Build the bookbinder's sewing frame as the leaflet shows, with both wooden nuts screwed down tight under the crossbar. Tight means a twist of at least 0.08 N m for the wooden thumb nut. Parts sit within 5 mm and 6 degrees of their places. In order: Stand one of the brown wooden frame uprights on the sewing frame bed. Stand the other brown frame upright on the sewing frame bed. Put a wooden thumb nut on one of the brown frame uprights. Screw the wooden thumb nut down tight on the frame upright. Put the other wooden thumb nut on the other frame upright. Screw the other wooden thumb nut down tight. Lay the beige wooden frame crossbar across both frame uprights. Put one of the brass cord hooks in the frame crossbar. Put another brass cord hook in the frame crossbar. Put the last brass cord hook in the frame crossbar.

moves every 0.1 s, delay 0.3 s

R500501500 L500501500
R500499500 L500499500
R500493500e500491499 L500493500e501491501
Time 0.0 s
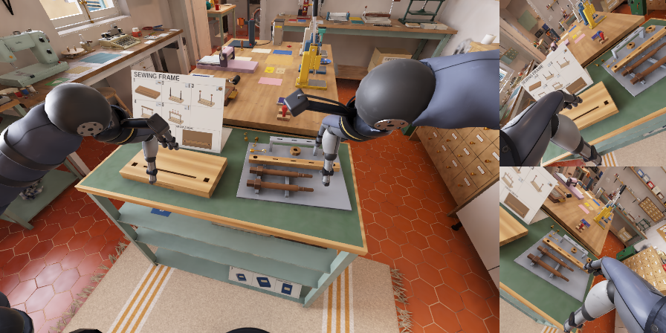C544 R541573331499600500515500599096t515488623i521606624m504606625r487607622l472604602e610509273 L449584341500600500485500401096t515512623i521394624m504394625r487393622l472396602e379573287 E509545

R500485500e500482499 L500485500e500482500
R500479499e500477499 L500478499e501478501
R500475499e500476498 L500474499e502477503
R500475500e500476498 L500476500e501477503
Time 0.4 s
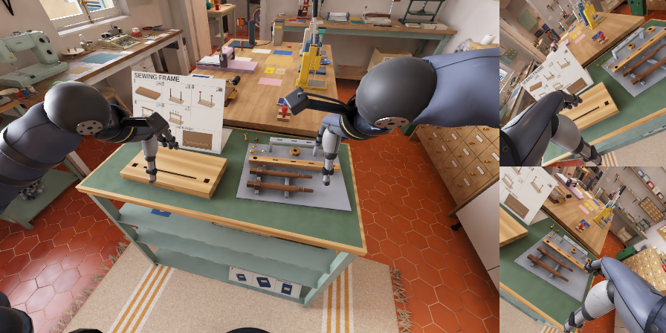C545 R541572331499600500515500599096t515488623i521606624m504606625r487607622l472604602e610510273 L449584341500600500485500401096t515512623i521394624m504394625r487393622l472396602e379574287 E509545

R500478500e500478498 L500479500e501477502
R500481500e500479499 L500481500e501479501
R500482500e500479499 L500481500e501479501
R500481500e500479499 L500481500e501479501
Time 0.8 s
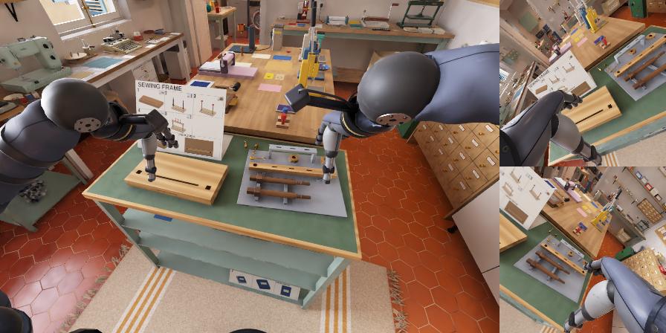C544 R541571331499600500515500599096t515488623i521606624m504606625r487607622l472604602e610509273 L449582341500600500485500401096t515512623i521394624m504394625r487393622l472396602e380574288 E509545

R500481500e500479499 L500482500e500479501
R500484500e500480500 L500484500e500480500
R500490500e500483501 L500490499e499483498
Re500491501
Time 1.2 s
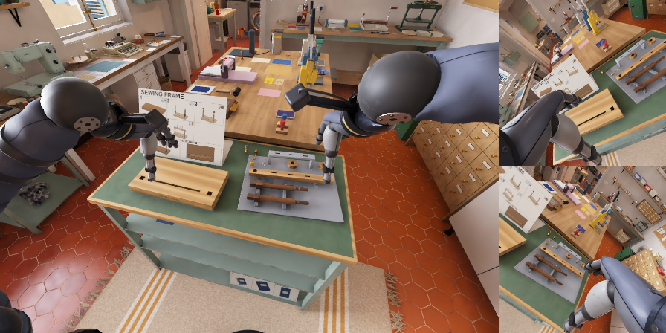C544 R541571331499600500515500599096t515488623i521606624m504606625r487607622l472604602e610508273 L449582341500600500485500401096t515512623i521394624m504394625r487393622l472396602e380573288 E509545

L500500500
hold
hold
hold
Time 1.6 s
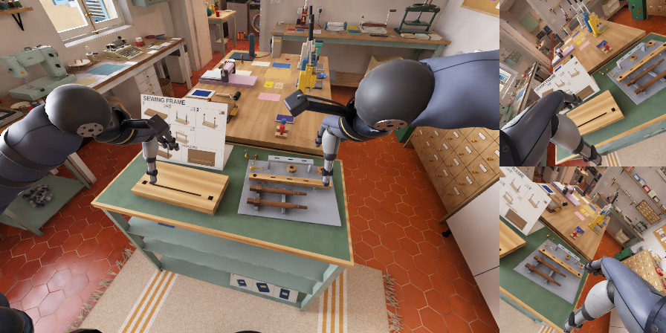C544 R541573331499600500515500599096t515488623i521606624m504606625r487607622l472604602e610509273 L449584341500600500485500401096t515512623i521394624m504394625r487393622l472396602e379573287 E509545

B500500501
B501500508
B503500519
B505500531
R498501501 L498502501 B507500542
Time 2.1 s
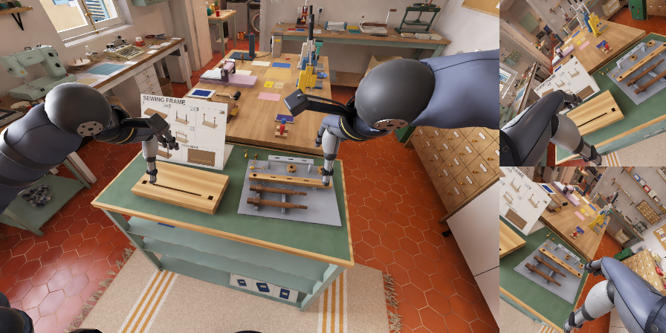C544 R541573331499600500515500599096t515488623i521606624m504606625r487607622l472604602e610509273 L449584341500600500485500401096t515512623i521394624m504394625r487393622l472396602e379573287 E509545

B508500551
L498502500 B509501560
R499501500 L498501499 B511501567
B512501572
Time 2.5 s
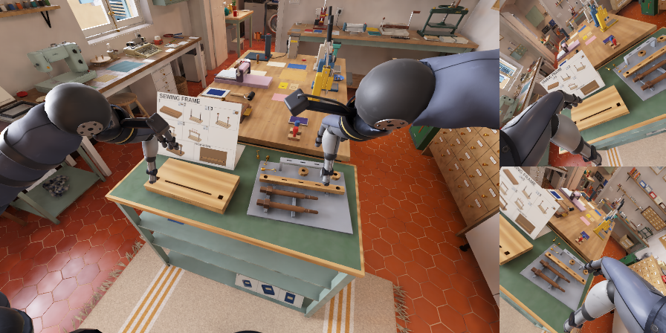C544 R541573331499600500515500599096t515488623i521606624m504606625r487607622l472604602e609509276 L448584341500600500485500401096t515512623i521394624m504394625r487393622l472396602e377573285 E509545

B512501574
R499501500 B512501577
B512501577
B512501575
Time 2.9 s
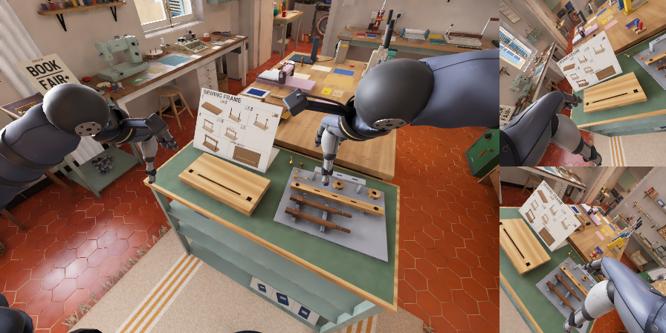C544 R541573331499600500515500599096t515488623i521606624m504606625r487607622l472604602e610509274 L448584341500600500485500401096t515512623i521394624m504394625r487393622l472396602e379573286 E509545

B511501571
B511501565
B510501558
B508501549
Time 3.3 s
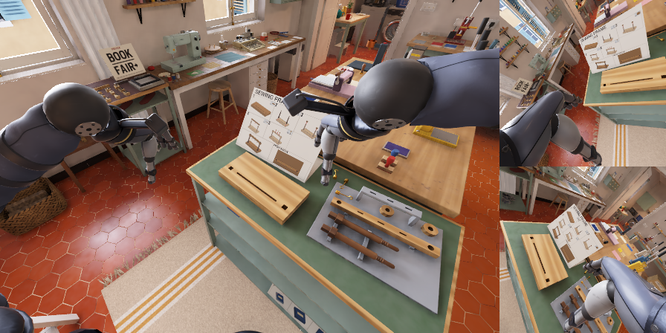C545 R541573331499600500515500599096t515488623i521606624m504606625r487607622l472604602e609509277 L448584341500600500485500401096t515512623i521394624m504394625r487393622l472396602e377573283 E509545

B506500540
R502501499 L501500499 B504500529
B503500518
L502501499
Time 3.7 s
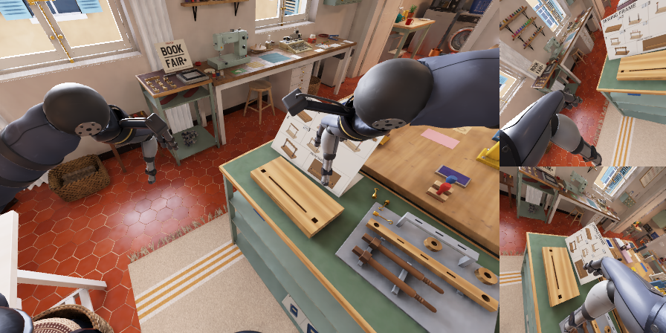C545 R541573331500600500515500599096t515488623i521606624m504606625r487607622l472604602e609509275 L448584341500600500485500401096t515512623i521394624m504394625r487393622l472396602e378573284 E509545

R502501499 L502501500
L502501500
hold
hold
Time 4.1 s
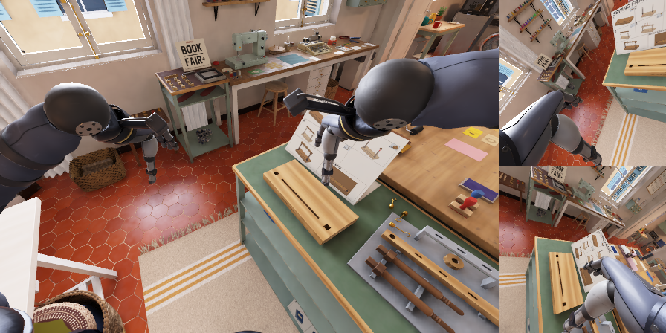C544 R541573331500600500515500599096t515488623i521606624m504606625r487607622l472604602e610509273 L448584341500600500485500401096t515512623i521394624m504394625r487393622l472396602e379573286 E509545

hold
hold
hold
hold
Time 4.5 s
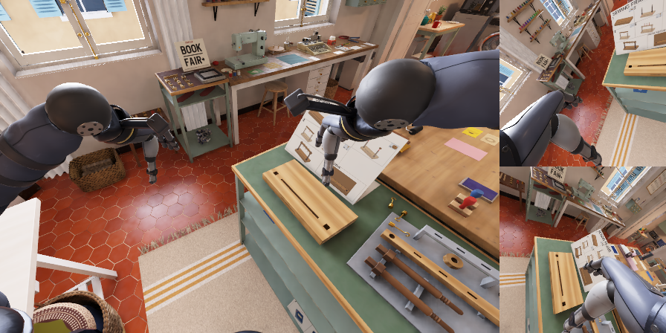C544 R541573331499600500515500599096t515488623i521606624m504606625r487607622l472604602e610509273 L449584341500600500485500401096t515512623i521394624m504394625r487393622l472396602e379573287 E509545

E490500
E466502
E433503
E402505
E384506
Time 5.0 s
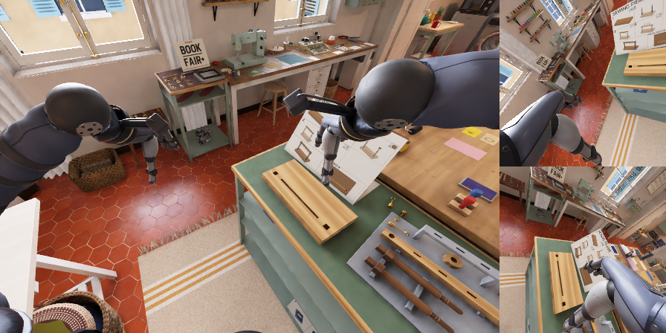C544 R540573331499600500515500599096t515488623i521606624m504606625r487607622l472604602e610509274 L448584341500600500486500401096t515512623i521394624m504394625r487393622l472396602e379573286 E508545

E382506
E398505
E430503
hold
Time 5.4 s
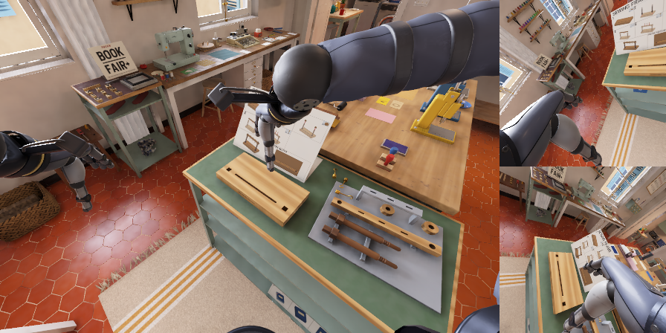C546 R503572339499600500479500598096t515488623i521606624m504606625r487607622l472604602e588509309 L413584315500600500521500402096t515512623i521394624m504394625r487393622l472396602e367573240 E488546

hold
hold
hold
hold
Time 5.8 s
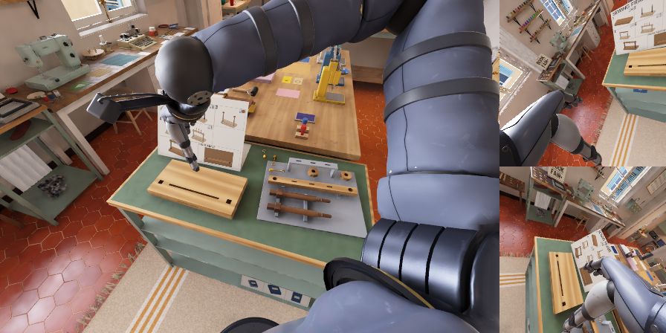C546 R464572332499600500445500584096t515488623i521606624m504606625r487607622l472604602e554508335 L388583278500600500555500416096t515512623i521394624m504394625r487393622l472396602e373572191 E467547

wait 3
Ri501500500r500489501l500498501
Ri502500500m501500500r500458494l502476507
Ri502500500m502500500r502437467l506446496
Rm502500500r503449448l507439468
Rr502477457l505462455
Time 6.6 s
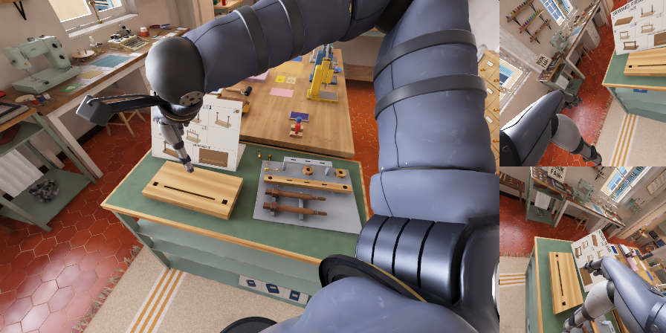C547 R463572332499600500445500583096t515488623i521606624m504606625r487604622l472604603e553508336 L388583277500600500556500417096t515512623i521394624m504394625r487393622l472396602e373572190 E466547

Rl501489465
Rr500500495l500500486
Rt500501500i501498501m500499500r500501495l500501494
R510510502500492500500t500509501i500488501m500491500
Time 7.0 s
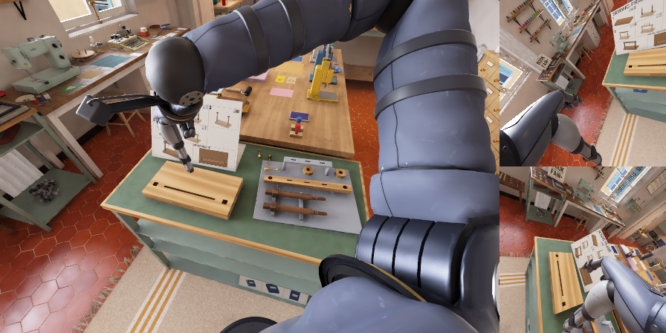C547 R463572332499600500445500583096t515488623i523606624m506606625r490539575l479538577e553508336 L388583277500600500556500417096t515512623i521394624m504394625r487393622l472396602e373572190 E466547

R524524505500479500500t500511501i500486501m500488500
R535533508500472500500t500514501i500488500m500488500
R538535509500470500500t500512500i500490499m500488500
R537535508499469501500t500513500i500489500m500488500e557539492
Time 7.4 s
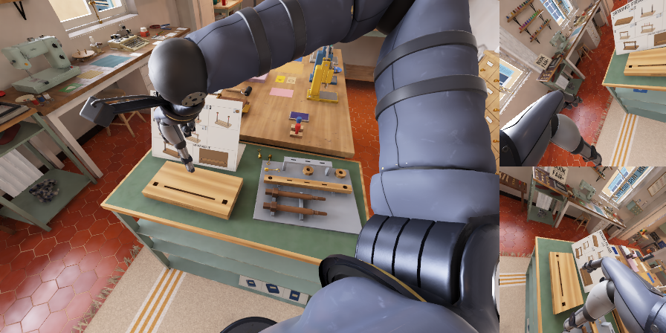C546 R465573332500600500441500581096t515490624i524601626m506604625r490540567l478539561e556510337 L388583277500600500556500417096t515512623i521394624m504394625r487393622l472396602e374572190 E466547

R535535507499469500500t500513500i500488500m500488500
R533533506500470500500t500512500i500493500m500488500
R533533506500470500500t500503500i500495500m500495500
R534533507500470500500t500502500i500496500m500495500e531533484
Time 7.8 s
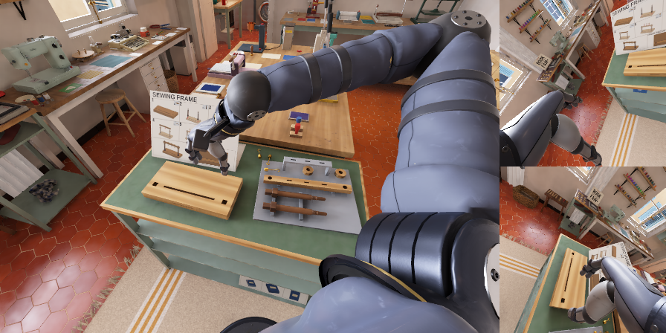C547 R479588335500600499412500547064t515507624i523585625m506587625r490540566l478539560e580528337 L388583277500600500555500417096t515512623i521394624m504394625r487393622l472396602e373572189 E466547

R534533508501471500500t500502500m500497500e523530486
R534534508501470500500t501512498i500495499m500493498r500500499l501500499
R534534508500469500500t500501500i500499500m500499500
R535534508500469500500t500499500i500501500
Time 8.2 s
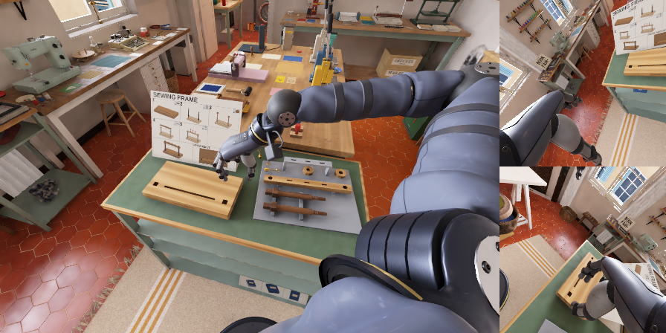C547 R496604339500600499400500499045t515516624i523575625m506576625r490540566l478539560e599546329 L388583277500600500555500417096t515512623i521394624m504394625r487393622l472396602e373572190 E466547

R535534508500469500500t499496501
R535534508500469500500
R535534508501469500500r500500501
R535535508501469500500
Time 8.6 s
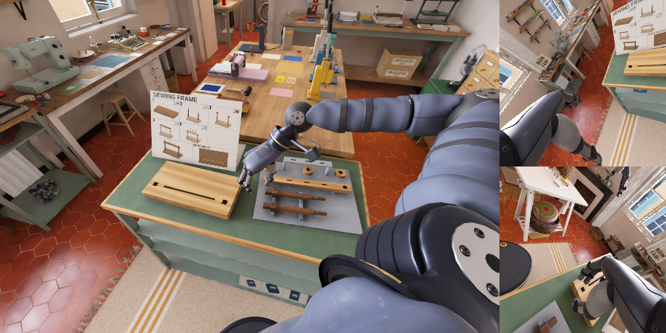C547 R512618342500600500411500455039t515520624i523574625m506574625r490540566l479539559e602551327 L388583277500600500556500417096t515512623i521394624m504394625r487393622l472396602e373572190 E466547

R535535507500469500500
R535534508500469500500e487503511
R535534508501469500500e486503511
R530530507501473499500
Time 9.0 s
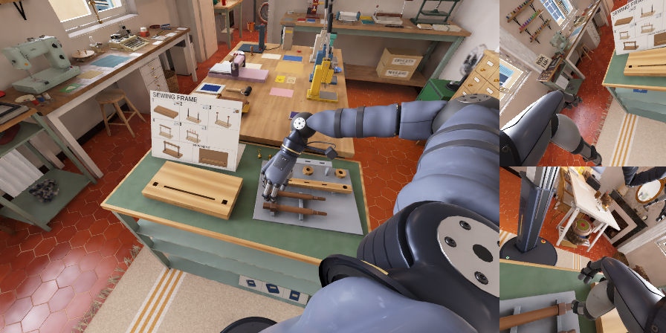C547 R525631345500600500435500424041t515519625i523575625m506574625r490540566l479539559e599553329 L388583277500600500556500417096t515512623i521394624m504394625r487393622l472396602e373572190 E466547

R521522505501481499500
R512513503500489500500
R505506501500495500500
R502502500
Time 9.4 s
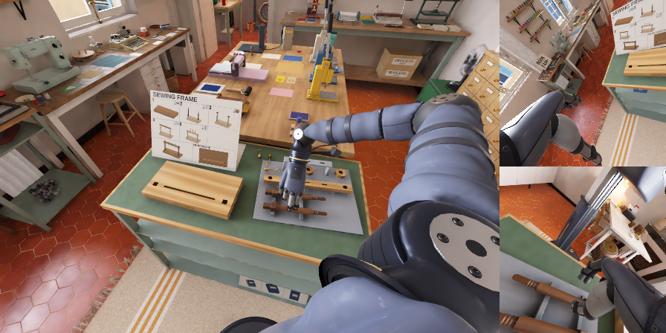C547 R540645348500600500475500403041t515519625i523575625m506574625r490540566l479539559e594555333 L388583277500600500556500417096t515512623i521394624m504394625r487393622l472396602e373572190 E466547

hold
hold
hold
hold
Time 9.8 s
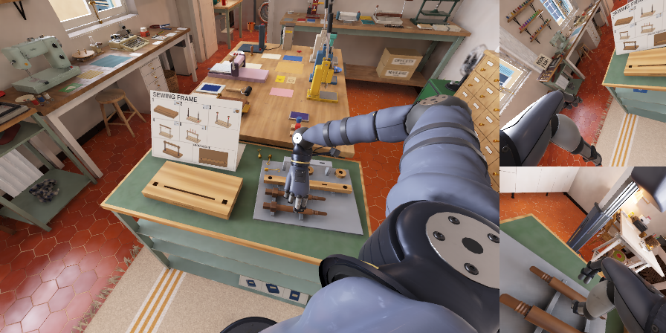C547 R544648349500600500485500401041t515519625i523575625m506574625r490540566l479539559e592556334 L388583277500600500556500417096t515512623i521394624m504394625r487393622l472396602e373572190 E466547

hold
R500502500
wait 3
R500512500
R500522500
R500524499
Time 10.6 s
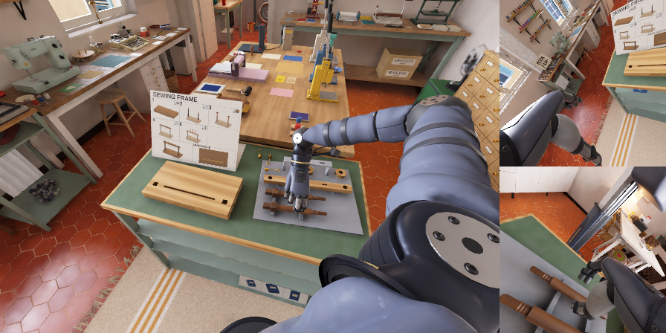C547 R544649349500600500485500401041t515519625i523575625m506574625r490540566l479539559e592556334 L388583277500600500556500417096t515512623i521394624m504394625r487393622l472396602e373572190 E466547

R500521500
R500516500
R500510500501499500500
R500505500
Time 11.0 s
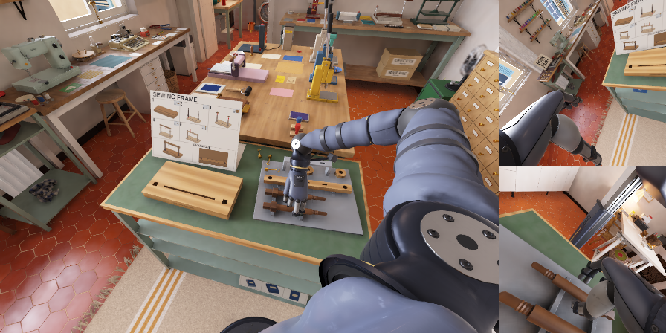C547 R544657349500600500484500401041t515519625i523575625m506574625r490540566l479539559e589560336 L388583277500600500556500417096t515512623i521394624m504394625r487393622l472396602e373572190 E466547

hold
hold
Rt500505500i500496500m500496500
Rt500513500i500489500m500488500
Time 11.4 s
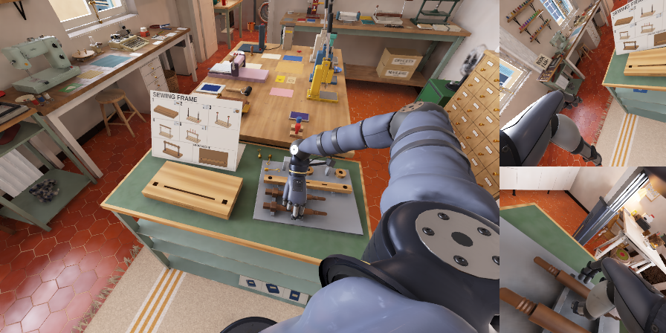C547 R544660349500600501485501401041t515519625i523575625m506574625r490540566l479539559e588561337 L388583277500600500556500417096t515512623i521394624m504394625r487393622l472396602e373572190 E466547

Ri500489500m500488500
Rt500512500i500488500m500489500
Rt500504499i500499500m500498499r500500499
Rt501513495i499496498m500495497r500500497l500500498
Rt503524490i498491496m500490494
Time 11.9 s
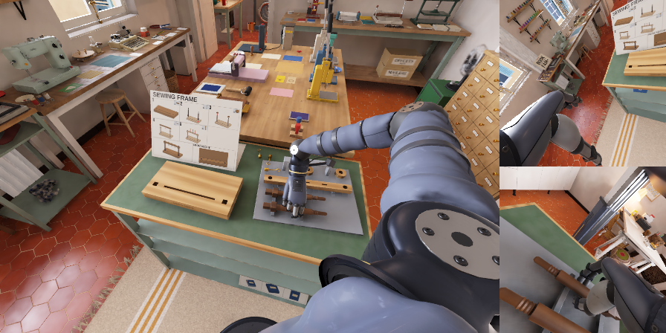C547 R544660349500600501485501401020t515529625i524564625m506564626r490540566l479539559e588561337 L388583277500600500556500417096t515512623i521394624m504394625r487393622l472396602e373572190 E466547

Rt503526489i498488495m499487494r500500497l501500497
Rt503525490i498486496m499486494r500500497
Rr500500497l501501498
Rr500500497l500500498
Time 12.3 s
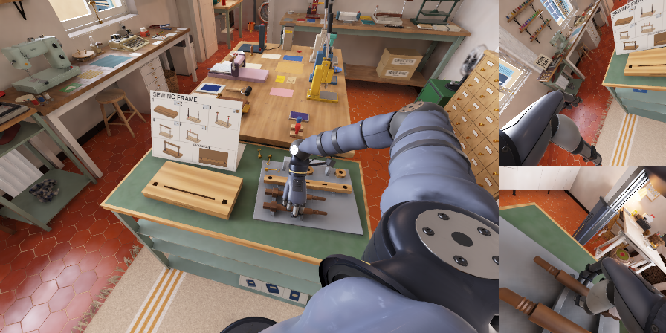C547 R544660349500600501485501401016t515532624i523564625m506564625r490540564l479539558e588561337 L388583277500600500556500417096t515512623i521394624m504394625r487393622l472396602e373572190 E466547

Rr500500497l500500498
hold
R500499500t502525490i499487495r500501497l500501498
R500487500
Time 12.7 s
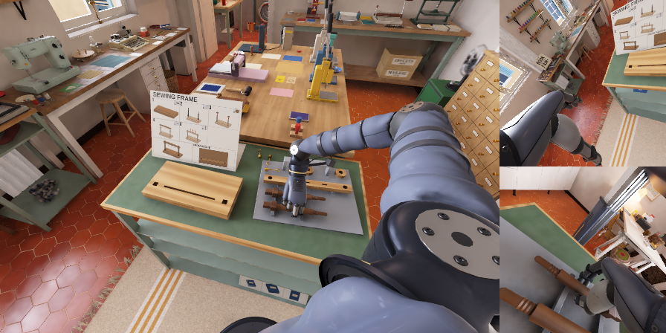C547 R544660349500600501485501401016t515532624i523563625m506563625r490540560l479540555e588561337 L388583277500600500556500417096t515512623i521394624m504394625r487393622l472396602e373572190 E466547

R498475500
R490473501504496500500r500501499l500501499
R481477503507491499500
R473485504509488498500
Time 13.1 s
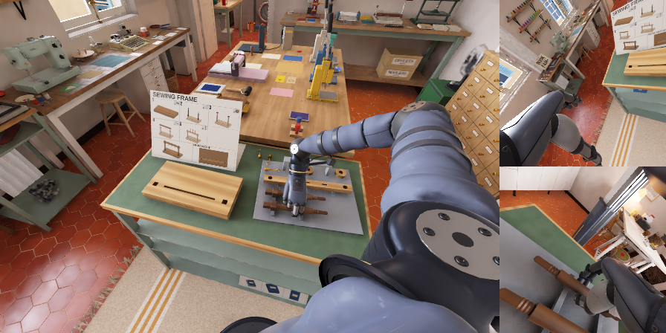C547 R544656349500600501485501401016t515532624i524563625m506563625r490541557l479540552e590559335 L388583277500600500556500417096t515512623i521394624m504394625r487393622l472396602e373572190 E466547

R469492505511486498500r499501499l500501499
R468495506512486499500
R469495506511486499500
R470495505511486499500
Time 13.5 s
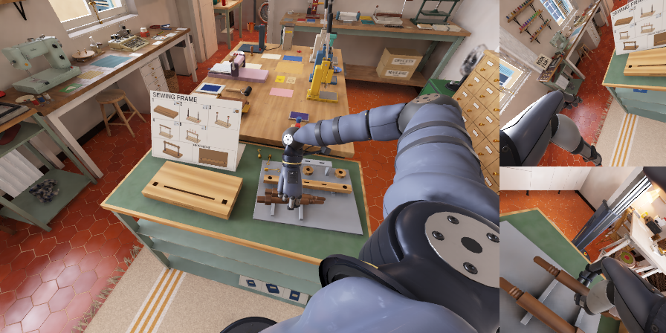C546 R536648351501600510497510401016t515532624i524563625m506563625r490541557l478541552e588556337 L388583277500600500556500417096t515512623i521394624m504394625r487393622l472396602e373572190 E466547

R470495505512486500500
R469496505512486500500
R469496506511485499500
R470496506511486499500
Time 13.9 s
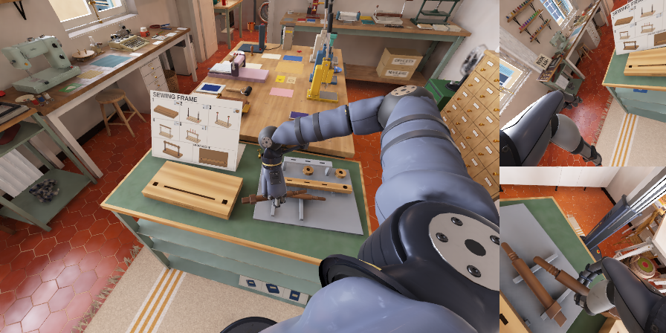C547 R523645354499596527518527405016t515532624i524563625m506563625r490542556l478542551e579555342 L388583277500600500556500417096t515512623i521394624m504394625r487393622l472396602e373572190 E466547

R470495506512486499500
R470495505512486499500
R471496505511486499500e471493506
R471497506511486499500e472493504
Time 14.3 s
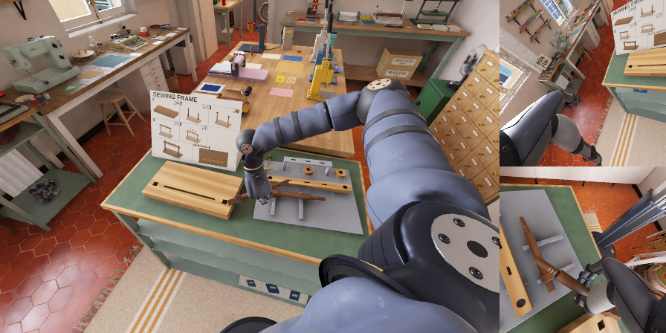C547 R509642357492590542538542418016t515532624i524563625m506563625r490542556l478542551e568553346 L388583277500600500556500417096t515512623i521394624m504394625r487393622l472396602e373572190 E466547

R470496507512485499500e470493503
R470496506512485499500
R470495506511486499500
R471496506511486499500
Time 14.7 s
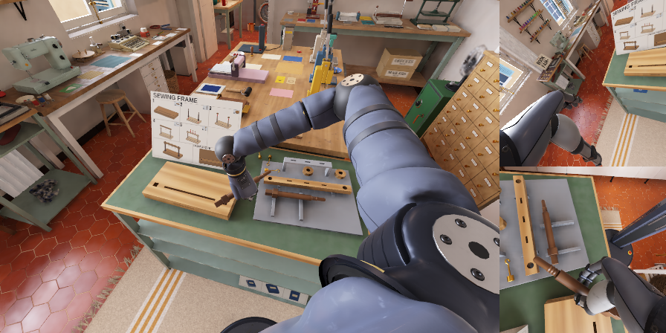C546 R495640360483582555555554436016t515532624i524563625m506563625r490542556l478542551e555552348 L388584277500600500556500417096t515512623i521394624m504394625r487393622l472396602e373573190 E466547

R471496506512486499500
R471496507512486499500
R471496507511486499500
R471496507511486499500
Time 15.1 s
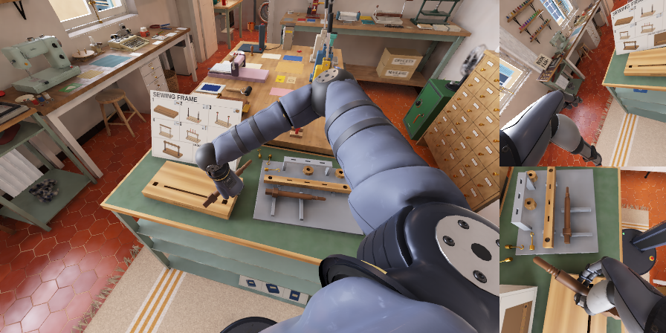C547 R480637364470571564569563463016t515532624i524563625m506563625r490542556l478542551e539549349 L388583277500600500556500417096t515512623i521394624m504394625r487393622l472396602e373572190 E466547

R470496507512485500500
R470496507512485500500
R471497507511486499500
R471496507511486499500
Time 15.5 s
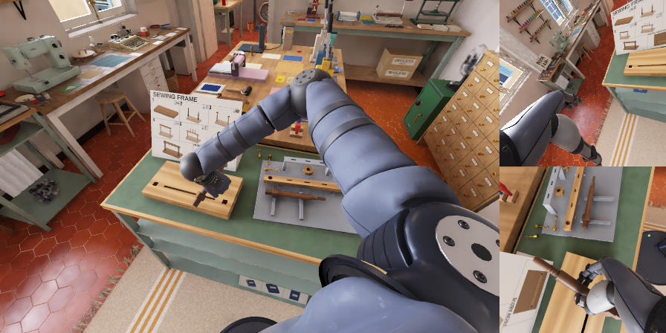C547 R468635367458561567574565486016t515532624i524563625m506563625r490542556l478542551e532549348 L388583277500600500556500417096t515512623i521394624m504394625r487393622l472396602e373572190 E466547

R471496507512486499500e487506497
R471496507512486499500e489509497
R471496508511486499500
R471496508511485499500e491507496
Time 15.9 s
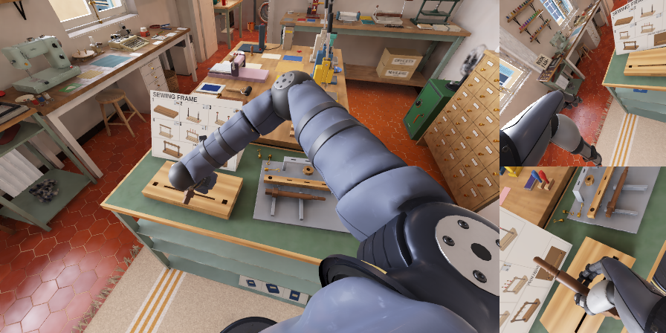C547 R453632370442549566575564518016t515532624i524563625m506563625r490542556l478542551e521551345 L388583277500600500555500417096t515512623i521394624m504394625r487393622l472396602e373572190 E466547

R471496508512485499500e493509497
R471497508512486499500e491506496
R470495508511486499500e488503495
R471496508511486499500e494510497
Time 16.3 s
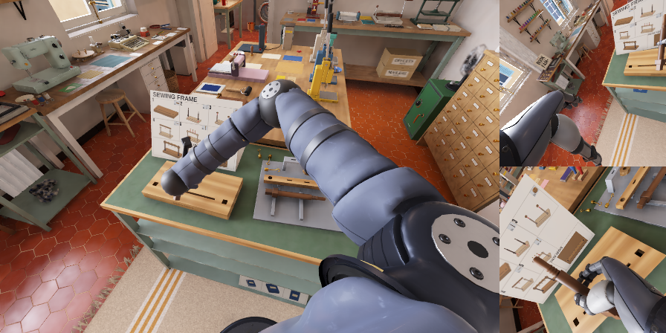C547 R439629373429539559569557545016t515532624i524563625m506563625r490542556l478542551e516555343 L388583277500600500556500417096t515512623i521394624m504394625r487393622l472396602e373572190 E466547

R471496508512486500500e496511497
R471496508511485500500t504524490r500501500e498514498
R471495509511485499500e496513497
R474497508511487499500e496513496
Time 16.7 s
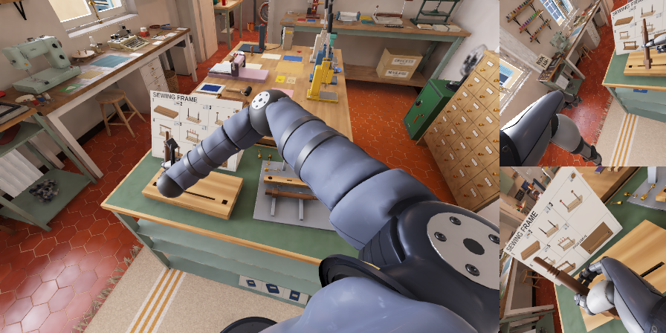C546 R427627376420532550559548565016t515532624i524563625m506563625r490542556l478542551e513558342 L388583277500600500556500417096t515512623i521394624m504394625r487393622l472396602e373572190 E466547

R475496507510488499500e496512496
R479497506508490499500
R482498506507491500500
R485499505506493500500
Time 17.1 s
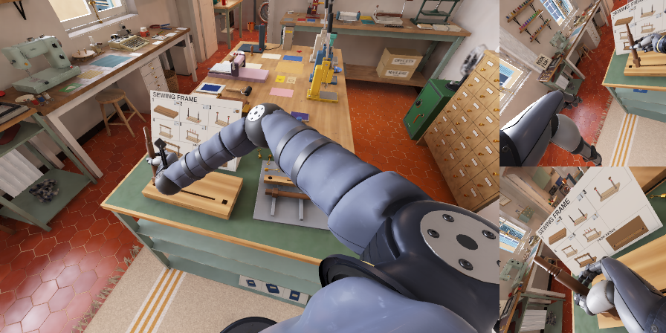C547 R414625379411525537544534583016t515532624i524563625m506563625r490543556l478542551e510564340 L388583277500600500556500417096t515512623i521394624m504394625r487393622l472396602e373572190 E466547

R488501504504494500500
R493505502502496500500
R498509501501499500500
R500508500
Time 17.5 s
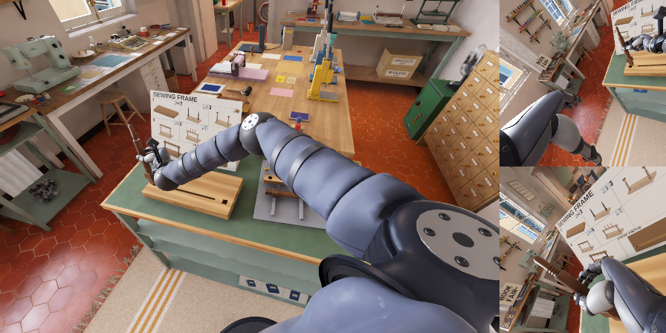C547 R404623381406522526531523592016t515532623i524563625m506563625r490543556l478542551e507568337 L388583277500600500556500417096t515512623i521394624m504394625r487393622l472396602e373572190 E466547

R500505500
hold
hold
hold
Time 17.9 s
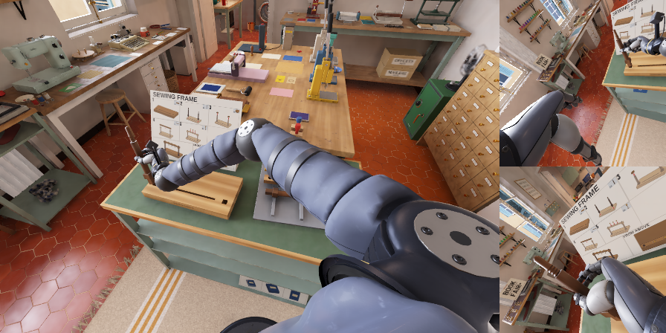C547 R403626382406522524529522593016t515532623i524563625m506563625r490543556l478542551e506570336 L388583277500600500556500417096t515512623i521394624m504394625r487393622l472396602e373572190 E466547

R500505501
R501509502501500499500
R501511503t502524491i498487495
R501510503
R500508501
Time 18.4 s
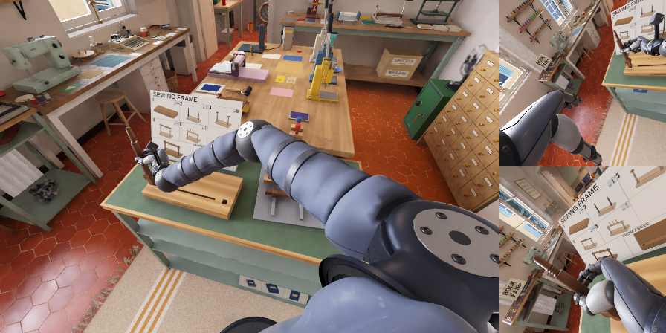C547 R403627382406522525529522593016t515532623i524563625m506563625r490543556l478542551e505571336 L388583277500600500556500417096t515512623i521394624m504394625r487393622l472396602e373572190 E466547

R499506501
R499504502500501499500
R499503503
R498503505500500500500
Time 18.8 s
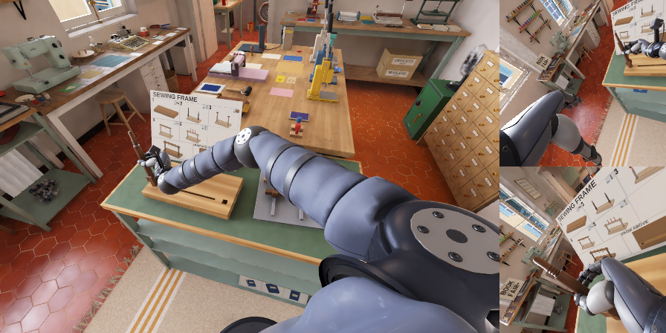C547 R403631383406523525529521593016t515532624i523563625m506563625r490543556l478542551e505574334 L388583277500600500556500417096t515512623i521394624m504394625r487393622l472396602e373572190 E466547

R498503507
R497503506
R497502504501500500500
R500502499503500501500
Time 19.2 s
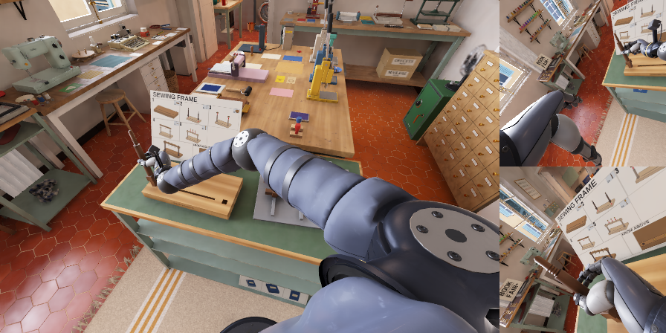C546 R403632385406523525530521593016t516532624i523563625m506562625r490543556l478542551e503575334 L388583277500600500556500417096t515512623i521394624m504394625r487393622l472396602e373572190 E466547

R503502495506500503500
R504502493507500504500e506512500
R504503493506500504500e507513499
R503503496504500503500
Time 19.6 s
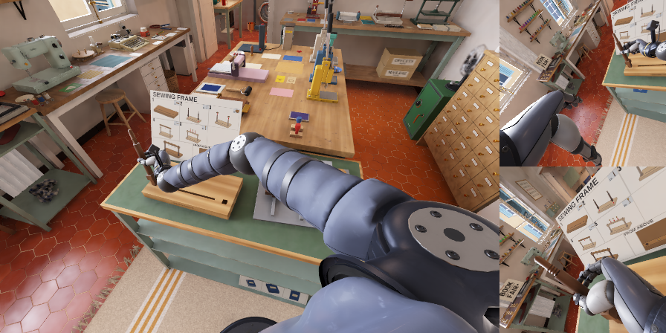C547 R402632386406522525530519594016t516532624i523563625m506562624r490543556l478542551e502576332 L388583277500600500556500417096t515512623i521394624m504394625r487393622l472396602e373572190 E466547

hold
hold
hold
R505504492506500503500
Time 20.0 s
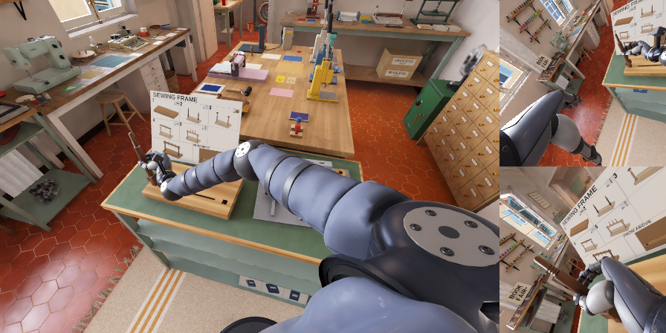C547 R403632384405515527529512595016t516532624i523563625m506562624r490543556l478542551e504581332 L388583277500600500556500417096t515512623i521394624m504394625r487393622l472396602e373572190 E466547

R509506484512500507500
R508507485512500507500e504520492
R505507489509500505500e503518492
R503507495e501511495
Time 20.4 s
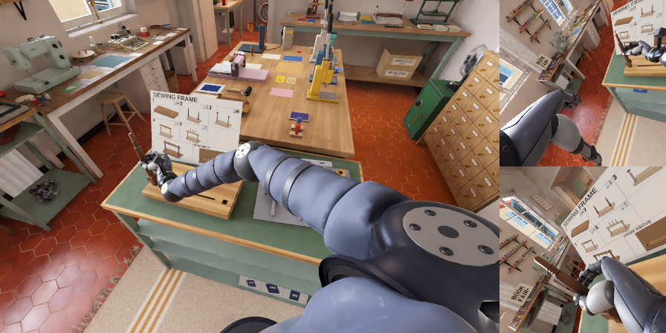C547 R405633381405510528529507595016t516532624i523563624m506562624r490543556l478542551e505584330 L388584277500600500556500417096t515512623i521394624m504394625r487393622l472396602e373572190 E466547

R501508498
R500509500
R500509500
R500506500
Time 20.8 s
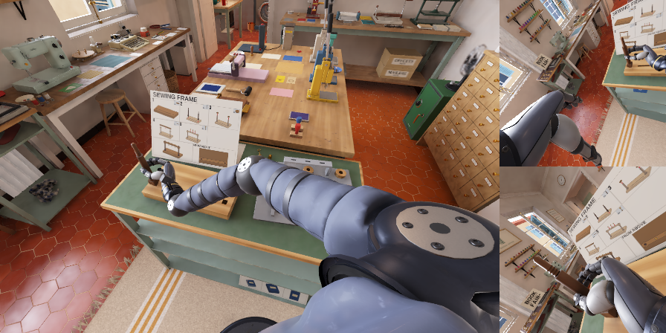C547 R407635377404502529529499596016t515532624i523562624m506562625r490543556l478542551e505591327 L388583277500600500556500417096t515512623i521394624m504394625r487393622l472396602e373572190 E466547

R500503500500500500500
Rt501525491m500488495
hold
Rt500519493i499491497m499491496
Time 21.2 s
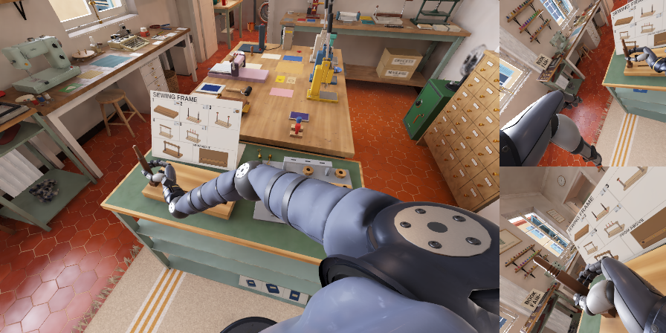C546 R407637377404501529529499596016t515532624i523562624m506562625r490543556l478542551e504592326 L388583277500600500556500417096t515512623i521394624m504394625r487393622l472396602e373572190 E466547

R500503500t500507498i500497499m499497499
Rt500499500i500501500m499501500
Rt500498500i500502500m500502500
Rt500497500i500503500m500503500
Rt500496500i500504500m500504500
Rt500493500i500507500m500506500r500500503l501498503
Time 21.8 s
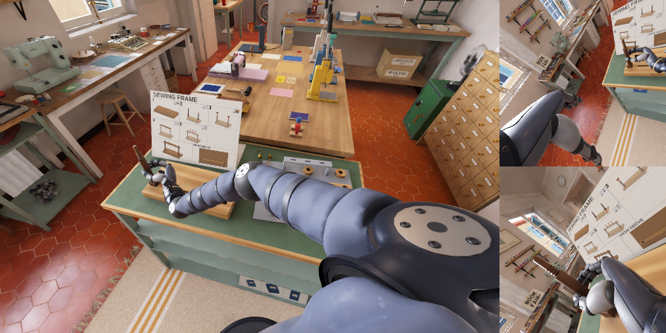C546 R407637377404501529529499596019t516530624i524564625m506564625r490543556l478542551e504592326 L388583277500600500556500417096t515512623i521394624m504394625r487393622l472396602e373572190 E466547

Ri500504500m500505500r500499504l500499503
Ri500503501m500504500r500498507l500499504
Rl500499502
Rr500500503l501497504
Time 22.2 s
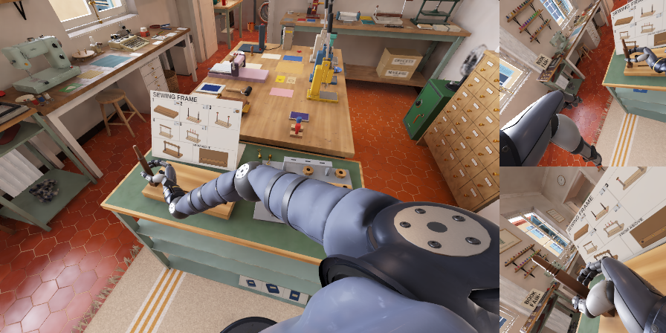C547 R407638377404501529529499596030t515524624i524570625m506569625r490542558l478541552e504592325 L388583277500600500556500417096t515512623i521394624m504394625r487393622l472396602e373572190 E466547

Rr500500502l501498503
Rr500500502
Rl501500502
Rr500500501
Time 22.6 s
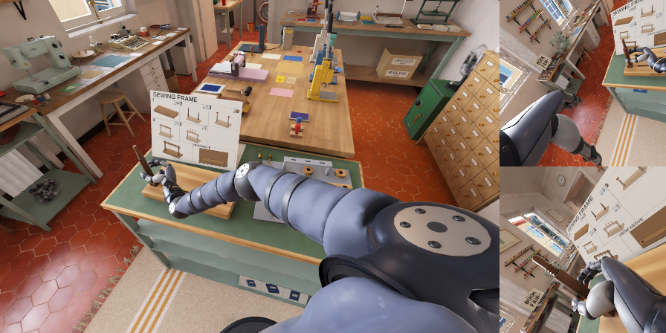C547 R407638377404501529529499596035t515522624i524572626m506572625r490541563l478539557e504592325 L388583277500600500556500417096t515512623i521394624m504394625r487393622l472396602e373572190 E466547

Rl500501501
Rl500501501e504504501
Re508509500
R500501500e510511498
Re510512498
Re509512497
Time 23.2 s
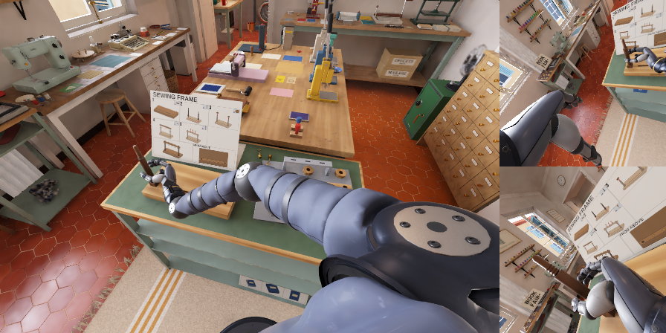C547 R407638377404501529529499596035t515522624i524572626m506572625r490541566l479539559e505593325 L388583277500600500556500417096t515512623i521394624m504394625r487393622l472396602e373572190 E466547

Re508512496
Re508512495
R504501499t500497500i500503500m500502500
R517497495
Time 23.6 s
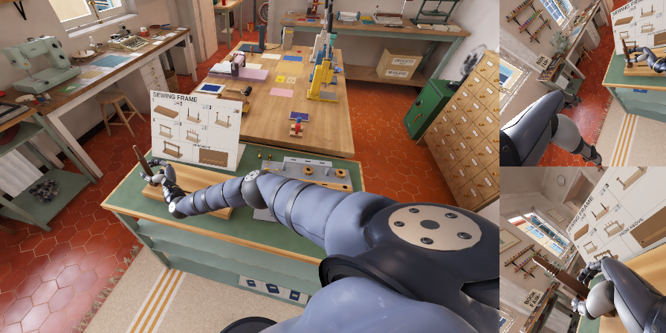C547 R407638377404502529529499596035t515522624i524572626m506572625r490541566l479539560e509600323 L388583277500600500556500417096t515512623i521394624m504394625r487393622l472396602e373572190 E466547

R530492492498501501500m500502500
R535492493488503502500
R533494494477505504500
R528495495471507504500
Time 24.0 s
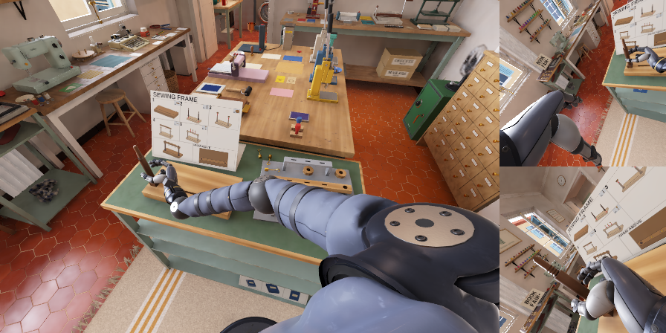C547 R412636376404502529529499596039t515520624i524574626m506574625r490541566l479539560e520602327 L388584277500600500555500417096t515512623i521394624m504394625r487393622l472396602e374572190 E466547

R525496496468508504500e531496509
R524497497467508504500e528496507
R525497497467508505500e525493507
R525496498468508505500
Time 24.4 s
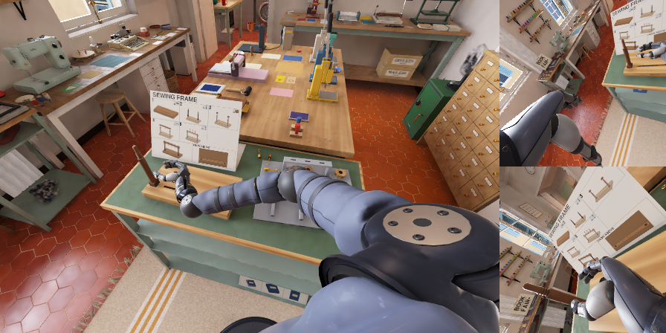C547 R424634374407507535535527589040t515519624i524575626m506574625r490541566l479539560e533601331 L388583277500600500555500417096t515512623i521394624m504394625r487393622l472396602e373572190 E466547

R525496498467508504500
R525496497467508504500
R525496497467508504500
R525497498467508504500
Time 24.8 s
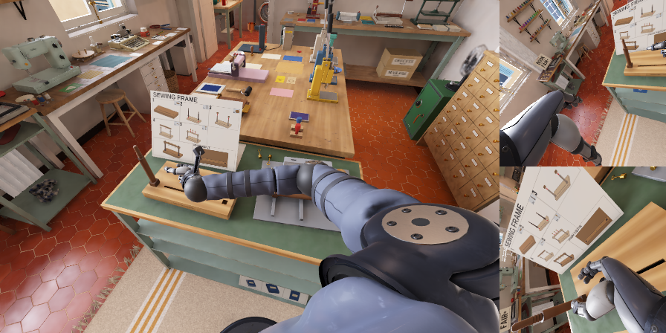C547 R436632373411521541542571556040t515519624i524575626m506574625r490541566l479539560e546597335 L388583277500600500555500417096t515512623i521394624m504394625r487393622l472396602e373572190 E466547

R526497498467509504500
R526497497467511504500
R525497498467512504500
R525497498467513505500
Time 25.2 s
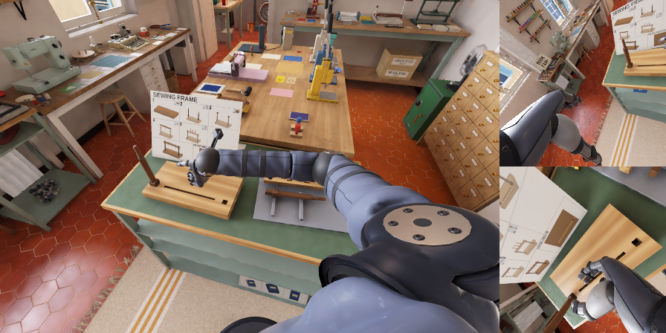C547 R446630372414533539542589517040t515519624i524575626m506574625r490541566l479539560e554593338 L388584277500600500555500417096t515512623i521394624m504394625r487393622l472396602e373572190 E466547

R526498498468514504500
R526499498469516503500
R526500498469517503500
R526500498470517503500
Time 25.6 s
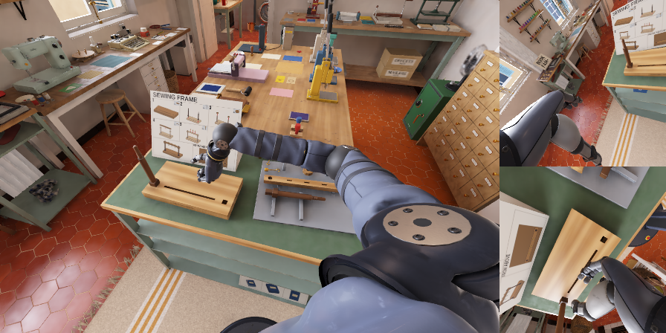C547 R458629371418545535533588466040t515519624i524575626m506574625r490541566l479539560e561590338 L388584277500600500556500417096t515512623i521394624m504394625r487393622l472396602e373572190 E466547

R525500499471518502500
R525500499472519502500
R526501499472519502500
R526501498473520502500
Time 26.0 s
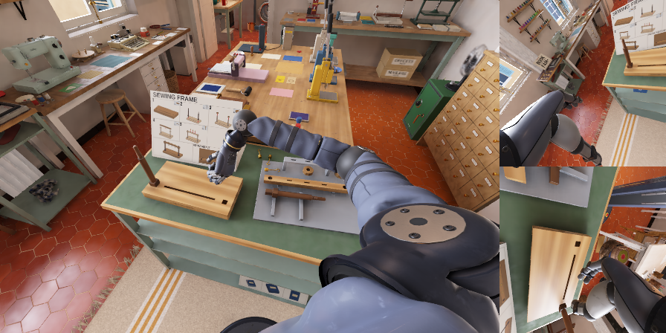C547 R470628370424557531515563424040t515519624i524575626m506574625r490541566l479539560e568590336 L388584277500600500556500417096t515512623i521394624m504394625r487393622l472396602e373572190 E466547

R526500499474522501500
R526500498475523501500
R526500498476524501500
R525501498477526501500
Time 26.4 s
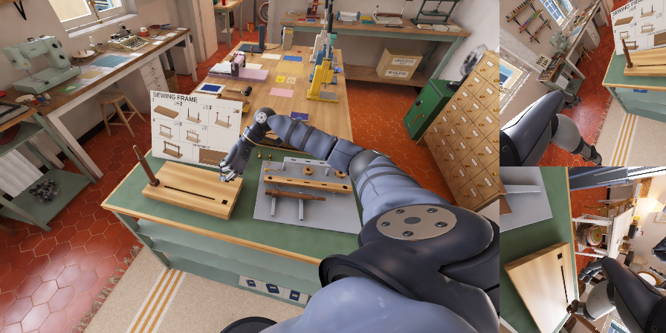C547 R483628369432568527484521404040t515519624i524575626m506574625r490541566l479539560e578590332 L388584277500600500555500417096t515512623i521394624m504394625r487393622l472396602e373572190 E466547

R525501498478527501500
R525501498480527500500
R525501498481527499500
R525502498482528500500
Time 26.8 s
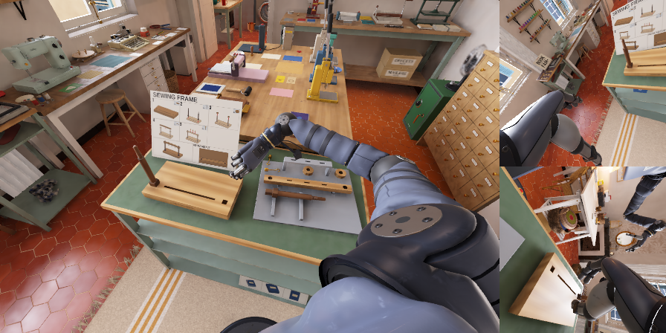C547 R493628369440576525452491413040t515519624i524575626m506574625r490541566l479539560e588589327 L388584277500600500555500417096t515512623i521394624m504394625r487393622l472396602e373572190 E466547

R524503498483529500500e531467485
R524505498484530499500
R523507498486530499500
R521507498488528500500
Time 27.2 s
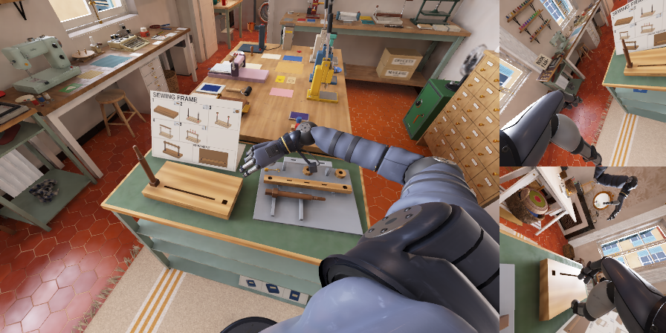C547 R504628368450583524422469446040t515519624i524575626m506574625r490541566l479539560e602582319 L388584277500600500555500417096t515512623i521394624m504394625r487393622l472396602e373572190 E466547

R519508498490526500500
R514508499493519499500
R508506500496511499500
R504503501498506500500e502494498 Le499499501
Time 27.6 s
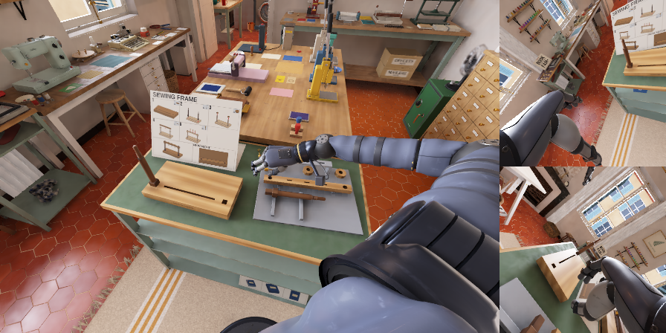C547 R516631367463590525407462498040t515519624i524575626m506574625r490541566l479539560e612561315 L388583277500600500556500417096t515512623i521394624m504394625r487393622l472396602e373572190 E466547

R503503500499505500500e504499497
R504504499499505500500
R503504500499504500500
R502504501499504499500
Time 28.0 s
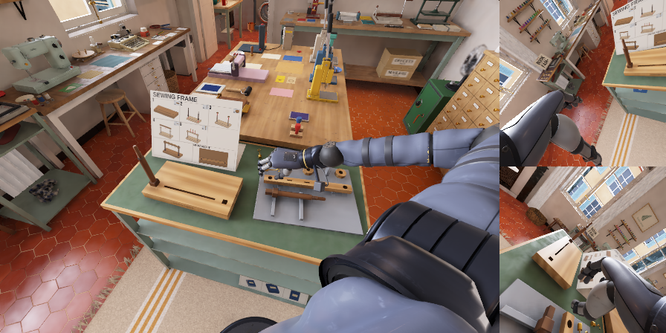C547 R519632367468591525408464515040t515519624i524575626m506574625r490541566l479539560e613557314 L388583277500600500555500417096t515512623i521394624m504394625r487393622l472396602e373572190 E466547

R502504501499505499500
R503504500498505500500
R503504501498505500500
R502504500499504500500
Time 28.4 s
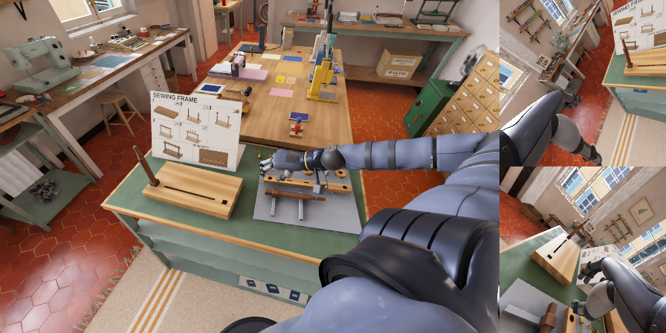C546 R521633367470592526409464521040t515519624i524575626m506574625r490541566l479539560e613558313 L388584277500600500556500417096t515512623i521394624m504394625r487393622l472396602e373572190 E466547

R502504500499504500500
R502504501499503500500
R501504501499502500500
R500503501500502500500e501502498
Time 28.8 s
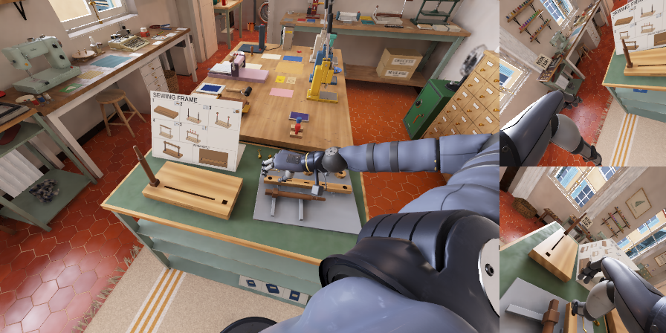C547 R522634366472592525411465529040t515519624i524575626m506574625r490541566l479539560e614557312 L388584277500600500556500417096t515512623i521394624m504394625r487393622l472396602e373572190 E466547

Re500504498
R500503501
Re501504497
Re501507496
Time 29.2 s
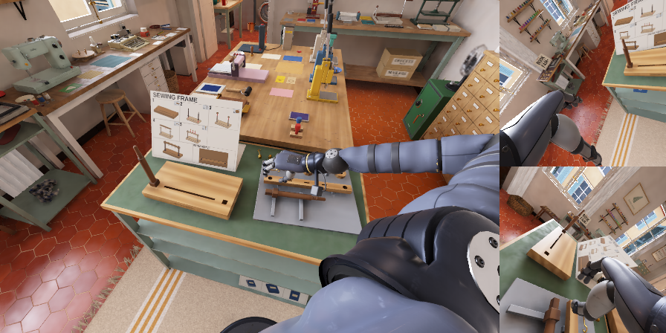C547 R523634366473593526412465532040t515519624i524575626m506574625r490541566l479539560e615558311 L388583277500600500555500417096t515512623i521394624m504394625r487393622l472396602e373572190 E466547

Re502508495
Re503510493
Re503513492
Re503519489
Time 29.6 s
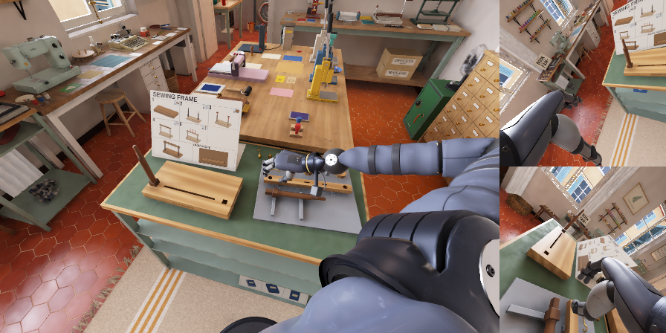C547 R523634366473593526412465532040t515519624i524575626m506574625r490541566l479539560e616560310 L388583277500600500555500417096t515512623i521394624m504394625r487393622l472396602e373572190 E466547

Re503526485
Re502533481
R499501500e500537479
R499501500e496540479
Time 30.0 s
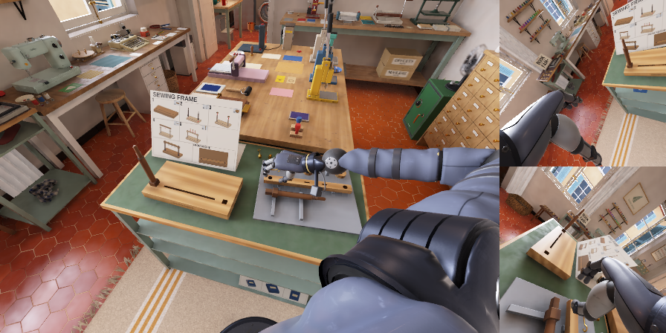C547 R523634367473593526412465533040t515519624i524575626m506574625r490541566l479539560e617565307 L388583277500600500556500417096t515512623i521394624m504394625r487393622l472396602e373572190 E466547

Re492541478
R502503499498503500500e490541476
R511507499494516499500e491535472
R519511498491528498500e490534466
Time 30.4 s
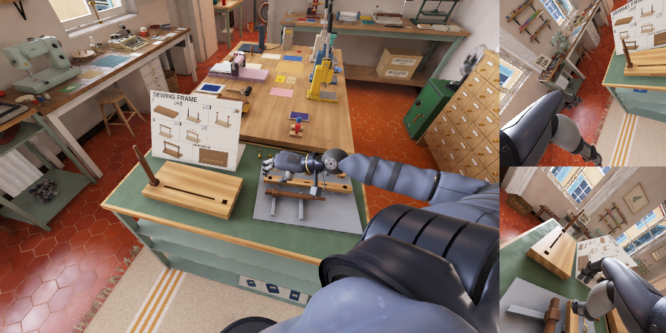C547 R523634367473593526412465533040t515519624i524575626m506574625r490541566l479539560e616581298 L388583277500600500556500417096t515512623i521394624m504394625r487393622l472396602e373572190 E466547

R522512499491533498500e483538464
R522512500491533498500e476539468
R521512500491532498500
R521513500491532498500
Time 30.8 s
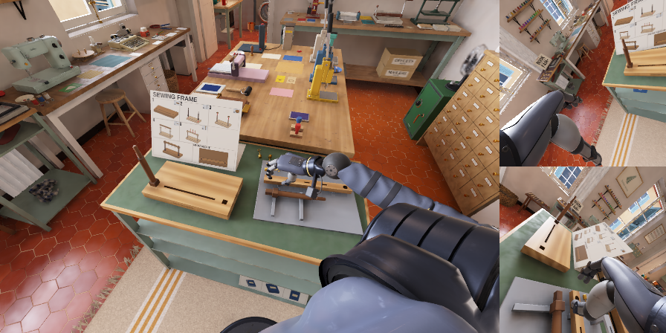C547 R528637366480595523421470554040t515519624i524575626m506574625r490541566l479539560e612598285 L388583277500600500556500417096t515512623i521394624m504394625r487393622l472396602e373572190 E466547

R521513500491532498500
R522513500490532498500
R522513500490532498500
R520512500491530498500
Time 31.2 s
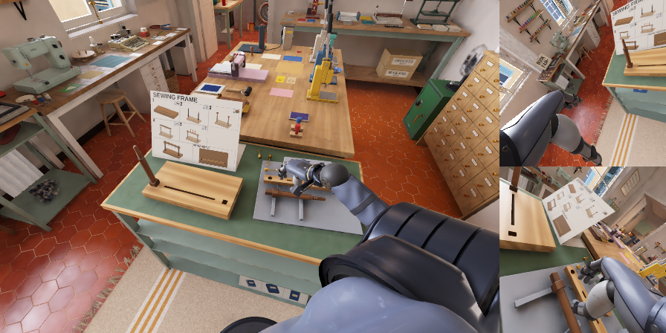C547 R538643366492598517457481588040t515519624i524575626m506574625r490541566l479539560e600614273 L388584277500600500556500417096t515512623i521394624m504394625r487393622l472396602e373572190 E466547

R515509500493522498500
R509506500495513499500
R504504500498506499500
R502502500499502499500
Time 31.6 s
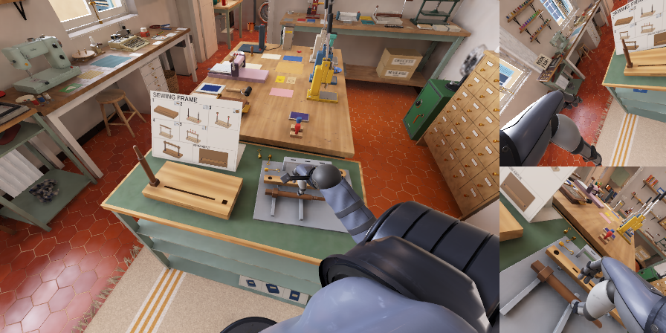C547 R548648365499600505502495600040t515519624i524575626m506574625r490541566l479539560e588623272 L388584277500600500556500417096t515512623i521394624m504394625r487393622l472396602e373572190 E466547

hold
R500501500500500500500
hold
hold
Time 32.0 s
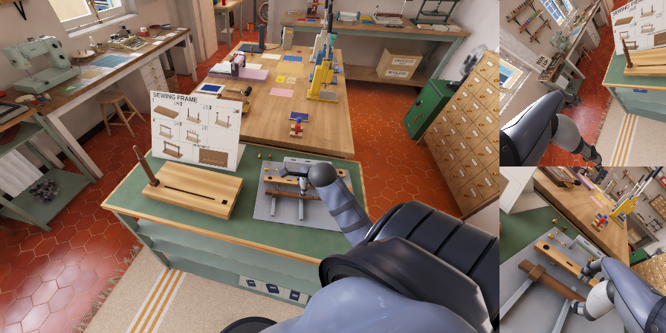C547 R550649365500600500515500599040t515519624i524575626m506574625r490541566l479539560e584625273 L388584277500600500556500417096t515512623i521394624m504394625r487393622l472396602e373572190 E466547

R500503500
R501512500
R501521499
R501522499
R501519499
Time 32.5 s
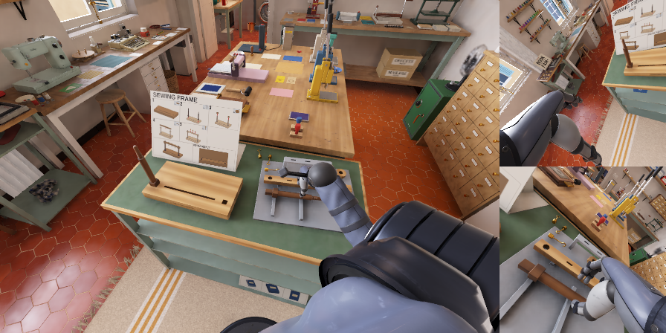C547 R550650365500600500515500599040t515519624i524575626m506574625r490541566l479539560e584625273 L388584277500600500556500417096t515512623i521394624m504394625r487393622l472396602e373572190 E466547

R501515499
R500510500
R500506500
hold
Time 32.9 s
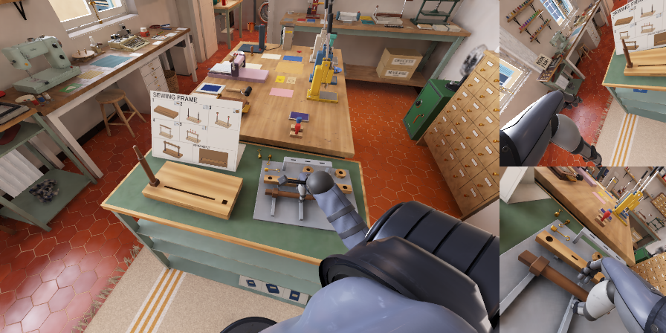C547 R551659364500600500515500599040t515519624i524575626m506574625r490541566l479539560e583626269 L388584277500600500556500417096t515512623i521394624m504394625r487393622l472396602e373572190 E466547

hold
hold
Rt500508500i500491500m500492500
Rt500512500i500487500m500488500
Rt500511500i500487500m500488500
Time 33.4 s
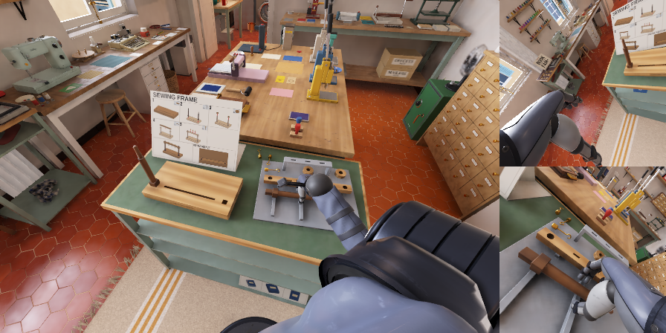C547 R551660364500600500515500599040t515519624i524575626m506574625r490541566l479539560e583626269 L388584277500600500556500417096t515512623i521394624m504394625r487393622l472396602e373572190 E466547

Rt500510500i500493499m500495500
Rt500497500i500498499m500498500
Rt501508497i499494498m500496498r500500499l500500499
Rt502519493i498489497m500491496r500500497l500500497
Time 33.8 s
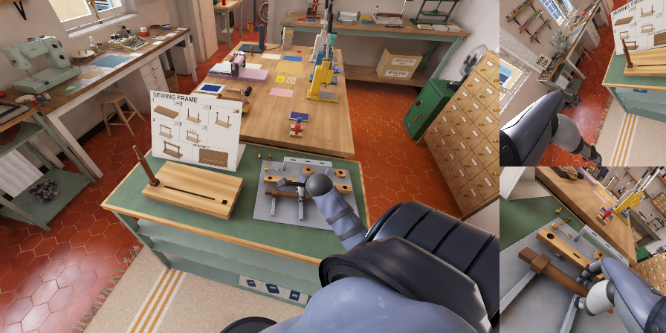C547 R551660364500600500515500599019t515529624i524563626m506563626r490541566l479539560e583626269 L388584277500600500556500417096t515512623i521394624m504394625r487393622l472396602e373572190 E466547

Rt503528489i497486495m499488494l501500497
Rt503526490r500500497
Rt503526491i497485495m499488495r500500497l501501498
Ri498485495l500500498
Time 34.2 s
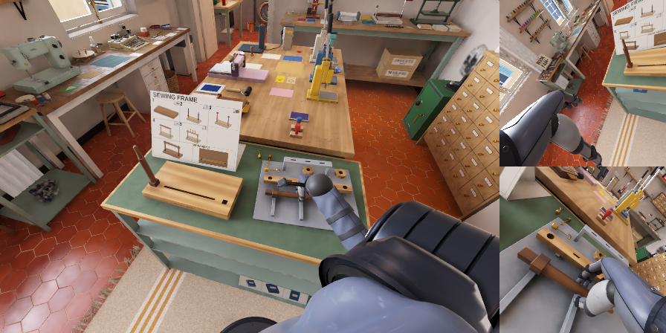C547 R551660364500600500515500599017t515530624i524561625m507562625r490541564l479539558e583626269 L388584277500600500556500417096t515512623i521394624m504394625r487393622l472396602e373572190 E466547

Rt503526490r500500497l500500498
Rl500500498
R500494500r500501497l500501498
R500480500
R496471500501498497500r500501498l500501498
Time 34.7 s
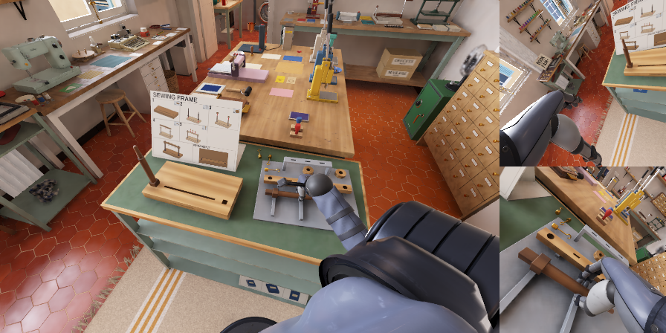C547 R551660364500600500515500599016t515530624i524561626m506562625r490541560l479540555e583626269 L388584277500600500556500417096t515512623i521394624m504394625r487393622l472396602e373572190 E466547

R489470499503495494500
R482474499504491491500e505496517
R478481499505489489500r500501499l500501499e505496518
R476486499505488488500
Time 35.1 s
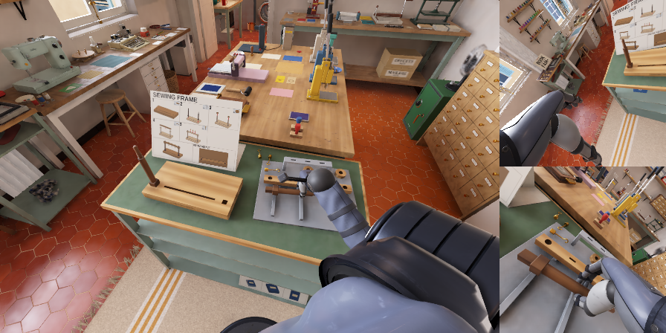C547 R550651364503600502513498599016t515531624i524561626m506562625r490542557l478541552e584625272 L388584277500600500556500417096t515512623i521394624m504394625r487393622l472396602e373572190 E466547

R476487498506488488500
R476487498506488488500
R476488498505487489500
R476488498505487489500
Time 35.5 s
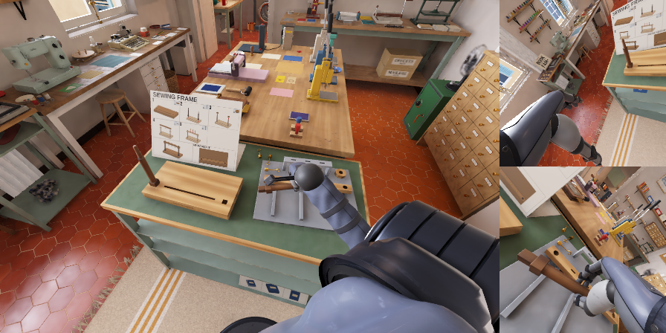C547 R542643364517598510498491600016t515531624i524561626m506562625r490542556l478542551e585624278 L388583277500600500556500417096t515512623i521394624m504394625r487393622l472396602e373572190 E466547

R476488498506488488500
R476489498506488488500
R476490498505488488500
R476489498505488488500
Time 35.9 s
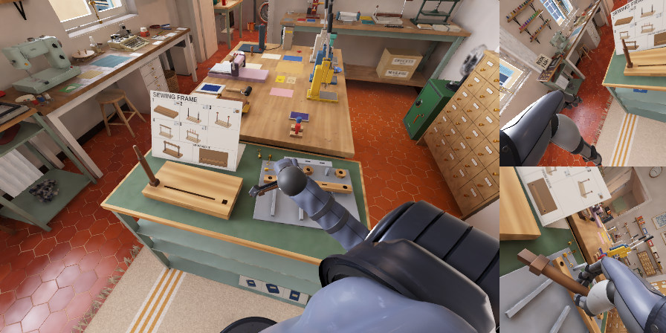C547 R532637364531592522477484596016t515531624i524561626m506562625r490542556l478542551e584623285 L388583277500600500556500417096t515512623i521394624m504394625r487393622l472396602e373572190 E466547

R476490498505488489500
R476490498506487489500
R476491498506487488500
R476491497506488488500
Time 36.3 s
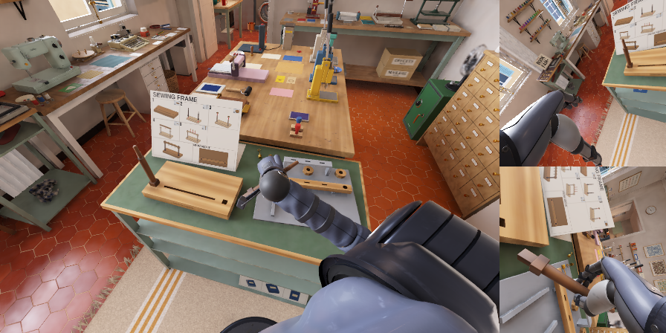C547 R520630363543581539455483587016t515531624i524561626m506562625r490542556l478542551e579623294 L388583277500600500556500417096t515512623i521394624m504394625r487393622l472396602e373572190 E466547

R476491498505488488500
R476491498505487488500e489496518
R476492498505488489500e489495517
R476494498506488489500
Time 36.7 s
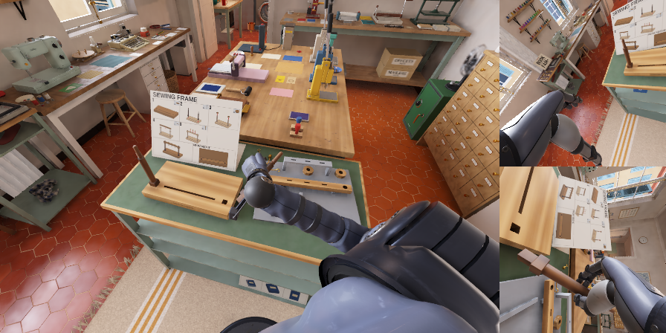C547 R511626363548570552438485577016t515531624i524561626m506562625r490542556l478542551e576622299 L388583277500600500556500417096t515512623i521394624m504394625r487393622l472396602e373572190 E466547

R476495498506487488500
R476496497505487488500
R475497498505488488500
R475499498506488488500
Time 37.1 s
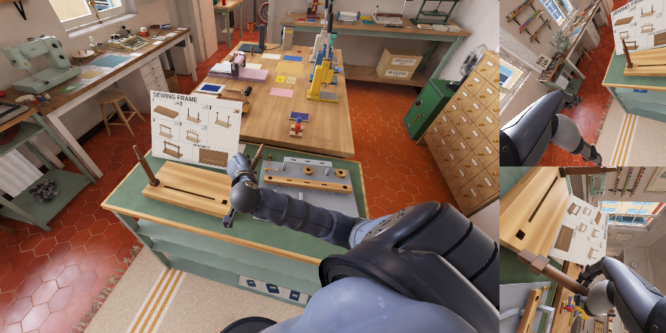C547 R501622363549557567423492563016t515531624i524561626m506562625r490542556l478542551e571621305 L388583277500600500556500417096t515512623i521394624m504394625r487393622l472396602e373572190 E466547

R475501498506487489500
R476502498505488489500
R478502499504489490500
R481502499504490491500
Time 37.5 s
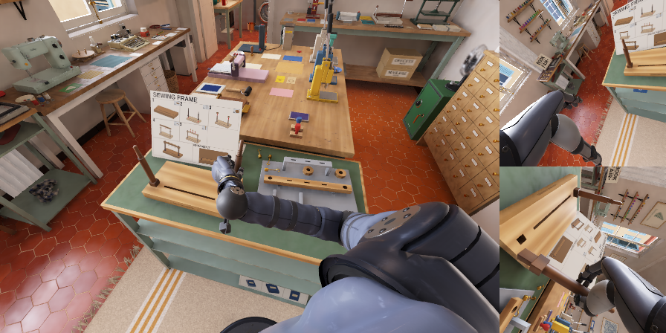C547 R489619362544541580412503548016t515531624i524561626m506562625r490542556l478542551e565620309 L388584277500600500556500417096t515512623i521394624m504394625r487393622l472396602e373572190 E466547

R484502499504492492500
R486502499503493493500
R488503499502494495500
R492506499502496497500
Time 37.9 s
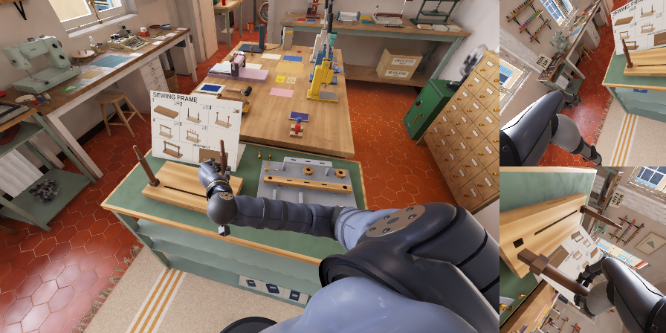C547 R479619362536529589407515533016t515531624i524561626m506562625r490542556l478542551e561619313 L388584277500600500556500417096t515512623i521394624m504394625r487393622l472396602e373572190 E466547

R496509500501498498500
R499509500500499499500
R500506500
R501504500
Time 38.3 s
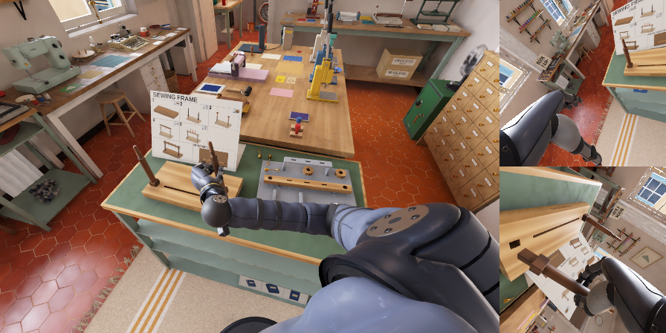C547 R474620362530522593406521526016t515531624i524561626m506562625r490542556l478542551e559618314 L388584277500600500556500417096t515512623i521394624m504394625r487393622l472396602e373572190 E466547

hold
hold
R500501500
hold
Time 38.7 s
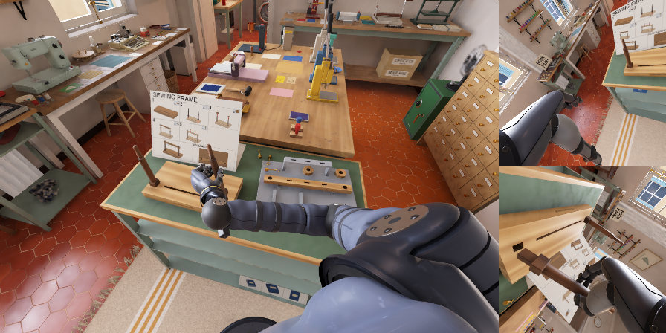C547 R474623362530522593406522525016t515531624i524561626m506562625r490542556l478542551e559619314 L388584277500600500556500417096t515512623i521394624m504394625r487393622l472396602e373572190 E466547

hold
R501507501499501501500
R501513502498502501500
R501512502
R500506501
R499504502
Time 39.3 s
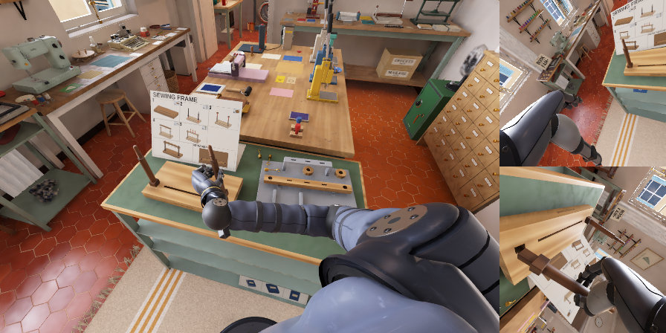C547 R474625362530523592406521526016t515531624i524561626m506562625r490542556l478542551e559619313 L388584277500600500556500417096t515512623i521394624m504394625r487393622l472396602e373572190 E466547

R497503503
R496501504
R496501505
R497502506e496497506
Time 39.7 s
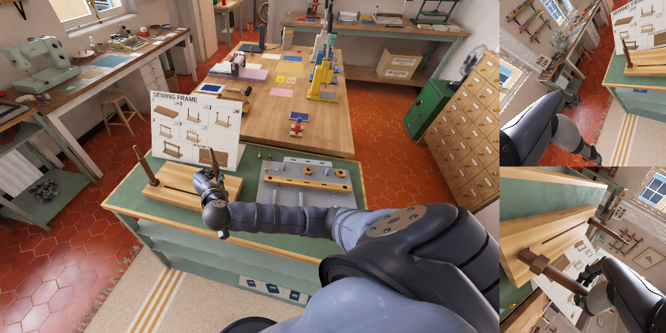C547 R473628363531524592406522526016t515531624i524561626m506562625r490542556l478542551e559619313 L388583277500600500556500417096t515512623i521394624m504394625r487393622l472396602e373572190 E466547

R498502505500500501500
R501502500503500502500
R504502494506500503500
R506502491507500504500
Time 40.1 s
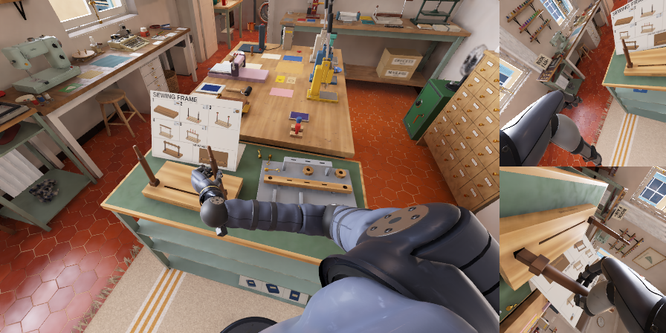C547 R472628366531524592406521526016t514531624i524561626m506562625r490542556l478542551e558619314 L388583277500600500556500417096t515512623i521394624m504394625r487393622l472396602e373572190 E466547

R505502491506500504500
R503502494504500502500
hold
hold
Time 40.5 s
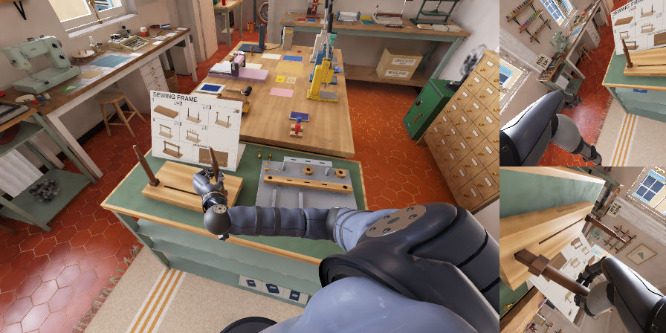C547 R474628363530517594405514528016t514531624i524561626m506562625r490542556l478542551e561620311 L388583277500600500556500417096t515512623i521394624m504394625r487393622l472396602e373572190 E466547

R505503491506501503500
R510505483512501507500
R510506482512500507500t505525490i497485494m499487494
R507507488509500504500
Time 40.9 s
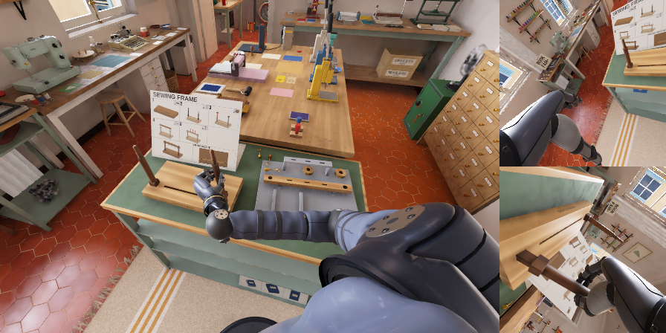C547 R475628361530513594405510529016t514531624i524561626m506562625r490542556l478542551e562621309 L388583277500600500556500417096t515512623i521394624m504394625r487393622l472396602e373572190 E466547

R503508494505500502500
R500509498
R500510499
R500509500
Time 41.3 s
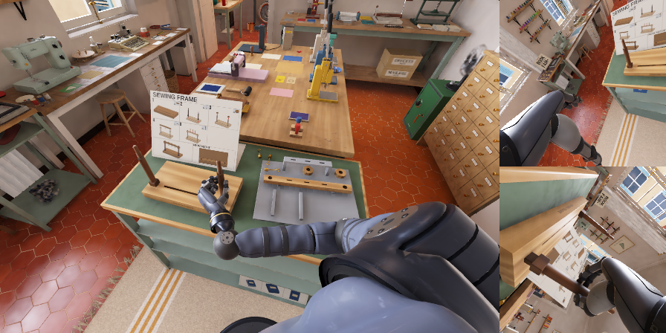C546 R478630355529503596404499530016t515530624i523561625m505561625r490542556l478542551e566622305 L388583277500600500556500417096t515512623i521394624m504394625r487393622l472396602e373572190 E466547

R500506500
hold
hold
Rt503520493i498489496m500491496
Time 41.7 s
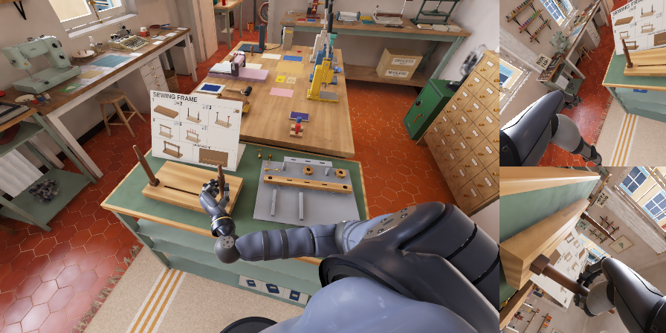C547 R478633355530502596404499530016t515530624i523561625m505561625r490542556l478542551e566623304 L388583277500600500556500417096t515512623i521394624m504394625r487393622l472396602e373572190 E466547

Rt501507498i500496499m500497499
Rt500499500i500501500m500501500
Rt500498500i500502500m500502500
Rt500497500i500503500m500503500
Rt501497500i500504500m500504500
Rt501493500i500509500m500508500r500500503l501498502
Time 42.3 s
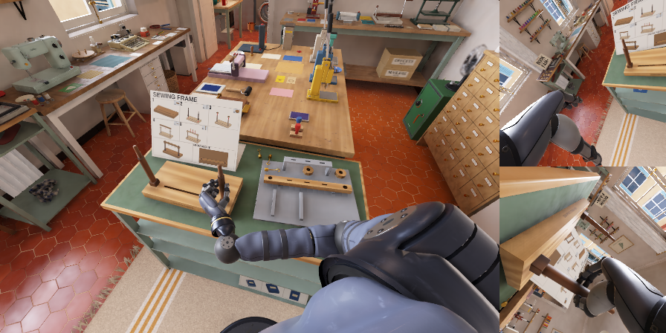C547 R478633355529503596404499529020t514528624i523563626m505563625r490542556l478542551e566623304 L388583277500600500556500417096t515512623i521394624m504394625r487393622l472396602e373572190 E466547

Rt500495501i500507500r500499504l500499503
Rm501504500r500500505l501498506
Rr500500504
Rm501501500r499500504l500500502
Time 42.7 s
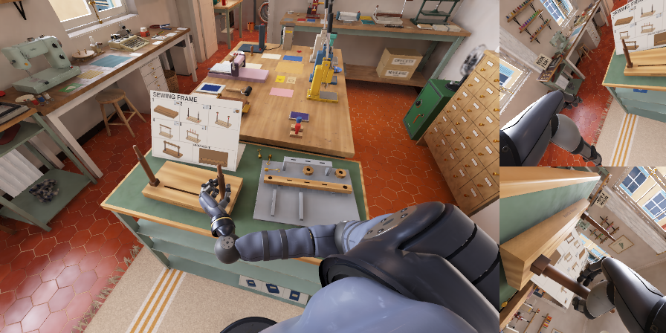C547 R478633355529503596404499529031t515523624i523569626m505569625r490542558l478541552e566623304 L388583277500600500556500417096t515512623i521394624m504394625r487393622l472396602e373572190 E466547

Rt500501500l500500502
hold
Rr500500501l501499502
Rr500499501
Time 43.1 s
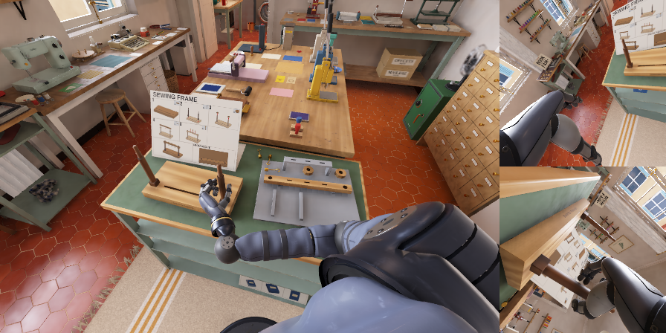C547 R478633355529503596404499529035t515521625i524572626m506572625r490542563l478540557e566623304 L388583277500600500556500417096t515512623i521394624m504394625r487393622l472396602e373572190 E466547

R499500498t500496500i500504500m500503500l500500501
R496496485t500488500i500512500m500512500r500499501
R494492470499500500500t500488500i500512500
R506492465495504499500e498507487
R521495466490508498500
R532497469486510498500
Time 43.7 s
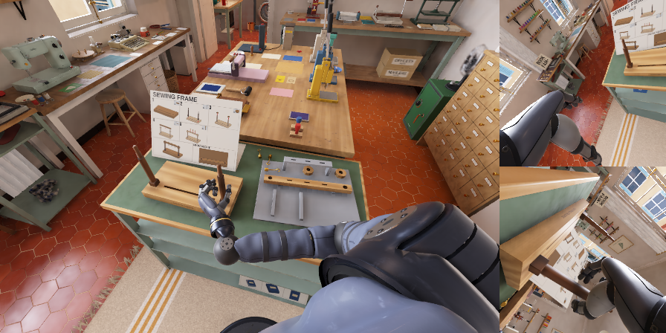C547 R477632352529503596404499529043t515518625i524576626m507576625r490541565l478539559e565624303 L388583277500600500556500417096t515512623i521394624m504394625r487393622l472396602e373572190 E466547

R538499472485511498500
R540501480485511497500
R541502491485511497500e515498491
R542504504484512498500e519493499
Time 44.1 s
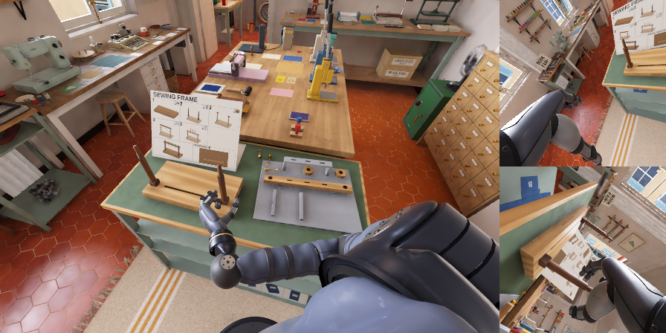C547 R485630338538515591408506538059t515510625i524584626m507584625r490540566l478539559e567627296 L388583277500600500555500417096t515512623i521394624m504394625r487393622l472396602e373572190 E466547

R544506515485513499500e522489503
R546506521486513501500e526487504
R547506522487513504500e529485504
R546506521488514506500e531482503
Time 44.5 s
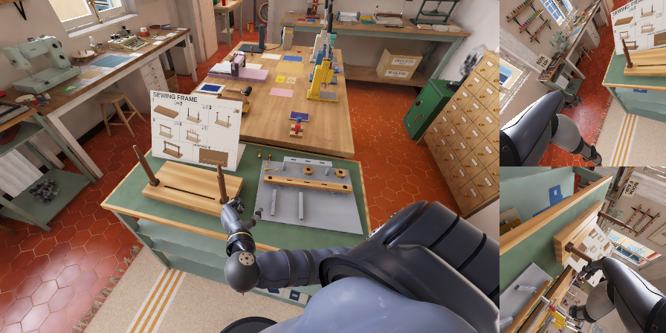C546 R503631333553533578415519549060t515510625i524584626m507584625r490540566l478539559e575626291 L388583277500600500556500417096t515512623i521394624m504394625r487393622l472396602e373572190 E466547

R545506521488514506500
R546506521489514507500
R546506521490514508500
R547506521490514508500
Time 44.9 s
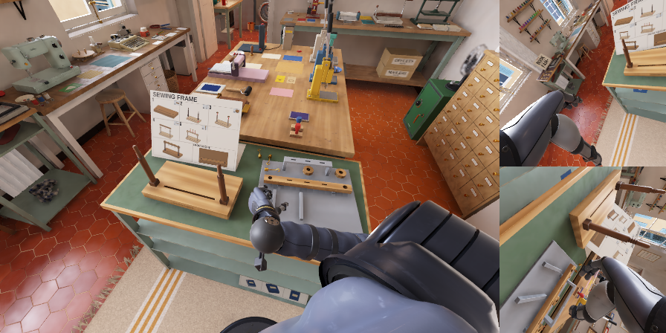C547 R524634341564550558425526561060t515510625i524584626m507584625r490540566l478539559e588619292 L388583277500600500555500417096t515512623i521394624m504394625r487393622l472396602e373572190 E466547

R548506522491514509500
R547506522493514510500
R547506521494514511500
R547506520495514512500
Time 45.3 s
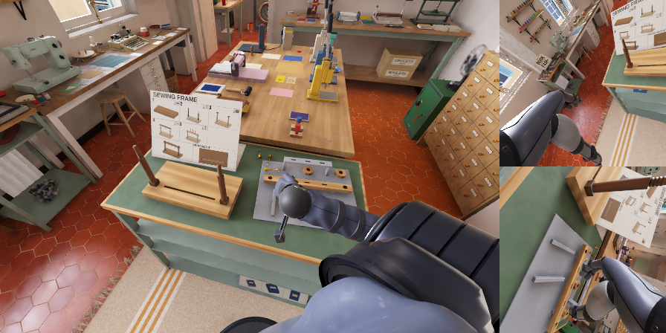C547 R544637350567565534436529571060t515510625i524584626m507584625r490540566l478539559e601608290 L388583277500600500555500417096t515512623i521394624m504394625r487393622l472396602e373572190 E466547

R546506520496514512500
R546506520497514512500
R547506520497514512500
R546507520498513513500
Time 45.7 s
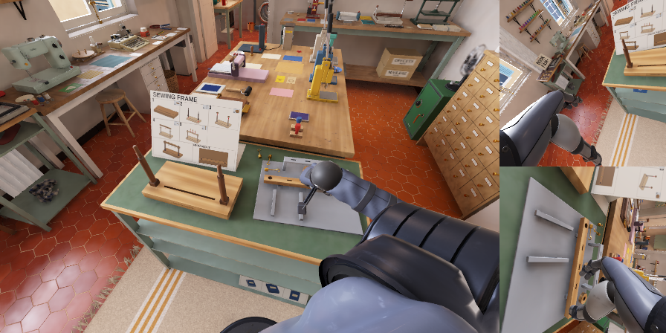C547 R565640358560579513447527580060t515510625i524584626m507584625r490540566l478539559e610601283 L388583277500600500555500417096t515512623i521394624m504394625r487393622l472396602e373572190 E466547

R544507520501512514500
R539507522503512514500
R532509526504512514500
R521511534504512514500
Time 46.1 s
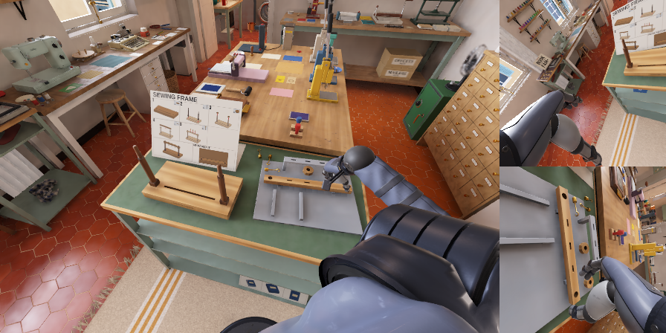C547 R584642366545590498460522589060t515510625i524584626m507584625r490540566l478539559e611601277 L388583277500600500556500417096t515512623i521394624m504394625r487393622l472396602e373572190 E466547

R513513540504511514500
R509513543504511514500
R508513541504511513500
R505510530504508510500
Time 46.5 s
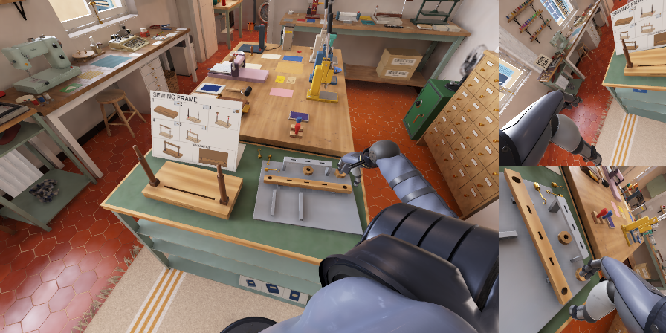C546 R597646378523597496473510596060t515509625i524584626m507584625r490540566l478539559e608604280 L388583277500600500556500417096t515512623i521394624m504394625r487393622l472396602e373572190 E466547

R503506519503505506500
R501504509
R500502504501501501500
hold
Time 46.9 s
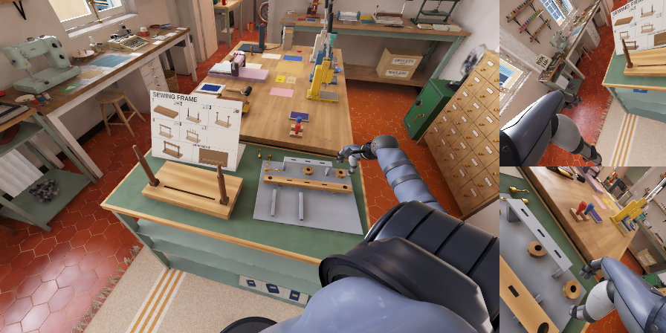C547 R600651394503600499487501599060t515509625i524584626m507584625r490540566l478539559e603606292 L388583277500600500556500417096t515512623i521394624m504394625r487393622l472396602e373572189 E466547

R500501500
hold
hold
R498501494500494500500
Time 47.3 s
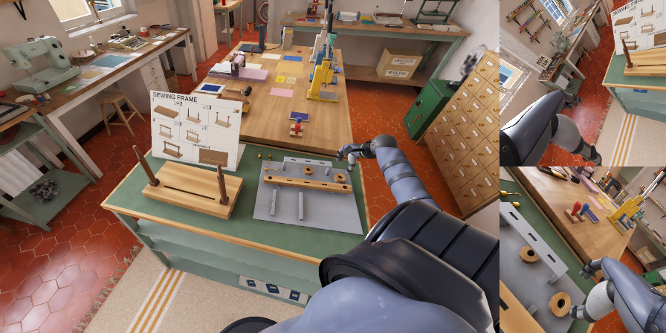C547 R601652397500600500489500599060t515509625i524584626m507584625r490540566l478539559e602606294 L388583277500600500556500417096t515512623i521394624m504394625r487393622l472396602e373572190 E466547

R496501488500488500500
R495501486500486500500
R495502486500486500500
R497501490500489500500
R498501494500493500500
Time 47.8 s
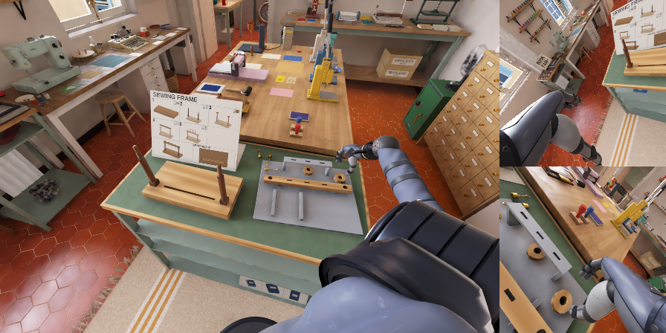C547 R600652395500600501481500598060t515509625i524584626m507584625r490540566l478539559e603606292 L388583277500600500556500417096t515512623i521394624m504394625r487393622l472396602e373572190 E466547

hold
R499502499
hold
hold
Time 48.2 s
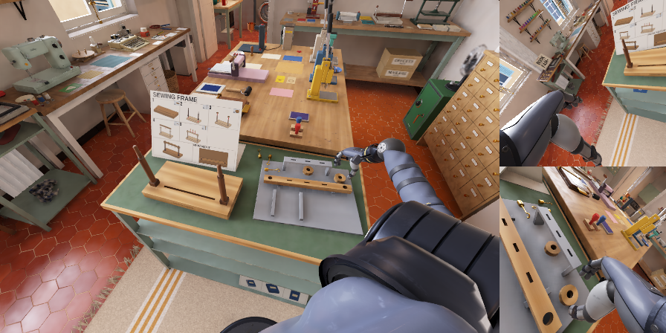C547 R598652390500600501465499594060t515509625i524584626m507584625r490540566l478539559e605605289 L388583277500600500556500417096t515512623i521394624m504394625r487393622l472396602e373572190 E466547

hold
R500511500
R501522499500499500500
R501524499
R501520500
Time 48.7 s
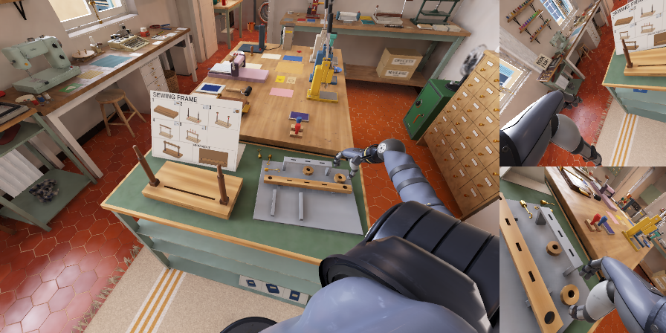C547 R598653390500600501465500594060t515509625i524584626m507584625r490540566l478539559e605605289 L388583277500600500556500417096t515512623i521394624m504394625r487393622l472396602e373572190 E466547

R500515500
R500510500
hold
R500502500
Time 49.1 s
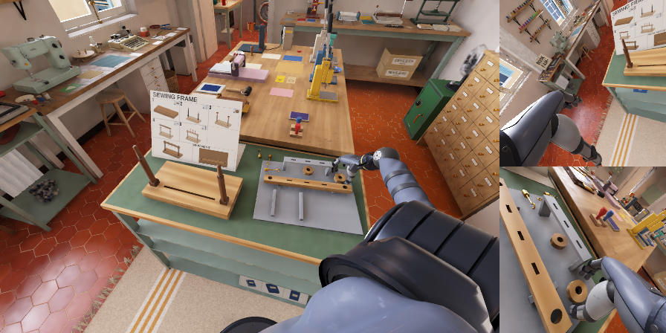C547 R598662390500600500464500593060t515509625i524584626m507584625r490540566l478539559e602608290 L388583277500600500556500417096t515512623i521394624m504394625r487393622l472396602e373572190 E466547

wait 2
Rt500510500i500492500m500492500
Rt500513500i500489500m500488500
Rt500513500i500489500m500488500
Rt500503500i500499500m500499500
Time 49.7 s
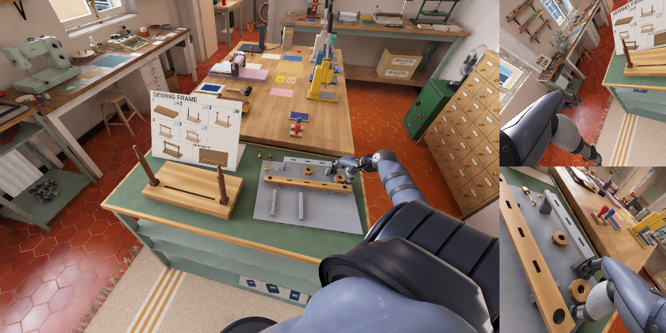C547 R598663390500600501464500593059t515510625i524584626m507584625r490540566l478539559e601608290 L388583277500600500556500417096t515512623i521394624m504394625r487393622l472396602e373572190 E466547

Rt501508498i500498499m500498499r500500499l501500499
Rt501515497i499495499m499495498r500500497l501500497
R500501500t501516496i499492498m499492497
Rt501516496i499490498m500490497r500500497l501500497
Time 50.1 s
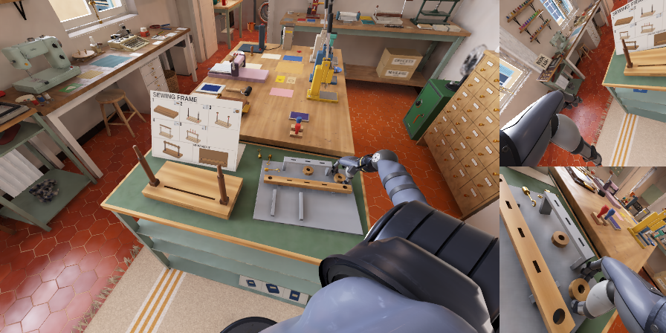C547 R598663390500600501464500593042t515519625i524576626m507576626r490540566l478539559e601608290 L388583277500600500556500417096t515512623i521394624m504394625r487393622l472396602e373572190 E466547

Rr500500497l501501498
Rl501501498
Rt501517497r500501497l500500498
hold
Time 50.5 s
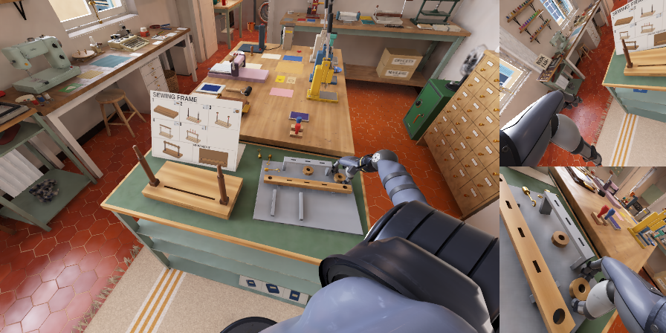C547 R598663390500600501464500593039t515521624i524574625m507575625r490540562l479539556e601608290 L388583277500600500556500417096t515512623i521394624m504394625r487393622l472396602e373572190 E466547

Ri499492499m499491498r500501497l500500498
R500494500
R500481500
R500468500500496500500m500491498r500501498l500501499
R500459499500489501500
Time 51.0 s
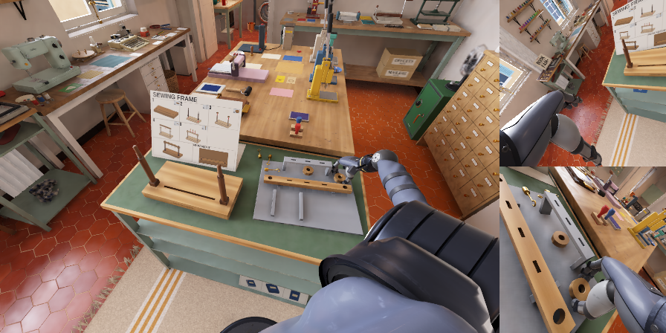C547 R598663390500600500464500593038t515521624i524574625m506575625r490541558l479540553e602608289 L388583277500600500556500417096t515512623i521394624m504394625r487393622l472396602e373572190 E466547

R501454500499480500500
R501452500499471500500t500517496r500501499l500501499
R499451500500466500500
R498451500500464501500
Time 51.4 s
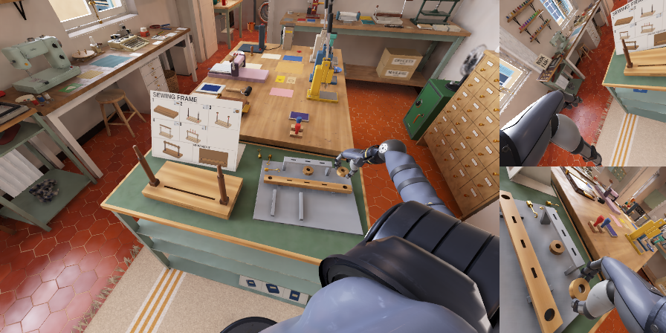C547 R598650390500600501457499590038t515521624i524574625m506575625r490542556l478541552e606604290 L388583277500600500556500417096t515512623i521394624m504394625r487393622l472396602e373572190 E466547

R493454499499463501500
R486460497499463500500
R478468494500464500500
R471475491500464500500
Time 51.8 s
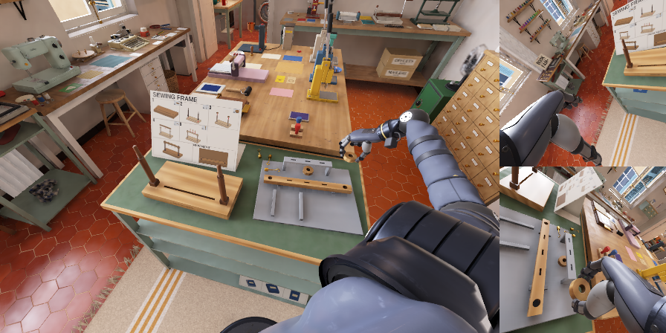C547 R597626389500600501416500555038t514521624i524574625m506575625r490543556l478542551e610587303 L388583277500600500555500417096t515512623i521394624m504394625r487393622l472396602e373572190 E466547

R463482489500464500500
R457488488499464501500
R453492487499465501500e488486522
R451494487500465501500e486488521
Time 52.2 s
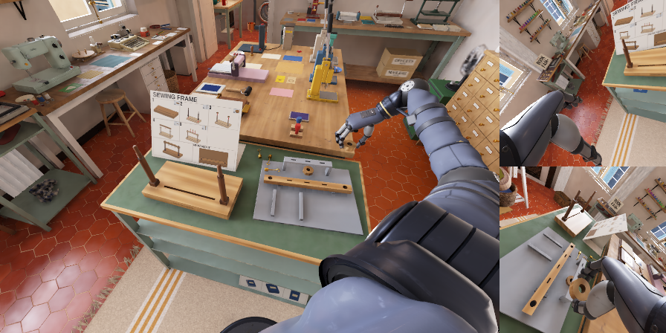C547 R587613386501600501400501503038t514521624i524574625m506575625r490543556l478542551e609577313 L388583277500600500556500417096t515512623i521394624m504394625r487393622l472396602e373572190 E466547

R450495486500465501500e481494523
R450495486500465500500e475500525
R452495487500466500500e472503524
R454495488500468501500e473497523
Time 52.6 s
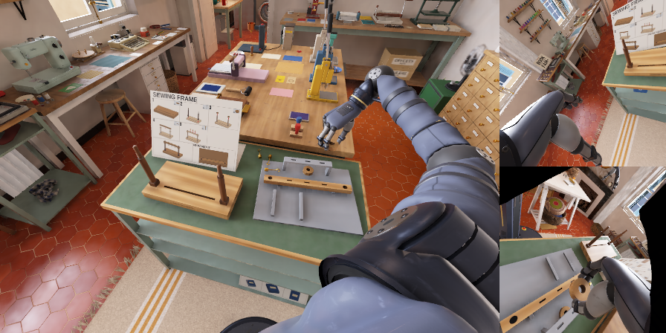C547 R566610381500600500413500451038t514521624i524574625m506575625r490543556l478542551e602573323 L388583277500600500556500417096t515512623i521394624m504394625r487393622l472396602e373572190 E466547

R456495488499469501500e475487522
R457495488499470500500e475479522
R457496487500470500500e473477522
R455496487500468500500e468474522
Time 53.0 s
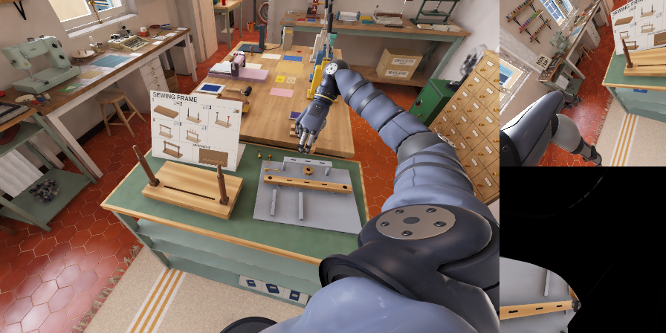C547 R548607376500600501443501418038t514521624i524574625m506575625r490543556l478542551e593573330 L388583277500600500556500417096t515512623i521394624m504394625r487393622l472396602e373572190 E466547

R453495487500466500500e462471522
R452494487500466500500e457470520
R451494486500466500500e453471517
R451495485500465500500e449470513 Le500499502
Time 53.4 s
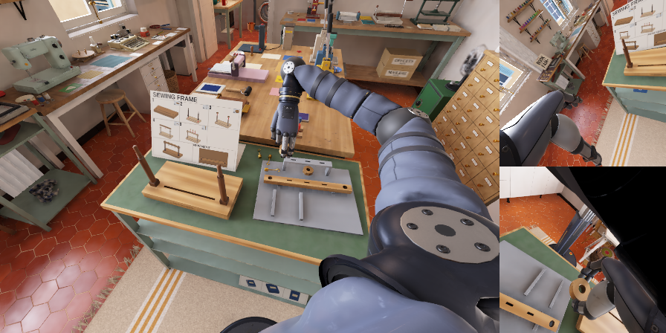C547 R528605370500600500487500401038t514521624i524574625m506575625r490543556l478542551e581564340 L388583277500600500556500417096t515512623i521394624m504394625r487393622l472396602e373572190 E466547

R452495486500465500500e445470509
R452494486500466500500e444472504
R451495486500466500500e443475499
R452497487500466500500e445478494
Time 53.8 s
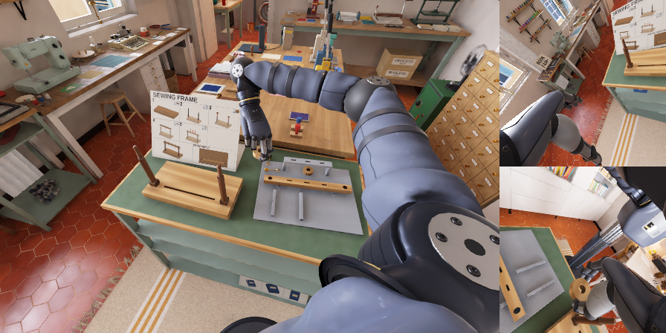C547 R507602364500600500539500408038t514521624i524574625m506575625r490543556l478542551e560551348 L388584277500600500556500417096t515512623i521394624m504394625r487393622l472396602e373573190 E466547

R455498488500468500500e449484491
R472503491500479500500e467491493
R490509497e487494496
R500509500500499501500e498494498
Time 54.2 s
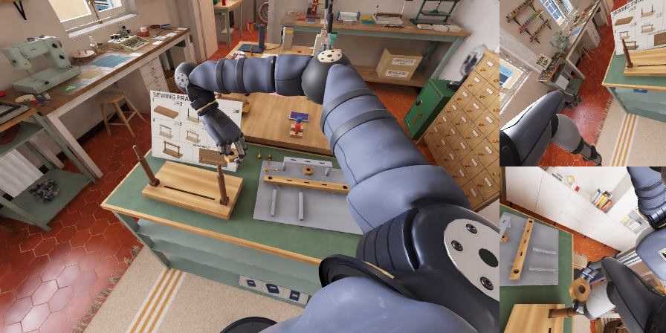C547 R483600358500600500583500445038t514521624i524574625m506575625r490543556l478542551e530539346 L388583277500600500556500417096t515512623i521394624m504394625r487393622l472396602e373573190 E466547

Re499494499
hold
hold
hold
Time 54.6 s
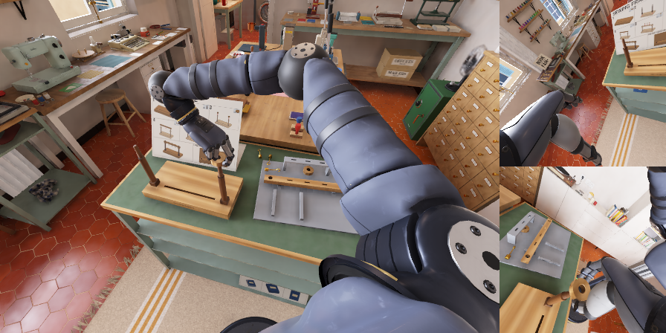C547 R478602356500600500590500456038t514521624i524574625m506575625r490543556l478542551e526537345 L388583277500600500555500417096t515512623i521394624m504394625r487393622l472396602e374573190 E466547

hold
hold
hold
hold
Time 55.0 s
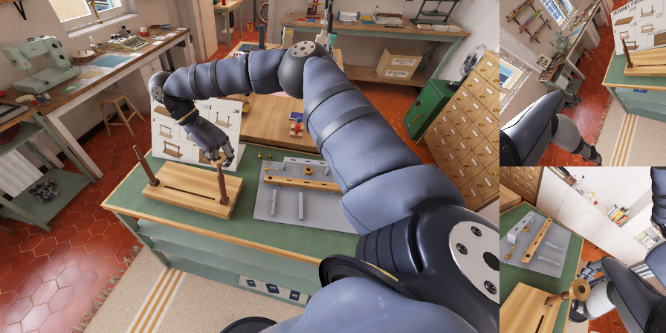C546 R478602356500600500590500456038t514521624i524574625m506575625r490543556l478542551e526537345 L388584277500600500556500417096t515512623i521394624m504394625r487393622l472396602e374573190 E466547

R499506501499500501500
R499511501498500501500
R500511501
R500510501
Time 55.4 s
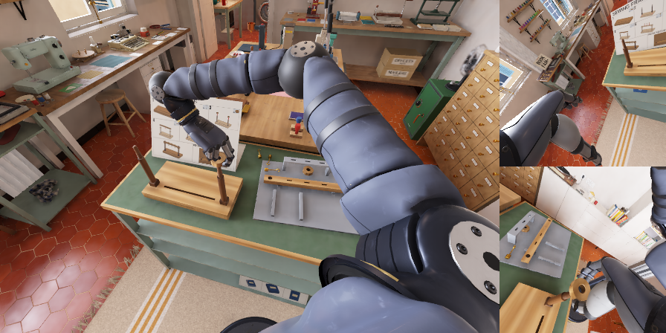C547 R478602356500600500590500456038t514521624i524574625m506575625r490543556l478542551e526537345 L388583277500600500556500417096t515512623i521394624m504394625r487393622l472396602e373573190 E466547

R500511500
R500513500
R500514500
R500513500
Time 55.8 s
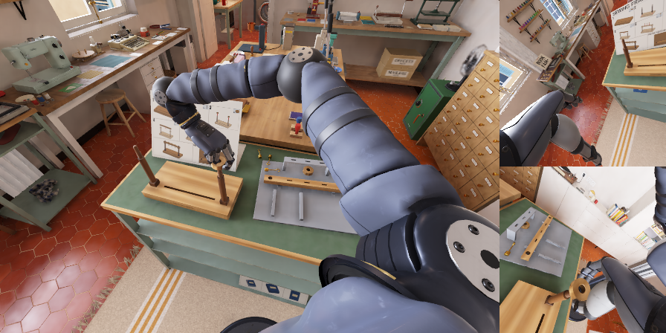C547 R478606356499600498590500456038t514521624i524574625m506575625r490543556l478542551e526540345 L388584277500600500556500417096t515512623i521394624m504394625r487393622l472396602e373573190 E466547

R500510500
R500507500t502517496e500498499
hold
R500502500
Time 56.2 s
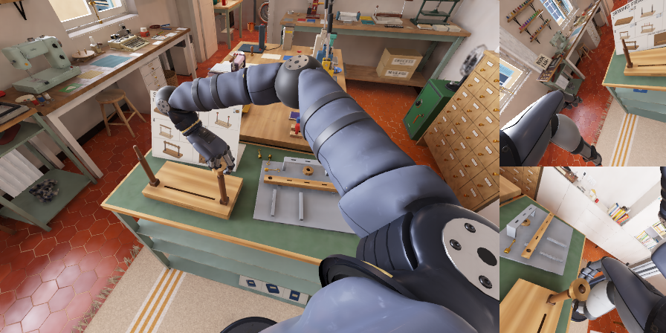C547 R478612356499600498590500456038t514521624i524574625m506575625r490543556l478542551e525543346 L388584277500600500556500417096t515512623i521394624m504394625r487393622l472396602e373573190 E466547

R500502500
hold
R500502500500504500500
R501502500500522500500
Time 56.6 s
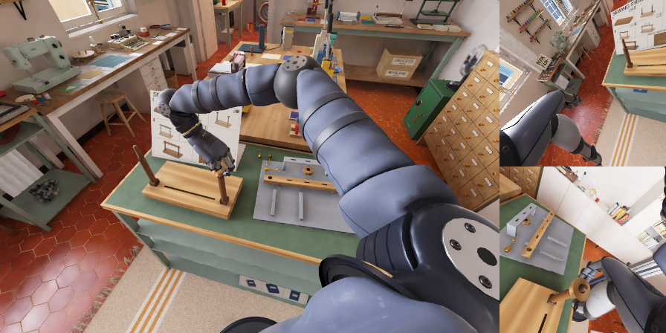C546 R478613357499600498590500456038t515521624i524574625m506575625r490543556l478542551e525543346 L388583277500600500556500417096t515512623i521394624m504394625r487393622l472396602e373573190 E466547

R501502501500542501500e515505504
R501503502500551501500
R502503501500553500500e529505506
R502502500500553500500
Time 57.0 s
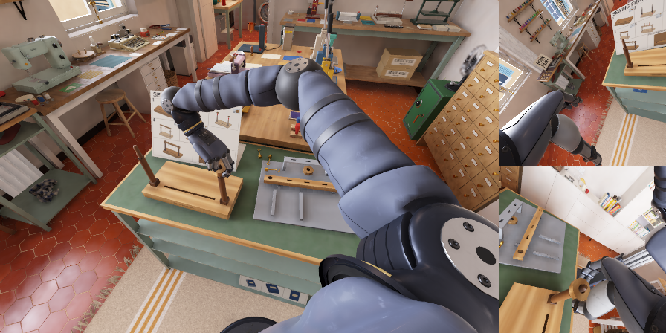C546 R478613356499600499577500437038t515521624i524574625m506575625r490543556l478542551e526544346 L388583277500600500556500417096t515512623i521394624m504394625r487393622l472396602e374573190 E466547

R502503500500553501500e545497503
R502503500500553501500
R502503500500553501500
R502503500500553501500e551493494
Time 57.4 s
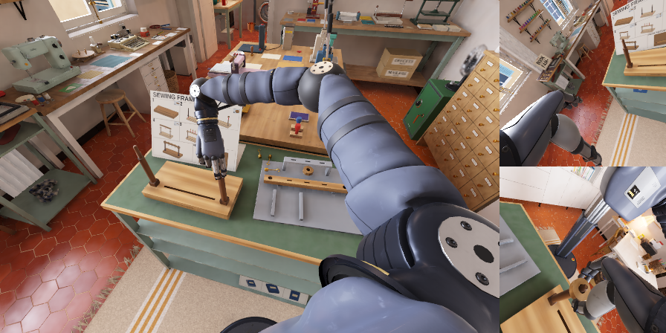C547 R478613357498600500509500400038t515521624i524574625m506575625r490543556l478542551e538546348 L388583277500600500555500417096t515512623i521394624m504394625r487393622l472396602e373573190 E466547

R502503500500553500500
R502503500500552500500e541485489
R501503499501550500500
R501503499501542500500
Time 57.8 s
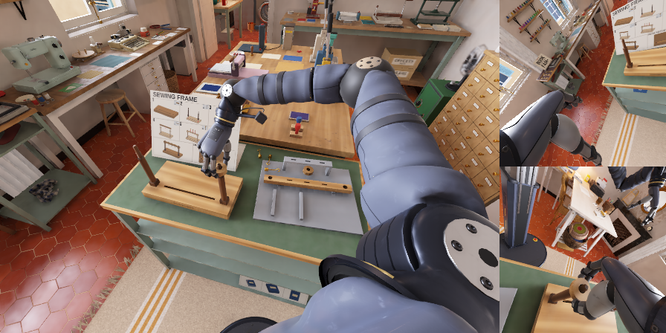C547 R478613357499600502428501431038t515521624i524574625m506575625r490543556l478542551e563543347 L388583277500600500556500417096t515512623i521394624m504394625r487393622l472396602e373573190 E466547

R501503499501533501500e508475492
R501503500501529500500
R501503500500527500500
R501503499500524500500e487471494
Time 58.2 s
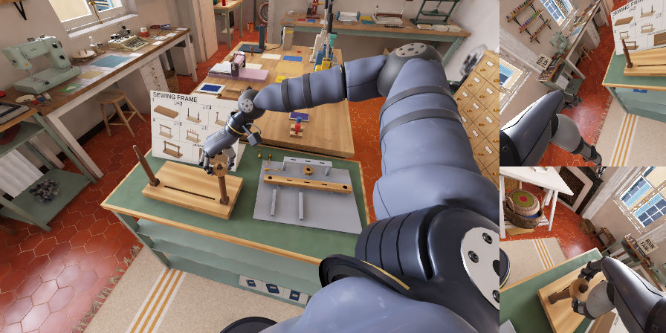C546 R479613357500600502402500482038t515521624i524574625m506575625r490543556l478542551e572537343 L388583277500600500555500417096t515512623i521394624m504394625r487393622l472396602e373573190 E466547

R501503499500521499500e493484496
R501503499500520499500e501501500
R501503500500520499500e507514503
R501503500500521499500e508520504
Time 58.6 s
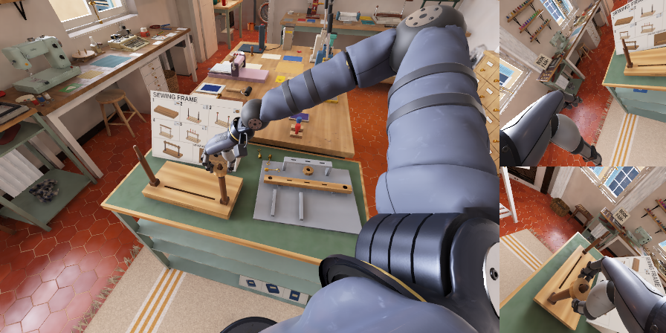C546 R479613356500600502403500524038t515521624i524574625m506575625r490543556l478542551e569523340 L388583277500600500556500417096t515512623i521394624m504394625r487393622l472396602e373573190 E466547

R500504499501530499500e505529507
R500503499501542499500e494531510
R500503500500550499500
R499503500500553499500e457502511
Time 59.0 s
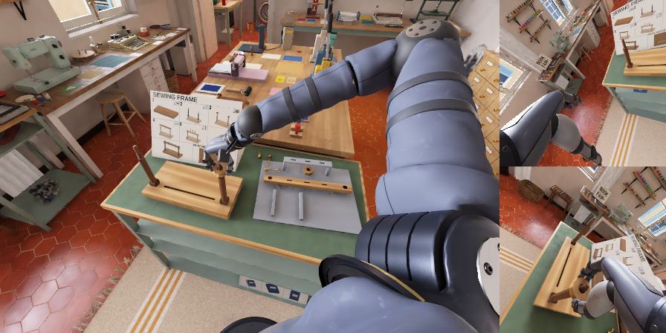C547 R479613356501600501414500550038t515521624i524574625m506575625r490543556l478542551e571529341 L388583277500600500556500417096t515512623i521394624m504394625r487393622l472396602e373573190 E466547

R498503500501553499500
R499503500501553499500e446500506
R500503500500553499500
R500503500500553499500e451500500
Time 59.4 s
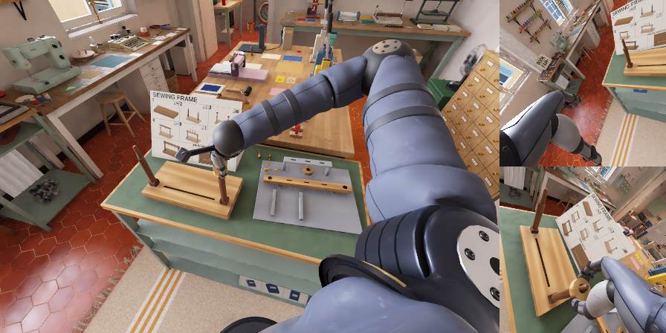C547 R478614356501600500480500598038t515521624i524574625m506575625r490543556l478542551e557537347 L388583277500600500556500417096t515512623i521394624m504394625r487393622l472396602e373573190 E466547

R500503500499553499500
R499502500499553499500e462507497
R499503499499553498500e467502495
R500503500499552499500e469494493
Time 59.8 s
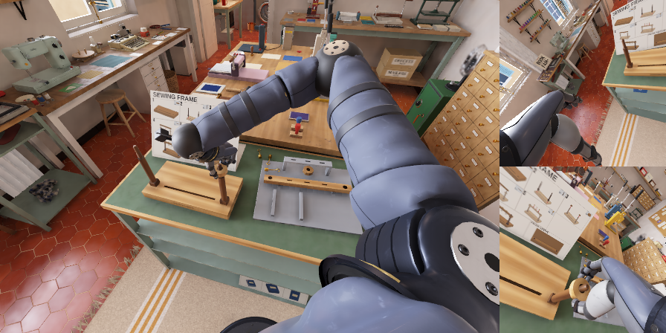C547 R478614356501600499547500588038t515521624i524574625m506575625r490543556l478542551e541538348 L388583277500600500555500417096t515512623i521394624m504394625r487393622l472396602e373573190 E466547

R500502500500537499500
R500502500500516499500e491496497
hold
hold
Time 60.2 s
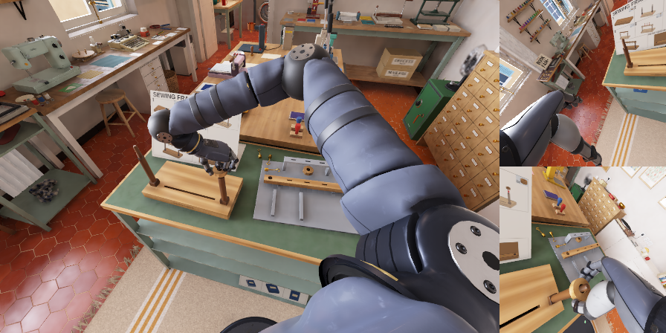C546 R478614356501600498596500527038t515521624i524574625m506575625r490543556l478542551e526538345 L388583277500600500556500417096t515512623i521394624m504394625r487393622l472396602e374573190 E466547

Rt501515497
Rt500507499i499497500m500496499
Rt500499500i500501500m500501500
Rt500498500i500502500m500502500
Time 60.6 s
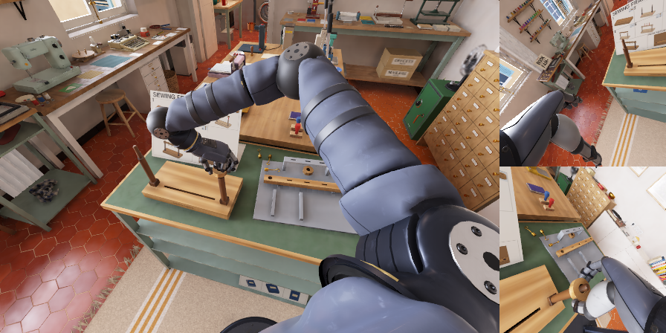C547 R478614356501600498597500523039t515521624i524574625m506575625r490543556l478542551e525537345 L388583277500600500556500417096t515512623i521394624m504394625r487393622l472396602e373573190 E466547

Rt500497500i500503500m500503500
Rt500497500i500504500m500504500
Rt500494500i500504500m500504500r500499502l500499501
Rr500498506l501498505
Rt500497500r500499505l500499504
Ri500501500r500499503l501498504
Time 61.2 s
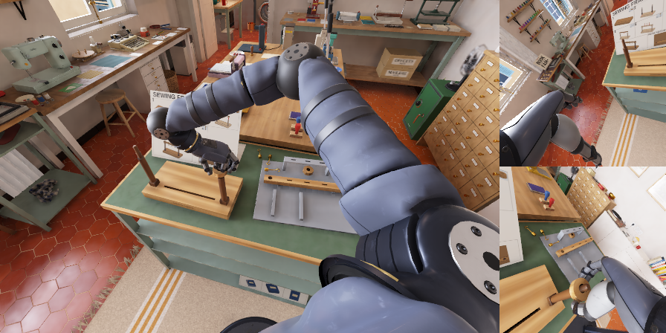C547 R478615356501600498597500524047t515517624i524578625m506579625r490543556l478542551e525537345 L388583277500600500556500417096t515512623i521394624m504394625r487393622l472396602e373573190 E466547

Rr500500502l501499504
Rl501499504
Rr500500502
R500500500500485500500r500500502
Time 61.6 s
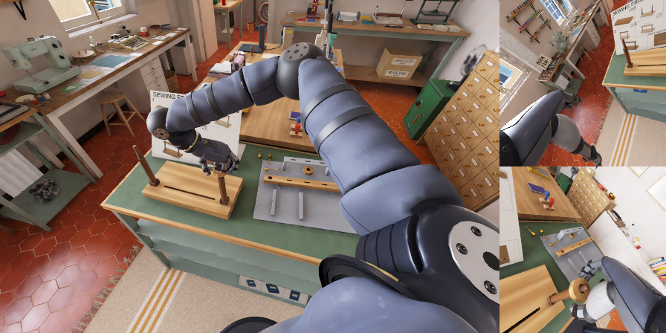C547 R478615356501600498597500524053t515513624i524580625m506581625r490541561l478539556e525537345 L388583277500600500556500417096t515512623i521394624m504394625r487393622l472396602e373573190 E466547

R501500499500463501500r500500502
R502500499500451501500r500500502
R502500499500448500500e526483501
R502501499500448500500r500499501
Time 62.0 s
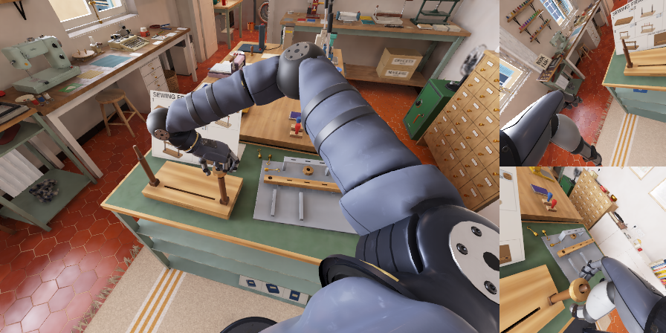C547 R478614356501600498595500532053t515513624i524581625m506581625r490541563l479539559e525537345 L388583277500600500556500417096t515512623i521394624m504394625r487393622l472396602e373573190 E466547

R501501500500449501500r500499501e537488500
R500502500500449501500e548499502
R501501500500448500500
R501501500499448501500e559517498
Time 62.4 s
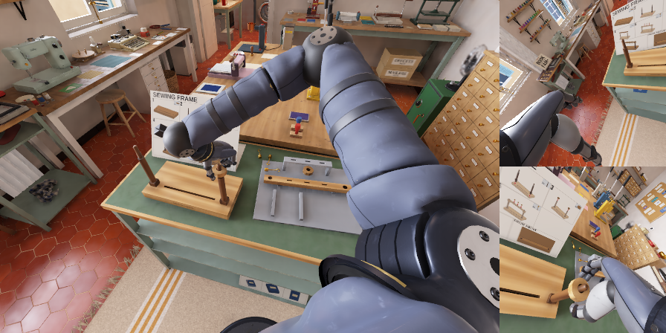C546 R478614356502600499537500593053t515513624i524581625m506581625r490540565l479539559e541530346 L388583277500600500555500417096t515512623i521394624m504394625r487393622l472396602e373573190 E466547

R501501500499449501500
R502502501500452501500
R501501501500455501500
R500501501499460501500e522493491
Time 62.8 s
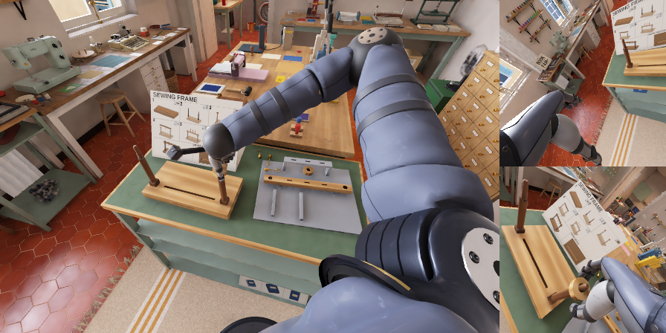C547 R478614356502600500469501595053t515513624i524581625m506581625r490540566l479539559e558534346 L388583277500600500555500417096t515512623i521394624m504394625r487393622l472396602e373573190 E466547

R499501502499467501500
R499501502499472501500
R500501502499474501500e504500499
R500501501499474500500e507513501
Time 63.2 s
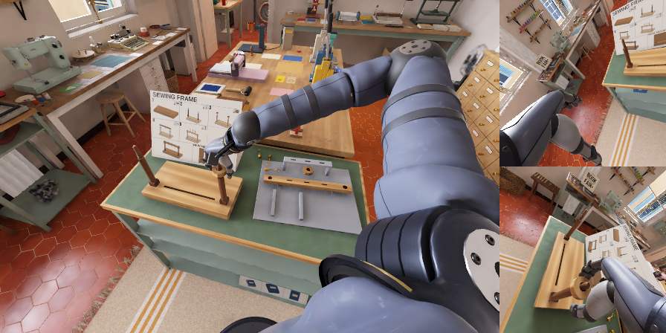C547 R479614356501600501412501548053t515513624i524581625m506581625r490540566l479539559e573534342 L388583277500600500556500417096t515512623i521394624m504394625r487393622l472396602e373573190 E466547

R500501500500472500500
R500501500500471500500
R500501501499470500500
R500501500499465500500
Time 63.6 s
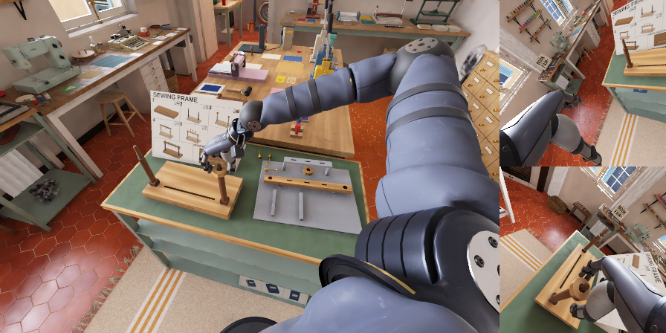C547 R478614356501600500401501511053t515513624i524581625m506581625r490540566l479539559e575539342 L388583277500600500555500417096t515512623i521394624m504394625r487393622l472396602e373573190 E466547

R499501499500458501500
R499501499500454501500e469511510
R499501500500451500500
R499501501500448500500
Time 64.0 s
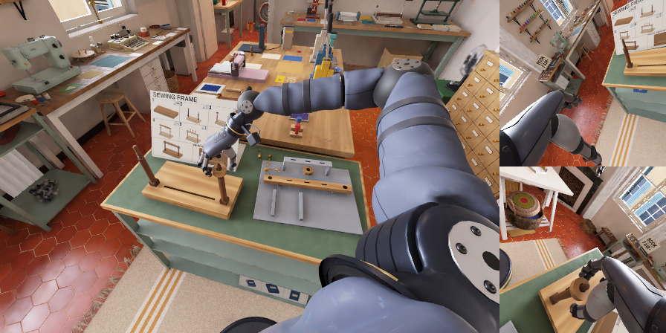C547 R478614356501600500408501462053t515513624i524581625m506581625r490540566l479539559e570547345 L388583277500600500556500417096t515512623i521394624m504394625r487393622l472396602e373573190 E466547

R500502500500447500500e452503506
R500501500500448499500
R500501500501448499500
R500502500501447499500e456496497
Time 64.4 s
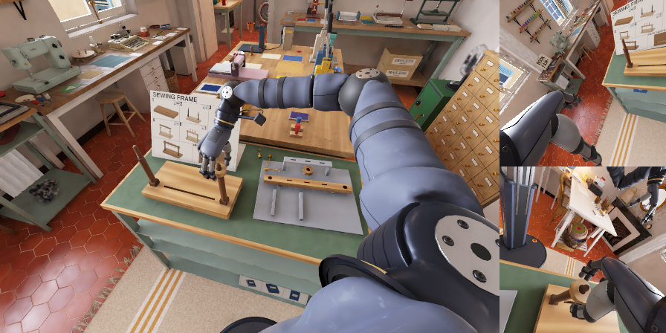C547 R478614356499600500459499409053t515513624i524581625m506581625r490540566l479539559e552550349 L388583277500600500556500417096t515512623i521394624m504394625r487393622l472396602e373573190 E466547

R500501501501447499500
R500500501501458499500
R500501501501478499500
hold
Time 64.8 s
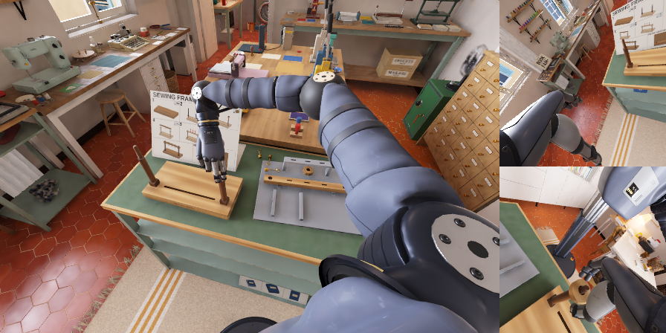C547 R478614356499600499526499404053t515513624i524581625m506581625r490540566l479539559e537551348 L388583277500600500556500417096t515512623i521394624m504394625r487393622l472396602e373573190 E466547

hold
hold
hold
Rt500504500i500497500m500497500
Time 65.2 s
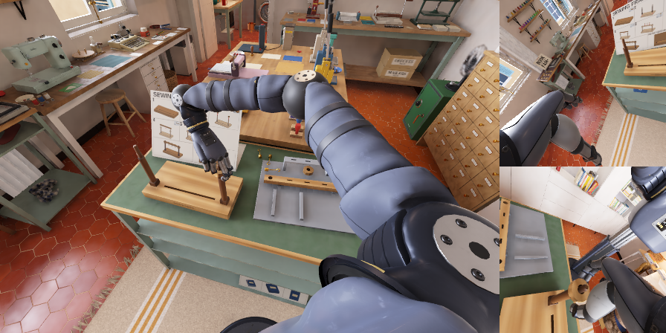C546 R478614356500600499561499421053t515513624i524581625m506581625r490540566l479539559e530550347 L388583277500600500556500417096t515512623i521394624m504394625r487393622l472396602e373573190 E466547

Rt500511500i500489500m500489500
R501501500t501504500i500498500m500498500
Rt500501500i500498500m500499500
Rt500503499i500498499m500498499
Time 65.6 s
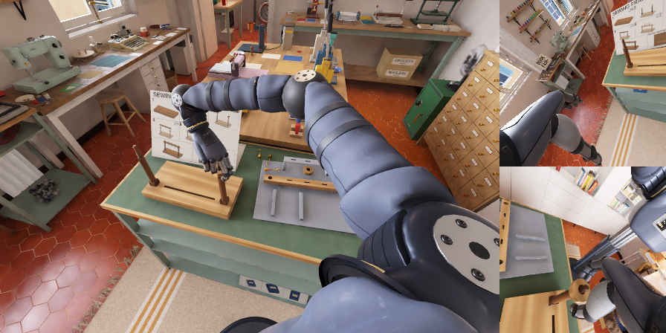C547 R478614356500600499561500421052t515513624i524580625m506580625r490540566l479539559e530550347 L388583277500600500556500417096t515512623i521394624m504394625r487393622l472396602e373573190 E466547

Rt501510499i499493499m500493499r500501498l500501499
Rt501516497i499491499m500491498r500500497l500500497
Rt501517497i499491499m500492498l501500497
Rt501518497m500491498r500500497l501500497
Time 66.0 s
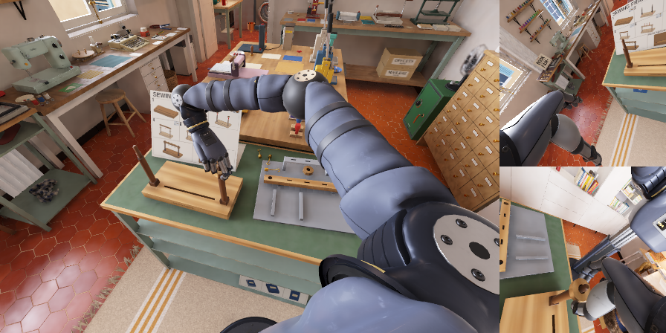C547 R478614356500600500561500421042t515518624i524575625m506576625r490540566l479539559e530550347 L388583277500600500556500417096t515512623i521394624m504394625r487393622l472396602e373573190 E466547

Rr500500497
R500501500500503500500i499491498l500500498
R500501500501520500500r500500497l500500498e509497502
R500501500501539500500
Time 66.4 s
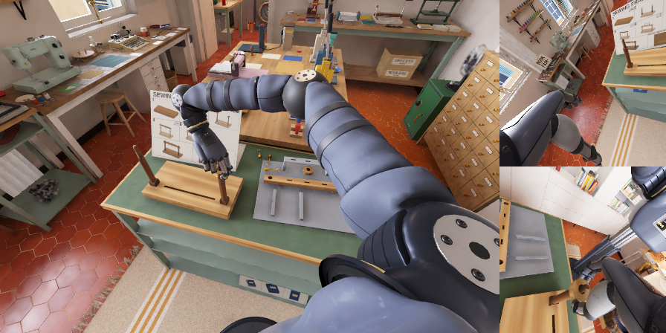C547 R478614356500600500561500421039t515520624i524573625m506574625r491540563l479539556e530550347 L388583277500600500556500417096t515512623i521394624m504394625r487393622l472396602e373573190 E466547

R501502500500549500500r499501497l500501498e533501504
R501502500500551501500
R501502500500552501500e546498501 Le499499501
R500502500500552501500t502518496r500501499l500501499
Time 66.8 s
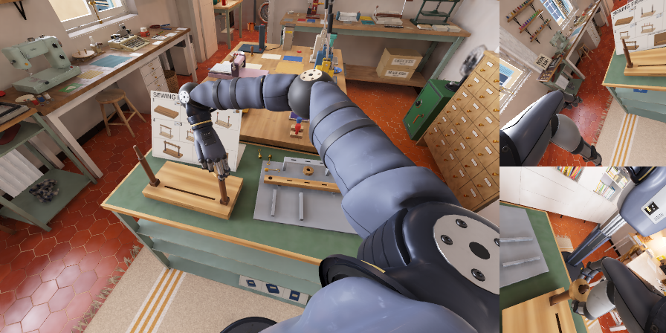C547 R478615356501600501526501403038t514520625i524573625m506574625r491540559l479539553e539551349 L388584277500600500555500417096t515512623i521394624m504394625r487393622l472396602e374573190 E466547

R500502500500552501500
R501502500501552501500e547491492
R501502500501551500500t503518496r500501499l500501499
R501502500500549501500
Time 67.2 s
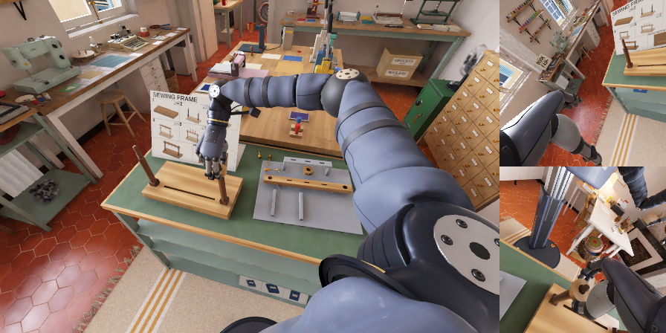C547 R478614356501600501460501409038t514520625i524573625m506574625r490541557l479541552e553550349 L388583277500600500556500417096t515512623i521394624m504394625r487393622l472396602e373572190 E466547

R500502500500542501500e527483490
R500502500501535501500e512476493
R500502500501531500500
R501502499500529500500
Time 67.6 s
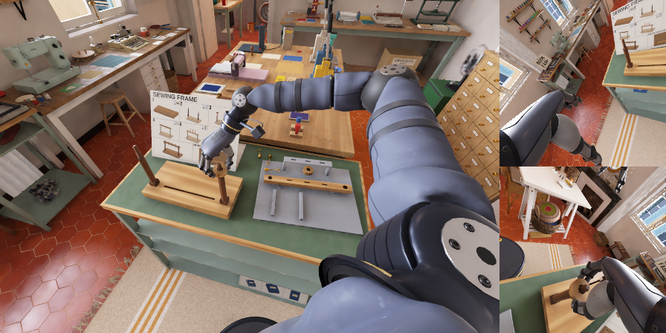C547 R478614356501600500405501469038t515520624i524573625m506574625r490542556l478542551e573544344 L388583277500600500556500417096t515512623i521394624m504394625r487393622l472396602e373572190 E466547

R501502499500527500500e502490497
R500502499500527500500e504504499
R500502500500527500500e504516501
R501503500500531499500e501522503
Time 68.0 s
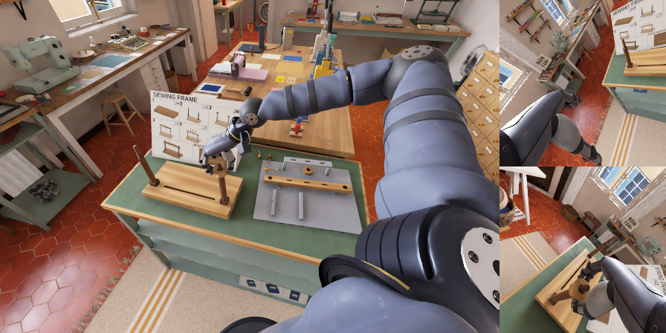C546 R478615356500600500401500514038t515520624i524573625m506574625r490542556l478542551e575536342 L388583277500600500556500417096t515512623i521394624m504394625r487393622l472396602e373572190 E466547

R500502501500539500500
R500502501501545500500
R499502500501548500500
R499502500500551500500
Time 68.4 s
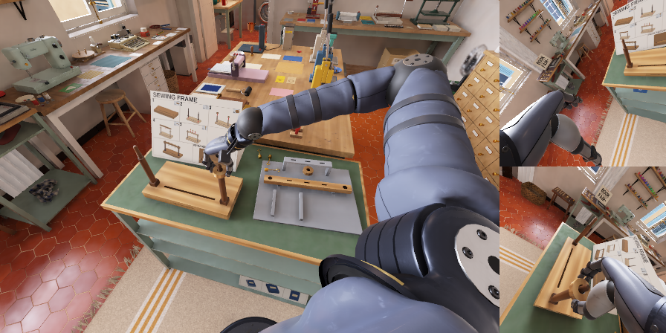C547 R478615356501600500413501549038t515520624i524573625m506574625r490542556l478542551e576543343 L388584277500600500556500417096t515512623i521394624m504394625r487393622l472396602e373572189 E466547

R499502500500552499500e452501511
R500502500500552499500
R500502500500552499500e450502504
R500502499500552499500
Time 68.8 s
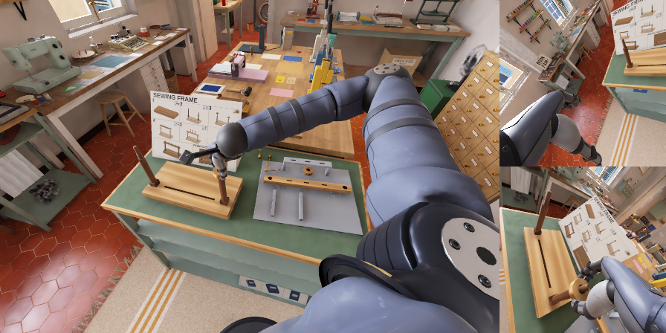C547 R478616356499600500476500597038t515520624i524573625m506573625r490542556l478542551e559547348 L388584277500600500556500417096t515512623i521394624m504394625r487393622l472396602e373572189 E466547

R500502499500551499500e455492498
R500502500499551499500e455475494
R501502500500552499500e459470491
R500501499500546499500t501517497i499492499r500501499e470481492
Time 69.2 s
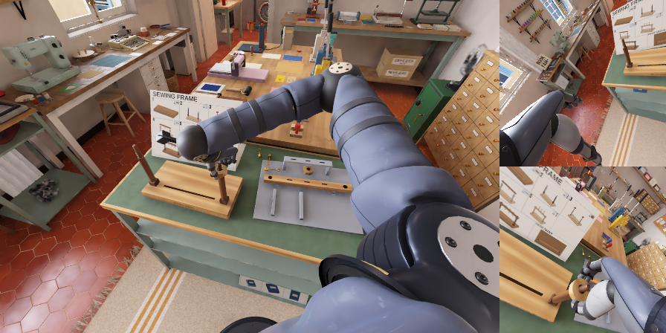C547 R478615356499600501551500586038t515520624i524573625m506574625r490542556l478542551e539546349 L388583277500600500556500417096t515512623i521394624m504394625r487393622l472396602e373572190 E466547

R500501500500526500500
hold
hold
hold
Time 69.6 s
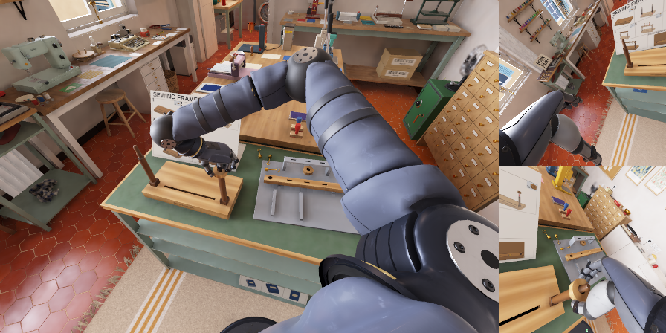C546 R478616356500600501592500538038t515520624i524573625m506574625r490542556l478542551e528539346 L388583277500600500556500417096t515512623i521394624m504394625r487393622l472396602e373572190 E466547

hold
R499501500t501512498i499495499m500495499
Rt500503500i500499500m500499500
Rt500499500i500501500m500501500
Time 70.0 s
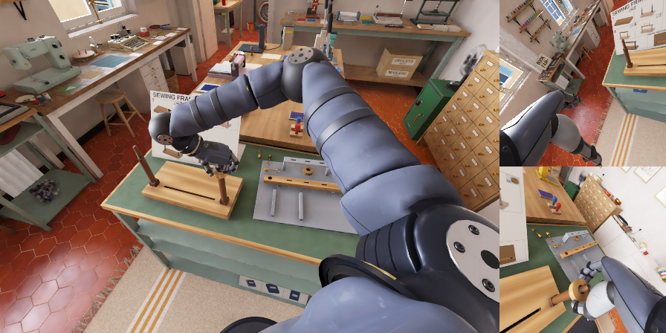C547 R478616356500600501595500532038t515520625i524573625m506573625r490543555l478542551e527540346 L388584277500600500556500417096t515512623i521394624m504394625r487393622l472396602e373572190 E466547

Rt500498500i500502500m500502500
Rt500497500i500504500m500503500
Rt500495500i500506500m500505500r500499501l500500501
Rt500495500m500505500r500498504l500498504
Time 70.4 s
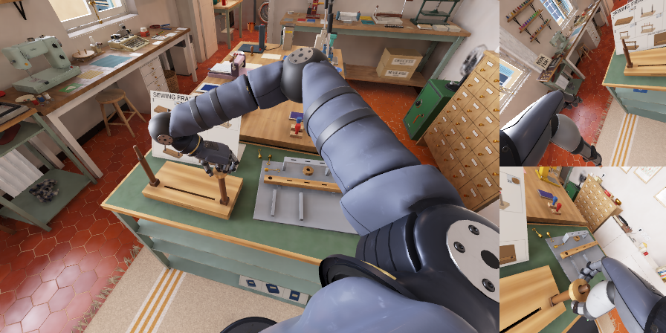C547 R478616356500600501595500532041t515518625i524574626m506574626r490543555l478542551e527540346 L388584277500600500556500417096t515512623i521394624m504394625r487393622l472396602e373572189 E466547

Rt500497500r500497505l500499503
Rr500499506l500499504
hold
Rr500500502l501498504
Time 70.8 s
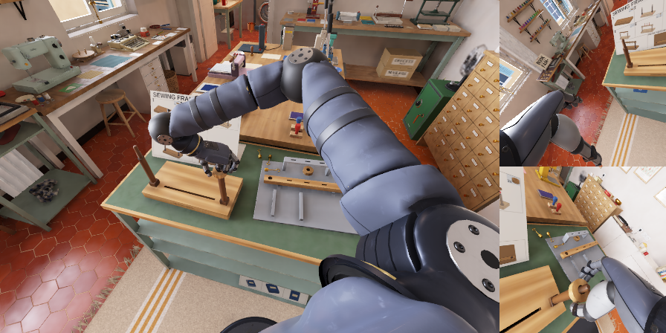C547 R478616356500600501595500532051t515513625i524579626m506579626r490542557l478541552e527540346 L388584277500600500556500417096t515512623i521394624m504394625r487393622l472396602e373572189 E466547

Rr500500502
R500501500500494500500r500500502l501499503e501493499
R501501500500475500500r500500502
R501501500500457499500r500500502
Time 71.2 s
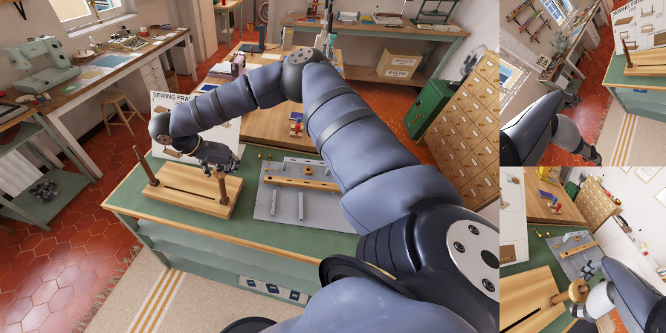C547 R478616356500600501595500532053t515512625i524580626m506581626r490540563l478539557e527540346 L388584277500600500556500417096t515512623i521394624m504394625r487393622l472396602e373572189 E466547

R501501500500450499500e524484501
R501501500499449500500
R501501500499449500500
R500501500500449500500e542492500
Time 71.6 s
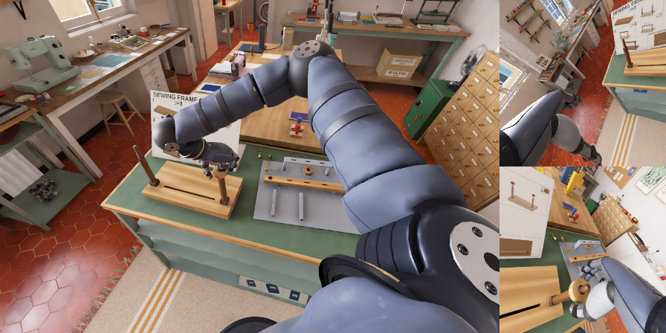C547 R478616356500600501578499563053t515512625i524580626m506581626r490540565l479539559e531536346 L388584277500600500556500417096t515512623i521394624m504394625r487393622l472396602e374572189 E466547

R500501500500449500500e549502499
R500501499499449500500e556513498
R501501500499450500500e557517495
R501501501500451501500
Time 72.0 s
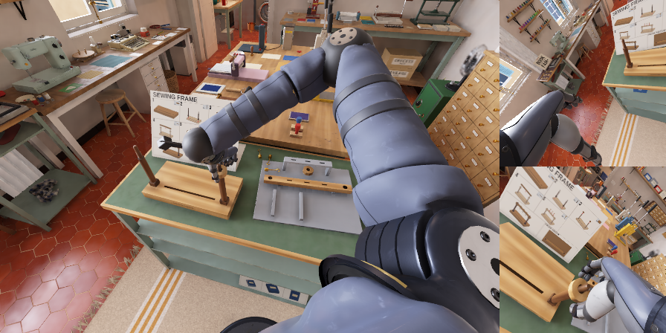C547 R478616356501600500511500599053t515512625i524580626m506581626r490540566l479539559e545532346 L388583277500600500555500417096t515512623i521394624m504394625r487393622l472396602e373572190 E466547

R501502500499455501500
R500501500499459501500e523492491
R499500501499464501500
R499500501499470500500
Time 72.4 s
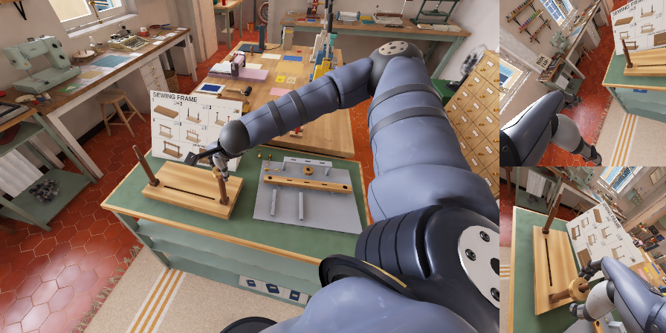C547 R478616356501600501433500574053t515512625i524580626m506581626r490540566l479539559e570538344 L388583277500600500555500417096t515512623i521394624m504394625r487393622l472396602e373572189 E466547

R500501502500474500500e503500499
R500501502500474501500e505514501
R501501501499473501500
R501501500500472500500
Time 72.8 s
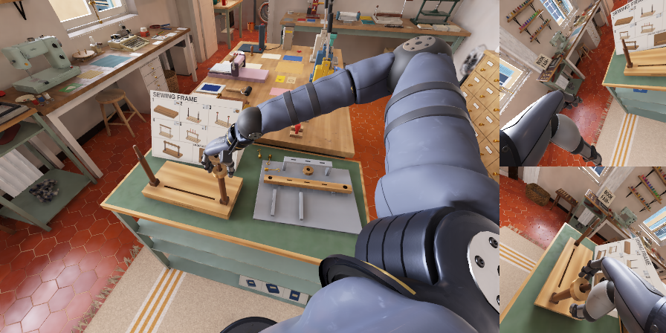C547 R478615356501600500407501536053t515512625i524580626m506581626r490540566l479539559e573534342 L388583277500600500556500417096t515512623i521394624m504394625r487393622l472396602e373572190 E466547

R499501500500471500500
R499501499500468500500
R499501499500460500500
R500501500500453500500e470513510
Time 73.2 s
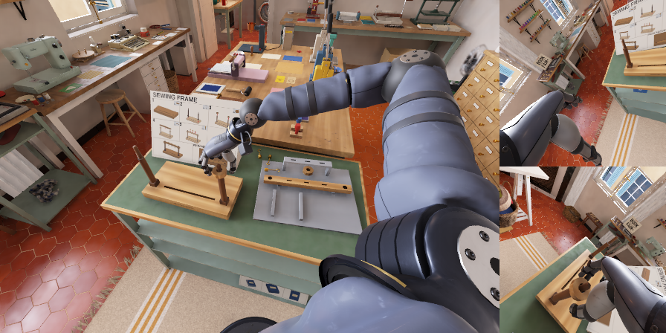C547 R478616356501600501400501491053t515512625i524580626m506581626r490540566l479539559e574543343 L388583277500600500556500417096t515512623i521394624m504394625r487393622l472396602e373572189 E466547

R500501500499450500500
R499501500499449500500
R499502500500448499500e452502506
R500501500501448499500
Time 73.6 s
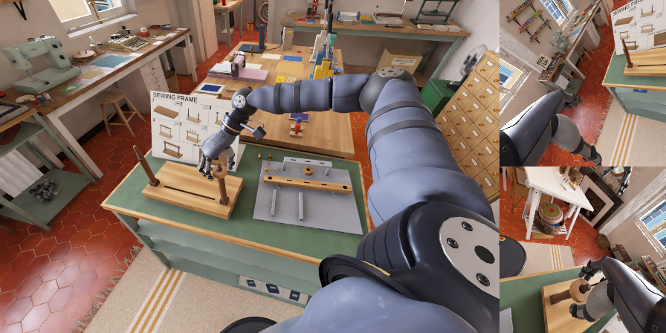C547 R478615356500600501424501435053t515512625i524580626m506581626r490540566l479539559e562549347 L388583277500600500556500417096t515512623i521394624m504394625r487393622l472396602e373572189 E466547

R500501500501449499500
R500501500500449499500e455498498
R501501501501448499500
R500501502501453499500e469492495
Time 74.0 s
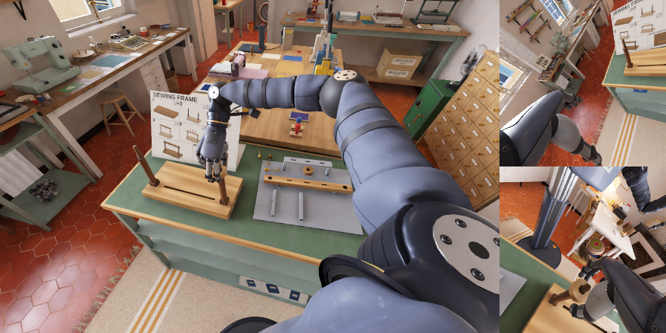C547 R478615356499600500492500400053t515512625i524580626m506581626r490540566l479539559e543552349 L388584277500600500556500417096t515512623i521394624m504394625r487393622l472396602e373572189 E466547

R500501501501472498500
hold
hold
hold
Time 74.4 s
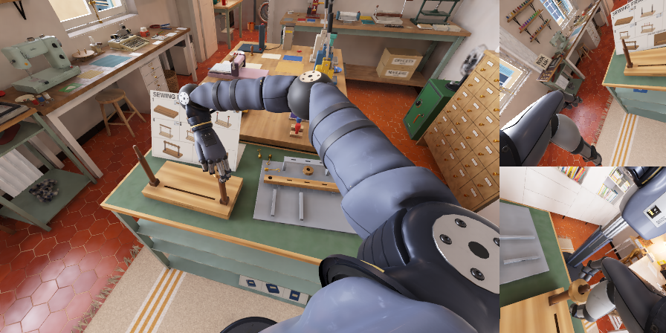C547 R478615356499600499554500416053t515512625i524580626m506581626r490540566l479539559e531550348 L388583277500600500555500417096t515512623i521394624m504394625r487393622l472396602e373572190 E466547

hold
Rt500501500i500499500m500499500
Rt500509500i500490500m500490500
Rt500503500i499498500m500498500
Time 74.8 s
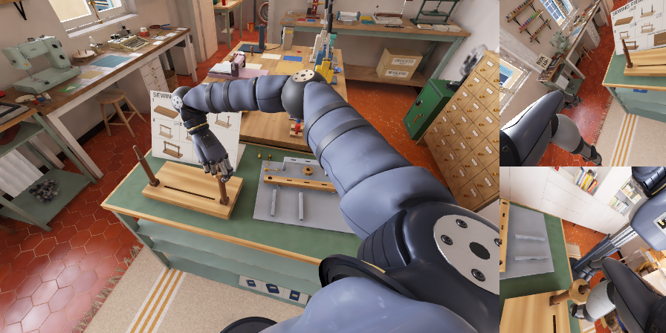C547 R478616356501600500560500420053t515512625i524580626m506581626r490540566l479539559e529550347 L388583277500600500556500417096t515512623i521394624m504394625r487393622l472396602e373572189 E466547

Rt501509499i499496499m500496499r500500499l500500499
Rt500500499i500495500m500495500r499500500l500500501
Rt500506499i500494499m500495499l500501500
Rt501512498i499492499m500493498r500500497l500501498
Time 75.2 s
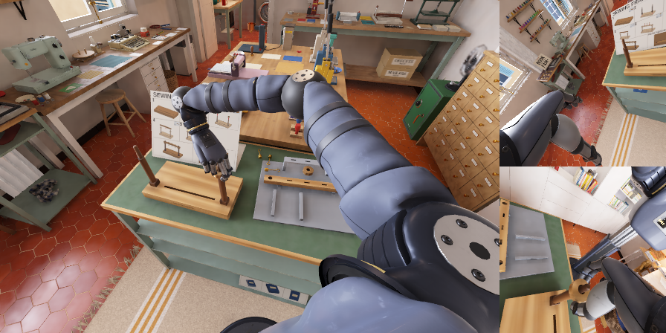C547 R478616356501600500560500420043t515517625i524575626m506575626r490540566l479539559e530550347 L388584277500600500556500417096t515512623i521394624m504394625r487393622l472396602e373572190 E466547

Rt502520497i499493499m500494498l501500497
Rl501500497
Rt501519496i499491498m500493498r500500497l501501498
Rt501517496i499489498m500491498l501500498
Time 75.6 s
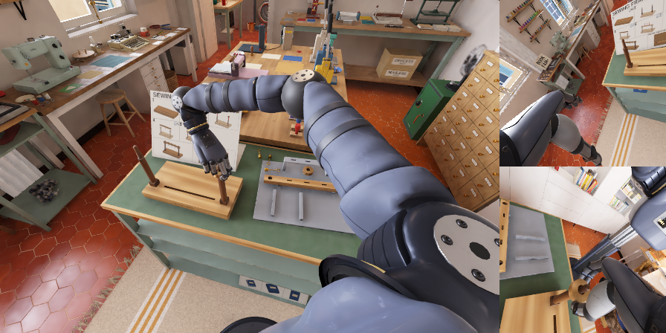C547 R478616356501600500560500420039t515518624i524572625m506572625r490540564l478540558e529550347 L388584277500600500556500417096t515512623i521394624m504394625r487393622l472396602e373572189 E466547

R500501500500513501500r500500497l500500498
R500502500500534501500
R501502501500547501500i499490498r500501497l500500498e532502504
R502502500500551501500
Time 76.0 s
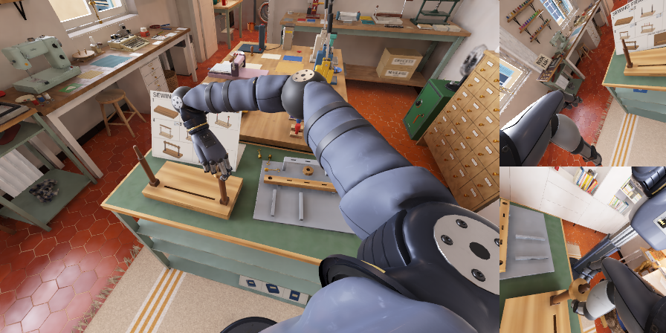C547 R478616356501600500558500419038t515520624i524573626m507573625r490540561l479540555e529550347 L388584277500600500556500417096t515512623i521394624m504394625r487393622l472396602e373572189 E466547

R501502500500551501500t502518496r500501498l500501498e546499501
R500502500500551501500
R500502500500552500500r499501499e550494495
R501502500500552500500
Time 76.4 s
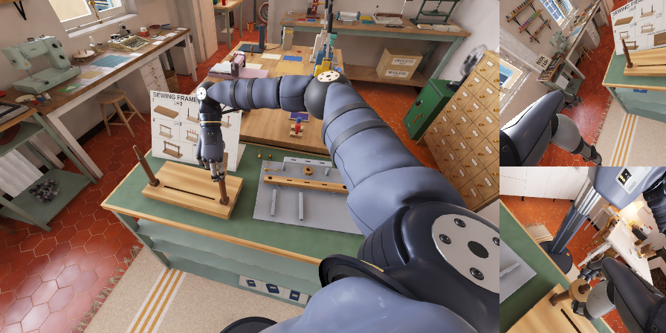C547 R478616356500600500483500401038t514519624i524572625m507573625r490541558l479540553e546551349 L388583277500600500556500417096t515512623i521394624m504394625r487393622l472396602e373572189 E466547

R501502500500551501500t503518496r500501499l500501499e545489490
R501502500501550501500
R501502499501544501500
R501502499500536501500e517478492
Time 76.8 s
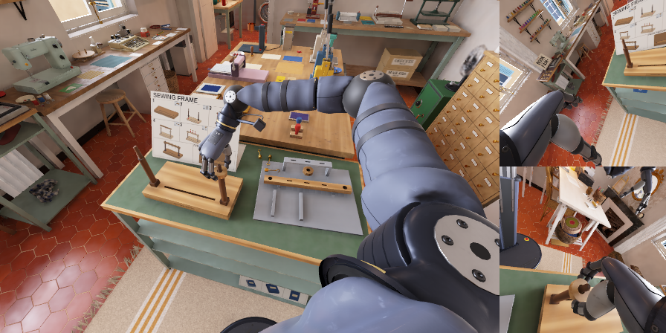C547 R478616356500600500419500441038t515519624i524573625m507573625r490542557l478541552e566548346 L388584277500600500556500417096t515512623i521394624m504394625r487393622l472396602e373572190 E466547

R501503500500530500500
R500503500501528499500
R500502499500528499500e500484497
R501502499500527500500e504497498
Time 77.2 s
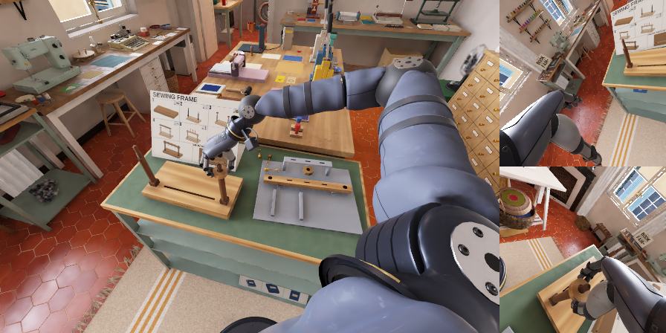C547 R478616357500600500400500495038t515519624i524573625m507572625r490542556l478542551e574540343 L388583277500600500556500417096t515512623i521394624m504394625r487393622l472396602e373572190 E466547

R501503500500526500500e505512500
R500503500500528500500e506518501
R501503500500535500500e499523503
R500502500500543499500
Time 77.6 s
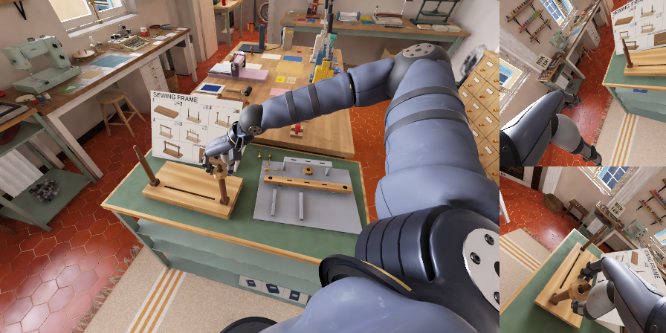C547 R478616356500600500406500534038t515519624i524573625m507572625r490542556l478542551e575539342 L388584277500600500556500417096t515512623i521394624m504394625r487393622l472396602e373572190 E466547

R500503501500548499500
R499503500500551500500
R500502500500552500500e454500511
R500502500500552499500
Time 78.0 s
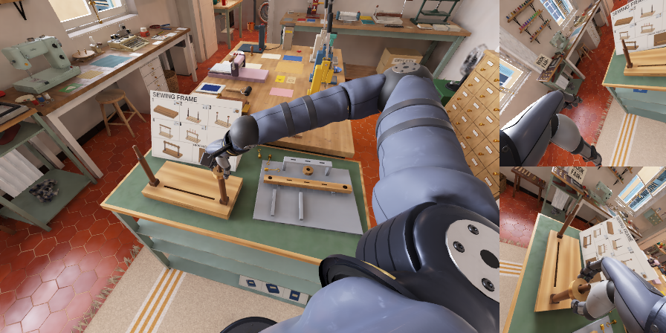C547 R478616356500600500435500576038t515519624i524573625m507572625r490542556l478542551e573545344 L388583277500600500556500417096t515512623i521394624m504394625r487393622l472396602e373572190 E466547

R500502500500552498500
R500502499500552499500e453507503
R500502499500551499500e456499500
R500502499499551499500e455482496
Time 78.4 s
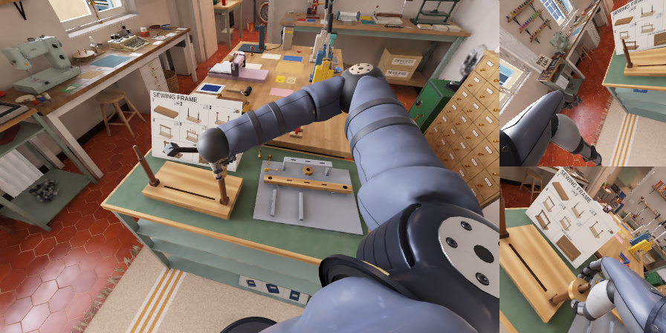C547 R478616357498600500507500600038t516519624i524573625m507572625r490542556l478542551e556547348 L388583277500600500556500417096t515512623i521394624m504394625r487393622l472396602e373572190 E466547

R500502499499552499500e458472493
R500502500499551499500e464475491
R500501500499535499500
Re492493497
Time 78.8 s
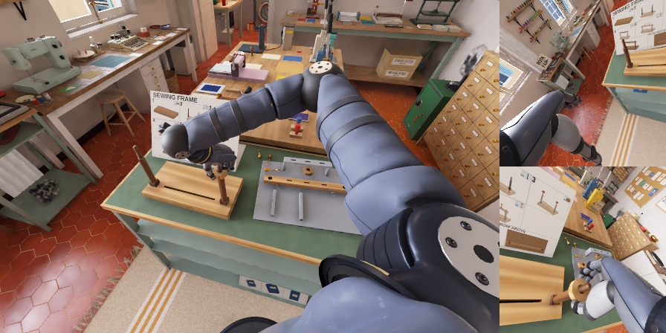C547 R478617356499600501574500567038t515519624i524573625m507572625r490542556l478542551e537546348 L388584277500600500556500417096t515512623i521394624m504394625r487393622l472396602e373572190 E466547

hold
hold
hold
hold
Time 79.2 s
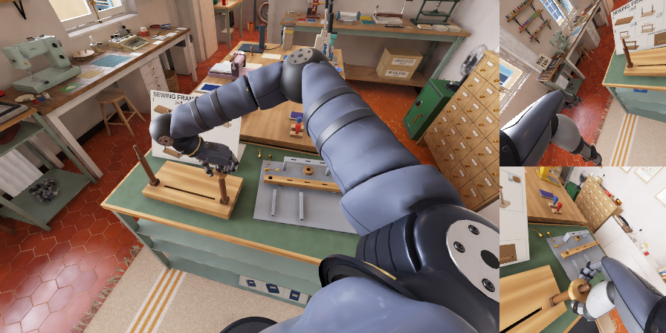C547 R478616356500600501595500532038t515519624i524573625m507572625r490542556l478542551e527540346 L388583277500600500555500417096t515512623i521394624m504394625r487393622l472396602e373572190 E466547

Rt501511499i499494499m500495499
Rt500502500i500499500m500499500
Rt500499500i500501500m500501500
Rt500498500i500503500m500503500
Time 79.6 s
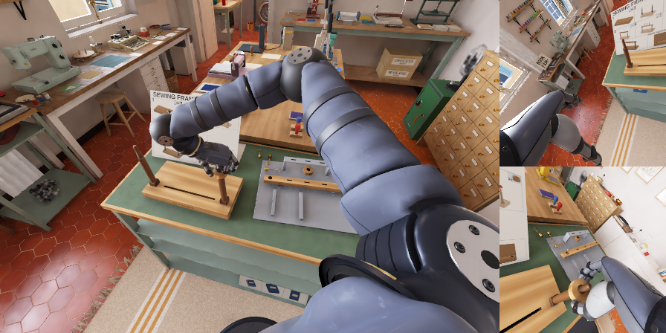C547 R478617356500600500595500532038t516519624i524573626m507572625r490542556l478542551e527539346 L388583277500600500556500417096t515512623i521394624m504394625r487393622l472396602e373572190 E466547

Rt500497500i500504500m500504500
Rt500494500i500507500m500507500r500499501l500499501
Rt500495500r500497503l500500503
Rt500498500r500499506l500499503
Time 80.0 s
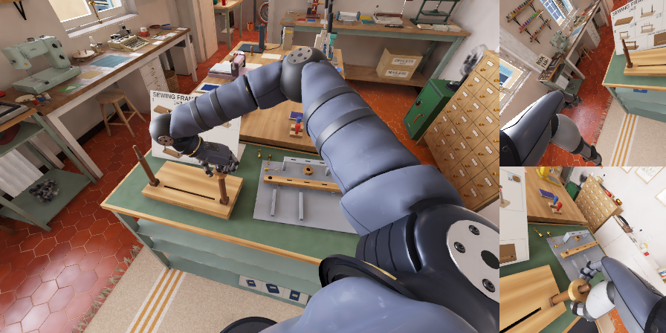C547 R478616356500600500595500532043t515516624i524575626m507575626r490542556l478542551e527539346 L388583277500600500556500417096t515512623i521394624m504394625r487393622l472396602e373572190 E466547

Ri499501500r500499505l501498506
hold
Rr500500502l500500503
R500501500500501500500r500500502l500500502
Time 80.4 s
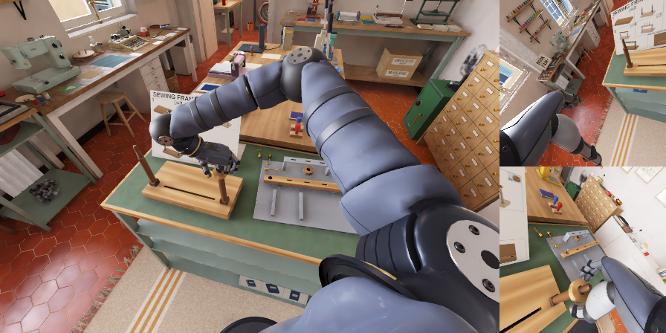C547 R478616356500600500595500532054t515512624i524581626m507581626r490540561l478541554e527539346 L388583277500600500556500417096t515512623i521394624m504394625r487393622l472396602e373572190 E466547

R500501500500493500500r500500502
R500501500500472500500r500500502
R500501500500456500500r500500502
R501501500500450500500e524484501
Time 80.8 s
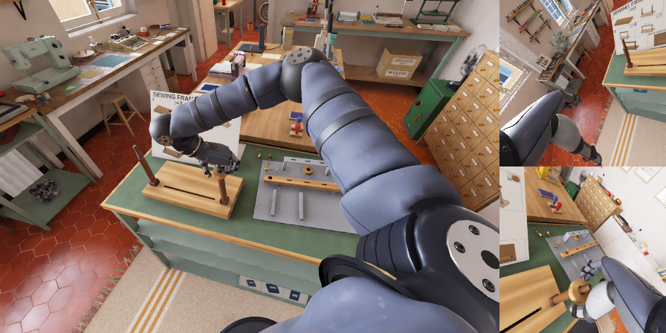C547 R478617356500600500594500533054t515512625i524581626m507581626r490540564l478540559e527539346 L388583277500600500556500417096t515512623i521394624m504394625r487393622l472396602e373572190 E466547

R501501499500449500500
R501501499500449500500
R501501500500449500500
R500501500500449500500e549502499
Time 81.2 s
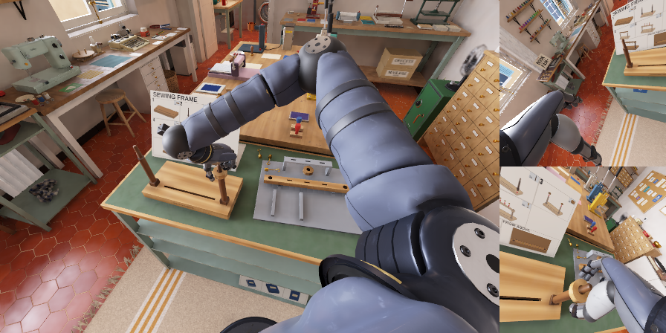C546 R478617356500600500546500589054t515512625i523581626m507581626r490540566l478539559e537534347 L388583277500600500555500417096t515512623i521394624m504394625r487393622l472396602e373572190 E466547

R500501500500450500500e556512498
R501501500499450500500
R501502501499451500500
R501502500500455501500
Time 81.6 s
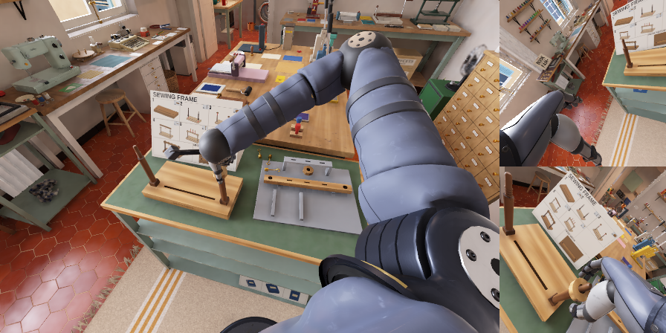C547 R478617356500600500471500596054t515512625i523581626m507581626r490540566l478539559e557536346 L388583277500600500555500417096t515512623i521394624m504394625r487393622l472396602e373572190 E466547

R500501500499458501500
R500501501499464501500
R499500502500471501500
R500501502500475500500
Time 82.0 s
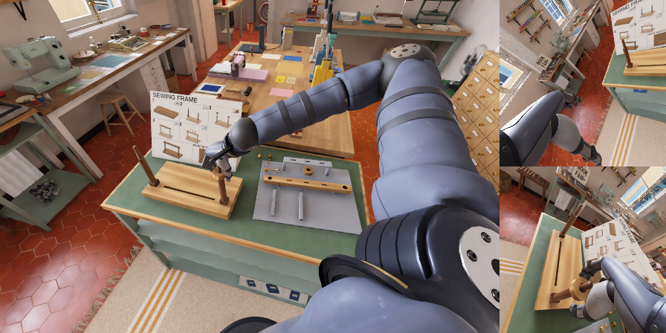C547 R478617356501600501421500561054t515512625i523581626m507581626r490540566l478539559e570538344 L388584277500600500556500417096t515512623i521394624m504394625r487393622l472396602e373572189 E466547

R500501502500475500500e504509500
R500501501499473500500e507526502
R501501500499471500500
R500501500500470501500
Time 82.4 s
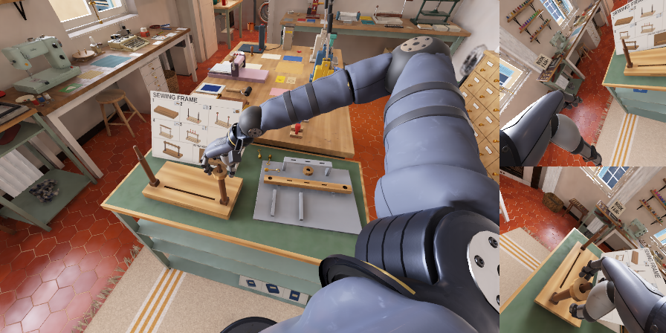C547 R478617356501600501402500521054t515512625i523581626m507581626r490540566l478539559e573535342 L388584277500600500556500417096t515512623i521394624m504394625r487393622l472396602e373572189 E466547

R499501500500466501500
R499501499500459500500
R499501499500453500500
R499501500500450500500e460508510
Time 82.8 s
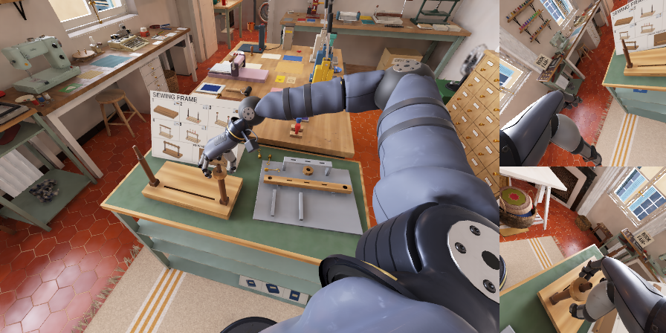C547 R478617356500600501403500477054t515512625i523581626m507581626r490540566l478539559e574544343 L388583277500600500556500417096t515512623i521394624m504394625r487393622l472396602e373572189 E466547

R500501501500449500500
R500501501500448499500e451502506
R500501500501448499500
R499501500501449499500e453498500
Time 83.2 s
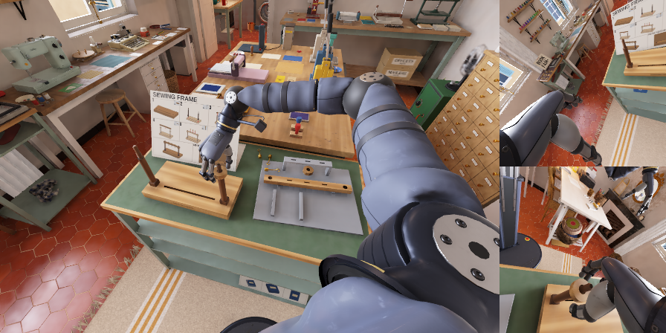C547 R478617356499600500441500420054t515512625i523581626m507581626r490540566l478539559e562551347 L388583277500600500556500417096t515512623i521394624m504394625r487393622l472396602e373572189 E466547

R500501500501449499500
R500501501501448499500e461495496
R501501501501456499500
R501501501502477499500
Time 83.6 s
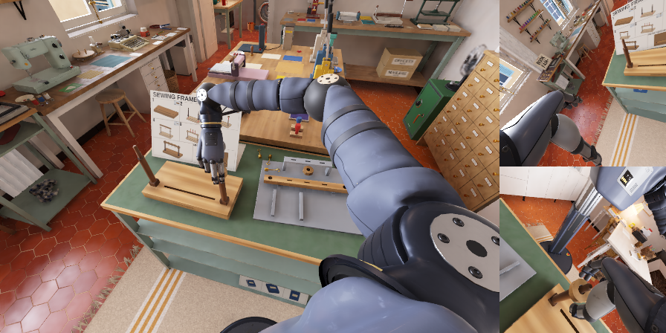C547 R478617356499600500514500401054t515512625i523581626m507581626r490540566l478539559e542552349 L388583277500600500556500417096t515512623i521394624m504394625r487393622l472396602e373572190 E466547

R501501501502493499500
hold
R500501501
Rt500507500i500493500m500493500
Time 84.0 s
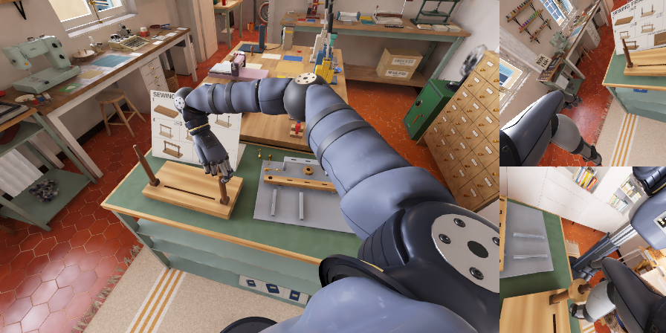C546 R478617356499600500560500420054t515512625i523581626m507581626r490540566l478539559e531551348 L388583277500600500556500417096t515512623i521394624m504394625r487393622l472396602e374572190 E466547

Rt500501500i500498500m500498500
Rt500507499i500497499m499496499r500500499
Rt500504500i500494500m500494500r499500500
Ri500495500m500495500
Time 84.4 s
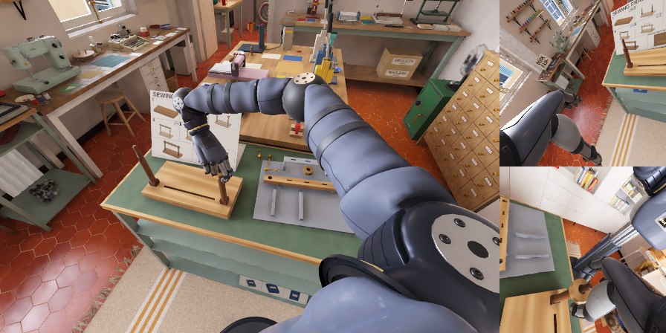C547 R478616356500600500560501420046t515516625i523577626m507577626r490540566l478539559e530551347 L388583277500600500556500417096t515512623i521394624m504394625r487393622l472396602e373572190 E466547

Rt499499500i500495500m501500500r500500501
Rt500504499i500499499m500498499
Rt500511498i500497499m499495498r500501498l501500499
Rt501518497i499494499m499492498r500500497l501500497
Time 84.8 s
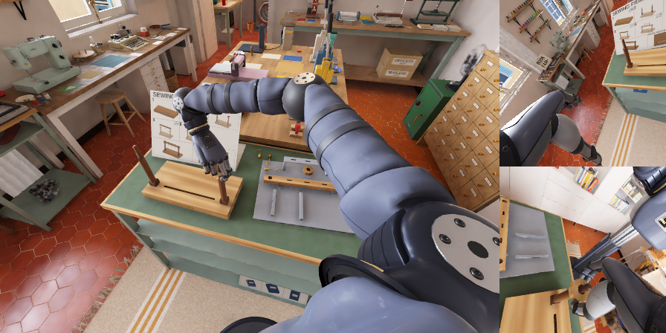C547 R478616356500600501560501420041t515517625i524574626m507574626r490540566l478539559e530551347 L388583277500600500556500417096t515512623i521394624m504394625r487393622l472396602e373572190 E466547

Rt501518497i499492499m500491498r500500497
Rr500500497l501500497
Ri499491499m500490498r500500497
R500501500500508500500r500500497l500500498
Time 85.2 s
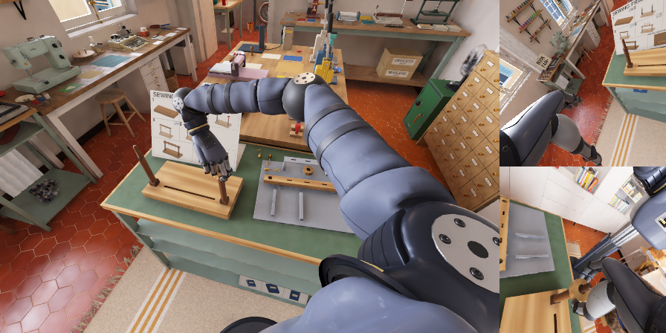C547 R478617356500600501560501420039t515520624i524573625m506574625r490540563l479539557e530551347 L388583277500600500556500417096t515512623i521394624m504394625r487393622l472396602e373572190 E466547

R500501500500528500500r500500497l500500498e516499501
R501502501500545500500
R501502501500550500500i499492498r500501497l500501498e537501504
R501502500500551501500
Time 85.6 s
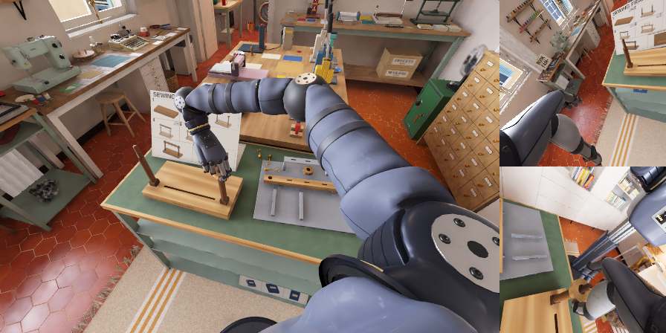C546 R478616356500600501551501414038t515520624i524573626m506573626r490540560l479539555e531551348 L388583277500600500556500417096t515512623i521394624m504394625r487393622l472396602e373572190 E466547

R501502500500552501500e548497500
R501502500500552501500t502517496r499501499l500501499 Le500501503
R500502500500551500500
R500502500500551500500e544490491
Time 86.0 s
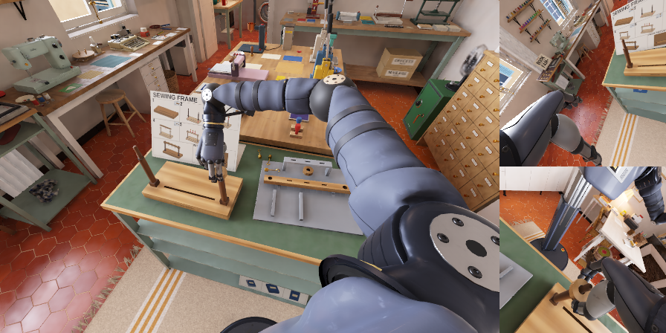C547 R478617356500600501479501402038t515519624i524572625m506573626r490541557l479540552e545553349 L388584277500600500555500417096t515512623i521394624m504394625r487393622l472396602e373572189 E466547

R501502500501550501500m500491497r500501499l500501499
R501502500501547501500
R501502499500539501500e520480492
R500502499500532500500
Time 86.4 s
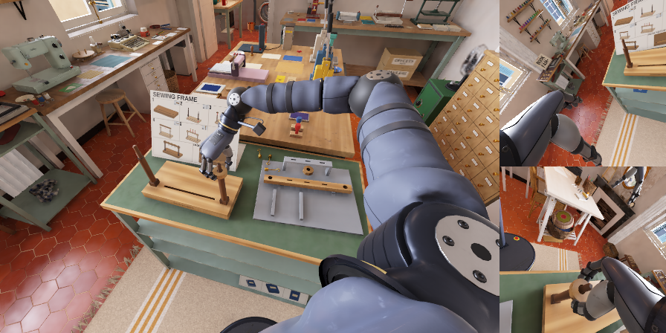C547 R478616357501600500417501445038t515520624i524573625m506573626r490541557l478541552e565549347 L388583277500600500555500417096t515512623i521394624m504394625r487393622l472396602e373572190 E466547

R500502500501529500500
R500502500501528500500
R501502499500527500500e502496498
R500502499500527500500e506509499
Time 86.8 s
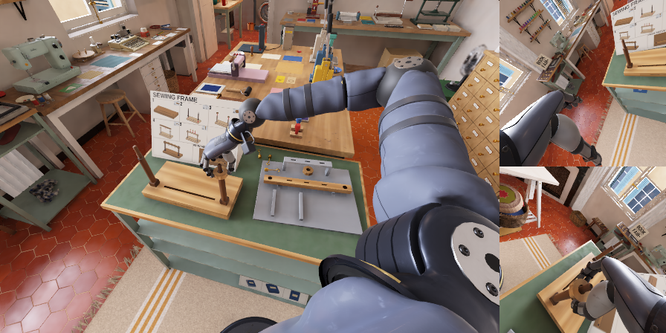C547 R478617357500600500400500503038t515519624i524572625m507573625r490542556l478542551e574541343 L388583277500600500555500417096t515512623i521394624m504394625r487393622l472396602e373573190 E466547

R500502500500528500500e504519501
R500503501500534500500e500525503
R500502501500542500500e490523506
R500502501501547500500 Le499500501
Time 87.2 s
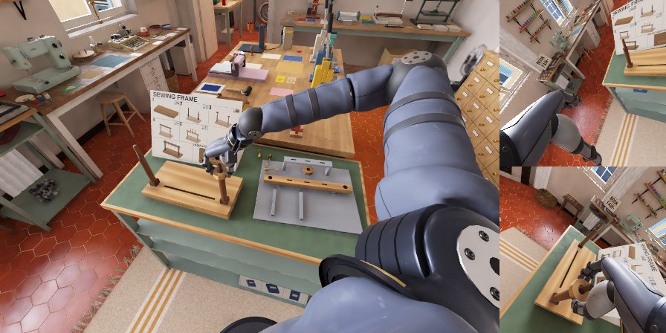C547 R478617356500600500407500537038t515519624i524572625m507573625r490542556l478542551e575540343 L388583277500600500556500417096t515512623i521394624m504394625r487393622l472396602e373572190 E466547

R499502500501550500500e463508511
R499502500500552499500
R499502501500552499500e450499510
R500502500500551499500e450498507
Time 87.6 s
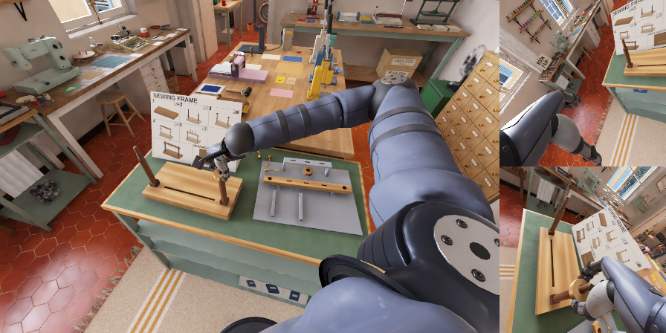C546 R478617356499600500448500585038t515519624i524572625m507573625r490542556l478542551e571550345 L388584277500600500556500417096t515512623i521394624m504394625r487393622l472396602e373572189 E466547

R501502500500551499500
R501502499500552499500e453496500 Le499498500
R500502499500552499500e452480497
R500502500500551498500e456469494 Le500503504
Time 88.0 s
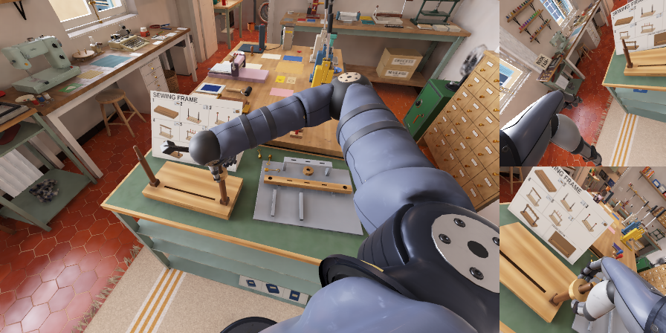C547 R478618357499600500531500595038t515519624i524572625m507573625r490542556l478542551e548553349 L388584277500600500556500417096t515512623i521394624m504394625r487393622l472396602e373572189 E466547

R500501500499551499500e460469491
R500501500500539500500
R500501500500518500500e490494497
hold
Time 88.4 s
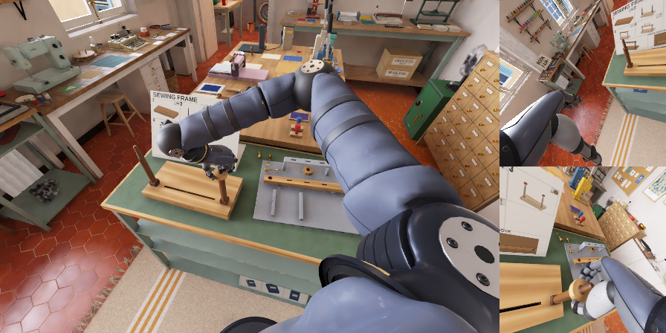C546 R478618356500600501589500546038t515519624i524572625m507573625r490542556l478542551e529542347 L388584277500600500555500417096t515512623i521394624m504394625r487393622l472396602e374573190 E466547

hold
Rt501517497i499493499r500501500
R500501500t501508499i500497500m500496499
Rt500499500i500501500m500501500r500499500
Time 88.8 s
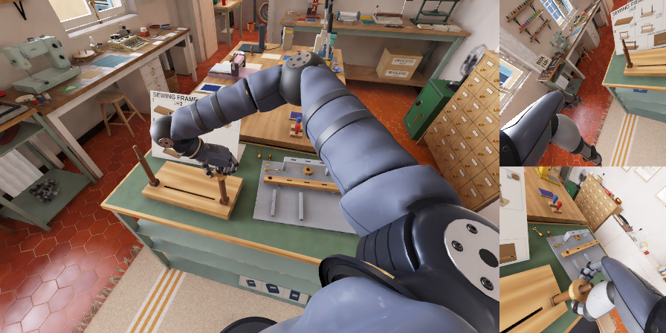C547 R478618356500600501595500532038t515519624i524572625m507573625r490542556l478542551e526541346 L388583277500600500555500417096t515512623i521394624m504394625r487393622l472396602e373573190 E466547

Rt500498500i500501500m500502500r500499500
Rt500497500i500503500m500503500
Rt500497500i500504500m500504500
Rt500495500i500506500m500506500r500499502l500499502
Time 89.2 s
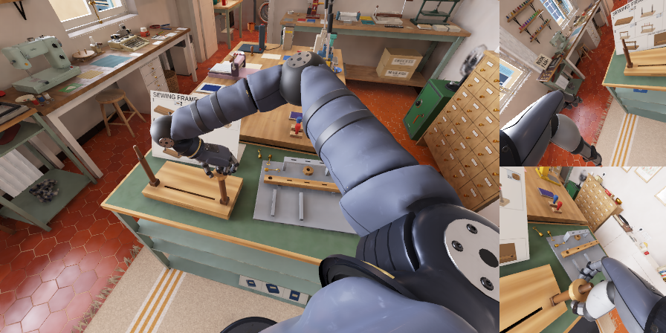C547 R478618356500600501595500532041t515518624i524573625m507574625r490542556l478542551e527541346 L388584277500600500556500417096t515512623i521394624m504394625r487393622l472396602e373573190 E466547

Rr500499503l500499503
Rt500498500i500503500r500499507l501498506
Rl501499503
Rr500500504
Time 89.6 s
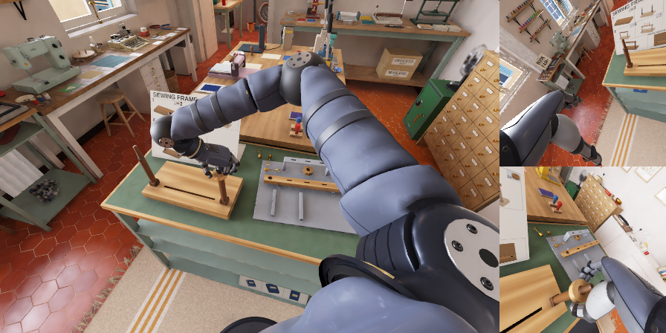C547 R478618356500600501595500532051t515513624i524579625m507580625r490541557l478541552e527541346 L388583277500600500556500417096t515512623i521394624m504394625r487393622l472396602e373573190 E466547

Rr500500502l500500502
Rr500500502
R500501500500487500500r500500502
R500501500500466499500r500500502l500500502
R501501500500453500500
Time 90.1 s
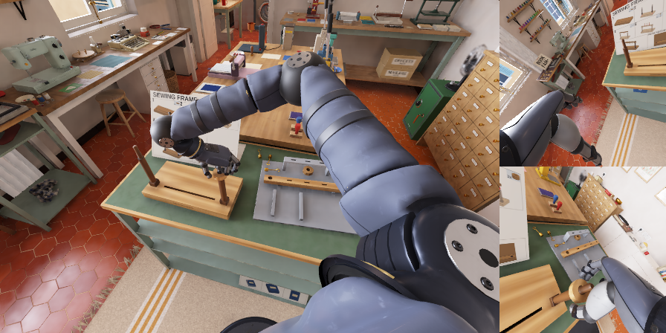C547 R478618356500600501595500532053t515512624i524580625m507581625r490540564l478540557e527541346 L388583277500600500556500417096t515512623i521394624m504394625r487393622l472396602e373573190 E466547

R501500500499450500500e526482501
R501500500500449500500l501499501
R501501500500449500500
R500502499499450500500
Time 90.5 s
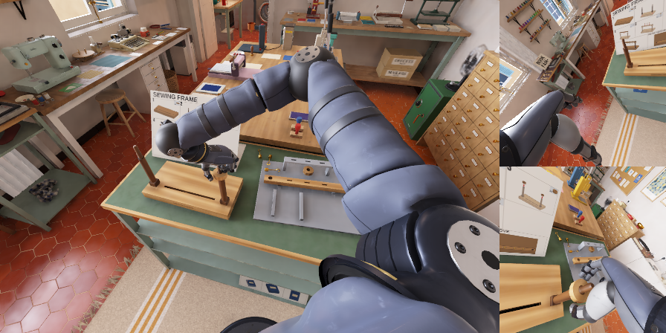C547 R478618356500600500566500575053t515512624i524580625m507581625r490540566l478540559e535536347 L388584277500600500555500417096t515512623i521394624m504394625r487393622l472396602e374573190 E466547

R500502500499450500500e551505499
R500501500500449500500e557512497
R501501500500449501500
R501501500500453501500
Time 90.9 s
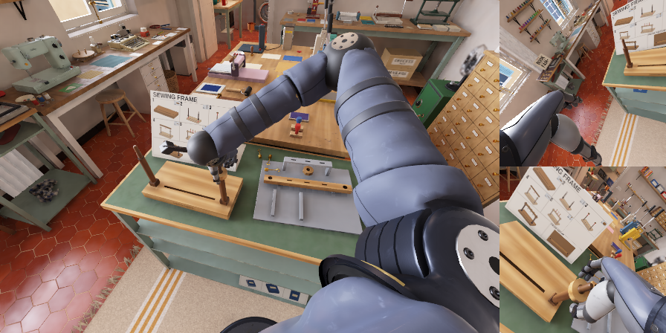C547 R478618356501600500504500600053t515512624i524580625m507581625r490540566l479539560e547534347 L388583277500600500555500417096t515512623i521394624m504394625r487393622l472396602e373573190 E466547

R501501500499457501500
R500501501499460500500
R499501502499467500500
R499501502499473501500
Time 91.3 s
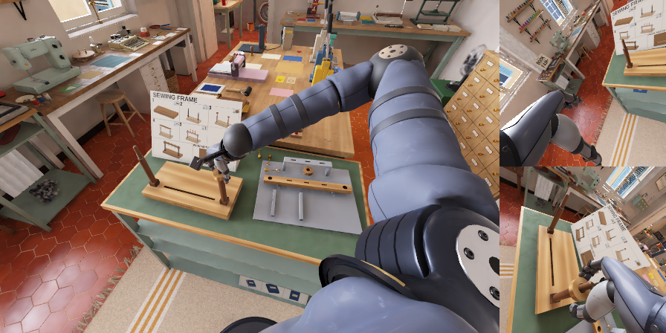C547 R478618356501600501429500570053t515512624i524580625m507581625r490540566l479539560e570538344 L388584277500600500555500417096t515512623i521394624m504394625r487393622l472396602e373573190 E466547

R500501501499475501500
R500501501500476500500e504508500
R500501501500474500500
R501501500500472500500
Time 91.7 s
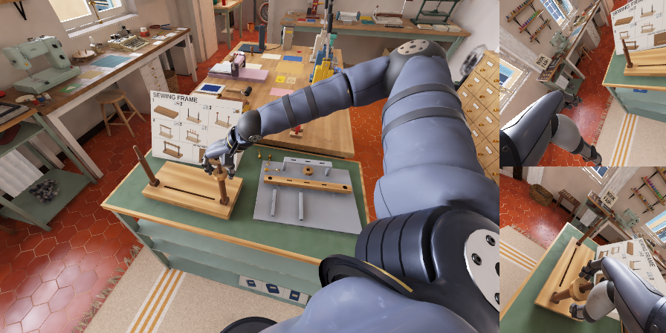C547 R478618356501600500406501533053t515512624i524580625m507581625r490540566l479539560e573536343 L388584277500600500556500417096t515512623i521394624m504394625r487393622l472396602e373573190 E466547

R500500500500471501500
R499501500499467501500
R499501499499460500500
R499501499500453500500e471512509
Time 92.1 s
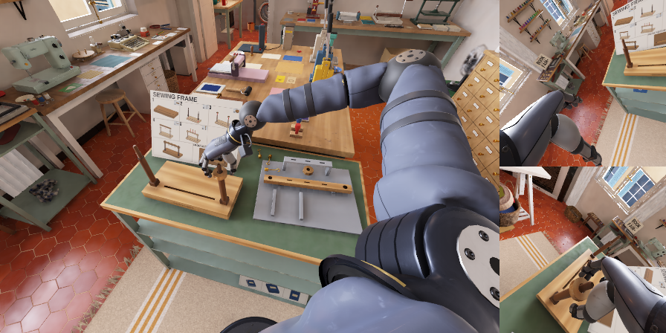C547 R478618357501600501400501495053t515512624i524580625m507581625r490540566l479539560e573541343 L388583277500600500556500417096t515512623i521394624m504394625r487393622l472396602e373573190 E466547

R500501500500450500500
R500501501500449500500
R500502500500449500500e453505506
R500502500500449499500
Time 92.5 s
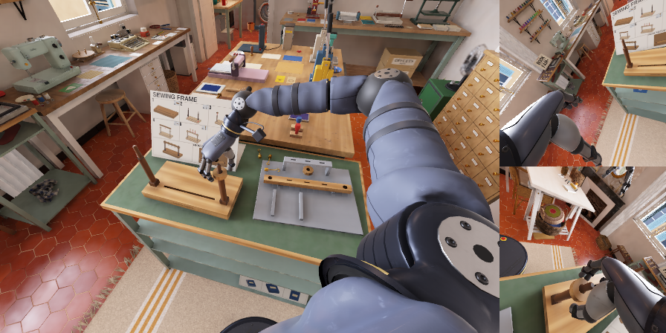C547 R478618356500600500426500433053t515512624i524580625m507581625r490540566l479539560e561550347 L388583277500600500556500417096t515512623i521394624m504394625r487393622l472396602e373573190 E466547

R500501501501449499500e452496500
R499501500501449499500
R500500501501449499500
R501501501501448499500e468494495
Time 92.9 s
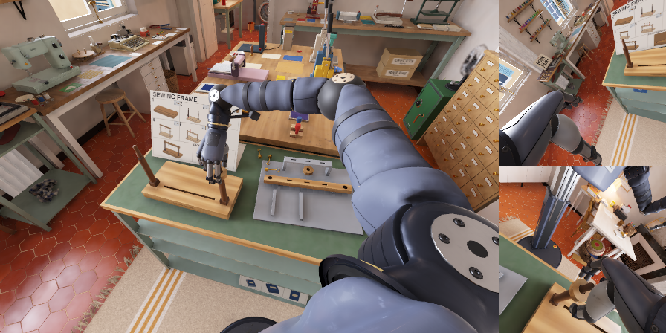C547 R478618356499600500483499401053t515512624i524580625m507581625r490540566l479539560e547552349 L388583277500600500556500417096t515512623i521394624m504394625r487393622l472396602e373573190 E466547

R501501501502448499500
R500501501502457499500e482489496
R500501501501477499500
R501501501501493499500
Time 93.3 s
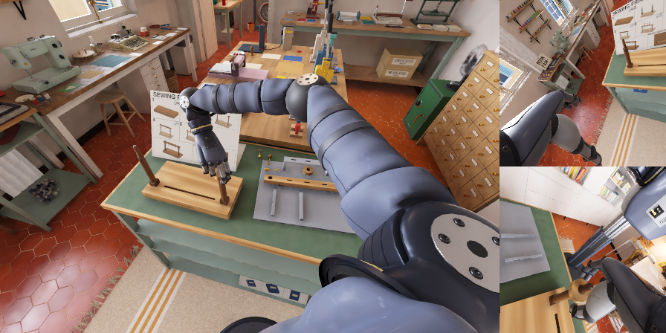C547 R478618356499600499565500424053t515512624i524580625m507581625r490540566l479539560e528551347 L388583277500600500555500417096t515512623i521394624m504394625r487393622l472396602e373573190 E466547

hold
hold
R500501501
Rt500503500i500497500m500497500
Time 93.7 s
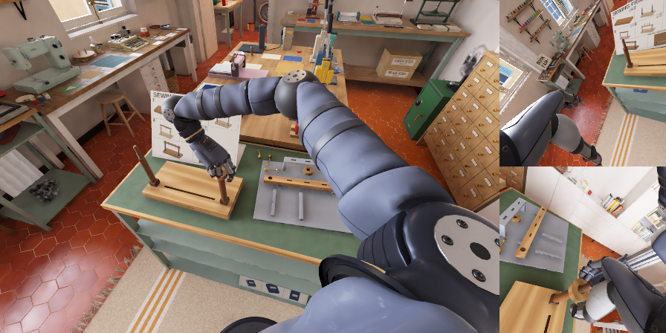C546 R478618356500600500584500446053t515512624i524580625m507581625r490540566l479539560e526549347 L388584277500600500556500417096t515512623i521394624m504394625r487393622l472396602e373573190 E466547

Rt500511500i500489500m500489500
Rt500504500i500498500m500498500
Ri500499500m500499500
Rt500503499i500497499m500498499
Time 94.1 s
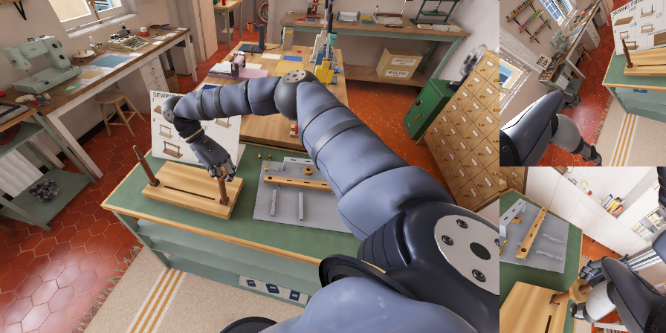C547 R478618356500600500584500446052t515513624i524580625m507581625r490540566l479539560e526549346 L388584277500600500556500417096t515512623i521394624m504394625r487393622l472396602e373573190 E466547

Rt500510499i499492499m499493499r500500498l500500498
Rt501516498i499490499m499491498r500500497l500500497
Rt501517497m500492498l501500497
Rt501518497i499491499m500491498r500500497l501501497
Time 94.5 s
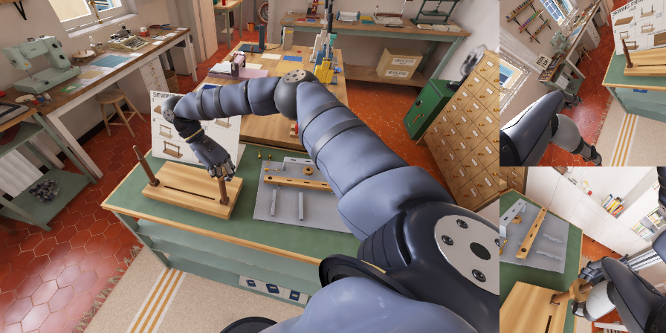C547 R478618356500600500584500446043t515518624i524575625m507576625r490540566l479539560e526549346 L388584277500600500556500417096t515512623i521394624m504394625r487393622l472396602e373573190 E466547

Ri499490498r500500497
R500501500500501500500r500500497l500500498
R500501500500518501500r500500497l500500498
R500501500501540501500
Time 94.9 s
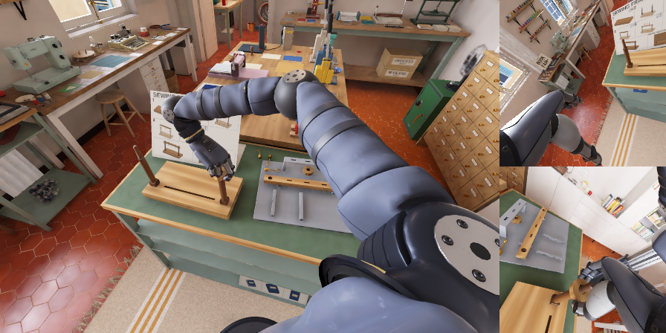C547 R478618356501600500584500446039t515519624i524573626m506574625r490540563l479539556e526549346 L388584277500600500556500417096t515512623i521394624m504394625r487393622l472396602e373573190 E466547

R500502500501551501500t502518496i499491498r500501497l500501498e523504505 Le499499501
R501502500500553501500
R501502501500554501500e539502505
R500502500500554501500r499501498l500501498
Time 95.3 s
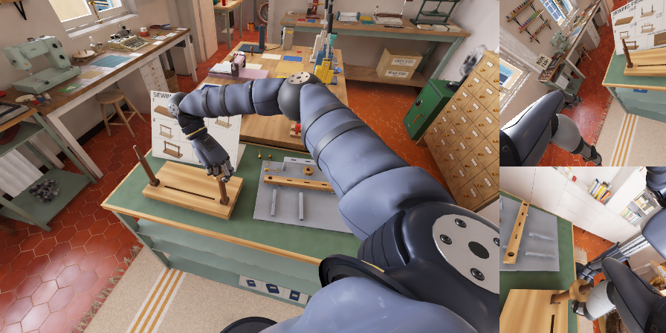C546 R478618356500600501565501424039t514519624i524572625m506573625r490540560l479540554e529551347 L388584277500600500556500417096t515512623i521394624m504394625r487393622l472396602e374573190 E466547

R500502500500554501500e550497501
R501502500500554501500
R501502500500554501500t503518496r500502499e551492493 Le499499501
R500502500500554501500
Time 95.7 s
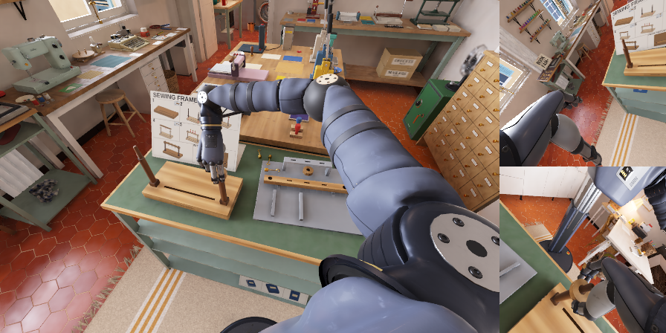C547 R478619356501600501481501402039t514519624i524572625m506573625r490541557l479541551e549552349 L388584277500600500556500417096t515512623i521394624m504394625r487393622l472396602e373572189 E466547

R500502500501550501500e539487490
R501502500501546501500
R501502500501541501500e518476492
R500502500501534501500
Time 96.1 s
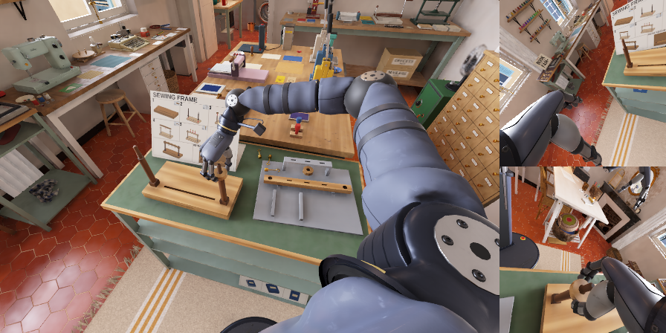C547 R478618357501600500421501439039t515519624i524572625m506573625r490543556l478542551e565550347 L388584277500600500556500417096t515512623i521394624m504394625r487393622l472396602e373572189 E466547

R500502500500528500500
R500502499500526500500e501485497
R500502499500526500500e504498498
R501503499500528500500e505513500
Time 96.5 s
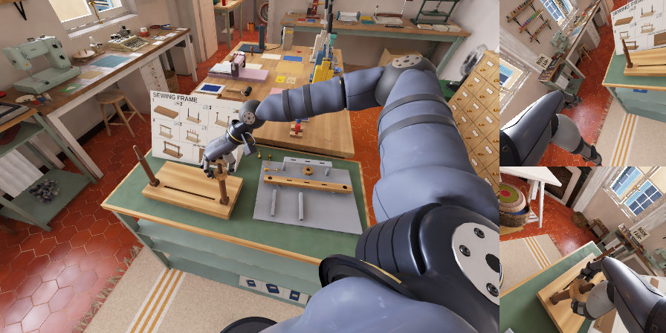C546 R478618357500600501400500495039t515519624i524572625m506573625r490543556l478542551e573541343 L388583277500600500556500417096t515512623i521394624m504394625r487393622l472396602e373572189 E466547

R501502500500530500500e506521501 Le500502503
R501502501500531500500e501522502
R500502501500536500500
R499502501500543500500
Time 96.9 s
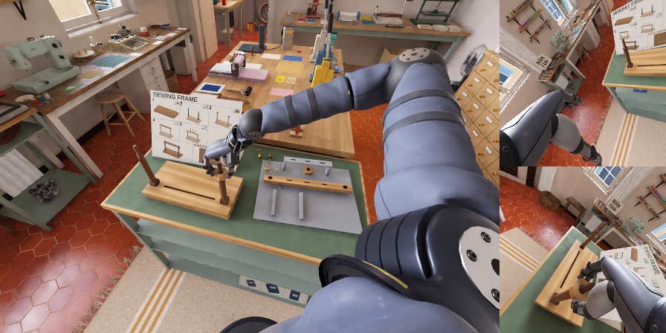C547 R478619356500600500406500534039t515519624i524572625m506573625r490543556l478542551e575540343 L388584277500600500555500417096t515512623i521394624m504394625r487393622l472396602e373572189 E466547

R499502500501549500500
R499502500500552499500e455501512
R500502500500554499500
R500502500500555499500e449504507
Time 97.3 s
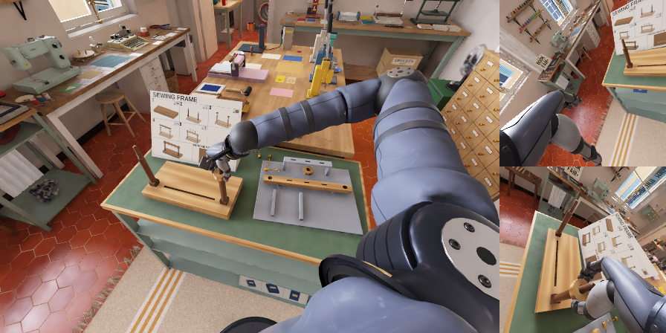C547 R478619356499600500445500584039t515519624i524572625m506573625r490543556l478542551e567549346 L388583277500600500555500417096t515512623i521394624m504394625r487393622l472396602e373572190 E466547

R500502499500550499500
R500501500500541499500
R501501499500533499500e472502500
R501502499500527499500e477490498
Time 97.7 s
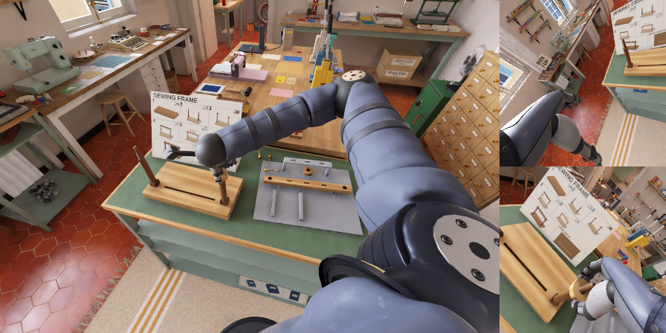C547 R478619357499600500522500598038t515520624i524571625m506573625r490543556l478542551e547552349 L388584277500600500556500417096t515512623i521394624m504394625r487393622l472396602e373573189 E466547

R501501499500522499500e480485498
R501501499500519500500e485486498
R501501500499514500500t508517497i498495499m499488497e489489498
R501501500499507500500t506517496i498495499m499486496
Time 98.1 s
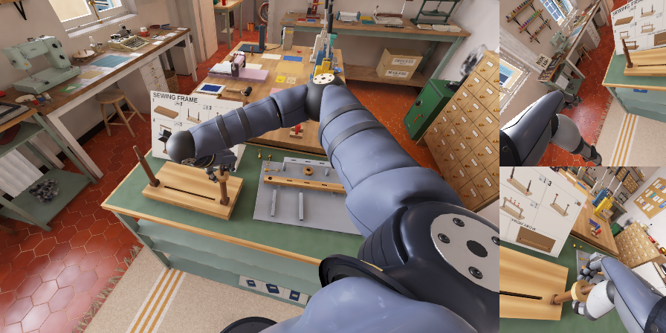C547 R478619356500600501560499580037t512520624i524570625m507574626r490543556l478542551e539551348 L388584277500600500556500417096t515512623i521394624m504394625r487393622l472396602e373573189 E466547

Rt502516497
hold
hold
Rt501509498i500499500m500493498
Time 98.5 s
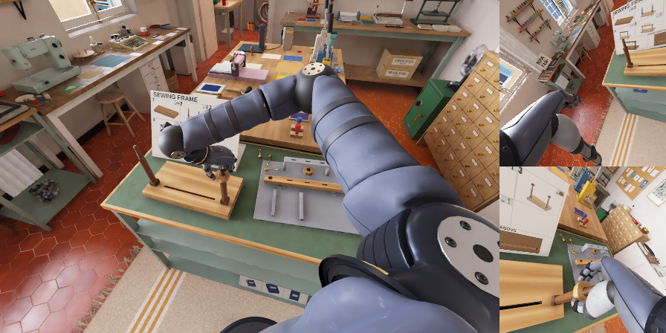C547 R478619357500600501575500566034t517522624i523567624m507574626r490543556l478542551e534547348 L388583277500600500556500417096t515512623i521394624m504394625r487393622l472396602e374572190 E466547

Rt500501500i500501500m500499500
Rt500499500i500502500m500502500
Rt500498500i500503500m500503500
Rt500497500i500504500m500504500
Rt499494500i500510501m500506500r500499502l500499501
Rt499491500i500512501m499507500r500498504l500499503
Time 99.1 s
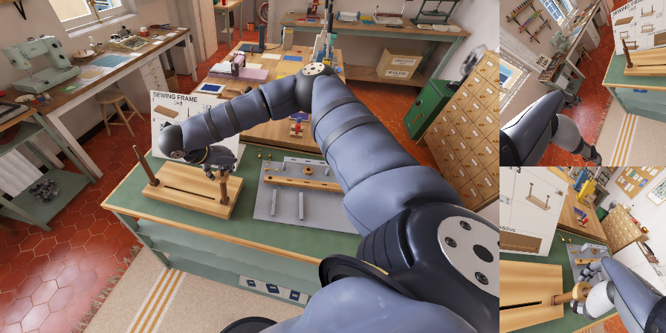C547 R478619356500600500575500566039t517519624i523569625m507576626r490543556l478542551e534547348 L388583277500600500556500417096t515512623i521394624m504394625r487393622l472396602e373572190 E466547

Rt499492500l500498506
Rt499497500i500505500r500499506l501499505
Rl500500502
Rr500500504l500500502
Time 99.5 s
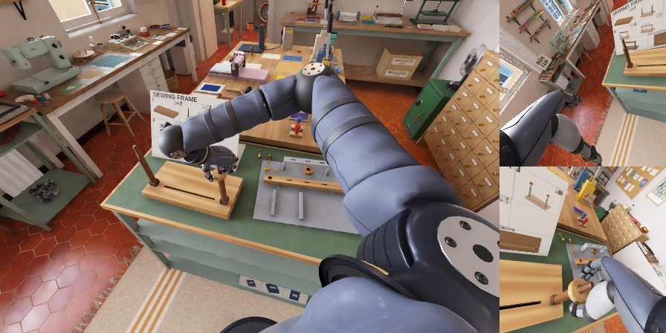C547 R478619356500600500575500566057t516510624i523581626m506583626r490541559l478540554e534547348 L388583277500600500556500417096t515512623i521394624m504394625r487393622l472396602e373572190 E466547

Rr500500502l500500502
Rr500500502
Rl501500502
Rr500500502
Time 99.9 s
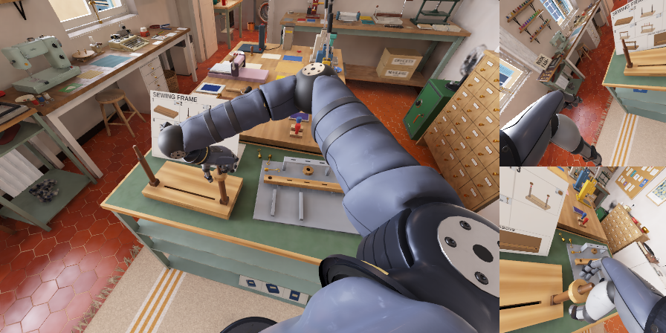C547 R478619356500600500575500566058t515510624i523583626m506584626r490541564l478540557e534547348 L388583277500600500556500417096t515512623i521394624m504394625r487393622l472396602e373572190 E466547

hold
R500494500e499490499
R500480500e499474497
R500468499e501462495
R501464499e503464494
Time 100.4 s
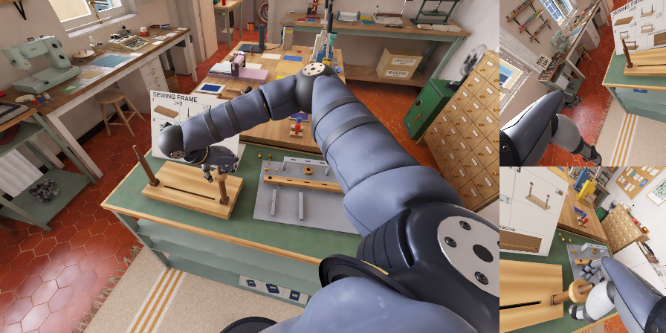C547 R478618356500600500575500566058t515510624i523583626m506584626r490541566l479540559e534545348 L388583277500600500556500417096t515512623i521394624m504394625r487393622l472396602e373572190 E466547

R501462499e501462491
R501460500e503464490
R500467500e503471491
R500484500e501485495
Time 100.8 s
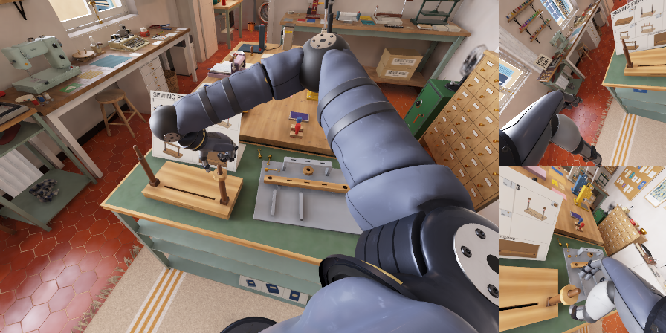C547 R478602356500600501575500566058t515510624i523583626m506584626r490541566l479540559e534530345 L388583277500600500556500417096t515512623i521394624m504394625r487393622l472396602e373572190 E466547

hold
hold
hold
R500501500
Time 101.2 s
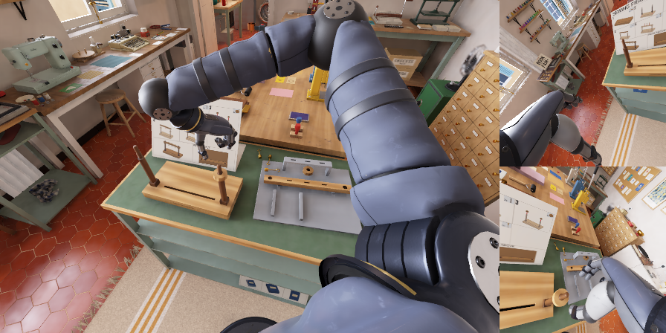C546 R478593356500600500575500566058t515510624i523583626m506584626r490541566l479540559e535523343 L388584277500600500556500417096t515512623i521394624m504394625r487393622l472396602e373573190 E466547

B500500501
B500500506
B500500514
B500500523
R499501499 B500500530
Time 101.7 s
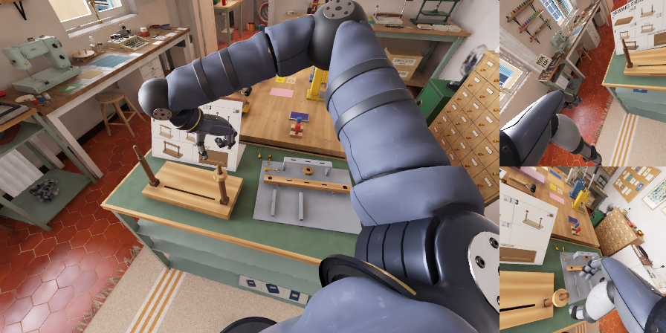C547 R478594356500600500575500566058t515510624i523583626m506584626r490541566l479540559e535523343 L388584277500600500556500417096t515512623i521394624m504394625r487393622l472396602e373572190 E466547

L499501498 B500500537
R499501499 B500500543
B500500550
B500500556
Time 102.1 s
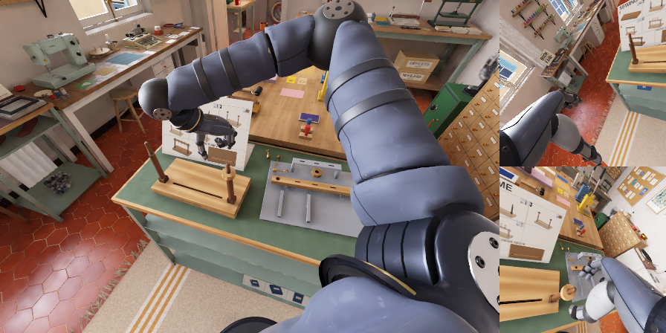C547 R478594356500600500575500566058t515510624i523583626m506584626r490541566l479540559e533523343 L388584277500600500556500417096t515512623i521394624m504394625r487393622l472396602e374572187 E466547

B500500561
R499500499 B500500566
B500500571
L500501499 B500500575
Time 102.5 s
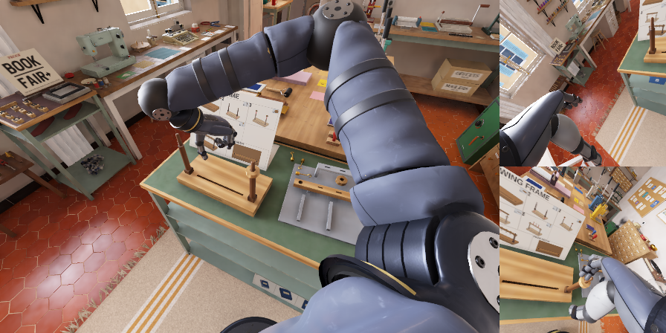C547 R478594356500600500575500566058t515510624i523583626m506584626r490541566l479540559e532523343 L388583276500600500556500417096t515512623i521394624m504394625r487393622l472396602e374572186 E466547

R500501500 B500500577
R500501500 L500501499 B500500579
L500501499 B500500582
B500500583
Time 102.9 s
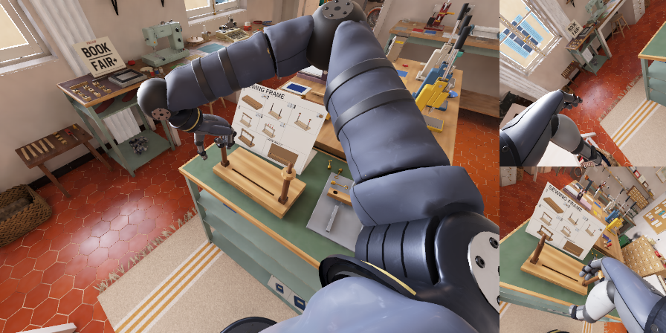C547 R478594356500600500575500566058t515510624i523583626m506584626r490541566l479540559e535523343 L388584276500600500556500417096t515512623i521394624m504394625r487393622l472396602e373572189 E466547

B500500583
B501500582
B501500582
B500500580
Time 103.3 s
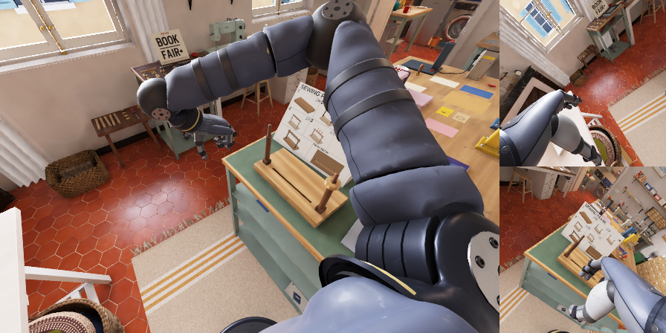C547 R478594356500600500575500566058t515510624i523583626m506584626r490541566l479540559e534523343 L387584276500600500556500417096t515512623i521394624m504394625r487393622l472396602e373572189 E466547

B500500577
B500500573
B500500569
B500500565
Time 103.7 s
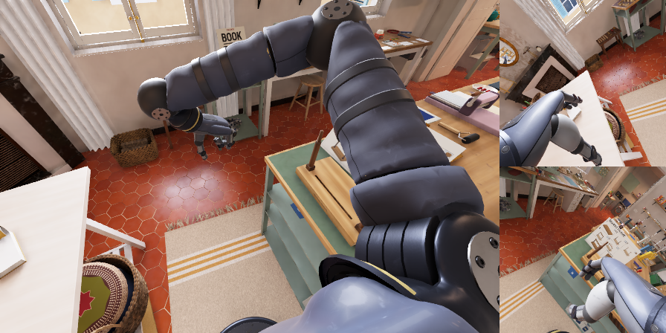C547 R478594356500600500575500566058t515510624i523583626m506584626r490541566l479540559e531523343 L388584276500600500556500417096t515512623i521394624m504394625r487393622l472396602e375572185 E466547

B500500560
B500500554
R501501500 B500500547
L501501501 B500500541
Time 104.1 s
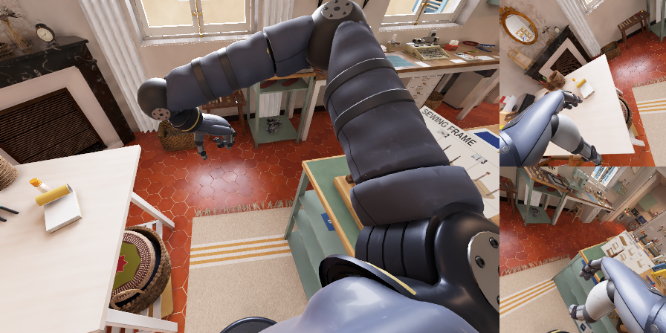C547 R478594356500600500575500566058t515510624i523583626m506584626r490541566l479540559e535523343 L388584276500600500556500417096t515512623i521394624m504394625r487393622l472396602e374572189 E466547

B500500534
B500500527
R502501501 B500500519
B500500512
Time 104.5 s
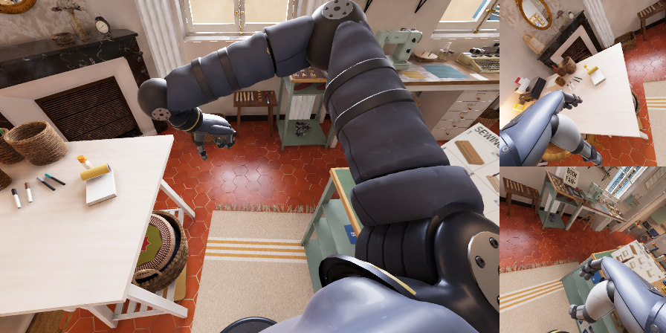C546 R478594356500600500575500566058t515510624i523583626m506584626r490541566l479540559e533523343 L388584277500600500555500417096t515512623i521394624m504394625r487393622l472396602e374572188 E466547

L501501501
B502500496
B505500489
B507500482
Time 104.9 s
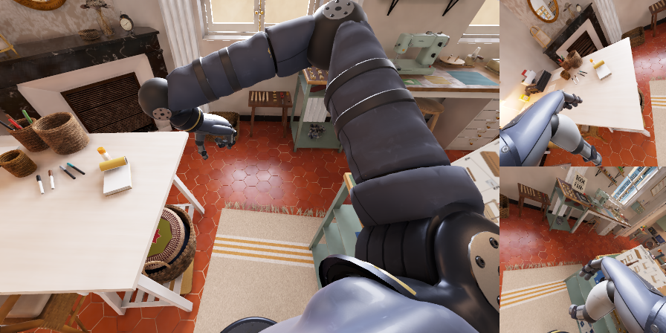C546 R478593356500600500575500566058t515510624i523583626m506584626r490541566l479540559e535523343 L388584277500600500556500417096t515512623i521394624m504394625r487393622l472396602e374572189 E466547

B510500476
R501502501 L501501502 B513499469
B516499463
B519499458
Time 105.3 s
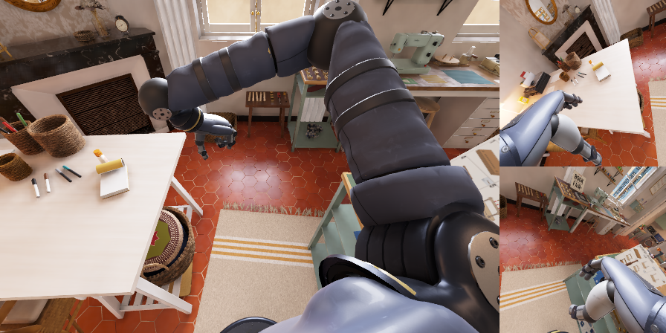C546 R478593356500600501575500566058t515510624i523583626m506584626r490541566l479540559e535523343 L388584277500600500556500417096t515512623i521394624m504394625r487393622l472396602e373573190 E466547

R501501501 B521499453
B523499446
R501501500500501500500 B526498441
L501501501 B528498437
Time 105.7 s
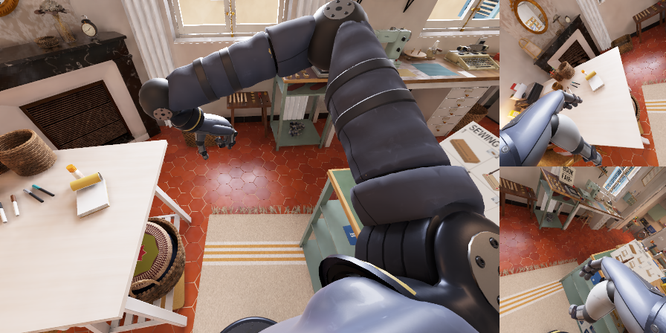C546 R478594356500600500575500566058t515510624i523583626m506584626r490541566l479540559e537523344 L388584277500600500556500417096t515512623i521394624m504394625r487393622l472396602e372573194 E466547

R501502502 B529498434
B531498430
B532498426
B533497423
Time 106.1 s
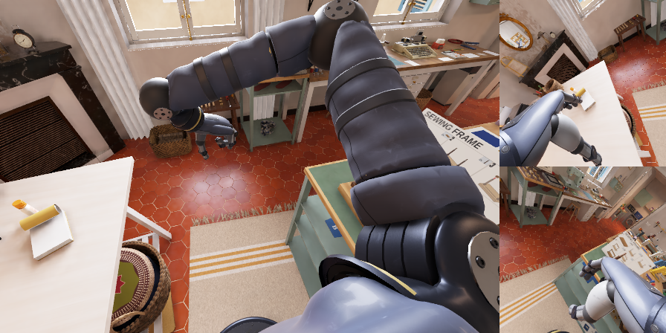C546 R479593356500600501576500565058t515510624i523583626m506584626r490541566l479540559e535523343 L388584277500600500555500417096t515512623i521394624m504394625r487393622l472396602e373573191 E466547

B535497420
B536497419
B536497418
R501501500 B536497417
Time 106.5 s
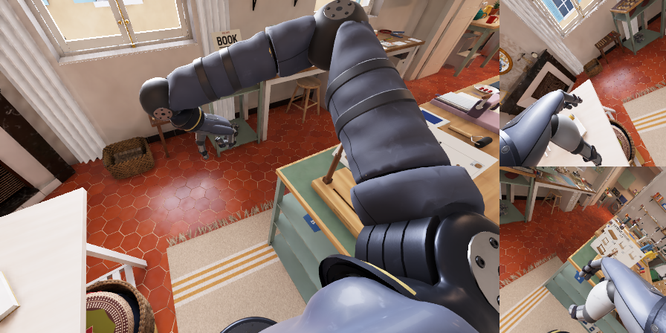C546 R479593356500600501576500565058t515510624i523583626m506584626r490541566l479540559e538523344 L388584277500600500556500417096t515512623i521394624m504394625r487393622l472396602e372573197 E466547

B536497417
B536497418
B536497419
B535497420
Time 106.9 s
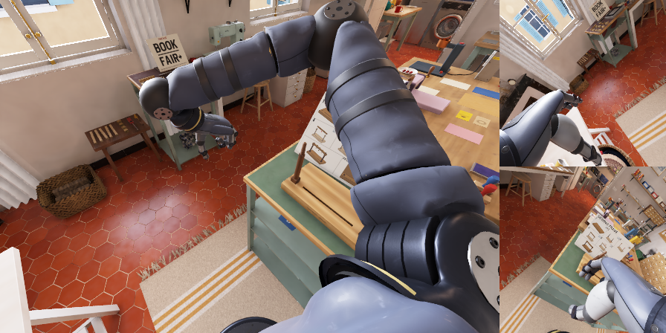C547 R479594356500600500576500565058t515510624i523583626m506584626r490541566l479540559e539523344 L388584277500600500555500417096t515512623i521394624m504394625r487393622l472396602e372573196 E466547

B534497422
B532497425
B531497428
B530497432
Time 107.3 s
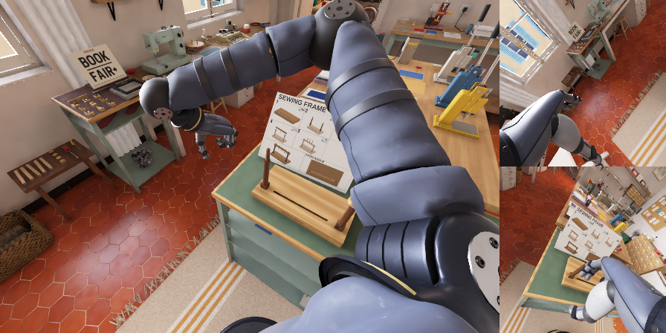C547 R479594356500600500576500565058t515510624i523583626m506584626r490541566l479540559e538523343 L388584277500600500555500417096t515512623i521394624m504394625r487393622l472396602e372573196 E466547

B528497437
B526498442
B524498447
B522498451
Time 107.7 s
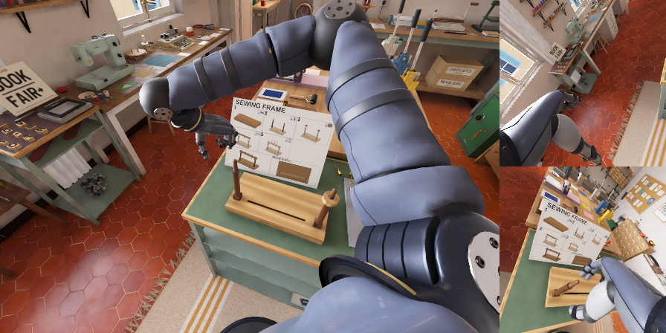C547 R479594356500600500576500565058t515510624i523583626m506584626r490541566l479540559e538523343 L388584277500600500555500417096t515512623i521394624m504394625r487393622l472396602e372573195 E466547

R500501499 B519498456
B516498463
L500501498 B514498470
R500500498 B511499476
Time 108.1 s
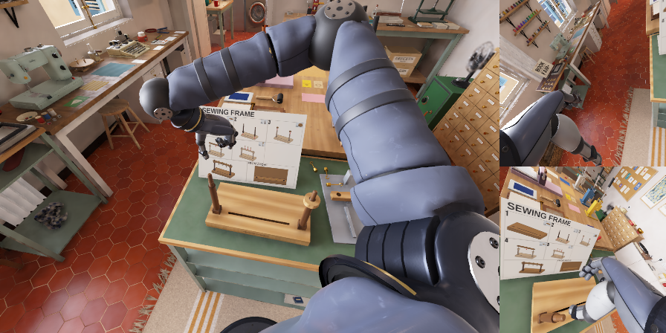C547 R479594356500600500576500565058t515510624i523583626m506584626r490541566l479540559e537523343 L388584277500600500555500417096t515512623i521394624m504394625r487393622l472396602e372573193 E466547

B508499482
B505499486
R499500499 L500500498
R500500499500499500500
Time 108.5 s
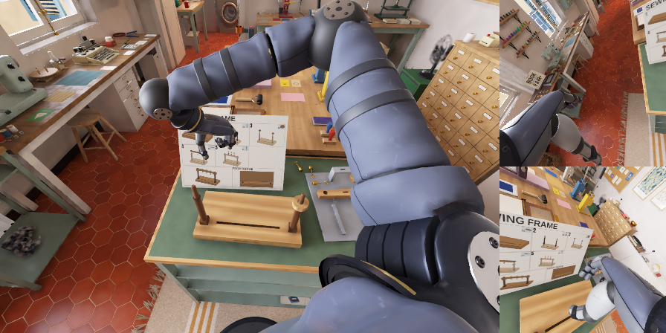C547 R478594356500600500576500565058t515510624i523583626m506584626r490541566l479540559e535523342 L388584277500600500555500417096t515512623i521394624m504394625r487393622l472396602e373573190 E466547

hold
hold
hold
R500502501
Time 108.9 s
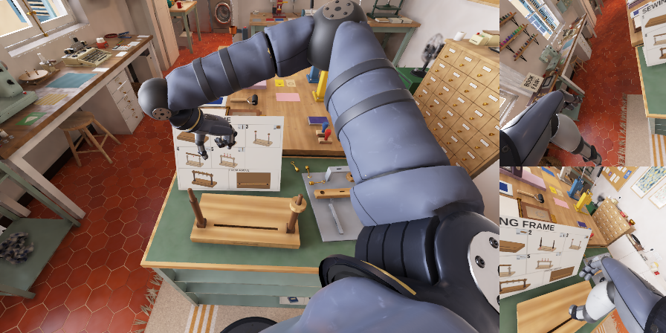C547 R478594356500600500575500566058t515510624i523583626m506584626r490541566l479540559e535523343 L388584277500600500556500417096t515512623i521394624m504394625r487393622l472396602e373572189 E466547

hold
hold
hold
R500502500 L500502499 B500500500
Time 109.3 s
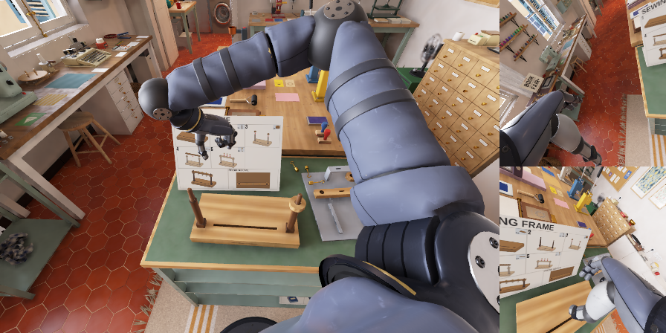C547 R478594356500600500575500566058t515510624i523583626m506584626r490541566l479540559e535523343 L388584277500600500556500417096t515512623i521394624m504394625r487393622l472396602e373573190 E466547

R500507500e501505500 L500507500e500505501
R500515500e501513500 L500515500e500514502
R500523500e500519500 L500523500e500519501
R500527500e500521500 L500527500e500520499
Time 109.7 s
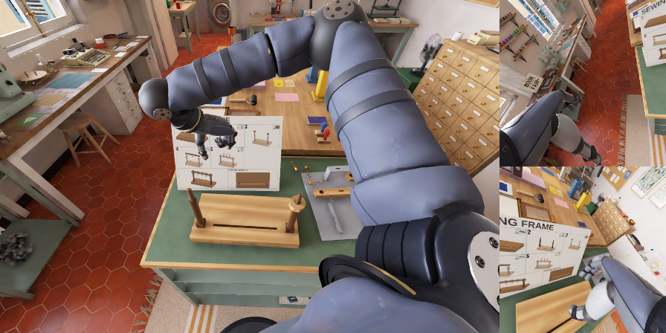C546 R478594356500600500575500566058t515510624i523583626m506584626r490541566l479540559e535524343 L388584277500600500556500417096t515512623i521394624m504394625r487393622l472396602e373573190 E466547

R500525500e500521500 L500525500e500521500
R500522500e501520500 L500522500e500520502
R500520500e501518499 L501520500e499519502
R501516500e502516498 L501516500e499519505
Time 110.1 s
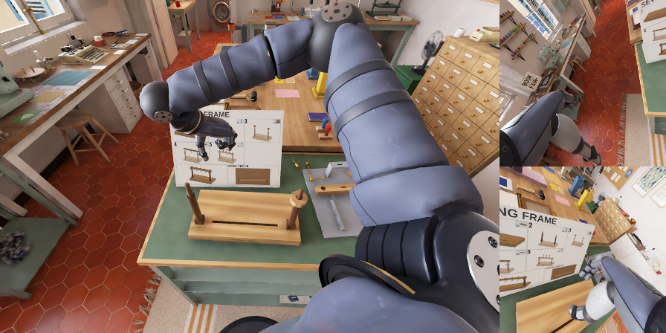C547 R478595356500600500575500566058t515510624i523583626m506584626r490541566l479540559e535524343 L388585277500600500556500417096t515512623i521394624m504394625r487393622l472396602e374573189 E466547

R500508500e502509498 L500508500e499512505
hold
hold
hold
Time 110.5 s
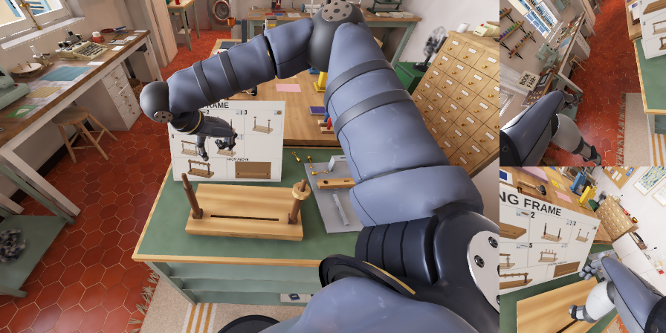C547 R478594356500600500575500566058t515510624i523583626m506584626r490541566l479540559e535523343 L388584277500600500555500417096t515512623i521394624m504394625r487393622l472396602e373573190 E466547

hold
E498500
E483500
E456498
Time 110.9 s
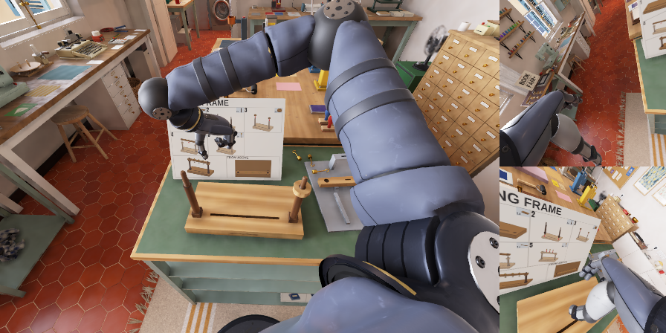C547 R478593356500600500575500566058t515510624i523583626m506584626r490541566l479540559e535523343 L388583277500600500555500417096t515512623i521394624m504394625r487393622l472396602e373572190 E466547

E427496
E412495
E420496
E447497
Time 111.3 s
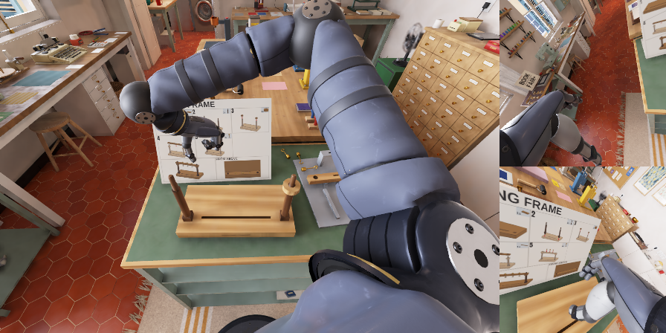C546 R465594353500600500568500573058t515510624i523583626m506584626r490541566l479540559e523523346 L383583265500600500564500423096t515512623i521394624m504394625r487393622l472396602e378572176 E460547

hold
hold
hold
hold
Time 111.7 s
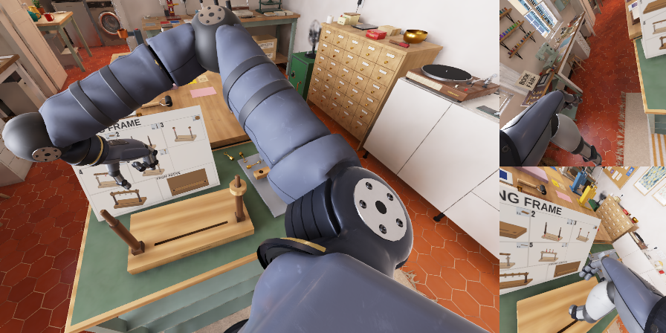C545 R428594335500600500541500591058t515510624i523583626m506584626r490541566l479540559e486523346 L379584225500600500585500447096t515512623i521394624m504394625r487393622l472396602e402573140 E442546

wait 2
R519504513503501502500t500496500i501505500m500504500
R538507526507501504500t500488500i501513500m500512500
R546509532508501506500t500484500i500515500m500516499
R547509532508501506500i500512500e547501519
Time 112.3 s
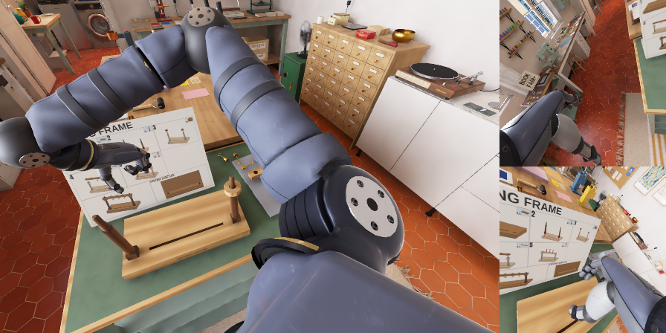C545 R428594335499600501540500592058t515510624i523583626m506584626r490541566l479540559e487524348 L379584224500600500586500448096t515512623i521394624m504394625r487393622l472396602e403573139 E441546

R545509530508501505500
R543509529509501504500m500502500
R543509530509502504500
R544509531508501505500
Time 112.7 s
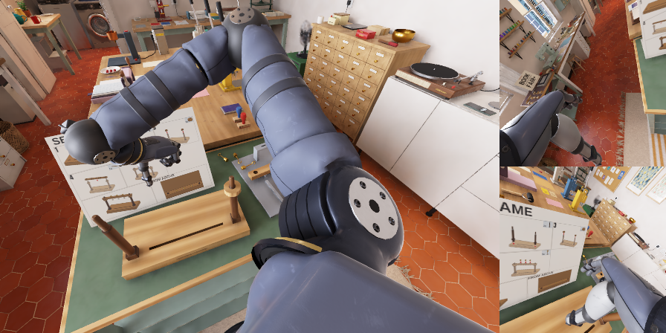C545 R447597349491599513542492590091t515494624i524600626m506599625r490541566l479540559e507525357 L379584224500600500586500448096t515512623i521394624m504394625r487393622l472396602e402573138 E441546

R544509531508501505500e563533508
R544510530508501505500e566544502
R544510529508502505500e569546494
R544509529509502505500e570540485
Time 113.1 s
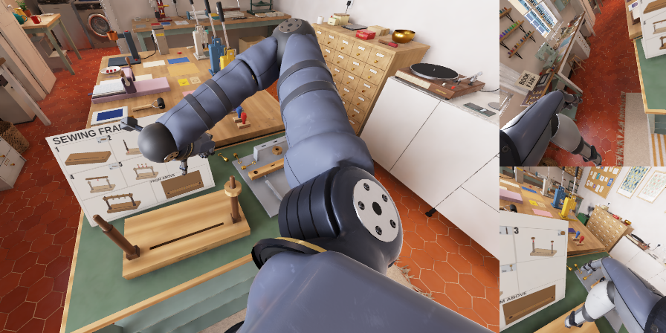C545 R464600361485596524544485589092t515493624i524601626m506601625r490541566l479540559e526531361 L379584224500600500586500448096t515512623i521394624m504394625r487393622l472396602e403573139 E441546

R544509531509502505500e568533475
R544509531509501506500e565528468
R544510531509501506500e558523462
R544512530509501505500e551520459
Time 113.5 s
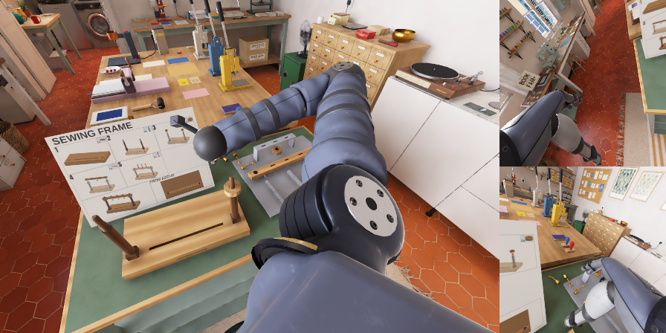C545 R485604376478590537548477585092t515493624i524601626m506601625r490541566l479540559e563553355 L379584224500600500586500448096t515512623i521394624m504394625r487393622l472396602e403573139 E441546

R542514530509501506500
R542516530509502506500
R542519530509502506500
R541521530508501506500
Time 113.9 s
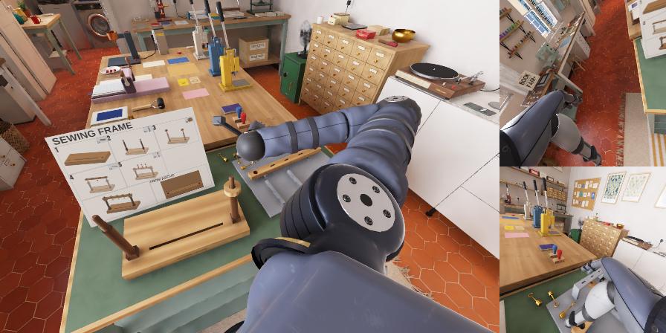C545 R504608390471583548551470581092t515493624i524601626m506601625r490541566l479540559e585562338 L379584224500600500586500448096t515512623i521394624m504394625r487393622l472396602e403573139 E441546

R540523529508501506500e516507476
R540525529509501506500e511511480
R539527529509501506500e506513486
R538528529508501506500e503518488
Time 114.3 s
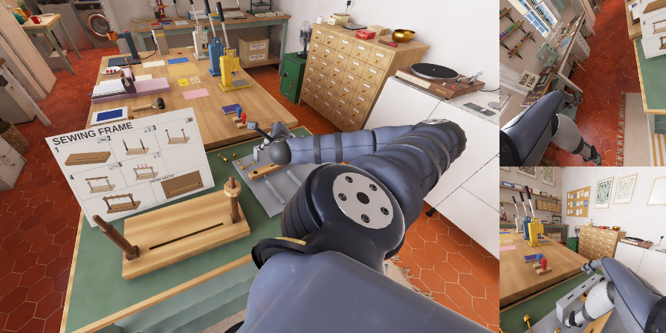C545 R522615404466573559555465576092t515493624i524601626m506601625r490541566l479540559e595564326 L379584224500600500586500448096t515512623i521394624m504394625r487393622l472396602e403573139 E441546

R538527529508502506500e501534482
R537526527508502506500e497549475
R528522520506501504500e494546476
R517515513504500503500e493533483
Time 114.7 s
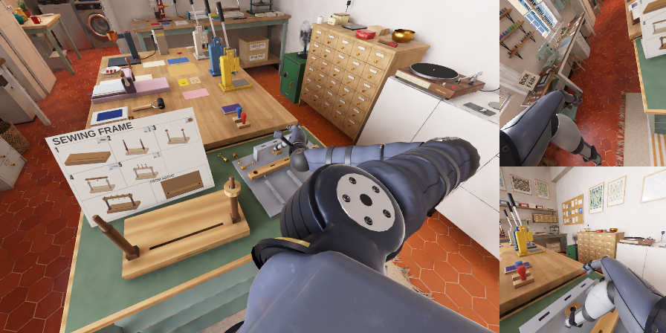C545 R537625415462564567558461571092t515493624i524601626m506601625r490541566l479540559e597570322 L379584224500600500586500448096t515512623i521394624m504394625r487393622l472396602e403573139 E441546

R507507507e494520490
R502502503e497511494
Re498507496
hold
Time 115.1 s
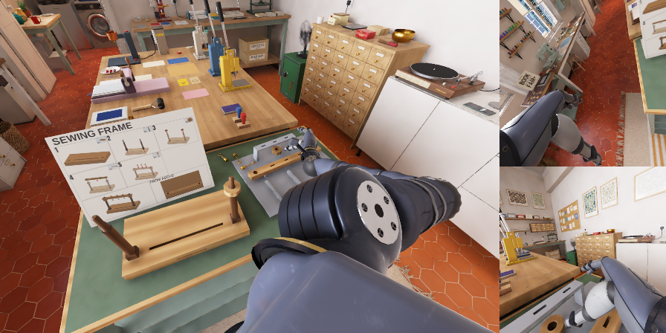C545 R550633424459555573562458567092t515493624i524601626m506601625r490541566l479540559e594588312 L379584224500600500586500448096t515512623i521394624m504394625r487393622l472396602e403573139 E441546

hold
hold
R493504507e494506505
R485507513e487515509
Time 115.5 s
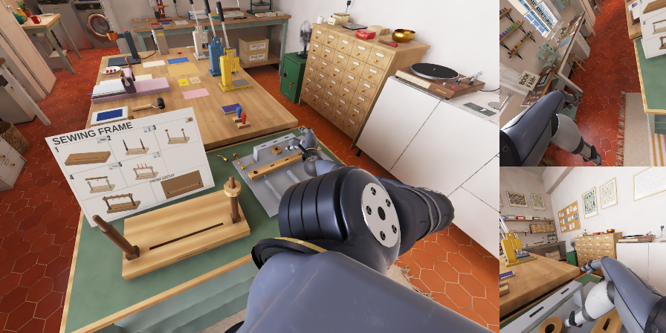C545 R550634424459555573562458566092t515493624i524601626m506601625r490541566l479540559e593592310 L379584224500600500586500448096t515512623i521394624m504394625r487393622l472396602e403573139 E441546

R482508514501501500500e482521508
R483508513e480524503
R489508508500500500500e484520500
R495507503e491512499
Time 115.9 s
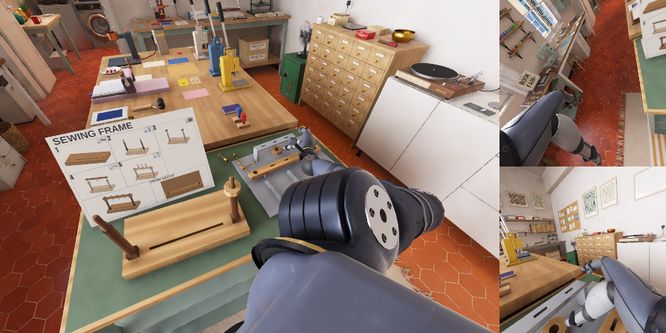C545 R546635428459554573562458566092t515493624i524601626m506601625r490541566l479540559e588598312 L379584224500600500586500448096t515512623i521394624m504394625r487393622l472396602e403573139 E441546

R498505501e496505499
Re498502500
hold
hold
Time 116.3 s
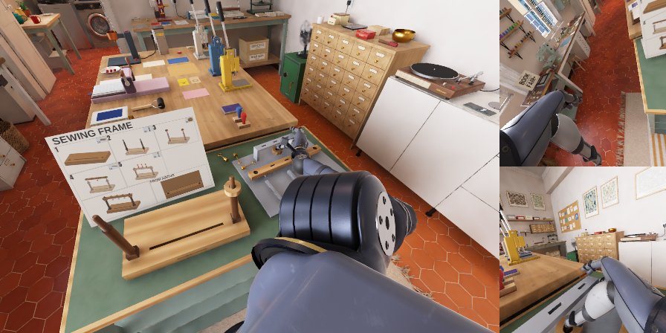C545 R542638431459554574563458566092t515493624i524601626m506601625r490541566l479540559e583605312 L379584224500600500586500448096t515512623i521394624m504394625r487393622l472396602e403573139 E441546

R500501500
hold
R502501499
R503501499499500500500
R504502498496500499500
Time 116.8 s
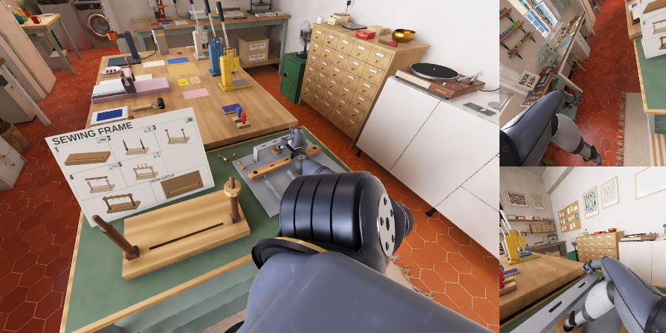C545 R542638431459554574563458566092t515493624i524601626m506601625r490541566l479540559e582605312 L379584224500600500586500448096t515512623i521394624m504394625r487393622l472396602e403573139 E441546

R506502497493500497500
R507502497491500496500
R507502497491500496500
R506502497492500496500
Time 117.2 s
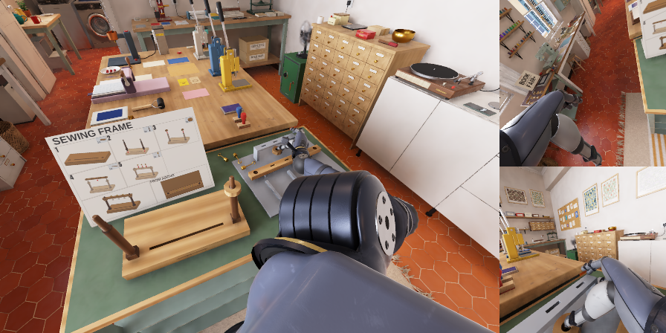C545 R543639430460557571562460567092t516493624i524601626m506601625r490541566l479540559e584603312 L379584224500600500586500448096t515512623i521394624m504394625r487393622l472396602e403573139 E441546

R506503497492500497500
R507503497492500497500t498499500
R507503497492500497500t497499500
R507502497492500497500
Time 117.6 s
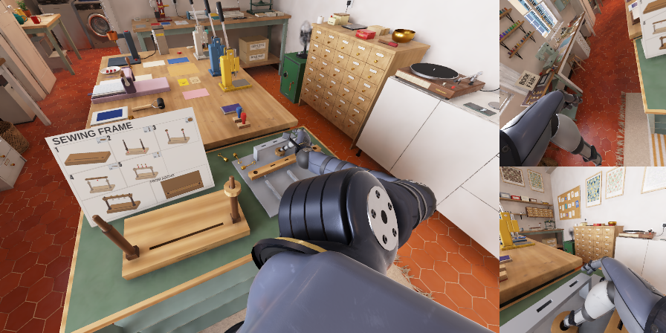C545 R547639429464569562560466572092t517494625i524601626m506601625r490541566l479540559e590591317 L379584224500600500586500448096t515512623i521394624m504394625r487393622l472396602e403573139 E441546

R506503496492500496500
R506503496493500496500t496500499
R506503497493500497500
R505503498494500498500
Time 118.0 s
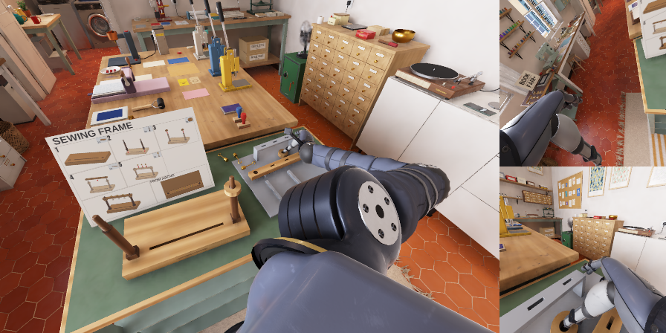C545 R550640427467578554559472576092t517493625i524601626m506601625r490541566l479540559e593582321 L379584224500600500586500448096t515512623i521394624m504394625r487393622l472396602e403573139 E441546

R504503499497499498500t496499499
hold
R502502500499500499500
R501502500t496499500
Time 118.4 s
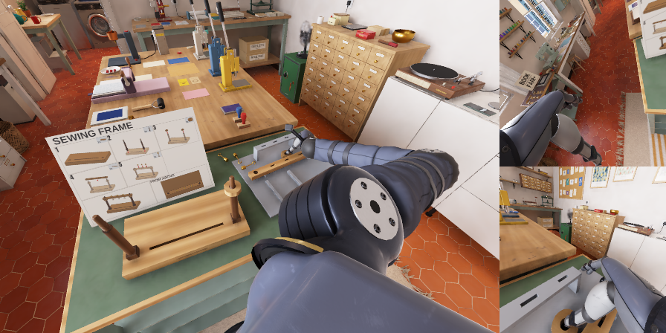C545 R552641425469583547558477578092t516494624i524601626m506601625r490541566l479540559e594576323 L379584224500600500586500448096t515512623i521394624m504394625r487393622l472396602e403573139 E441546

Rt496499500
hold
hold
R500492500t498504500i500497500m500495500
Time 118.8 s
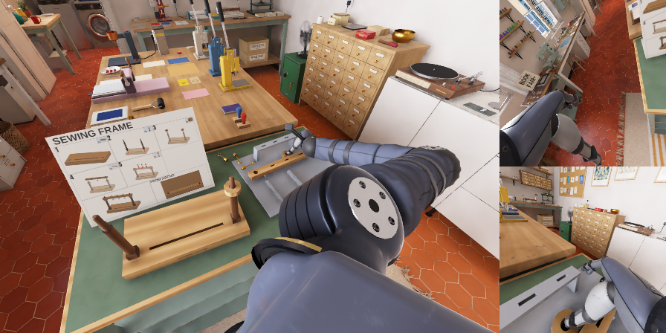C545 R552641425470584546558478579092t515493624i524601626m506601625r490541566l479540559e594575324 L379584224500600500586500448096t515512623i521394624m504394625r487393622l472396602e403573139 E441546

R500482501500501499500t499512500i500489500m500488500
R500475501496505498500t502512500m500488500
R497475500490509497500t502510500i500491499m500489500
R491482496487511496500t501504500i500498499m500495500
R487490492486511495500t500503500i500496500m500497500
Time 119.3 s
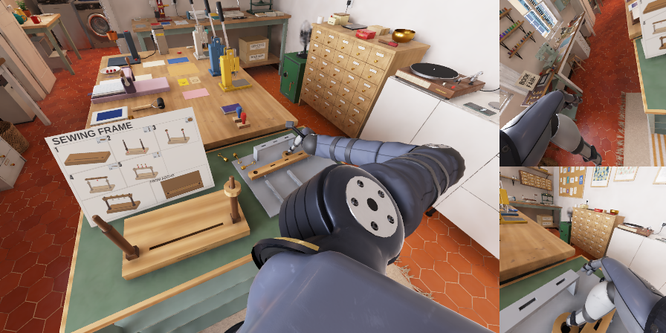C545 R552637425471584546558477578082t513498625i524596626m506595625r490541566l479540559e595573323 L379584224500600500586500448096t515512623i521394624m504394625r487393622l472396602e403573139 E441546

R485496488486511495500t500503500i500499500r500500499
R483499486486512495500t500509500i500496501m500496500r500500498l500500499
R483501487486512495500t500502500i500498500m500498500r500499500l500499500
R485504489486512496500t500499500m500501500
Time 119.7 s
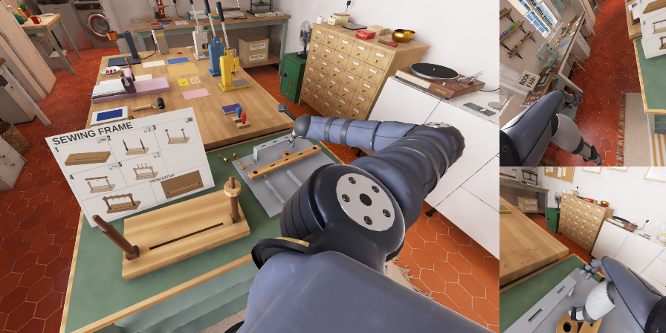C545 R549629422484593532570488571063t515508625i524587625m506585625r490541566l479540559e590563333 L379584224500600500586500448096t515512623i521394624m504394625r487393622l472396602e403573139 E441546

R489511493486512496500t500496500m500502500r500500501l500500501
R494516498486512495500m500501500
R498515500489509496500
R499510501494506498500
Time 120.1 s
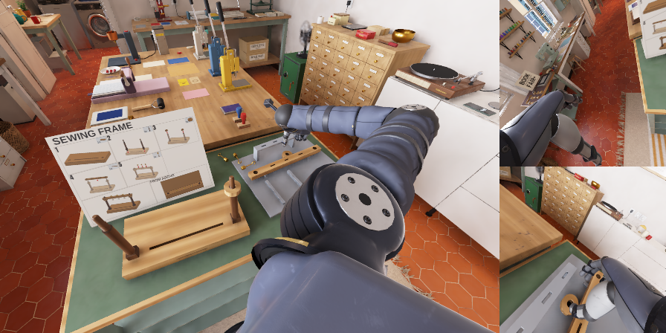C545 R544629417493598517580496560057t515512625i524584626m506583625r490540566l479539559e583560341 L379584224500600500586500448096t515512623i521394624m504394625r487393622l472396602e403573139 E441546

R500506500497503499500
hold
hold
hold
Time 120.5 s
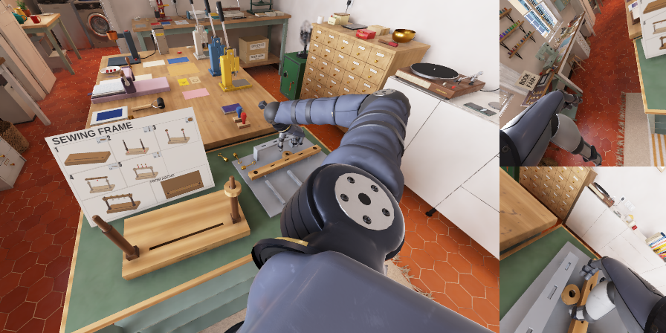C545 R542635415499600501588500548060t515509625i524584625m506584625r490540566l478539560e573557350 L379584224500600500586500448096t515512623i521394624m504394625r487393622l472396602e403573139 E441546

hold
R501512500
R502522499
R502523499
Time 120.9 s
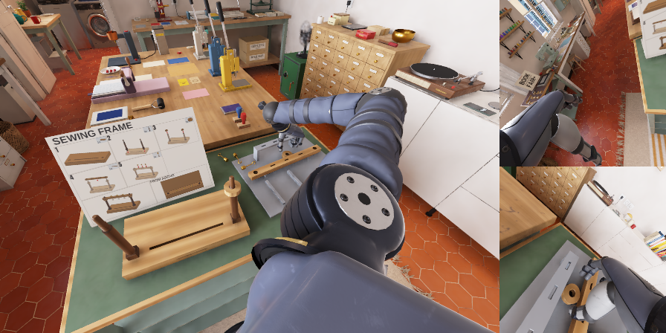C545 R542635415500600501588500548060t515509625i524584625m506584625r490540566l478539560e572557350 L379584224500600500586500448096t515512623i521394624m504394625r487393622l472396602e403573139 E441546

R501520499
R500515500
R500510500
R500505500
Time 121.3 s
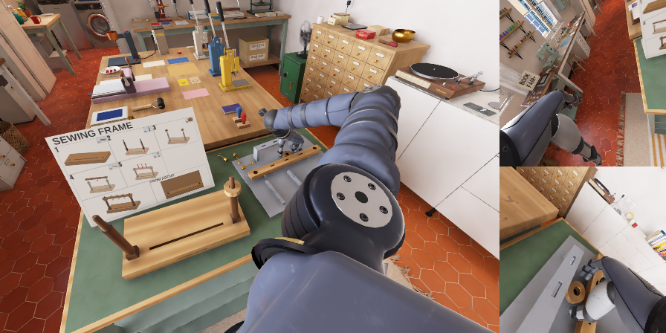C545 R543643415500600501588500548060t515509625i524584625m506584625r490540566l478539560e570556352 L379584224500600500586500448096t515512623i521394624m504394625r487393622l472396602e403573139 E441546

hold
hold
Rt500504500i500496500m500496500
Rt500512500i500488500m500488500
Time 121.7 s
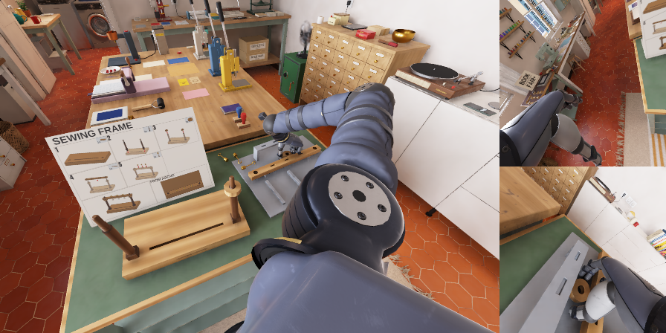C545 R543647415500600501588500548060t515509625i524584625m506584625r490540566l478539560e567556353 L379584224500600500586500448096t515512623i521394624m504394625r487393622l472396602e403573139 E441546

Ri500488500m500488500
Rt500507500i500493500m500493500
Rt500504499i500499499m500499499r500500499l501500499
Rt501511498i499496499m500497499r500500497l501500497
Rt501517497i499493499m500494498
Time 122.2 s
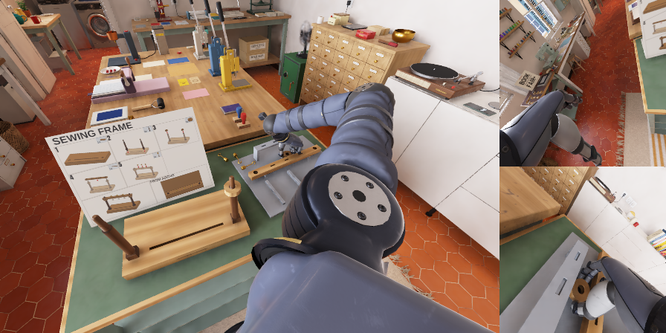C545 R543647415500600501588500548041t515518625i524574626m506574625r490540566l478539560e567556353 L379584224500600500586500448096t515512623i521394624m504394625r487393622l472396602e403573139 E441546

Rt501515497r500500497l501500497
Rt501516497i499489499m500490498r500500497l500500497
Ri499489498r500500497
Rt501516497r500500497l500500498
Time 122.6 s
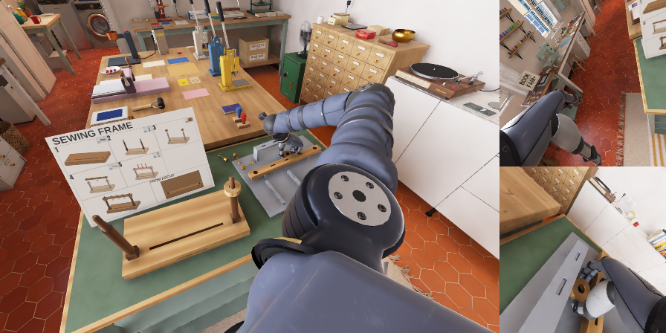C545 R543647415500600501588500548039t515520624i524575625m506574625r490540563l479539557e567556353 L379584224500600500586500448096t515512623i521394624m504394625r487393622l472396602e403573139 E441546

Rr500500497l500501498
hold
R500499500t501518496r500501497l500501498
R500487500499500500500
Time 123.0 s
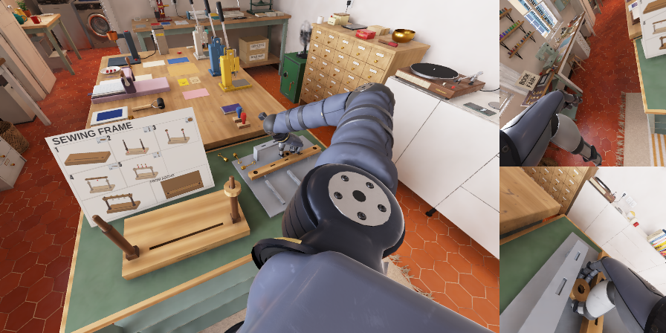C545 R543647415500600501588500548038t515520625i524573625m506573625r490540560l479539554e567556353 L379584224500600500586500448096t515512623i521394624m504394625r487393622l472396602e403573139 E441546

R498475498499498500500
R492471492500488500500t502518496r499501499l500501499
R484474485500477500500
R478480480500469500500
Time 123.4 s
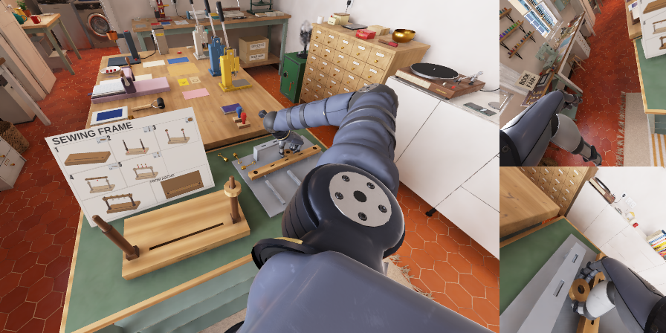C545 R543642415500600500587500549038t515520624i524573625m506573625r491541557l478541552e569556352 L379584224500600500586500448096t515512623i521394624m504394625r487393622l472396602e403573139 E441546

R474486477500465500500r500502499
R473490476500463500500
R473490476500462501500
R473490476500462501500
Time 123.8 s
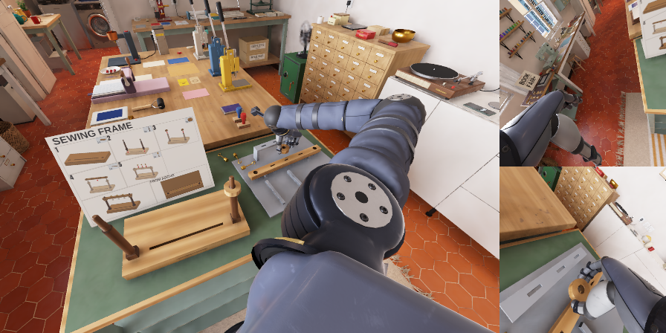C545 R534631407500600500559500581038t515520624i524573625m506573625r490542556l478542551e582558342 L379584224500600500586500448096t515512623i521394624m504394625r487393622l472396602e403573139 E441546

R474490476500463501500
R473489476500463500500
R473489476500463500500
R473490476500463501500e508498489
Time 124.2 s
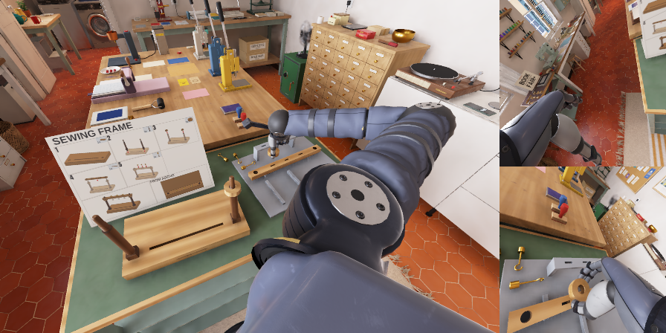C545 R523627398500600500512500599038t515520624i524573625m506573625r490543556l478542551e588558336 L379584224500600500586500448096t515512623i521394624m504394625r487393622l472396602e403573139 E441546

R473490476499463501500e507496492
R473489476499463501500e503494497
R474489476499463501500e500493501
R473490476499462501500e497493506
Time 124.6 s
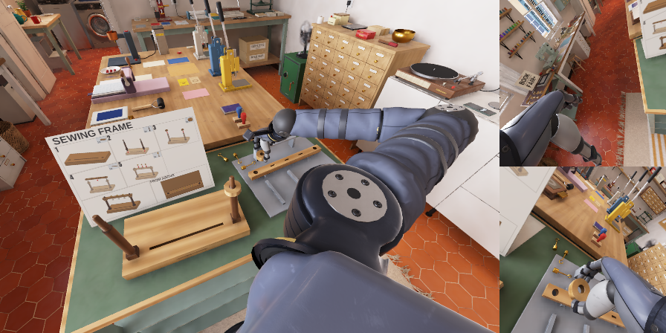C545 R512622387500600500457500590038t515520624i524573625m506573625r490543556l478542551e593556331 L379584224500600500586500448096t515512623i521394624m504394625r487393622l472396602e403573139 E441546

R472490477500462500500e492497511
R473490477500463500500e489501514
R473489476499463501500
R473489476499462501500
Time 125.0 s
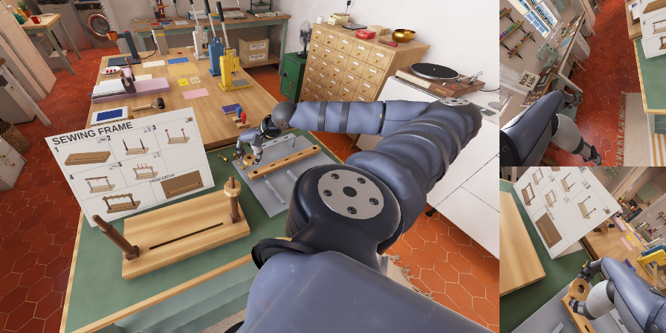C545 R500616377500600500415500553038t515520624i524573625m506573625r490543556l478542551e592553331 L379584224500600500586500448096t515512623i521394624m504394625r487393622l472396602e403573139 E441546

R473489476499462500500
R473489476499463500500
R472489476499463500500
R473489477500462500500
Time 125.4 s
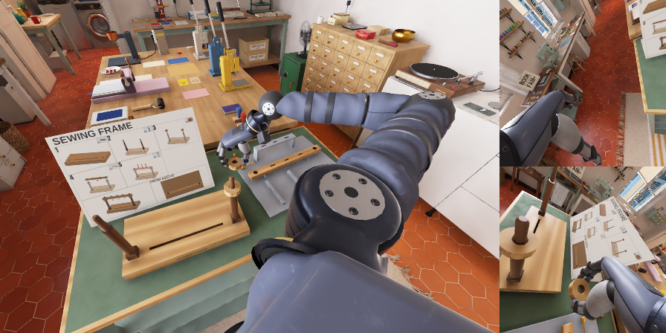C545 R488611366500600501400500499038t515520624i524573625m506573625r490543556l478542551e586554338 L379584224500600500586500448096t515512623i521394624m504394625r487393622l472396602e403573139 E441546

R473490477500462500500
R473489476500463500500
R473489476500463500500
R473489476499463500500
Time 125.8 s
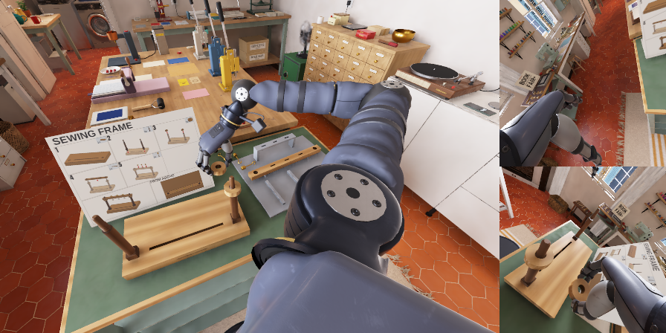C545 R476606356500600500416500445038t515520624i524573625m506573625r490543556l478542551e573553350 L379584224500600500586500448096t515512623i521394624m504394625r487393622l472396602e403573139 E441546

R473490476499463500500e445492516
R474490476500463500500e442490513
R473489477501463500500e442489508
R473489476500463500500
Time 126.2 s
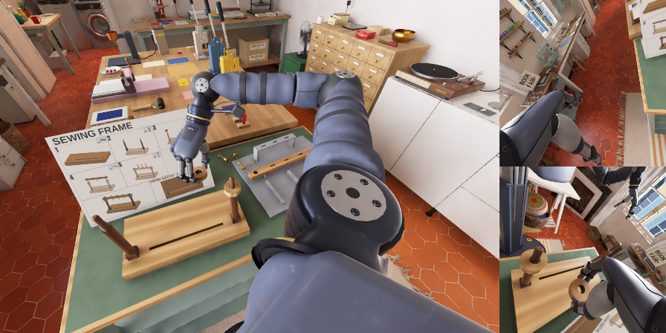C545 R463600343500600500466499406038t515520624i524573625m506573625r490543556l478542551e546551362 L379584224500600500586500448096t515512623i521394624m504394625r487393622l472396602e403573139 E441546

R473489476500463500500
R473489476500463500500e438487493
R474490476500463499500e439486488
R474489476500464500500e442489484
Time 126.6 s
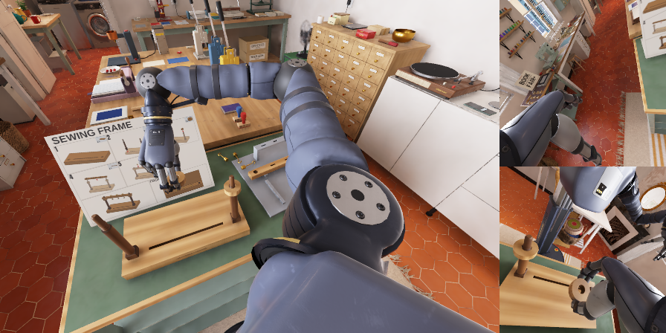C545 R453595334499600500515500401038t515520624i524573625m506573625r490543556l478542551e526548364 L379583224500600500586500448096t515512623i521394624m504394625r487393622l472396602e403573139 E441546

R473489476500464500500e444490479
R473489476501463500500e448482474
R473490476501463500500e451468467
R473489476500463500500e455461461
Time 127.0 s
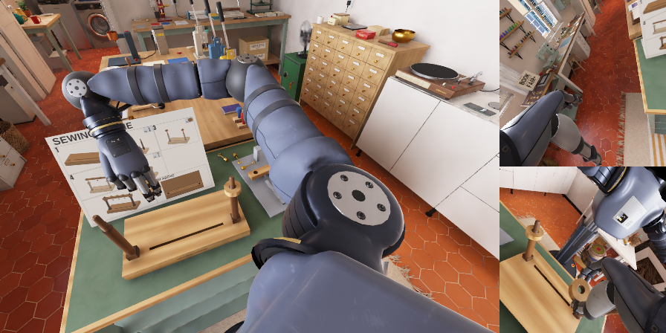C545 R439590323500600499570499429038t515520624i524573625m506573625r490543556l478542551e494543357 L379584224500600500586500448096t515512623i521394624m504394625r487393622l472396602e403573139 E441546

R474489476500463500500e460470460
R474490476500463501500e465476459
R476493478500466501500e472476460
R485501487500479500500e484484473
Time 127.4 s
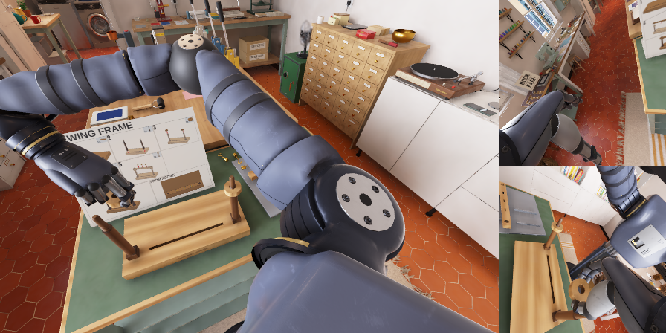C545 R428585312500600500598499478038t515520624i524573625m506573625r490543556l478542551e474530341 L379584224500600500586500448096t515512623i521394624m504394625r487393622l472396602e403573139 E441546

R495508495500492500500
R500508500
R501504502
R501502501
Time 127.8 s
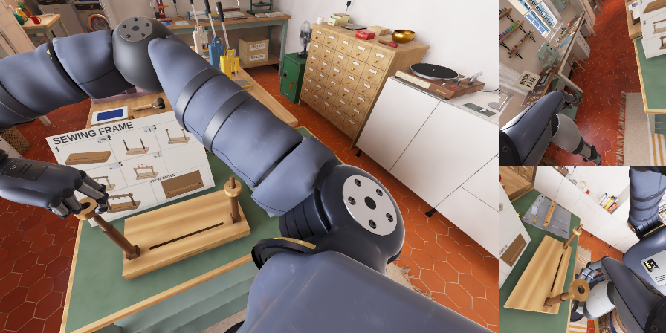C545 R421584306500600500599500512038t515520624i524573625m506573625r490543556l478542551e466524330 L379584224500600500586500448096t515512623i521394624m504394625r487393622l472396602e403573139 E441546

hold
hold
hold
hold
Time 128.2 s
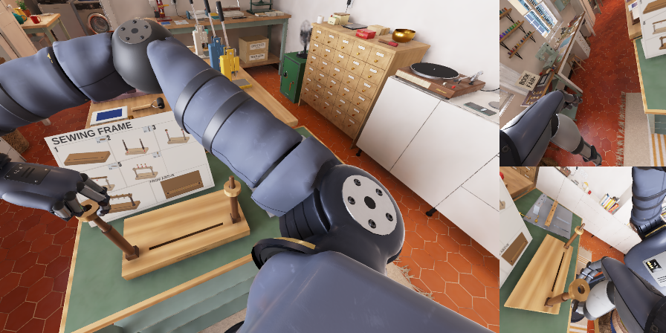C545 R421585306500600500599500512038t515520624i524573625m506573625r490543556l478542551e466524329 L379584224500600500586500448096t515512623i521394624m504394625r487393622l472396602e403573139 E441546

hold
hold
R499505500
R499510499
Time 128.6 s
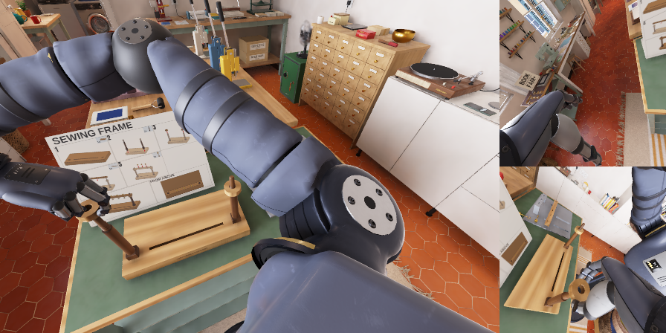C545 R421585306500600500599500512038t515520624i524573625m506573625r490543556l478542551e466524329 L379584224500600500586500448096t515512623i521394624m504394625r487393622l472396602e403573139 E441546

R499511499
R500510500
R501511501
R501513500
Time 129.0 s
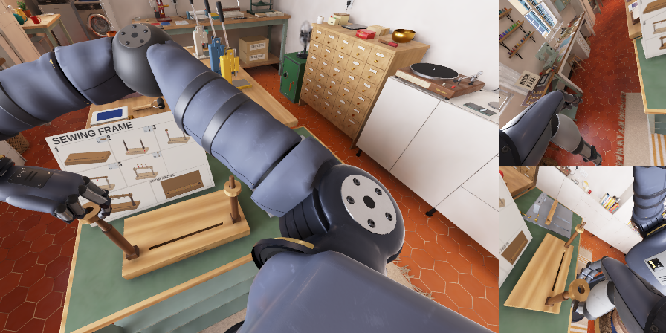C545 R420588306500600500599500512038t515520624i524573625m506573625r490543556l478542551e465526330 L379584224500600500586500448096t515512623i521394624m504394625r487393622l472396602e403573139 E441546

R500514500500500501500
R500513500
R500510500e499500499
R500507500
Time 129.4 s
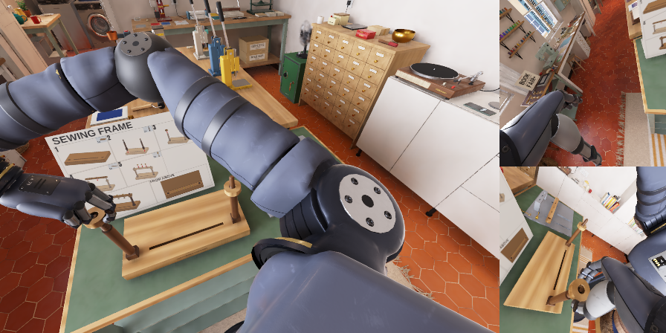C545 R420593306500600500599500512038t515520624i524573625m506573625r490543556l478542551e464529330 L379584224500600500586500448096t515512623i521394624m504394625r487393622l472396602e403573139 E441546

R500504500
hold
hold
hold
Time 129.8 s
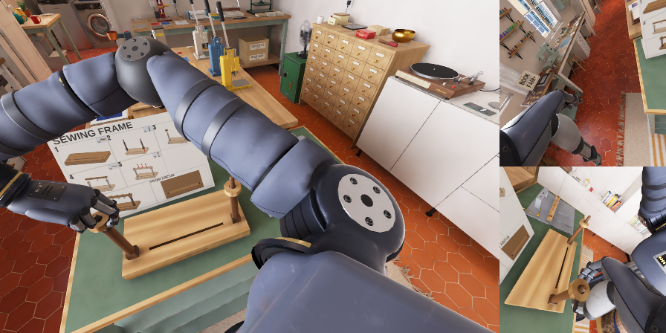C545 R420596306499600500599501512038t515520624i524573625m506573625r490543556l478542551e464530330 L379584224500600500586500448096t515512623i521394624m504394625r487393622l472396602e403573139 E441546

R500502500500521500500t503518496i498491498
R500502500500543500500e509504513
R500502502500551500500
R500502502500551501500e521501523
R500503501499551501500
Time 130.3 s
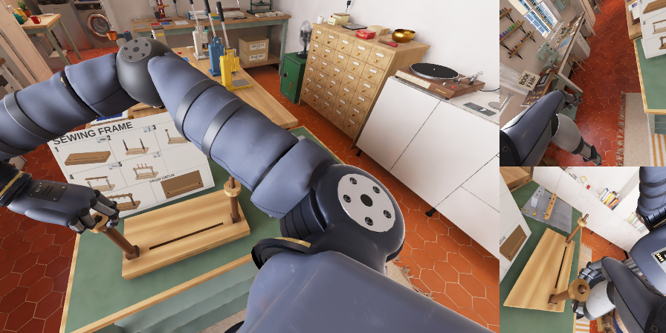C545 R420596306499600500599501490038t516520624i524573625m506573625r490543556l478542551e466531333 L379584224500600500586500448096t515512623i521394624m504394625r487393622l472396602e403573139 E441546

R500503501499551501500e533507531
R500503501500551500500e538510532
R501503501500552500500
R501503501500552501500
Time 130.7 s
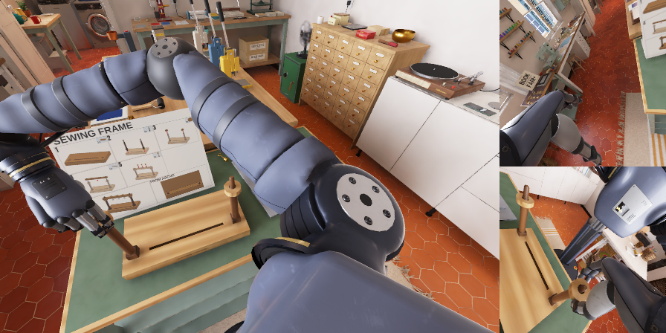C545 R420596306499600500564501424038t516520624i524573625m506573625r490543556l478542551e476533344 L379584224500600500586500448096t515512623i521394624m504394625r487393622l472396602e403573139 E441546

R501503501500551501500t501517496e542487518
R501503501500551501500
R501503501500551501500e534471504
R501503501500548501500
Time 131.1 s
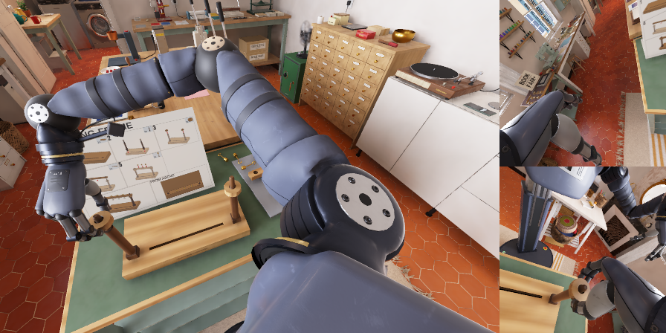C545 R420596306500600501502501400038t516520624i524573625m506573625r490543556l478542551e489534353 L379584224500600500586500448096t515512623i521394624m504394625r487393622l472396602e403573139 E441546

R501503500501544500500e511447479
R501503500500536500500
R501503501501526501500
R501503501501519500500e494466474
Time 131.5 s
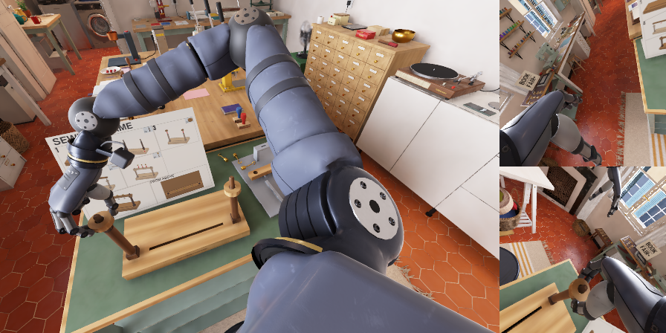C545 R420597306500600500427500431038t516520624i523573625m506573625r490543556l478542551e503516352 L379584224500600500586500448096t515512623i521394624m504394625r487393622l472396602e403573139 E441546

R502503501501517499500t500518496e497483486
R502503501501517500500e499490492
R501503501501517500500e499494495
R501503500501521499500e500505504
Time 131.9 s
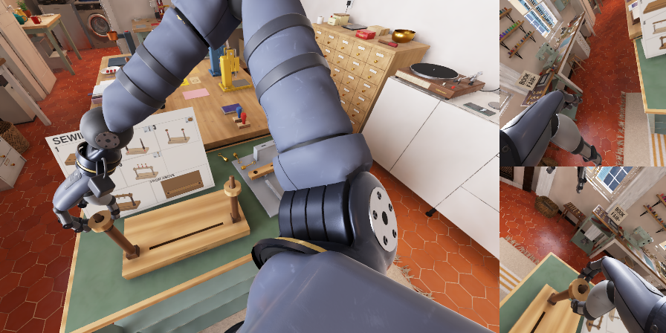C545 R420596306500600500408500460038t516520624i523573625m506573625r490543556l478542551e502503343 L379584224500600500586500448096t515512623i521394624m504394625r487393622l472396602e403573139 E441546

R501503499501527499500e499518514
R500503500500532500500e495524517
R500503501500537501500e486527513
R501503501501544500500e474520501
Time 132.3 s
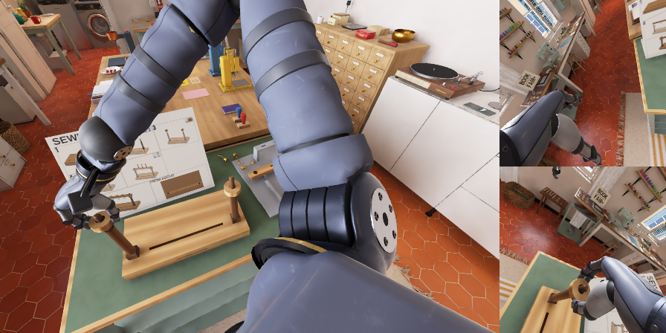C545 R421596306501600500401501487038t515520624i523573625m506573625r490543556l478542551e501502342 L379584224500600500586500448096t515512623i521394624m504394625r487393622l472396602e403573139 E441546

R501503500501550499500
R500503498501552499500
R500503498501551499500e459494468
R500502499501551499500
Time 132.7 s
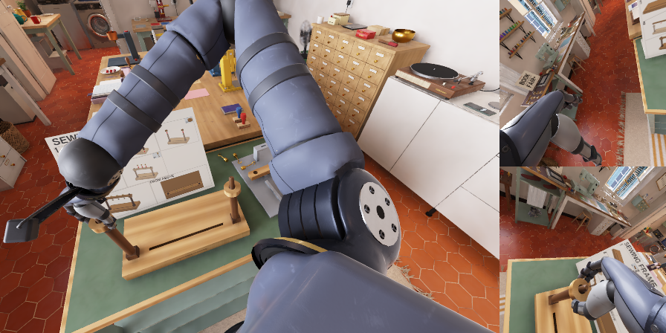C545 R421597306500600499409500542038t515520624i524573625m506573625r490543556l478542551e495513346 L379584224500600500586500448096t515512623i521394624m504394625r487393622l472396602e403573138 E441546

R501502500501551499500e467502471
R501502500500551499500
R500502499500551500500e475509479
R500502499500551499500
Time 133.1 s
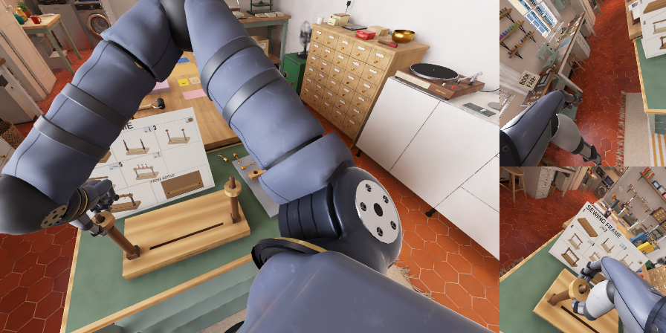C545 R421597306500600499465501594038t515520624i523573625m506573625r490543556l478542551e478512335 L379584224500600500586500448096t515512623i521394624m504394625r487393622l472396602e403573139 E441546

R500502499500540499500
R500502499500519499500
hold
hold
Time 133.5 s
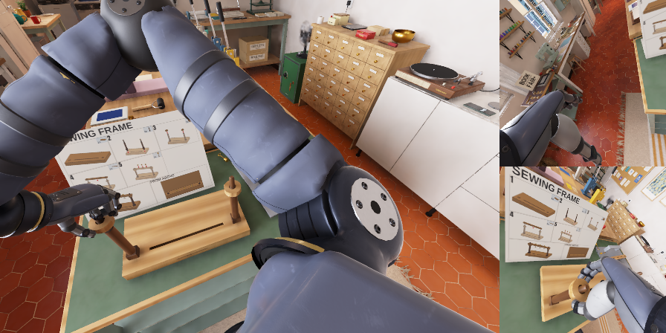C545 R421597306500600499540501592038t514520624i523573625m506573625r490543556l478542551e468516326 L379584224500600500586500448096t515512623i521394624m504394625r487393622l472396602e403573139 E441546

hold
Rt501509499i500495500m500496499
Rt499500500i500499500m500499500
Rt500498500i500501500m500501500
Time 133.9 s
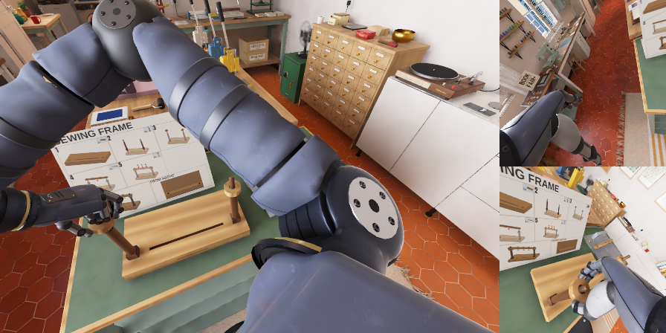C545 R421597306500600499555500583038t515520624i523573625m506573625r490543556l478542551e466518325 L379584224500600500586500448096t515512623i521394624m504394625r487393622l472396602e403573139 E441546

Rt500498500i499503500m500503500
Rt500497500i500504500m500504500
Rt500495500i500506500m500507500r500499502l500499501
Rm500505500r500496503l500499503
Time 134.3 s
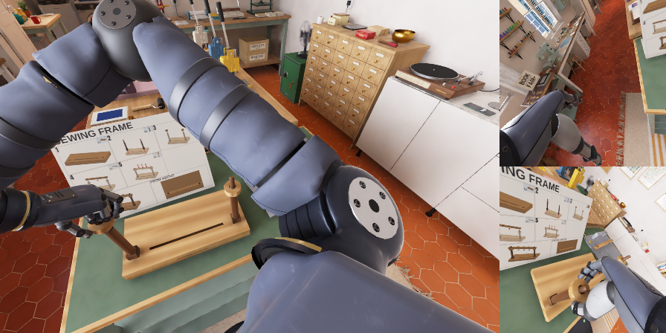C545 R421597306500600499555500584043t514517624i524575625m506575625r490543556l478542551e466518325 L379584224500600500586500448096t515512623i521394624m504394625r487393622l472396602e403573139 E441546

Rt501498500r500499505
Rr500499503l501498506
Rr500501505l501500503
Rr500499505l500500503
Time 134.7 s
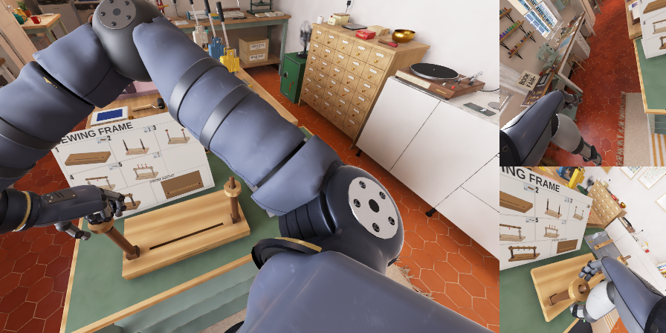C545 R421598306500600499555500584053t514513624i524580625m506581625r490541558l478541553e466518325 L379584224500600500586500448096t515512623i521394624m504394625r487393622l472396602e403573139 E441546

Rr500499505l500500502
R500501501500489500500r500500502l500500502
R500500501500468500500r500500501e512487505
R501500500500453500500l501500501
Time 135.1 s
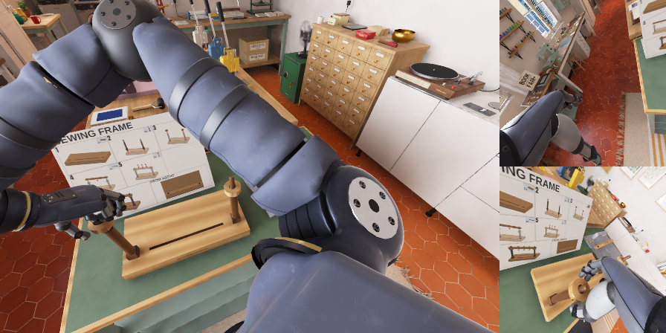C545 R421597306500600499555500584053t515513624i524581625m506581625r490540565l478540558e466518325 L379584224500600500586500448096t515512623i521394624m504394625r487393622l472396602e403573139 E441546

R502500500500449500500
R501501501500449500500e528489522
R500501501500449500500
R500502500500449500500e536497529
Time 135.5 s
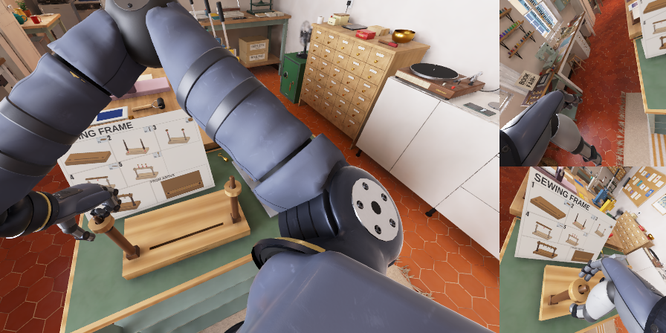C545 R421597306501600500506500600053t515513624i524581625m506581625r490540566l479540559e470514328 L379584224500600500586500448096t515512623i521394624m504394625r487393622l472396602e403573139 E441546

R500502500499449500500
R501501501499448500500e544507532
R501501501499448500500
R500501501499453501500e538509522
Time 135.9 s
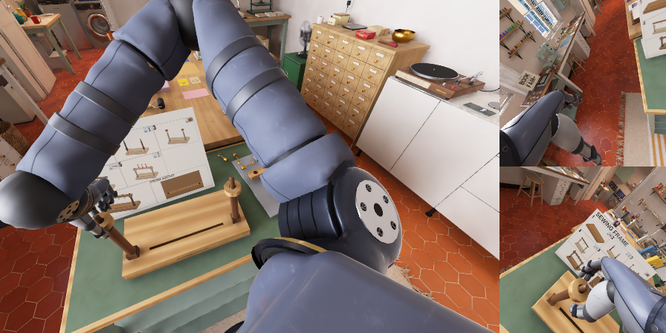C545 R421597306501600500434500575053t515513624i524581625m506581625r490540566l479540559e483512338 L379584224500600500586500448096t515512623i521394624m504394625r487393622l472396602e403573139 E441546

R500502501499460501500
R499501500499464500500e519497505
R499501500499467499500
R498500500499470500500e510513509
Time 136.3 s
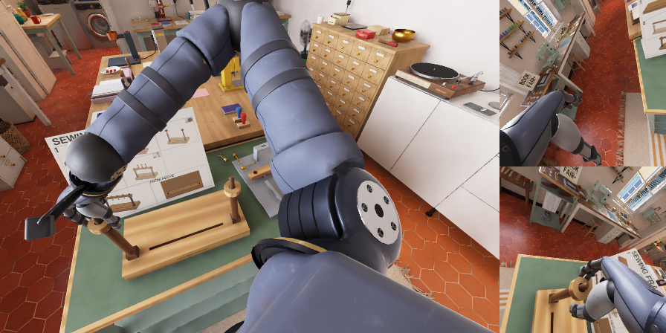C545 R421597306500600501400500504053t515513624i524581625m506581625r490540566l479540559e502517351 L379584224500600500586500448096t515512623i521394624m504394625r487393622l472396602e403573139 E441546

R499501500499471501500e509533517
R500501501500471501500e507543519
R500502501500468500500e500550516
R500502500500463500500e494551511
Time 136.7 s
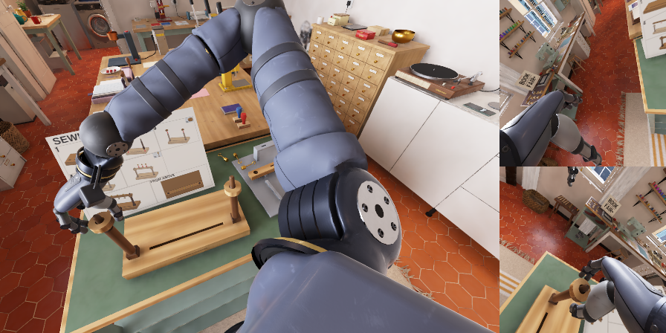C545 R420597306500600500409500459053t515513624i524581625m506581625r490540566l479540559e506522356 L379584224500600500586500448096t515512623i521394624m504394625r487393622l472396602e403573139 E441546

R500501500500460500500e486545504
R500501500500455500500
R500502500500450500500
R499501500500448500500e459509484
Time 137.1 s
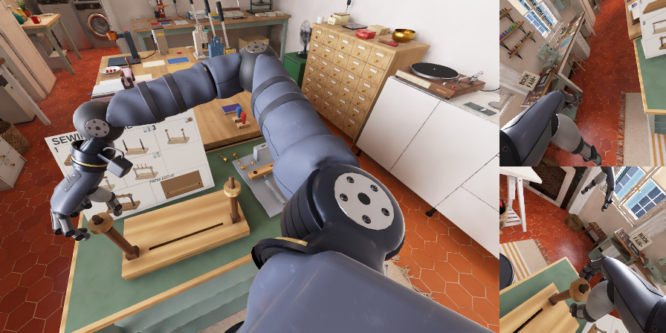C545 R420597306500600501442500418053t515513624i524581625m506581625r490540566l479540559e503543360 L379584224500600500586500448096t515512623i521394624m504394625r487393622l472396602e403573139 E441546

R499501499500447500500
R499501499501448500500e457498476
R500501499501448499500e459490473
R499500500501448499500
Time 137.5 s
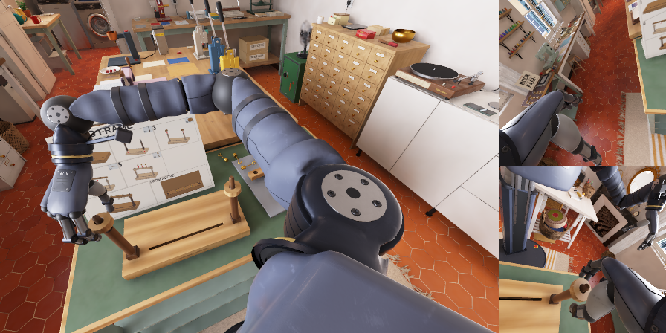C545 R421597306499600500505500400053t515513624i524581625m506581625r490540566l479540559e492550356 L379584224500600500586500448096t515512623i521394624m504394625r487393622l472396602e403573139 E441546

R499500500502448500500e465489471
R500502500502448500500e472473471
R500500501502454500500e479463473
R500500501502474500500
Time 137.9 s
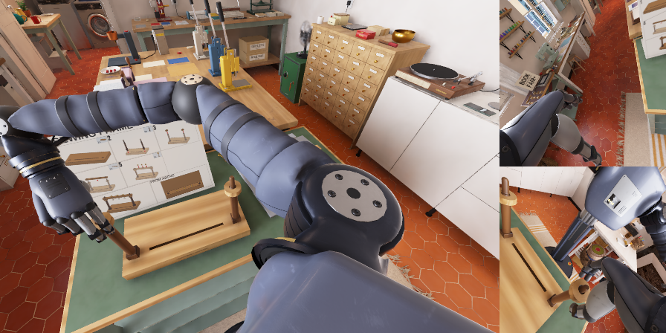C545 R421597306500600498574499433053t515513624i524581625m506581625r490540566l479540559e475549345 L379584224500600500586500448096t515512623i521394624m504394625r487393622l472396602e403573139 E441546

hold
hold
R500501502
hold
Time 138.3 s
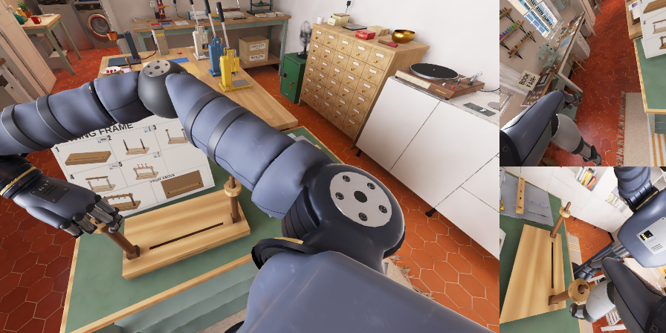C545 R421597306500600500598500479053t515513624i524581625m506581625r490540566l479540559e466539336 L379584224500600500586500448096t515512623i521394624m504394625r487393622l472396602e403573139 E441546

hold
hold
R500501500
R500501500
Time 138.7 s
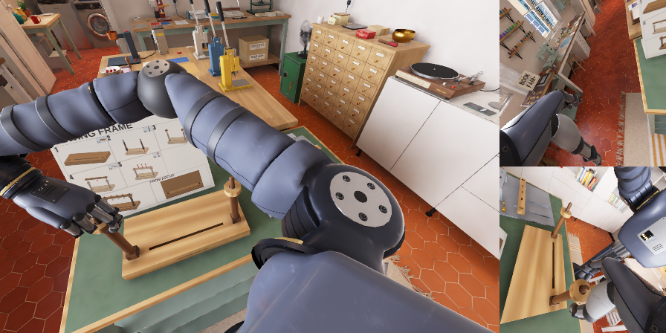C545 R421597306500600500598500479053t515513624i524581625m506581625r490540566l479540559e466539336 L379584224500600500586500448096t515512623i521394624m504394625r487393622l472396602e403573139 E441546

hold
hold
Rt500502500i500498500m500498500
Rt500510500i500490500m500490500
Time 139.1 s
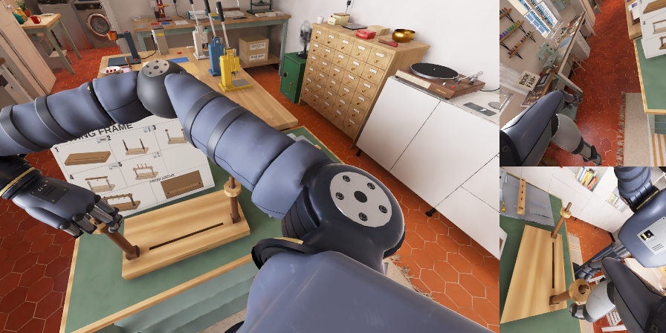C545 R420597306500600500598500479053t515513624i524581625m506581625r490540566l479540559e466539336 L379584224500600500586500448096t515512623i521394624m504394625r487393622l472396602e403573139 E441546

Rt500504500i500498500m500498500
Rt499500500i500499500m500499500
Rt500499500i500499500m500498500
Rt500507499i500494499m500494499r500500499l500500499
Rt500501500i500499500m500499500l500499500
Rt500502500i500499500m500499500r499500500
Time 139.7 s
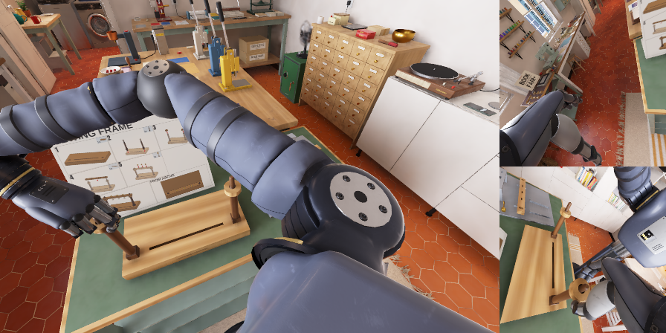C545 R420597306500600500598500479044t515517625i524577626m506577626r490540566l479540559e466539335 L379584224500600500586500448096t515512623i521394624m504394625r487393622l472396602e403573139 E441546

Rt501508499i499496500m500496499r500500499l500500499
Rt501515498i499492499m500492498r500500497l500500497
Rt501518496i499491498m500491497l501500497
Rt501518496i499490498m500491497r500500497l501501497
Rm500491497r500500497
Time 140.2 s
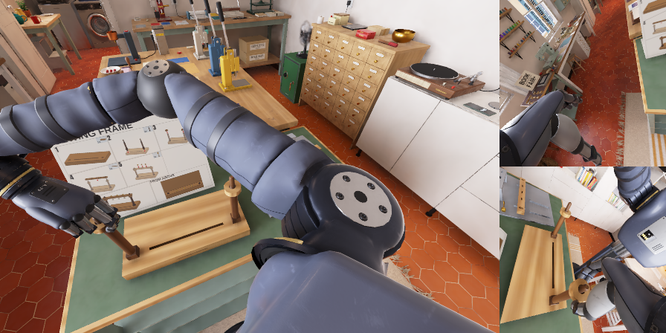C545 R420597306500600500598500479040t515519624i524574626m506573625r490540565l479539559e466539336 L379584224500600500586500448096t515512623i521394624m504394625r487393622l472396602e403573139 E441546

R500501500500515500500l500501498e506496505
R501501500500536501500r500500497l500500498
R501501500499548501500e523500523
R501501501499551500500r500501497l500501498
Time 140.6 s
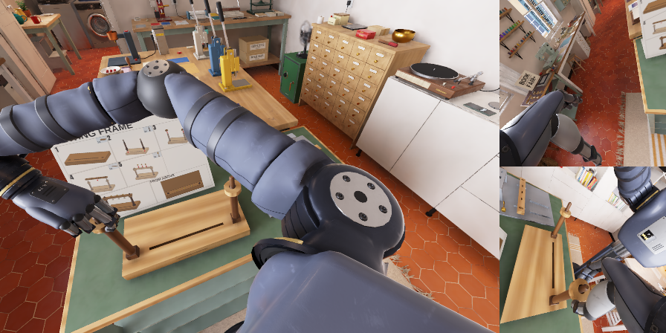C545 R420597306500600500597500477038t515520624i524573625m506573625r490540561l479540555e466539336 L379584224500600500586500448096t515512623i521394624m504394625r487393622l472396602e403573139 E441546

R500501501499552500500e535497527
R500502500500553501500
R501502499500553501500r500501499l500501499e543491525
R501502500499552500500
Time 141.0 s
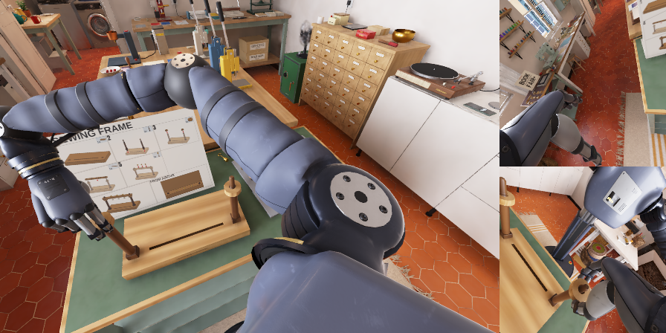C545 R420597306500600500559500419038t515520624i524573625m506573625r490540558l479541553e474539344 L379584224500600500586500448096t515512623i521394624m504394625r487393622l472396602e403573139 E441546

R501502501499552500500e540484515
R500502500500552501500m499491498r499501499
R500502500500548501500e530470502
R501502500500542501500
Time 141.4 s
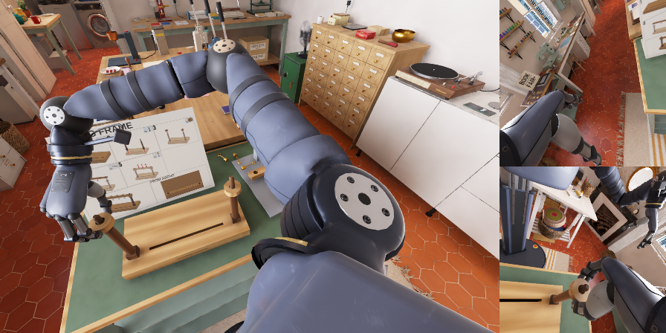C545 R420598306501600500474500403038t514519624i524573625m506573625r490542557l478542551e495534355 L379584224500600500586500448096t515512623i521394624m504394625r487393622l472396602e403573139 E441546

R501502500500538501500
R500502499500529500500e499453477
R500502500500521500500
R500502500501517500500
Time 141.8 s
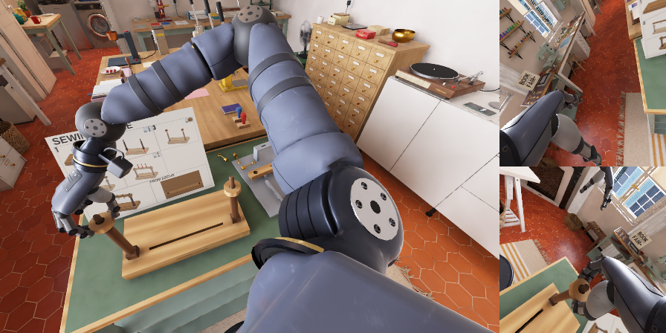C545 R420598306500600500425500434038t514520624i524573625m506572625r490542556l478542551e503524355 L379584224500600500586500448096t515512623i521394624m504394625r487393622l472396602e403573139 E441546

R501502501501517500500e493470476
R501502501500517499500e498485487
R501502500500517499500e499494494
R501502500500521500500e501505505
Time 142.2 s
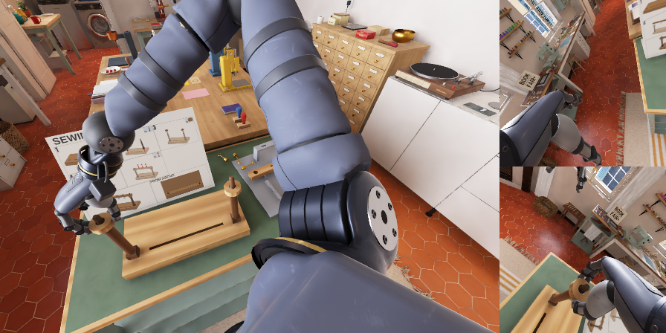C545 R420598306500600500408500461038t515520624i524573625m506572625r490542556l478542551e502505344 L379584224500600500586500448096t515512623i521394624m504394625r487393622l472396602e403573139 E441546

R500502500500526500500e501518515
R499502500500530500500e498525517
R500502500500534500500e490526513
R500502500501542500500e477517501
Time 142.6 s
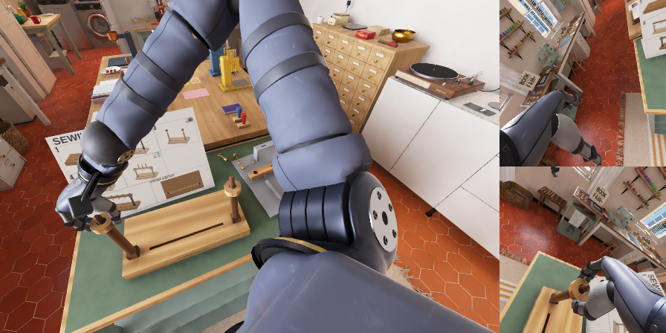C545 R421598306500600500401500490038t514519624i524573625m505572625r490542556l478542551e501503342 L379584224500600500586500448096t515512623i521394624m504394625r487393622l472396602e403573139 E441546

R500502500501549500500
R499502499500552500500e459492472
R499502499500552499500
R500502499500552499500e462496467
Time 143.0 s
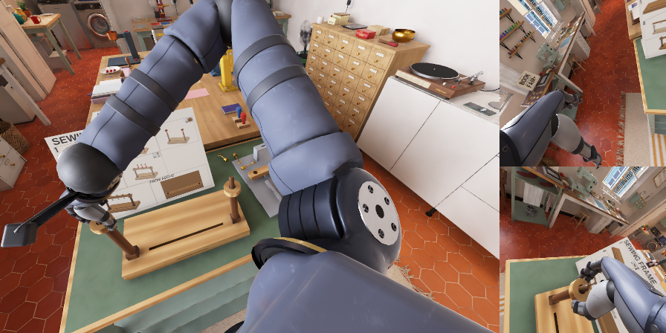C545 R420598306500600500411500545038t515520624i524573625m505572625r490542556l478542551e496513347 L379584224500600500586500448096t515512623i521394624m504394625r487393622l472396602e403573139 E441546

R501501500500552499500
R500501500500552499500e470514480
R500502499500552499500
R501502499500552499500
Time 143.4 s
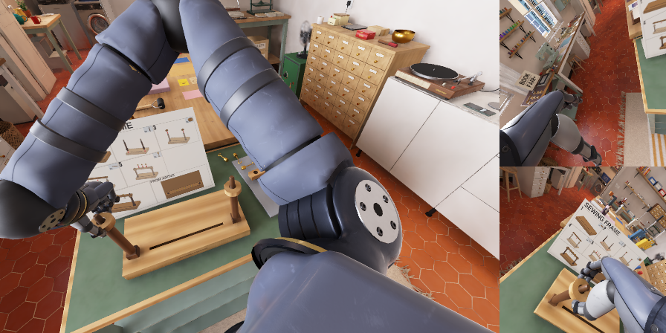C545 R421598306499600499478500598038t515519624i524573625m505572625r490542556l478542551e476512332 L379584224500600500586500448096t515512623i521394624m504394625r487393622l472396602e403573139 E441546

R500501499500544500500e484507486
R500501499500524500500
hold
hold
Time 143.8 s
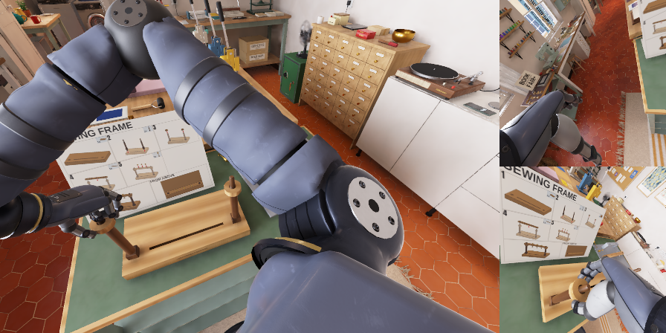C545 R421598306500600500550500587038t514519624i524573625m505572625r490542556l478542551e466519326 L379584224500600500586500448096t515512623i521394624m504394625r487393622l472396602e403573139 E441546

hold
hold
Rt502515497i499492498m501493498r500501500
Rt501506499i500497499m500497499
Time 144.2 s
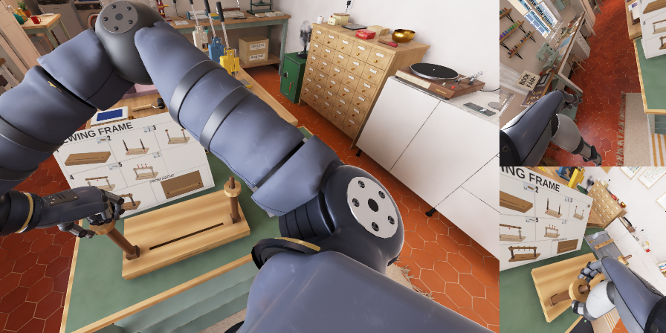C545 R420598306500600500555500584038t515519624i524573625m505572625r490542556l478542551e465519326 L379584224500600500586500448096t515512623i521394624m504394625r487393622l472396602e403573139 E441546

Rt500499500i500501500m500501500r500499500
Rt500498500i500502500m499502500r500499500
Rt500497500i500503500m500503500
Rt500497500i500504500m500504500
Rt500495500i500505500m500506500r500500503l501498502
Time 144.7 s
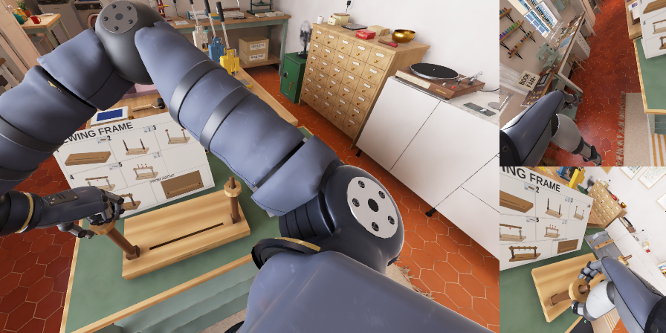C545 R421598306500600500555500584040t515518624i524574625m506573625r490542556l478542551e465519326 L379584224500600500586500448096t515512623i521394624m504394625r487393622l472396602e403573139 E441546

Rt500497500i500504500m500505500r500499504l500499503
Rm501503500r500497504l501498505
Rr500499506l500499504
Rl500500503
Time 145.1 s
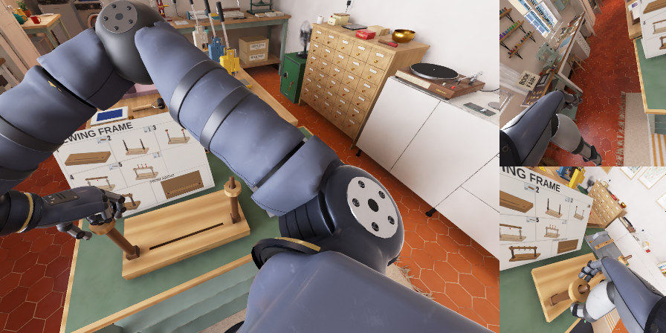C545 R421598306500600500555500584052t515513624i524580625m505580625r490541559l478541553e465519326 L379584224500600500586500448096t515512623i521394624m504394625r487393622l472396602e403573139 E441546

Rl500500502
R500501500500499500500r500500502l500500502
R500501500500483500500
R500501501500462500500r500500501l501500501
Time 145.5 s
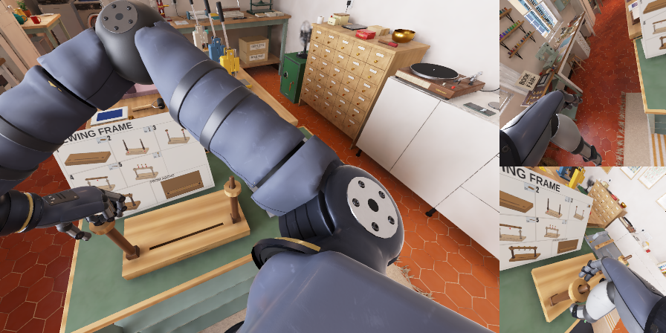C545 R421598306500600500555500584053t515513624i524580625m506581625r490540564l478540557e465519326 L379584224500600500586500448096t515512623i521394624m504394625r487393622l472396602e403573139 E441546

R501501501500451500500e520485513
R501501500500449500500l501499501
R501501500500449500500
R500501500500449500500e534494527
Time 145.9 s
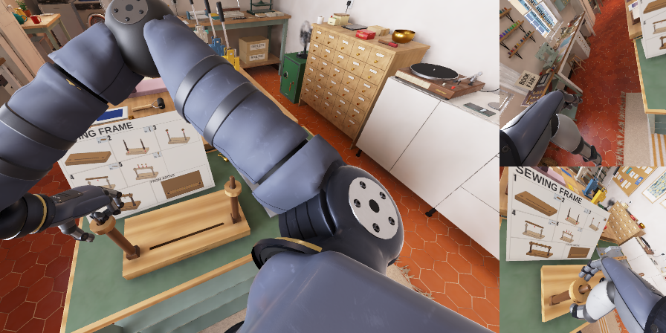C545 R420599306500600500510500599053t515513624i524580625m507581625r490540566l479540559e470516329 L379584224500600500586500448096t515512623i521394624m504394625r487393622l472396602e403573139 E441546

R500501500500448500500
R501501500499448500500e542502531
R501501500499449500500
R501501501499450500500e542509526
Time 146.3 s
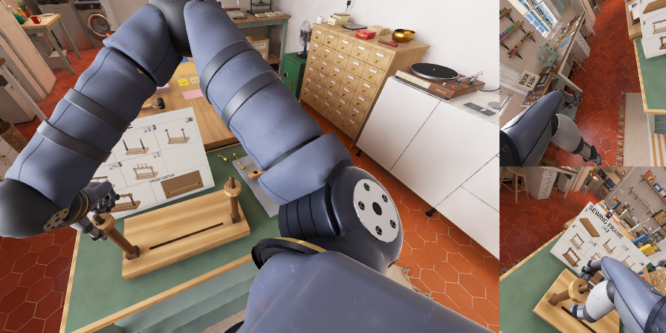C545 R420598306500600500445500584053t515513624i524580625m507581625r490540566l479539560e480514337 L379584224500600500586500448096t515512623i521394624m504394625r487393622l472396602e403573139 E441546

R500502501499455500500
R499501501499461501500e525500509
R500502500499465500500
R499501500499469500500
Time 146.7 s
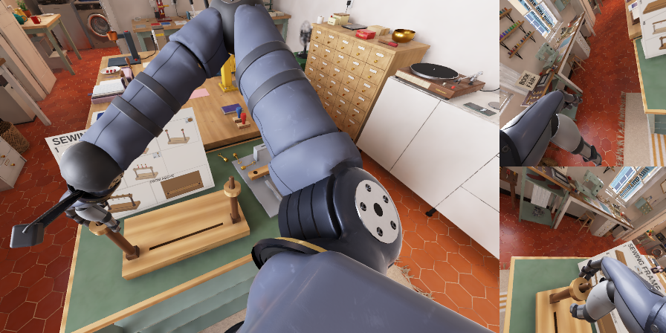C545 R421598306501600500401501514053t515513624i524580625m507581625r490540566l479539560e500518351 L379584224500600500586500448096t515512623i521394624m504394625r487393622l472396602e403573139 E441546

R499501501499471501500e510516510
R499500501500472501500e508533516
R500501501500471500500e506544518
R500502500500467500500e499548514
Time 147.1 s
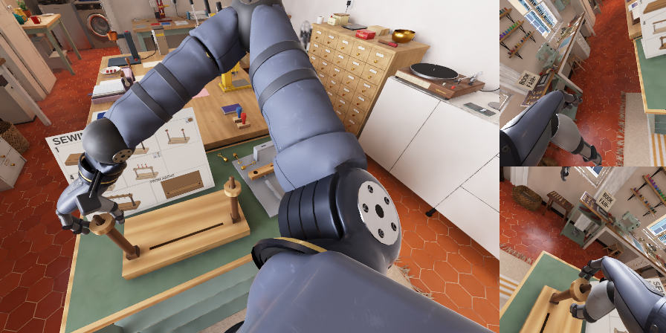C545 R420598306500600500406500466053t515513624i524580625m507581625r490540566l479539560e505520354 L379584224500600500586500448096t515512623i521394624m504394625r487393622l472396602e403573139 E441546

R500502500500463500500e492551509
R500501500500459500500e483543502
R500501500500453500500
R500501500500449500500
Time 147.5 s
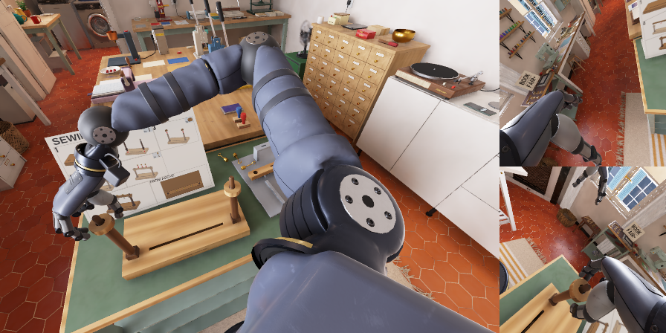C545 R420598306500600500433500426053t515513624i524580625m507581625r490540566l479539560e505540360 L379584224500600500586500448096t515512623i521394624m504394625r487393622l472396602e403573139 E441546

R499501499500448500500e459507483
R499501499500448500500
R499501499501448500500e456498475
R500502500501448500500e459492473
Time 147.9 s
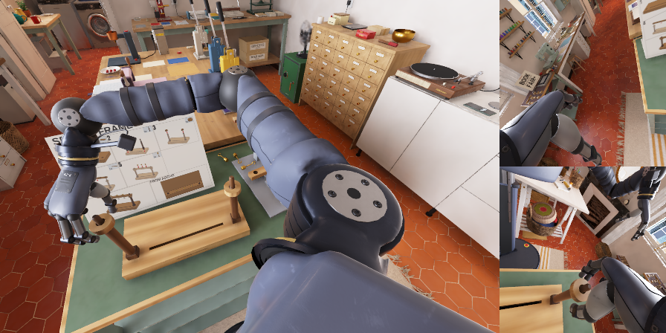C545 R421598306500600500490500401053t515513624i524580625m507581625r490540566l479539560e495549358 L379584224500600500586500448096t515512623i521394624m504394625r487393622l472396602e403573139 E441546

R500501500501448500500
R500501500502448500500e466486471
R499501500502448500500e472469470
R499500501502458500500e480464474
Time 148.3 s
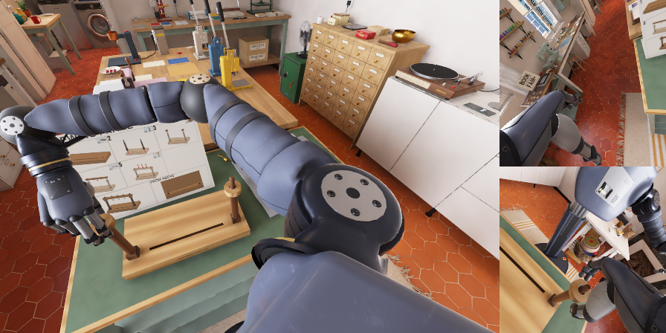C545 R421599306499600498563499422053t515513624i524580625m507581625r490540566l479539560e478549348 L379584224500600500586500448096t515512623i521394624m504394625r487393622l472396602e403573139 E441546

R500499501502479500500
hold
hold
hold
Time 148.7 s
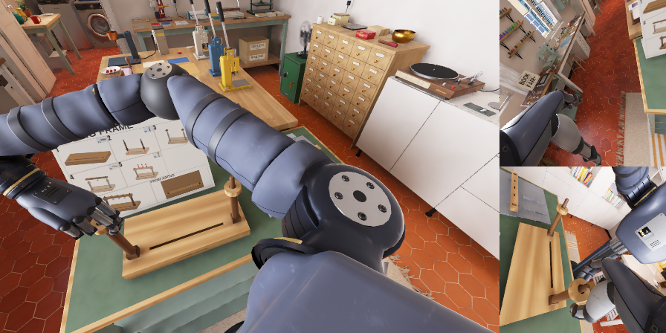C545 R421598306500600499597500478053t515513624i524580625m507581625r490540566l479539560e466540337 L379584224500600500586500448096t515512623i521394624m504394625r487393622l472396602e403573139 E441546

hold
Rt500504500i500497500m500496500
Rt500511500i500489500m500489500
Rt500505500i500498500m500498500l500500499
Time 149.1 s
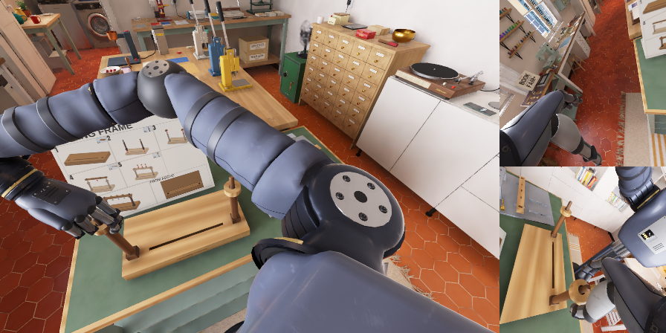C545 R421598306500600500598500479053t515513624i524580625m507581625r490540566l479539560e466539335 L379584224500600500586500448096t515512623i521394624m504394625r487393622l472396602e403573139 E441546

Rt500501500i500499500m500498500l500501500
Rt501503500i500498500m500497499
Rt501510498i499493499m500493498r500501498l500500498
Rt501517497i499491499m499491498r500500497l500500497
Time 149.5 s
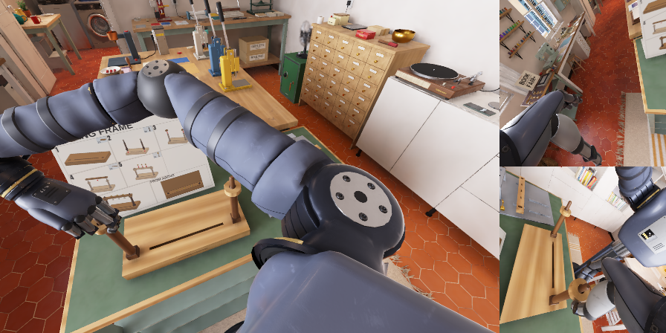C545 R421598306500600500598500479043t515518624i524576625m507576626r490540566l479539559e466539335 L379584224500600500586500448096t515512623i521394624m504394625r487393622l472396602e403573139 E441546

Rt501517497r500500497l501500497
Rt501517497i499491499m500491498r500500497l501501497
Rr500500497
R500501500500502500500t501517496r500500497l500500498
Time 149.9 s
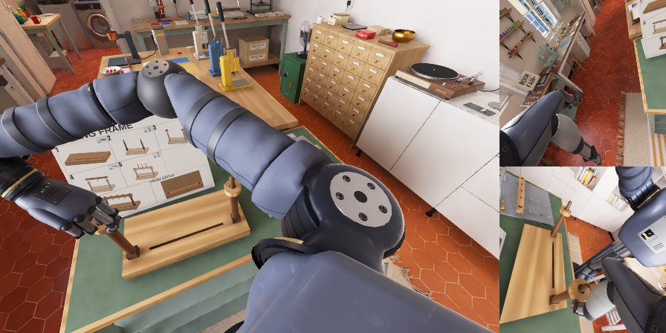C545 R421598306500600500598500479039t515519624i524574625m506573625r490540564l479539557e466539336 L379584224500600500586500448096t515512623i521394624m504394625r487393622l472396602e403573139 E441546

R500502500500519500500r500500497l500500498
R500502500500539501500e516500517
R500502501500549501500r500501497l500501498
R501502501500552500500e531497526
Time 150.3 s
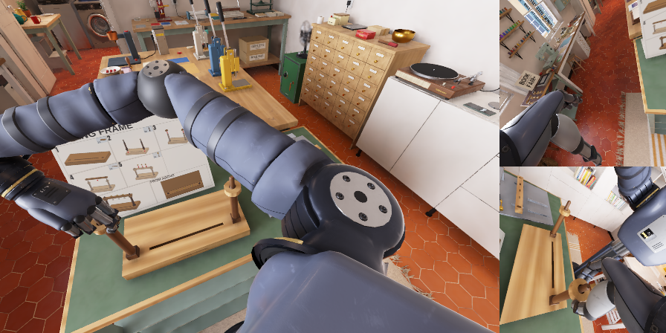C545 R420598306500600500597500474039t514519624i524573626m507573625r490540560l479540554e466539336 L379584224500600500586500448096t515512623i521394624m504394625r487393622l472396602e403573139 E441546

R501502500500552500500
R500502500500552501500t502518497i499492498r500501499l500501499e539494526
R500503500500552501500
R501503501500552501500e543487520
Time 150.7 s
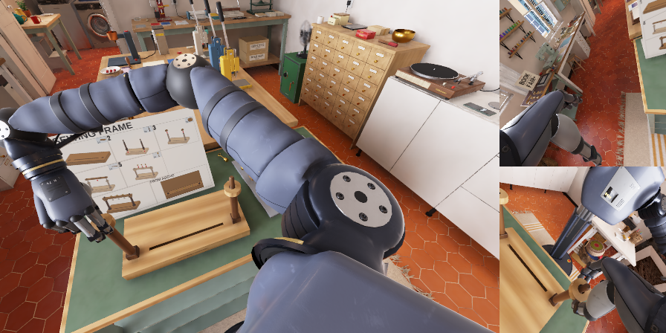C545 R420598306500600501554501416039t514519624i524573626m507573625r490541557l478541552e475539344 L379584224500600500586500448096t515512623i521394624m504394625r487393622l472396602e403573139 E441546

R501503501500552501500r499501499l500500499
R501503500500551501500e536475508
R501503500500546501500
R501503500500541501500e517461492
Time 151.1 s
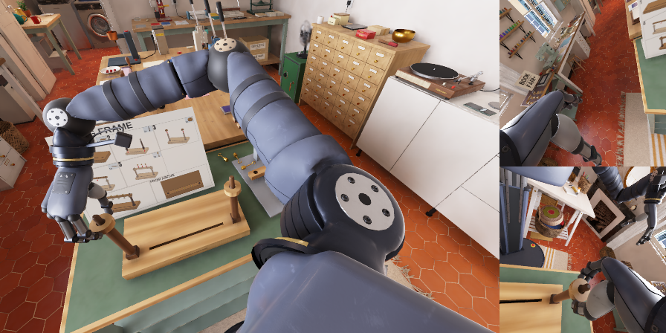C545 R420599306500600501480501402039t514519624i524573625m507573625r490542557l478542551e492536354 L379584224500600500586500448096t515512623i521394624m504394625r487393622l472396602e403573139 E441546

R500503500500536501500
R501503500500527500500e498452476
R501502500500520500500
R500502500501517500500e491463472
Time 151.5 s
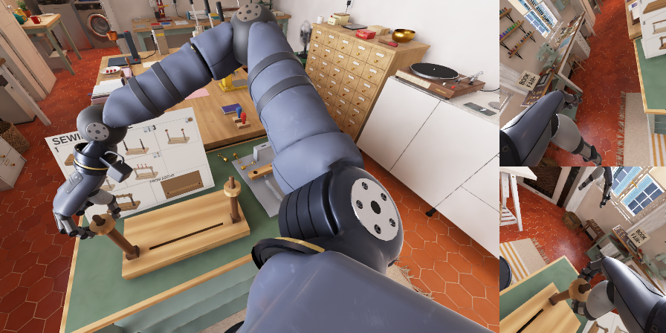C545 R420599306500600500419500441039t514519624i524573625m507573625r490542556l478542551e503518353 L379584224500600500586500448096t515512623i521394624m504394625r487393622l472396602e403573139 E441546

R501503500501516500500e494476480
R501503500500516500500e498488489
R501503501500516499500e500497497
R501503500500521499500e502512510
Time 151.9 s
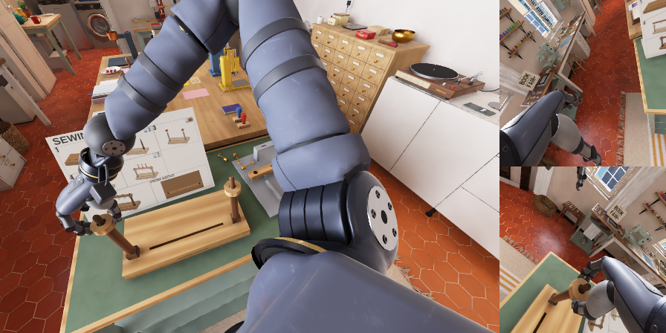C545 R420599306500600501407500462039t514519624i524573625m507573625r490542556l478542551e501505344 L379584224500600500586500448096t515512623i521394624m504394625r487393622l472396602e403573139 E441546

R500503500500529500500e501526520
R500503501500534501500e496532520
R500503501501541500500e483525508
R500503500501548500500
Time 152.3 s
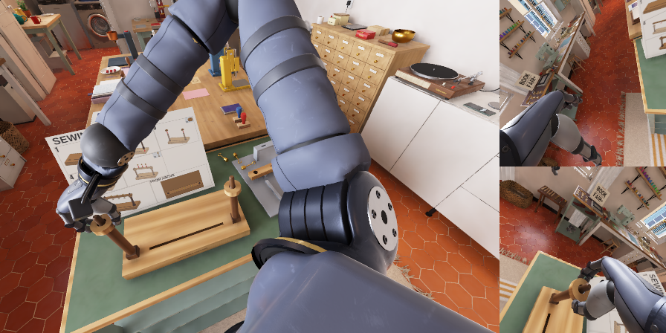C545 R421599306501600500400500490039t514519624i524573625m507573625r490542556l478542551e500505343 L379584224500600500586500448096t515512623i521394624m504394625r487393622l472396602e403573139 E441546

R499503499501551500500e461496478
R499502500500552500500
R500502500500553500500e460495468
R501503501501553499500
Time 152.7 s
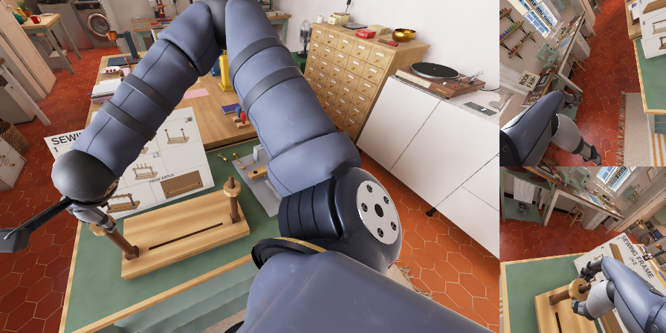C545 R420599306499600500414500552039t514519624i524573625m507573625r490542556l478542551e493514346 L379584224500600500586500448096t515512623i521394624m504394625r487393622l472396602e403573139 E441546

R501502500501552499500t503518496r500501500
R500502500500552499500
R500502500500552500500
R501502500500552500500
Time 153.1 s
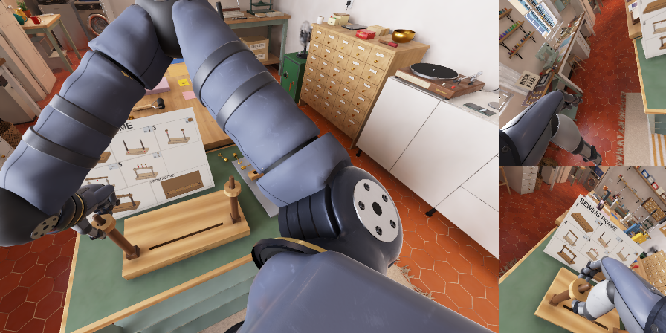C545 R420599306499600500476500597039t514519624i524573625m507573625r490542556l478542551e476513334 L379584224500600500586500448096t515512623i521394624m504394625r487393622l472396602e403573139 E441546

R501502499500537499500
hold
R501502500499503499500
hold
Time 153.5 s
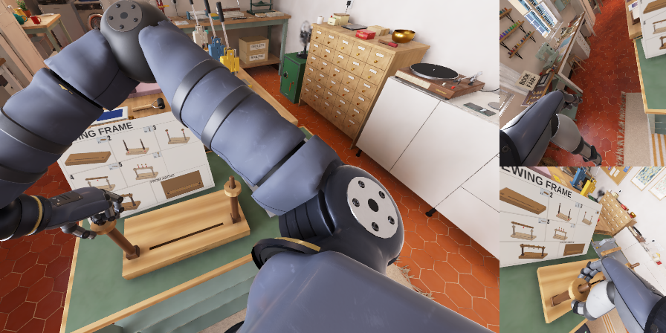C545 R420600306499600501552500585039t515519624i524573625m507573625r490543556l478542551e465520326 L379584224500600500586500448096t515512623i521394624m504394625r487393622l472396602e403573139 E441546

Rt502516497i499492499m499492498
Rt501507499i500497499m500496499
Rt500499500i500501500m500501500
Rt500498500i500502500m500502500
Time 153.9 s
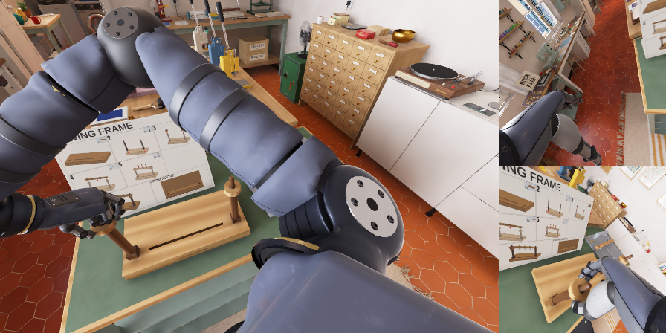C545 R420600306500600500554500584039t515519624i524573625m507573625r490543556l478542551e465521326 L379584224500600500586500448096t515512623i521394624m504394625r487393622l472396602e403573139 E441546

Rt500497500i500503500m500503500
R500501500t500497500i500504500m500504500
Rt500495500i500505500m500506500r500499502l500499501
Rt500497500r500500504l501498505
Rr500499504l501499504
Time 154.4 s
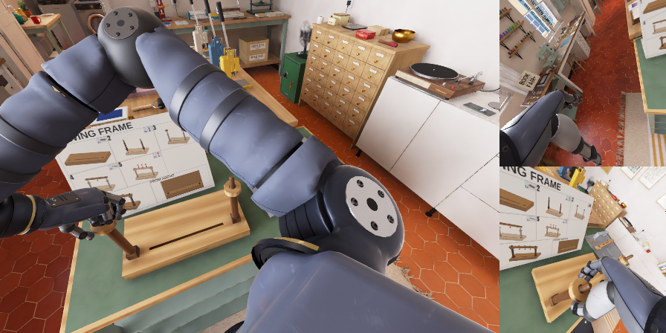C545 R420600306500600500554500584045t515516624i524576625m506576625r490543556l478542551e465521326 L379584224500600500586500448096t515512623i521394624m504394625r487393622l472396602e403573139 E441546

Rr500498506l500500504
Rr500498505l500499504
Rr500500503l501499504
Rr500500502l501499503
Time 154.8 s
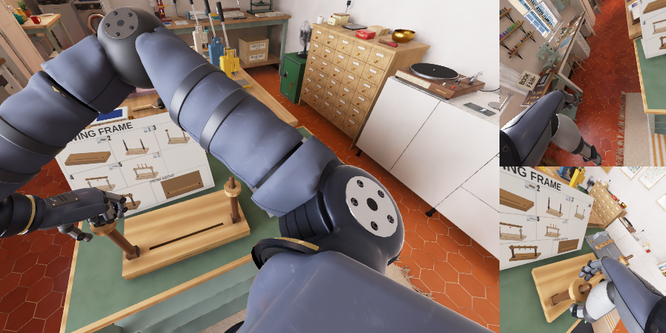C545 R420600306500600500554500584053t515513624i524580625m506581625r490542561l478540555e465521326 L379584224500600500586500448096t515512623i521394624m504394625r487393622l472396602e403573139 E441546

R501501500500485500500r500500502
R501501500500464500500
R501501500500452500500e519485512
R501501500500449500500
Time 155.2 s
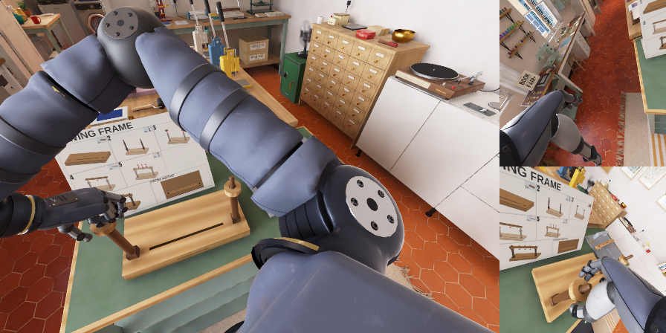C545 R420600306500600500552500585053t515513624i524580625m506581625r490541565l479539559e465521326 L379584224500600500586500448096t515512623i521394624m504394625r487393622l472396602e403573139 E441546

R501501501500448500500
R500501501500448500500e533492526
R500502500500449500500
R500501500500449500500e540501529
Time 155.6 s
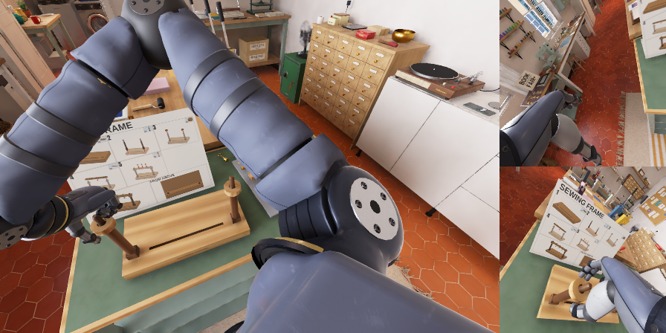C545 R420600306500600500473500596053t515513624i524580625m506581625r490541566l479539559e475516335 L379584224500600500586500448096t515512623i521394624m504394625r487393622l472396602e403573139 E441546

R501501500500449500500
R501501500499449500500e543508527
R500501501499454500500
R500501502499460500500e526499509
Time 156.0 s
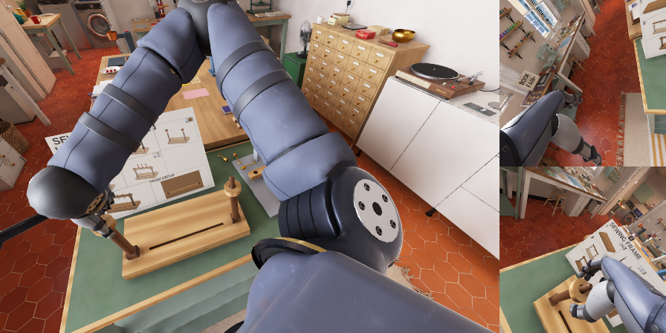C545 R420600306500600501418500558053t515513624i524580625m506581625r490541566l479539559e487515343 L379584224500600500586500448096t515512623i521394624m504394625r487393622l472396602e403573139 E441546

R500502501499464500500e518492502
R499501500499468500500
R499501500500472500500e507507506
R499501501500473500500e508527515
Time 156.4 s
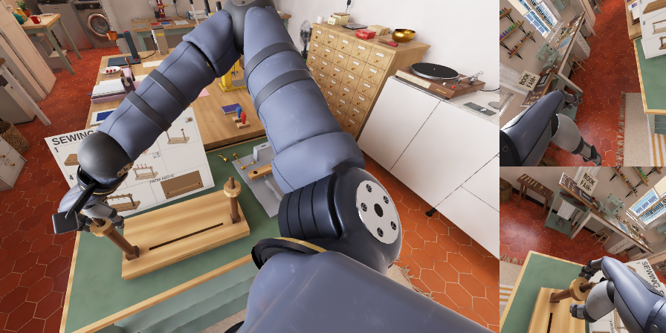C545 R421600305500600501400501494053t515513624i524580625m506581625r490541566l479539559e501518351 L379584224500600500586500448096t515512623i521394624m504394625r487393622l472396602e403573138 E441546

R499501501499472500500e507542519
R500501501499468500500e503550517
R500501500500465500500e496552512
R500502499500461500500e487548505
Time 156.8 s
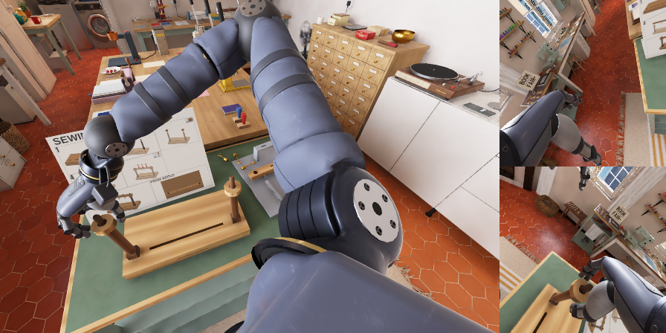C545 R420600306500600501412501453053t515513624i524580625m506581625r490541566l479539559e505522355 L379584224500600500586500448096t515512623i521394624m504394625r487393622l472396602e403573139 E441546

R500502500500455500500
R500501500500450500500
R499500500500449500500
R499501499500448500500
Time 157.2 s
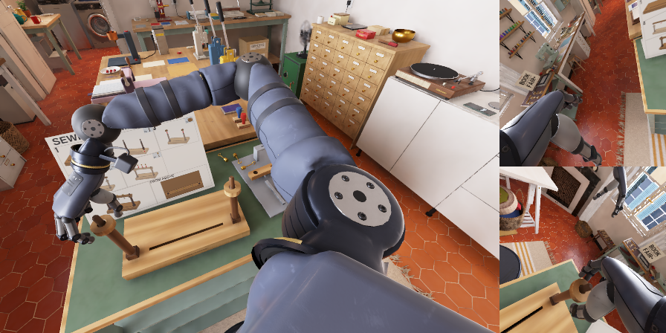C545 R420600306500600501458501409053t515513624i524580625m506581625r490541566l479539559e500547359 L379584224500600500586500448096t515512623i521394624m504394625r487393622l472396602e403573139 E441546

R499501499500448500500e457500476
R500501500501448500500e457492473
R499500500502448500500e460490471
R499501500502448500500e466485471
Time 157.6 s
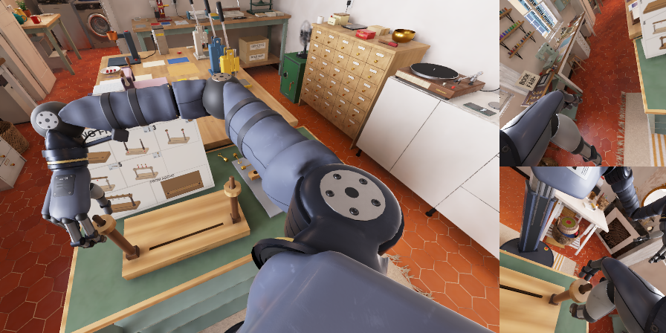C545 R421600306500600499524499403053t515513624i524580625m506581625r490541566l479539559e487551354 L379584224500600500586500448096t515512623i521394624m504394625r487393622l472396602e403573139 E441546

R500502500502448500500e470472470
R500500501502455500500e478465473
R500500501502474500500
hold
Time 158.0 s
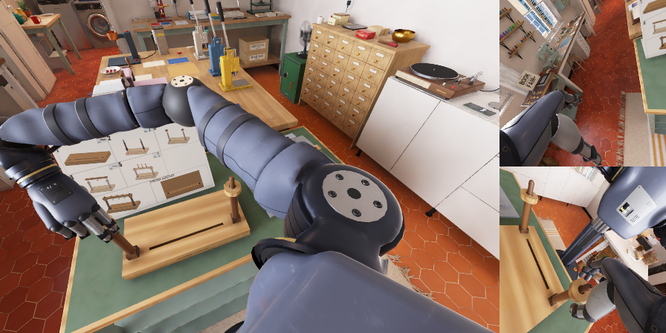C545 R421600306500600498586500448053t515513624i524580625m506581625r490541566l479539559e471548343 L379584224500600500586500448096t515512623i521394624m504394625r487393622l472396602e403573139 E441546

R500501502
hold
Rt500506500i500494500m500494500
Rt500504500i500496500m500495500
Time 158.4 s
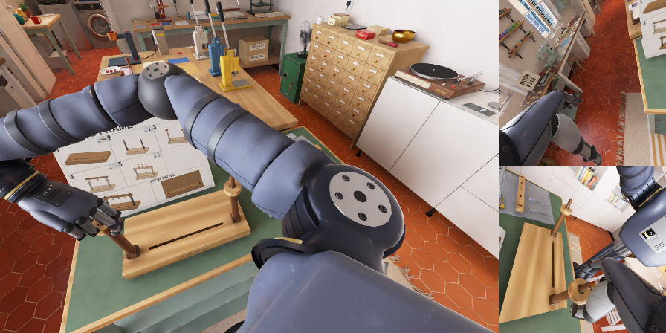C545 R420600306500600500598500479053t515513624i524580625m506581625r490541566l479539559e466540336 L379584224500600500586500448096t515512623i521394624m504394625r487393622l472396602e403573139 E441546

Rt500506500m500497500r500500499
Ri500496500m500496500r500499500
Rt500504500i500495500m500495500
Rt500499500m500495500
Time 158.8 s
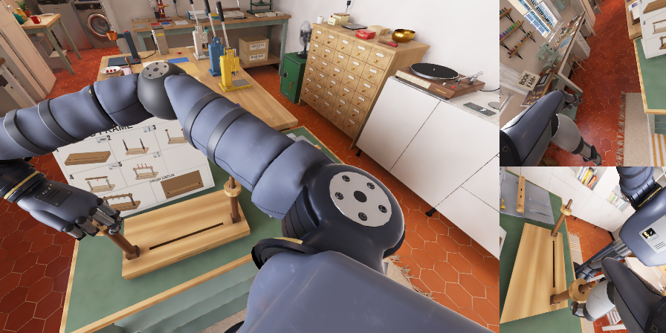C545 R420600306500600500598500479045t515517624i524576625m506577625r490541566l479539559e466540336 L379584224500600500586500448096t515512623i521394624m504394625r487393622l472396602e403573139 E441546

Rt500504500i499499500m500499500
Rt501512498i499497499m500497498r500501498l500500498
Rt501519496i499495499m500495498r500500497l501500497
Rt501518496i499493498m500493497r500500497
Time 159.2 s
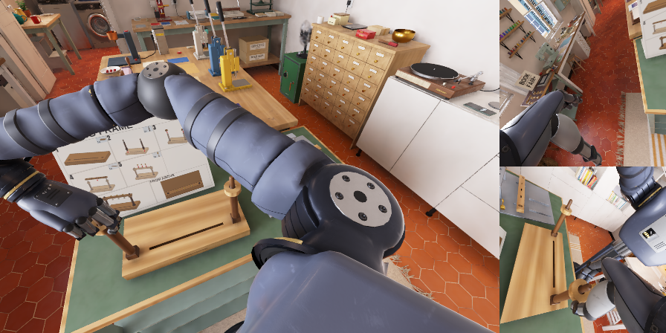C545 R420599306500600500598500479041t515517625i524573625m506573626r490540566l479539559e466540336 L379584224500600500586500448096t515512623i521394624m504394625r487393622l472396602e403573139 E441546

Ri499490499m500490498r500500497l501501497
Rr500500497
R500501500500506500500r500500497l500501498
R500501501500526500500i499491498r500500497l500500498e510498510
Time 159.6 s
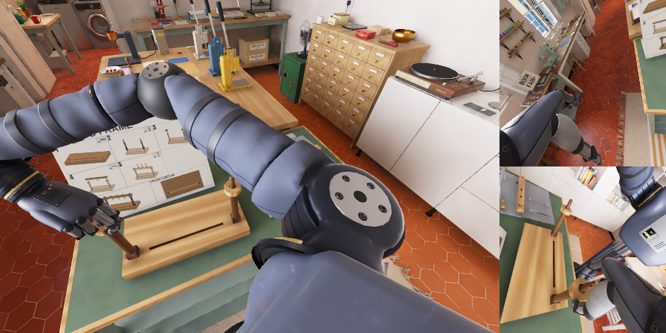C545 R420600306500600500598500478039t515521624i524574625m506575625r490540563l479539557e466540336 L379584224500600500586500448096t515512623i521394624m504394625r487393622l472396602e403573139 E441546

R500501501500544500500
R501501502500551501500t501517496r500501497l500501498e526498525
R501502501500552501500
R501502501500552501500e537494527
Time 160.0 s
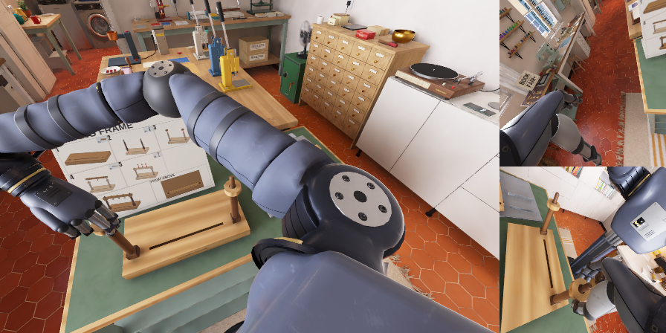C545 R420600306500600501589500454038t515520624i524573625m506574625r490540559l479540554e467540338 L379584224500600500586500448096t515512623i521394624m504394625r487393622l472396602e403573139 E441546

R500502500500552501500t502518497r500501499l500501499
R500502500500552501500e543490523
R501502501500552501500
R501502501500553501500r499501499e540480513
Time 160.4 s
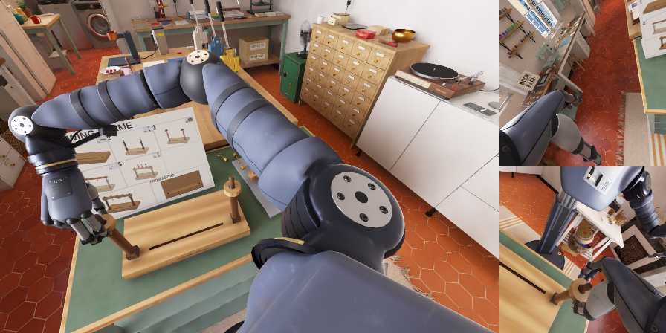C545 R420600306500600501522501402038t514520624i524573625m506574625r490541557l478541552e484539351 L379584224500600500586500448096t515512623i521394624m504394625r487393622l472396602e403573139 E441546

R501502500500551501500
R501502500500545501500e523465497
R500502500500539501500
R500502500500533501500e501450478
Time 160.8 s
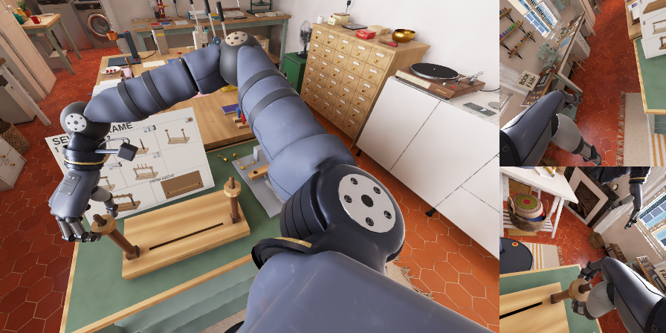C545 R420600306501600501455501411038t515520624i524573625m506574625r490542556l478542551e497534356 L379584224500600500586500448096t515512623i521394624m504394625r487393622l472396602e403573139 E441546

R500502500500525500500
R501502501501519500500e491459471
R501502501501517500500e493470476
R501502501500516500500e496483485
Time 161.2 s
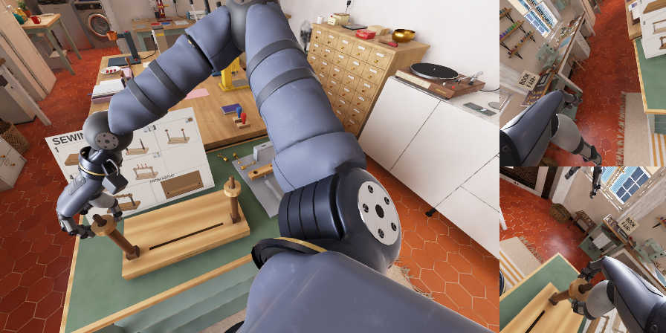C545 R420600306500600500415500447038t515520625i524573625m506574625r489542556l478542551e503517352 L379584224500600500586500448096t515512623i521394624m504394625r487393622l472396602e403573139 E441546

R501502500500516500500e499493494
R501502500500519500500e502506505
R500503499500527500500e503523518
R499502500500535500500e498533521
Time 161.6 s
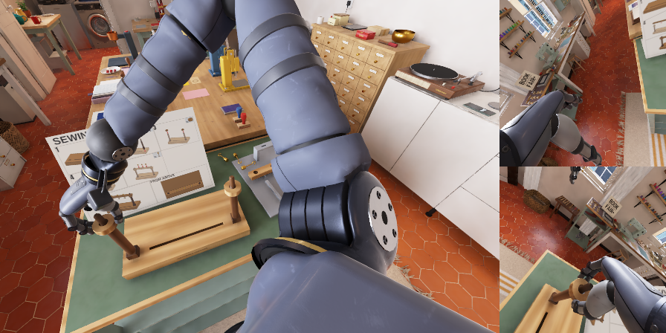C545 R421600306500600501405500470038t515520625i524573625m506574625r489542556l478542551e500504342 L379584224500600500586500448096t515512623i521394624m504394625r487393622l472396602e403573139 E441546

R499502501500541501500e487531514
R499502501500547501500
R500502500500550500500
R500502499501551500500e458494471
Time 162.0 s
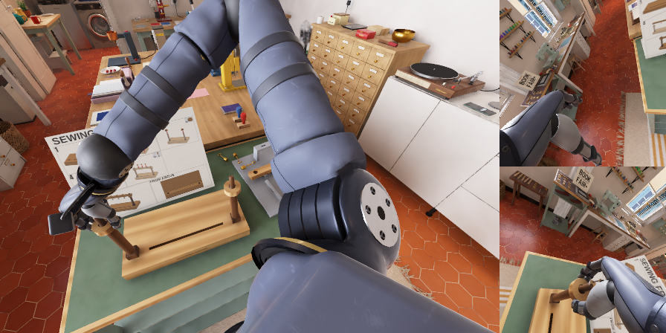C545 R420600306500600500402500522038t515520625i524573625m507573625r489542556l478542551e498515349 L379584224500600500586500448096t515512623i521394624m504394625r487393622l472396602e403573139 E441546

R499502499501552500500t503518496r500501500
R499502500501552500500e461498468
R500502500500552499500
R501502500500552500500
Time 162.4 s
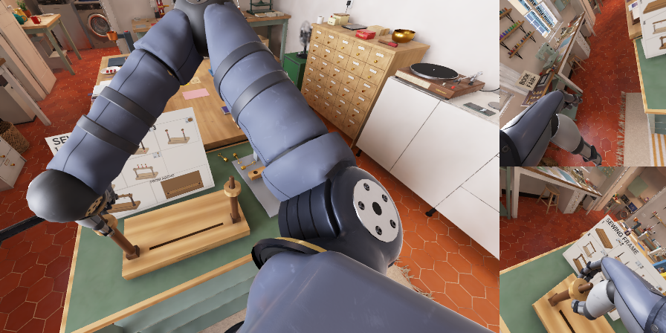C545 R420600306499600500436499577038t515520625i524573625m507574626r489542556l478542551e486515343 L379584224500600500586500448096t515512623i521394624m504394625r487393622l472396602e403573139 E441546

R501502499500552500500e476509479
R500502499500552499500e479506479
R500501499500542499500
R500501499500522500500e494501492
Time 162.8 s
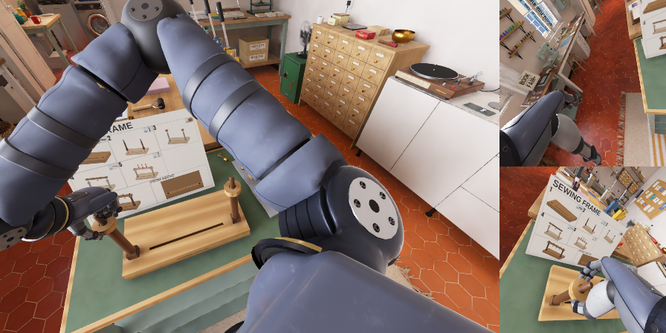C545 R420601307499600500509500600038t516520624i524573625m507573626r490543556l478542551e471518332 L379584224500600500586500448096t515512623i521394624m504394625r487393622l472396602e403573139 E441546

R501501500500506500500
hold
hold
hold
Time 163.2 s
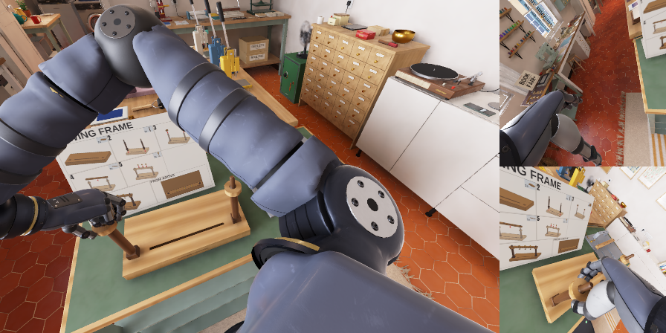C545 R420601306500600500555500583038t516520624i524573625m507573626r490543556l478542551e465520326 L379584224500600500586500448096t515512623i521394624m504394625r487393622l472396602e403573139 E441546

hold
R500501501
hold
hold
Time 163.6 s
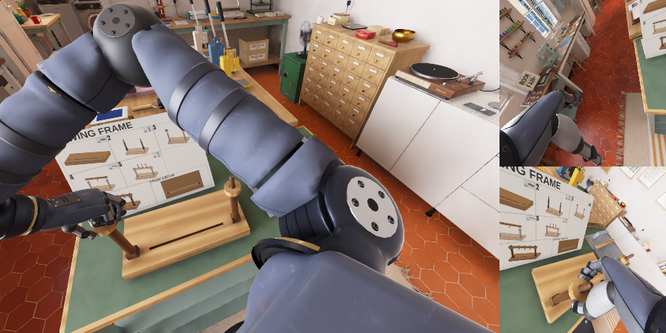C545 R420601306500600500555500584038t516520624i524573625m507573626r490543556l478542551e465520325 L379584224500600500586500448096t515512623i521394624m504394625r487393622l472396602e403573139 E441546

hold
Rt500510498i499495499m500495498
Rt500501500i500499500m500499500
Rt500499500i500501500m500501500
Rt500498500i500503500m500503500
Rt500497500i500504500m500504500
Rt500494500i500506500m500506500r500499502l500499501
Rt500496500r500497503l501498503
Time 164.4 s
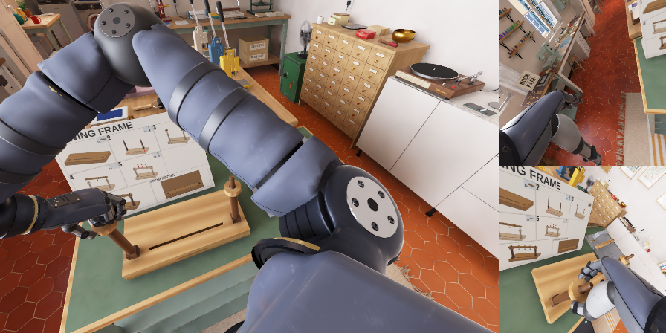C545 R420601306500600500555500584042t516518625i524574625m507575626r490543556l478542551e465520325 L379584224500600500586500448096t515512623i521394624m504394625r487393622l472396602e403573139 E441546

Rr500498506l501497504
Rr500499505l501499505
Rr500499504
Rr500499503l500500503
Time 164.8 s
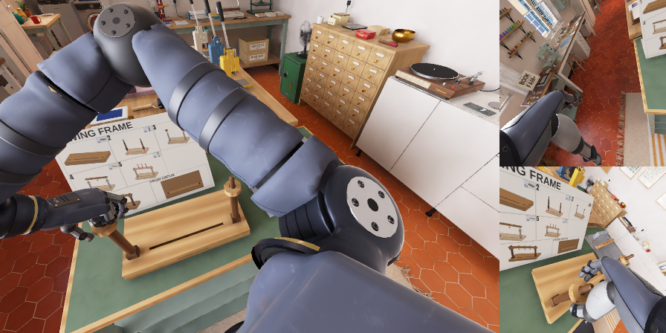C545 R420601306500600500555500584052t515513625i524580625m507581626r490541559l478540553e465520325 L379584224500600500586500448096t515512623i521394624m504394625r487393622l472396602e403573139 E441546

Rr500500502
R500502500500490500500r500500502l500500502
R500502500500470500500
R501501500500455499500r500500501
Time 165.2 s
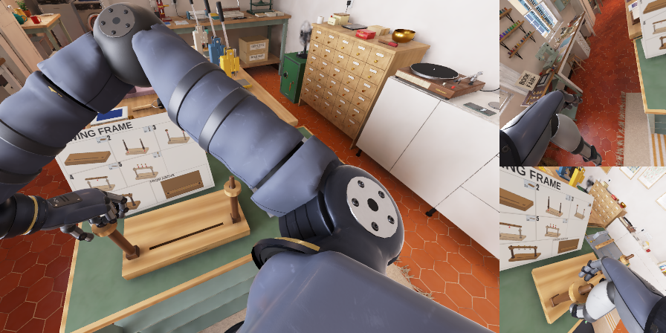C545 R420601306500600500555500584053t515513624i524581625m507581626r490540564l478539558e465520325 L379584224500600500586500448096t515512623i521394624m504394625r487393622l472396602e403573139 E441546

R502500501500450499500e522496523
R501500501500449500500
R500502501500449500500
R500502500500449500500e535496528
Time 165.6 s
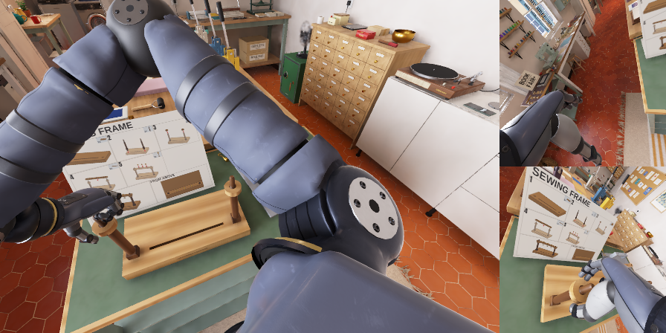C545 R420601306500600500509499600053t515513624i524581625m507581626r490540566l478539559e468518328 L379584224500600500586500448096t515512623i521394624m504394625r487393622l472396602e403573139 E441546

R500501499499449500500
R501500500499449500500e543502528
R501501501500449500500
R501501501500452500500
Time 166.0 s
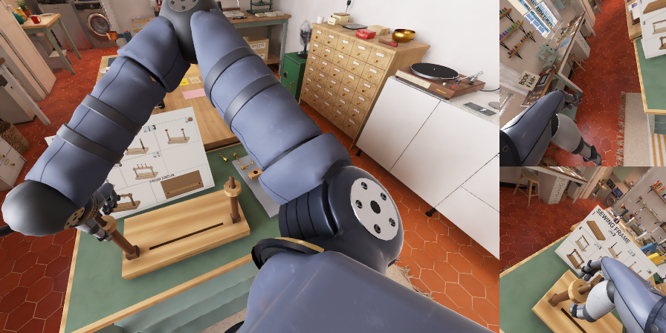C545 R420601306500600500429500570053t515513624i524581625m507581626r490540566l478539559e485518344 L379584224500600500586500448096t515512623i521394624m504394625r487393622l472396602e403573139 E441546

R500502501499458500500e531503514
R499502501499462499500
R499501500499466499500
R499500501499470500500e510505505
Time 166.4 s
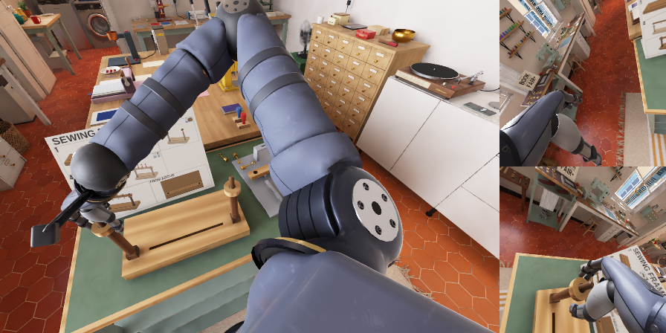C545 R421601306500600501401500514053t515513624i524581625m507581626r490540566l478539559e498520351 L379584224500600500586500448096t515512623i521394624m504394625r487393622l472396602e403573139 E441546

R499501501499472501500e509520511
R500501501499472501500e507535515
R500501500500469500500e503545515
R500502500500466500500e498548511
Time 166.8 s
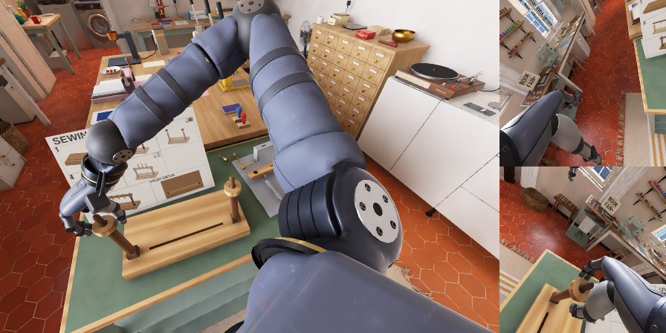C545 R420601306500600501408500460053t515513624i524581625m507581626r490540566l478539559e505524356 L379584224500600500586500448096t515512623i521394624m504394625r487393622l472396602e403573139 E441546

R500502500500463500500e490546505
R500501500500458499500
R500501500500452499500
R499501499500449500500
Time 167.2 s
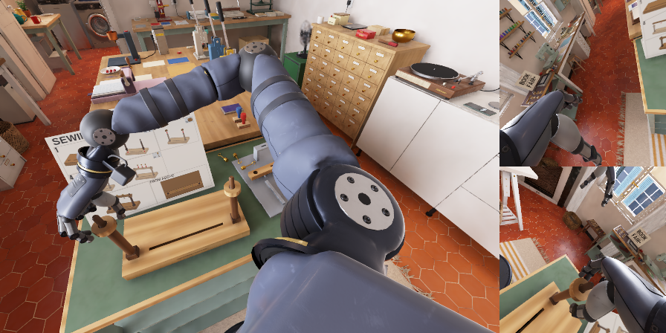C545 R420601306500600501433500426053t515513624i524581625m507581626r490540566l478539559e505539360 L379584224500600500586500448096t515512623i521394624m504394625r487393622l472396602e403573139 E441546

R499501499500448500500e458506481
R499501500500448500500
R499501500501448500500e458493474
R500501500502448500500
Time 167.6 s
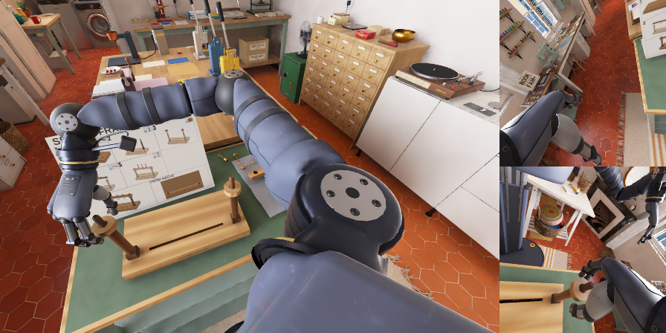C545 R421601306500600500498500400053t515513624i524581625m507581626r490540566l478539559e493551357 L379584224500600500586500448096t515512623i521394624m504394625r487393622l472396602e403573139 E441546

R500500500502448500500e465489472
R500501500502448499500e469480471
R499501500502449500500e473466470
R499501501502449500500e480467473
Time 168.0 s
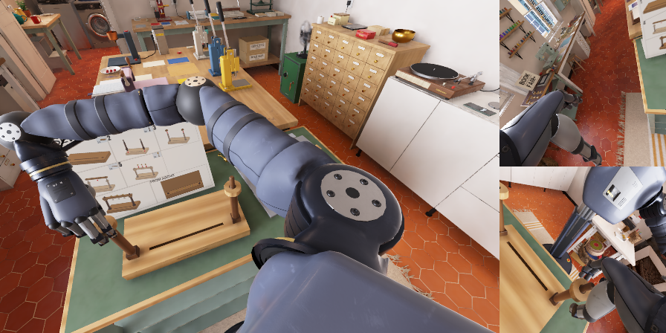C545 R421601306499600499569500428053t515513624i524581625m507581626r490540566l478539559e476550347 L379584224500600500586500448096t515512623i521394624m504394625r487393622l472396602e403573139 E441546

R500500501502452500500
R500500501501470499500e493490489
hold
hold
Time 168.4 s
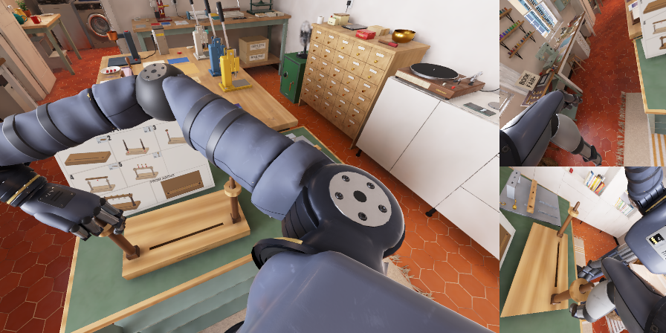C545 R420601306500600500600500505053t515513624i524581625m507581626r490540566l478539559e464539334 L379584224500600500586500448096t515512623i521394624m504394625r487393622l472396602e403573139 E441546

hold
Rt500504500i500496500m500495500
Rt500507500i500492500m500492500
Rt500506500i499497500m500497499
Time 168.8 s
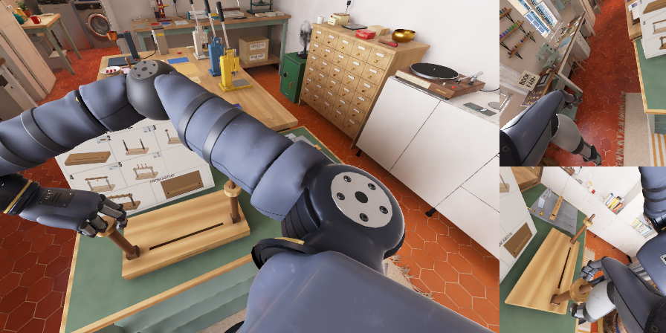C545 R420601306500600500599500514053t515513624i524581625m507581626r490540566l478539559e463538332 L379584224500600500586500448096t515512623i521394624m504394625r487393622l472396602e403573139 E441546

Rt500502500i500497500m500497500
Ri500499500
Rt500507499i500495499m500494499r500501499l501500499
Rt501515497i499493499m500493498r500500497l501500497
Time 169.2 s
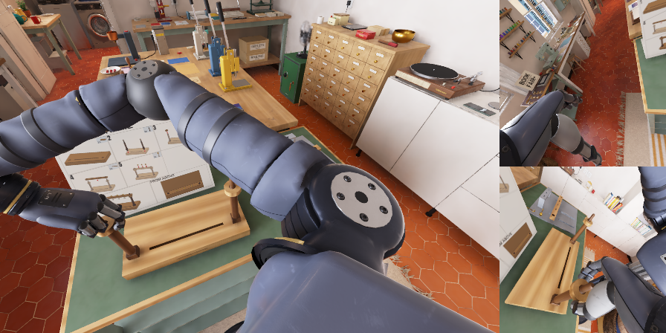C545 R420601306500600501599500514043t516518625i524575625m507576625r490540566l478539559e463538332 L379584224500600500586500448096t515512623i521394624m504394625r487393622l472396602e403573139 E441546

Rt501518497i499492499m500492498
Rt501516497r500500497
Rt500514498m499491498r500500497l501500498
R501501500500503500500t500511498i499494499m499492498l501501498
R501501499500520501500r500500497l500500498
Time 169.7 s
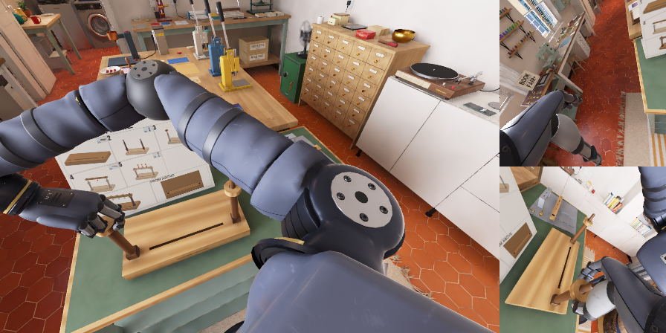C545 R420601306500600501599500514039t516520624i524573625m507574625r490540563l479539557e463538332 L379584224500600500586500448096t515512623i521394624m504394625r487393622l472396602e403573139 E441546

R501502499500539501500t501512498m500493498r500501497l500500498e509504512
R501502500499548501500l500500498
R500502501499550501500t501514497i500494499r500501498l500501498e521502522
R500502501500550500500t501516497i500493499m500492498r500501498l500501498
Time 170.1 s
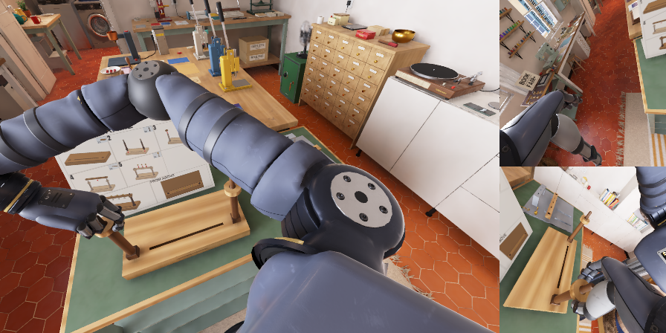C545 R421601306500600501600500493039t515519624i523572625m506573625r490540560l479540554e465539335 L379584224500600500586500448096t515512623i521394624m504394625r487393622l472396602e403573139 E441546

R500502500500550500500t502518496i499492498m500491497e531499526
R500502500499550501500r500501499l500501499
R500502500500550501500r500501499e540494526
R501502501500550501500e540488522
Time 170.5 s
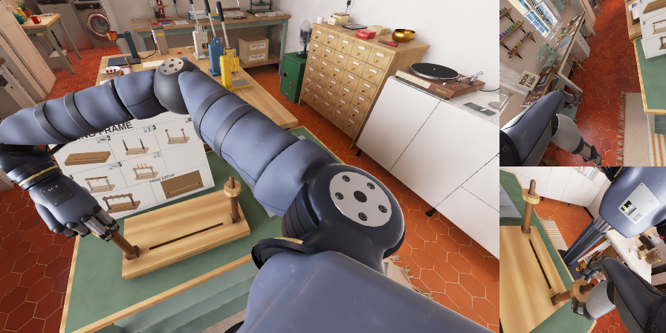C545 R420601306500600501575501433038t515519624i524572625m506573625r490541557l478541552e472540342 L379584224500600500586500448096t515512623i521394624m504394625r487393622l472396602e403573139 E441546

R501502500500550501500
R500502500500550501500e540483515
R500502500500550501500
R501502501500545501500e527468501
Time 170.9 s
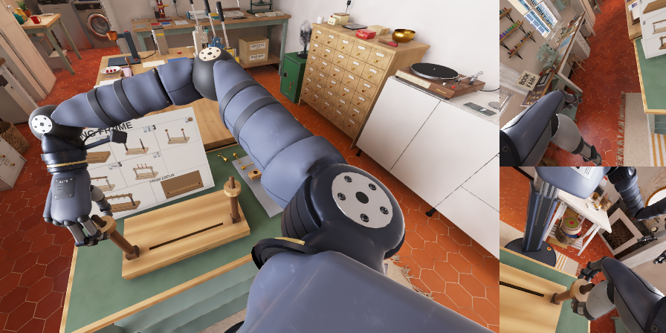C545 R420601306501600501499501400038t515520624i524572625m506573625r490542556l478542551e492537354 L379584224500600500586500448096t515512623i521394624m504394625r487393622l472396602e403573139 E441546

R501502500500541501500
R500502500501535501500
R500502500501525501500e497457478
R500502500500517500500
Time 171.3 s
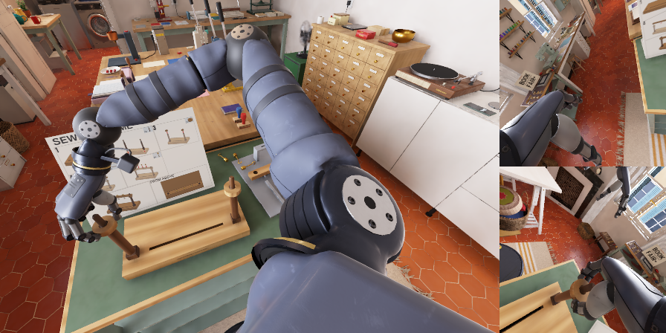C545 R420602306500600500434500425038t515520624i524572625m506573625r490542556l478542551e502524355 L379584224500600500586500448096t515512623i521394624m504394625r487393622l472396602e403573139 E441546

R501502501500515500500t501512498i500495500m500494499r499501499
R501502501500515500500e494474479
R501502500500515499500t501514497i499494499m500492498e498489490
R501502500500516499500t501513498e500498498
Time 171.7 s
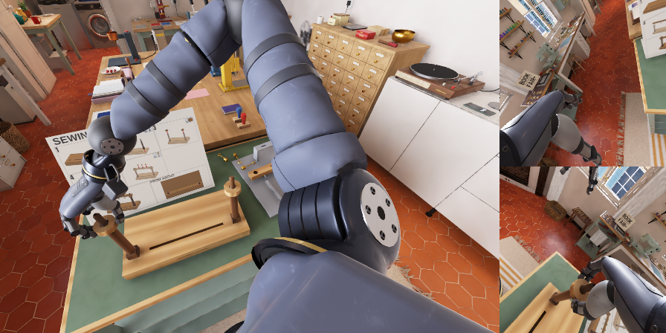C545 R420602306500600500412500453038t515519624i524572625m506573625r490542556l478542551e500507345 L379584224500600500586500448096t515512623i521394624m504394625r487393622l472396602e403573139 E441546

R500503500501521500500t501515497i499492499e503512511
R500503500500527500500t501512498i499495499m500493498e504527521
R499502501500531501500t501514497i499494499e500532520
R499502501500537500500t501516497i499493499m499492498e489528511
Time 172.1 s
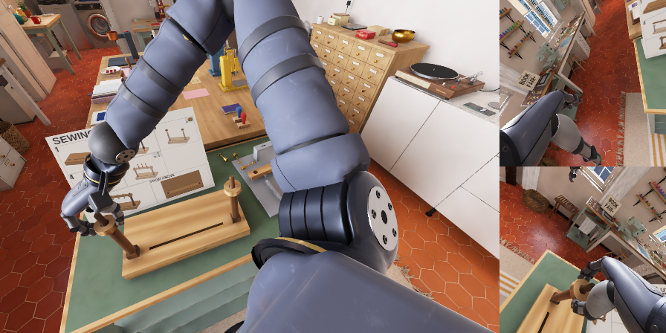C545 R421601306500600500403501475038t515519624i524572625m507573625r490543556l478542551e500507345 L379584224500600500586500448096t515512623i521394624m504394625r487393622l472396602e403573139 E441546

R500502501500545500500t501518497i499492499m499491498
R500502500501550500500
R499502499501551500500i499492498e458493473
R500503499501551500500t501517496
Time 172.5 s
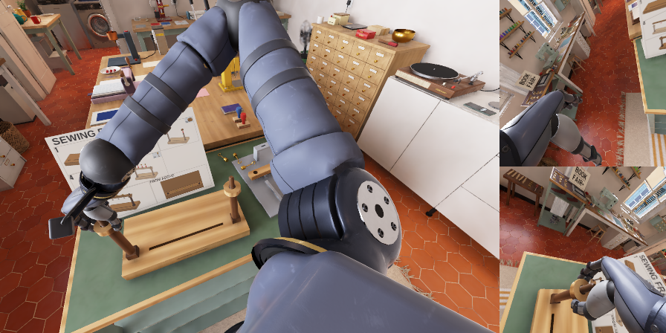C545 R420602306500600500402500517038t515519624i524572625m506573625r490543556l478542551e498517350 L379584224500600500586500448096t515512623i521394624m504394625r487393622l472396602e403573139 E441546

R501502500501550499500e462498470
R501502500500545499500
R501502500500537500500
R501501500500530500500t505517497m500490497e484502485
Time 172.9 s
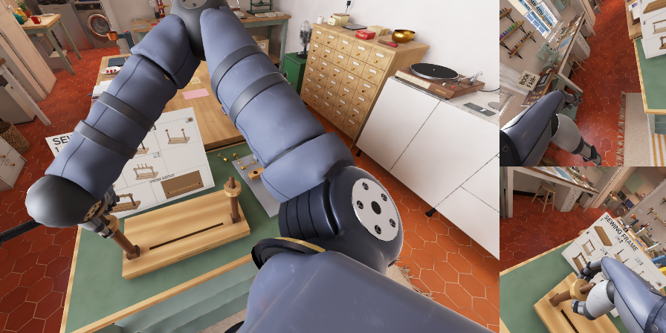C545 R420602306499600500440499580038t514520624i524572625m506574625r490543556l478542551e482517341 L379584224500600500586500448096t515512623i521394624m504394625r487393622l472396602e403573139 E441546

R501501500500524499500
R501501500500520499500
R501501499500517500500t508517497i499496500m499488497
R502501500500511500500
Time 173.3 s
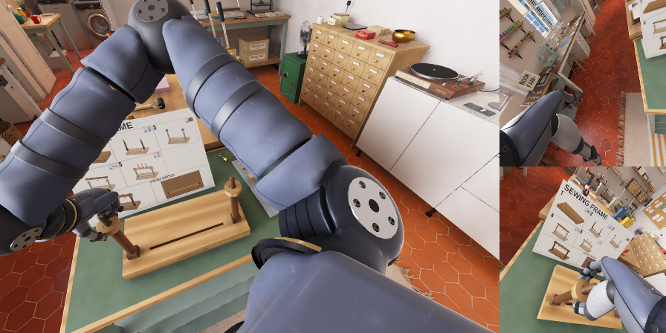C545 R420602306499600500493500600037t512520624i524570625m507574626r490543556l478542551e472518332 L379584224500600500586500448096t515512623i521394624m504394625r487393622l472396602e403573139 E441546

R503501500500505500500t502514497
hold
hold
R502502500t497514497i500496499m499486496
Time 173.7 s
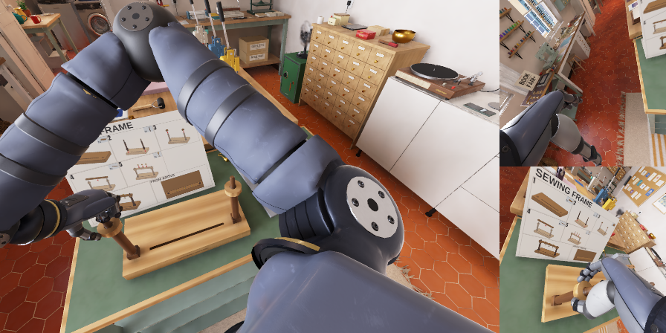C545 R420602306499600500518500598034t517522624i523567625m507574626r490543556l478542551e468520330 L379584224500600500586500448096t515512623i521394624m504394625r487393622l472396602e403573139 E441546

Rt498507499i500498500m499494499
Rt499500500i500501500m500501500
Rt500499500i500504500m500503500
Rt500497500i500505500m500504500
Rt499497500i500505500m500504500
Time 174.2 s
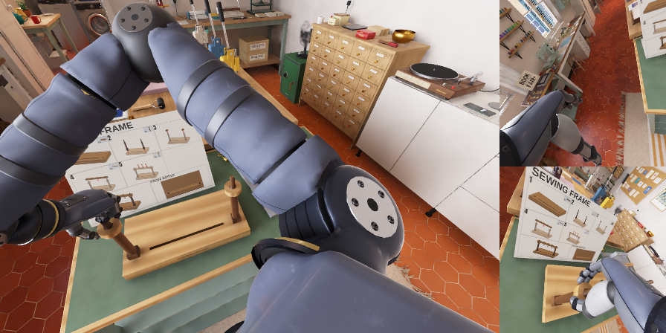C545 R420602306499600501519500598030t520523624i523565625m507572625r490543555l478542551e468520330 L379584224500600500586500448096t515512623i521394624m504394625r487393622l472396602e403573139 E441546

Rt497491500i500511501m500508500r500498502l500499502
Rt495488500i500513501m500507500r500499503l501498503
Rt493488499r500498507l501498505
Rt496495500l501499503
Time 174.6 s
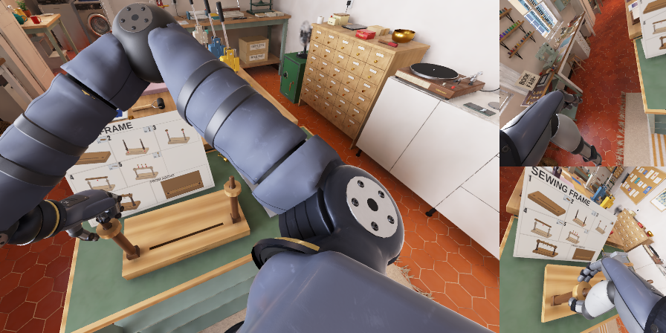C545 R420602306499600500519500598040t521519624i523571625m507577626r490543556l478542551e468520330 L379584224500600500586500448096t515512623i521394624m504394625r487393622l472396602e403573139 E441546

Rt498501500
Rr500500502l500500502
Rr500500502
Rr500500502
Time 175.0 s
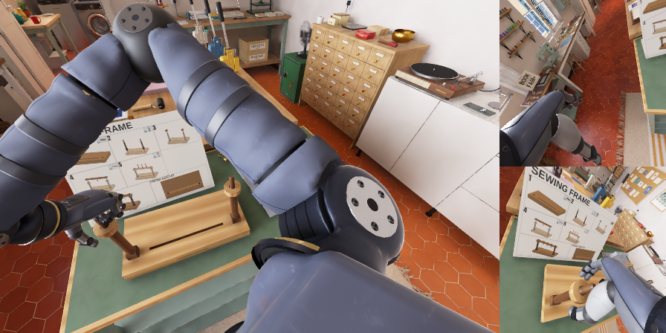C545 R421602306499600500519500598060t515507624i523582626m507583626r490540562l479539556e468520330 L379584224500600500586500448096t515512623i521394624m504394625r487393622l472396602e403573139 E441546

Rr500500502l500500502
Rr500500502
hold
Rl501500501
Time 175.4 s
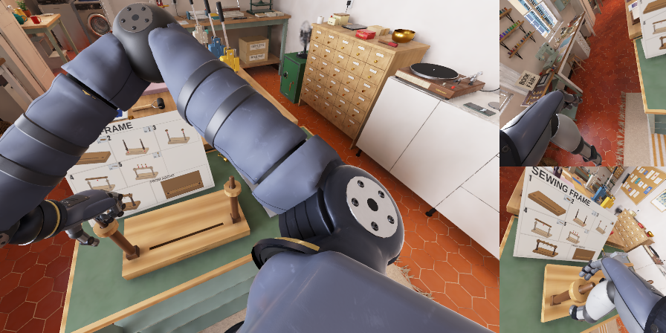C545 R420602306499600500519500598058t515510624i523583626m507583626r490540564l478539558e468520330 L379584224500600500586500448096t515512623i521394624m504394625r487393622l472396602e403573139 E441546

hold
R500498500
R500486500
R500472500
R501465499
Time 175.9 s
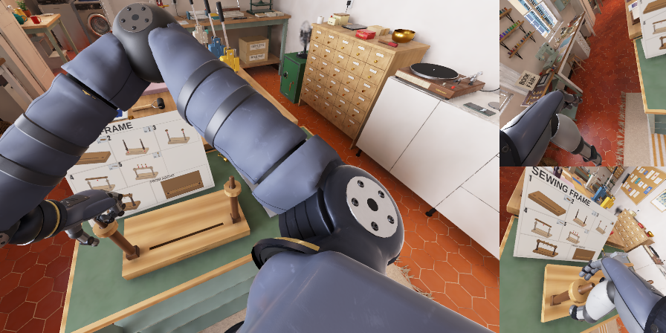C545 R420602306499600500519500598058t515510624i523583626m507583626r490540566l479539560e468520330 L379584224500600500586500448096t515512623i521394624m504394625r487393622l472396602e403573139 E441546

R501463499e513478497
R501461500e513478496
R500463500e513476493
R500477500e509482493
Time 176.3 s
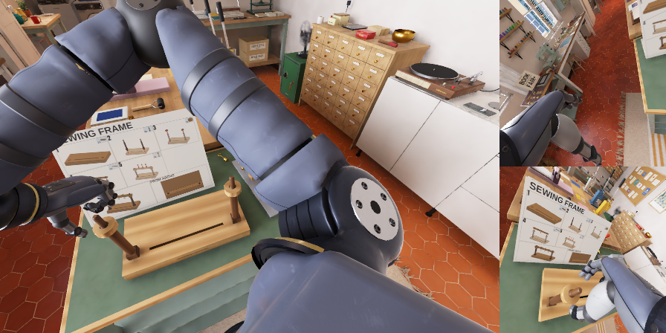C545 R420589306499600500519500598058t515510624i523583626m507583626r490540566l479539560e471515330 L379584224500600500586500448096t515512623i521394624m504394625r487393622l472396602e403573139 E441546

hold
R500501500
hold
hold
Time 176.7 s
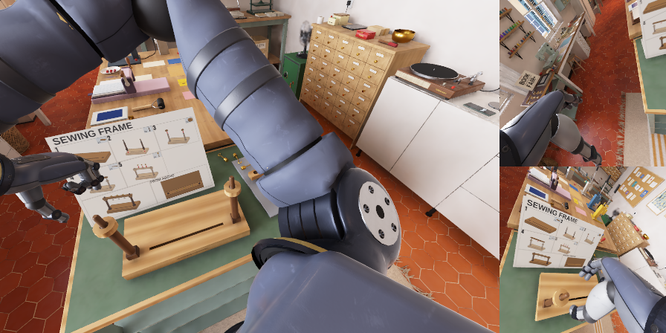C545 R421576306499600500519500598058t515510624i523583626m507583626r490540566l479539560e476506328 L379584224500600500586500448096t515512623i521394624m504394625r487393622l472396602e403573139 E441546

hold
B500500503
B500500510
B500500521
B500500532
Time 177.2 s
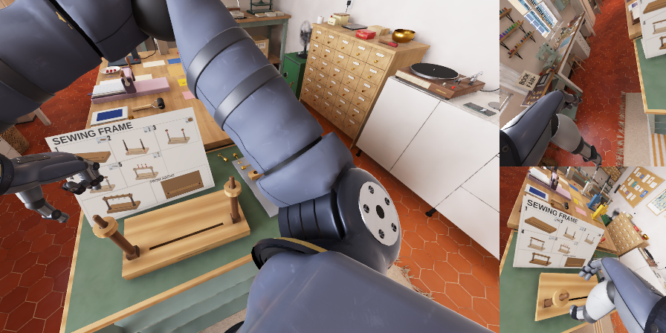C545 R421577306499600500519500598058t515510624i523583626m507583626r490540566l479539560e476506327 L379584224500600500586500448096t515512623i521394624m504394625r487393622l472396602e403573139 E441546

R499501498 L500501498 B500500542
B500500551
L500501498 B500500560
B500500566
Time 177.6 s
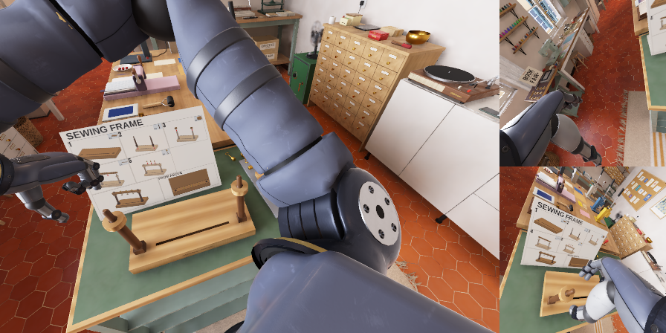C545 R421577306499600500519500598058t515510624i523583626m507583626r490540566l479539560e476506327 L379584224500600500586500448096t515512623i521394624m504394625r487393622l472396602e403573138 E441546

R500500499 B500500571
B500500575
B500500578
B500500579
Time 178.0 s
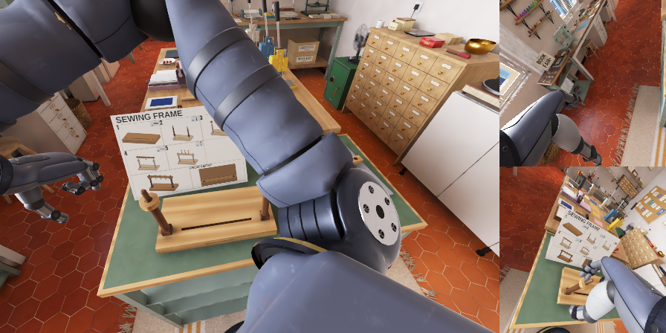C545 R420577306499600500519500598058t515510624i523583626m507583626r490540566l479539560e473506326 L379584223500600500586500448096t515512623i521394624m504394625r487393622l472396602e406573135 E441546

L501501499 B500500578
B500500575
B500500571
B500500566
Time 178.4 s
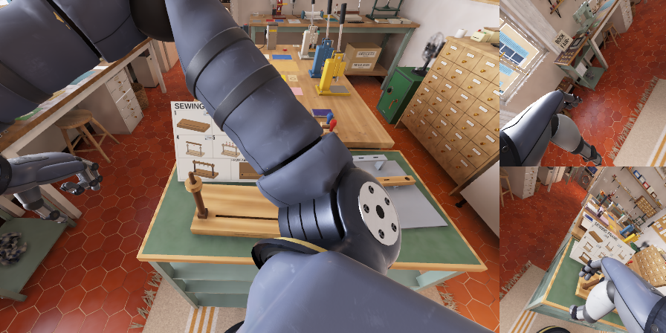C545 R420577306499600500519500598058t515510624i523583626m507583626r490540566l479539560e476506327 L379584223500600500586500448096t515512623i521394624m504394625r487393622l472396602e403573138 E441546

L500501501 B500500560
B500500552
B500500543
R501502501 L501501501 B500500533
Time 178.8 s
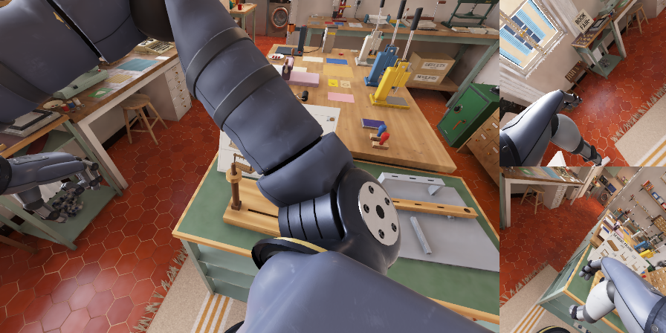C545 R420576306500600500519500598058t515510624i523583626m507583626r490540566l479539560e474506326 L379584223500600500586500448096t515512623i521394624m504394625r487393622l472396602e405573136 E441546

L501501502 B500500522
R501501502 B500500511
R501501502 L500501502 B497500499
B489500486
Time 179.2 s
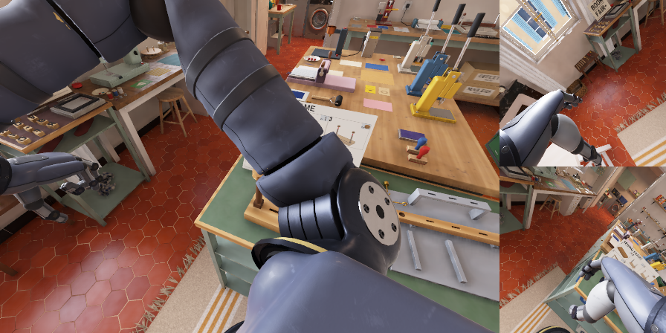C545 R420577306499600501519500598058t515510624i523583626m507583626r490540566l479539560e476506327 L379584223500600500586500448096t515512623i521394624m504394625r487393622l472396602e403573139 E441546

B478501472
R505499500 L504499499 B467501459
B458502450
L504499500 B450503441
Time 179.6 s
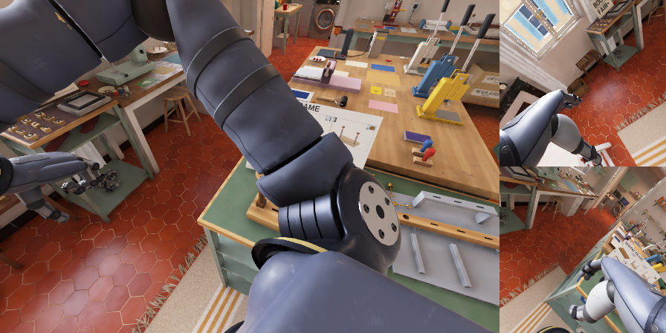C545 R421577306500600500519500598058t515510624i523583626m507583626r490540566l479539560e477506327 L379584224500600500586499448096t515512623i521394624m504394625r487393622l472396602e404573139 E441546

B444503433
R501501500 B441504429
B439504425
B438504426
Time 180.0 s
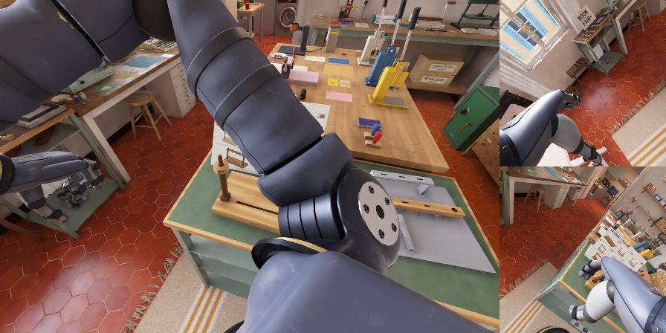C545 R421577306500600500519500598058t515510624i523583626m507583626r490540566l479539560e482506327 L379584224500600500586500448096t515512623i521394624m504394625r487393622l472396602e403573140 E441546

B440504429
B445504433
B451503441
R497502499 B458502452
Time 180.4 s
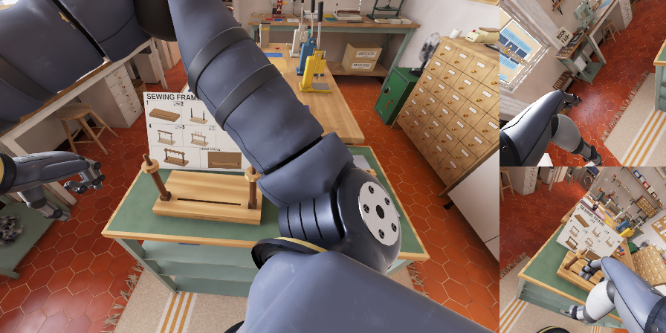C545 R421577306499600500519500598058t515510624i523583626m507583626r490540566l479539560e476506328 L379584224500600500586500448096t515512623i521394624m504394625r487393622l472396602e403573139 E441546

B467502462
L498502499 B478501473
B489501488
R496502500 L497503500
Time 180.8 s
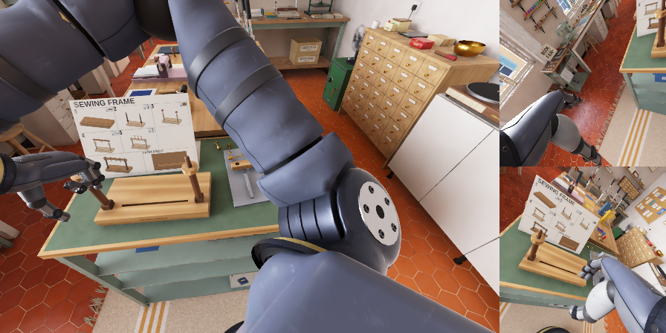C545 R421576306499600500518500598058t515510624i523583626m507583626r490540566l479539560e476506328 L379584224500600500586500448096t515512623i521394624m504394625r487393622l472396602e402573139 E441546

hold
hold
hold
hold
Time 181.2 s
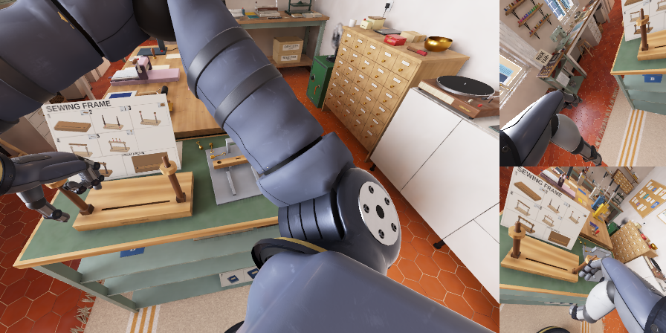C545 R420576306499600500518500598058t515510624i523583626m507583626r490540566l479539560e476506328 L379584224500600500586500448096t515512623i521394624m504394625r487393622l472396602e403573139 E441546

hold
hold
hold
hold
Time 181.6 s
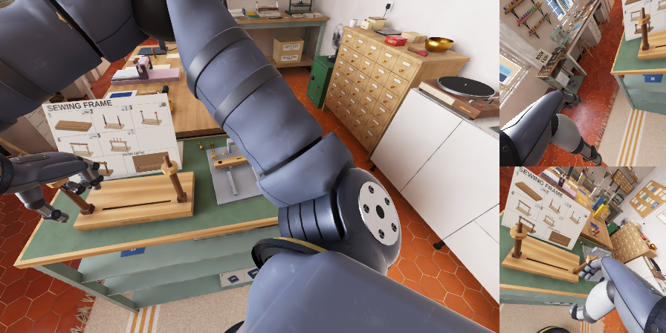C545 R420576306499600500519500598058t515510624i523583626m507583626r490540566l479539560e476506328 L379584224500600500586500448096t515512623i521394624m504394625r487393622l472396602e402573139 E441546

R503501503t500501500m500499500
R515504517500498500500t500502500
R527508532500496500500t501508500i500497500m499496499r500500499l500500499
R533509539500496500500t500501500i501500500m500499500r501500500l500499500
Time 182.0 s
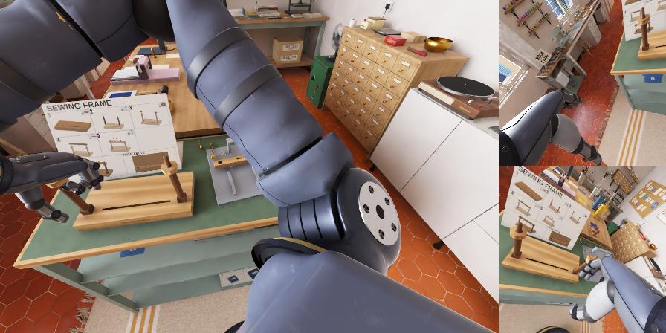C545 R421577306499600500519500598058t515510624i523583626m507583626r490540566l479539560e476506328 L379584224500600500586500448096t515512623i521394624m504394625r487393622l472396602e403573139 E441546

R534509540500496500500t500507499i500496499m500496499r500500499l500500499e543502531
R533509539500495500500t500501500i500497500m500498500r500500501l500500501e545504528
R533509538500495500500t500505500i500497500m500497500r500500499l500501500e547508527
R533509538500496499500t500499500i500499500m500499500r500500501e549512525
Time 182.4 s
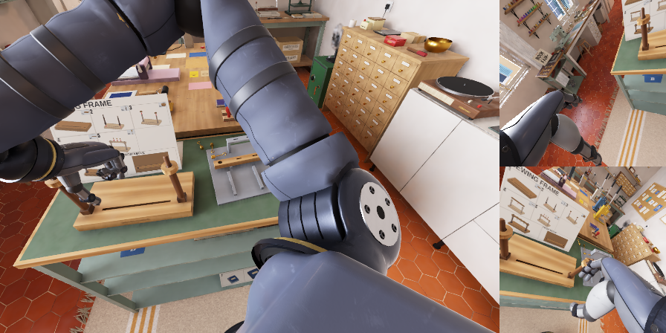C545 R432579319499600500513500599052t515514624i524581626m506581625r490540566l479539559e492508341 L379584224500600500586500448096t515512623i521394624m504394625r487393622l472396602e403573139 E441546

R533509538500496499500e550515522
R533509539500495500500e553518518
R532509539500495500500l500499500e555521515
R532509538500496500500e555532514
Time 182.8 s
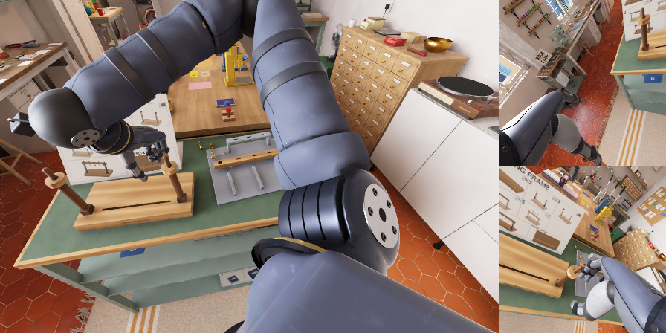C545 R446583337500600500506500600046t515517624i524578625m506578625r490540566l478540559e513513353 L379584224500600500586500448096t515512623i521394624m504394625r487393622l472396602e403573139 E441546

R532509538501496500500e555542512
R532511538501495500500r500500499e556548507
R532512538500495500500l501500500e553549500
R532515538500496499500e548545494
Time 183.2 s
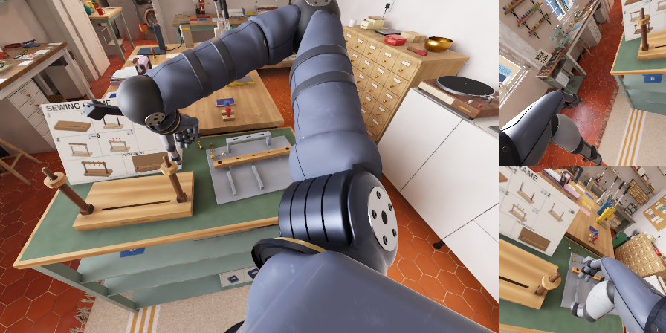C545 R459586351499600499500501600047t515516624i524578625m506578625r490540567l478539559e532522358 L379584224500600500586500448096t515512623i521394624m504394625r487393622l472396602e403573139 E441546

R531518537501496500500
R530521535501495500500
R529525534501495500500
R528528533501496500500
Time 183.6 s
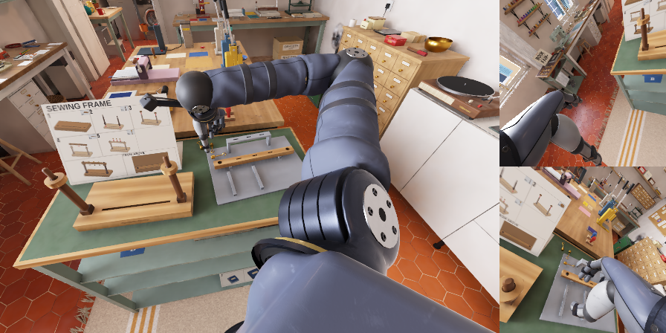C545 R474592370500600499492501600047t515516624i524578625m506578625r490540566l479539559e559547357 L379584224500600500586500448096t515512623i521394624m504394625r487393622l472396602e403573139 E441546

R527531531500495500500
R525534530500495500500
R523536529500496500500e517507487
R523537528501496500500e514502489
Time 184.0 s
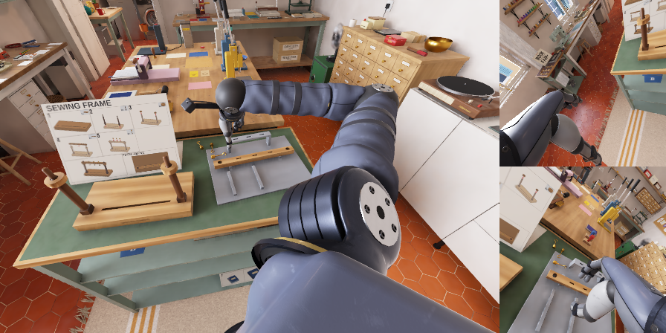C545 R487603385500600500485500599047t515516624i524578625m506578625r490540566l479539559e573559349 L379584224500600500586500448096t515512623i521394624m504394625r487393622l472396602e403573139 E441546

R523537527501495500500e511501491
R522537527500495501500e507495495
R521536526500496501500
R516528520501497500500
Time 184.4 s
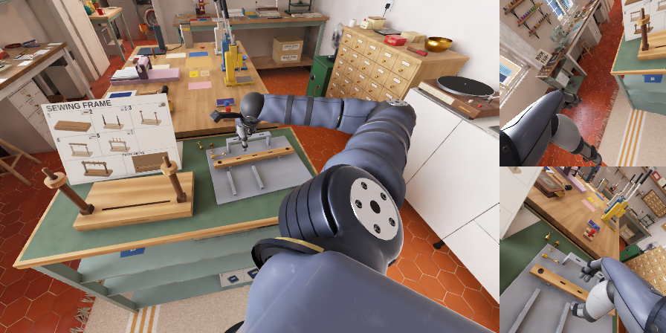C545 R497616397500600500478500598047t515516624i524578625m506578625r490540566l479539559e578562345 L379584224500600500586500448096t515512623i521394624m504394625r487393622l472396602e403573139 E441546

R509518512e499494502
R503508506500499501500
R500503502
R500501501
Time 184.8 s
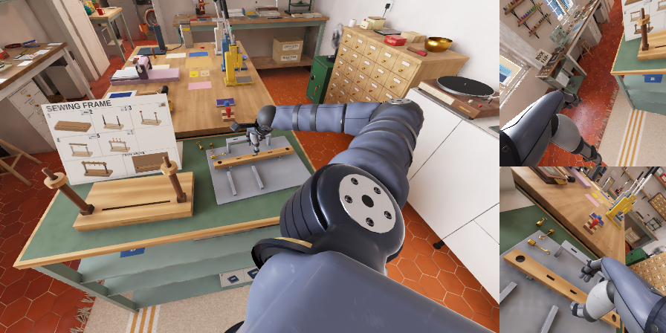C545 R506631407500600500472500596047t515516624i524578625m506578625r490540566l479539559e579560344 L379584224500600500586500448096t515512623i521394624m504394625r487393622l472396602e403573139 E441546

hold
hold
hold
R500512499
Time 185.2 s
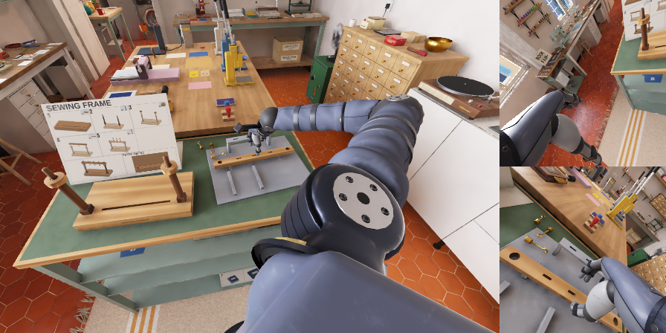C545 R507632409500600500471500596047t515516624i524578625m506578625r490540566l479539559e579558345 L379584224500600500586500448096t515512623i521394624m504394625r487393622l472396602e403573139 E441546

R500522499500500499500
R500524500e491494508
R500520500e491492508
R500515500
R500509500501501500500
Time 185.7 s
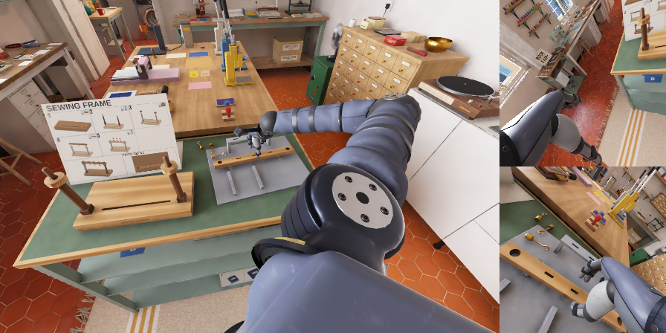C545 R507637409500600500471500596047t515516624i524578625m506578625r490540566l479539559e577558346 L379584224500600500586500448096t515512623i521394624m504394625r487393622l472396602e403573139 E441546

R500505500
hold
hold
hold
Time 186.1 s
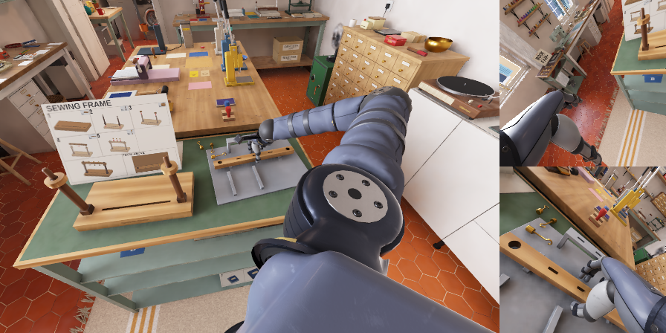C545 R507644409501600501472500596047t515516624i524578625m506578625r490540566l479539559e574556349 L379584224500600500586500448096t515512623i521394624m504394625r487393622l472396602e403573139 E441546

Rt500508500i500492500m500492500
Rt500511500i500488500m500489500
Rt500511500i500488500m500489500
Rt500509500i500495500m500496500
Rt500497500i500501500m500499500
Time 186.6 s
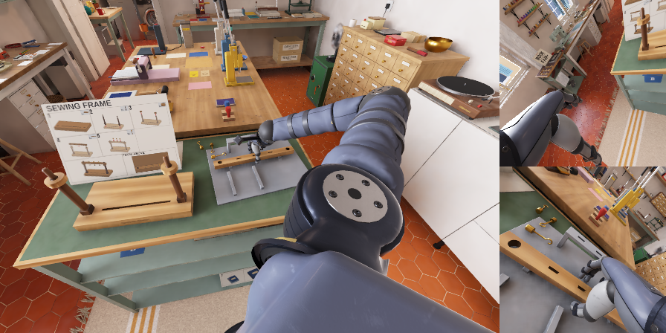C545 R507644409501600501472500596044t515517624i524576625m506576625r490540566l479539559e573556349 L379584224500600500586500448096t515512623i521394624m504394625r487393622l472396602e403573139 E441546

Rt501510497i499494498m500495498r500500499l500500499
Rt502523492i498487496m499488495r500500497l500500498
Rt503533487i498482494m499484493l501500497
Rr500500497
Rt504532488i498483495m499484494r500500497l501501497
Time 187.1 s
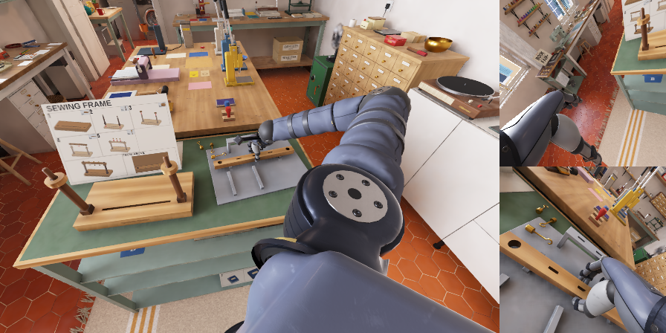C545 R507644409501600501472500596026t515526624i523567625m507567625r490540565l479539559e573556349 L379584224500600500586500448096t515512623i521394624m504394625r487393622l472396602e403573139 E441546

Rr500500497
Rr500500497l500500498
R500501499i498483494r500500497l500500498
R500494499
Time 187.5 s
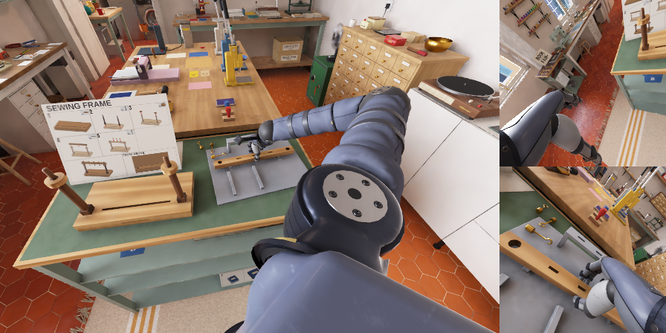C545 R507644409501600501472500596024t515527624i524566625m506566625r490540561l479539555e573556349 L379584224500600500586500448096t515512623i521394624m504394625r487393622l472396602e403573139 E441546

R500480500
R495468497t503532487r500501498l500501499
R488461492
R480460487500501500500
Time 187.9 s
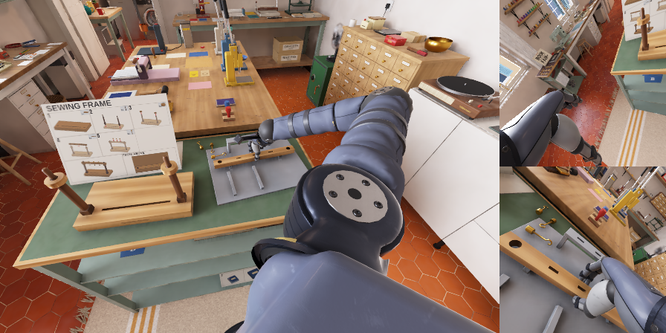C545 R507641409501600501472500596024t515527624i523566625m506566625r491540558l479540553e574556348 L379584224500600500586500448096t515512623i521394624m504394625r487393622l472396602e403573139 E441546

R473461483r499501499l500501499
R468462481499501500500
R467463481499501500500
R468464480500502500500r500502499
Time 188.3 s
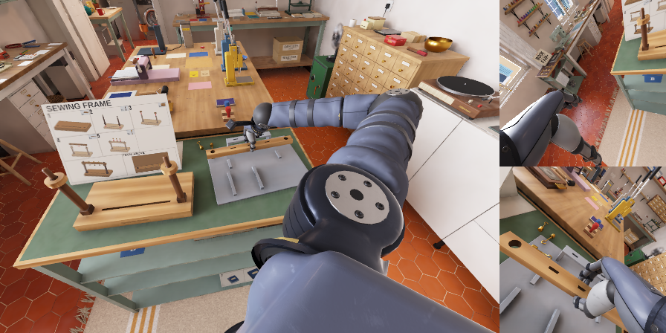C545 R499622404500600501473499596024t515527624i523566625m506566625r490541557l479541552e577556347 L379584224500600500586500448096t515512623i521394624m504394625r487393622l472396602e403573139 E441546

R467465479
R465467479500501500500
R463469478499501500500
R462472477499502499500
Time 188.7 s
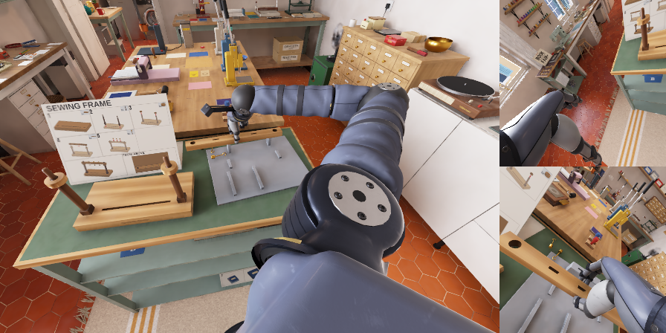C545 R485606395500600501475499597024t515527624i523566625m506566625r490543556l478541551e570554351 L379584224500600500586500448096t515512623i521394624m504394625r487393622l472396602e403573139 E441546

R461475475
R459478474500501500500e457484514
R458481474e456482512
R457483474500502500500e452480509
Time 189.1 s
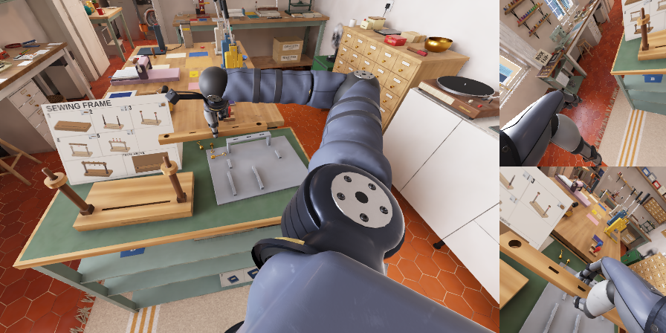C545 R468593385501600500477500597024t515527624i523566625m506566625r490543556l478541551e555550359 L379584224500600500586500448096t515512623i521394624m504394625r487393622l472396602e403573139 E441546

R457485473
R457486473500501500500
R456488473500501500500
R456491473500501500500
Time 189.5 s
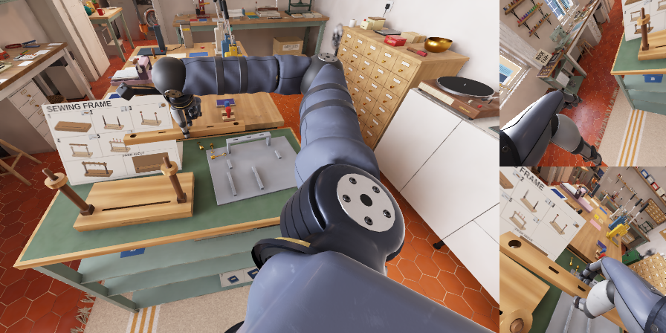C545 R452586375500600500479500598024t515527624i523566625m506566625r490543556l478541551e540544362 L379584224500600500586500448096t515512623i521394624m504394625r487393622l472396602e403573139 E441546

R456494472500502500500e450487492
R455497472e449488488
R455498472500501501500e451491485
R455500472500501501500e452494482
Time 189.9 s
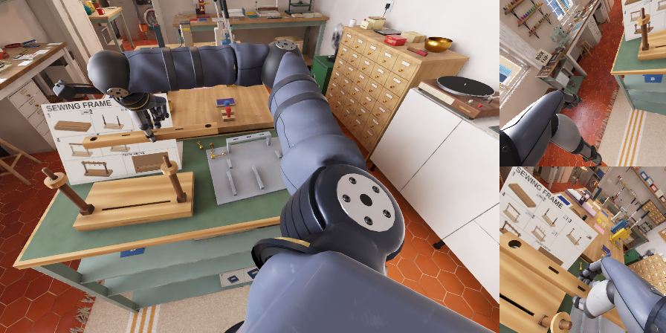C545 R433581363501600500481500598024t515527624i523566625m506566625r490543556l478541551e517538362 L379584224500600500586500448096t515512623i521394624m504394625r487393622l472396602e403573139 E441546

R457503473e453496479
R467506479500501500500
R485509490
R498508498
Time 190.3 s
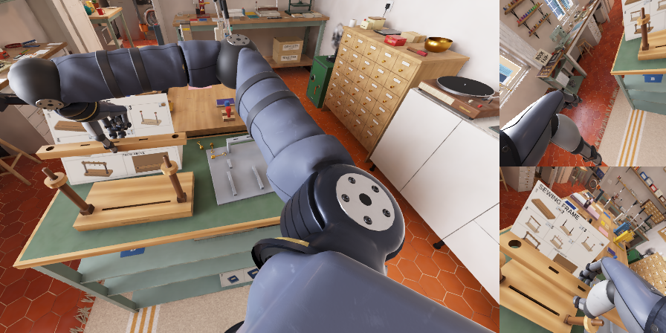C545 R410581349501600500483501599024t515527624i523566625m506566625r490543556l478541551e490534353 L379584224500600500586500448096t515512623i521394624m504394625r487393622l472396602e403573139 E441546

R502505501
R501502501500500501500
R500501500
hold
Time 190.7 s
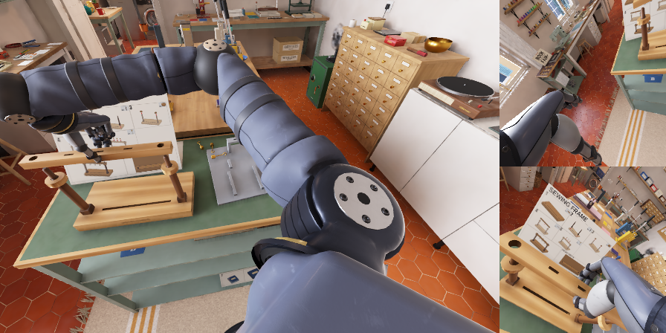C545 R406584346501600500484501599024t515527624i523566625m506566625r490543556l478541551e486536351 L379584224500600500586500448096t515512623i521394624m504394625r487393622l472396602e403573139 E441546

hold
hold
hold
hold
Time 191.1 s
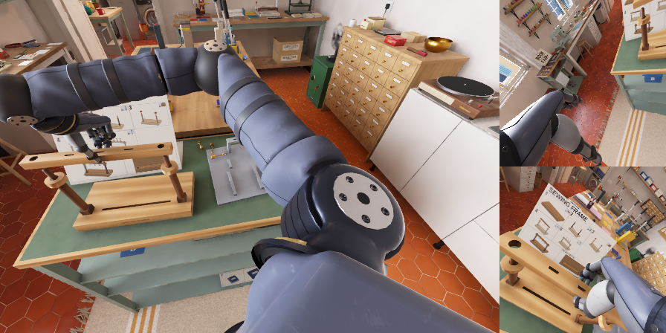C545 R406584347500600500484500599024t515527624i523566625m506566625r490543556l478541551e486536351 L379584224500600500586500448096t515512623i521394624m504394625r487393622l472396602e403573139 E441546

hold
R501500499
hold
hold
hold
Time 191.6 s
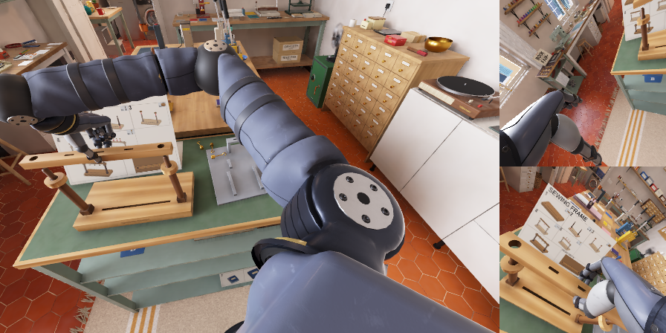C545 R406584347500600500484500599024t515527624i523566625m506566625r490543556l478541551e486536351 L379584224500600500586500448096t515512623i521394624m504394625r487393622l472396602e403573139 E441546

R500503500501500500500
R500505500
R500507499
R500507500
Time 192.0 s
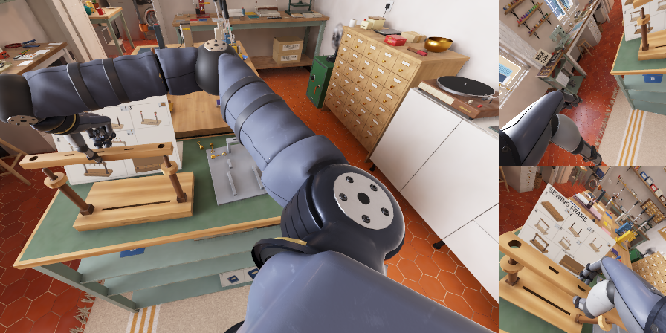C545 R407584347500600500484500599024t515527624i523566625m506566625r490543556l478541551e486536351 L379584224500600500586500448096t515512623i521394624m504394625r487393622l472396602e403573139 E441546

R500506500
R500505500
R500505500
R500505500t502532488m500484493
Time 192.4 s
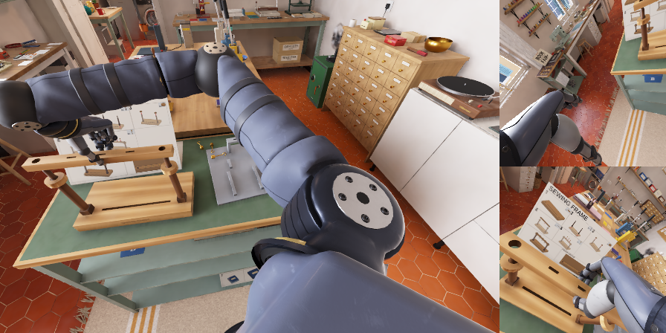C545 R406586347500600501484499599024t515527624i523566625m506566625r490543556l478541551e486537351 L379584224500600500586500448096t515512623i521394624m504394625r487393622l472396602e403573139 E441546

R500505500
R501506500
R501509499
R500512500
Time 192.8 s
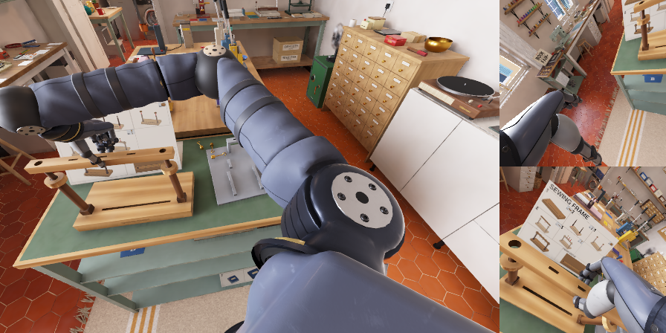C545 R406588347500600501484500599024t515527624i523566625m506566625r490543556l478541551e486538351 L379584224500600500586500448096t515512623i521394624m504394625r487393622l472396602e403573139 E441546

R500514500
R500514500
R500512500
R501509500
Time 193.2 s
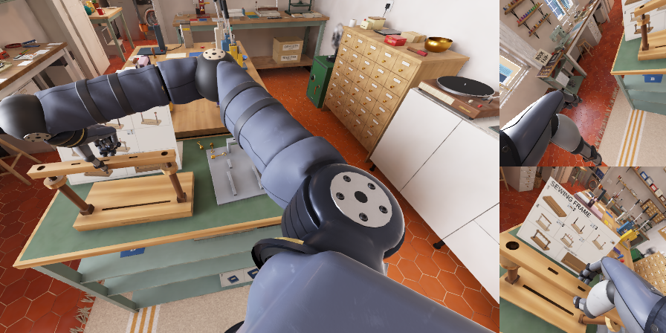C545 R406593347500600501484499599024t514527624i524565625m507566625r490543556l478541551e485541352 L379584224500600500586500448096t515512623i521394624m504394625r487393622l472396602e403573139 E441546

R501505500
hold
R500501500
hold
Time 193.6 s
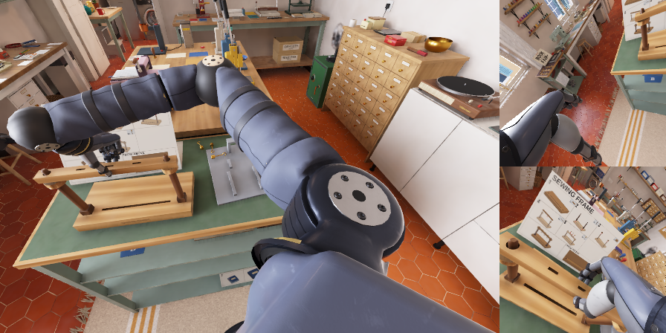C545 R406597346500600501484500599024t514527624i524565625m507566625r490543556l478541551e485542352 L379584224500600500586500448096t515512623i521394624m504394625r487393622l472396602e403573139 E441546

hold
Rt504532487
Rt502517495i499491498m500492497
Rt499500500i500499500m500499500
Rt500499500i500501500m500501500
Rt499498500i500503500m500503500
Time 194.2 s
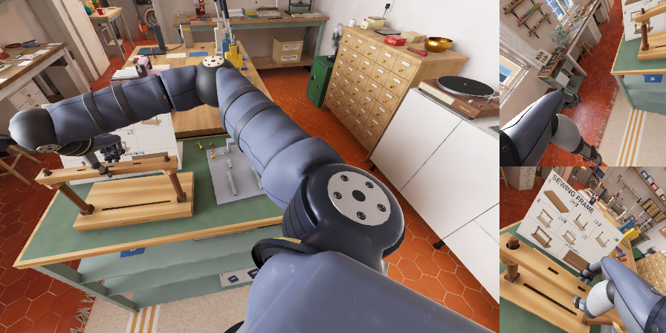C545 R406597347500600501484499599024t514527624i524565625m507566625r490543556l478541551e485543352 L379584224500600500586500448096t515512623i521394624m504394625r487393622l472396602e403573139 E441546

Rt500498500i500504500m500504500
Rt500493500i500508500m500508500r500499502l500499501
Rr500497503l501497503
Rr500498506l501498505
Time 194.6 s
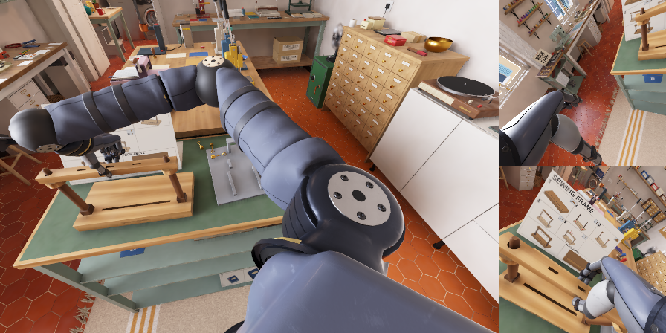C545 R406597347500600501484499599029t514524624i524568625m507568625r490543556l478541551e485543352 L379584224500600500586500448096t515512623i521394624m504394625r487393622l472396602e403573139 E441546

Rr500499504l500499503
Rt501500500l500500502
Rr500500502l500500502
hold
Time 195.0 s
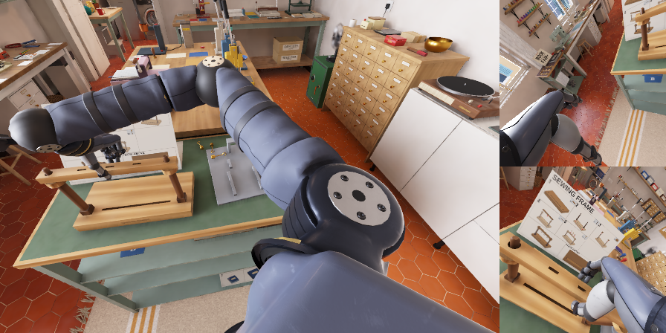C545 R406597347500600501484499599043t514517624i524575625m507575625r490540561l479539555e485543352 L379584224500600500586500448096t515512623i521394624m504394625r487393622l472396602e403573139 E441546

Rr500500502
Rr500500502l501500502
Rr500500502
R500495500r500500502
R500485500l500500501e500487498
R500477500r500500501
R500475499
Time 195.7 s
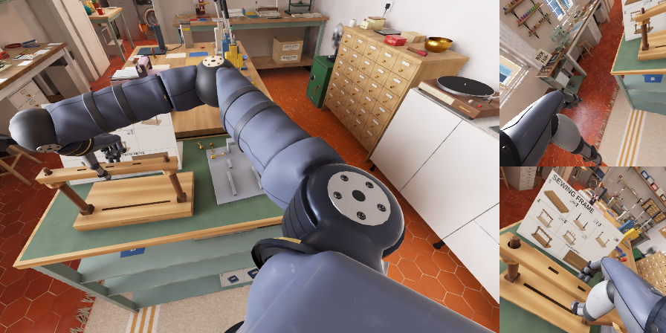C545 R406597347500600501484499599043t515518624i524575625m507576625r490540564l479539559e485543352 L379584224500600500586500448096t515512623i521394624m504394625r487393622l472396602e403573139 E441546

R500481499
hold
hold
hold
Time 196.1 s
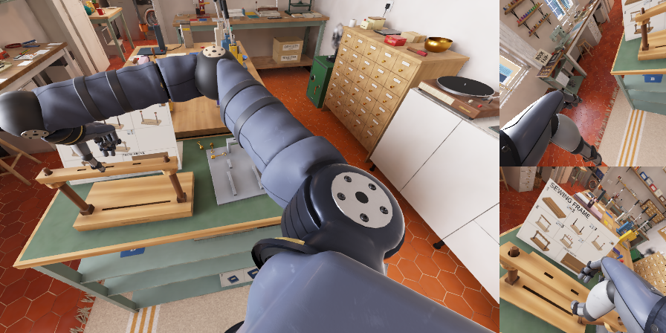C545 R406588347500600501484499599043t515518624i524575625m507576625r490540566l479539559e485538352 L379584224500600500586500448096t515512623i521394624m504394625r487393622l472396602e403573139 E441546

R501501500
Ri500501500
Rt500497501i499505501m499496498
Rt500488502i497515502m498483488
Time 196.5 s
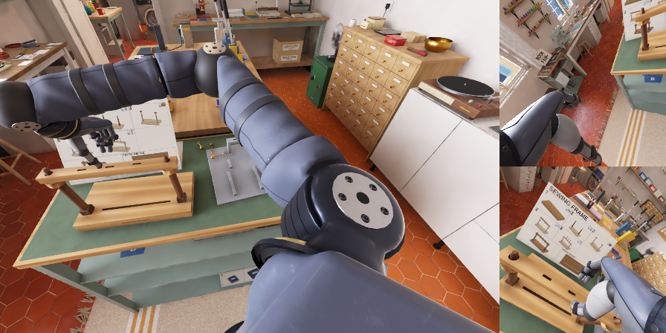C545 R406586346500600501484499599043t515518624i524575625m507576625r490540566l479539560e486537351 L379584224500600500586500448096t515512623i521394624m504394625r487393622l472396602e403573139 E441546

Rt500478500i495522500m499470469
Rt500475498i494523497m500475459
Rt500482497i494515496m501486467
R500501500m501497484
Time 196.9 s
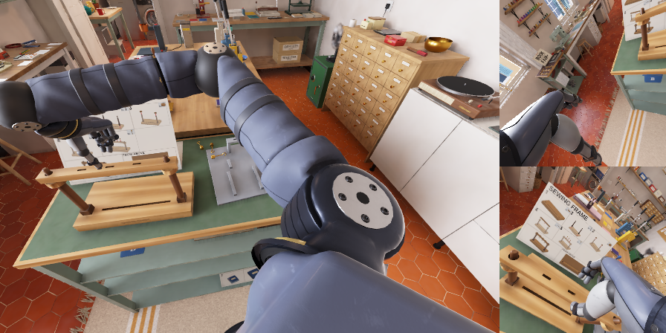C545 R406586346500600501484499599047t515513625i523582627m506569621r490540566l479539560e486537351 L379584224500600500586500448096t515512623i521394624m504394625r487393622l472396602e403573139 E441546

Rm501498493
Ri500501500m500500495
hold
Rm500501498
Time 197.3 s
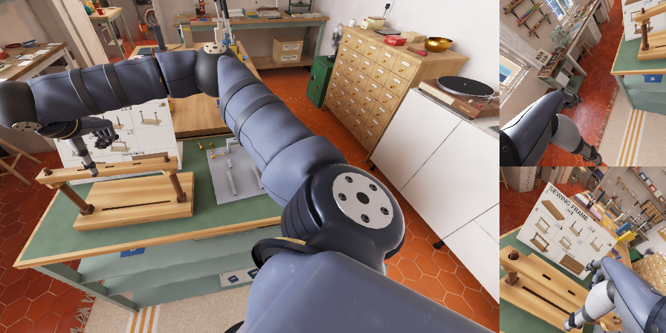C545 R406586347500600501484499599071t515488623i515605623m506543579r490540566l479539560e486537351 L379584224500600500586500448096t515512623i521394624m504394625r487393622l472396602e403573139 E441546

hold
hold
hold
hold
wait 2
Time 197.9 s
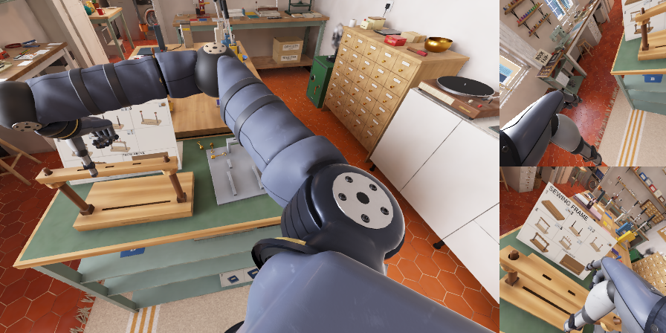C545 R406586346500600501484499599072t515488623i515606624m506544574r490540566l479539560e486537351 L379584224500600500586500448096t515512623i521394624m504394625r487393622l472396602e403573139 E441546

R511501520502508503500t500508502i500492502
R522501540504515506500t500517502i500482502
R527502549504517508500t500516501e530502515
R528504549504517508500t500511500i500488500e529502513
R526508546504517508500t500510500i500489500e527505511
R524513544504517508500t500513500i500488500e523508509
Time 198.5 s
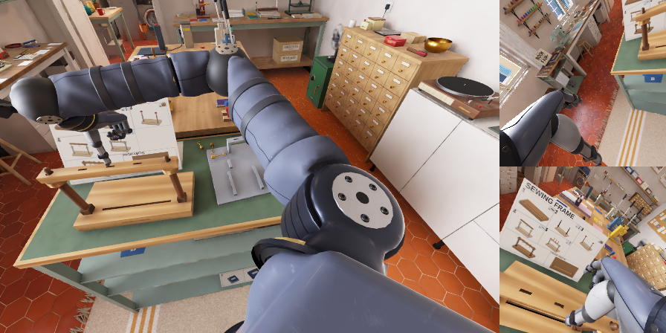C545 R412586358495600505498495600054t515499625i516593626m506544574r490540566l479539560e491538354 L379584224500600500586500448096t515512623i521394624m504394625r487393622l472396602e403573139 E441546

R523517543504517507500t500512500i500489500
R524520543504517507500t500510500i500489500
R524523543504517508500t500508500i500495500
R523526541504517508500t500498500
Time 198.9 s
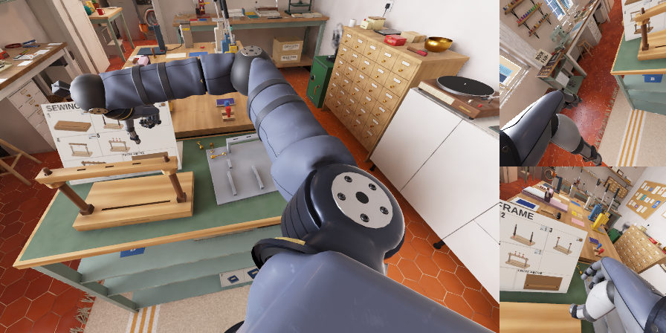C545 R424591381484598514528491596029t515516625i516576626m506544574r490540566l479539560e505542360 L379584224500600500586500448096t515512623i521394624m504394625r487393622l472396602e403573139 E441546

R521529538504517508500t501508498i501489498m500500499r500500499l500500499e511513503
R519532535505517508500t500503500i499498500m499500500r500500501l500501500e506513502
R518536533505517508500t501512498i501490498m500500499r500500499l500500499e502514500
R517540531504517508500t499499501i499504501m500500501r500500501l500500501e499516499
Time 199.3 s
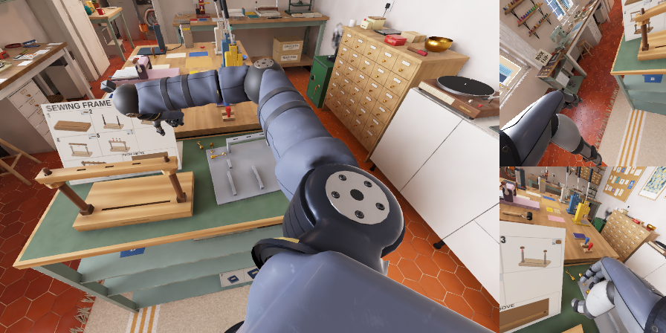C545 R433600397478595523550491586022t515520625i516571626m506544574r490540566l479539560e510547362 L379584224500600500586500448096t515512623i521394624m504394625r487393622l472396602e403573139 E441546

R516543529504516507500e494519498
R515544527504516507500 Le498501503
R514545526504517508500
R513542525504516508500e487521494
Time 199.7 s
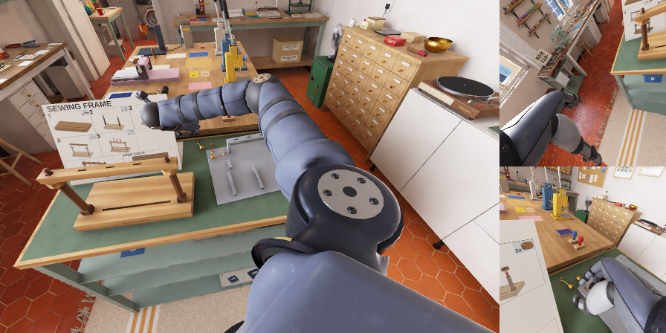C545 R441619414475590537573493568014t515526624i516567626m506543574r490540566l478539560e510558362 L379585224500600500586500448096t515512623i521394624m504394625r487393622l472396602e403573138 E441546

R510532519503512506500
R507520512502508504500
R504510505501504502500
R501504501
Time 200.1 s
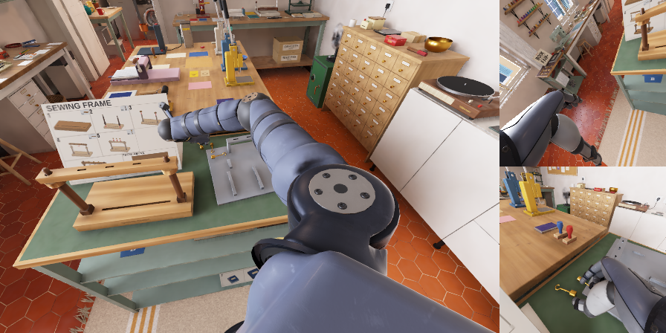C545 R447636425475585547587499549017t515524625i515569626m506544575r490540566l478539560e504566359 L379584224500600500586500448096t515512623i521394624m504394625r487393622l472396602e403573139 E441546

hold
hold
hold
R499511503
R497521505500501500500
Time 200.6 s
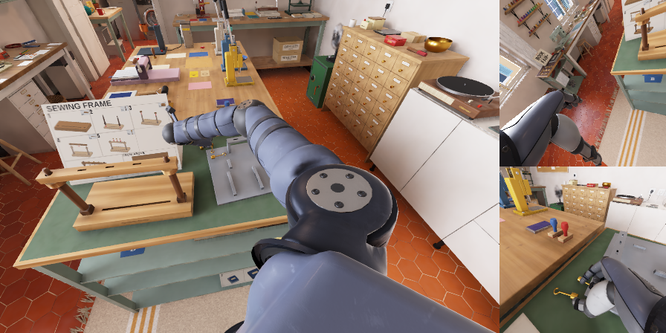C545 R448638426475584549589500546017t515524625i515569626m506544575r490540566l478539560e503568359 L379584224500600500586500448096t515512623i521394624m504394625r487393622l472396602e403573139 E441546

R497524505
R497520504
R498514503
R499509502
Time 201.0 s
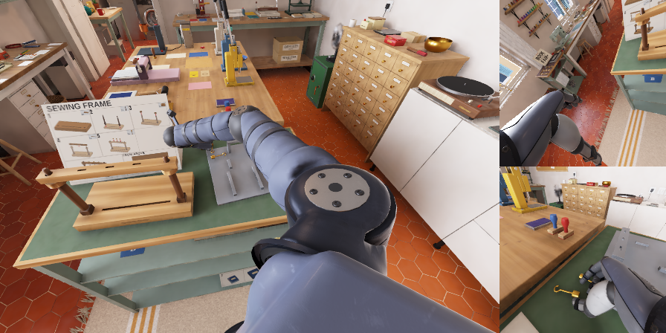C545 R447645428475584549589500545017t515524625i515569626m506544575r490540566l478539560e499573356 L379584224500600500586500448096t515512623i521394624m504394625r487393622l472396602e403573139 E441546

R500505501
hold
hold
hold
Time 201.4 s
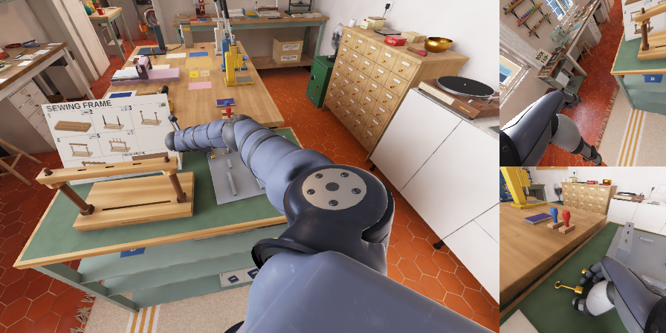C545 R447649429475584549589500545017t515524625i515569626m506544575r490540566l478539560e496576354 L379584224500600500586500448096t515512623i521394624m504394625r487393622l472396602e403573139 E441546

Rt500500499
hold
R499502501
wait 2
R500501500t500500501
hold
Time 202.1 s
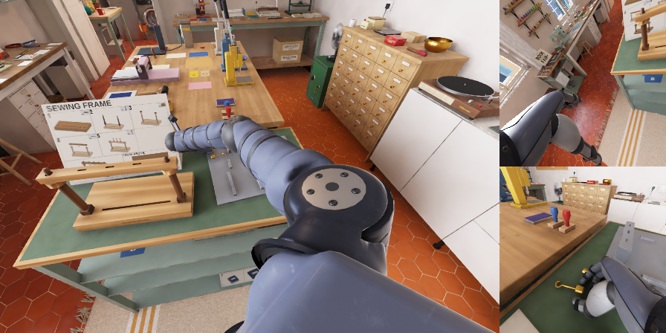C545 R446649429475584549589500545017t515525624i515569626m506544575r490540566l478539560e495576354 L379584224500600500586500448096t515512623i521394624m504394625r487393622l472396602e403573139 E441546

Rt500504500i500493499
Rt500505500
Rt500506500i500494500
Rt500504500i500496500
Rt500504500i501496500
Rt500505500i501495500
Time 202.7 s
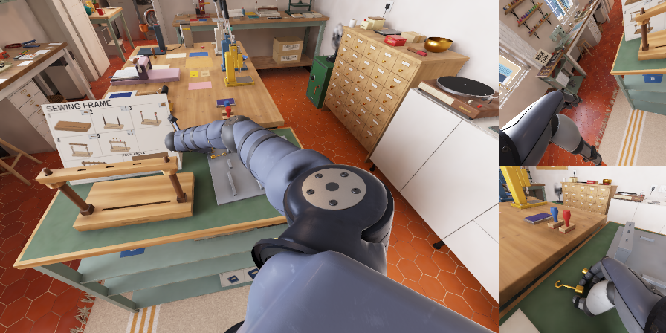C545 R446649429475584549589500545009t515529625i515563625m506543575r490540566l478539560e495576354 L379584224500600500586500448096t515512623i521394624m504394625r487393622l472396602e403573139 E441546

Rt500505500i501495500
Rt500503499i500497499m500500499r500500499l501500499
Rt500508497i501492497m500500497r500500498l501500498
Rt500510496i501491496r500500497l501500497
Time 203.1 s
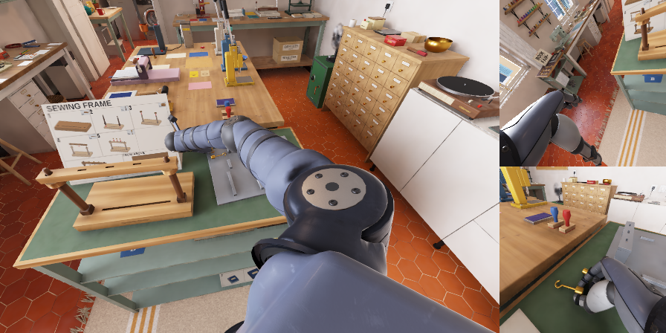C545 R446649429475584549589500545005t516532625i516560626m506543575r490540566l478539560e495576354 L379584224500600500586500448096t515512623i521394624m504394625r487393622l472396602e403573139 E441546

Rt500506498i500495498m500500497r500500497
Rm500500497r500500497l500500497
Rm500500497r500500497
Rm500500497r500500497l500500498
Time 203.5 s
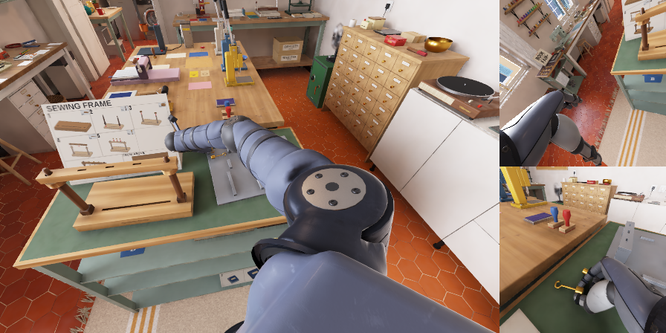C545 R446649429475584549589500545003t515533624i516559625m506544572r490540564l479539558e495576354 L379584224500600500586500448096t515512623i521394624m504394625r487393622l472396602e403573139 E441546

hold
R501494498m500500497r500501498l500501498
R503480495
R503467493501497497500e520474514
R502458491503490491500i501494498m500500499r499501499l500501499e521469514
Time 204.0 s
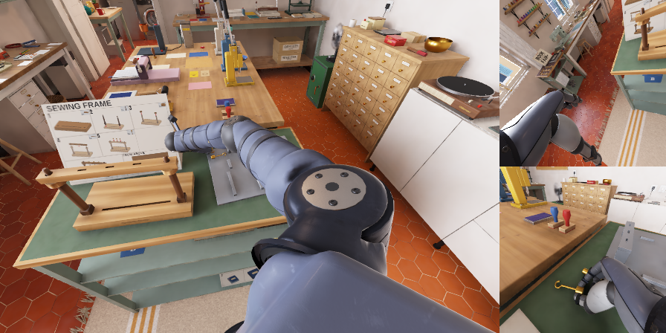C545 R446649429475584549589500545004t515533624i516559625m506544568r490540560l479539555e495576354 L379584224500600500586500448096t515512623i521394624m504394625r487393622l472396602e403573139 E441546

R500452490504483485500t501508498i501492498m500501498r499501498e523468512
R498449491505478481500t501509497i501491497l500501499e522469510
R497449492506475478500t502510497i502490497m500501498r500501498l500501499e520469508
R497449491507474477500t502512497i502489496l500501499 Le499499501
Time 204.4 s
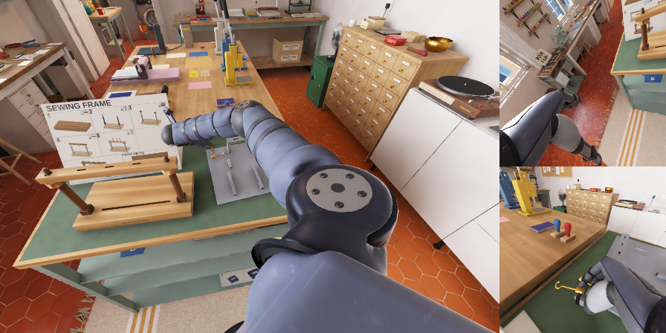C545 R447633425478584549584491554004t515533624i516559625m506544566r490542559l478541553e505563360 L379584224500600500586500448096t515512623i521394624m504394625r487393622l472396602e403573139 E441546

R496450489507474477500t501513496i502487495m500500499
R495453486507474477500t501513496m500500499r500501499
R494458481507474477500t501514496
R492462477506474477500
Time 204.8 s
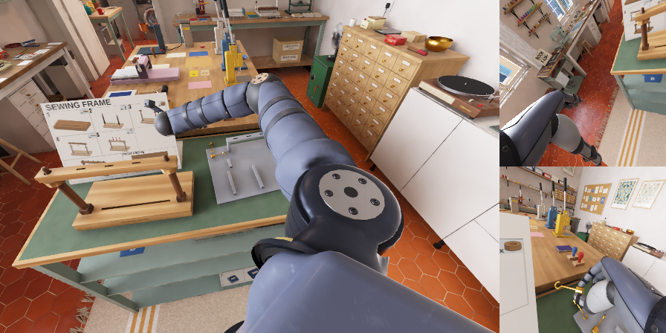C545 R446610421487585550550462578004t515533624i516558625m506545564r490543557l478542551e515550363 L379584224500600500586500448096t515512623i521394624m504394625r487393622l472396602e403573139 E441546

R490468471506473477500
R488474465507473477500
R487479459507474477500e511484498
R486484455506474477500e505483497
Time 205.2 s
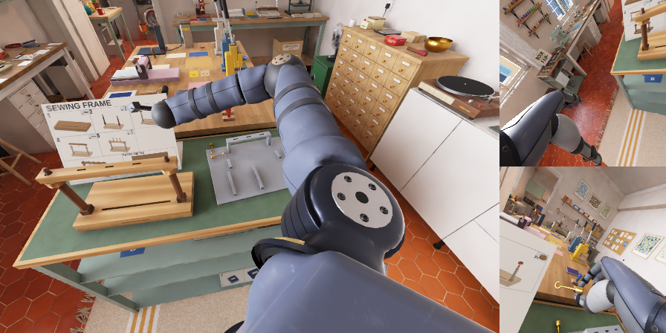C545 R444593414495584555507446584003t515533624i516558625m507545563r490543556l478542551e522544363 L379584224500600500586500448096t515512623i521394624m504394625r487393622l472396602e403573139 E441546

R485488452506474477500e504489498
R484490450506474477500e501494499
R484490449506473477500e498491498
R485489449506473477500e494483496
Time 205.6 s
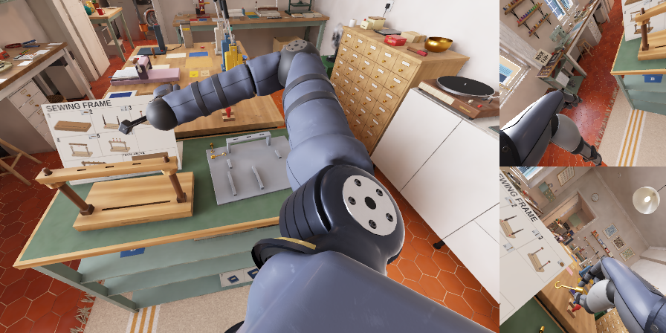C545 R438582394500577563449446567003t515533624i516558625m507545563r490543556l478542551e527537362 L379584224500600500586500448096t515512623i521394624m504394625r487393622l472396602e403573139 E441546

R485490449506474477500
R484490449506474477500
R485493450506474478500e485476492
R485496451506474478500
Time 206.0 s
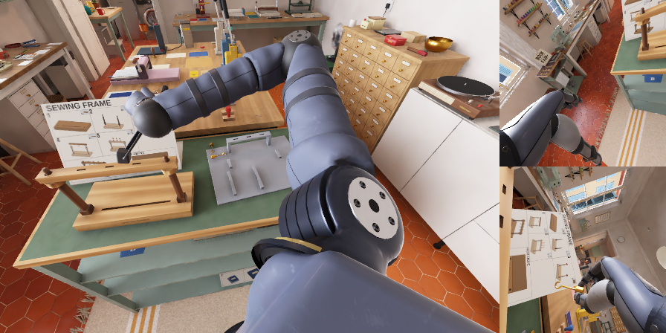C545 R431577372499571571412465534003t515533624i516558625m507545563r490543556l478542551e524531361 L379584224500600500586500448096t515512623i521394624m504394625r487393622l472396602e403573139 E441546

R489503462505480483500
R495508482502491492500
R499510496t502512496i502489496
R501507501499500500500t501507498i501493498
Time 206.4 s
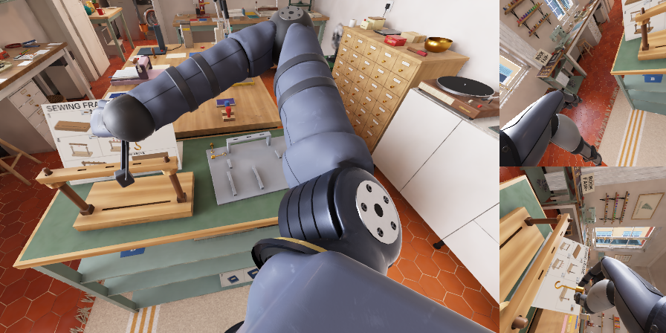C545 R424574351493564576400496495003t515533624i516558625m507545563r490543556l478542551e516522358 L379584224500600500586500448096t515512623i521394624m504394625r487393622l472396602e403573139 E441546

Rt501506499i501495499
Rm500499501r500499501l501499501
Ri501494498m500499502
Rt501506498r500499501
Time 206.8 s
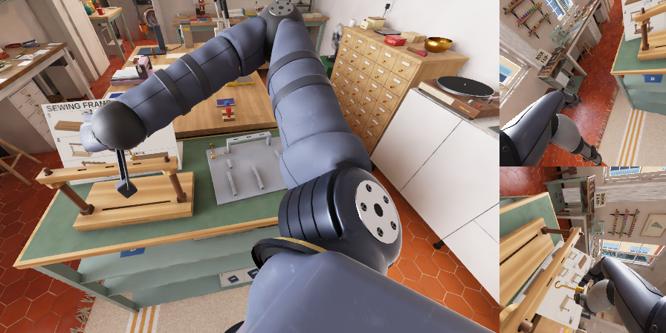C545 R423577348493564576400500490004t515533624i516559625m507545563r490543556l478542551e515523357 L379584224500600500586500448096t515512623i521394624m504394625r487393622l472396602e403573139 E441546

hold
R500501501
hold
R500502500500503500500
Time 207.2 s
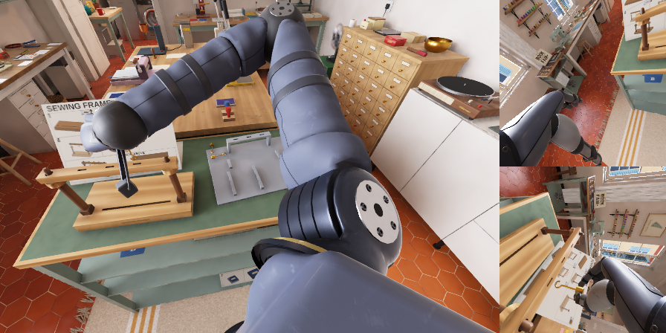C545 R423577348492564576400500490004t516533624i516559625m507544565r490542557l479541552e515523358 L379584224500600500586500448096t515512623i521394624m504394625r487393622l472396602e403573139 E441546

R499502499501508500500
R498503499502512501500
R497503499502514501500e475492491
R498503499502512501500
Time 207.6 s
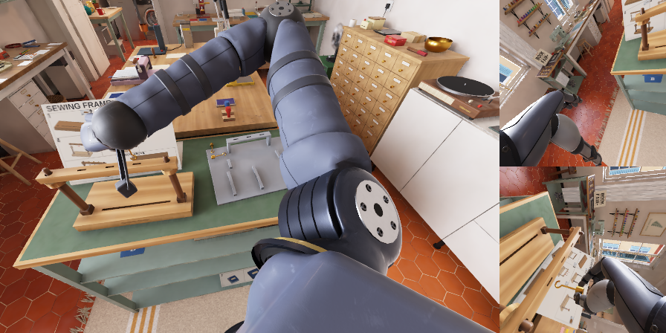C545 R423577348494564576400500492004t516533624i516559625m507544565r490542557l479541552e514523357 L379584224500600500586500448096t515512623i521394624m504394625r487393622l472396602e403573139 E441546

R499502499501508501500
R500502500501504500500
R501501501500502500500
R501501500500501500500
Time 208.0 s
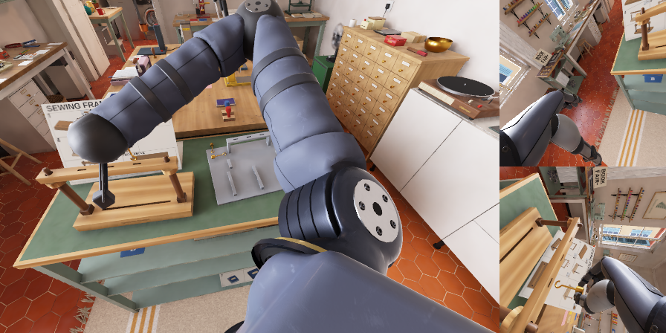C545 R423577348507562578401498510004t516533624i516559625m507544565r490542557l479541552e505521354 L379584224500600500586500448096t515512623i521394624m504394625r487393622l472396602e403573139 E441546

R500501500
hold
hold
hold
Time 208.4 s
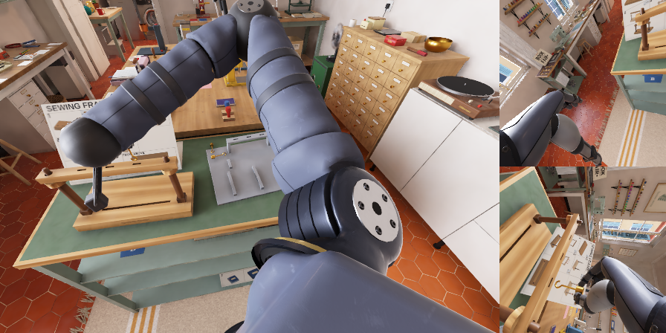C545 R423578348510562578401498515004t516533624i516559625m507544565r490542557l479541552e502521354 L379584224500600500586500448096t515512623i521394624m504394625r487393622l472396602e403573139 E441546

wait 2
R500504499500499499500
R501506498
R501507499501499500500
R500506500
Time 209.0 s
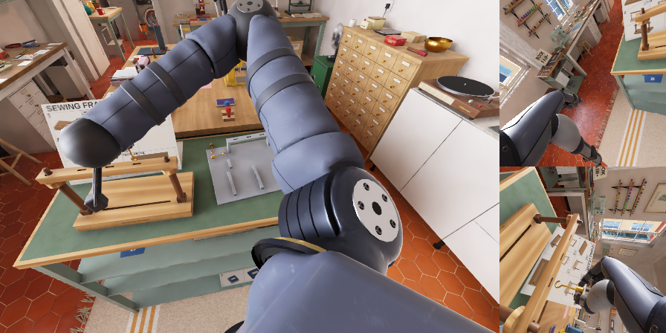C545 R423578348510562578401498515004t516533624i516559625m507544565r490542557l479541552e502521354 L379584224500600500586500448096t515512623i521394624m504394625r487393622l472396602e403573139 E441546

R500505500
R500504500
R500504500
R500504500
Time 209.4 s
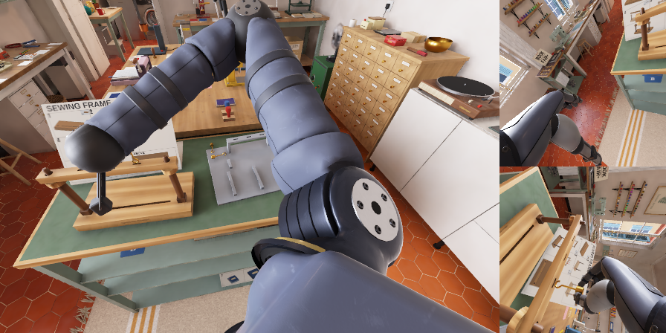C545 R423580348510561579401499513004t516533624i516559625m507544565r490542557l479541552e502522354 L379584224500600500586500448096t515512623i521394624m504394625r487393622l472396602e403573139 E441546

hold
hold
hold
hold
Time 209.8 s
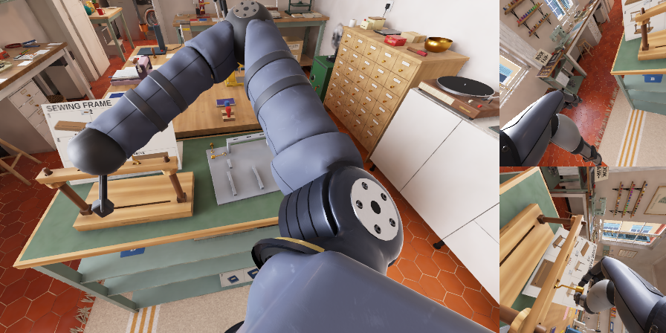C545 R423581348510561579401499513004t516533624i516559625m507544565r490542557l479541552e501523354 L379584224500600500586500448096t515512623i521394624m504394625r487393622l472396602e403573139 E441546

hold
R501501499
hold
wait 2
R500504500
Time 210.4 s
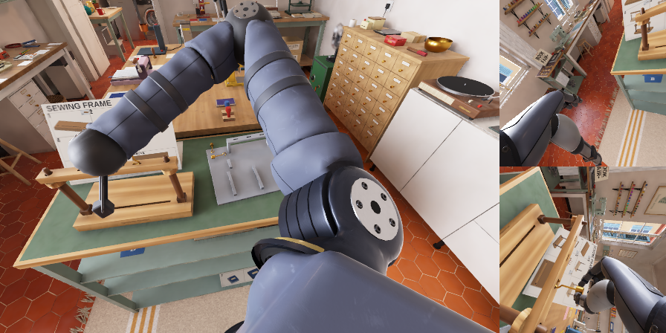C545 R423581347510561579401499513004t516533624i516559625m507544565r490542557l479541552e501523354 L379584224500600500586500448096t515512623i521394624m504394625r487393622l472396602e403573139 E441546

R500507500
R500511500
R500513500e497502500
R500515500e496501499
R501515500
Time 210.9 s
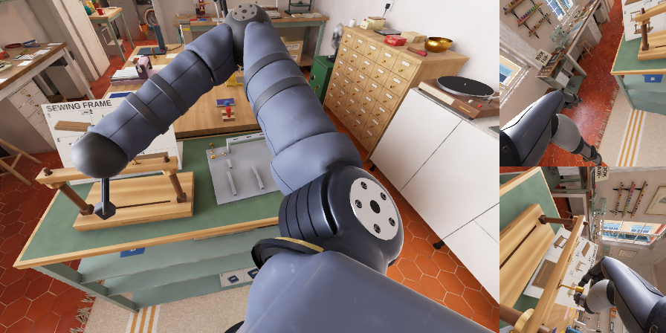C545 R423583347510561579401499513004t516533624i516559625m507544565r490542557l479541552e501523354 L379584224500600500586500448096t515512623i521394624m504394625r487393622l472396602e403573139 E441546

R501515500
R500514500
R500511500
R500507500
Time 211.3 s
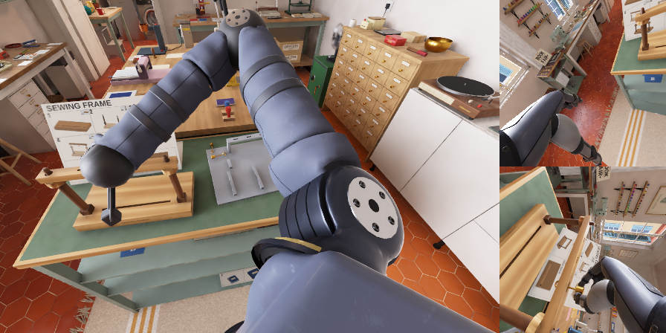C545 R423589348510561579401499513004t516533624i516559625m507544565r490542557l479541552e499525354 L379584224500600500586500448096t515512623i521394624m504394625r487393622l472396602e403573139 E441546

hold
hold
hold
Rt500503499i500497499
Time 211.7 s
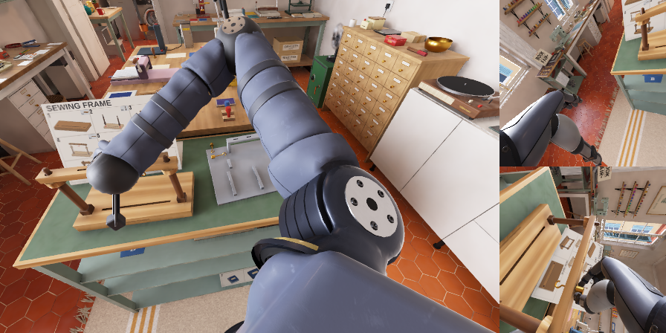C545 R423593348510561579401499513004t516533624i516559625m507544565r490542557l479541552e497528354 L379584224500600500586500448096t515512623i521394624m504394625r487393622l472396602e403573139 E441546

Rt500501500i500499500
Rt500498500i500501500
Rt500497500i500503500
Rt500496500i500504500
Rt500493500i500509500m500500502r500500502l500500502
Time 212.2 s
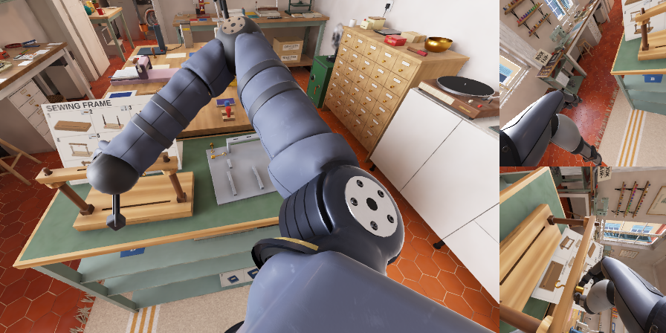C545 R423593347510561579401499513005t516532624i516560626m507544565r490542557l479541552e497528354 L379584224500600500586500448096t515512623i521394624m504394625r487393622l472396602e403573139 E441546

hold
Ri499506500m500497505r500499506l500498505
Rm500499507
Rr500500503l500499504
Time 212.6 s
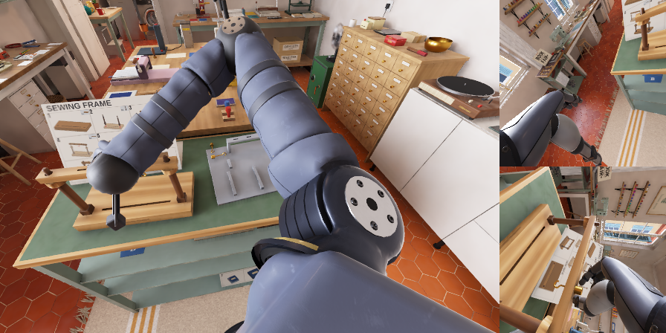C545 R423593348510561579401499513014t516526624i516566625m507544566r490542558l478541553e497528354 L379584224500600500586500448096t515512623i521394624m504394625r487393622l472396602e403573139 E441546

Rt500499500r500500502
Rm500501502r500500502l501500502
hold
Rr500499501
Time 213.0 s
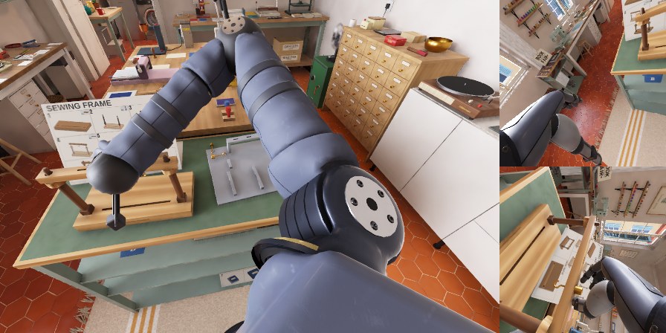C545 R423593348510561579401499513018t515524624i515571625m507543573r490541564l478539558e497528354 L379584224500600500586500448096t515512623i521394624m504394625r487393622l472396602e403573139 E441546

Rr500499501
R500496498t500501500i500499500
R500487494
R501481495
R503481501499499499500
R508489516498498499500e527494507
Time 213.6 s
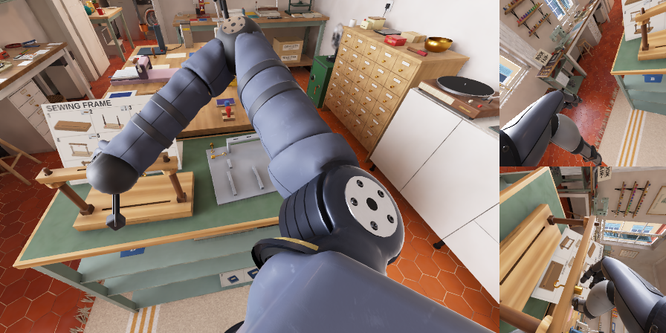C545 R423592347510561579401499513018t515524624i515570625m507544574r490540566l479539560e497527354 L379584224500600500586500448096t515512623i521394624m504394625r487393622l472396602e403573139 E441546

R515502535497497500500
R519511547496495500500e556523520
R521513550495495500500e560528517
R521513550496495500500e556528510
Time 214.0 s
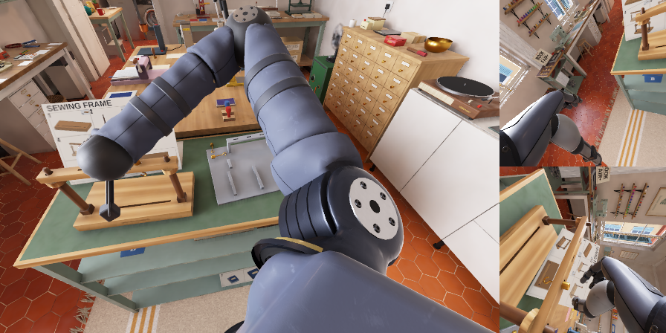C545 R425585349509562578401500512017t516524624i515570625m507544574r490540566l479539560e503524356 L379584224500600500586500448096t515512623i521394624m504394625r487393622l472396602e403573139 E441546

R520513548496495500500e552528505
R519512548496495500500e544521500
R520514549496496500500
R520516548496495500500
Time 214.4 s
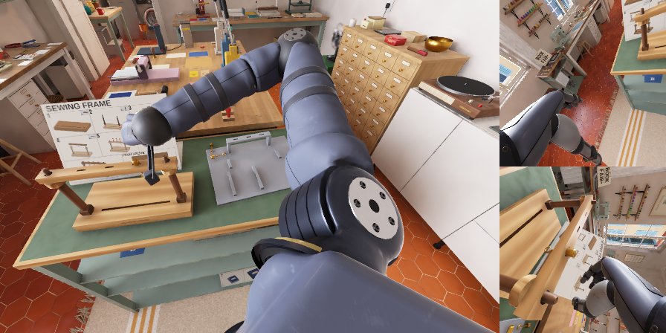C545 R434590372503567574400501504017t516524624i515570625m507544574r490540566l479539560e532538362 L379584224500600500586500448096t515512623i521394624m504394625r487393622l472396602e403573139 E441546

R519520547496495500500
R518524545496495500500
R517529542496495500500
R515534538496495500500e505513500
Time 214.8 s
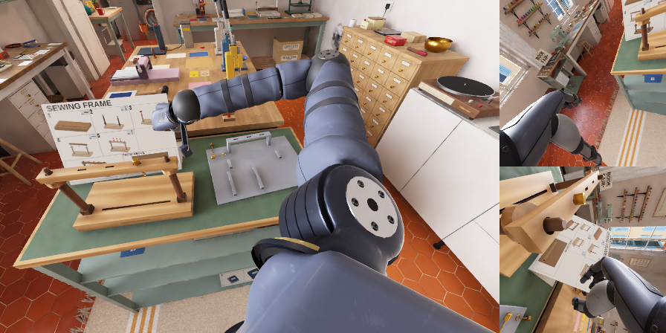C545 R443597393498572570400501496017t516524624i515570625m507544574r490540566l479539560e546545361 L379584224500600500586500448096t515512623i521394624m504394625r487393622l472396602e403573139 E441546

R514537535496495500500e499512501
R513539531496495500500
R510536526497496500500
R509534523498496500500e490513503 Le499498501
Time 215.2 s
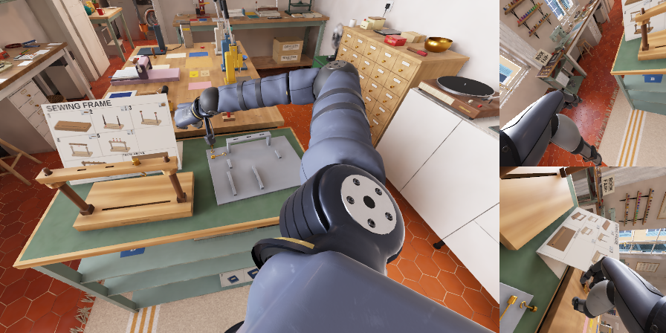C545 R449608409494575565401501490017t516524624i515570625m507544574r490540566l479539560e549548361 L379584224500600500586500448096t515512623i521394624m504394625r487393622l472396602e403573139 E441546

R508533521498496500500e491521501
R510534521497497500500e492525500
R508531520497496500500e489525500
R507525515
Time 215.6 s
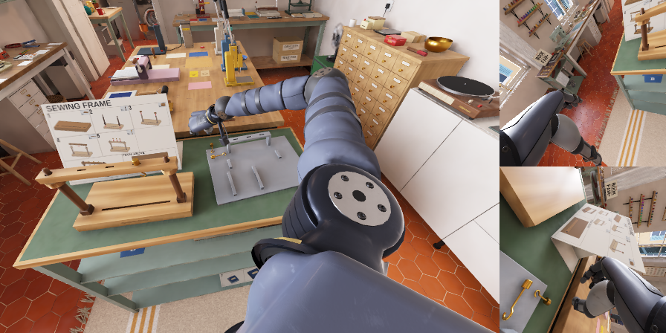C545 R453623421490579561401501484017t516524624i515570625m507544574r490540566l479539560e544553362 L379584224500600500586500448096t515512623i521394624m504394625r487393622l472396602e403573139 E441546

R503517509499498500500
R501509505
hold
R501501501
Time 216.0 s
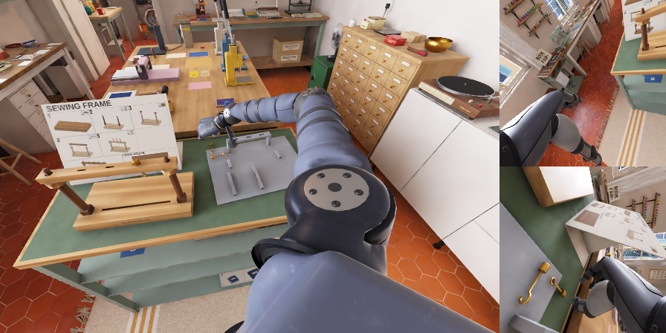C545 R457637429488581557402500479017t516524624i515570625m507544574r490540566l479539560e540563362 L379584224500600500586500448096t515512623i521394624m504394625r487393622l472396602e403573138 E441546

hold
hold
hold
R499511504
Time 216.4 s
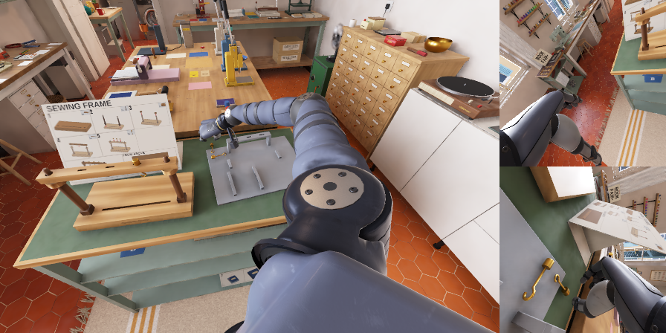C545 R457638431488581557402500479017t516524624i515570625m507544574r490540566l479539560e538566362 L379584224500600500586500448096t515512623i521394624m504394625r487393622l472396602e403573139 E441546

R499521507500499501500
R499524507
R500520507
R499514505
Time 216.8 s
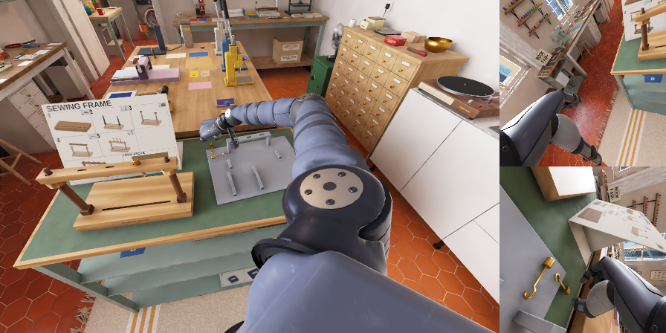C545 R458640432488581557402500479017t516524624i515570625m507544574r490540566l479539560e537567362 L379584224500600500586500448096t515512623i521394624m504394625r487393622l472396602e403573139 E441546

R499509503
hold
R501502500
hold
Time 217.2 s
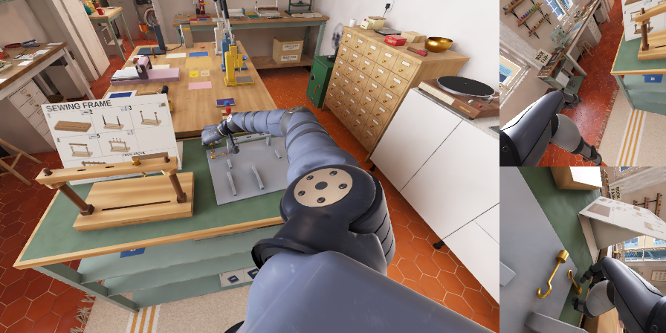C545 R457648434487581557403500478017t516524624i515570625m507544574r490540566l479539560e532574361 L379584224500600500586500448096t515512623i521394624m504394625r487393622l472396602e403573138 E441546

hold
R500502501
hold
Rt500504500i500495500
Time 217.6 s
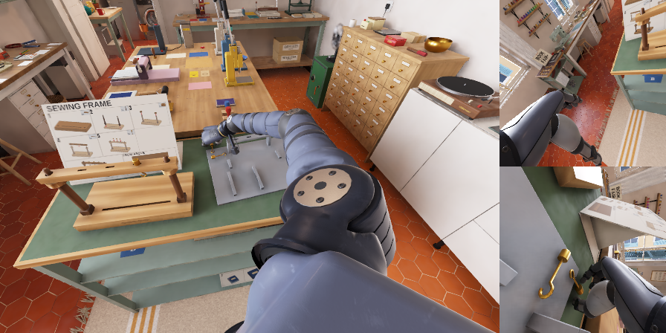C545 R457649435487581557402500478017t515525624i515570625m507544574r490540566l479539560e532575361 L379584224500600500586500448096t515512623i521394624m504394625r487393622l472396602e403573139 E441546

hold
Rt500504500i500494500
Rt500504500i500494500
Rt501504500i501494500
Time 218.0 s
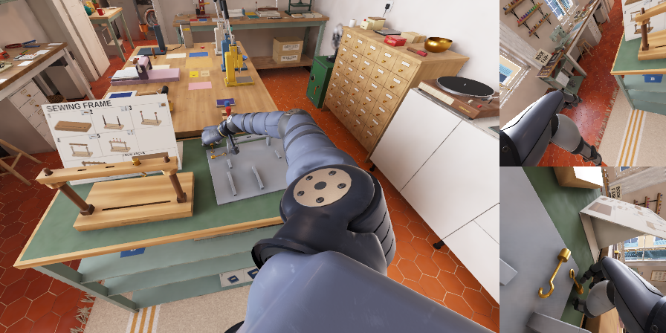C545 R457649435487581557402500478015t515526624i515568626m507544574r490540566l479539560e531575361 L379584224500600500586500448096t515512623i521394624m504394625r487393622l472396602e403573139 E441546

Rt501504500i501493500
Rt500504500i501493499
Rt500504500i501492499
Rt500502500i501495499
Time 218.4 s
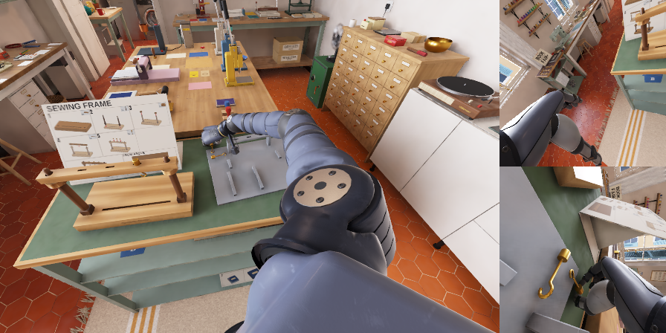C545 R457649435487581557402499478008t515530624i515563626m507544574r490540566l479539560e531575361 L379584224500600500586500448096t515512623i521394624m504394625r487393622l472396602e403573139 E441546

Rt501507498i502490497m500500498r500500499l500500499
Rt501512496i502485495m500500497r500500497l500500497
Rt502515495i503484494m500500497l501500497
Rt502516495i503483494m500500497r500500497
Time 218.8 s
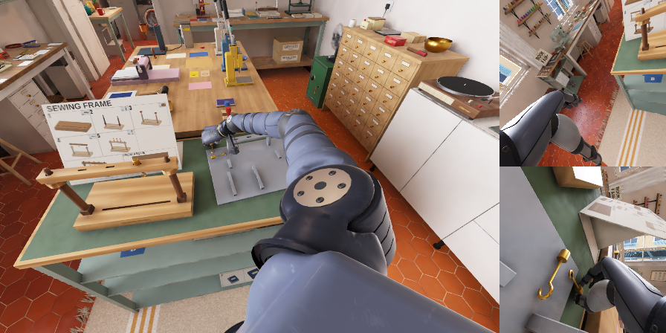C545 R457649435486581557402499478004t515532625i515560626m507544574r490540566l479539560e531575361 L379584224500600500586500448096t515512623i521394624m504394625r487393622l472396602e403573139 E441546

Rm500500497r500500497l501501497
Rm500500497
Rm500500497r500500497l500500498
Rm500500497r500500497l500500498
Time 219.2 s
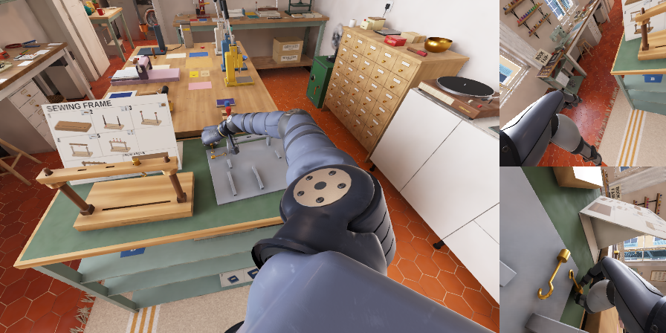C545 R457649435486581557402499478003t515533624i516558626m507544571r490540563l479539557e531575361 L379584224500600500586500448096t515512623i521394624m504394625r487393622l472396602e403573139 E441546

Rt501508498i502492498m500500499r500500499l500500499
Rt500500499i500499500m500500502r500500502l500500501
Rt500498500i500501500m500500502r500500502
Rt500497500i499503500
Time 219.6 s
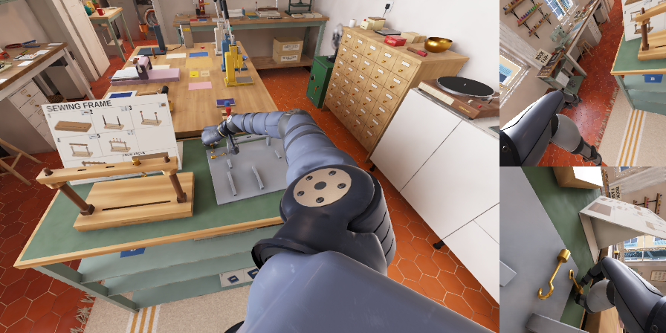C545 R457649435486581557402499478003t515533624i516558626m507544567r490540559l479540553e531575361 L379584224500600500586500448096t515512623i521394624m504394625r487393622l472396602e403573139 E441546

Rt500497500i499504499
Rt500494500i499509499m500500502r500500502l501500501
Rt500494500i499509499l500500502
Rt500494500i499508500m499500502r500500502l500499502
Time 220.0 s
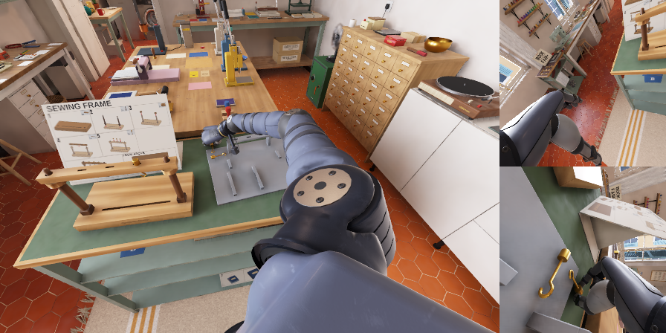C545 R457649435487581557402499478007t515530624i515560626m507544569r491540561l479540555e531575361 L379584224500600500586500448096t515512623i521394624m504394625r487393622l472396602e403573139 E441546

Ri500502500m499500502r500500502l500500502
Rt501497500i500498500m500500502r500500502l500500502
Rt501501500m500499503r499501503l500500503
Rt501505500i501497500r499501502l500500502
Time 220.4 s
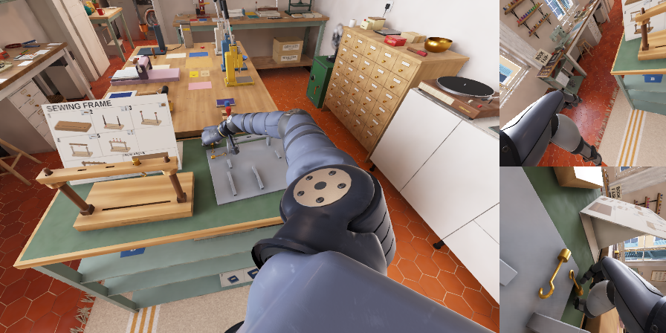C545 R457649435487581557402500478017t514525624i515569625m506544571r491540563l479539557e531575361 L379584224500600500586500448096t515512623i521394624m504394625r487393622l472396602e403573139 E441546

Rt501508499i501495499m500500498r500501498l500500498
Rm500500497l501500497
Rt501506499i501495499m500500497r500500497
Rm500500497r500500497l501501498
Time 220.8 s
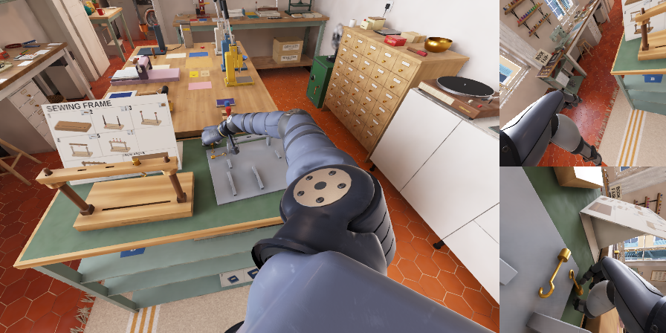C545 R457649435487581557402500478012t515528624i515566625m506543573r490541565l478539559e531575361 L379584224500600500586500448096t515512623i521394624m504394625r487393622l472396602e403573139 E441546

Rm500500497l500500498
Ri500499500m500500497r500500497l500500498
Rt500497501i499502501m500501499r500501499l500501499
Rm500500501r500500501l500501501
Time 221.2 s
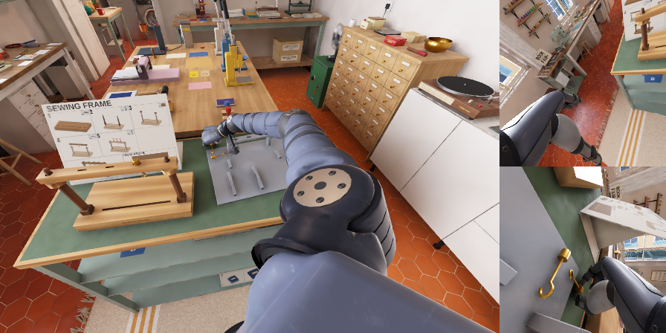C545 R457649435487581557402500478005t515533623i516562624m506543569r490541562l479540556e531575361 L379584224500600500586500448096t515512623i521394624m504394625r487393622l472396602e403573139 E441546

Rt500500501i500501500m500500503r500500502l500500502
Rt500505499i500495499m500500502r500500501l500500501
Rm500501499r500501499l500500499
Rm500500497r500501498l500501498
Rt501504499m500500497r499500497l500501498
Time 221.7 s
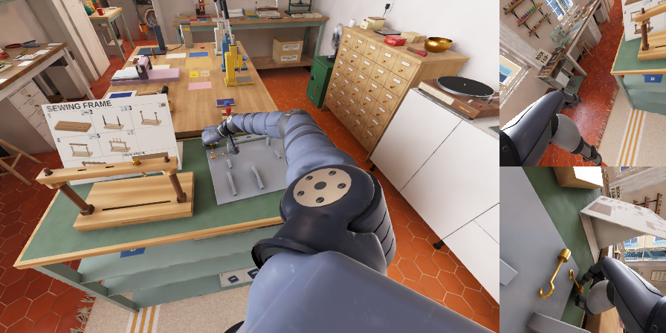C545 R457649435487581557402500478007t515531624i516563625m507543569r490541562l479540556e531575361 L379584224500600500586500448096t515512623i521394624m504394625r487393622l472396602e403573139 E441546

Rm500500498r499500498
Ri501496499
Rr500501499l501500499
hold
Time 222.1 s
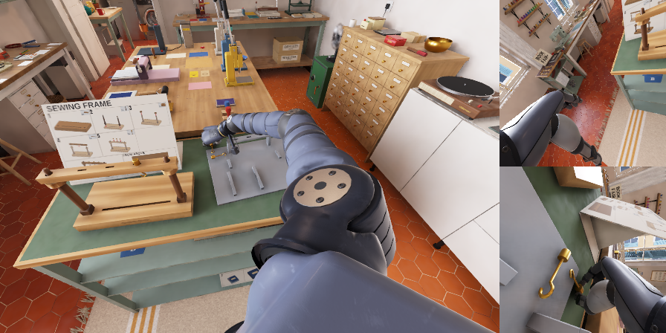C545 R457649435487581557402500478004t515534623i516561625m507544567r490541559l478541554e531575361 L379584224500600500586500448096t515512623i521394624m504394625r487393622l472396602e403573139 E441546

hold
R500502501
hold
Rt500505499i500496499m500500499
Rt500504499
hold
R500495499
R501483496
R504471491500498500500
R507466486500494502500
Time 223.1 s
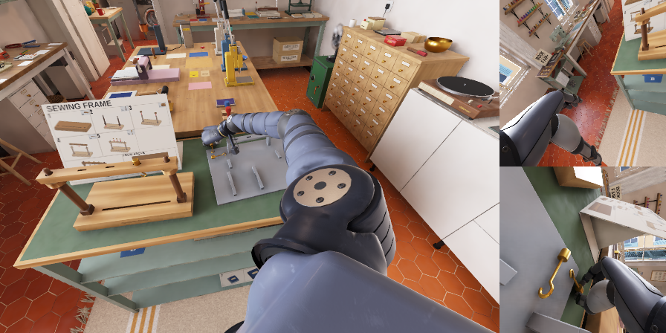C545 R457649435487581557403500478003t515534623i516561625m507544565r490542558l479541553e532575361 L379584224500600500586500448096t515512623i521394624m504394625r487393622l472396602e403573139 E441546

R511469482500489503500
R514475481500485504500t501505499i501494499
R517484479500483504500t501507498i501493498m500501499r500501499l500500499
R519494475500483504500t501508498i502492497r500501498
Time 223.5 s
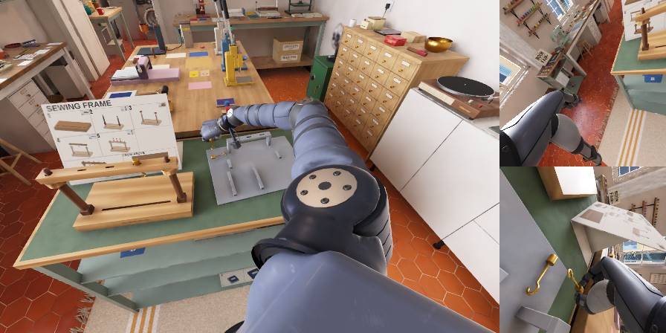C545 R459638431484581556403499474003t515534623i516561625m507544565r490542558l479541553e540568361 L379584224500600500586500448096t515512623i521394624m504394625r487393622l472396602e403573139 E441546

R520499472499483505500t501510497i502490497m500501498l500501499
R521501471499482505500t501511497i502490497l500501499
R519501475500484504500t501512496i501489496
R515501481500488503500t501512496i501488496
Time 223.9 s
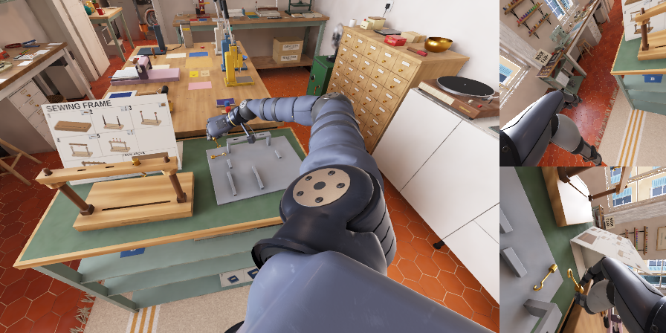C545 R466630420465579550414493450003t515534624i516560624m507545564r490543557l478541552e555563358 L379584224500600500586500448096t515512623i521394624m504394625r487393622l472396602e403573139 E441546

R512502484499490503500r500500499
R511502485499491503500t501510497i501490497
R510502486500491502500t501505499i501494498
R510502486500491502500t501504500i501496499m500500501r500500501
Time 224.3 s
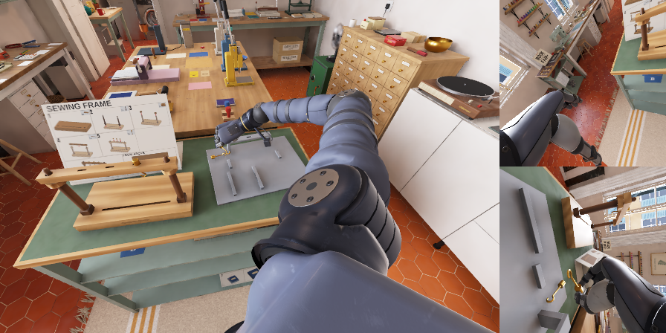C545 R473630409451577541427489433003t515535623i516560625m507545563r490543556l478542551e560560356 L379584224500600500586500448096t515512623i521394624m504394625r487393622l472396602e403573139 E441546

R511501486500492502500t501504499l501499501
R511502487500492502500m500499502
R511501487500491502500t500506498i500495498r500499501
R512501484500490502500
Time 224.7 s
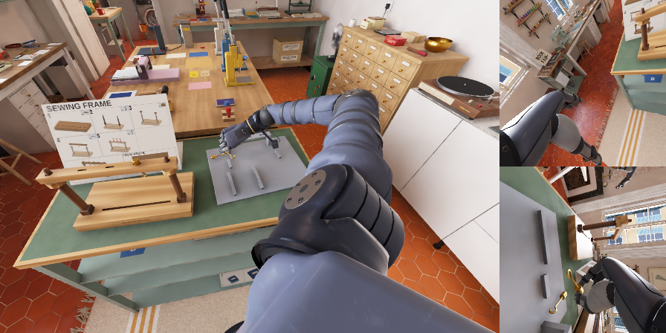C545 R477630404444575534436487424004t515534624i516560625m507545563r490543556l478542551e563560355 L379584224500600500586500448096t515512623i521394624m504394625r487393622l472396602e403573139 E441546

R512501483500490503500
R513502481499489503500e508504495
R516504478500486503500i501494499l500500501e510510493
R518509477500484504500e509519492
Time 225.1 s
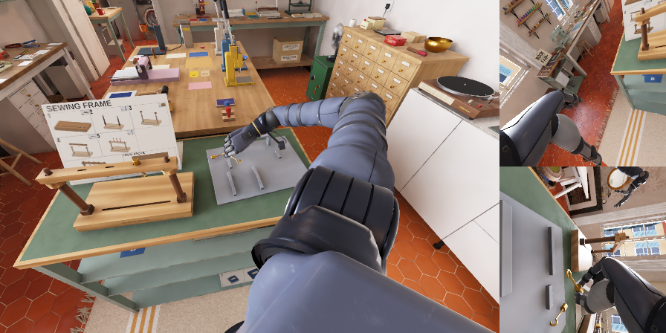C545 R481630397438573527447485417003t515534624i516560625m507544565r490542557l479541552e566561353 L379584224500600500586500448096t515512623i521394624m504394625r487393622l472396602e403573139 E441546

R517518479500483504500t501507498i501492498e505531490
R512523484500486504500t501509498i501491497m500501499r500501499l500500499e498535493
R505521492499492502500t501510497i501490497l500501499e496528493
R500514498i502490497m500501498r500501498e496518496
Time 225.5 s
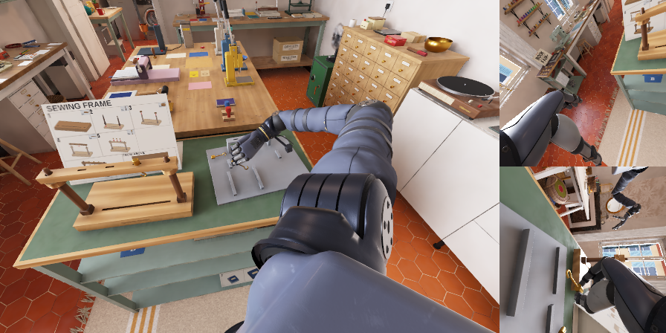C545 R489632386429569511469483407003t515534624i516560625m507544565r490542558l478541553e570570349 L379584224500600500586500448096t515512623i521394624m504394625r487393622l472396602e403573139 E441546

R499507500t501509497i501491497l500501499e498509498
Rt501505499i501495499e500504498
R500501500m500499501r500500501l501499500
Rm500499502l501499501e501503498
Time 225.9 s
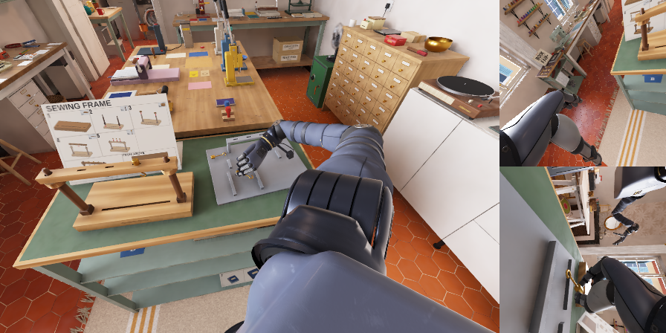C545 R491639382426567503479481404003t515535624i516560625m507545563r490543557l478542552e569579347 L379584224500600500586500448096t515512623i521394624m504394625r487393622l472396602e403573138 E441546

Ri501494498
hold
hold
R499506501496498497500e491508502
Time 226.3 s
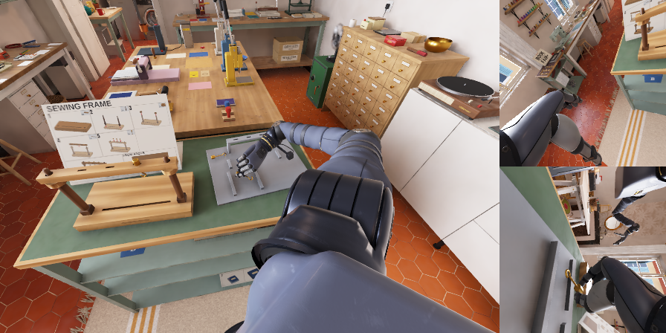C545 R491640382426568503479481404003t515534624i516560625m507544564r490543557l478541552e569582346 L379584224500600500586500448096t515512623i521394624m504394625r487393622l472396602e403573139 E441546

R499512501491497493500e481518503
R498514501491498493500
R498512501493498495500
R500509500496499497500
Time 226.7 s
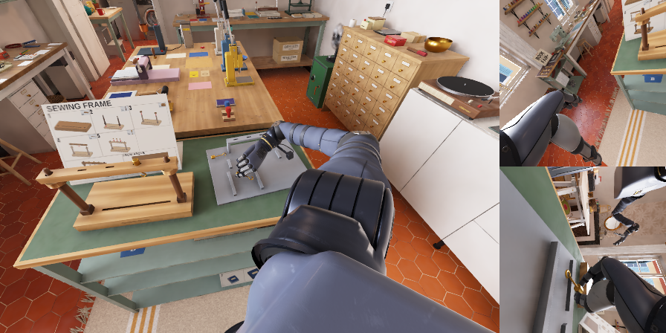C545 R491641382428569501480480404003t515534624i516560625m507544564r490543557l478541552e567583347 L379584224500600500586500448096t515512623i521394624m504394625r487393622l472396602e403573139 E441546

R500506500
hold
hold
hold
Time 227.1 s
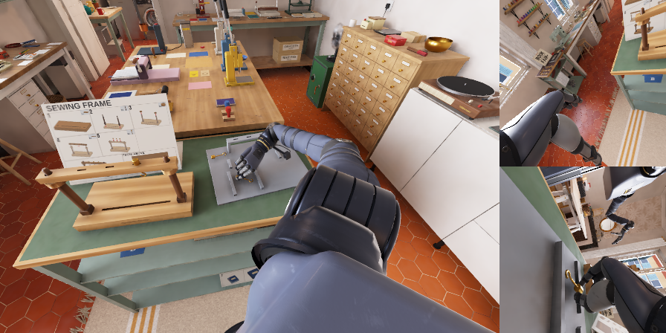C545 R491646382433574491480470407003t515534624i516560625m507544564r490543557l478541552e559589347 L379584224500600500586500448096t515512623i521394624m504394625r487393622l472396602e403573139 E441546

R500502500t501504499i501496499
Rt500501500i500498500
Rt500499500i500501500
Rt500497500i499502500
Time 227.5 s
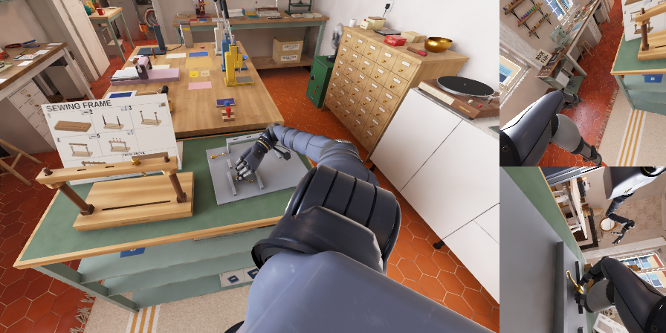C545 R491646382433574491480471406003t515534624i516560625m507544564r490543557l478541552e559589348 L379584224500600500586500448096t515512623i521394624m504394625r487393622l472396602e403573139 E441546

Rt501496500i500503499
Rt501494500i500504499
Rt501492501i500503500m500499503r500499502l500499503
Rt501492501i499502501m500498504r500497504
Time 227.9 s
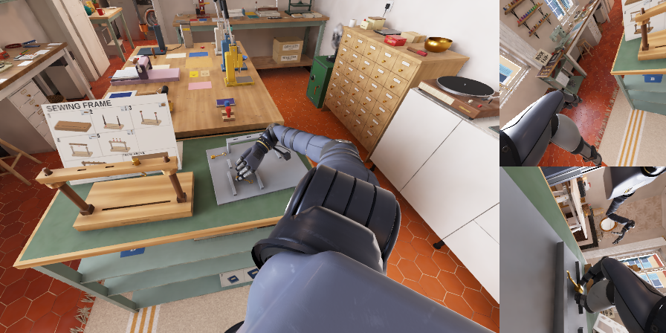C545 R491646382433574491480471406004t514534624i516562626m507544565r490543557l478541552e559589348 L379584224500600500586500448096t515512623i521394624m504394625r487393622l472396602e403573139 E441546

Rt501492501m499500506r500497504
Rt502493501m499500503r500500502l500500502
Rt503493501m500500502r500500502
Rm500500502r500500502l500500502
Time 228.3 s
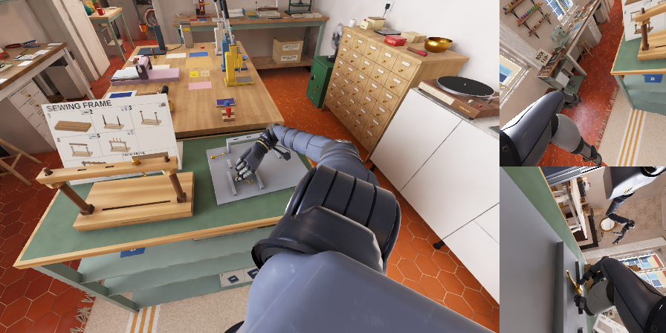C545 R491646382433574491480471406010t514530624i516566625m507543567r490541559l478540554e559589348 L379584224500600500586500448096t515512623i521394624m504394625r487393622l472396602e403573139 E441546

Rt503493501i500500499
R501501501t504491501i500503499m500500502r500500502l500500502
R504493502t504490501i500503500m500500502r500500502
R507485502500500499500m500500502r500500502
R506482501499501496500t501499500r500500502l501499502
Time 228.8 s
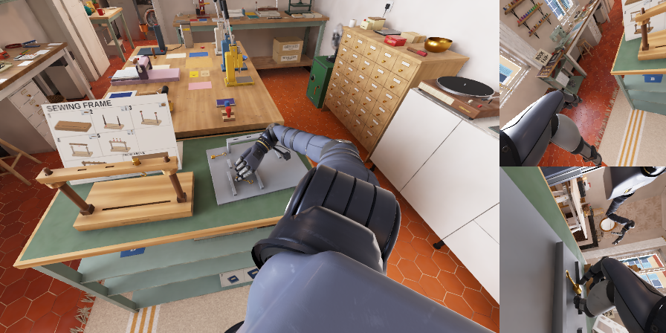C545 R491646382433574491480471406012t514527624i515566626m506543571r490540563l478540557e560589348 L379584224500600500586500448096t515512623i521394624m504394625r487393622l472396602e403573139 E441546

R504483500497503491500t498504500
R500489500496504486500t498505500
R497495501496505483500t498504500
R496498501496506481500
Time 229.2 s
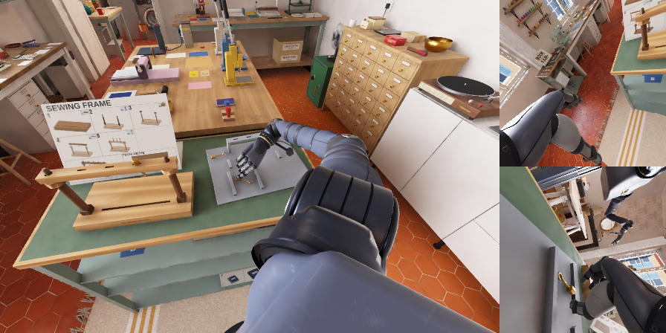C545 R493640382437577491478471407022t517519625i515570626m506543574r490540566l479540559e564583348 L379584224500600500586500448096t515512623i521394624m504394625r487393622l472396602e403573139 E441546

R496498501496506481500
R496498501496505482500
R495498501496505482500
R495499500496506481500
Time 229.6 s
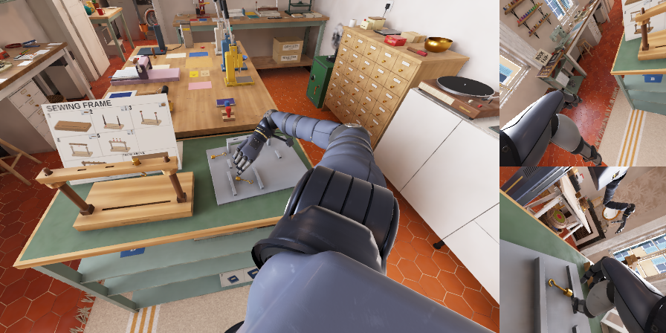C545 R493637382455589490465473411018t515524625i515570626m506543574r490540566l479539560e563579351 L379584224500600500586500448096t515512623i521394624m504394625r487393622l472396602e403573139 E441546

R496500500496506481500
R496499501496505482500
R495499501496505482500
R495499501496506481500
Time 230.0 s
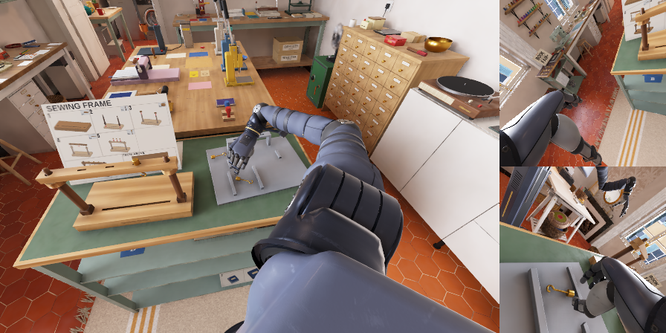C545 R492637383484598487449481416017t515524625i515570626m506543574r490540566l479539560e557579354 L379584224500600500586500448096t515512623i521394624m504394625r487393622l472396602e403573139 E441546

R495500501497507481500
R495500501498507481500
R496500500499508481500
R496499500501509481500
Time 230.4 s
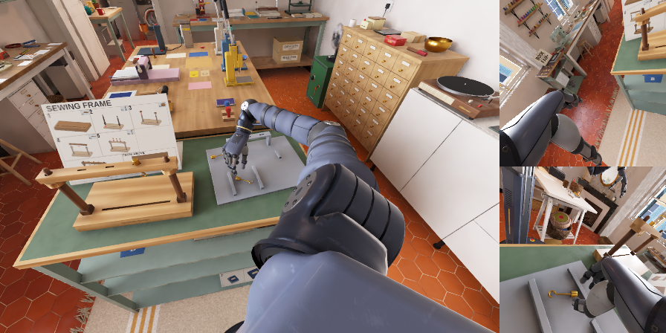C545 R491636383511598481438491422017t515524625i515570626m506543574r490540566l479539560e548581356 L379584224500600500586500448096t515512623i521394624m504394625r487393622l472396602e403573139 E441546

R496500500502509480500
R496500501504510480500
R495500500505511480500
R496500500506511480500
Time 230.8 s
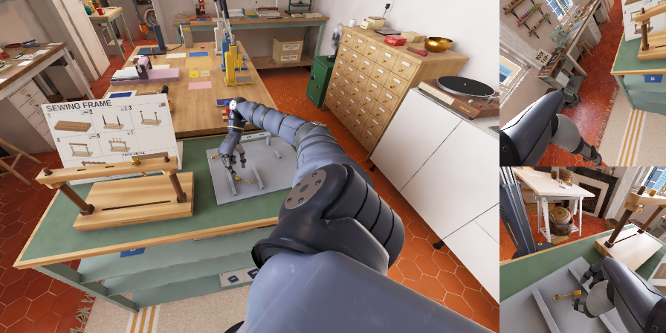C545 R491635383532592477429508430017t515524625i515570626m506543574r490540566l479539560e542582357 L379584224500600500586500448096t515512623i521394624m504394625r487393622l472396602e403573139 E441546

R496501500508512481500
R496501500509513481500
R496500501511515481500
R496500501513517481500e494494503
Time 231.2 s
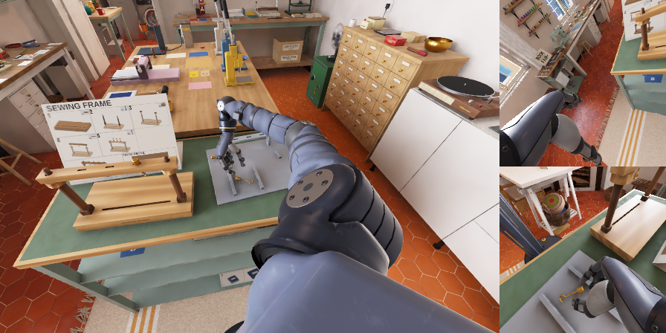C545 R490634383555580476425535443017t515524625i515570626m506543574r490540566l479539560e536582358 L379584224500600500586500448096t515512623i521394624m504394625r487393622l472396602e403573139 E441546

R496500500515519482500
R497499500519521484500
R497499500522522486500
R498499501523523488500
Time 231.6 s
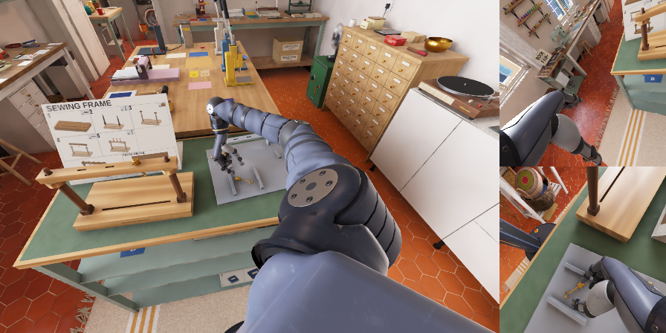C545 R489634383571565473429563468017t515524625i515570626m506543574r490540566l479539560e532581359 L379584224500600500586500448096t515512623i521394624m504394625r487393622l472396602e403573139 E441546

R498498501524524489500
R498498500524524492500
R498498500523524495500
R499497500523523498500
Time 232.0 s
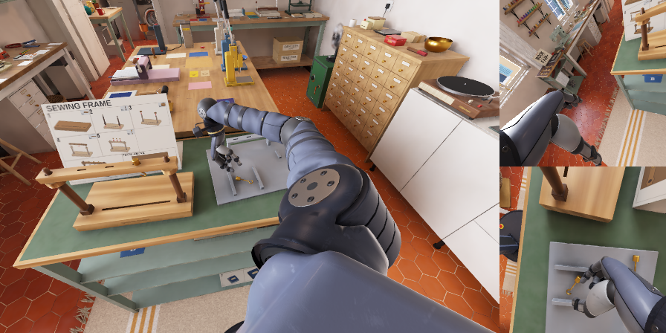C545 R488633383574559468442581513017t515524625i515570626m506543574r490540566l479539560e534580359 L379584224500600500586500448096t515512623i521394624m504394625r487393622l472396602e403573139 E441546

R499497500523521500500
R500498499522520501500
R499498499521520503500
R499498499521519503500
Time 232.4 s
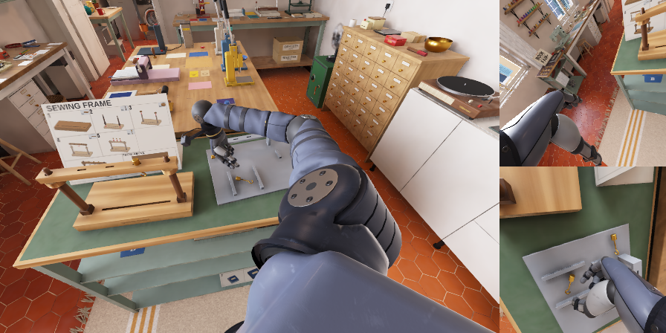C545 R486631383565567464464569563017t515524625i515570626m506543574r490540566l479539560e539578359 L379584224500600500586500448096t515512623i521394624m504394625r487393622l472396602e403573139 E441546

R499497499521519503500
R499498499521519503500
R499498499521519503500
R499498498520519503500
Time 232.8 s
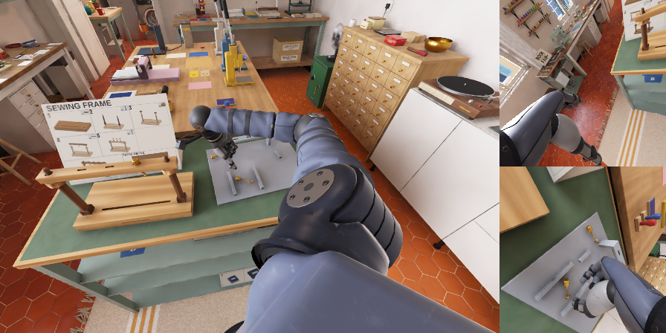C545 R485630383553580471485542589017t515524625i515570626m506543574r490540566l479539560e543577358 L379584224500600500586500448096t515512623i521394624m504394625r487393622l472396602e403573139 E441546

R499499498519518503500
R499500499515514502500e494501501
R499500499510509501500e495494503
R500500500505505500500
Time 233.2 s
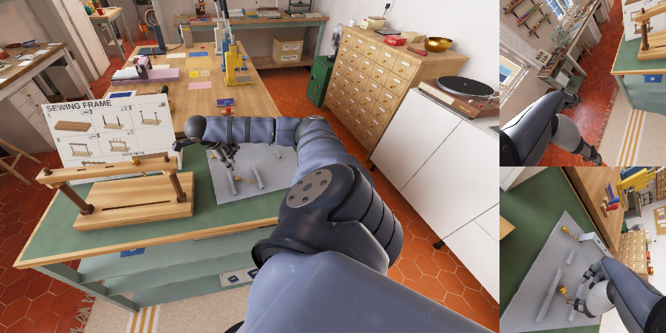C545 R485629383542590484511513599017t515524625i515570626m506543574r490540566l479539560e542580358 L379584224500600500586500448096t515512623i521394624m504394625r487393622l472396602e403573139 E441546

hold
R500501500500500500500
R500501500
Re500494502
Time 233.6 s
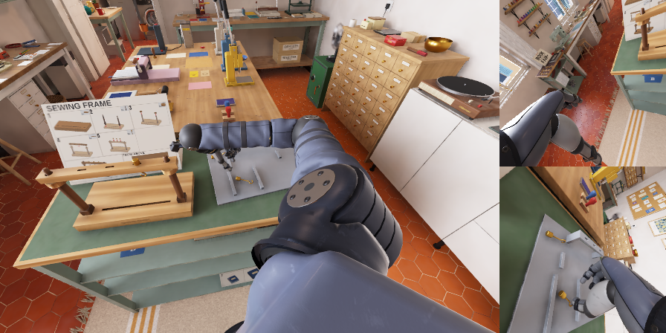C545 R484629383539592491523500597017t515524625i515570626m506543574r490540566l479539560e540579358 L379584224500600500586500448096t515512623i521394624m504394625r487393622l472396602e403573139 E441546

hold
hold
hold
hold
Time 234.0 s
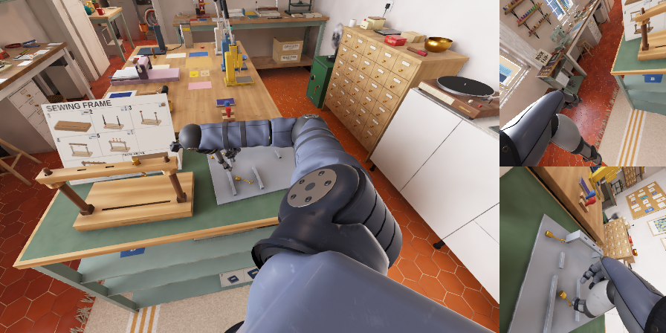C545 R484629383539592491523500597017t515524625i515570626m506543574r490540566l479539560e540577359 L379584224500600500586500448096t515512623i521394624m504394625r487393622l472396602e403573139 E441546

hold
hold
R501501499
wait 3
R504511498
R508522496
R509527496
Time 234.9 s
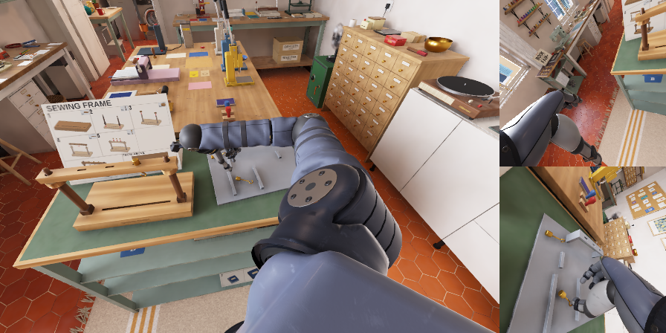C545 R485629383539592491523500597017t515524625i515570626m506543574r490540566l479539560e540577359 L379584224500600500586500448096t515512623i521394624m504394625r487393622l472396602e403573139 E441546

R507527497
R505525498
R504522499
R503516500
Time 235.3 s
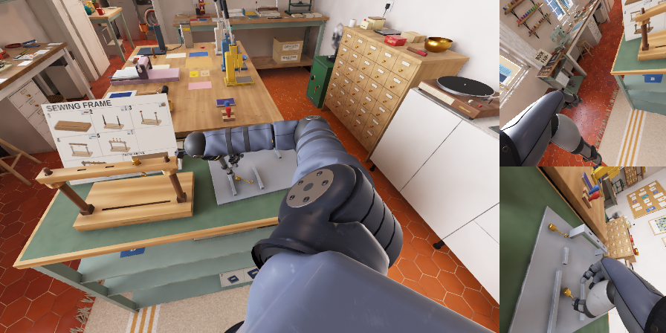C545 R488637381539592491523500597017t515524625i515570626m506543574r490540566l479539560e542580358 L379584224500600500586500448096t515512623i521394624m504394625r487393622l472396602e403573139 E441546

R502511500
hold
hold
hold
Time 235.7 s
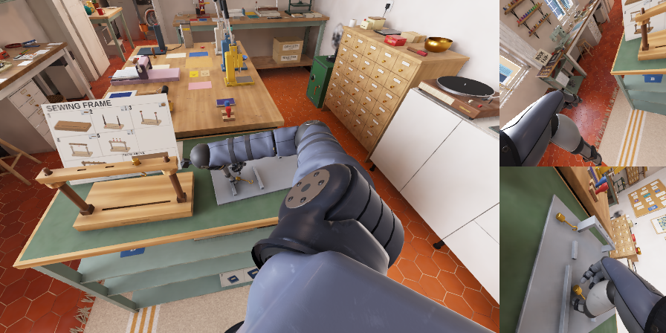C545 R489645381539592491523500597017t515524625i515570626m506543574r490540566l479539560e543582357 L379584224500600500586500448096t515512623i521394624m504394625r487393622l472396602e403573139 E441546

Rt500505500i500494500
hold
Rt500505500i500494500
Rt500505500i501494500
Rt500505500i501494500
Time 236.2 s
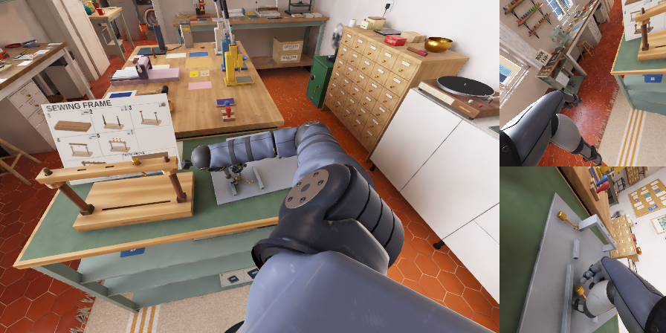C545 R489646381539592491523500597014t515526625i515567626m506543574r490540566l479539560e543582357 L379584224500600500586500448096t515512623i521394624m504394625r487393622l472396602e403573139 E441546

Rt500505500i501494500
Rt500505500i500494500
R500502500t500504498i500495498l500500499
Rt500509497i501490496m500500498r500500498l500500498
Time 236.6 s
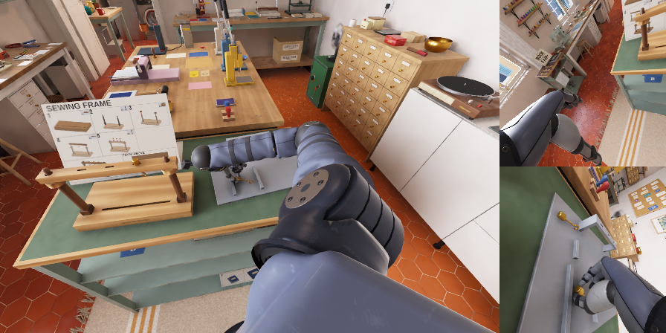C545 R489646381539592491523500597005t515532625i516560626m506543574r490540566l479539560e543582357 L379584224500600500586500448096t515512623i521394624m504394625r487393622l472396602e403573139 E441546

Rt501514495i502485494m500500497r500500497l500500497
Rt501515495m500500497l501500497
Rt502515495m500500497r500500497
Ri503486495m500500497r500500497l501501498
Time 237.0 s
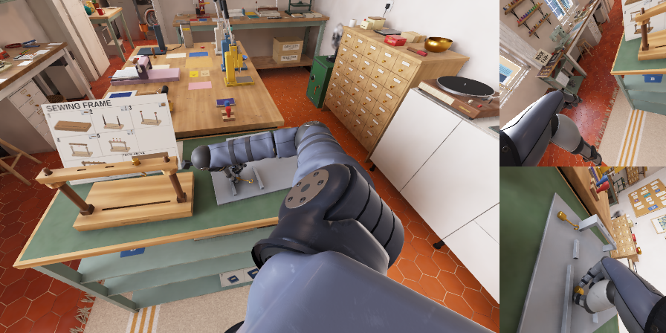C545 R489646381539592491523500597003t515533624i516558626m506543573r490540565l479539558e543582357 L379584224500600500586500448096t515512623i521394624m504394625r487393622l472396602e403573139 E441546

Rm500500497l500500498
Rm500500497r500500497l500500498
R499494500
R497481500m500500497r499500497l500501498
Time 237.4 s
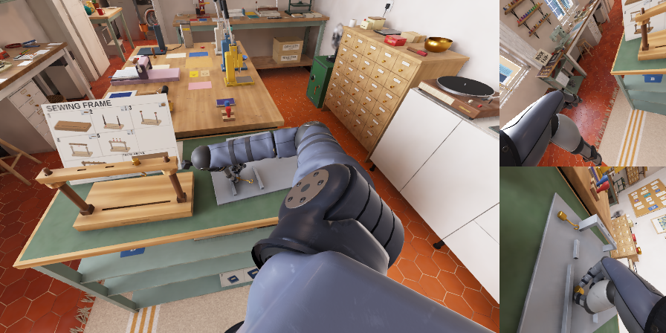C545 R489646381539592491523500597002t515533624i516558626m507543570r491540562l479540556e543582357 L379584224500600500586500448096t515512623i521394624m504394625r487393622l472396602e403573139 E441546

R492469503498499500500
R485462505494497500500
R478460508489495499500m500501498r500501499l500501498
R473460510485493499500e476489507
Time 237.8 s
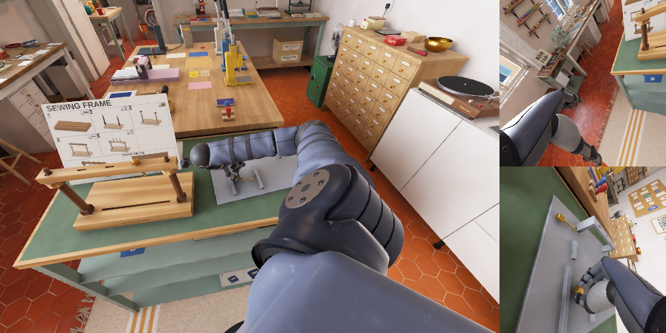C545 R489642381539592491523500597002t515534624i517558626m507543566r491540559l479540553e543581357 L379584224500600500586500448096t515512623i521394624m504394625r487393622l472396602e403573139 E441546

R471460511483492499500e472481509
R471460511482491499500t502514496m500501499r500501499e469472510
R471460511481490501500e469471508
R471459512480489504500e469474505
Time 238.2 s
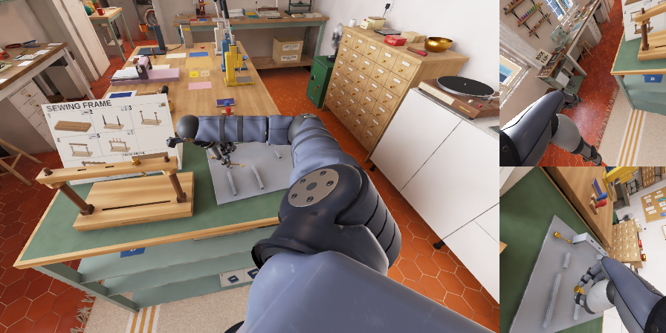C545 R480625384540589480516515598002t515534624i517558626m507544564r490541557l478541551e536577360 L379584224500600500586500448096t515512623i521394624m504394625r487393622l472396602e403573139 E441546

R471460511479487506500r500502499e469476502
R471461510479485508500e467476500
R470464505479485511500e469474498
R469469497478484513500e471473496
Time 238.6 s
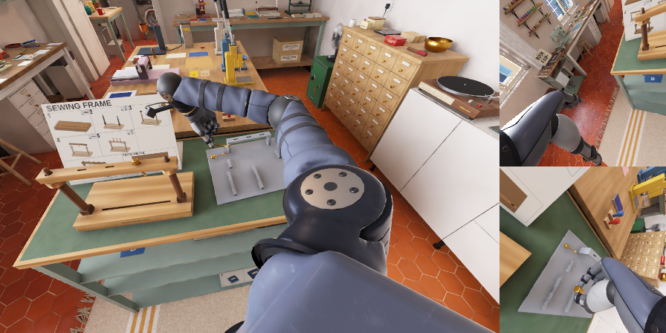C545 R466604389543580459498546589003t515534624i517558626m507545563r490541556l478541551e519563363 L379584224500600500586500448096t515512623i521394624m504394625r487393622l472396602e403573139 E441546

R468475488479483515500e472478494 Le499498500
R466482479479483516500
R465487473479483518500
R465489470480483519500t503514495
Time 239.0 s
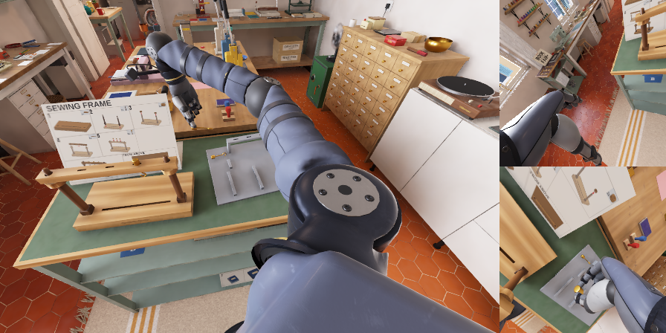C545 R454591389543572445474568569003t515534624i517558626m507545563r490543556l478541551e509555362 L379584224500600500586500448096t515512623i521394624m504394625r487393622l472396602e403573139 E441546

R466491469480483520500
R465491468480484521500
R465491468481485523500
R467491469483486525500
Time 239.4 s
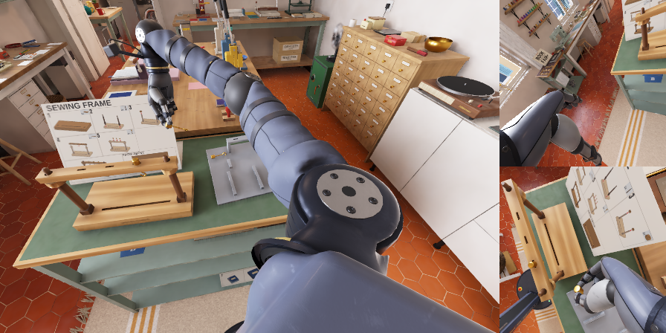C545 R437582376540563434437572530003t516534624i517558626m507545563r490543556l478541551e495553358 L379584224500600500586500448096t515512623i521394624m504394625r487393622l472396602e403572138 E441546

R468492470484488526500
R469492471484489526500
R470492472484489526500
R470494472484489526500
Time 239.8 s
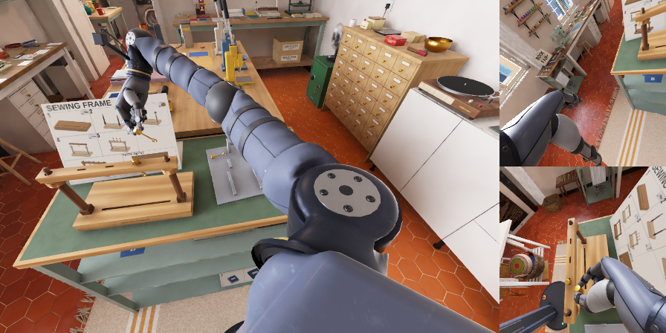C545 R421577362535558426412547495003t516534624i517558626m507545563r490543556l478541551e486558353 L379584224500600500586500448096t515512623i521394624m504394625r487393622l472396602e403572139 E441546

R476499478488492520500
R488507489494497510500
R498509498
hold
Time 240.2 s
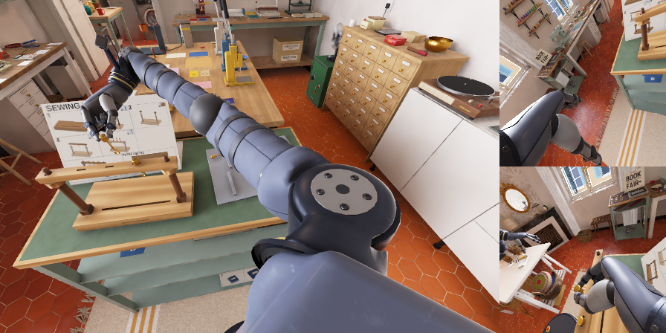C545 R409574351528552419404511475003t516534624i517558626m507545563r490543556l478541551e478560348 L379584224500600500586500448096t515512623i521394624m504394625r487393622l472396602e403572138 E441546

R501502501
hold
hold
R500501500
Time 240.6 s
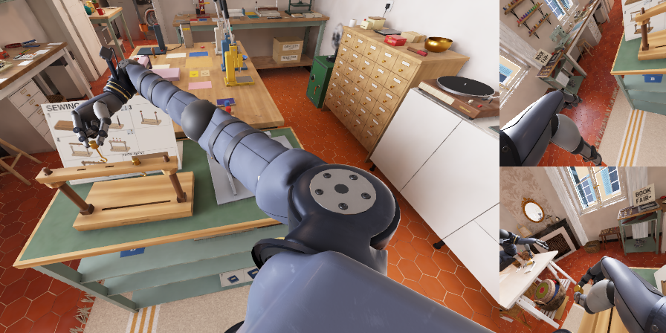C545 R406576348525550417404501471003t516534624i517558626m507545563r490543556l478541551e476562346 L379584224500600500586500448096t515512623i521394624m504394625r487393622l472396602e403572138 E441546

hold
hold
hold
R499502500500499499500
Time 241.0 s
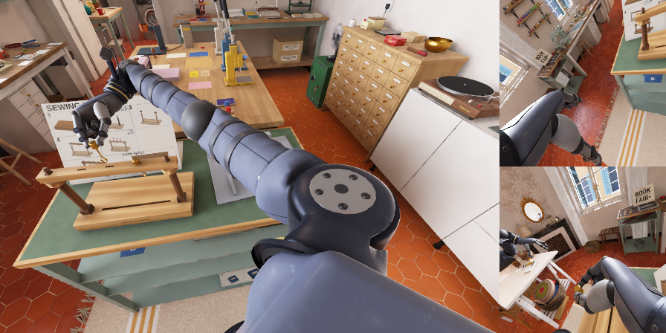C545 R406576348525550417404501472003t516534624i517558626m507545563r490543556l478541551e476562346 L379584224500600500586500448096t515512623i521394624m504394625r487393622l472396602e403572139 E441546

R499502500499498498500
R500502499
R501501499500499500500
Rt503514496i501485494
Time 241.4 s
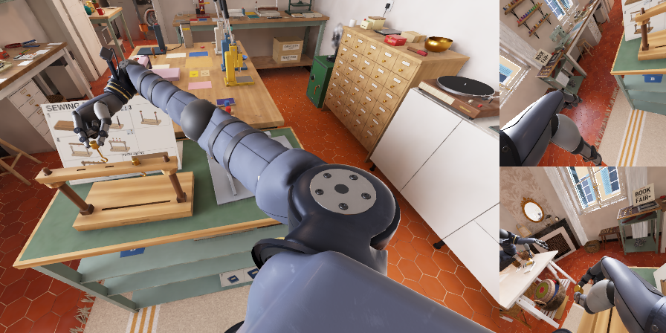C545 R406577348526549417404502471003t516534624i517558626m507545563r490543556l478541551e472558343 L379584224500600500586500448096t515512623i521394624m504394625r487393622l472396602e403572138 E441546

hold
R500500500501500500500
R499494500504502499500
R500488500507505499500e526511519
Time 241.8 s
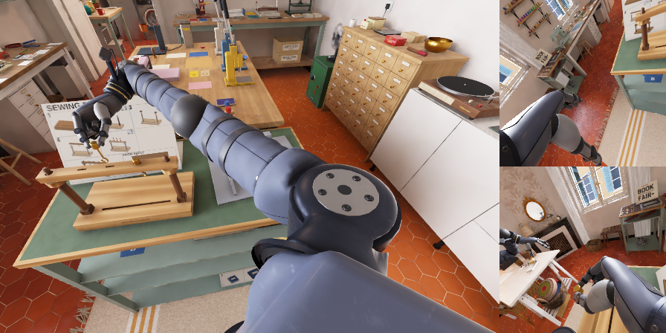C545 R406577348528549417405502470003t517533624i516558626m507545563r490543556l478541551e472557343 L379584224500600500586500448096t515512623i521394624m504394625r487393622l472396602e403572138 E441546

R502484500509507499500
R506482499511508499500
R507480498513509499500
R512482498513510499500
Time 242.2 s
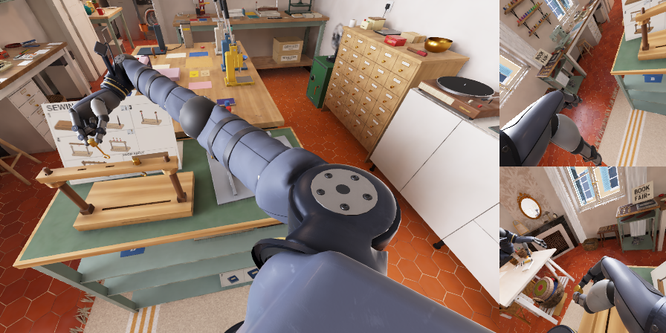C545 R406573348525555420404506474003t518533624i516558625m507545563r490543556l478541551e481561350 L379584224500600500586500448096t515512623i521394624m504394625r487393622l472396602e403572139 E441546

R518486497513510499500t500515495
R523489498514510499500
R525490498514510499500
R525491498514510499500
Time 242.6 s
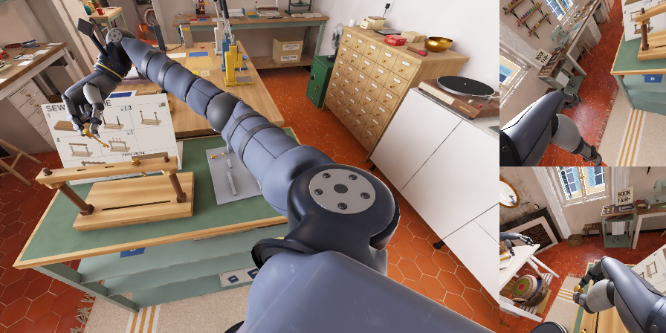C545 R410566348515569429401511490003t518533624i516558625m507545563r490543556l478541551e495562357 L379584224500600500586500448096t515512623i521394624m504394625r487393622l472396602e403572139 E441546

R525491497514509499500
R525491497514509499500
R524491497514510499500
R524492498514510498500t499514496
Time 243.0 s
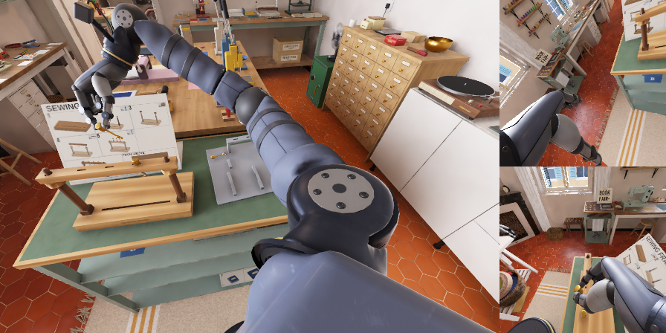C545 R419562348507581442401513506003t517533624i516558625m507545563r490543556l478541551e506561361 L379584224500600500586500448096t515512623i521394624m504394625r487393622l472396602e403572138 E441546

R525492498514509498500
R525492497514509498500
R524492497514510498500
R524491497514510498500
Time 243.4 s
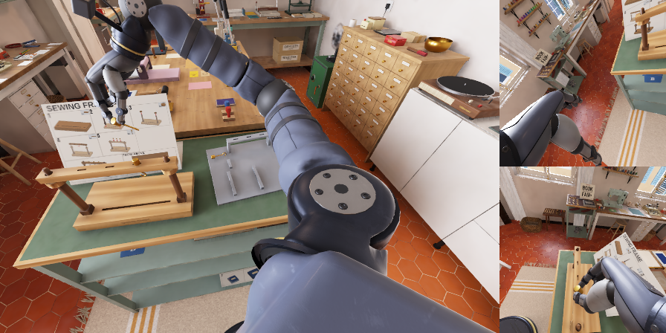C545 R429558347501592461403512523003t517533624i516558625m507545563r490543556l478541551e518557363 L379584224500600500586500448096t515512623i521394624m504394625r487393622l472396602e403572138 E441546

R524492497514509499500
R524492498514509499500
R524492498514510498500
R516495498509507498500
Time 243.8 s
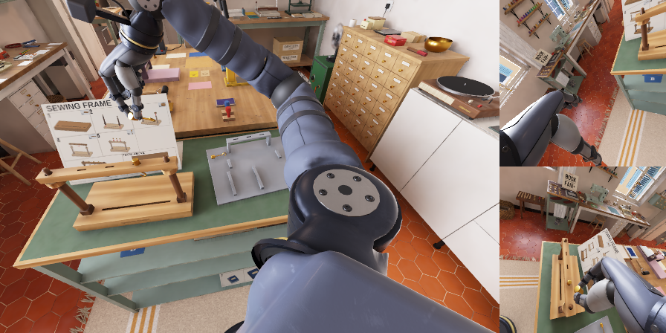C545 R440554347499598481408507540003t516533625i516557625m507545563r490543556l478541551e526553364 L379584224500600500586500448096t515512623i521394624m504394625r487393622l472396602e403572138 E441546

hold
hold
hold
B500500501
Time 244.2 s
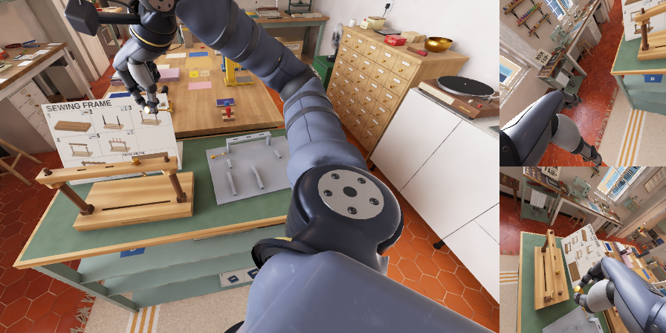C545 R449551347499600500415499552003t516533625i516557625m507545563r490543556l478541551e530550364 L379584224500600500586500448096t515512623i521394624m504394625r487393622l472396602e403572139 E441546

B504500509
B511500524
R497502499 L498502499 B518501537
B521501539
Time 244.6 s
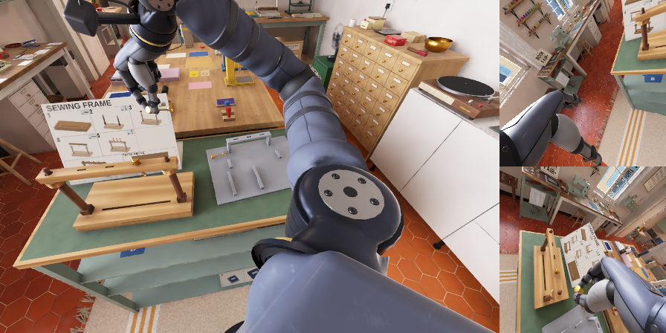C545 R449551347500600500415500552003t516533625i516557625m507545563r490543556l478541551e527550364 L379584224500600500586500448096t515512623i521394624m504394625r487393622l472396602e403572138 E441546

R495502500501500499500 B519500530
B512500515
R507500501500500501500
R508499500t500515495 L506498500
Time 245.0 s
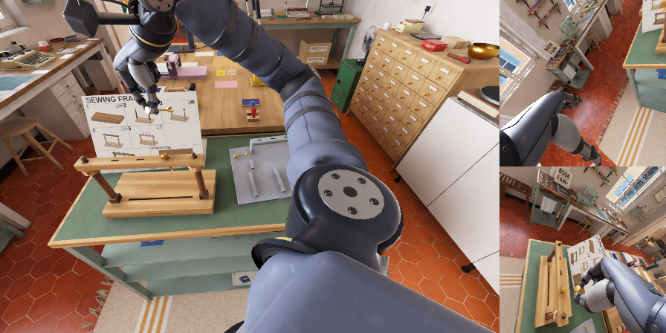C545 R449551347500600500415500552003t516533625i516557625m507545563r490543556l478541551e528549364 L379584224500600500586500448096t515512623i521394624m504394625r487393622l472396602e404572138 E441546

hold
R499501499
hold
hold
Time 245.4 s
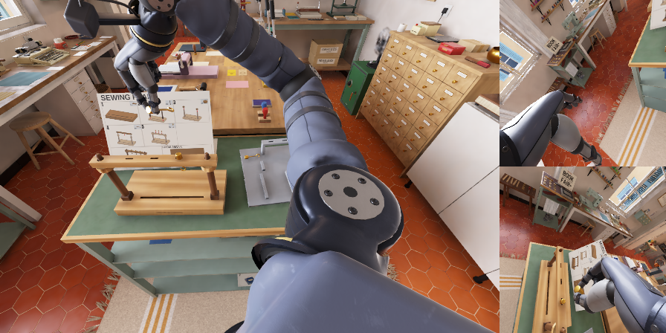C545 R449551347500600500415500552003t515533625i516557625m507545563r490543556l478541551e529550364 L379584224500600500586500448096t515512623i521394624m504394625r487393622l472396602e403572138 E441546

hold
hold
hold
hold
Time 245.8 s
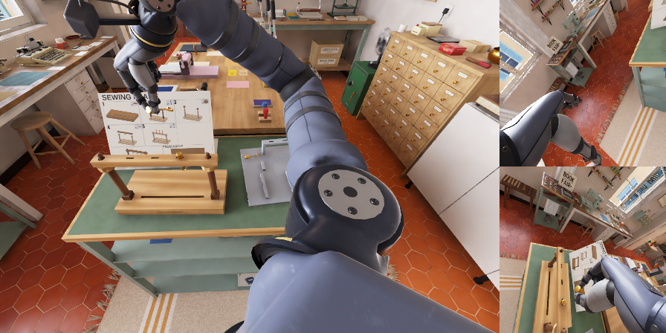C545 R449551347500600500414500552003t515533624i516557625m507545563r490543556l478541551e530550364 L379584224500600500586500448096t515512623i521394624m504394625r487393622l472396602e404572139 E441546

B500500496
B500500482
B500500465
R503501502 L502500502 B500500454
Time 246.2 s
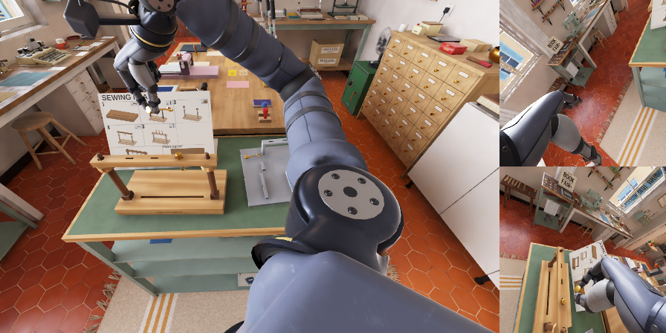C545 R449551347500600500415500552003t515533624i516557625m507545563r490543556l478541551e530550364 L379584224500600500586500448096t515512623i521394624m504394625r487393622l472396602e403572138 E441546

B500500454
L500501501 B500500465
B501500485
R498500497 L499502497
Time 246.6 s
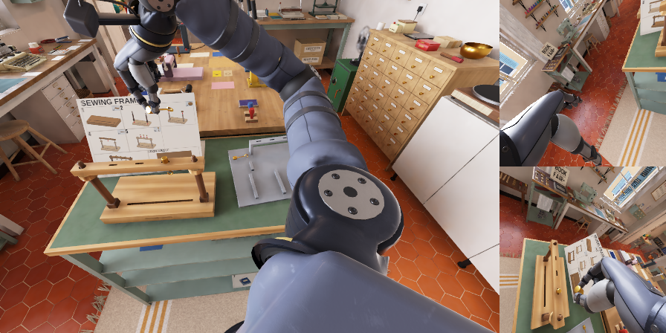C545 R449551347500600500415500552003t515533624i516557625m507545563r490543556l478541551e532550363 L379584224500600500586500448096t515512623i521394624m504394625r487393622l472396602e401572140 E441546

hold
hold
hold
hold
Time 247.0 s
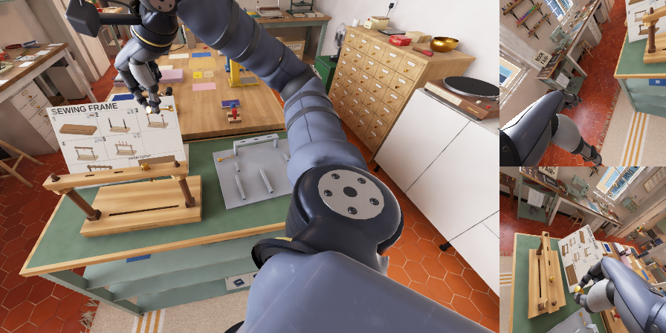C545 R449551347500600500414500552003t515533624i516557625m507545563r490543556l478541551e530550364 L379584224500600500586500448096t515512623i521394624m504394625r487393622l472396602e402572139 E441546

hold
R499501499
hold
Rt502515495i502487495
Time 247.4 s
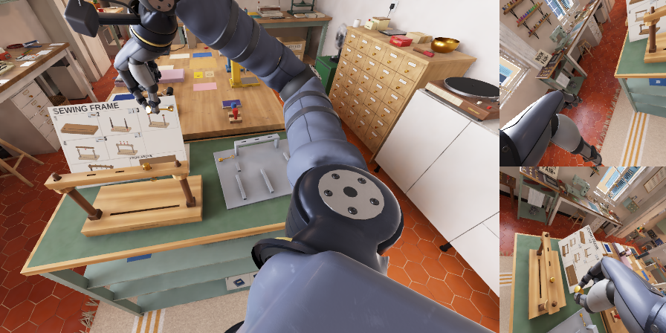C545 R449551347500600500415500552003t515533624i516557625m507545563r490543556l478541551e529550363 L379584224500600500586500448096t515512623i521394624m504394625r487393622l472396602e403572138 E441546

B500500501
B500500510
B500500524
B500500533
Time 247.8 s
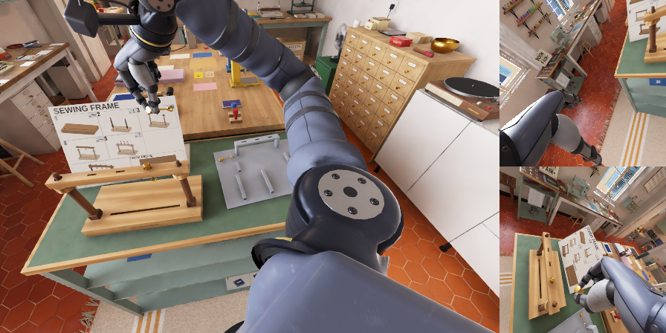C545 R449551347500600500415500552003t515533624i516558625m507545563r490543556l478541551e530550364 L379584224500600500586500448096t515512623i521394624m504394625r487393622l472396602e403572139 E441546

L499502497 B500500527
hold
L501500502
hold
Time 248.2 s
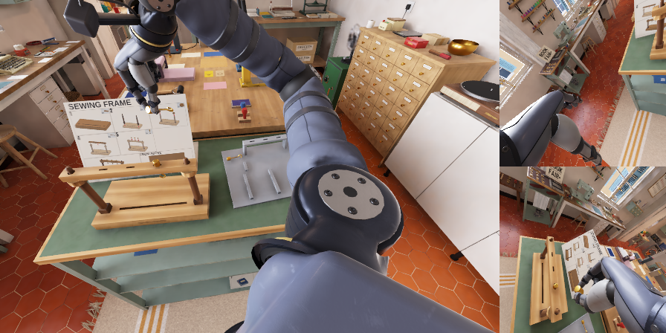C545 R449551347500600500415500552003t515533624i516558625m507545563r490543556l478541551e529550364 L379584224500600500586500448096t515512623i521394624m504394625r487393622l472396602e403572138 E441546

L501501502
hold
hold
hold
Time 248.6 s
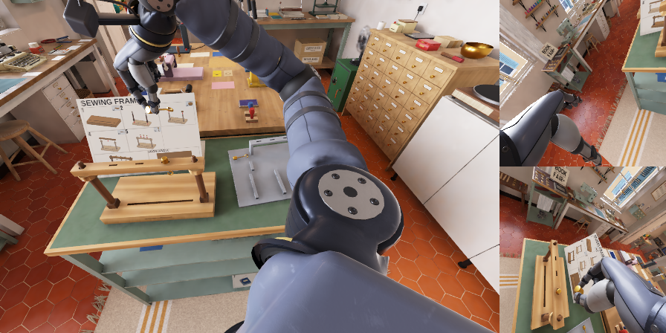C545 R449551347500600500415500552003t515533624i516558625m507545563r490543556l478541551e529550364 L379584224500600500586500448096t515512623i521394624m504394625r487393622l472396602e403572138 E441546

hold
hold
hold
R495505501494496500500
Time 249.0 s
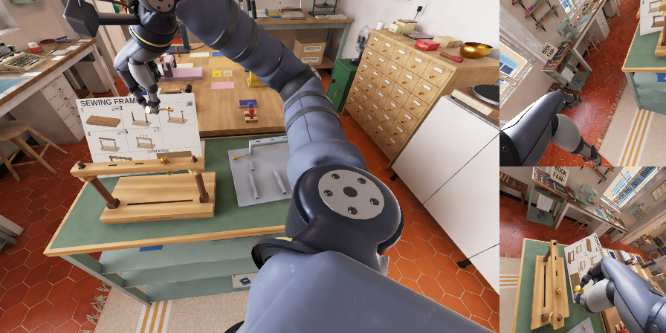C545 R449551347500600500415500552003t515533624i516558625m507545563r490543556l478541551e530550364 L379584224500600500586500448096t515512623i521394624m504394625r487393622l472396602e403572139 E441546

R490509503487492501500
R489511505485490501500
R489512505485490501500
R489512504485490501500
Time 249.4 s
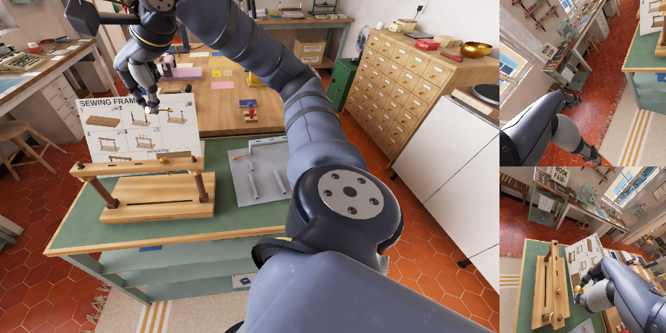C545 R448552347500600497413502550003t515533624i516558625m507545563r490543556l478541551e530550364 L379584224500600500586500448096t515512623i521394624m504394625r487393622l472396602e403572139 E441546

R488512503485490500500
R488511503485490500500
R488512503485490501500
R488512504485490501500
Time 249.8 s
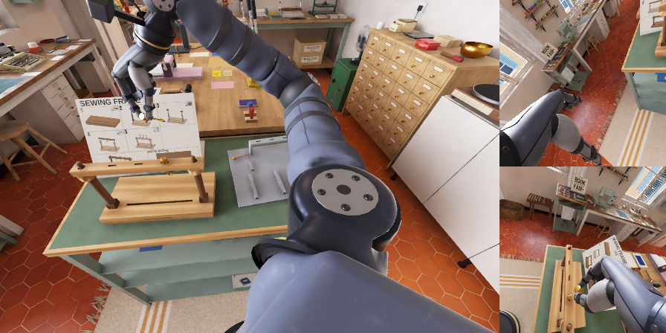C545 R443556348501597474407511535003t515533624i516558625m507545563r490543556l478541551e530555364 L379584224500600500586500448096t515512623i521394624m504394625r487393622l472396602e403572138 E441546

R488512504485490501500
R488512503485490501500
R488512503485490501500
R488512503486490500500
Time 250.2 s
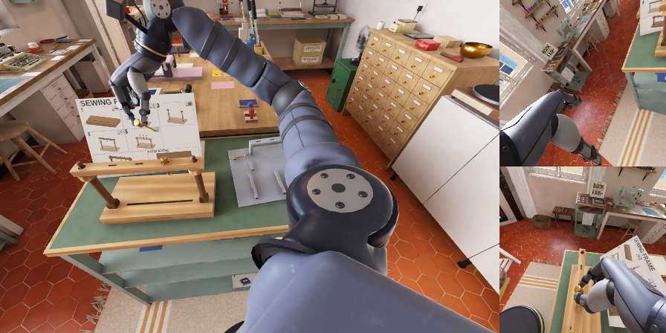C545 R438561349507587451402516514003t515534624i516558625m507545563r490543556l478541551e524560363 L379584224500600500586500448096t515512623i521394624m504394625r487393622l472396602e403572139 E441546

R488513503486490500500
R487513503485490501500
R487513503485490501500
R488513503486490500500
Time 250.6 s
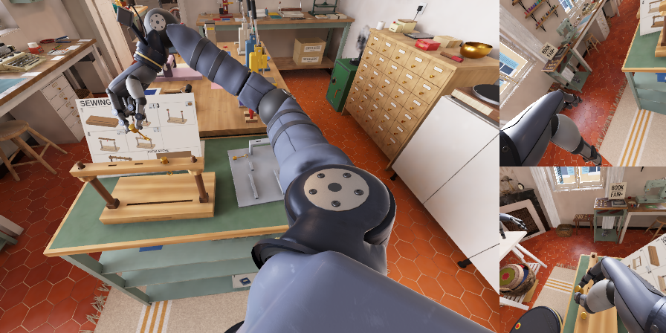C545 R433566350516574435402517495003t515534624i516558625m507545563r490543556l478541551e514565362 L379584224500600500586500448096t515512623i521394624m504394625r487393622l472396602e403572139 E441546

R488513502486490500500
R487514502485490500500
R488515502486491500500
R493514501492494500500
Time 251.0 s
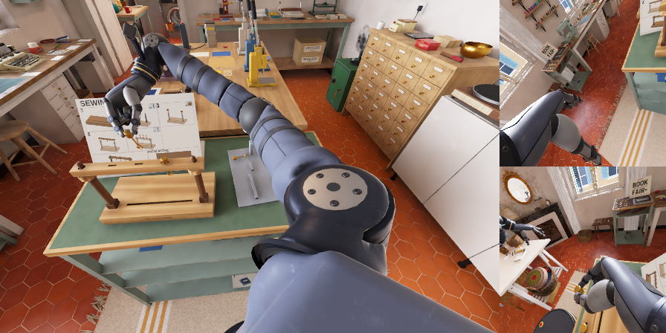C545 R428570351525560424403513479003t515534624i516558625m507545563r490543556l478541551e505568359 L379584224500600500586500448096t515512623i521394624m504394625r487393622l472396602e403572138 E441546

R498512500
R501508500
R501504500500500500500
hold
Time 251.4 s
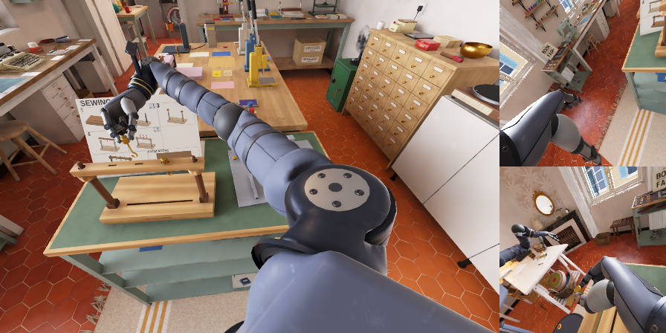C545 R424575351535545418407507465003t515534624i516558625m507545563r490543556l478541551e491568354 L379584224500600500586500448096t515512623i521394624m504394625r487393622l472396602e403572139 E441546

hold
hold
hold
hold
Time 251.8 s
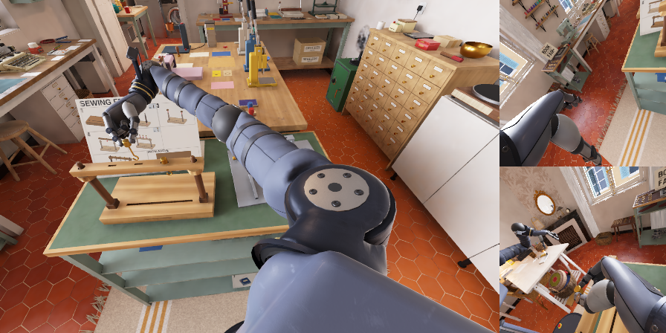C545 R424577351535545418407507464003t515534624i516558625m507545563r490543556l478541551e491569354 L379584224500600500586500448096t515512623i521394624m504394625r487393622l472396602e403572139 E441546

R502505500498501500500
R502508501497501500500
R501508501
R500506500499500500500
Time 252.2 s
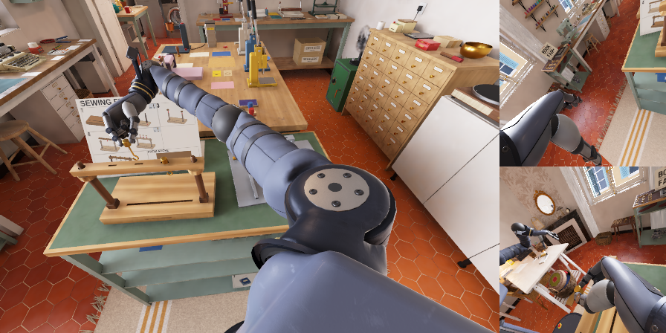C545 R424577351535544418407507465003t515534624i516558625m507545563r490543556l478541551e491570354 L379584224500600500586500448096t515512623i521394624m504394625r487393622l472396602e403572139 E441546

R500505499
R500505500
R500505500
R500504500
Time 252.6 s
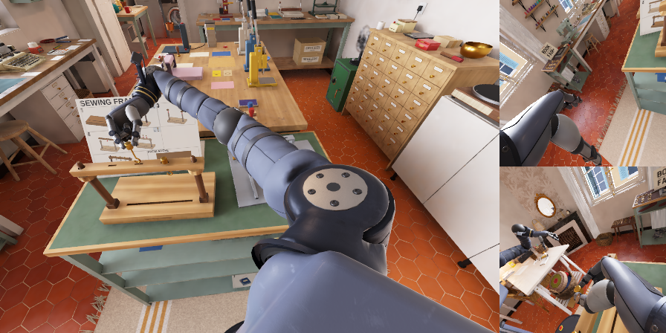C545 R424580351534542416407506465003t515534624i516558625m507545563r490543556l478541551e491571354 L379584224500600500586500448096t515512623i521394624m504394625r487393622l472396602e403572139 E441546

hold
hold
hold
R500504500
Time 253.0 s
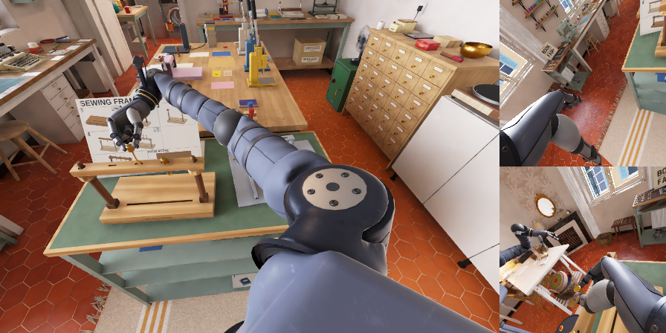C545 R424581351534542416407506465003t515534624i516558625m507545563r490543556l478541551e491572353 L379584224500600500586500448096t515512623i521394624m504394625r487393622l472396602e403572139 E441546

R500508500
R500511500
R500513500
R500516500
R501517500
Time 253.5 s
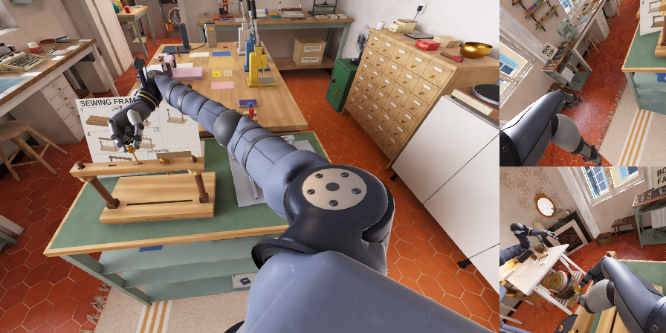C545 R424583351534542416407506465003t515534624i516558625m507545563r490543556l478541551e491572353 L379584224500600500586500448096t515512623i521394624m504394625r487393622l472396602e403572139 E441546

R501516500
R500514500
R500510500
R500507500
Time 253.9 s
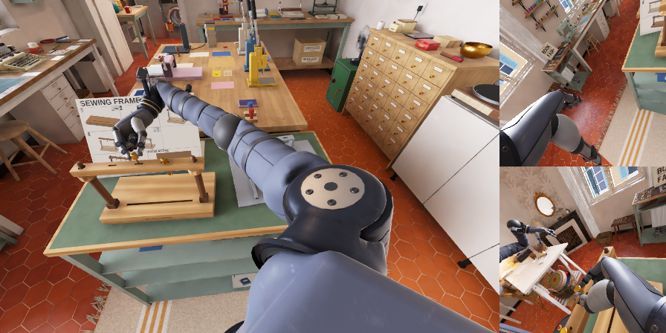C545 R424590351534542416407507465003t515534624i516558625m507545563r490543556l478541551e491575352 L379584224500600500586500448096t515512623i521394624m504394625r487393622l472396602e403572139 E441546

hold
hold
hold
Rt500508498i501493498
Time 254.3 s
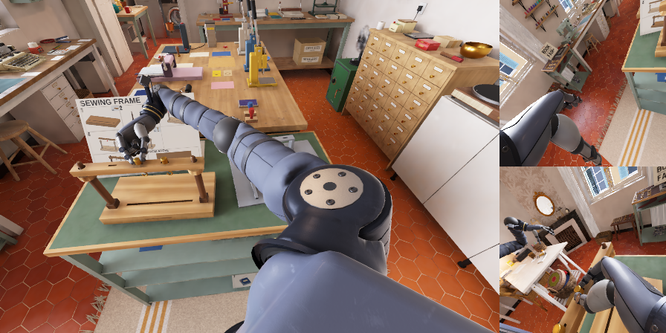C545 R424593351534542416407506465003t515534624i516558625m507545563r490543556l478541551e490576352 L379584224500600500586500448096t515512623i521394624m504394625r487393622l472396602e403572139 E441546

Rt499500500i500499500
Rt500498500i500501500
Rt501497500i500502500
Rt501497500i500504500
Rt500493500i499509500m500500502r500499502l500499501
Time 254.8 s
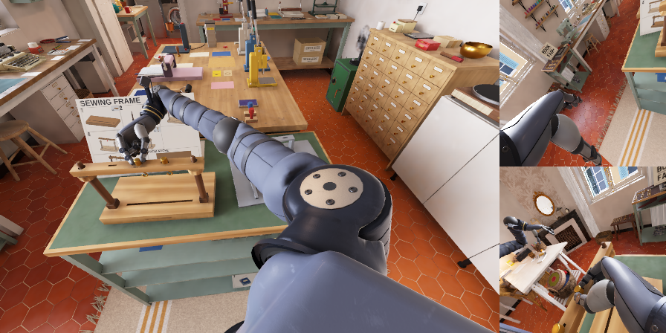C545 R424594351534542416407507465004t515533625i516559626m507545563r490543556l478541551e490576352 L379584224500600500586500448096t515512623i521394624m504394625r487393622l472396602e403572139 E441546

Rt500492500i499510500m500498506r500497503l500498505
Rt500494500m500499504r500498506
Rm500499507r500499504
Rl501500502
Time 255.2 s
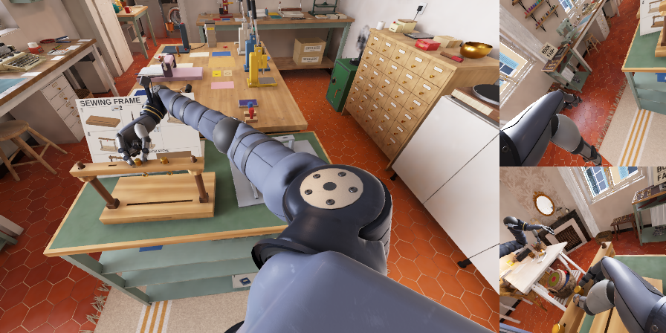C545 R424593351534542416407506465013t515527625i515566626m507545564r490542557l478541551e490576352 L379584224500600500586500448096t515512623i521394624m504394625r487393622l472396602e403572139 E441546

Rm500500505r500500502l501500502
hold
Rm499500502r500500502l500500502
Rr500500502l500500502
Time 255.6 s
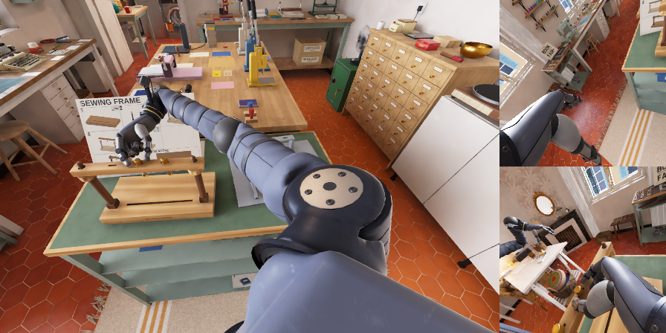C545 R424593351534542416407506465019t515523625i515571626m507543571r490541561l478539556e490576352 L379584224500600500586500448096t515512623i521394624m504394625r487393622l472396602e403572139 E441546

Rr500500502
Rm500500501r500500502
Rl500500501
R499496502t500502500i500498500
R498487506
R498482510501501500500
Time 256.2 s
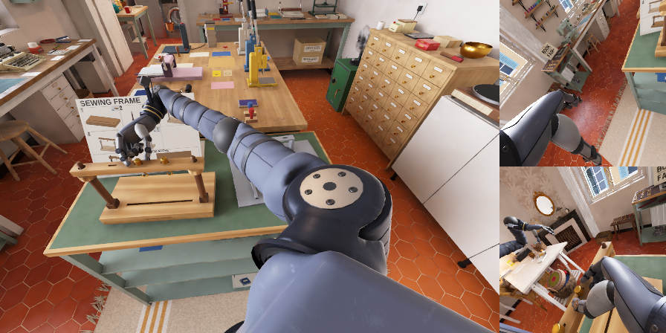C545 R424593351534542416407506465020t515522625i515571626m506543574r490540565l479539559e490576352 L379584224500600500586500448096t515512623i521394624m504394625r487393622l472396602e403572139 E441546

R500482513502502499500
R506491516505506498500e510489509
R514505519508510496500e533500515
R521515521510513495500e544508517
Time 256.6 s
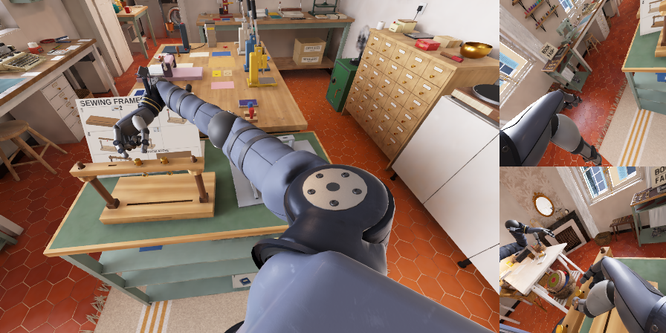C545 R424587355533543416406507467017t515524625i515569626m506543574r490541566l478539560e487570352 L379584224500600500586500448096t515512623i521394624m504394625r487393622l472396602e403572139 E441546

R523517521511514496500
R522517520511514496500
R521517519511513495500
R521516520511513495500
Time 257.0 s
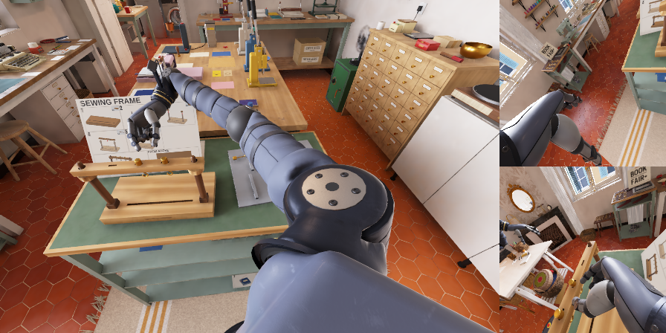C545 R430590363523552418403516483017t515524625i515569626m506543574r490541566l478539560e499571357 L379584224500600500586500448096t515512623i521394624m504394625r487393622l472396602e403572138 E441546

R521517520511514495500
R521517520511514496500
R522517520511513496500
R521517520511513495500
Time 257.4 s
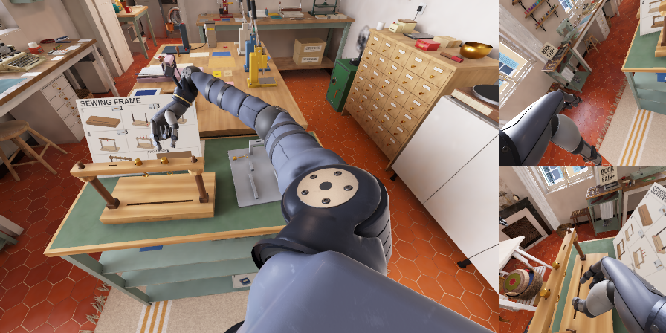C545 R439598372511564424403524506017t515524625i515569626m506543574r490541566l478539560e517573361 L379584224500600500586500448096t515512623i521394624m504394625r487393622l472396602e403572139 E441546

R521517519511514495500
R521518519511514495500
R521518519511513495500
R521517519511513495500
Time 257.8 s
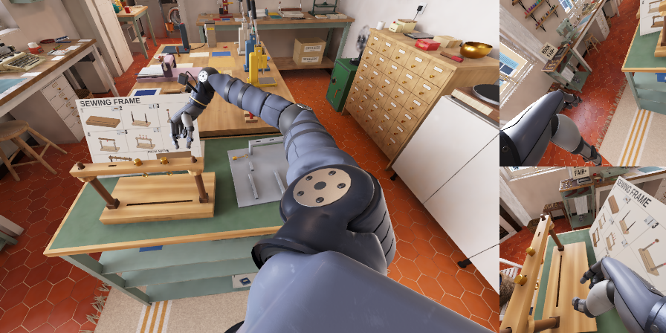C545 R447605381502575434409528530017t515524625i515569626m506543574r490541566l478539560e532572361 L379584224500600500586500448096t515512623i521394624m504394625r487393622l472396602e403572138 E441546

R520517520511514496500
R520517519511514496500
R520518519511513495500
R520518519511513495500
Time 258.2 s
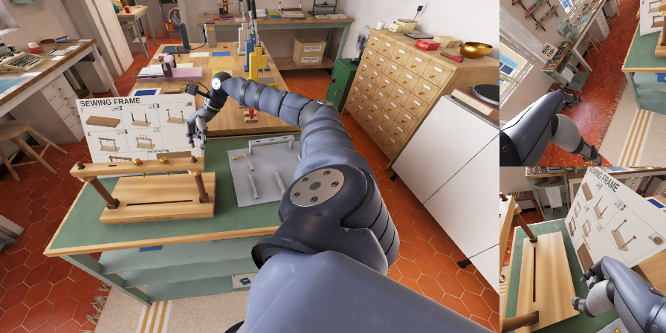C545 R456613390495585448419527552017t515524625i515569626m506543574r490541566l478539560e544569360 L379584224500600500586500448096t515512623i521394624m504394625r487393622l472396602e403572138 E441546

R520518519511514495500
R520517519511514495500
R520517519511514495500
R520518519511513495500
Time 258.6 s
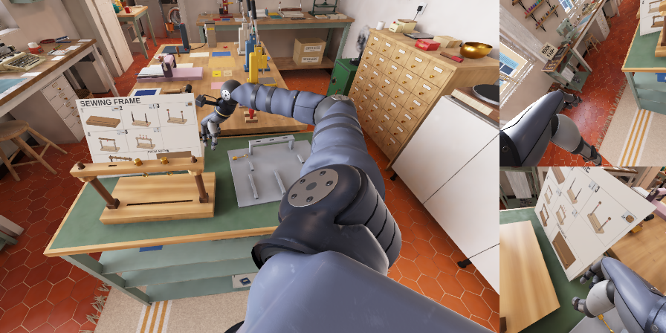C545 R465620399492593464434522572017t515524625i515569626m506543574r490541566l478539560e553565359 L379584224500600500586500448096t515512623i521394624m504394625r487393622l472396602e403572139 E441546

R520519519511513495500
R520518519512514495500
R519518519512514495500
R516515516510511496500
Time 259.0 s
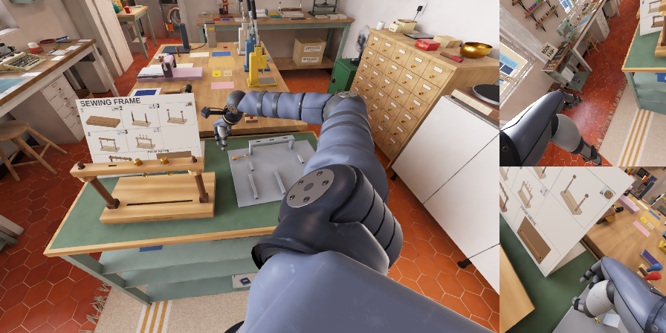C545 R475629410494598484454512588017t515524625i515569626m506543574r490541566l478539560e558563357 L379584224500600500586500448096t515512623i521394624m504394625r487393622l472396602e403572139 E441546

R511511511507508497500
R507507506504505498500
R503504502
hold
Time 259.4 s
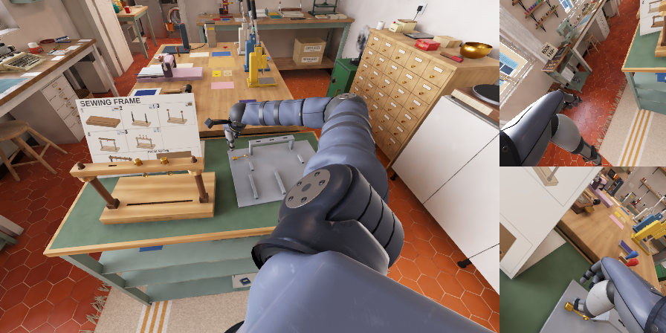C545 R482635417499600499470501595017t515524625i515569626m506543574r490541566l478539560e558564357 L379584224500600500586500448096t515512623i521394624m504394625r487393622l472396602e403572138 E441546

R500501500
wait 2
R503501489500501499500
R506503480
R506510482500501500500
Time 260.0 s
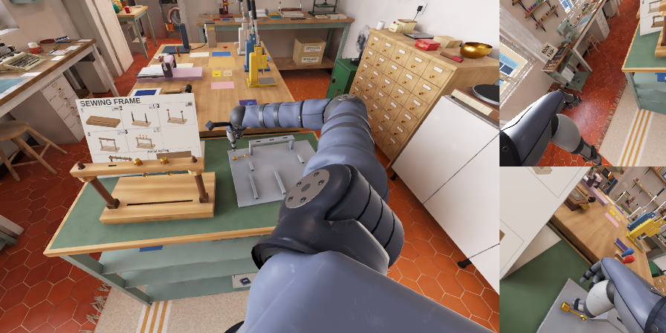C545 R483636418499600500472500596017t515524625i515569626m506543574r490541566l478539560e558564357 L379584224500600500586500448096t515512623i521394624m504394625r487393622l472396602e403572138 E441546

R503519489
R501523496
R500522500
R500516500
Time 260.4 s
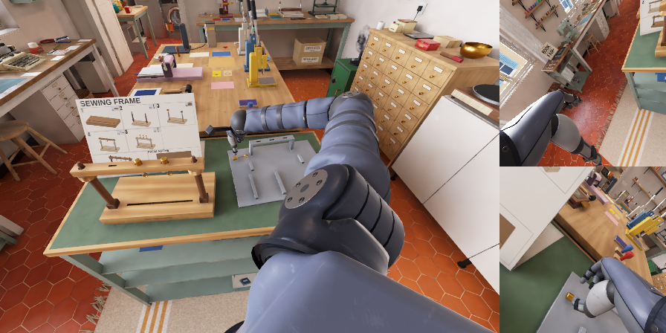C545 R485638412500600500473500596017t515524625i515569626m506543574r490541566l478539560e560562356 L379584224500600500586500448096t515512623i521394624m504394625r487393622l472396602e403572139 E441546

R500510499
R500505500
hold
R500502500
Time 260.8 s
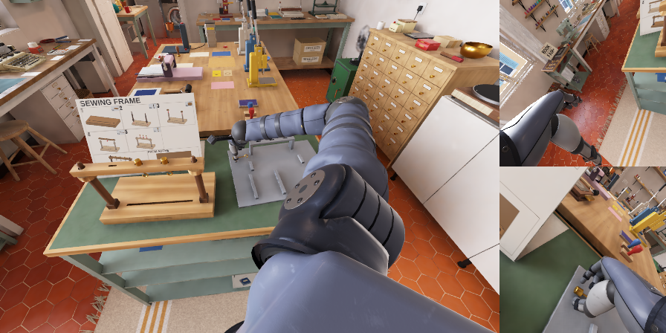C545 R485646411500600500473500596017t515524625i515569626m506543574r490541566l478539560e559565356 L379584224500600500586500448096t515512623i521394624m504394625r487393622l472396602e403572138 E441546

hold
Rt500504500i500495500
Rt500505500i500494500
Rt500505500i500493500
Rt500505500i501492500
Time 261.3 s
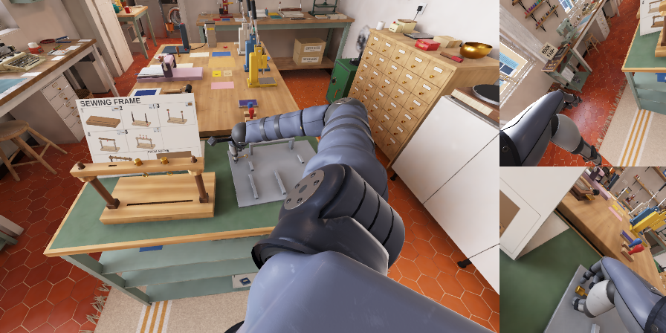C545 R485647411500600500473500596017t515524625i515569626m506543574r490541566l478539560e559566356 L379584224500600500586500448096t515512623i521394624m504394625r487393622l472396602e403572139 E441546

Rt500505500i501492500
Rt500505500i501491499
Rt500505500i501491499
Rt500504499i501493498
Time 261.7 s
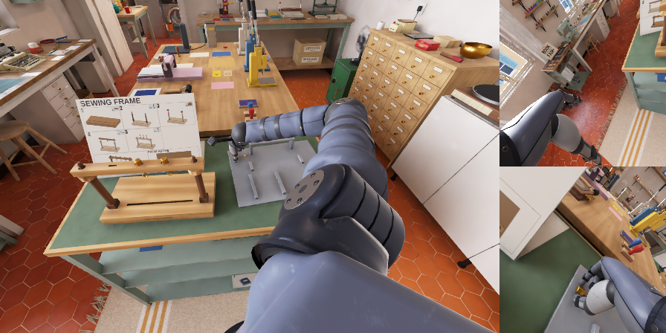C545 R485647411500600500473500596008t515530625i515563626m506543574r490541566l478539560e559566356 L379584224500600500586500448096t515512623i521394624m504394625r487393622l472396602e403572139 E441546

Rt501510497i502488496m500500497r500500498l501500498
Rt502515494i503484493r500500497
Rt502516494m500500497l501500497
Rm500500497r500500497
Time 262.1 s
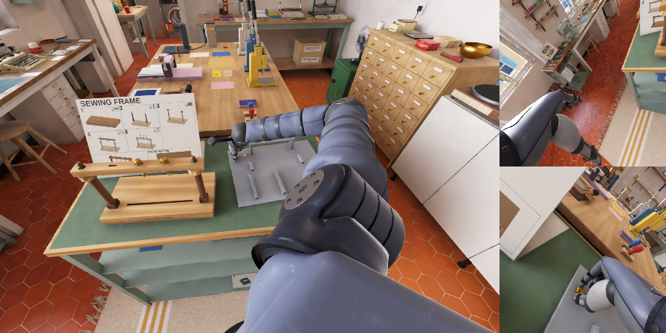C545 R485646411500600500473500596004t515532625i516558627m506543574r490541566l478539560e559566356 L379584224500600500586500448096t515512623i521394624m504394625r487393622l472396602e403572139 E441546

Rm500500497r500500497l501500497
Rt501514496i502485495m500500497
Rm500500497r500500497l500500498
R500499500m500500497l500500498
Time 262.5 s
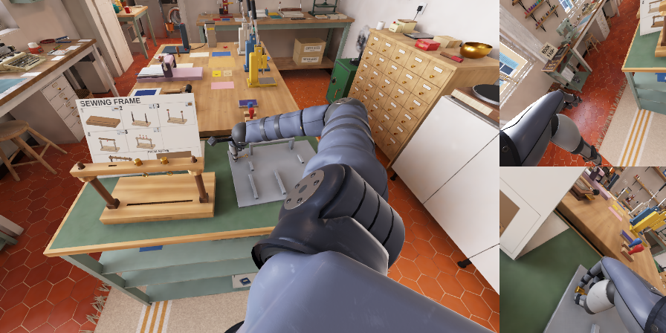C545 R485647411500600500473500596003t515533624i516557626m506544571r490540563l479539557e559566356 L379584224500600500586500448096t515512623i521394624m504394625r487393622l472396602e403572139 E441546

R501488500t502515495m500500497r499501497l500500498
R501475500500501500500
R506473494500507500500t502516495m500500497l500501498
R511480487500513500500
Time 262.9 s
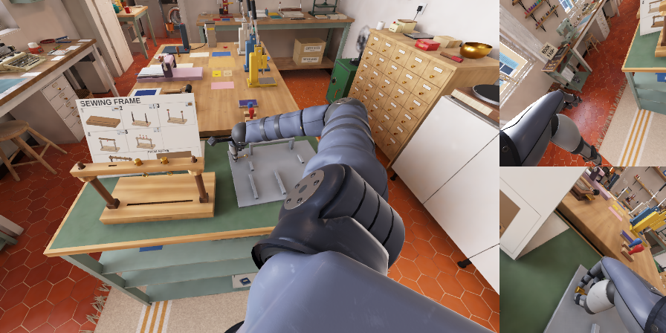C545 R485646411500600500473500596003t515532624i516557626m506544567r491540559l479539554e559566356 L379584224500600500586500448096t515512623i521394624m504394625r487393622l472396602e403572139 E441546

R514490484500516500500t502515495m500501498r500501499
R516498484500518499500
R517501483500518499500r500501499l500501499
R517501483500519499500
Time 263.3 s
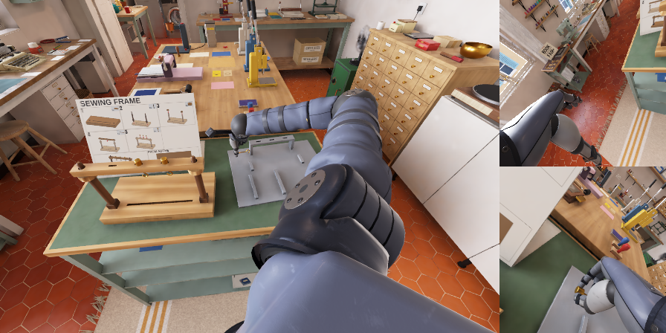C545 R487636408500600500483500599003t515532624i516557626m506544564r490541557l479540552e562560356 L379584224500600500586500448096t515512623i521394624m504394625r487393622l472396602e403572139 E441546

R517501483500519499500
R516502482500518500500
R516502482500518500500
R516501482499519499500
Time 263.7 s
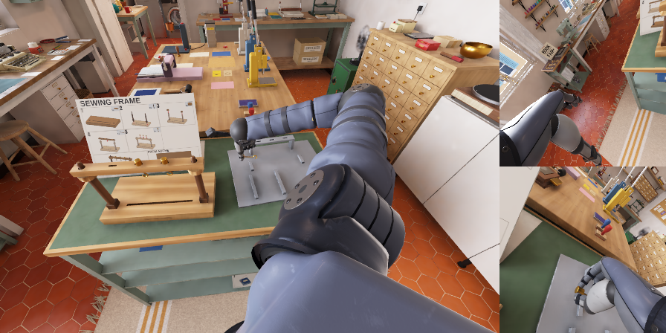C545 R495635401500600501511499599004t515532624i516557626m506545563r490542556l478541551e564557355 L379584224500600500586500448096t515512623i521394624m504394625r487393622l472396602e403572138 E441546

R517501483499519499500
R516501483500518499500
R516501483500518499500
R516501482500519500500
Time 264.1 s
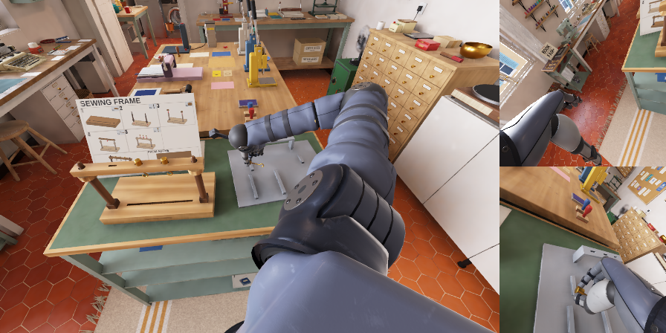C545 R502636393500600500538499593004t515532624i516557626m506545563r490542556l478541551e565556354 L379584224500600500586500448096t515512623i521394624m504394625r487393622l472396602e403572139 E441546

R517503483500519500500
R515505484499517499500
R509508490499510499500
R503510496500504500500
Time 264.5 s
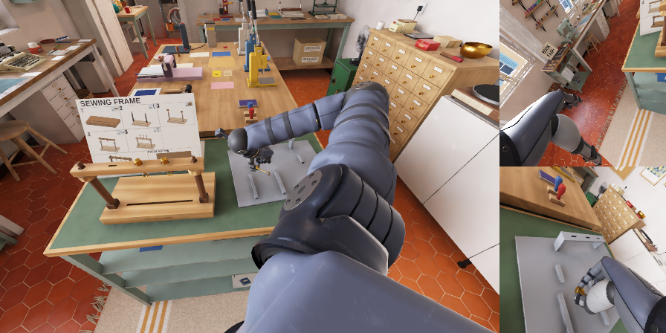C545 R509635385501600501562499578004t515532624i516557626m506545563r490542556l478541551e565555354 L379584224500600500586500448096t515512623i521394624m504394625r487393622l472396602e403572139 E441546

R501508499500501500500
R500504500
hold
hold
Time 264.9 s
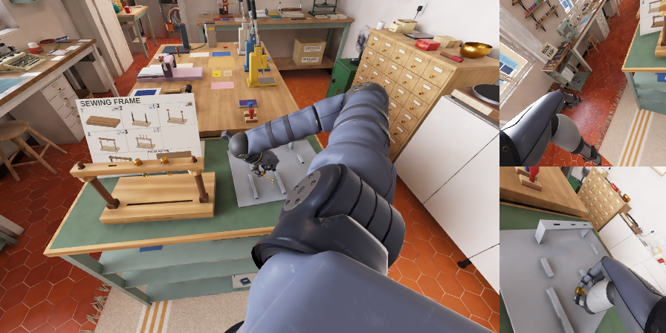C545 R513639380501600500575499566004t515532624i516557626m506545563r490542556l478541551e565556354 L379584224500600500586500448096t515512623i521394624m504394625r487393622l472396602e403572139 E441546

hold
R500508501500502499500
R501515502499503498500
R501517502499503498500
R501514501
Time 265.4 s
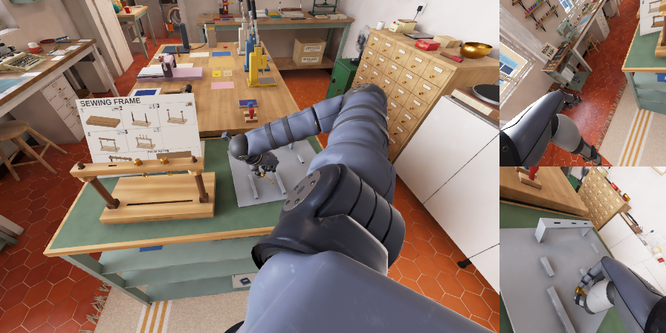C545 R513639381501600500575499566004t515532624i516557626m506545563r490542556l478541551e564558355 L379584224500600500586500448096t515512623i521394624m504394625r487393622l472396602e403572139 E441546

R500510500500501500500
R500506500
R500504500
hold
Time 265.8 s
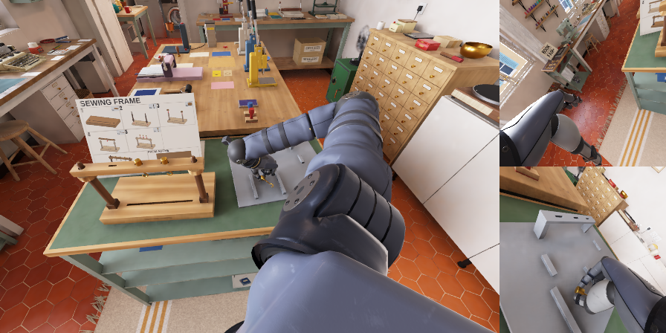C545 R514645381504600499577498564004t515532624i516557626m506545563r490542556l478541551e562562355 L379584224500600500586500448096t515512623i521394624m504394625r487393622l472396602e403572138 E441546

hold
Rt502511497i502489496r500501500
Rt501504499i501496499
Rt500499500i500501500r500499500
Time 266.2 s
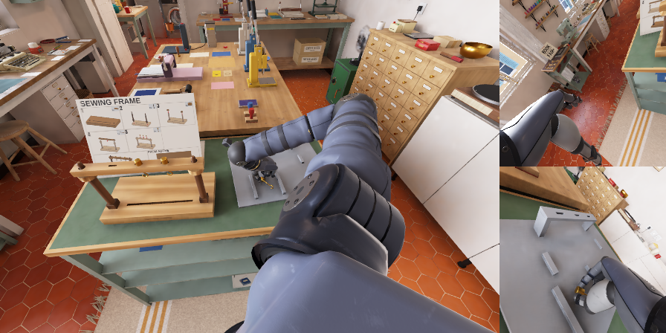C545 R514647381503600499577498563004t515532624i516557626m506545563r490542556l478541551e562562355 L379584224500600500586500448096t515512623i521394624m504394625r487393622l472396602e403572139 E441546

Rt500498500i500502500r500499500
Rt500497500i499503500
Rt500496500i499504500
Rt500493500i499510499m500498503r500500503l500499501
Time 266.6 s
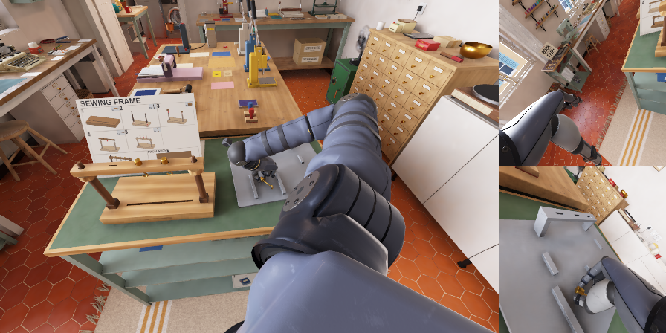C545 R514647381503600499577498563005t515531624i516558626m506545563r490543556l478541551e562562355 L379584224500600500586500448096t515512623i521394624m504394625r487393622l472396602e403572139 E441546

Rt500495500i500507499m500499507r500499504l500498505
Rm500499505r500499507l500499504
Rm500500503l501499506
Ri500499500m500500502r500499504
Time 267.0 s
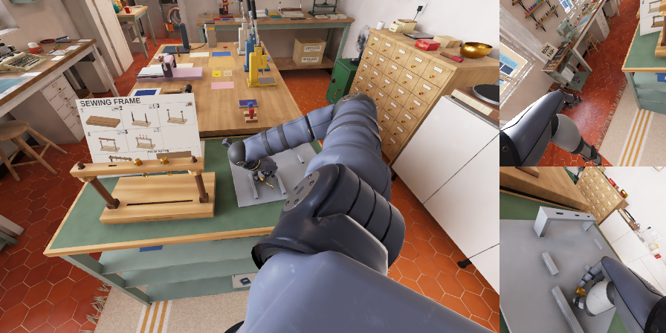C545 R514647381503600499577498563012t515527624i515563626m506544564r490542557l478541551e562562355 L379584224500600500586500448096t515512623i521394624m504394625r487393622l472396602e403572139 E441546

Rm500500502r500500502l501500504
Rm500500502r500500502l500500502
Rm500500502
Rm500500502
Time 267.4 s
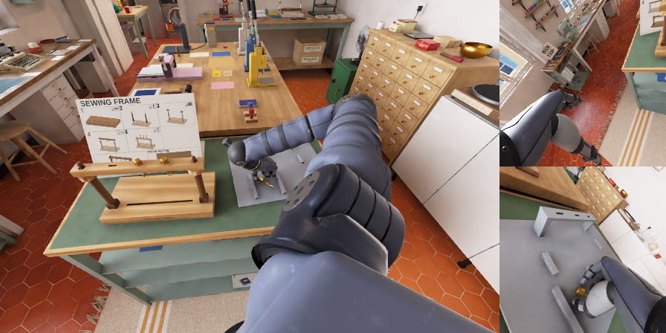C545 R514647381503600499577498563016t515524624i515568625m506543569r490540564l479539557e562562355 L379584224500600500586500448096t515512623i521394624m504394625r487393622l472396602e403572139 E441546

R500499500t500498500i500502500m500500502
R500491500t500497500m500500502
R499482500500499500500t500499500
R499481500498492499500t500502500m500501502
R500484500496483499500
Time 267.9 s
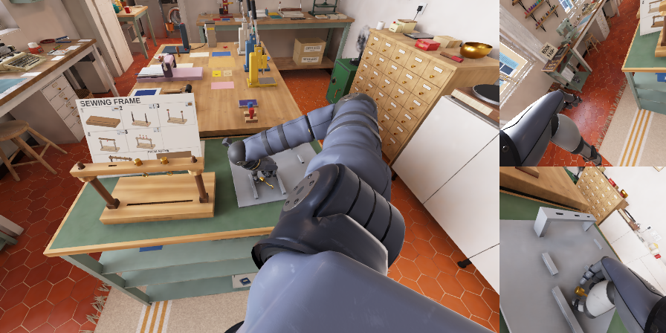C545 R514645381503600499577498563018t515522624i516569625m506543573r490540566l479539559e563561355 L379584224500600500586500448096t515512623i521394624m504394625r487393622l472396602e403572138 E441546

R499491501495474500500
R499498502494468500500
R499500502493466500500
R499500501493466500500
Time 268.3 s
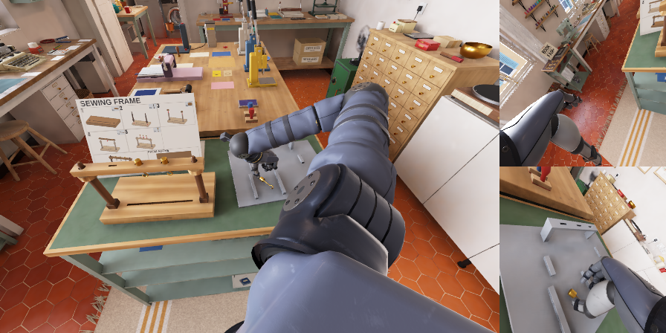C545 R513638382505600495560501580017t515524624i516569625m507544574r490540566l479539559e566553354 L379584224500600500586500448096t515512623i521394624m504394625r487393622l472396602e403572139 E441546

R499500501493465500500
R499500501492465500500
R499500501492466501500
R499501501491466502500
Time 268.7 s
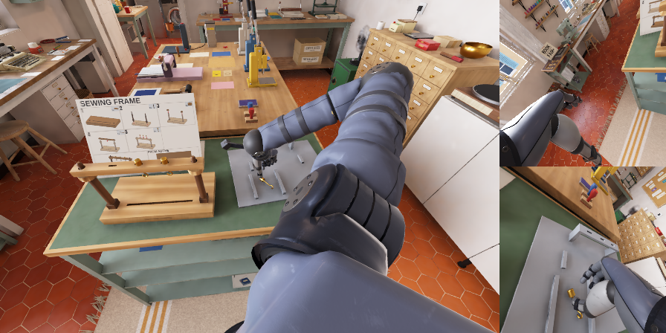C545 R513638382509599489519509598017t515524624i516569625m507544575r490540566l479539559e570545351 L379584224500600500586500448096t515512623i521394624m504394625r487393622l472396602e403572138 E441546

R498501501491466503500
R499500502491467503500
R499500502491470503500
R499500502492474503500
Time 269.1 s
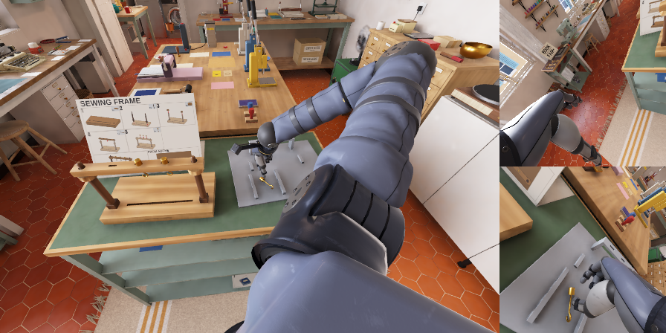C545 R513637382516597483467522592017t515524624i516569625m507544575r490540566l479539559e572535348 L379584224500600500586500448096t515512623i521394624m504394625r487393622l472396602e403572139 E441546

R498500502493476503500
R499501502492477504500e507513499
R499501500491476504500
R498501500490473505500
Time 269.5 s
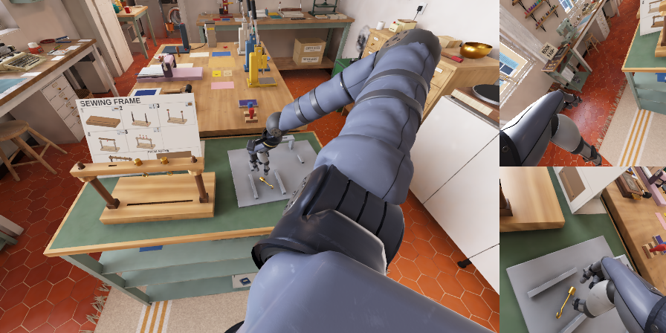C545 R512637383521595478429530563017t515524624i516569625m507544575r490540566l479539559e571531348 L379584224500600500586500448096t515512623i521394624m504394625r487393622l472396602e403572139 E441546

R498501500488470506500
R497501501487468507500
R497500501486467508500
R498500501486467508500
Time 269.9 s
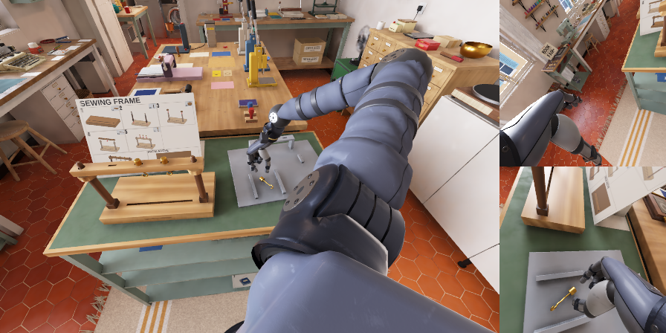C545 R512637383524593472409531526017t515524624i516569625m507544575r490540566l479539559e572541349 L379584224500600500586500448096t515512623i521394624m504394625r487393622l472396602e403572139 E441546

R498500502486468508500
R499501501486468508500
R499501501486468508500
R498501501487472507500e464529509
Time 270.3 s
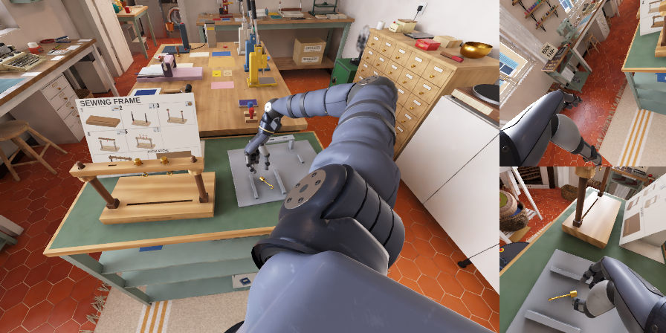C545 R511636383528590466405520474017t515524624i516569625m507544575r490540566l479539559e564556355 L379584224500600500586500448096t515512623i521394624m504394625r487393622l472396602e403572139 E441546

R499501500491480504500
R500501500495488502500
hold
hold
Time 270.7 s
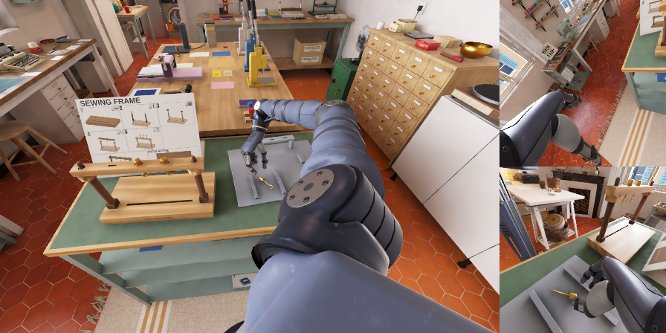C545 R510636383532587462421502439017t515524624i516569625m507544575r490540566l479539559e553568358 L379584224500600500586500448096t515512623i521394624m504394625r487393622l472396602e403572138 E441546

R500501500500499499500
hold
R499501500500500500500
hold
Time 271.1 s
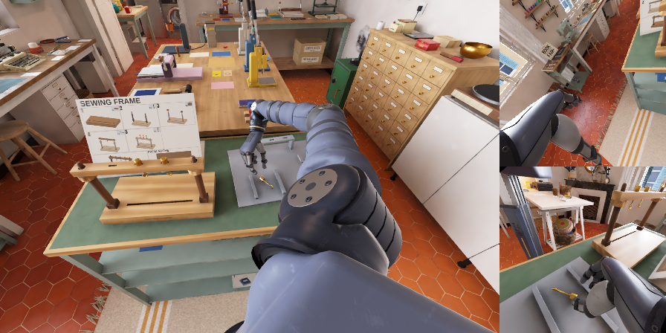C545 R511636383534586462425500434017t515524624i516569625m507544575r490540566l479539559e549571359 L379584224500600500586500448096t515512623i521394624m504394625r487393622l472396602e403572139 E441546

R501501500
hold
R501506500
R503516498
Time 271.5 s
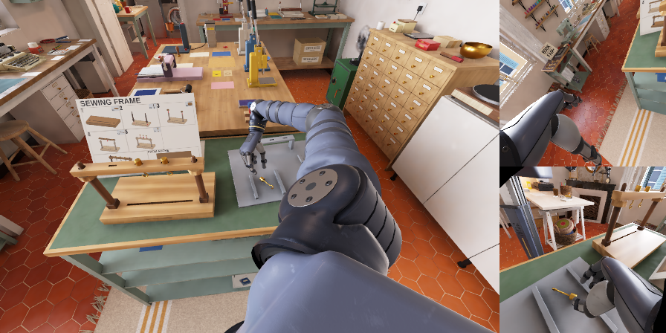C545 R511636383534586462426500433017t515524624i516569625m507544575r490540566l479539559e548571359 L379584224500600500586500448096t515512623i521394624m504394625r487393622l472396602e403572139 E441546

R505522497500501500500
R505522497
R504518497
R503513498
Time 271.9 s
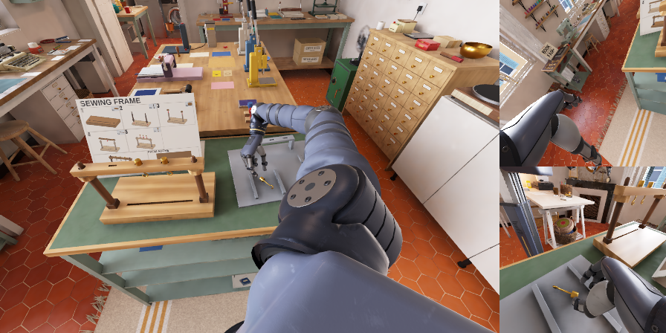C545 R512641383534586462425500434017t515524624i516569625m507544575r490540566l479539559e548573358 L379584224500600500586500448096t515512623i521394624m504394625r487393622l472396602e403572139 E441546

R501507499
R500504499
hold
hold
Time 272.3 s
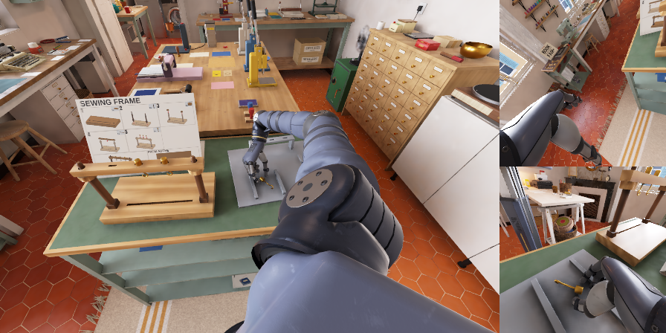C545 R513647382534586461425500434017t515524624i516569625m507544575r490540566l479539559e547575358 L379584224500600500586500448096t515512623i521394624m504394625r487393622l472396602e403572138 E441546

Rt500505500i500496500
hold
Ri499496500
Rt499505500i500496500
Rt499505500i500496500
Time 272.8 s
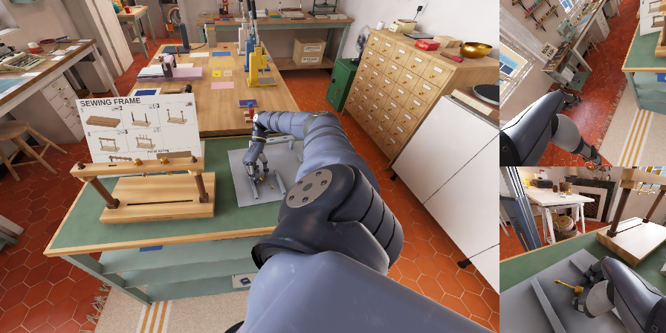C545 R513647382534586462425500434017t515524624i516569625m507544575r490540566l479539559e547575358 L379584224500600500586500448096t515512623i521394624m504394625r487393622l472396602e403572139 E441546

Rt499505500i500495500
Rt499506499i500495500
Rt499506499i501495500
Rt498506499
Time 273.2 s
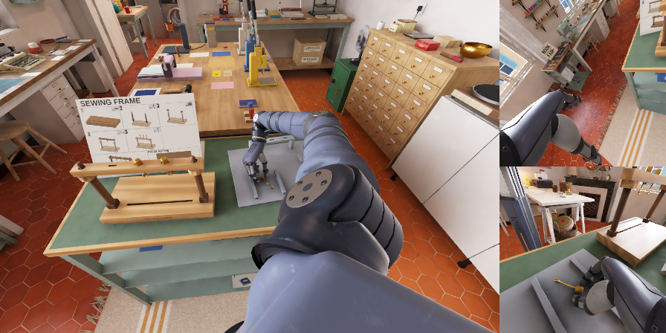C545 R513647382534586462425500434009t516529625i515563625m507544575r490540566l479539559e547575358 L379584224500600500586500448096t515512623i521394624m504394625r487393622l472396602e403572139 E441546

Rt499505498i501495498m500500499
Rt500510497i501490496m500500497r500500498l500500498
Rt500514495i502486494r500500497l501500497
Rt501513496i502488496m500500497
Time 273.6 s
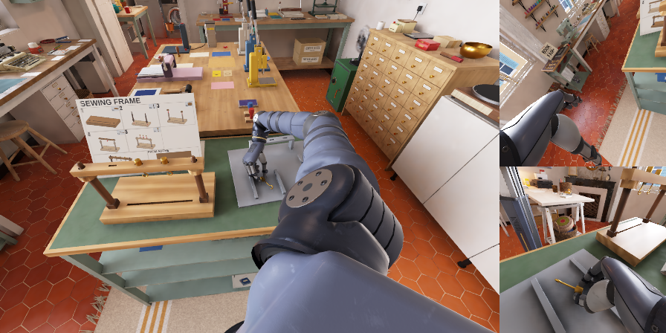C545 R513647382534586462425500434004t516533625i516560626m507544575r490540566l479539559e547575358 L379584224500600500586500448096t515512623i521394624m504394625r487393622l472396602e403572139 E441546

Rt501515495i502488496m500500497r500500497l501501497
Rm500500497r500500497
Rt500512496i501489496m500500497l500500498
Rt500507498i501493498m500500497r500500497l500500498
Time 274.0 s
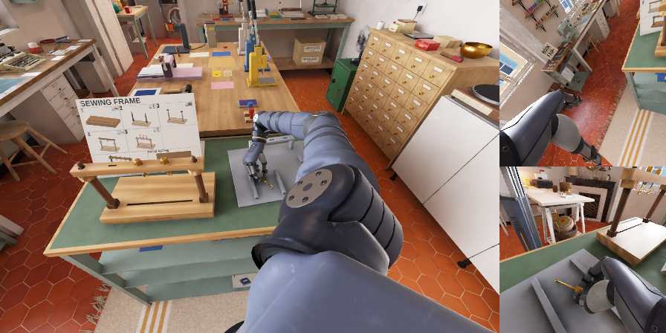C545 R513647382534586462425500434003t516533624i516558625m507544571r490540563l479539557e547575358 L379584224500600500586500448096t515512623i521394624m504394625r487393622l472396602e403572139 E441546

R499495501t500505499i501495499m500500497l500500498
R497483504m500500497r500501498l500501498
R494470502501500502500i501494498
R490462495503498505500r499502499
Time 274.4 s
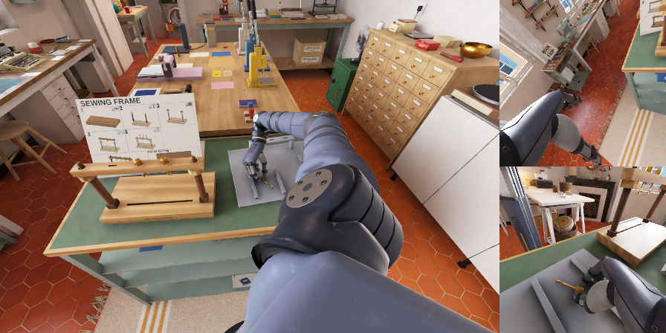C545 R513647382534586462425500434003t516533624i516559625m507544567r490540559l479540554e547575358 L379584224500600500586500448096t515512623i521394624m504394625r487393622l472396602e403572139 E441546

R487459486504496509500
R484458478506495513500t501507498
R483459473507495514500t501509498i501493498m500500499l500501500
R482459471506494515500t501510497i501491497r500501499l500501499
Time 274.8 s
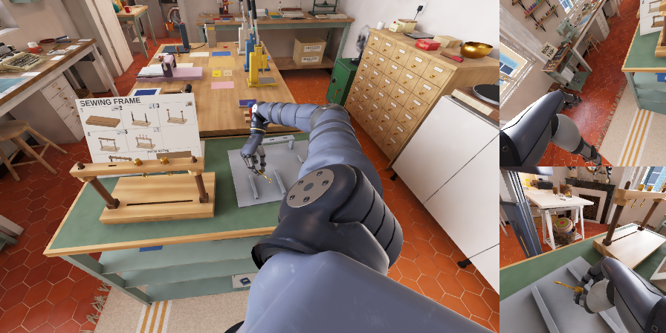C545 R510635382531588464426499433004t516533625i516559625m507544565r490541558l479541552e552569358 L379584224500600500586500448096t515512623i521394624m504394625r487393622l472396602e403572138 E441546

R482459471506494516500t501512496i501490496m500501498
R482459471507494516500t502512496i502488496
R482460472507494515500t502514495i502487495r500500499
R480462473507494516500
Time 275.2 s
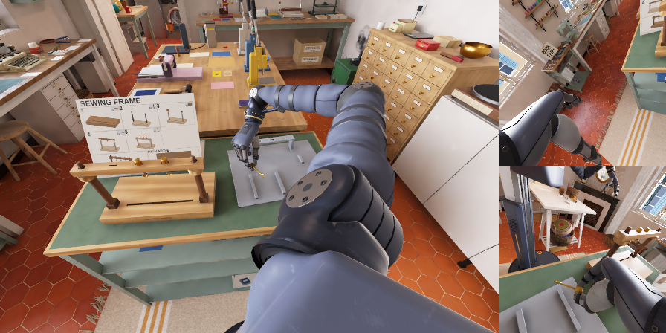C545 R501615370513596477434491425003t516533624i516559625m507544564r490543557l478542552e567551353 L379584224500600500586500448096t515512623i521394624m504394625r487393622l472396602e403572139 E441546

R476464473507494516500t501513496e512492491
R472466474506494516500e507500495
R469470477507494516500e500503500
R465475478507493516500e496507504
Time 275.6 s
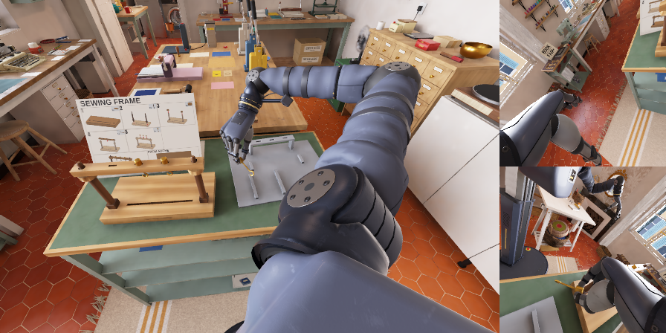C545 R493599360495599488443487419003t516534624i516559625m507545563r490543556l478542551e573543349 L379584224500600500586500448096t515512623i521394624m504394625r487393622l472396602e403572139 E441546

R461478480507493516500e488510509
R458481481507494516500
R456484483507494515500
R454485486507494516500
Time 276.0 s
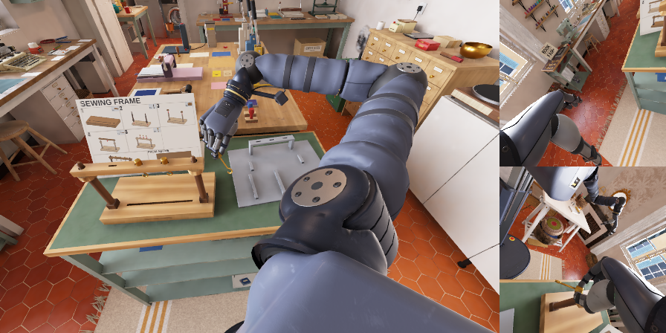C545 R479586349472596497455484412003t516534624i516559625m507545563r490543556l478542551e573545349 L379584224500600500586500448096t515512623i521394624m504394625r487393622l472396602e403572139 E441546

R453488489507494516500
R452491493508493516500
R451493498508493516500
R451497504507494516500t502512496i502489496e459518510
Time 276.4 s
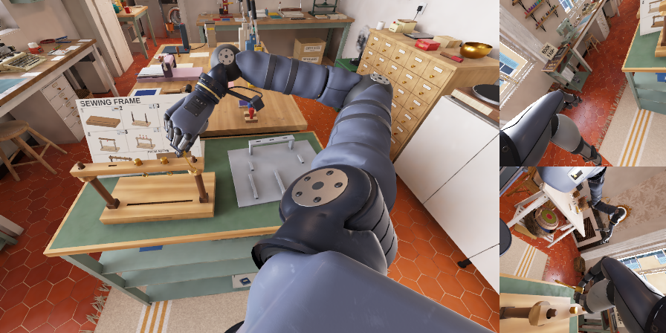C545 R456577341448586504469486406003t516534624i516559625m507545563r490543556l478542551e559556357 L379584224500600500586500448096t515512623i521394624m504394625r487393622l472396602e403572139 E441546

R451500508507494516500t502513496i502487496
R451501511508494516500
R452503513508494515500
R453505514507494515500
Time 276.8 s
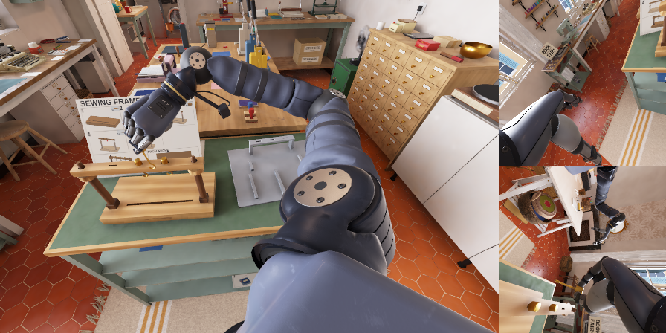C545 R434573342429571506482491402003t517534624i516559625m507545563r490543556l478542551e541565362 L379584224500600500586500448096t515512623i521394624m504394625r487393622l472396602e403572139 E441546

R462508512506496512500
R481511506503498506500
R496510502
Rt501511497i502489496
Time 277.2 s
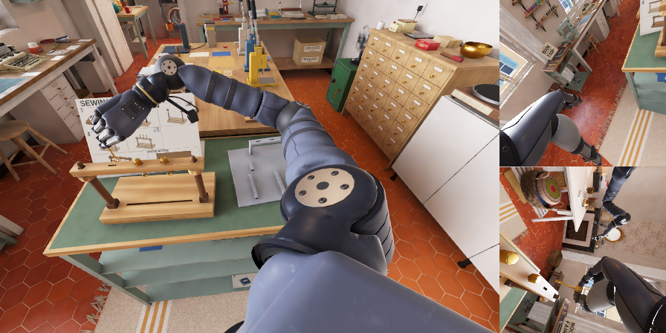C545 R414573346416554506491497400003t517534624i516559625m507545563r490543556l478542551e528572362 L379584224500600500586500448096t515512623i521394624m504394625r487393622l472396602e403572139 E441546

R501502500t500507498i501493498
Rt501505498i501495498
Rm500499501r500500501
Rm500499502l501500501
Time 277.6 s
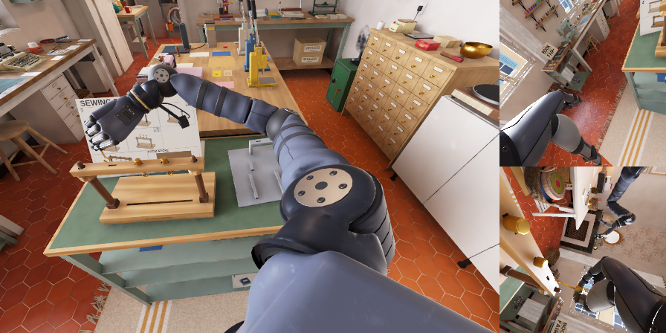C545 R409576348413550505493500400003t517534624i516559625m507545563r490543556l478542551e524575361 L379584224500600500586500448096t515512623i521394624m504394625r487393622l472396602e403572139 E441546

Rt500506499
hold
R501501500
R501502500501501500500
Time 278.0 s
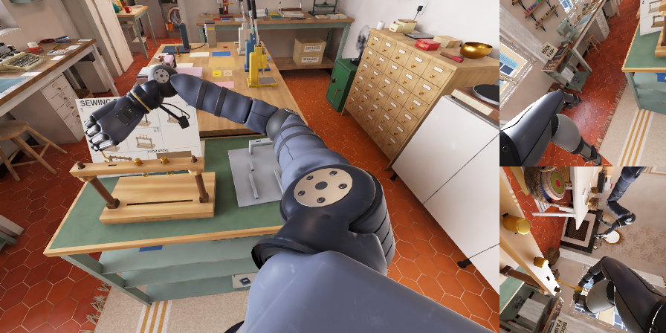C545 R409576348414550506493500400004t517533624i516559625m507544564r490543557l479542552e524575361 L379584224500600500586500448096t515512623i521394624m504394625r487393622l472396602e403572139 E441546

R500504499503504499500
R501506498504505498500
R501505498504505498500
R501505498503504499500
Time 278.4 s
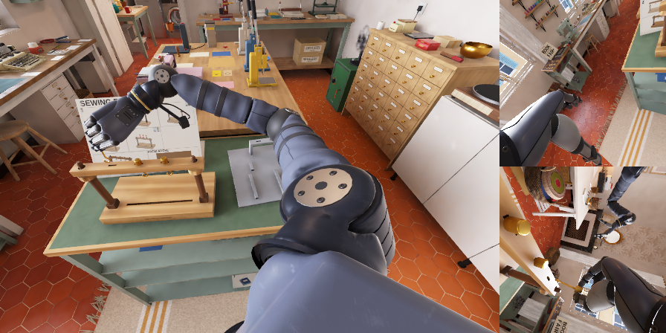C545 R409577348414550507492501400004t517533624i516559625m507544565r490543557l479542552e525575361 L379584224500600500586500448096t515512623i521394624m504394625r487393622l472396602e403572139 E441546

R500505499502503499500
R500505499
R500504500500500500500
R500506500e502499500
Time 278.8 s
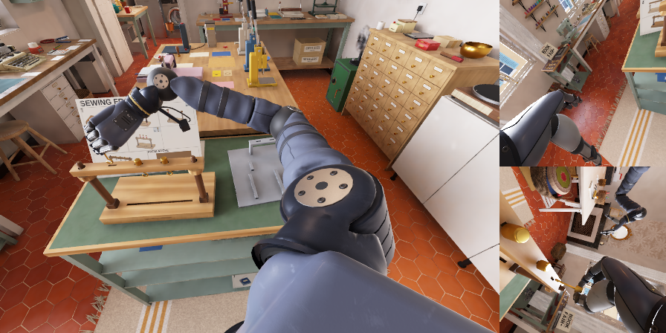C545 R410579347416551516485506401004t517533624i516559625m507544565r490543557l479542552e526574361 L379584224500600500586500448096t515512623i521394624m504394625r487393622l472396602e403572139 E441546

R500507500e502499500
R501509500e502500500
R501514500e503503499
R500517500e502504499
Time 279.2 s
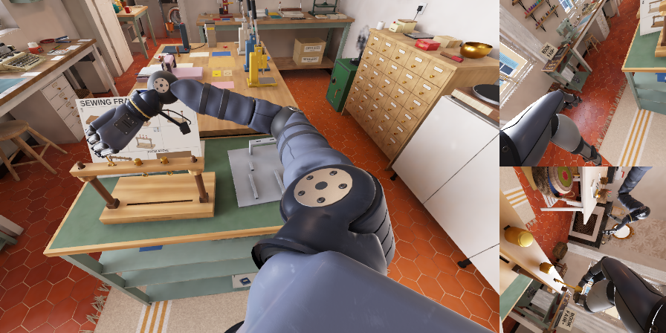C545 R409581347416552516485506401004t517533624i516559625m507544565r490543557l479542552e527574361 L379584224500600500586500448096t515512623i521394624m504394625r487393622l472396602e403572139 E441546

R500517500
R500516500
R500514500
R500512500
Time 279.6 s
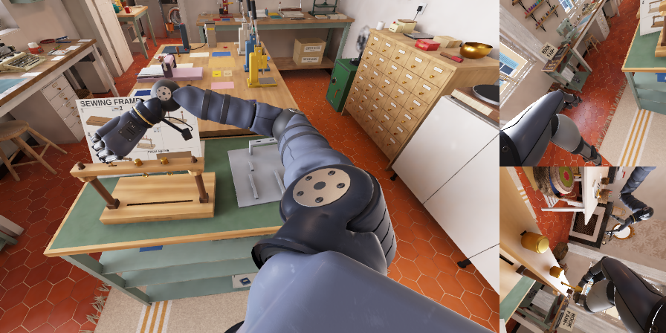C545 R409587347416552516485506401004t517533624i516559625m507544565r490543557l479542552e528576361 L379584224500600500586500448096t515512623i521394624m504394625r487393622l472396602e403572139 E441546

R500509500
R500506500
hold
hold
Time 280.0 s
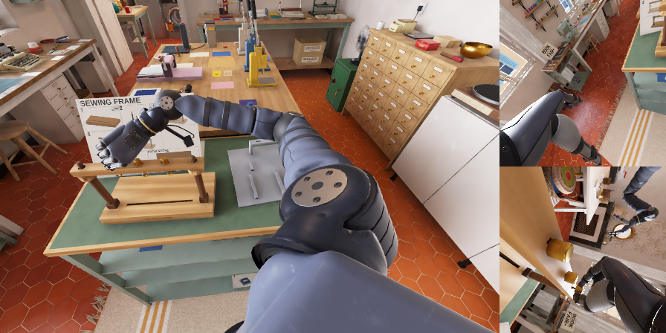C545 R409592347416552516485507401004t517533624i516559625m507544565r490543557l479542552e528578360 L379584224500600500586500448096t515512623i521394624m504394625r487393622l472396602e403572139 E441546

hold
Rt500503499i500497499
Rt500501500i500499500
Rt500499500i500501500
Rt500497500i500503500
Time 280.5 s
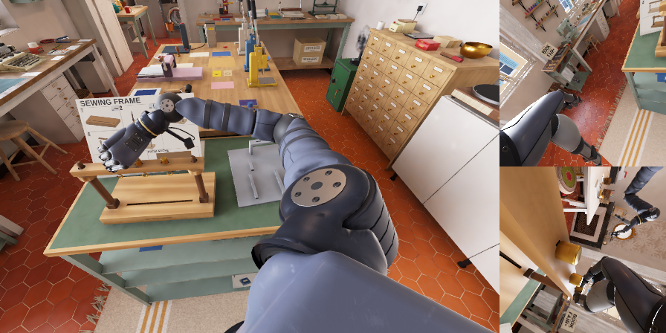C545 R409593347416552516485507401004t517533624i516559625m507544565r490543557l479542552e528578360 L379584224500600500586500448096t515512623i521394624m504394625r487393622l472396602e403572139 E441546

Rt500496500i500504500
Rt500493500i500507500m500500502r500499502l500499501
Rt499494500i499507500m500498504
Rm500498504r500497504l501497503
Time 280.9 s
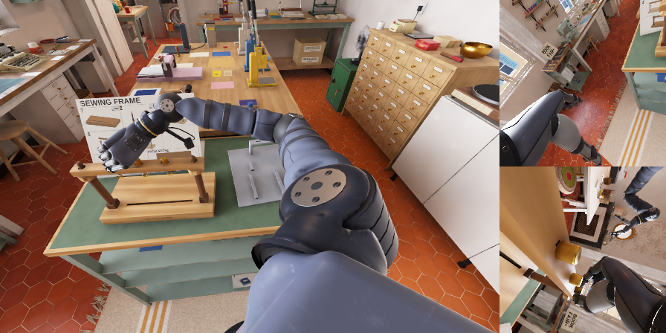C545 R409593347416552516485507401007t517531625i516561625m507544565r490543557l479542552e528578360 L379584224500600500586500448096t515512623i521394624m504394625r487393622l472396602e403572139 E441546

Rm499500506r500497504l500499505
Rt499499500i500501500m499500503l500499505
Rm500500502r500500502
Rm500500502r500500502
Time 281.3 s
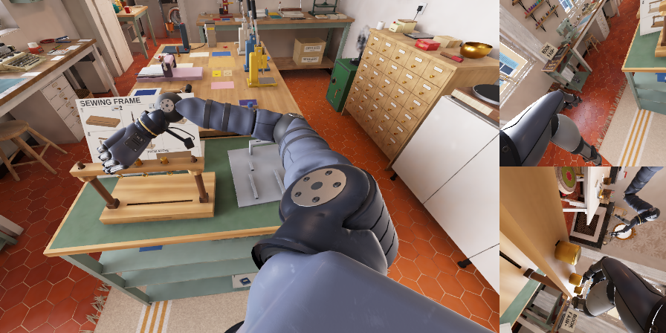C545 R409593347416552516485507401016t516524625i515569625m507542570r490540561l479539555e528578360 L379584224500600500586500448096t515512623i521394624m504394625r487393622l472396602e403572139 E441546

Rl500500501
Rr500500502
Rm500501502r500501501
R502497500t500492500i500507500r500501501
R506488499t500490500i500509500m500501501r500501501
R509479498i500508500
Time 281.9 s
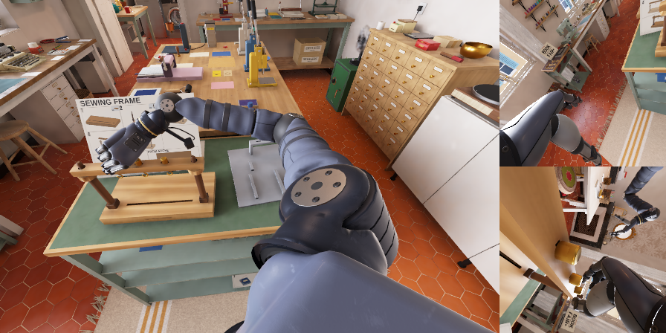C545 R409593347416552516485507401017t516524625i515570625m506543573r490539565l478539559e528578360 L379584224500600500586500448096t515512623i521394624m504394625r487393622l472396602e403572139 E441546

R510474498
R507468498
R503458499e495481505
R501458499
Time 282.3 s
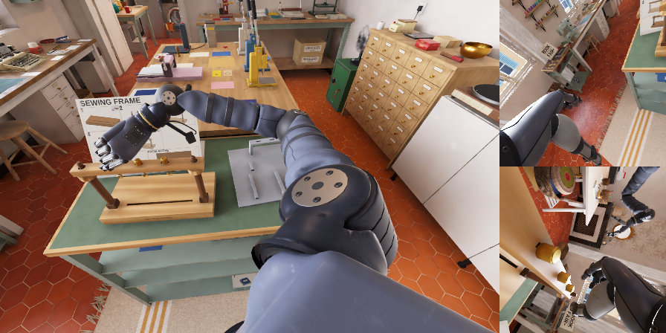C545 R412586347416552516485507401031t515515625i515578625m506544574r490540566l478539559e530576360 L379584224500600500586500448096t515512623i521394624m504394625r487393622l472396602e403572139 E441546

R500469500
R500483500
R500493500
R500498500
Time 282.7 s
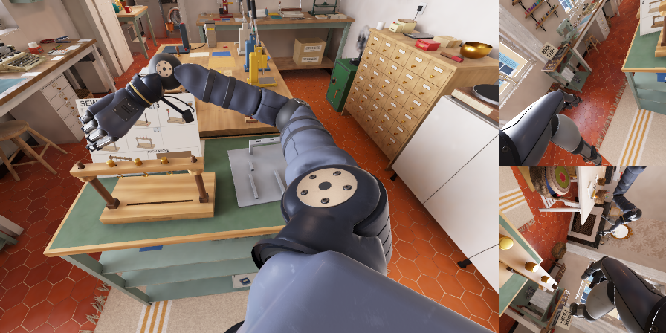C545 R414569347416552516485507401032t515514625i515579625m506544574r490540566l478539559e529569362 L379584224500600500586500448096t515512623i521394624m504394625r487393622l472396602e403572139 E441546

hold
hold
hold
hold
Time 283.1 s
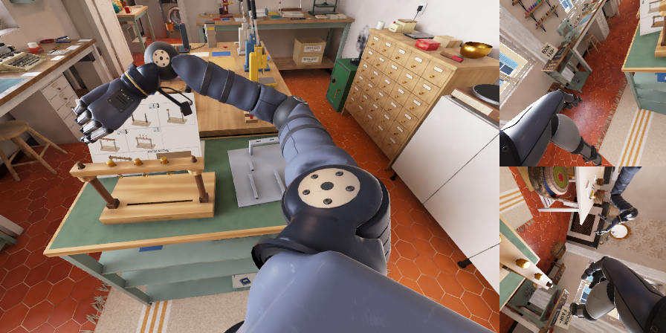C545 R414566347416552516485506401032t515514625i515579625m506544574r490540566l478539559e527568362 L379584224500600500586500448096t515512623i521394624m504394625r487393622l472396602e403572139 E441546

hold
hold
hold
hold
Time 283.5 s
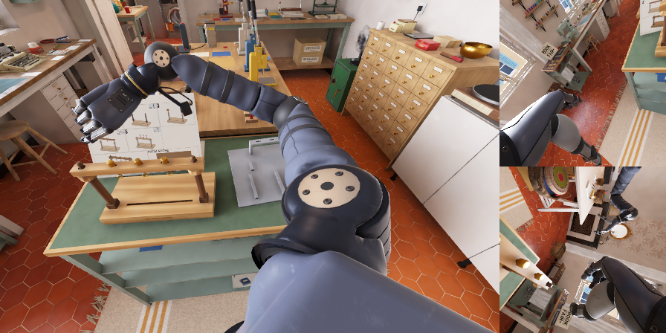C545 R414566347416552516485506401032t515514625i515579625m506544574r490540566l478539559e527568362 L379584224500600500586500448096t515512623i521394624m504394625r487393622l472396602e403572139 E441546

hold
hold
hold
hold
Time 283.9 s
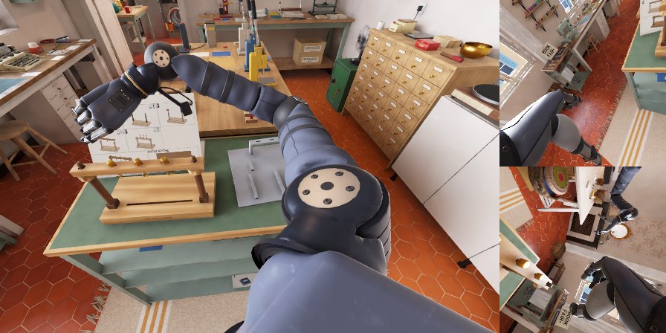C545 R414566347416552516485506401032t515514625i515579625m506544574r490540566l478539559e527568362 L379584224500600500586500448096t515512623i521394624m504394625r487393622l472396602e403572139 E441546

done
